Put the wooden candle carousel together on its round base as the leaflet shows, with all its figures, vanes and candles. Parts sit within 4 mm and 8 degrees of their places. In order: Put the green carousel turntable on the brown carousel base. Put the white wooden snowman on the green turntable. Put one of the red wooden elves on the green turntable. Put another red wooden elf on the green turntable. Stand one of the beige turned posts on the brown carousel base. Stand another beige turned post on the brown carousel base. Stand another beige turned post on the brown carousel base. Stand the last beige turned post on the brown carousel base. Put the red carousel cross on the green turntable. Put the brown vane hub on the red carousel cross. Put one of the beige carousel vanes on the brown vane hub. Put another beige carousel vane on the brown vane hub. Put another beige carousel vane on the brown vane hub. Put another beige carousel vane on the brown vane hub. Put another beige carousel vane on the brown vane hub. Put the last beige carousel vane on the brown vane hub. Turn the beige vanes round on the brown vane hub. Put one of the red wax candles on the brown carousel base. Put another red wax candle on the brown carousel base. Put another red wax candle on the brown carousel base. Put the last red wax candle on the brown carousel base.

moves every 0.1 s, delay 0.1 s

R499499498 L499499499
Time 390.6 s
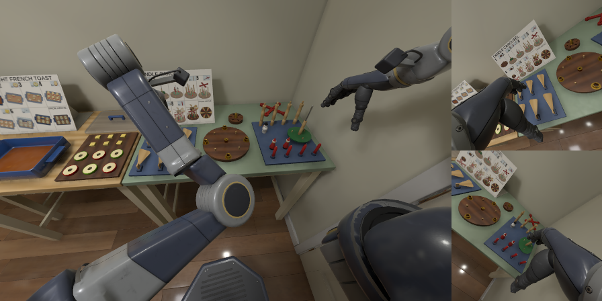C548 R582565342500600500478500597096t515488623i521606624m504606625r487607622l472604602e622563267 L452576345500600500522500403096t515512623i521394624m504394625r487393622l472396602e499573281

Lm500502500
L499500498i498500500m500519499r500511501l500502501
R499499499 Li496500500m500544485r500542494l502524507
Li495500500m501556462r502564467l506554496
Lm502543456r503553447l507562468
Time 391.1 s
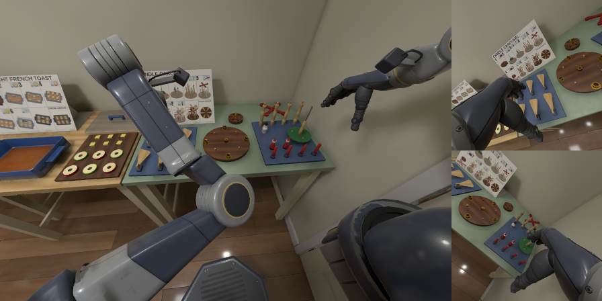C548 R582565342500600500478500597096t515488623i521606624m504606625r487607622l472604602e622563267 L452576345500600500522500403087t515512623i518395624m504426618r487420621l473409608e499573281

Li498500500m502520467r502525453l504540454
Lm501505486r501504475l502513464
Lm501501493
Lm500500495r500500498
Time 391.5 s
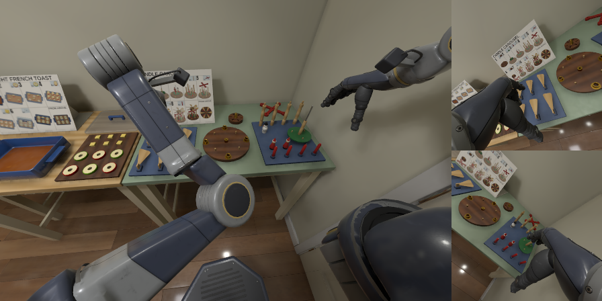C548 R582565342500600500478500597096t515488623i521606624m504606625r487607622l472604602e622563267 L452576345500600500522500403071t515512623i516395624m506457578r490460568l478461564e499573281

Rm500498500 Lr500500498l501500498
Ri498500500m500481499r500489501l500498501
Ri496500500m500456485r500458494l502476507 Ll500500498
Ri495500500m502444462r502436467l506446496 Ll500500498
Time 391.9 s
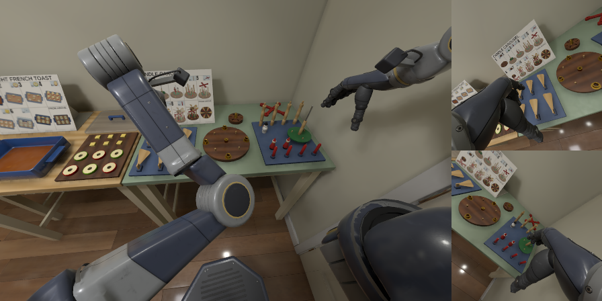C548 R582565342500600500478500597096t515488623i520606624m504595625r487601622l472603603e622563267 L452576345500600500522500403072t515512623i516395624m506457574r490460566l479461562e499573281

Ri496500500m502457456r503447447l507438468
Rm502480467r502475452l504460454 Ll500500498
Rm501495486
Rm500499493l501500485
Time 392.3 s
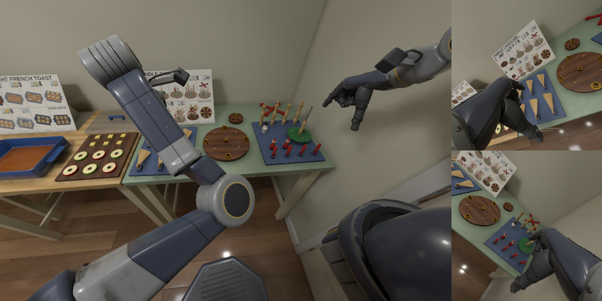C548 R582565342500600500478500597072t515488623i516605624m506544580r490540570l478538570e622563267 L452576345500600500522500403072t515512623i516395624m506457574r490460566l479461560e499573281

Rm500500495r500500498l501500497
Rl501500498 L499499499
L498496500502500500500
Rl500500498 L495493502504501501500e495503504
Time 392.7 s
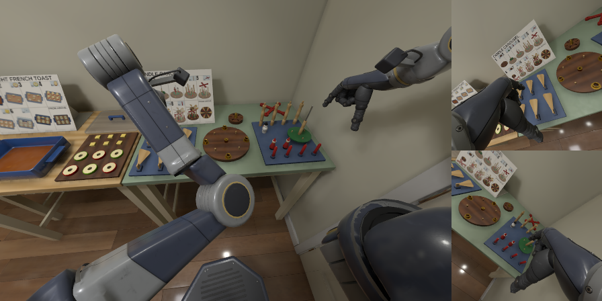C548 R582565342500600500478500597072t515488623i515605624m506543574r490540567l479539562e622563267 L452576345500600500522500403072t515512623i516395624m506457574r490460566l478461559e499573281

Rl500500498 L493489503505502501500e492504507
L491485505507502502500e491504508
L489481507510503503500e488505510
L488477507511504504500e483508513
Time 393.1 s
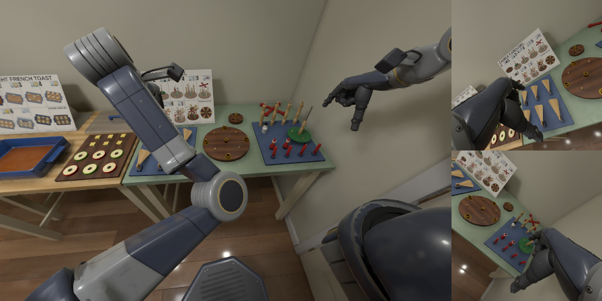C548 R582565342500600500478500597072t515488623i515605624m506543574r490540567l478539560e622563267 L449570348497599510519510402072t515512623i516395624m506457574r490460566l478461559e496574283

L487473507513505506500e478509515
L487470507514506507500e478509514
L488467506515507509500e473511515
L490466504515508511500e470512515
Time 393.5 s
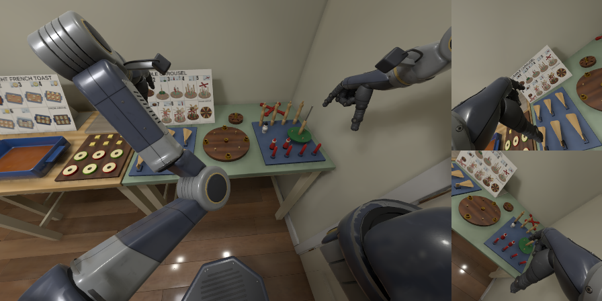C548 R582565342500600500477500597072t515488623i515605624m506543574r490540567l478539560e622563267 L443558352489595530509531405072t515512623i516395624m506457574r490460566l478461559e488578289

L493465502515510513500e466512515
L496465501516511515500e463513513
L498467500516511517500e459514511
L501471498515511518500e454514509
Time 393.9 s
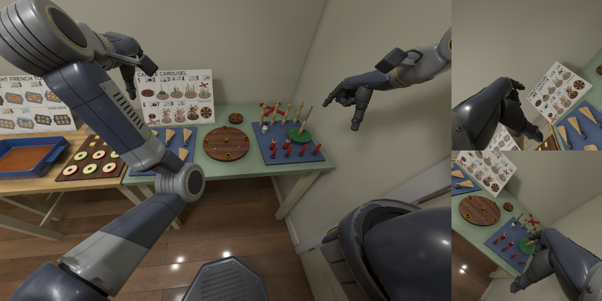C548 R582565342500600500477500597072t515488623i515605624m506543574r490540567l478539560e622563267 L440542355475581553486552415072t515512623i516395624m506457574r490460566l478461559e473583296

L502475497513510518500e449513507
L502480496512509516500e446512504
L501487496510508513500e444511499
L501493497508508510500e444510494
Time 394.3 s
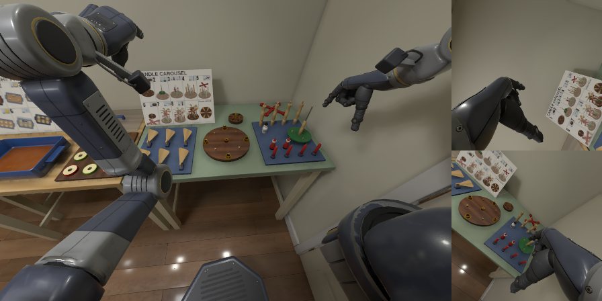C548 R582565342500600500478500597072t515488623i515605624m506543574r490540567l478539560e622563267 L441531355465561571460559430072t515512623i516394624m506457574r490460566l478461559e451588299

L501499496507507508500e445509489
L501507496504507506500e446509485
L502515497501508504500e448508480
L502523496498509502500e449507475
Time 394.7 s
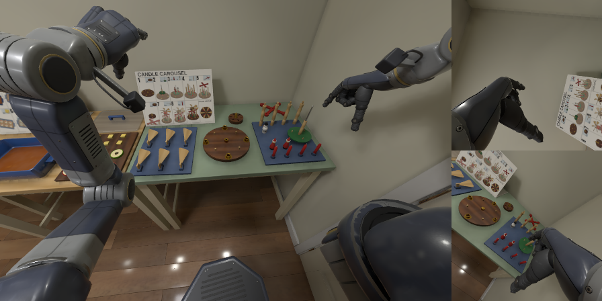C548 R582565342500600500478500597072t515488623i515605624m506543574r490540567l478539560e622563267 L443532354466551579445558440072t515512623i516394624m506457574r490460566l478461559e426592295

L502530495495509500500e453507472
L501536493492508499500e458507470
L500541491490508497500e461506466
L499543488489507495500e465506464
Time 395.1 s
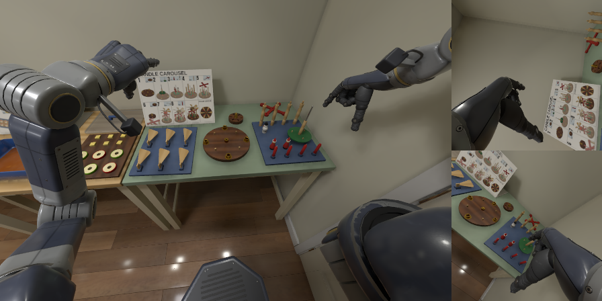C548 R582565342500600500477500597072t515488623i515605624m506543574r490540567l478539560e622563267 L444547352475558578437552442072t515512623i516394624m506457574r490460566l478461559e406595283

L499544485487506493500e468505463
L499544483486506491500e473504463
L498542482486505490500e478505464
L499538480486503489500e482504466
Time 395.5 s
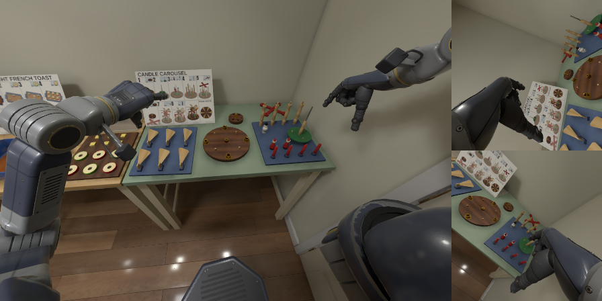C548 R582565342500600500478500597072t515488623i515605624m506543574r490540567l478539560e622563267 L445570344492576565438547437072t515512623i516394624m506457574r490460566l478461559e389598262

L500534480487502488500e486502468
L500530480488502488500e488502469
L500527480488501489500e491502472
L501522482489500490500e493501477
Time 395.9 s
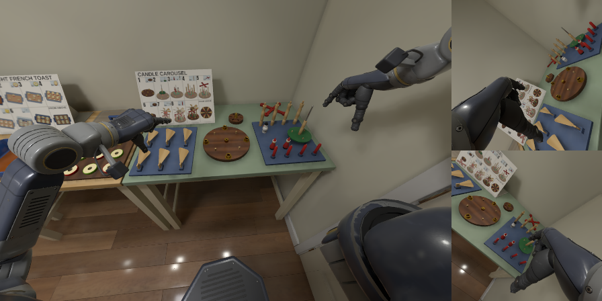C548 R582565342500600500478500597072t515488623i515605624m506543574r490540567l478539560e622563267 L446583336506586551444545431072t515512623i516394624m506457574r490460566l478461559e385599251

L501518484491500490500e495501479
L501514486492500491500e497502482
L501510488494500493500e498501486
L501507491496500495500e498500490
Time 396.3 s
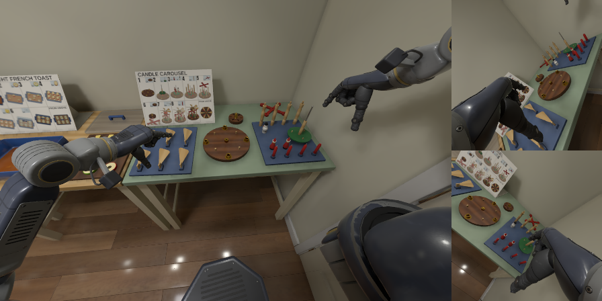C548 R582565342500600500477500597072t515488623i515605624m506543574r490540567l478539560e622563268 L447591330519590539450543425072t515512623i516394624m506457574r490460566l478461559e383600241

L500505494497500497500e499500494
L500502496e500500498
hold
hold
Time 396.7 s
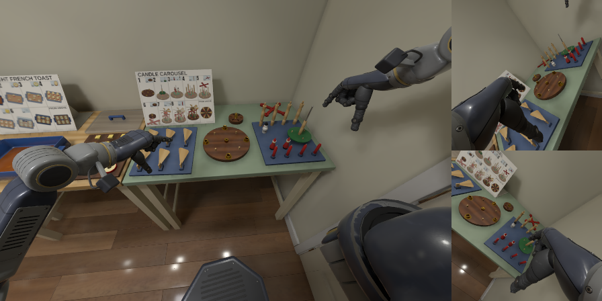C548 R582565342500600500478500597072t515488623i515605624m506543574r490540567l478539560e622563268 L447593327522591536452542423072t515512623i516394624m506457574r490460566l478461559e382600238

hold
hold
hold
L499499498
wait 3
B502500499
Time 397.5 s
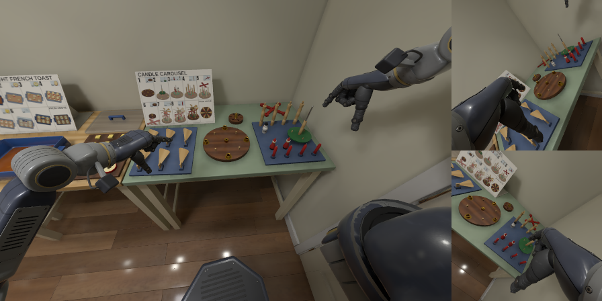C548 R582565342500600500478500597072t515488623i515605624m506543574r490540567l478539560e622563268 L447593327522591536452542423072t515512623i516394624m506457574r490460566l478461559e382600238

B509500498
B519500495
B529499492
B537499489
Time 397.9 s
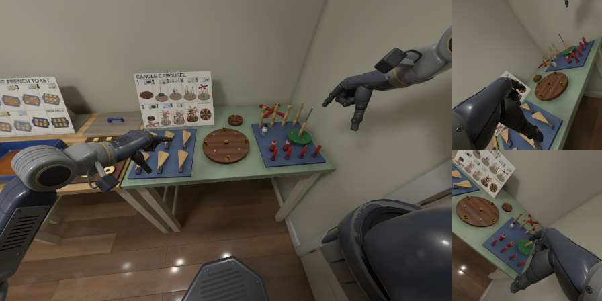C548 R582565342500600500478500597072t515488623i515605624m506543574r490540567l478539560e622563268 L447593328522591536452542423072t515512623i516394624m506457574r490460566l478461559e382600238

B545498487
B551498486
B554498485
B555498484
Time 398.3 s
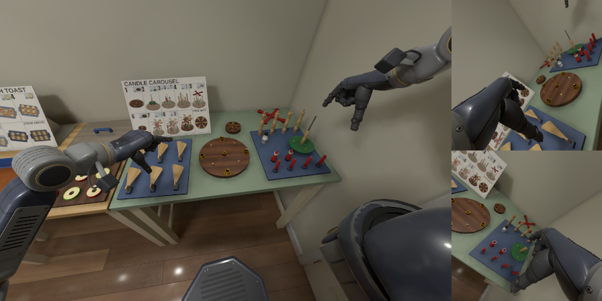C548 R582565342500600500478500597072t515488623i515605624m506543574r490540567l478539560e623563266 L447593327522591536452542423072t515512623i516394624m506457574r490460566l478461559e383600235

B555498484
B553499485
B549499486
B543498488
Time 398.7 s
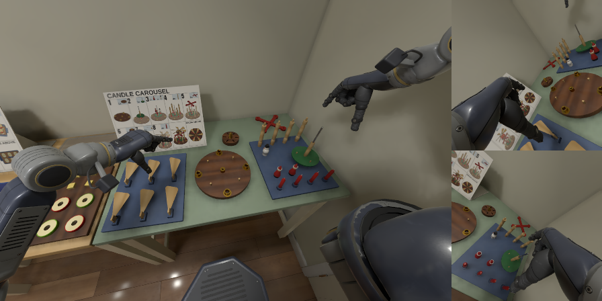C548 R582565342500600500478500597072t515488623i515605624m506543574r490540567l478539560e623563265 L447593327522591536452542423072t515512623i516394624m506457574r490460566l478461559e383600234

B535499490
B526499492
B516500495
hold
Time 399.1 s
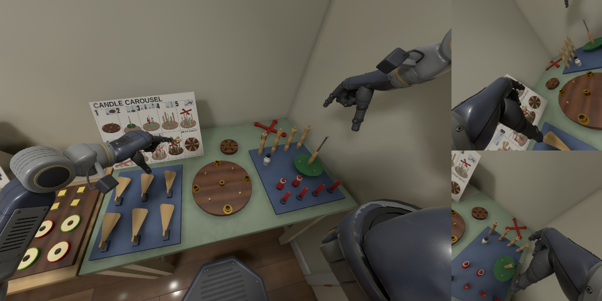C549 R582565341500600500477500597072t515488623i515605624m506543574r490540567l478539560e623563265 L447593326522591536452542423072t515512623i516394624m506457574r490460566l478461559e383600235

hold
hold
hold
hold
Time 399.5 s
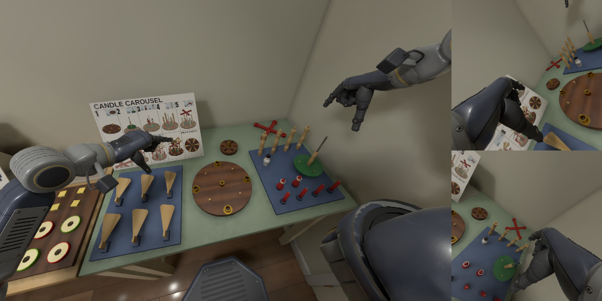C548 R582565342500600500478500597072t515488623i515605624m506543574r490540567l478539560e623563268 L447593327522591536452542423072t515512623i516394624m506457574r490460566l478461559e382600239

hold
hold
hold
hold
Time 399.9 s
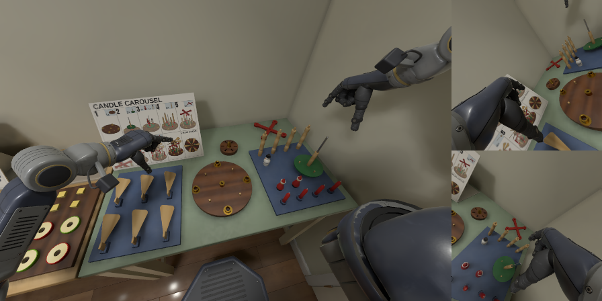C548 R582565342500600500477500597072t515488623i515605624m506543574r490540567l478539560e622563267 L447593327522591536452542423072t515512623i516394624m506457574r490460566l478461559e382600238

hold
R505505502500502502500t500504501i500491501 Lt500496501i500504501
R511511504499505503500t500512501i500483501 Lt500488501i500511501
R518516506499508505500t500511501i500484501 Lt500489501i500511501
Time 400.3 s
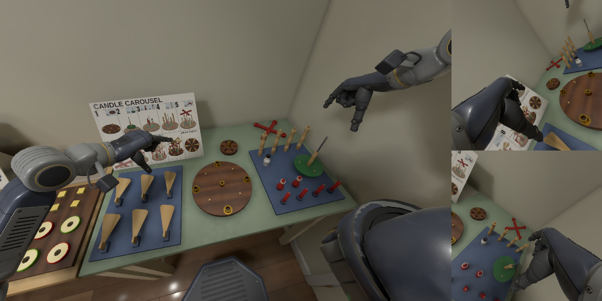C548 R584567343498600499480500598067t515490624i515600625m506543574r490540567l478539560e623564267 L447593327522591536452542423068t515510624i516397625m506457574r490460566l478461559e382600238

R523521508499510507500t500513500i500487500 Lt500487500i500514500
R525528509500511508500t500512500i500486500 Lt500488500i500513500
R524535508500513509500t500513500i500487500e498527485 Lt499487500i499513500
R520539506500514510500t500513500i500488500 Lt500486500i500513500
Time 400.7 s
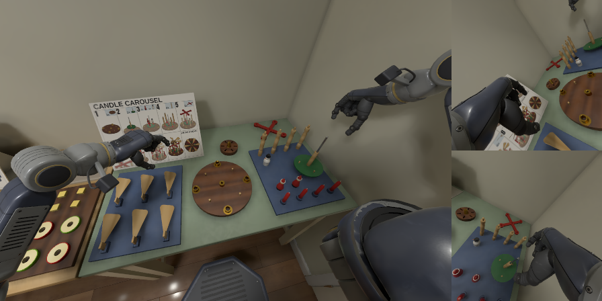C548 R593578347486599499495500600041t515506624i515581625m506543574r490540567l478539560e622573264 L447593327522591536452542423043t515494624i516415625m506457574r490460566l478461559e382600238

R515542504501514510500t500511500 Lt500488500i500512500
R510543502502514509500t500510500 Lt500490500i500512500
R506543500502513509500t500509500i500496500 Lt500491500i500511500
R502538499502511508500t500502499i500495499r500500499l501500499e478546493 Lt500491500i500504500
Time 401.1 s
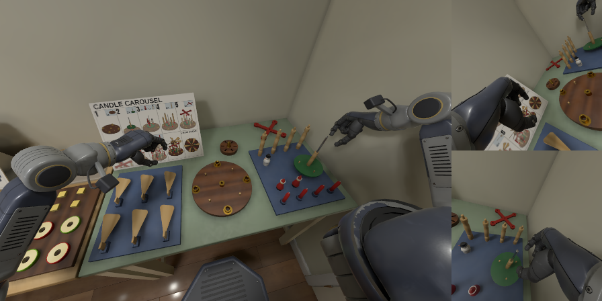C548 R599597349472596505517500599023t515519624i516572625m506543574r490540567l478539560e619589257 L447593327522591536452542423022t515480624i515429625m506457574r490460566l478461559e382600238

R500532498502509506500t501513497i502482496m500500498r500500497l501500498e473547500 Lt500492500i500505500
R500525499501506504500t500501500i500499500m500500501r500500499l500500499e476537503 Lt501493498i501509498r500499499
R500517499500503502500t501515497i501489497m500500499r500501499l500500499e482524504 Lt500499500i500503500r500499500
R499509498t499497501i498509502m500500501r500500501l500500501e490512503 Lt501490498i501509498m500500499r500500499
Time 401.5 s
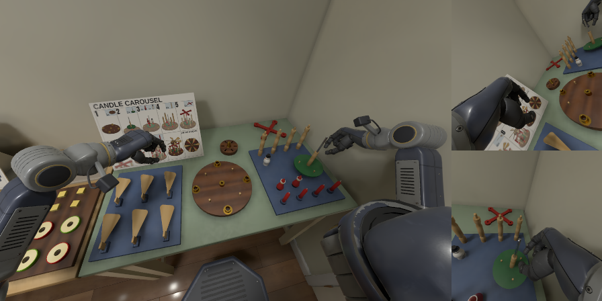C548 R599610349464593511529500596011t516527623i516562624m506543573r490540565l479539559e609608255 L447593327522591536452542423008t515471624i516438625m506457574r490460566l478461559e382600238

Lt502480494i503517494m500500497r500500497l501499498
R500499499t499493502m500500501r500500501 Lt500499500i500501500m500500501r500500501l501500500
Lt499508502i498491502r500500501
hold
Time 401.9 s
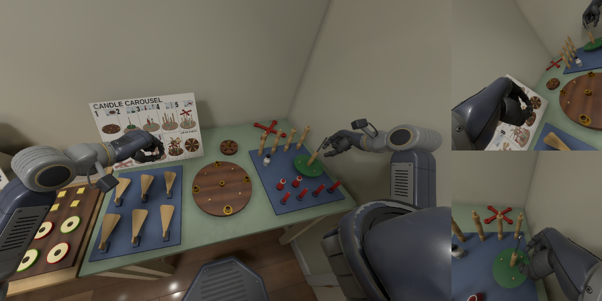C548 R599612349464593510529500596016t515525624i515569625m506543574r490540566l479539560e606611256 L447593327522591536452542423001t516465623i517442624m506457574r490460565l479461559e382600238

Ll500500501
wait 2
R499499498
R499498498
hold
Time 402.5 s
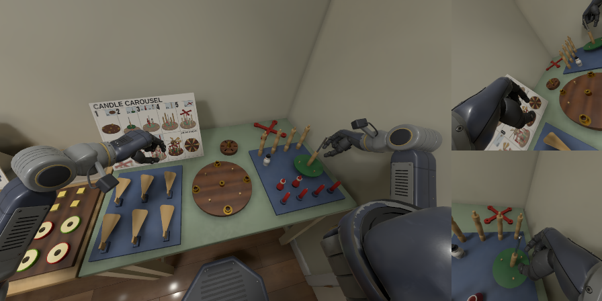C548 R599612349464593510529500596016t515525624i515569625m506543574r490540566l479539560e606611256 L447593327522591536452542423010t515471624i515436625m506457575r490460566l479461560e382600238

hold
hold
R496504500e493508504
R492509502e486515507
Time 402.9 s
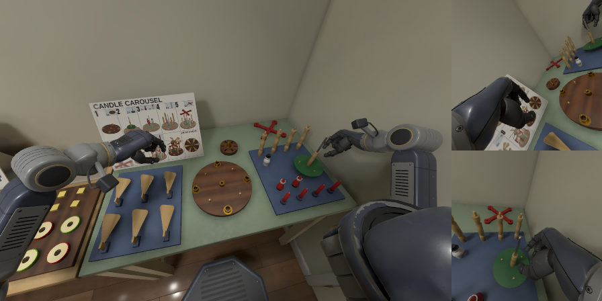C548 R599612349464593510529500596016t515525624i515569625m506543574r490540566l479539560e606611256 L447593327522591536452542423010t515471624i515436625m506457575r490460566l479461560e382600238

R490512503
R489512502500501500500
R491510501
R493507501
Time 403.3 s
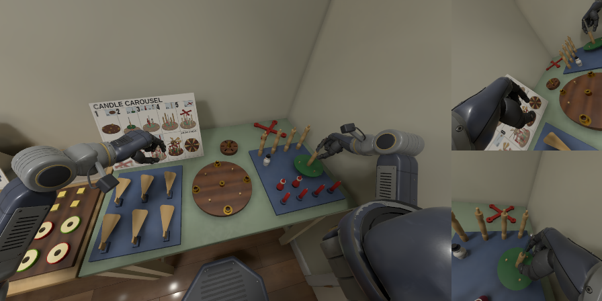C548 R595617350464593511530501596016t515525624i515569625m506543574r490540566l479539560e601616257 L447593327522591536452542423010t515471624i515436625m506457575r490460566l479461560e382600238

R496503500
hold
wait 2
Rt500506500i500496500
hold
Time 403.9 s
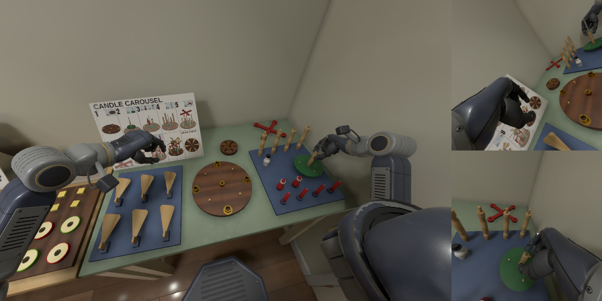C548 R593619351464593511530500595016t515525624i515569625m506543574r490540566l479539560e599618257 L447593327522591536452542423010t515471624i515436625m506457575r490460566l479461560e382600238

Ri500496500
Rt500504500i500496500
Rt500504500i500496500
Rt500504500i500495500
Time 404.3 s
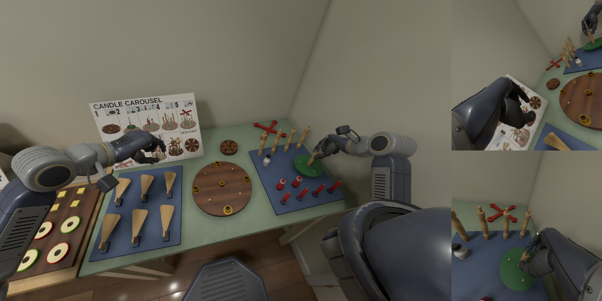C548 R593619351464593511530500595008t515531624i515565625m506543574r490540566l479539560e599618257 L447593327522591536452542423010t515471624i515436625m506457575r490460566l479461560e382600238

Rt500504500i500495500
Rt500501500i500499500
Rt501504499i501496499m500500499r500500499l500500499
Rt501508497i501493497m500500497r500500497l501500497
R500496499
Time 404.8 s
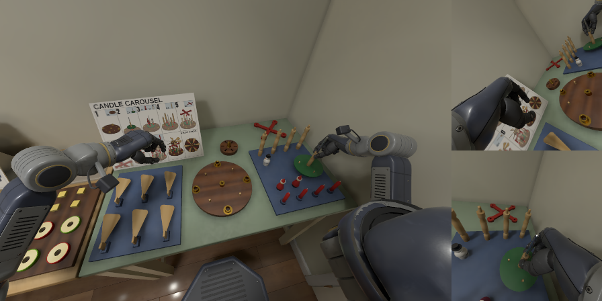C548 R593619351464593511530500595004t515533625i515562626m506543574r490540566l478539560e599618257 L447593327522591536452542423010t515471624i515436625m506457575r490460566l479461560e382600238

R500489499t500509498i501492498m500500497r500500497
R500481499500498500500m500500497r500500497l501500497
R500475500500494500500m500500497
R498471499500490500500t501509497i501491497m500500497r500500497
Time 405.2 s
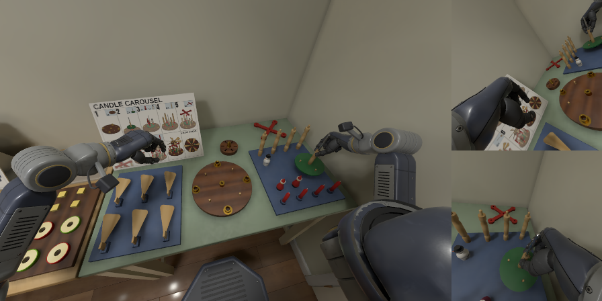C548 R593614351464593510529501596003t515535624i516561626m506544570r490540562l479539556e602615259 L447593327522591536452542423010t515471624i515436625m506457575r490460566l479461560e382600238

R494467498501487500500m500500497r500501497l500500498e518476513
R485468497501484500500m500500497l500500498
R473475494500483500500m500500497r500501498l500501498
R465484492500483500500
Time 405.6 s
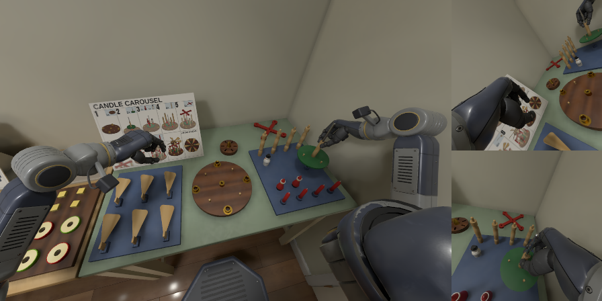C548 R590601350463593504509500600002t514535624i515561625m506544567r490540559l479539553e609606264 L447593327522591536452542423010t515471624i515436625m506457575r490460566l479461560e382600238

R461493491500482500500m500500497r500501498l500501499
R460498490500482500500e498500510
R460502490500482501500e497501509
R460503491500482501500t502509498m500501499r499501499l500501499
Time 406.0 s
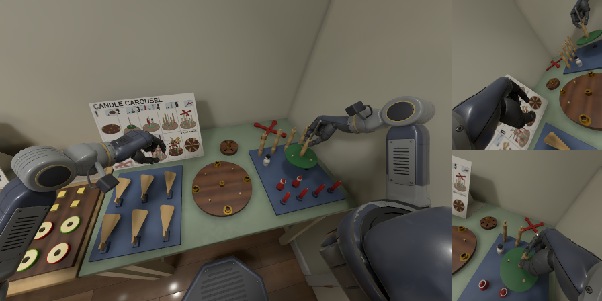C548 R573597346464593493482500598002t514535624i515561625m506544564r490541557l479540552e609604270 L447593327522591536452542423010t515471624i515436625m506457575r490460566l479461560e382600238

R459503491500482500500
R459503491500482500500
R459503491500483500500
R459503490500483501500e493499517
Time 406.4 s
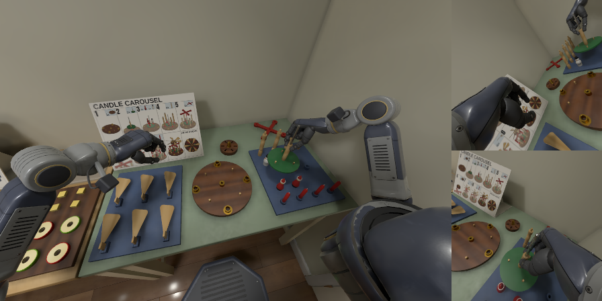C548 R555599342467593483455500589003t515535625i515561625m506545562r490542556l478541551e606605276 L447593327522591536452542423010t515471624i515436625m506457575r490460566l479461560e382600238

R460503490500482501500e493498517
R460503490500482500500
R459503491500482500500
R459503491500483501500
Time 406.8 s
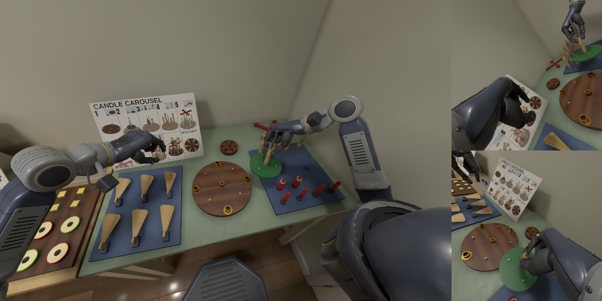C548 R537601338473593474433500574003t515535625i515561625m506545562r490542556l478541551e602605284 L447593327522591536452542423010t515471624i515436625m506457575r490460566l479461560e382600238

R459503491501483501500
R459503490501482500500e485494524
R460503490500482500500e484492525
R460503490500483500500e480494526
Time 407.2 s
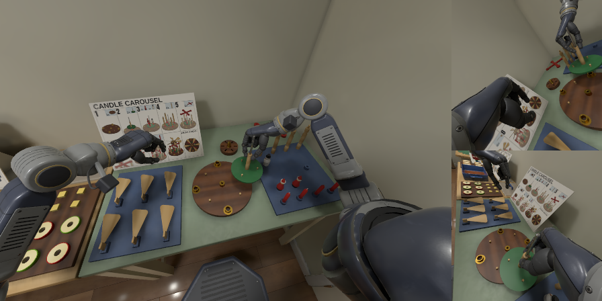C548 R519603334481593468415500552003t515535625i515561625m506545562r490542556l478541551e596603295 L447593327522591536452542423010t515471624i515436625m506457575r490460566l479461560e383600238

R460503490500483501500e476495525
R463504491500484501500e476494523
R468506492500486500500
R477508494501489500500
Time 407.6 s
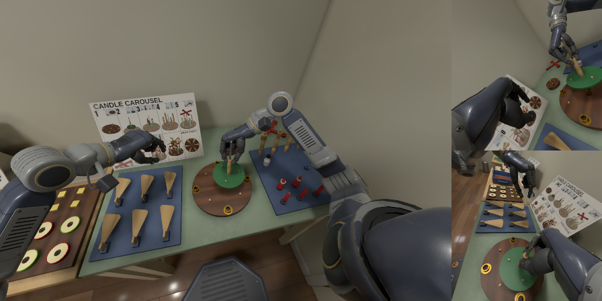C548 R502605330490593464404500528003t515535625i515561625m506545562r490542556l478541551e586600306 L447593327522591536452542423010t515471624i515436625m506457575r490460566l479461560e383600238

R489511496501493501500
R497511498500497501500
hold
hold
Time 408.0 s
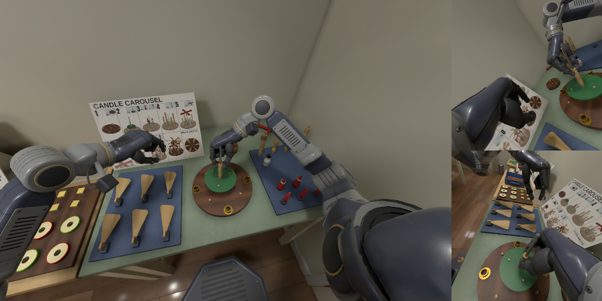C548 R496609328494593463401500516003t515535625i515561625m506545562r490542556l478541551e581601308 L447593327522591536452542423010t515471624i515436625m506457575r490460566l479461560e383600238

hold
hold
R501499499
hold
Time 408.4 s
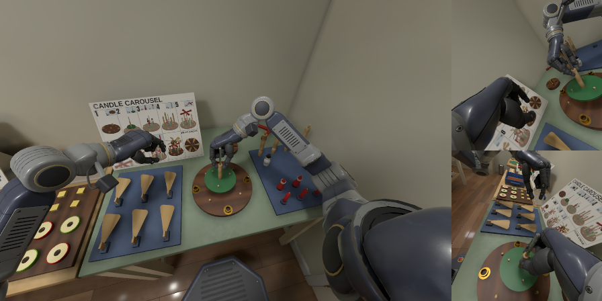C548 R496609328494593463401500517003t515535625i515561625m506545562r490542556l478541551e581601308 L447593327522591536452542423010t515471624i515436625m506457575r490460566l479461560e383600238

hold
hold
hold
hold
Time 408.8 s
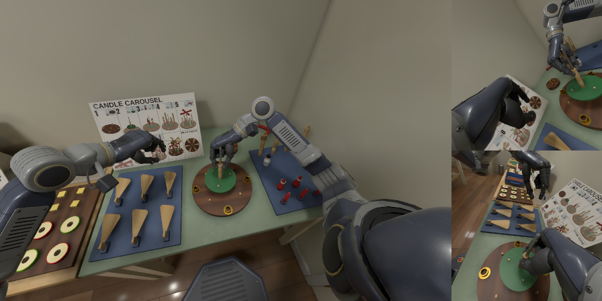C548 R496609328494593463401500517003t515535625i515561625m506545562r490542556l478541551e581601308 L447593327522591536452542423010t515471624i515436625m506457575r490460566l479461560e383600238

R501499499
hold
hold
hold
R502502499500500498500
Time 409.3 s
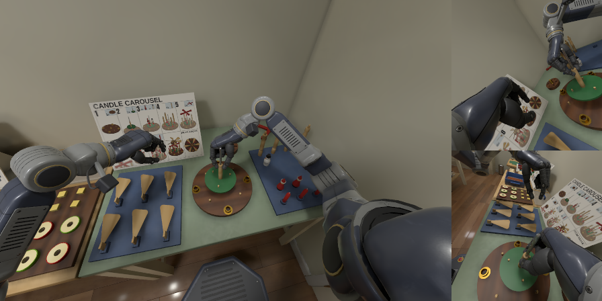C548 R496609328494593463401500517003t515535625i515561625m506545562r490542556l478541551e581601308 L447593327522591536452542423010t515471624i515436625m506457575r490460566l479461560e383600238

R503504499
R503503499501500498500
hold
R500499499500500500500
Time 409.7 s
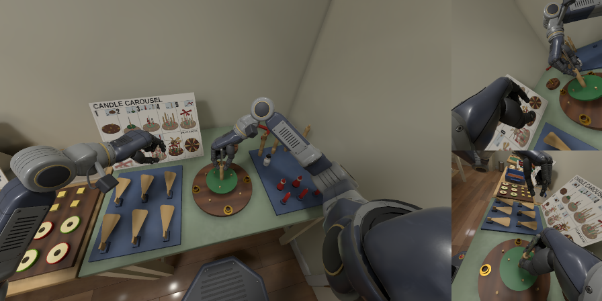C548 R497611328496593464401503517003t515535625i515561625m506545562r490542556l478541551e581601308 L447593327522591536452542423010t515471624i515436625m506457575r490460566l479461560e383600238

R500499499
hold
hold
hold
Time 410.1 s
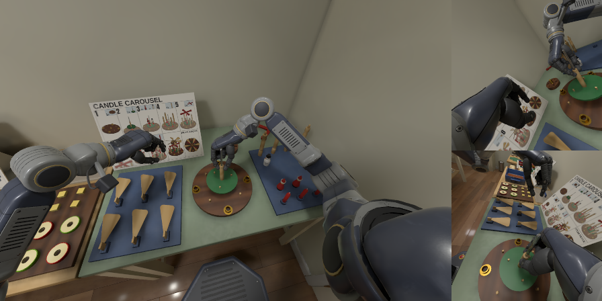C548 R497611328496593463401502517003t515535625i515561625m506545562r490542556l478541551e581601308 L447593327522591536452542423010t515471624i515436625m506457575r490460566l479461560e383600238

hold
R500501499501500500500
R500502499
R501503499
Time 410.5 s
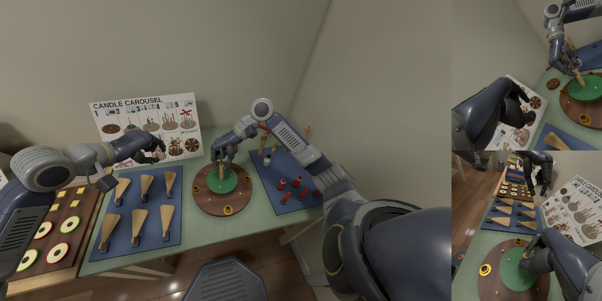C548 R497611328496593464401502517003t515535625i515561625m506545562r490542556l478541551e581601308 L447593327522591536452542423010t515471624i515436625m506457575r490460566l479461560e383600238

R501504499
R501504499
R500505499
R500505498
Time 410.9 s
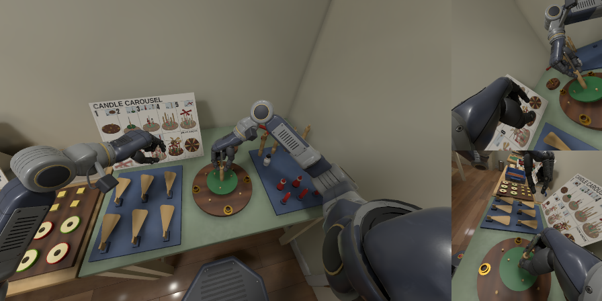C548 R497613328496593464401502517003t515535625i515561625m506545562r490542556l478541551e581602307 L447593327522591536452542423010t515471624i515436625m506457575r490460566l479461560e383600238

R501505498
R501504499
R500503500
hold
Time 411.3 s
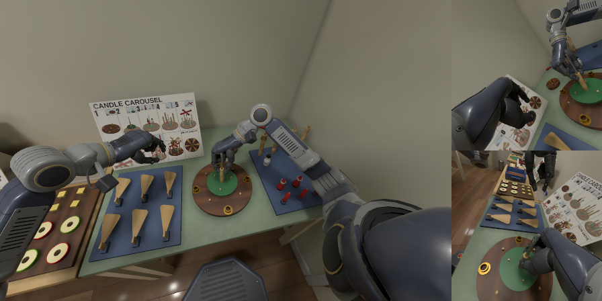C548 R497616328496593464401502517003t515535625i515561625m506545562r490542556l478541551e581604306 L447593327522591536452542423010t515471624i515436625m506457575r490460566l479461560e383600238

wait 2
Rt500505499i500496499
Rt501500500i500499500
Rt500498500i500502500
R501499499t500497500i500503500
Rt500496500i500504500
Rt500492500i500507500m500500502r500499502l500499501
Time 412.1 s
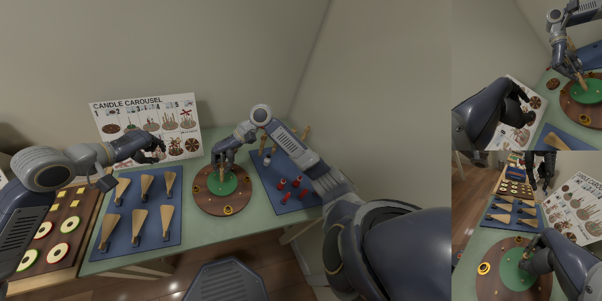C548 R497616328496593464401502517006t515533625i515563625m506545562r490542556l478541551e581604306 L447593327522591536452542423010t515471624i515436625m506457575r490460566l479461560e383600238

Ri500505500m500497504r501497503l501497503
Rm500499507r500499506l501498505
Rm500500506r500499504
R500498499m500500506r500500503
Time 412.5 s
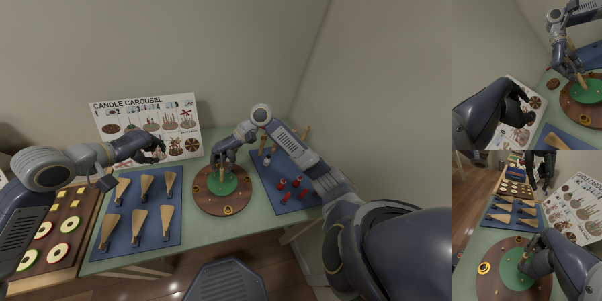C548 R497616328496593464401502517015t515525625i515569625m506543566r490540559l479539554e581604306 L447593327522591536452542423010t515471624i515436625m506457575r490460566l479461560e383600238

R501494503m500500502r500500502l500501503
R502489508m500500502r500500502
R503484513m500500502r500500502l500500503e499485511
R504483514500501500500r500500502e500484511
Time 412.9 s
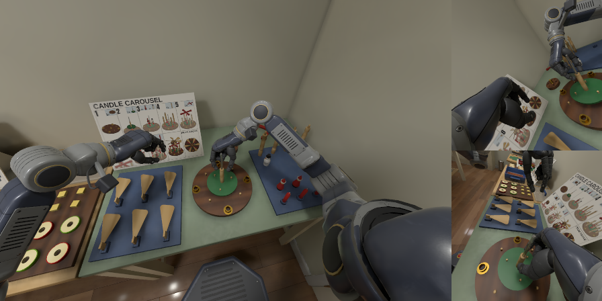C548 R497613330496593464401502517016t515525625i516569626m507543571r490540563l478540558e581602308 L447593327522591536452542423010t515471624i515436625m506457575r490460566l479461560e383600238

R508486514500506500500m500500502r500500502e504490504
R512491512501511500500r500500502
R519497510502514500500
R524502509502516500500
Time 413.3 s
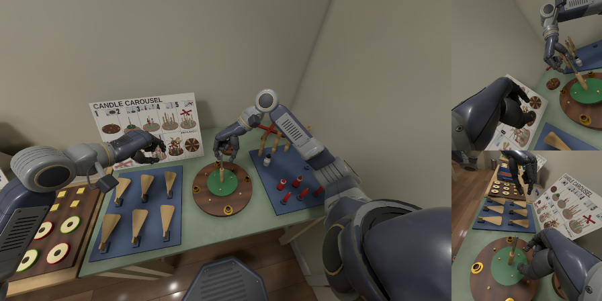C548 R500608337493593465403502525016t515525625i516569626m507543574r490540565l478539559e583598309 L447593327522591536452542423010t515471624i515436625m506457575r490460566l479461560e383600238

R526503509501517500500
R526503509501518500500
R526504509502518500500
R526505509502517499500e515506481
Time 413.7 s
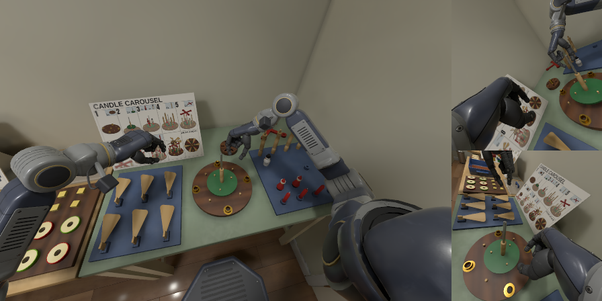C548 R511609341484594470413501550016t515525625i516569626m507543574r490540566l478539559e590602301 L447593327522591536452542423010t515471624i515436625m506457575r490460566l479461560e382600238

R525504508502517499500e514504482
R525504508501518499500
R525505509501518499500
R525504509501517499500
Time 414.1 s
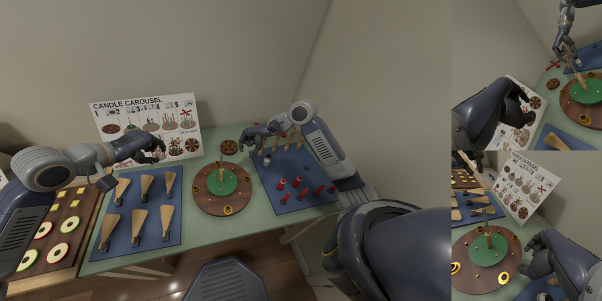C548 R522611346478595477430501571016t515525625i516569626m507543574r490540566l478539559e596605292 L447593327522591536452542423010t515471624i515436625m506457575r490460566l479461560e382600238

R525504508501517498500
R525504508501517498500
R525504508501517499500
R525504508502517499500e504504486
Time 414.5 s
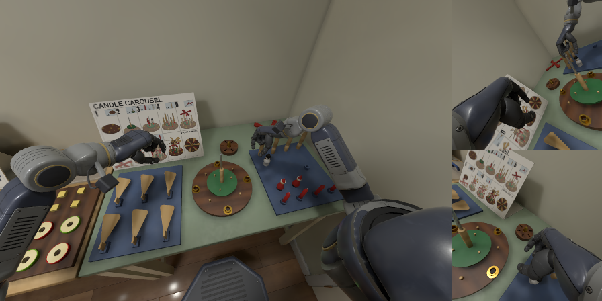C548 R533613351475596485452501588016t515525625i516569626m507543574r490540566l478539559e598608285 L447593327522591536452542423010t515471624i515436625m506457575r490460566l479461560e382600238

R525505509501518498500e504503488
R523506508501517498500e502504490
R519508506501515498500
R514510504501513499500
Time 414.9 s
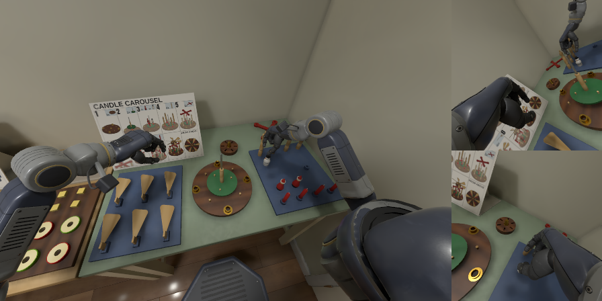C548 R544616355474596494477500597016t515525625i516569626m507543574r490540566l478539559e600611279 L447593327522591536452542423010t515471624i515436625m506457575r490460566l479461560e382600238

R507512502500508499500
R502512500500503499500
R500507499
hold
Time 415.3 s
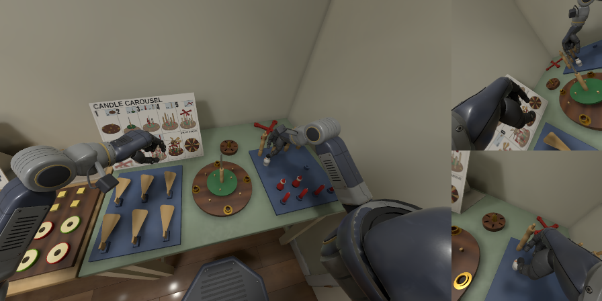C548 R548621357474597498490500599016t515525625i516569626m507543574r490540566l478539559e598614276 L447593327522591536452542423010t515471624i515436625m506457575r490460566l479461560e382600238

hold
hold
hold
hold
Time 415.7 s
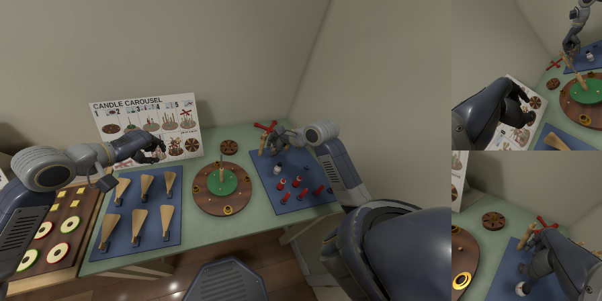C548 R548622357474597498490500599016t515525625i516569626m507543574r490540566l478539559e598614275 L447593327522591536452542423010t515471624i515436625m506457575r490460566l479461560e382600238

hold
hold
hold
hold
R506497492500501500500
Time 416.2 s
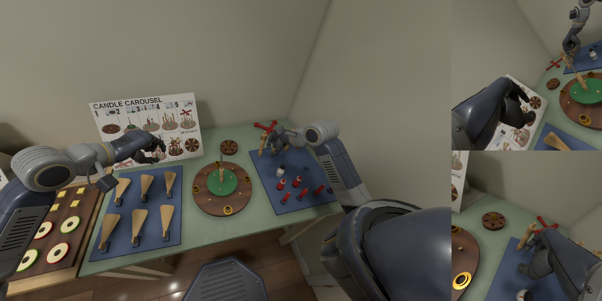C548 R548622357475597498490500599016t515525625i516569626m507543574r490540566l478539559e598614275 L447593327522591536452542423010t515471624i515436625m506457575r490460566l479461560e382600238

R512494484
R518492477
R522491473e505502477
R521493475499501500500e505502477
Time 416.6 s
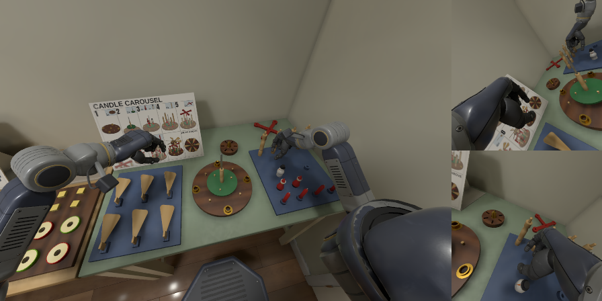C548 R553620351475597498491500600016t515525625i516569626m507543574r490540566l478539559e599616270 L447593327522591536452542423010t515471624i515436625m506457575r490460566l479461560e382600238

R517498479499501500500e500504481
R509507488e495507485
R503513496e493508490
R500509499
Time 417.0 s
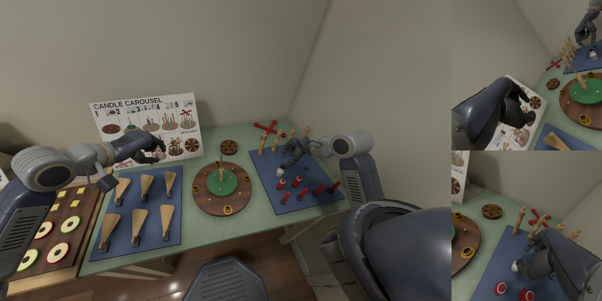C548 R560619343474597498492500600016t515525625i516569626m507543574r490540566l478539559e598618261 L447593327522591536452542423010t515471624i515436625m506457575r490460566l479461560e382600238

hold
hold
R500504499
R500509499
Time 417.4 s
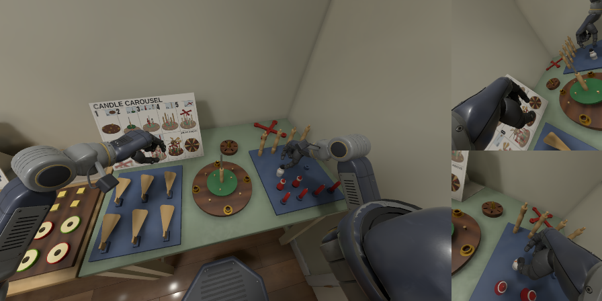C548 R560622343474597498492500600016t515525625i516569626m507543574r490540566l478539559e597619259 L447593327522591536452542423010t515471624i515436625m506457575r490460566l479461560e382600238

R500511499
R500511499
R500509498
R500506499
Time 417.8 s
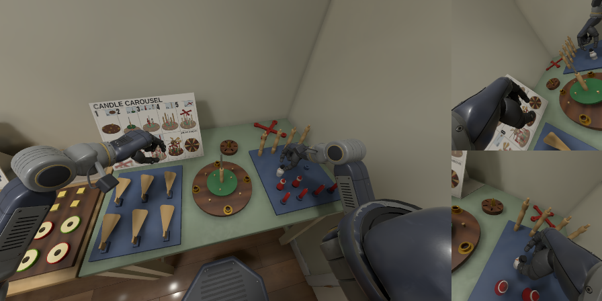C548 R560626343474597498492500600016t515525625i516569626m507543574r490540566l478539559e594622257 L447593327522591536452542423010t515471624i515436625m506457575r490460566l479461560e382600238

R500503499
hold
hold
Rt500506500i500496500
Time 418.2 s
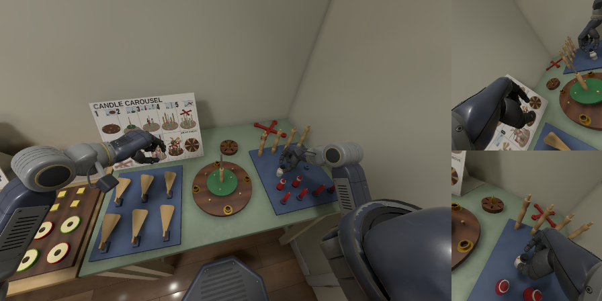C548 R560628342474597498492500600016t515525625i516569626m507543574r490540566l478539559e593623256 L447593327522591536452542423010t515471624i515436625m506457575r490460566l479461560e382600238

Rt500507500i500495500
Ri500495500
Rt500506500i500495500
Rt500506500i500494500
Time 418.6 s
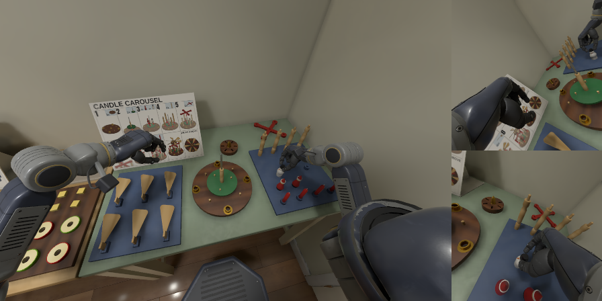C548 R560628342474597498492500600008t515531625i516564626m507543574r490540566l478539559e593623256 L447593327522591536452542423010t515471624i515436625m506457575r490460566l479461560e382600238

Ri500494500
Rt499506500i500494500
Rt500504499i501496499
Rt500508497i501492497m500500498r500501498l501500498
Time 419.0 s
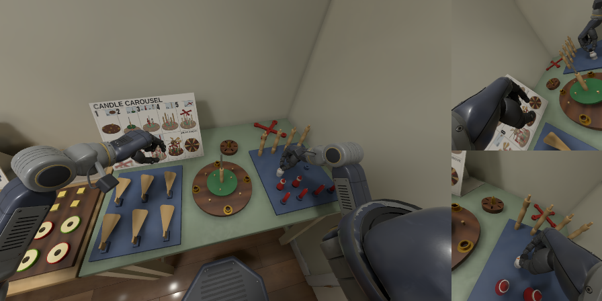C548 R560628343474597498492500600002t515535626i515560626m507543574r490540566l478539559e593623256 L447593327522591536452542423010t515471624i515436625m506457575r490460566l479461560e382600238

Rt501508497m500500497r500500497
R500499499t501511497i502490497l501500497
R500493499500499500500i501491498m500500497r500500497
R498487499501497500500t501510497m500500497r500500497l500500498
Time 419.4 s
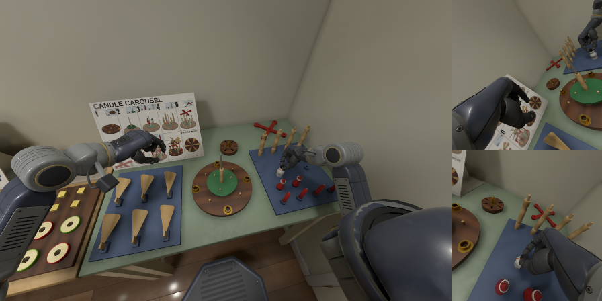C548 R560628342474597497492500600000t515536625i516559626m507543571r490540563l479539557e593623256 L447593327522591536452542423010t515471624i515436625m506457575r490460566l479461560e382600238

R491486498501493500500i501490497m500500497r500500497l500500498
R483487496500489500500t500507498i501492498m500500497r500500497l500500498
R475488495500485500500t500506498i501493498m500501498r500501498l500501498e511489516
R470490494500483501500l500501499e509489518
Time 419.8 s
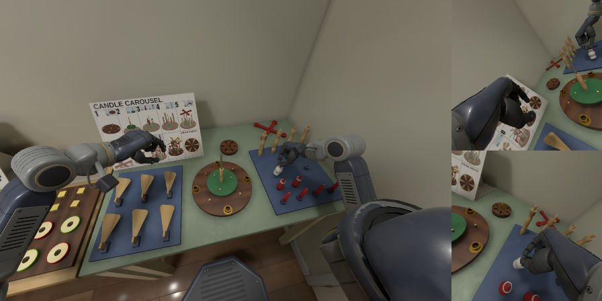C548 R554622342475597495479500598000t515541624i516554625m507543567r490540560l479539554e596620260 L447593327522591536452542423010t515471624i515436625m506457575r490460566l479461560e382600238

R468491494500483501500r500501500l500501500e506490520
R468491494500483500500t500500501i500499501m499499508r500500507l500499506
R480494495500489500500t500501501i500498501
R494498497t500502501i500497501
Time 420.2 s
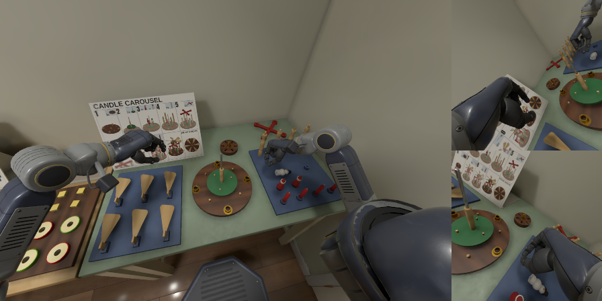C548 R541618339477597488454500589000t515541624i516554626m506543571r490540563l479539557e600615269 L447593327522591536452542423010t515471624i515436625m506457575r490460566l479461560e382600238

Rt500502499m500501501
R500499499500500500500t501508498i502491497m500501498r500500498l500500498
R500499499t500507498i501493498m501500497r500500497l501500497
Rt501506499i501495499m500500497
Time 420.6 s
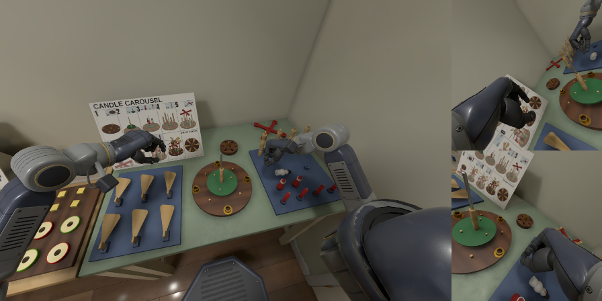C548 R540618339477597488453500588000t515540625i517550625m506544573r490541565l478539559e600615270 L447593327522591536452542423010t515471624i515436625m506457575r490460566l479461560e382600238

Rt500504499i499500500
Rt500505498i500498499m500500499l500501500
Rm500500501l500500501
Rt501506498i501496499m501500500l500501500
Rt500503499i500501500m500500501l500500501
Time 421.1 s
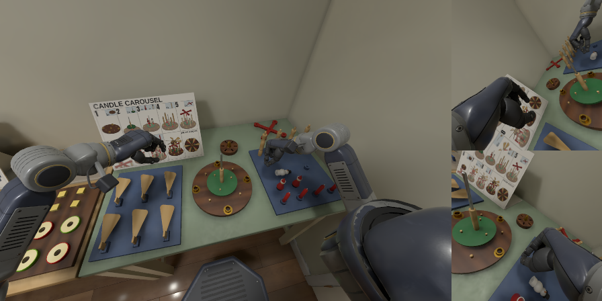C548 R540618339477597488454500589000t514540625i517551625m506544571r490540563l479540557e600615270 L447593327522591536452542423010t515471624i515436625m506457575r490460566l479461560e382600238

Ri500501500m500500501r500500501
Rt501506498i501498499
Rt500504499i500499500
Rt500503499i500501500
Rt500503499m500500501r500500501l500500501
Rt501506498i501497499m500500499r499500500l500500499
Rt500504499i500500499m500500499l500500499
Rm500500499l501500500
Ri500501500m500500501
Rt501503499i500502500r500500501l500500501
Rm500500502
Rl500500501
hold
Ri500501500
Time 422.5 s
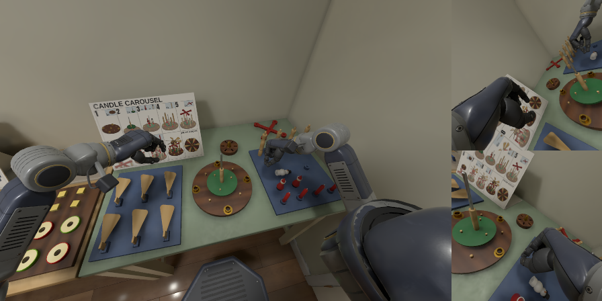C548 R540618339477597488454500589000t514539625i518550625m506544573r490540564l479539558e600615270 L447593327522591536452542423010t515471624i515436625m506457575r490460566l479461560e382600238

hold
hold
hold
hold
Ri500502500
hold
hold
hold
Rt500503499
hold
hold
Rt500504499
hold
hold
Rt500503499
hold
hold
hold
Rm500500499
hold
hold
Rt500504499
Rl500500499
hold
hold
Rl501500500
hold
hold
hold
Rt501503499
hold
hold
hold
hold
Rt500504499i500501500r500500499
hold
hold
Rt500503499i500502500
hold
hold
hold
Rt500504499
hold
hold
hold
hold
hold
Rt501503499
Rt500503499
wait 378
R500493499
R502488499500501501500t500497499i499508501
R510493501499503503500t500489500i498519503m500500501r500500501l500500501
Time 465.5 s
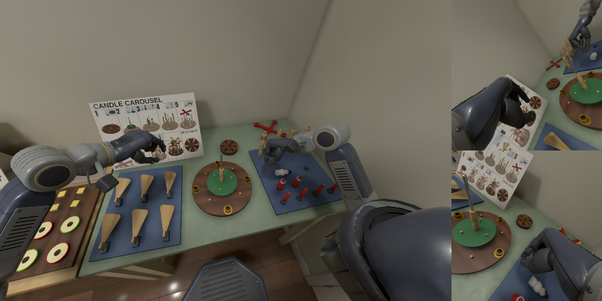C548 R541615339477597488454500589000t514538624i518550625m506544573r490540564l479539558e601613271 L447593327522591536452542423010t515471624i515436625m506457575r490460566l479461560e382600238

R519500503498505505500t500485500i498520501m500500502r500500502
R527508504497506508500
R535514505496507509500t501494500i499507498m500500501
R540517506496509510500e494509479
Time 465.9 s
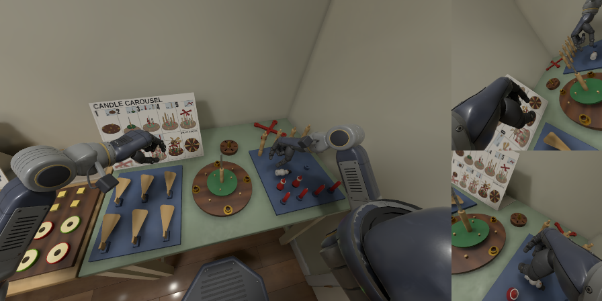C548 R550617340467593486461500592016t514525624i516568627m506544574r490540566l479539559e600616267 L447593327522591536452542423010t515471624i515436625m506457575r490460566l479461560e382600238

R543519506496510511500e494508481
R544521506496510512500t500501500e494507485
R542521506497510512500i499500500
R535519505498508510500
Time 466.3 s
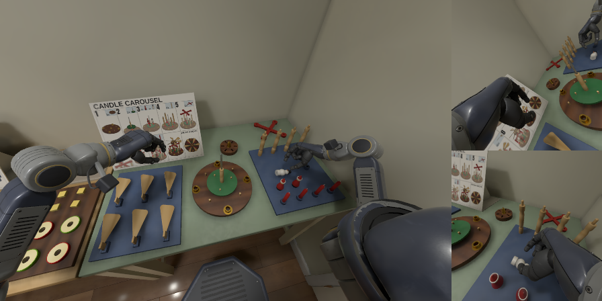C548 R570627344447584488477500597017t515525624i515569626m506544575r490540566l479539559e596621257 L447593327522591536452542423010t515471624i515436625m506457575r490460566l479461560e382600238

R526518503498507507500t500501500
R514517501499505504500
R504515500500502502500
R500509499
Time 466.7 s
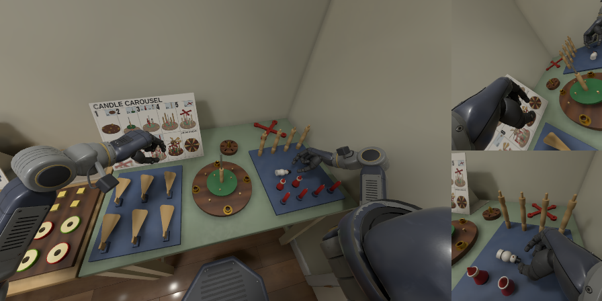C548 R577634345439579490484500599016t515526624i515569626m506544575r490540566l479539559e594622256 L447593327522591536452542423010t515471624i515436625m506457575r490460566l479461560e382600238

R499502499
hold
hold
hold
R496503499
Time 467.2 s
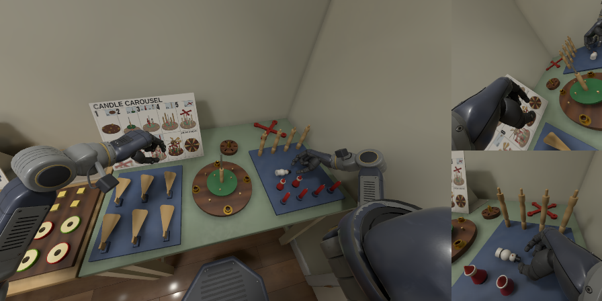C548 R577636345439579490484500599016t515526624i515569626m506544575r490540566l479539559e593623256 L447593327522591536452542423010t515471624i515436625m506457575r490460566l479461560e382600238

R493508498
R491510497
R491510498
R493509498
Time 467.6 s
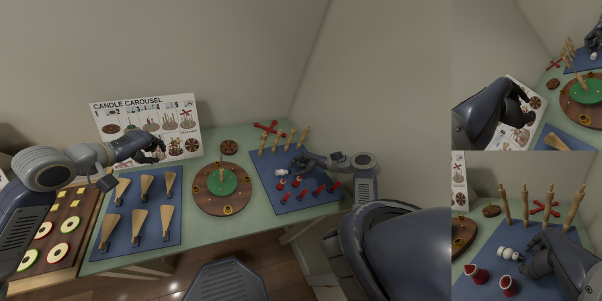C548 R574639345439579490484500599016t515526624i515569626m506544575r490540566l479539559e590625255 L447593327522591536452542423010t515471624i515436625m506457575r490460566l479461560e382600238

R495506498
R497503499
hold
hold
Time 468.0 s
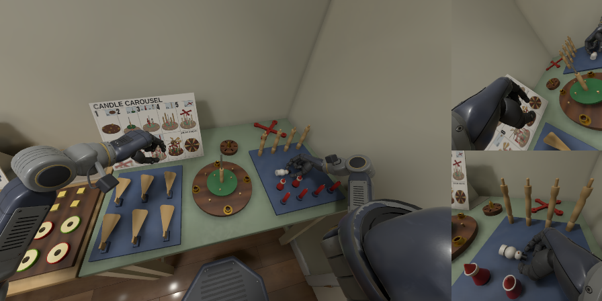C548 R572642345439579490484500599016t515526624i515569626m506544575r490540566l479539559e588626254 L447593327522591536452542423010t515471624i515436625m506457575r490460566l479461560e382600238

hold
Rt500504500i500494500
hold
Rt500504500i501494500
Rt500504500i501493500
Rt500504500i501494500
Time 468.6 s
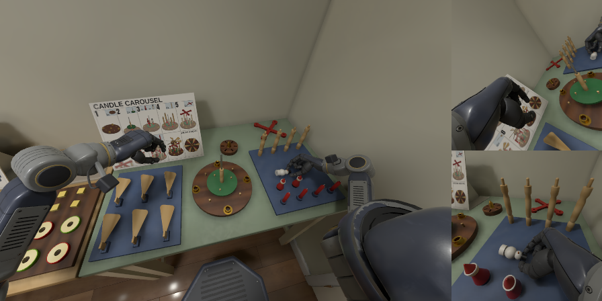C548 R572642345439579490484500599010t515529624i515564626m506543574r490540566l479539559e588626254 L447593327522591536452542423010t515471624i515436625m506457575r490460566l479461560e382600238

Ri501493499
Rt500504500i501493499
Rt500501500i500497499
Rt501506498i501494498m500500498r500500498l500500499
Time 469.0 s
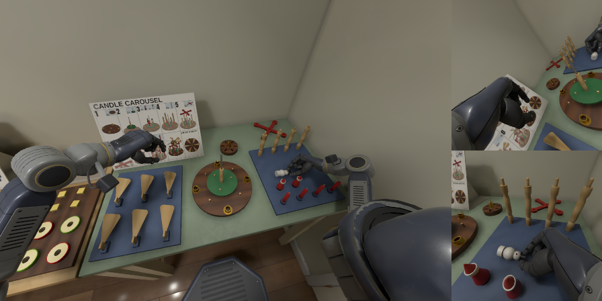C548 R572642345439579490484500599004t515532625i516558626m506543574r490540566l479539559e588626254 L447593327522591536452542423010t515471624i515436625m506457575r490460566l479461560e382600238

Rt501508497i501492497m500500497r500500497l501500497
R500495498t501509497
R500488498i501491498m500500497r500500497
R500483499500499499500m500500497r500500497l500500498
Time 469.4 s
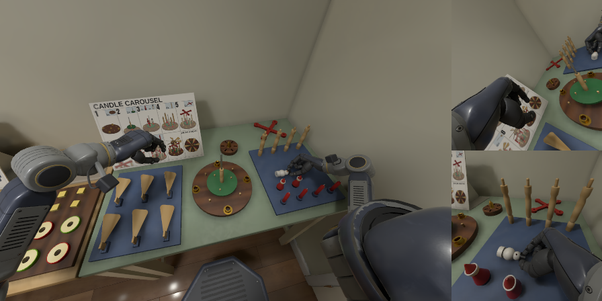C548 R572641345439579490484500599003t515533624i516557626m506544572r490540564l479539557e588626254 L447593327522591536452542423010t515471624i515436625m506457575r490460566l479461560e382600238

R498481500501496497500t500507498m500500497l500500498
R494483499502493494500t501507498m500500497r500500497l500500498
R489486497502489491500m500500497r500501497l501501498
R485489497503487490500
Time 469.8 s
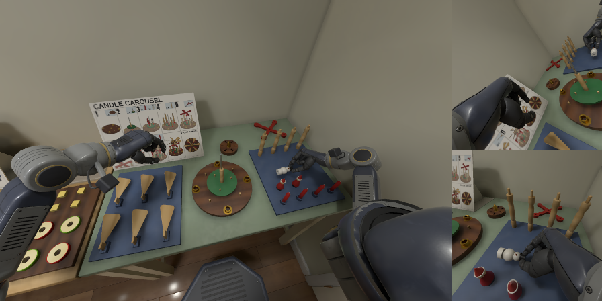C548 R571634345444582488478500598003t515532624i516556626m506544569r490540561l479540555e592624257 L447593327522591536452542423010t515471624i515436625m506457575r490460566l479461560e382600238

R483491497504486490500i501492497m500500497r500501498l500501498
R481492496504486490500
R481492495505486489500
R481492495506485490500m500501499r500501499
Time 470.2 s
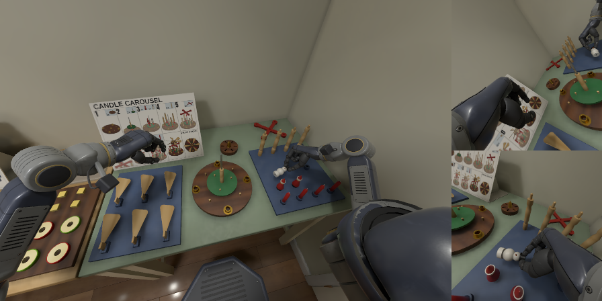C548 R565630343461591483458500591003t515532624i516556626m506544565r490541558l479541552e596620261 L447593327522591536452542423010t515471624i515436625m506457575r490460566l479461560e382600238

R481492496506485490500
R481493496507486491500
R482493495507486491500
R482493494508486491500e506493509
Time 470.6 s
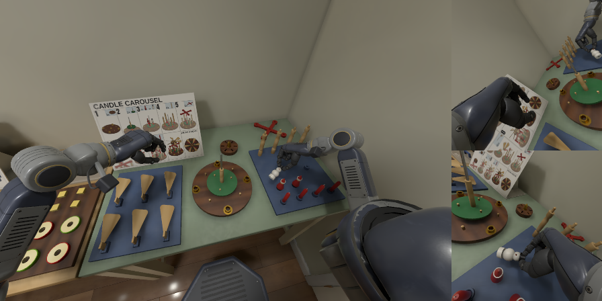C548 R557627342480597485439500579004t515532624i516556626m506545564r490542557l478541552e598618266 L447593327522591536452542423010t515471624i515436625m506457575r490460566l479461560e382600238

R481493494508486492500e505493508
R482493495509486493500e503495508
R482494495509486493500
R482494494509486493500
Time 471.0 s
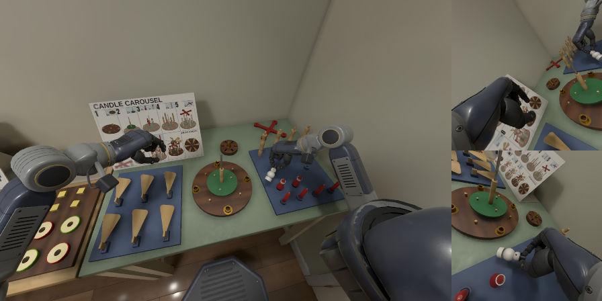C548 R548624340497600497421499562004t515532624i516556626m506545564r490542557l478541552e600614270 L447593327522591536452542423010t515471624i515436625m506457575r490460566l479461560e382600238

R482493494510486494500
R483494494510486495500
R483494493510486495500
R483494494511486496500
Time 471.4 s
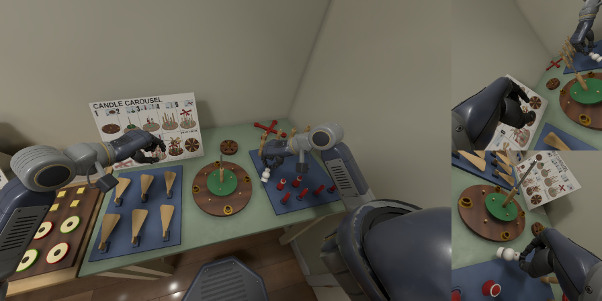C548 R542622338505599510411500545004t515532624i516556626m506545564r490542557l478541552e600614272 L447593327522591536452542423010t515471624i515436625m506457575r490460566l479461560e382600238

R483494494511486496500
R483494493511486497500
R484494494512485498500
R484495494512485498500e500499500
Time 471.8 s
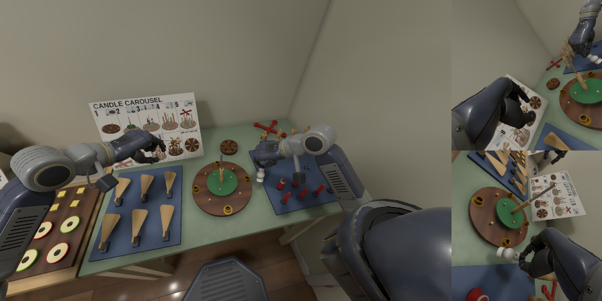C548 R534619337507596528403500525004t515532624i516556626m506545564r490542557l478541552e599614274 L447593327522591536452542423010t515471624i515436625m506457575r490460566l479461560e382600238

R484495494511486498500
R485494494511486499500
R485494494512486500500
R485495494512486501500
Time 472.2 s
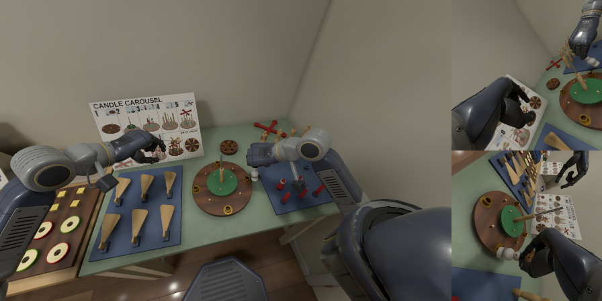C548 R527616335501589546400500502004t515532624i516556626m506545564r490542557l478541552e599614274 L447593327522591536452542423010t515471624i515436625m506457575r490460566l479461560e382600238

R485495494512486502500
R485495494511486502500
R485495494511486503500
R485495495511486503500
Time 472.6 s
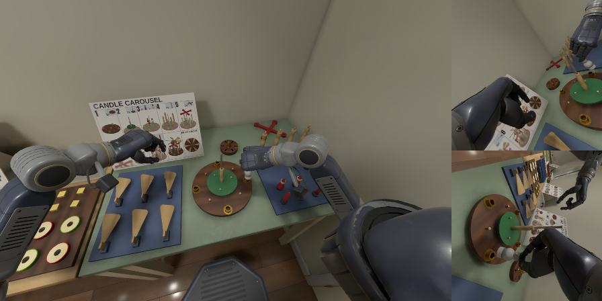C548 R519614333488579560402500481004t515532624i516556626m506545564r490542557l478541552e597617271 L447593327522591536452542423010t515471624i515436625m506457575r490460566l479461560e382600238

R485495495511486504500
R485496495511485505500
R486496495511486505500
R487498496510487505500
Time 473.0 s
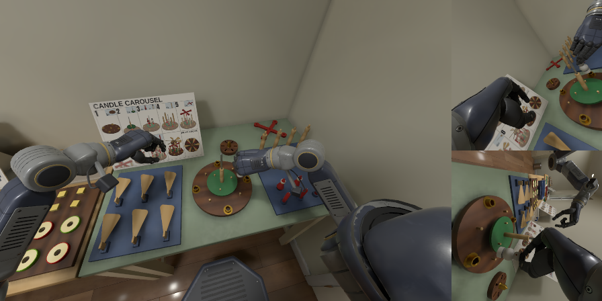C548 R511611332466565568410499457004t515532624i516556626m506545564r490542557l478541552e593621267 L447593327522591536452542423010t515471624i515436625m506457575r490460566l479461560e382600238

R490502497508488505500
R494505498506491504500
R498508498504495502500e496504491
R500508499502497501500
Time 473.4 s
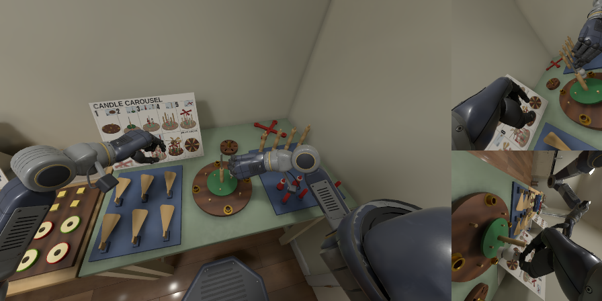C548 R506612331453555569417499444004t515532624i516556626m506545564r490542557l478541552e591624264 L447593327522591536452542423010t515471624i515436625m506457575r490460566l479461560e382600238

hold
hold
hold
hold
hold
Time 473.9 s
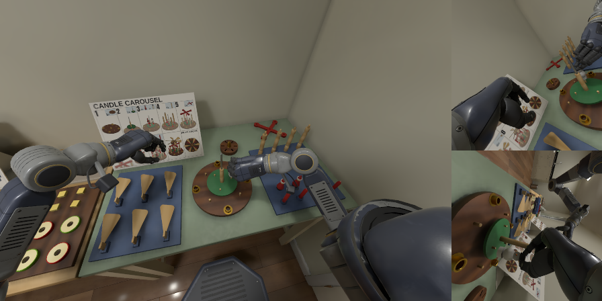C548 R506614331450553568419499442004t515532624i516556626m506545564r490542557l478541552e590624262 L447593327522591536452542423010t515471624i515436625m506457575r490460566l479461560e382600238

R500503499497500501500
R500505499494500501500
R499503499496500501500
hold
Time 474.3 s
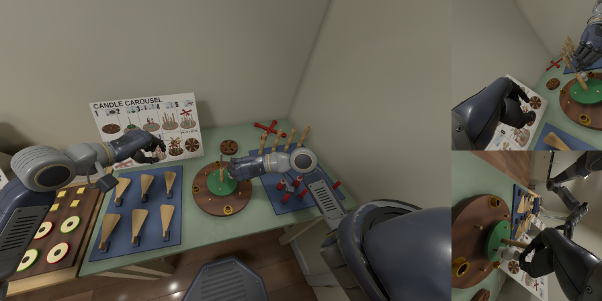C548 R506615331450556566419496442004t515532624i516556626m506545564r490542557l478541552e590624262 L447593327522591536452542423010t515471624i515436625m506457575r490460566l479461560e382600238

hold
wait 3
R501499500499500500500
R501500500
R501503499
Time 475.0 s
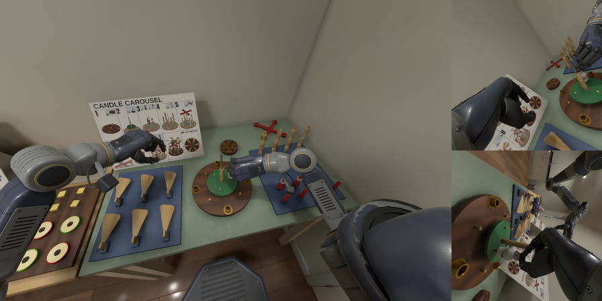C548 R506615331450557565419494442004t515532624i516556626m506545564r490542557l478541552e590624263 L447593327522591536452542423010t515471624i515436625m506457575r490460566l479461560e382600238

R501504499
R500504499
R500505499
R500505499
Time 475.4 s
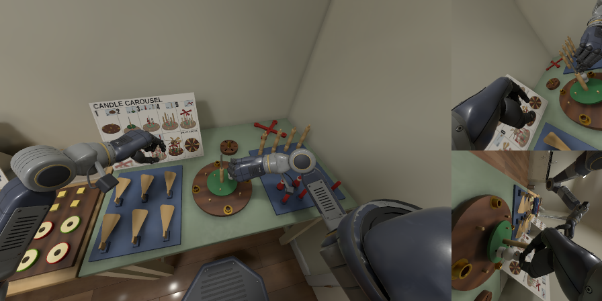C548 R506617331450557565419495442004t515532624i516556626m506545564r490542557l478541552e589625262 L447593327522591536452542423010t515471624i515436625m506457575r490460566l479461560e382600238

R501505499
R501504499
R500502499
hold
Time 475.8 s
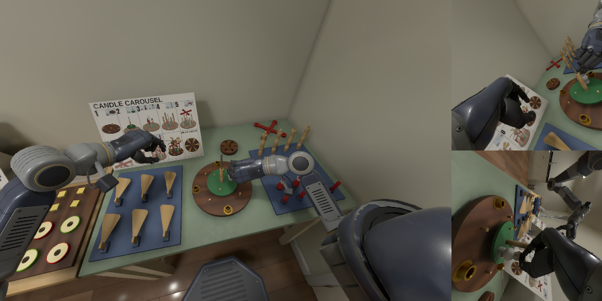C548 R506619331450557565419494442004t515532624i516556626m506545564r490542557l478541552e588626260 L447593327522591536452542423010t515471624i515436625m506457575r490460566l479461560e382600238

Ri501493498
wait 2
Rt501505499i501496499
R501499499t500501500i500499500
Rt500498500i500501500
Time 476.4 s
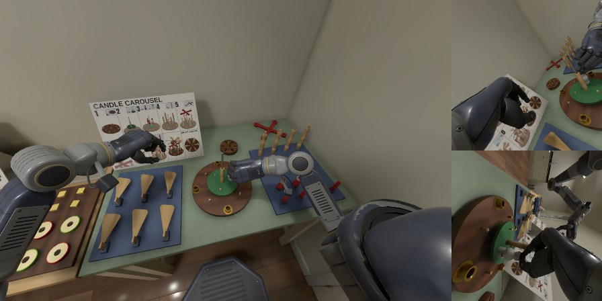C548 R506619331450557565419495442004t515532624i516556626m506545564r490542557l478541552e588626260 L447593327522591536452542423010t515471624i515436625m506457575r490460566l479461560e382600238

R500499499t500497500i500502500
R500499499t500496500i499504499
Rt500493500i499510499m500500502r500499502l500500501
Rt500495500r500500503l500499504
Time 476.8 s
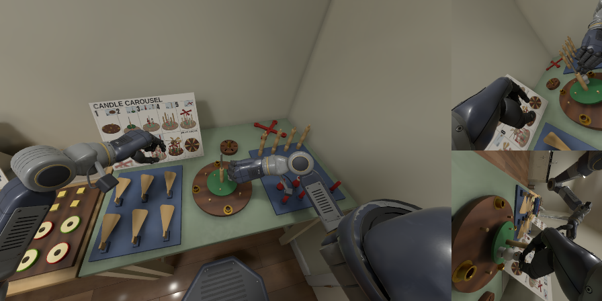C548 R506619331450557565419495442008t515529624i516558626m506545564r490542557l478541552e588626260 L447593327522591536452542423010t515471624i515436625m506457575r490460566l479461560e382600238

Rt500499500m500498505r500499504l500499503
R501498499m500499504
R500491499r500500502l500500502
R500485499m500500502r500500502
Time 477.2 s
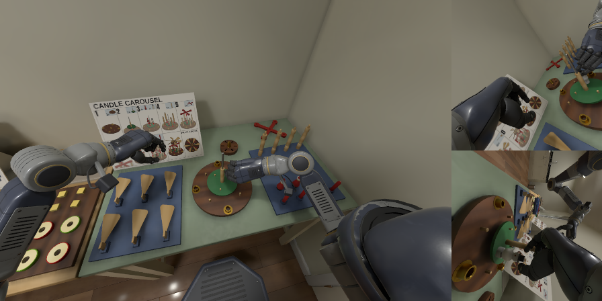C548 R506619331450557565419495442015t515525624i515567625m507543569r490541561l478540555e588626260 L447593327522591536452542423010t515471624i515436625m506457575r490460566l479461560e382600238

R500483499498502499500m500500502
R501483499496504497500m500500502r500500502l500500502
R504486501493506495500m500500502r500500502
R507491503490509494500m500500502
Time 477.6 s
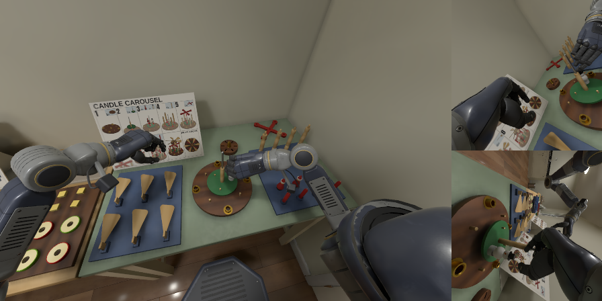C548 R506612331453560565417495445015t515526624i515568625m507543571r490541563l478540557e592622267 L447593327522591536452542423010t515471624i515436625m506457575r490460566l479461560e382600238

R510494504489511493500m500500502r500500502l501500501e514480521
R512496504488511493500m500500502r500499502l501499501e514479521
R512497505488511494500
R512497506487511495500
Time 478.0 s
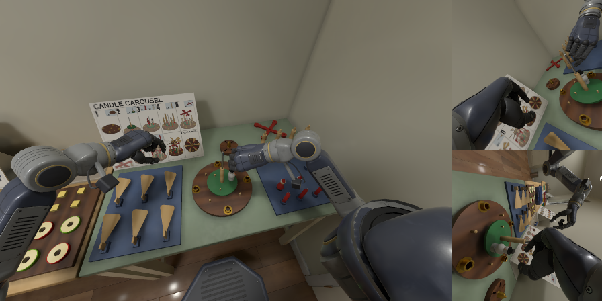C548 R511610333470575559409496459014t515526624i515568625m507543573r490541566l479540559e598613277 L447593327522591536452542423010t515471624i515436625m506457575r490460566l479461560e383600238

R512497506487511495500
R512498506487511495500
R512498505487510496500
R511498504488509497500
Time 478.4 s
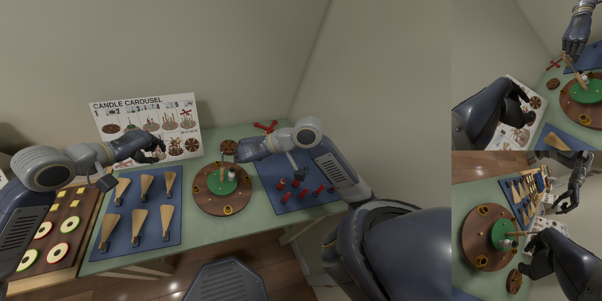C548 R517609335485588546403496476014t515526624i515568625m507543574r490540566l479539559e601606285 L447593327522591536452542423010t515471624i515436625m506457575r490460566l479461560e382600238

R508498504491507498500
R504498503493506498500
R498498500493506498500
R493497498492506499500
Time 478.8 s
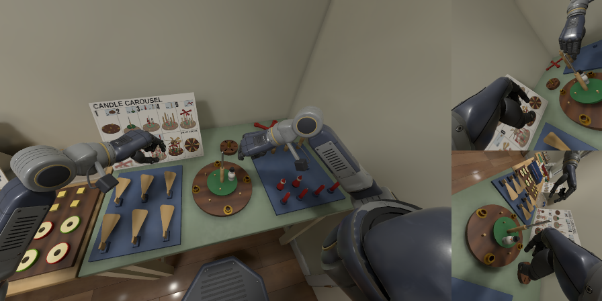C548 R521609337493594533401497488014t515526624i515568625m507543574r490540566l479539559e602601289 L447593327522591536452542423010t515471624i515436625m506457575r490460566l479461560e382600238

R489497497489508499500e496487517
R487497497487510499500
R486497497487510499500
R486498497486511500500
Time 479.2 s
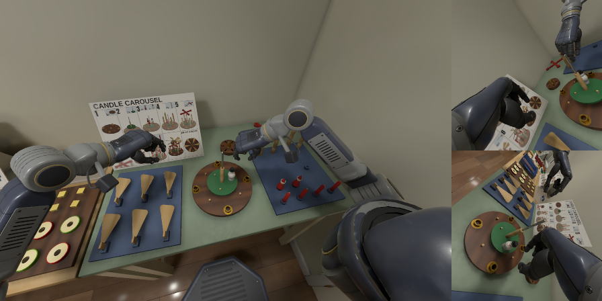C548 R516608336498598518400498500014t515526624i515568625m507543574r490540566l479539559e600596296 L447593327522591536452542423010t515471624i515436625m506457575r490460566l479461560e382600238

R487498496486511501500
R487498496486511502500
R487499497486511502500
R488501497486510502500
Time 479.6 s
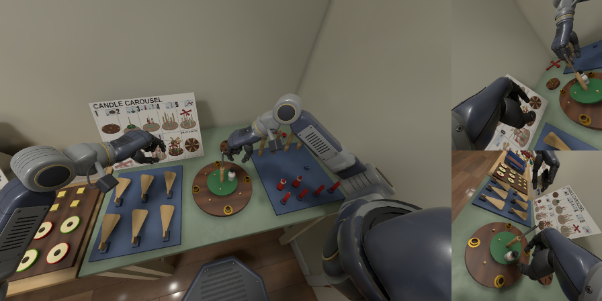C548 R510607334499600496402499518014t515526624i515568625m507543574r490540566l479539559e596594302 L447593327522591536452542423010t515471624i515436625m506457575r490460566l479461560e382600238

R491504497488509503500
R495507498491508503500
R498509499494505502500
R500510499497502501500e501505496
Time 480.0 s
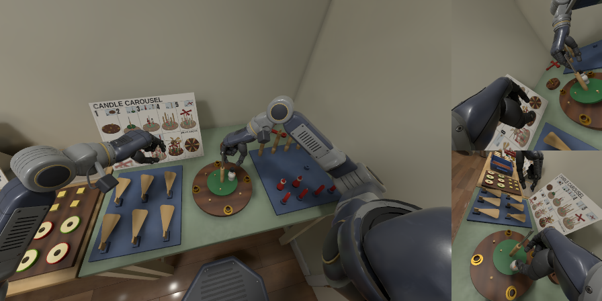C548 R506609332493597478405501531014t515526624i515568625m507543574r490540566l479539559e593597303 L447593327522591536452542423010t515471624i515436625m506457575r490460566l479461560e383600238

R500507499e502502497
hold
hold
hold
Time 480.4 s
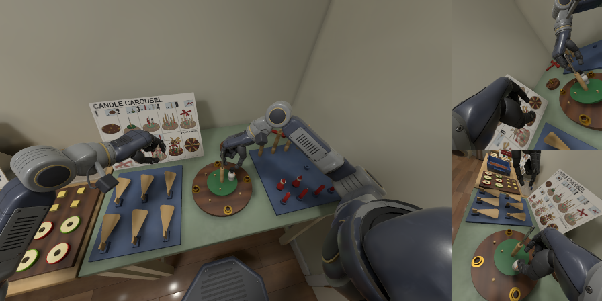C548 R505612332492597475406501533014t515526624i515568625m507543574r490540566l479539559e593598302 L447593327522591536452542423010t515471624i515436625m506457575r490460566l479461560e383600238

R502505500499500502500
R503510502497501503500
R503512502
R501511500
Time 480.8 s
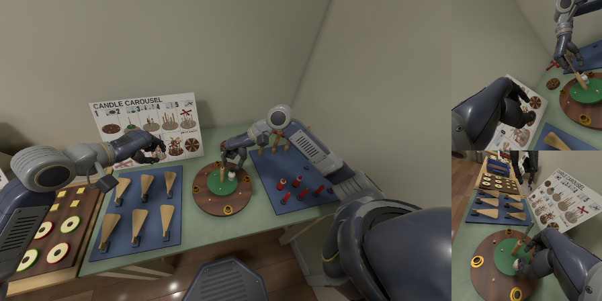C548 R506615333489596473406499534014t515526624i515568625m507543574r490540566l479539559e593600300 L447593327522591536452542423010t515471624i515436625m506457575r490460566l479461560e382600238

R500509499
R500507499
hold
hold
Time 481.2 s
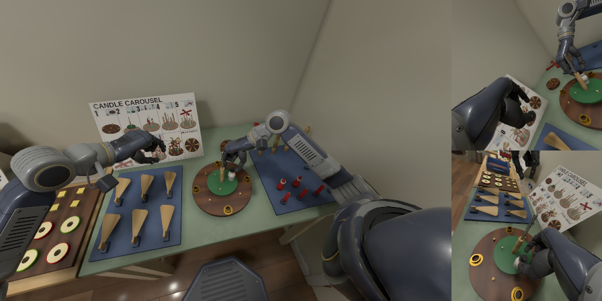C548 R506619333489596473406499534014t515526624i515568625m507543574r490540566l479539559e593603298 L447593327522591536452542423010t515471624i515436625m506457575r490460566l479461560e383600238

hold
Rt500505500i500495500
hold
Rt500505500i500495500
Rt500504500i500495500
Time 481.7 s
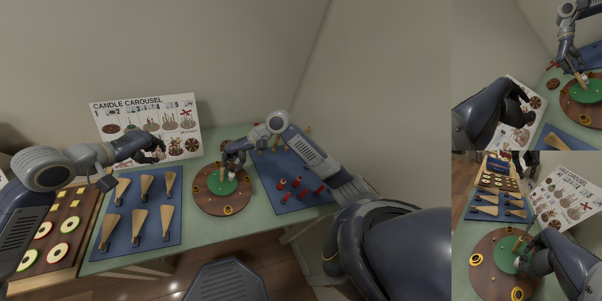C548 R506619333489596473406499534008t515530624i515564625m507543574r490540566l479539559e593603298 L447593327522591536452542423010t515471624i515436625m506457575r490460566l479461560e383600238

Rt500504500i501495500
Rt500504500i501495500
Rt500504500i501495500
Rt500502499i500497499r500500499
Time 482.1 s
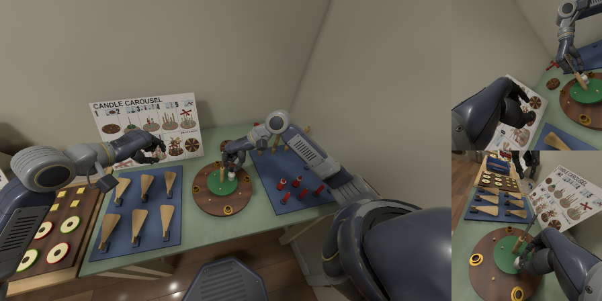C548 R506619333489596473406499534003t515533625i516559626m507543574r490540566l479539559e593603298 L447593327522591536452542423010t515471624i515436625m506457575r490460566l479461560e383600238

Rt501506498i501494498m500500498r500500497l500501498
Rm500500497l501500497
R501500499500501500500t501509498i501493498r500500497
R501500499500505500500i501492498m500500497r500500497l500500498
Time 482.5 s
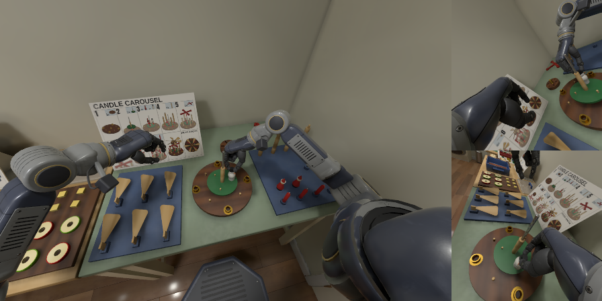C548 R506619333489596473406499534002t515534624i516558626m507543572r490540564l479539557e593603298 L447593327522591536452542423010t515471624i515436625m506457575r490460566l479461560e383600238

R501499499500510500500m500500497r500500497l500500498
R501499498500514500500m500500497r500500497l500500498
R501499498500516500500m500500497l500501498e506503491
R501499499499516500500m500500497r500501498
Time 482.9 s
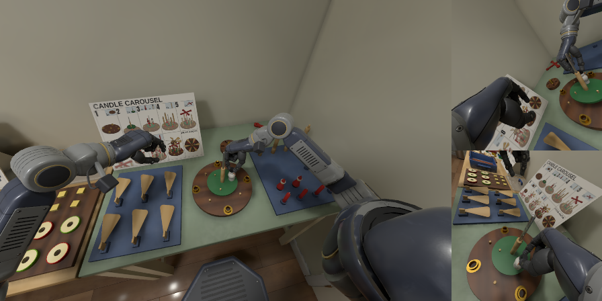C548 R506619333485595474413499550002t515534625i516558626m507543568r491540560l479539555e594605295 L447593327522591536452542423010t515471624i515436625m506457575r490460566l479461560e382600238

R501500499499517499500l500501498
R501500498500517499500
R500499498500516500500m500501499r499501499l500501499
R501499499500516499500
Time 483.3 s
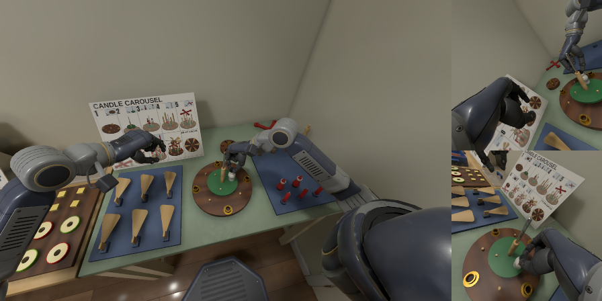C548 R506619333479595478429501570002t515534625i516558626m507543566r491541559l479540553e596606291 L447593327522591536452542423010t515471624i515436625m506457575r490460566l479461560e382600238

R501500499500517499500
R500500498500517499500e499502499
R501499498500517499500
R501499498500517499500
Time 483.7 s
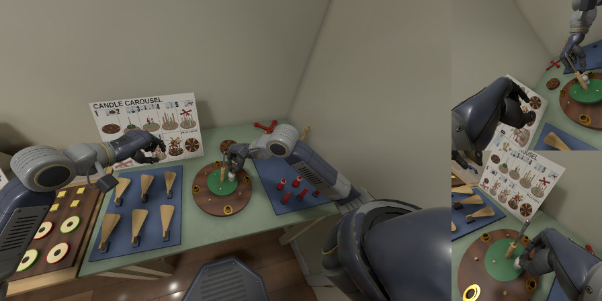C548 R506619333476596484449502586002t515534625i516558626m507544565r490541558l478541553e595608290 L447593327522591536452542423010t515471624i515436625m506457575r490460566l479461560e382600238

R500500498499516500500
R500500498499516500500
R500500498500515499500
R500499499500511499500e496498507
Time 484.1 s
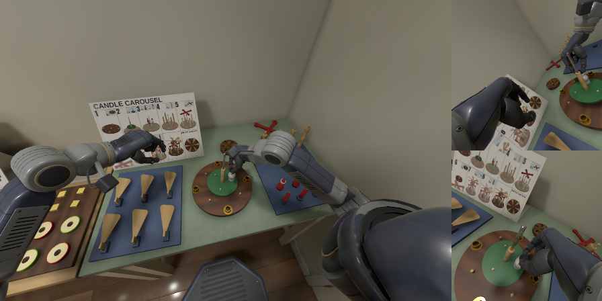C548 R506619333472596490473503596002t515534625i516558626m507544565r490541558l478541553e593610291 L447593327522591536452542423010t515471624i515436625m506457575r490460566l479461560e382600238

R501499499500507500500
hold
hold
hold
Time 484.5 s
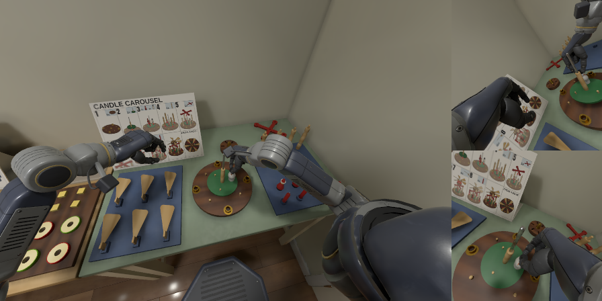C548 R507619333472596492482503598002t515534625i516558626m507544565r490541558l478541553e591610292 L447593327522591536452542423010t515471624i515436625m506457575r490460566l479461560e383600238

hold
Rt500504499i500496499
R500499499t500499500i500499500
Rt500498500i500501500
R500499499t500497500i500503500
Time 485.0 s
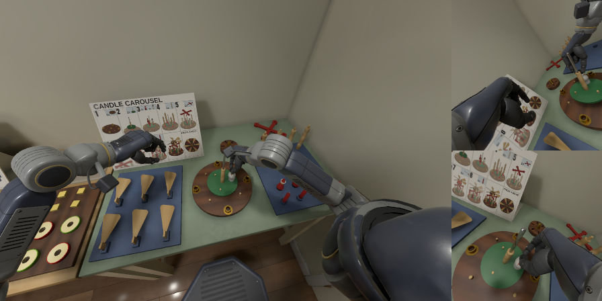C548 R506619333472596492482503598003t515534625i516559626m507544565r490541558l478541553e591610292 L447593327522591536452542423010t515471624i515436625m506457575r490460566l479461560e383600238

Rt500497500i500504500
Rt500493500i499509500m500500502r500500502l500500502
Rt500495500i499507500
Rm500497505l501498503
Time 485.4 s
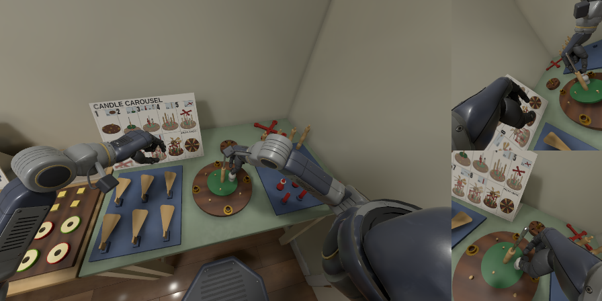C548 R506619333472596492481503598009t515530625i516563626m507544566r490541559l478541553e591610292 L447593327522591536452542423010t515471624i515436625m506457575r490460566l479461560e383600238

Rm499498504r500500502l501498503
R501498499t500498500i500501500m499499504r500500502l500500503
R500491499r500500502l500500503
R500484499i500501499m500500502r500500502
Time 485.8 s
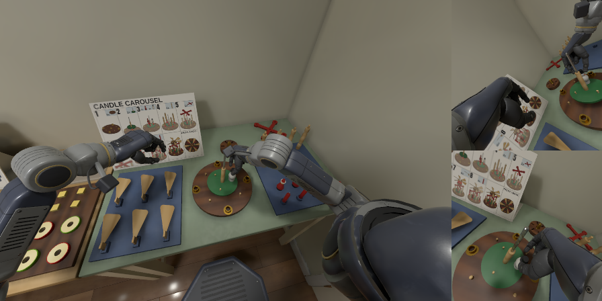C548 R507619333472596492482503598014t515526625i515568626m506542571r490541562l479540557e591610293 L447593327522591536452542423010t515471624i515436625m506457575r490460566l479461560e383600238

R503481498500498499500m500500502r500500502
R509481498500495500500r500500502l500500501
R520489496500491501500m500501502r500500502
R532498495500488501500l501499501
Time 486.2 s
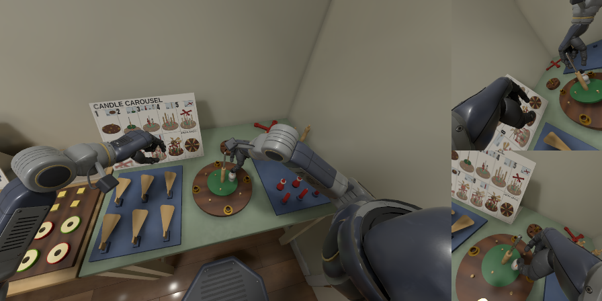C548 R509611332473596491476503597016t515525625i515569625m506542573r490541564l478540559e594606293 L447593327522591536452542423010t515471624i515436625m506457575r490460566l479461560e383600238

R542503494500484501500r500499501e525508455
R548505494501482501500r500499501
R550505494501481501500
R550506494500481500500
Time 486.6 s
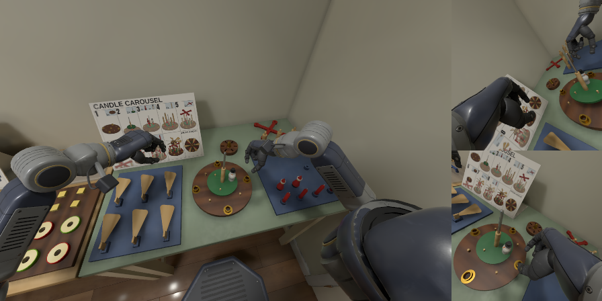C548 R525612330474595486457502590017t515525625i515569625m506543574r490540566l479539560e602609277 L447593327522591536452542423010t515471624i515436625m506457575r490460566l479461560e382600238

R549507493500481500500
R548506494500481501500
R541507495500484501500
R532509495500487500500e505496491
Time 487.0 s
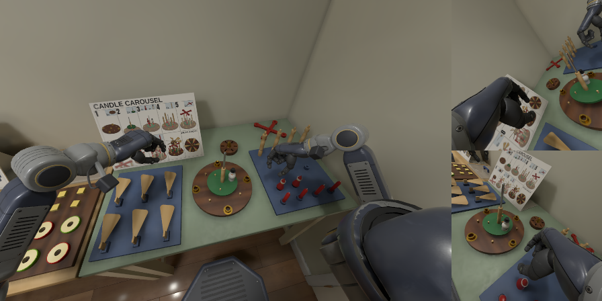C548 R548615328477595479433500574017t515525625i515569625m506543574r490540566l479539560e605611264 L447593327522591536452542423010t515471624i515436625m506457575r490460566l479461560e382600238

R518513497500491499500e502499494
R506516498500495499500e498504496
R500510499
hold
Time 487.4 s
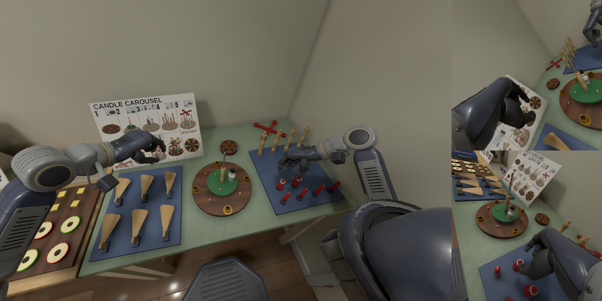C548 R557620326480595476423500564017t515525625i515569625m506543574r490540566l479539560e605611260 L447593327522591536452542423010t515471624i515436625m506457575r490460566l479461560e382600238

R500500499
hold
hold
hold
R499503499
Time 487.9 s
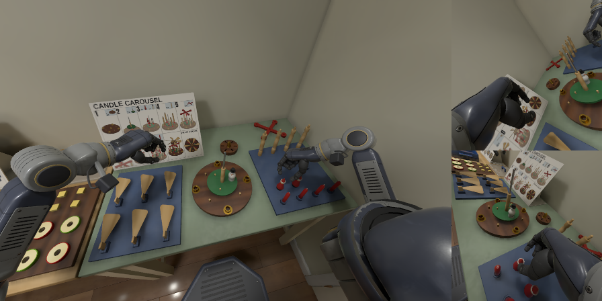C548 R557621326481595476423500563017t515525625i515569625m506543574r490540566l479539560e605611260 L447593327522591536452542423010t515471624i515436625m506457575r490460566l479461560e382600238

R499507499
R500509499
R500510499
R500516499
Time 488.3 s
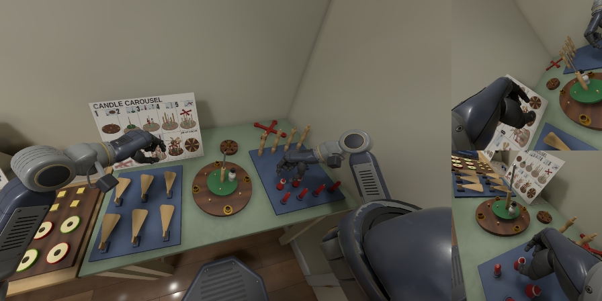C548 R557625326481595476423500564017t515525625i515569625m506543574r490540566l479539560e603614259 L447593327522591536452542423010t515471624i515436625m506457575r490460566l479461560e382600238

R500520499
R500518499
R500513499
R500506499
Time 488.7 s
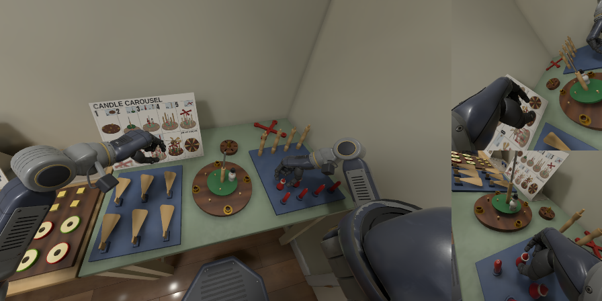C548 R557632326481595476423500564017t515525625i515569625m506543574r490540566l479539560e600617256 L447593327522591536452542423010t515471624i515436625m506457575r490460566l479461560e382600238

hold
R500500499
hold
Rt500505500i500497500
Rt500506500i500496500
Rt500506500i500496500
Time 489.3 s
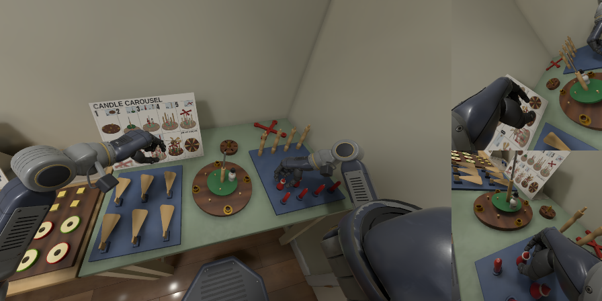C548 R557634326481595476423500563014t515527625i515568625m506543574r490540566l479539560e600618256 L447593327522591536452542423010t515471624i515436625m506457575r490460566l479461560e382600238

Rt500505500i500496500
Rt500505500i500496500
Rt500505500i500496500
Rt500505500i500495500
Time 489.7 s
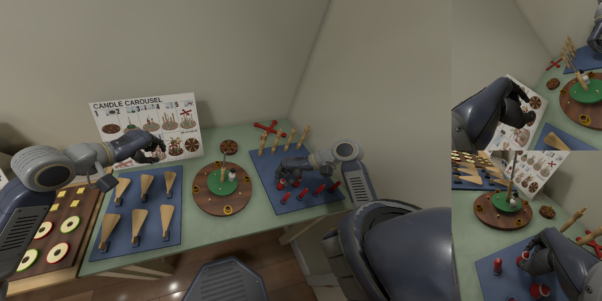C548 R557634326481595476423500564006t515533625i515564625m506543574r490540566l479539560e600617256 L447593327522591536452542423010t515471624i515436625m506457575r490460566l479461560e382600238

Rt500505500i500495500
Rt500502499i500499499
Rt501506497i501495498m500500499r500500499l500501499
R500498499t501508497i501494498m500500497r500500497l500500497
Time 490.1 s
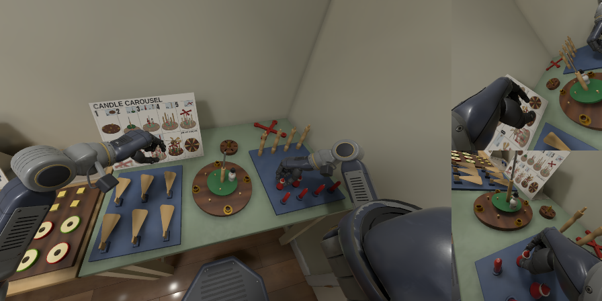C548 R557633326481595476423500564003t515535625i515562625m506543574r490540566l479539560e600617256 L447593327522591536452542423010t515471624i515436625m506457575r490460566l479461560e382600238

R500491499500499501500l501500497
R499483500500498501500m500500497r500500497l501500497e510490508
R497473501500495500500i501494498m500500497r500500497l501501497
R494465503501492501500m500500497
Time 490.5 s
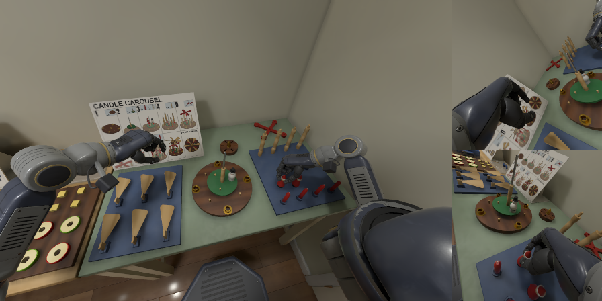C548 R556626327481595475420500560000t515537624i516560625m506544571r490540562l479539556e603613260 L447593327522591536452542423010t515471624i515436625m506457575r490460566l479461560e382600238

R485465510501489501500m500500497r500500497l500500498
R474470518500488501500t500506498m500500497r500501497l500500498
R463478525500488502500t500505499i500496499m500500497l500501498e499476551
R457486528500488502500i500495499
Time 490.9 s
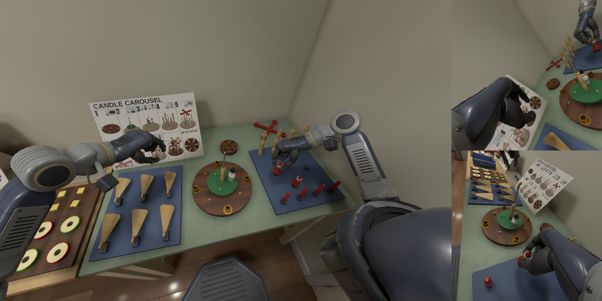C548 R545613335484595473411498545000t515537624i516560625m506544567r490541559l479540553e606603279 L447593327522591536452542423010t515471624i515436625m506457575r490460566l479461560e382600238

R454491526500487501500t501506498m500501498r500501499l500501499
R451493522501487502500i500496499r500501499
R448494512501487502500t500503499i500498499r500501499e475487540
R458496503500490501500t499499502i500500502m500499509r500499508l500498507
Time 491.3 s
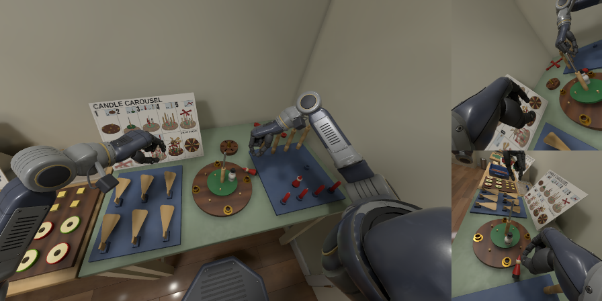C548 R527610344487595470404496528000t516542622i516556624m507545565r490542558l479541552e599598295 L447593327522591536452542423010t515471624i515436625m506457575r490460566l479461560e382600238

R480498499i500500502
Rt500500501i500499501
Rt500502500i501494499
R501500499500500500500t500504499
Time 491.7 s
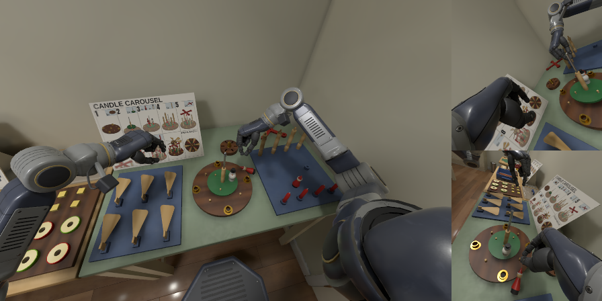C548 R518610344489594469403496522000t515541624i516555626m507543574r490540566l478539559e594595303 L447593327522591536452542423010t515471624i515436625m506457575r490460566l479461560e383600238

Rt500507498i501492498m500500497r500500497l501501498
Rt500505499i500496499
R500499499m500500497l501500497
Ri501496499m500500497r500500497l500500498
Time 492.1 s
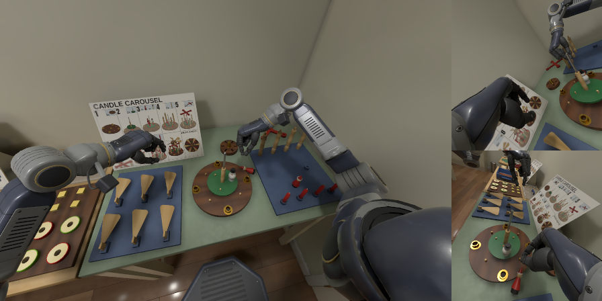C548 R518610344489594469403496522000t515542624i516554626m507543571r490540563l479540557e594595303 L447593327522591536452542423010t515471624i515436625m506457575r490460566l479461560e383600238

R500498499r500500498
R500494499501501499500t500498499i500501499m500500499r499500500
R500491499501503498500t500488500i499510500m500500503r500500502l500500502
R500493499502505496500t500483500i498516500m500500505r500499503
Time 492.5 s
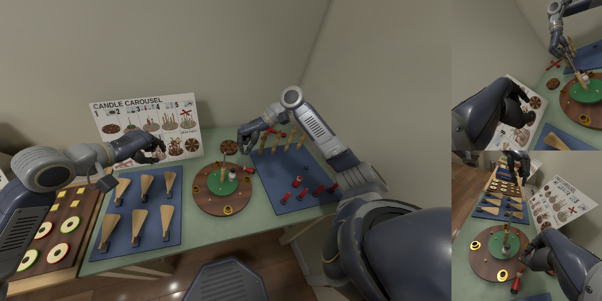C548 R518608344490595470403497523000t515541624i516554626m507544569r490540562l479540556e594594303 L447593327522591536452542423010t515471624i515436625m506457575r490460566l479461560e382600238

R500498500504507494500t500484500r500500502
R500504501505509493500t500491500i499508500r500500502l500500502
R500508502504511492500r500500502
R499509502504511491500r500500502
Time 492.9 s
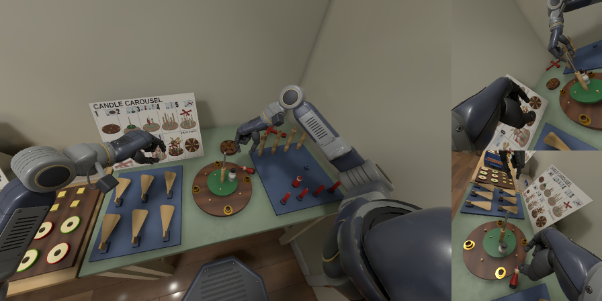C548 R518608345496597476406505535016t515525624i515569626m507544574r490540565l478539559e595592303 L447593327522591536452542423010t515471624i515436625m506457575r490460566l479461560e383600238

R499509502504511490500
R499510502503511490500
R499510502503511491500e500490505
R499509502502511491500
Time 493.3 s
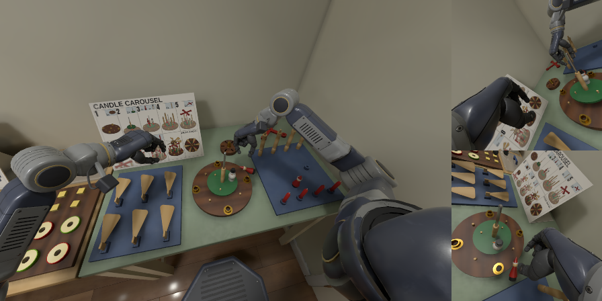C548 R518613347507598480415516551017t515524624i515569626m507544574r490540566l478539559e596590304 L447593327522591536452542423010t515471624i515436625m506457575r490460566l479461560e383600238

R500509502502511490500
R499510502501510490500
R499510502501510490500
R499510503501511490500
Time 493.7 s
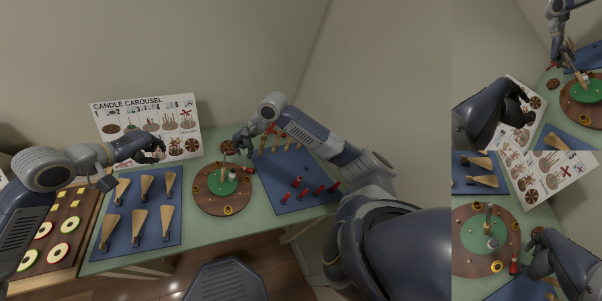C548 R518618348518596480428527564017t515524624i515569626m507544574r490540566l478539559e594586307 L447593327522591536452542423010t515471624i515436625m506457575r490460566l479461560e383600238

R499510503500511490500
R499510502499511490500
R499509503498511490500
R499510503498510490500
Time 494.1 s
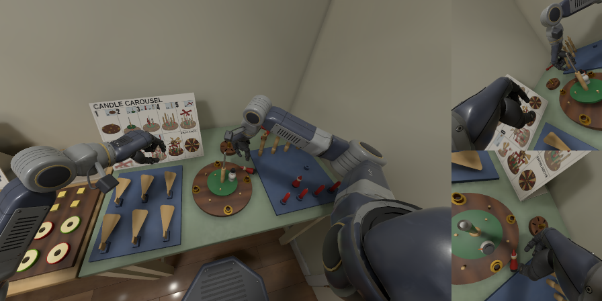C548 R518622349529592475445537575017t515524624i515569626m507544574r490540566l478539559e589583312 L447593327522591536452542423010t515471624i515436625m506457575r490460566l479461560e383600238

R500510503498510490500
R500510503498511491500
R499510503497511491500
R500511502496510491500e482494510
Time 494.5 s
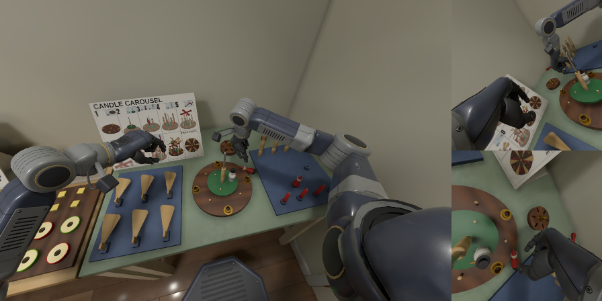C548 R518627351537586466465547581017t515524624i515569626m507544574r490540566l478539559e582581317 L447593327522591536452542423010t515471624i515436625m506457575r490460566l479461560e383600238

R500510502496510491500
R500508502497509493500
R500508500497507495500
R500510499498504497500
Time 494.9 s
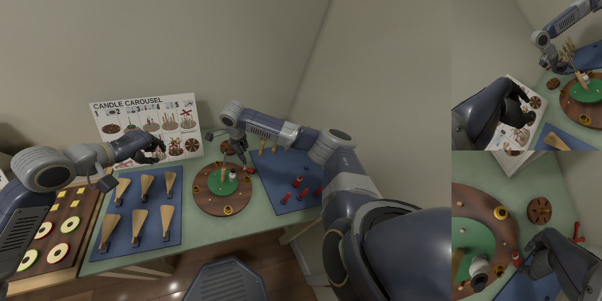C548 R519631352542579455483555582017t515524624i515569626m507544574r490540566l478539559e574579321 L447593327522591536452542423010t515471624i515436625m506457575r490460566l479461560e383600238

R501510499499502498500
R501506499
hold
hold
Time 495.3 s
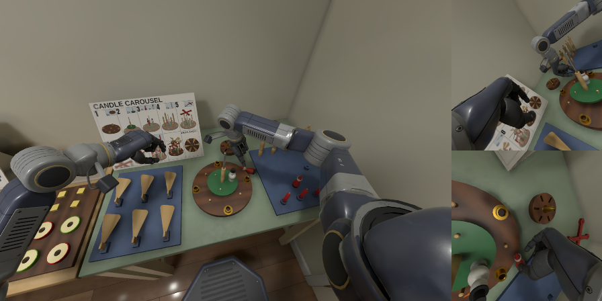C548 R518634352542577453487557581017t515524624i515569626m507544574r490540566l478539559e572581322 L447593327522591536452542423010t515471624i515436625m506457575r490460566l479461560e383600238

R501500499
R503504497
R505508495
R506510493
R506510492
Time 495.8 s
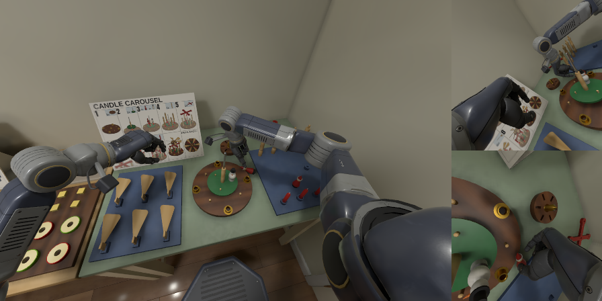C548 R520637350542577453487557581017t515524624i515569626m507544574r490540566l478539559e574583320 L447593327522591536452542423010t515471624i515436625m506457575r490460566l479461560e383600238

R505508493
R504506495
R503503497
hold
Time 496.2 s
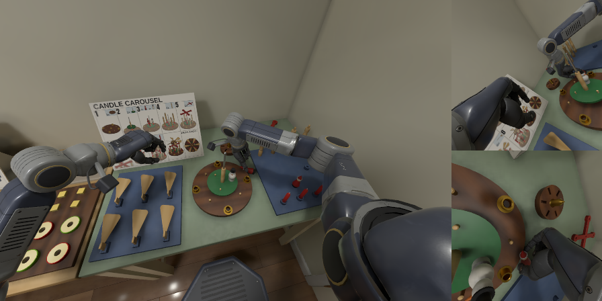C548 R522640348542577453487557581017t515524624i515569626m507544574r490540566l478539559e576585319 L447593327522591536452542423010t515471624i515436625m506457575r490460566l479461560e383600238

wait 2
Rt500506500i500493500
hold
Ri500493500
Rt500505500i501493500
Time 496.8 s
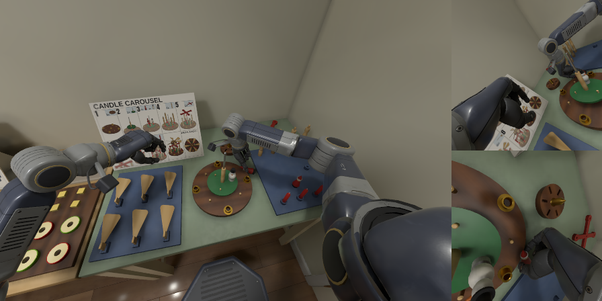C548 R522641348542577453487557581011t515528625i515565626m507544574r490540566l478539559e576585319 L447593327522591536452542423010t515471624i515436625m506457575r490460566l479461560e383600238

Rt500504500i501493500
Rt500505500i501493500
Rt500501500i500496499
Rt501506498i501493497m500500499r500500499l501500499
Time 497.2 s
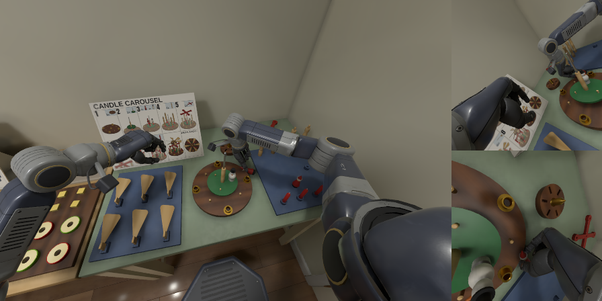C548 R522641348542577453487557581004t515532625i516559627m507544574r490540566l478539559e576585319 L447593327522591536452542423010t515471624i515436625m506457575r490460566l479461560e383600238

Rt501508497i501492496m500500497r500500497l501500497
Rt501511497i501491497
R500496499t501510498m500500497r500500497
R501489499t500509498m500500497r500500497l500500498
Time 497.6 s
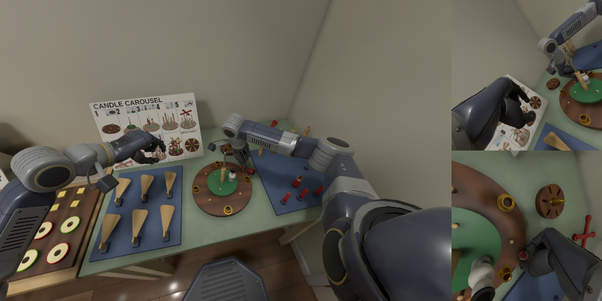C548 R522641348542577453487557581003t515533624i516557625m507544572r490540564l479540557e576585319 L447593327522591536452542423010t515471624i515436625m506457575r490460566l479461560e383600238

R501484499500499501500m500500497l500500498
R500483499501498503500t501508498m500500497r500500497l500500498e505491501
R499484498502496505500m500500497l500501498
R497487497502494508500
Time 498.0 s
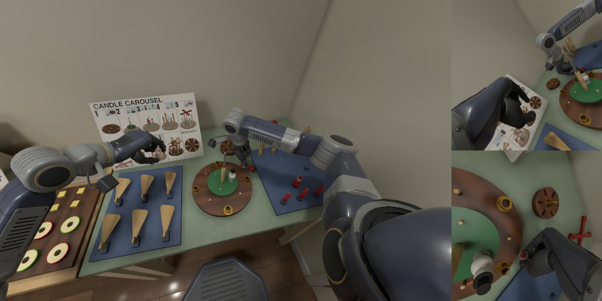C548 R522635348542578454484556581003t515533625i516557626m507544568r490540561l479540555e577582319 L447593327522591536452542423010t515471624i515436625m506457575r490460566l479461560e383600238

R494489496502493510500m500500497r500501498l500501498
R493491495502492511500
R491492494502492512500
R491493494502492511500m500501499r499501499
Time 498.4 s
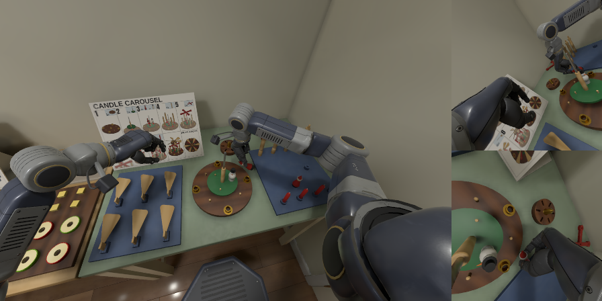C548 R519630347534585461468550581003t515533625i516557626m507544565r490540558l478541553e582583317 L447593327522591536452542423010t515471624i515436625m506457575r490460566l479461560e383600238

R491493495501492511500
R491493495500492512500
R491493495500492512500
R491494495499491511500
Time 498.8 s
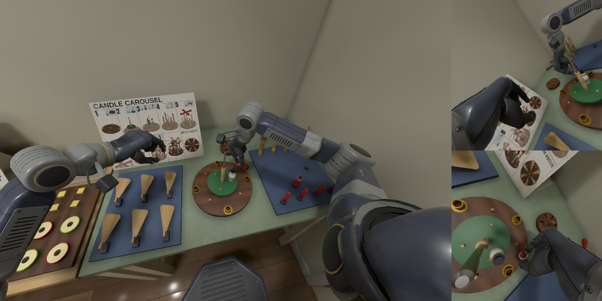C548 R514627345523591466450541576003t515533625i516557626m507545564r490541558l478541552e586586313 L447593327522591536452542423010t515471624i515436625m506457575r490460566l479461560e383600238

R491493495499492511500e505506494
R491493495499492512500
R491494495498492512500
R491494495497492511500
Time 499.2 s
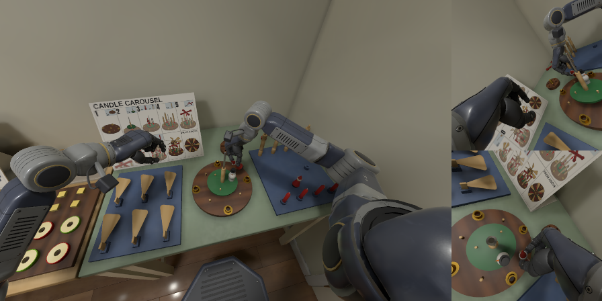C548 R509624343511594467434532568003t515533625i516557626m507545564r490541558l478541552e589590310 L447593327522591536452542423010t515471624i515436625m506457575r490460566l479461560e383600238

R491494496497492511500
R491494496497492511500
R491494496496492511500
R491494496495492510500
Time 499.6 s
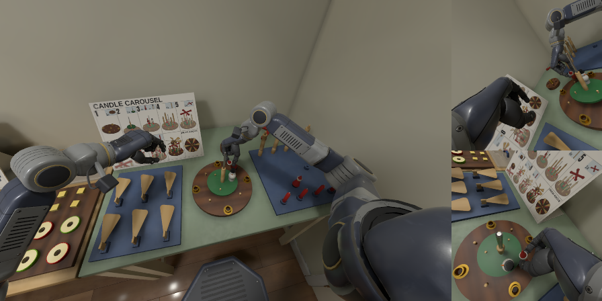C548 R505622342500593464421522557003t515533625i516557626m507545564r490541558l478541552e588595308 L447593327522591536452542423010t515471624i515436625m506457575r490460566l479461560e383600238

R490494495495491510500
R490495495495491510500
R490495496494492510500
R490495496494492510500
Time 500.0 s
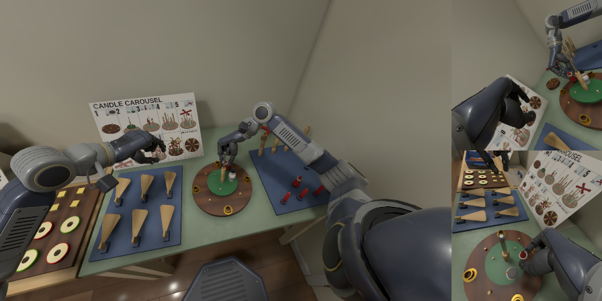C548 R500619340491589456411513545003t515533625i516557626m507545564r490541558l478541552e585598307 L447593327522591536452542423010t515471624i515436625m506457575r490460566l479461560e383600238

R490495496494492509500
R490495496493492509500e489500506
R490495496492492509500
R490496496492492508500
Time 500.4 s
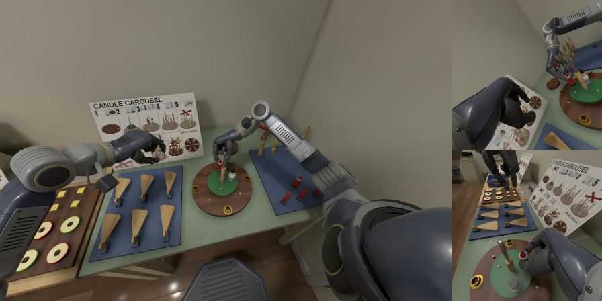C548 R495617338485582445405504532003t515533625i516557626m507545564r490541558l478541552e581600309 L447593327522591536452542423010t515471624i515436625m506457575r490460566l479461560e383600238

R491499496493493507500
R493502497494494506500
R496505498495495505500
R499508499497497503500
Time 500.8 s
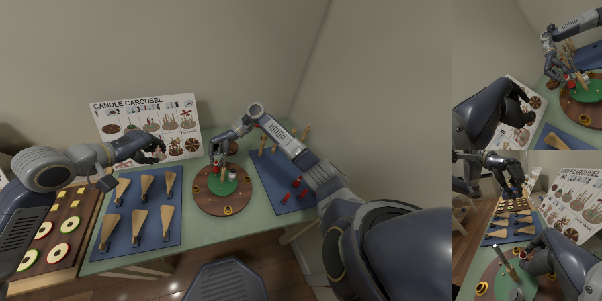C548 R490617336483573434402495520003t515533625i516557626m507545564r490541558l478541552e574602311 L447593327522591536452542423010t515471624i515436625m506457575r490460566l479461560e383600238

R500507499
R501503499
R501500499500500500500
hold
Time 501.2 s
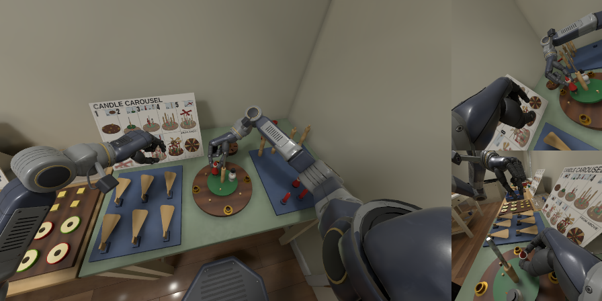C548 R490619336482571432402494519003t515533625i516557626m507545564r490541558l478541552e573603311 L447593327522591536452542423010t515471624i515436625m506457575r490460566l479461560e383600238

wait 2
R501501499501500500500
R501503500503500500500
R501504500
R500503499
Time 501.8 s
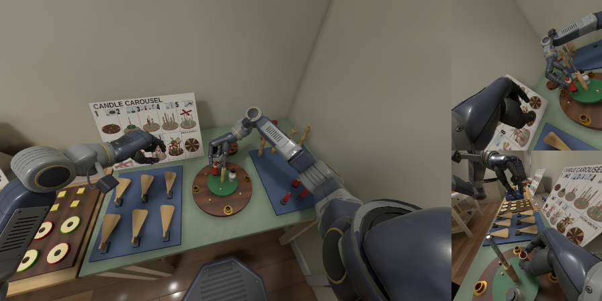C548 R490620337483573433402493519003t515533625i516557626m507545564r490541558l478541552e573603310 L447593327522591536452542423010t515471624i515436625m506457575r490460566l479461560e383600238

R500504499
R500505499
R500505499
R500505499
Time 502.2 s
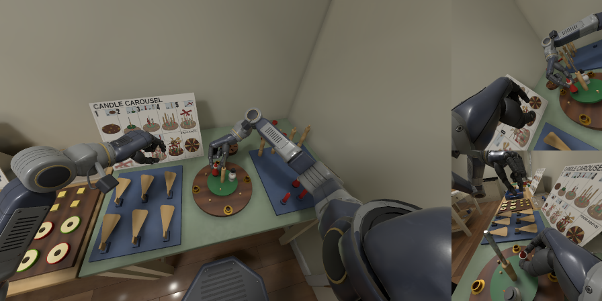C548 R490622337483573434402493519003t515533625i516557626m507545564r490541558l478541552e573604310 L447593327522591536452542423010t515471624i515436625m506457575r490460566l479461560e383600238

R500505499
R500504499
hold
hold
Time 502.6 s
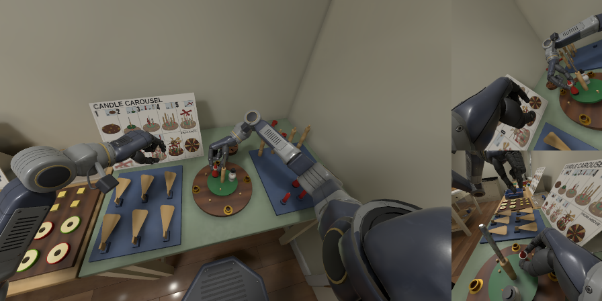C548 R490624337483573434402493519003t515533625i516557626m507545564r490541558l478541552e573605309 L447593327522591536452542423010t515471624i515436625m506457575r490460566l479461560e383600238

hold
Rt501505499i501496499r500501500
Rt500501500i500499500r500500499
R501498499t500499500i500501500r500499500
Rt500497500i500502500r500499500
Rt500496500i499504500
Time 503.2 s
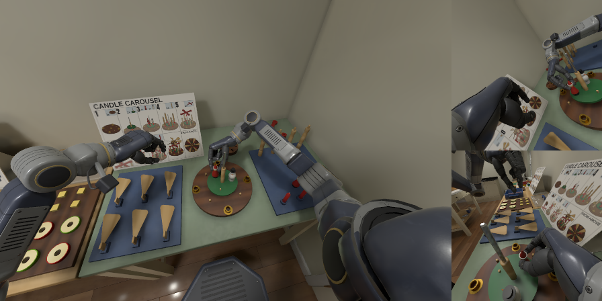C548 R490624337483573434402493519005t515532625i516558626m507545564r490541557l478541552e573605309 L447593327522591536452542423010t515471624i515436625m506457575r490460566l479461560e383600238

Rt500493499i499509499m500500502r500500502l500500502
Rt500493499i499510499r500500504l500499504
Rt500496500m500498505r500499504l500499503
Rm499499504r500498503
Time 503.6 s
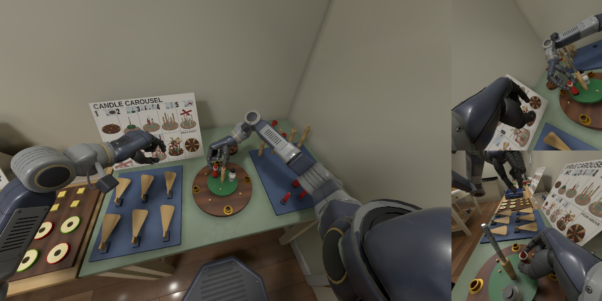C548 R490624337483573434402493519015t515525624i515566625m507545566r490540559l478541554e573605309 L447593327522591536452542423010t515471624i515436625m506457575r490460566l479461560e383600238

R500498499r500500502l500500502
R500491499m500500502r500500502l500500503
R500484499m500500502r500500502l501500502
R501478498m500500502r500500502l501500502e503490506
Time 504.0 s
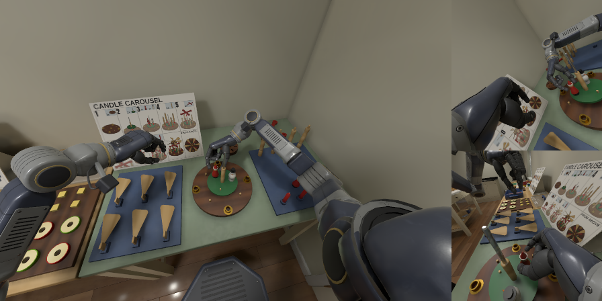C548 R490622337482573434402493519018t515524625i515570625m506544569r490540563l478540557e573604310 L447593327522591536452542423010t515471624i515436625m506457575r490460566l479461560e383600238

R501475498501500500500m500500502e504488507
R503476499503502500500m500500502r500501501
R506479500505504499500m500500502r500501501l500499501
R514486502508507498500m500500502
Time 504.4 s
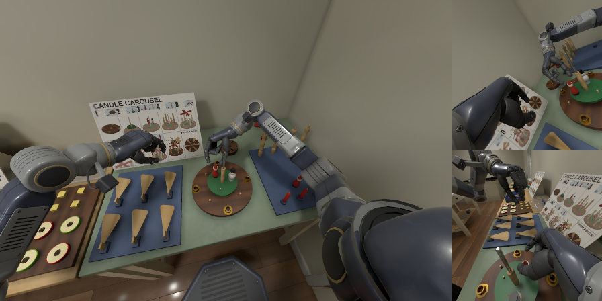C548 R490612337482574436402493520018t515524625i515570625m506543572r490540565l479540559e575600312 L447593327522591536452542423010t515471624i515436625m506457575r490460566l479461560e383600238

R523493504511510497500m500500502
R528498505513512495500
R528500506513512495500e526500483
R528501506513512494500
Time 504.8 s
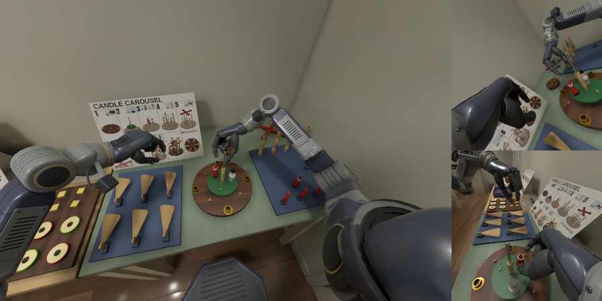C548 R499609339478585452406494533018t515524625i515570625m506543574r490540566l478539560e584600307 L447593327522591536452542423010t515471624i515436625m506457575r490460566l479461560e383600238

R527502506513512493500
R527501505512512493500
R527501505512512492500
R527502505512512492500
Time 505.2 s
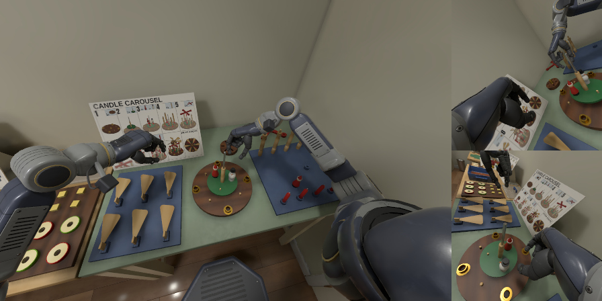C548 R511610343479594473413495549018t515524625i515570625m506543574r490540566l478539560e594601299 L447593327522591536452542423010t515471624i515436625m506457575r490460566l479461560e383600238

R527502504511512491500e516497483
R527501503511512490500e516495484
R527501501511511490500e514497484
R527502499510511490500
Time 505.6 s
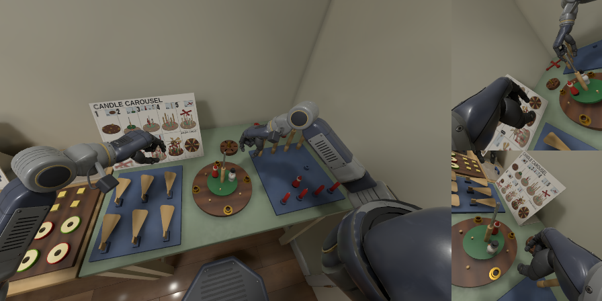C548 R524611346490599494423496564018t515524625i515570625m506543574r490540566l478539560e601600291 L447593327522591536452542423010t515471624i515436625m506457575r490460566l479461560e383600238

R527502497509512489500
R526503494509512489500
R525502492509512488500
R525502490508512488500
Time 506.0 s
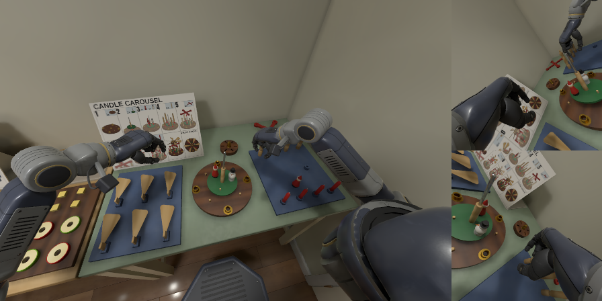C548 R538613346508599511437497578018t515524625i515570625m506543574r490540566l478539560e607600281 L447593327522591536452542423010t515471624i515436625m506457575r490460566l479461560e382600238

R525503488507512488500
R524503487507512487500
R524502486506512486500e507493494
R523503486505512486500e507492496
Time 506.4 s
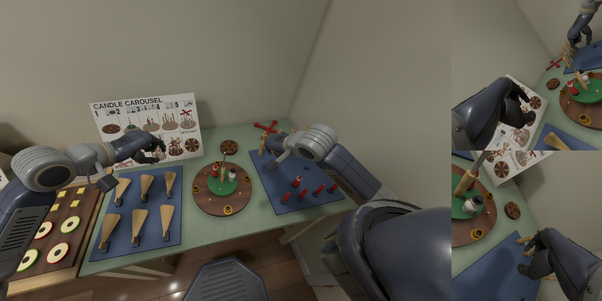C548 R548614342527595518450498587018t515524625i515570625m506543574r490540566l478539560e609600277 L447593327522591536452542423010t515471624i515436625m506457575r490460566l479461560e382600238

R523503486505512487500e505494497
R523503486505512486500
R523504486504512485500
R523504487503512486500
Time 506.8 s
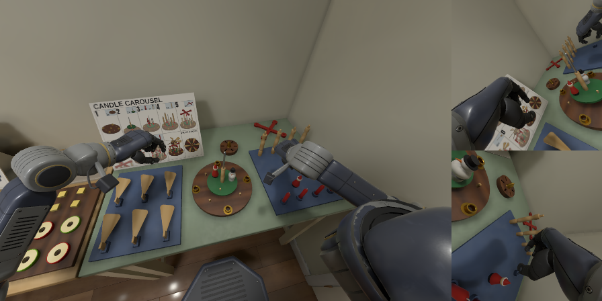C548 R560615336549585518467499594018t515524625i515570625m506543574r490540566l478539560e612597275 L447593327522591536452542423010t515471624i515436625m506457575r490460566l479461560e382600238

R522505487502512486500
R519507489501511487500
R515510492501509489500
R509512495501506493500
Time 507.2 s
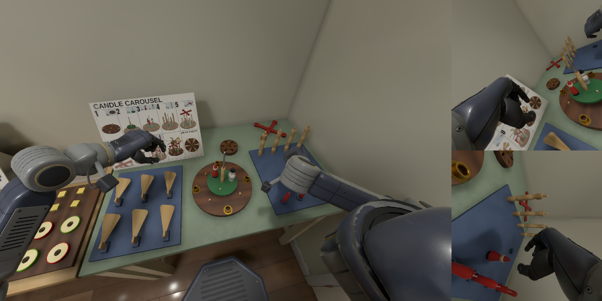C548 R570617331568572511484500599018t515524625i515570625m506543574r490540566l478539560e612595277 L447593327522591536452542423010t515471624i515436625m506457575r490460566l479461560e382600238

R502513497500503496500
R500509499
hold
hold
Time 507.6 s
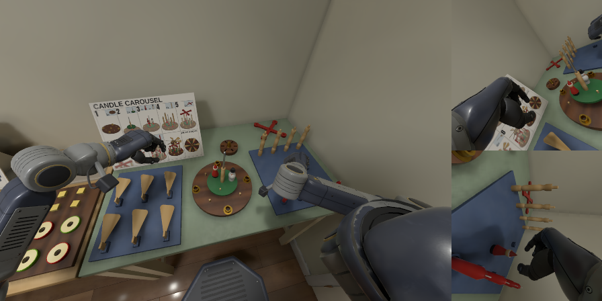C548 R573622329574567507490500600018t515524625i515570625m506543574r490540566l478539560e611596278 L447593327522591536452542423010t515471624i515436625m506457575r490460566l479461560e382600238

hold
R500503498
R500507499
R500510499
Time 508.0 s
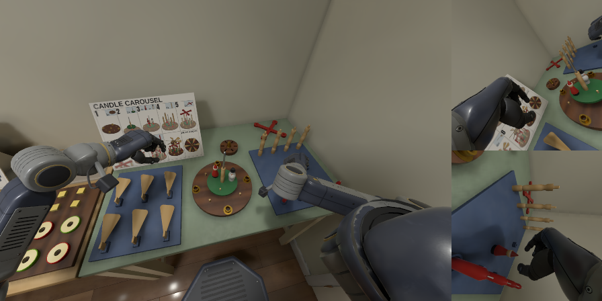C548 R573623329574567507490500600018t515524625i515570625m506543574r490540566l478539560e611596277 L447593327522591536452542423010t515471624i515436625m506457575r490460566l479461560e382600238

R499511499
R499516499
R500520499e501501497
R501518499
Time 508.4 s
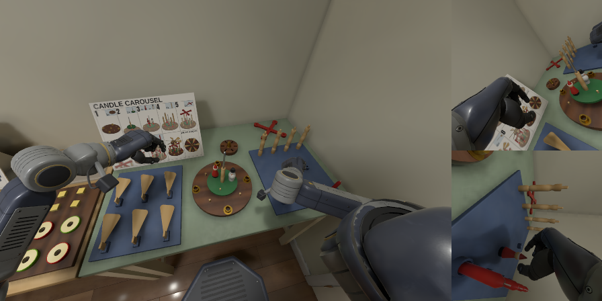C548 R572629329574567507490501600018t515524625i515570625m506543574r490540566l478539560e611597276 L447593327522591536452542423010t515471624i515436625m506457575r490460566l479461560e382600238

R501513499
R500507499
hold
hold
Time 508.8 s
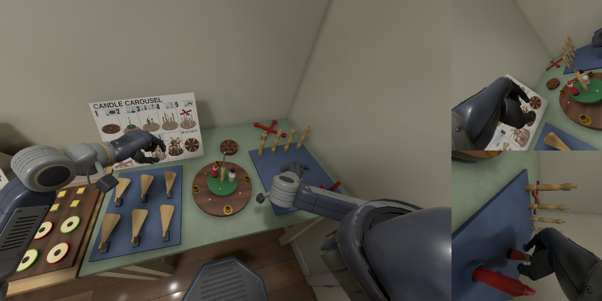C548 R572634329574567507490500600018t515524625i515570625m506543574r490540566l478539560e611598275 L447593327522591536452542423010t515471624i515436625m506457575r490460566l479461560e382600238

Rt500506499i500496500
Rt500507499
Rt500506500i500496500
Rt500504500i500495500
Rt500503500
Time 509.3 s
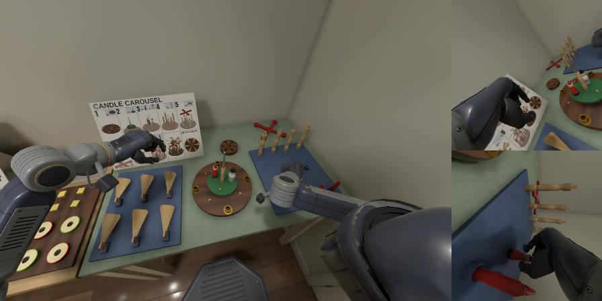C548 R572634329574567507490500600010t515530624i515566625m506543574r490540566l478539560e611598275 L447593327522591536452542423010t515471624i515436625m506457575r490460566l479461560e382600238

Rt500504500i500495500
Rt500504500i501495500
Rt500504500i501495500
Rt500502500i501495500
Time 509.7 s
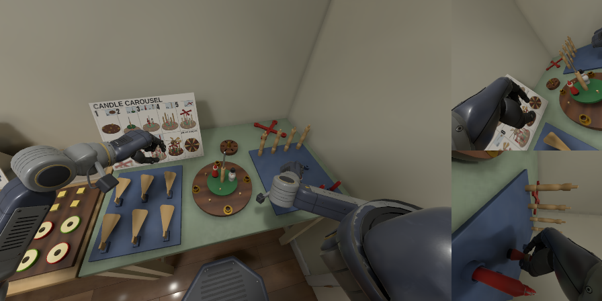C548 R572634329574567507490500600003t515534625i516561626m506543574r490540566l478539560e611598275 L447593327522591536452542423010t515471624i515436625m506457575r490460566l479461560e382600238

Rt500504499i500497499
Rt501507497i501494497m500500497r500500497l501500498
Rt501508497
R500499499t501509498i501492498m500500497r500500497l501501497
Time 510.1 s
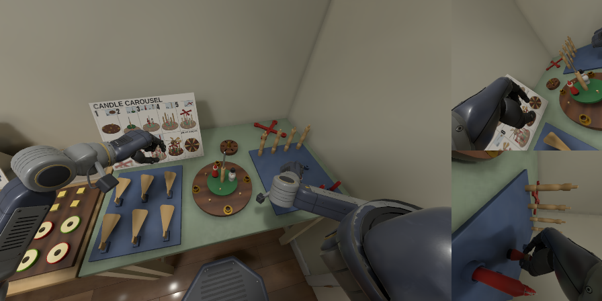C548 R572634329574567507490500600002t515535624i516560625m506543573r490540564l479539559e611598275 L447593327522591536452542423010t515471624i515436625m506457575r490460566l479461560e382600238

R499492498501499500500m500500497r500500497l501500497
R497486498501496500500m500500497
R488486496500492500500m500500497r500500497l500500498
R477488494500488501500
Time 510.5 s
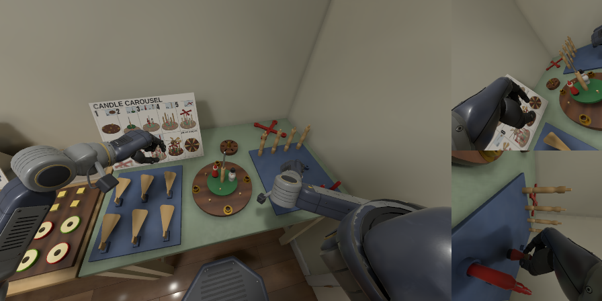C548 R571630329574567511486500599002t515535625i516560626m507543569r490540561l479539555e612596275 L447593327522591536452542423010t515471624i515436625m506457575r490460566l479461560e382600238

R467489493501485501500m500500497r500501498l500501498
R462490492501482501500
R461492492500481501500
R461492492500482501500m500501498r500501499l500501499e487500524
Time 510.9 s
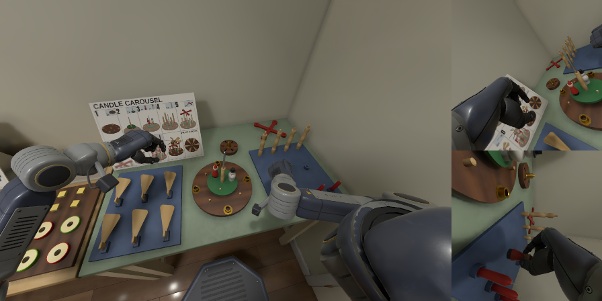C548 R554625327566568531458499591002t515535625i516560626m507544566r490541559l479540553e608596284 L447593327522591536452542423010t515471624i515436625m506457575r490460566l479461560e382600238

R461492492501482501500
R461492491501481501500
R461492491500481501500r499501499
R461491492500481501500
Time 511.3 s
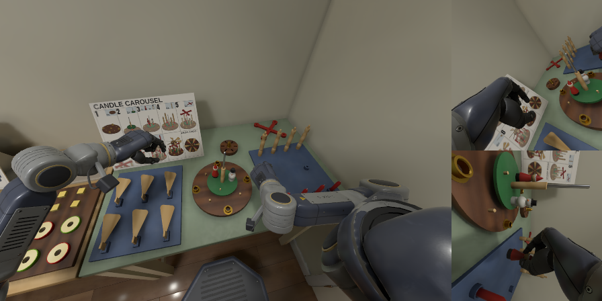C548 R538623324556568547437498578002t515535625i516560626m507545565r490541558l478541553e603597292 L447593327522591536452542423010t515471624i515436625m506457575r490460566l479461560e383600238

R462492493500481502500
R462492492500481502500
R462491492500481501500
R461492492500481501500e482497518
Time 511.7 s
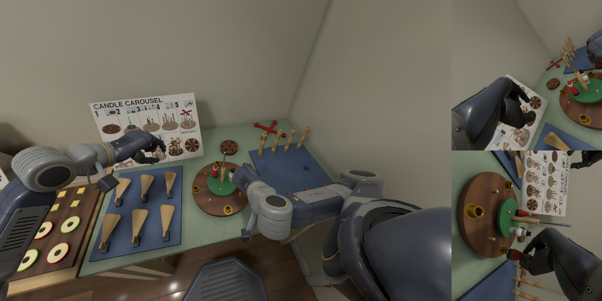C548 R520619322538569561417496556002t515535625i516560626m507545565r490542558l478541553e595598300 L447593327522591536452542423010t515471624i515436625m506457575r490460566l479461560e383600238

R462492493500482502500e484495517
R464493493499482502500
R468495494499484501500
R473498495500486501500
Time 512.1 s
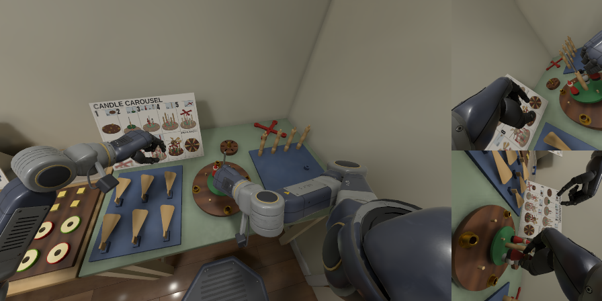C548 R502616319519570569405495531002t515535625i516560626m507545565r490542558l478541553e587597308 L447593327522591536452542423010t515471624i515436625m506457575r490460566l479461560e383600238

R484505496500490501500
R495510498500494501500
R500507499
R501502499
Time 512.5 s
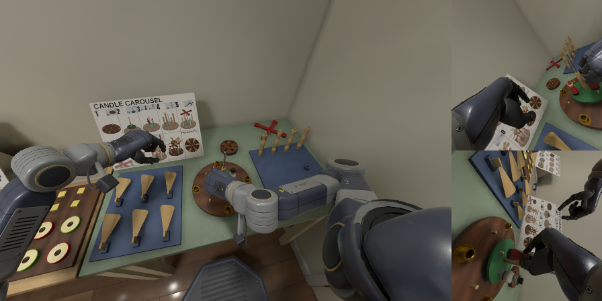C548 R496618318509571570402495519002t515535625i516560626m507545565r490542558l478541553e586596308 L447593327522591536452542423010t515471624i515436625m506457575r490460566l479461560e383600238

hold
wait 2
R501501499
R501503498500500501500
R501505498500500502500
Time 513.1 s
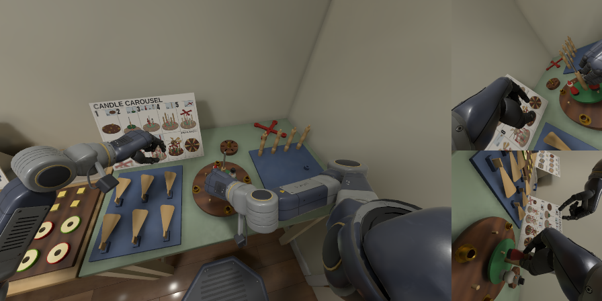C548 R496619318509571570402494518002t515535625i516560626m507545565r490542558l478541553e587596308 L447593327522591536452542423010t515471624i515436625m506457575r490460566l479461560e383600238

R501505498
R501504499
R501504499
R500505499
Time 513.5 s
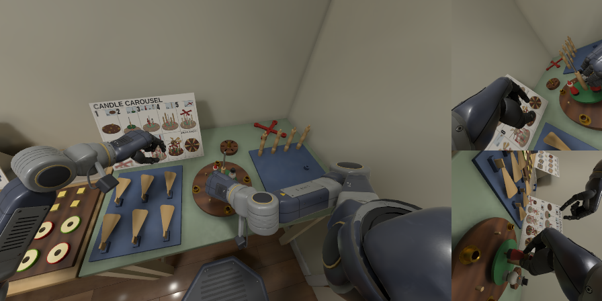C548 R496621318508571570402493518002t515535625i516560626m507545565r490542558l478541553e589597306 L447593327522591536452542423010t515471624i515436625m506457575r490460566l479461560e383600238

R500505499
R500505499
R500505499
R501503498
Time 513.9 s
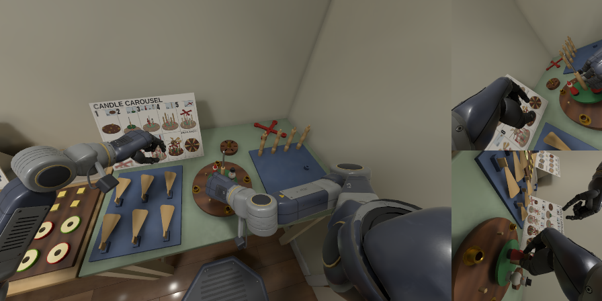C548 R496624318508571570402493518002t515535625i516560626m507545565r490542558l478541553e589597305 L447593327522591536452542423010t515471624i515436625m506457575r490460566l479461560e383600238

hold
R500500499
hold
hold
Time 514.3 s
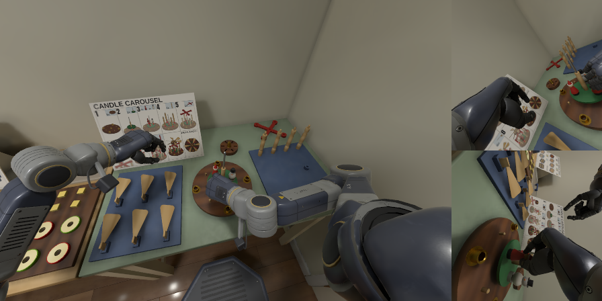C548 R496624318508571570402493518002t515535625i516560626m507545565r490542558l478541553e590598305 L447593327522591536452542423010t515471624i515436625m506457575r490460566l479461560e383600238

hold
hold
R501499499t500504499i500496499
Rt501500500i500499500
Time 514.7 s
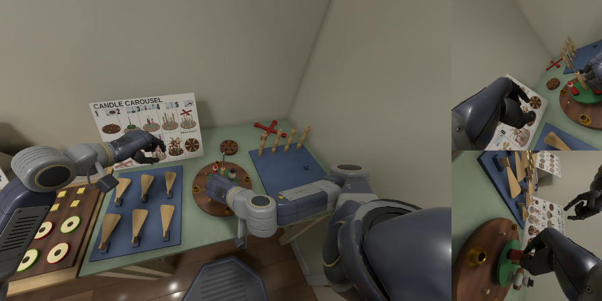C548 R495625318508571570402493518002t515535625i516560626m507545565r490542558l478541553e590598305 L447593327522591536452542423010t515471624i515436625m506457575r490460566l479461560e383600238

Rt500498500i500501500
R500498499t500497500i500503500
Rt500496500i500504500
Rt500492500i499508500m500500502r500500502l500500502
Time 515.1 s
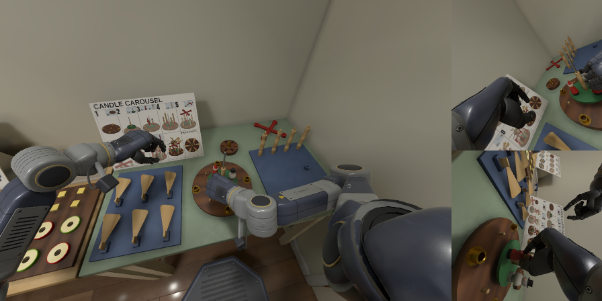C548 R496624318508571570402493518005t515533625i515561626m507545565r490542558l478541553e590598305 L447593327522591536452542423010t515471624i515436625m506457575r490460566l479461560e383600238

Rt500492500m500501504r500500503
Rm500501504r500499504l501497503
Rm499499506r500500504l501498503
Rr500500502l500500503
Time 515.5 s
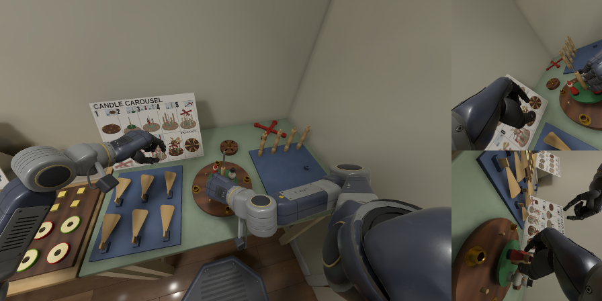C548 R495624317508571570402493518018t515525625i515569626m507545568r490541561l478540555e589598305 L447593327522591536452542423010t515471624i515436625m506457575r490460566l479461560e383600238

Rm500499504r500500502l500501503
R501494499m500500502r500500502l500500502
R501486499m500500502
R500479499r500500502
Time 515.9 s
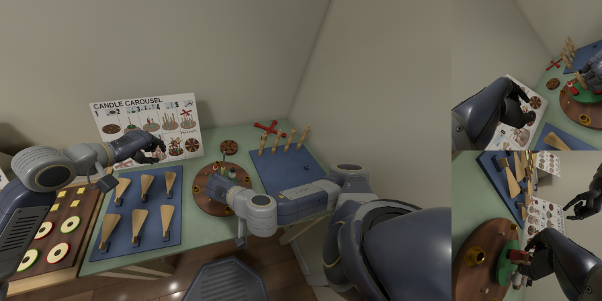C548 R496623318508571570402492518018t515524625i515570626m506544573r490541564l478540558e589598305 L447593327522591536452542423010t515471624i515436625m506457575r490460566l479461560e383600238

R500475500r500499501l501500501e491491512
R500471500498500500500
R501469500495501501500r500499501
R501463501492502501500e489474519
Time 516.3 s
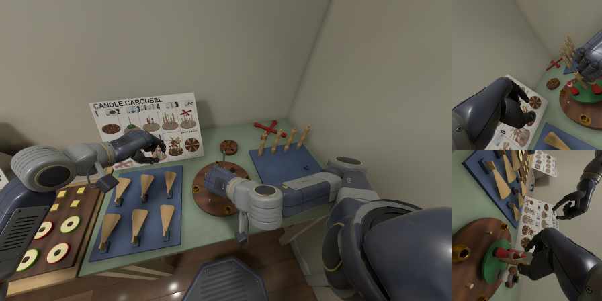C548 R496612318508572569402493519018t515524625i515570626m506543574r490541565l479539559e586594310 L447593327522591536452542423010t515471624i515436625m506457575r490460566l479461560e383600238

R502456502489503501500e488462523
R506454507487503502500e495470512
R512458513487503502500e507482502
R521471523487503503500
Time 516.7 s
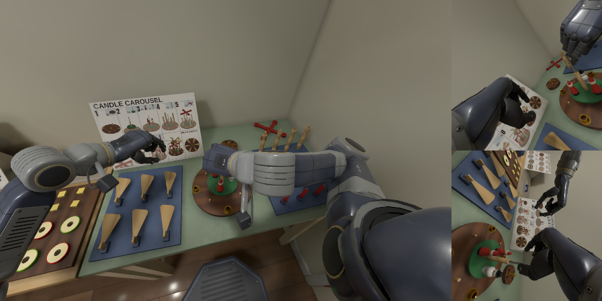C548 R497594319509582557403494523018t515524625i515570626m506543574r490540566l479539560e582582317 L447593327522591536452542423010t515471624i515436625m506457575r490460566l479461560e383600238

R530486533486503503500
R535497539486504503500
R536504542486504503500
R535508542485503504500
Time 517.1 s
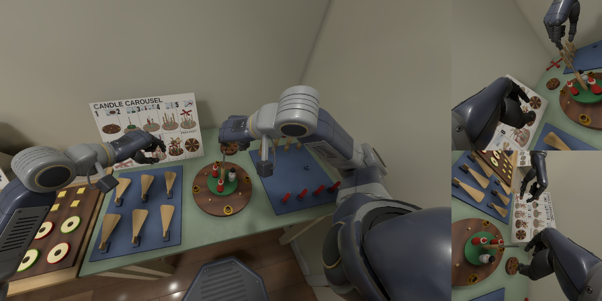C548 R508587332507592538404496529018t515524625i515570626m506543574r490540566l479539560e592585310 L447593327522591536452542423010t515471624i515436625m506457575r490460566l479461560e383600238

R535509541485503504500
R536509541486504503500
R536509541486504504500e503497499
R535509540486504504500e501493503
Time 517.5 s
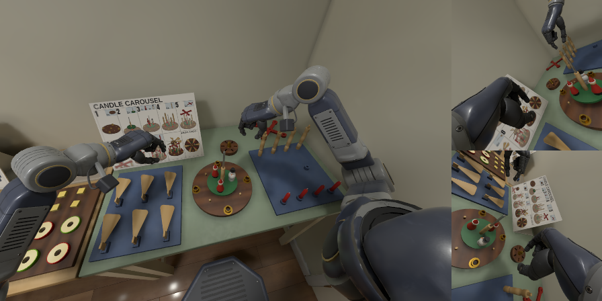C548 R524591351503599515406498535018t515524625i515570626m506543574r490540566l479539560e596590304 L447593327522591536452542423010t515471624i515436625m506457575r490460566l479461560e383600238

R535509540487504504500e497490508
R530509535489503504500e495489510
R524510528491503503500
R515513517494502502500
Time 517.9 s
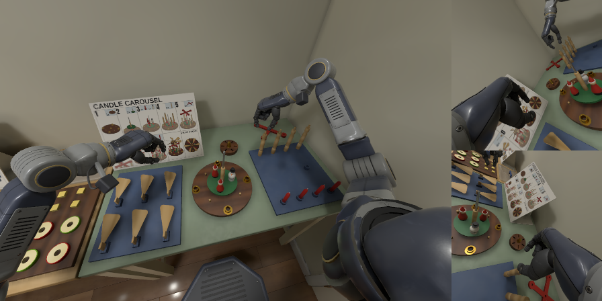C548 R538596367496600494408499540018t515524625i515570626m506543574r490540566l479539560e596586306 L447593327522591536452542423010t515471624i515436625m506457575r490460566l479461560e382600238

R506516506497501501500
R501512500
hold
hold
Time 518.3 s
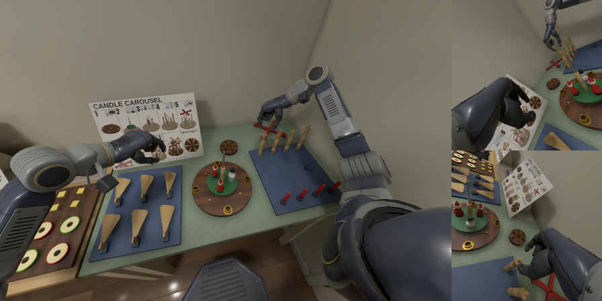C548 R542602372494599487409500541018t515524625i515570626m506543574r490540566l479539560e594587307 L447593327522591536452542423010t515471624i515436625m506457575r490460566l479461560e382600238

R500506499
R500514499
R500517498
R500517498500500500500
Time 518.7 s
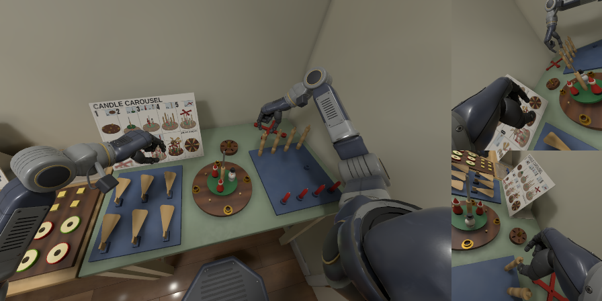C548 R542606372494599487409500542018t515524625i515570626m506543574r490540566l479539560e594590306 L447593327522591536452542423010t515471624i515436625m506457575r490460566l479461560e382600238

R501515499
R500511499
R500506499
hold
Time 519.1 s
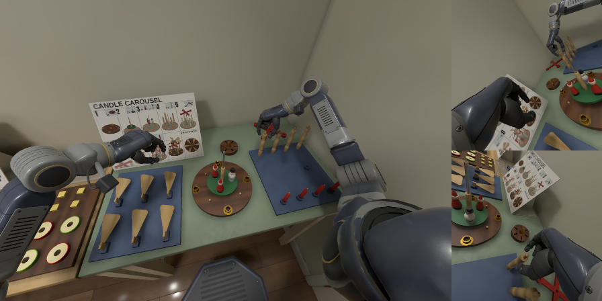C548 R542612372494599487409500542018t515524625i515570626m506543574r490540566l479539560e593593305 L447593327522591536452542423010t515471624i515436625m506457575r490460566l479461560e382600238

hold
hold
Rt500507500i501492500
hold
Ri501492499
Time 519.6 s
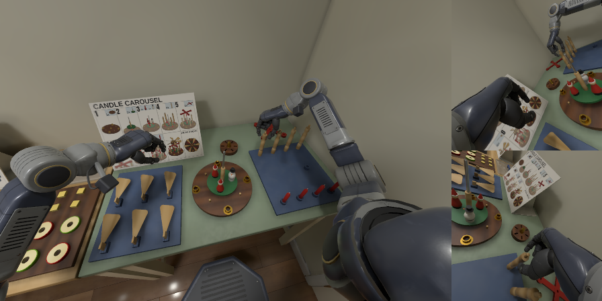C548 R543612372494599487409500542013t515527625i515566626m506543574r490540566l479539560e593593304 L447593327522591536452542423010t515471624i515436625m506457575r490460566l479461560e382600238

Rt500506499i501492499
Rt500501499i500496499
Rt500506498i500494498r500500499l500500499
Rt501509498i501492498m500500497r500500497l500500497
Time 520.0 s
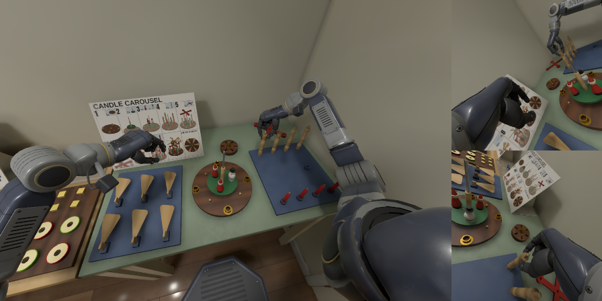C548 R543612372494599487409500542008t515530625i516561626m506543574r490540566l479539560e593593304 L447593327522591536452542423010t515471624i515436625m506457575r490460566l479461560e382600238

Ri501493498
R500495498m500500497r500500497
R499488498t501508498m500500497r500500497l501501498
R497482497t501507498m500500497l501501498e501489505
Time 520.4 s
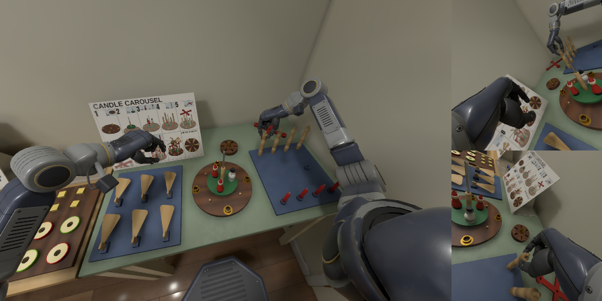C548 R543611372494599488409500542006t515531625i516560626m506544571r490540563l479539557e593593304 L447593327522591536452542423010t515471624i515436625m506457575r490460566l479461560e382600238

R492481493499499500500m500500497r500500497l501501498e501489505
R484484487500498500500m500500497r500501497l500500498
R473488480500497500500
R466491474500497500500t501508498m500500497l500500498
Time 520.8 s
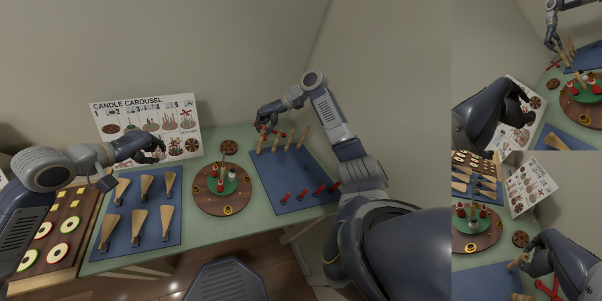C548 R537604368494599487408500540006t515531624i516560626m506544567r490541559l479540554e594590306 L447593327522591536452542423010t515471624i515436625m506457575r490460566l479461560e382600238

R461493470500496500500
R458493469500496500500m500501498r500501499l500501499e491503505
R459493469499496500500e491500507
R463495472499496501500e490501507
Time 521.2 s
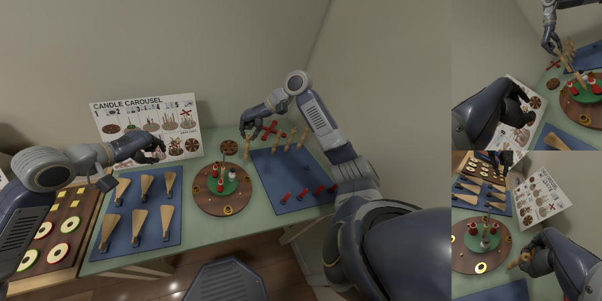C548 R520601355496599487406500534007t515531624i516560626m506544565r490542558l478541553e591592307 L447593327522591536452542423010t515471624i515436625m506457575r490460566l479461560e383600238

R470497477500497501500
R480502484500498500500
R490509492
R497510497500499501500
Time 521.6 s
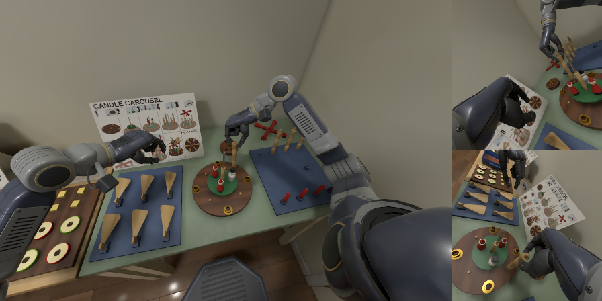C548 R508601347496599486405501530007t515531624i516560626m506545564r490542558l478541553e587593310 L447593327522591536452542423010t515471624i515436625m506457575r490460566l479461560e383600238

R500505498
hold
hold
hold
hold
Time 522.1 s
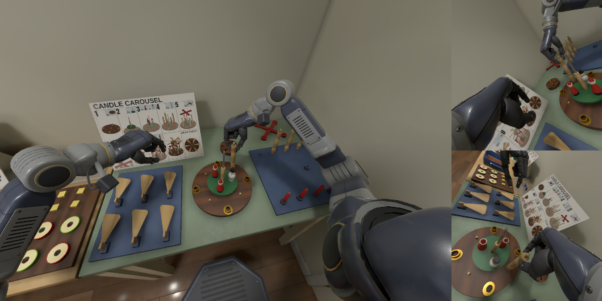C548 R507603346495599486405500530007t515531624i516560626m506545564r490542558l478541553e586595309 L447593327522591536452542423010t515471624i515436625m506457575r490460566l479461560e383600238

R501503500
R501506500
R501504499
hold
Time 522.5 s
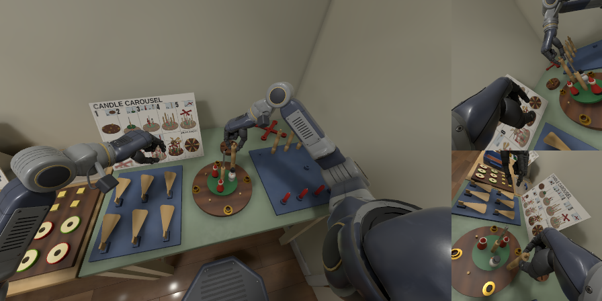C548 R508605346495599486405500530007t515531624i516560626m506545564r490542558l478541553e586596308 L447593327522591536452542423010t515471624i515436625m506457575r490460566l479461560e383600238

hold
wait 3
R500500500501500501500
hold
R501502499
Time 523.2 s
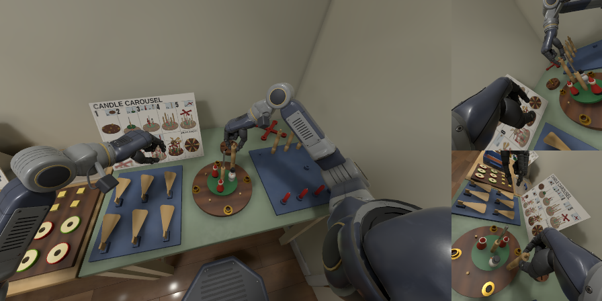C548 R508605347495599487405499530007t515531624i516560626m506545564r490542558l478541553e586597308 L447593327522591536452542423010t515471624i515436625m506457575r490460566l479461560e383600238

R501503498
R500504499
R500505499
R500505499
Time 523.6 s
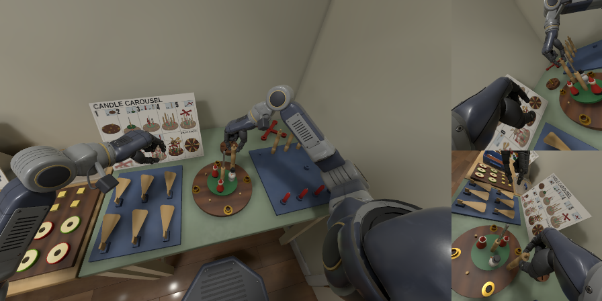C548 R508607347495599487405499530007t515531624i516560626m506545564r490542558l478541553e586598307 L447593327522591536452542423010t515471624i515436625m506457575r490460566l479461560e383600238

R501505499
R501505499
R500505499
R500504499
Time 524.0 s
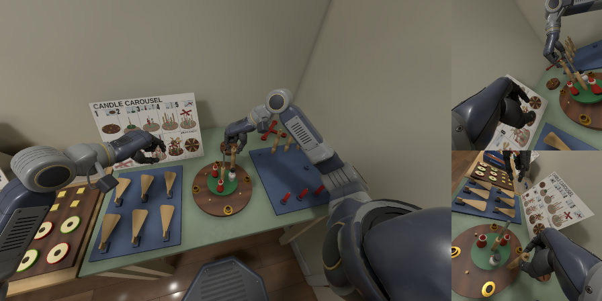C548 R508609347495599487405499530007t515531624i516560626m506545564r490542558l478541553e586599306 L447593327522591536452542423010t515471624i515436625m506457575r490460566l479461560e383600238

hold
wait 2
Rt501504499i500497499
R501499499t500499500i500499500
Rt500498500i500501500
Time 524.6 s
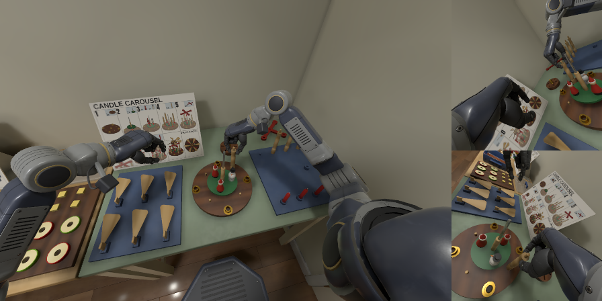C548 R508610347495599487405499530008t515530625i515561626m506545564r490542558l478541553e586600306 L447593327522591536452542423010t515471624i515436625m506457575r490460566l479461560e383600238

Rt500497500i500503500
R500499499t500497500i500504500
Rt500494500i499509500m500500502r500500502l500500502
Rt500496500i499507500m500499505r500499504
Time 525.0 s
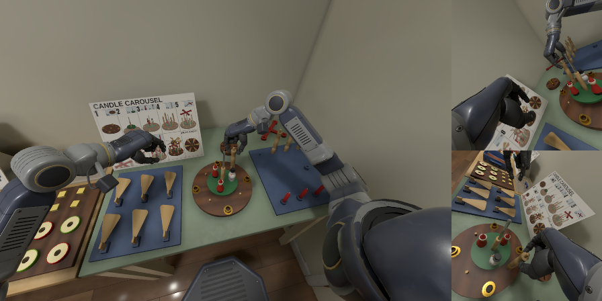C548 R508610347495599487405499530012t515527625i516564626m506545564r490542558l478541553e586600306 L447593327522591536452542423010t515471624i515436625m506457575r490460566l479461560e383600238

Rm500500504l501498503
Rm500499506r500500504l501498503
R500498499m500499505r500501503l500500503
R500492499r500500502l500500503
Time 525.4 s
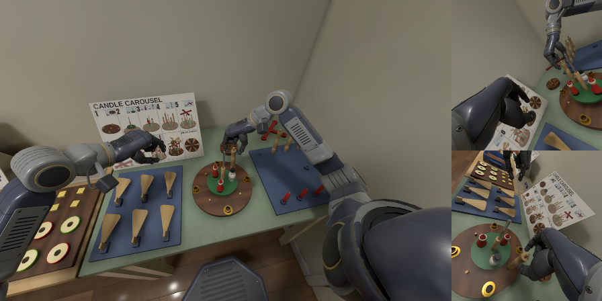C548 R508610347495599487405499530018t514524625i515571626m507544570r490541562l479539556e586600306 L447593327522591536452542423010t515471624i515436625m506457575r490460566l479461560e383600238

R501485499m500500502r500500502
R501480498m500501502
R501477499r500499501l500500501e501484509
R504478501500502500500r500499501
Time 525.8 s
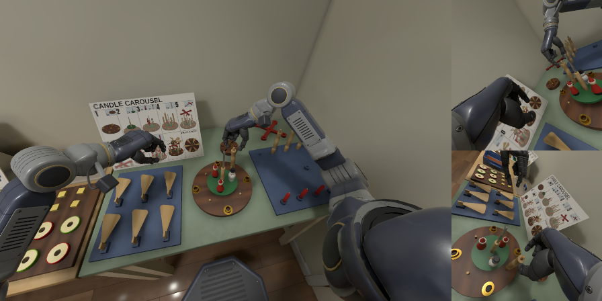C548 R508603346494599487405499530018t514524625i515571626m507544574r490541565l479540559e586597308 L447593327522591536452542423010t515471624i515436625m506457575r490460566l479461560e383600238

R509482504500505500500
R519489509500508500500l501499501
R529495514500510500500
R538498519500512500500
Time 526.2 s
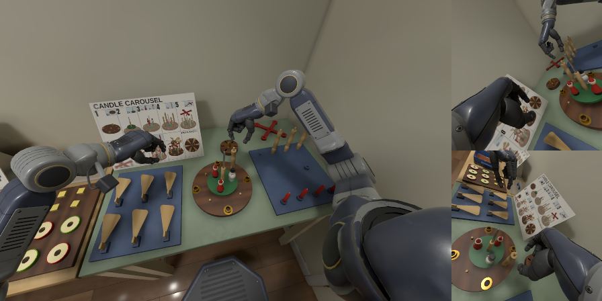C548 R514596350494599488408499539019t514524625i515571626m507544574r490540566l479539560e589592309 L447593327522591536452542423010t515471624i515436625m506457575r490460566l479461560e383600238

R542500522500514500500e517497488
R544500523500515500500
R544499523500515499500
R544499523500515499500
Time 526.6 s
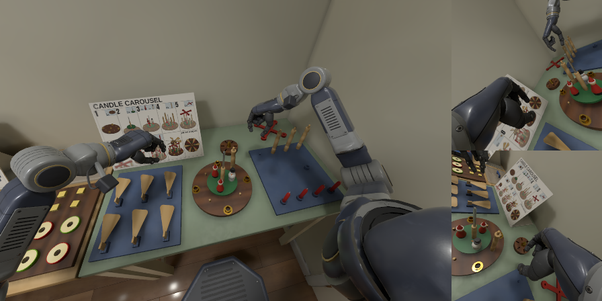C548 R532596360491599489418499558019t514524625i515571626m507544574r490540566l479539560e596591304 L447593327522591536452542423010t515471624i515436625m506457575r490460566l479461560e382600238

R543500523500514499500
R541500522500514499500e510493493
R538500520500513500500e509493494
R532503516500511500500e506496496
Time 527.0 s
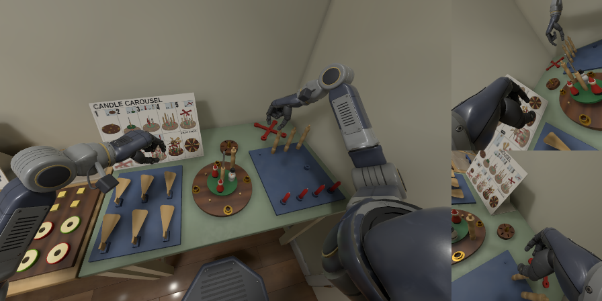C548 R551596371489599491433500574019t514524625i515571626m507544574r490540566l479539560e600590300 L447593327522591536452542423010t515471624i515436625m506457575r490460566l479461560e382600238

R523506511500509499500
R512510506501505499500
R503513501501502500500
R500509499
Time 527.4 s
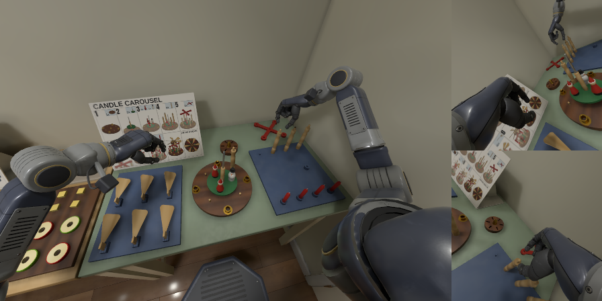C548 R560600376488599492441500581019t514524625i515571626m507544574r490540566l479539560e602589298 L447593327522591536452542423010t515471624i515436625m506457575r490460566l479461560e382600238

hold
hold
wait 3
R498499498
hold
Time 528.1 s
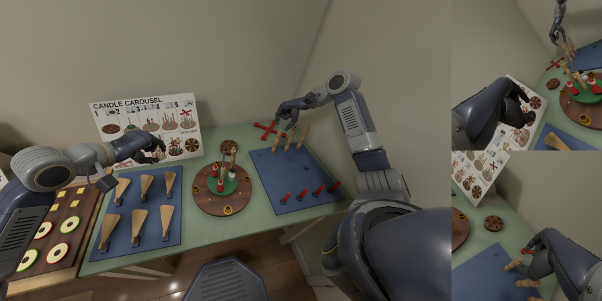C548 R560602376488599492442500581019t514524625i515571626m507544574r490540566l479539560e602591297 L447593327522591536452542423010t515471624i515436625m506457575r490460566l479461560e382600238

hold
R500499499
hold
R500500499
R500506499500501500500
R500513499
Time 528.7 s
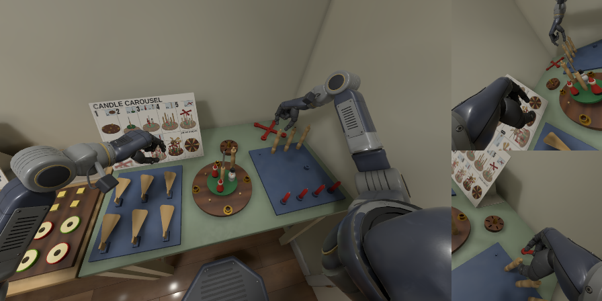C548 R559602376488599492442500581019t514524625i515571626m507544574r490540566l479539560e602592297 L447593327522591536452542423010t515471624i515436625m506457575r490460566l479461560e382600238

R500517499
R500518499
R500515499
R500511499
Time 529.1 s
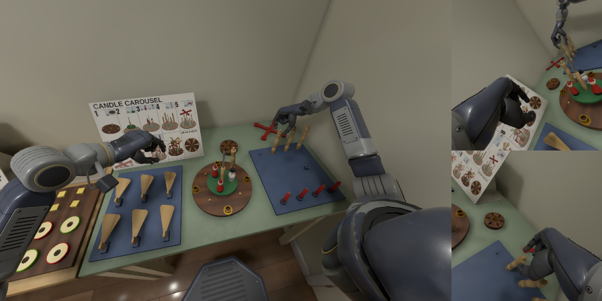C548 R559609376488599492442500582019t514524625i515571626m507544574r490540566l479539560e601596295 L447593327522591536452542423010t515471624i515436625m506457575r490460566l479461560e382600238

R500506499
hold
hold
hold
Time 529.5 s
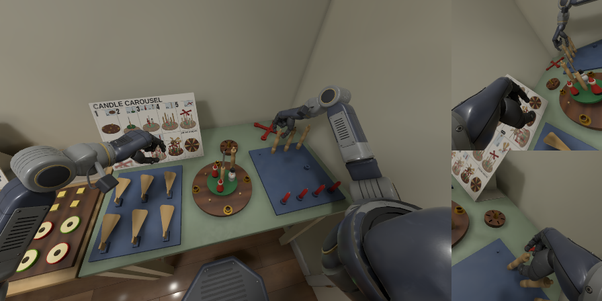C548 R559612376488599492442500582019t514524625i515571626m507544574r490540566l479539560e600598294 L447593327522591536452542423010t515471624i515436625m506457575r490460566l479461560e382600238

Rt500506500i500493500
hold
Ri501493500
Rt500505500i501493500
Rt501504500i501493500
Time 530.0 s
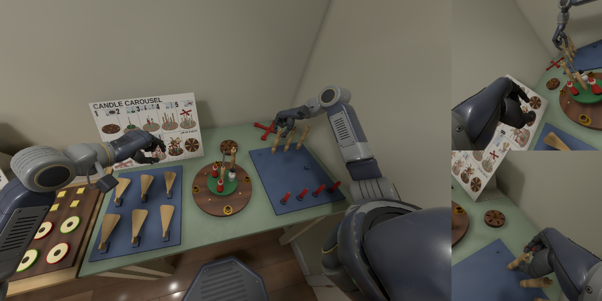C548 R559612376488599492442500582010t515529625i515563626m507544574r490540566l479539560e600598294 L447593327522591536452542423010t515471624i515436625m506457575r490460566l479461560e382600238

Rt500505500i500493500
Rt501504499i501495498m500500499l500500499
Rt501508497i501492496m500500497r500500498l500500498
R500495499i501492497r500500497l501500497
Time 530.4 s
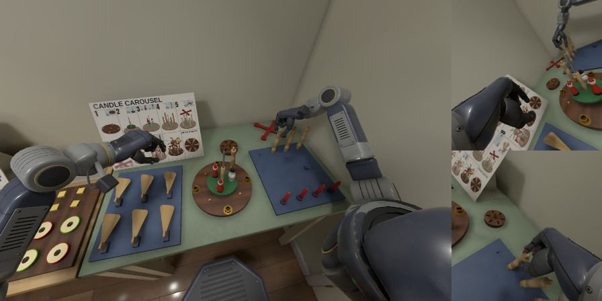C548 R559612376488599492442500582007t515530625i516560626m507544574r490540566l479539560e600598294 L447593327522591536452542423010t515471624i515436625m506457575r490460566l479461560e382600238

R500487499t501511497i502490497m500500497
R497482498m500500497r500500497l501500497e503488506
R490482498
R479485498500501500500t500509498m500500497r500500497l500500497
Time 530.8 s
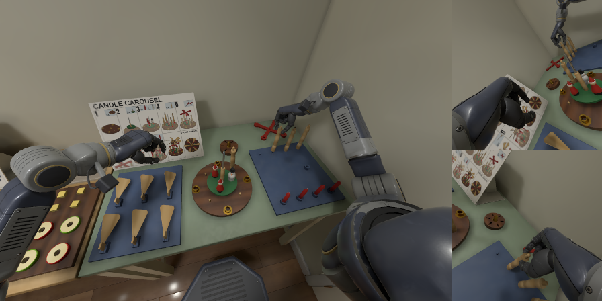C548 R558607376488599492442500582006t515531624i516560626m507544570r490540562l480539556e601595295 L447593327522591536452542423010t515471624i515436625m506457575r490460566l479461560e382600238

R465491497
R455495497500502500500t500507498i500493498m500500497r500501498l500501498
R449496497t501506499i500494499e485496517
R446496496500502500500m500500499r499502500l500501500e484494518
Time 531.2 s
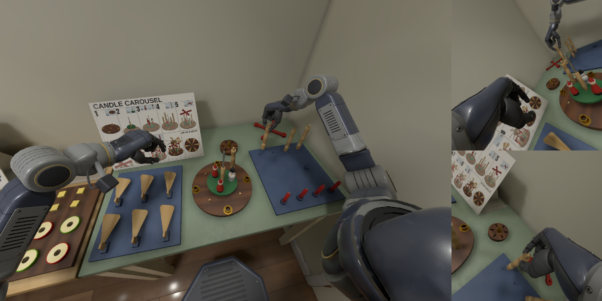C548 R542603375488599492444500583006t514531624i516560626m507544567r491540559l479539554e598593300 L447593327522591536452542423010t515471624i515436625m506457575r490460566l479461560e382600238

R446496494500502500500t502507499m500500501
R448496491500502500500i501493498
R449495486500502500500
R451495479500503500500e481496515
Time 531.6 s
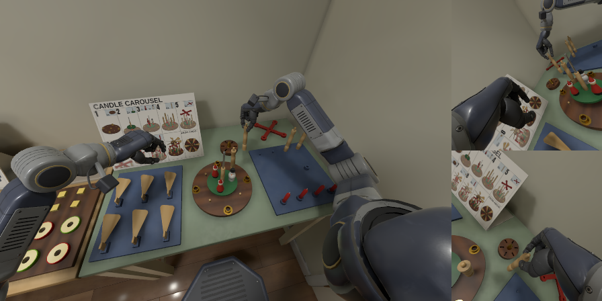C548 R518602372489599492447501585006t515531625i516560626m507544568r490542560l479540554e589591309 L447593327522591536452542423010t515471624i515436625m506457575r490460566l479461560e383600238

R454496472e482496513
R458496467501502501500e482498511
R461496463501502501500e481498510
R462497461500502500500t500508498i501492498l500500501e478496512
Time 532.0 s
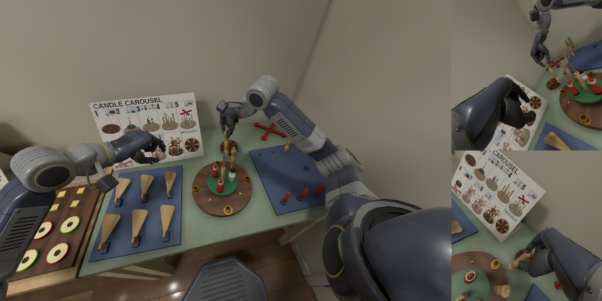C548 R498600359488599493450500587006t515531625i516560626m507544568r490542560l479540554e581590314 L447593327522591536452542423010t515471624i515436625m506457575r490460566l479461560e383600238

R463497462499502500500e475495513
R467498466499502500500t500509497i501491497m500500499r500500499l500501500e475496511
R473499471t501510497i502490497m500500498l500501499e477496509
R482504479500501500500t501508498i502491497r500500498l500501498
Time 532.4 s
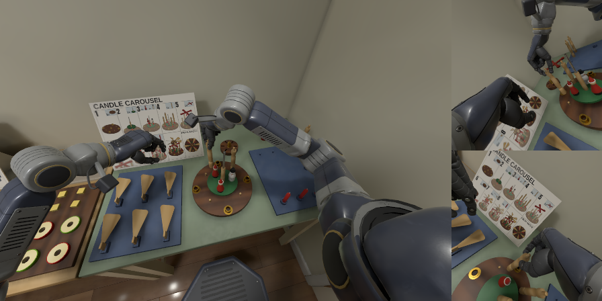C548 R482599344488599493452500588006t515531625i515560626m507544567r490542560l478541554e571588320 L447593327522591536452542423010t515471624i515436625m506457575r490460566l479461560e383600238

R491510489i501493498
R497510495t501507498l501500500
R500505498i500494498m500500501r500500501
R501501499r500500502l501499501
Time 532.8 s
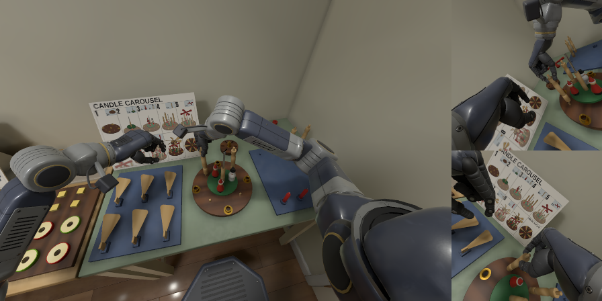C548 R478603339488599493453500588006t515531625i516560626m507544566r490542558l478541553e567589320 L447593327522591536452542423010t515471624i515436625m506457575r490460566l479461560e383600238

Rm500499502l500499501
hold
hold
hold
hold
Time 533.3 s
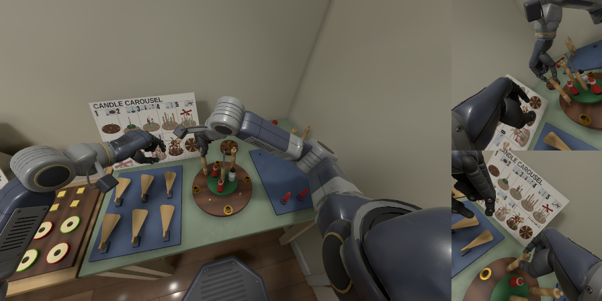C548 R478603339488599493453500588006t515531624i515560626m507543568r490542560l478540554e567589320 L447593327522591536452542423010t515471624i515436625m506457575r490460566l479461560e383600238

R502500500
hold
hold
R501499499
hold
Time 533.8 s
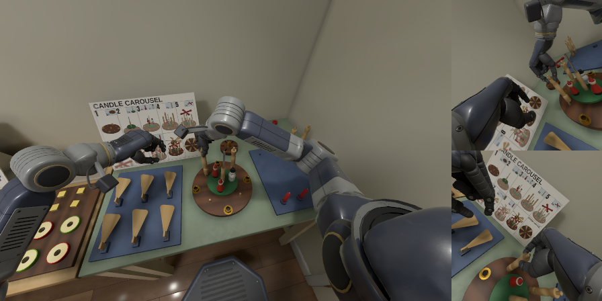C548 R479603340488599493453500588006t515531624i515560626m507543568r490542560l478540554e567590320 L447593327522591536452542423010t515471624i515436625m506457575r490460566l479461560e383600238

hold
R500502499502500501500
R500505498504500502500
R501504498
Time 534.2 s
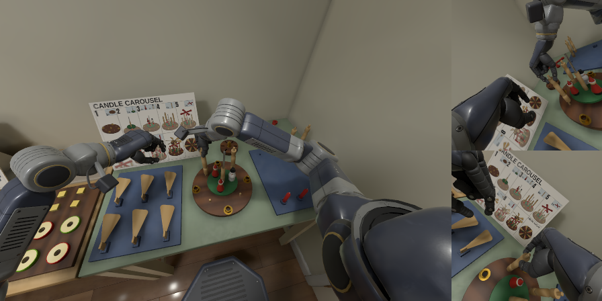C548 R478604340487599495453498588006t515531624i515560626m507543568r490542560l478540554e567590320 L447593327522591536452542423010t515471624i515436625m506457575r490460566l479461560e383600238

hold
R501499499500500501500
R500499499
hold
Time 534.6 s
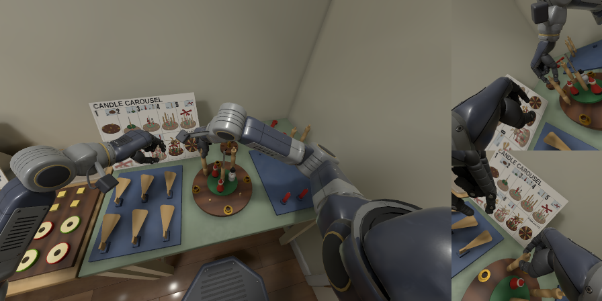C548 R479604340485599496453496588006t515531624i515560626m507543568r490542560l478540554e568592319 L447593327522591536452542423010t515471624i515436625m506457575r490460566l479461560e383600238

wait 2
R501500499
hold
R501501499t500506499i501493498l501500501
R501502499
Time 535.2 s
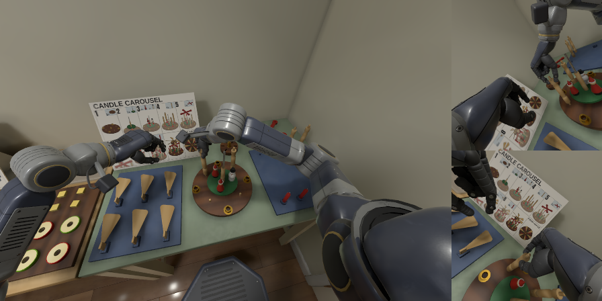C548 R478605339485599496453496588006t515531624i515560626m507543568r490542560l478540554e568592319 L447593327522591536452542423010t515471624i515436625m506457575r490460566l479461560e383600238

R500503499
R500504499
R501505499
R501505499
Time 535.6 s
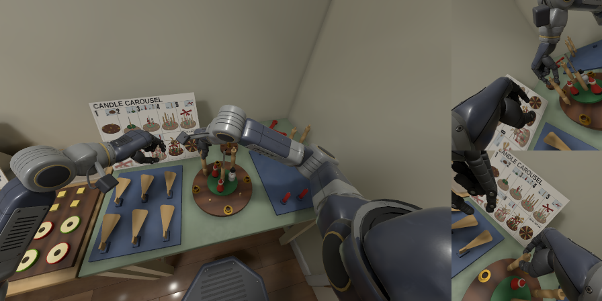C548 R478606340485599496453496588004t515532625i516558625m507543568r490542560l479540555e569593318 L447593327522591536452542423010t515471624i515436625m506457575r490460566l479461560e383600238

R501505499
R501505499i500499500
R501504499t500502501i500500502m499500507r500498506l500499505
hold
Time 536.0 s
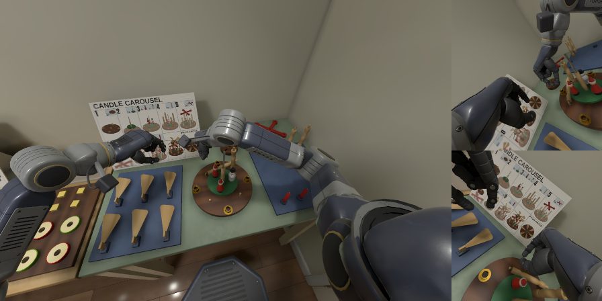C548 R478609339485599496453496588000t515537623i517553624m507543568r490542560l479540555e569595317 L447593327522591536452542423010t515471624i515436625m506457575r490460566l479461560e383600238

Rt500503501i500497501r500499505
Rt500505500
Rt500502499i500495498
Rt500507497i501492497m500500498r500500498l500500498
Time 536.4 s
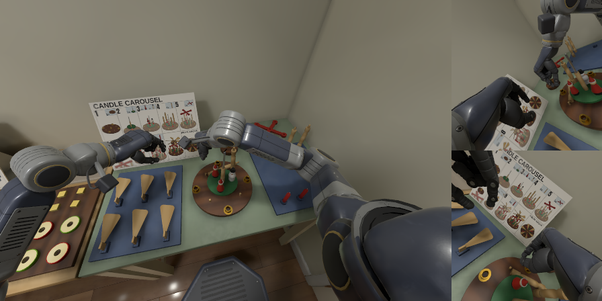C548 R478609339485599496453496588000t515539625i517552626m506543575r490540566l478539560e569595317 L447593327522591536452542423010t515471624i515436625m506457575r490460566l479461560e383600238

Rt501505499i501496499m500500497r500500497l501500497
Rt500506499i500499500
hold
Ri500498499l500501500
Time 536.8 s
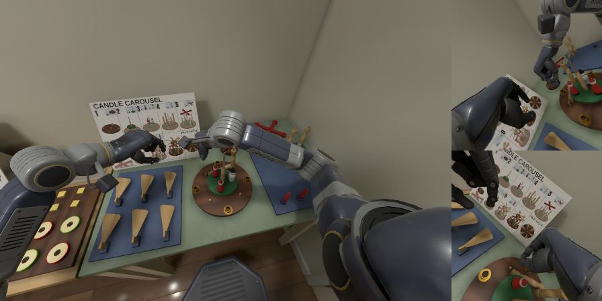C548 R478609339485599496453496588000t515539625i517550625m506543572r490540564l479539557e569595317 L447593327522591536452542423010t515471624i515436625m506457575r490460566l479461560e383600238

Rt501507498i501495498m500500499r500501500
Rt501505498i501496498m500500498r500501499l500501499
Rt500502499i500501500m500500499r500501500l501500500
Rm500500501r500500501l500499501
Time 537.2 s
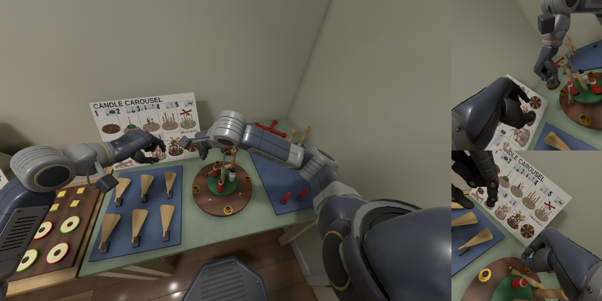C548 R478609340485599496453496588000t514538625i517549625m506543570r490541563l479540557e569595317 L447593327522591536452542423010t515471624i515436625m506457575r490460566l479461560e383600238

Rm500500503r500499502l500499502
Rt501504499
Rr500500501
hold
hold
Rt500504499
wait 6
Rr500500501
hold
Ri500502500
hold
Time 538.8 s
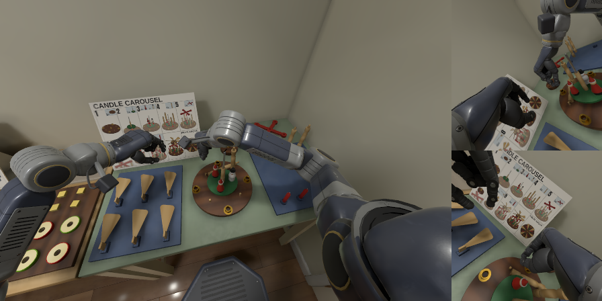C548 R478609339485599496453496588000t514538625i517550625m506543573r490540565l479539559e569595317 L447593327522591536452542423010t515471624i515436625m506457575r490460566l479461560e383600238

Rt500503499
hold
hold
hold
Rt500504499
Rr500500499
hold
hold
hold
hold
hold
hold
hold
Rt500503499i500502500
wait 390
R501492499
R504485500499500501500t500498499i499507501
R514482505498500503500t500489500i498516502m500500501r500500501l500500501
R526482511497500505500t500484499i498522501
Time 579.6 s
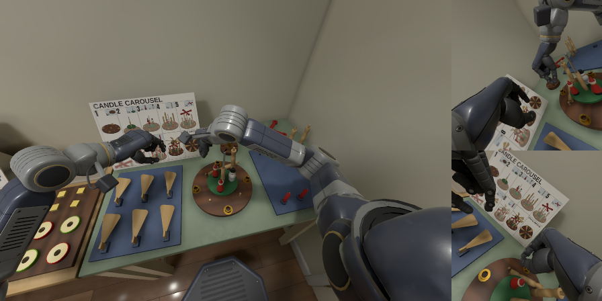C548 R480605340484599495453497588000t514537624i517551625m506543573r490540565l479539559e569594318 L447593327522591536452542423010t515471624i515436625m506457575r490460566l479461560e383600238

R537482516496500506500i498522501
R544482519496500507500t501492500e531502484
R547483520496500507500i500504498
R546487519496500507500t501500501i500499499
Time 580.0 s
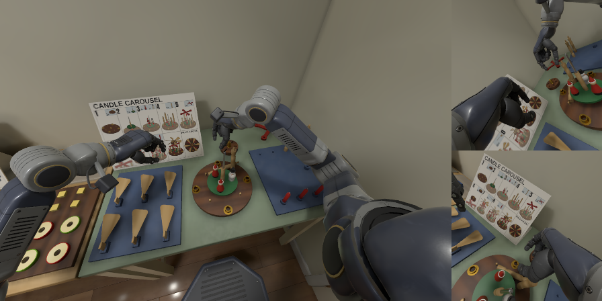C548 R496597348475596490454497589021t514522624i515574627m506543574r490540566l478539560e580595312 L447593327522591536452542423010t515471624i515436625m506457575r490460566l479461560e383600238

R540499517496500506500t500501500
R532511514496500505500
R521527509496500505500
R512541505496500506500e502530472
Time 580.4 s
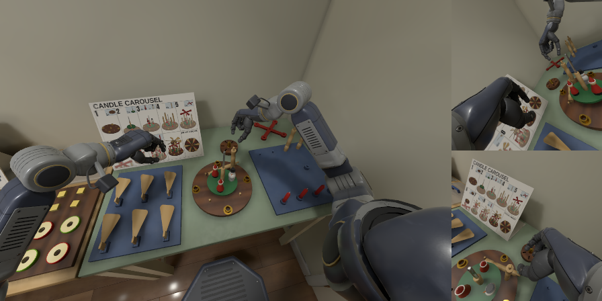C548 R512599355466593484454498589020t515523624i515572626m506543574r490540566l478539560e589600304 L447593327522591536452542423010t515471624i515436625m506457575r490460566l479461560e382600238

R506549502496500506500e497532470
R503551500496500506500e492532470
R501547499497500506500e490527473
R501540500497500505500e491521478
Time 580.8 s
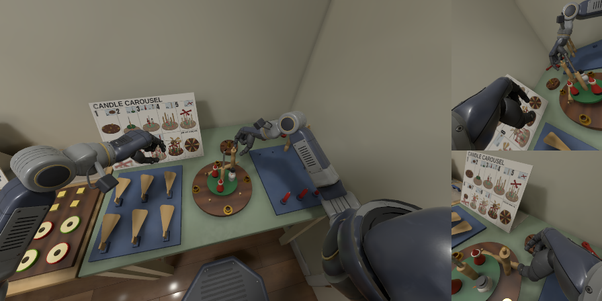C548 R514620356457587478454500589020t515523624i515572626m506543574r490540566l478539560e588614291 L447593327522591536452542423010t515471624i515436625m506457575r490460566l479461560e382600238

R501530500498500503500e492514485
R500520499e495509490
R500510499e498504495
R501502499500501500500t500501500
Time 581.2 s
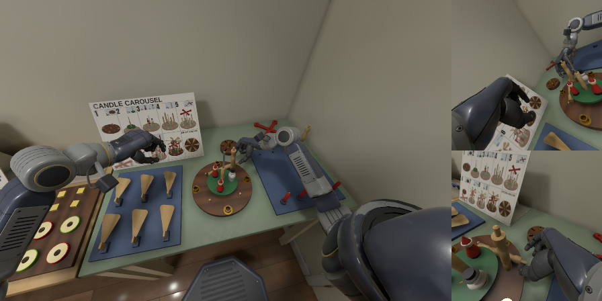C548 R514632356454585476453500588020t515523624i515572626m506543574r490540566l478539560e584621283 L447593327522591536452542423010t515471624i515436625m506457575r490460566l479461560e382600238

hold
hold
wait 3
R499499499
hold
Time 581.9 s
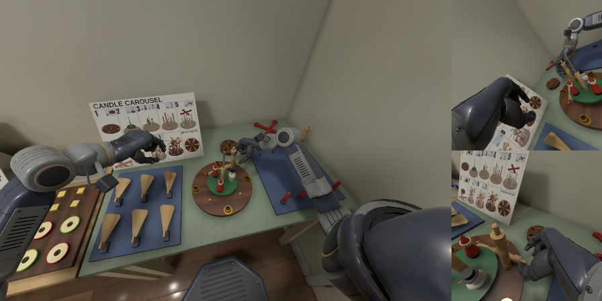C548 R514632356453585476454500589019t515524624i515572626m506543574r490540566l478539560e584621283 L447593327522591536452542423010t515471624i515436625m506457575r490460566l479461560e382600238

hold
hold
R498504498
R496509496
R494512495
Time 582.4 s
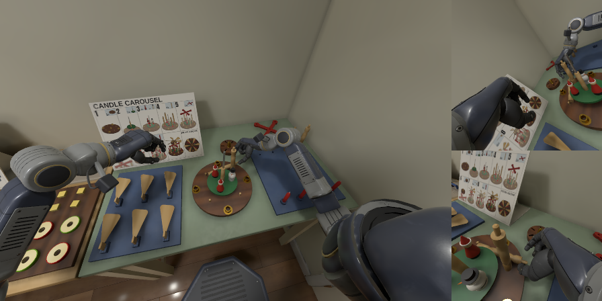C548 R513633356453585476454500589019t515524624i515572626m506543574r490540566l478539560e584622282 L447593327522591536452542423010t515471624i515436625m506457575r490460566l479461560e382600238

R494511496
R494509496
R496507497
R498504498
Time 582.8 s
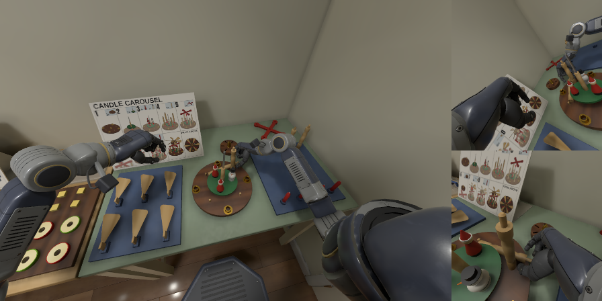C548 R511638354453585476454500589019t515524624i515572626m506543574r490540566l478539560e581624280 L447593327522591536452542423010t515471624i515436625m506457575r490460566l479461560e383600238

hold
hold
hold
Rt500504500i499494499
hold
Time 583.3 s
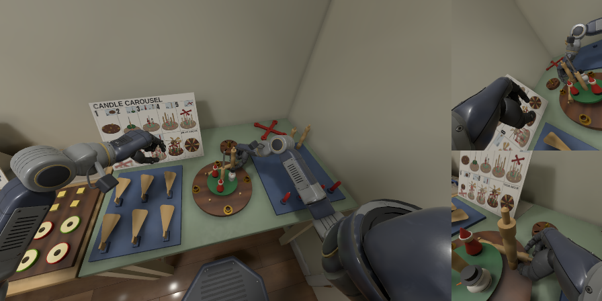C548 R510639354453585476454500589018t515524624i515571626m506543574r490540566l478539560e581625279 L447593327522591536452542423010t515471624i515436625m506457575r490460566l479461560e382600238

Rt500504500i500495500
Rt500504500i500496500
Rt500504500
Rt500504500i500495500
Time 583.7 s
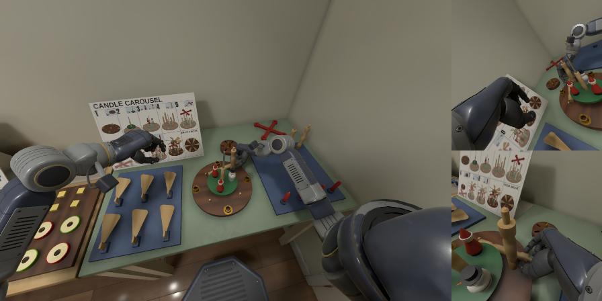C548 R510639354453585476454500589011t515529624i515566626m506543574r490540566l478539560e581625279 L447593327522591536452542423010t515471624i515436625m506457575r490460566l479461560e382600238

Rt500504500
Rt500504500i501496500
Rt500501499i501498499
Rt500505498i501493498m500500499r500500499l501500499
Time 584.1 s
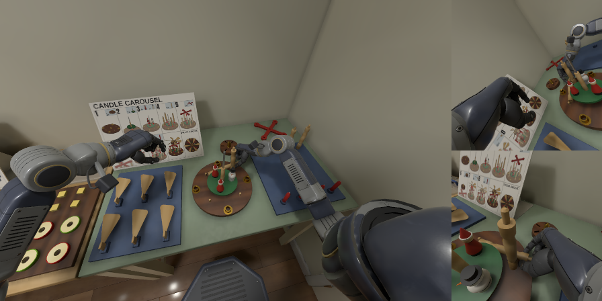C548 R510639354453585476454500589006t515532625i515563626m506543574r490540566l478539560e581625279 L447593327522591536452542423010t515471624i515436625m506457575r490460566l479461560e382600238

Rt500509497i501489496m500500497r500500497l501500497
Rt501511497i501489497
R500496501m500500497r500500497
R499489505500499501500i502490497m500500497r500500497l501501497
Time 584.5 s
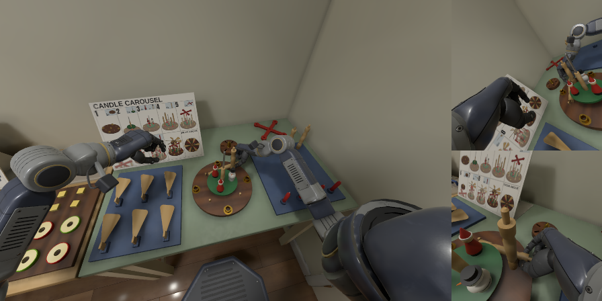C548 R510639354453585476454500589005t515532624i515561625m506544572r490540563l479539557e581625279 L447593327522591536452542423010t515471624i515436625m506457575r490460566l479461560e382600238

R497484508501499500500m500500497
R496482509502498497500m500500497r500500497
R496480506503497494500m500500497r500500497l500500498
R496479504505495490500e507480525
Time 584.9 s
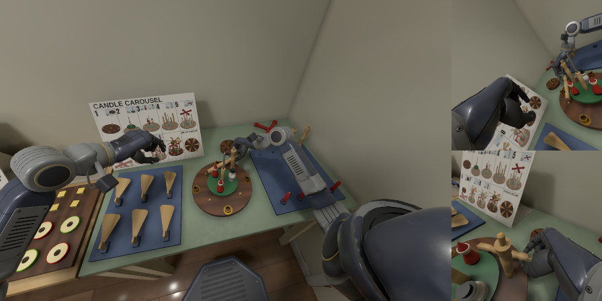C548 R509632358457587476452500588005t515532624i516561625m506544568r491540560l479540554e582621286 L447593327522591536452542423010t515471624i515436625m506457575r490460566l479461560e382600238

R493480502508493488500m500500497r500501497l500500498e506477527
R488481502509492487500
R485482502509492487500t502511497i501490497m500500497l500501499
R483483502510491487500
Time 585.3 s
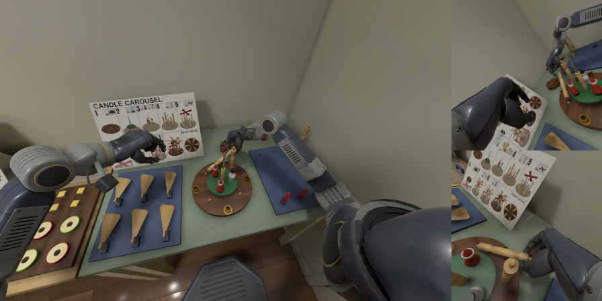C548 R505624360476596483443500582005t515532624i516561625m506544565r491541557l479540552e584611297 L447593327522591536452542423010t515471624i515436625m506457575r490460566l479461560e382600238

R481485501511491487500m500501498r499501499l500501499
R481486500511492487500
R481486500511492488500
R481486499511492488500
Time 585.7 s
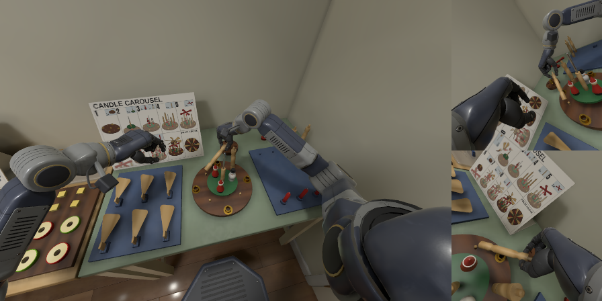C548 R497617361499600500431500572006t516532624i516561625m506545563r490542556l478541551e579599311 L447593327522591536452542423010t515471624i515436625m506457575r490460566l479461560e383600238

R481487497512492488500r500502499l500501500
R481488494513492489500
R482488491513491490500e486480514
R484488489513491490500
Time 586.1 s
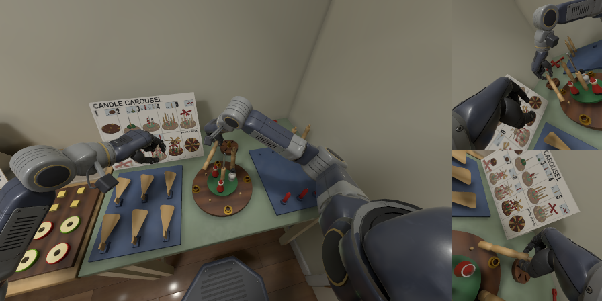C548 R490612360514597517423500564006t516532624i516561625m506545563r490543556l478542551e573593316 L447593327522591536452542423010t515471624i515436625m506457575r490460566l479461560e383600238

R486488486513492490500
R487489483513492491500
R489490481513492491500
R491491479514492491500
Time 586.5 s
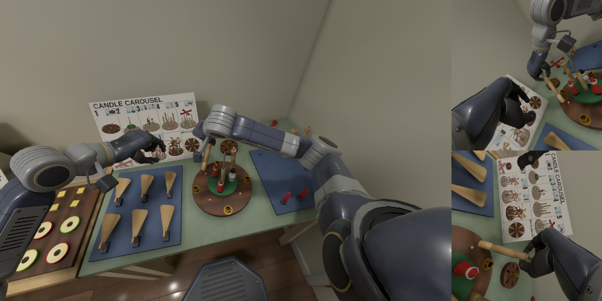C548 R484607355525589539416500554006t516532624i516561625m506545563r490543556l478542551e568586321 L447593327522591536452542423010t515471624i515436625m506457575r490460566l479461560e383600238

R493491478514492492500
R494492479514492493500
R494493478515491493500
R495493478515491493500
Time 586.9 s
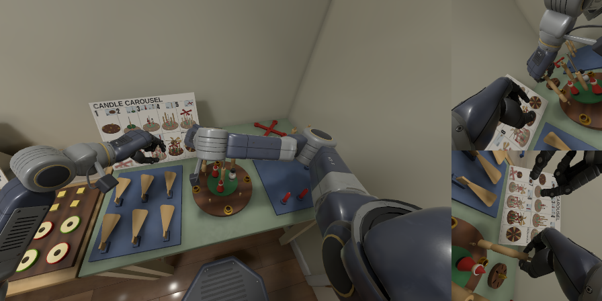C548 R480603347528574561409500542006t516532624i516561625m506545563r490543556l478542551e564581324 L447593327522591536452542423010t515471624i515436625m506457575r490460566l479461560e383600238

R496495479514493494500e490487505
R496499482513494495500e490490504
R498503487510495496500
R500508494506497498500
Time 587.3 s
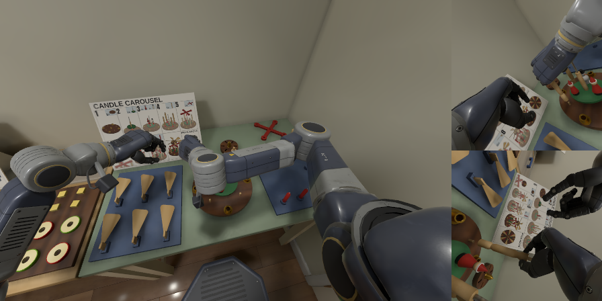C548 R478601339526557578405500532006t516532624i516561625m506545563r490543556l478542551e559577326 L447593327522591536452542423010t515471624i515436625m506457575r490460566l479461560e383600238

R501509498503498499500
hold
hold
hold
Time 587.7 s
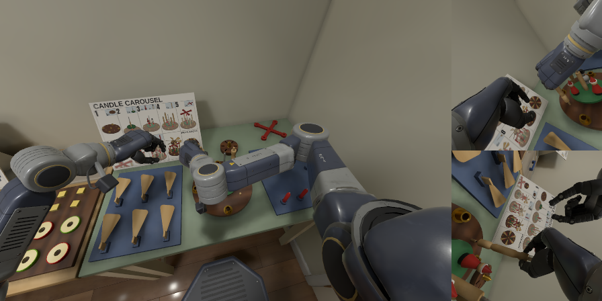C548 R478604338525553581404500530006t516532624i516561625m506545563r490543556l478542551e559578325 L447593327522591536452542423010t515471624i515436625m506457575r490460566l479461560e383600238

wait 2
R501504499
R502507498
hold
R501501499501500500500
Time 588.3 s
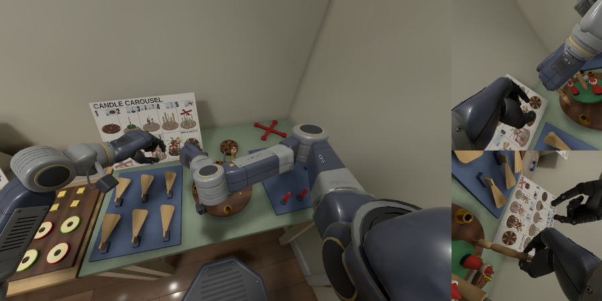C548 R478605338525553581404500530006t516532624i516561625m506545563r490543556l478542551e559579325 L447593327522591536452542423010t515471624i515436625m506457575r490460566l479461560e383600238

hold
hold
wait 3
R502499500
hold
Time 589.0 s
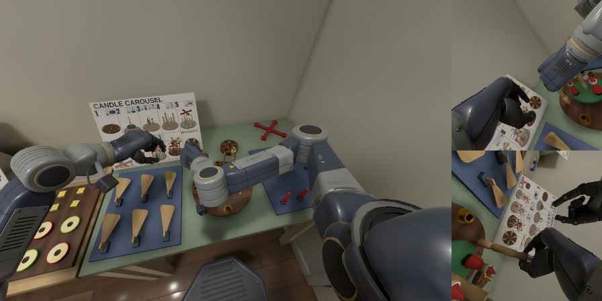C548 R478606338525553581404500530006t516532624i516561625m506545563r490543556l478542551e559579325 L447593327522591536452542423010t515471624i515436625m506457575r490460566l479461560e383600238

hold
hold
hold
hold
R501501499
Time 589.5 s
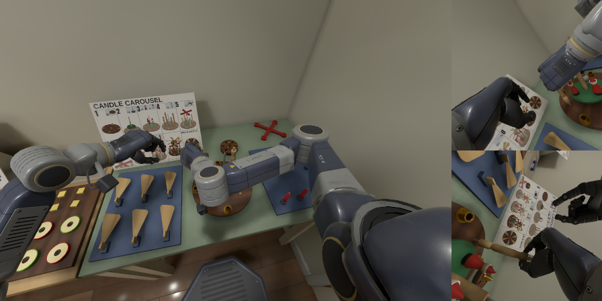C548 R478606338525553581404500530006t516532624i516561625m506545563r490543556l478542551e559579325 L447593327522591536452542423010t515471624i515436625m506457575r490460566l479461560e383600238

R501502498
R502503499
R501504499
R501505499
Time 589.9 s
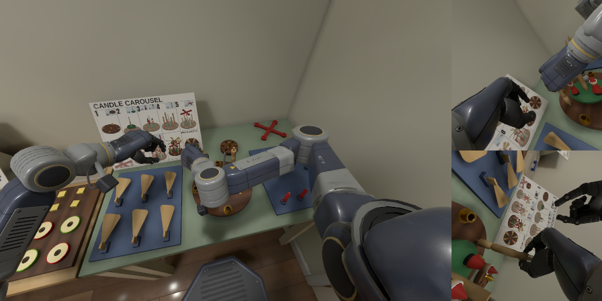C548 R479607338525553581404500530006t516532624i516561625m506545563r490543556l478542551e560579325 L447593327522591536452542423010t515471624i515436625m506457575r490460566l479461560e383600238

R501505499
R501505499
R501505499
R501505499
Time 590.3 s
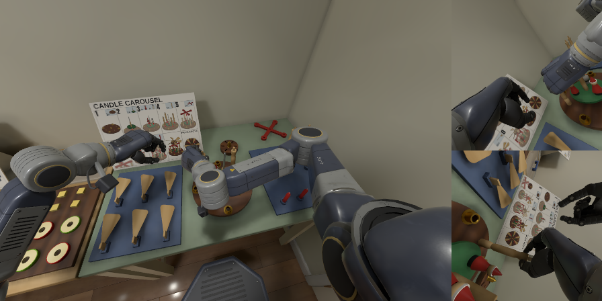C548 R479609338525553581404500530006t516532624i516561625m506545563r490543556l478542551e560581325 L447593327522591536452542423010t515471624i515436625m506457575r490460566l479461560e383600238

R501504499
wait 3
Rt501506499i501495499
R501499499t501500500i500499500
R501498500t500498500i500501500
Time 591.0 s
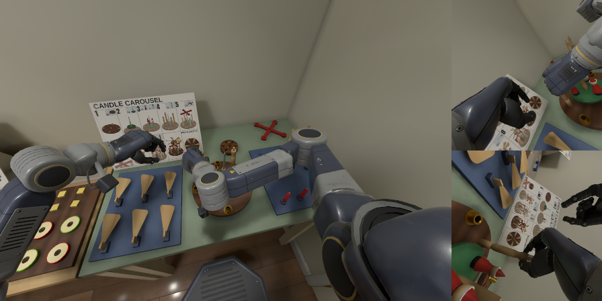C548 R479611338525553581404500530007t516532624i516562626m506545563r490543556l478542551e560582324 L447593327522591536452542423010t515471624i515436625m506457575r490460566l479461560e383600238

Rt500497500i500502500
Rt500496500i500504500
Rt500494500i500507500m500500502r500499502l500499501
Rt499495500m500497504r500496504l501498505
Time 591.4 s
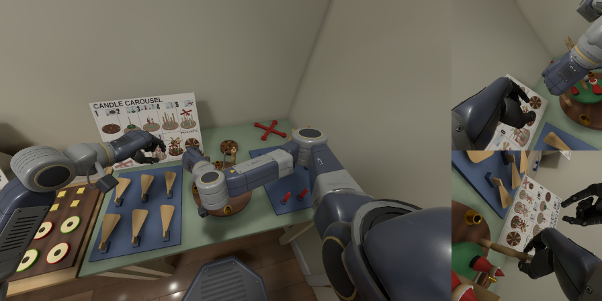C548 R479611338525553581404500530013t516527624i516566626m506545563r490543556l478542551e560581324 L447593327522591536452542423010t515471624i515436625m506457575r490460566l479461560e383600238

Ri499504500m500500506r500499505l500499503
Rm500500506r500499503l501498506
R501498499m500500506r500500506
R501492499m500500505
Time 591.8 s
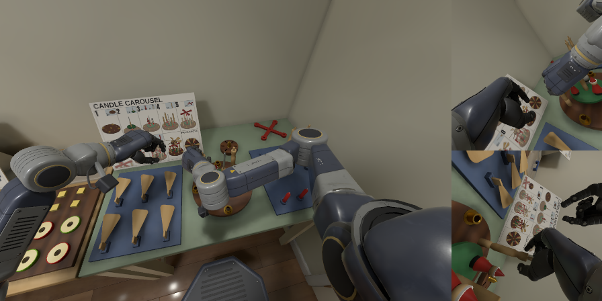C548 R479611338525553581404500530018t515524624i515570626m506544569r490541561l478540556e560581324 L447593327522591536452542423010t515471624i515436625m506457575r490460566l479461560e383600238

R500485499m500499503l500500502
R500479498m500500502r500500502e498487504
R501475499l500500501
R502472500497502501500
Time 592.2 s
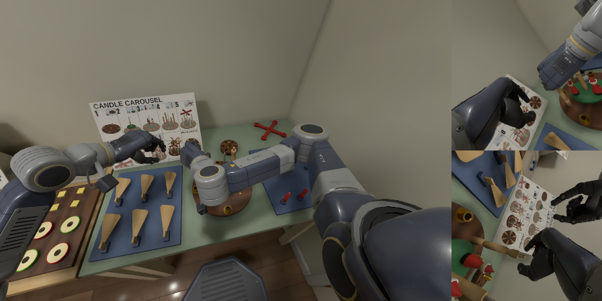C548 R479603338525553581404500530018t515524624i515570626m506543573r490540565l478539559e559578325 L447593327522591536452542423010t515471624i515436625m506457575r490460566l479461560e383600238

R504471501494504503500m500501501
R515476506492505503500
R527483511491506504500
R538489516489507505500e539504490
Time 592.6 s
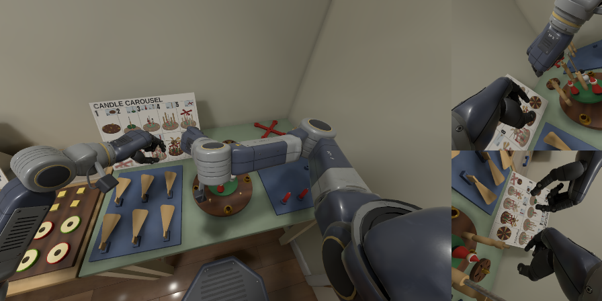C548 R483592340528561574406500535018t515524624i515570626m506544574r490540566l478539559e561574326 L447593327522591536452542423010t515471624i515436625m506457575r490460566l479461560e383600238

R546494520487508506500e546507484
R549498521486508506500e548513479
R549500521487508507500e544516475
R548501521487509508500e538516474
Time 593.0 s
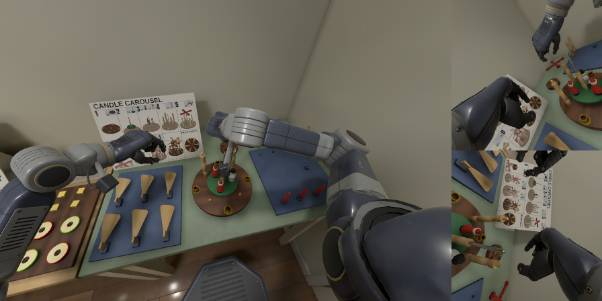C548 R505591350529579554412499548018t515524624i515570626m506544574r490540566l478539559e585580316 L447593327522591536452542423010t515471624i515436625m506457575r490460566l479461560e383600238

R549501521487509507500e532515474
R549502521487509508500e527514474
R549502521488509509500e522512476
R549502521488508509500e518510479
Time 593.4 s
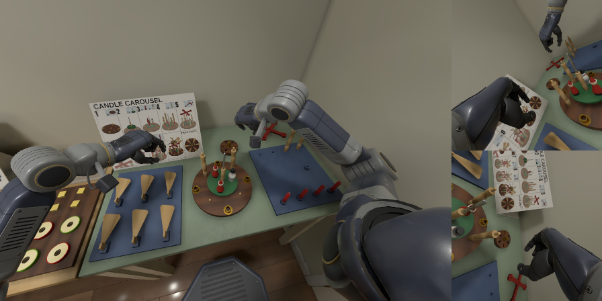C548 R524593357525590535419499558018t515524624i515570626m506544574r490540566l478539559e595585307 L447593327522591536452542423010t515471624i515436625m506457575r490460566l479461560e383600238

R549502521488508509500e514507482
R549502521489509509500e511506485
R550502521489509510500e508503489
R550502521489509510500e507499493
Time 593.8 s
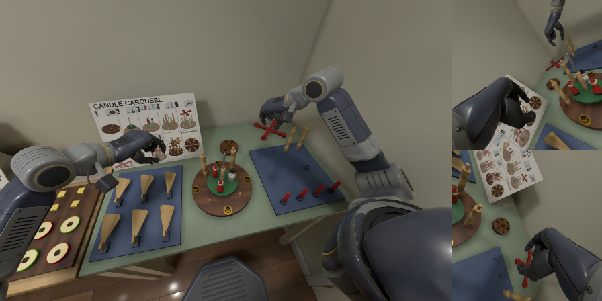C548 R546594367514598516427500568018t515524624i515570626m506544574r490540566l478539559e602589299 L447593327522591536452542423010t515471624i515436625m506457575r490460566l479461560e382600238

R549502520490509510500e505496496
R548503520491508510500e503495499
R545504518492508510500e502493502
R537505515493507509500
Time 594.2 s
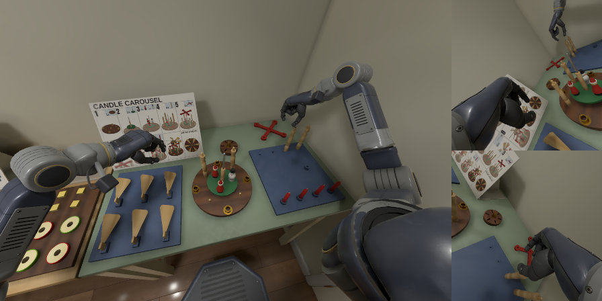C548 R569596376496600497437500578018t515524624i515570626m506544574r490540566l478539559e605587297 L447593327522591536452542423010t515471624i515436625m506457575r490460566l479461560e382600238

R528507511495505507500
R515511505497503504500
R505513501499502502500
R500509499
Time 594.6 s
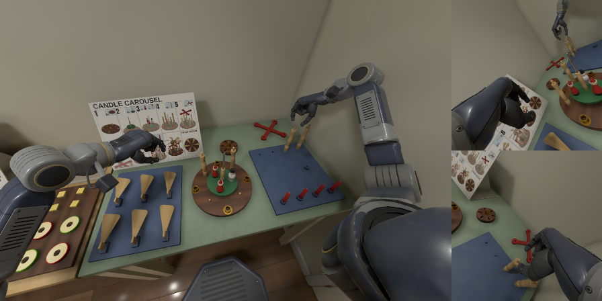C548 R577600380488599492442500581018t515524624i515570626m506544574r490540566l478539559e604586297 L447593327522591536452542423010t515471624i515436625m506457575r490460566l479461560e382600238

hold
R499499499500500499500
hold
hold
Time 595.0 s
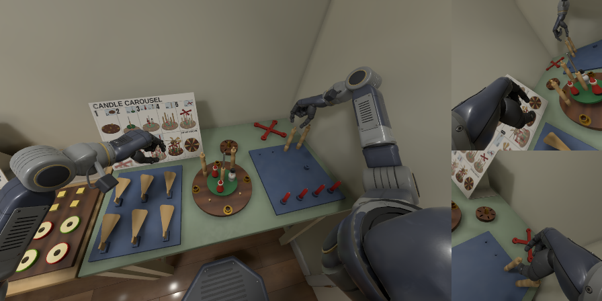C548 R577601380488599492442500581018t515524624i515570626m506544574r490540566l478539559e604588297 L447593327522591536452542423010t515471624i515436625m506457575r490460566l479461560e382600238

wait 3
R499499498
hold
hold
R499506499
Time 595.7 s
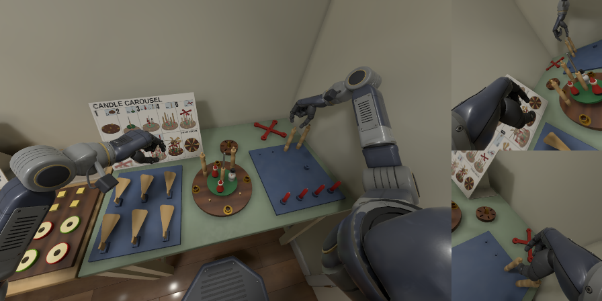C548 R577601380488599492442500581018t515524624i515570626m506544574r490540566l478539559e604588297 L447593327522591536452542423010t515471624i515436625m506457575r490460566l479461560e382600238

R499513499
R499517498
R499518499
R500515499
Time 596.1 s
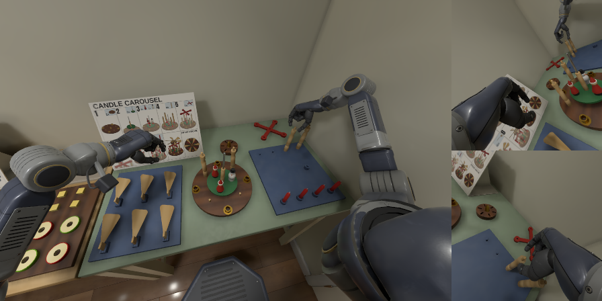C548 R576609380488599492442500581018t515524624i515570626m506544574r490540566l478539559e603592295 L447593327522591536452542423010t515471624i515436625m506457575r490460566l479461560e382600238

R500511499
R500506499
hold
hold
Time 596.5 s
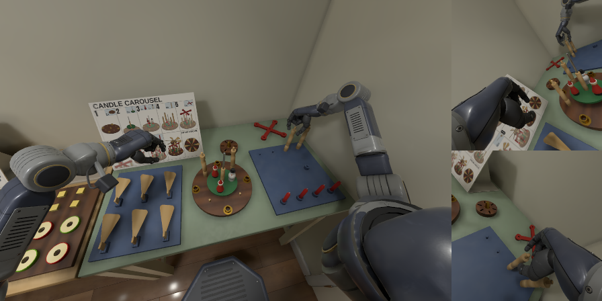C548 R576612380488599492442500581018t515524624i515570626m506544574r490540566l478539559e602594295 L447593327522591536452542423010t515471624i515436625m506457575r490460566l479461560e382600238

hold
Rt500505500i500493500
hold
Rt500505500i501493500
Rt500504500i501493500
Rt500504500i501493500
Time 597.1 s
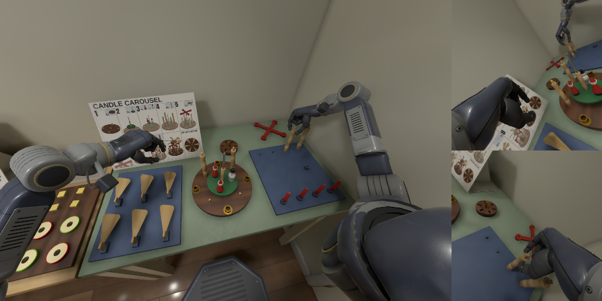C548 R576612380488599492442500581010t515529624i515564626m506544574r490540566l478539559e602594295 L447593327522591536452542423010t515471624i515436625m506457575r490460566l479461560e382600238

Rt500504500i501493500
Rt500503499i500495498
Rt500507498i501492497m500500497r500500497l501500498
R499495498e502496500
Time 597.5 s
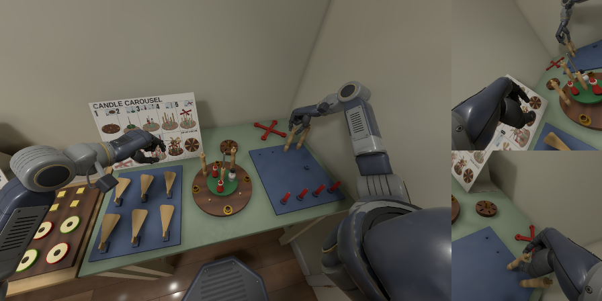C548 R576612380488599492442500581007t515529625i516560627m506544574r490540566l478539559e602594295 L447593327522591536452542423010t515471624i515436625m506457575r490460566l479461560e382600238

R499487498t501511498i502491498m500500497r500500497l501500497e503491502
R498481496i501491498m500500497r500500497l501500497e503490503
R494480491t501509498m500500497r500500497
R488481482500499500500
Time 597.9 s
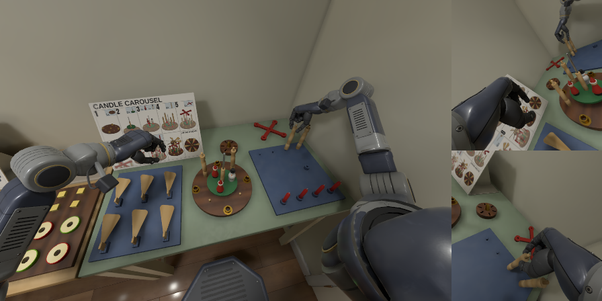C548 R576606379488599492442500582006t515531625i516560626m506544570r490540562l479539556e604591295 L447593327522591536452542423010t515471624i515436625m506457575r490460566l479461560e382600238

R480484471m500500497r500500497l500501498
R473486463500499500500
R470486459500499500500
R469486457499498500500m500500497r500501499l500501499e504507488
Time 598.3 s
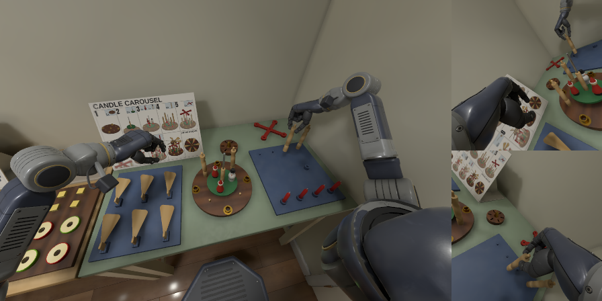C548 R568600368489599492441500581006t515530625i516559626m507544567r490540559l479540554e605594291 L447593327522591536452542423010t515471624i515436625m506457575r490460566l479461560e382600238

R469486457e504504490
R469486457499498501500e502504494
R468486457r499501499l500501499e500502498
R467486459499499500500e500499502
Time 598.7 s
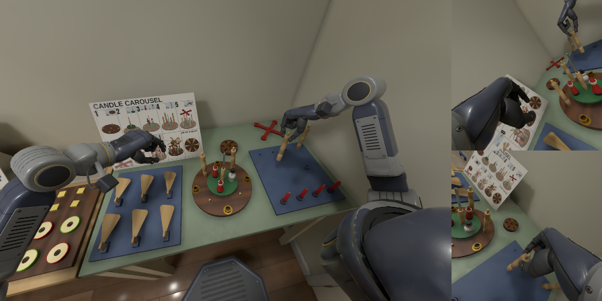C548 R554594349489599492439500579006t515530625i516559626m507544565r491541558l479541553e607596286 L447593327522591536452542423010t515471624i515436625m506457575r490460566l479461560e382600238

R464485462500498500500e504488505
R460485466e506478510
R457486470499499501500e500476519
R454486474499498501500e490476530
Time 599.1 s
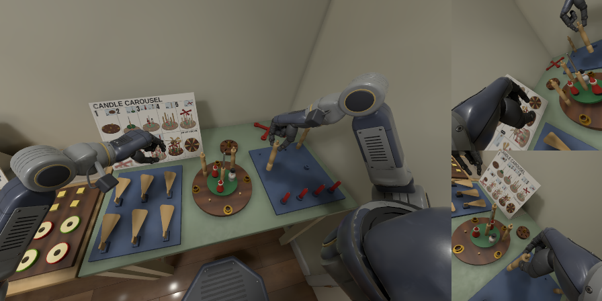C548 R538588333489599492438499578006t515530625i516559626m507544565r490542557l478542552e608591288 L447593327522591536452542423010t515471624i515436625m506457575r490460566l479461560e382600238

R452486478e484473536
R452486480500498500500
R452486481
R451487481
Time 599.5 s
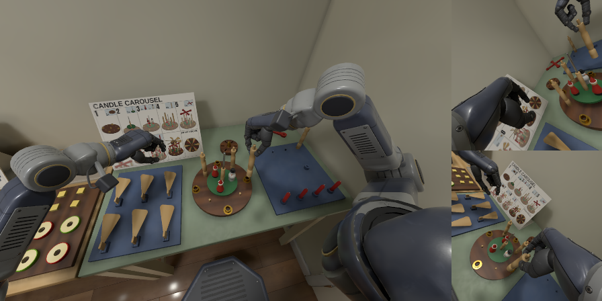C548 R515581321490599491435500576006t515530625i516559626m507544565r490542557l478542552e598575308 L447593327522591536452542423010t515471624i515436625m506457575r490460566l479461560e382600238

R451488481499499501500
R454493482499498501500t501507498i502492497r500501500e461472527
R458502483i501493497l500499501
R467517486500499501500m500500501r500500501
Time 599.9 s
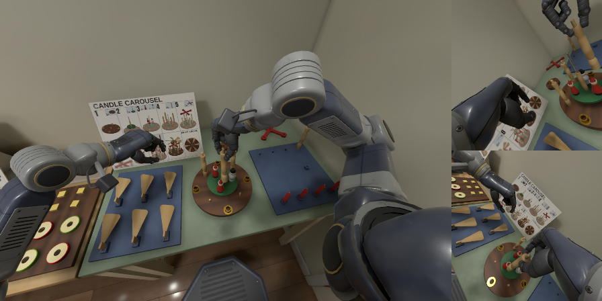C548 R494578314490599490434501575007t515530625i516559626m507544565r490542557l478542552e581563321 L447593327522591536452542423010t515471624i515436625m506457575r490460566l479461560e383600238

R479533491t501509498i501492498
R489541495501499501500
R497541498t501509498m500500499r500500499l501500499e506525495
R501535499500499500500i501491497e509521493
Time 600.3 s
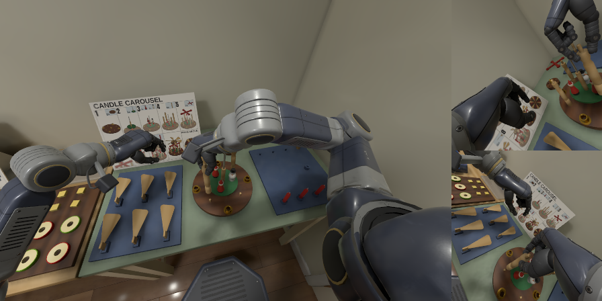C548 R485593310490599491433500574006t515531625i516560626m507544565r490542558l478541553e577571322 L447593327522591536452542423010t515471624i515436625m506457575r490460566l479461560e383600238

R502526499500499500500e509517494
R501515498
R500505498t500507498i501492498
Rt500505499i501494499m500500501r500500501l500500501
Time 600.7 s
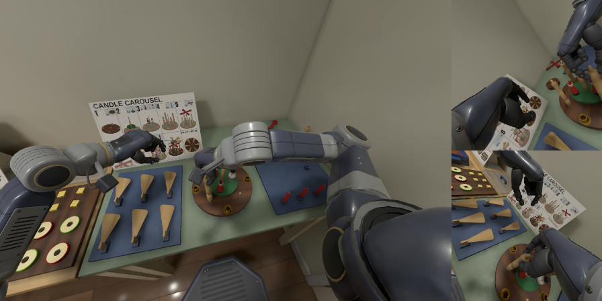C548 R485602310490599490432500574006t515531625i516559626m507544565r490542557l479541552e579575320 L447593327522591536452542423010t515471624i515436625m506457575r490460566l479461560e382600238

R501500499m500500502r500500502l500500502
Rt501506498i501494498m500500503
Rr500500502
hold
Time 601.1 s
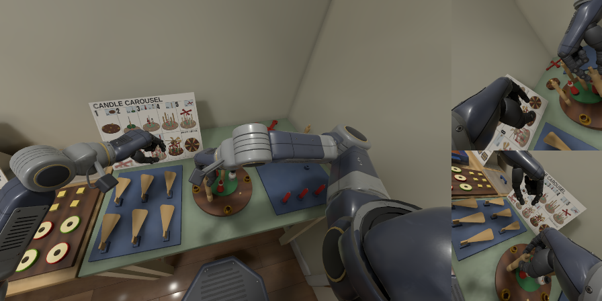C548 R485603310490599491432500574007t515530625i516559626m507544566r490542559l478541554e579576320 L447593327522591536452542423010t515471624i515436625m506457575r490460566l479461560e383600238

hold
hold
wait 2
R501500500
hold
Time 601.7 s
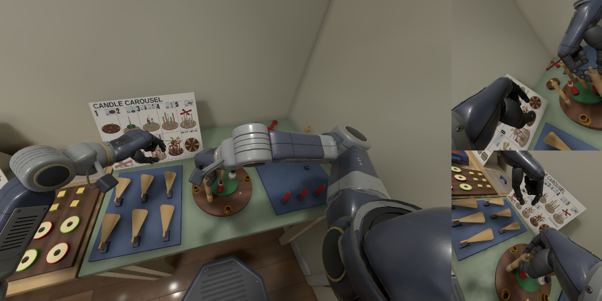C548 R485603310490599491432500574007t515530624i516559626m507544567r490542560l478541554e579576320 L447593327522591536452542423010t515471624i515436625m506457575r490460566l479461560e383600238

hold
hold
R501503499502500501500
R501506499503500502500
R501504499502500502500
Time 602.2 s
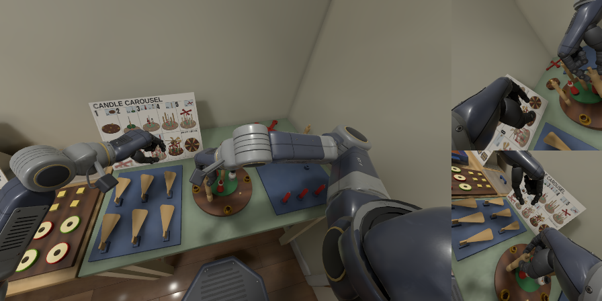C548 R485603310489599492432499574007t515530624i516560626m507544567r490542560l478541554e580576320 L447593327522591536452542423010t515471624i515436625m506457575r490460566l479461560e383600238

hold
hold
hold
hold
hold
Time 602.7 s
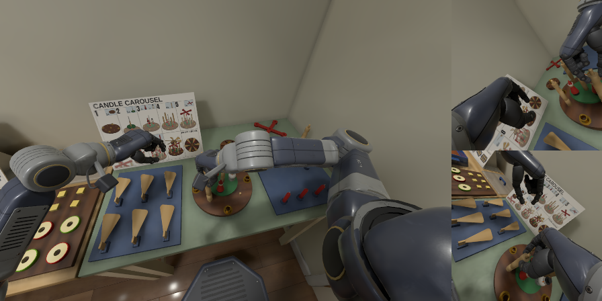C548 R485604311487599493432496574007t515530624i516560626m507544567r490542560l478541554e581578319 L447593327522591536452542423010t515471624i515436625m506457575r490460566l479461560e383600238

hold
R500500499
R500502499
R500503499
R501504499
R501505499
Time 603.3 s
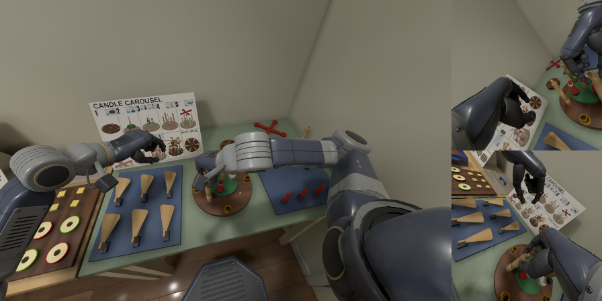C548 R485605311488599493432497574007t515530624i516560626m507544567r490542560l478541554e581578319 L447593327522591536452542423010t515471624i515436625m506457575r490460566l479461560e383600238

R501505499
R500505499
R500505499
R501505499
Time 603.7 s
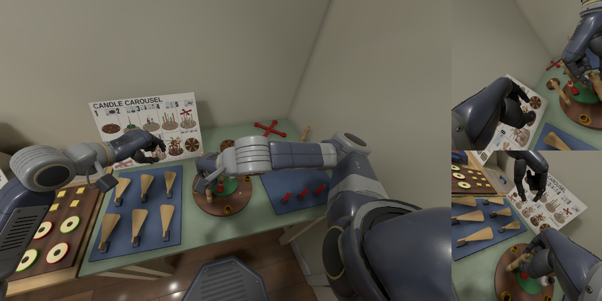C548 R485608311488599493432496574007t515530624i516560626m507544567r490542560l478541554e581580318 L447593327522591536452542423010t515471624i515436625m506457575r490460566l479461560e382600238

R501504499
hold
hold
hold
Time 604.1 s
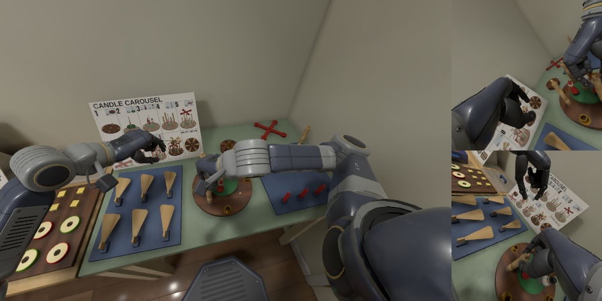C548 R485609311487599493432496574007t516530624i516559626m507544567r490542560l478541554e582581318 L447593327522591536452542423010t515471624i515436625m506457575r490460566l479461560e383600238

Rt500504500i501495499
R501499499t500501500i500498500
Rt500499500i500501500
Rt500498500i499502500
R500499499t500497499i499504499
Rt500496500i499505500
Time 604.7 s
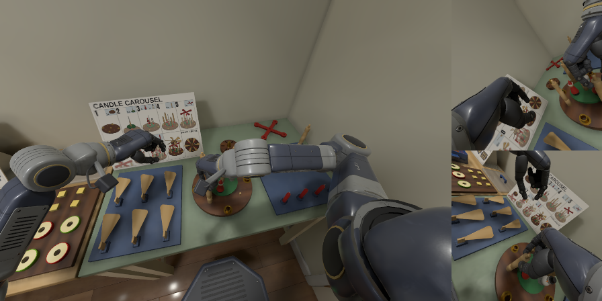C548 R485609310488599493432496574009t515528625i515561626m507544568r490542560l478541554e582581318 L447593327522591536452542423010t515471624i515436625m506457575r490460566l479461560e383600238

Rt500494500i500509500m500500502r500500502l500499502
Rt500497500r500498503l501498503
Ri500505499r500498504
Rm499500502l501499503
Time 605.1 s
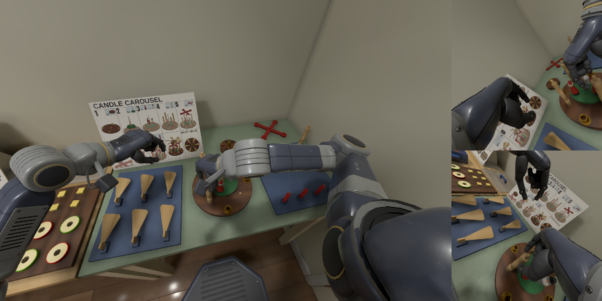C548 R485609310488599493432496574018t515524624i515569626m507544569r490541562l479539556e582581318 L447593327522591536452542423010t515471624i515436625m506457575r490460566l479461560e383600238

R501494499r500500502
R501486499m500500502r500500502
R500480499m500500502l500500501e495485505
R500476499i500499500m500500502r500500501e495482506
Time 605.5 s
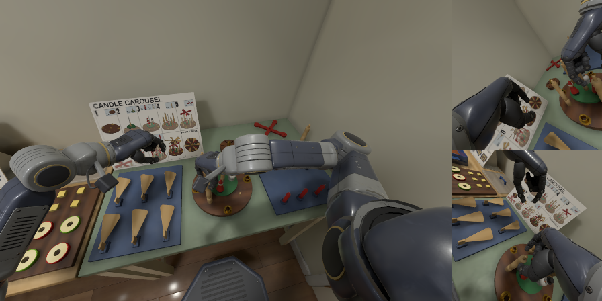C548 R485605310487599493432496574019t515524624i515570625m506544571r490540565l479539559e581580318 L447593327522591536452542423010t515471624i515436625m506457575r490460566l479461560e382600238

R501470499500501500500m500500502e494481507
R501466499500503500500e491478508
R507466503500504500500m500500502
R516468509500505500500
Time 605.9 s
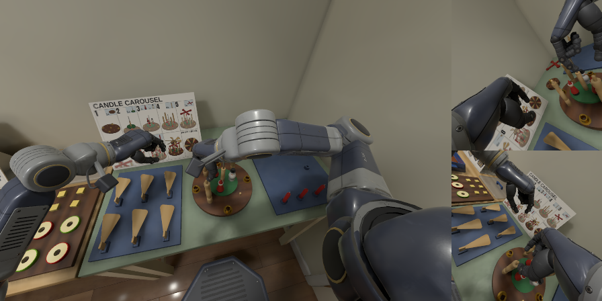C548 R485592311487599494435496576018t515524624i515570625m506544573r490540566l479539559e578570321 L447593327522591536452542423010t515471624i515436625m506457575r490460566l479461560e383600238

R528476517500506499500
R537487523499506499500
R543496527499507500500e539515475
R545502529500507500500e540518470
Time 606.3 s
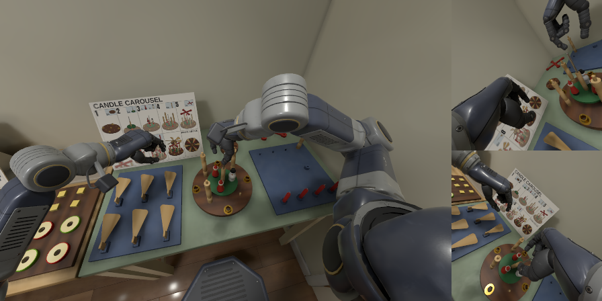C548 R501583321487599494443497582018t515524624i515570625m506544574r490540566l479539559e591570314 L447593327522591536452542423010t515471624i515436625m506457575r490460566l479461560e383600238

R545505529500507500500
R545506528500507500500
R544506528500507499500
R544506529500507499500e519513473
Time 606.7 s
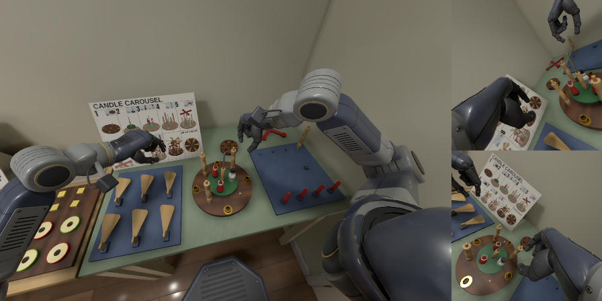C548 R518585333486599495451497587018t515524624i515570625m506544574r490540566l479539559e602578304 L447593327522591536452542423010t515471624i515436625m506457575r490460566l479461560e382600238

R544506528500507499500e516511475
R545506528500507500500e512510477
R545505528500507500500e509509481
R544505528500507499500e507506485
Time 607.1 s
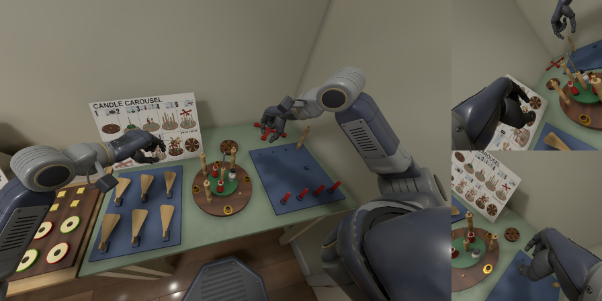C548 R538588346486599496461498592018t515524624i515570625m506544574r490540566l479539559e609583292 L447593327522591536452542423010t515471624i515436625m506457575r490460566l479461560e382600238

R544506529500507499500e505503489
R544506529500507499500e504501492
R544505528500507500500e503501494
R545505528500507500500e502499497
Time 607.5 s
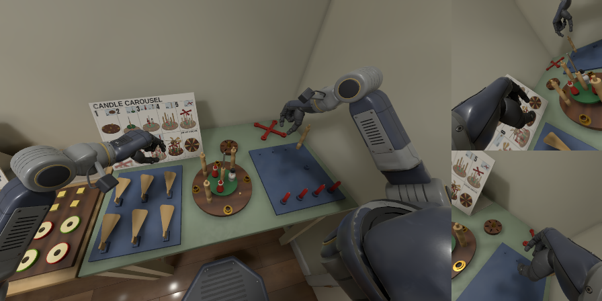C548 R558591360486599496471499596018t515524624i515570625m506544574r490540566l479539559e612585286 L447593327522591536452542423010t515471624i515436625m506457575r490460566l479461560e382600238

R544506528500507500500e501497500
R544505528501507499500e501494502
R543505528501507499500
R541505527500507500500
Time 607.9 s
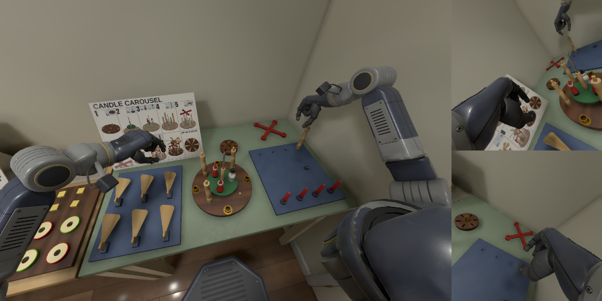C548 R578594373486599498481500598018t515524624i515570625m506544574r490540566l479539559e613584286 L447593327522591536452542423010t515471624i515436625m506457575r490460566l479461560e382600238

R536506523500506500500
R529508518501505499500
R517511511501504499500
R506514504
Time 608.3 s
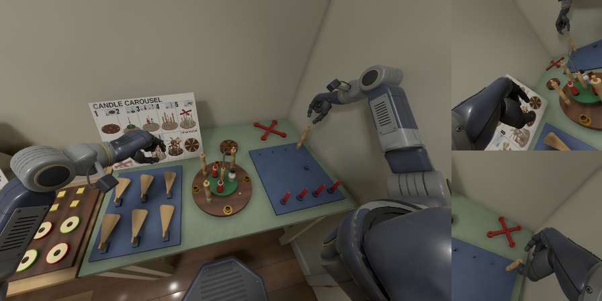C548 R593598383486599498489500599018t515524624i515570625m506544574r490540566l479539559e611582289 L447593327522591536452542423010t515471624i515436625m506457575r490460566l479461560e382600238

R501511500
hold
hold
hold
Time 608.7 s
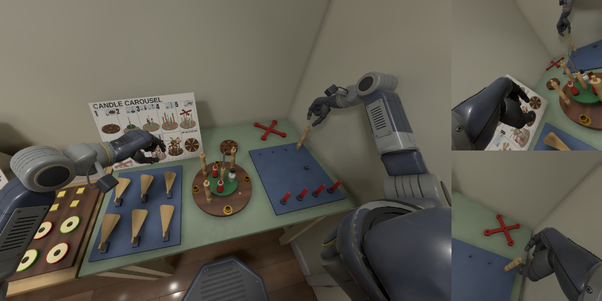C548 R594602384486599499490500600018t515524624i515570625m506544574r490540566l479539559e611585289 L447593327522591536452542423010t515471624i515436625m506457575r490460566l479461560e382600238

hold
R499499498
R498499498
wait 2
R500506499e501500499
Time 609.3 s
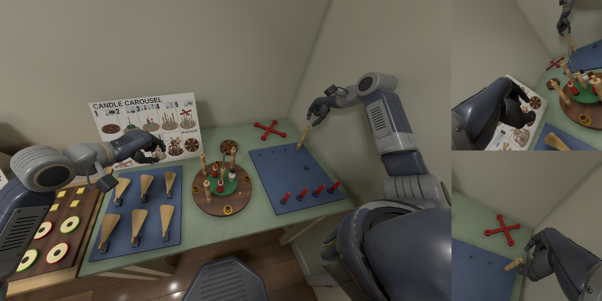C548 R593601383486599499490500600018t515524624i515570625m506544574r490540566l479539559e611585289 L447593327522591536452542423010t515471624i515436625m506457575r490460566l479461560e382600238

R500513499
R500517499
R499518499
R499515499
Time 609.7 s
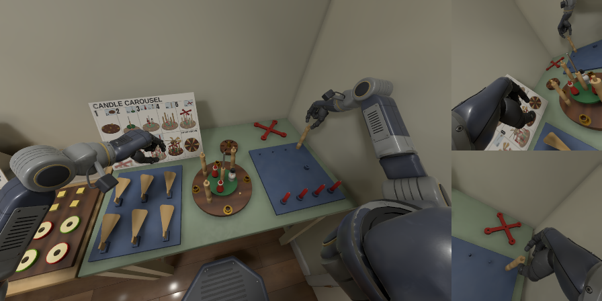C548 R594606384486599499490500600018t515524624i515570625m506544574r490540566l479539559e611587287 L447593327522591536452542423010t515471624i515436625m506457575r490460566l479461560e382600238

R499510498
R499505498
hold
hold
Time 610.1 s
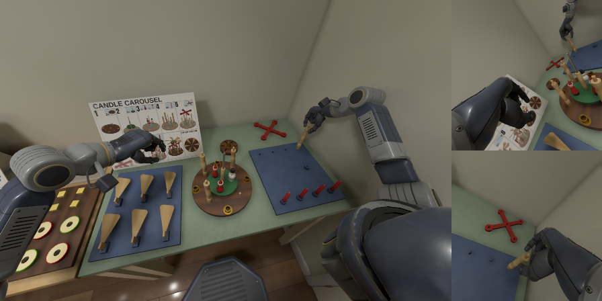C548 R593612383486599499490500600018t515524624i515570625m506544574r490540566l479539559e610590286 L447593327522591536452542423010t515471624i515436625m506457575r490460566l479461560e382600238

hold
Rt500504500i500496500
R500499499
Ri500496500
Rt500503500i500496500
Rt500503500i500496500
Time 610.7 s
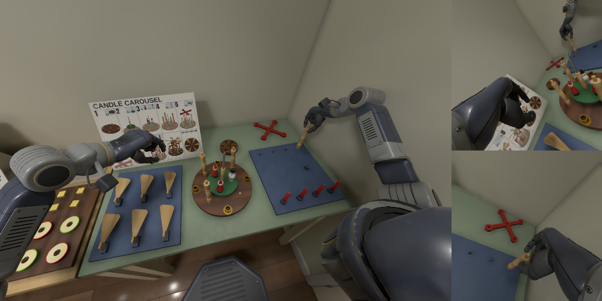C548 R593612383486599499490500600013t515527624i515566625m506544574r490540566l479539559e610590286 L447593327522591536452542423010t515471624i515436625m506457575r490460566l479461560e382600238

Rt500503500i500496500
Rt499503500i500496500
Rt499503500i500495500
Rt500499500i500499500
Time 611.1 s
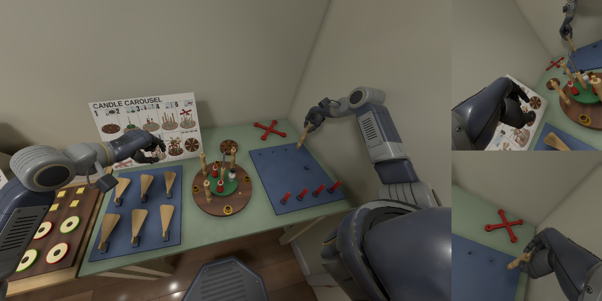C548 R593612383486599499490500600008t515530624i515562625m506544574r490540566l479539559e610590286 L447593327522591536452542423010t515471624i515436625m506457575r490460566l479461560e382600238

Rt501504499i501496498m500500499r500500499l500501499
Rt501506498i501495498m500500497r500500497l501501498
Rt501508498i501494498l501500497
R499495499m500500497r500500497l501500497
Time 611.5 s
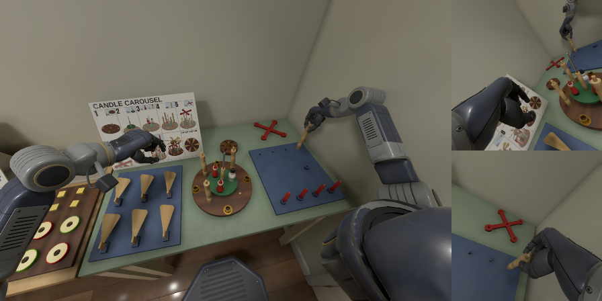C548 R593612383486599499490500600007t515531624i516560625m506544574r490540565l479539558e610590286 L447593327522591536452542423010t515471624i515436625m506457575r490460566l479461560e382600238

R499487499m500500497r500500497
R497482497500499500500m500500497r500500497l500500498
R493482493500498500500m500500497l500501498
R484485486500496500500e504494497
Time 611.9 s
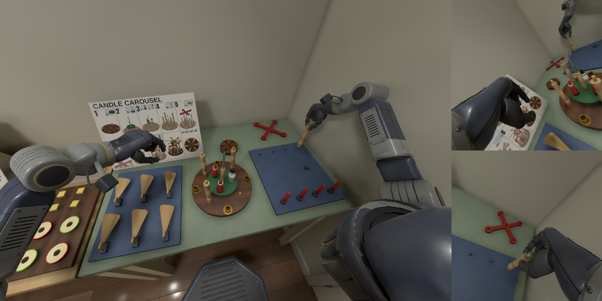C548 R593606383486599499489500599006t515531624i516561625m506544569r490540561l479539555e611587287 L447593327522591536452542423010t515471624i515436625m506457575r490460566l479461560e382600238

R475490478500494500500t501506499m500500497r500501499
R467494471500492500500
R462496467499491500500i501494499m500500497r500501499l500501499
R460497466499491500500r499501498e501508491
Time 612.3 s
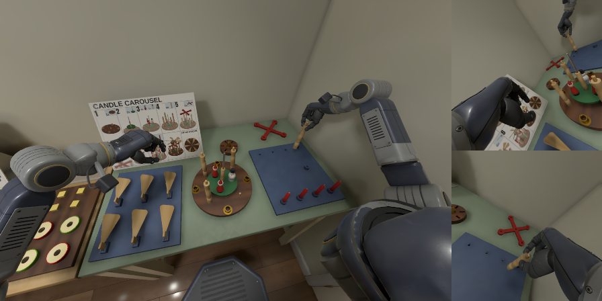C548 R580603373487599498479500598006t516532624i516561625m507544566r490540560l479540554e612590282 L447593327522591536452542423010t515471624i515436625m506457575r490460566l479461560e382600238

R459497466500491500500l500501499e500507492
R459496465500490501500r500501499e499507494
R459496465499490501500e498506497
R459497465499491500500e498505500
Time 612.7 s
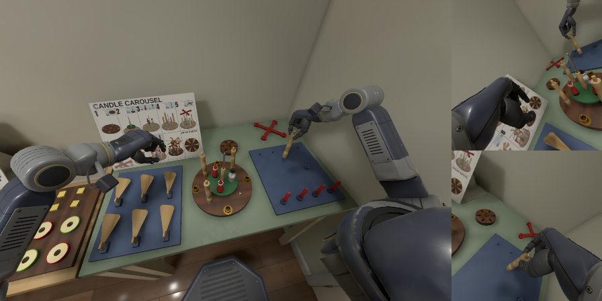C548 R565602359487599496467499594006t516532624i516561626m507544565r490541558l478541553e612593279 L447593327522591536452542423010t515471624i515436625m506457575r490460566l479461560e382600238

R458497465499491500500e497504503
R459496466500490501500e496503505
R459496466500490501500e496501508
R459497465499491500500e495499512
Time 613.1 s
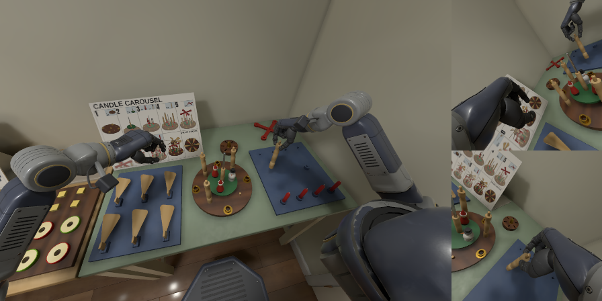C548 R547601344488599494454500589006t516532624i516561626m507544565r490542558l478541553e611595280 L447593327522591536452542423010t515471624i515436625m506457575r490460566l479461560e382600238

R459497465499491500500e494497516
R460497466500490500500e492496519
R461497467500491500500e490494523
R464497470500492501500e489493523
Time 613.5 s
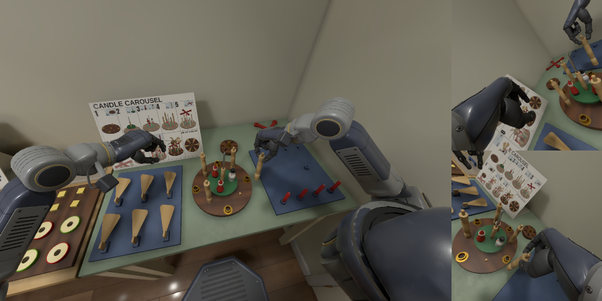C548 R528599329489599492442500581006t516532624i516561626m507544565r490542558l478541553e608594287 L447593327522591536452542423010t515471624i515436625m506457575r490460566l479461560e382600238

R470499474499493501500
R480504481499495501500
R490511490500497500500
R496511496500498500500
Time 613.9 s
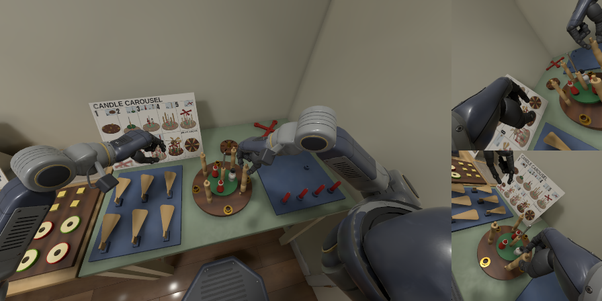C548 R515600318490599490433500575006t516532624i516561626m507544565r490542558l478541553e604592295 L447593327522591536452542423010t515471624i515436625m506457575r490460566l479461560e383600238

hold
hold
hold
hold
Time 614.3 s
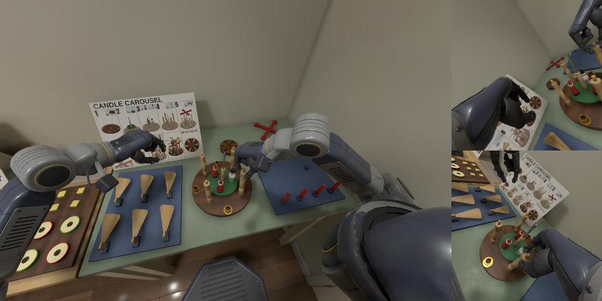C548 R514603317490599490432500573006t516532624i516561626m507544565r490542558l478541553e603594294 L447593327522591536452542423010t515471624i515436625m506457575r490460566l479461560e382600238

hold
hold
R501500499
hold
R501500500
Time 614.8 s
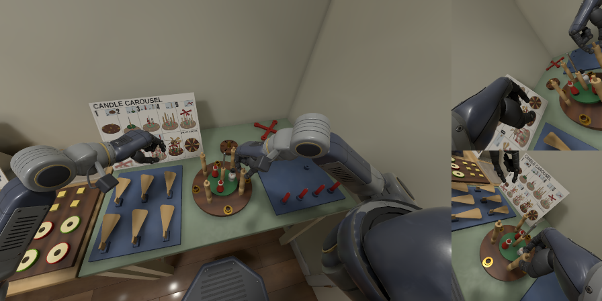C548 R514603317490599490432500574006t516532624i516561626m507544565r490542558l478541553e603594294 L447593327522591536452542423010t515471624i515436625m506457575r490460566l479461560e382600238

hold
hold
hold
R500503498502500501500
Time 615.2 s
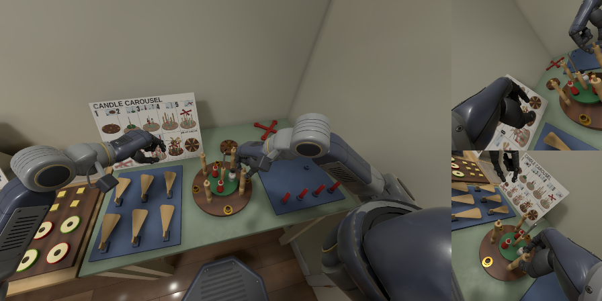C548 R514603317490599490432500573006t516532624i516561626m507544565r490542558l478541553e603594294 L447593327522591536452542423010t515471624i515436625m506457575r490460566l479461560e382600238

R500506497503500502500
hold
hold
hold
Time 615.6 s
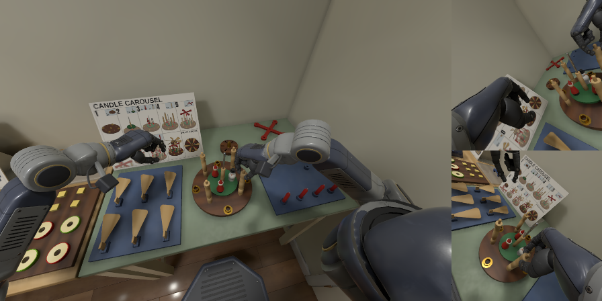C548 R514605317488599493432497574006t516532624i516561626m507544565r490542558l478541553e603597291 L447593327522591536452542423010t515471624i515436625m506457575r490460566l479461560e382600238

hold
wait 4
R499500499
R499502499t502507498i500494498r499501499
R500503499
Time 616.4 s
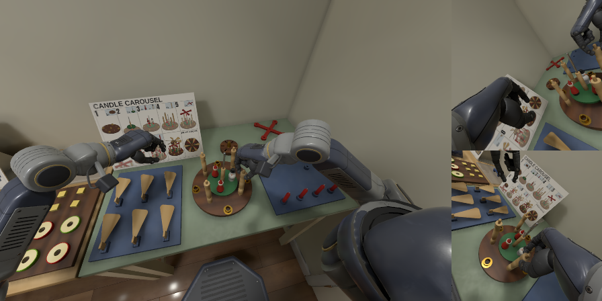C548 R514605317488599493432497573006t516532624i516561626m507544565r490542558l478541553e603597291 L447593327522591536452542423010t515471624i515436625m506457575r490460566l479461560e382600238

R500504498
R500505498
R501505499
R501505499
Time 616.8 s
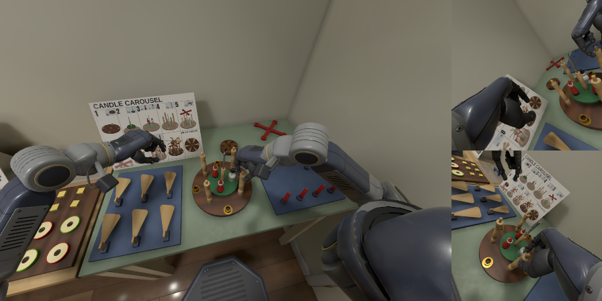C548 R514607317488599493432497573006t517532624i515561625m507544565r490542557l478541553e603599290 L447593327522591536452542423010t515471624i515436625m506457575r490460566l479461560e382600238

R500505499t500506498
R500505499
R500504499
hold
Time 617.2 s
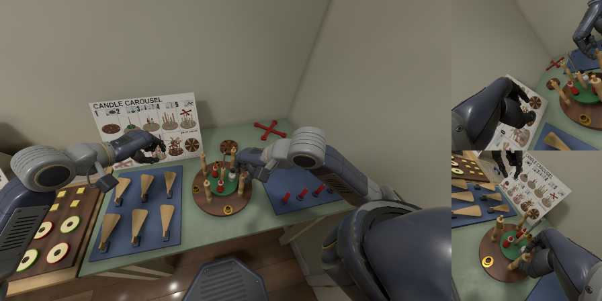C548 R514609317488599493432497573006t517532624i515561625m507544565r490542557l478541553e603601288 L447593327522591536452542423010t515471624i515436625m506457575r490460566l479461560e382600238

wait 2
Rt500503499i501497499
Rt500501500i500499500
R501499499t500499500i500502500
Rt500497500i499503500
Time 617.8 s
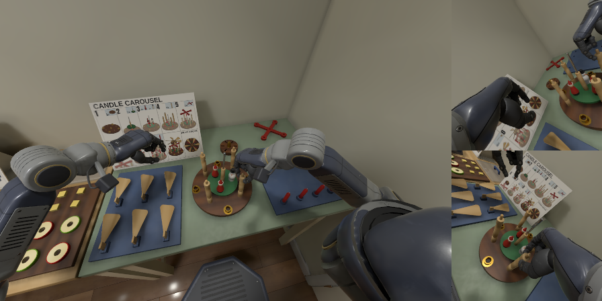C548 R514610317488599493432497573007t517531624i516561625m507544565r490542557l478541553e603601287 L447593327522591536452542423010t515471624i515436625m506457575r490460566l479461560e382600238

R500499499t500496500i499504500
Rt500494500i500507500m500500502r500500502l500500502
Rt499496500i500506500m500501504r500500503
Rt499497500m500501504r500500504l501497503
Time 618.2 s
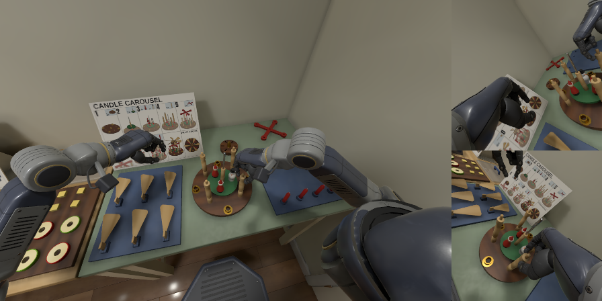C548 R514609317488599493432497573015t516526624i515567625m507544566r490542558l478541553e603601288 L447593327522591536452542423010t515471624i515436625m506457575r490460566l479461560e382600238

R501498499t499497500i500504500m500501504r500498506l501498503
R500492499t499492500i500507500r500498504l500500503
R500485499m500498505r500498503l500500503
R500479499r500500502e501481516
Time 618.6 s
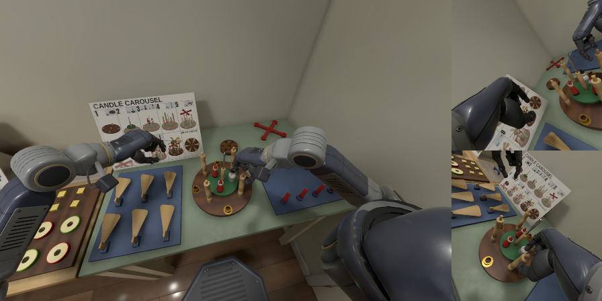C548 R514607317488599493432497573024t515521624i515573625m507545570r490540564l478540557e603598290 L447593327522591536452542423010t515471624i515436625m506457575r490460566l479461560e382600238

R500477500500501500500l501499502
R502480503500504500500
R505486508499507500500
R509496515499510501500
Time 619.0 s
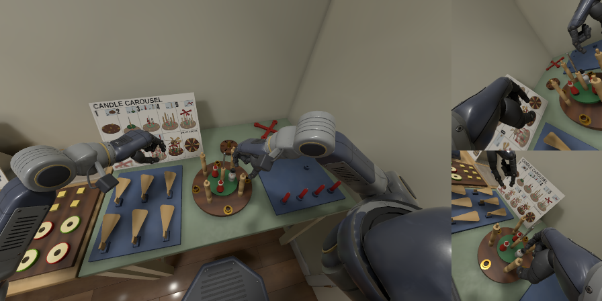C548 R514599318488599493434497575028t515517624i515576625m507543574r490540566l479539559e603592295 L447593327522591536452542423010t515471624i515436625m506457575r490460566l479461560e382600238

R513504523499514502500
R515509528499516502500
R516510530499517501500
R516510530499518501500e502503495
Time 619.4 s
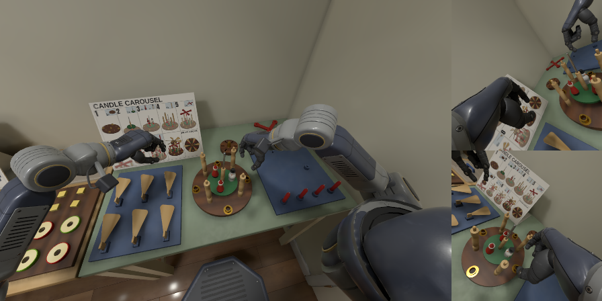C548 R520600329484599494454498589028t515517624i515576625m507543574r490540566l479539559e604594292 L447593327522591536452542423010t515471624i515436625m506457575r490460566l479461560e382600238

R516511530499518502500e502503495
R516511530500518502500
R516510530500518502500
R516510529500518502500
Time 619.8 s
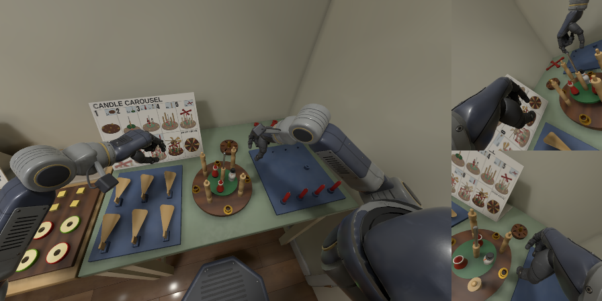C548 R526604342481598497476499597028t515517624i515576625m507543574r490540566l479539559e605595291 L447593327522591536452542423010t515471624i515436625m506457575r490460566l479461560e382600238

R516510529500518501500
R515510530500518501500
R515510530501518502500
R515510529501518502500e495501505
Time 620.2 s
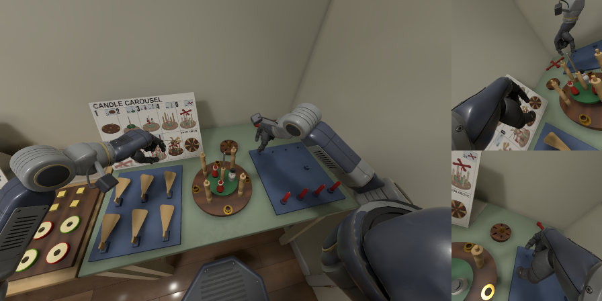C548 R533609356478597501504499600028t515517624i515576625m507543574r490540566l479539559e603597292 L447593327522591536452542423010t515471624i515436625m506457575r490460566l479461560e382600238

R516510529501518502500e495499507
R516510530501518502500
R515511530501518502500
R515510529501518501500
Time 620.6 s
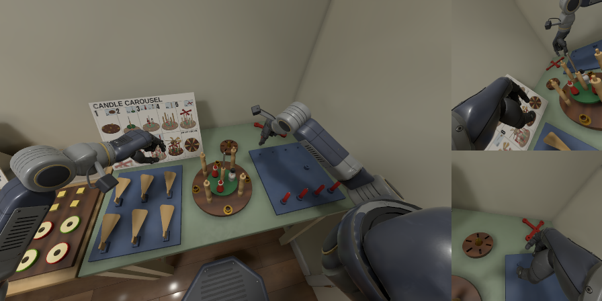C548 R540614370476597509532499595028t515517624i515576625m507543574r490540566l479539559e600598295 L447593327522591536452542423010t515471624i515436625m506457575r490460566l479461560e382600238

R515510529501518501500
R515510529502518502500
R515510529502518502500e489497513
R515510530502518501500e488494515
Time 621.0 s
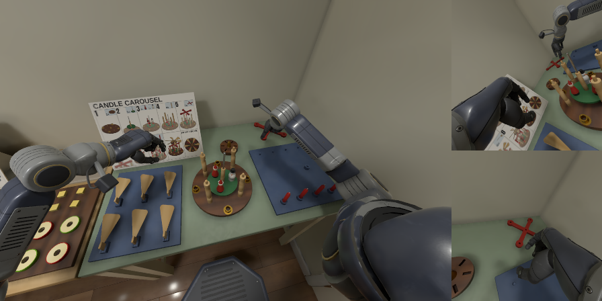C548 R547619384477596516557500582028t515517624i515576625m507543574r490540566l479539559e595599300 L447593327522591536452542423010t515471624i515436625m506457575r490460566l479461560e382600238

R515510530502518501500
R515510529502518502500
R515510529502517501500
R515510530502517501500
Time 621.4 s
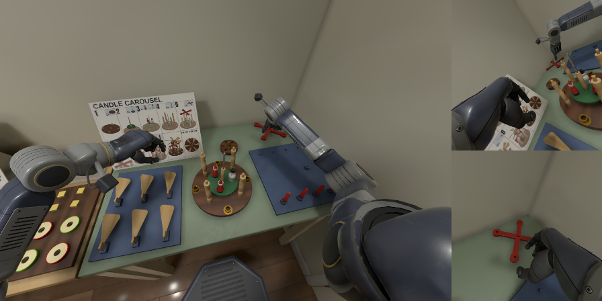C548 R555625400480595525579500561028t515517624i515576625m507543574r490540566l479539559e586596308 L447593327522591536452542423010t515471624i515436625m506457575r490460566l479461560e382600238

R515510530502518501500
R514510530503518501500
R513510528503518501500
R512511524502516501500
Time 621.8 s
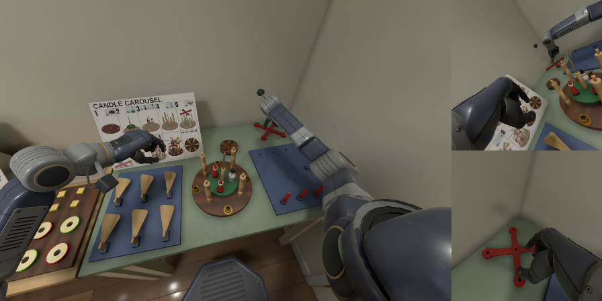C548 R561629412486594531591500541028t515517624i515576625m507543574r490540566l479539559e578593315 L447593327522591536452542423010t515471624i515436625m506457575r490460566l479461560e382600238

R509513518502513500500
R505514509502508500500
R501512502501504500500
R501508499
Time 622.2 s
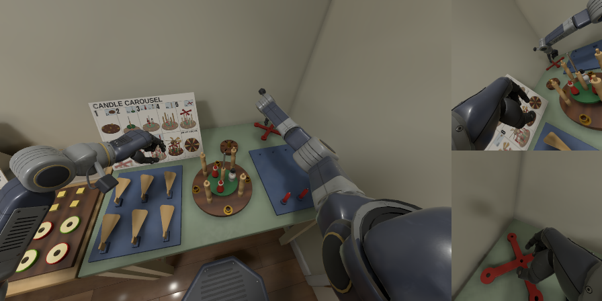C548 R565636421492593536598501521028t515517624i515576625m507543574r490540566l479539559e565588321 L447593327522591536452542423010t515471624i515436625m506457575r490460566l479461560e383600238

hold
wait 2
R500499498
R500500498
R500504498
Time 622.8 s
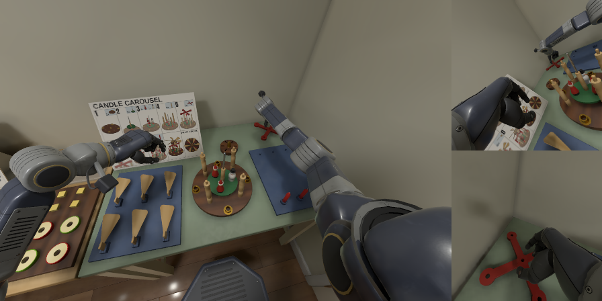C548 R565638421492593536598500521028t515517624i515576625m507543574r490540566l479539559e565589321 L447593327522591536452542423010t515471624i515436625m506457575r490460566l479461560e382600238

R500508499
R500511499
R500513499
R500511498
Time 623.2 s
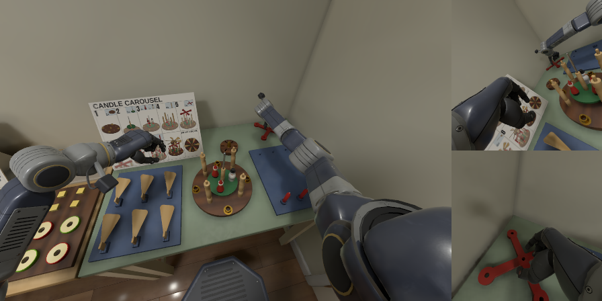C548 R565641421492593536598500521028t515517624i515576625m507543574r490540566l479539559e564590321 L447593327522591536452542423010t515471624i515436625m506457575r490460566l479461560e382600238

R500507498
R500503498
hold
hold
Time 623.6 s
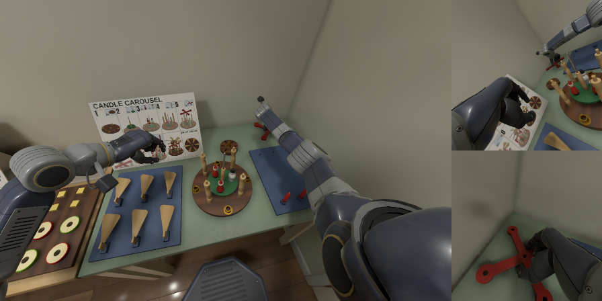C548 R565645421492593536598500521028t515517624i515576625m507543574r490540566l479539559e563591321 L447593327522591536452542423010t515471624i515436625m506457575r490460566l479461560e382600238

hold
Rt500505500i500495500
hold
Ri500495500
Rt500504500i500495500
Ri500495500
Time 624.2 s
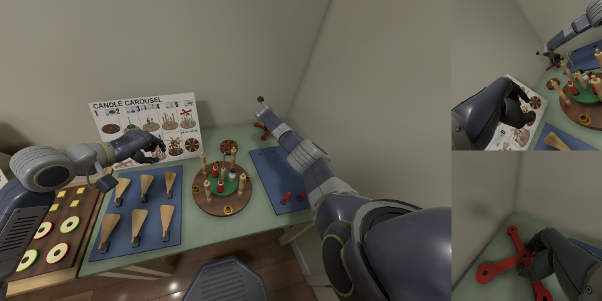C548 R565645421492593536598500521021t515521624i515572626m507543574r490540566l479539559e563591321 L447593327522591536452542423010t515471624i515436625m506457575r490460566l479461560e382600238

Rt500503501i500495500
Rt500499500i500498499
Rt500504499i500494498m500500499r500500499l500500499
Rt500508498i501491498m500500497r500500497l500500497
Rt500507499i501493499l501500497
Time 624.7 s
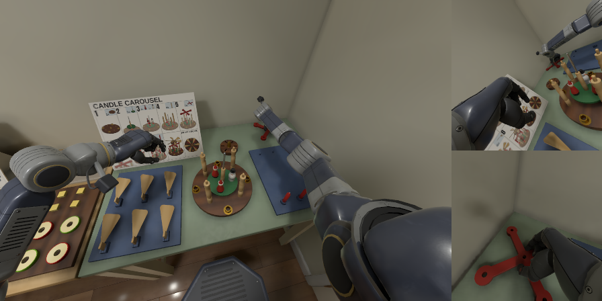C548 R565645421492593536598500521019t515523624i515569625m507543573r490540566l479539559e563591321 L447593327522591536452542423010t515471624i515436625m506457575r490460566l479461560e382600238

R501496499t500504500i500497500m500500497r500500497
R501489499500499500500t500503500m500500497r500500497l501501498e504494501
R500480497501496500500l500501498e514496499
R498472493501492500500m500501498r500501498e523499495
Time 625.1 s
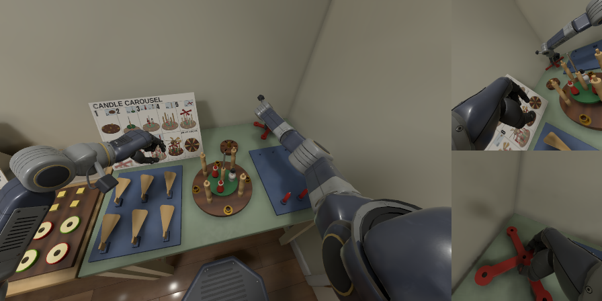C548 R565642421492593536597500522018t515523624i515569625m507543569r490540562l479540556e564590320 L447593327522591536452542423010t515471624i515436625m506457575r490460566l479461560e383600237

R492469486500488500500
R485467476500486500500
R480470468500484500500t500504499i501496499
R476472465500483500500t500505499i501495499m500500499r500501499
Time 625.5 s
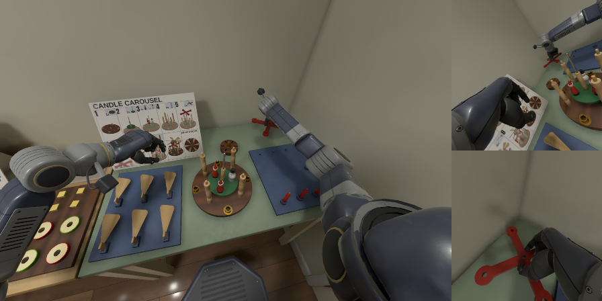C548 R559628413485593535592500540019t515523624i515569625m507544568r490541560l479540555e576592316 L447593327522591536452542423010t515471624i515436625m506457575r490460566l479461560e382600238

R474475463499483500500t500506499i501494499m500500498r500501498l500500499
R474476463499483500500t501507499i501494499l500501498e517504487
R474476463500483500500t501508498i501493498m500500497r500501497e516501489
R474477463500483500500l500501498e513501490
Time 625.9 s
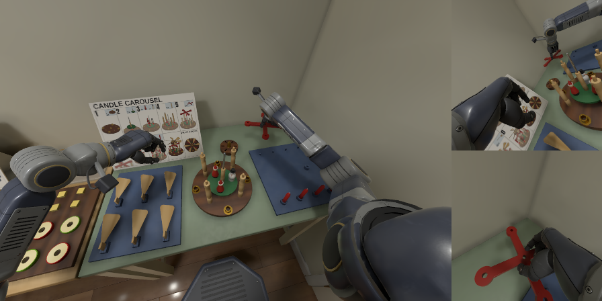C548 R548617397477593530578499562018t515524624i515569625m507544566r490542559l478541553e586596309 L447593327522591536452542423010t515471624i515436625m506457575r490460566l479461560e382600238

R474477463499483501500t501509498i501491498m500501498e510500493
R474476463499483501500m500501498r500501499
R474476463499482500500
R474476463499482500500
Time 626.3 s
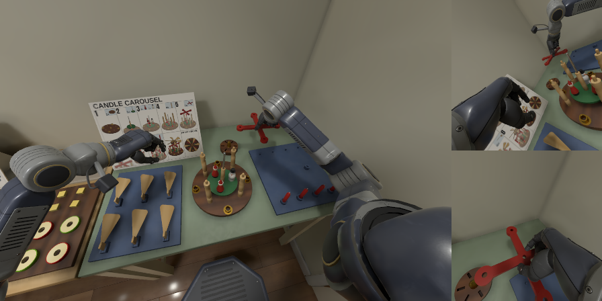C548 R536607381470593523560500580018t515524624i515568625m507545563r490543557l478541552e591596305 L447593327522591536452542423010t515471624i515436625m506457575r490460566l479461560e382600238

R474476463500483500500e503493501
R473476463500483500500e502491504
R473476463499483501500e499491507
R473476463499483501500e496490509
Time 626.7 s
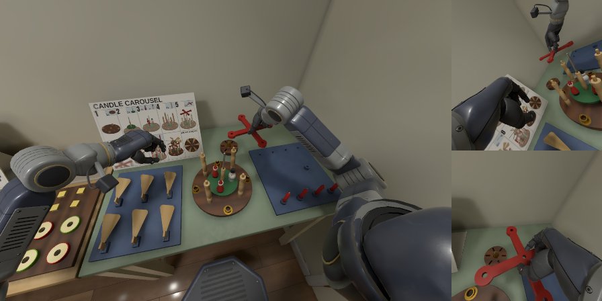C548 R525597364466593514537499593018t515524624i515568625m507545563r490543557l478541552e593593305 L447593327522591536452542423010t515471624i515436625m506457575r490460566l479461560e382600238

R473475463500483500500e494488511
R473475463500483500500e492485513
R473476463499482501500e498476512
R473477463499482501500e501467511
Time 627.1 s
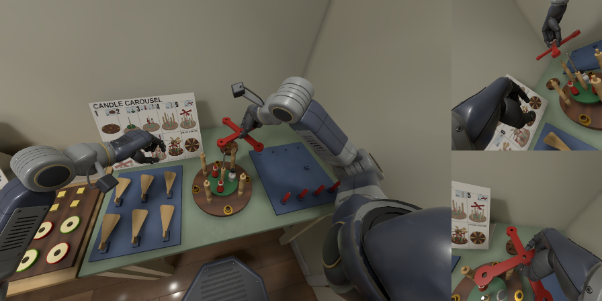C548 R513586347463593505512499599018t515524624i515568625m507545563r490543557l478541552e591588309 L447593327522591536452542423010t515471624i515436625m506457575r490460566l479461560e383600238

R474481465500484500500e501468510
R476486468500486501500e492481510
R482496475499489501500e490497507
R488507484499491501500t501507499i501493499l500500499e495508501
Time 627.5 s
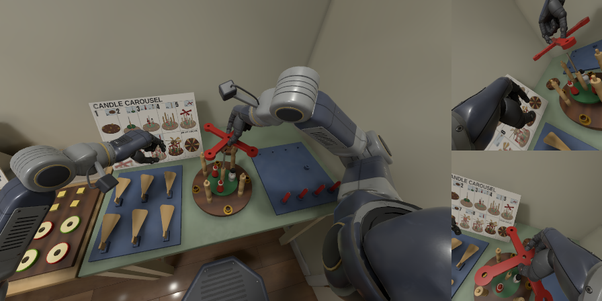C548 R502579332463593496489499599018t515524624i515568625m507545563r490543557l478541552e590576314 L447593327522591536452542423010t515471624i515436625m506457575r490460566l479461560e382600238

R494515491499492501500i500494499m500500501e503514494
R499517496500494500500t500504500i500496500m500499502r500499501l501500501
R500513499500497500500m500499503r500499502l501499502
Ri501495499m500499503r500498503l501499503
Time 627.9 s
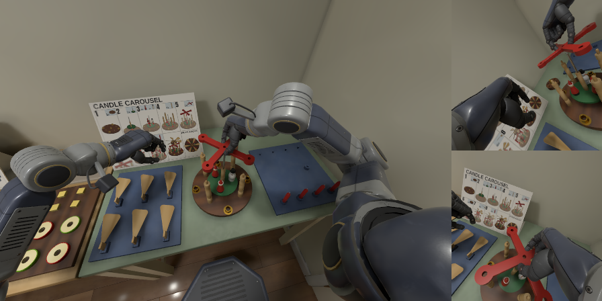C548 R500586329464593492478500598018t515524624i515569626m507545564r490543557l478541552e590581313 L447593327522591536452542423010t515471624i515436625m506457575r490460566l479461560e382600238

Rm500500503
hold
R501499499
hold
hold
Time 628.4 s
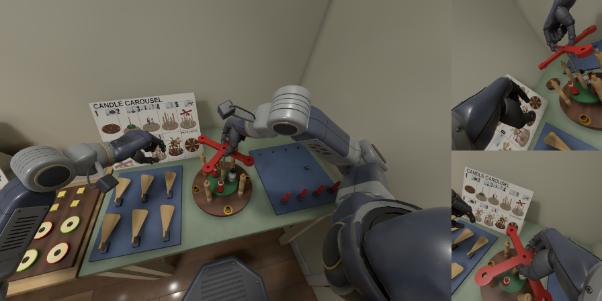C548 R500587329463593492478500598018t515523625i515569625m507544567r490541560l479540554e590582312 L447593327522591536452542423010t515471624i515436625m506457575r490460566l479461560e383600238

hold
R501501499
R501503499500501499500
R501504499
R501504499
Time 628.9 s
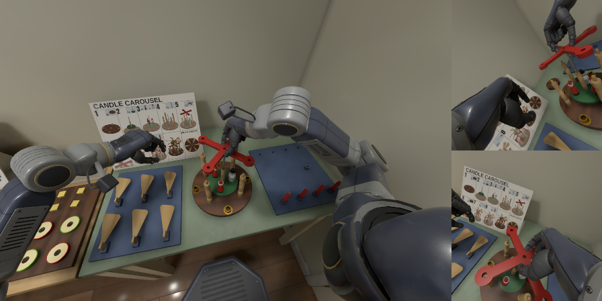C548 R500588329464593492479501598018t515523625i515569625m507544567r490541560l479540554e590583312 L447593327522591536452542423010t515471624i515436625m506457575r490460566l479461560e383600238

R501503499
R501503499
R500505499
R500505499
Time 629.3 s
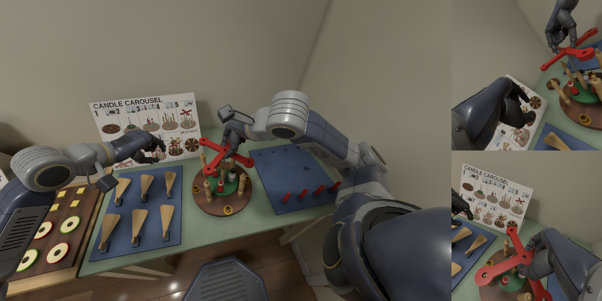C548 R500589329464593492479501598018t515523625i515569625m507544567r490541560l479540554e591584311 L447593327522591536452542423010t515471624i515436625m506457575r490460566l479461560e383600238

R500504499
R501503499
hold
hold
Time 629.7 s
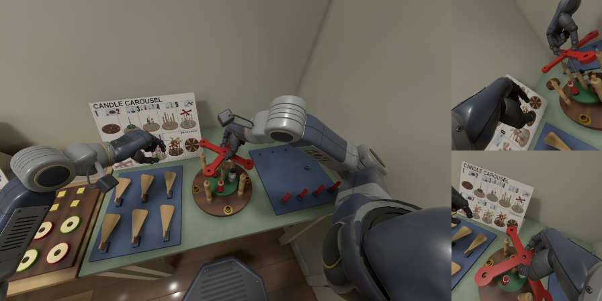C548 R500592329464593492479501598018t515523625i515569625m507544567r490541560l479540554e591585310 L447593327522591536452542423010t515471624i515436625m506457575r490460566l479461560e383600238

hold
hold
R498504499
R496509498
R496512497
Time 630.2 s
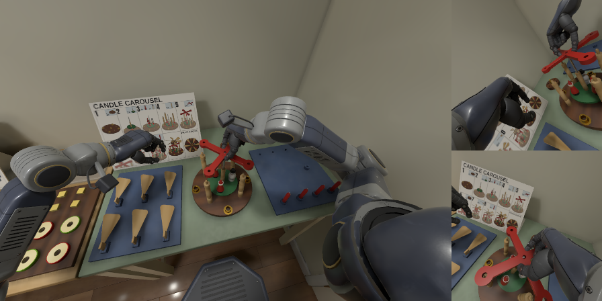C548 R500593329464593492479501598018t515523625i515569625m507544567r490541560l479540554e591586310 L447593327522591536452542423010t515471624i515436625m506457575r490460566l479461560e383600238

R495513498
R495513498500501500500
R496510497
R498505498
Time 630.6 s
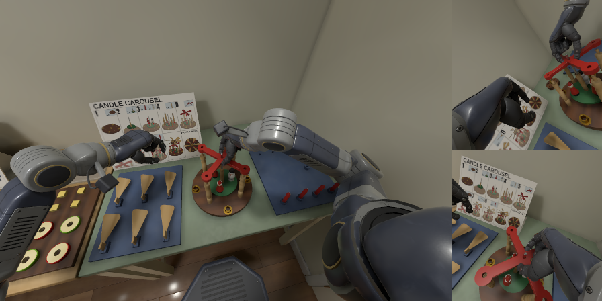C548 R498598329464593492480501598018t515523625i515569625m507544567r490541560l479540554e590590309 L447593327522591536452542423010t515471624i515436625m506457575r490460566l479461560e383600238

R500501499
hold
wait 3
R501500499
R502501499
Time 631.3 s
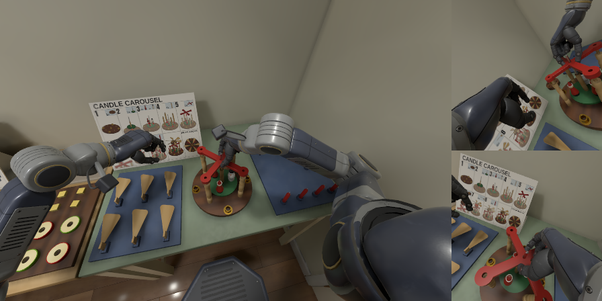C548 R497600329464593492480501598018t515523625i515569625m507544567r490541560l479540554e589591309 L447593327522591536452542423010t515471624i515436625m506457575r490460566l479461560e383600238

R501502499
R500503499
R500504499e503502498
R501505499e503501497
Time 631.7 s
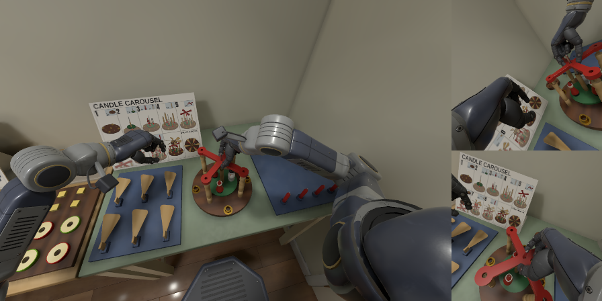C548 R497601329464593492480501598018t515523625i515569625m507544567r490541560l479540554e590592308 L447593327522591536452542423010t515471624i515436625m506457575r490460566l479461560e383600238

R501505499
R500505499
R500505499
R501505499
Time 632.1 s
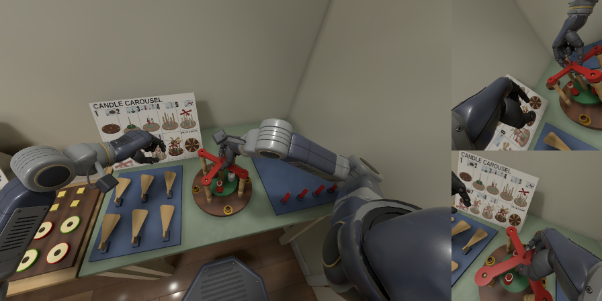C548 R497603329464593492480501598018t515523625i515569625m507544567r490541560l479540554e591593307 L447593327522591536452542423010t515471624i515436625m506457575r490460566l479461560e383600238

R501505499
hold
hold
R500500499
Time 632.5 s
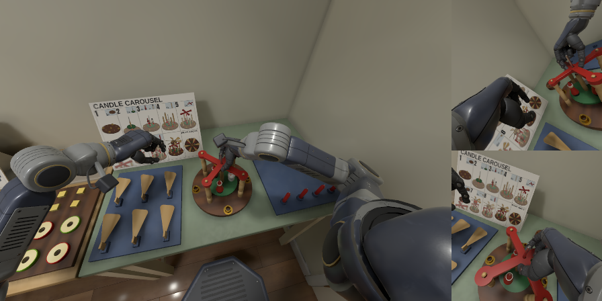C548 R497606329464593492480501598018t515523625i515568625m507544567r490541560l479540554e591594306 L447593327522591536452542423010t515471624i515436625m506457575r490460566l479461560e383600238

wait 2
R501500499500499500500t501504499i500497499r500500501l500500501
Rt500502500i500499500
R500499499t500499500i500501500r500500499l500500499
Rt500498500i500502500r500500499l500500499
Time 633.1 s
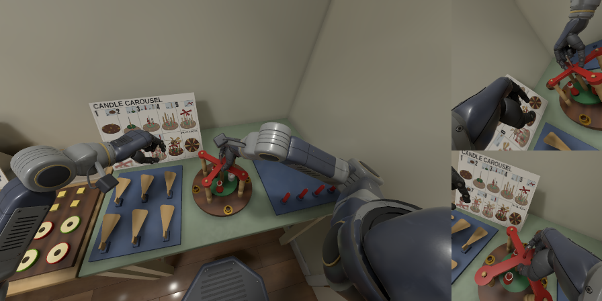C548 R497606329464593492479501598019t515523625i515569625m507544567r490541560l478540555e591594306 L447593327522591536452542423010t515471624i515436625m506457575r490460566l479461560e383600238

Rt500497500i500503500
R501499499t500496500i500504500
Rt500495500i500506500m500499503r500500502l500500502
Ri500504500m500499504r500498503l501499504
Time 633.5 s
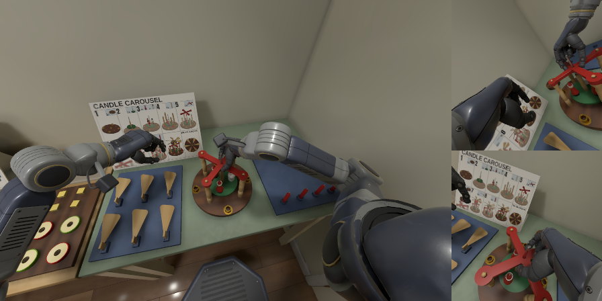C548 R497605329464593492479501598024t515520625i515573626m507544567r490541559l478540554e591594306 L447593327522591536452542423010t515471624i515436625m506457575r490460566l479461560e383600238

Rt500498500m499499505r500498503
R501498499m499500504r500499503l501499504
R504493500l500500502
R509487501r500500502l500500502
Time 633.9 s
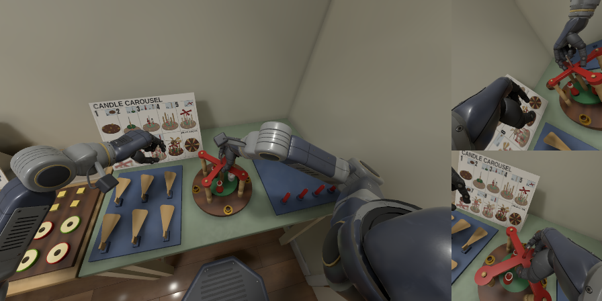C548 R498605329464593492479501598028t515517625i515576625m506543573r490539563l479539558e591594306 L447593327522591536452542423010t515471624i515436625m506457575r490460566l479461560e383600238

R512481502r500500502
R513479504
R510485513501499498500e505485503
R506492524501497496500
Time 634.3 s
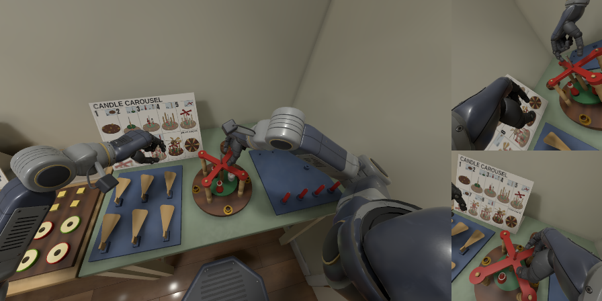C548 R503597331465593492479501598028t515517625i515576625m506543574r491540566l479539560e594591306 L447593327522591536452542423010t515471624i515436625m506457575r490460566l479461560e382600238

R503496537501495495500m500500501
R501499546502495494500
R500501550503494493500e489487513
R499502552503494493500e488485514
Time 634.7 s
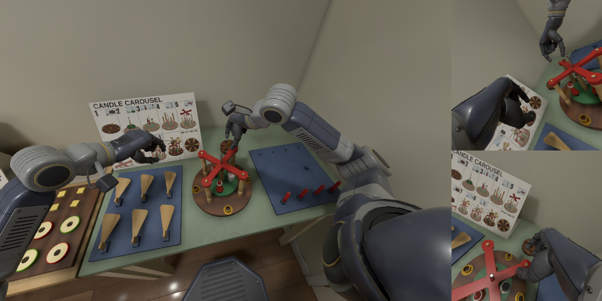C548 R504596349474596491472501596028t515517625i515576626m506543574r491540566l479539560e593585309 L447593327522591536452542423010t515471624i515436625m506457575r490460566l479461560e382600238

R500503553503494493500e484486515
R500505552504494493500e484487514
R500513548504495494500
R500522542504495494500
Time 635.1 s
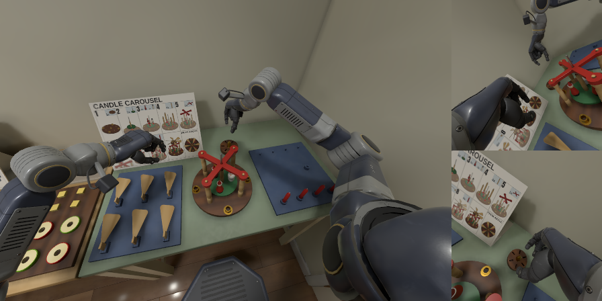C548 R504598372485599493463501593028t515517625i515576626m506543574r491540566l479539560e586579316 L447593327522591536452542423010t515471624i515436625m506457575r490460566l479461560e383600238

R500536530504494493500
R499546517504494493500
R499547506504495494500e496518496
R500542500504496495500e499516495
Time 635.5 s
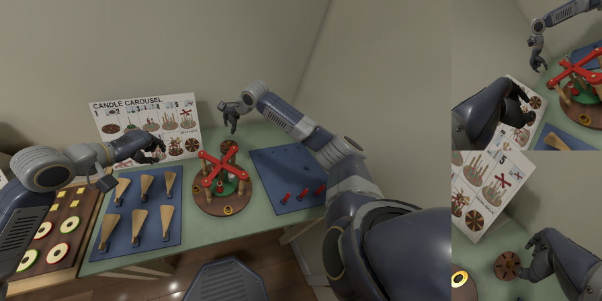C548 R504615384496600497455501589028t515517625i515576626m506543574r491540566l479539560e580582318 L447593327522591536452542423010t515471624i515436625m506457575r490460566l479461560e383600238

R500532498503497497500e500514495
R500522498
R500511499
hold
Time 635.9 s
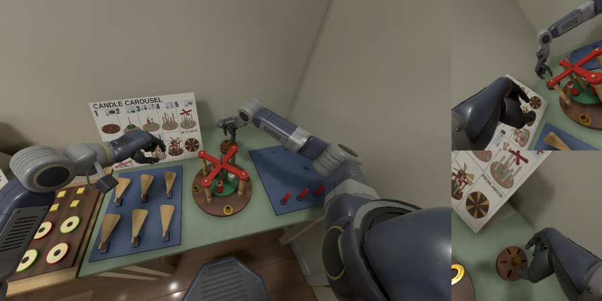C548 R504628384499600499451500587028t515517625i515576626m506543574r491540566l479539560e580588316 L447593327522591536452542423010t515471624i515436625m506457575r490460566l479461560e383600238

hold
hold
R501506499t500506500i500495500
R501513499
R501517499500500499500i500495500
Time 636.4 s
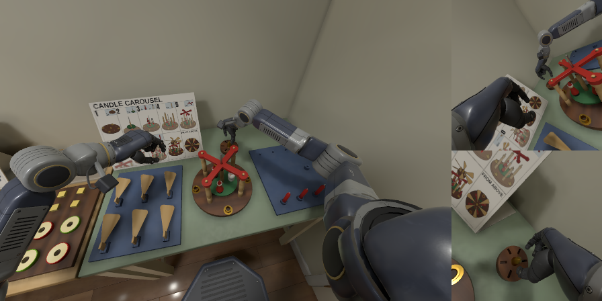C548 R504630384499600500452500587025t515519625i515574626m506543574r491540566l479539560e580590315 L447593327522591536452542423010t515471624i515436625m506457575r490460566l479461560e383600238

R500517499
R499514498t500506499i500493499m500500498r500501499l500500499
R500510498t500502500i500498500m501500500r500501500l500500499
R501505499t500506499i500494499m500500499r500501499
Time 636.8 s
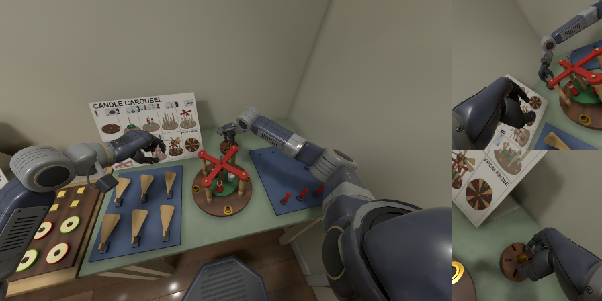C548 R504636384500600499451501587019t515523625i515570625m506543574r491540565l479539560e579593314 L447593327522591536452542423010t515471624i515436625m506457575r490460566l479461560e383600238

Rt500499500i499501500m500500501r500500501l500500501
Rl500500501
hold
Rt500503500i500497500
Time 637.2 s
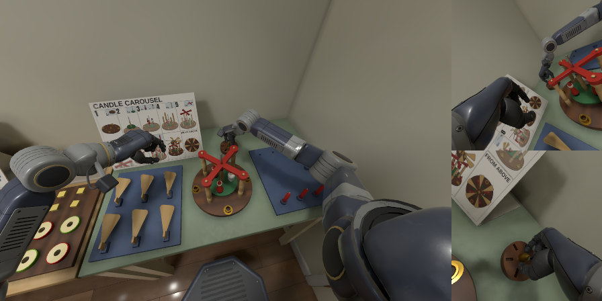C548 R504638384500600500452501587015t515526624i515568625m506543574r491540566l479539560e579594314 L447593327522591536452542423010t515471624i515436625m506457575r490460566l479461560e383600238

Rt500504500i500496500
Rt500504500i500496500
Rt500504500i500496500
Rt500504500i500496500
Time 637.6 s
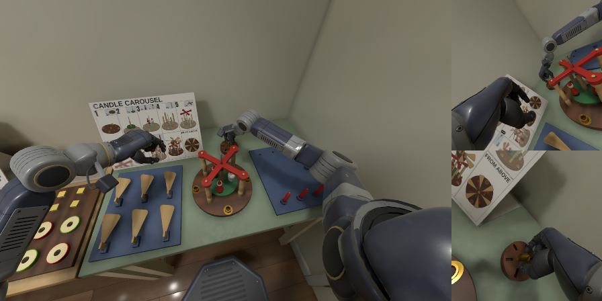C548 R504638384500600500452501587010t515529624i515565625m506543574r491540566l479539560e579594314 L447593327522591536452542423010t515471624i515436625m506457575r490460566l479461560e383600238

Ri500496500
Rt500504500i501495500
Rt500499500i501495500
Rt500503499i500497499
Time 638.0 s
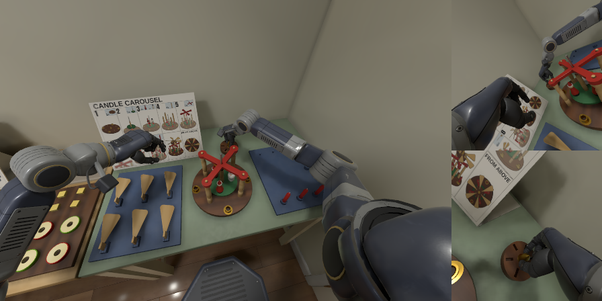C548 R504638384500600500452500587006t515532625i516561626m506543574r491540566l479539560e579594314 L447593327522591536452542423010t515471624i515436625m506457575r490460566l479461560e383600238

Rt501507498i501493498m500500497r499500497l500500497
R501498499t501509498i501495498l501500497
R501492499501499500500t501509498i501493498m500500497
R500483499m500500497r500500497l501501497e502490504
R500472499500497501500m500500497e503484506
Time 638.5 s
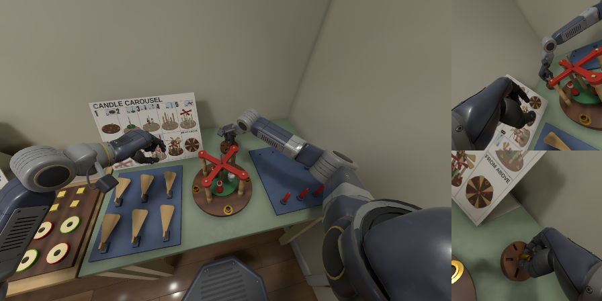C548 R504637384500600500451500587005t515533624i516561625m506543571r490540563l479539557e579593314 L447593327522591536452542423010t515471624i515436625m506457575r490460566l479461560e383600238

R500462498500495500500t500509498i501492498m500500497r500500497
R500454496500494500500m500500497r500501497l500500498
R499450491500493500500m500500497l500500498
R498450483500492500500t501508498i501491497m500500497r500501497l500500498e505476505
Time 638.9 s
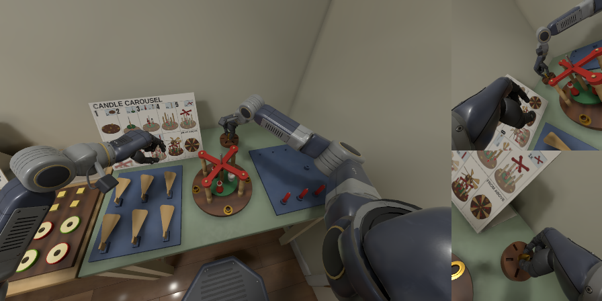C548 R504621384500600500445500584004t515533624i516561626m506544568r490540560l479540554e581586316 L447593327522591536452542423010t515471624i515436625m506457575r490460566l479461560e383600238

R497453475499492500500e505477504
R496458467499492500500m500500497r500501498l500501498e507482501
R495463461500492500500e508485499
R495466458500492500500
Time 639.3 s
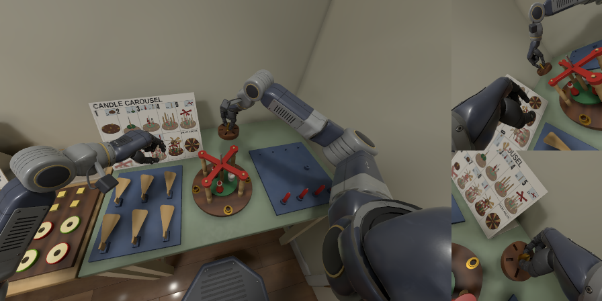C548 R502598371500600500434500576004t515533624i515560625m507544564r490541557l478541552e585574317 L447593327522591536452542423010t515471624i515436625m506457575r490460566l479461560e383600238

R494468456499493500500m500501499r500501499l500501499
R494469455499493500500
R494469456500492500500e502484501
R494470456499492500500e500482502
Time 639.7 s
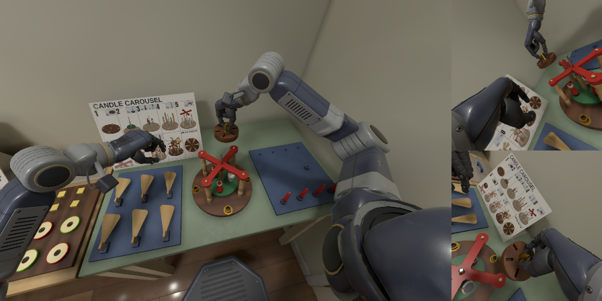C548 R500584352500600501426499567005t515533624i515560625m507545563r490542556l478542551e587568317 L447593327522591536452542423010t515471624i515436625m506457575r490460566l479461560e383600238

R494472456499493500500e497483503
R494477459499493500500e496485503
R495484465499494500500
R496497475499496501500
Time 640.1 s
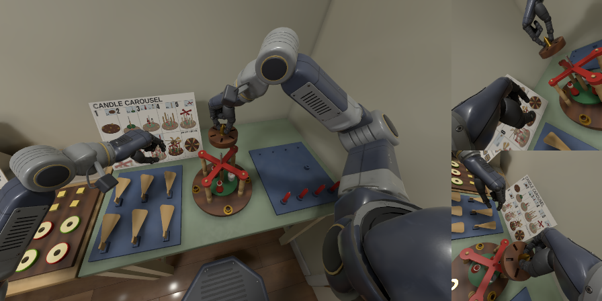C548 R498574336500600501420500560005t515533624i515560625m507545563r490543556l478542551e586563318 L447593327522591536452542423010t515471624i515436625m506457575r490460566l479461560e383600238

R497509484499497501500
R499516492500497500500
R501516497500498500500
R501510499
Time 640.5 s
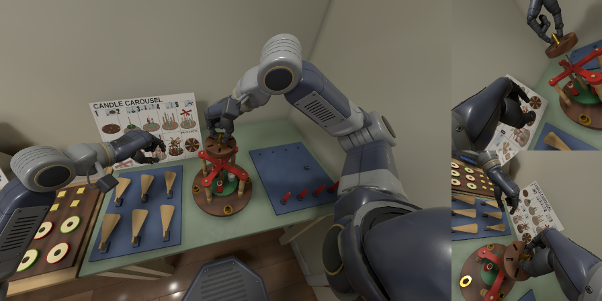C548 R496578328500600500416500555005t515533624i515560625m507545563r490542556l478542551e586567318 L447593327522591536452542423010t515471624i515436625m506457575r490460566l479461560e383600238

hold
hold
hold
hold
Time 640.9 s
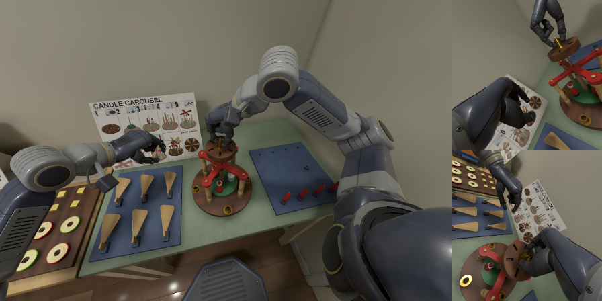C548 R496580328500600500416500554005t515533624i515560625m507545563r490543556l478542551e587567317 L447593327522591536452542423010t515471624i515436625m506457575r490460566l479461560e383600238

R500500499
R500503498500500499500
R500505497
R501504498t502509497
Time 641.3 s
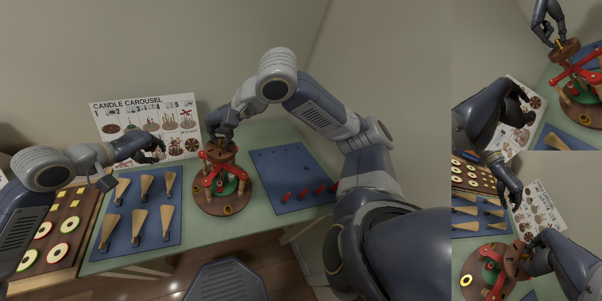C548 R496581328501600500416501554005t515533624i515560625m507545563r490543556l478542551e586567318 L447593327522591536452542423010t515471624i515436625m506457575r490460566l479461560e383600238

R501503499
R501504499
R500504499
R500504499
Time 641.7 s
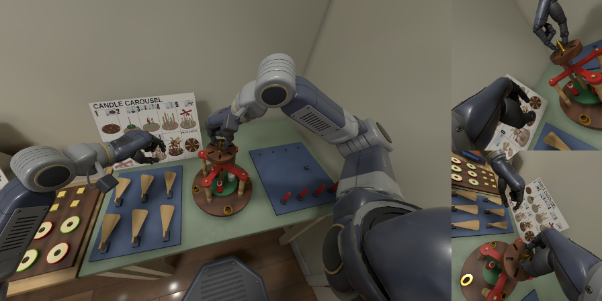C548 R496583328501600500416501554005t516533624i515560625m507545563r490542556l478542551e587569317 L447593327522591536452542423010t515471624i515436625m506457575r490460566l479461560e383600238

R500505499
R501505499
R501504499
R501504499
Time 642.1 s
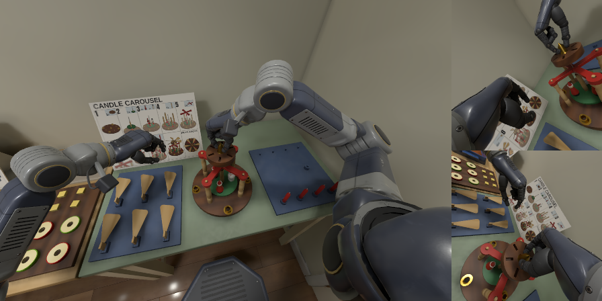C548 R496585328501600500416501554005t516533624i515560625m507545563r490543556l478542551e587571317 L447593327522591536452542423010t515471624i515436625m506457575r490460566l479461560e383600238

R500504498
R500502498
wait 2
Rt501505499i501495499
Rt500501500i500499500
R501499499t500499500i500501500
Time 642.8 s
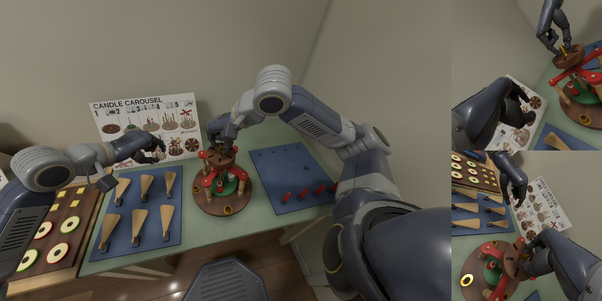C548 R496587328500600500416501554005t516533624i516561626m507545563r490543556l478542551e587572317 L447593327522591536452542423010t515471624i515436625m506457575r490460566l479461560e383600238

Rt500498500i500502500
R501499499t500497500i500503500
R501498499t500495500i499506500m500500501r500500501l500500501
R500496499t500495500i500506500m500499505r500500503l500498504
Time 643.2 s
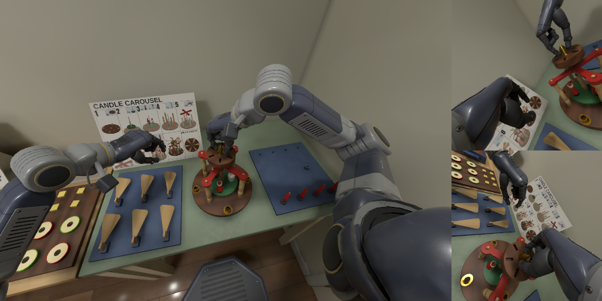C548 R496587328501600500416501554009t516530624i516563626m507545563r490542556l478542551e587572316 L447593327522591536452542423010t515471624i515436625m506457575r490460566l479461560e383600238

R500493499t500496500m500499504r500499504l500499503
R500490499i500502500m500499507r500498507l501499504e498492502
R500487499m500500504r500499504e499489502
R501485499r500500504l501498504
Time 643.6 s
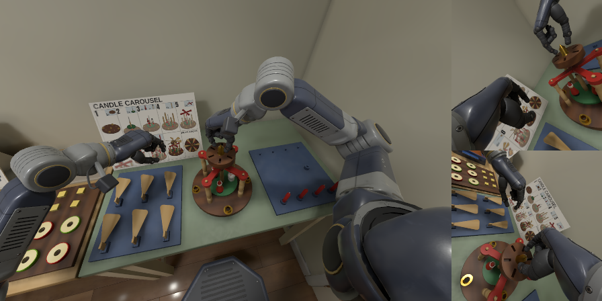C548 R496583328501600500416501554016t515525624i515569626m507543569r490541562l478541555e587570317 L447593327522591536452542423010t515471624i515436625m506457575r490460566l479461560e383600238

R501482499m500500502r500500502l500499504
R500480499m500500502l500499503
R500480498r500500502
R500487499m500500502r500500502
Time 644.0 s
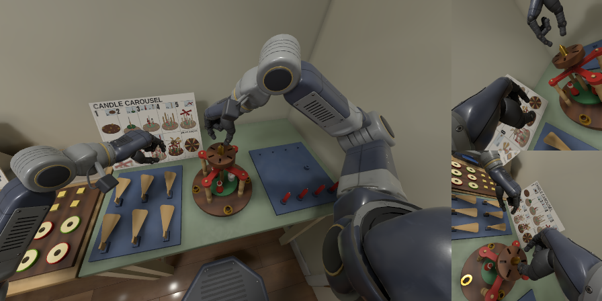C548 R496575328500600500416500554016t515525624i515569626m507543572r490541564l478539559e585564318 L447593327522591536452542423010t515471624i515436625m506457575r490460566l479461560e383600238

Rm500500502
R501500499r500499501
hold
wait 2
R500497499 L500497499
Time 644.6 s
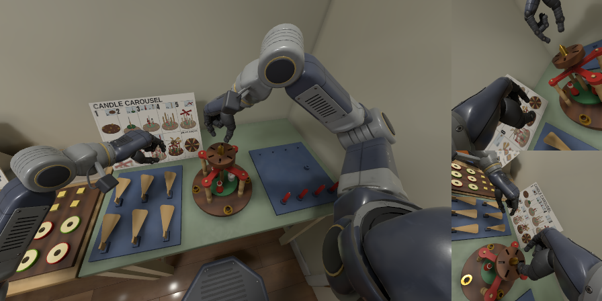C548 R496573328501600500416501554016t515525624i515569626m507543574r490540566l478539559e585562319 L447593327522591536452542423010t515471624i515436625m506457575r490460566l479461560e383600238

R500491499e501490500 L500491499e500491501
R501483499e501482499 L501483499e500483501
R501477498e500478500 L501477499e500478502
R501473498e498476501 L501473498e499476503
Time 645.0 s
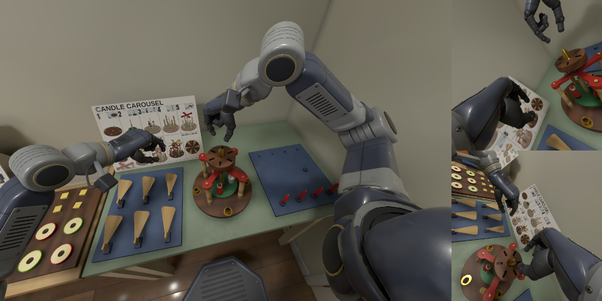C548 R496573328501600500416501554016t515525624i515569626m507543574r490540566l478539559e585563319 L447592327522591536452542423010t515471624i515436625m506457575r490460566l479461560e382601238

R501475499e498477501 L500474499e499476503
R500479499e499480500 L500479499e500479501
R500481499e500481500 L500482499e500481500
R501485499e501484500 L501485499e501484499
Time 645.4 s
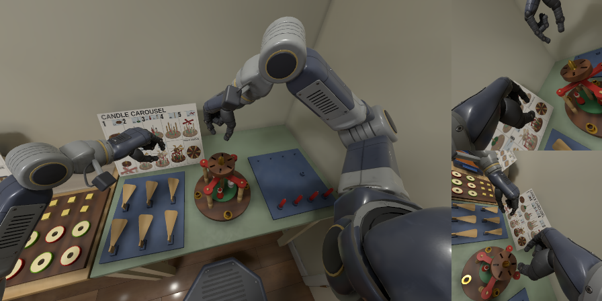C548 R496571328501600500416501554016t515525624i515569626m507543574r490540566l478539559e585562319 L447591327522591536452542423010t515471624i515436625m506457575r490460566l479461560e382600239

R501492499e501491499 L501492499e503491498
Le502498498
hold
hold
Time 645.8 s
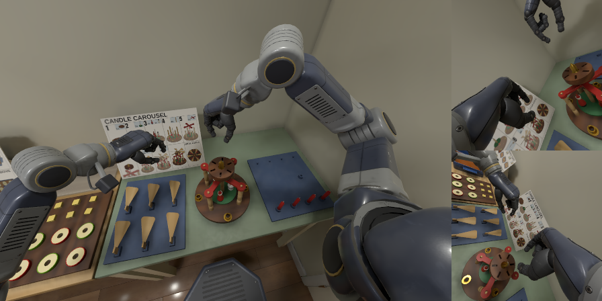C548 R496573328501600500416501554016t515525624i515569626m507543574r490540566l478539559e585562319 L447593327522591536452542423010t515471624i515436625m506457575r490460566l479461560e383600238

hold
hold
B492498500
B477496500
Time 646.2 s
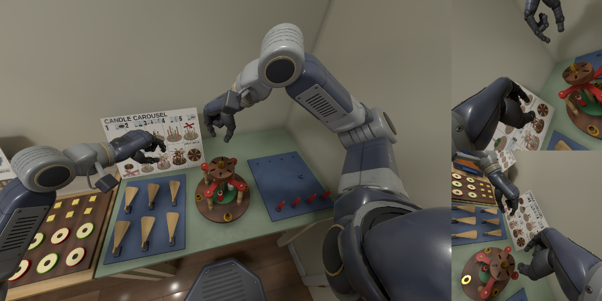C548 R496573328501600500416501554016t515525624i515569626m507543574r490540566l478539559e585562318 L447593327522591536452542423010t515471624i515436625m506457575r490460566l479461560e383600238

B464494500
B461493499
B467494499
B481497500
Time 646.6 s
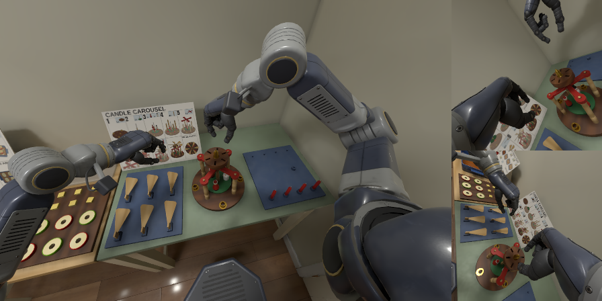C548 R496573327500600501416500554016t515525624i515569626m507543574r490540566l478539559e584562321 L448592326522590537452543424010t515471624i515436625m506457575r490460566l479461560e381600240

hold
hold
hold
hold
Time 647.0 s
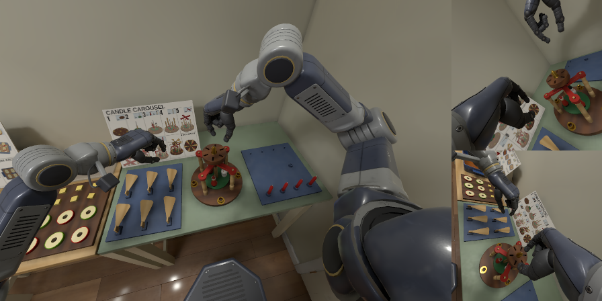C548 R496574328501600499416501555016t515525624i515569626m507543574r490540566l478539559e585562318 L447593327522591536452542423010t515471624i515436625m506457575r490460566l479461560e383600237

hold
hold
hold
hold
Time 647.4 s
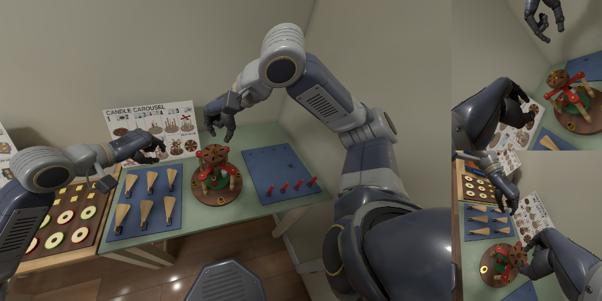C548 R496573328500600500416500554016t515525624i515569626m507543574r490540566l478539559e585562320 L447593327522591536452542423010t515471624i515436625m506457575r490460566l479461560e382600239

hold
R501501500 L500501500
R507504500501501502500 L500504498499502501500
R514510503503503503500 L499509499498505501500
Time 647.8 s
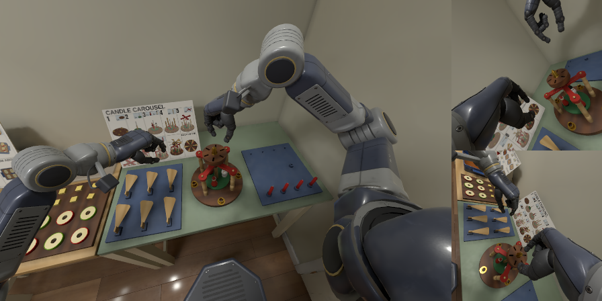C548 R497574328500600500416500555016t515525624i515569626m507543574r490540566l478539559e585562318 L447594327522591535451542423010t515471624i515436625m506457575r490460566l479461560e383600237

R522518508504505505500 L497517502496509502500
R528524512504506507500 L495523504495511503500
R532528514505507508500 L494528506494513504500
R535531515507508508500e530549454 L494532506494515504500
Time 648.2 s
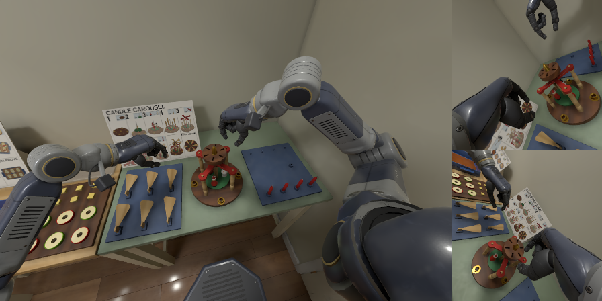C548 R506583333492599506421490561016t515525624i515569626m507543574r490540566l478539559e595575311 L445602328523594526439535429010t515471624i515436625m506457575r490460566l479461560e383601238

R536532515508508508500e524551446 L493533505494516505500
R536532514508508508500e514553441 L493533504494516506500
R536533514507508507500 L493533505494516506500
R535532515507508507500 L493533505495515506500
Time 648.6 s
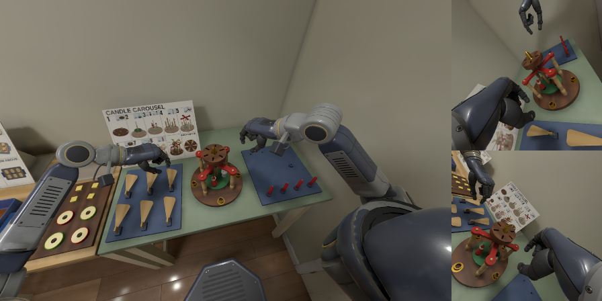C548 R522597341480596519432473568016t515525624i515569626m507543574r490540566l478539559e605598287 L442618331520597511421523443010t515471624i515436625m506457575r490460566l479461560e384601244

R531528514507507506500 L493533505495515507500e502493521
R526524511507506505500 L493533505495516507500e503492523
R520519508505505503500 L493532506496515507500e506494523
R514513505503503502500 L495532505497515507500e508496523
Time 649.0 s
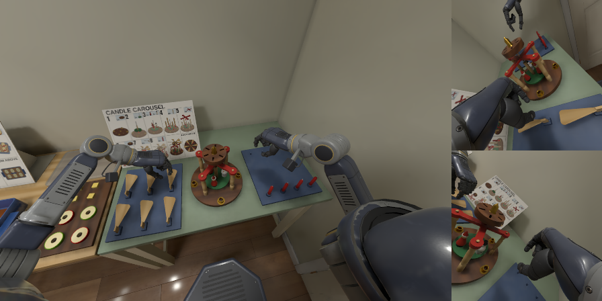C548 R534609347474592531442460571016t515525624i515569626m507543574r490540566l478539559e600616263 L439633333512599499408511463010t515471624i515436625m506457575r490460566l479461560e386599253

R507506502 L496529503498514507500e508496520
L497525502498511506500
R500500498500501500500 L498519501499507504500
L500515499
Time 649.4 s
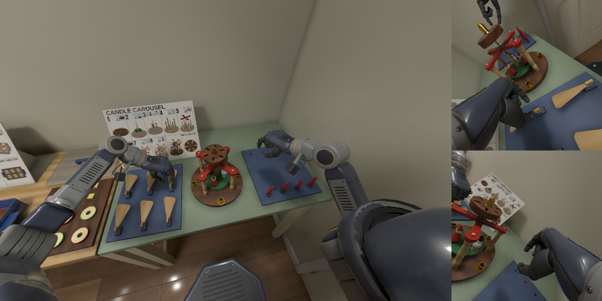C548 R537612349474591533444458571016t515525624i515569626m507543574r490540566l478539559e597620258 L436646334502600494402501481010t515471624i515436625m506457575r490460566l479461560e389598261

L500508498500501501500
hold
hold
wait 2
R500499499 L500504499
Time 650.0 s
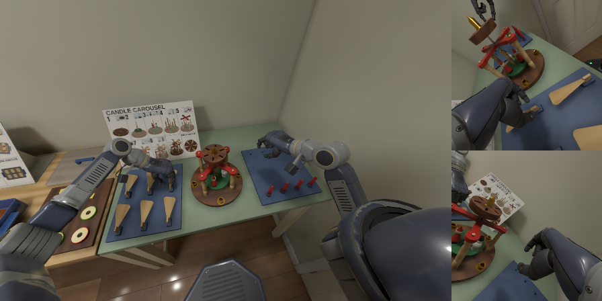C548 R537612348474591533444458572016t515525624i515569626m507543574r490540566l478539559e596620257 L436649334501600494401500483010t515471624i515436625m506457575r490460566l479461560e390599263

L500509499
L500512499
L500512499
L500510499
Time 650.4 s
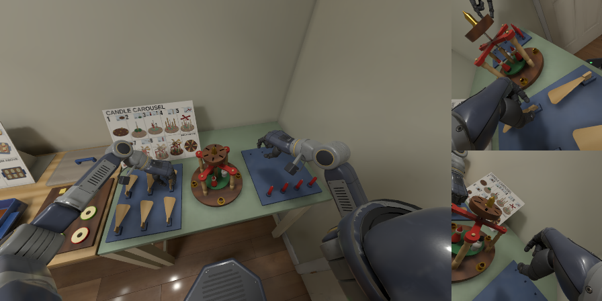C548 R537612349474591533444458572016t515525624i515569626m507543574r490540566l478539559e596620258 L436652334501600494401500483010t515471624i515436625m506457575r490460566l479461560e391600262

L500507499
L500503499
hold
hold
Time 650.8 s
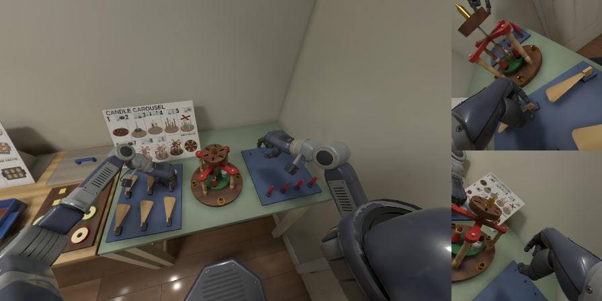C548 R537612349474591533444458572016t515525624i515569626m507543574r490540566l478539559e596620258 L436656334501600494402500483010t515471624i515436625m506457575r490460566l479461560e392602262

Lt500494500i500503500
hold
Li500504500
Lt500495500i500504500
Lt500496500i500504500
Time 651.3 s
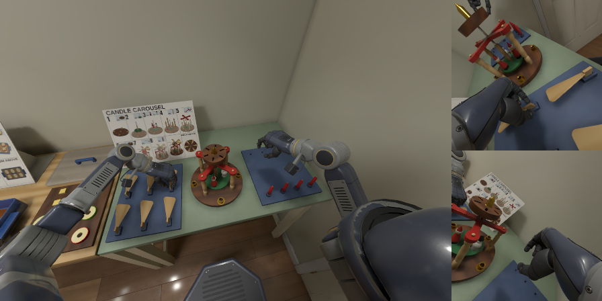C548 R537612349474591533444458572016t515525624i515569626m507543574r490540566l478539559e596620258 L436656334501600494402500483003t515466624i515438625m506457575r490460566l479461560e392602262

Lt500496500i501504500
Lt500495500i501504500
Li501504500
Lt500499500i500501500
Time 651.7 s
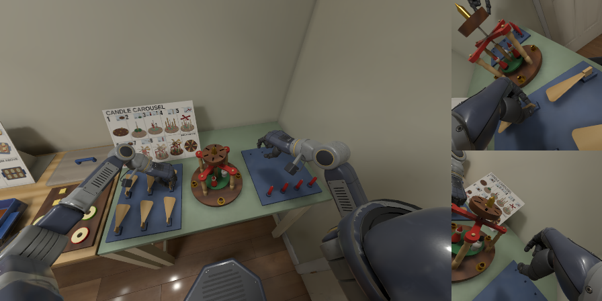C548 R537612349474591533444458572016t515525624i515569626m507543574r490540566l478539559e596620258 L436656334501600494402500483000t515462625i516442625m506457575r490460566l479461560e392602262

Lt500496498i500505498m500500498r500500499l500500499
L500496499t500495498m500500497r500500497l500500497
L500488499t501493498i501507498
L501478500500498500500m500500497r500500497e493490501
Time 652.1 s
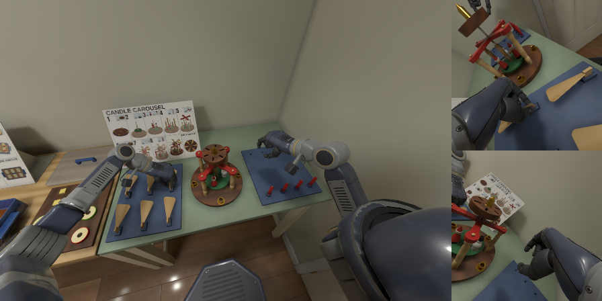C548 R537612349474591533444458572016t515525624i515569626m507543574r490540566l478539559e596620258 L436655334501600494402500483000t515461624i516444625m506456573r490460565l479461559e392602262

L502469500501494500500m500500497r500500497l501499498e491488499
L508463502501490500500m500500497l501499498e492489498
L518458505501487500500m500500497r500499498l501499498e494487503
L526456507501486500500e496485509
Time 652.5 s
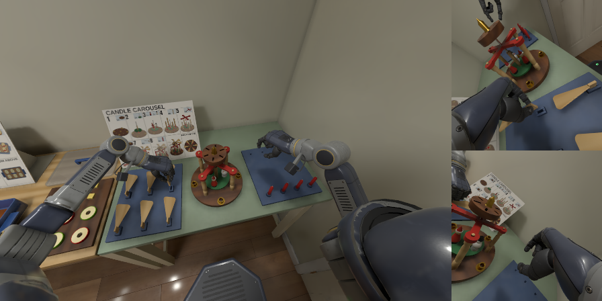C548 R537612349474591533444458572016t515525624i515569626m507543574r490540566l478539559e597620258 L438642335501600495403500474000t515461625i516444626m506456570r490460561l479460556e389597261

L532456509501485500500m500500497r500499498l500499498e499483514
L534458510501484500500e502481518
L535459510501485500500e504478521
L535459510501485500500
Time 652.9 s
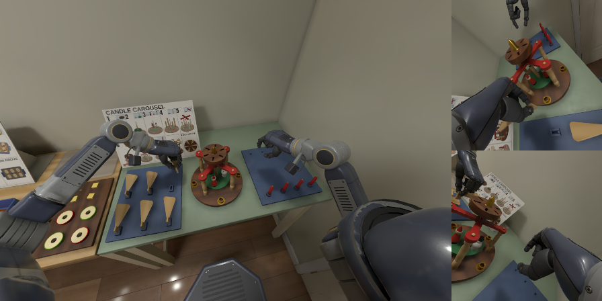C548 R537612349474591533444458572016t515525624i515569626m507543574r490540566l478539559e597620258 L451623340502600497412500453000t515461625i516444626m506456567r490459559l479459554e388589267

L535459509501484501500
L535460509501484501500
L535461510501485500500
L533466509501487500500e519469525
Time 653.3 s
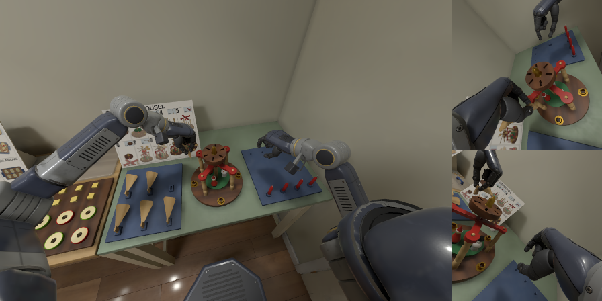C548 R537612349474591533444458572016t515525624i515569626m507543574r490540566l478539559e597620258 L467605345501600498426499433000t515461625i516444626m506456566r490459559l479459553e392577279

L529473508501489500500
L522485506501491500500
L515500503501492500500
L508511501501494500500
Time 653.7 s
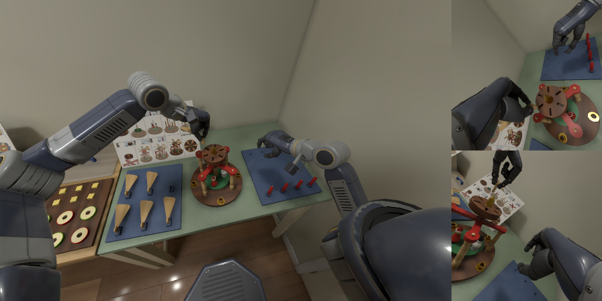C548 R537612348474591533444458572016t515525624i515569626m507543574r490540566l478539559e596620258 L480593349501600500438500421000t515461625i516444626m506456566r490459559l479459553e400566288

L502517499500496500500
L499514498500497500500
L499506499
hold
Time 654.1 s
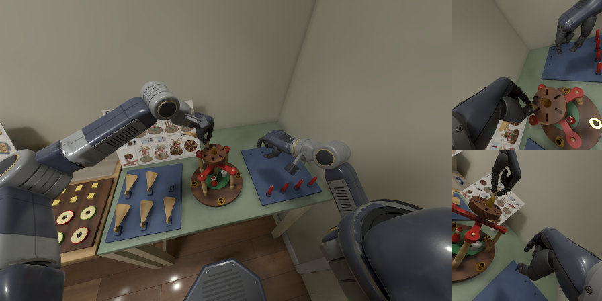C548 R537612348474591533444458572016t515525624i515569626m507543574r490540566l478539559e596620258 L482599349500600500444500417000t515461625i516444626m506456566r490459559l479459553e402568289

hold
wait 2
L499501498501500501500
L499503498503498501500
L500504497503497501500
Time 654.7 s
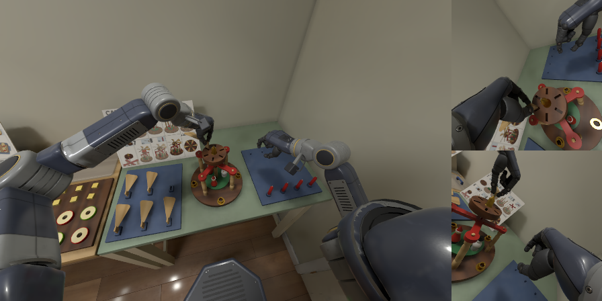C548 R537612348474591533444458572016t515525624i515569626m507543574r490540566l478539559e596620258 L482600349500600501445500417000t515461625i516444626m506456566r490459559l479459553e402569289

L500504498
L500504499
L500505499
L500505498e500500500
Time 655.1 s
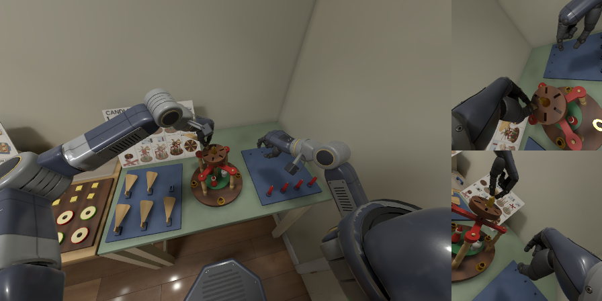C548 R537612348474591533444458572016t515525624i515569626m507543574r490540566l478539559e596620258 L482602349499600503447502415000t515461625i516444626m506456566r490459559l479459553e401570288

L499505498e499501499
L499505499e499502499
L500505499
L499504499
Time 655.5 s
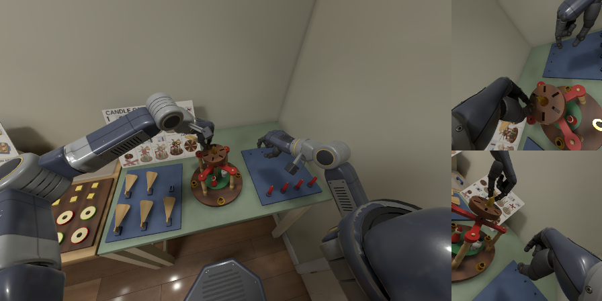C548 R537612348474591533444458572016t515525624i515569626m507543574r490540566l478539559e596620258 L482605349499600503447502415000t515461625i516444626m506456566r490459559l479459553e401570288

L499502498
hold
hold
Li501505498
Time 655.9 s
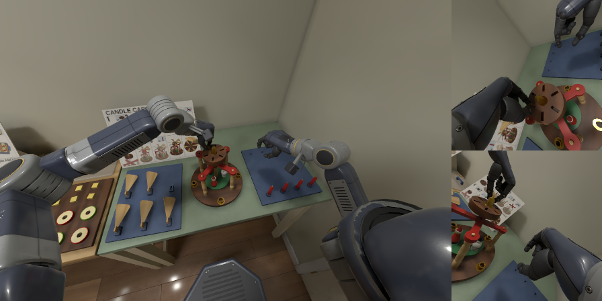C548 R537612348474591533444458572016t515525624i515569626m507543574r490540566l478539559e596620258 L482606349499600503447502415000t515461625i516444626m506456566r490459559l479459553e401571288

L500499499t500497499i500502499
Lt500501500i500499500
L499498499t500502500i500498500
L499498499t500503500i500497500
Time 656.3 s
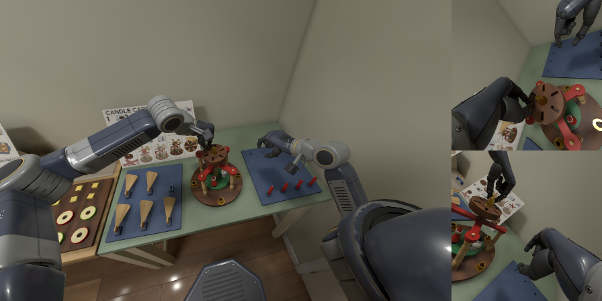C548 R537612348474591533444458572016t515525624i515569626m507543574r490540566l478539559e596620258 L482606349499600503447502415000t515461625i516443625m506456566r490459559l479459553e401571288

Lt500504500i499496500
Lt500509500i499493500m500500502r500500502l500500502
Lm500499504r500500503l500502503
Lr500500504
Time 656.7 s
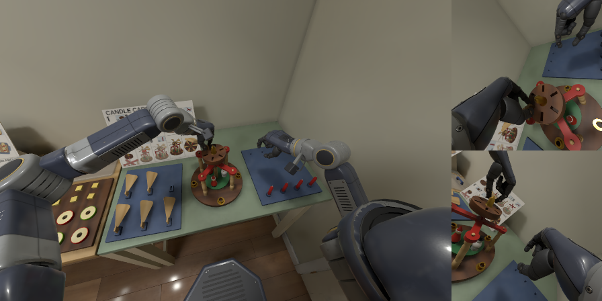C548 R537612348474591533444458572016t515525624i515569626m507543574r490540566l478539559e596620258 L482605349499600503447502415003t515466625i516439625m506456566r490459559l479459554e401571288

Lm500499504r499500503l500501504
Lm500500502
L500496498m500500502r500500502
L500489498m500500502r500500502
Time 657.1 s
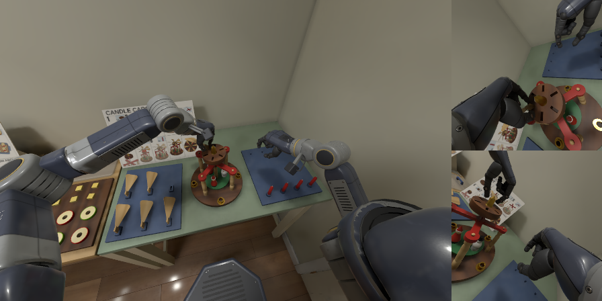C548 R537612348474591533444458572016t515525624i515569626m507543574r490540566l478539559e596620258 L482605349499600503447502415011t515471625i515435625m506455571r490459563l478461558e401571288

L499483498501501500500l501500501
L498479498500502500500r500501501
L495484493500503500500m500501501r500501501
L490496485500505499500
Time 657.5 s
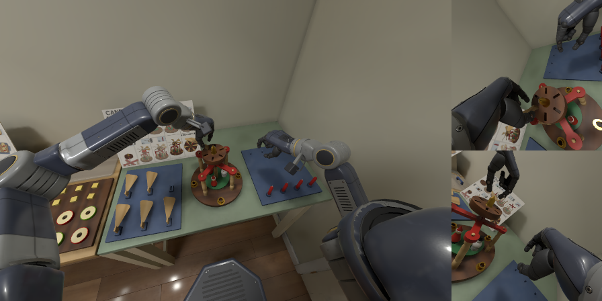C548 R537612348474591533444458572016t515525624i515569626m507543574r490540566l478539559e596620258 L482599349499600503446502416011t515472625i515435625m506456573r490459565l479461559e401568288

L482508477499508499500m500501501e479510481
L477516470499511499500
L473520465499513499500
L472523462498514499500
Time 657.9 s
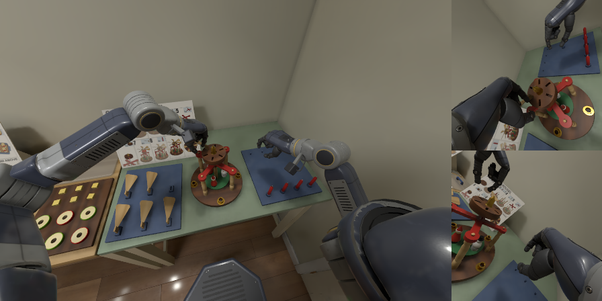C548 R537612348474591533444458572016t515525624i515569626m507543574r490540566l478539559e596620258 L475601340500600503436502423011t515472625i515435625m507457574r490460566l479461559e392572280

L472523462498514500500e477525459
L471523462498514500500e480523456
L471524461498515500500e484522454
L472524461498515499500e488521453
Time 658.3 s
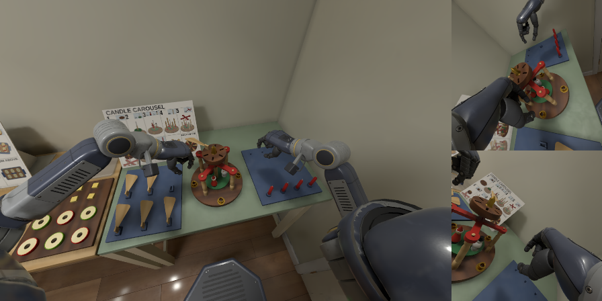C548 R537612349474591533444458572016t515525624i515569626m507543574r490540566l478539559e596620258 L462612323501600501421502439011t515472625i515435625m507457574r490460566l479461559e382583262

L472524462498514499500
L472526464498514500500
L475531467498515501500
L479538472498515501500
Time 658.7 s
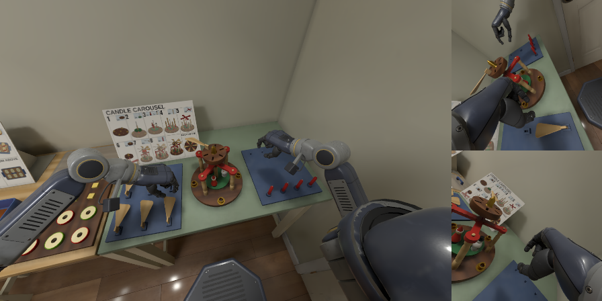C548 R537612349474591533444458572016t515525624i515569626m507543574r490540566l478539559e597620258 L449625305502600498408501460011t515472625i515435625m507457574r490460566l479461559e380595236

L485541479498514500500e505513478
L492540489498512500500e505510492
L497535496498509501500e505509501
L499526499499506501500
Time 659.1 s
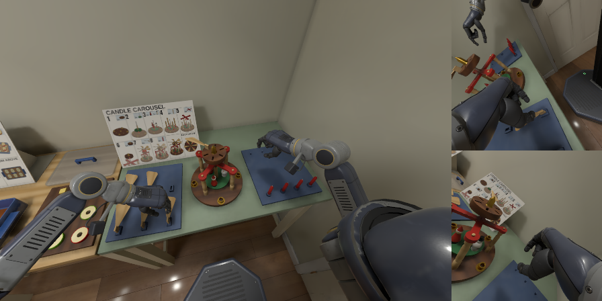C548 R537612349474591533444458572016t515525624i515569626m507543574r490540566l478539559e597620258 L443640298502600495403501477011t515472625i515435625m507457574r490460566l479461559e382600230

L500516499
hold
hold
L500499499
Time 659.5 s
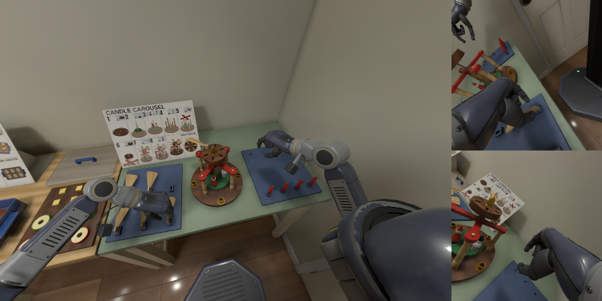C548 R537612349474591533444458572016t515525624i515569626m507543574r490540566l478539559e597620258 L443649297501600494402500483011t515472625i515435625m507457574r490460566l479461559e383602230

hold
hold
L500504499
L500509499
L501512499
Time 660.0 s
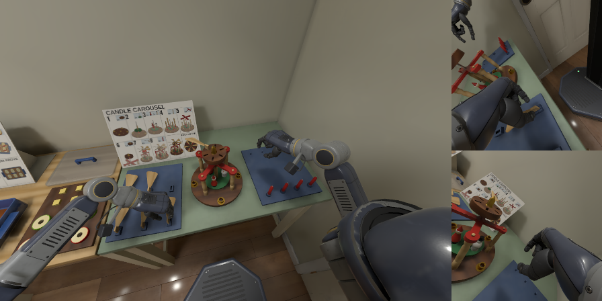C548 R537612349474591533444458572016t515525624i515569626m507543574r490540566l478539559e597620258 L443649297501600494402500482011t515472625i515435625m507457574r490460566l479461559e383602230

L501512499
L500510499
L500507499
L500504499
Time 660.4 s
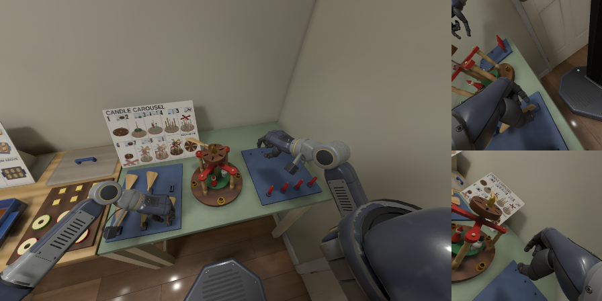C548 R537612349474591533444458572016t515525624i515569626m507543574r490540566l478539559e597620258 L443655297501600494402500482011t515472625i515435625m507457574r490460566l479461559e385605229

hold
hold
hold
Lt500494500i500505500
hold
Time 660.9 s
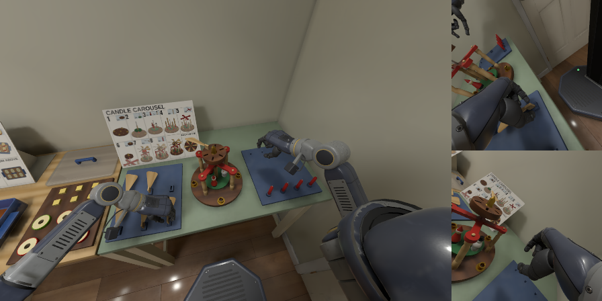C548 R537612349474591533444458572016t515525624i515569626m507543574r490540566l478539559e597620258 L443656297501600494402500482011t515472625i515435625m507457574r490460566l479461559e385605229

Lt500494500i500505500
Lt500494500i501506500
Lt500495500i501505500
Lt500495500i501506500
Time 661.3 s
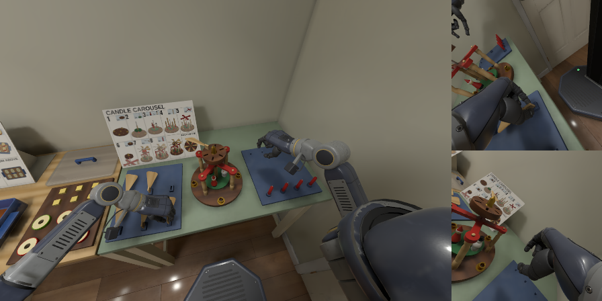C548 R537612349474591533444458572016t515525624i515569626m507543574r490540566l478539559e597620258 L443656297501600494402500482000t515464625i516441626m507457574r490460566l479461559e385605229

Lt500494500i501506500
Lt500497499i500503499
Lt501494497i501507497m500500498r500500498l500500498
Li501507496m500500497r500500497
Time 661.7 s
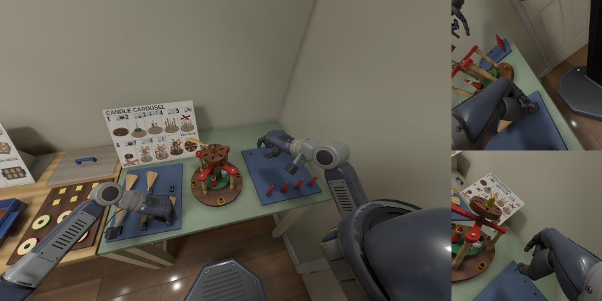C548 R537612349474591533444458572016t515525624i515569626m507543574r490540566l478539559e596620258 L443656297501600494402500482000t515462625i516444627m507457574r490460566l479461559e385605229

L500496500t501493497i501505497m500500497l500500497
L500488500t500493498m500500497r500500497
L500480500m500500497r500500497l501500498
L500473500500501500500m500500497l501499498e492488506
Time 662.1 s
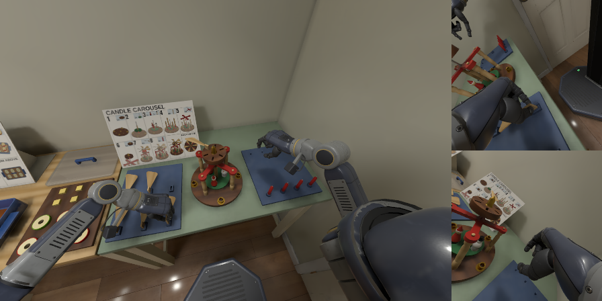C548 R537612349474591533444458572016t515525624i515569626m507543574r490540566l478539559e597620258 L443652298501600494402500482000t515461624i516444625m507457570r490460562l479461556e385604230

L500465500501502500500e490484509
L500457500501503500500m500499498r500499498l500499498e490482510
L501452499500503499500e491480513
L501451500500503499500e491478516
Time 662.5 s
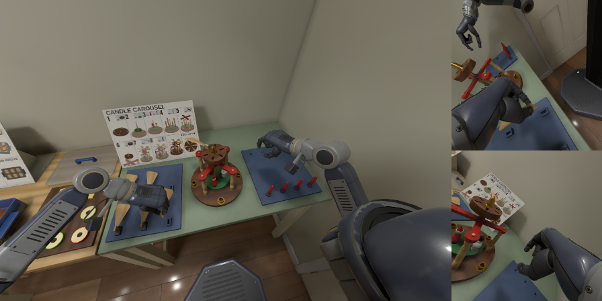C548 R537612349474591533444458572016t515525624i515569626m507543574r490540566l478539559e597620258 L443635298501600496401500486000t515461624i516444625m507456567r490460560l479459554e381598233

L504451504500503500500e491477521
L508451508500503500500e494475528
L514456516500503499500e498475535
L521464524500503499500e504476543
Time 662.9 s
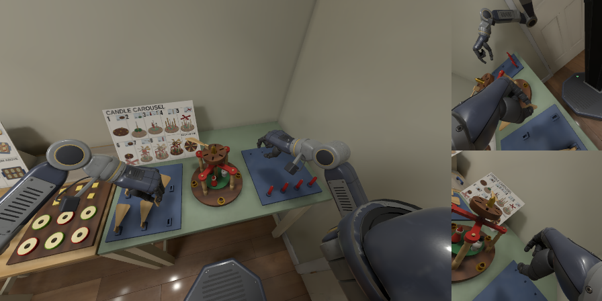C548 R537612349474591533444458572016t515525624i515569626m507543574r490540566l478539559e597620258 L445613301501600496400501490000t515461624i516444625m507455567r490459559l479459554e377587242

L526470530500503499500e510478548
L529475533501503499500e515481547
L530479535501502500500e520482546
L530480535501502500500e523482543
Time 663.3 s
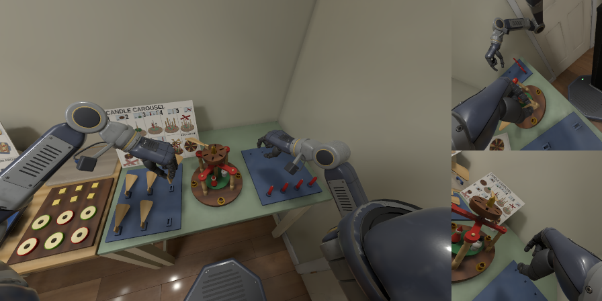C548 R537612349474591533444458572016t515525624i515569626m507543574r490540566l478539559e597620258 L457601315502600496400502495000t515461624i516444625m507455567r490459559l479459554e381577262

L529480534501503499500e526482540
L529480535501503499500e529483537
L530481535501503500500e533481536
L530481535501503500500e536481533
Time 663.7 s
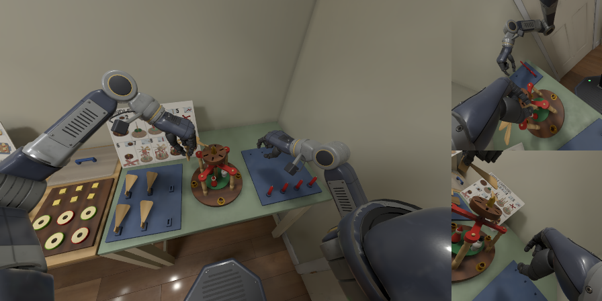C548 R537612349474591533444458572016t515525624i515569626m507543574r490540566l478539559e596620258 L472591333502600496400502500000t515461624i516444625m507455567r490459559l479459554e397566285

L529483534501503499500e537484529
L528486533502502499500e540486526
L525495530502502500500e538490521
L520506524501502500500e532498515
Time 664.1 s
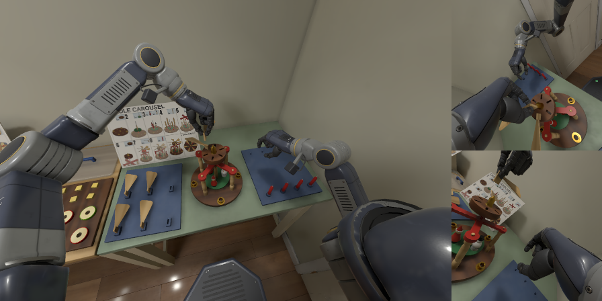C548 R537611348474591533444458572016t515525624i515569626m507543574r490540566l478539559e596620258 L483585347503600497400503504000t515461624i516444625m507455567r490459559l479459554e410560294

L513518516501502500500e521505509
L506528507501502499500e508514503
L501528502e501516500
L498523499e499513500
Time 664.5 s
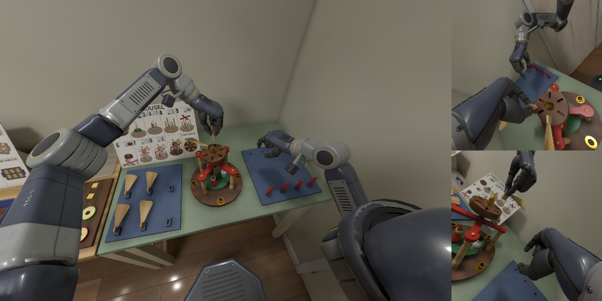C548 R537612348474591533444458572016t515525624i515569626m507543574r490540566l478539559e596620257 L489596354504600497400504507000t515461624i516444625m507455567r490459559l479459554e419564299

L499514498501501500500
hold
hold
hold
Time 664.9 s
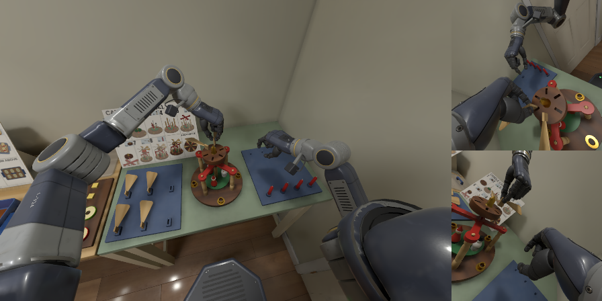C548 R537612348474591533444458572016t515525624i515569626m507543574r490540566l478539559e596620257 L489600354504600498400504508000t515461624i516444625m507455567r490459559l479459554e419566299

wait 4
L499499498
hold
hold
L499503497503496500500
L499507496506492501500
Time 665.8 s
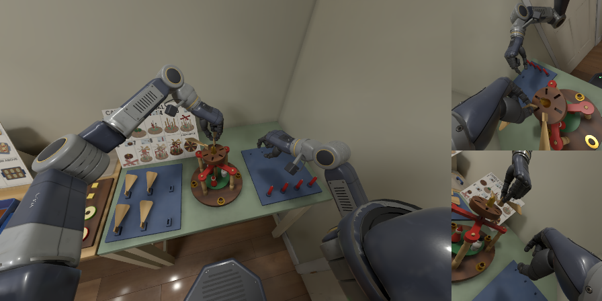C548 R537612348474591533444458572016t515525624i515569626m507543574r490540566l478539559e596620258 L489600354503600498400504508000t515461624i516444625m507455567r490459559l479459554e419566298

hold
L499501498502498500500t502495499r500499500
hold
hold
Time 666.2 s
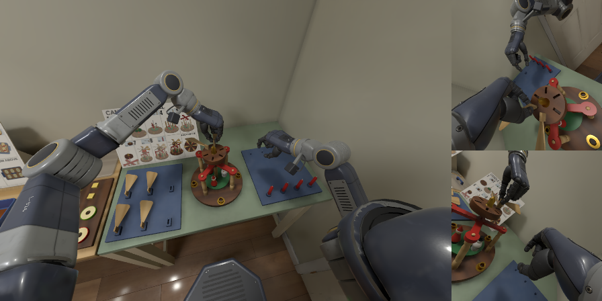C548 R537612348474591533444458572016t515525624i515569626m507543574r490540566l478539559e596620258 L489602353502600504400502500000t515461624i516444625m507455567r490459559l479459554e414568296

hold
hold
hold
L500499499500501500500
L501499499500502501500
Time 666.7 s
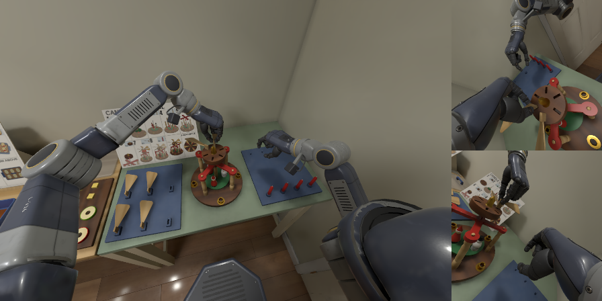C548 R537612348474591533444458572016t515525624i515569626m507543574r490540566l478539559e596620258 L489602353503600504400502500000t516461625i516444625m507455567r490459559l479459554e414568296

L500501499500502501500
L499503499
L500505498
L500505498
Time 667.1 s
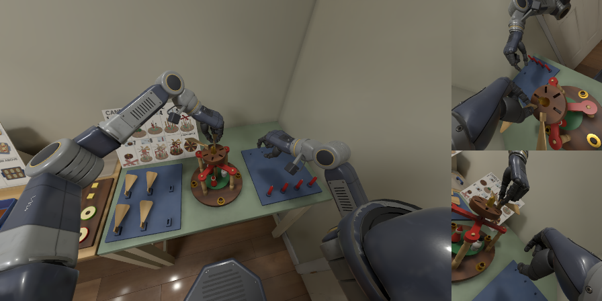C548 R537612348474591533444458572016t515525624i515569626m507543574r490540566l478539559e596620258 L489602353502600504400501503000t516461625i516444625m507455567r490459559l479459554e415568297

L499505498
L499505499
L499505499
L500504499t500494498
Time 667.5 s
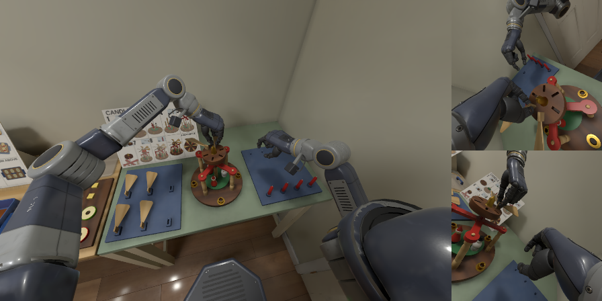C548 R537612348474591533444458572016t515525624i515569626m507543574r490540566l478539559e596620258 L489605353502600504400501503000t516461625i516444625m507455567r490459559l479459554e415570297

hold
hold
L499499498
hold
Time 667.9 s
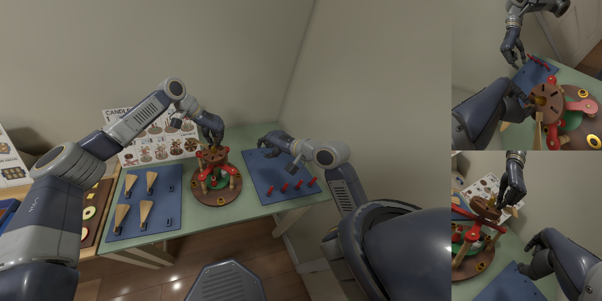C548 R537612348474591533444458572016t515525624i515569626m507543574r490540566l478539559e596620258 L489606353502600504400501503000t515461624i516444625m507455567r490459559l479459554e415570297

hold
L498499498500497500500
L498498498500494500500
L496499499500490500500e491497496
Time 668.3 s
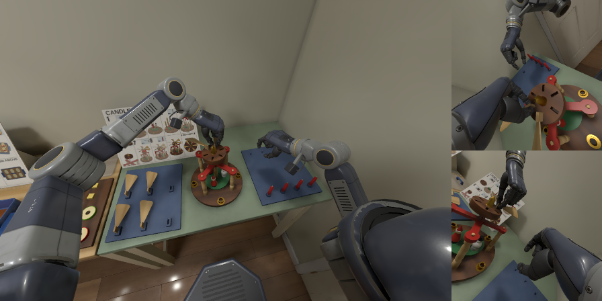C548 R537612348474591533444458572016t515525624i515569626m507543574r490540566l478539559e596620257 L489606353501600504400501499000t515461624i516444625m507455567r490459559l479459554e414571296

L495499499500488500500
L495499498500487500500
L496499498501486500500
L496499498501486500500
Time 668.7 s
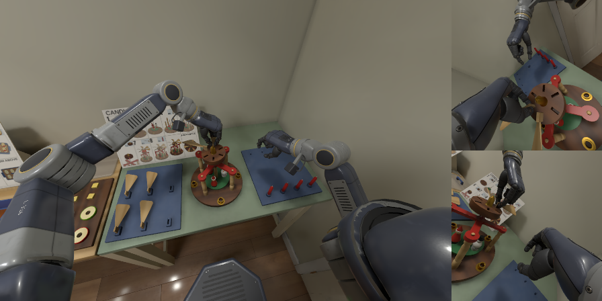C548 R537612348474591533444458572016t515525624i515569626m507543574r490540566l478539559e596620257 L487606353501600504401501483000t515461624i516444625m507455567r490459559l479459554e410570294

L496499497500487500500
L495500497500487500500e490496494
L495499497500487500500e490493494
L496499497500487500500e493493496
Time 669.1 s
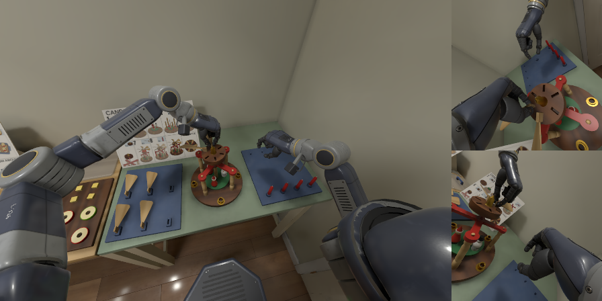C548 R537612348474591533444458572016t515525624i515569626m507543574r490540566l478539559e596620257 L486606353500600504407501463000t515461624i516444625m507455567r490459559l479459554e405569291

L496499497500487500500e492493495
L496500497501487500500
L496499497501486500500
L497499496500486500500
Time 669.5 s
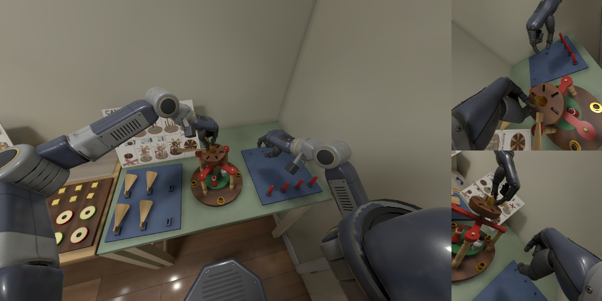C548 R537611348474591533444458572016t515525624i515569626m507543574r490540566l478539559e597620258 L484605352499600505418501443000t515461624i516444625m507455567r490459559l479459554e401564288

L497499496500487500500
L496499496500487500500
L496500496500486500500
L497500496500486500500
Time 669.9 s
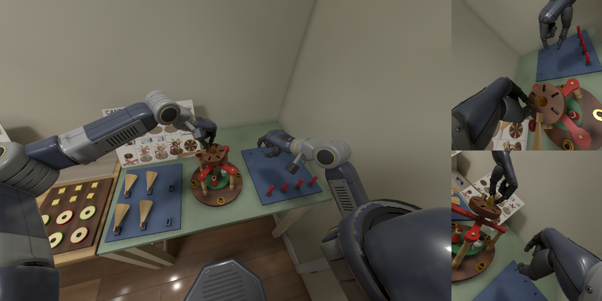C548 R537611348474591533444458572016t515525624i515569626m507543574r490540566l478539559e597620258 L483605351498600504430501429000t515461624i516444625m507455567r490459559l479459554e400561288

L498500496500487500500e500492500
L498500496500490500500e500493500
L499500497500493500500e500495500
L499500498
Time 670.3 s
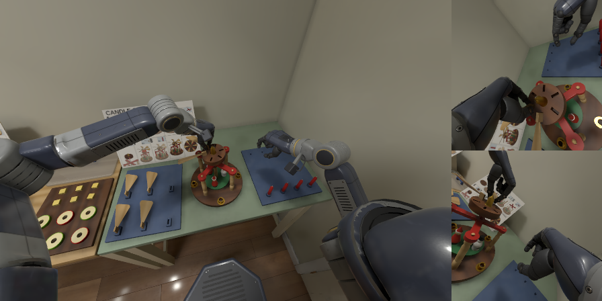C548 R537612348474591533444458572016t515525624i515569626m507543574r490540566l478539559e596620257 L482606350497600503445502417000t515461624i516444625m507455567r490459559l479459554e399559287

R500499499 L500499498500499500500
hold
hold
hold
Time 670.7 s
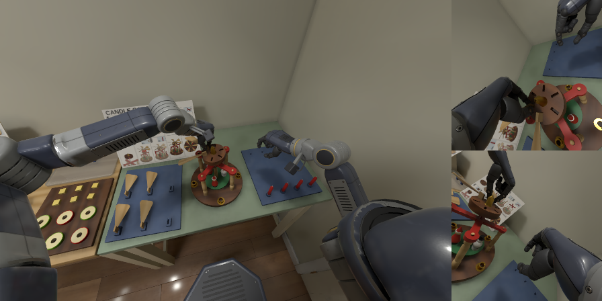C548 R537612349474591533444458572016t515525624i515569626m507543574r490540566l478539559e596620258 L482606349497600503448501415000t515461624i516444625m507455567r490459559l479459554e400558287

Lt500496499
L499499499t500498499i500502499
Lt500501500i500499500
Lt500502500i500498500
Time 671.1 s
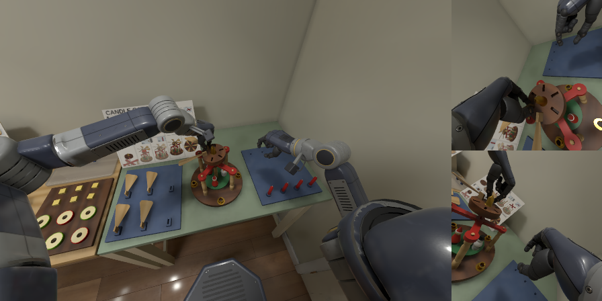C548 R537612349474591533444458572016t515525624i515569626m507543574r490540566l478539559e596620258 L482606349497600503448501415000t515462625i516444625m507455567r490459559l479459554e400558287

Lt500503500i500497500
Lt500504500i499496500
L500499498t500508500i499493500m500500502r500500502l500500502
Lm500502504l500502503
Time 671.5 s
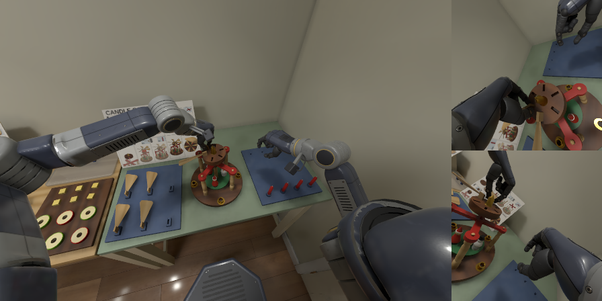C548 R537612349474591533444458572016t515525624i515569626m507543574r490540566l478539559e596620258 L481606350497600503448501415001t515465624i516441625m507455567r490459559l479459554e400558287

Lm500501505
L499499499m500501504r500500502l500501504
L499495499l500500502
L499488499m500500502r500500502
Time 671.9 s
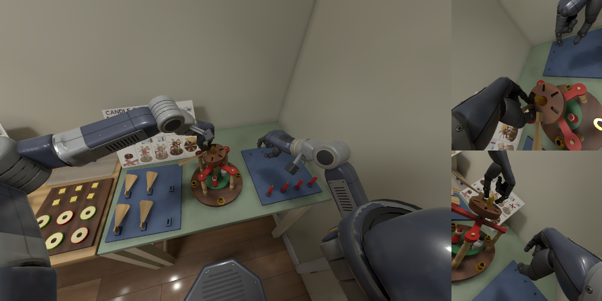C548 R537612349474591533444458572016t515525624i515569626m507543574r490540566l478539559e596620258 L482606349497600503448501415010t515471624i515436625m507457572r490459561l478461557e400558287

L499482498r499500502l501500501
L498479498500501500500
L491484496500504500500r500500502
L481495494500506500500l500500501e484503487
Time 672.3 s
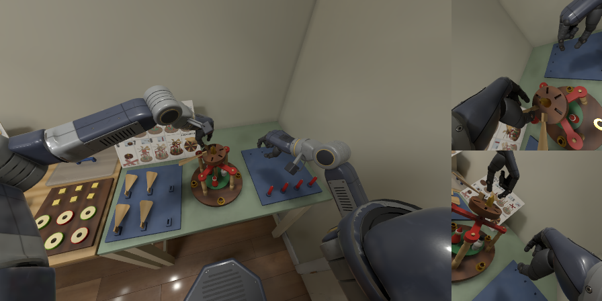C548 R537612349474591533444458572016t515525624i515569626m507543574r490540566l478539559e596620258 L481599349497600503447501415010t515471624i515435625m507457574r490459564l479461559e400555287

L470505491499508499500r500501501e477510480
L460510488499510499500r500501501e472517473
L454513486499511499500e471522468
L452514485499512499500e475524467
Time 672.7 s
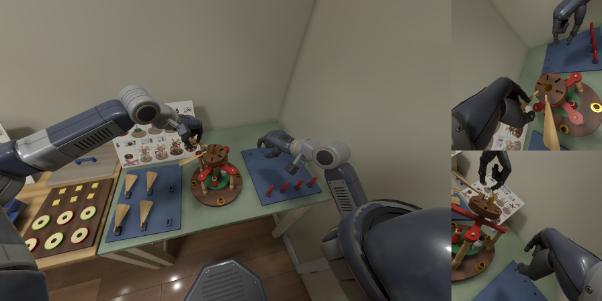C548 R537612349474591533444458572016t515525624i515569626m507543574r490540566l478539559e596620257 L469600346498600503437501422010t515471624i515435625m507457574r490459565l479461560e390559278

L452515485498513499500e479526467
L452515486498513499500e484522470
L452515486499513499500
L452515486499513500500
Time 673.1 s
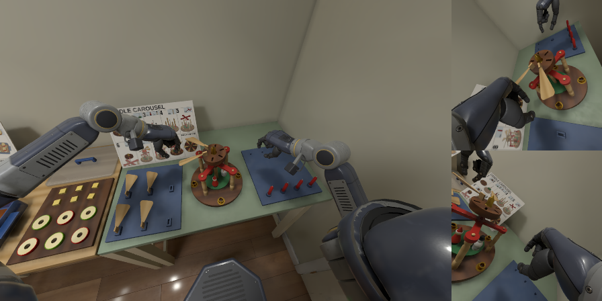C548 R537612349474591533444458572016t515525624i515569626m507543574r490540566l478539559e597620258 L448607340501600501424501435010t515471624i515435625m507457574r490460566l479461560e380570263

L453516486498513500500e494515479
L454517486498513500500e496511484
L457523487498513500500e499512489
L462531489498513500500e502515495
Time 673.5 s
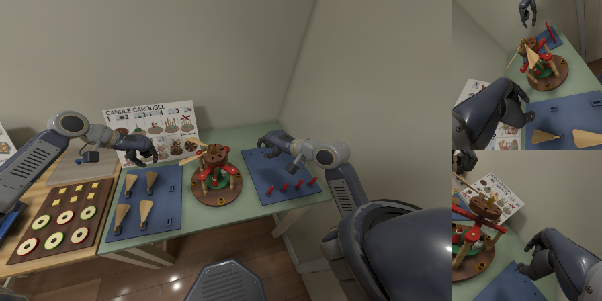C548 R537612349474591533444458572016t515525624i515569626m507543574r490540566l478539559e597620258 L427614334502600499412501452010t515471624i515435625m507457574r490460566l479461560e377577253

L472539492499513500500e504515500
L483546495499513501500e507516506
L492546497498513501500e510517511
L498542499499511501500e510515513
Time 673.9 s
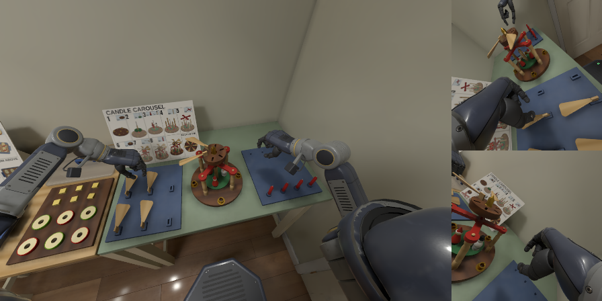C548 R537612349474591533444458572016t515525624i515569626m507543574r490540566l478539559e597620258 L414632330502600496405501470010t515471624i515435625m507457574r490460566l479461560e379585252

L500533499499508501500e508510510
L501524499500504500500e506508507
L501514499500502500500
L500505499
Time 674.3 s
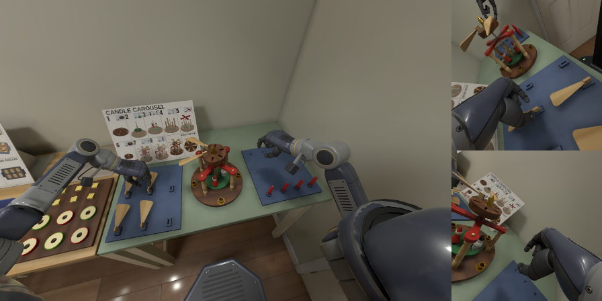C548 R537612349474591533444458572016t515525624i515569626m507543574r490540566l478539559e597620258 L413648330501600494402500482010t515471624i515435625m507457574r490460566l479461560e383591256

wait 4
L501499499
hold
L501499500
hold
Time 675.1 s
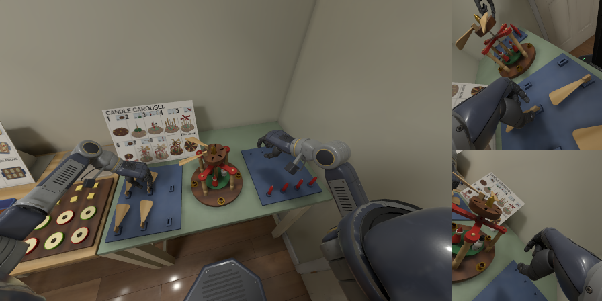C548 R537612349474591533444458572016t515525624i515569626m507543574r490540566l478539559e597620258 L413648330501600494401500483010t515471624i515435625m507457574r490460566l479461560e383591256

hold
hold
L500504498
L500509498
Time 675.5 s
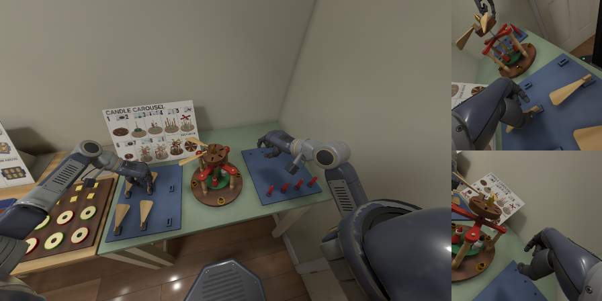C548 R537612349474591533444458572016t515525624i515569626m507543574r490540566l478539559e597620258 L413648330501600494401500483010t515471624i515435625m507457574r490460566l479461560e383591257

L500512499
L501512499
L501510499
L501507499
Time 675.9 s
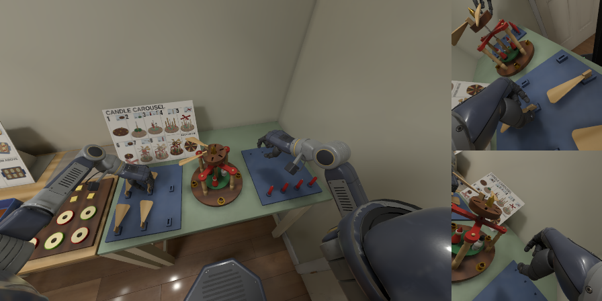C548 R537612349474591533444458572016t515525624i515569626m507543574r490540566l478539559e597620258 L413654330501600494402500483010t515471624i515435625m507457574r490460566l479461560e384593257

L500504499
L500501499
hold
hold
Lt500495500i500505500
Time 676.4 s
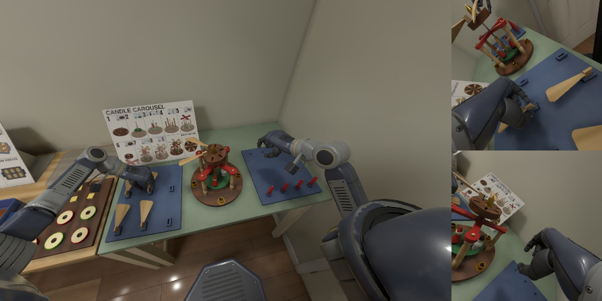C548 R537612349474591533444458572016t515525624i515569626m507543574r490540566l478539559e597620258 L413655330501600494401500483010t515471624i515435625m507457574r490460566l479461560e385594257

hold
Lt500495500i500505500
Lt500495500i501505500
Lt500495500i501505500
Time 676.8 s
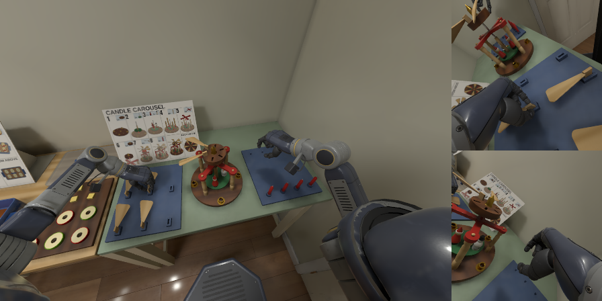C548 R537612349474591533444458572016t515525624i515569626m507543574r490540566l478539559e597620258 L413655330501600494401500483003t515466625i516440625m507457574r490460566l479461560e385594257

Lt500495500i501505500
Lt500495500i500505500
Lt500498500i500501500
Lt500495498i500505498r500500499l500500499
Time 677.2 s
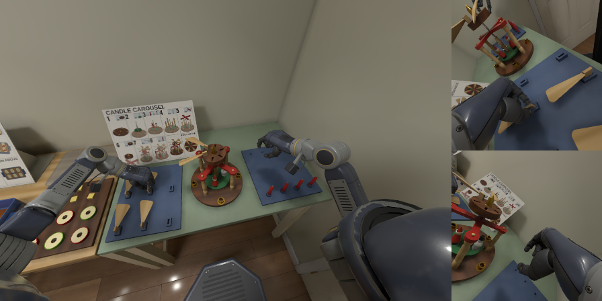C548 R537612349474591533444458572016t515525624i515569626m507543574r490540566l478539559e597620258 L413655330501600494401500483000t515462625i516444626m507457574r490460566l479461560e385594257

Lt500494497i501507497m500500497r500500497l501500497
L500495499t500492498i501509498
L500488499m500500497r500500497
L500479500m500500497r500500497l500500497
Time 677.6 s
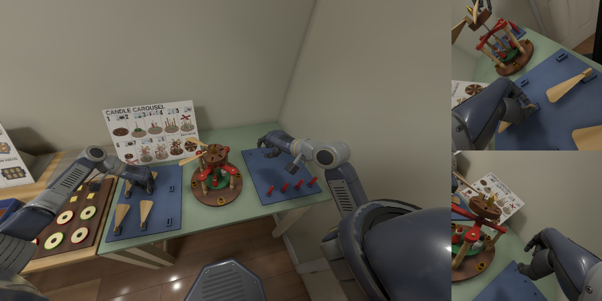C548 R537612349474591533444458572016t515525624i515569626m507543574r490540566l478539559e597620258 L413654330501600494401500483000t515462625i516445626m507457571r490460563l479461557e385594257

L500471500501501500500t501493498m500500497e494486501
L500462500501502500500e493481502
L501454499501503499500m500499498r500499498l500499499e493479503
L502450499501503499500e494479505
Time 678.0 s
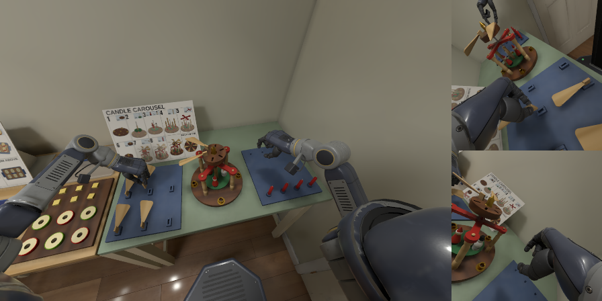C548 R537612349474591533444458572016t515525624i515569626m507543574r490540566l478539559e597620258 L413640331501600495401500485000t515462625i516445626m507457568r490460560l479461555e382588257

L502448500501503500500e495477506
L508448502501503499500e497475509
L516451504501503499500
L526457506500503499500
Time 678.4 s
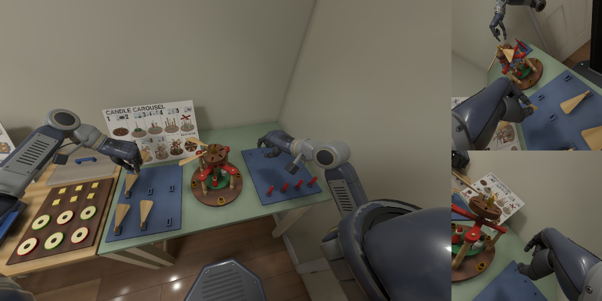C548 R537612349474591533444458572016t515525624i515569626m507543574r490540566l478539559e597620258 L417614332502600497400501490000t515462625i516445626m507456567r490459559l478460554e380575260

L536465509500503499500
L543473512501504500500e511484523
L547478512501504500500
L548480512501503499500
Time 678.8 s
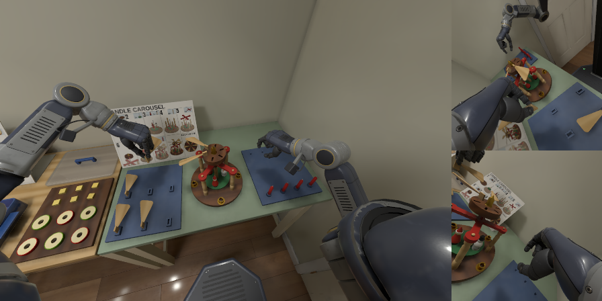C548 R537612349474591533444458572016t515525624i515569626m507543574r490540566l478539559e597620258 L432602336502600498400502495000t515462625i516445626m507456567r490459559l478460554e383570267

L547481512501503499500e519490526
L546481513501503499500e522488527
L547481513502503499500e525488528
L547481512502503499500e526489526
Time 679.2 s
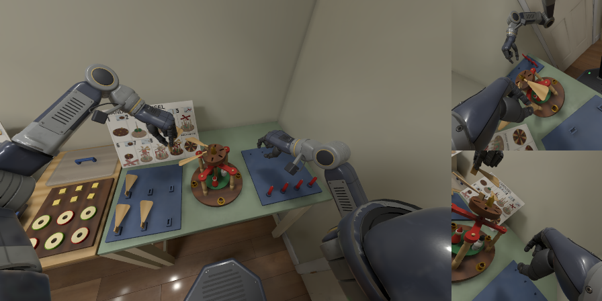C548 R537612349474591533444458572016t515525624i515569626m507543574r490540566l478539559e596620258 L453594342503600499400503500000t515462625i516445626m507456567r490459559l478460554e391565279

L547481512501503499500e530488525
L547483512501503499500e534487526
L546486512501503499500e536489524
Re502499501 L541493511502503499500e532493519
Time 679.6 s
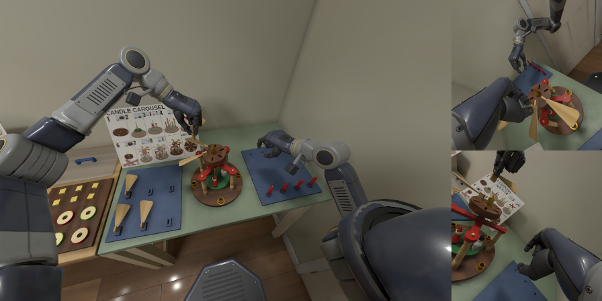C548 R537612348474591533444458572016t515525624i515569626m507543574r490540566l478539559e596620257 L474587349504600500400504505000t515462625i516445626m507456567r490459559l478460554e404560291

L534504509502502499500e527501514
L524516506501502499500e518509508
L512527502501502499500e508515505
L504529500501502499500e501515501
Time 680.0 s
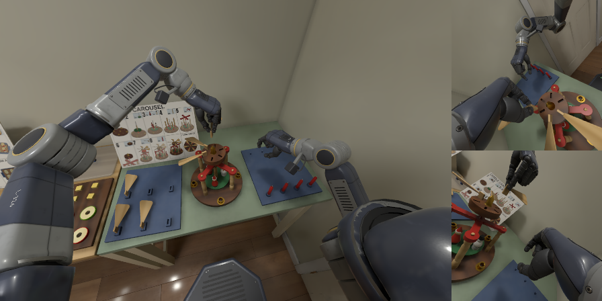C548 R537612348474591533444458572016t515525624i515569626m507543574r490540566l478539559e596620258 L488590353505600501401505509000t515462625i516445626m507456567r490459559l478460554e416559297

L500523499
L498514498
L499506498
hold
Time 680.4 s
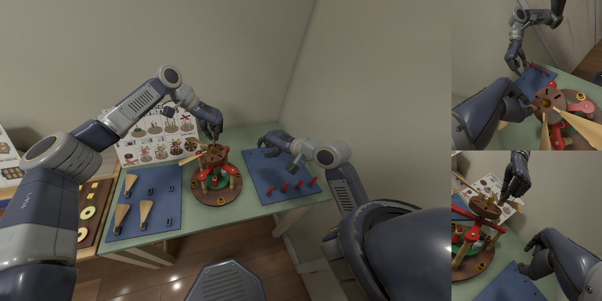C548 R537611348474591533444458572016t515525624i515569626m507543574r490540566l478539559e597620258 L489599353506600501401505510000t515462625i516445626m507456567r490459559l478460554e416564297

hold
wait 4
L498499498
hold
hold
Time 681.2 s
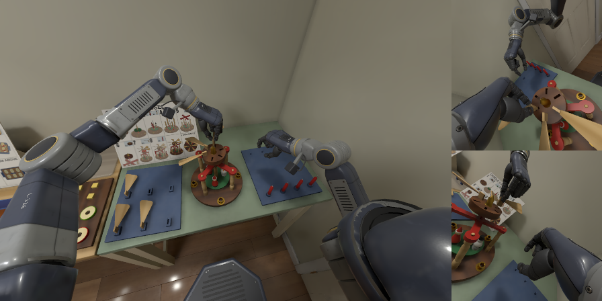C548 R537611348474591533444458572016t515525624i515569626m507543574r490540566l478539559e597620258 L488599353506600501401505510000t515462625i516445626m507456567r490459559l478460554e416564297

hold
L500501497500496497500
L499503497500492494500
hold
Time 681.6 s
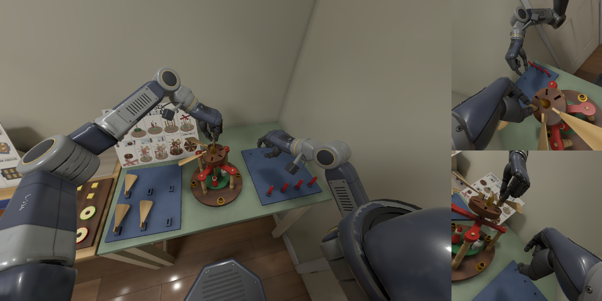C548 R537611348474591533444458572016t515525624i515569626m507543574r490540566l478539559e597620258 L489600352509600502401508506000t515462625i516445626m507456567r490459559l478460554e414565297

L499500498501498498500
L500500498
L500500499500500500500
hold
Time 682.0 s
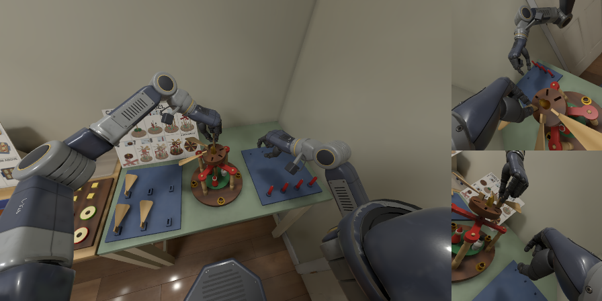C548 R537611348474591533444458572016t515525624i515569626m507543574r490540566l478539559e597620258 L489600352511599503401511503000t515462625i516445626m507456567r490459559l478460554e411568295

hold
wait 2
L499500499t502493498i501508497m500500499r500499500l500499499
L500501499
L500502499
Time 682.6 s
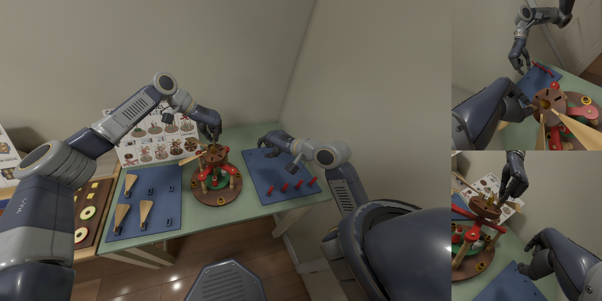C548 R537611348474591533444458572016t515525624i515569626m507543574r490540566l478539559e597620258 L489600353511599502401511503000t515462625i516445626m507456567r490459559l478459554e412568295

L500504499
L500505499
L499505499
L499505499
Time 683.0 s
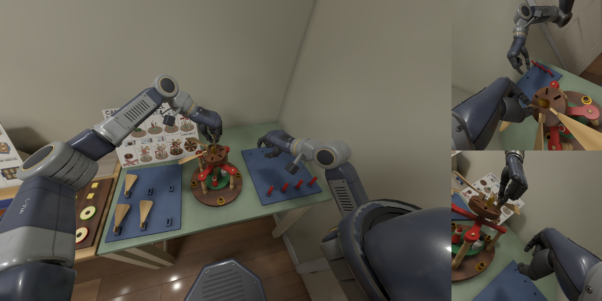C548 R537611348474591533444458572016t515525624i515569626m507543574r490540566l478539559e597620258 L489602353511599502401511503000t515462625i516445626m507456566r490458559l478459553e412569295

L499506499
L500505498
L500504498
hold
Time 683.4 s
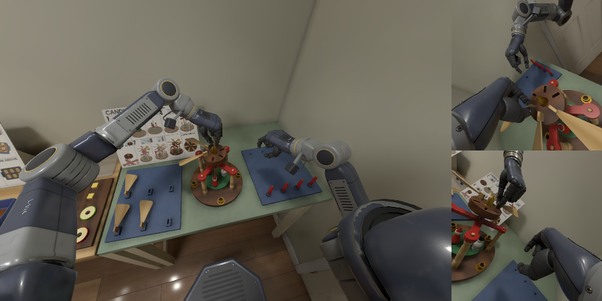C548 R537611348474591533444458572016t515525624i515569626m507543574r490540566l478539559e597620258 L489605353511599502401511503000t515462625i516446626m507456566r490458559l478459553e412570295

hold
hold
hold
L498499499500497500500
L497498498500493500500
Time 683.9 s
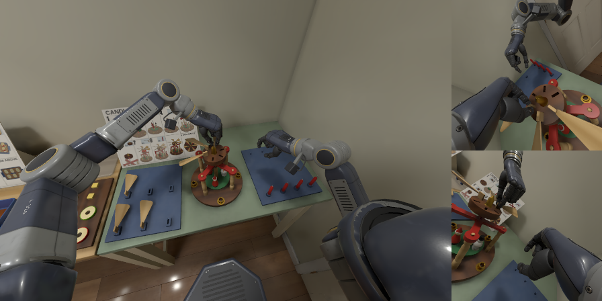C548 R537611348474591533444458572016t515525624i515569626m507543574r490540566l478539559e597620258 L489605353511599502401511501000t515462625i516446626m507456566r490458559l478459553e412571295

L497498498500490500500e489496494
L496499498500487500500
L495499498500485500500
L495499497500485500500
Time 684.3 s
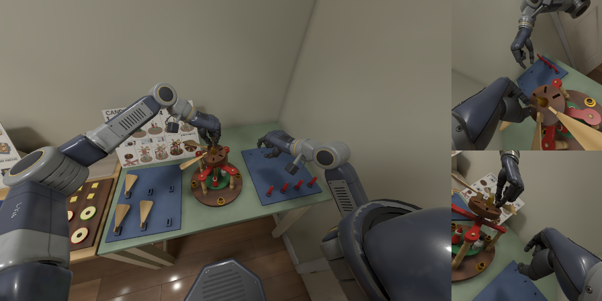C548 R537612348474591533444458572016t515525624i515569626m507543574r490540566l478539559e597620257 L488605353510599504402511485000t515462625i516446626m507456566r490458559l478459553e408570293

L496499497500485500500
L496499497500485500500
L496499497500485500500e488491492
L496499497500485500500
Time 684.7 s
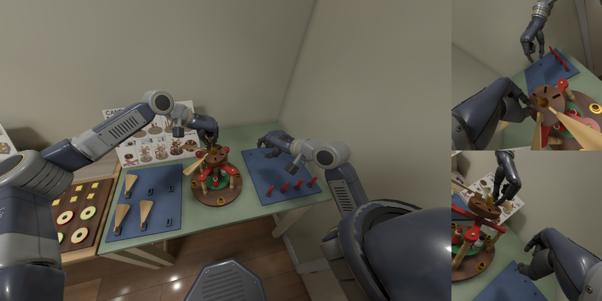C548 R537611349474591533444458572016t515525624i515569626m507543574r490540566l478539559e597620258 L486605352509599506409511460000t515462625i516446626m507456566r490458559l478459553e400567288

L496499497500485500500
L496499497501485500500
L496500496501485500500
L496499496500485499500
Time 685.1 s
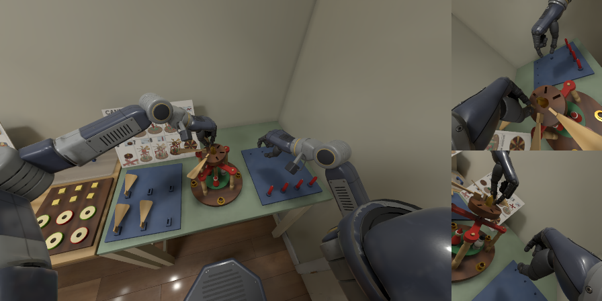C548 R537611349474591533444458572016t515525624i515569626m507543574r490540566l478539559e597619258 L484604351507599509419511442000t515462625i516446626m507456566r490458559l478459553e398563286

L497499496500485499500e496484496
L497500496500485500500
L497500495500485500500
L498500495500486500500
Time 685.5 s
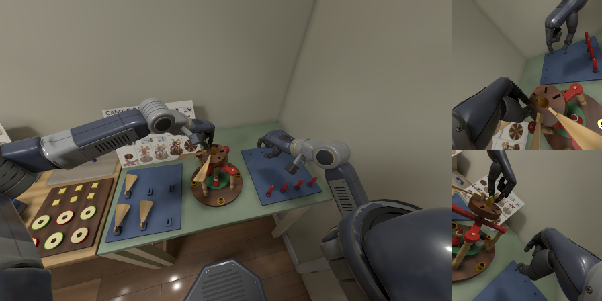C548 R537612349474591533444458572016t515525624i515569626m507543574r490540566l478539559e597620258 L483605350506599510435511425000t515462625i516446626m507456566r490458559l478459553e396557284

L498500496500488500500
L499500497500492500500
L499499498500496500500
hold
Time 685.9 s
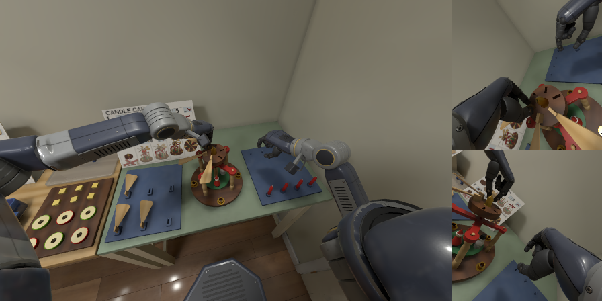C548 R537612349474591533444458572016t515525624i515569626m507543574r490540566l478539559e597620258 L482605349504599511447511416000t515462625i516446626m507456566r490458559l478459553e396554284

hold
hold
Lt501494498i501506498
Lt500498499i500502499
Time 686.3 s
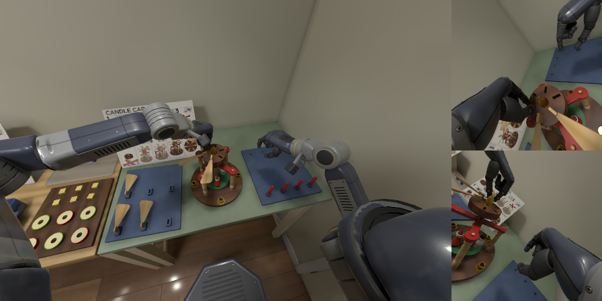C548 R537612349474591533444458572016t515525624i515569626m507543574r490540566l478539559e597620258 L482605349504599511448511416000t515462625i516446626m507456566r490458559l478459553e396554284

Lt500501500i500499500
L500499498t500502500i500498500
Lt500503500i499497500
Lt500504500i499496500
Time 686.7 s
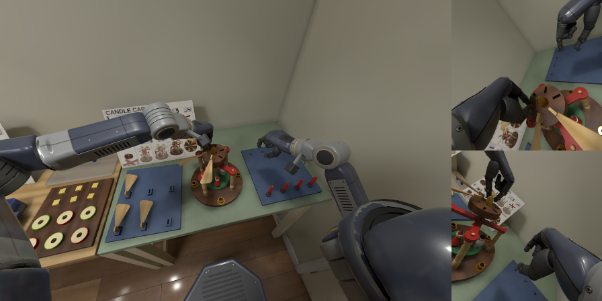C548 R537612349474591533444458572016t515525624i515569626m507543574r490540566l478539559e597620258 L482605349504599511448511416000t515464625i516444626m507456566r490458559l478459553e396553284

Lt500508500i499491500m500501503r500500502l500501502
L499499499m500501505l500501504
Lt500504499m500500505l500500503
Lm499500505r500500502l500500503
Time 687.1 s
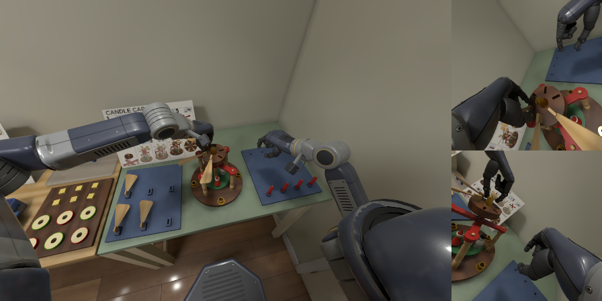C548 R537612349474591533444458572016t515525624i515569626m507543574r490540566l478539559e597620258 L482605349504599511448511416010t515471625i515435626m507457571r490458561l478460556e396553284

L500499499m499500502
L500494499i500500499m500500502r499500502e503493501
L500486498m500500501r499500502l501500501
L500479498500501500500
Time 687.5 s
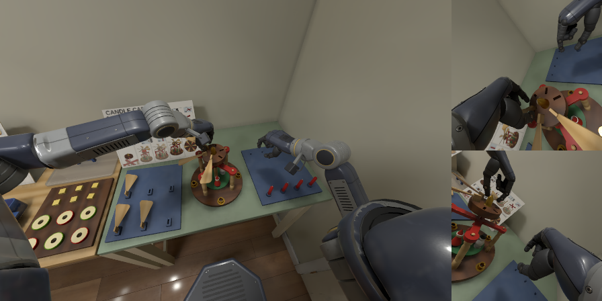C548 R537612349474591533444458572016t515525624i515569626m507543574r490540566l478539559e597620258 L482603349504599511448511416010t515471624i515435625m506457573r490458563l478460558e397552284

L499474499499502500500m500500501r500500502
L497477495499503500500r500501501l500501501
L495483488499505500500
L490495479499507500500r500501501
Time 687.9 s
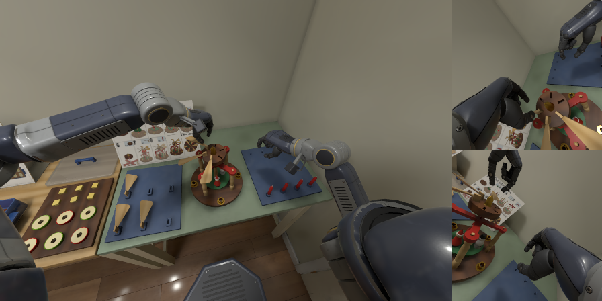C548 R537612349474591533444458572016t515525624i515569626m507543574r490540566l478539559e597620258 L481593348504599510444510418010t515471624i515435625m506456574r490459565l478460559e396548283

L485506470499508500500e480505480
L482516463498509500500
L480523460498511500500
L479527459498512500500
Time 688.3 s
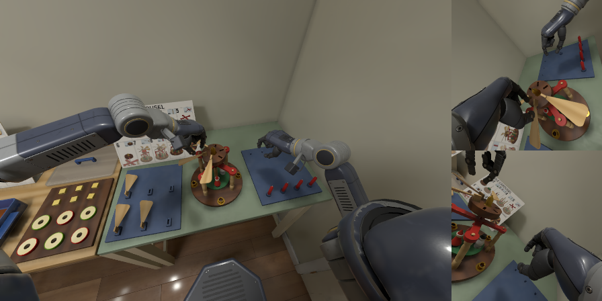C548 R537612349474591533444458572016t515525624i515569626m507543574r490540566l478539559e597620258 L475598334505600507434509425011t515471624i515435625m506456574r490459565l478461559e388551274

L479527459498512500500e479521466
L479527460498511501500
L476528462498511501500
L472529466497512501500
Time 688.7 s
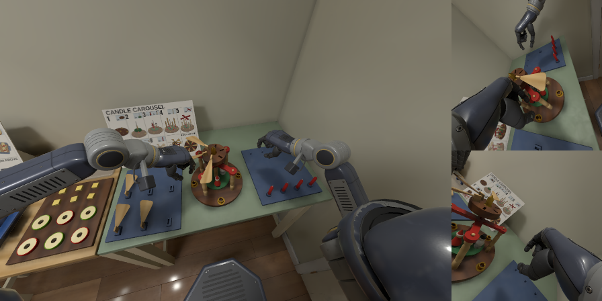C548 R537612349474591533444458572016t515525624i515569626m507543574r490540566l478539559e597620258 L465610316505600504422507438011t515471624i515435625m506456574r490459566l478461559e378561258

L467529470497512501500
L463528475498512501500e494522457
L460528480498512501500e497517461
L458527483498512501500
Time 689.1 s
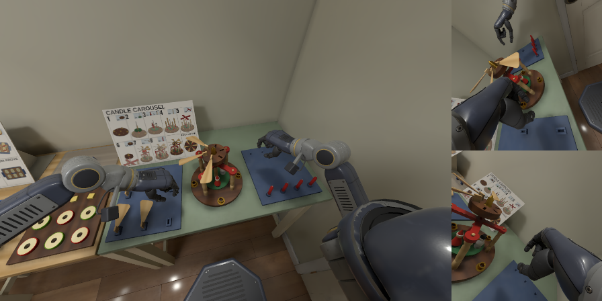C548 R537612349474591533444458572016t515525624i515569626m507543574r490540566l478539559e597620258 L450623304505600500412504453011t515471624i515435625m506456574r490459566l478461559e373573239

L458527484498512501500
L458527485498512502500
L458527485498512502500e502506484
L462526487499511502500e502504489
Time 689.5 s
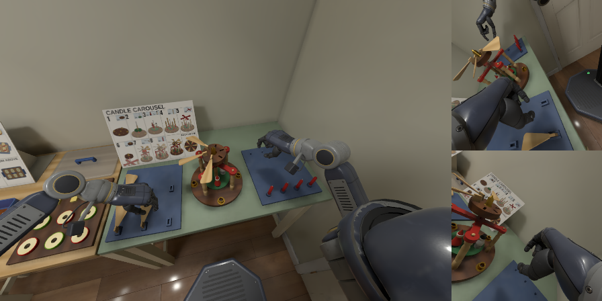C548 R537612349474591533444458572016t515525624i515569626m507543574r490540566l478539559e597620258 L431635297503600496405502470011t515471624i515435625m506456574r490459566l478461559e374581225

L469525489499509502500e502506494
L480522492499507501500e502507500
L492519497499504501500e502508504
L499512499e501504504
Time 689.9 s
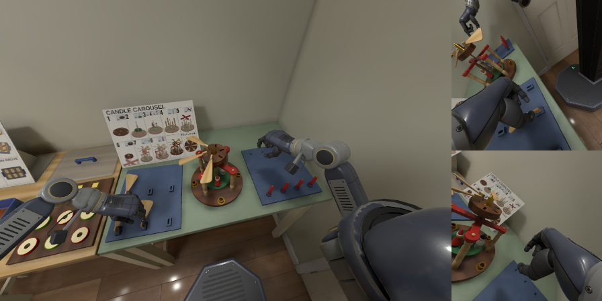C548 R537612349474591533444458572016t515525624i515569626m507543574r490540566l478539559e597620258 L419646293502600494402501482011t515471624i515435625m506456574r490459566l478461559e375583221

hold
L501500499
hold
hold
hold
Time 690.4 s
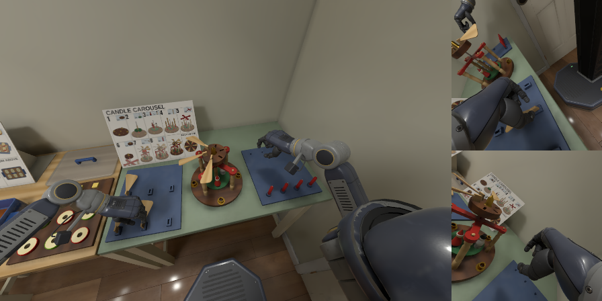C548 R537612349474591533444458572016t515525624i515569626m507543574r490540566l478539559e597620258 L419649293501600494402500482011t515471624i515435625m506456574r490459566l478461559e375585222

hold
L501499500
hold
L501500500
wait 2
L500504499
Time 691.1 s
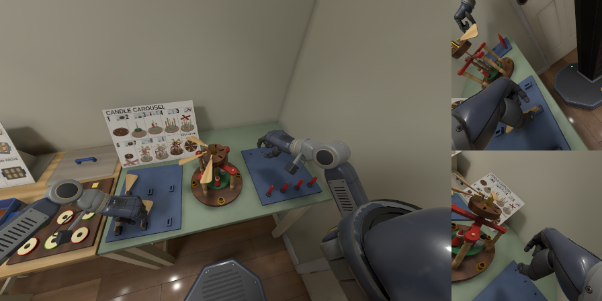C548 R537612349474591533444458572016t515525624i515569626m507543574r490540566l478539559e597620258 L420649293501600494402500482011t515471624i515435625m506456574r490459566l478461559e375585222

L500509499
L501511499501501500500
L501512499
L500510499
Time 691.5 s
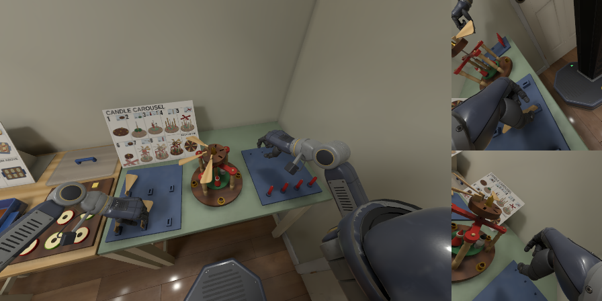C548 R537612349474591533444458572016t515525624i515569626m507543574r490540566l478539559e597620258 L420653293501600494401500483011t515471624i515435625m506456574r490459566l478461559e376587222

L500507499
hold
hold
hold
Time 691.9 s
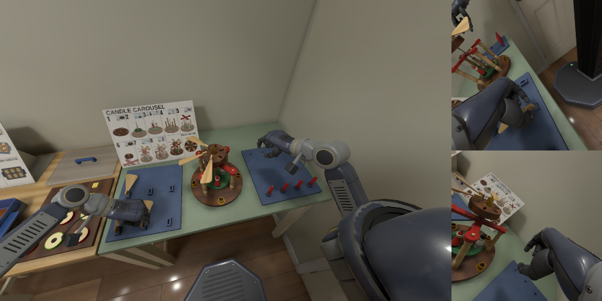C548 R537612349474591533444458572016t515525624i515569626m507543574r490540566l478539559e597620258 L420655293501600494401500483011t515471624i515435625m506456574r490459566l478461559e377589222

Lt500496500i500503500
hold
Li500503500
Lt500497500i500504500
Lt500497500
Li500504500
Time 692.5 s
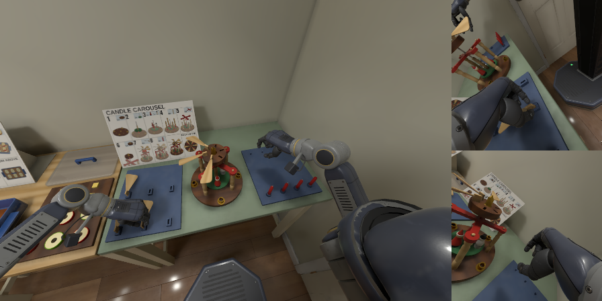C548 R537612349474591533444458572016t515525624i515569626m507543574r490540566l478539559e597620258 L420655293501600494401500483005t515467624i515438625m506456574r490459566l478461559e377588222

Lt500497500i500504500
Lt500497500i500504500
Lt500497500i500504500
Lt500497500i500504500
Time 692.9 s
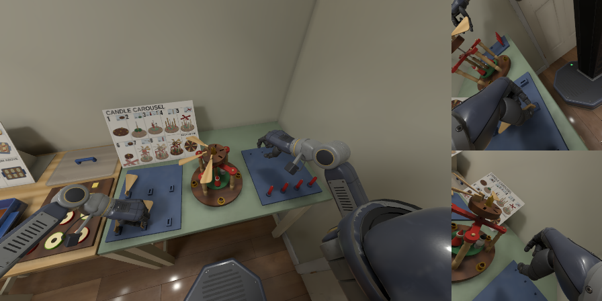C548 R537612349474591533444458572016t515525624i515569626m507543574r490540566l478539559e597620258 L420655293501600494401500483000t515464624i516443625m506456574r490459566l478461559e377588222

Lt500498500i500501500
Lt501497499i501504499m500500499
Lt501495498i501505498m500500497r500500497l501500497
Lt500494498i501507498
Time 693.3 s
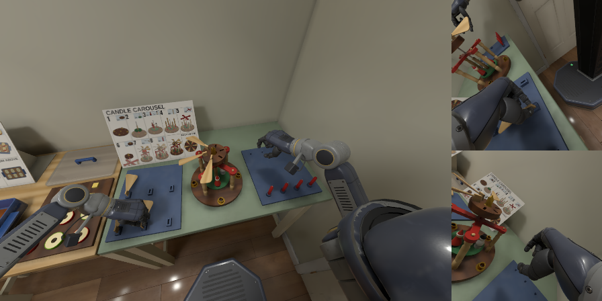C548 R537612349474591533444458572016t515525624i515569626m507543574r490540566l478539559e597620258 L420655293501600494401500483000t515463624i516444626m506456574r490459566l478461559e377588222

L500496499m500500497
L500489500m500500497r500500497l501499498
L500480500m500500497l500499498e496488501
L500472500500501500500m500500497r500499497e494483501
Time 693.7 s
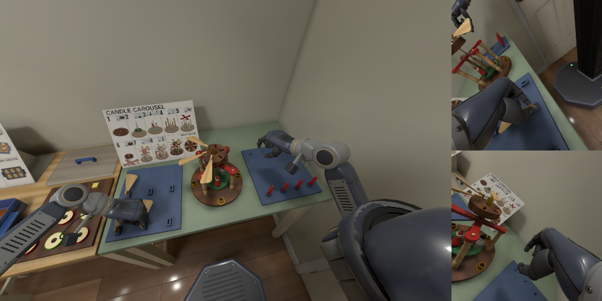C548 R537612349474591533444458572016t515525624i515569626m507543574r490540566l478539559e597620258 L420653294501600495401500483000t515462624i516445626m506456570r490460562l479461556e376588222

L500463500501502499500e494481500
L501455499501503499500t501495499m500500498l500499499
L501450499501503500500
L503448501501503500500e495477505
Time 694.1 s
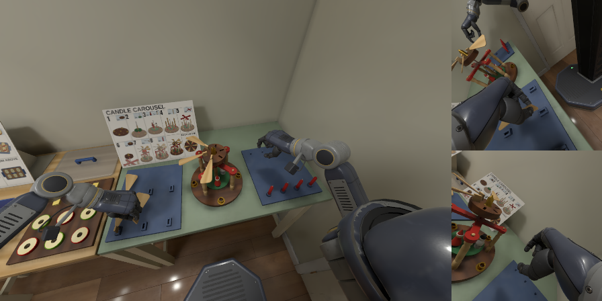C548 R537612349474591533444458572016t515525624i515569626m507543574r490540566l478539559e597620258 L420637294501600496401501486000t515462624i516445626m507456567r490459560l478460555e374579222

L507449504501503499500e495474510
L513451509501504499500
L522458517501504500500
L530467524501503500500e500482539
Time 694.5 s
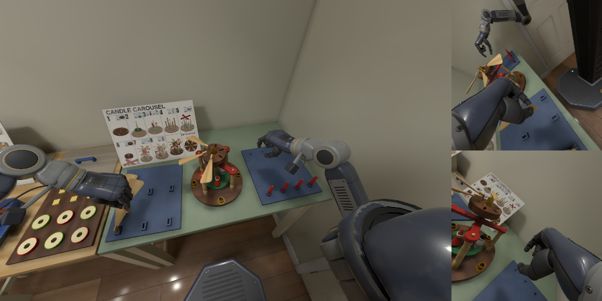C548 R537611349474591533444458572016t515525624i515569626m507543574r490540566l478539559e597620259 L424612297501600498400501492000t515462624i516445626m507456567r490459559l478459554e372567230

L535474528501503499500e504483546
L537479530501503499500e508488548
L539482530501503499500e511491548
L539483530502504499500e515489547
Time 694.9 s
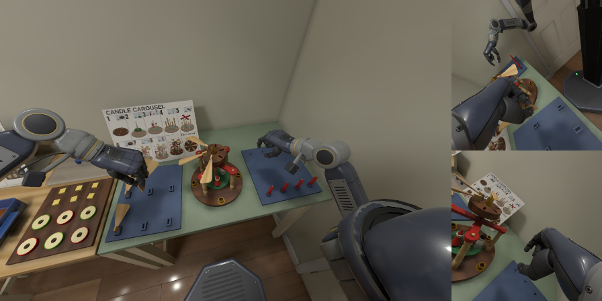C548 R537612349474591533444458572016t515525624i515569626m507543574r490540566l478539559e597620258 L437602309502600499400502496000t515462624i516445626m507456567r490459559l478459554e373562245

L538484531502504499500e519488546
L538483530502503499500e522490544
L538483530502503500500e526490543
L538483530502503500500e529490541
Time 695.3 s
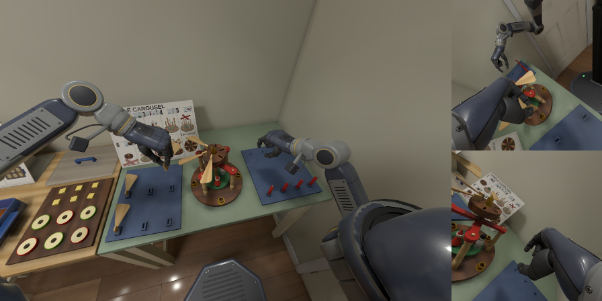C548 R537612349474591533444458572016t515525624i515569626m507543574r490540566l478539559e597620258 L454595323503600500400503502000t515462624i516445626m507456567r490459559l478459554e381557266

L538483530502503499500e532489538
L538483531502503499500e536489536
L538486530502503499500t502494498i501505498e539494535
L537488529502504499500e541494531
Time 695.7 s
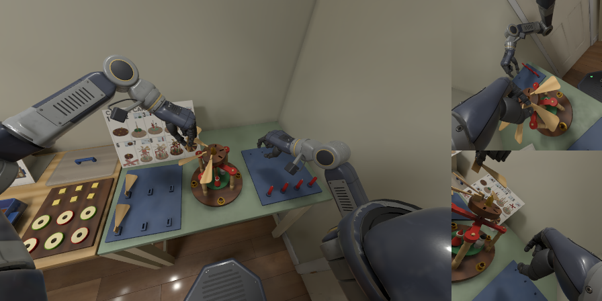C548 R537612349474591533444458572016t515525624i515569626m507543574r490540566l478539559e597620258 L471587337503600502400503507000t515462624i516445626m507456567r490459559l478459554e396551283

L533496527
L528506522501502499500
L519517515502503499500
L509528507
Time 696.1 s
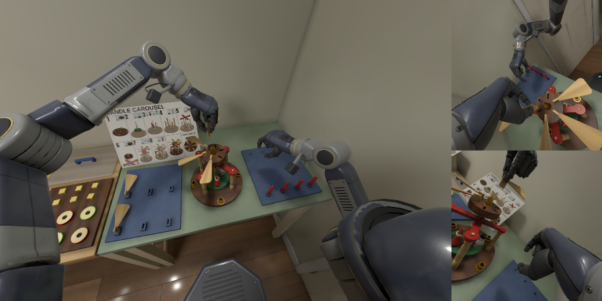C548 R537612348474591533444458572016t515525624i515569626m507543574r490540566l478539559e597620258 L486586350505600503401504511000t515462624i516445625m507456567r490459559l478459554e412551295

L502529501501501500500e502515503
L499523499501502500500e501510502
L499514498e499506499
L500506498
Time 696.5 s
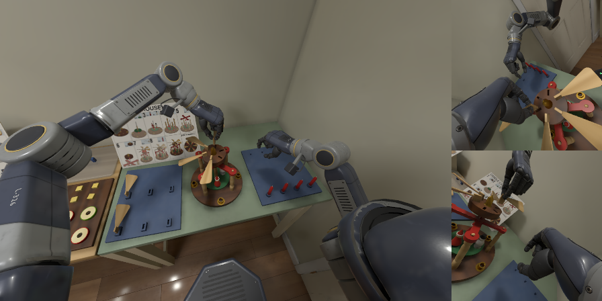C548 R537612348474591533444458572016t515525624i515569626m507543574r490540566l478539559e597620258 L489599352505600504401504515000t515462624i516445625m507456567r490459559l478459554e415558297

L500500499
hold
hold
hold
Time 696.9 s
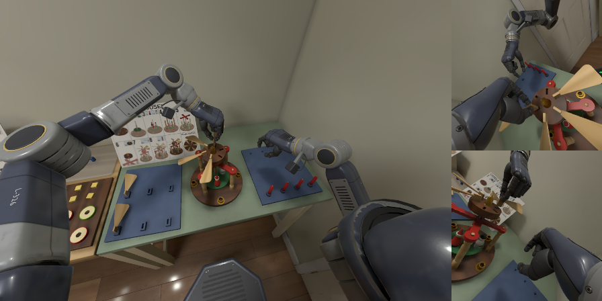C548 R537611348474591533444458572016t515525624i515569626m507543574r490540566l478539559e597619258 L489598352505600504401504515000t515462624i516445625m507456567r490459559l478459554e415557297

hold
hold
L498500498
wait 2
L499499498
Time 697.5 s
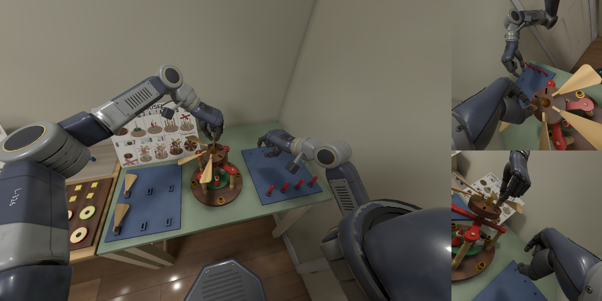C548 R537611348474591533444458572016t515525624i515569626m507543574r490540566l478539559e597619258 L489599352505600504401504515000t515462624i516445625m507456567r490459559l478459554e415557297

hold
L499499498501499499500
L499501498502497497500
L499503498503496495500
L499502498
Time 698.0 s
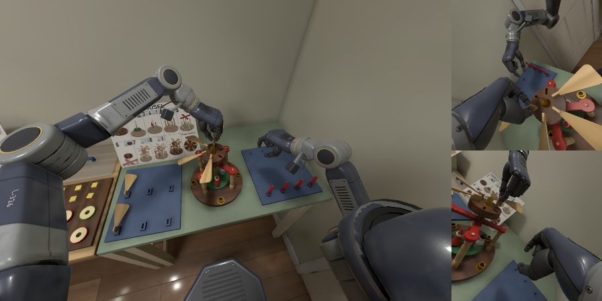C548 R537611348474591533444458572016t515525624i515569626m507543574r490540566l478539559e597619258 L489599352507600506401506513000t515462624i516445625m507456567r490459559l478459554e412558296

L499500498
hold
hold
hold
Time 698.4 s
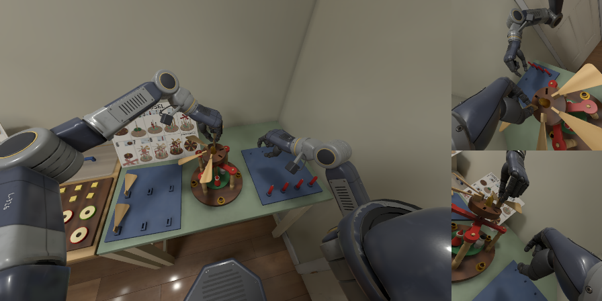C548 R537611348474591533444458572016t515525624i515569626m507543574r490540566l478539559e597619258 L489599352510599508401509511000t515462624i516445625m507456567r490459559l478459554e411559295

hold
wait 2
L500500499
L500502500
L500504499
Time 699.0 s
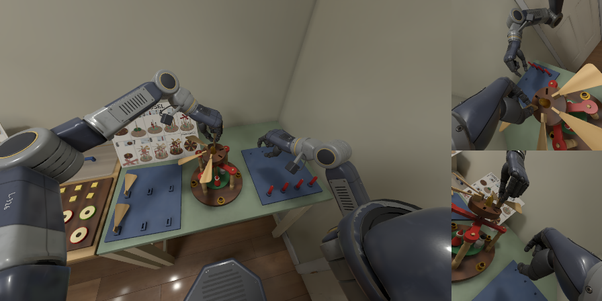C548 R537611348474591533444458572016t515525624i515569626m507543574r490540566l478539559e597619258 L489600352510599508401509511000t515462624i516445625m507456567r490459559l478459554e411559295

L500504498
L500504498
L500505499
L500505499
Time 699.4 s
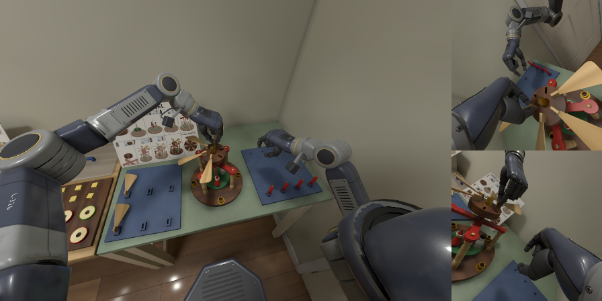C548 R537611348474591533444458572016t515525624i515569626m507543574r490540566l478539559e597619258 L489602352510599508401509511000t515462624i516445625m507456567r490459559l478459554e411560295

L499505499
L499504499
L499502499
hold
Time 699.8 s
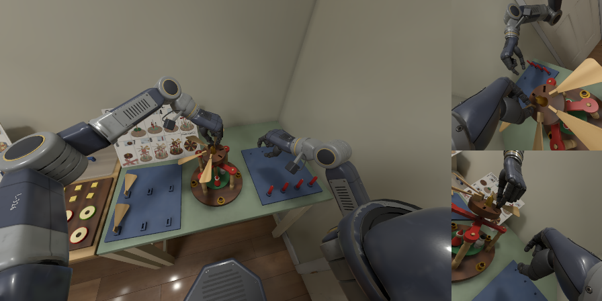C548 R537611348474591533444458572016t515525624i515569626m507543574r490540566l478539559e597619258 L489604352509599508401509511000t515462624i516445625m507456567r490459559l478459554e411562295

hold
L499499498500496500500
L498498498500492500500
L496498498500488500500
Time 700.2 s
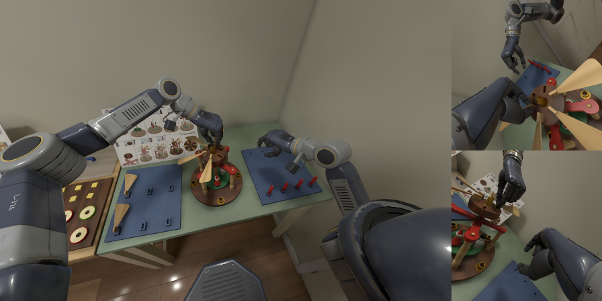C548 R537611348474591533444458572016t515525624i515569626m507543574r490540566l478539559e597619258 L489604352509599508401508507000t515462624i516445625m507456567r490459559l478459554e410562295

L495499498500485499500e486494492
L495499498500484499500e486490491
L495499498501484500500
L496500497500484500500
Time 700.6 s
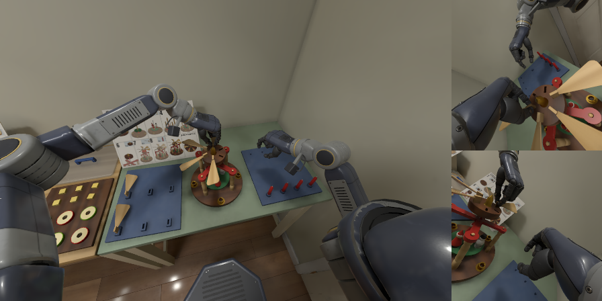C548 R537612348474591533444458572016t515525624i515569626m507543574r490540566l478539559e597620258 L488605352507599510402509484000t515462624i516445625m507456567r490459559l478459554e405560291

L496499497500483500500
L496499498500483500500
L496500497500484500500e495480493
L496500496501484500500
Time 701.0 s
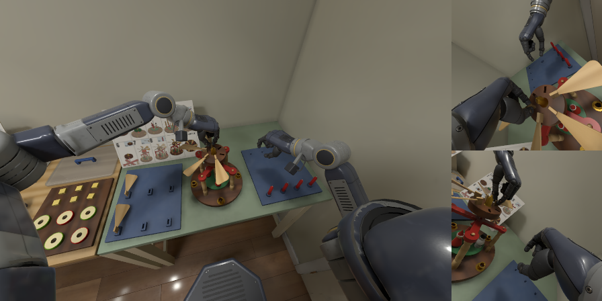C548 R537612349474591533444458572016t515525624i515569626m507543574r490540566l478539559e597620258 L486605351505599511409509460000t515462624i516445625m507456567r490459559l478459554e400554287

L496499496501484500500
L496499496500484500500
L496499496500483500500
L497499496500483500500
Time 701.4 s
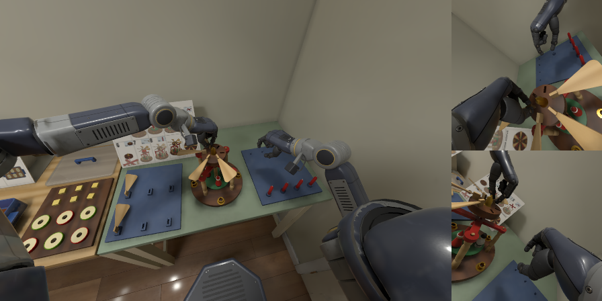C548 R537611349474591533444458572016t515525624i515569626m507543574r490540566l478539559e597620258 L484605350501599512422509439000t515462624i516445625m507456567r490459559l478459554e399543284

L498499496500484500500e505487499
L498500495500483500500e504497502
L498501495500483500500e503500503
L498500496500487500500e503502503
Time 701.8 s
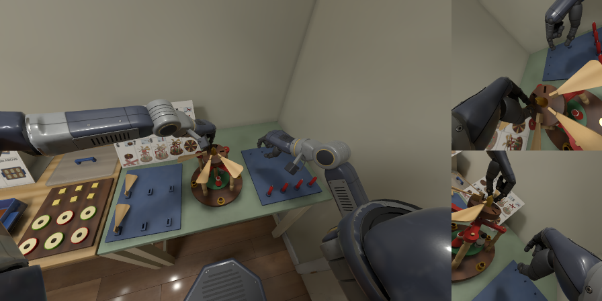C548 R537612349474591533444458572016t515525624i515569626m507543574r490540566l478539559e597620258 L483605349498599512440509420000t515462624i516445625m507456567r490459559l478459554e402537284

L498499497500491500500e502503503
L499499498500495500500
hold
hold
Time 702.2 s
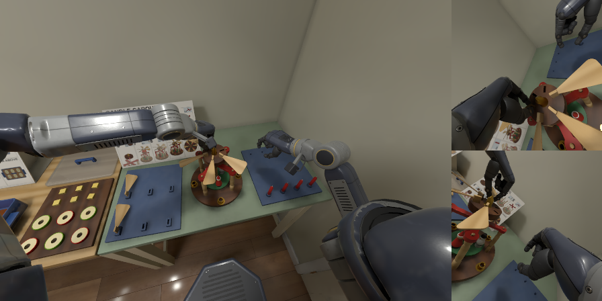C548 R537612349474591533444458572016t515525624i515569626m507543574r490540566l478539559e597620258 L482605348497599512450509414000t515462624i516445625m507456567r490459559l478459554e402537284

hold
Lt500498499i500503499
Lt499500500i500501500
Lt500501500i500498500
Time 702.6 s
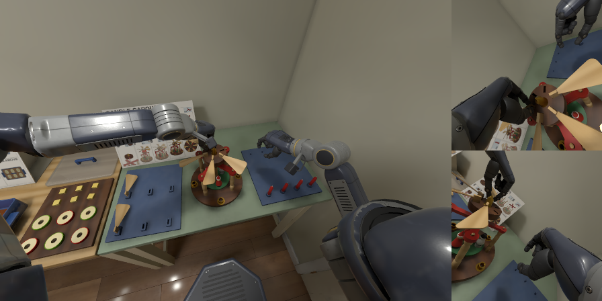C548 R537612349474591533444458572016t515525624i515569626m507543574r490540566l478539559e597620258 L482605348497599512450509414000t515462624i516445625m507456567r490459559l478459554e402537284

L499498499t501502500i500497500
Lt501504500i500496500
Lt500507500i499492500m500500502r500500502l500501501
Lm500500505l501502503
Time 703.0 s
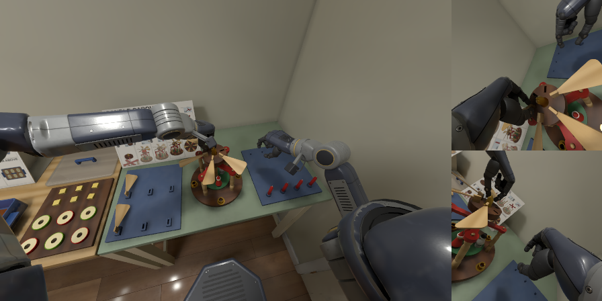C548 R537612349474591533444458572016t515525624i515569626m507543574r490540566l478539559e597620258 L482605349497599512450509414001t516465624i516442626m507456567r490459559l478459554e402537284

L500500498l501501504
Lt500502500m500500505r500500502l501501504
L500498498m500500502r500500502l500500502
L500491499m500500502r500500502l500500502
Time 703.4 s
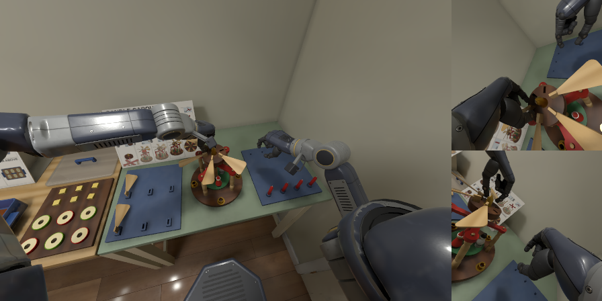C548 R537612349474591533444458572016t515525624i515569626m507543574r490540566l478539559e597620258 L482605348497599512450509414009t515470624i515435626m507456572r490459562l479461558e402537284

L499484499r500500502e497502498
L497480498500501500500r500500502e493507497
L494481497499502499500
L484491495499504499500r500501501
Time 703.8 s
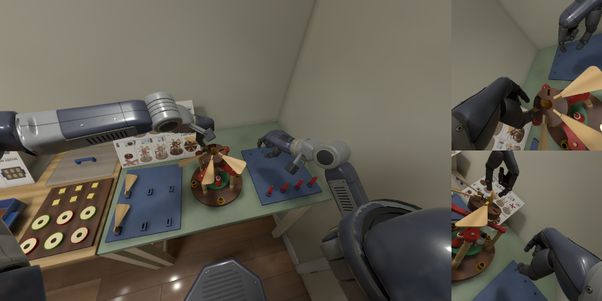C548 R537612349474591533444458572016t515525624i515569626m507543574r490540566l478539559e597620258 L482598348497599512449509415010t515471624i515435626m507456574r490459565l478461560e401538283

L473502493499506500500r500501501
L462511490499509500500e470517476
L455515488498511499500e467523470
L451516487498511499500e468530467
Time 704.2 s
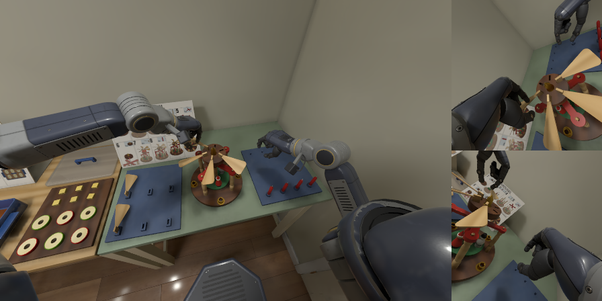C548 R537612349474591533444458572016t515525624i515569626m507543574r490540566l478539559e596620258 L468600345499599510440507421010t515471624i515435626m507456574r490460566l478461560e391542276

L450517487498511499500e472533466
L450517488497512499500e477534467
L450517488497512500500e484534472
L450518488498512500500e488529474
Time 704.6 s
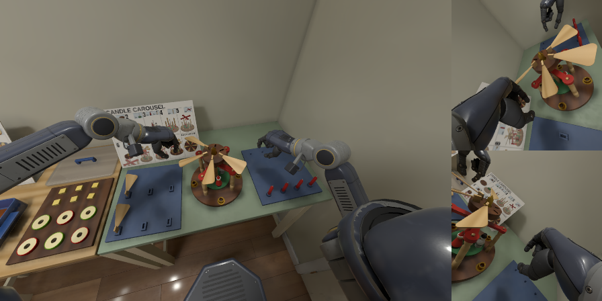C548 R537612349474591533444458572016t515525624i515569626m507543574r490540566l478539559e597620258 L447607340502600506427506432010t515471624i515435626m507456574r490460566l478461560e379556260

L451518487498512500500
L451517487497512501500
L450517488497512501500e498517488
L450518488498512501500e499512491
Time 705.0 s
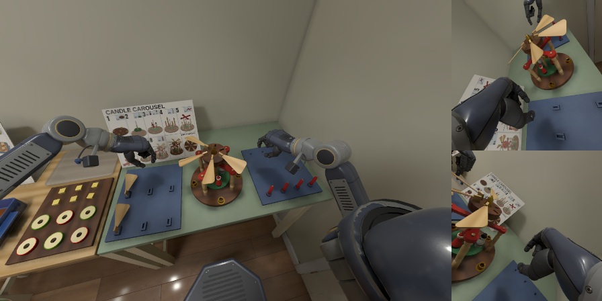C548 R537611349474591533444458572016t515525624i515569626m507543574r490540566l478539559e597620258 L424615334503600502416504446010t515471624i515435626m507456574r490460566l478461560e375568249

L451518488498512501500e500508496
L452519488497512501500e502509501
L454522488497512501500e503508506
L460530490498512501500e504509510
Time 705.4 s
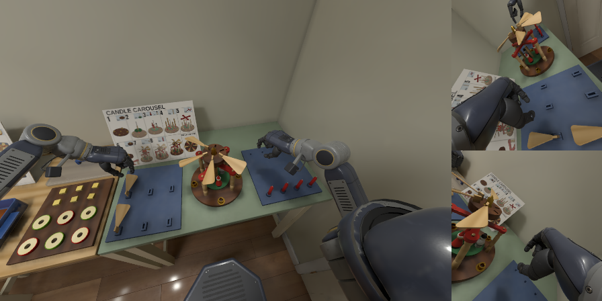C548 R537612349474591533444458572016t515525624i515569626m507543574r490540566l478539559e597620258 L402625329503600498408502462010t515471624i515435626m507456574r490460566l478461560e375574247

L467537492498512501500e506510516
L479539495498511502500
L491538497498509502500
L499530498499506502500
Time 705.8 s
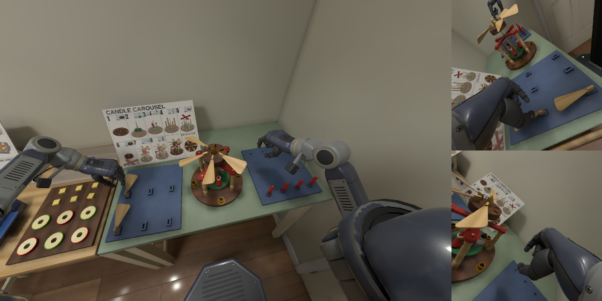C548 R537611349474591533444458572016t515525624i515569626m507543574r490540566l478539559e597620258 L390641326502600495402501478010t515471624i515435626m507456574r490460566l478461560e377578252

L501520499
L501510499
L500502499500500500500
hold
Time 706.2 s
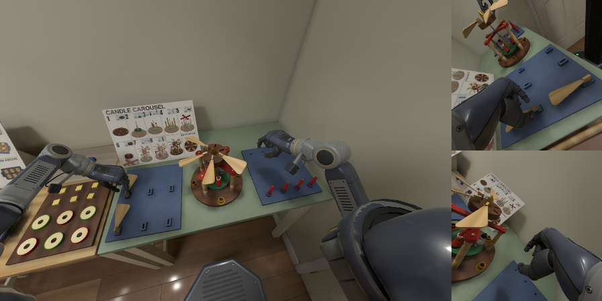C548 R537611349474591533444458572016t515525624i515569626m507543574r490540566l478539559e597620258 L390648326500600494402499482010t515471624i515435626m507456574r490460566l478461560e379583255

hold
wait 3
L502499499
hold
hold
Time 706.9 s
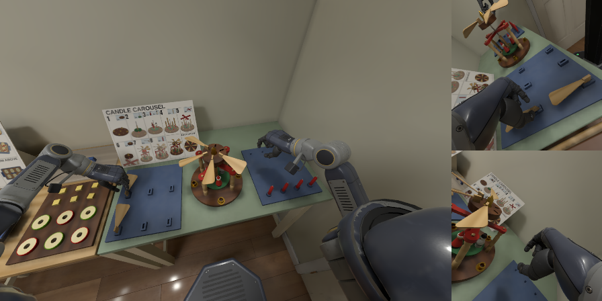C548 R537611349474591533444458572016t515525624i515569626m507543574r490540566l478539559e597620258 L390648326501600494402499482010t515471624i515435626m507456574r490460566l478461560e380583255

hold
L501504500
L500509500
L500512499
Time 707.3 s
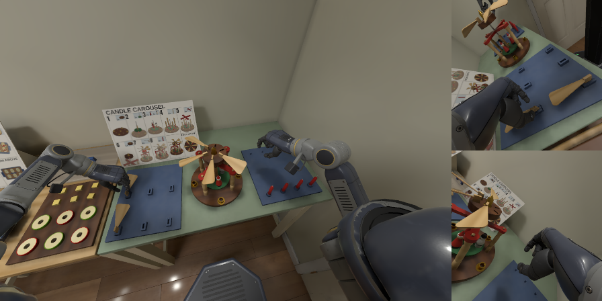C548 R537611349474591533444458572016t515525624i515569626m507543574r490540566l478539559e597620258 L390650326501600494402500482010t515471624i515435626m507456574r490460566l478461560e380583256

L501512499
L501509499
L501506499
L500503499
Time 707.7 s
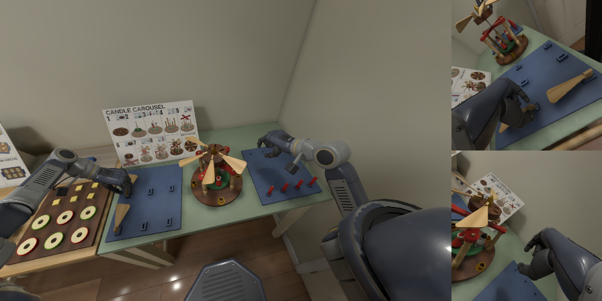C548 R537611349474591533444458572016t515525624i515569626m507543574r490540566l478539559e597620258 L390655326501600494402500482010t515471624i515435626m507456574r490460566l478461560e381586256

hold
hold
L501499499
Lt500497500i500505500e500496503
Lt500496500
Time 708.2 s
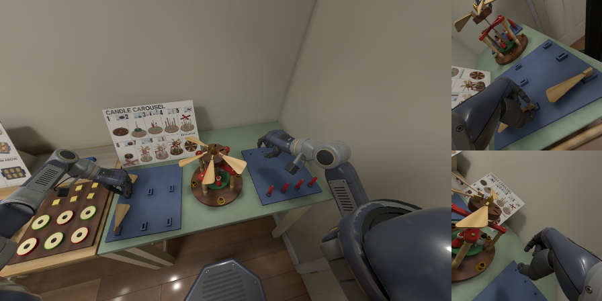C548 R537611349474591533444458572016t515525624i515569626m507543574r490540566l478539559e597620258 L390655326501600494402500482010t515471624i515435626m507456574r490460566l478461560e381586257

Lt500496500i500506500
Lt500496500i501506500
Lt500496500i501506500
Li501506500
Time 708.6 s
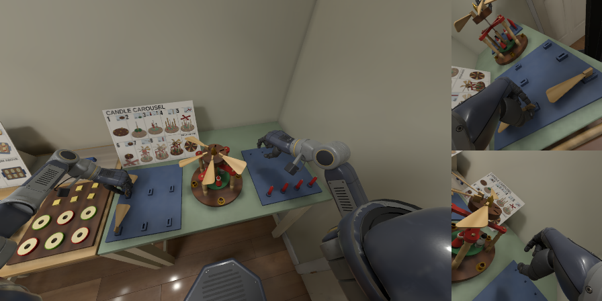C548 R537612349474591533444458572016t515525624i515569626m507543574r490540566l478539559e597620258 L390656326501600494402500482002t515466624i516442626m507456574r490460566l478461560e381586257

Lt500496500i501506499
Lt500496500i500501499
Lt499500500i500503499
Lt500496499i501507498m500500499r500500499l501500499
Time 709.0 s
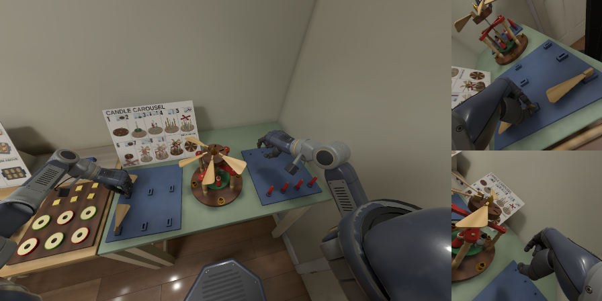C548 R537612349474591533444458572016t515525624i515569626m507543574r490540566l478539559e597620258 L390656326501600494402500482000t515464625i516445626m507456574r490460566l478461560e381586257

L500498499t500496498i501509498m500500497r500500497l501500497
L500492499t501495498
L500483500500501500500m500500497r500500497
L500473500m500500497r500500497l500500498
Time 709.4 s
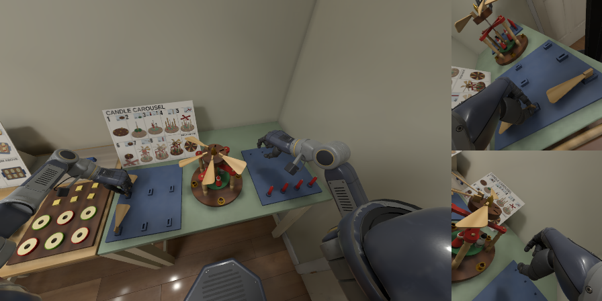C548 R537612349474591533444458572016t515525624i515569626m507543574r490540566l478539559e597620258 L390654326501600494402500482000t515463624i516446626m507456571r490460563l479461557e381585257

L500466499501501500500i501505498m500500497l500500498
L501458499501502500500m500500497r500499498l500500498e493479497
L501451499501503500500t500497499r500499498l500499498e493474500
L503447500501503500500e495475500
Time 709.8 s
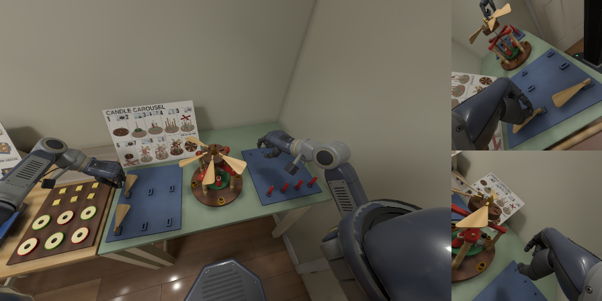C548 R537612349474591533444458572016t515525624i515569626m507543574r490540566l478539559e597620258 L390640326500600495401499484000t516461623i517450625m507456568r490460561l479460555e378579255

L507447501502503500500r500499499e497478499
L516451502502503500500e498478504
L526456505501503499500t500498500i500503499e501481507
L537466508501503500500e503487509
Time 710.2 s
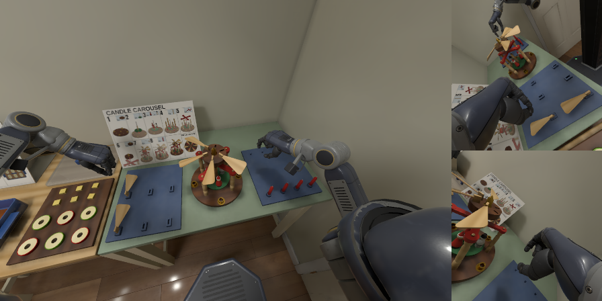C548 R537612349474591533444458572016t515525624i515569626m507543574r490540566l478539559e597620258 L393617327500600498401500489000t516461623i517450625m507456567r490459559l478460554e376568254

L545476510501503500500m500500501r500500501l500500501e505491514
L550484511501503500500e506492516
L551487512502502499500e508494518
L551488511502502499500e510496521
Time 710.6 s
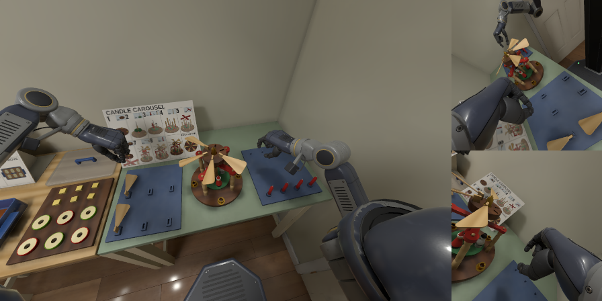C548 R537612349474591533444458572016t515525624i515569626m507543574r490540566l478539559e597620258 L415604333499600500400499494000t515462624i517450625m507456568r490459560l478460555e379562261

L551487511502503500500e512495522
L551488511502503500500e515495526
L551489511501503499500e517495526
L550488512501502499500e519493526
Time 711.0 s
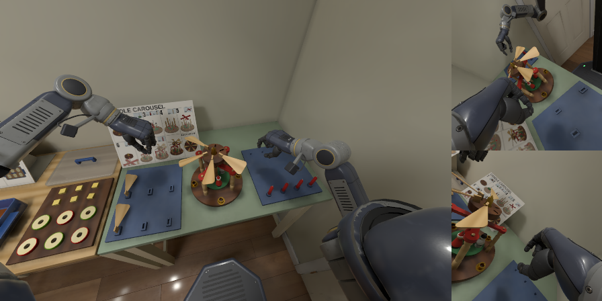C548 R537612349474591533444458572016t515525624i515569626m507543574r490540566l478539559e597620258 L435600338500600502400500498000t515462624i517450625m507456568r490459560l478459555e383560269

L550488512502502500500e522492527
L550488511502503500500e525492527
L550488511502503499500e527491526
L551488511502503499500
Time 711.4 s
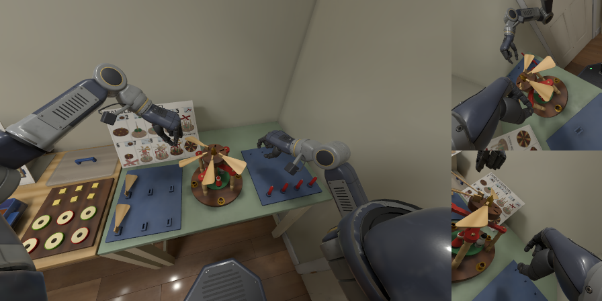C548 R537612349474591533444458572016t515525624i515569626m507543574r490540566l478539559e597620258 L457595344500600503400500502000t515462624i517450625m507456568r490459560l478459555e393556281

L550490511502503500500
L547493510502502500500e533496523
L542498509502502499500e531496519
L531508506501502499500
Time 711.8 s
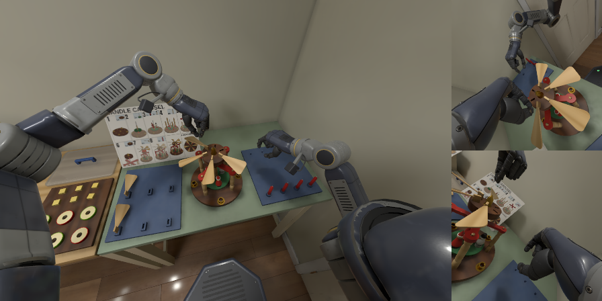C548 R537612348474591533444458572016t515525624i515569626m507543574r490540566l478539559e596620257 L479591349500600505400500506000t515462624i517450625m507456568r490459560l478459555e407553292

L519516503501502499500
L508519501
L500518499
L498510498501500500500
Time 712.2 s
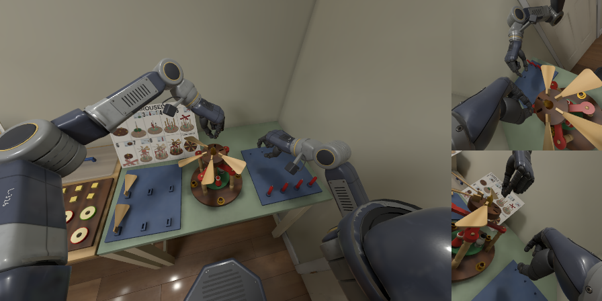C548 R537612348474591533444458572016t515525624i515569626m507543574r490540566l478539559e597620258 L489596352501600506400501509000t515462624i517450625m507456568r490459560l478459555e414556296

hold
hold
hold
hold
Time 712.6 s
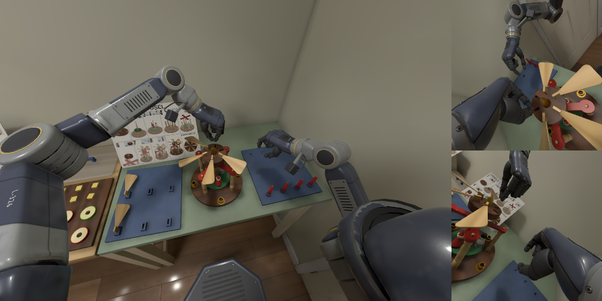C548 R537611348474591533444458572016t515525624i515569626m507543574r490540566l478539559e597620258 L489599352501600507400501509000t515462624i517450625m507456568r490459560l478459555e413557296

hold
hold
hold
L498500498
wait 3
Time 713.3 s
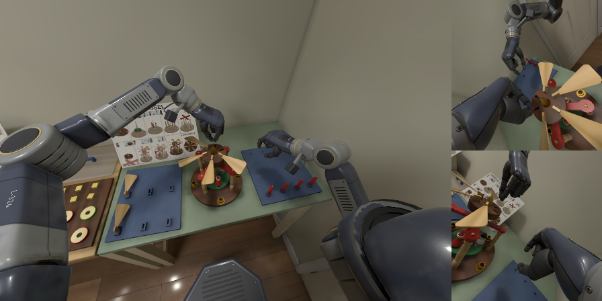C548 R537612348474591533444458572016t515525624i515569626m507543574r490540566l478539559e597620258 L489599351501600507400501509000t515462624i517450625m507456568r490459560l478459555e413558296

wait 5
L499491498i500502499m500500501r500500501
L499483498t500503500i500496500m500500503r500500502l500500502e502489500
L495481497500499500500t500508501i499489501m500500505
L489483496499498500500t499510500i498487500m499500505r500500502
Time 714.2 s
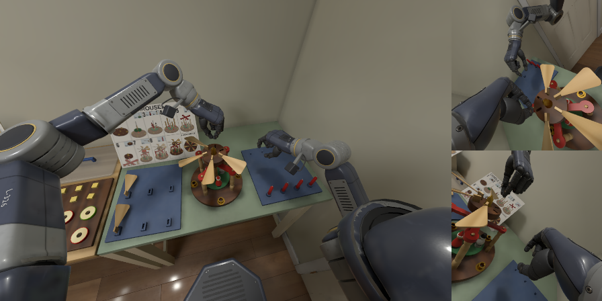C548 R537612348474591533444458572016t515525624i515569626m507543574r490540566l478539559e597620258 L488594351501600507400500509000t515464624i517446625m507456571r490459562l478460556e413554295

L477493493499498499500r500500502l500500502
L466505491499498499500i499494500m500500502
L458515489498497500500t500501500m500500501r500500502e470509481
L454521487498497500500e468510477
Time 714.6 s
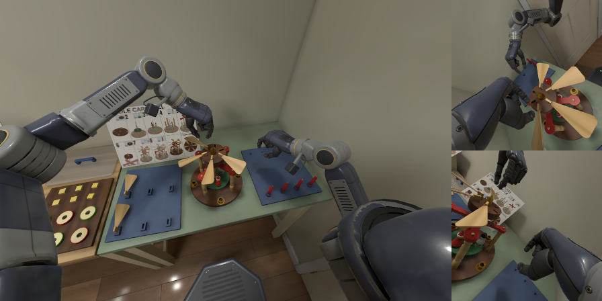C548 R537612348474591533444458572016t515525624i515569626m507543574r490540566l478539559e597620258 L477594349502600506400501505010t515471624i515436625m506456574r490459564l478460558e406555292

L453524487498497499500l501501501e469515475
L454525487498497499500r500501501e473517476
L454525487498497500500e476515475
L454525487498497500500r500501501l500501501e479517475
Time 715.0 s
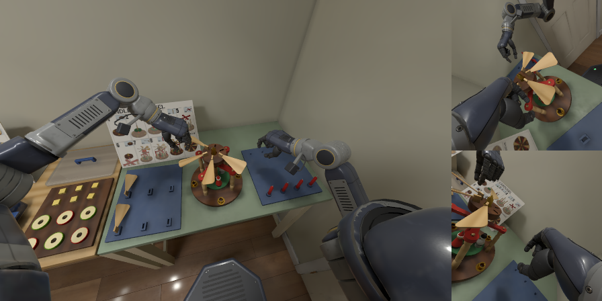C548 R537612349474591533444458572016t515525624i515569626m507543574r490540566l478539559e597620258 L457605343503600503400503500010t515471624i515436625m506456575r490459565l479460559e392561281

L454525488498497500500e482515476
L454525488499497500500e484513476
L454525487499497500500e486514476
L454525487498496500500e489515478
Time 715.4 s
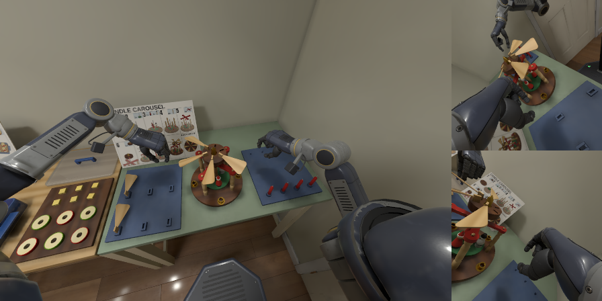C548 R537612349474591533444458572016t515525624i515569626m507543574r490540566l478539559e597620258 L436616338503600501400503495010t515471624i515436625m506456575r490460566l479461560e384568269

L454526488498496500500e492514482
L454526488498497500500e494512484
L454525488498497500500e496512486
L455525487498497499500e497510488
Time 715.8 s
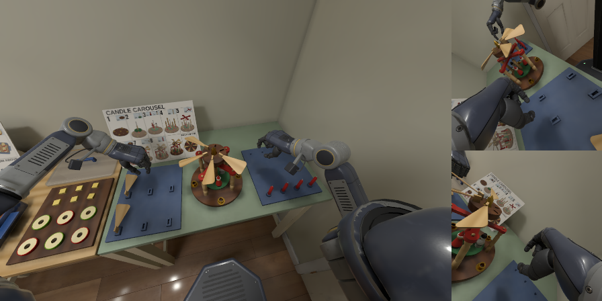C548 R537612349474591533444458572016t515525624i515569626m507543574r490540566l478539559e597620258 L415628333504600498401504490010t515471624i515436625m506456575r490460566l478461560e379574260

L455525487499497499500e498509491
L456525488499497500500e500509495
L462523490498497500500e502507501
L470522492499497500500
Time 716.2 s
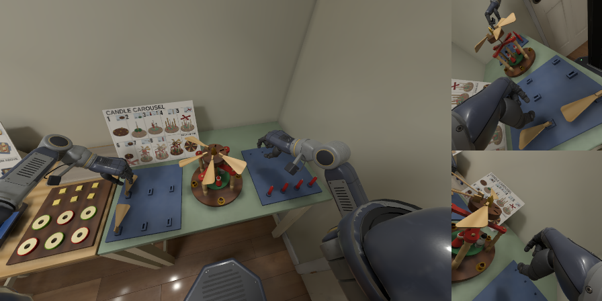C548 R537612349474591533444458572016t515525624i515569626m507543574r490540566l478539559e597620258 L396640327506600496401505485010t515471624i515436625m506456575r490460566l478461560e378579255

L483520495
L495517497
L500510499499500501500
hold
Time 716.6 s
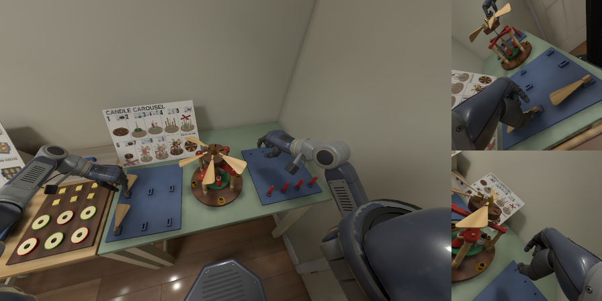C548 R537612349474591533444458572016t515525624i515569626m507543574r490540566l478539559e597620258 L389648326506600495402505483010t515471624i515436625m506456575r490460566l478461560e380583256

hold
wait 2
L501499499
L502499500
L502499500
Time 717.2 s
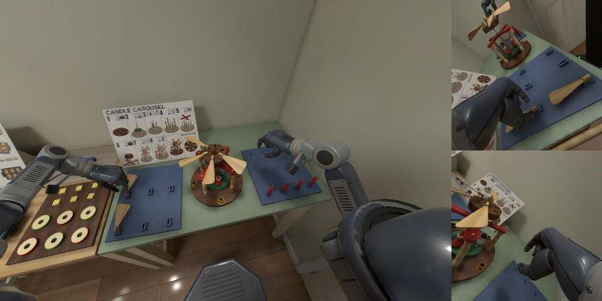C548 R537612349474591533444458572016t515525624i515569626m507543574r490540566l478539559e597620258 L389648326505600495402504483010t515471624i515436625m506456575r490460566l478461560e380583256

hold
hold
L501504499
L501509499
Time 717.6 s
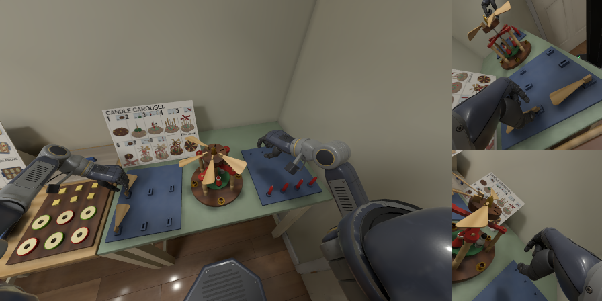C548 R537612349474591533444458572016t515525624i515569626m507543574r490540566l478539559e597620258 L389648326505600495402504483010t515471624i515436625m506456575r490460566l478461560e380583256

L501511499
L500511499
L500510499
L500507499
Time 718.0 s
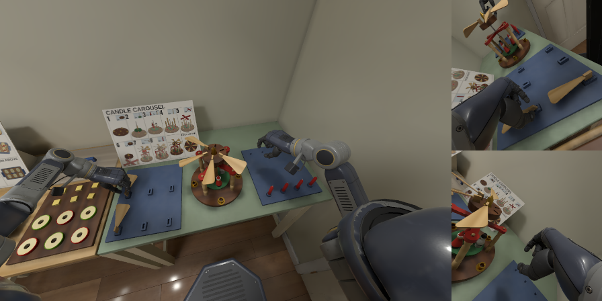C548 R537612349474591533444458572016t515525624i515569626m507543574r490540566l478539559e597620258 L390653326506600495402505483010t515471624i515436625m506456575r490460566l478461560e381585257

L501503499
hold
hold
hold
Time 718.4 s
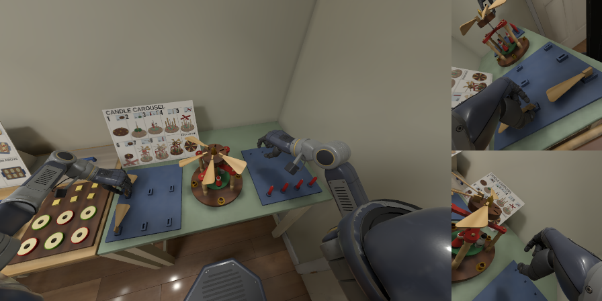C548 R537612349474591533444458572016t515525624i515569626m507543574r490540566l478539559e597620258 L390655326505600495402504483010t515471624i515436625m506456575r490460566l478461560e382586258

Lt500496500i500505500
hold
Lt500496500i500505500
Lt500496500i501506500
Li501505500
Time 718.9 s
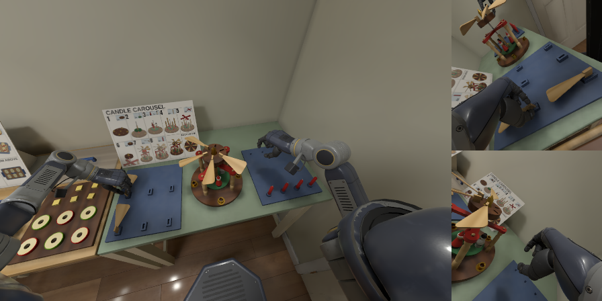C548 R537612349474591533444458572016t515525624i515569626m507543574r490540566l478539559e597620258 L390655326505600495402504483004t515467624i516440626m506456574r490460566l478461560e382586258

Lt500497500i501506500
Lt500496500i500502500
Lt500496500i500501499
Lt500496500i500500499
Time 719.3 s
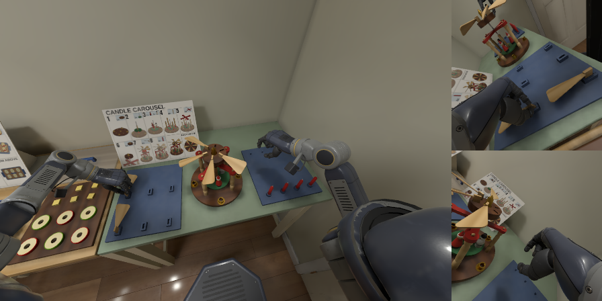C548 R537612349474591533444458572016t515525624i515569626m507543574r490540566l478539559e597620258 L390655326505600495402505483000t515463624i516444626m506456574r490460566l478461560e382586258

Lt500499500i501504499
Lt500496499i501509498m500500498r500500499l500499499
Lt501495498i502511497m500500497r500500497l501500497
Lt501494498m500500497
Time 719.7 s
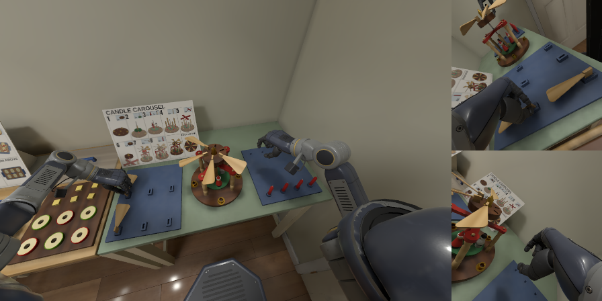C548 R537612349474591533444458572016t515525624i515569626m507543574r490540566l478539559e597620258 L390655326506600495402505483000t515462624i516445626m506456574r490460565l478461559e382586258

Lm500500497r500500497l501499497
Lt500493498m500500497r500500497l501500497
Lm500500497
Lm500500497r500500497l500500498
L499496498
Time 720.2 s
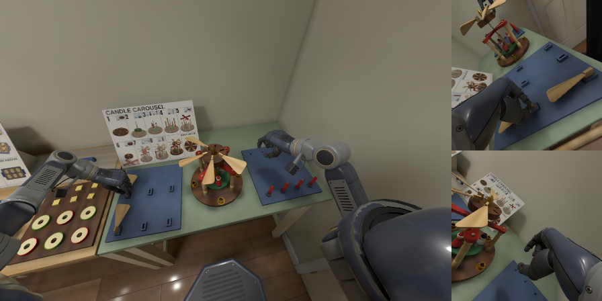C548 R537612349474591533444458572016t515525624i515569626m507543574r490540566l478539559e597620258 L390655326506600495402505483000t515462624i517445626m506456569r491460561l479461555e382586258

L498488499m500500497r499499498l500499499
L499478500e496489499
L500470499501501500500e493483498
L500462499501502500500t501493498m500499498r500499499l500499499e493480497
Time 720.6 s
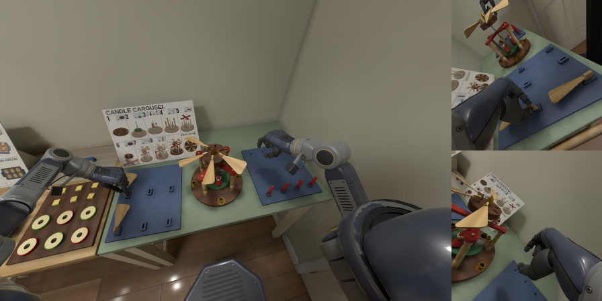C548 R537612349474591533444458572016t515525624i515569626m507543574r490540566l478539559e597620258 L389650326505600495402504483000t515462624i517446626m506456566r490459559l479460553e381584257

L501453499501502500500e493479497
L502448499501503500500e494476498
L504446500501503501500e496476499
L511448502501503501500e498478501
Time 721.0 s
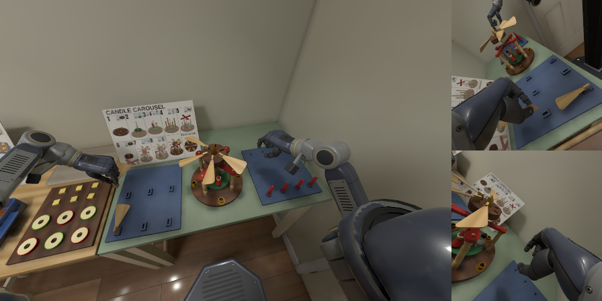C548 R537612349474591533444458572016t515525624i515569626m507543574r490540566l478539559e597620258 L389631326505600496401504486000t515462624i517446626m506455564r490459558l479459553e377574255

L521453504502503500500e499479502
L532462507502503500500e501483506
L542472509501502500500e503489511
L549480511501502500500t502493498i500508498r500499499e505492515
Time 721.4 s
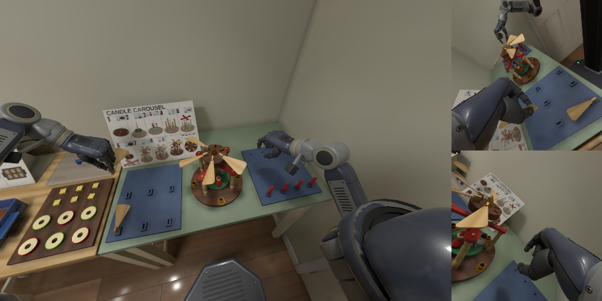C548 R537612349474591533444458572016t515525624i515569626m507543574r490540566l478539559e597620257 L398611329503600499400503491000t515462624i517446626m506455564r490459558l479459553e377566255

L551485512501503500500e507493516
L552487512502503500500e509495520
L552489511502503500500e511495522
L551488510502503500500e512493522
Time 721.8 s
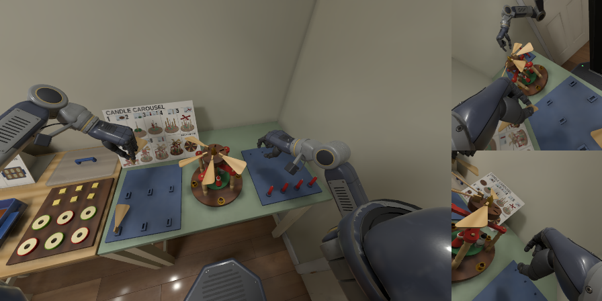C548 R537612349474591533444458572016t515525624i515569626m507543574r490540566l478539559e597620258 L420603334503600500400503495000t515462624i516446626m506455564r490458557l479459552e379562262

L551487511502502500500e515493525
L551488511502502500500e517493525
L551488511502503500500e520493527
L551488512501503500500e523492527
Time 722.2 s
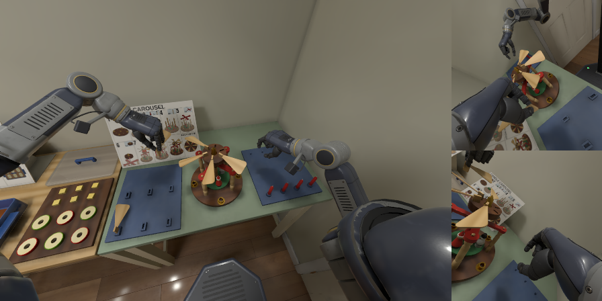C548 R537611349474591533444458572016t515525624i515569626m507543574r490540566l478539559e597620258 L443597340502600503400502499000t515462624i516446626m506455564r490458557l479459552e386558272

L550488512501503500500e526492527
L550489511502503500500e529492527
L551488511502503500500e531492525
L549491511502502500500e532494523
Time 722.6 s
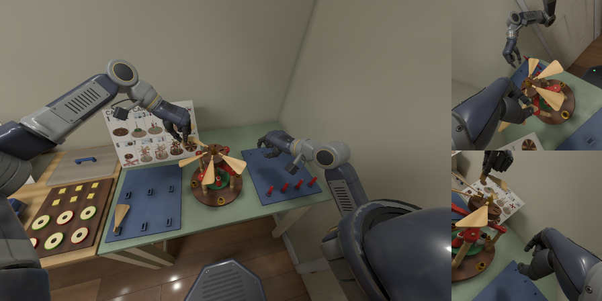C548 R537612349474591533444458572016t515525624i515569626m507543574r490540566l478539559e597620258 L465593346502600504400501504000t515462624i516446626m506455564r490458557l479459552e397554285

L546496510502502500500e533498522
L537503507502502500500e528502518
L525512504502502500500e519506512
L513518502e510508506
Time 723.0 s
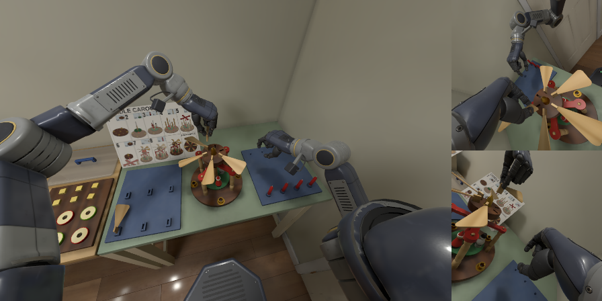C548 R537612348474591533444458572016t515525624i515569626m507543574r490540566l478539559e596620257 L485591350501600506400501508000t515462624i516446626m506455564r490458557l479459552e411553294

L504519500501501499500e503511503
L499514499e499508500
Le499504500
hold
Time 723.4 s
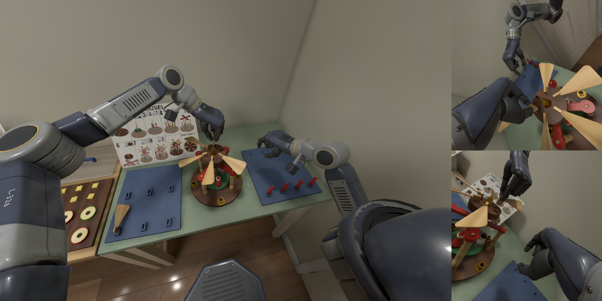C548 R537612348474591533444458572016t515525624i515569626m507543574r490540566l478539559e597620258 L489599352502600507400501509000t515462624i516446626m506455564r490458557l479459552e413556296

hold
hold
hold
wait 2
L498500498
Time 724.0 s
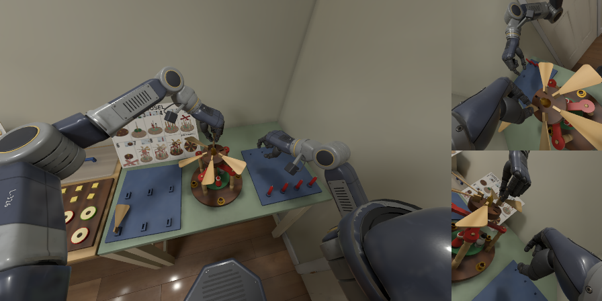C548 R537612348474591533444458572016t515525624i515569626m507543574r490540566l478539559e596620257 L489599352502600507400501509000t515462624i516446626m506455564r490458557l479459552e413557296

hold
hold
L499499498
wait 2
L499501499500498495500
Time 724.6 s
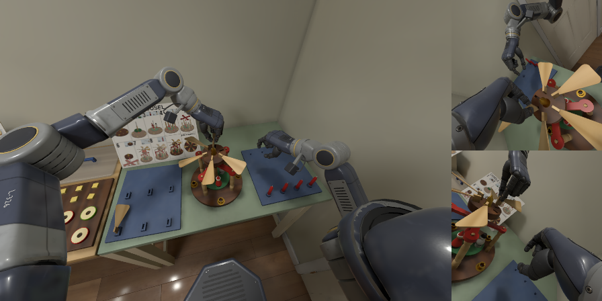C548 R537612348474591533444458572016t515525624i515569626m507543574r490540566l478539559e596620257 L489600351502600507400501509000t515462624i516446626m506455564r490458557l479459552e412557295

L500503499500497491500
L499502499500498493500
hold
hold
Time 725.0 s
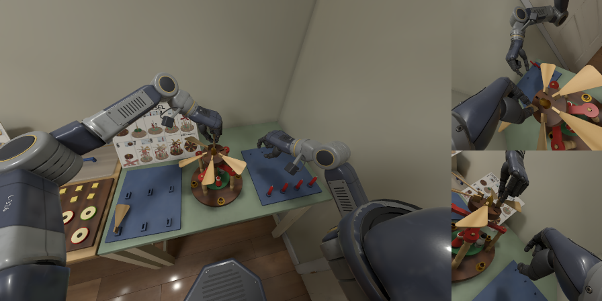C548 R537612348474591533444458572016t515525624i515569626m507543574r490540566l478539559e597620257 L489600352511599507401510506000t515462624i516446626m506455564r490458557l479459552e409561294

hold
hold
hold
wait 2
L500499498500501500500
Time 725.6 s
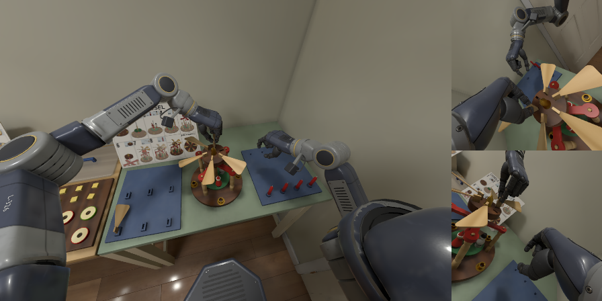C548 R537612348474591533444458572016t515525624i515569626m507543574r490540566l478539559e596620257 L489600351510599507401510506000t515462624i516446626m506455564r490458557l479459552e409561294

L501501498
L501503499
L499504499
L499504499
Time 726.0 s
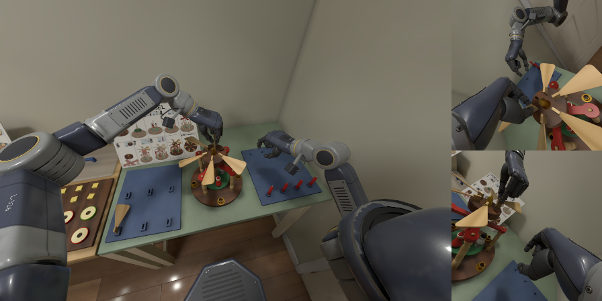C548 R537612348474591533444458572016t515525624i515569626m507543574r490540566l478539559e596620257 L489602351510599507401510507000t515462624i516446626m506455564r490458557l479459552e410562294

L499505499
L499505499
L499505499
L500505499
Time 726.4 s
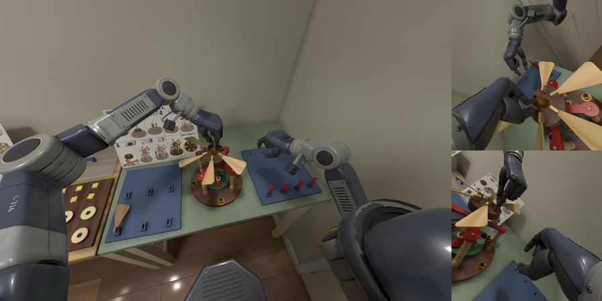C548 R537612348474591533444458572016t515525624i515569626m507543574r490540566l478539559e596620257 L489604352511599507401510507000t515462624i516446626m506455564r490458557l479459552e410563294

L500503499
hold
L499500498
hold
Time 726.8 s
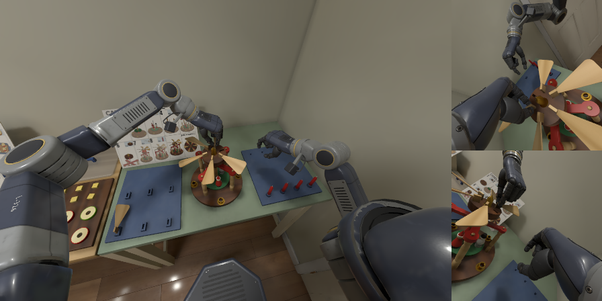C548 R537612348474591533444458572016t515525624i515569626m507543574r490540566l478539559e596620257 L490605352511599507401510507000t515462624i516446626m506455564r490458557l479459552e410564294

hold
L498498499500496500500e496496498
L497498499500492500500e492494496
L497498498500488499500
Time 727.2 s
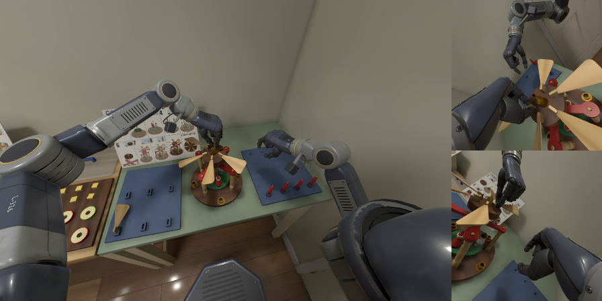C548 R537612348474591533444458572016t515525624i515569626m507543574r490540566l478539559e597620258 L489604352510599508400510501000t515462624i516446626m506455564r490458557l479459552e408562293

L496499498500484499500
L495499498500483500500
L495499498501483500500
L496499497501482500500e489484491
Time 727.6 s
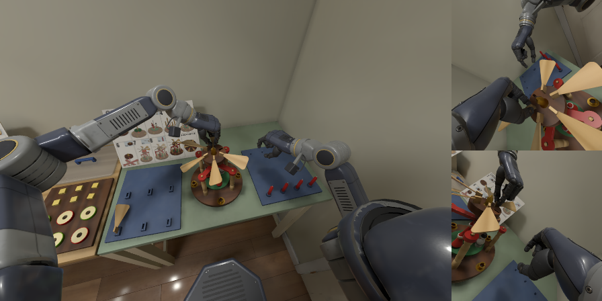C548 R537612348474591533444458572016t515525624i515569626m507543574r490540566l478539559e597620258 L488604352508599509403510480000t515462624i516446626m506455564r490458557l479459552e403560290

L496499497500482500500e492480492
L496499497500483500500e495478493
L496499497500483500500e497479494
L496499497500482500500e499477494
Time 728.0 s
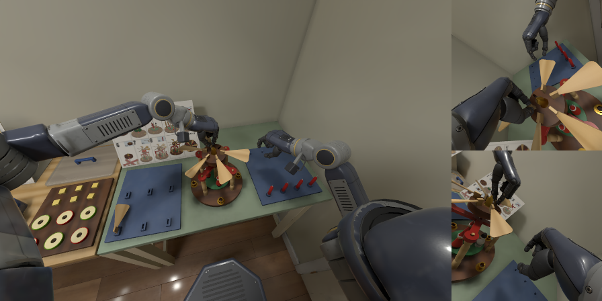C548 R537612348474591533444458572016t515525624i515569626m507543574r490540566l478539559e597620258 L486604351505599512412510454000t515462624i516446626m506455564r490458557l479459552e399552286

L496500497500482500500e502473494
L497500496500483500500e506471495
L497499495500483500500e507477497
L497500495500483500500e506486499
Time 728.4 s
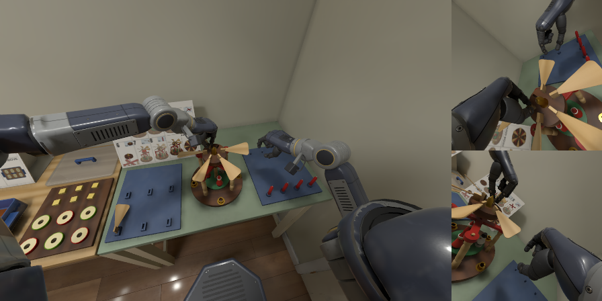C548 R537612349474591533444458572016t515525624i515569626m507543574r490540566l478539559e597620258 L484605350502599512427510432000t515462624i516446626m506455564r490458557l479459552e400540284

L497501496500483500500e505493501
L498500496500486500500e504499502
L499499497500490500500e502501502
L499499498500494500500
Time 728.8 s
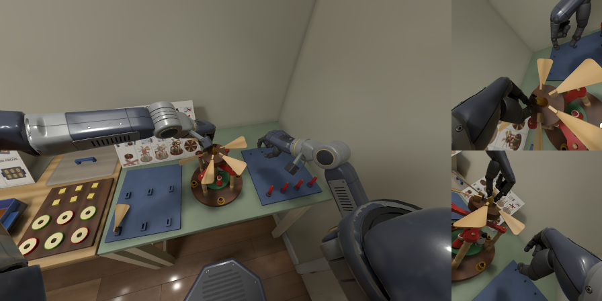C548 R537612349474591533444458572016t515525624i515569626m507543574r490540566l478539559e597620258 L483605349499599513444510418000t515462624i516446626m506455564r490458557l479459552e402536284

hold
hold
hold
hold
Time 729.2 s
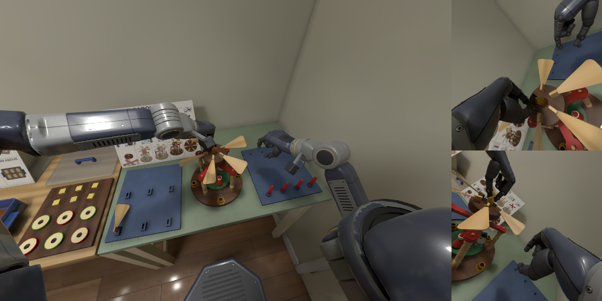C548 R537612349474591533444458572016t515525624i515569626m507543574r490540566l478539559e597620258 L483605349498599513447510416000t515462624i516446626m506455564r490458557l479459552e403536284

Lt501494498i501506498e498505501
Lt500498499i500502499e497509502
L499499499t500501500i500499500e496510501
L499498499t500502500i500498500e497509501
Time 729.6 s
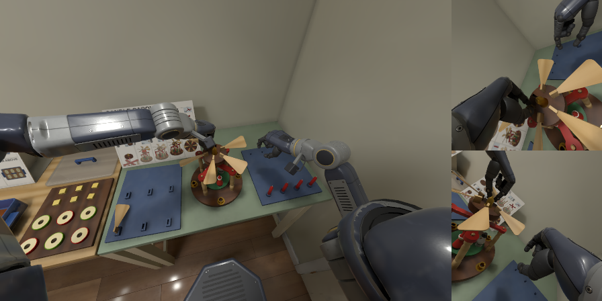C548 R537612349474591533444458572016t515525624i515569626m507543574r490540566l478539559e597620258 L483605349498599512447510416000t515463624i516445626m506455564r490458557l479459552e402537284

Lt500503500i499497500
Lt500504500i499496500
Lt500508500i499490500m500500502r500501504l500502502
Lt500505500m500503505l501502503
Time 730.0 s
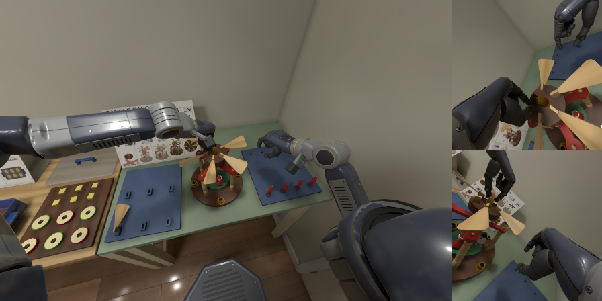C548 R537612349474591533444458572016t515525624i515569626m507543574r490540566l478539559e597620258 L483604349498599513447510416003t515467624i516442626m506455564r490458557l479459552e401539284

Li499494499m500501504l500501506
Lr500500502l500500504
Lm500500502r500500502
L500495498m500500502l500500502
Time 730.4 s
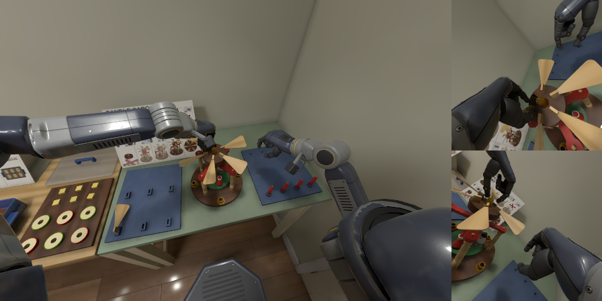C548 R537612349474591533444458572016t515525624i515569626m507543574r490540566l478539559e597620258 L483604349498599513447510416010t515471624i515435625m506456568r490459562l478461558e401539284

L500487498m500500502r500500502
L498482498500501500500m500500502r500500502
L496479498500502499500m500500502
L489485496499503499500m500500502r500500502e487510493
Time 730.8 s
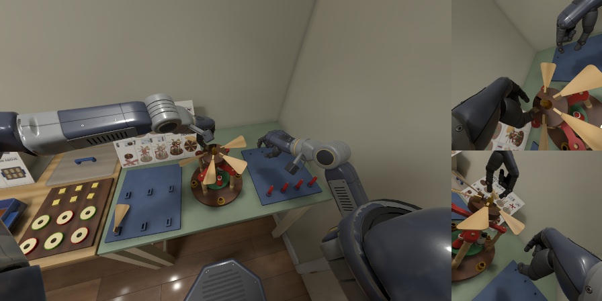C548 R537612349474591533444458572016t515525624i515569626m507543574r490540566l478539559e597620258 L483599349499599513446510416010t515471624i515435625m506457571r490459564l478461559e401538283

L478496493498504498500i500501500m500500502r500501501e478520488
L465506490497506498500m500500502r500501501e471522479
L456512487497509497500m500500502e468525471
L451514485496510497500
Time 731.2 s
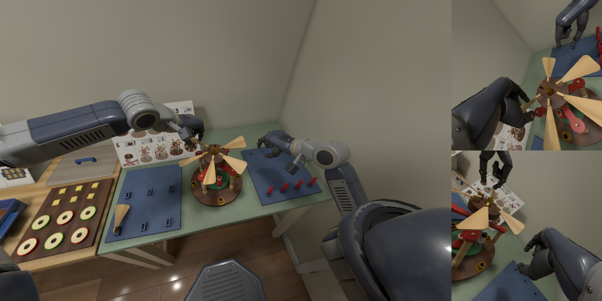C548 R537612349474591533444458572016t515525624i515569626m507543574r490540566l478539559e596620258 L471598345502600509440509420010t515471624i515435625m506457573r490460566l478461559e391544277

L449515485496510497500
L450515485496511497500e479535469
L450516485496511498500e483529470
L451516483495511498500
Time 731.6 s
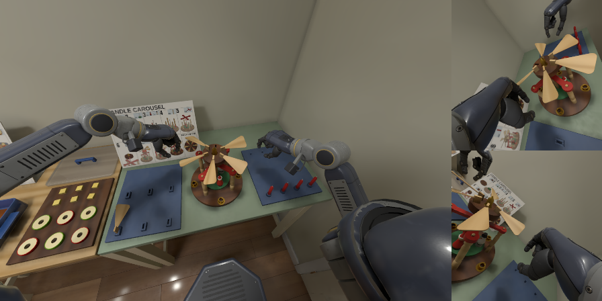C548 R537612349474591533444458572016t515525624i515569626m507543574r490540566l478539559e597620258 L449605339508600502429508430010t515471624i515435625m507457574r490460566l478461559e379559261

L452516480495511499500
L455515475495510499500e494518477
L459516469495510499500e494512474
L462516465495511499500e496512476
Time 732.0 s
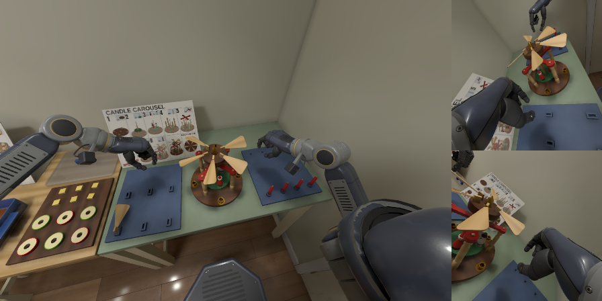C548 R537612349474591533444458572016t515525624i515569626m507543574r490540566l478539559e597620258 L428612329511599494419505442010t515471624i515435625m507457574r490460566l478461559e375569248

L465516462495511499500e497510476
L467516460495510499500e498508477
L468516459494511500500e499507478
L470516459494511500500e499503480
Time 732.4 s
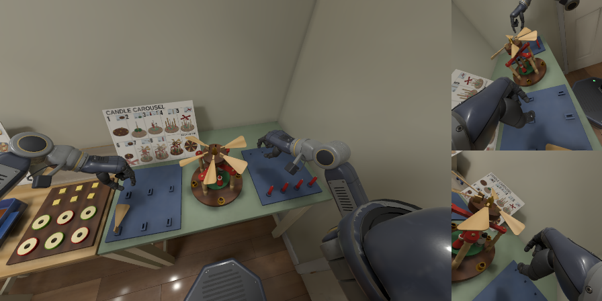C548 R537612349474591533444458572016t515525624i515569626m507543574r490540566l478539559e597620258 L413620312512598485411504455010t515471624i515435625m507457574r490460566l478461559e373575236

L470518460495510500500e499499481
L472524463495510501500e500500485
L476532467494511501500e501504493
L483538476494510500500e502510502
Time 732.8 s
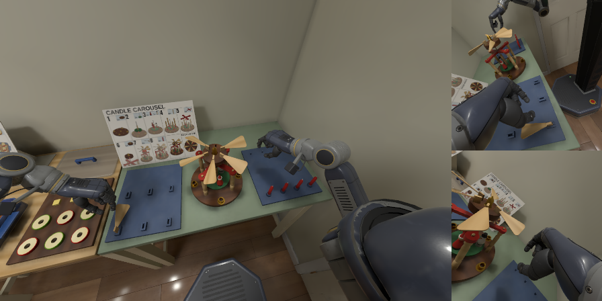C548 R537612349474591533444458572016t515525624i515569626m507543574r490540566l478539559e597620258 L399632293508596475404501472010t515471624i515435625m507457574r490460566l478461559e373576226

L491539488495509500500e503513511
L497535496497507501500e503513514
L500526499498504501500
L501515499
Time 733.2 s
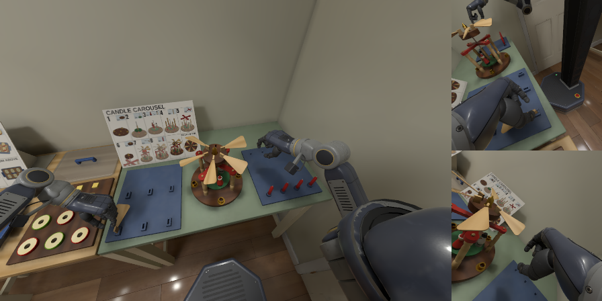C548 R537612349474591533444458572016t515525624i515569626m507543574r490540566l478539559e597620258 L396647289506595469402500482010t515471624i515435625m507457574r490460566l478461559e374582230

L501506499
hold
hold
hold
hold
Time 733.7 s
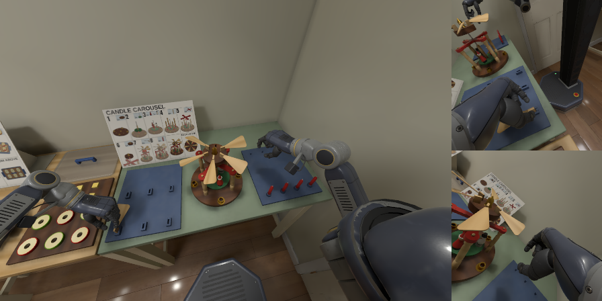C548 R537612349474591533444458572016t515525624i515569626m507543574r490540566l478539559e597620258 L396649289505595469402500482010t515471624i515435625m507457574r490460566l478461559e375583231

hold
L501499499
L502499499
hold
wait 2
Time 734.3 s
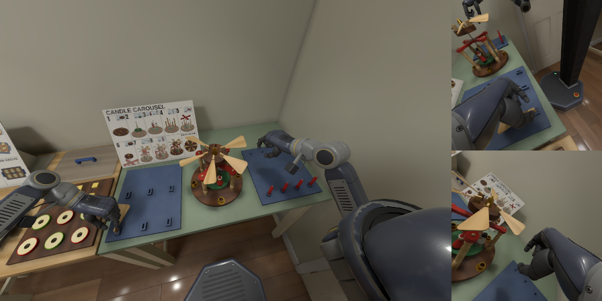C548 R537612349474591533444458572016t515525624i515569626m507543574r490540566l478539559e597620258 L396648289505595469402500482010t515471624i515435625m507457574r490460566l478461559e375583231

L501504499
L500509499
L500512500
L501512500
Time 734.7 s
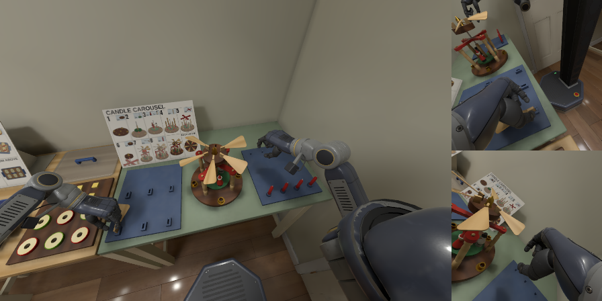C548 R537612349474591533444458572016t515525624i515569626m507543574r490540566l478539559e597620258 L396651289505595469402500482010t515471624i515435625m507457574r490460566l478461559e375584231

L501510499
L500507499
hold
L501500499
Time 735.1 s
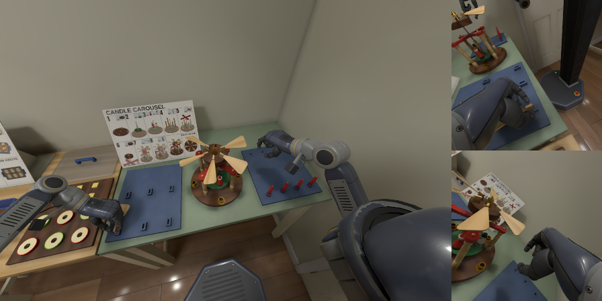C548 R537612349474591533444458572016t515525624i515569626m507543574r490540566l478539559e597620258 L396655289505595469402500482010t515471624i515435625m507457574r490460566l478461559e376587232

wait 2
Lt500496500i500504500
Lt500495500
Lt500495500i501505500
Lt500495500i501505500
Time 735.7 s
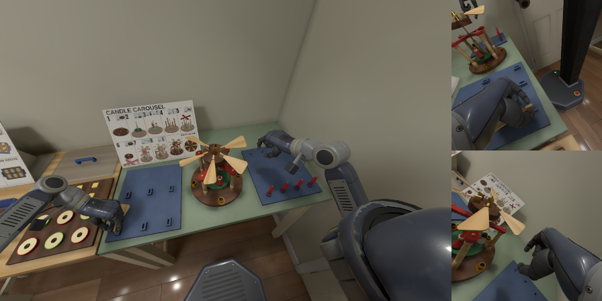C548 R537612349474591533444458572016t515525624i515569626m507543574r490540566l478539559e597620258 L396655289505595469402500482005t515467624i515438625m507457574r490460566l478461559e376587232

Lt500496500i501505500
Lt500496500i500505500
Lt500495500i500505500
Lt500495500i500505500
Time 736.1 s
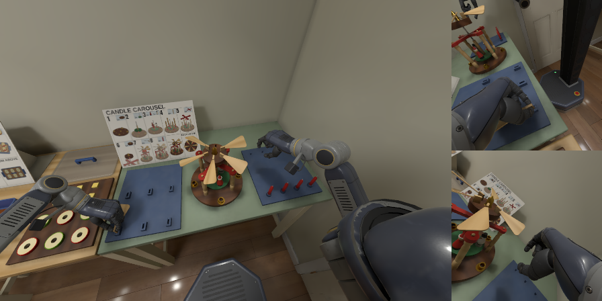C548 R537612349474591533444458572016t515525624i515569626m507543574r490540566l478539559e597620258 L396655289505595469402500482000t515463625i516443626m506457574r490460566l478461559e376587232

Lt500497499i500503499
Lt500494497i501507497m500500498r500500498l501500498
Lt500493497m500500497r500500497
Lt501491497i502510497m500500497l501500497
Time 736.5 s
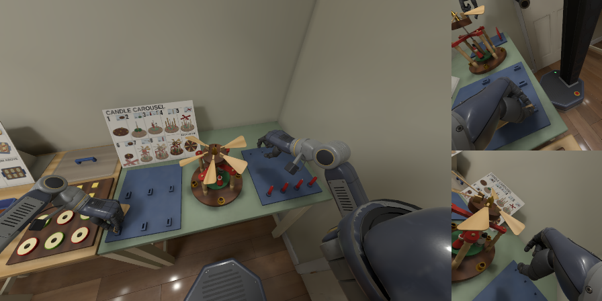C548 R537612349474591533444458572016t515525624i515569626m507543574r490540566l478539559e597620258 L396655289505595469402500482000t515462625i516445626m506457574r490460565l478461559e376587232

Lm500500497r500500497
Lm500500497r500500497l500500498
Li501509497m500500497l500500498
L500498499m500500497r500500497l500500498
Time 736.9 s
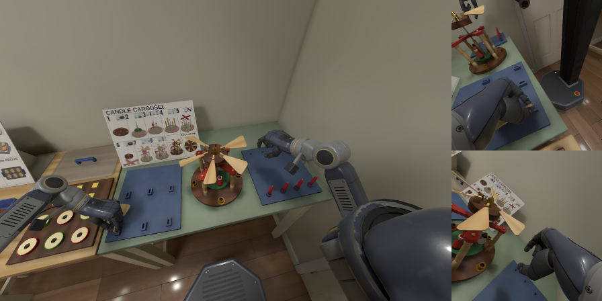C548 R537612349474591533444458572016t515525624i515569626m507543574r490540566l478539559e597620258 L396655289505595469402500482000t515462624i517445626m507457570r490460562l479461556e376587232

L500492499e498493501
L500484500500501501500m500500497r499499498l500499498
L500475500501501501500
L501467500501501500500
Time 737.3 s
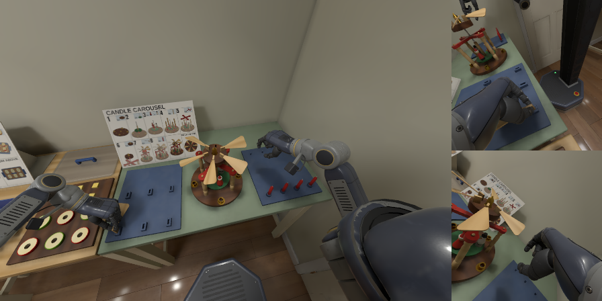C548 R537612349474591533444458572016t515525624i515569626m507543574r490540566l478539559e597620258 L396652290505595469401499483000t515462624i516445626m507457567r490460559l479460554e375585232

L502459501501502500500m500499499r500499499l500499499e495481497
L505453502501502500500e494475502
L512451506501502500500e496477504
L520454511501503500500e497479511
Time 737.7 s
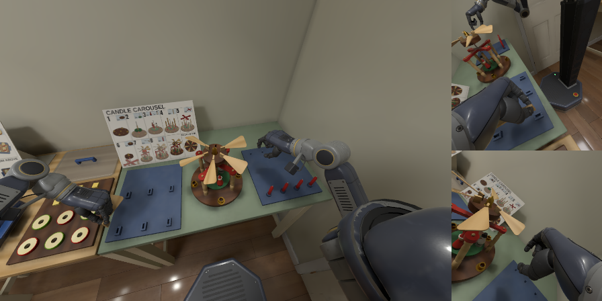C548 R537612349474591533444458572016t515525624i515569626m507543574r490540566l478539559e597620258 L397634291503595470401499485000t515462624i516445626m507456565r490459558l478459553e373576230

L529462517501503500500
L536470522501502500500
L540476525501502500500e504491533
L541480526501502500500e506489536
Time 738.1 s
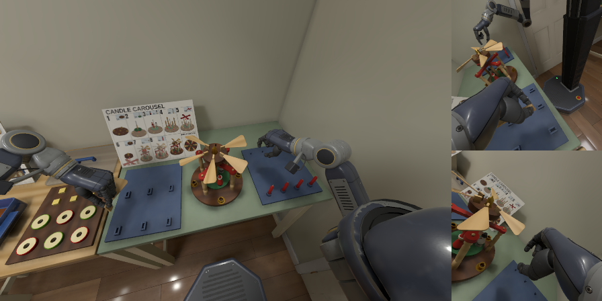C548 R537611349474591533444458572016t515525624i515569626m507543574r490540566l478539559e597619259 L409616298502596472401499489000t515462624i516445626m507456565r490459558l478459552e372568238

L542481526501502500500e508490536
L542481525501503500500e511493538
L542481526502503500500e513491537
L541481526502502500500e516490538
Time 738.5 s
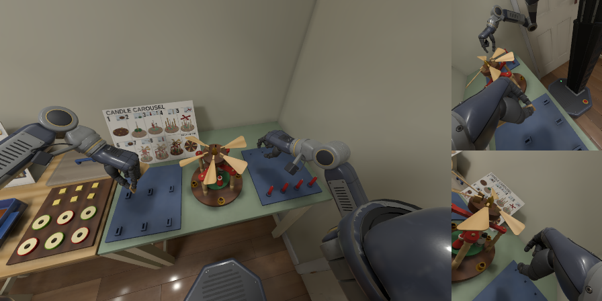C548 R537612349474591533444458572016t515525624i515569626m507543574r490540566l478539559e597620258 L427609310500596473400498493000t515462624i516445626m507456565r490459558l478459552e376564254

L541481526502502500500e519490537
L541481525501502500500e523489538
L541481525501502500500e526489537
L542481526502502500500e529488535
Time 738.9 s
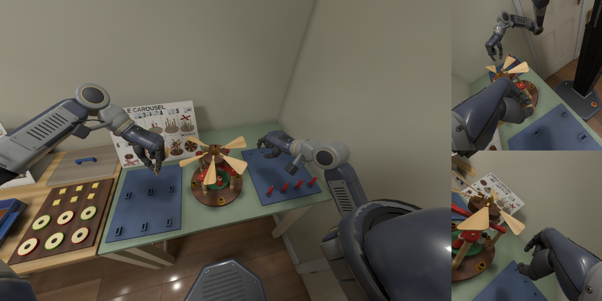C548 R537612349474591533444458572016t515525624i515569626m507543574r490540566l478539559e597620258 L445600322499597475400498497000t515462624i516445626m507456565r490459558l478459552e384559271

L541481526502503500500e532488533
L541481525502503500500e536488532
L541481525502502500500e539490530
L541481525502502500500e543490528
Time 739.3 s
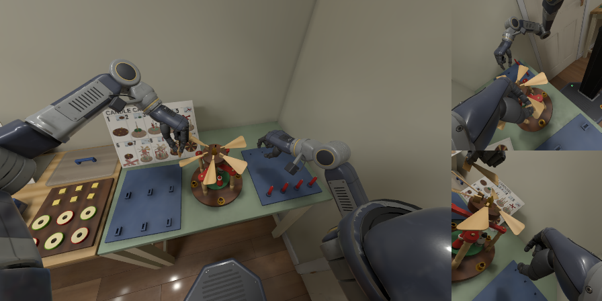C548 R537612349474591533444458572016t515525624i515569626m507543574r490540566l478539559e597620258 L466590336497597477400498502000t515462624i516445626m507456565r490459558l478459552e403552290

L540484525502502500500e546491525
L539489524502502500500e549492522
L533500520501502500500
L526510516501502500500
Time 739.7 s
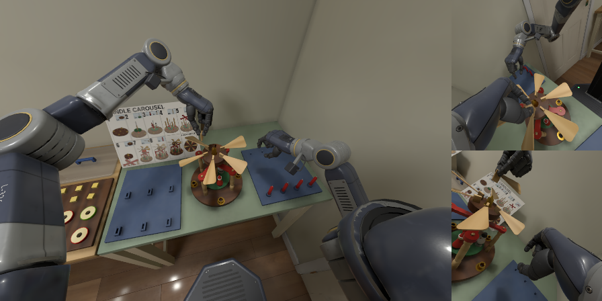C548 R537612348474591533444458572016t515525624i515569626m507543574r490540566l478539559e597620258 L484585348496598479400497505000t515462624i516445626m507456565r490459558l478459552e424549299

L515522509502502500500
L506529503
L500527500501501499500
L499520498
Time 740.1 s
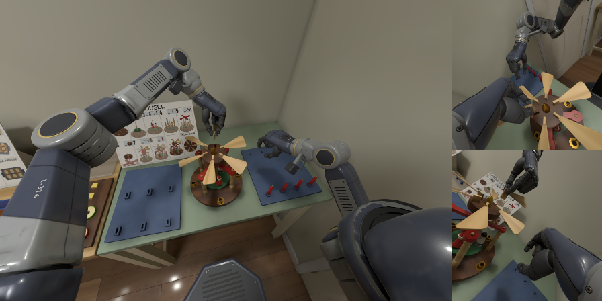C548 R537612348474591533444458572016t515525624i515569626m507543574r490540566l478539559e596620258 L490593352496598480400497507000t515462624i516445626m507456565r490459558l478459552e429554301

L499510498501500500500
hold
hold
hold
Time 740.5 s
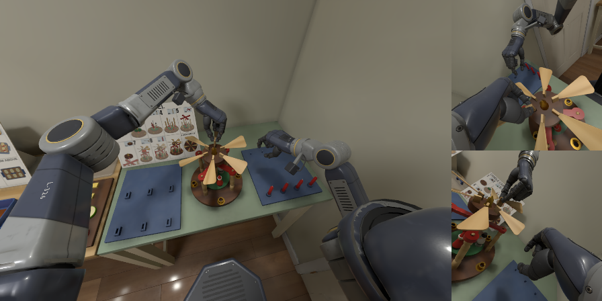C548 R537612348474591533444458572016t515525624i515569626m507543574r490540566l478539559e597620257 L490599352496598480400498508000t515462624i516445626m507456565r490459558l478459552e428557301

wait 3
L499500498
L498500498
hold
hold
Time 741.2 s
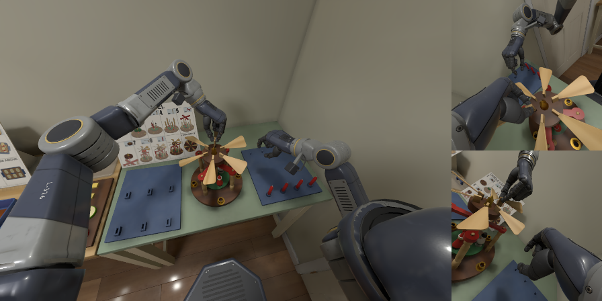C548 R537612348474591533444458572016t515525624i515569626m507543574r490540566l478539559e597620258 L490599352496598481400498508000t515462624i516445626m507456565r490459558l478459552e428557301

L499499498
hold
L499500498500498499500e496498498
L499502498501494497500
L498503498501494496500
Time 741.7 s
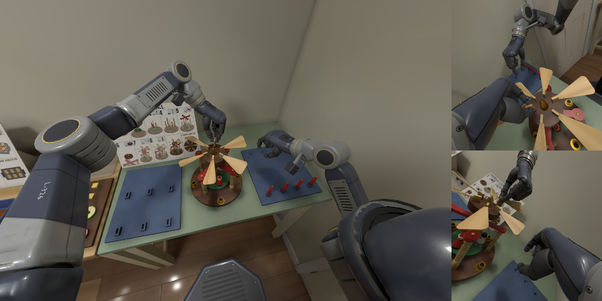C548 R537612348474591533444458572016t515525624i515569626m507543574r490540566l478539559e596620257 L490600352498598481400499505000t515462624i516445626m507456565r490459558l478459552e427557301

hold
hold
hold
hold
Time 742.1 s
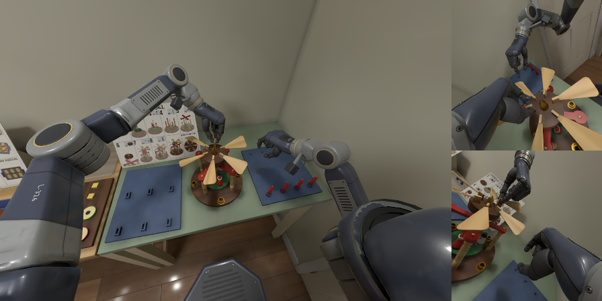C548 R537612348474591533444458572016t515525624i515569626m507543574r490540566l478539559e597620257 L490600352501598481400502501000t515462624i516445626m507456565r490459558l478459552e423558300

hold
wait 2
L499500499
hold
L500502499
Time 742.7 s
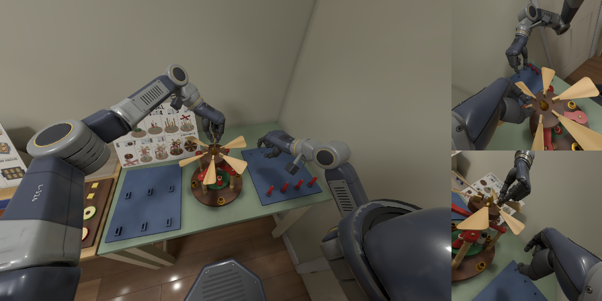C548 R537612348474591533444458572016t515525624i515569626m507543574r490540566l478539559e597620257 L490600352501598481400502501000t515462624i516445626m507456565r490459558l478459552e423558300

L500504499
L499505499
L499504498500500500500
L499504498
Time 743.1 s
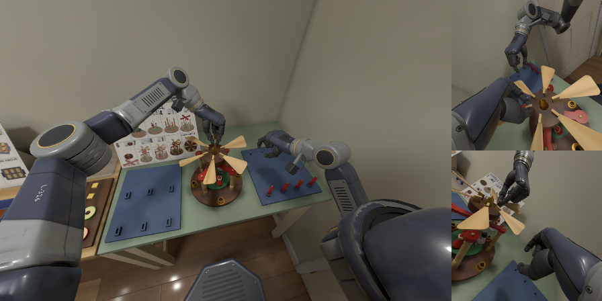C548 R537612348474591533444458572016t515525624i515569626m507543574r490540566l478539559e596620257 L490603352501598481400502501000t515462624i516445626m507456565r490459558l478459552e423559300

L499505499
L499505499
L499504499
L499502498
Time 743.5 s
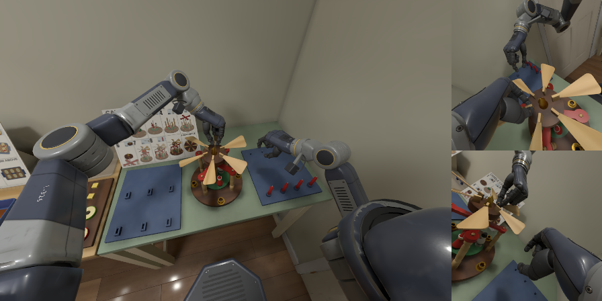C548 R537612348474591533444458572016t515525624i515569626m507543574r490540566l478539559e596620257 L490605352501598481400502501000t515462624i516445626m507456565r490459558l478459552e423561300

hold
hold
hold
L499499499
L499498499500501500500
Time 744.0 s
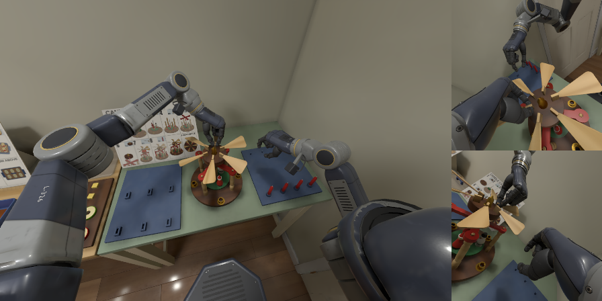C548 R537612348474591533444458572016t515525624i515569626m507543574r490540566l478539559e596620257 L490605352501598481400502501000t515462624i516445626m507456565r490459558l478459552e423561300

L500498498500502500500
L500499498500502500500t502492498i502509497r500499500
L500500498500503500500
L500500498500503500500
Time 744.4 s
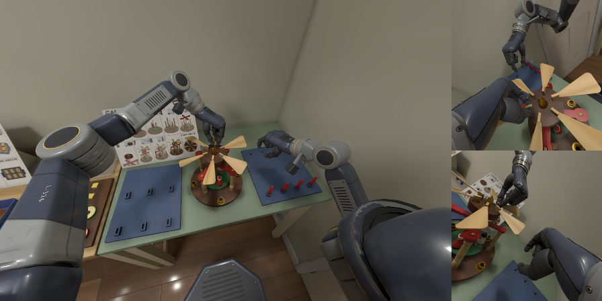C548 R537612348474591533444458572016t515525624i515569626m507543574r490540566l478539559e596620257 L490605352501598481400501503000t515462624i516445626m507456565r490458558l478459552e424561301

L500499499500502500500
L500499499500502500500
L500499498500503500500
L500499498500503500500
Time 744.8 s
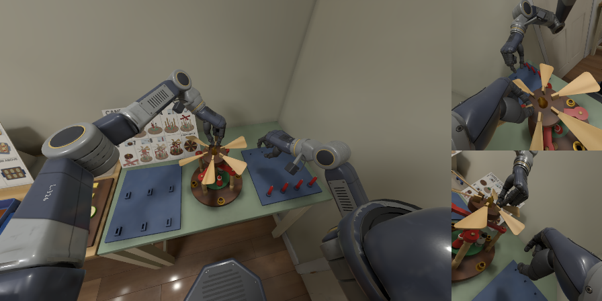C548 R537612348474591533444458572016t515525624i515569626m507543574r490540566l478539559e596620257 L490605352500598480400501507000t516462625i517445626m507456565r490458558l478459552e427561301

L500499498500502500500
L500500498501502500500
L499500498501503500500
L500499498500503500500
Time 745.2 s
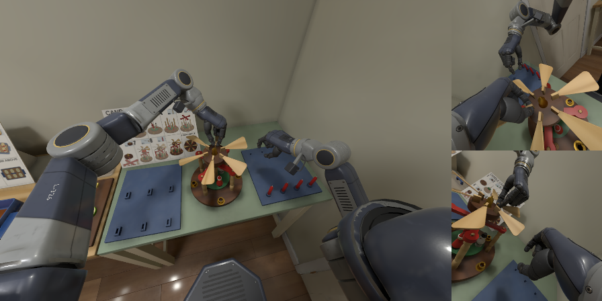C548 R537612348474591533444458572016t515525624i515569626m507543574r490540566l478539559e596620257 L491605352499598481401501511000t516462625i517445626m507456565r490458558l478459552e428561302

L500499498500502500500
L500499498500502500500
L500499498500503500500
L500499498500503500500
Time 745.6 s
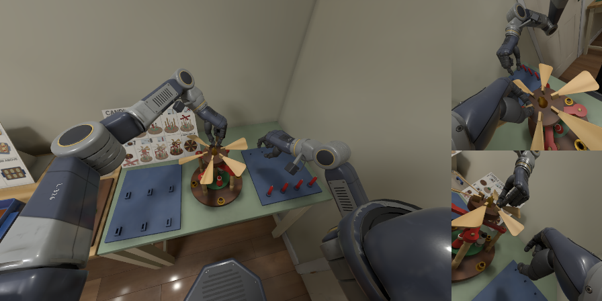C548 R537612348474591533444458572016t515525624i515569626m507543574r490540566l478539559e596620257 L491605352498598481401501515000t516462625i517445626m507456565r490458558l478459552e430561302

L500500498500502500500
L500500498500502500500
L499499498500503500500
L499499498500503500500
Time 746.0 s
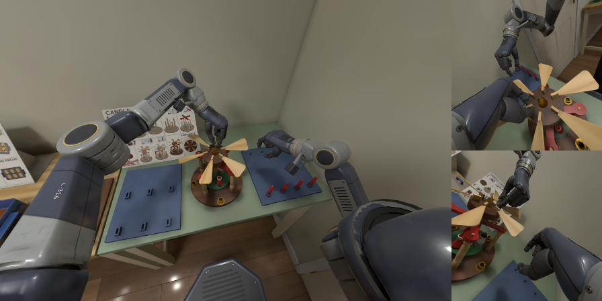C548 R537612348474591533444458572016t515525624i515569626m507543574r490540566l478539559e596620257 L491605352497598481402501519000t516462625i517445626m507456565r490458558l478459552e432561303

L500500498500502500500
L500501498500502500500
L500500498500502500500
hold
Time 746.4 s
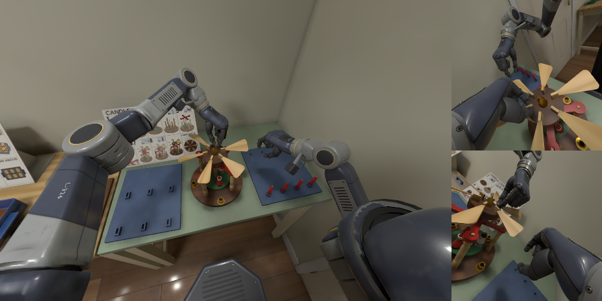C548 R537612348474591533444458572016t515525624i515569626m507543574r490540566l478539559e596620257 L491605352497598481403501523000t516462625i517445626m507456565r490458558l478459552e435561303

hold
hold
hold
L499499498
L499499498501501499500
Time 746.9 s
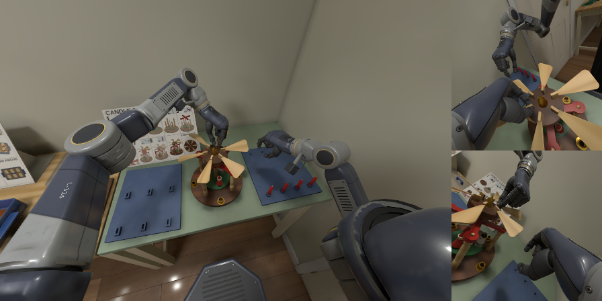C548 R537612348474591533444458572016t515525624i515569626m507543574r490540566l478539559e596620257 L492605352496598481403501524000t516462625i517445626m507456565r490458558l478459552e435561303

hold
L499499498500501500500
hold
L500499498
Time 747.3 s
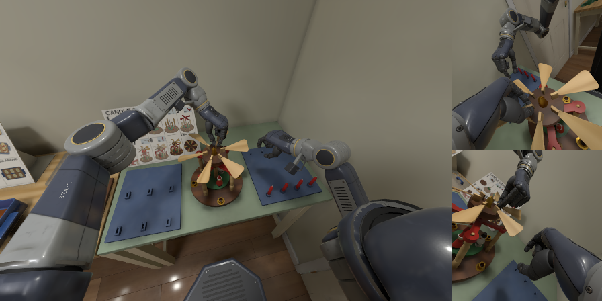C548 R537612348474591533444458572016t515525624i515569626m507543574r490540566l478539559e596620257 L492605352497598481403502525000t516462625i517445626m507456565r490458558l478459552e436561303

hold
L499499498500501500500
hold
hold
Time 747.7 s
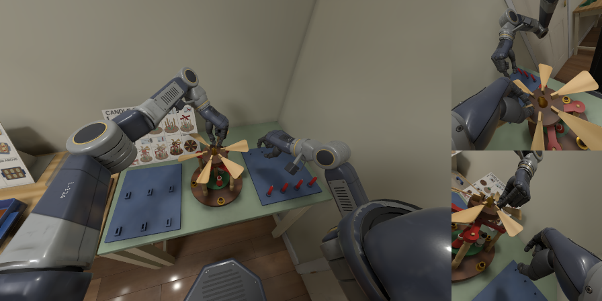C548 R537612348474591533444458572016t515525624i515569626m507543574r490540566l478539559e596620257 L492605352496598481403501526000t516462625i517445626m507456565r490458558l478459552e436561303

hold
L500500498500501500500
hold
hold
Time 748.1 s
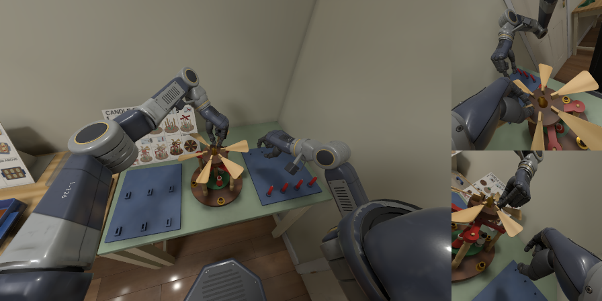C548 R537612348474591533444458572016t515525624i515569626m507543574r490540566l478539559e596620257 L492605352496598481404501527000t516462625i517445626m507456565r490458558l478459552e437560303

L499499498
L499499498500501500500
hold
hold
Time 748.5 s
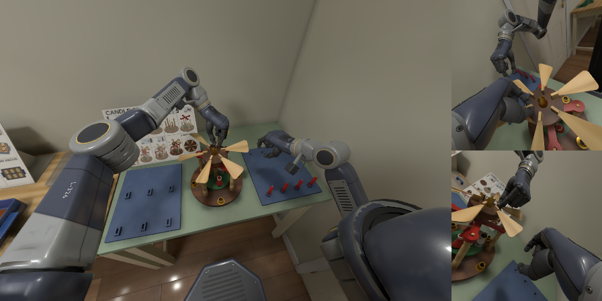C548 R537612348474591533444458572016t515525624i515569626m507543574r490540566l478539559e596620257 L492605352496598481404501528000t516462625i517445626m507456565r490458558l478459552e438560303

hold
L499500498500501500500
hold
hold
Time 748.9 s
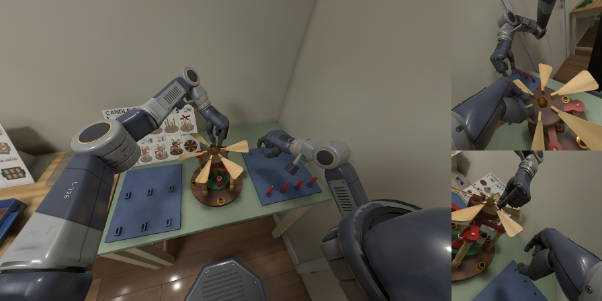C548 R537612348474591533444458572016t515525624i515569626m507543574r490540566l478539559e596620257 L492605352496598481404501529000t516462625i517445626m507456565r490458558l478459552e438560303

L499500498
hold
hold
Lt501494499i501507498
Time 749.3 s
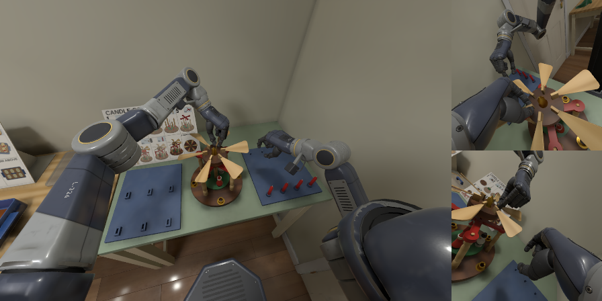C548 R537612348474591533444458572016t515525624i515569626m507543574r490540566l478539559e596620257 L492605352496598481404501529000t516462625i517445626m507456565r490458558l478459552e439560303

L499499498t500498499i500502499
L499498498t500501500i500499500
Lt500502500i500498500
Lt500503500i500497500
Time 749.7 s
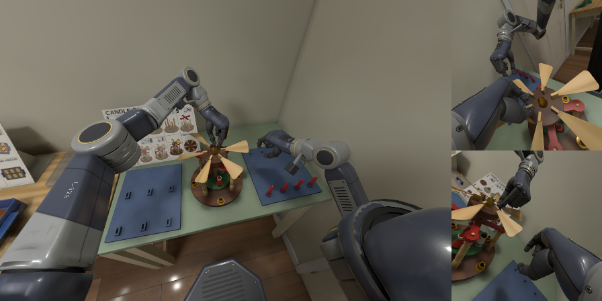C548 R537612348474591533444458572016t515525624i515569626m507543574r490540566l478539559e596620257 L492605352496598481404501529000t516463625i517444626m507456565r490458558l478459552e439560303

Lt500504500i499496500
Lt500508500i499491500m500501503r500502503l501502502
Lt500506500i499493500m500502504r500502504l501502503
Li499495499m500501507r500503504l500501503
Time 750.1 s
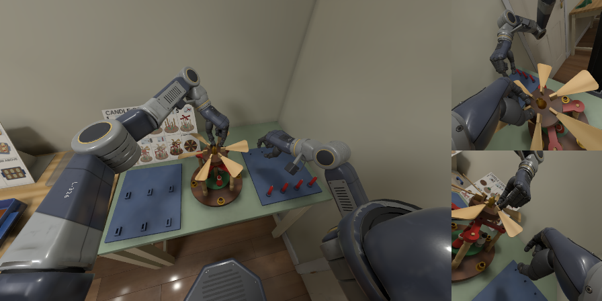C548 R537612348474591533444458572016t515525624i515569626m507543574r490540566l478539559e596620257 L492605352496598481404501529007t516469625i516438626m507456566r490459559l479460553e439560303

Lr500500505l500500502
Lm500499504r500500504l500500502
Lm500500502
Lm500500502r500500502l500500502
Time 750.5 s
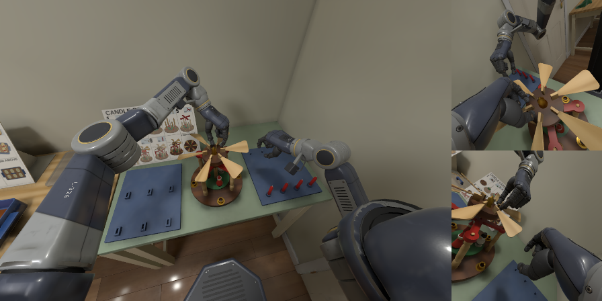C548 R537612348474591533444458572016t515525624i515569626m507543574r490540566l478539559e596620257 L492605352496598481404501529010t516471625i516435625m507457572r490460565l478461557e439560303

L499493497
L499486497l500500502
L499483498501499500500
L499483498501496500500e495489500
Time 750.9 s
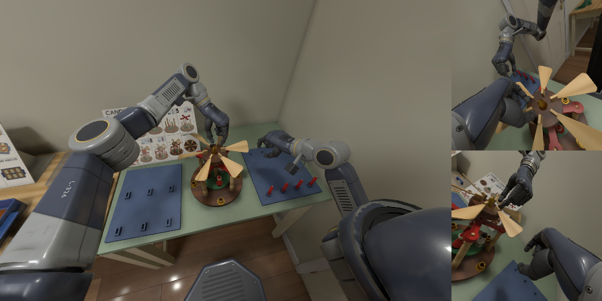C548 R537612348474591533444458572016t515525624i515569626m507543574r490540566l478539559e596620257 L492600352496598481404501528010t516471625i515435625m507457574r490460566l478461559e438558303

L498487498501492500500l501500501e484491496
L497492498502488499500
L496494498503485500500
L494494498503483500500
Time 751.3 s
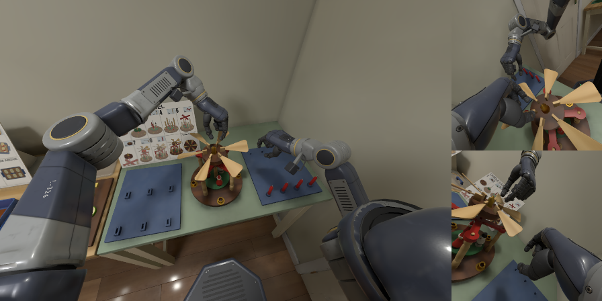C548 R537611348474591533444458572016t515525624i515569626m507543574r490540566l478539559e596620258 L491596352498599483401501514010t516471625i515435625m507457574r490460566l479461560e431555302

L493496497503483500500
L493496497503483500500
L493497497503483500500e474492488
L492498497503483500500e476491488
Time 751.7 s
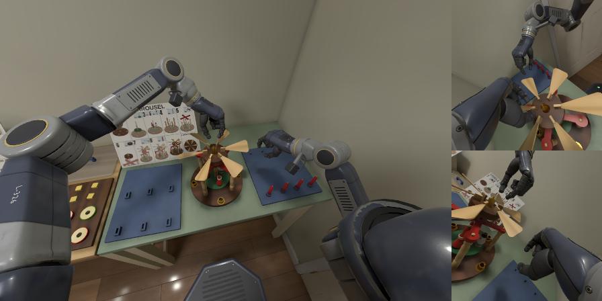C548 R537611348474591533444458572016t515525624i515569626m507543574r490540566l478539559e597620258 L489594351501599487401500488010t516471625i515435625m507457574r490460566l479461560e417554298

L492498497502483501500
L493498497502483501500
L493499497503483501500
L492499498503483502500
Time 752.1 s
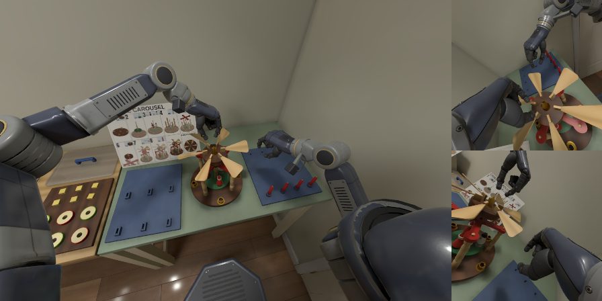C548 R537612348474591533444458572016t515525624i515569626m507543574r490540566l478539559e597620257 L486594351503600492408499462010t516471625i515435625m507457574r490460566l479461560e408550292

L493501498502483502500e491484490
L495503498502484501500e494483491
L497503498502486501500
L498503498501489502500
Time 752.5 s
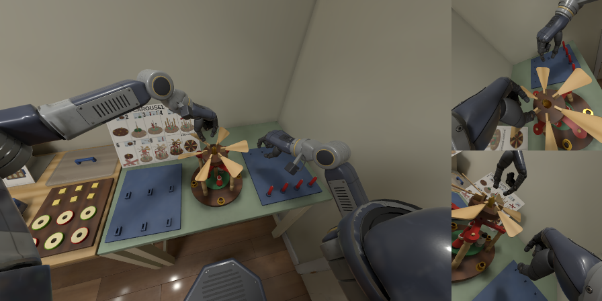C548 R537612349474591533444458572016t515525624i515569626m507543574r490540566l478539559e597620258 L483595351502600496420499440010t516471625i515435625m507457574r490460566l479461560e403544287

L499506498501493501500
L500509498501496500500
L500507499
hold
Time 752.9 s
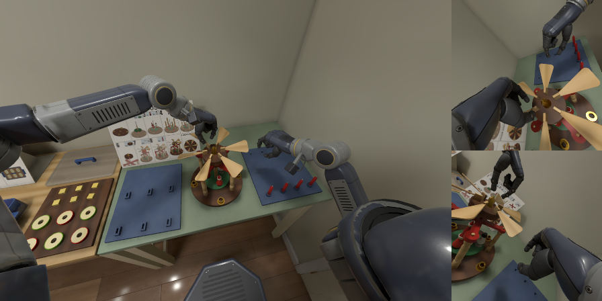C548 R537612349474591533444458572016t515525624i515569626m507543574r490540566l478539559e597620258 L483598351501600497426499432010t516471625i515435625m507457574r490460566l479461560e403540286

hold
hold
L499504499500500499500
L498509499500500498500
L498512499
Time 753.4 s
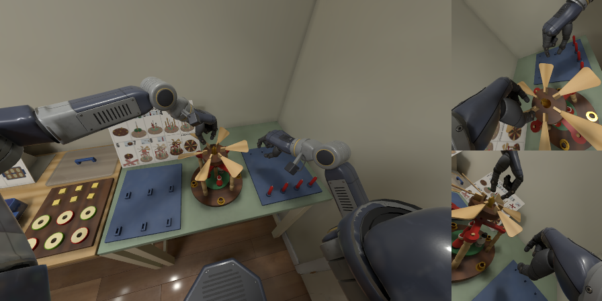C548 R537612349474591533444458572016t515525624i515569626m507543574r490540566l478539559e596620258 L483600351502600497426499432010t516471625i515435625m507457574r490460566l479461560e402543286

L498512499
L499510499e500503501
L500507499
L500503498
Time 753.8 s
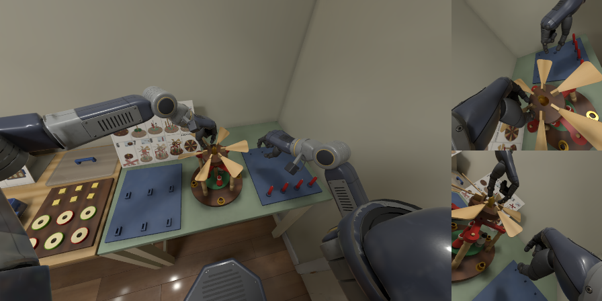C548 R537612348474591533444458572016t515525624i515569626m507543574r490540566l478539559e597620258 L483605351503600497426500432010t516471625i515435625m507457574r490460566l479461560e402544287

hold
hold
Lt500494499i500503500
hold
Li500504500
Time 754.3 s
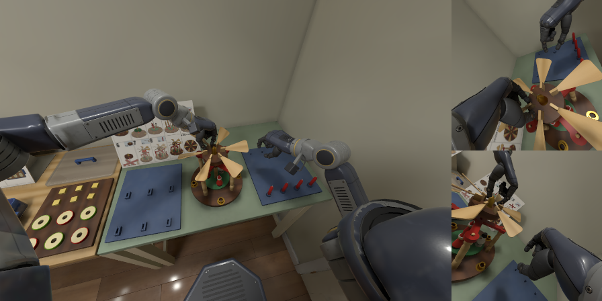C548 R537612349474591533444458572016t515525624i515569626m507543574r490540566l478539559e597620258 L483606351503600497426500432009t516470625i515435625m507457574r490460566l479461560e402545287

Lt499496500i500504500
Li500504500
Lt499497500i500504500
Lt500496500i500504500
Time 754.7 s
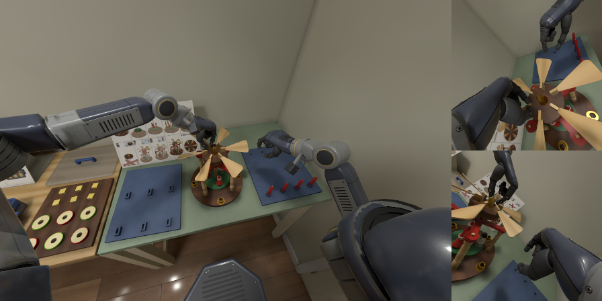C548 R537612349474591533444458572016t515525624i515569626m507543574r490540566l478539559e597620258 L483606351503600497426500432001t515464624i516440625m507457574r490460566l479461560e402545287

Lt500496500i500504500
Lt500496500i500504500
Lt500499499i500502499
Lt501495498i501506498m500499498r500500498l500500498
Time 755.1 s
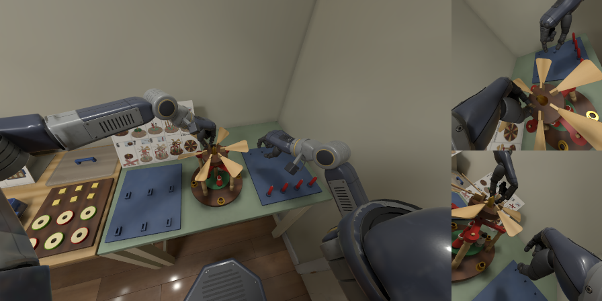C548 R537612349474591533444458572016t515525624i515569626m507543574r490540566l478539559e597620258 L483606351503600497426500432000t515461625i516443626m507457574r490460566l479461560e402545287

Lt501494497i501507497m500500497r500500497
Lt501493498m500500497l500500497
Lm500500497r500500497
Lm500500497r500500497l501500498
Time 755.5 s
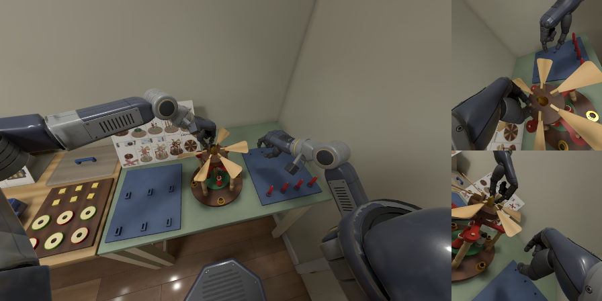C548 R537612349474591533444458572016t515525624i515569626m507543574r490540566l478539559e597620258 L483606351503600497426500432000t515461624i516444625m507457571r490460564l479461558e402545287

Lm500500497r500500497l501499498
Lm500500497r500500497l500499498
hold
L500500499500501500500m500500497r500499498l500500498
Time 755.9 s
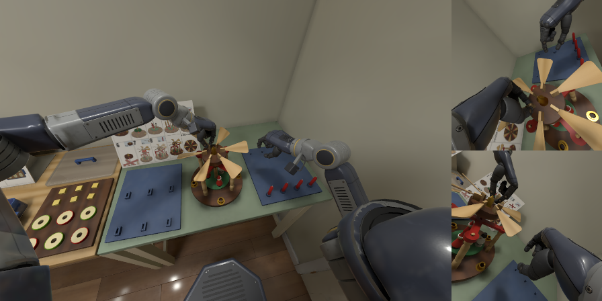C548 R537612349474591533444458572016t515525624i515569626m507543574r490540566l478539559e597620258 L483606351503600497426500432000t515461624i516444625m507456567r490460560l479460555e402545287

L500499499500503500500
L501498500500506500500
L501499501500510500500m500499499r499499499l500499499
L502500501500512500500
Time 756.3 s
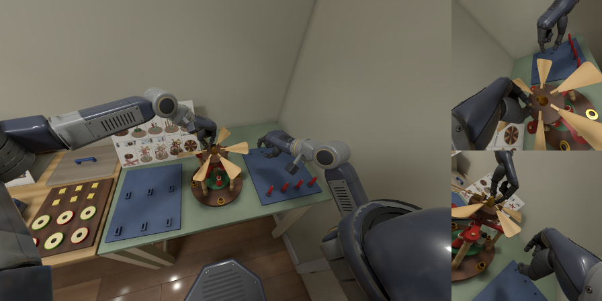C548 R537612349474591533444458572016t515525624i515569626m507543574r490540566l478539559e597620258 L483605351502600496422500438000t515461624i516444625m507456565r491459559l479460553e402546287

L503499501500513500500
L503499501500513500500
L503500500500513500500e508510507
L504499500500513499500
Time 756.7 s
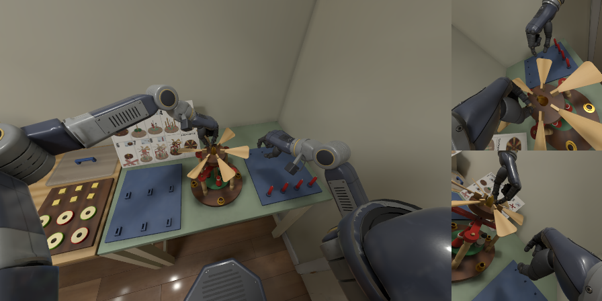C548 R537612348474591533444458572016t515525624i515569626m507543574r490540566l478539559e597620258 L485605352502600496411500454000t515461624i516444625m507455565r490459558l478459552e404553290

L503499500501513499500
L503500500500514500500
L503499500500514500500
L503499500500513500500
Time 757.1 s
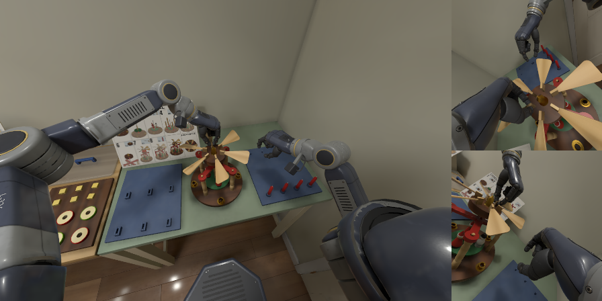C548 R537612348474591533444458572016t515525624i515569626m507543574r490540566l478539559e597620257 L487605353501600496403500477000t515461624i516444625m507455565r490459558l478459552e409558294

L503500499500513500500e514503508
L504499499500513500500
L504499499500513500500
L503500499500513500500
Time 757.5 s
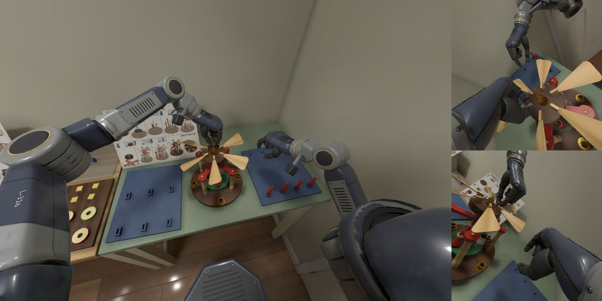C548 R537613348474591533444458572016t515525624i515569626m507543574r490540566l478539559e596620257 L488606353501600495400500497000t515461624i516444625m507455565r490459558l478459552e415560297

L503499499500513500500
L503499498500513500500
L503500498501513500500
L503500498501513500500
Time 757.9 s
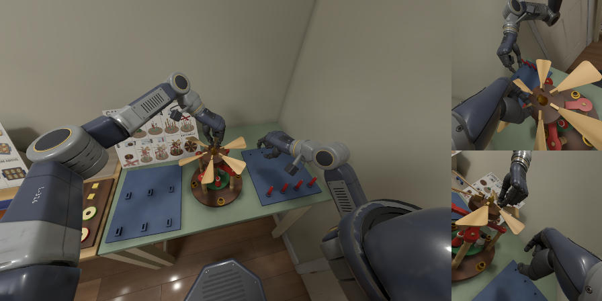C548 R537613348474591533444458572016t515525624i515569626m507543574r490540566l478539559e596620257 L490606353500600495401501515000t515461624i516444625m507455565r490459558l478459552e421561299

L502500498500510501500
L501500498500507501500
L500499498500504500500
hold
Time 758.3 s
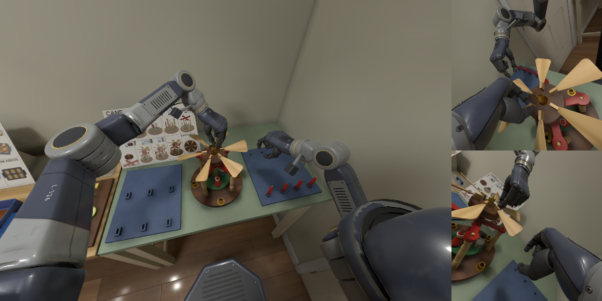C548 R537613348474591533444458572016t515525624i515569626m507543574r490540566l478539559e596620257 L491607353499600496404500529000t515461624i516444625m507455565r490459558l478459552e427561301

hold
hold
hold
hold
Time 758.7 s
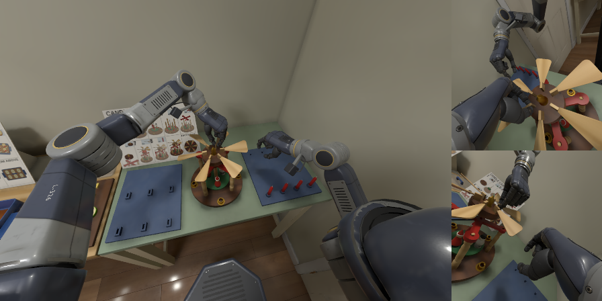C548 R537613348474591533444458572016t515525624i515569626m507543574r490540566l478539559e596620257 L491607353499600496404500529000t515461624i516444625m507455565r490459558l478459552e428561301

Lt500496499i500504499r500499500
Lt500499500i500501500r500499500
Lt500501500i500499500r500501500
L499498498t500503500i500498500r500501500
Lt500504500i499496500
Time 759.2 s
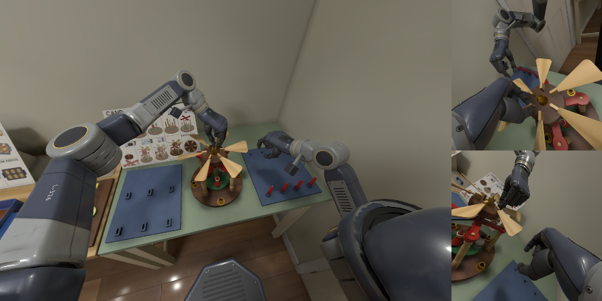C548 R537613348474591533444458572016t515525624i515569626m507543574r490540566l478539559e596620257 L491607353499600496404500529000t515462624i516443625m507455565r490458558l478459552e428561301

Lt500507500i499493500m500500502r500500501l500501501
Lt500507500m500501505r500500503l500500503
Lm499500504r500501504l501502505
Lm499499504l501501504
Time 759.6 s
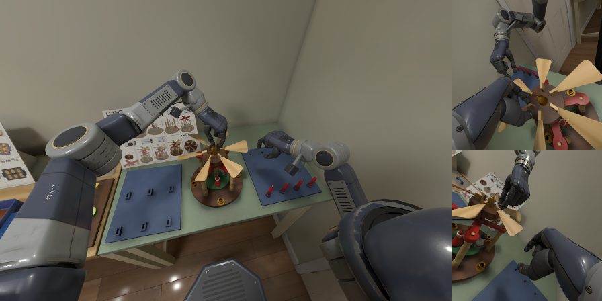C548 R537613348474591533444458572016t515525624i515569626m507543574r490540566l478539559e596620257 L491606353499600496404500529007t515468624i515437625m507456567r490459559l478459553e427561301

Li500499500m499499503r500500502l500500502
Lm500500502r500500502l500500502
Lm500500502r500500502
Lt500501500m500500502r500500502l501501502
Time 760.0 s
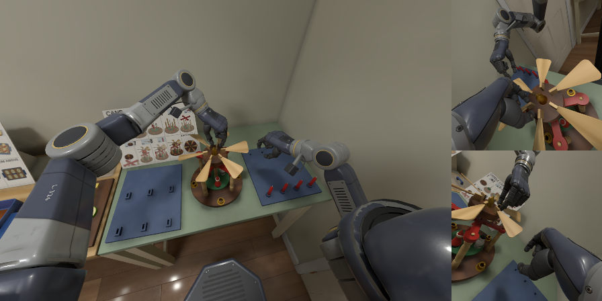C548 R537613348474591533444458572016t515525624i515569626m507543574r490540566l478539559e596620257 L491606353499600496404500529010t515471624i515435625m506455571r490460563l478460557e427561301

Lr500500502
Lr500500502
Lm500501501
hold
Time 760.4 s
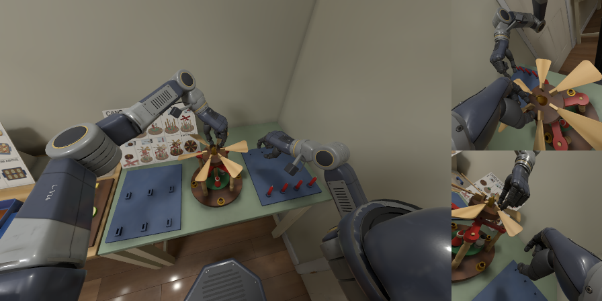C548 R537613348474591533444458572016t515525624i515569626m507543574r490540566l478539559e596620257 L491606353499600496404500529011t515471624i515435625m506455573r490460565l479461559e427561301

L499498499t501503500i500497500m500501501
L499492499m500500501
L500484498t500502500m500500501e502489499
L500476498501499500500t500501500
L499471497503498499500
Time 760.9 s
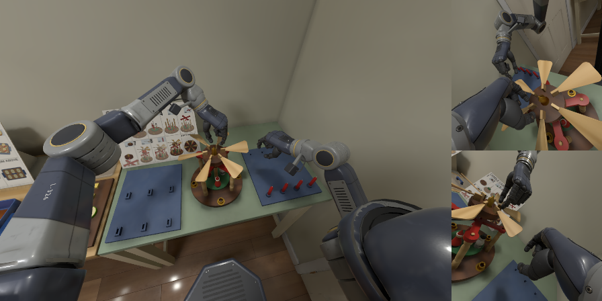C548 R537612348474591533444458572016t515525624i515569626m507543574r490540566l478539559e596620257 L491602353499600496404500529015t515474624i515432625m506456574r490460566l479461559e428558301

L499467493505496498500
L499468487507495498500
L499477477508495498500e468485486
L501489467507494498500
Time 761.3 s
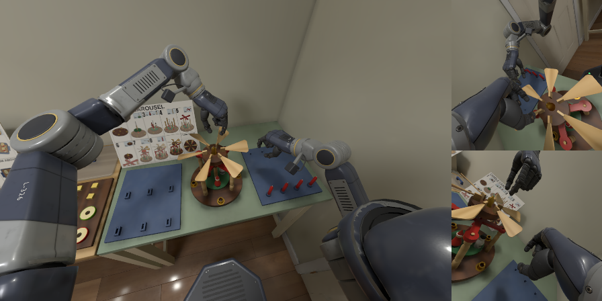C548 R537611348474591533444458572016t515525624i515569626m507543574r490540566l478539559e596620258 L491588351501600503403500524015t515474624i515432625m506456574r490460566l479461559e421552299

L502502459508493498500
L503510454509493498500e461498476
L504516450509493499500e466494475
L507521449510493499500e472491476
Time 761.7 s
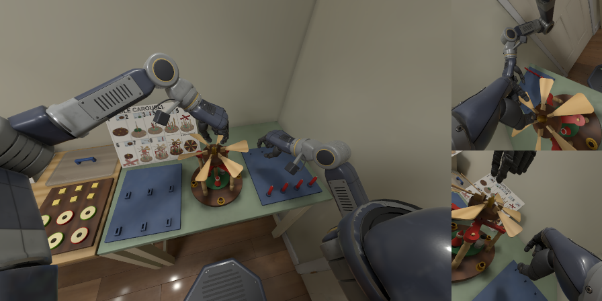C548 R537612348474591533444458572016t515525624i515569626m507543574r490540566l478539559e597620258 L492588335502599517401500514015t515474624i515432625m506456574r490460566l479461559e404548289

L513525452511493499500e485485483
L519528456511492499500e501476492
L524529465509493499500e517471503
L526528474508494499500e530476513
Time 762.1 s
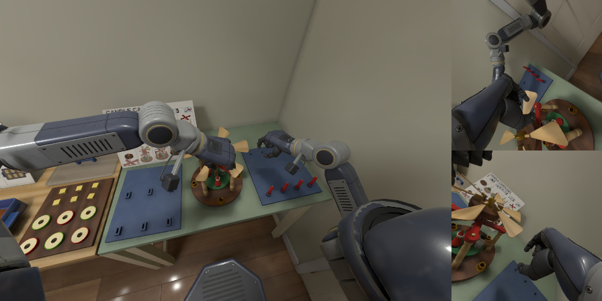C548 R537612349474591533444458572016t515525624i515569626m507543574r490540566l478539559e597620258 L498599315499594533400499501015t515474624i515432625m506456574r490460566l479461559e398540282

L528527481508494500500e536495524
L533528486509494500500e543521535
L537529492510493500500e551536538
L540528501511492500500e559540532
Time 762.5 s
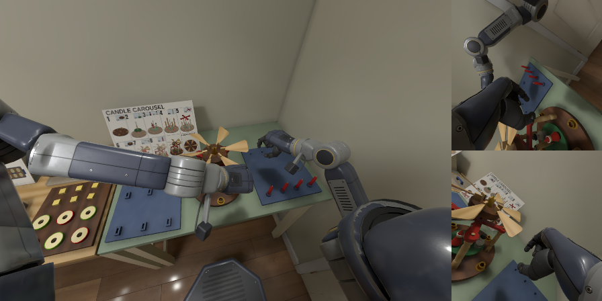C548 R537612349474591533444458572016t515525624i515569626m507543574r490540566l478539559e596620258 L510612307496589544400499492015t515474624i515432625m506456574r490460566l479461559e414538292

L543527510512491501500e561537525
L543524518511491502500e562530515
L541522524511492502500e556526507
L540521527512492502500e554523501
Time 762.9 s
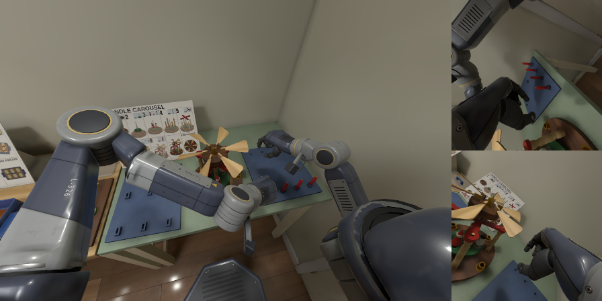C548 R537612349474591533444458572016t515525624i515569626m507543574r490540566l478539559e596620258 L529624311488581557402499480015t515474624i515432625m506456574r490460566l479461559e441554303

L537521527511492502500e552522496
L532520524510493502500e545522492
L525518519508494502500e537519491
L513518511505496502500
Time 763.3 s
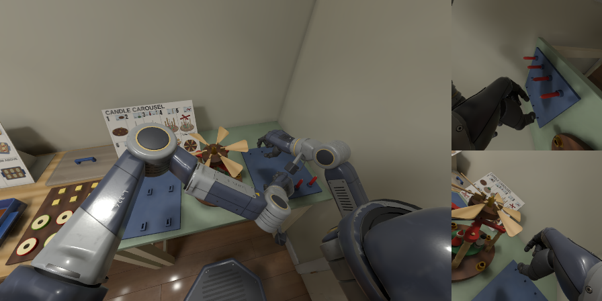C548 R537611349474591533444458572016t515525624i515569626m507543574r490540566l478539559e596620258 L545633323478571567405500469015t515474624i515432625m506456574r490460566l479461559e463563302

L503517504503498501500
L498510502
hold
hold
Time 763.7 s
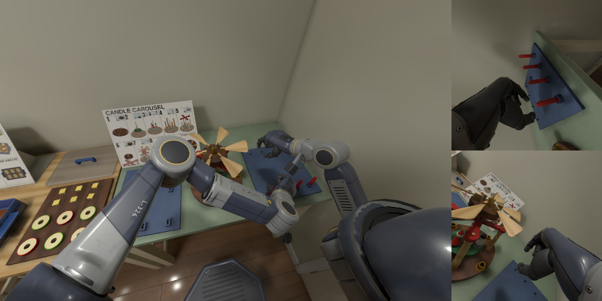C548 R537612349474591533444458572016t515525624i515569626m507543574r490540566l478539559e596620258 L549639326474567570406500466015t515474624i515432625m506456574r490460566l479461559e469569300

hold
hold
L499506499
L499513499
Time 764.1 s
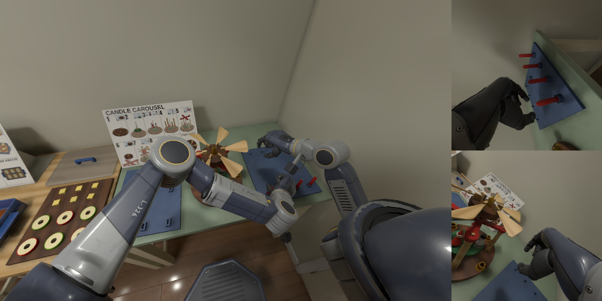C548 R537612349474591533444458572016t515525624i515569626m507543574r490540566l478539559e596620258 L549640327474567570406500465015t515474624i515432625m506456574r490460566l479461559e469569300

L499517499
L500517498e505509497
L500514498
L499510499
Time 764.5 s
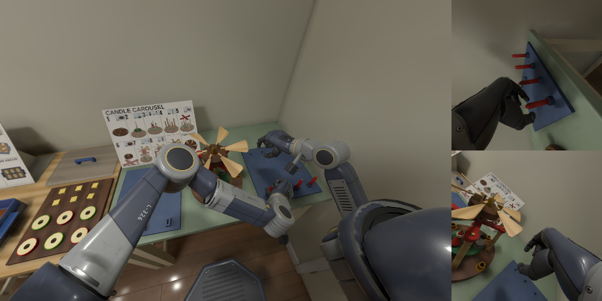C548 R537612349474591533444458572016t515525624i515569626m507543574r490540566l478539559e596620258 L549648326474567570406500465015t515474624i515432625m506456574r490460566l479461559e471574299

L499506499
hold
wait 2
Lt500495500i500505500
hold
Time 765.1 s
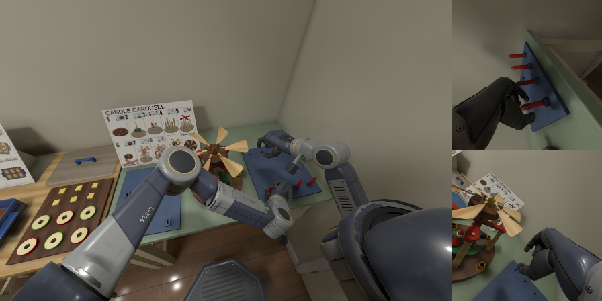C548 R537612349474591533444458572016t515525624i515569626m507543574r490540566l478539559e596620258 L549650326474567570406500465015t515474624i515432625m506456574r490460566l479461559e471575298

Li500505500
Lt500496500i500505500
Lt500497500i500505500
Lt499496500i500505500
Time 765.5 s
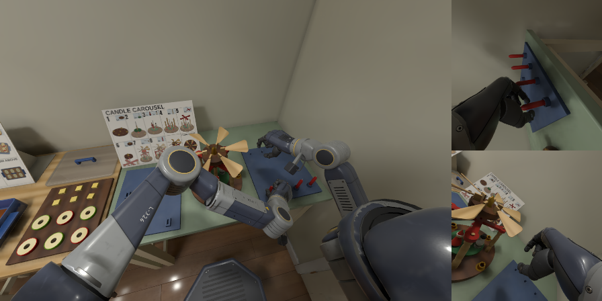C548 R537612349474591533444458572016t515525624i515569626m507543574r490540566l478539559e596620258 L549650326474567570406500465007t515469624i516438626m506456574r490460566l479461559e471575298

Lt500496500i501506500
Lt500499500i500502500
Lt501495499i501506498m500500499r500500499l500500499
Lt501491497i501510496m500500497r500500497l500500497
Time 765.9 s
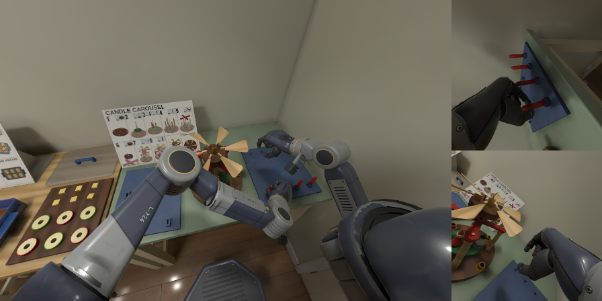C548 R537612349474591533444458572016t515525624i515569626m507543574r490540566l478539559e596620258 L549650326474567570406500465003t515467625i516441626m506456574r490460566l479461559e471575298

L499495499t501490496i502510496
L499488499t501488497i502510497m500500497r500500497
L497482498m500500497r500500497l501499497
L494481495500502500500t501489497m500500497e494487504
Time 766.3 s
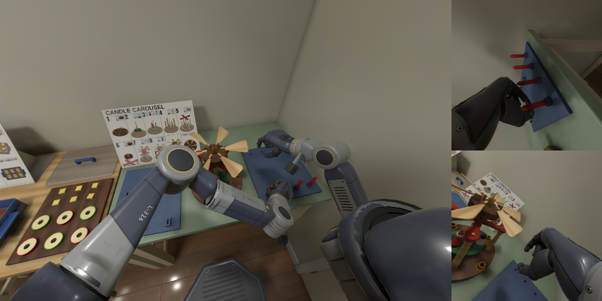C548 R537612349474591533444458572016t515525624i515569626m507543574r490540566l478539559e596620258 L549647327474567570406500465002t515467624i516443625m506456571r490460563l479461557e471574299

L488484488500504500500m500500497r500500497e486487506
L479491480500507500500i501511496m500500497r500499497l500500498e479490507
L471496472500509500500e474492507
L465499466500511500500m500500497r500499498l500500498e471493506
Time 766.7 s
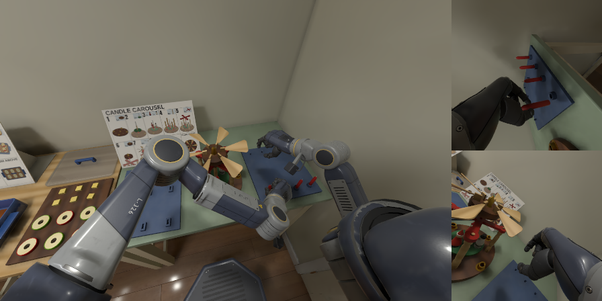C548 R537612349474591533444458572016t515525624i515569626m507543574r490540566l478539559e596620258 L542641320480567572404500474002t515466624i516442626m506456567r490460559l479460553e461568302

L461500464500512500500e467495505
L459500464500512500500m500500497r500499498l500499499e465494504
L458500467500512501500e464493502
L455500472500512501500e460492499
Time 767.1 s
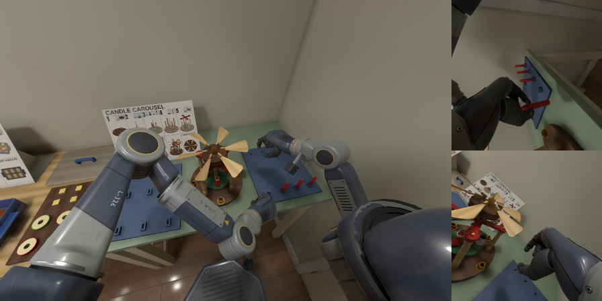C548 R537612349474591533444458572016t515525624i515569626m507543574r490540566l478539559e596620258 L526641305494567574400500492002t515466624i516443626m506456564r490459557l479460552e445565304

L451500479500512500500t502489497m500499498r499499499l500499499e450489496
L448500488500512500500e430493487
L447500496500512500500e414494473
L448500503500511500500e418486462
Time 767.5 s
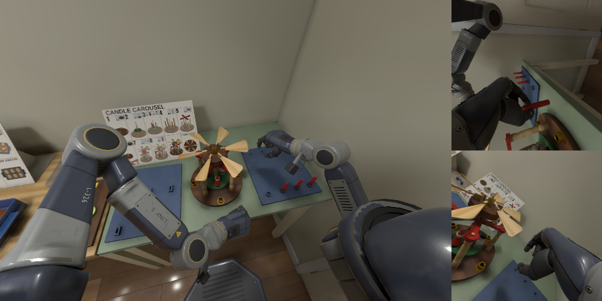C548 R537612349474591533445458572016t515525624i515569626m507543574r490540566l478539559e596620258 L507640297506567574400500508002t515466624i516443626m506455563r490458556l478459551e425562301

L451500508500511500500e428478454
L454500514500511500500
L457501520499509501500
L460501529499505501500
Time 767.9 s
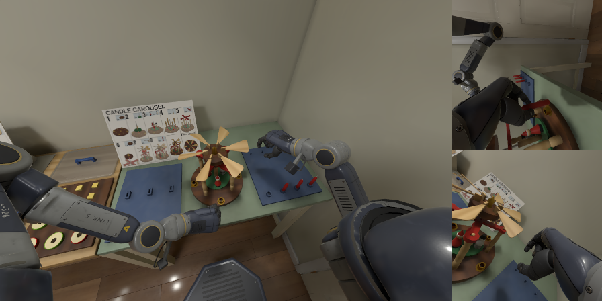C548 R537612349474591533444458572016t515525624i515569626m507543574r490540566l478539559e597620258 L485640302521566572404501527003t515466624i516443626m506455562r490458556l478458551e386556273

L463501537
L466501542500500501500
L470500543
L474499541
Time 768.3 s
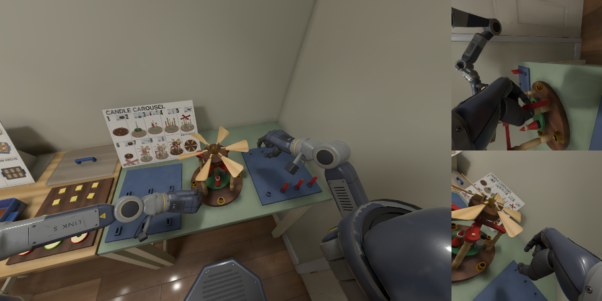C548 R537611349474591533444458572016t515525624i515569626m507543574r490540566l478539559e597620258 L471641317522567571404500530003t515466624i516443626m506455562r490458556l478458551e376573252

L478499538
L484499532
L491500524
L502500514
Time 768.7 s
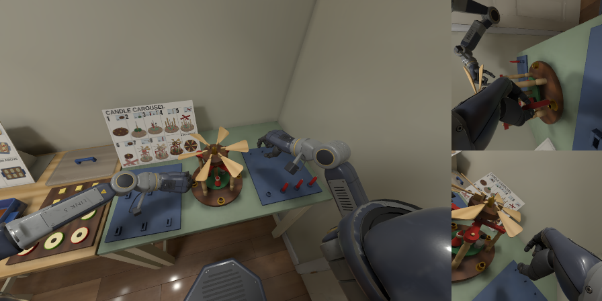C548 R537612349474591533444458572016t515525624i515569626m507543574r490540566l478539559e597620258 L460640335522567571405500530003t515466624i516443626m506455562r490458556l478458551e378583252

L510499506
hold
hold
L500499499
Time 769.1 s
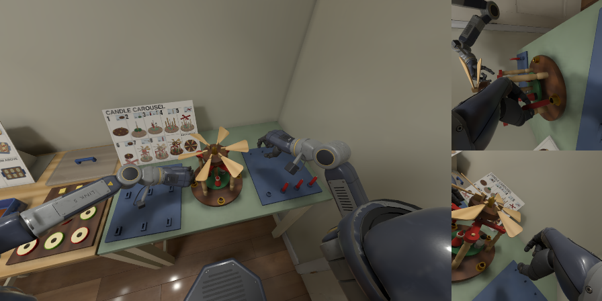C548 R537612349474591533444458572016t515525624i515569626m507543574r490540566l478539559e597620258 L462640338522567571405500530003t515466624i516443626m506455562r490458556l478458551e379582255

hold
hold
hold
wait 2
L501500499
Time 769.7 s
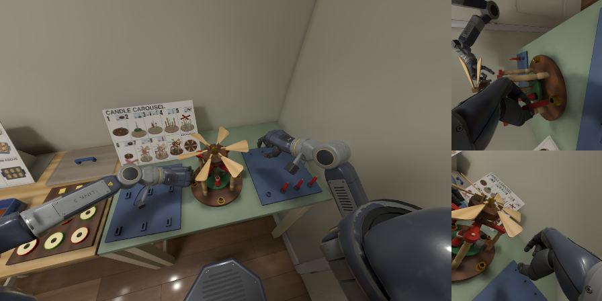C548 R537612349474591533444458572016t515525624i515569626m507543574r490540566l478539559e597620258 L462640338522567571405500530003t515466624i516443626m506455562r490458556l478458551e379582255

hold
hold
L501504499502500499500
L502507498504500498500
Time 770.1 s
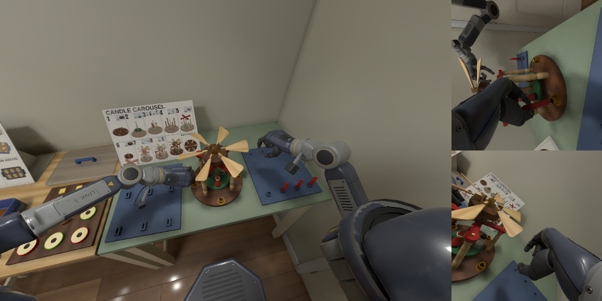C548 R537612349474591533444458572016t515525624i515569626m507543574r490540566l478539559e597620258 L462641338522567571405500530003t515466624i516443626m506455562r490458556l478458551e379582255

L501505498503500499500
hold
hold
hold
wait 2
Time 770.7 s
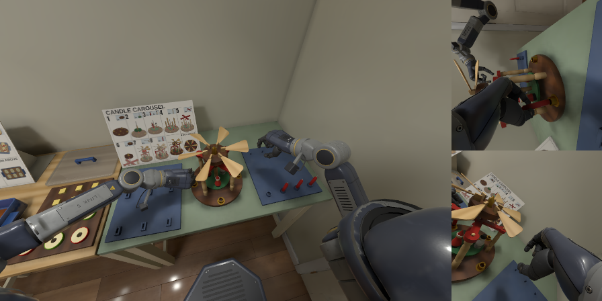C548 R537612349474591533444458572016t515525624i515569626m507543574r490540566l478539559e597620258 L463643338523564573405500530003t515466624i516443626m506455562r490458556l478458551e380587253

L500499499500500501500
L500500499
L500501499
L500503499
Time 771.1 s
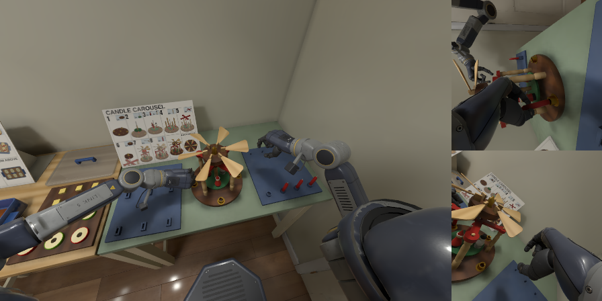C548 R537612349474591533444458572016t515525624i515569626m507543574r490540566l478539559e597620258 L463643338522564573405499530003t515466624i516443626m506455562r490458556l478458551e380586254

L500504499
L500505499
L500505499t503489497i502509497r500499500
L500505498
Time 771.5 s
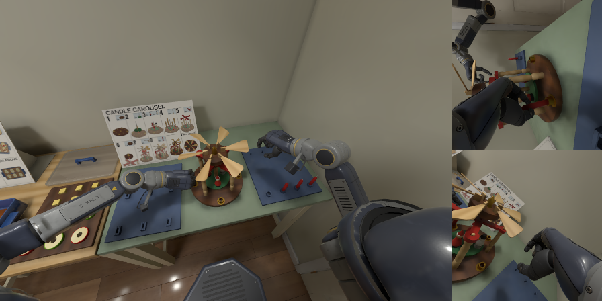C548 R537612349474591533444458572016t515525624i515569626m507543574r490540566l478539559e597620258 L463645338522565573405499530003t515466624i516443626m506455562r490458556l478458551e380587254

L501505498
L500505499
L500504499
hold
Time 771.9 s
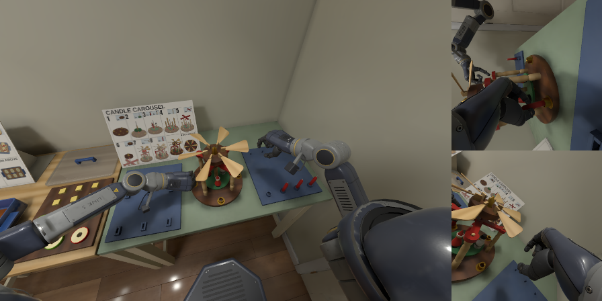C548 R537612349474591533444458572016t515525624i515569626m507543574r490540566l478539559e597620258 L463647338522564573405500530002t516466624i517442626m506455562r490457556l478458551e381590253

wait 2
L500500499
hold
L500500499
hold
Lt502493498i501506498
Lt500499500i500501500
Lt500501500i500499500
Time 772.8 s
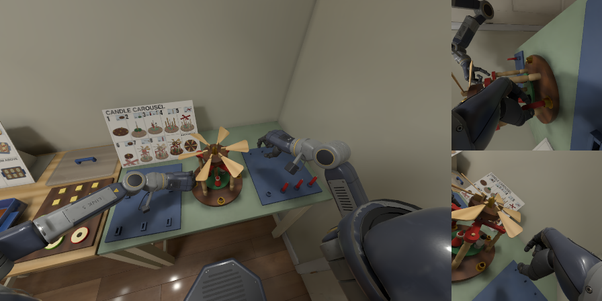C548 R537612349474591533444458572016t515525624i515569626m507543574r490540566l478539559e597620258 L463647338522564573405499530003t516466624i517442626m506455562r490457556l478458551e381589253

Lt500503500i500498500
Lt501504500i500497500
Lt500506500i499493500m500500502r500501501l500501501
Lt500506500i499492500r500500503
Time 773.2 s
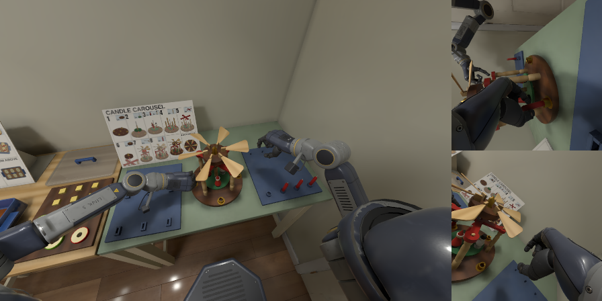C548 R537612349474591533444458572016t515525624i515569626m507543574r490540566l478539559e597620258 L463647338522565573405499530006t515469625i517440626m506455562r490457556l478458551e381589253

Lm500501507r500501504l501502505
Lt500502500m500501508r500503504l501501504
Lm500501507r500502506
R501501498499499500500 L499498497m500499503l501502503
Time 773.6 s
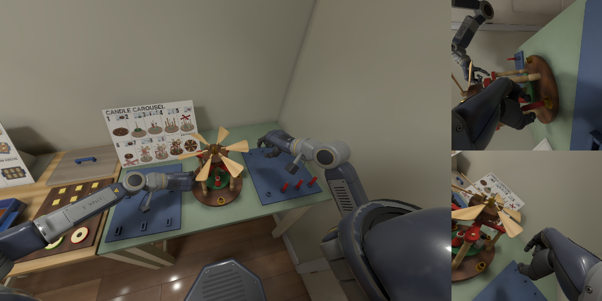C548 R537611349474591533444458572016t515525624i515569626m507543574r490540566l478539559e597620258 L463647338522565573405499530015t515474625i516432626m507456568r490459560l478460555e381589253

R505503496497498501500 L497496491m500500502r500500504l501501503
R511506495494497502500 L495494485m500500502
R515509493491496503500 L494493482498499500500m500501503r500500502
R518512490489494503500 L492493482495498499500l500500501
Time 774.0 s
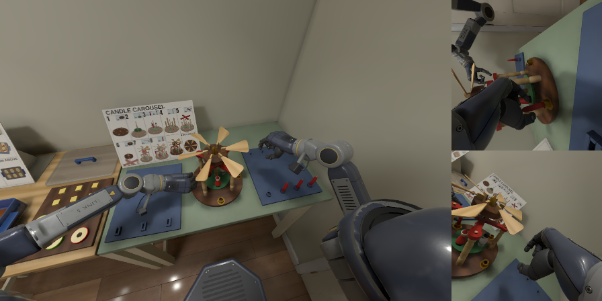C548 R539613347472592528443461572016t515525624i515569626m507543574r490540566l478539559e598619257 L462646334522564573405499530016t515475625i516432626m507456572r490460565l479462558e379588250

R522515489487493503500 L487494487492496498500l500500501
R524517489485493503500 L482496493489495498500
R524517489484493503500 L479494501487494497500
R524517489484492503500 L479491509487494497500
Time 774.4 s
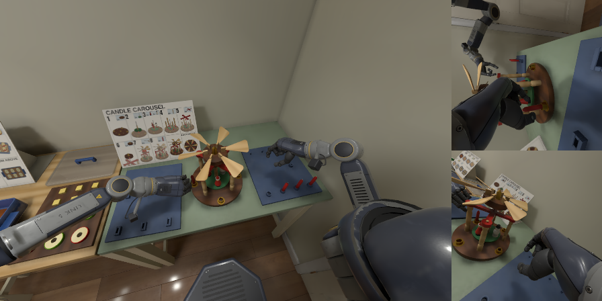C548 R548620342466594506437472573016t515525624i515569626m507543574r490540566l478539559e601616256 L456644329520572566403505524016t515475625i516432626m507457574r490460566l479461559e376582246

R524517488485492503500e511487506 L481490513487494496500
R524517488485492503500 L484489516487494496500
R524518488484492502500 L486487518488494495500
R521518490485493501500 L488487519488494495500
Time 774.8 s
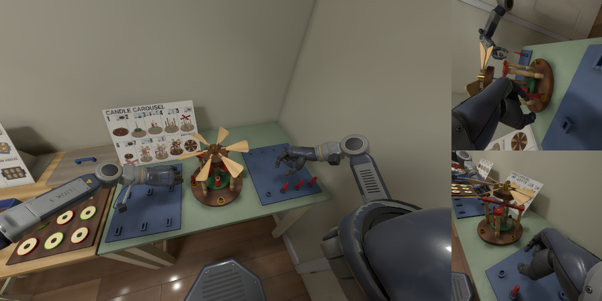C548 R559628336462590480430486570016t515525624i515569626m507543574r490540566l478539559e606611258 L447640334519583552402514513016t515475625i516432626m507457574r490460566l479461559e376576250

R516518492487494501500 L490487520488494495500
R511517494490495501500 L491487521488494494500
R505516497494497500500 L491488521489494493500
R501513498497498499500 L492487521489494493500
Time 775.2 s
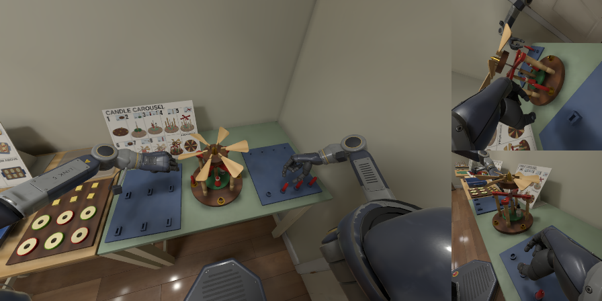C548 R566636332462583459424498564016t515525624i515569626m507543574r490540566l478539559e607608263 L442635342522590537403524500016t515475625i516432626m507457574r490460566l479461559e378572258

L492487521489494493500
R499501499500500500500 L492487521490493493500
L493488520490494493500
R500499499 L493489519490495492500
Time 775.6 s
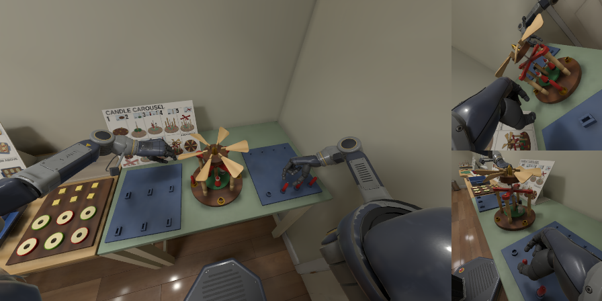C548 R567639332464582455422500563016t515525624i515569626m507543574r490540566l478539559e607609264 L439629352530592524407534486016t515475625i516432626m507457574r490460566l479461559e382571267

L494490517492495493500
L495492513494496495500
L496494508496497496500
L497496504498498497500
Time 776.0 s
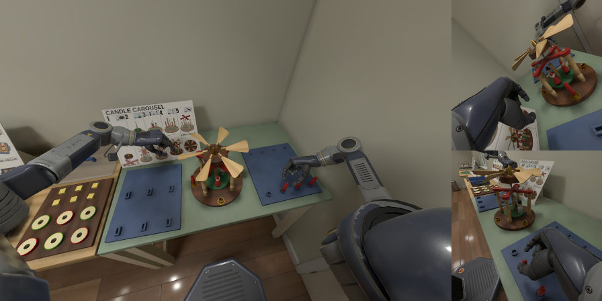C548 R567639332463582456423500563016t515525624i515569626m507543574r490540566l478539559e607609264 L437625359538591514412541474016t515475625i516432626m507457574r490460566l479461559e388572274

L499498501499499499500
hold
hold
R499506499
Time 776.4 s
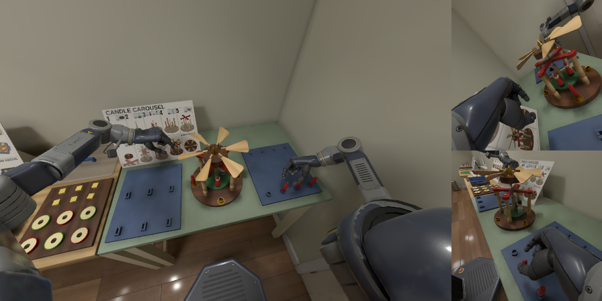C548 R567639332463582456423500563016t515525624i515569626m507543574r490540566l478539559e607609264 L436624361540591513414542472016t515475625i516432626m507457574r490460566l479461559e389572276

R499513499e499502500
R499517499e498503500
R500518499e496504500
R500515499
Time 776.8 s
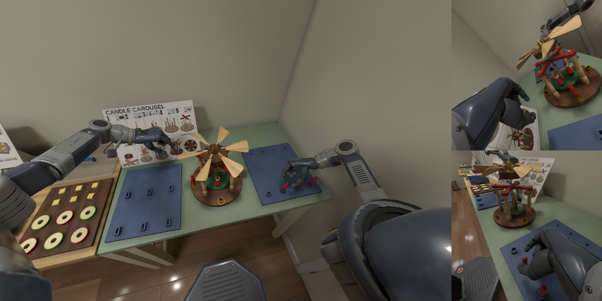C548 R567644332463582456423500563016t515525624i515569626m507543574r490540566l478539559e606609264 L436624361540591513414542472016t515475625i516432626m507457574r490460566l479461559e389572276

R500510499
R500505499
hold
R499500499
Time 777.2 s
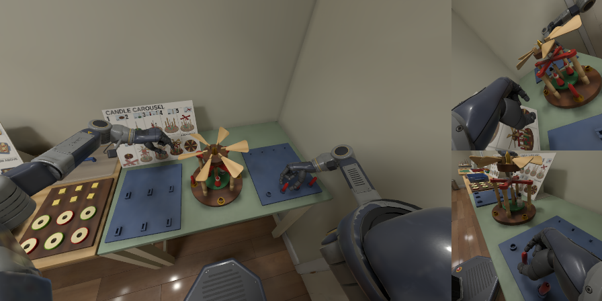C548 R567649332463582456423500563016t515525624i515569626m507543574r490540566l478539559e605611264 L436624361540591513414542472016t515475625i516432626m507457574r490460566l479461559e389572276

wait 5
R499498499
hold
R500499499
hold
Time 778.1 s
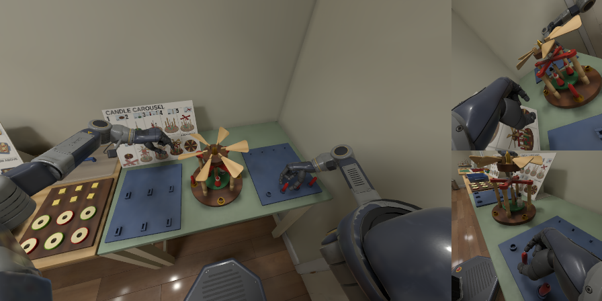C548 R567649332463582456423500563016t515525624i515569626m507543574r490540566l478539559e605611264 L436624361540591513414542472016t515475625i516432626m507457574r490460566l479461559e389572276

Rt499505500i500493500
hold
Ri500493500
Rt500505500i501493500
Ri501493500
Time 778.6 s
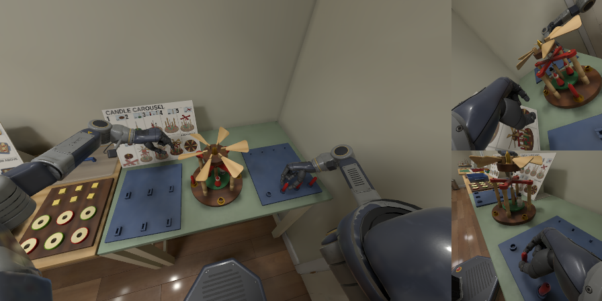C548 R567649332463582456423500563008t515530624i515562626m507543574r490540566l478539559e605611264 L436624361540591513414542472016t515475625i516432626m507457574r490460566l479461559e389572276

Rt500505500i501493500
Rt500501500
Rt501505498i501494497r500500499
Rt501510497i502490496m500500497r500500497l501501498
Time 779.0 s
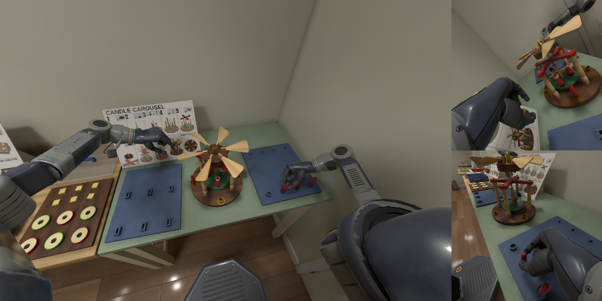C548 R567649332463582456423500563004t515531625i516557626m507543574r490540566l478539559e605611264 L436624361540591513414542472016t515475625i516432626m507457574r490460566l479461559e389572276

Rt501512496i501490496
R500496499i501490497m500500497r500500497l501501497
R500488499m500500497r500500497
R498482500i502489496m500500497l500500498
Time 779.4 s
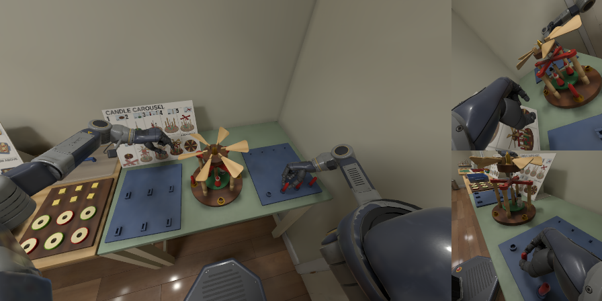C548 R567648332463582456423500563002t515533624i516557626m507543571r491540563l479540556e605611264 L436624361540591513414542472016t515475625i516432626m507457574r490460566l479461559e389572276

R496481503m500500497r500500497l500500498
R489485511
R480491520500499500500m500500497r500500497l500501498e500492524
R473496528500498500500e497492533
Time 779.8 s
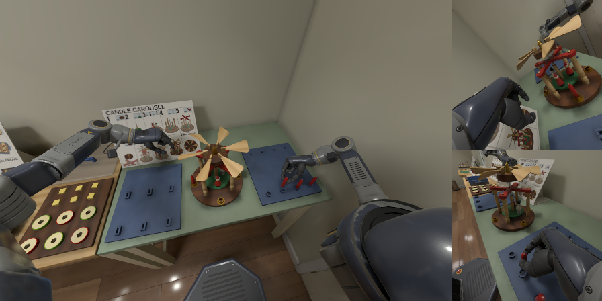C548 R563641336464582456422500563002t515533624i516556626m507543567r491540560l479540554e606609267 L436624361540591513414542472016t515475625i516432626m507457574r490460566l479461559e389572276

R468499534e491492539
R465499537500499500500m500501497r499501498l500501498e486491542
R464499538501498500500e483489544
R462499537
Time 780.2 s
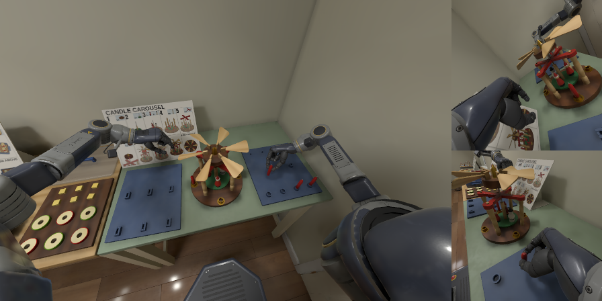C548 R549641352465582454420500561003t515533624i516556626m507544564r490540558l479542552e602605283 L436624361540591513414542472016t515475625i516432626m507457574r490460566l479461559e389572275

R461499535501499500500r500501499l500500499
R459499531501499500500
R455499525500498500500
R452499519r500502499e470490529
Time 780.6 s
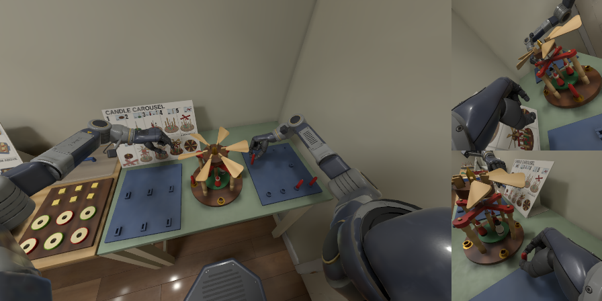C548 R531640367466582453419500558003t515533624i516556626m507545563r490541556l478542551e592600301 L436624361540591513414542472016t515475625i516432626m507457574r490460566l479461559e389572275

R450499513501499500500e471492524
R449499509501499500500e470494521
R448499507501498500500e467494519
R449499506e465494518
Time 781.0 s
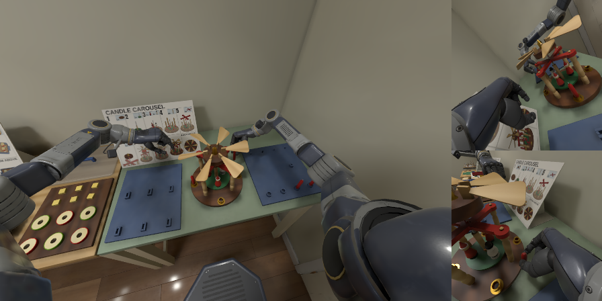C548 R508640373468582452417500556003t515533624i516556626m507545563r490543556l478542551e578597312 L436624361540591513414542472016t515475625i516432626m507457574r490460566l479461559e389572275

R451499505501499500500e464493516
R457499503e466493513
R465499501500499500500e470494508
R478500495e484498504
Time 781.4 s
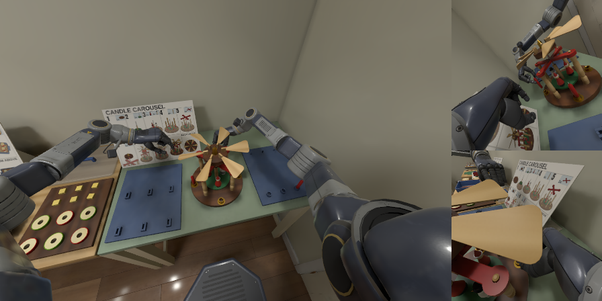C548 R486641375469582451416501554003t515533624i516556626m507545563r490543556l478542551e561593319 L436624361540591513414542472016t515475625i516432626m507457574r490460566l479461559e389572275

R491499488
R500499488501500501500
R502499493
hold
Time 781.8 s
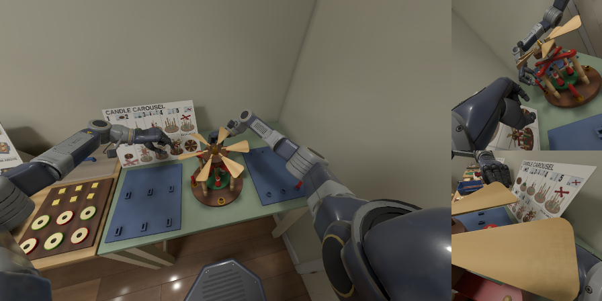C548 R484641372469582452416500554003t515533624i516556626m507545563r490543556l478542551e562595318 L436624361540591513414542472016t515475625i516432626m507457574r490460566l479461559e389572275

hold
hold
hold
hold
hold
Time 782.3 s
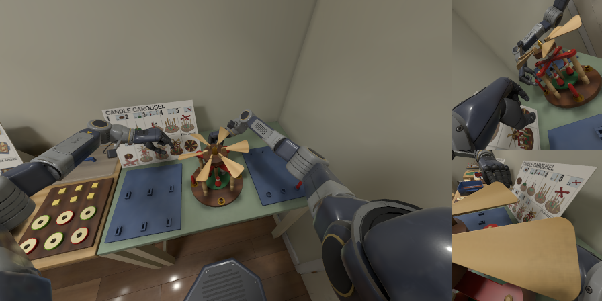C548 R483640372469582452416499553003t515533624i516556626m507545563r490543556l478542551e563595318 L436624361540591513414542472016t515475625i516432626m507457574r490460566l479461559e389572275

hold
R501500499
R502500499
Rt502510497
hold
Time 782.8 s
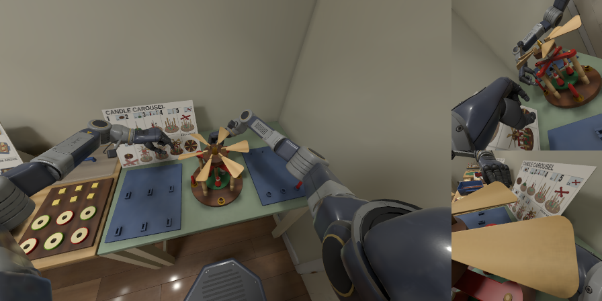C548 R484641372469582452416500553003t515533624i516556626m507545563r490543556l478542551e563595318 L436624361540591513414542472016t515475625i516432626m507457574r490460566l479461559e389572275

hold
R500500498499500500500
R500503498
R500504499499500500500
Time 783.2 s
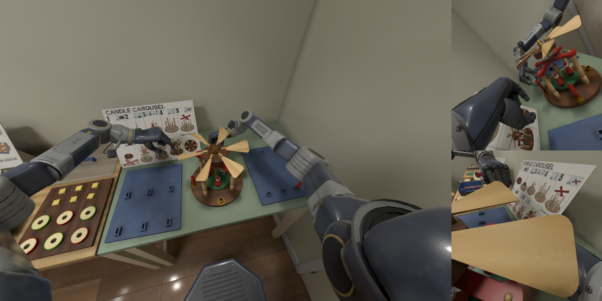C548 R484641372469581451415500553003t515533624i516556626m507545563r490543556l478542551e562596318 L436624361540591513414542472016t515475625i516432626m507457574r490460566l479461559e389572275

R500504499499500500500
R500503499
R500504498
R501504498
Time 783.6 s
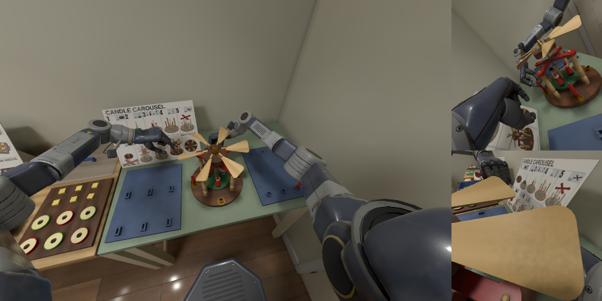C548 R484643372469581450415501553003t515533624i516556626m507545563r490543556l478542551e561596318 L436624361540591513414542472016t515475625i516432626m507457574r490460566l479461559e389572275

R501505499
R501505499
R500505498
R501505498
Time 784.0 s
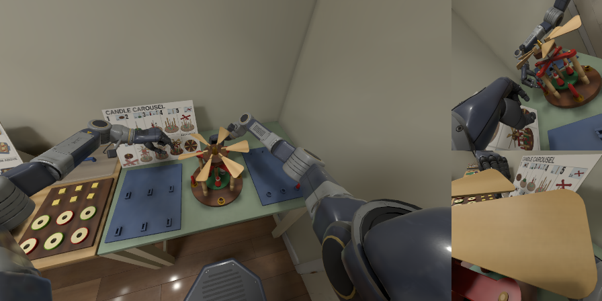C548 R484645372469581450415501553003t515533624i516556626m507545563r490543556l478542551e560597318 L436624361540591513414542472016t515475625i516432626m507457574r490460566l479461559e389572275

R501504499
hold
hold
hold
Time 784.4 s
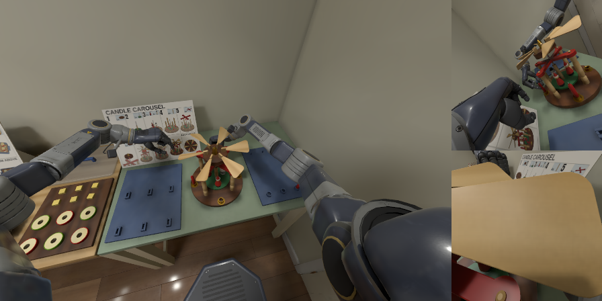C548 R484647372469581450415501553003t515533624i516556626m507545563r490543556l478542551e560597318 L436624361540591513414542472016t515475625i516432626m507457574r490460566l479461559e389572275

R501497498
R501495498
R500493498
R500493499
R501496499
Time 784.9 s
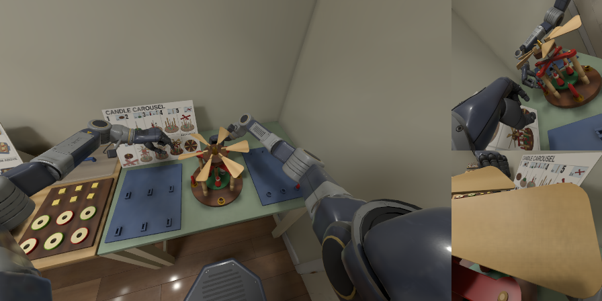C548 R484646371469581450415501553003t515533624i516556626m507545563r490543556l478542551e560597318 L436624361540591513414542472016t515475625i516432626m507457574r490460566l479461559e389572275

hold
hold
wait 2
R501496498
R501494498
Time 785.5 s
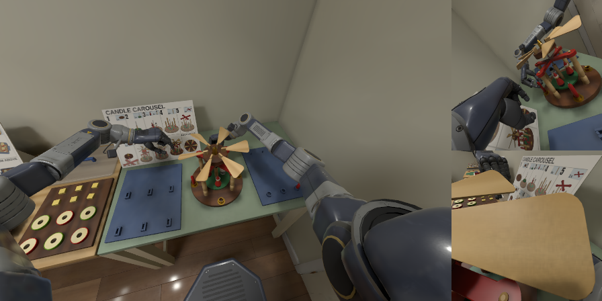C548 R484645372469581450415501553003t515533624i516556626m507545563r490543556l478542551e561597318 L436624361540591513414542472016t515475625i516432626m507457574r490460566l479461559e389572275

R501493499
R500494499
R500496499
hold
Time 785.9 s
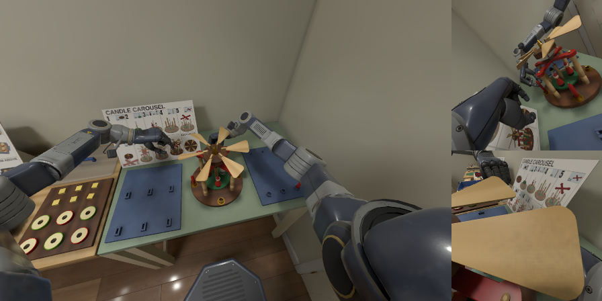C548 R484642372469581450415501553003t515533624i516556626m507545563r490543556l478542551e561596318 L436624361540591513414542472016t515475625i516432626m507457574r490460566l479461559e389572275

R501499498
hold
hold
hold
R500499499500500501500
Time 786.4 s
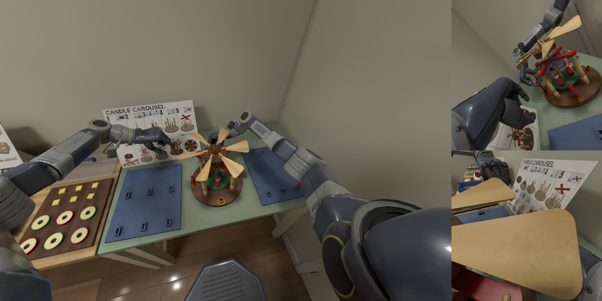C548 R484642372469581450415501553003t515533624i516556626m507545563r490543556l478542551e561596318 L436624361540591513414542472016t515475625i516432626m507457574r490460566l479461559e389572275

R500499499500500502500
R501500498
R501502498
R501503499
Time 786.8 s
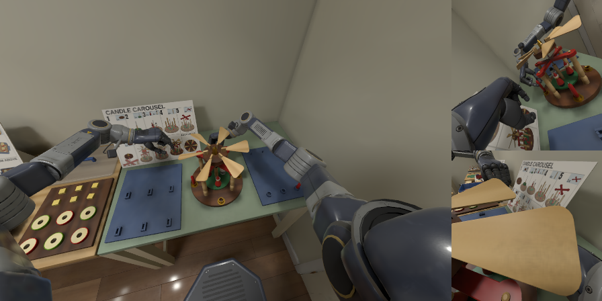C548 R484642372468580450415499553003t515533624i516556626m507545563r490543556l478542551e561597318 L436624361540591513414542472016t515475625i516432626m507457574r490460566l479461559e389572275

R501504499
R500504499
R500504498
R501504498
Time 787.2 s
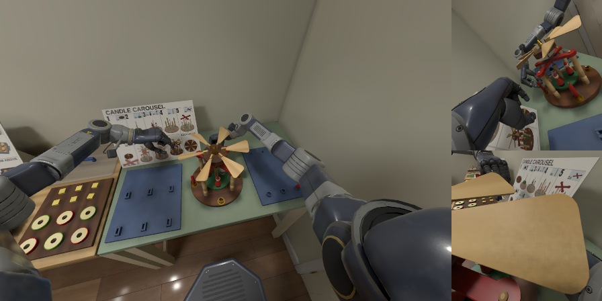C548 R483644372468580450415499553003t515533624i516556626m507545563r490543556l478542551e560597318 L436624361540591513414542472016t515475625i516432626m507457574r490460566l479461559e389572275

R501505499
R500505499
R500503498
R501501498
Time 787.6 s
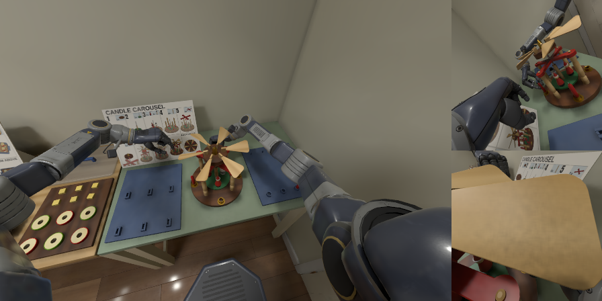C548 R483647372468580450415499553003t515533624i516556626m507545563r490543556l478542551e559598317 L436624361540591513414542472016t515475625i516432626m507457574r490460566l479461559e389572275

hold
hold
Rt500508498i501492498
Rt500503499i500497499
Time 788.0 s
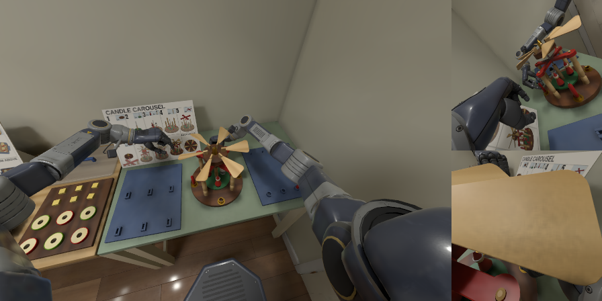C548 R484647372468580450415499553003t515533624i516556626m507545563r490543556l478542551e560598317 L436624361540591513414542472016t515475625i516432626m507457574r490460566l479461559e389572275

R500498499t500499500i500501500
Rt500498500i500502500
Rt500497500i500503500
R501499498t500496500i499504500
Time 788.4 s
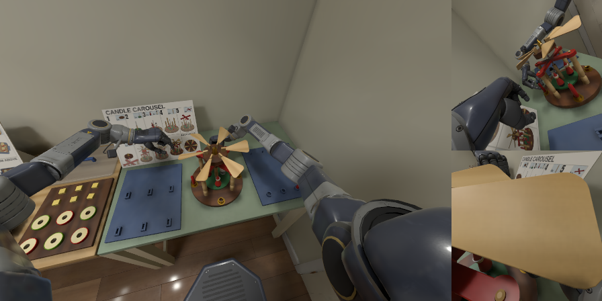C548 R483647372468580450415499553006t515531624i516558626m507545563r490543556l478542551e559598317 L436624361540591513414542472016t515475625i516432626m507457574r490460566l479461559e389572275

Rt500493500i499509499m500501503r500498504l500498504
Rt500496500m500499504r500499504l500499503
Rm499499508r500498507l501498506
R501498500m499500505
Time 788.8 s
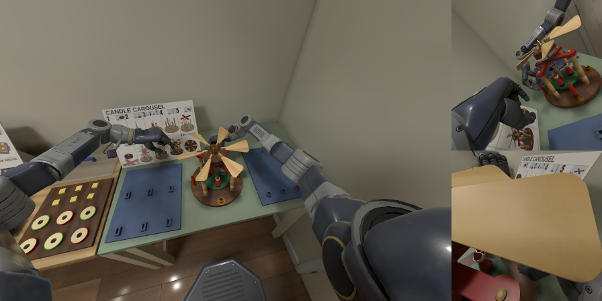C548 R484647372468580450415499553015t515525624i515567625m507544567r490541560l478540554e560598317 L436624361540591513414542472016t515475625i516432626m507457574r490460566l479461559e389572275

R504496505m499501504r500500504l500500503
R508494510m500500502r500500502l500500502
R513492513500502500500m500500502r500500502l500500502
R518492512500504500500m500500502
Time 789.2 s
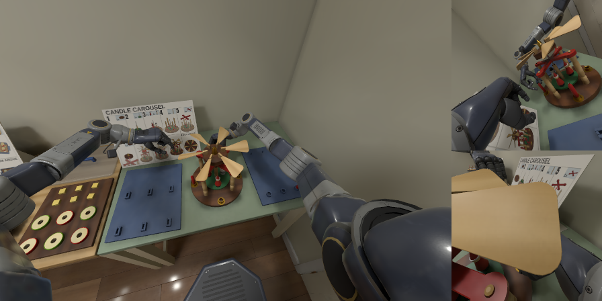C548 R486645375467580450416499554016t515525624i515568625m506544571r490541564l478540558e558596319 L436624361540591513414542472016t515475625i516432626m507457574r490460566l479461559e389572275

R526493504501508499500m500500502r500500502e527501495
R533495493502511498500m500500502
R542495484502514499500
R548494480502516499500m500500501
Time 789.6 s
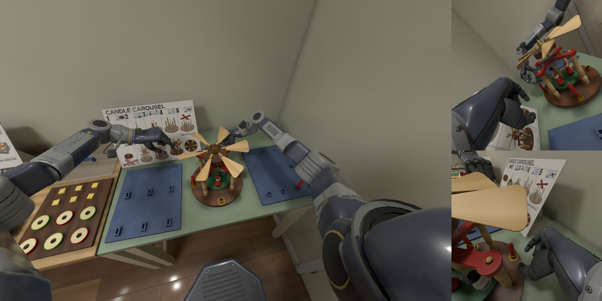C548 R501643375461582458426499567016t515525624i515568625m506544573r490541566l478539559e577599311 L436624360540591513414542472016t515475625i516432626m507457574r490460566l479461559e389572275

R550495479502517498500m500500501e549514459
R549495479501517497500e542510458
R548495480501517497500e535509456
R548495480501517498500e529508455
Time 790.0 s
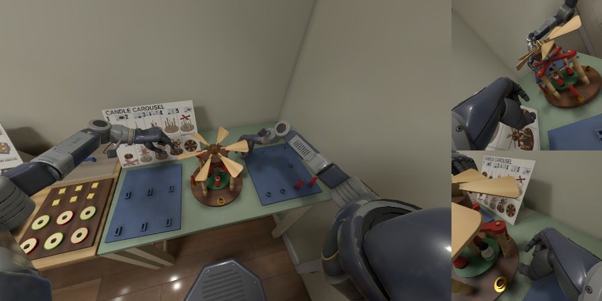C548 R520641368455584470444500583016t515525624i515568625m506544574r490541566l478539559e593604296 L436624361540591513414542472016t515475625i516432626m507457574r490460566l479461559e389572275

R549494479501517497500
R550495480501517497500
R549495480500516497500
R549495480500516497500e511502458
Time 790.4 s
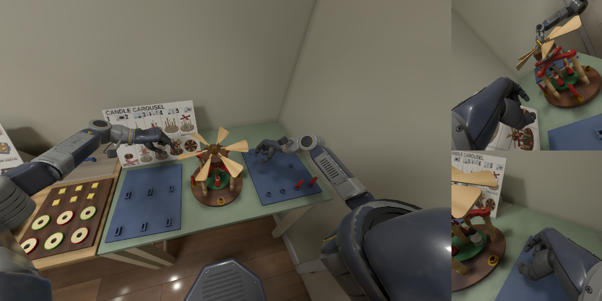C548 R542639360452587485469499595016t515525624i515568625m506544574r490541566l478539559e604609275 L436624361540591513414542472016t515475625i516432626m507457574r490460566l479461559e389572276

R549496480500517496500e509500459
R549495480500517496500e505501461
R549495480500517497500e501501463
R547496480499517497500e499499467
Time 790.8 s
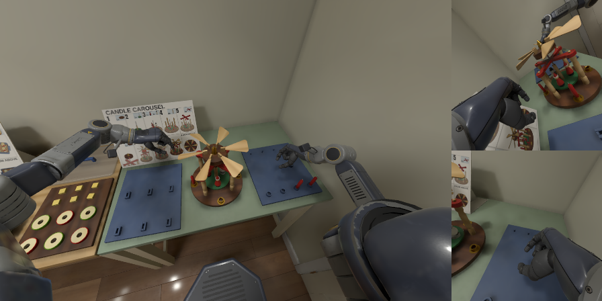C548 R564637353454589498495499600016t515525624i515568625m506544574r490541566l478539559e607610255 L436624361540591513414542472016t515475625i516432626m507457574r490460566l479461559e389572276

R538496484499513497500e495503476
R529496489500510498500e475526492
R525497490499509498500e462538502
R525498489499509498500e465531505
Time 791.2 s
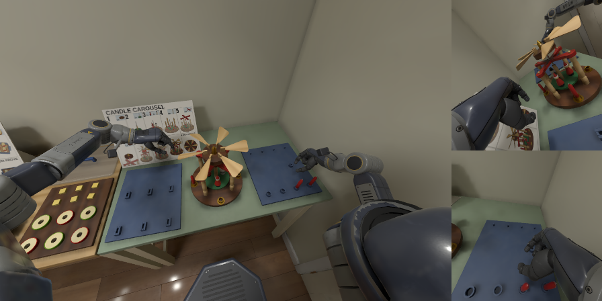C548 R582635346458591507517500599016t515525624i515568625m506544574r490541566l478539559e597619244 L436624361540591513414542472016t515475625i516432626m507457574r490460566l479461559e389572276

R533497486499511498500e469523505
R539497483499514497500e474518505
R535500485499513497500e481512504
R527504488499510498500e486508504
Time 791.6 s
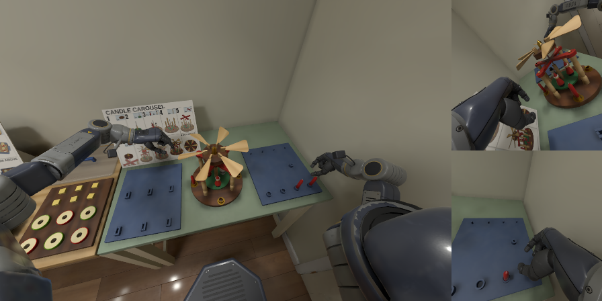C548 R596634341463592514534500594016t515525624i515568625m506544574r490541566l478539559e587626245 L436624361540591513414542472016t515475625i516432626m507457574r490460566l479461559e389572276

R514510493499506499500e484508505
R504514498499503499500e482509506
R500509500e488505505
Re497502502
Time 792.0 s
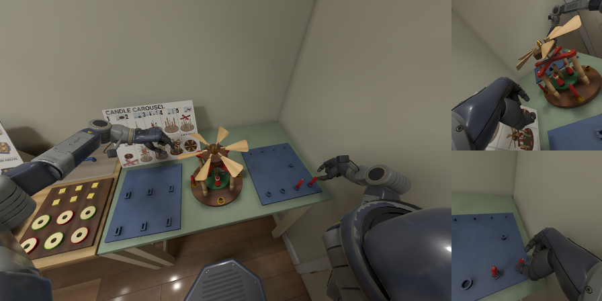C548 R601639339465592515541501591016t515525624i515568625m506544574r490541566l478539559e579631247 L436624361540591513414542472016t515475625i516432626m507457574r490460566l479461559e389572276

hold
hold
hold
hold
hold
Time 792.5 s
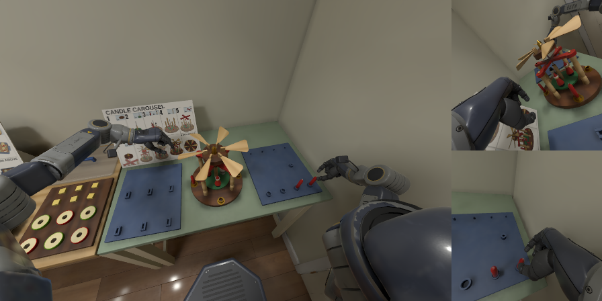C548 R601639339466593515541500591016t515525624i515568625m506544574r490541566l478539559e578631247 L436624361540591513414542472016t515475625i516432626m507457574r490460566l479461559e389572276

hold
hold
R499500499
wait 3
R500506499e492503503
R500513499e484506505
R500517499e482507506
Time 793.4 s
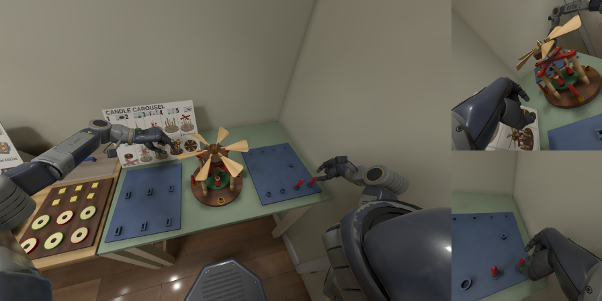C548 R601640339465593515541500591016t515525624i515568625m506544574r490541566l478539559e577632248 L436624361540591513414542472016t515475625i516432626m507457574r490460566l479461559e389572276

R500518499e482506505
R500515499e486504504
R500511498e490503502
Re495502501
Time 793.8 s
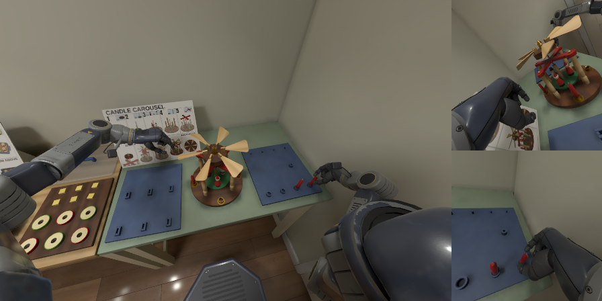C548 R601648339465593515541501591016t515525624i515568625m506544574r490541566l478539559e569634250 L436624361540591513414542472016t515475625i516432626m507457574r490460566l479461559e389572276

R500501499
hold
hold
Rt500504500i500497500
Ri500496500
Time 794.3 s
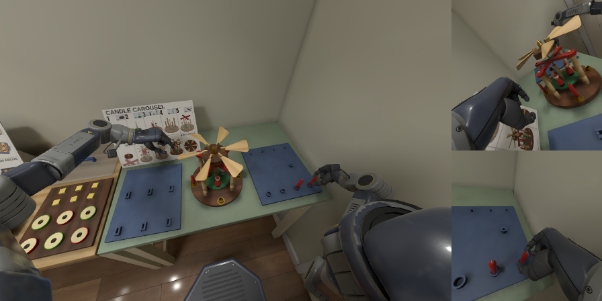C548 R601650339466593515541500591016t515525624i515568625m506544574r490541566l478539559e568635250 L436624361540591513414542472016t515475625i516432626m507457574r490460566l479461559e389572276

Rt500504500
Rt500504500i500496500
Ri500496500
Rt500503500i500496500
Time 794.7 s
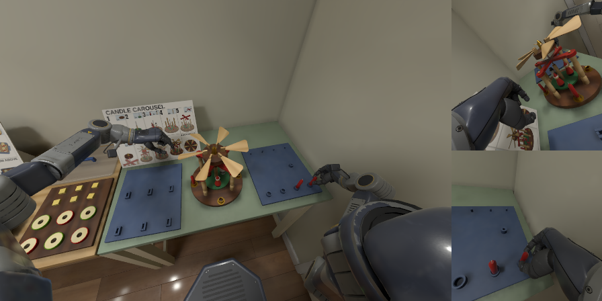C548 R601649339466593515541500591008t515531624i515563625m506544574r490541566l478539559e568635250 L436624361540591513414542472016t515475625i516432626m507457574r490460566l479461559e389572276

Rt500504500i501496500
Ri501496500
Rt500504500i501496500
Rt500501499i500498499
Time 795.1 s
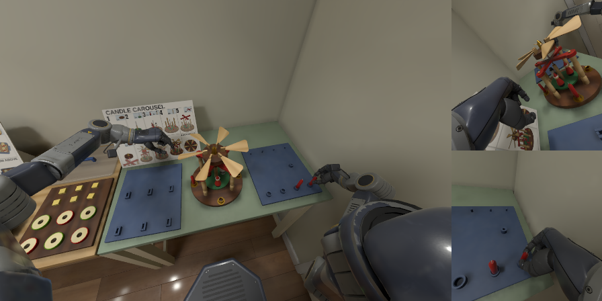C548 R601649339466593515541500591004t515533624i516560626m506544574r490541566l478539559e568635250 L436624361540591513414542472016t515475625i516432626m507457574r490460566l479461559e389572276

Rt500505498i500495498m500500498r500500499l501500499
Rt501509497i501491497m500500497r500500497l501500497
R500498499
R500492499m500500497r500500497
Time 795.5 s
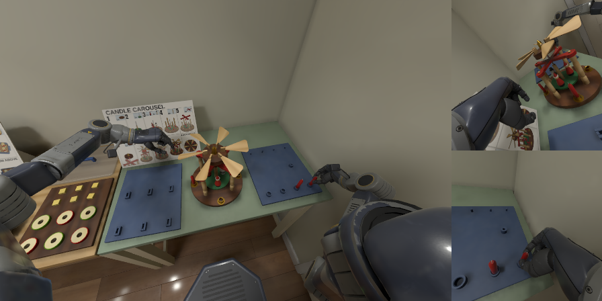C548 R601649339466593515541500591002t515534624i516559625m506544572r490541564l479539557e568635250 L436624361540591513414542472016t515475625i516432626m507457574r490460566l479461559e389572276

R500484499m500500497r500500497l500500498e505499507
R500477499500497500500m500500497l500500498e509497513
R500471500500492500500m500500497r500500497l500500498e519494513
R500462501500488500500t501509497m500500497r500500497l500501498e533488512
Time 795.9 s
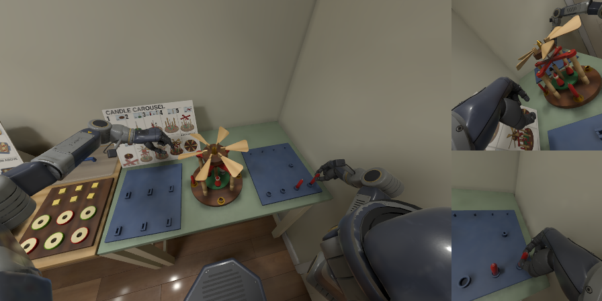C548 R601642339465593514538500593002t515534624i516558625m506544569r490541561l479540555e570634253 L436624361540591513414542472016t515475625i516432626m507457574r490460566l479461559e389572276

R497457501500485501500
R491458501500483501500m500500497r500501497l500501498
R482463503500483500500
R469476505500483500500e520487510
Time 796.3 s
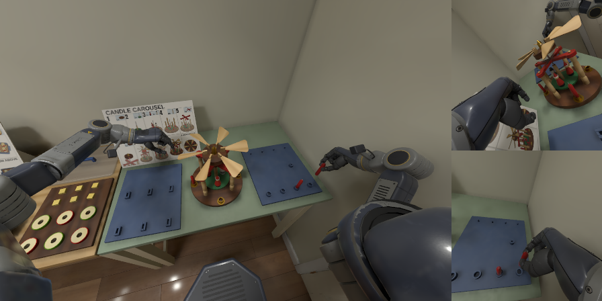C548 R598624340463593505515500599002t515535624i516559625m506544566r490541558l479541553e585628259 L436624361540591513414542472016t515475625i516432626m507457574r490460566l479461559e388572276

R459490506500483501500t501508498m500501498r499501499l500501499e509493507
R454500507500482501500
R453505508501482500500
R453509508501482500500m500500499r500501499
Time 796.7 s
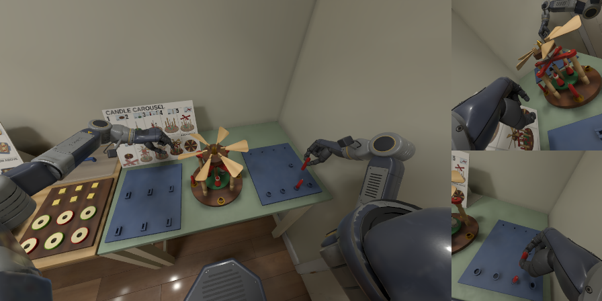C548 R580620343463593495488501599002t515535624i516559625m507545563r490542557l478542551e590624264 L436624361540591513414542472016t515475625i516432626m507457574r490460566l479461559e389572276

R453509507500482501500
R453509507500482501500
R453509507501482500500e497498515
R453509507501482500500e498496517
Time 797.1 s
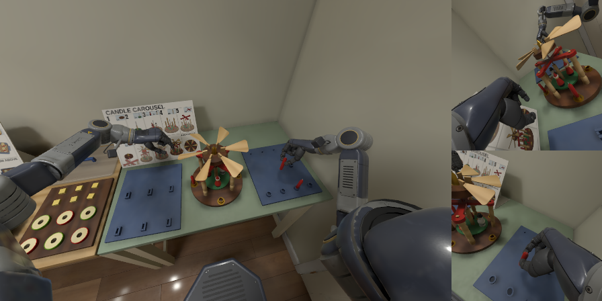C548 R558625346465593485461501592002t515535624i516559625m507545563r490543556l478542551e587625269 L436624361540591513414542472016t515475625i516432626m507457574r490460566l479461559e389572276

R454509508500482500500e497495520
R453510508500482501500e495494523
R453511507500482501500
R455513507501483500500
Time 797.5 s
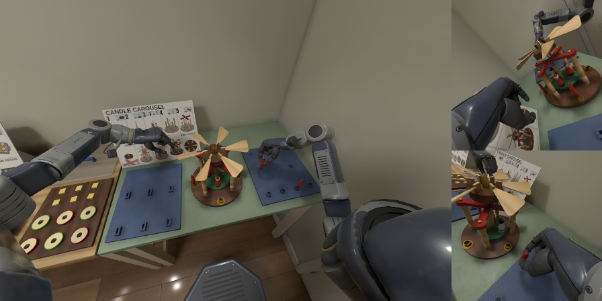C548 R538629349471592475436501577002t515535624i516559625m507545563r490543556l478542551e585623278 L436624361540591513414542472016t515475625i516432626m507457574r490460566l479461559e389572276

R457516506501483500500
R466519504501485501500
R476520501501488501500
R482514498501492500500
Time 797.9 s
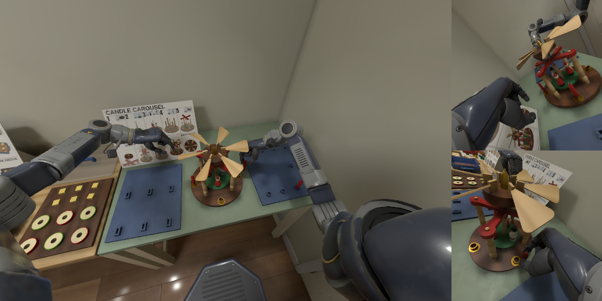C548 R521637352478592469419500559002t515535624i516559625m507545563r490543556l478542551e581620287 L436624361540591513414542472016t515475625i516432626m507457574r490460566l479461559e389572275

R485506497500495500500
R492502497
hold
hold
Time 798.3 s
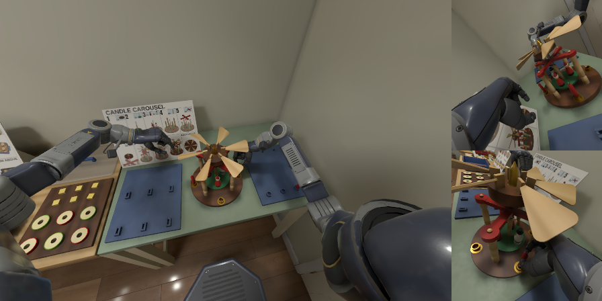C548 R516640351480592468415500553002t515535624i516559625m507545563r490543556l478542551e578620290 L436624361540591513414542472016t515475625i516432626m507457574r490460566l479461559e389572275

hold
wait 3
R500502499
R501504499501500500500
R501505499
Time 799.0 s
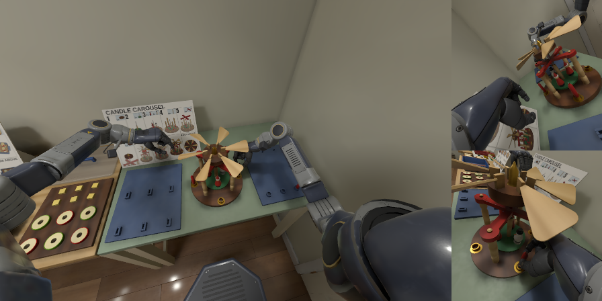C548 R516641351480592468415500553002t515535624i516559625m507545563r490543556l478542551e578620289 L436624361540591513414542472016t515475625i516432626m507457574r490460566l479461559e389572275

R501504499
R500503499
R500504499
R500505499
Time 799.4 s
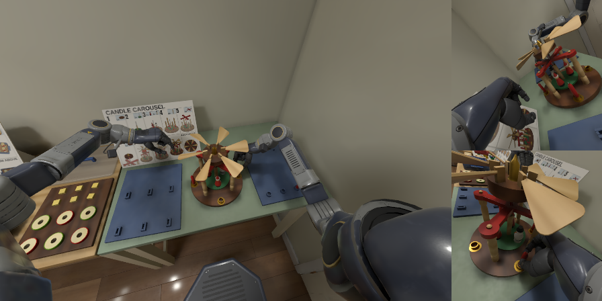C548 R516643351480593468415500553002t515535624i516559625m507545563r490543556l478542551e578621288 L436624361540591513414542472016t515475625i516432626m507457574r490460566l479461559e389572275

R501505499
R501505499
R500505499
R500505498
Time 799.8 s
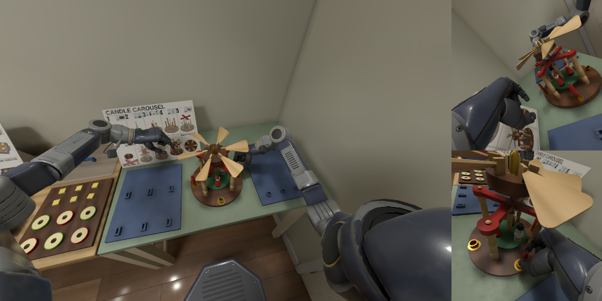C548 R516645351480593468415500553002t515535624i516559625m507545563r490543556l478542551e577622288 L436624361540591513414542472016t515475625i516432626m507457574r490460566l479461559e389572275

R500504498
R500502499
hold
hold
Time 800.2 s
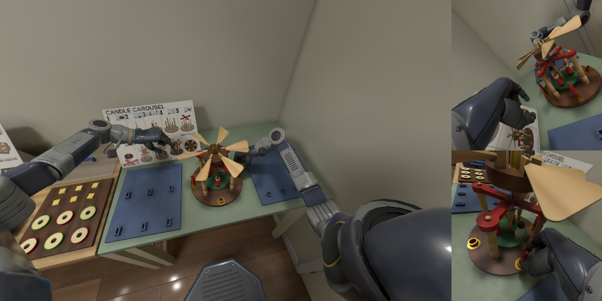C548 R516647351480593468415500553002t515535624i516559625m507545563r490543556l478542551e577623287 L436624361540591513414542472016t515475625i516432626m507457574r490460566l479461559e389572275

Rt502507498i501493497
Rt501503499i501497499
Rt500499500i500501500
R500498499500500501500t500498500i500502500
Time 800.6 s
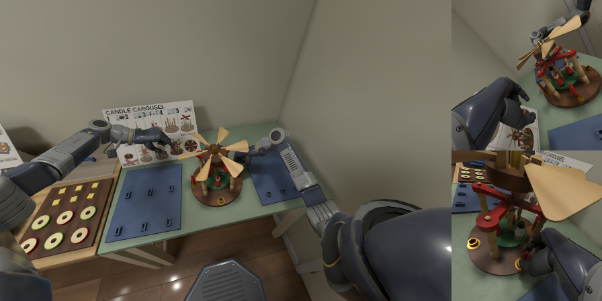C548 R516647351480593468415500553003t516534624i516559625m507545563r490543556l478542551e577623287 L436624361540591513414542472016t515475625i516432626m507457574r490460566l479461559e389572275

Rt499497500i499503500
Rt499496500i499504500
R501500499t499494500i499506500m500499504r500500503l501498502
Rt500495500r500499504l501498503
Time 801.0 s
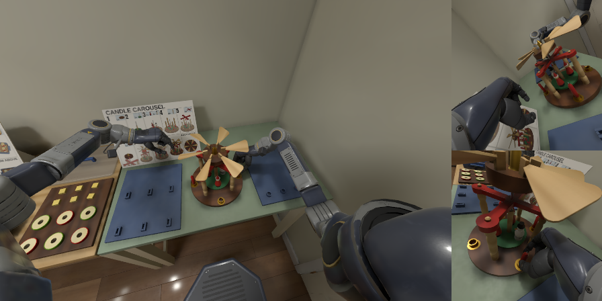C548 R516647351479593468415499553009t515530624i515563625m507545563r490543556l478542551e577623287 L436624361540591513414542472016t515475625i516432626m507457574r490460566l479461559e389572275

Ri500504500m500499508r500498507l500498506
R501499500m500500505l500499505
R504497505m500500504r500501503
R507494510m500500502r500500502
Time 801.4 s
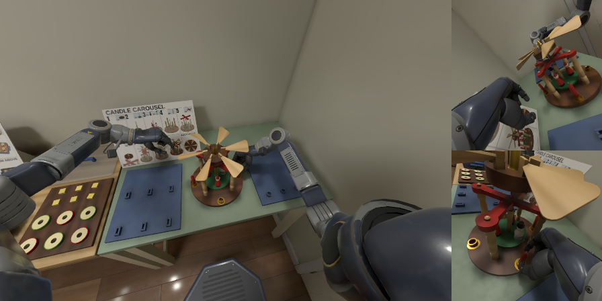C548 R516647352479593468415499553014t515526624i515568625m507544570r490541563l478539557e577623287 L436624361540591513414542472016t515475625i516432626m507457574r490460566l479461559e389572275

R511493513502499499500m500500502r500500502l501500502
R515492513503498498500m500500502r500499503
R522491504505497497500m500500502r500499502
R529492493509495495500m499500502
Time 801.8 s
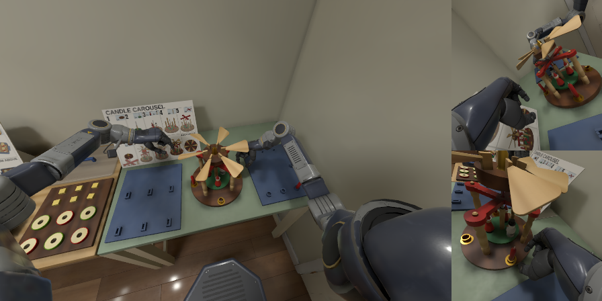C548 R522644357482594471414499551015t515526624i515568625m507544572r490541566l479539559e579619291 L436624361540591513414542472016t515475625i516432626m507457574r490460566l479461559e389572275

R537492485511494494500
R542492481512493493500
R544492480514492493500
R545492479514492493500
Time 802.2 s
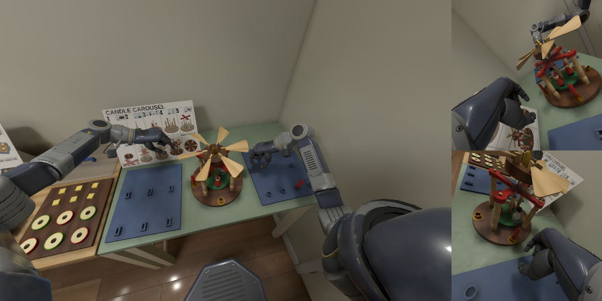C548 R539641352493599487410499543015t515526624i516568625m506543574r490540566l479539559e584621284 L436624361540591513414542472016t515475625i516432626m507457574r490460566l479461559e389572275

R545492479514492494500e511505472
R546493479514491494500
R546493478514491494500
R545492479514492495500
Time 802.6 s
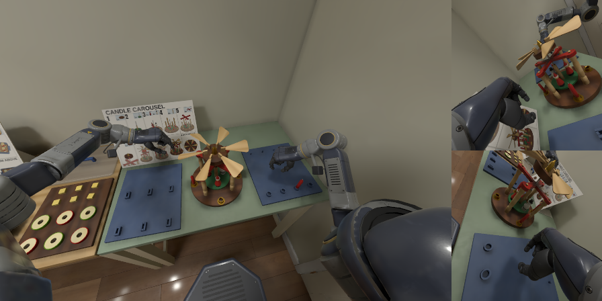C548 R560637344502599510405499531015t515526624i516568625m506543574r490540566l479539559e588624270 L436624361540591513414542472016t515475625i516432626m507457574r490460566l479461559e389572275

R543493480513493496500
R540495481512493497500
R532499485510494497500
R523503489508496498500
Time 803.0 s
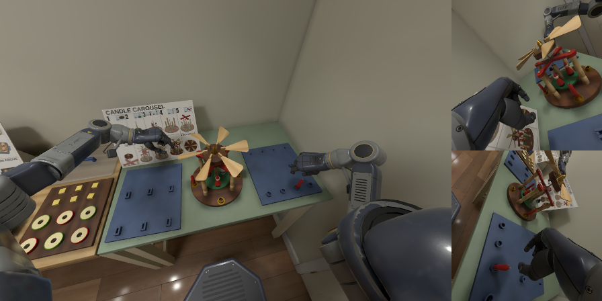C548 R579635337505595530402499520015t515526624i516568625m506543574r490540566l479539559e588626259 L436624361540591513414542472016t515475625i516432626m507457574r490460566l479461559e389572276

R513509494505497499500
R504513497502498499500
R500509499
hold
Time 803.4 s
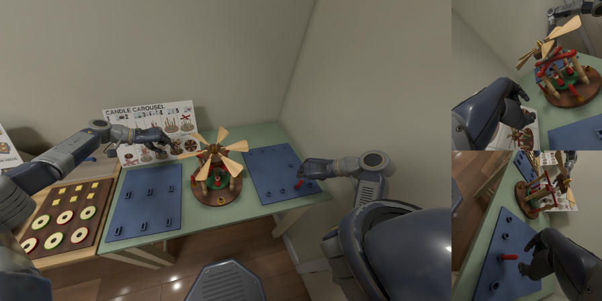C548 R583639335506593537401500516015t515526624i516568625m506543574r490540566l479539559e584628255 L436624361540591513414542472016t515475625i516432626m507457574r490460566l479461559e389572276

hold
hold
R500506499
R500514499e494503495
R500518499e493504494
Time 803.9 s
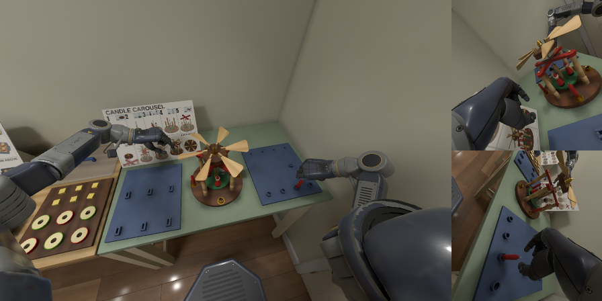C548 R583640335506593537401500516015t515526624i516568625m506543574r490540566l479539559e584629254 L436624361540591513414542472016t515475625i516432626m507457574r490460566l479461559e389572276

R500517498e492504495
R500514498
R500511499
hold
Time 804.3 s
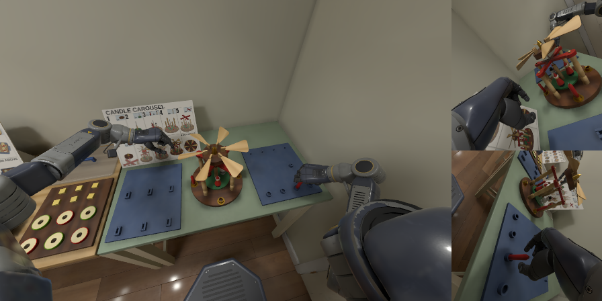C548 R583648335506593537401500516015t515526624i516568625m506543574r490540566l479539559e580630252 L436624361540591513414542472016t515475625i516432626m507457574r490460566l479461559e389572276

R500501499
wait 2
Rt500503500i499497500
Rt500504500i500496500
Ri500496500
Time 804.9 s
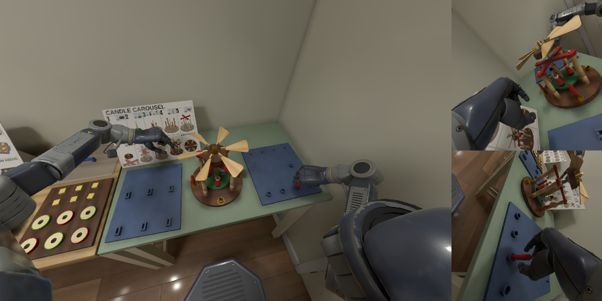C548 R583649335506593537401500516014t515527624i515568625m506543574r490540566l479539559e580631252 L436624361540591513414542472016t515475625i516432626m507457574r490460566l479461559e389572276

Rt500503500i500495500
Rt500503500i500495500
Ri500495500
Rt500503500i501495500
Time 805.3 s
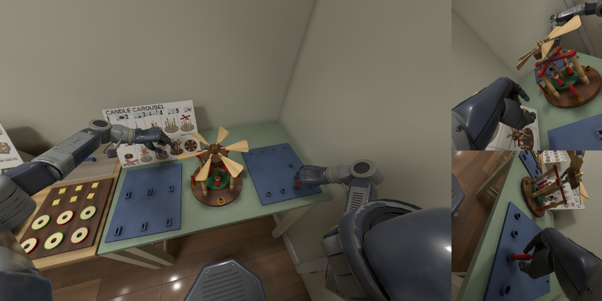C548 R583649335506593537401500516007t515531624i515562625m506543574r490540566l479539559e580631252 L436624361540591513414542472016t515475625i516432626m507457574r490460566l479461559e389572276

Rt500503500i501495500
Rt500503500i501495500
Rt500502499i500496498
Rt501507498i501493497m501500497r500500497l500500498
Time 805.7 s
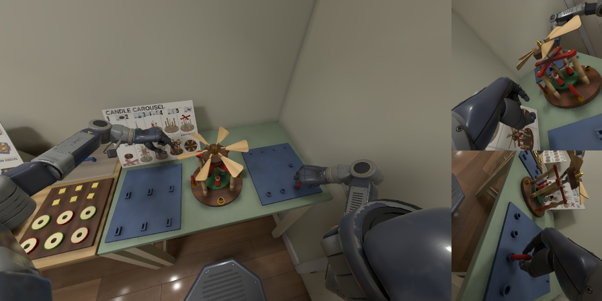C548 R583649335506593537401500516004t515533624i516559626m506544574r490540566l479539559e580631252 L436624361540591513414542472016t515475625i516432626m507457574r490460566l479461559e389572276

Rt501509497i501491496
Rt501510497i501492497r500500497l501500497
Rm500500497r500500497l501501497e493503505
R500499499m500500497r500500497e486506510
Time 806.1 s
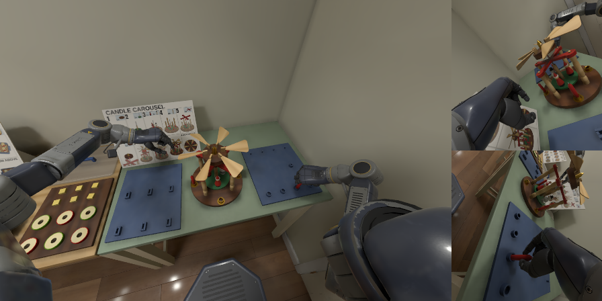C548 R583649335506593537401500516002t515533624i516557625m507544571r490540563l479539557e580631252 L436624361540591513414542472016t515475625i516432626m507457574r490460566l479461559e389572276

Rm500500497r500500497l500500498e485506512
Ri502491497m500500497r500500497l500500498e486505511
Re487504511
Rm500500497r500501497l500501498e487503510
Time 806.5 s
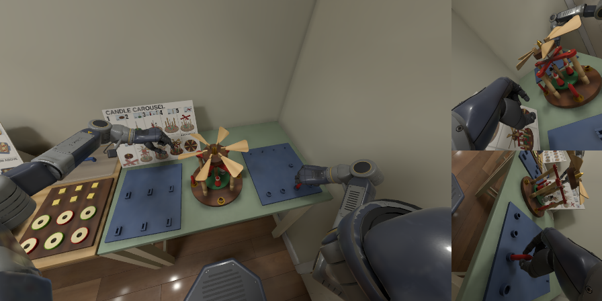C548 R583649335506593537401500516002t515534624i516558625m507544568r490540560l479540554e573633257 L436624361540591513414542472016t515475625i516432626m507457574r490460566l479461559e389572276

Re488503510
Ri501491497m500500497l500501498e489502510
Re489502509
Rm500501498r499501499l500501499e490501509
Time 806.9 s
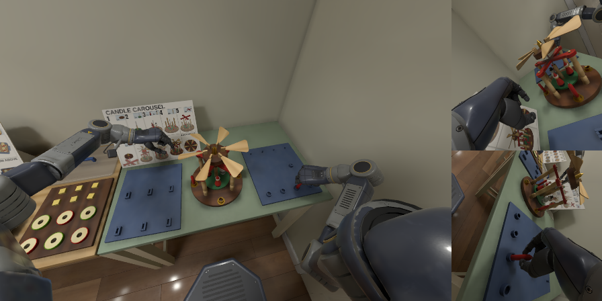C548 R583649335506593537401500516002t515534624i517558625m507544565r490541557l479541552e568634261 L436624361540591513414542472016t515475625i516432626m507457574r490460566l479461559e389572276

R500499499e491501509
R500493499e496500508
R500486499r500502499
R497481499501501500500
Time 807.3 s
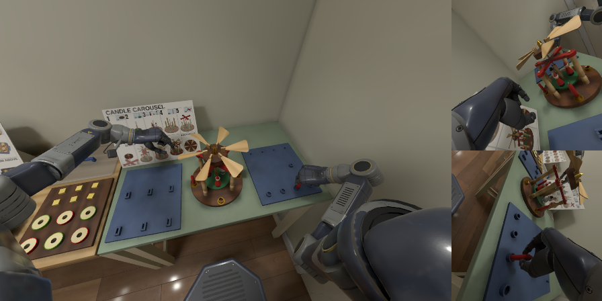C548 R583648335506593537401500516003t515534624i516558625m507545563r490542557l478542551e564635265 L436624361540591513414542472016t515475625i516432626m507457574r490460566l479461559e389572276

R492481498
R482487497500502500500
R470493496500503500500
R459497494500504500500
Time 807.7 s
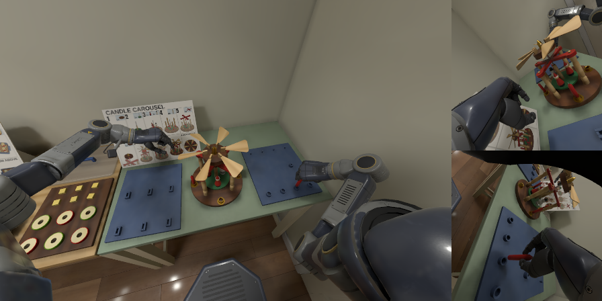C548 R579641334507593537402500518003t515534624i516558625m507545563r490543556l478542551e564634266 L436624361540591513414542472016t515475625i516432626m507457574r490460566l479461559e389572276

R453499493500505500500
R450499492500505500500
R450499491500505501500
R451500488500505501500
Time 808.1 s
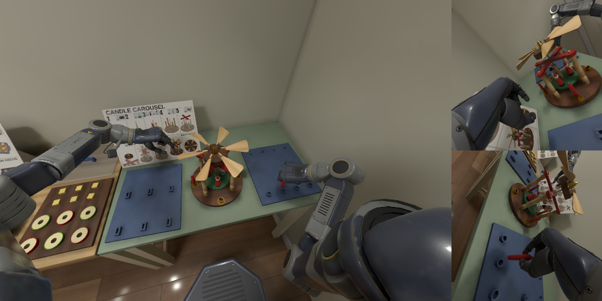C548 R559640332510593536403500525003t515534624i516558625m507545563r490543556l478542551e554637257 L436624361540591513414542472016t515475625i516432626m507457574r490460566l479461559e389572276

R452500484500505500500
R454499479501505500500
R457499473501505500500
R461500468500505501500
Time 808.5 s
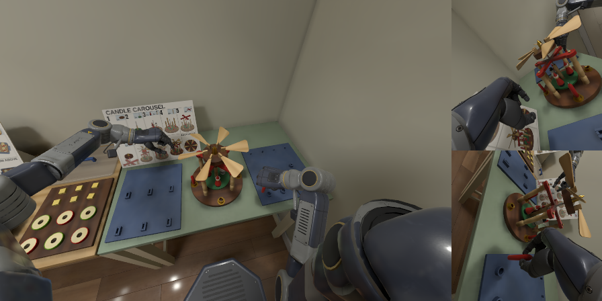C548 R538640325513593535406500533003t515534624i516558625m507545563r490543556l478542551e545636242 L436624361540591513414542472016t515475625i516432626m507457574r490460566l479461559e389572276

R463500465500504501500
R464499463500504500500
R465499463500505500500
R466500466501505500500
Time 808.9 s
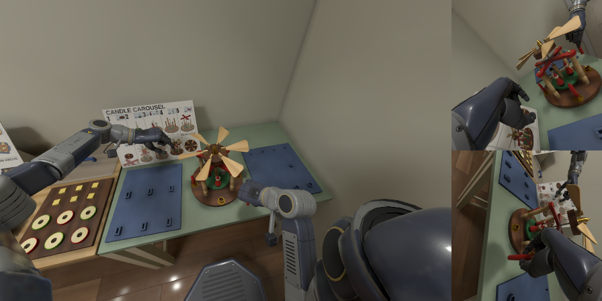C548 R521640310515593534408500540003t515534624i516558625m507545563r490543556l478542551e540629219 L436624361540591513414542472016t515475625i516432626m507457574r490460566l479461559e389572276

R467500470501504500500e516477466
R470499482500504501500e517496492
R473500497500503501500e507511514
R477500516500503500500e493523534
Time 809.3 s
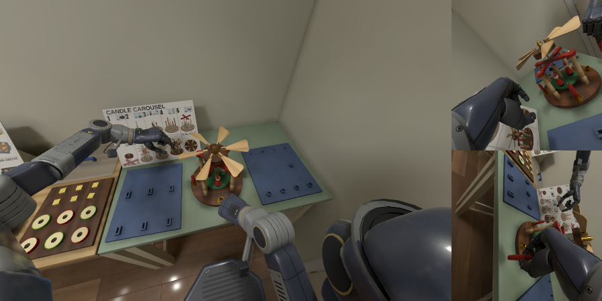C548 R504640298517593533412499547003t515534624i516558625m507545563r490543556l478542551e546621207 L436624361540591513414542472016t515475625i516432626m507457574r490460566l479461559e389572277

R482500530500504500500e488531551
R488500536500504500500e495530560
R492499535500503501500t502509498e507525564
R495499528500502501500e516517557
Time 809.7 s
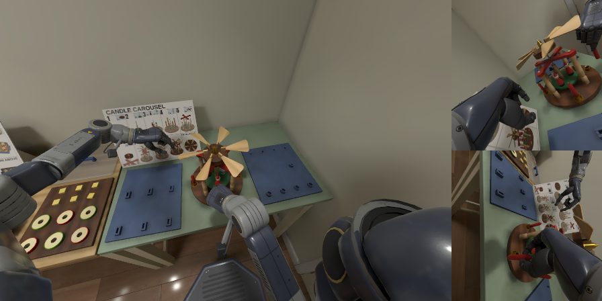C548 R496640311519593532414500552003t515534624i516558625m507545563r490543556l478542551e545634232 L436624361540591513414542472016t515475625i516432626m507457574r490460566l479461559e389572276

R498500518500501500500
R500500509500501500500
hold
hold
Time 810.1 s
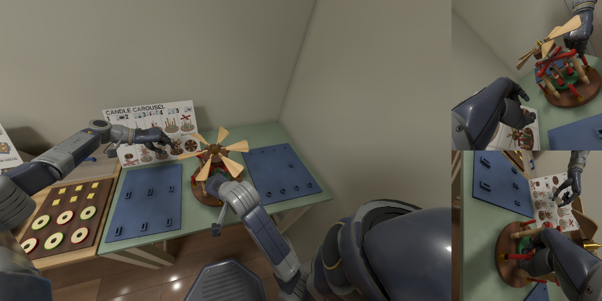C548 R495640318520593531416500554003t516534624i516558625m507545563r490543556l478542551e550637245 L436624361540591513414542472016t515475625i516432626m507457574r490460566l479461559e389572276

hold
hold
hold
hold
hold
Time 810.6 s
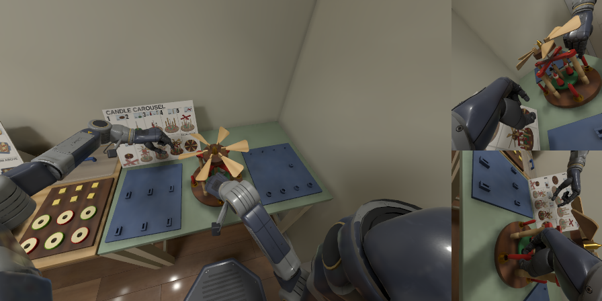C548 R495640318520593532416500554003t516534624i516558625m507545563r490543556l478542551e550637245 L436624361540591513414542472016t515475625i516432626m507457574r490460566l479461559e389572276

hold
R502500498
hold
hold
hold
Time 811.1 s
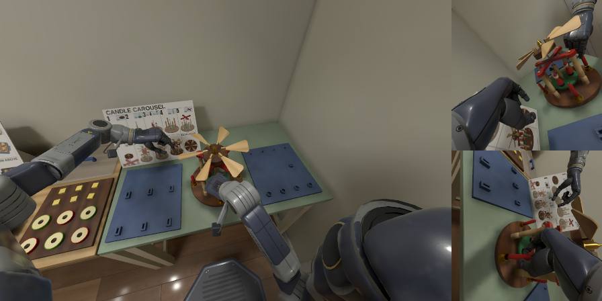C548 R495640318520593532415500553003t516534624i516558625m507545563r490543556l478542551e549637244 L436624361540591513414542472016t515475625i516432626m507457574r490460566l479461559e389572276

R502501500
R501503500499500499500
R501505500498500498500
R502505500
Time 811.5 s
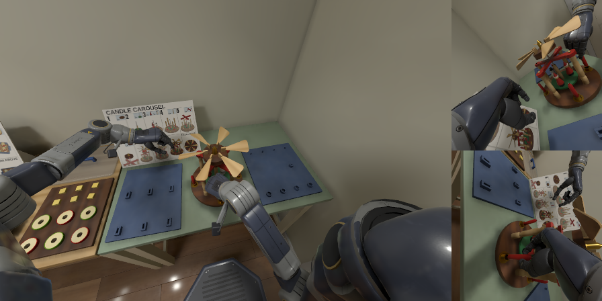C548 R495642318521593530415502553003t516534624i516558625m507545563r490543556l478542551e552637247 L436624361540591513414542472016t515475625i516432626m507457574r490460566l479461559e389572276

R501505499
R501504498
R501504498
R501505499500500500500
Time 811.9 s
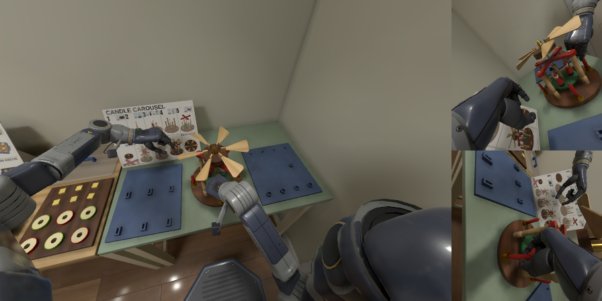C548 R495643318522593530416502553003t516534624i516558625m507545563r490543556l478542551e549637243 L436624361540591513414542472016t515475625i516432626m507457574r490460566l479461559e389572276

R501505500
R501505500e494499493
R501505499e493498490
R501505498e495498491
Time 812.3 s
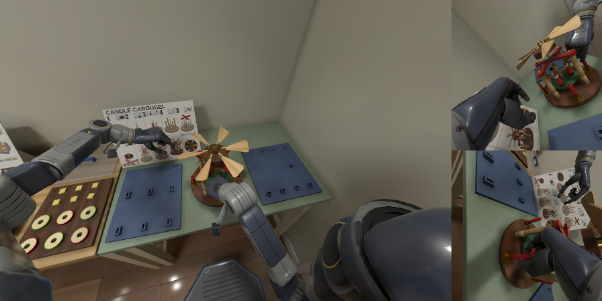C548 R495646319522593529416503554003t516534624i516558625m507545563r490543556l478542551e546636239 L436624361540591513414542472016t515475625i516432626m507457574r490460566l479461559e389572276

R501505498e496498494
Re498499498
hold
hold
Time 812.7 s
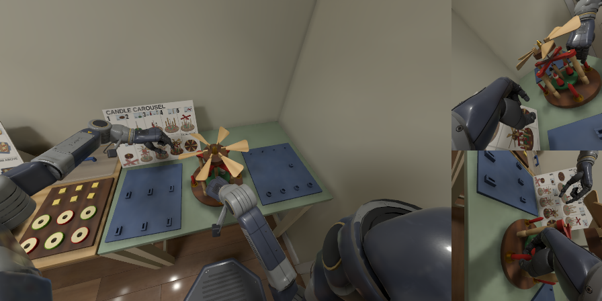C548 R495647318522593530416502553003t516534624i516558625m507545563r490543556l478542551e545635236 L436624361540591513414542472016t515475625i516432626m507457574r490460566l479461559e389572276

Rt500506498i500494498
Rt500502500i500498500
R501500499t500499500i500501500
Rt500498500i500502500
R502499500t500496500i500503500
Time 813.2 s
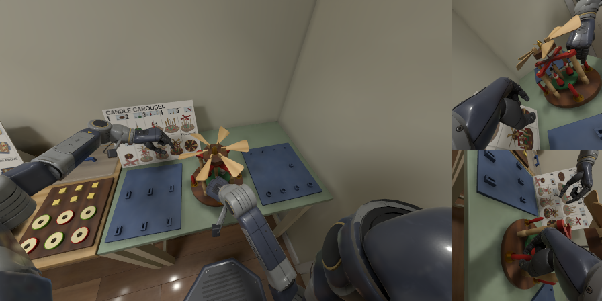C548 R495647318522593530416503553004t516533624i516559626m507545563r490543556l478542551e545635236 L436624361540591513414542472016t515475625i516432626m507457574r490460566l479461559e389572276

Rt501495500i500505500m500500501
Rt500494500i499507500m500501503r500500503l500498504
Rm500500505r500498506l500499503
Rt499498500i499504500m500497506r500498504l501498506
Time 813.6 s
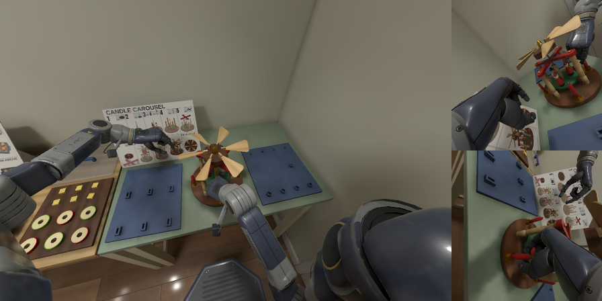C548 R495647319522593530416503553012t516528624i516564625m507545564r490543556l478541552e545635236 L436624361540591513414542472016t515475625i516432626m507457574r490460566l479461559e389572276

R501499499m499498506r500498506
R501493499m499500504l501499504
R501485499m499501504r500499504l500500502
R501481499m500500502r500500502l500500502
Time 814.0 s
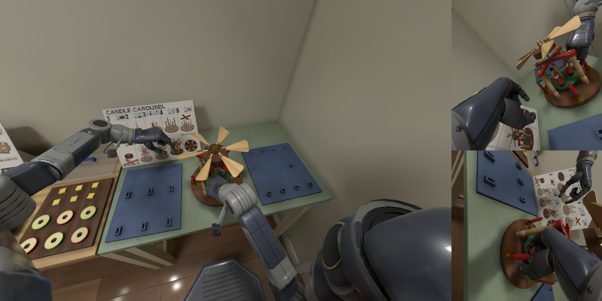C548 R495645319522593530416503553015t515526624i515568626m506543571r490541564l479539558e548637242 L436624361540591513414542472016t515475625i516432626m507457574r490460566l479461559e389572276

R502480499m500500502e540499567
R503481495r500500501
R503482490m500500501
R504489483m500500501
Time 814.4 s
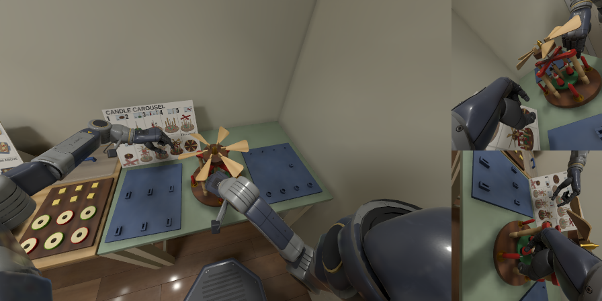C548 R495637318522593530415502553015t515526624i515568626m506543573r490540566l479539560e559636260 L436624361540591513414542472016t515475625i516432626m507457574r490460566l479461559e389572275

R504496479
R504498478
R505498476
R507500468
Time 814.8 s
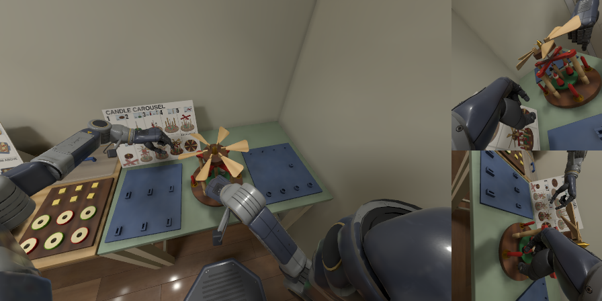C548 R497634310521593530416502553015t515526624i515568626m506543574r490540566l479539560e552637248 L436624361540591513414542472016t515475625i516432626m507457574r490460566l479461559e389572276

R510502459
R512502458e514468432
R511502462e523467446
R509501470e524473464
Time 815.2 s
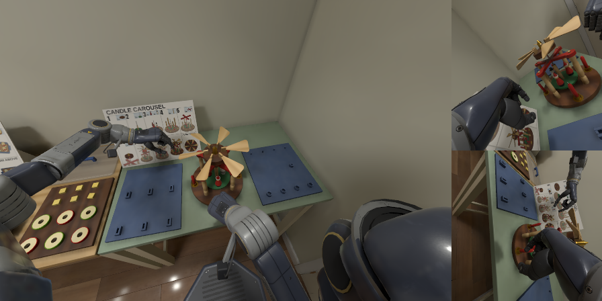C548 R501634294521593530415502553015t515526624i515568626m506543574r490540566l479539560e548626213 L436624361540591513414542472016t515475625i516432626m507457574r490460566l479461559e389572276

R506500479e520480478
R503501489
R502501496
R501500498
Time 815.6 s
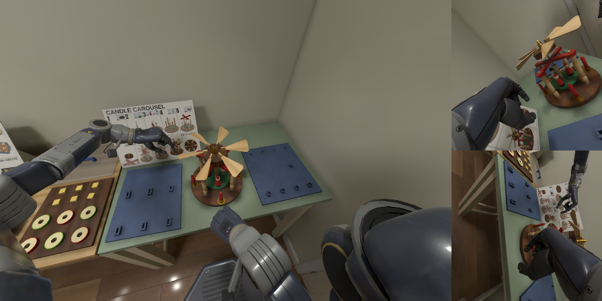C548 R503634285521593530416502553015t515526624i515568626m506543574r490540566l479539560e557616201 L436624361540591513414542472016t515475625i516432626m507457574r490460566l479461559e389572276

hold
hold
hold
hold
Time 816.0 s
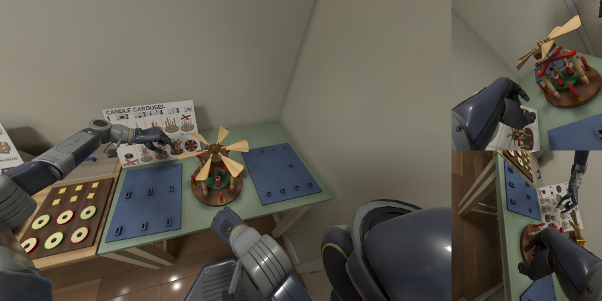C548 R503634285522593530416503553015t515526624i515568626m506543574r490540566l479539560e557616201 L436624361540591513414542472016t515475625i516432626m507457574r490460566l479461559e389572276

hold
hold
hold
hold
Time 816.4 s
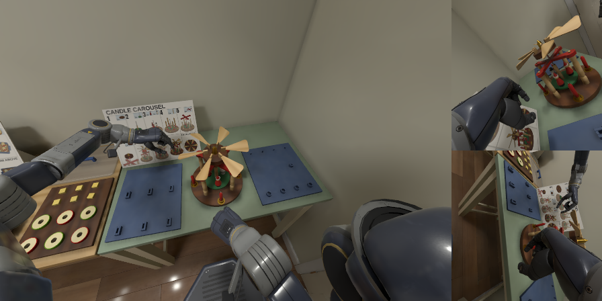C548 R503634285522593530416503553015t515526624i515568626m506543574r490540566l479539560e557616201 L436624361540591513414542472016t515475625i516432626m507457574r490460566l479461559e389572276

done
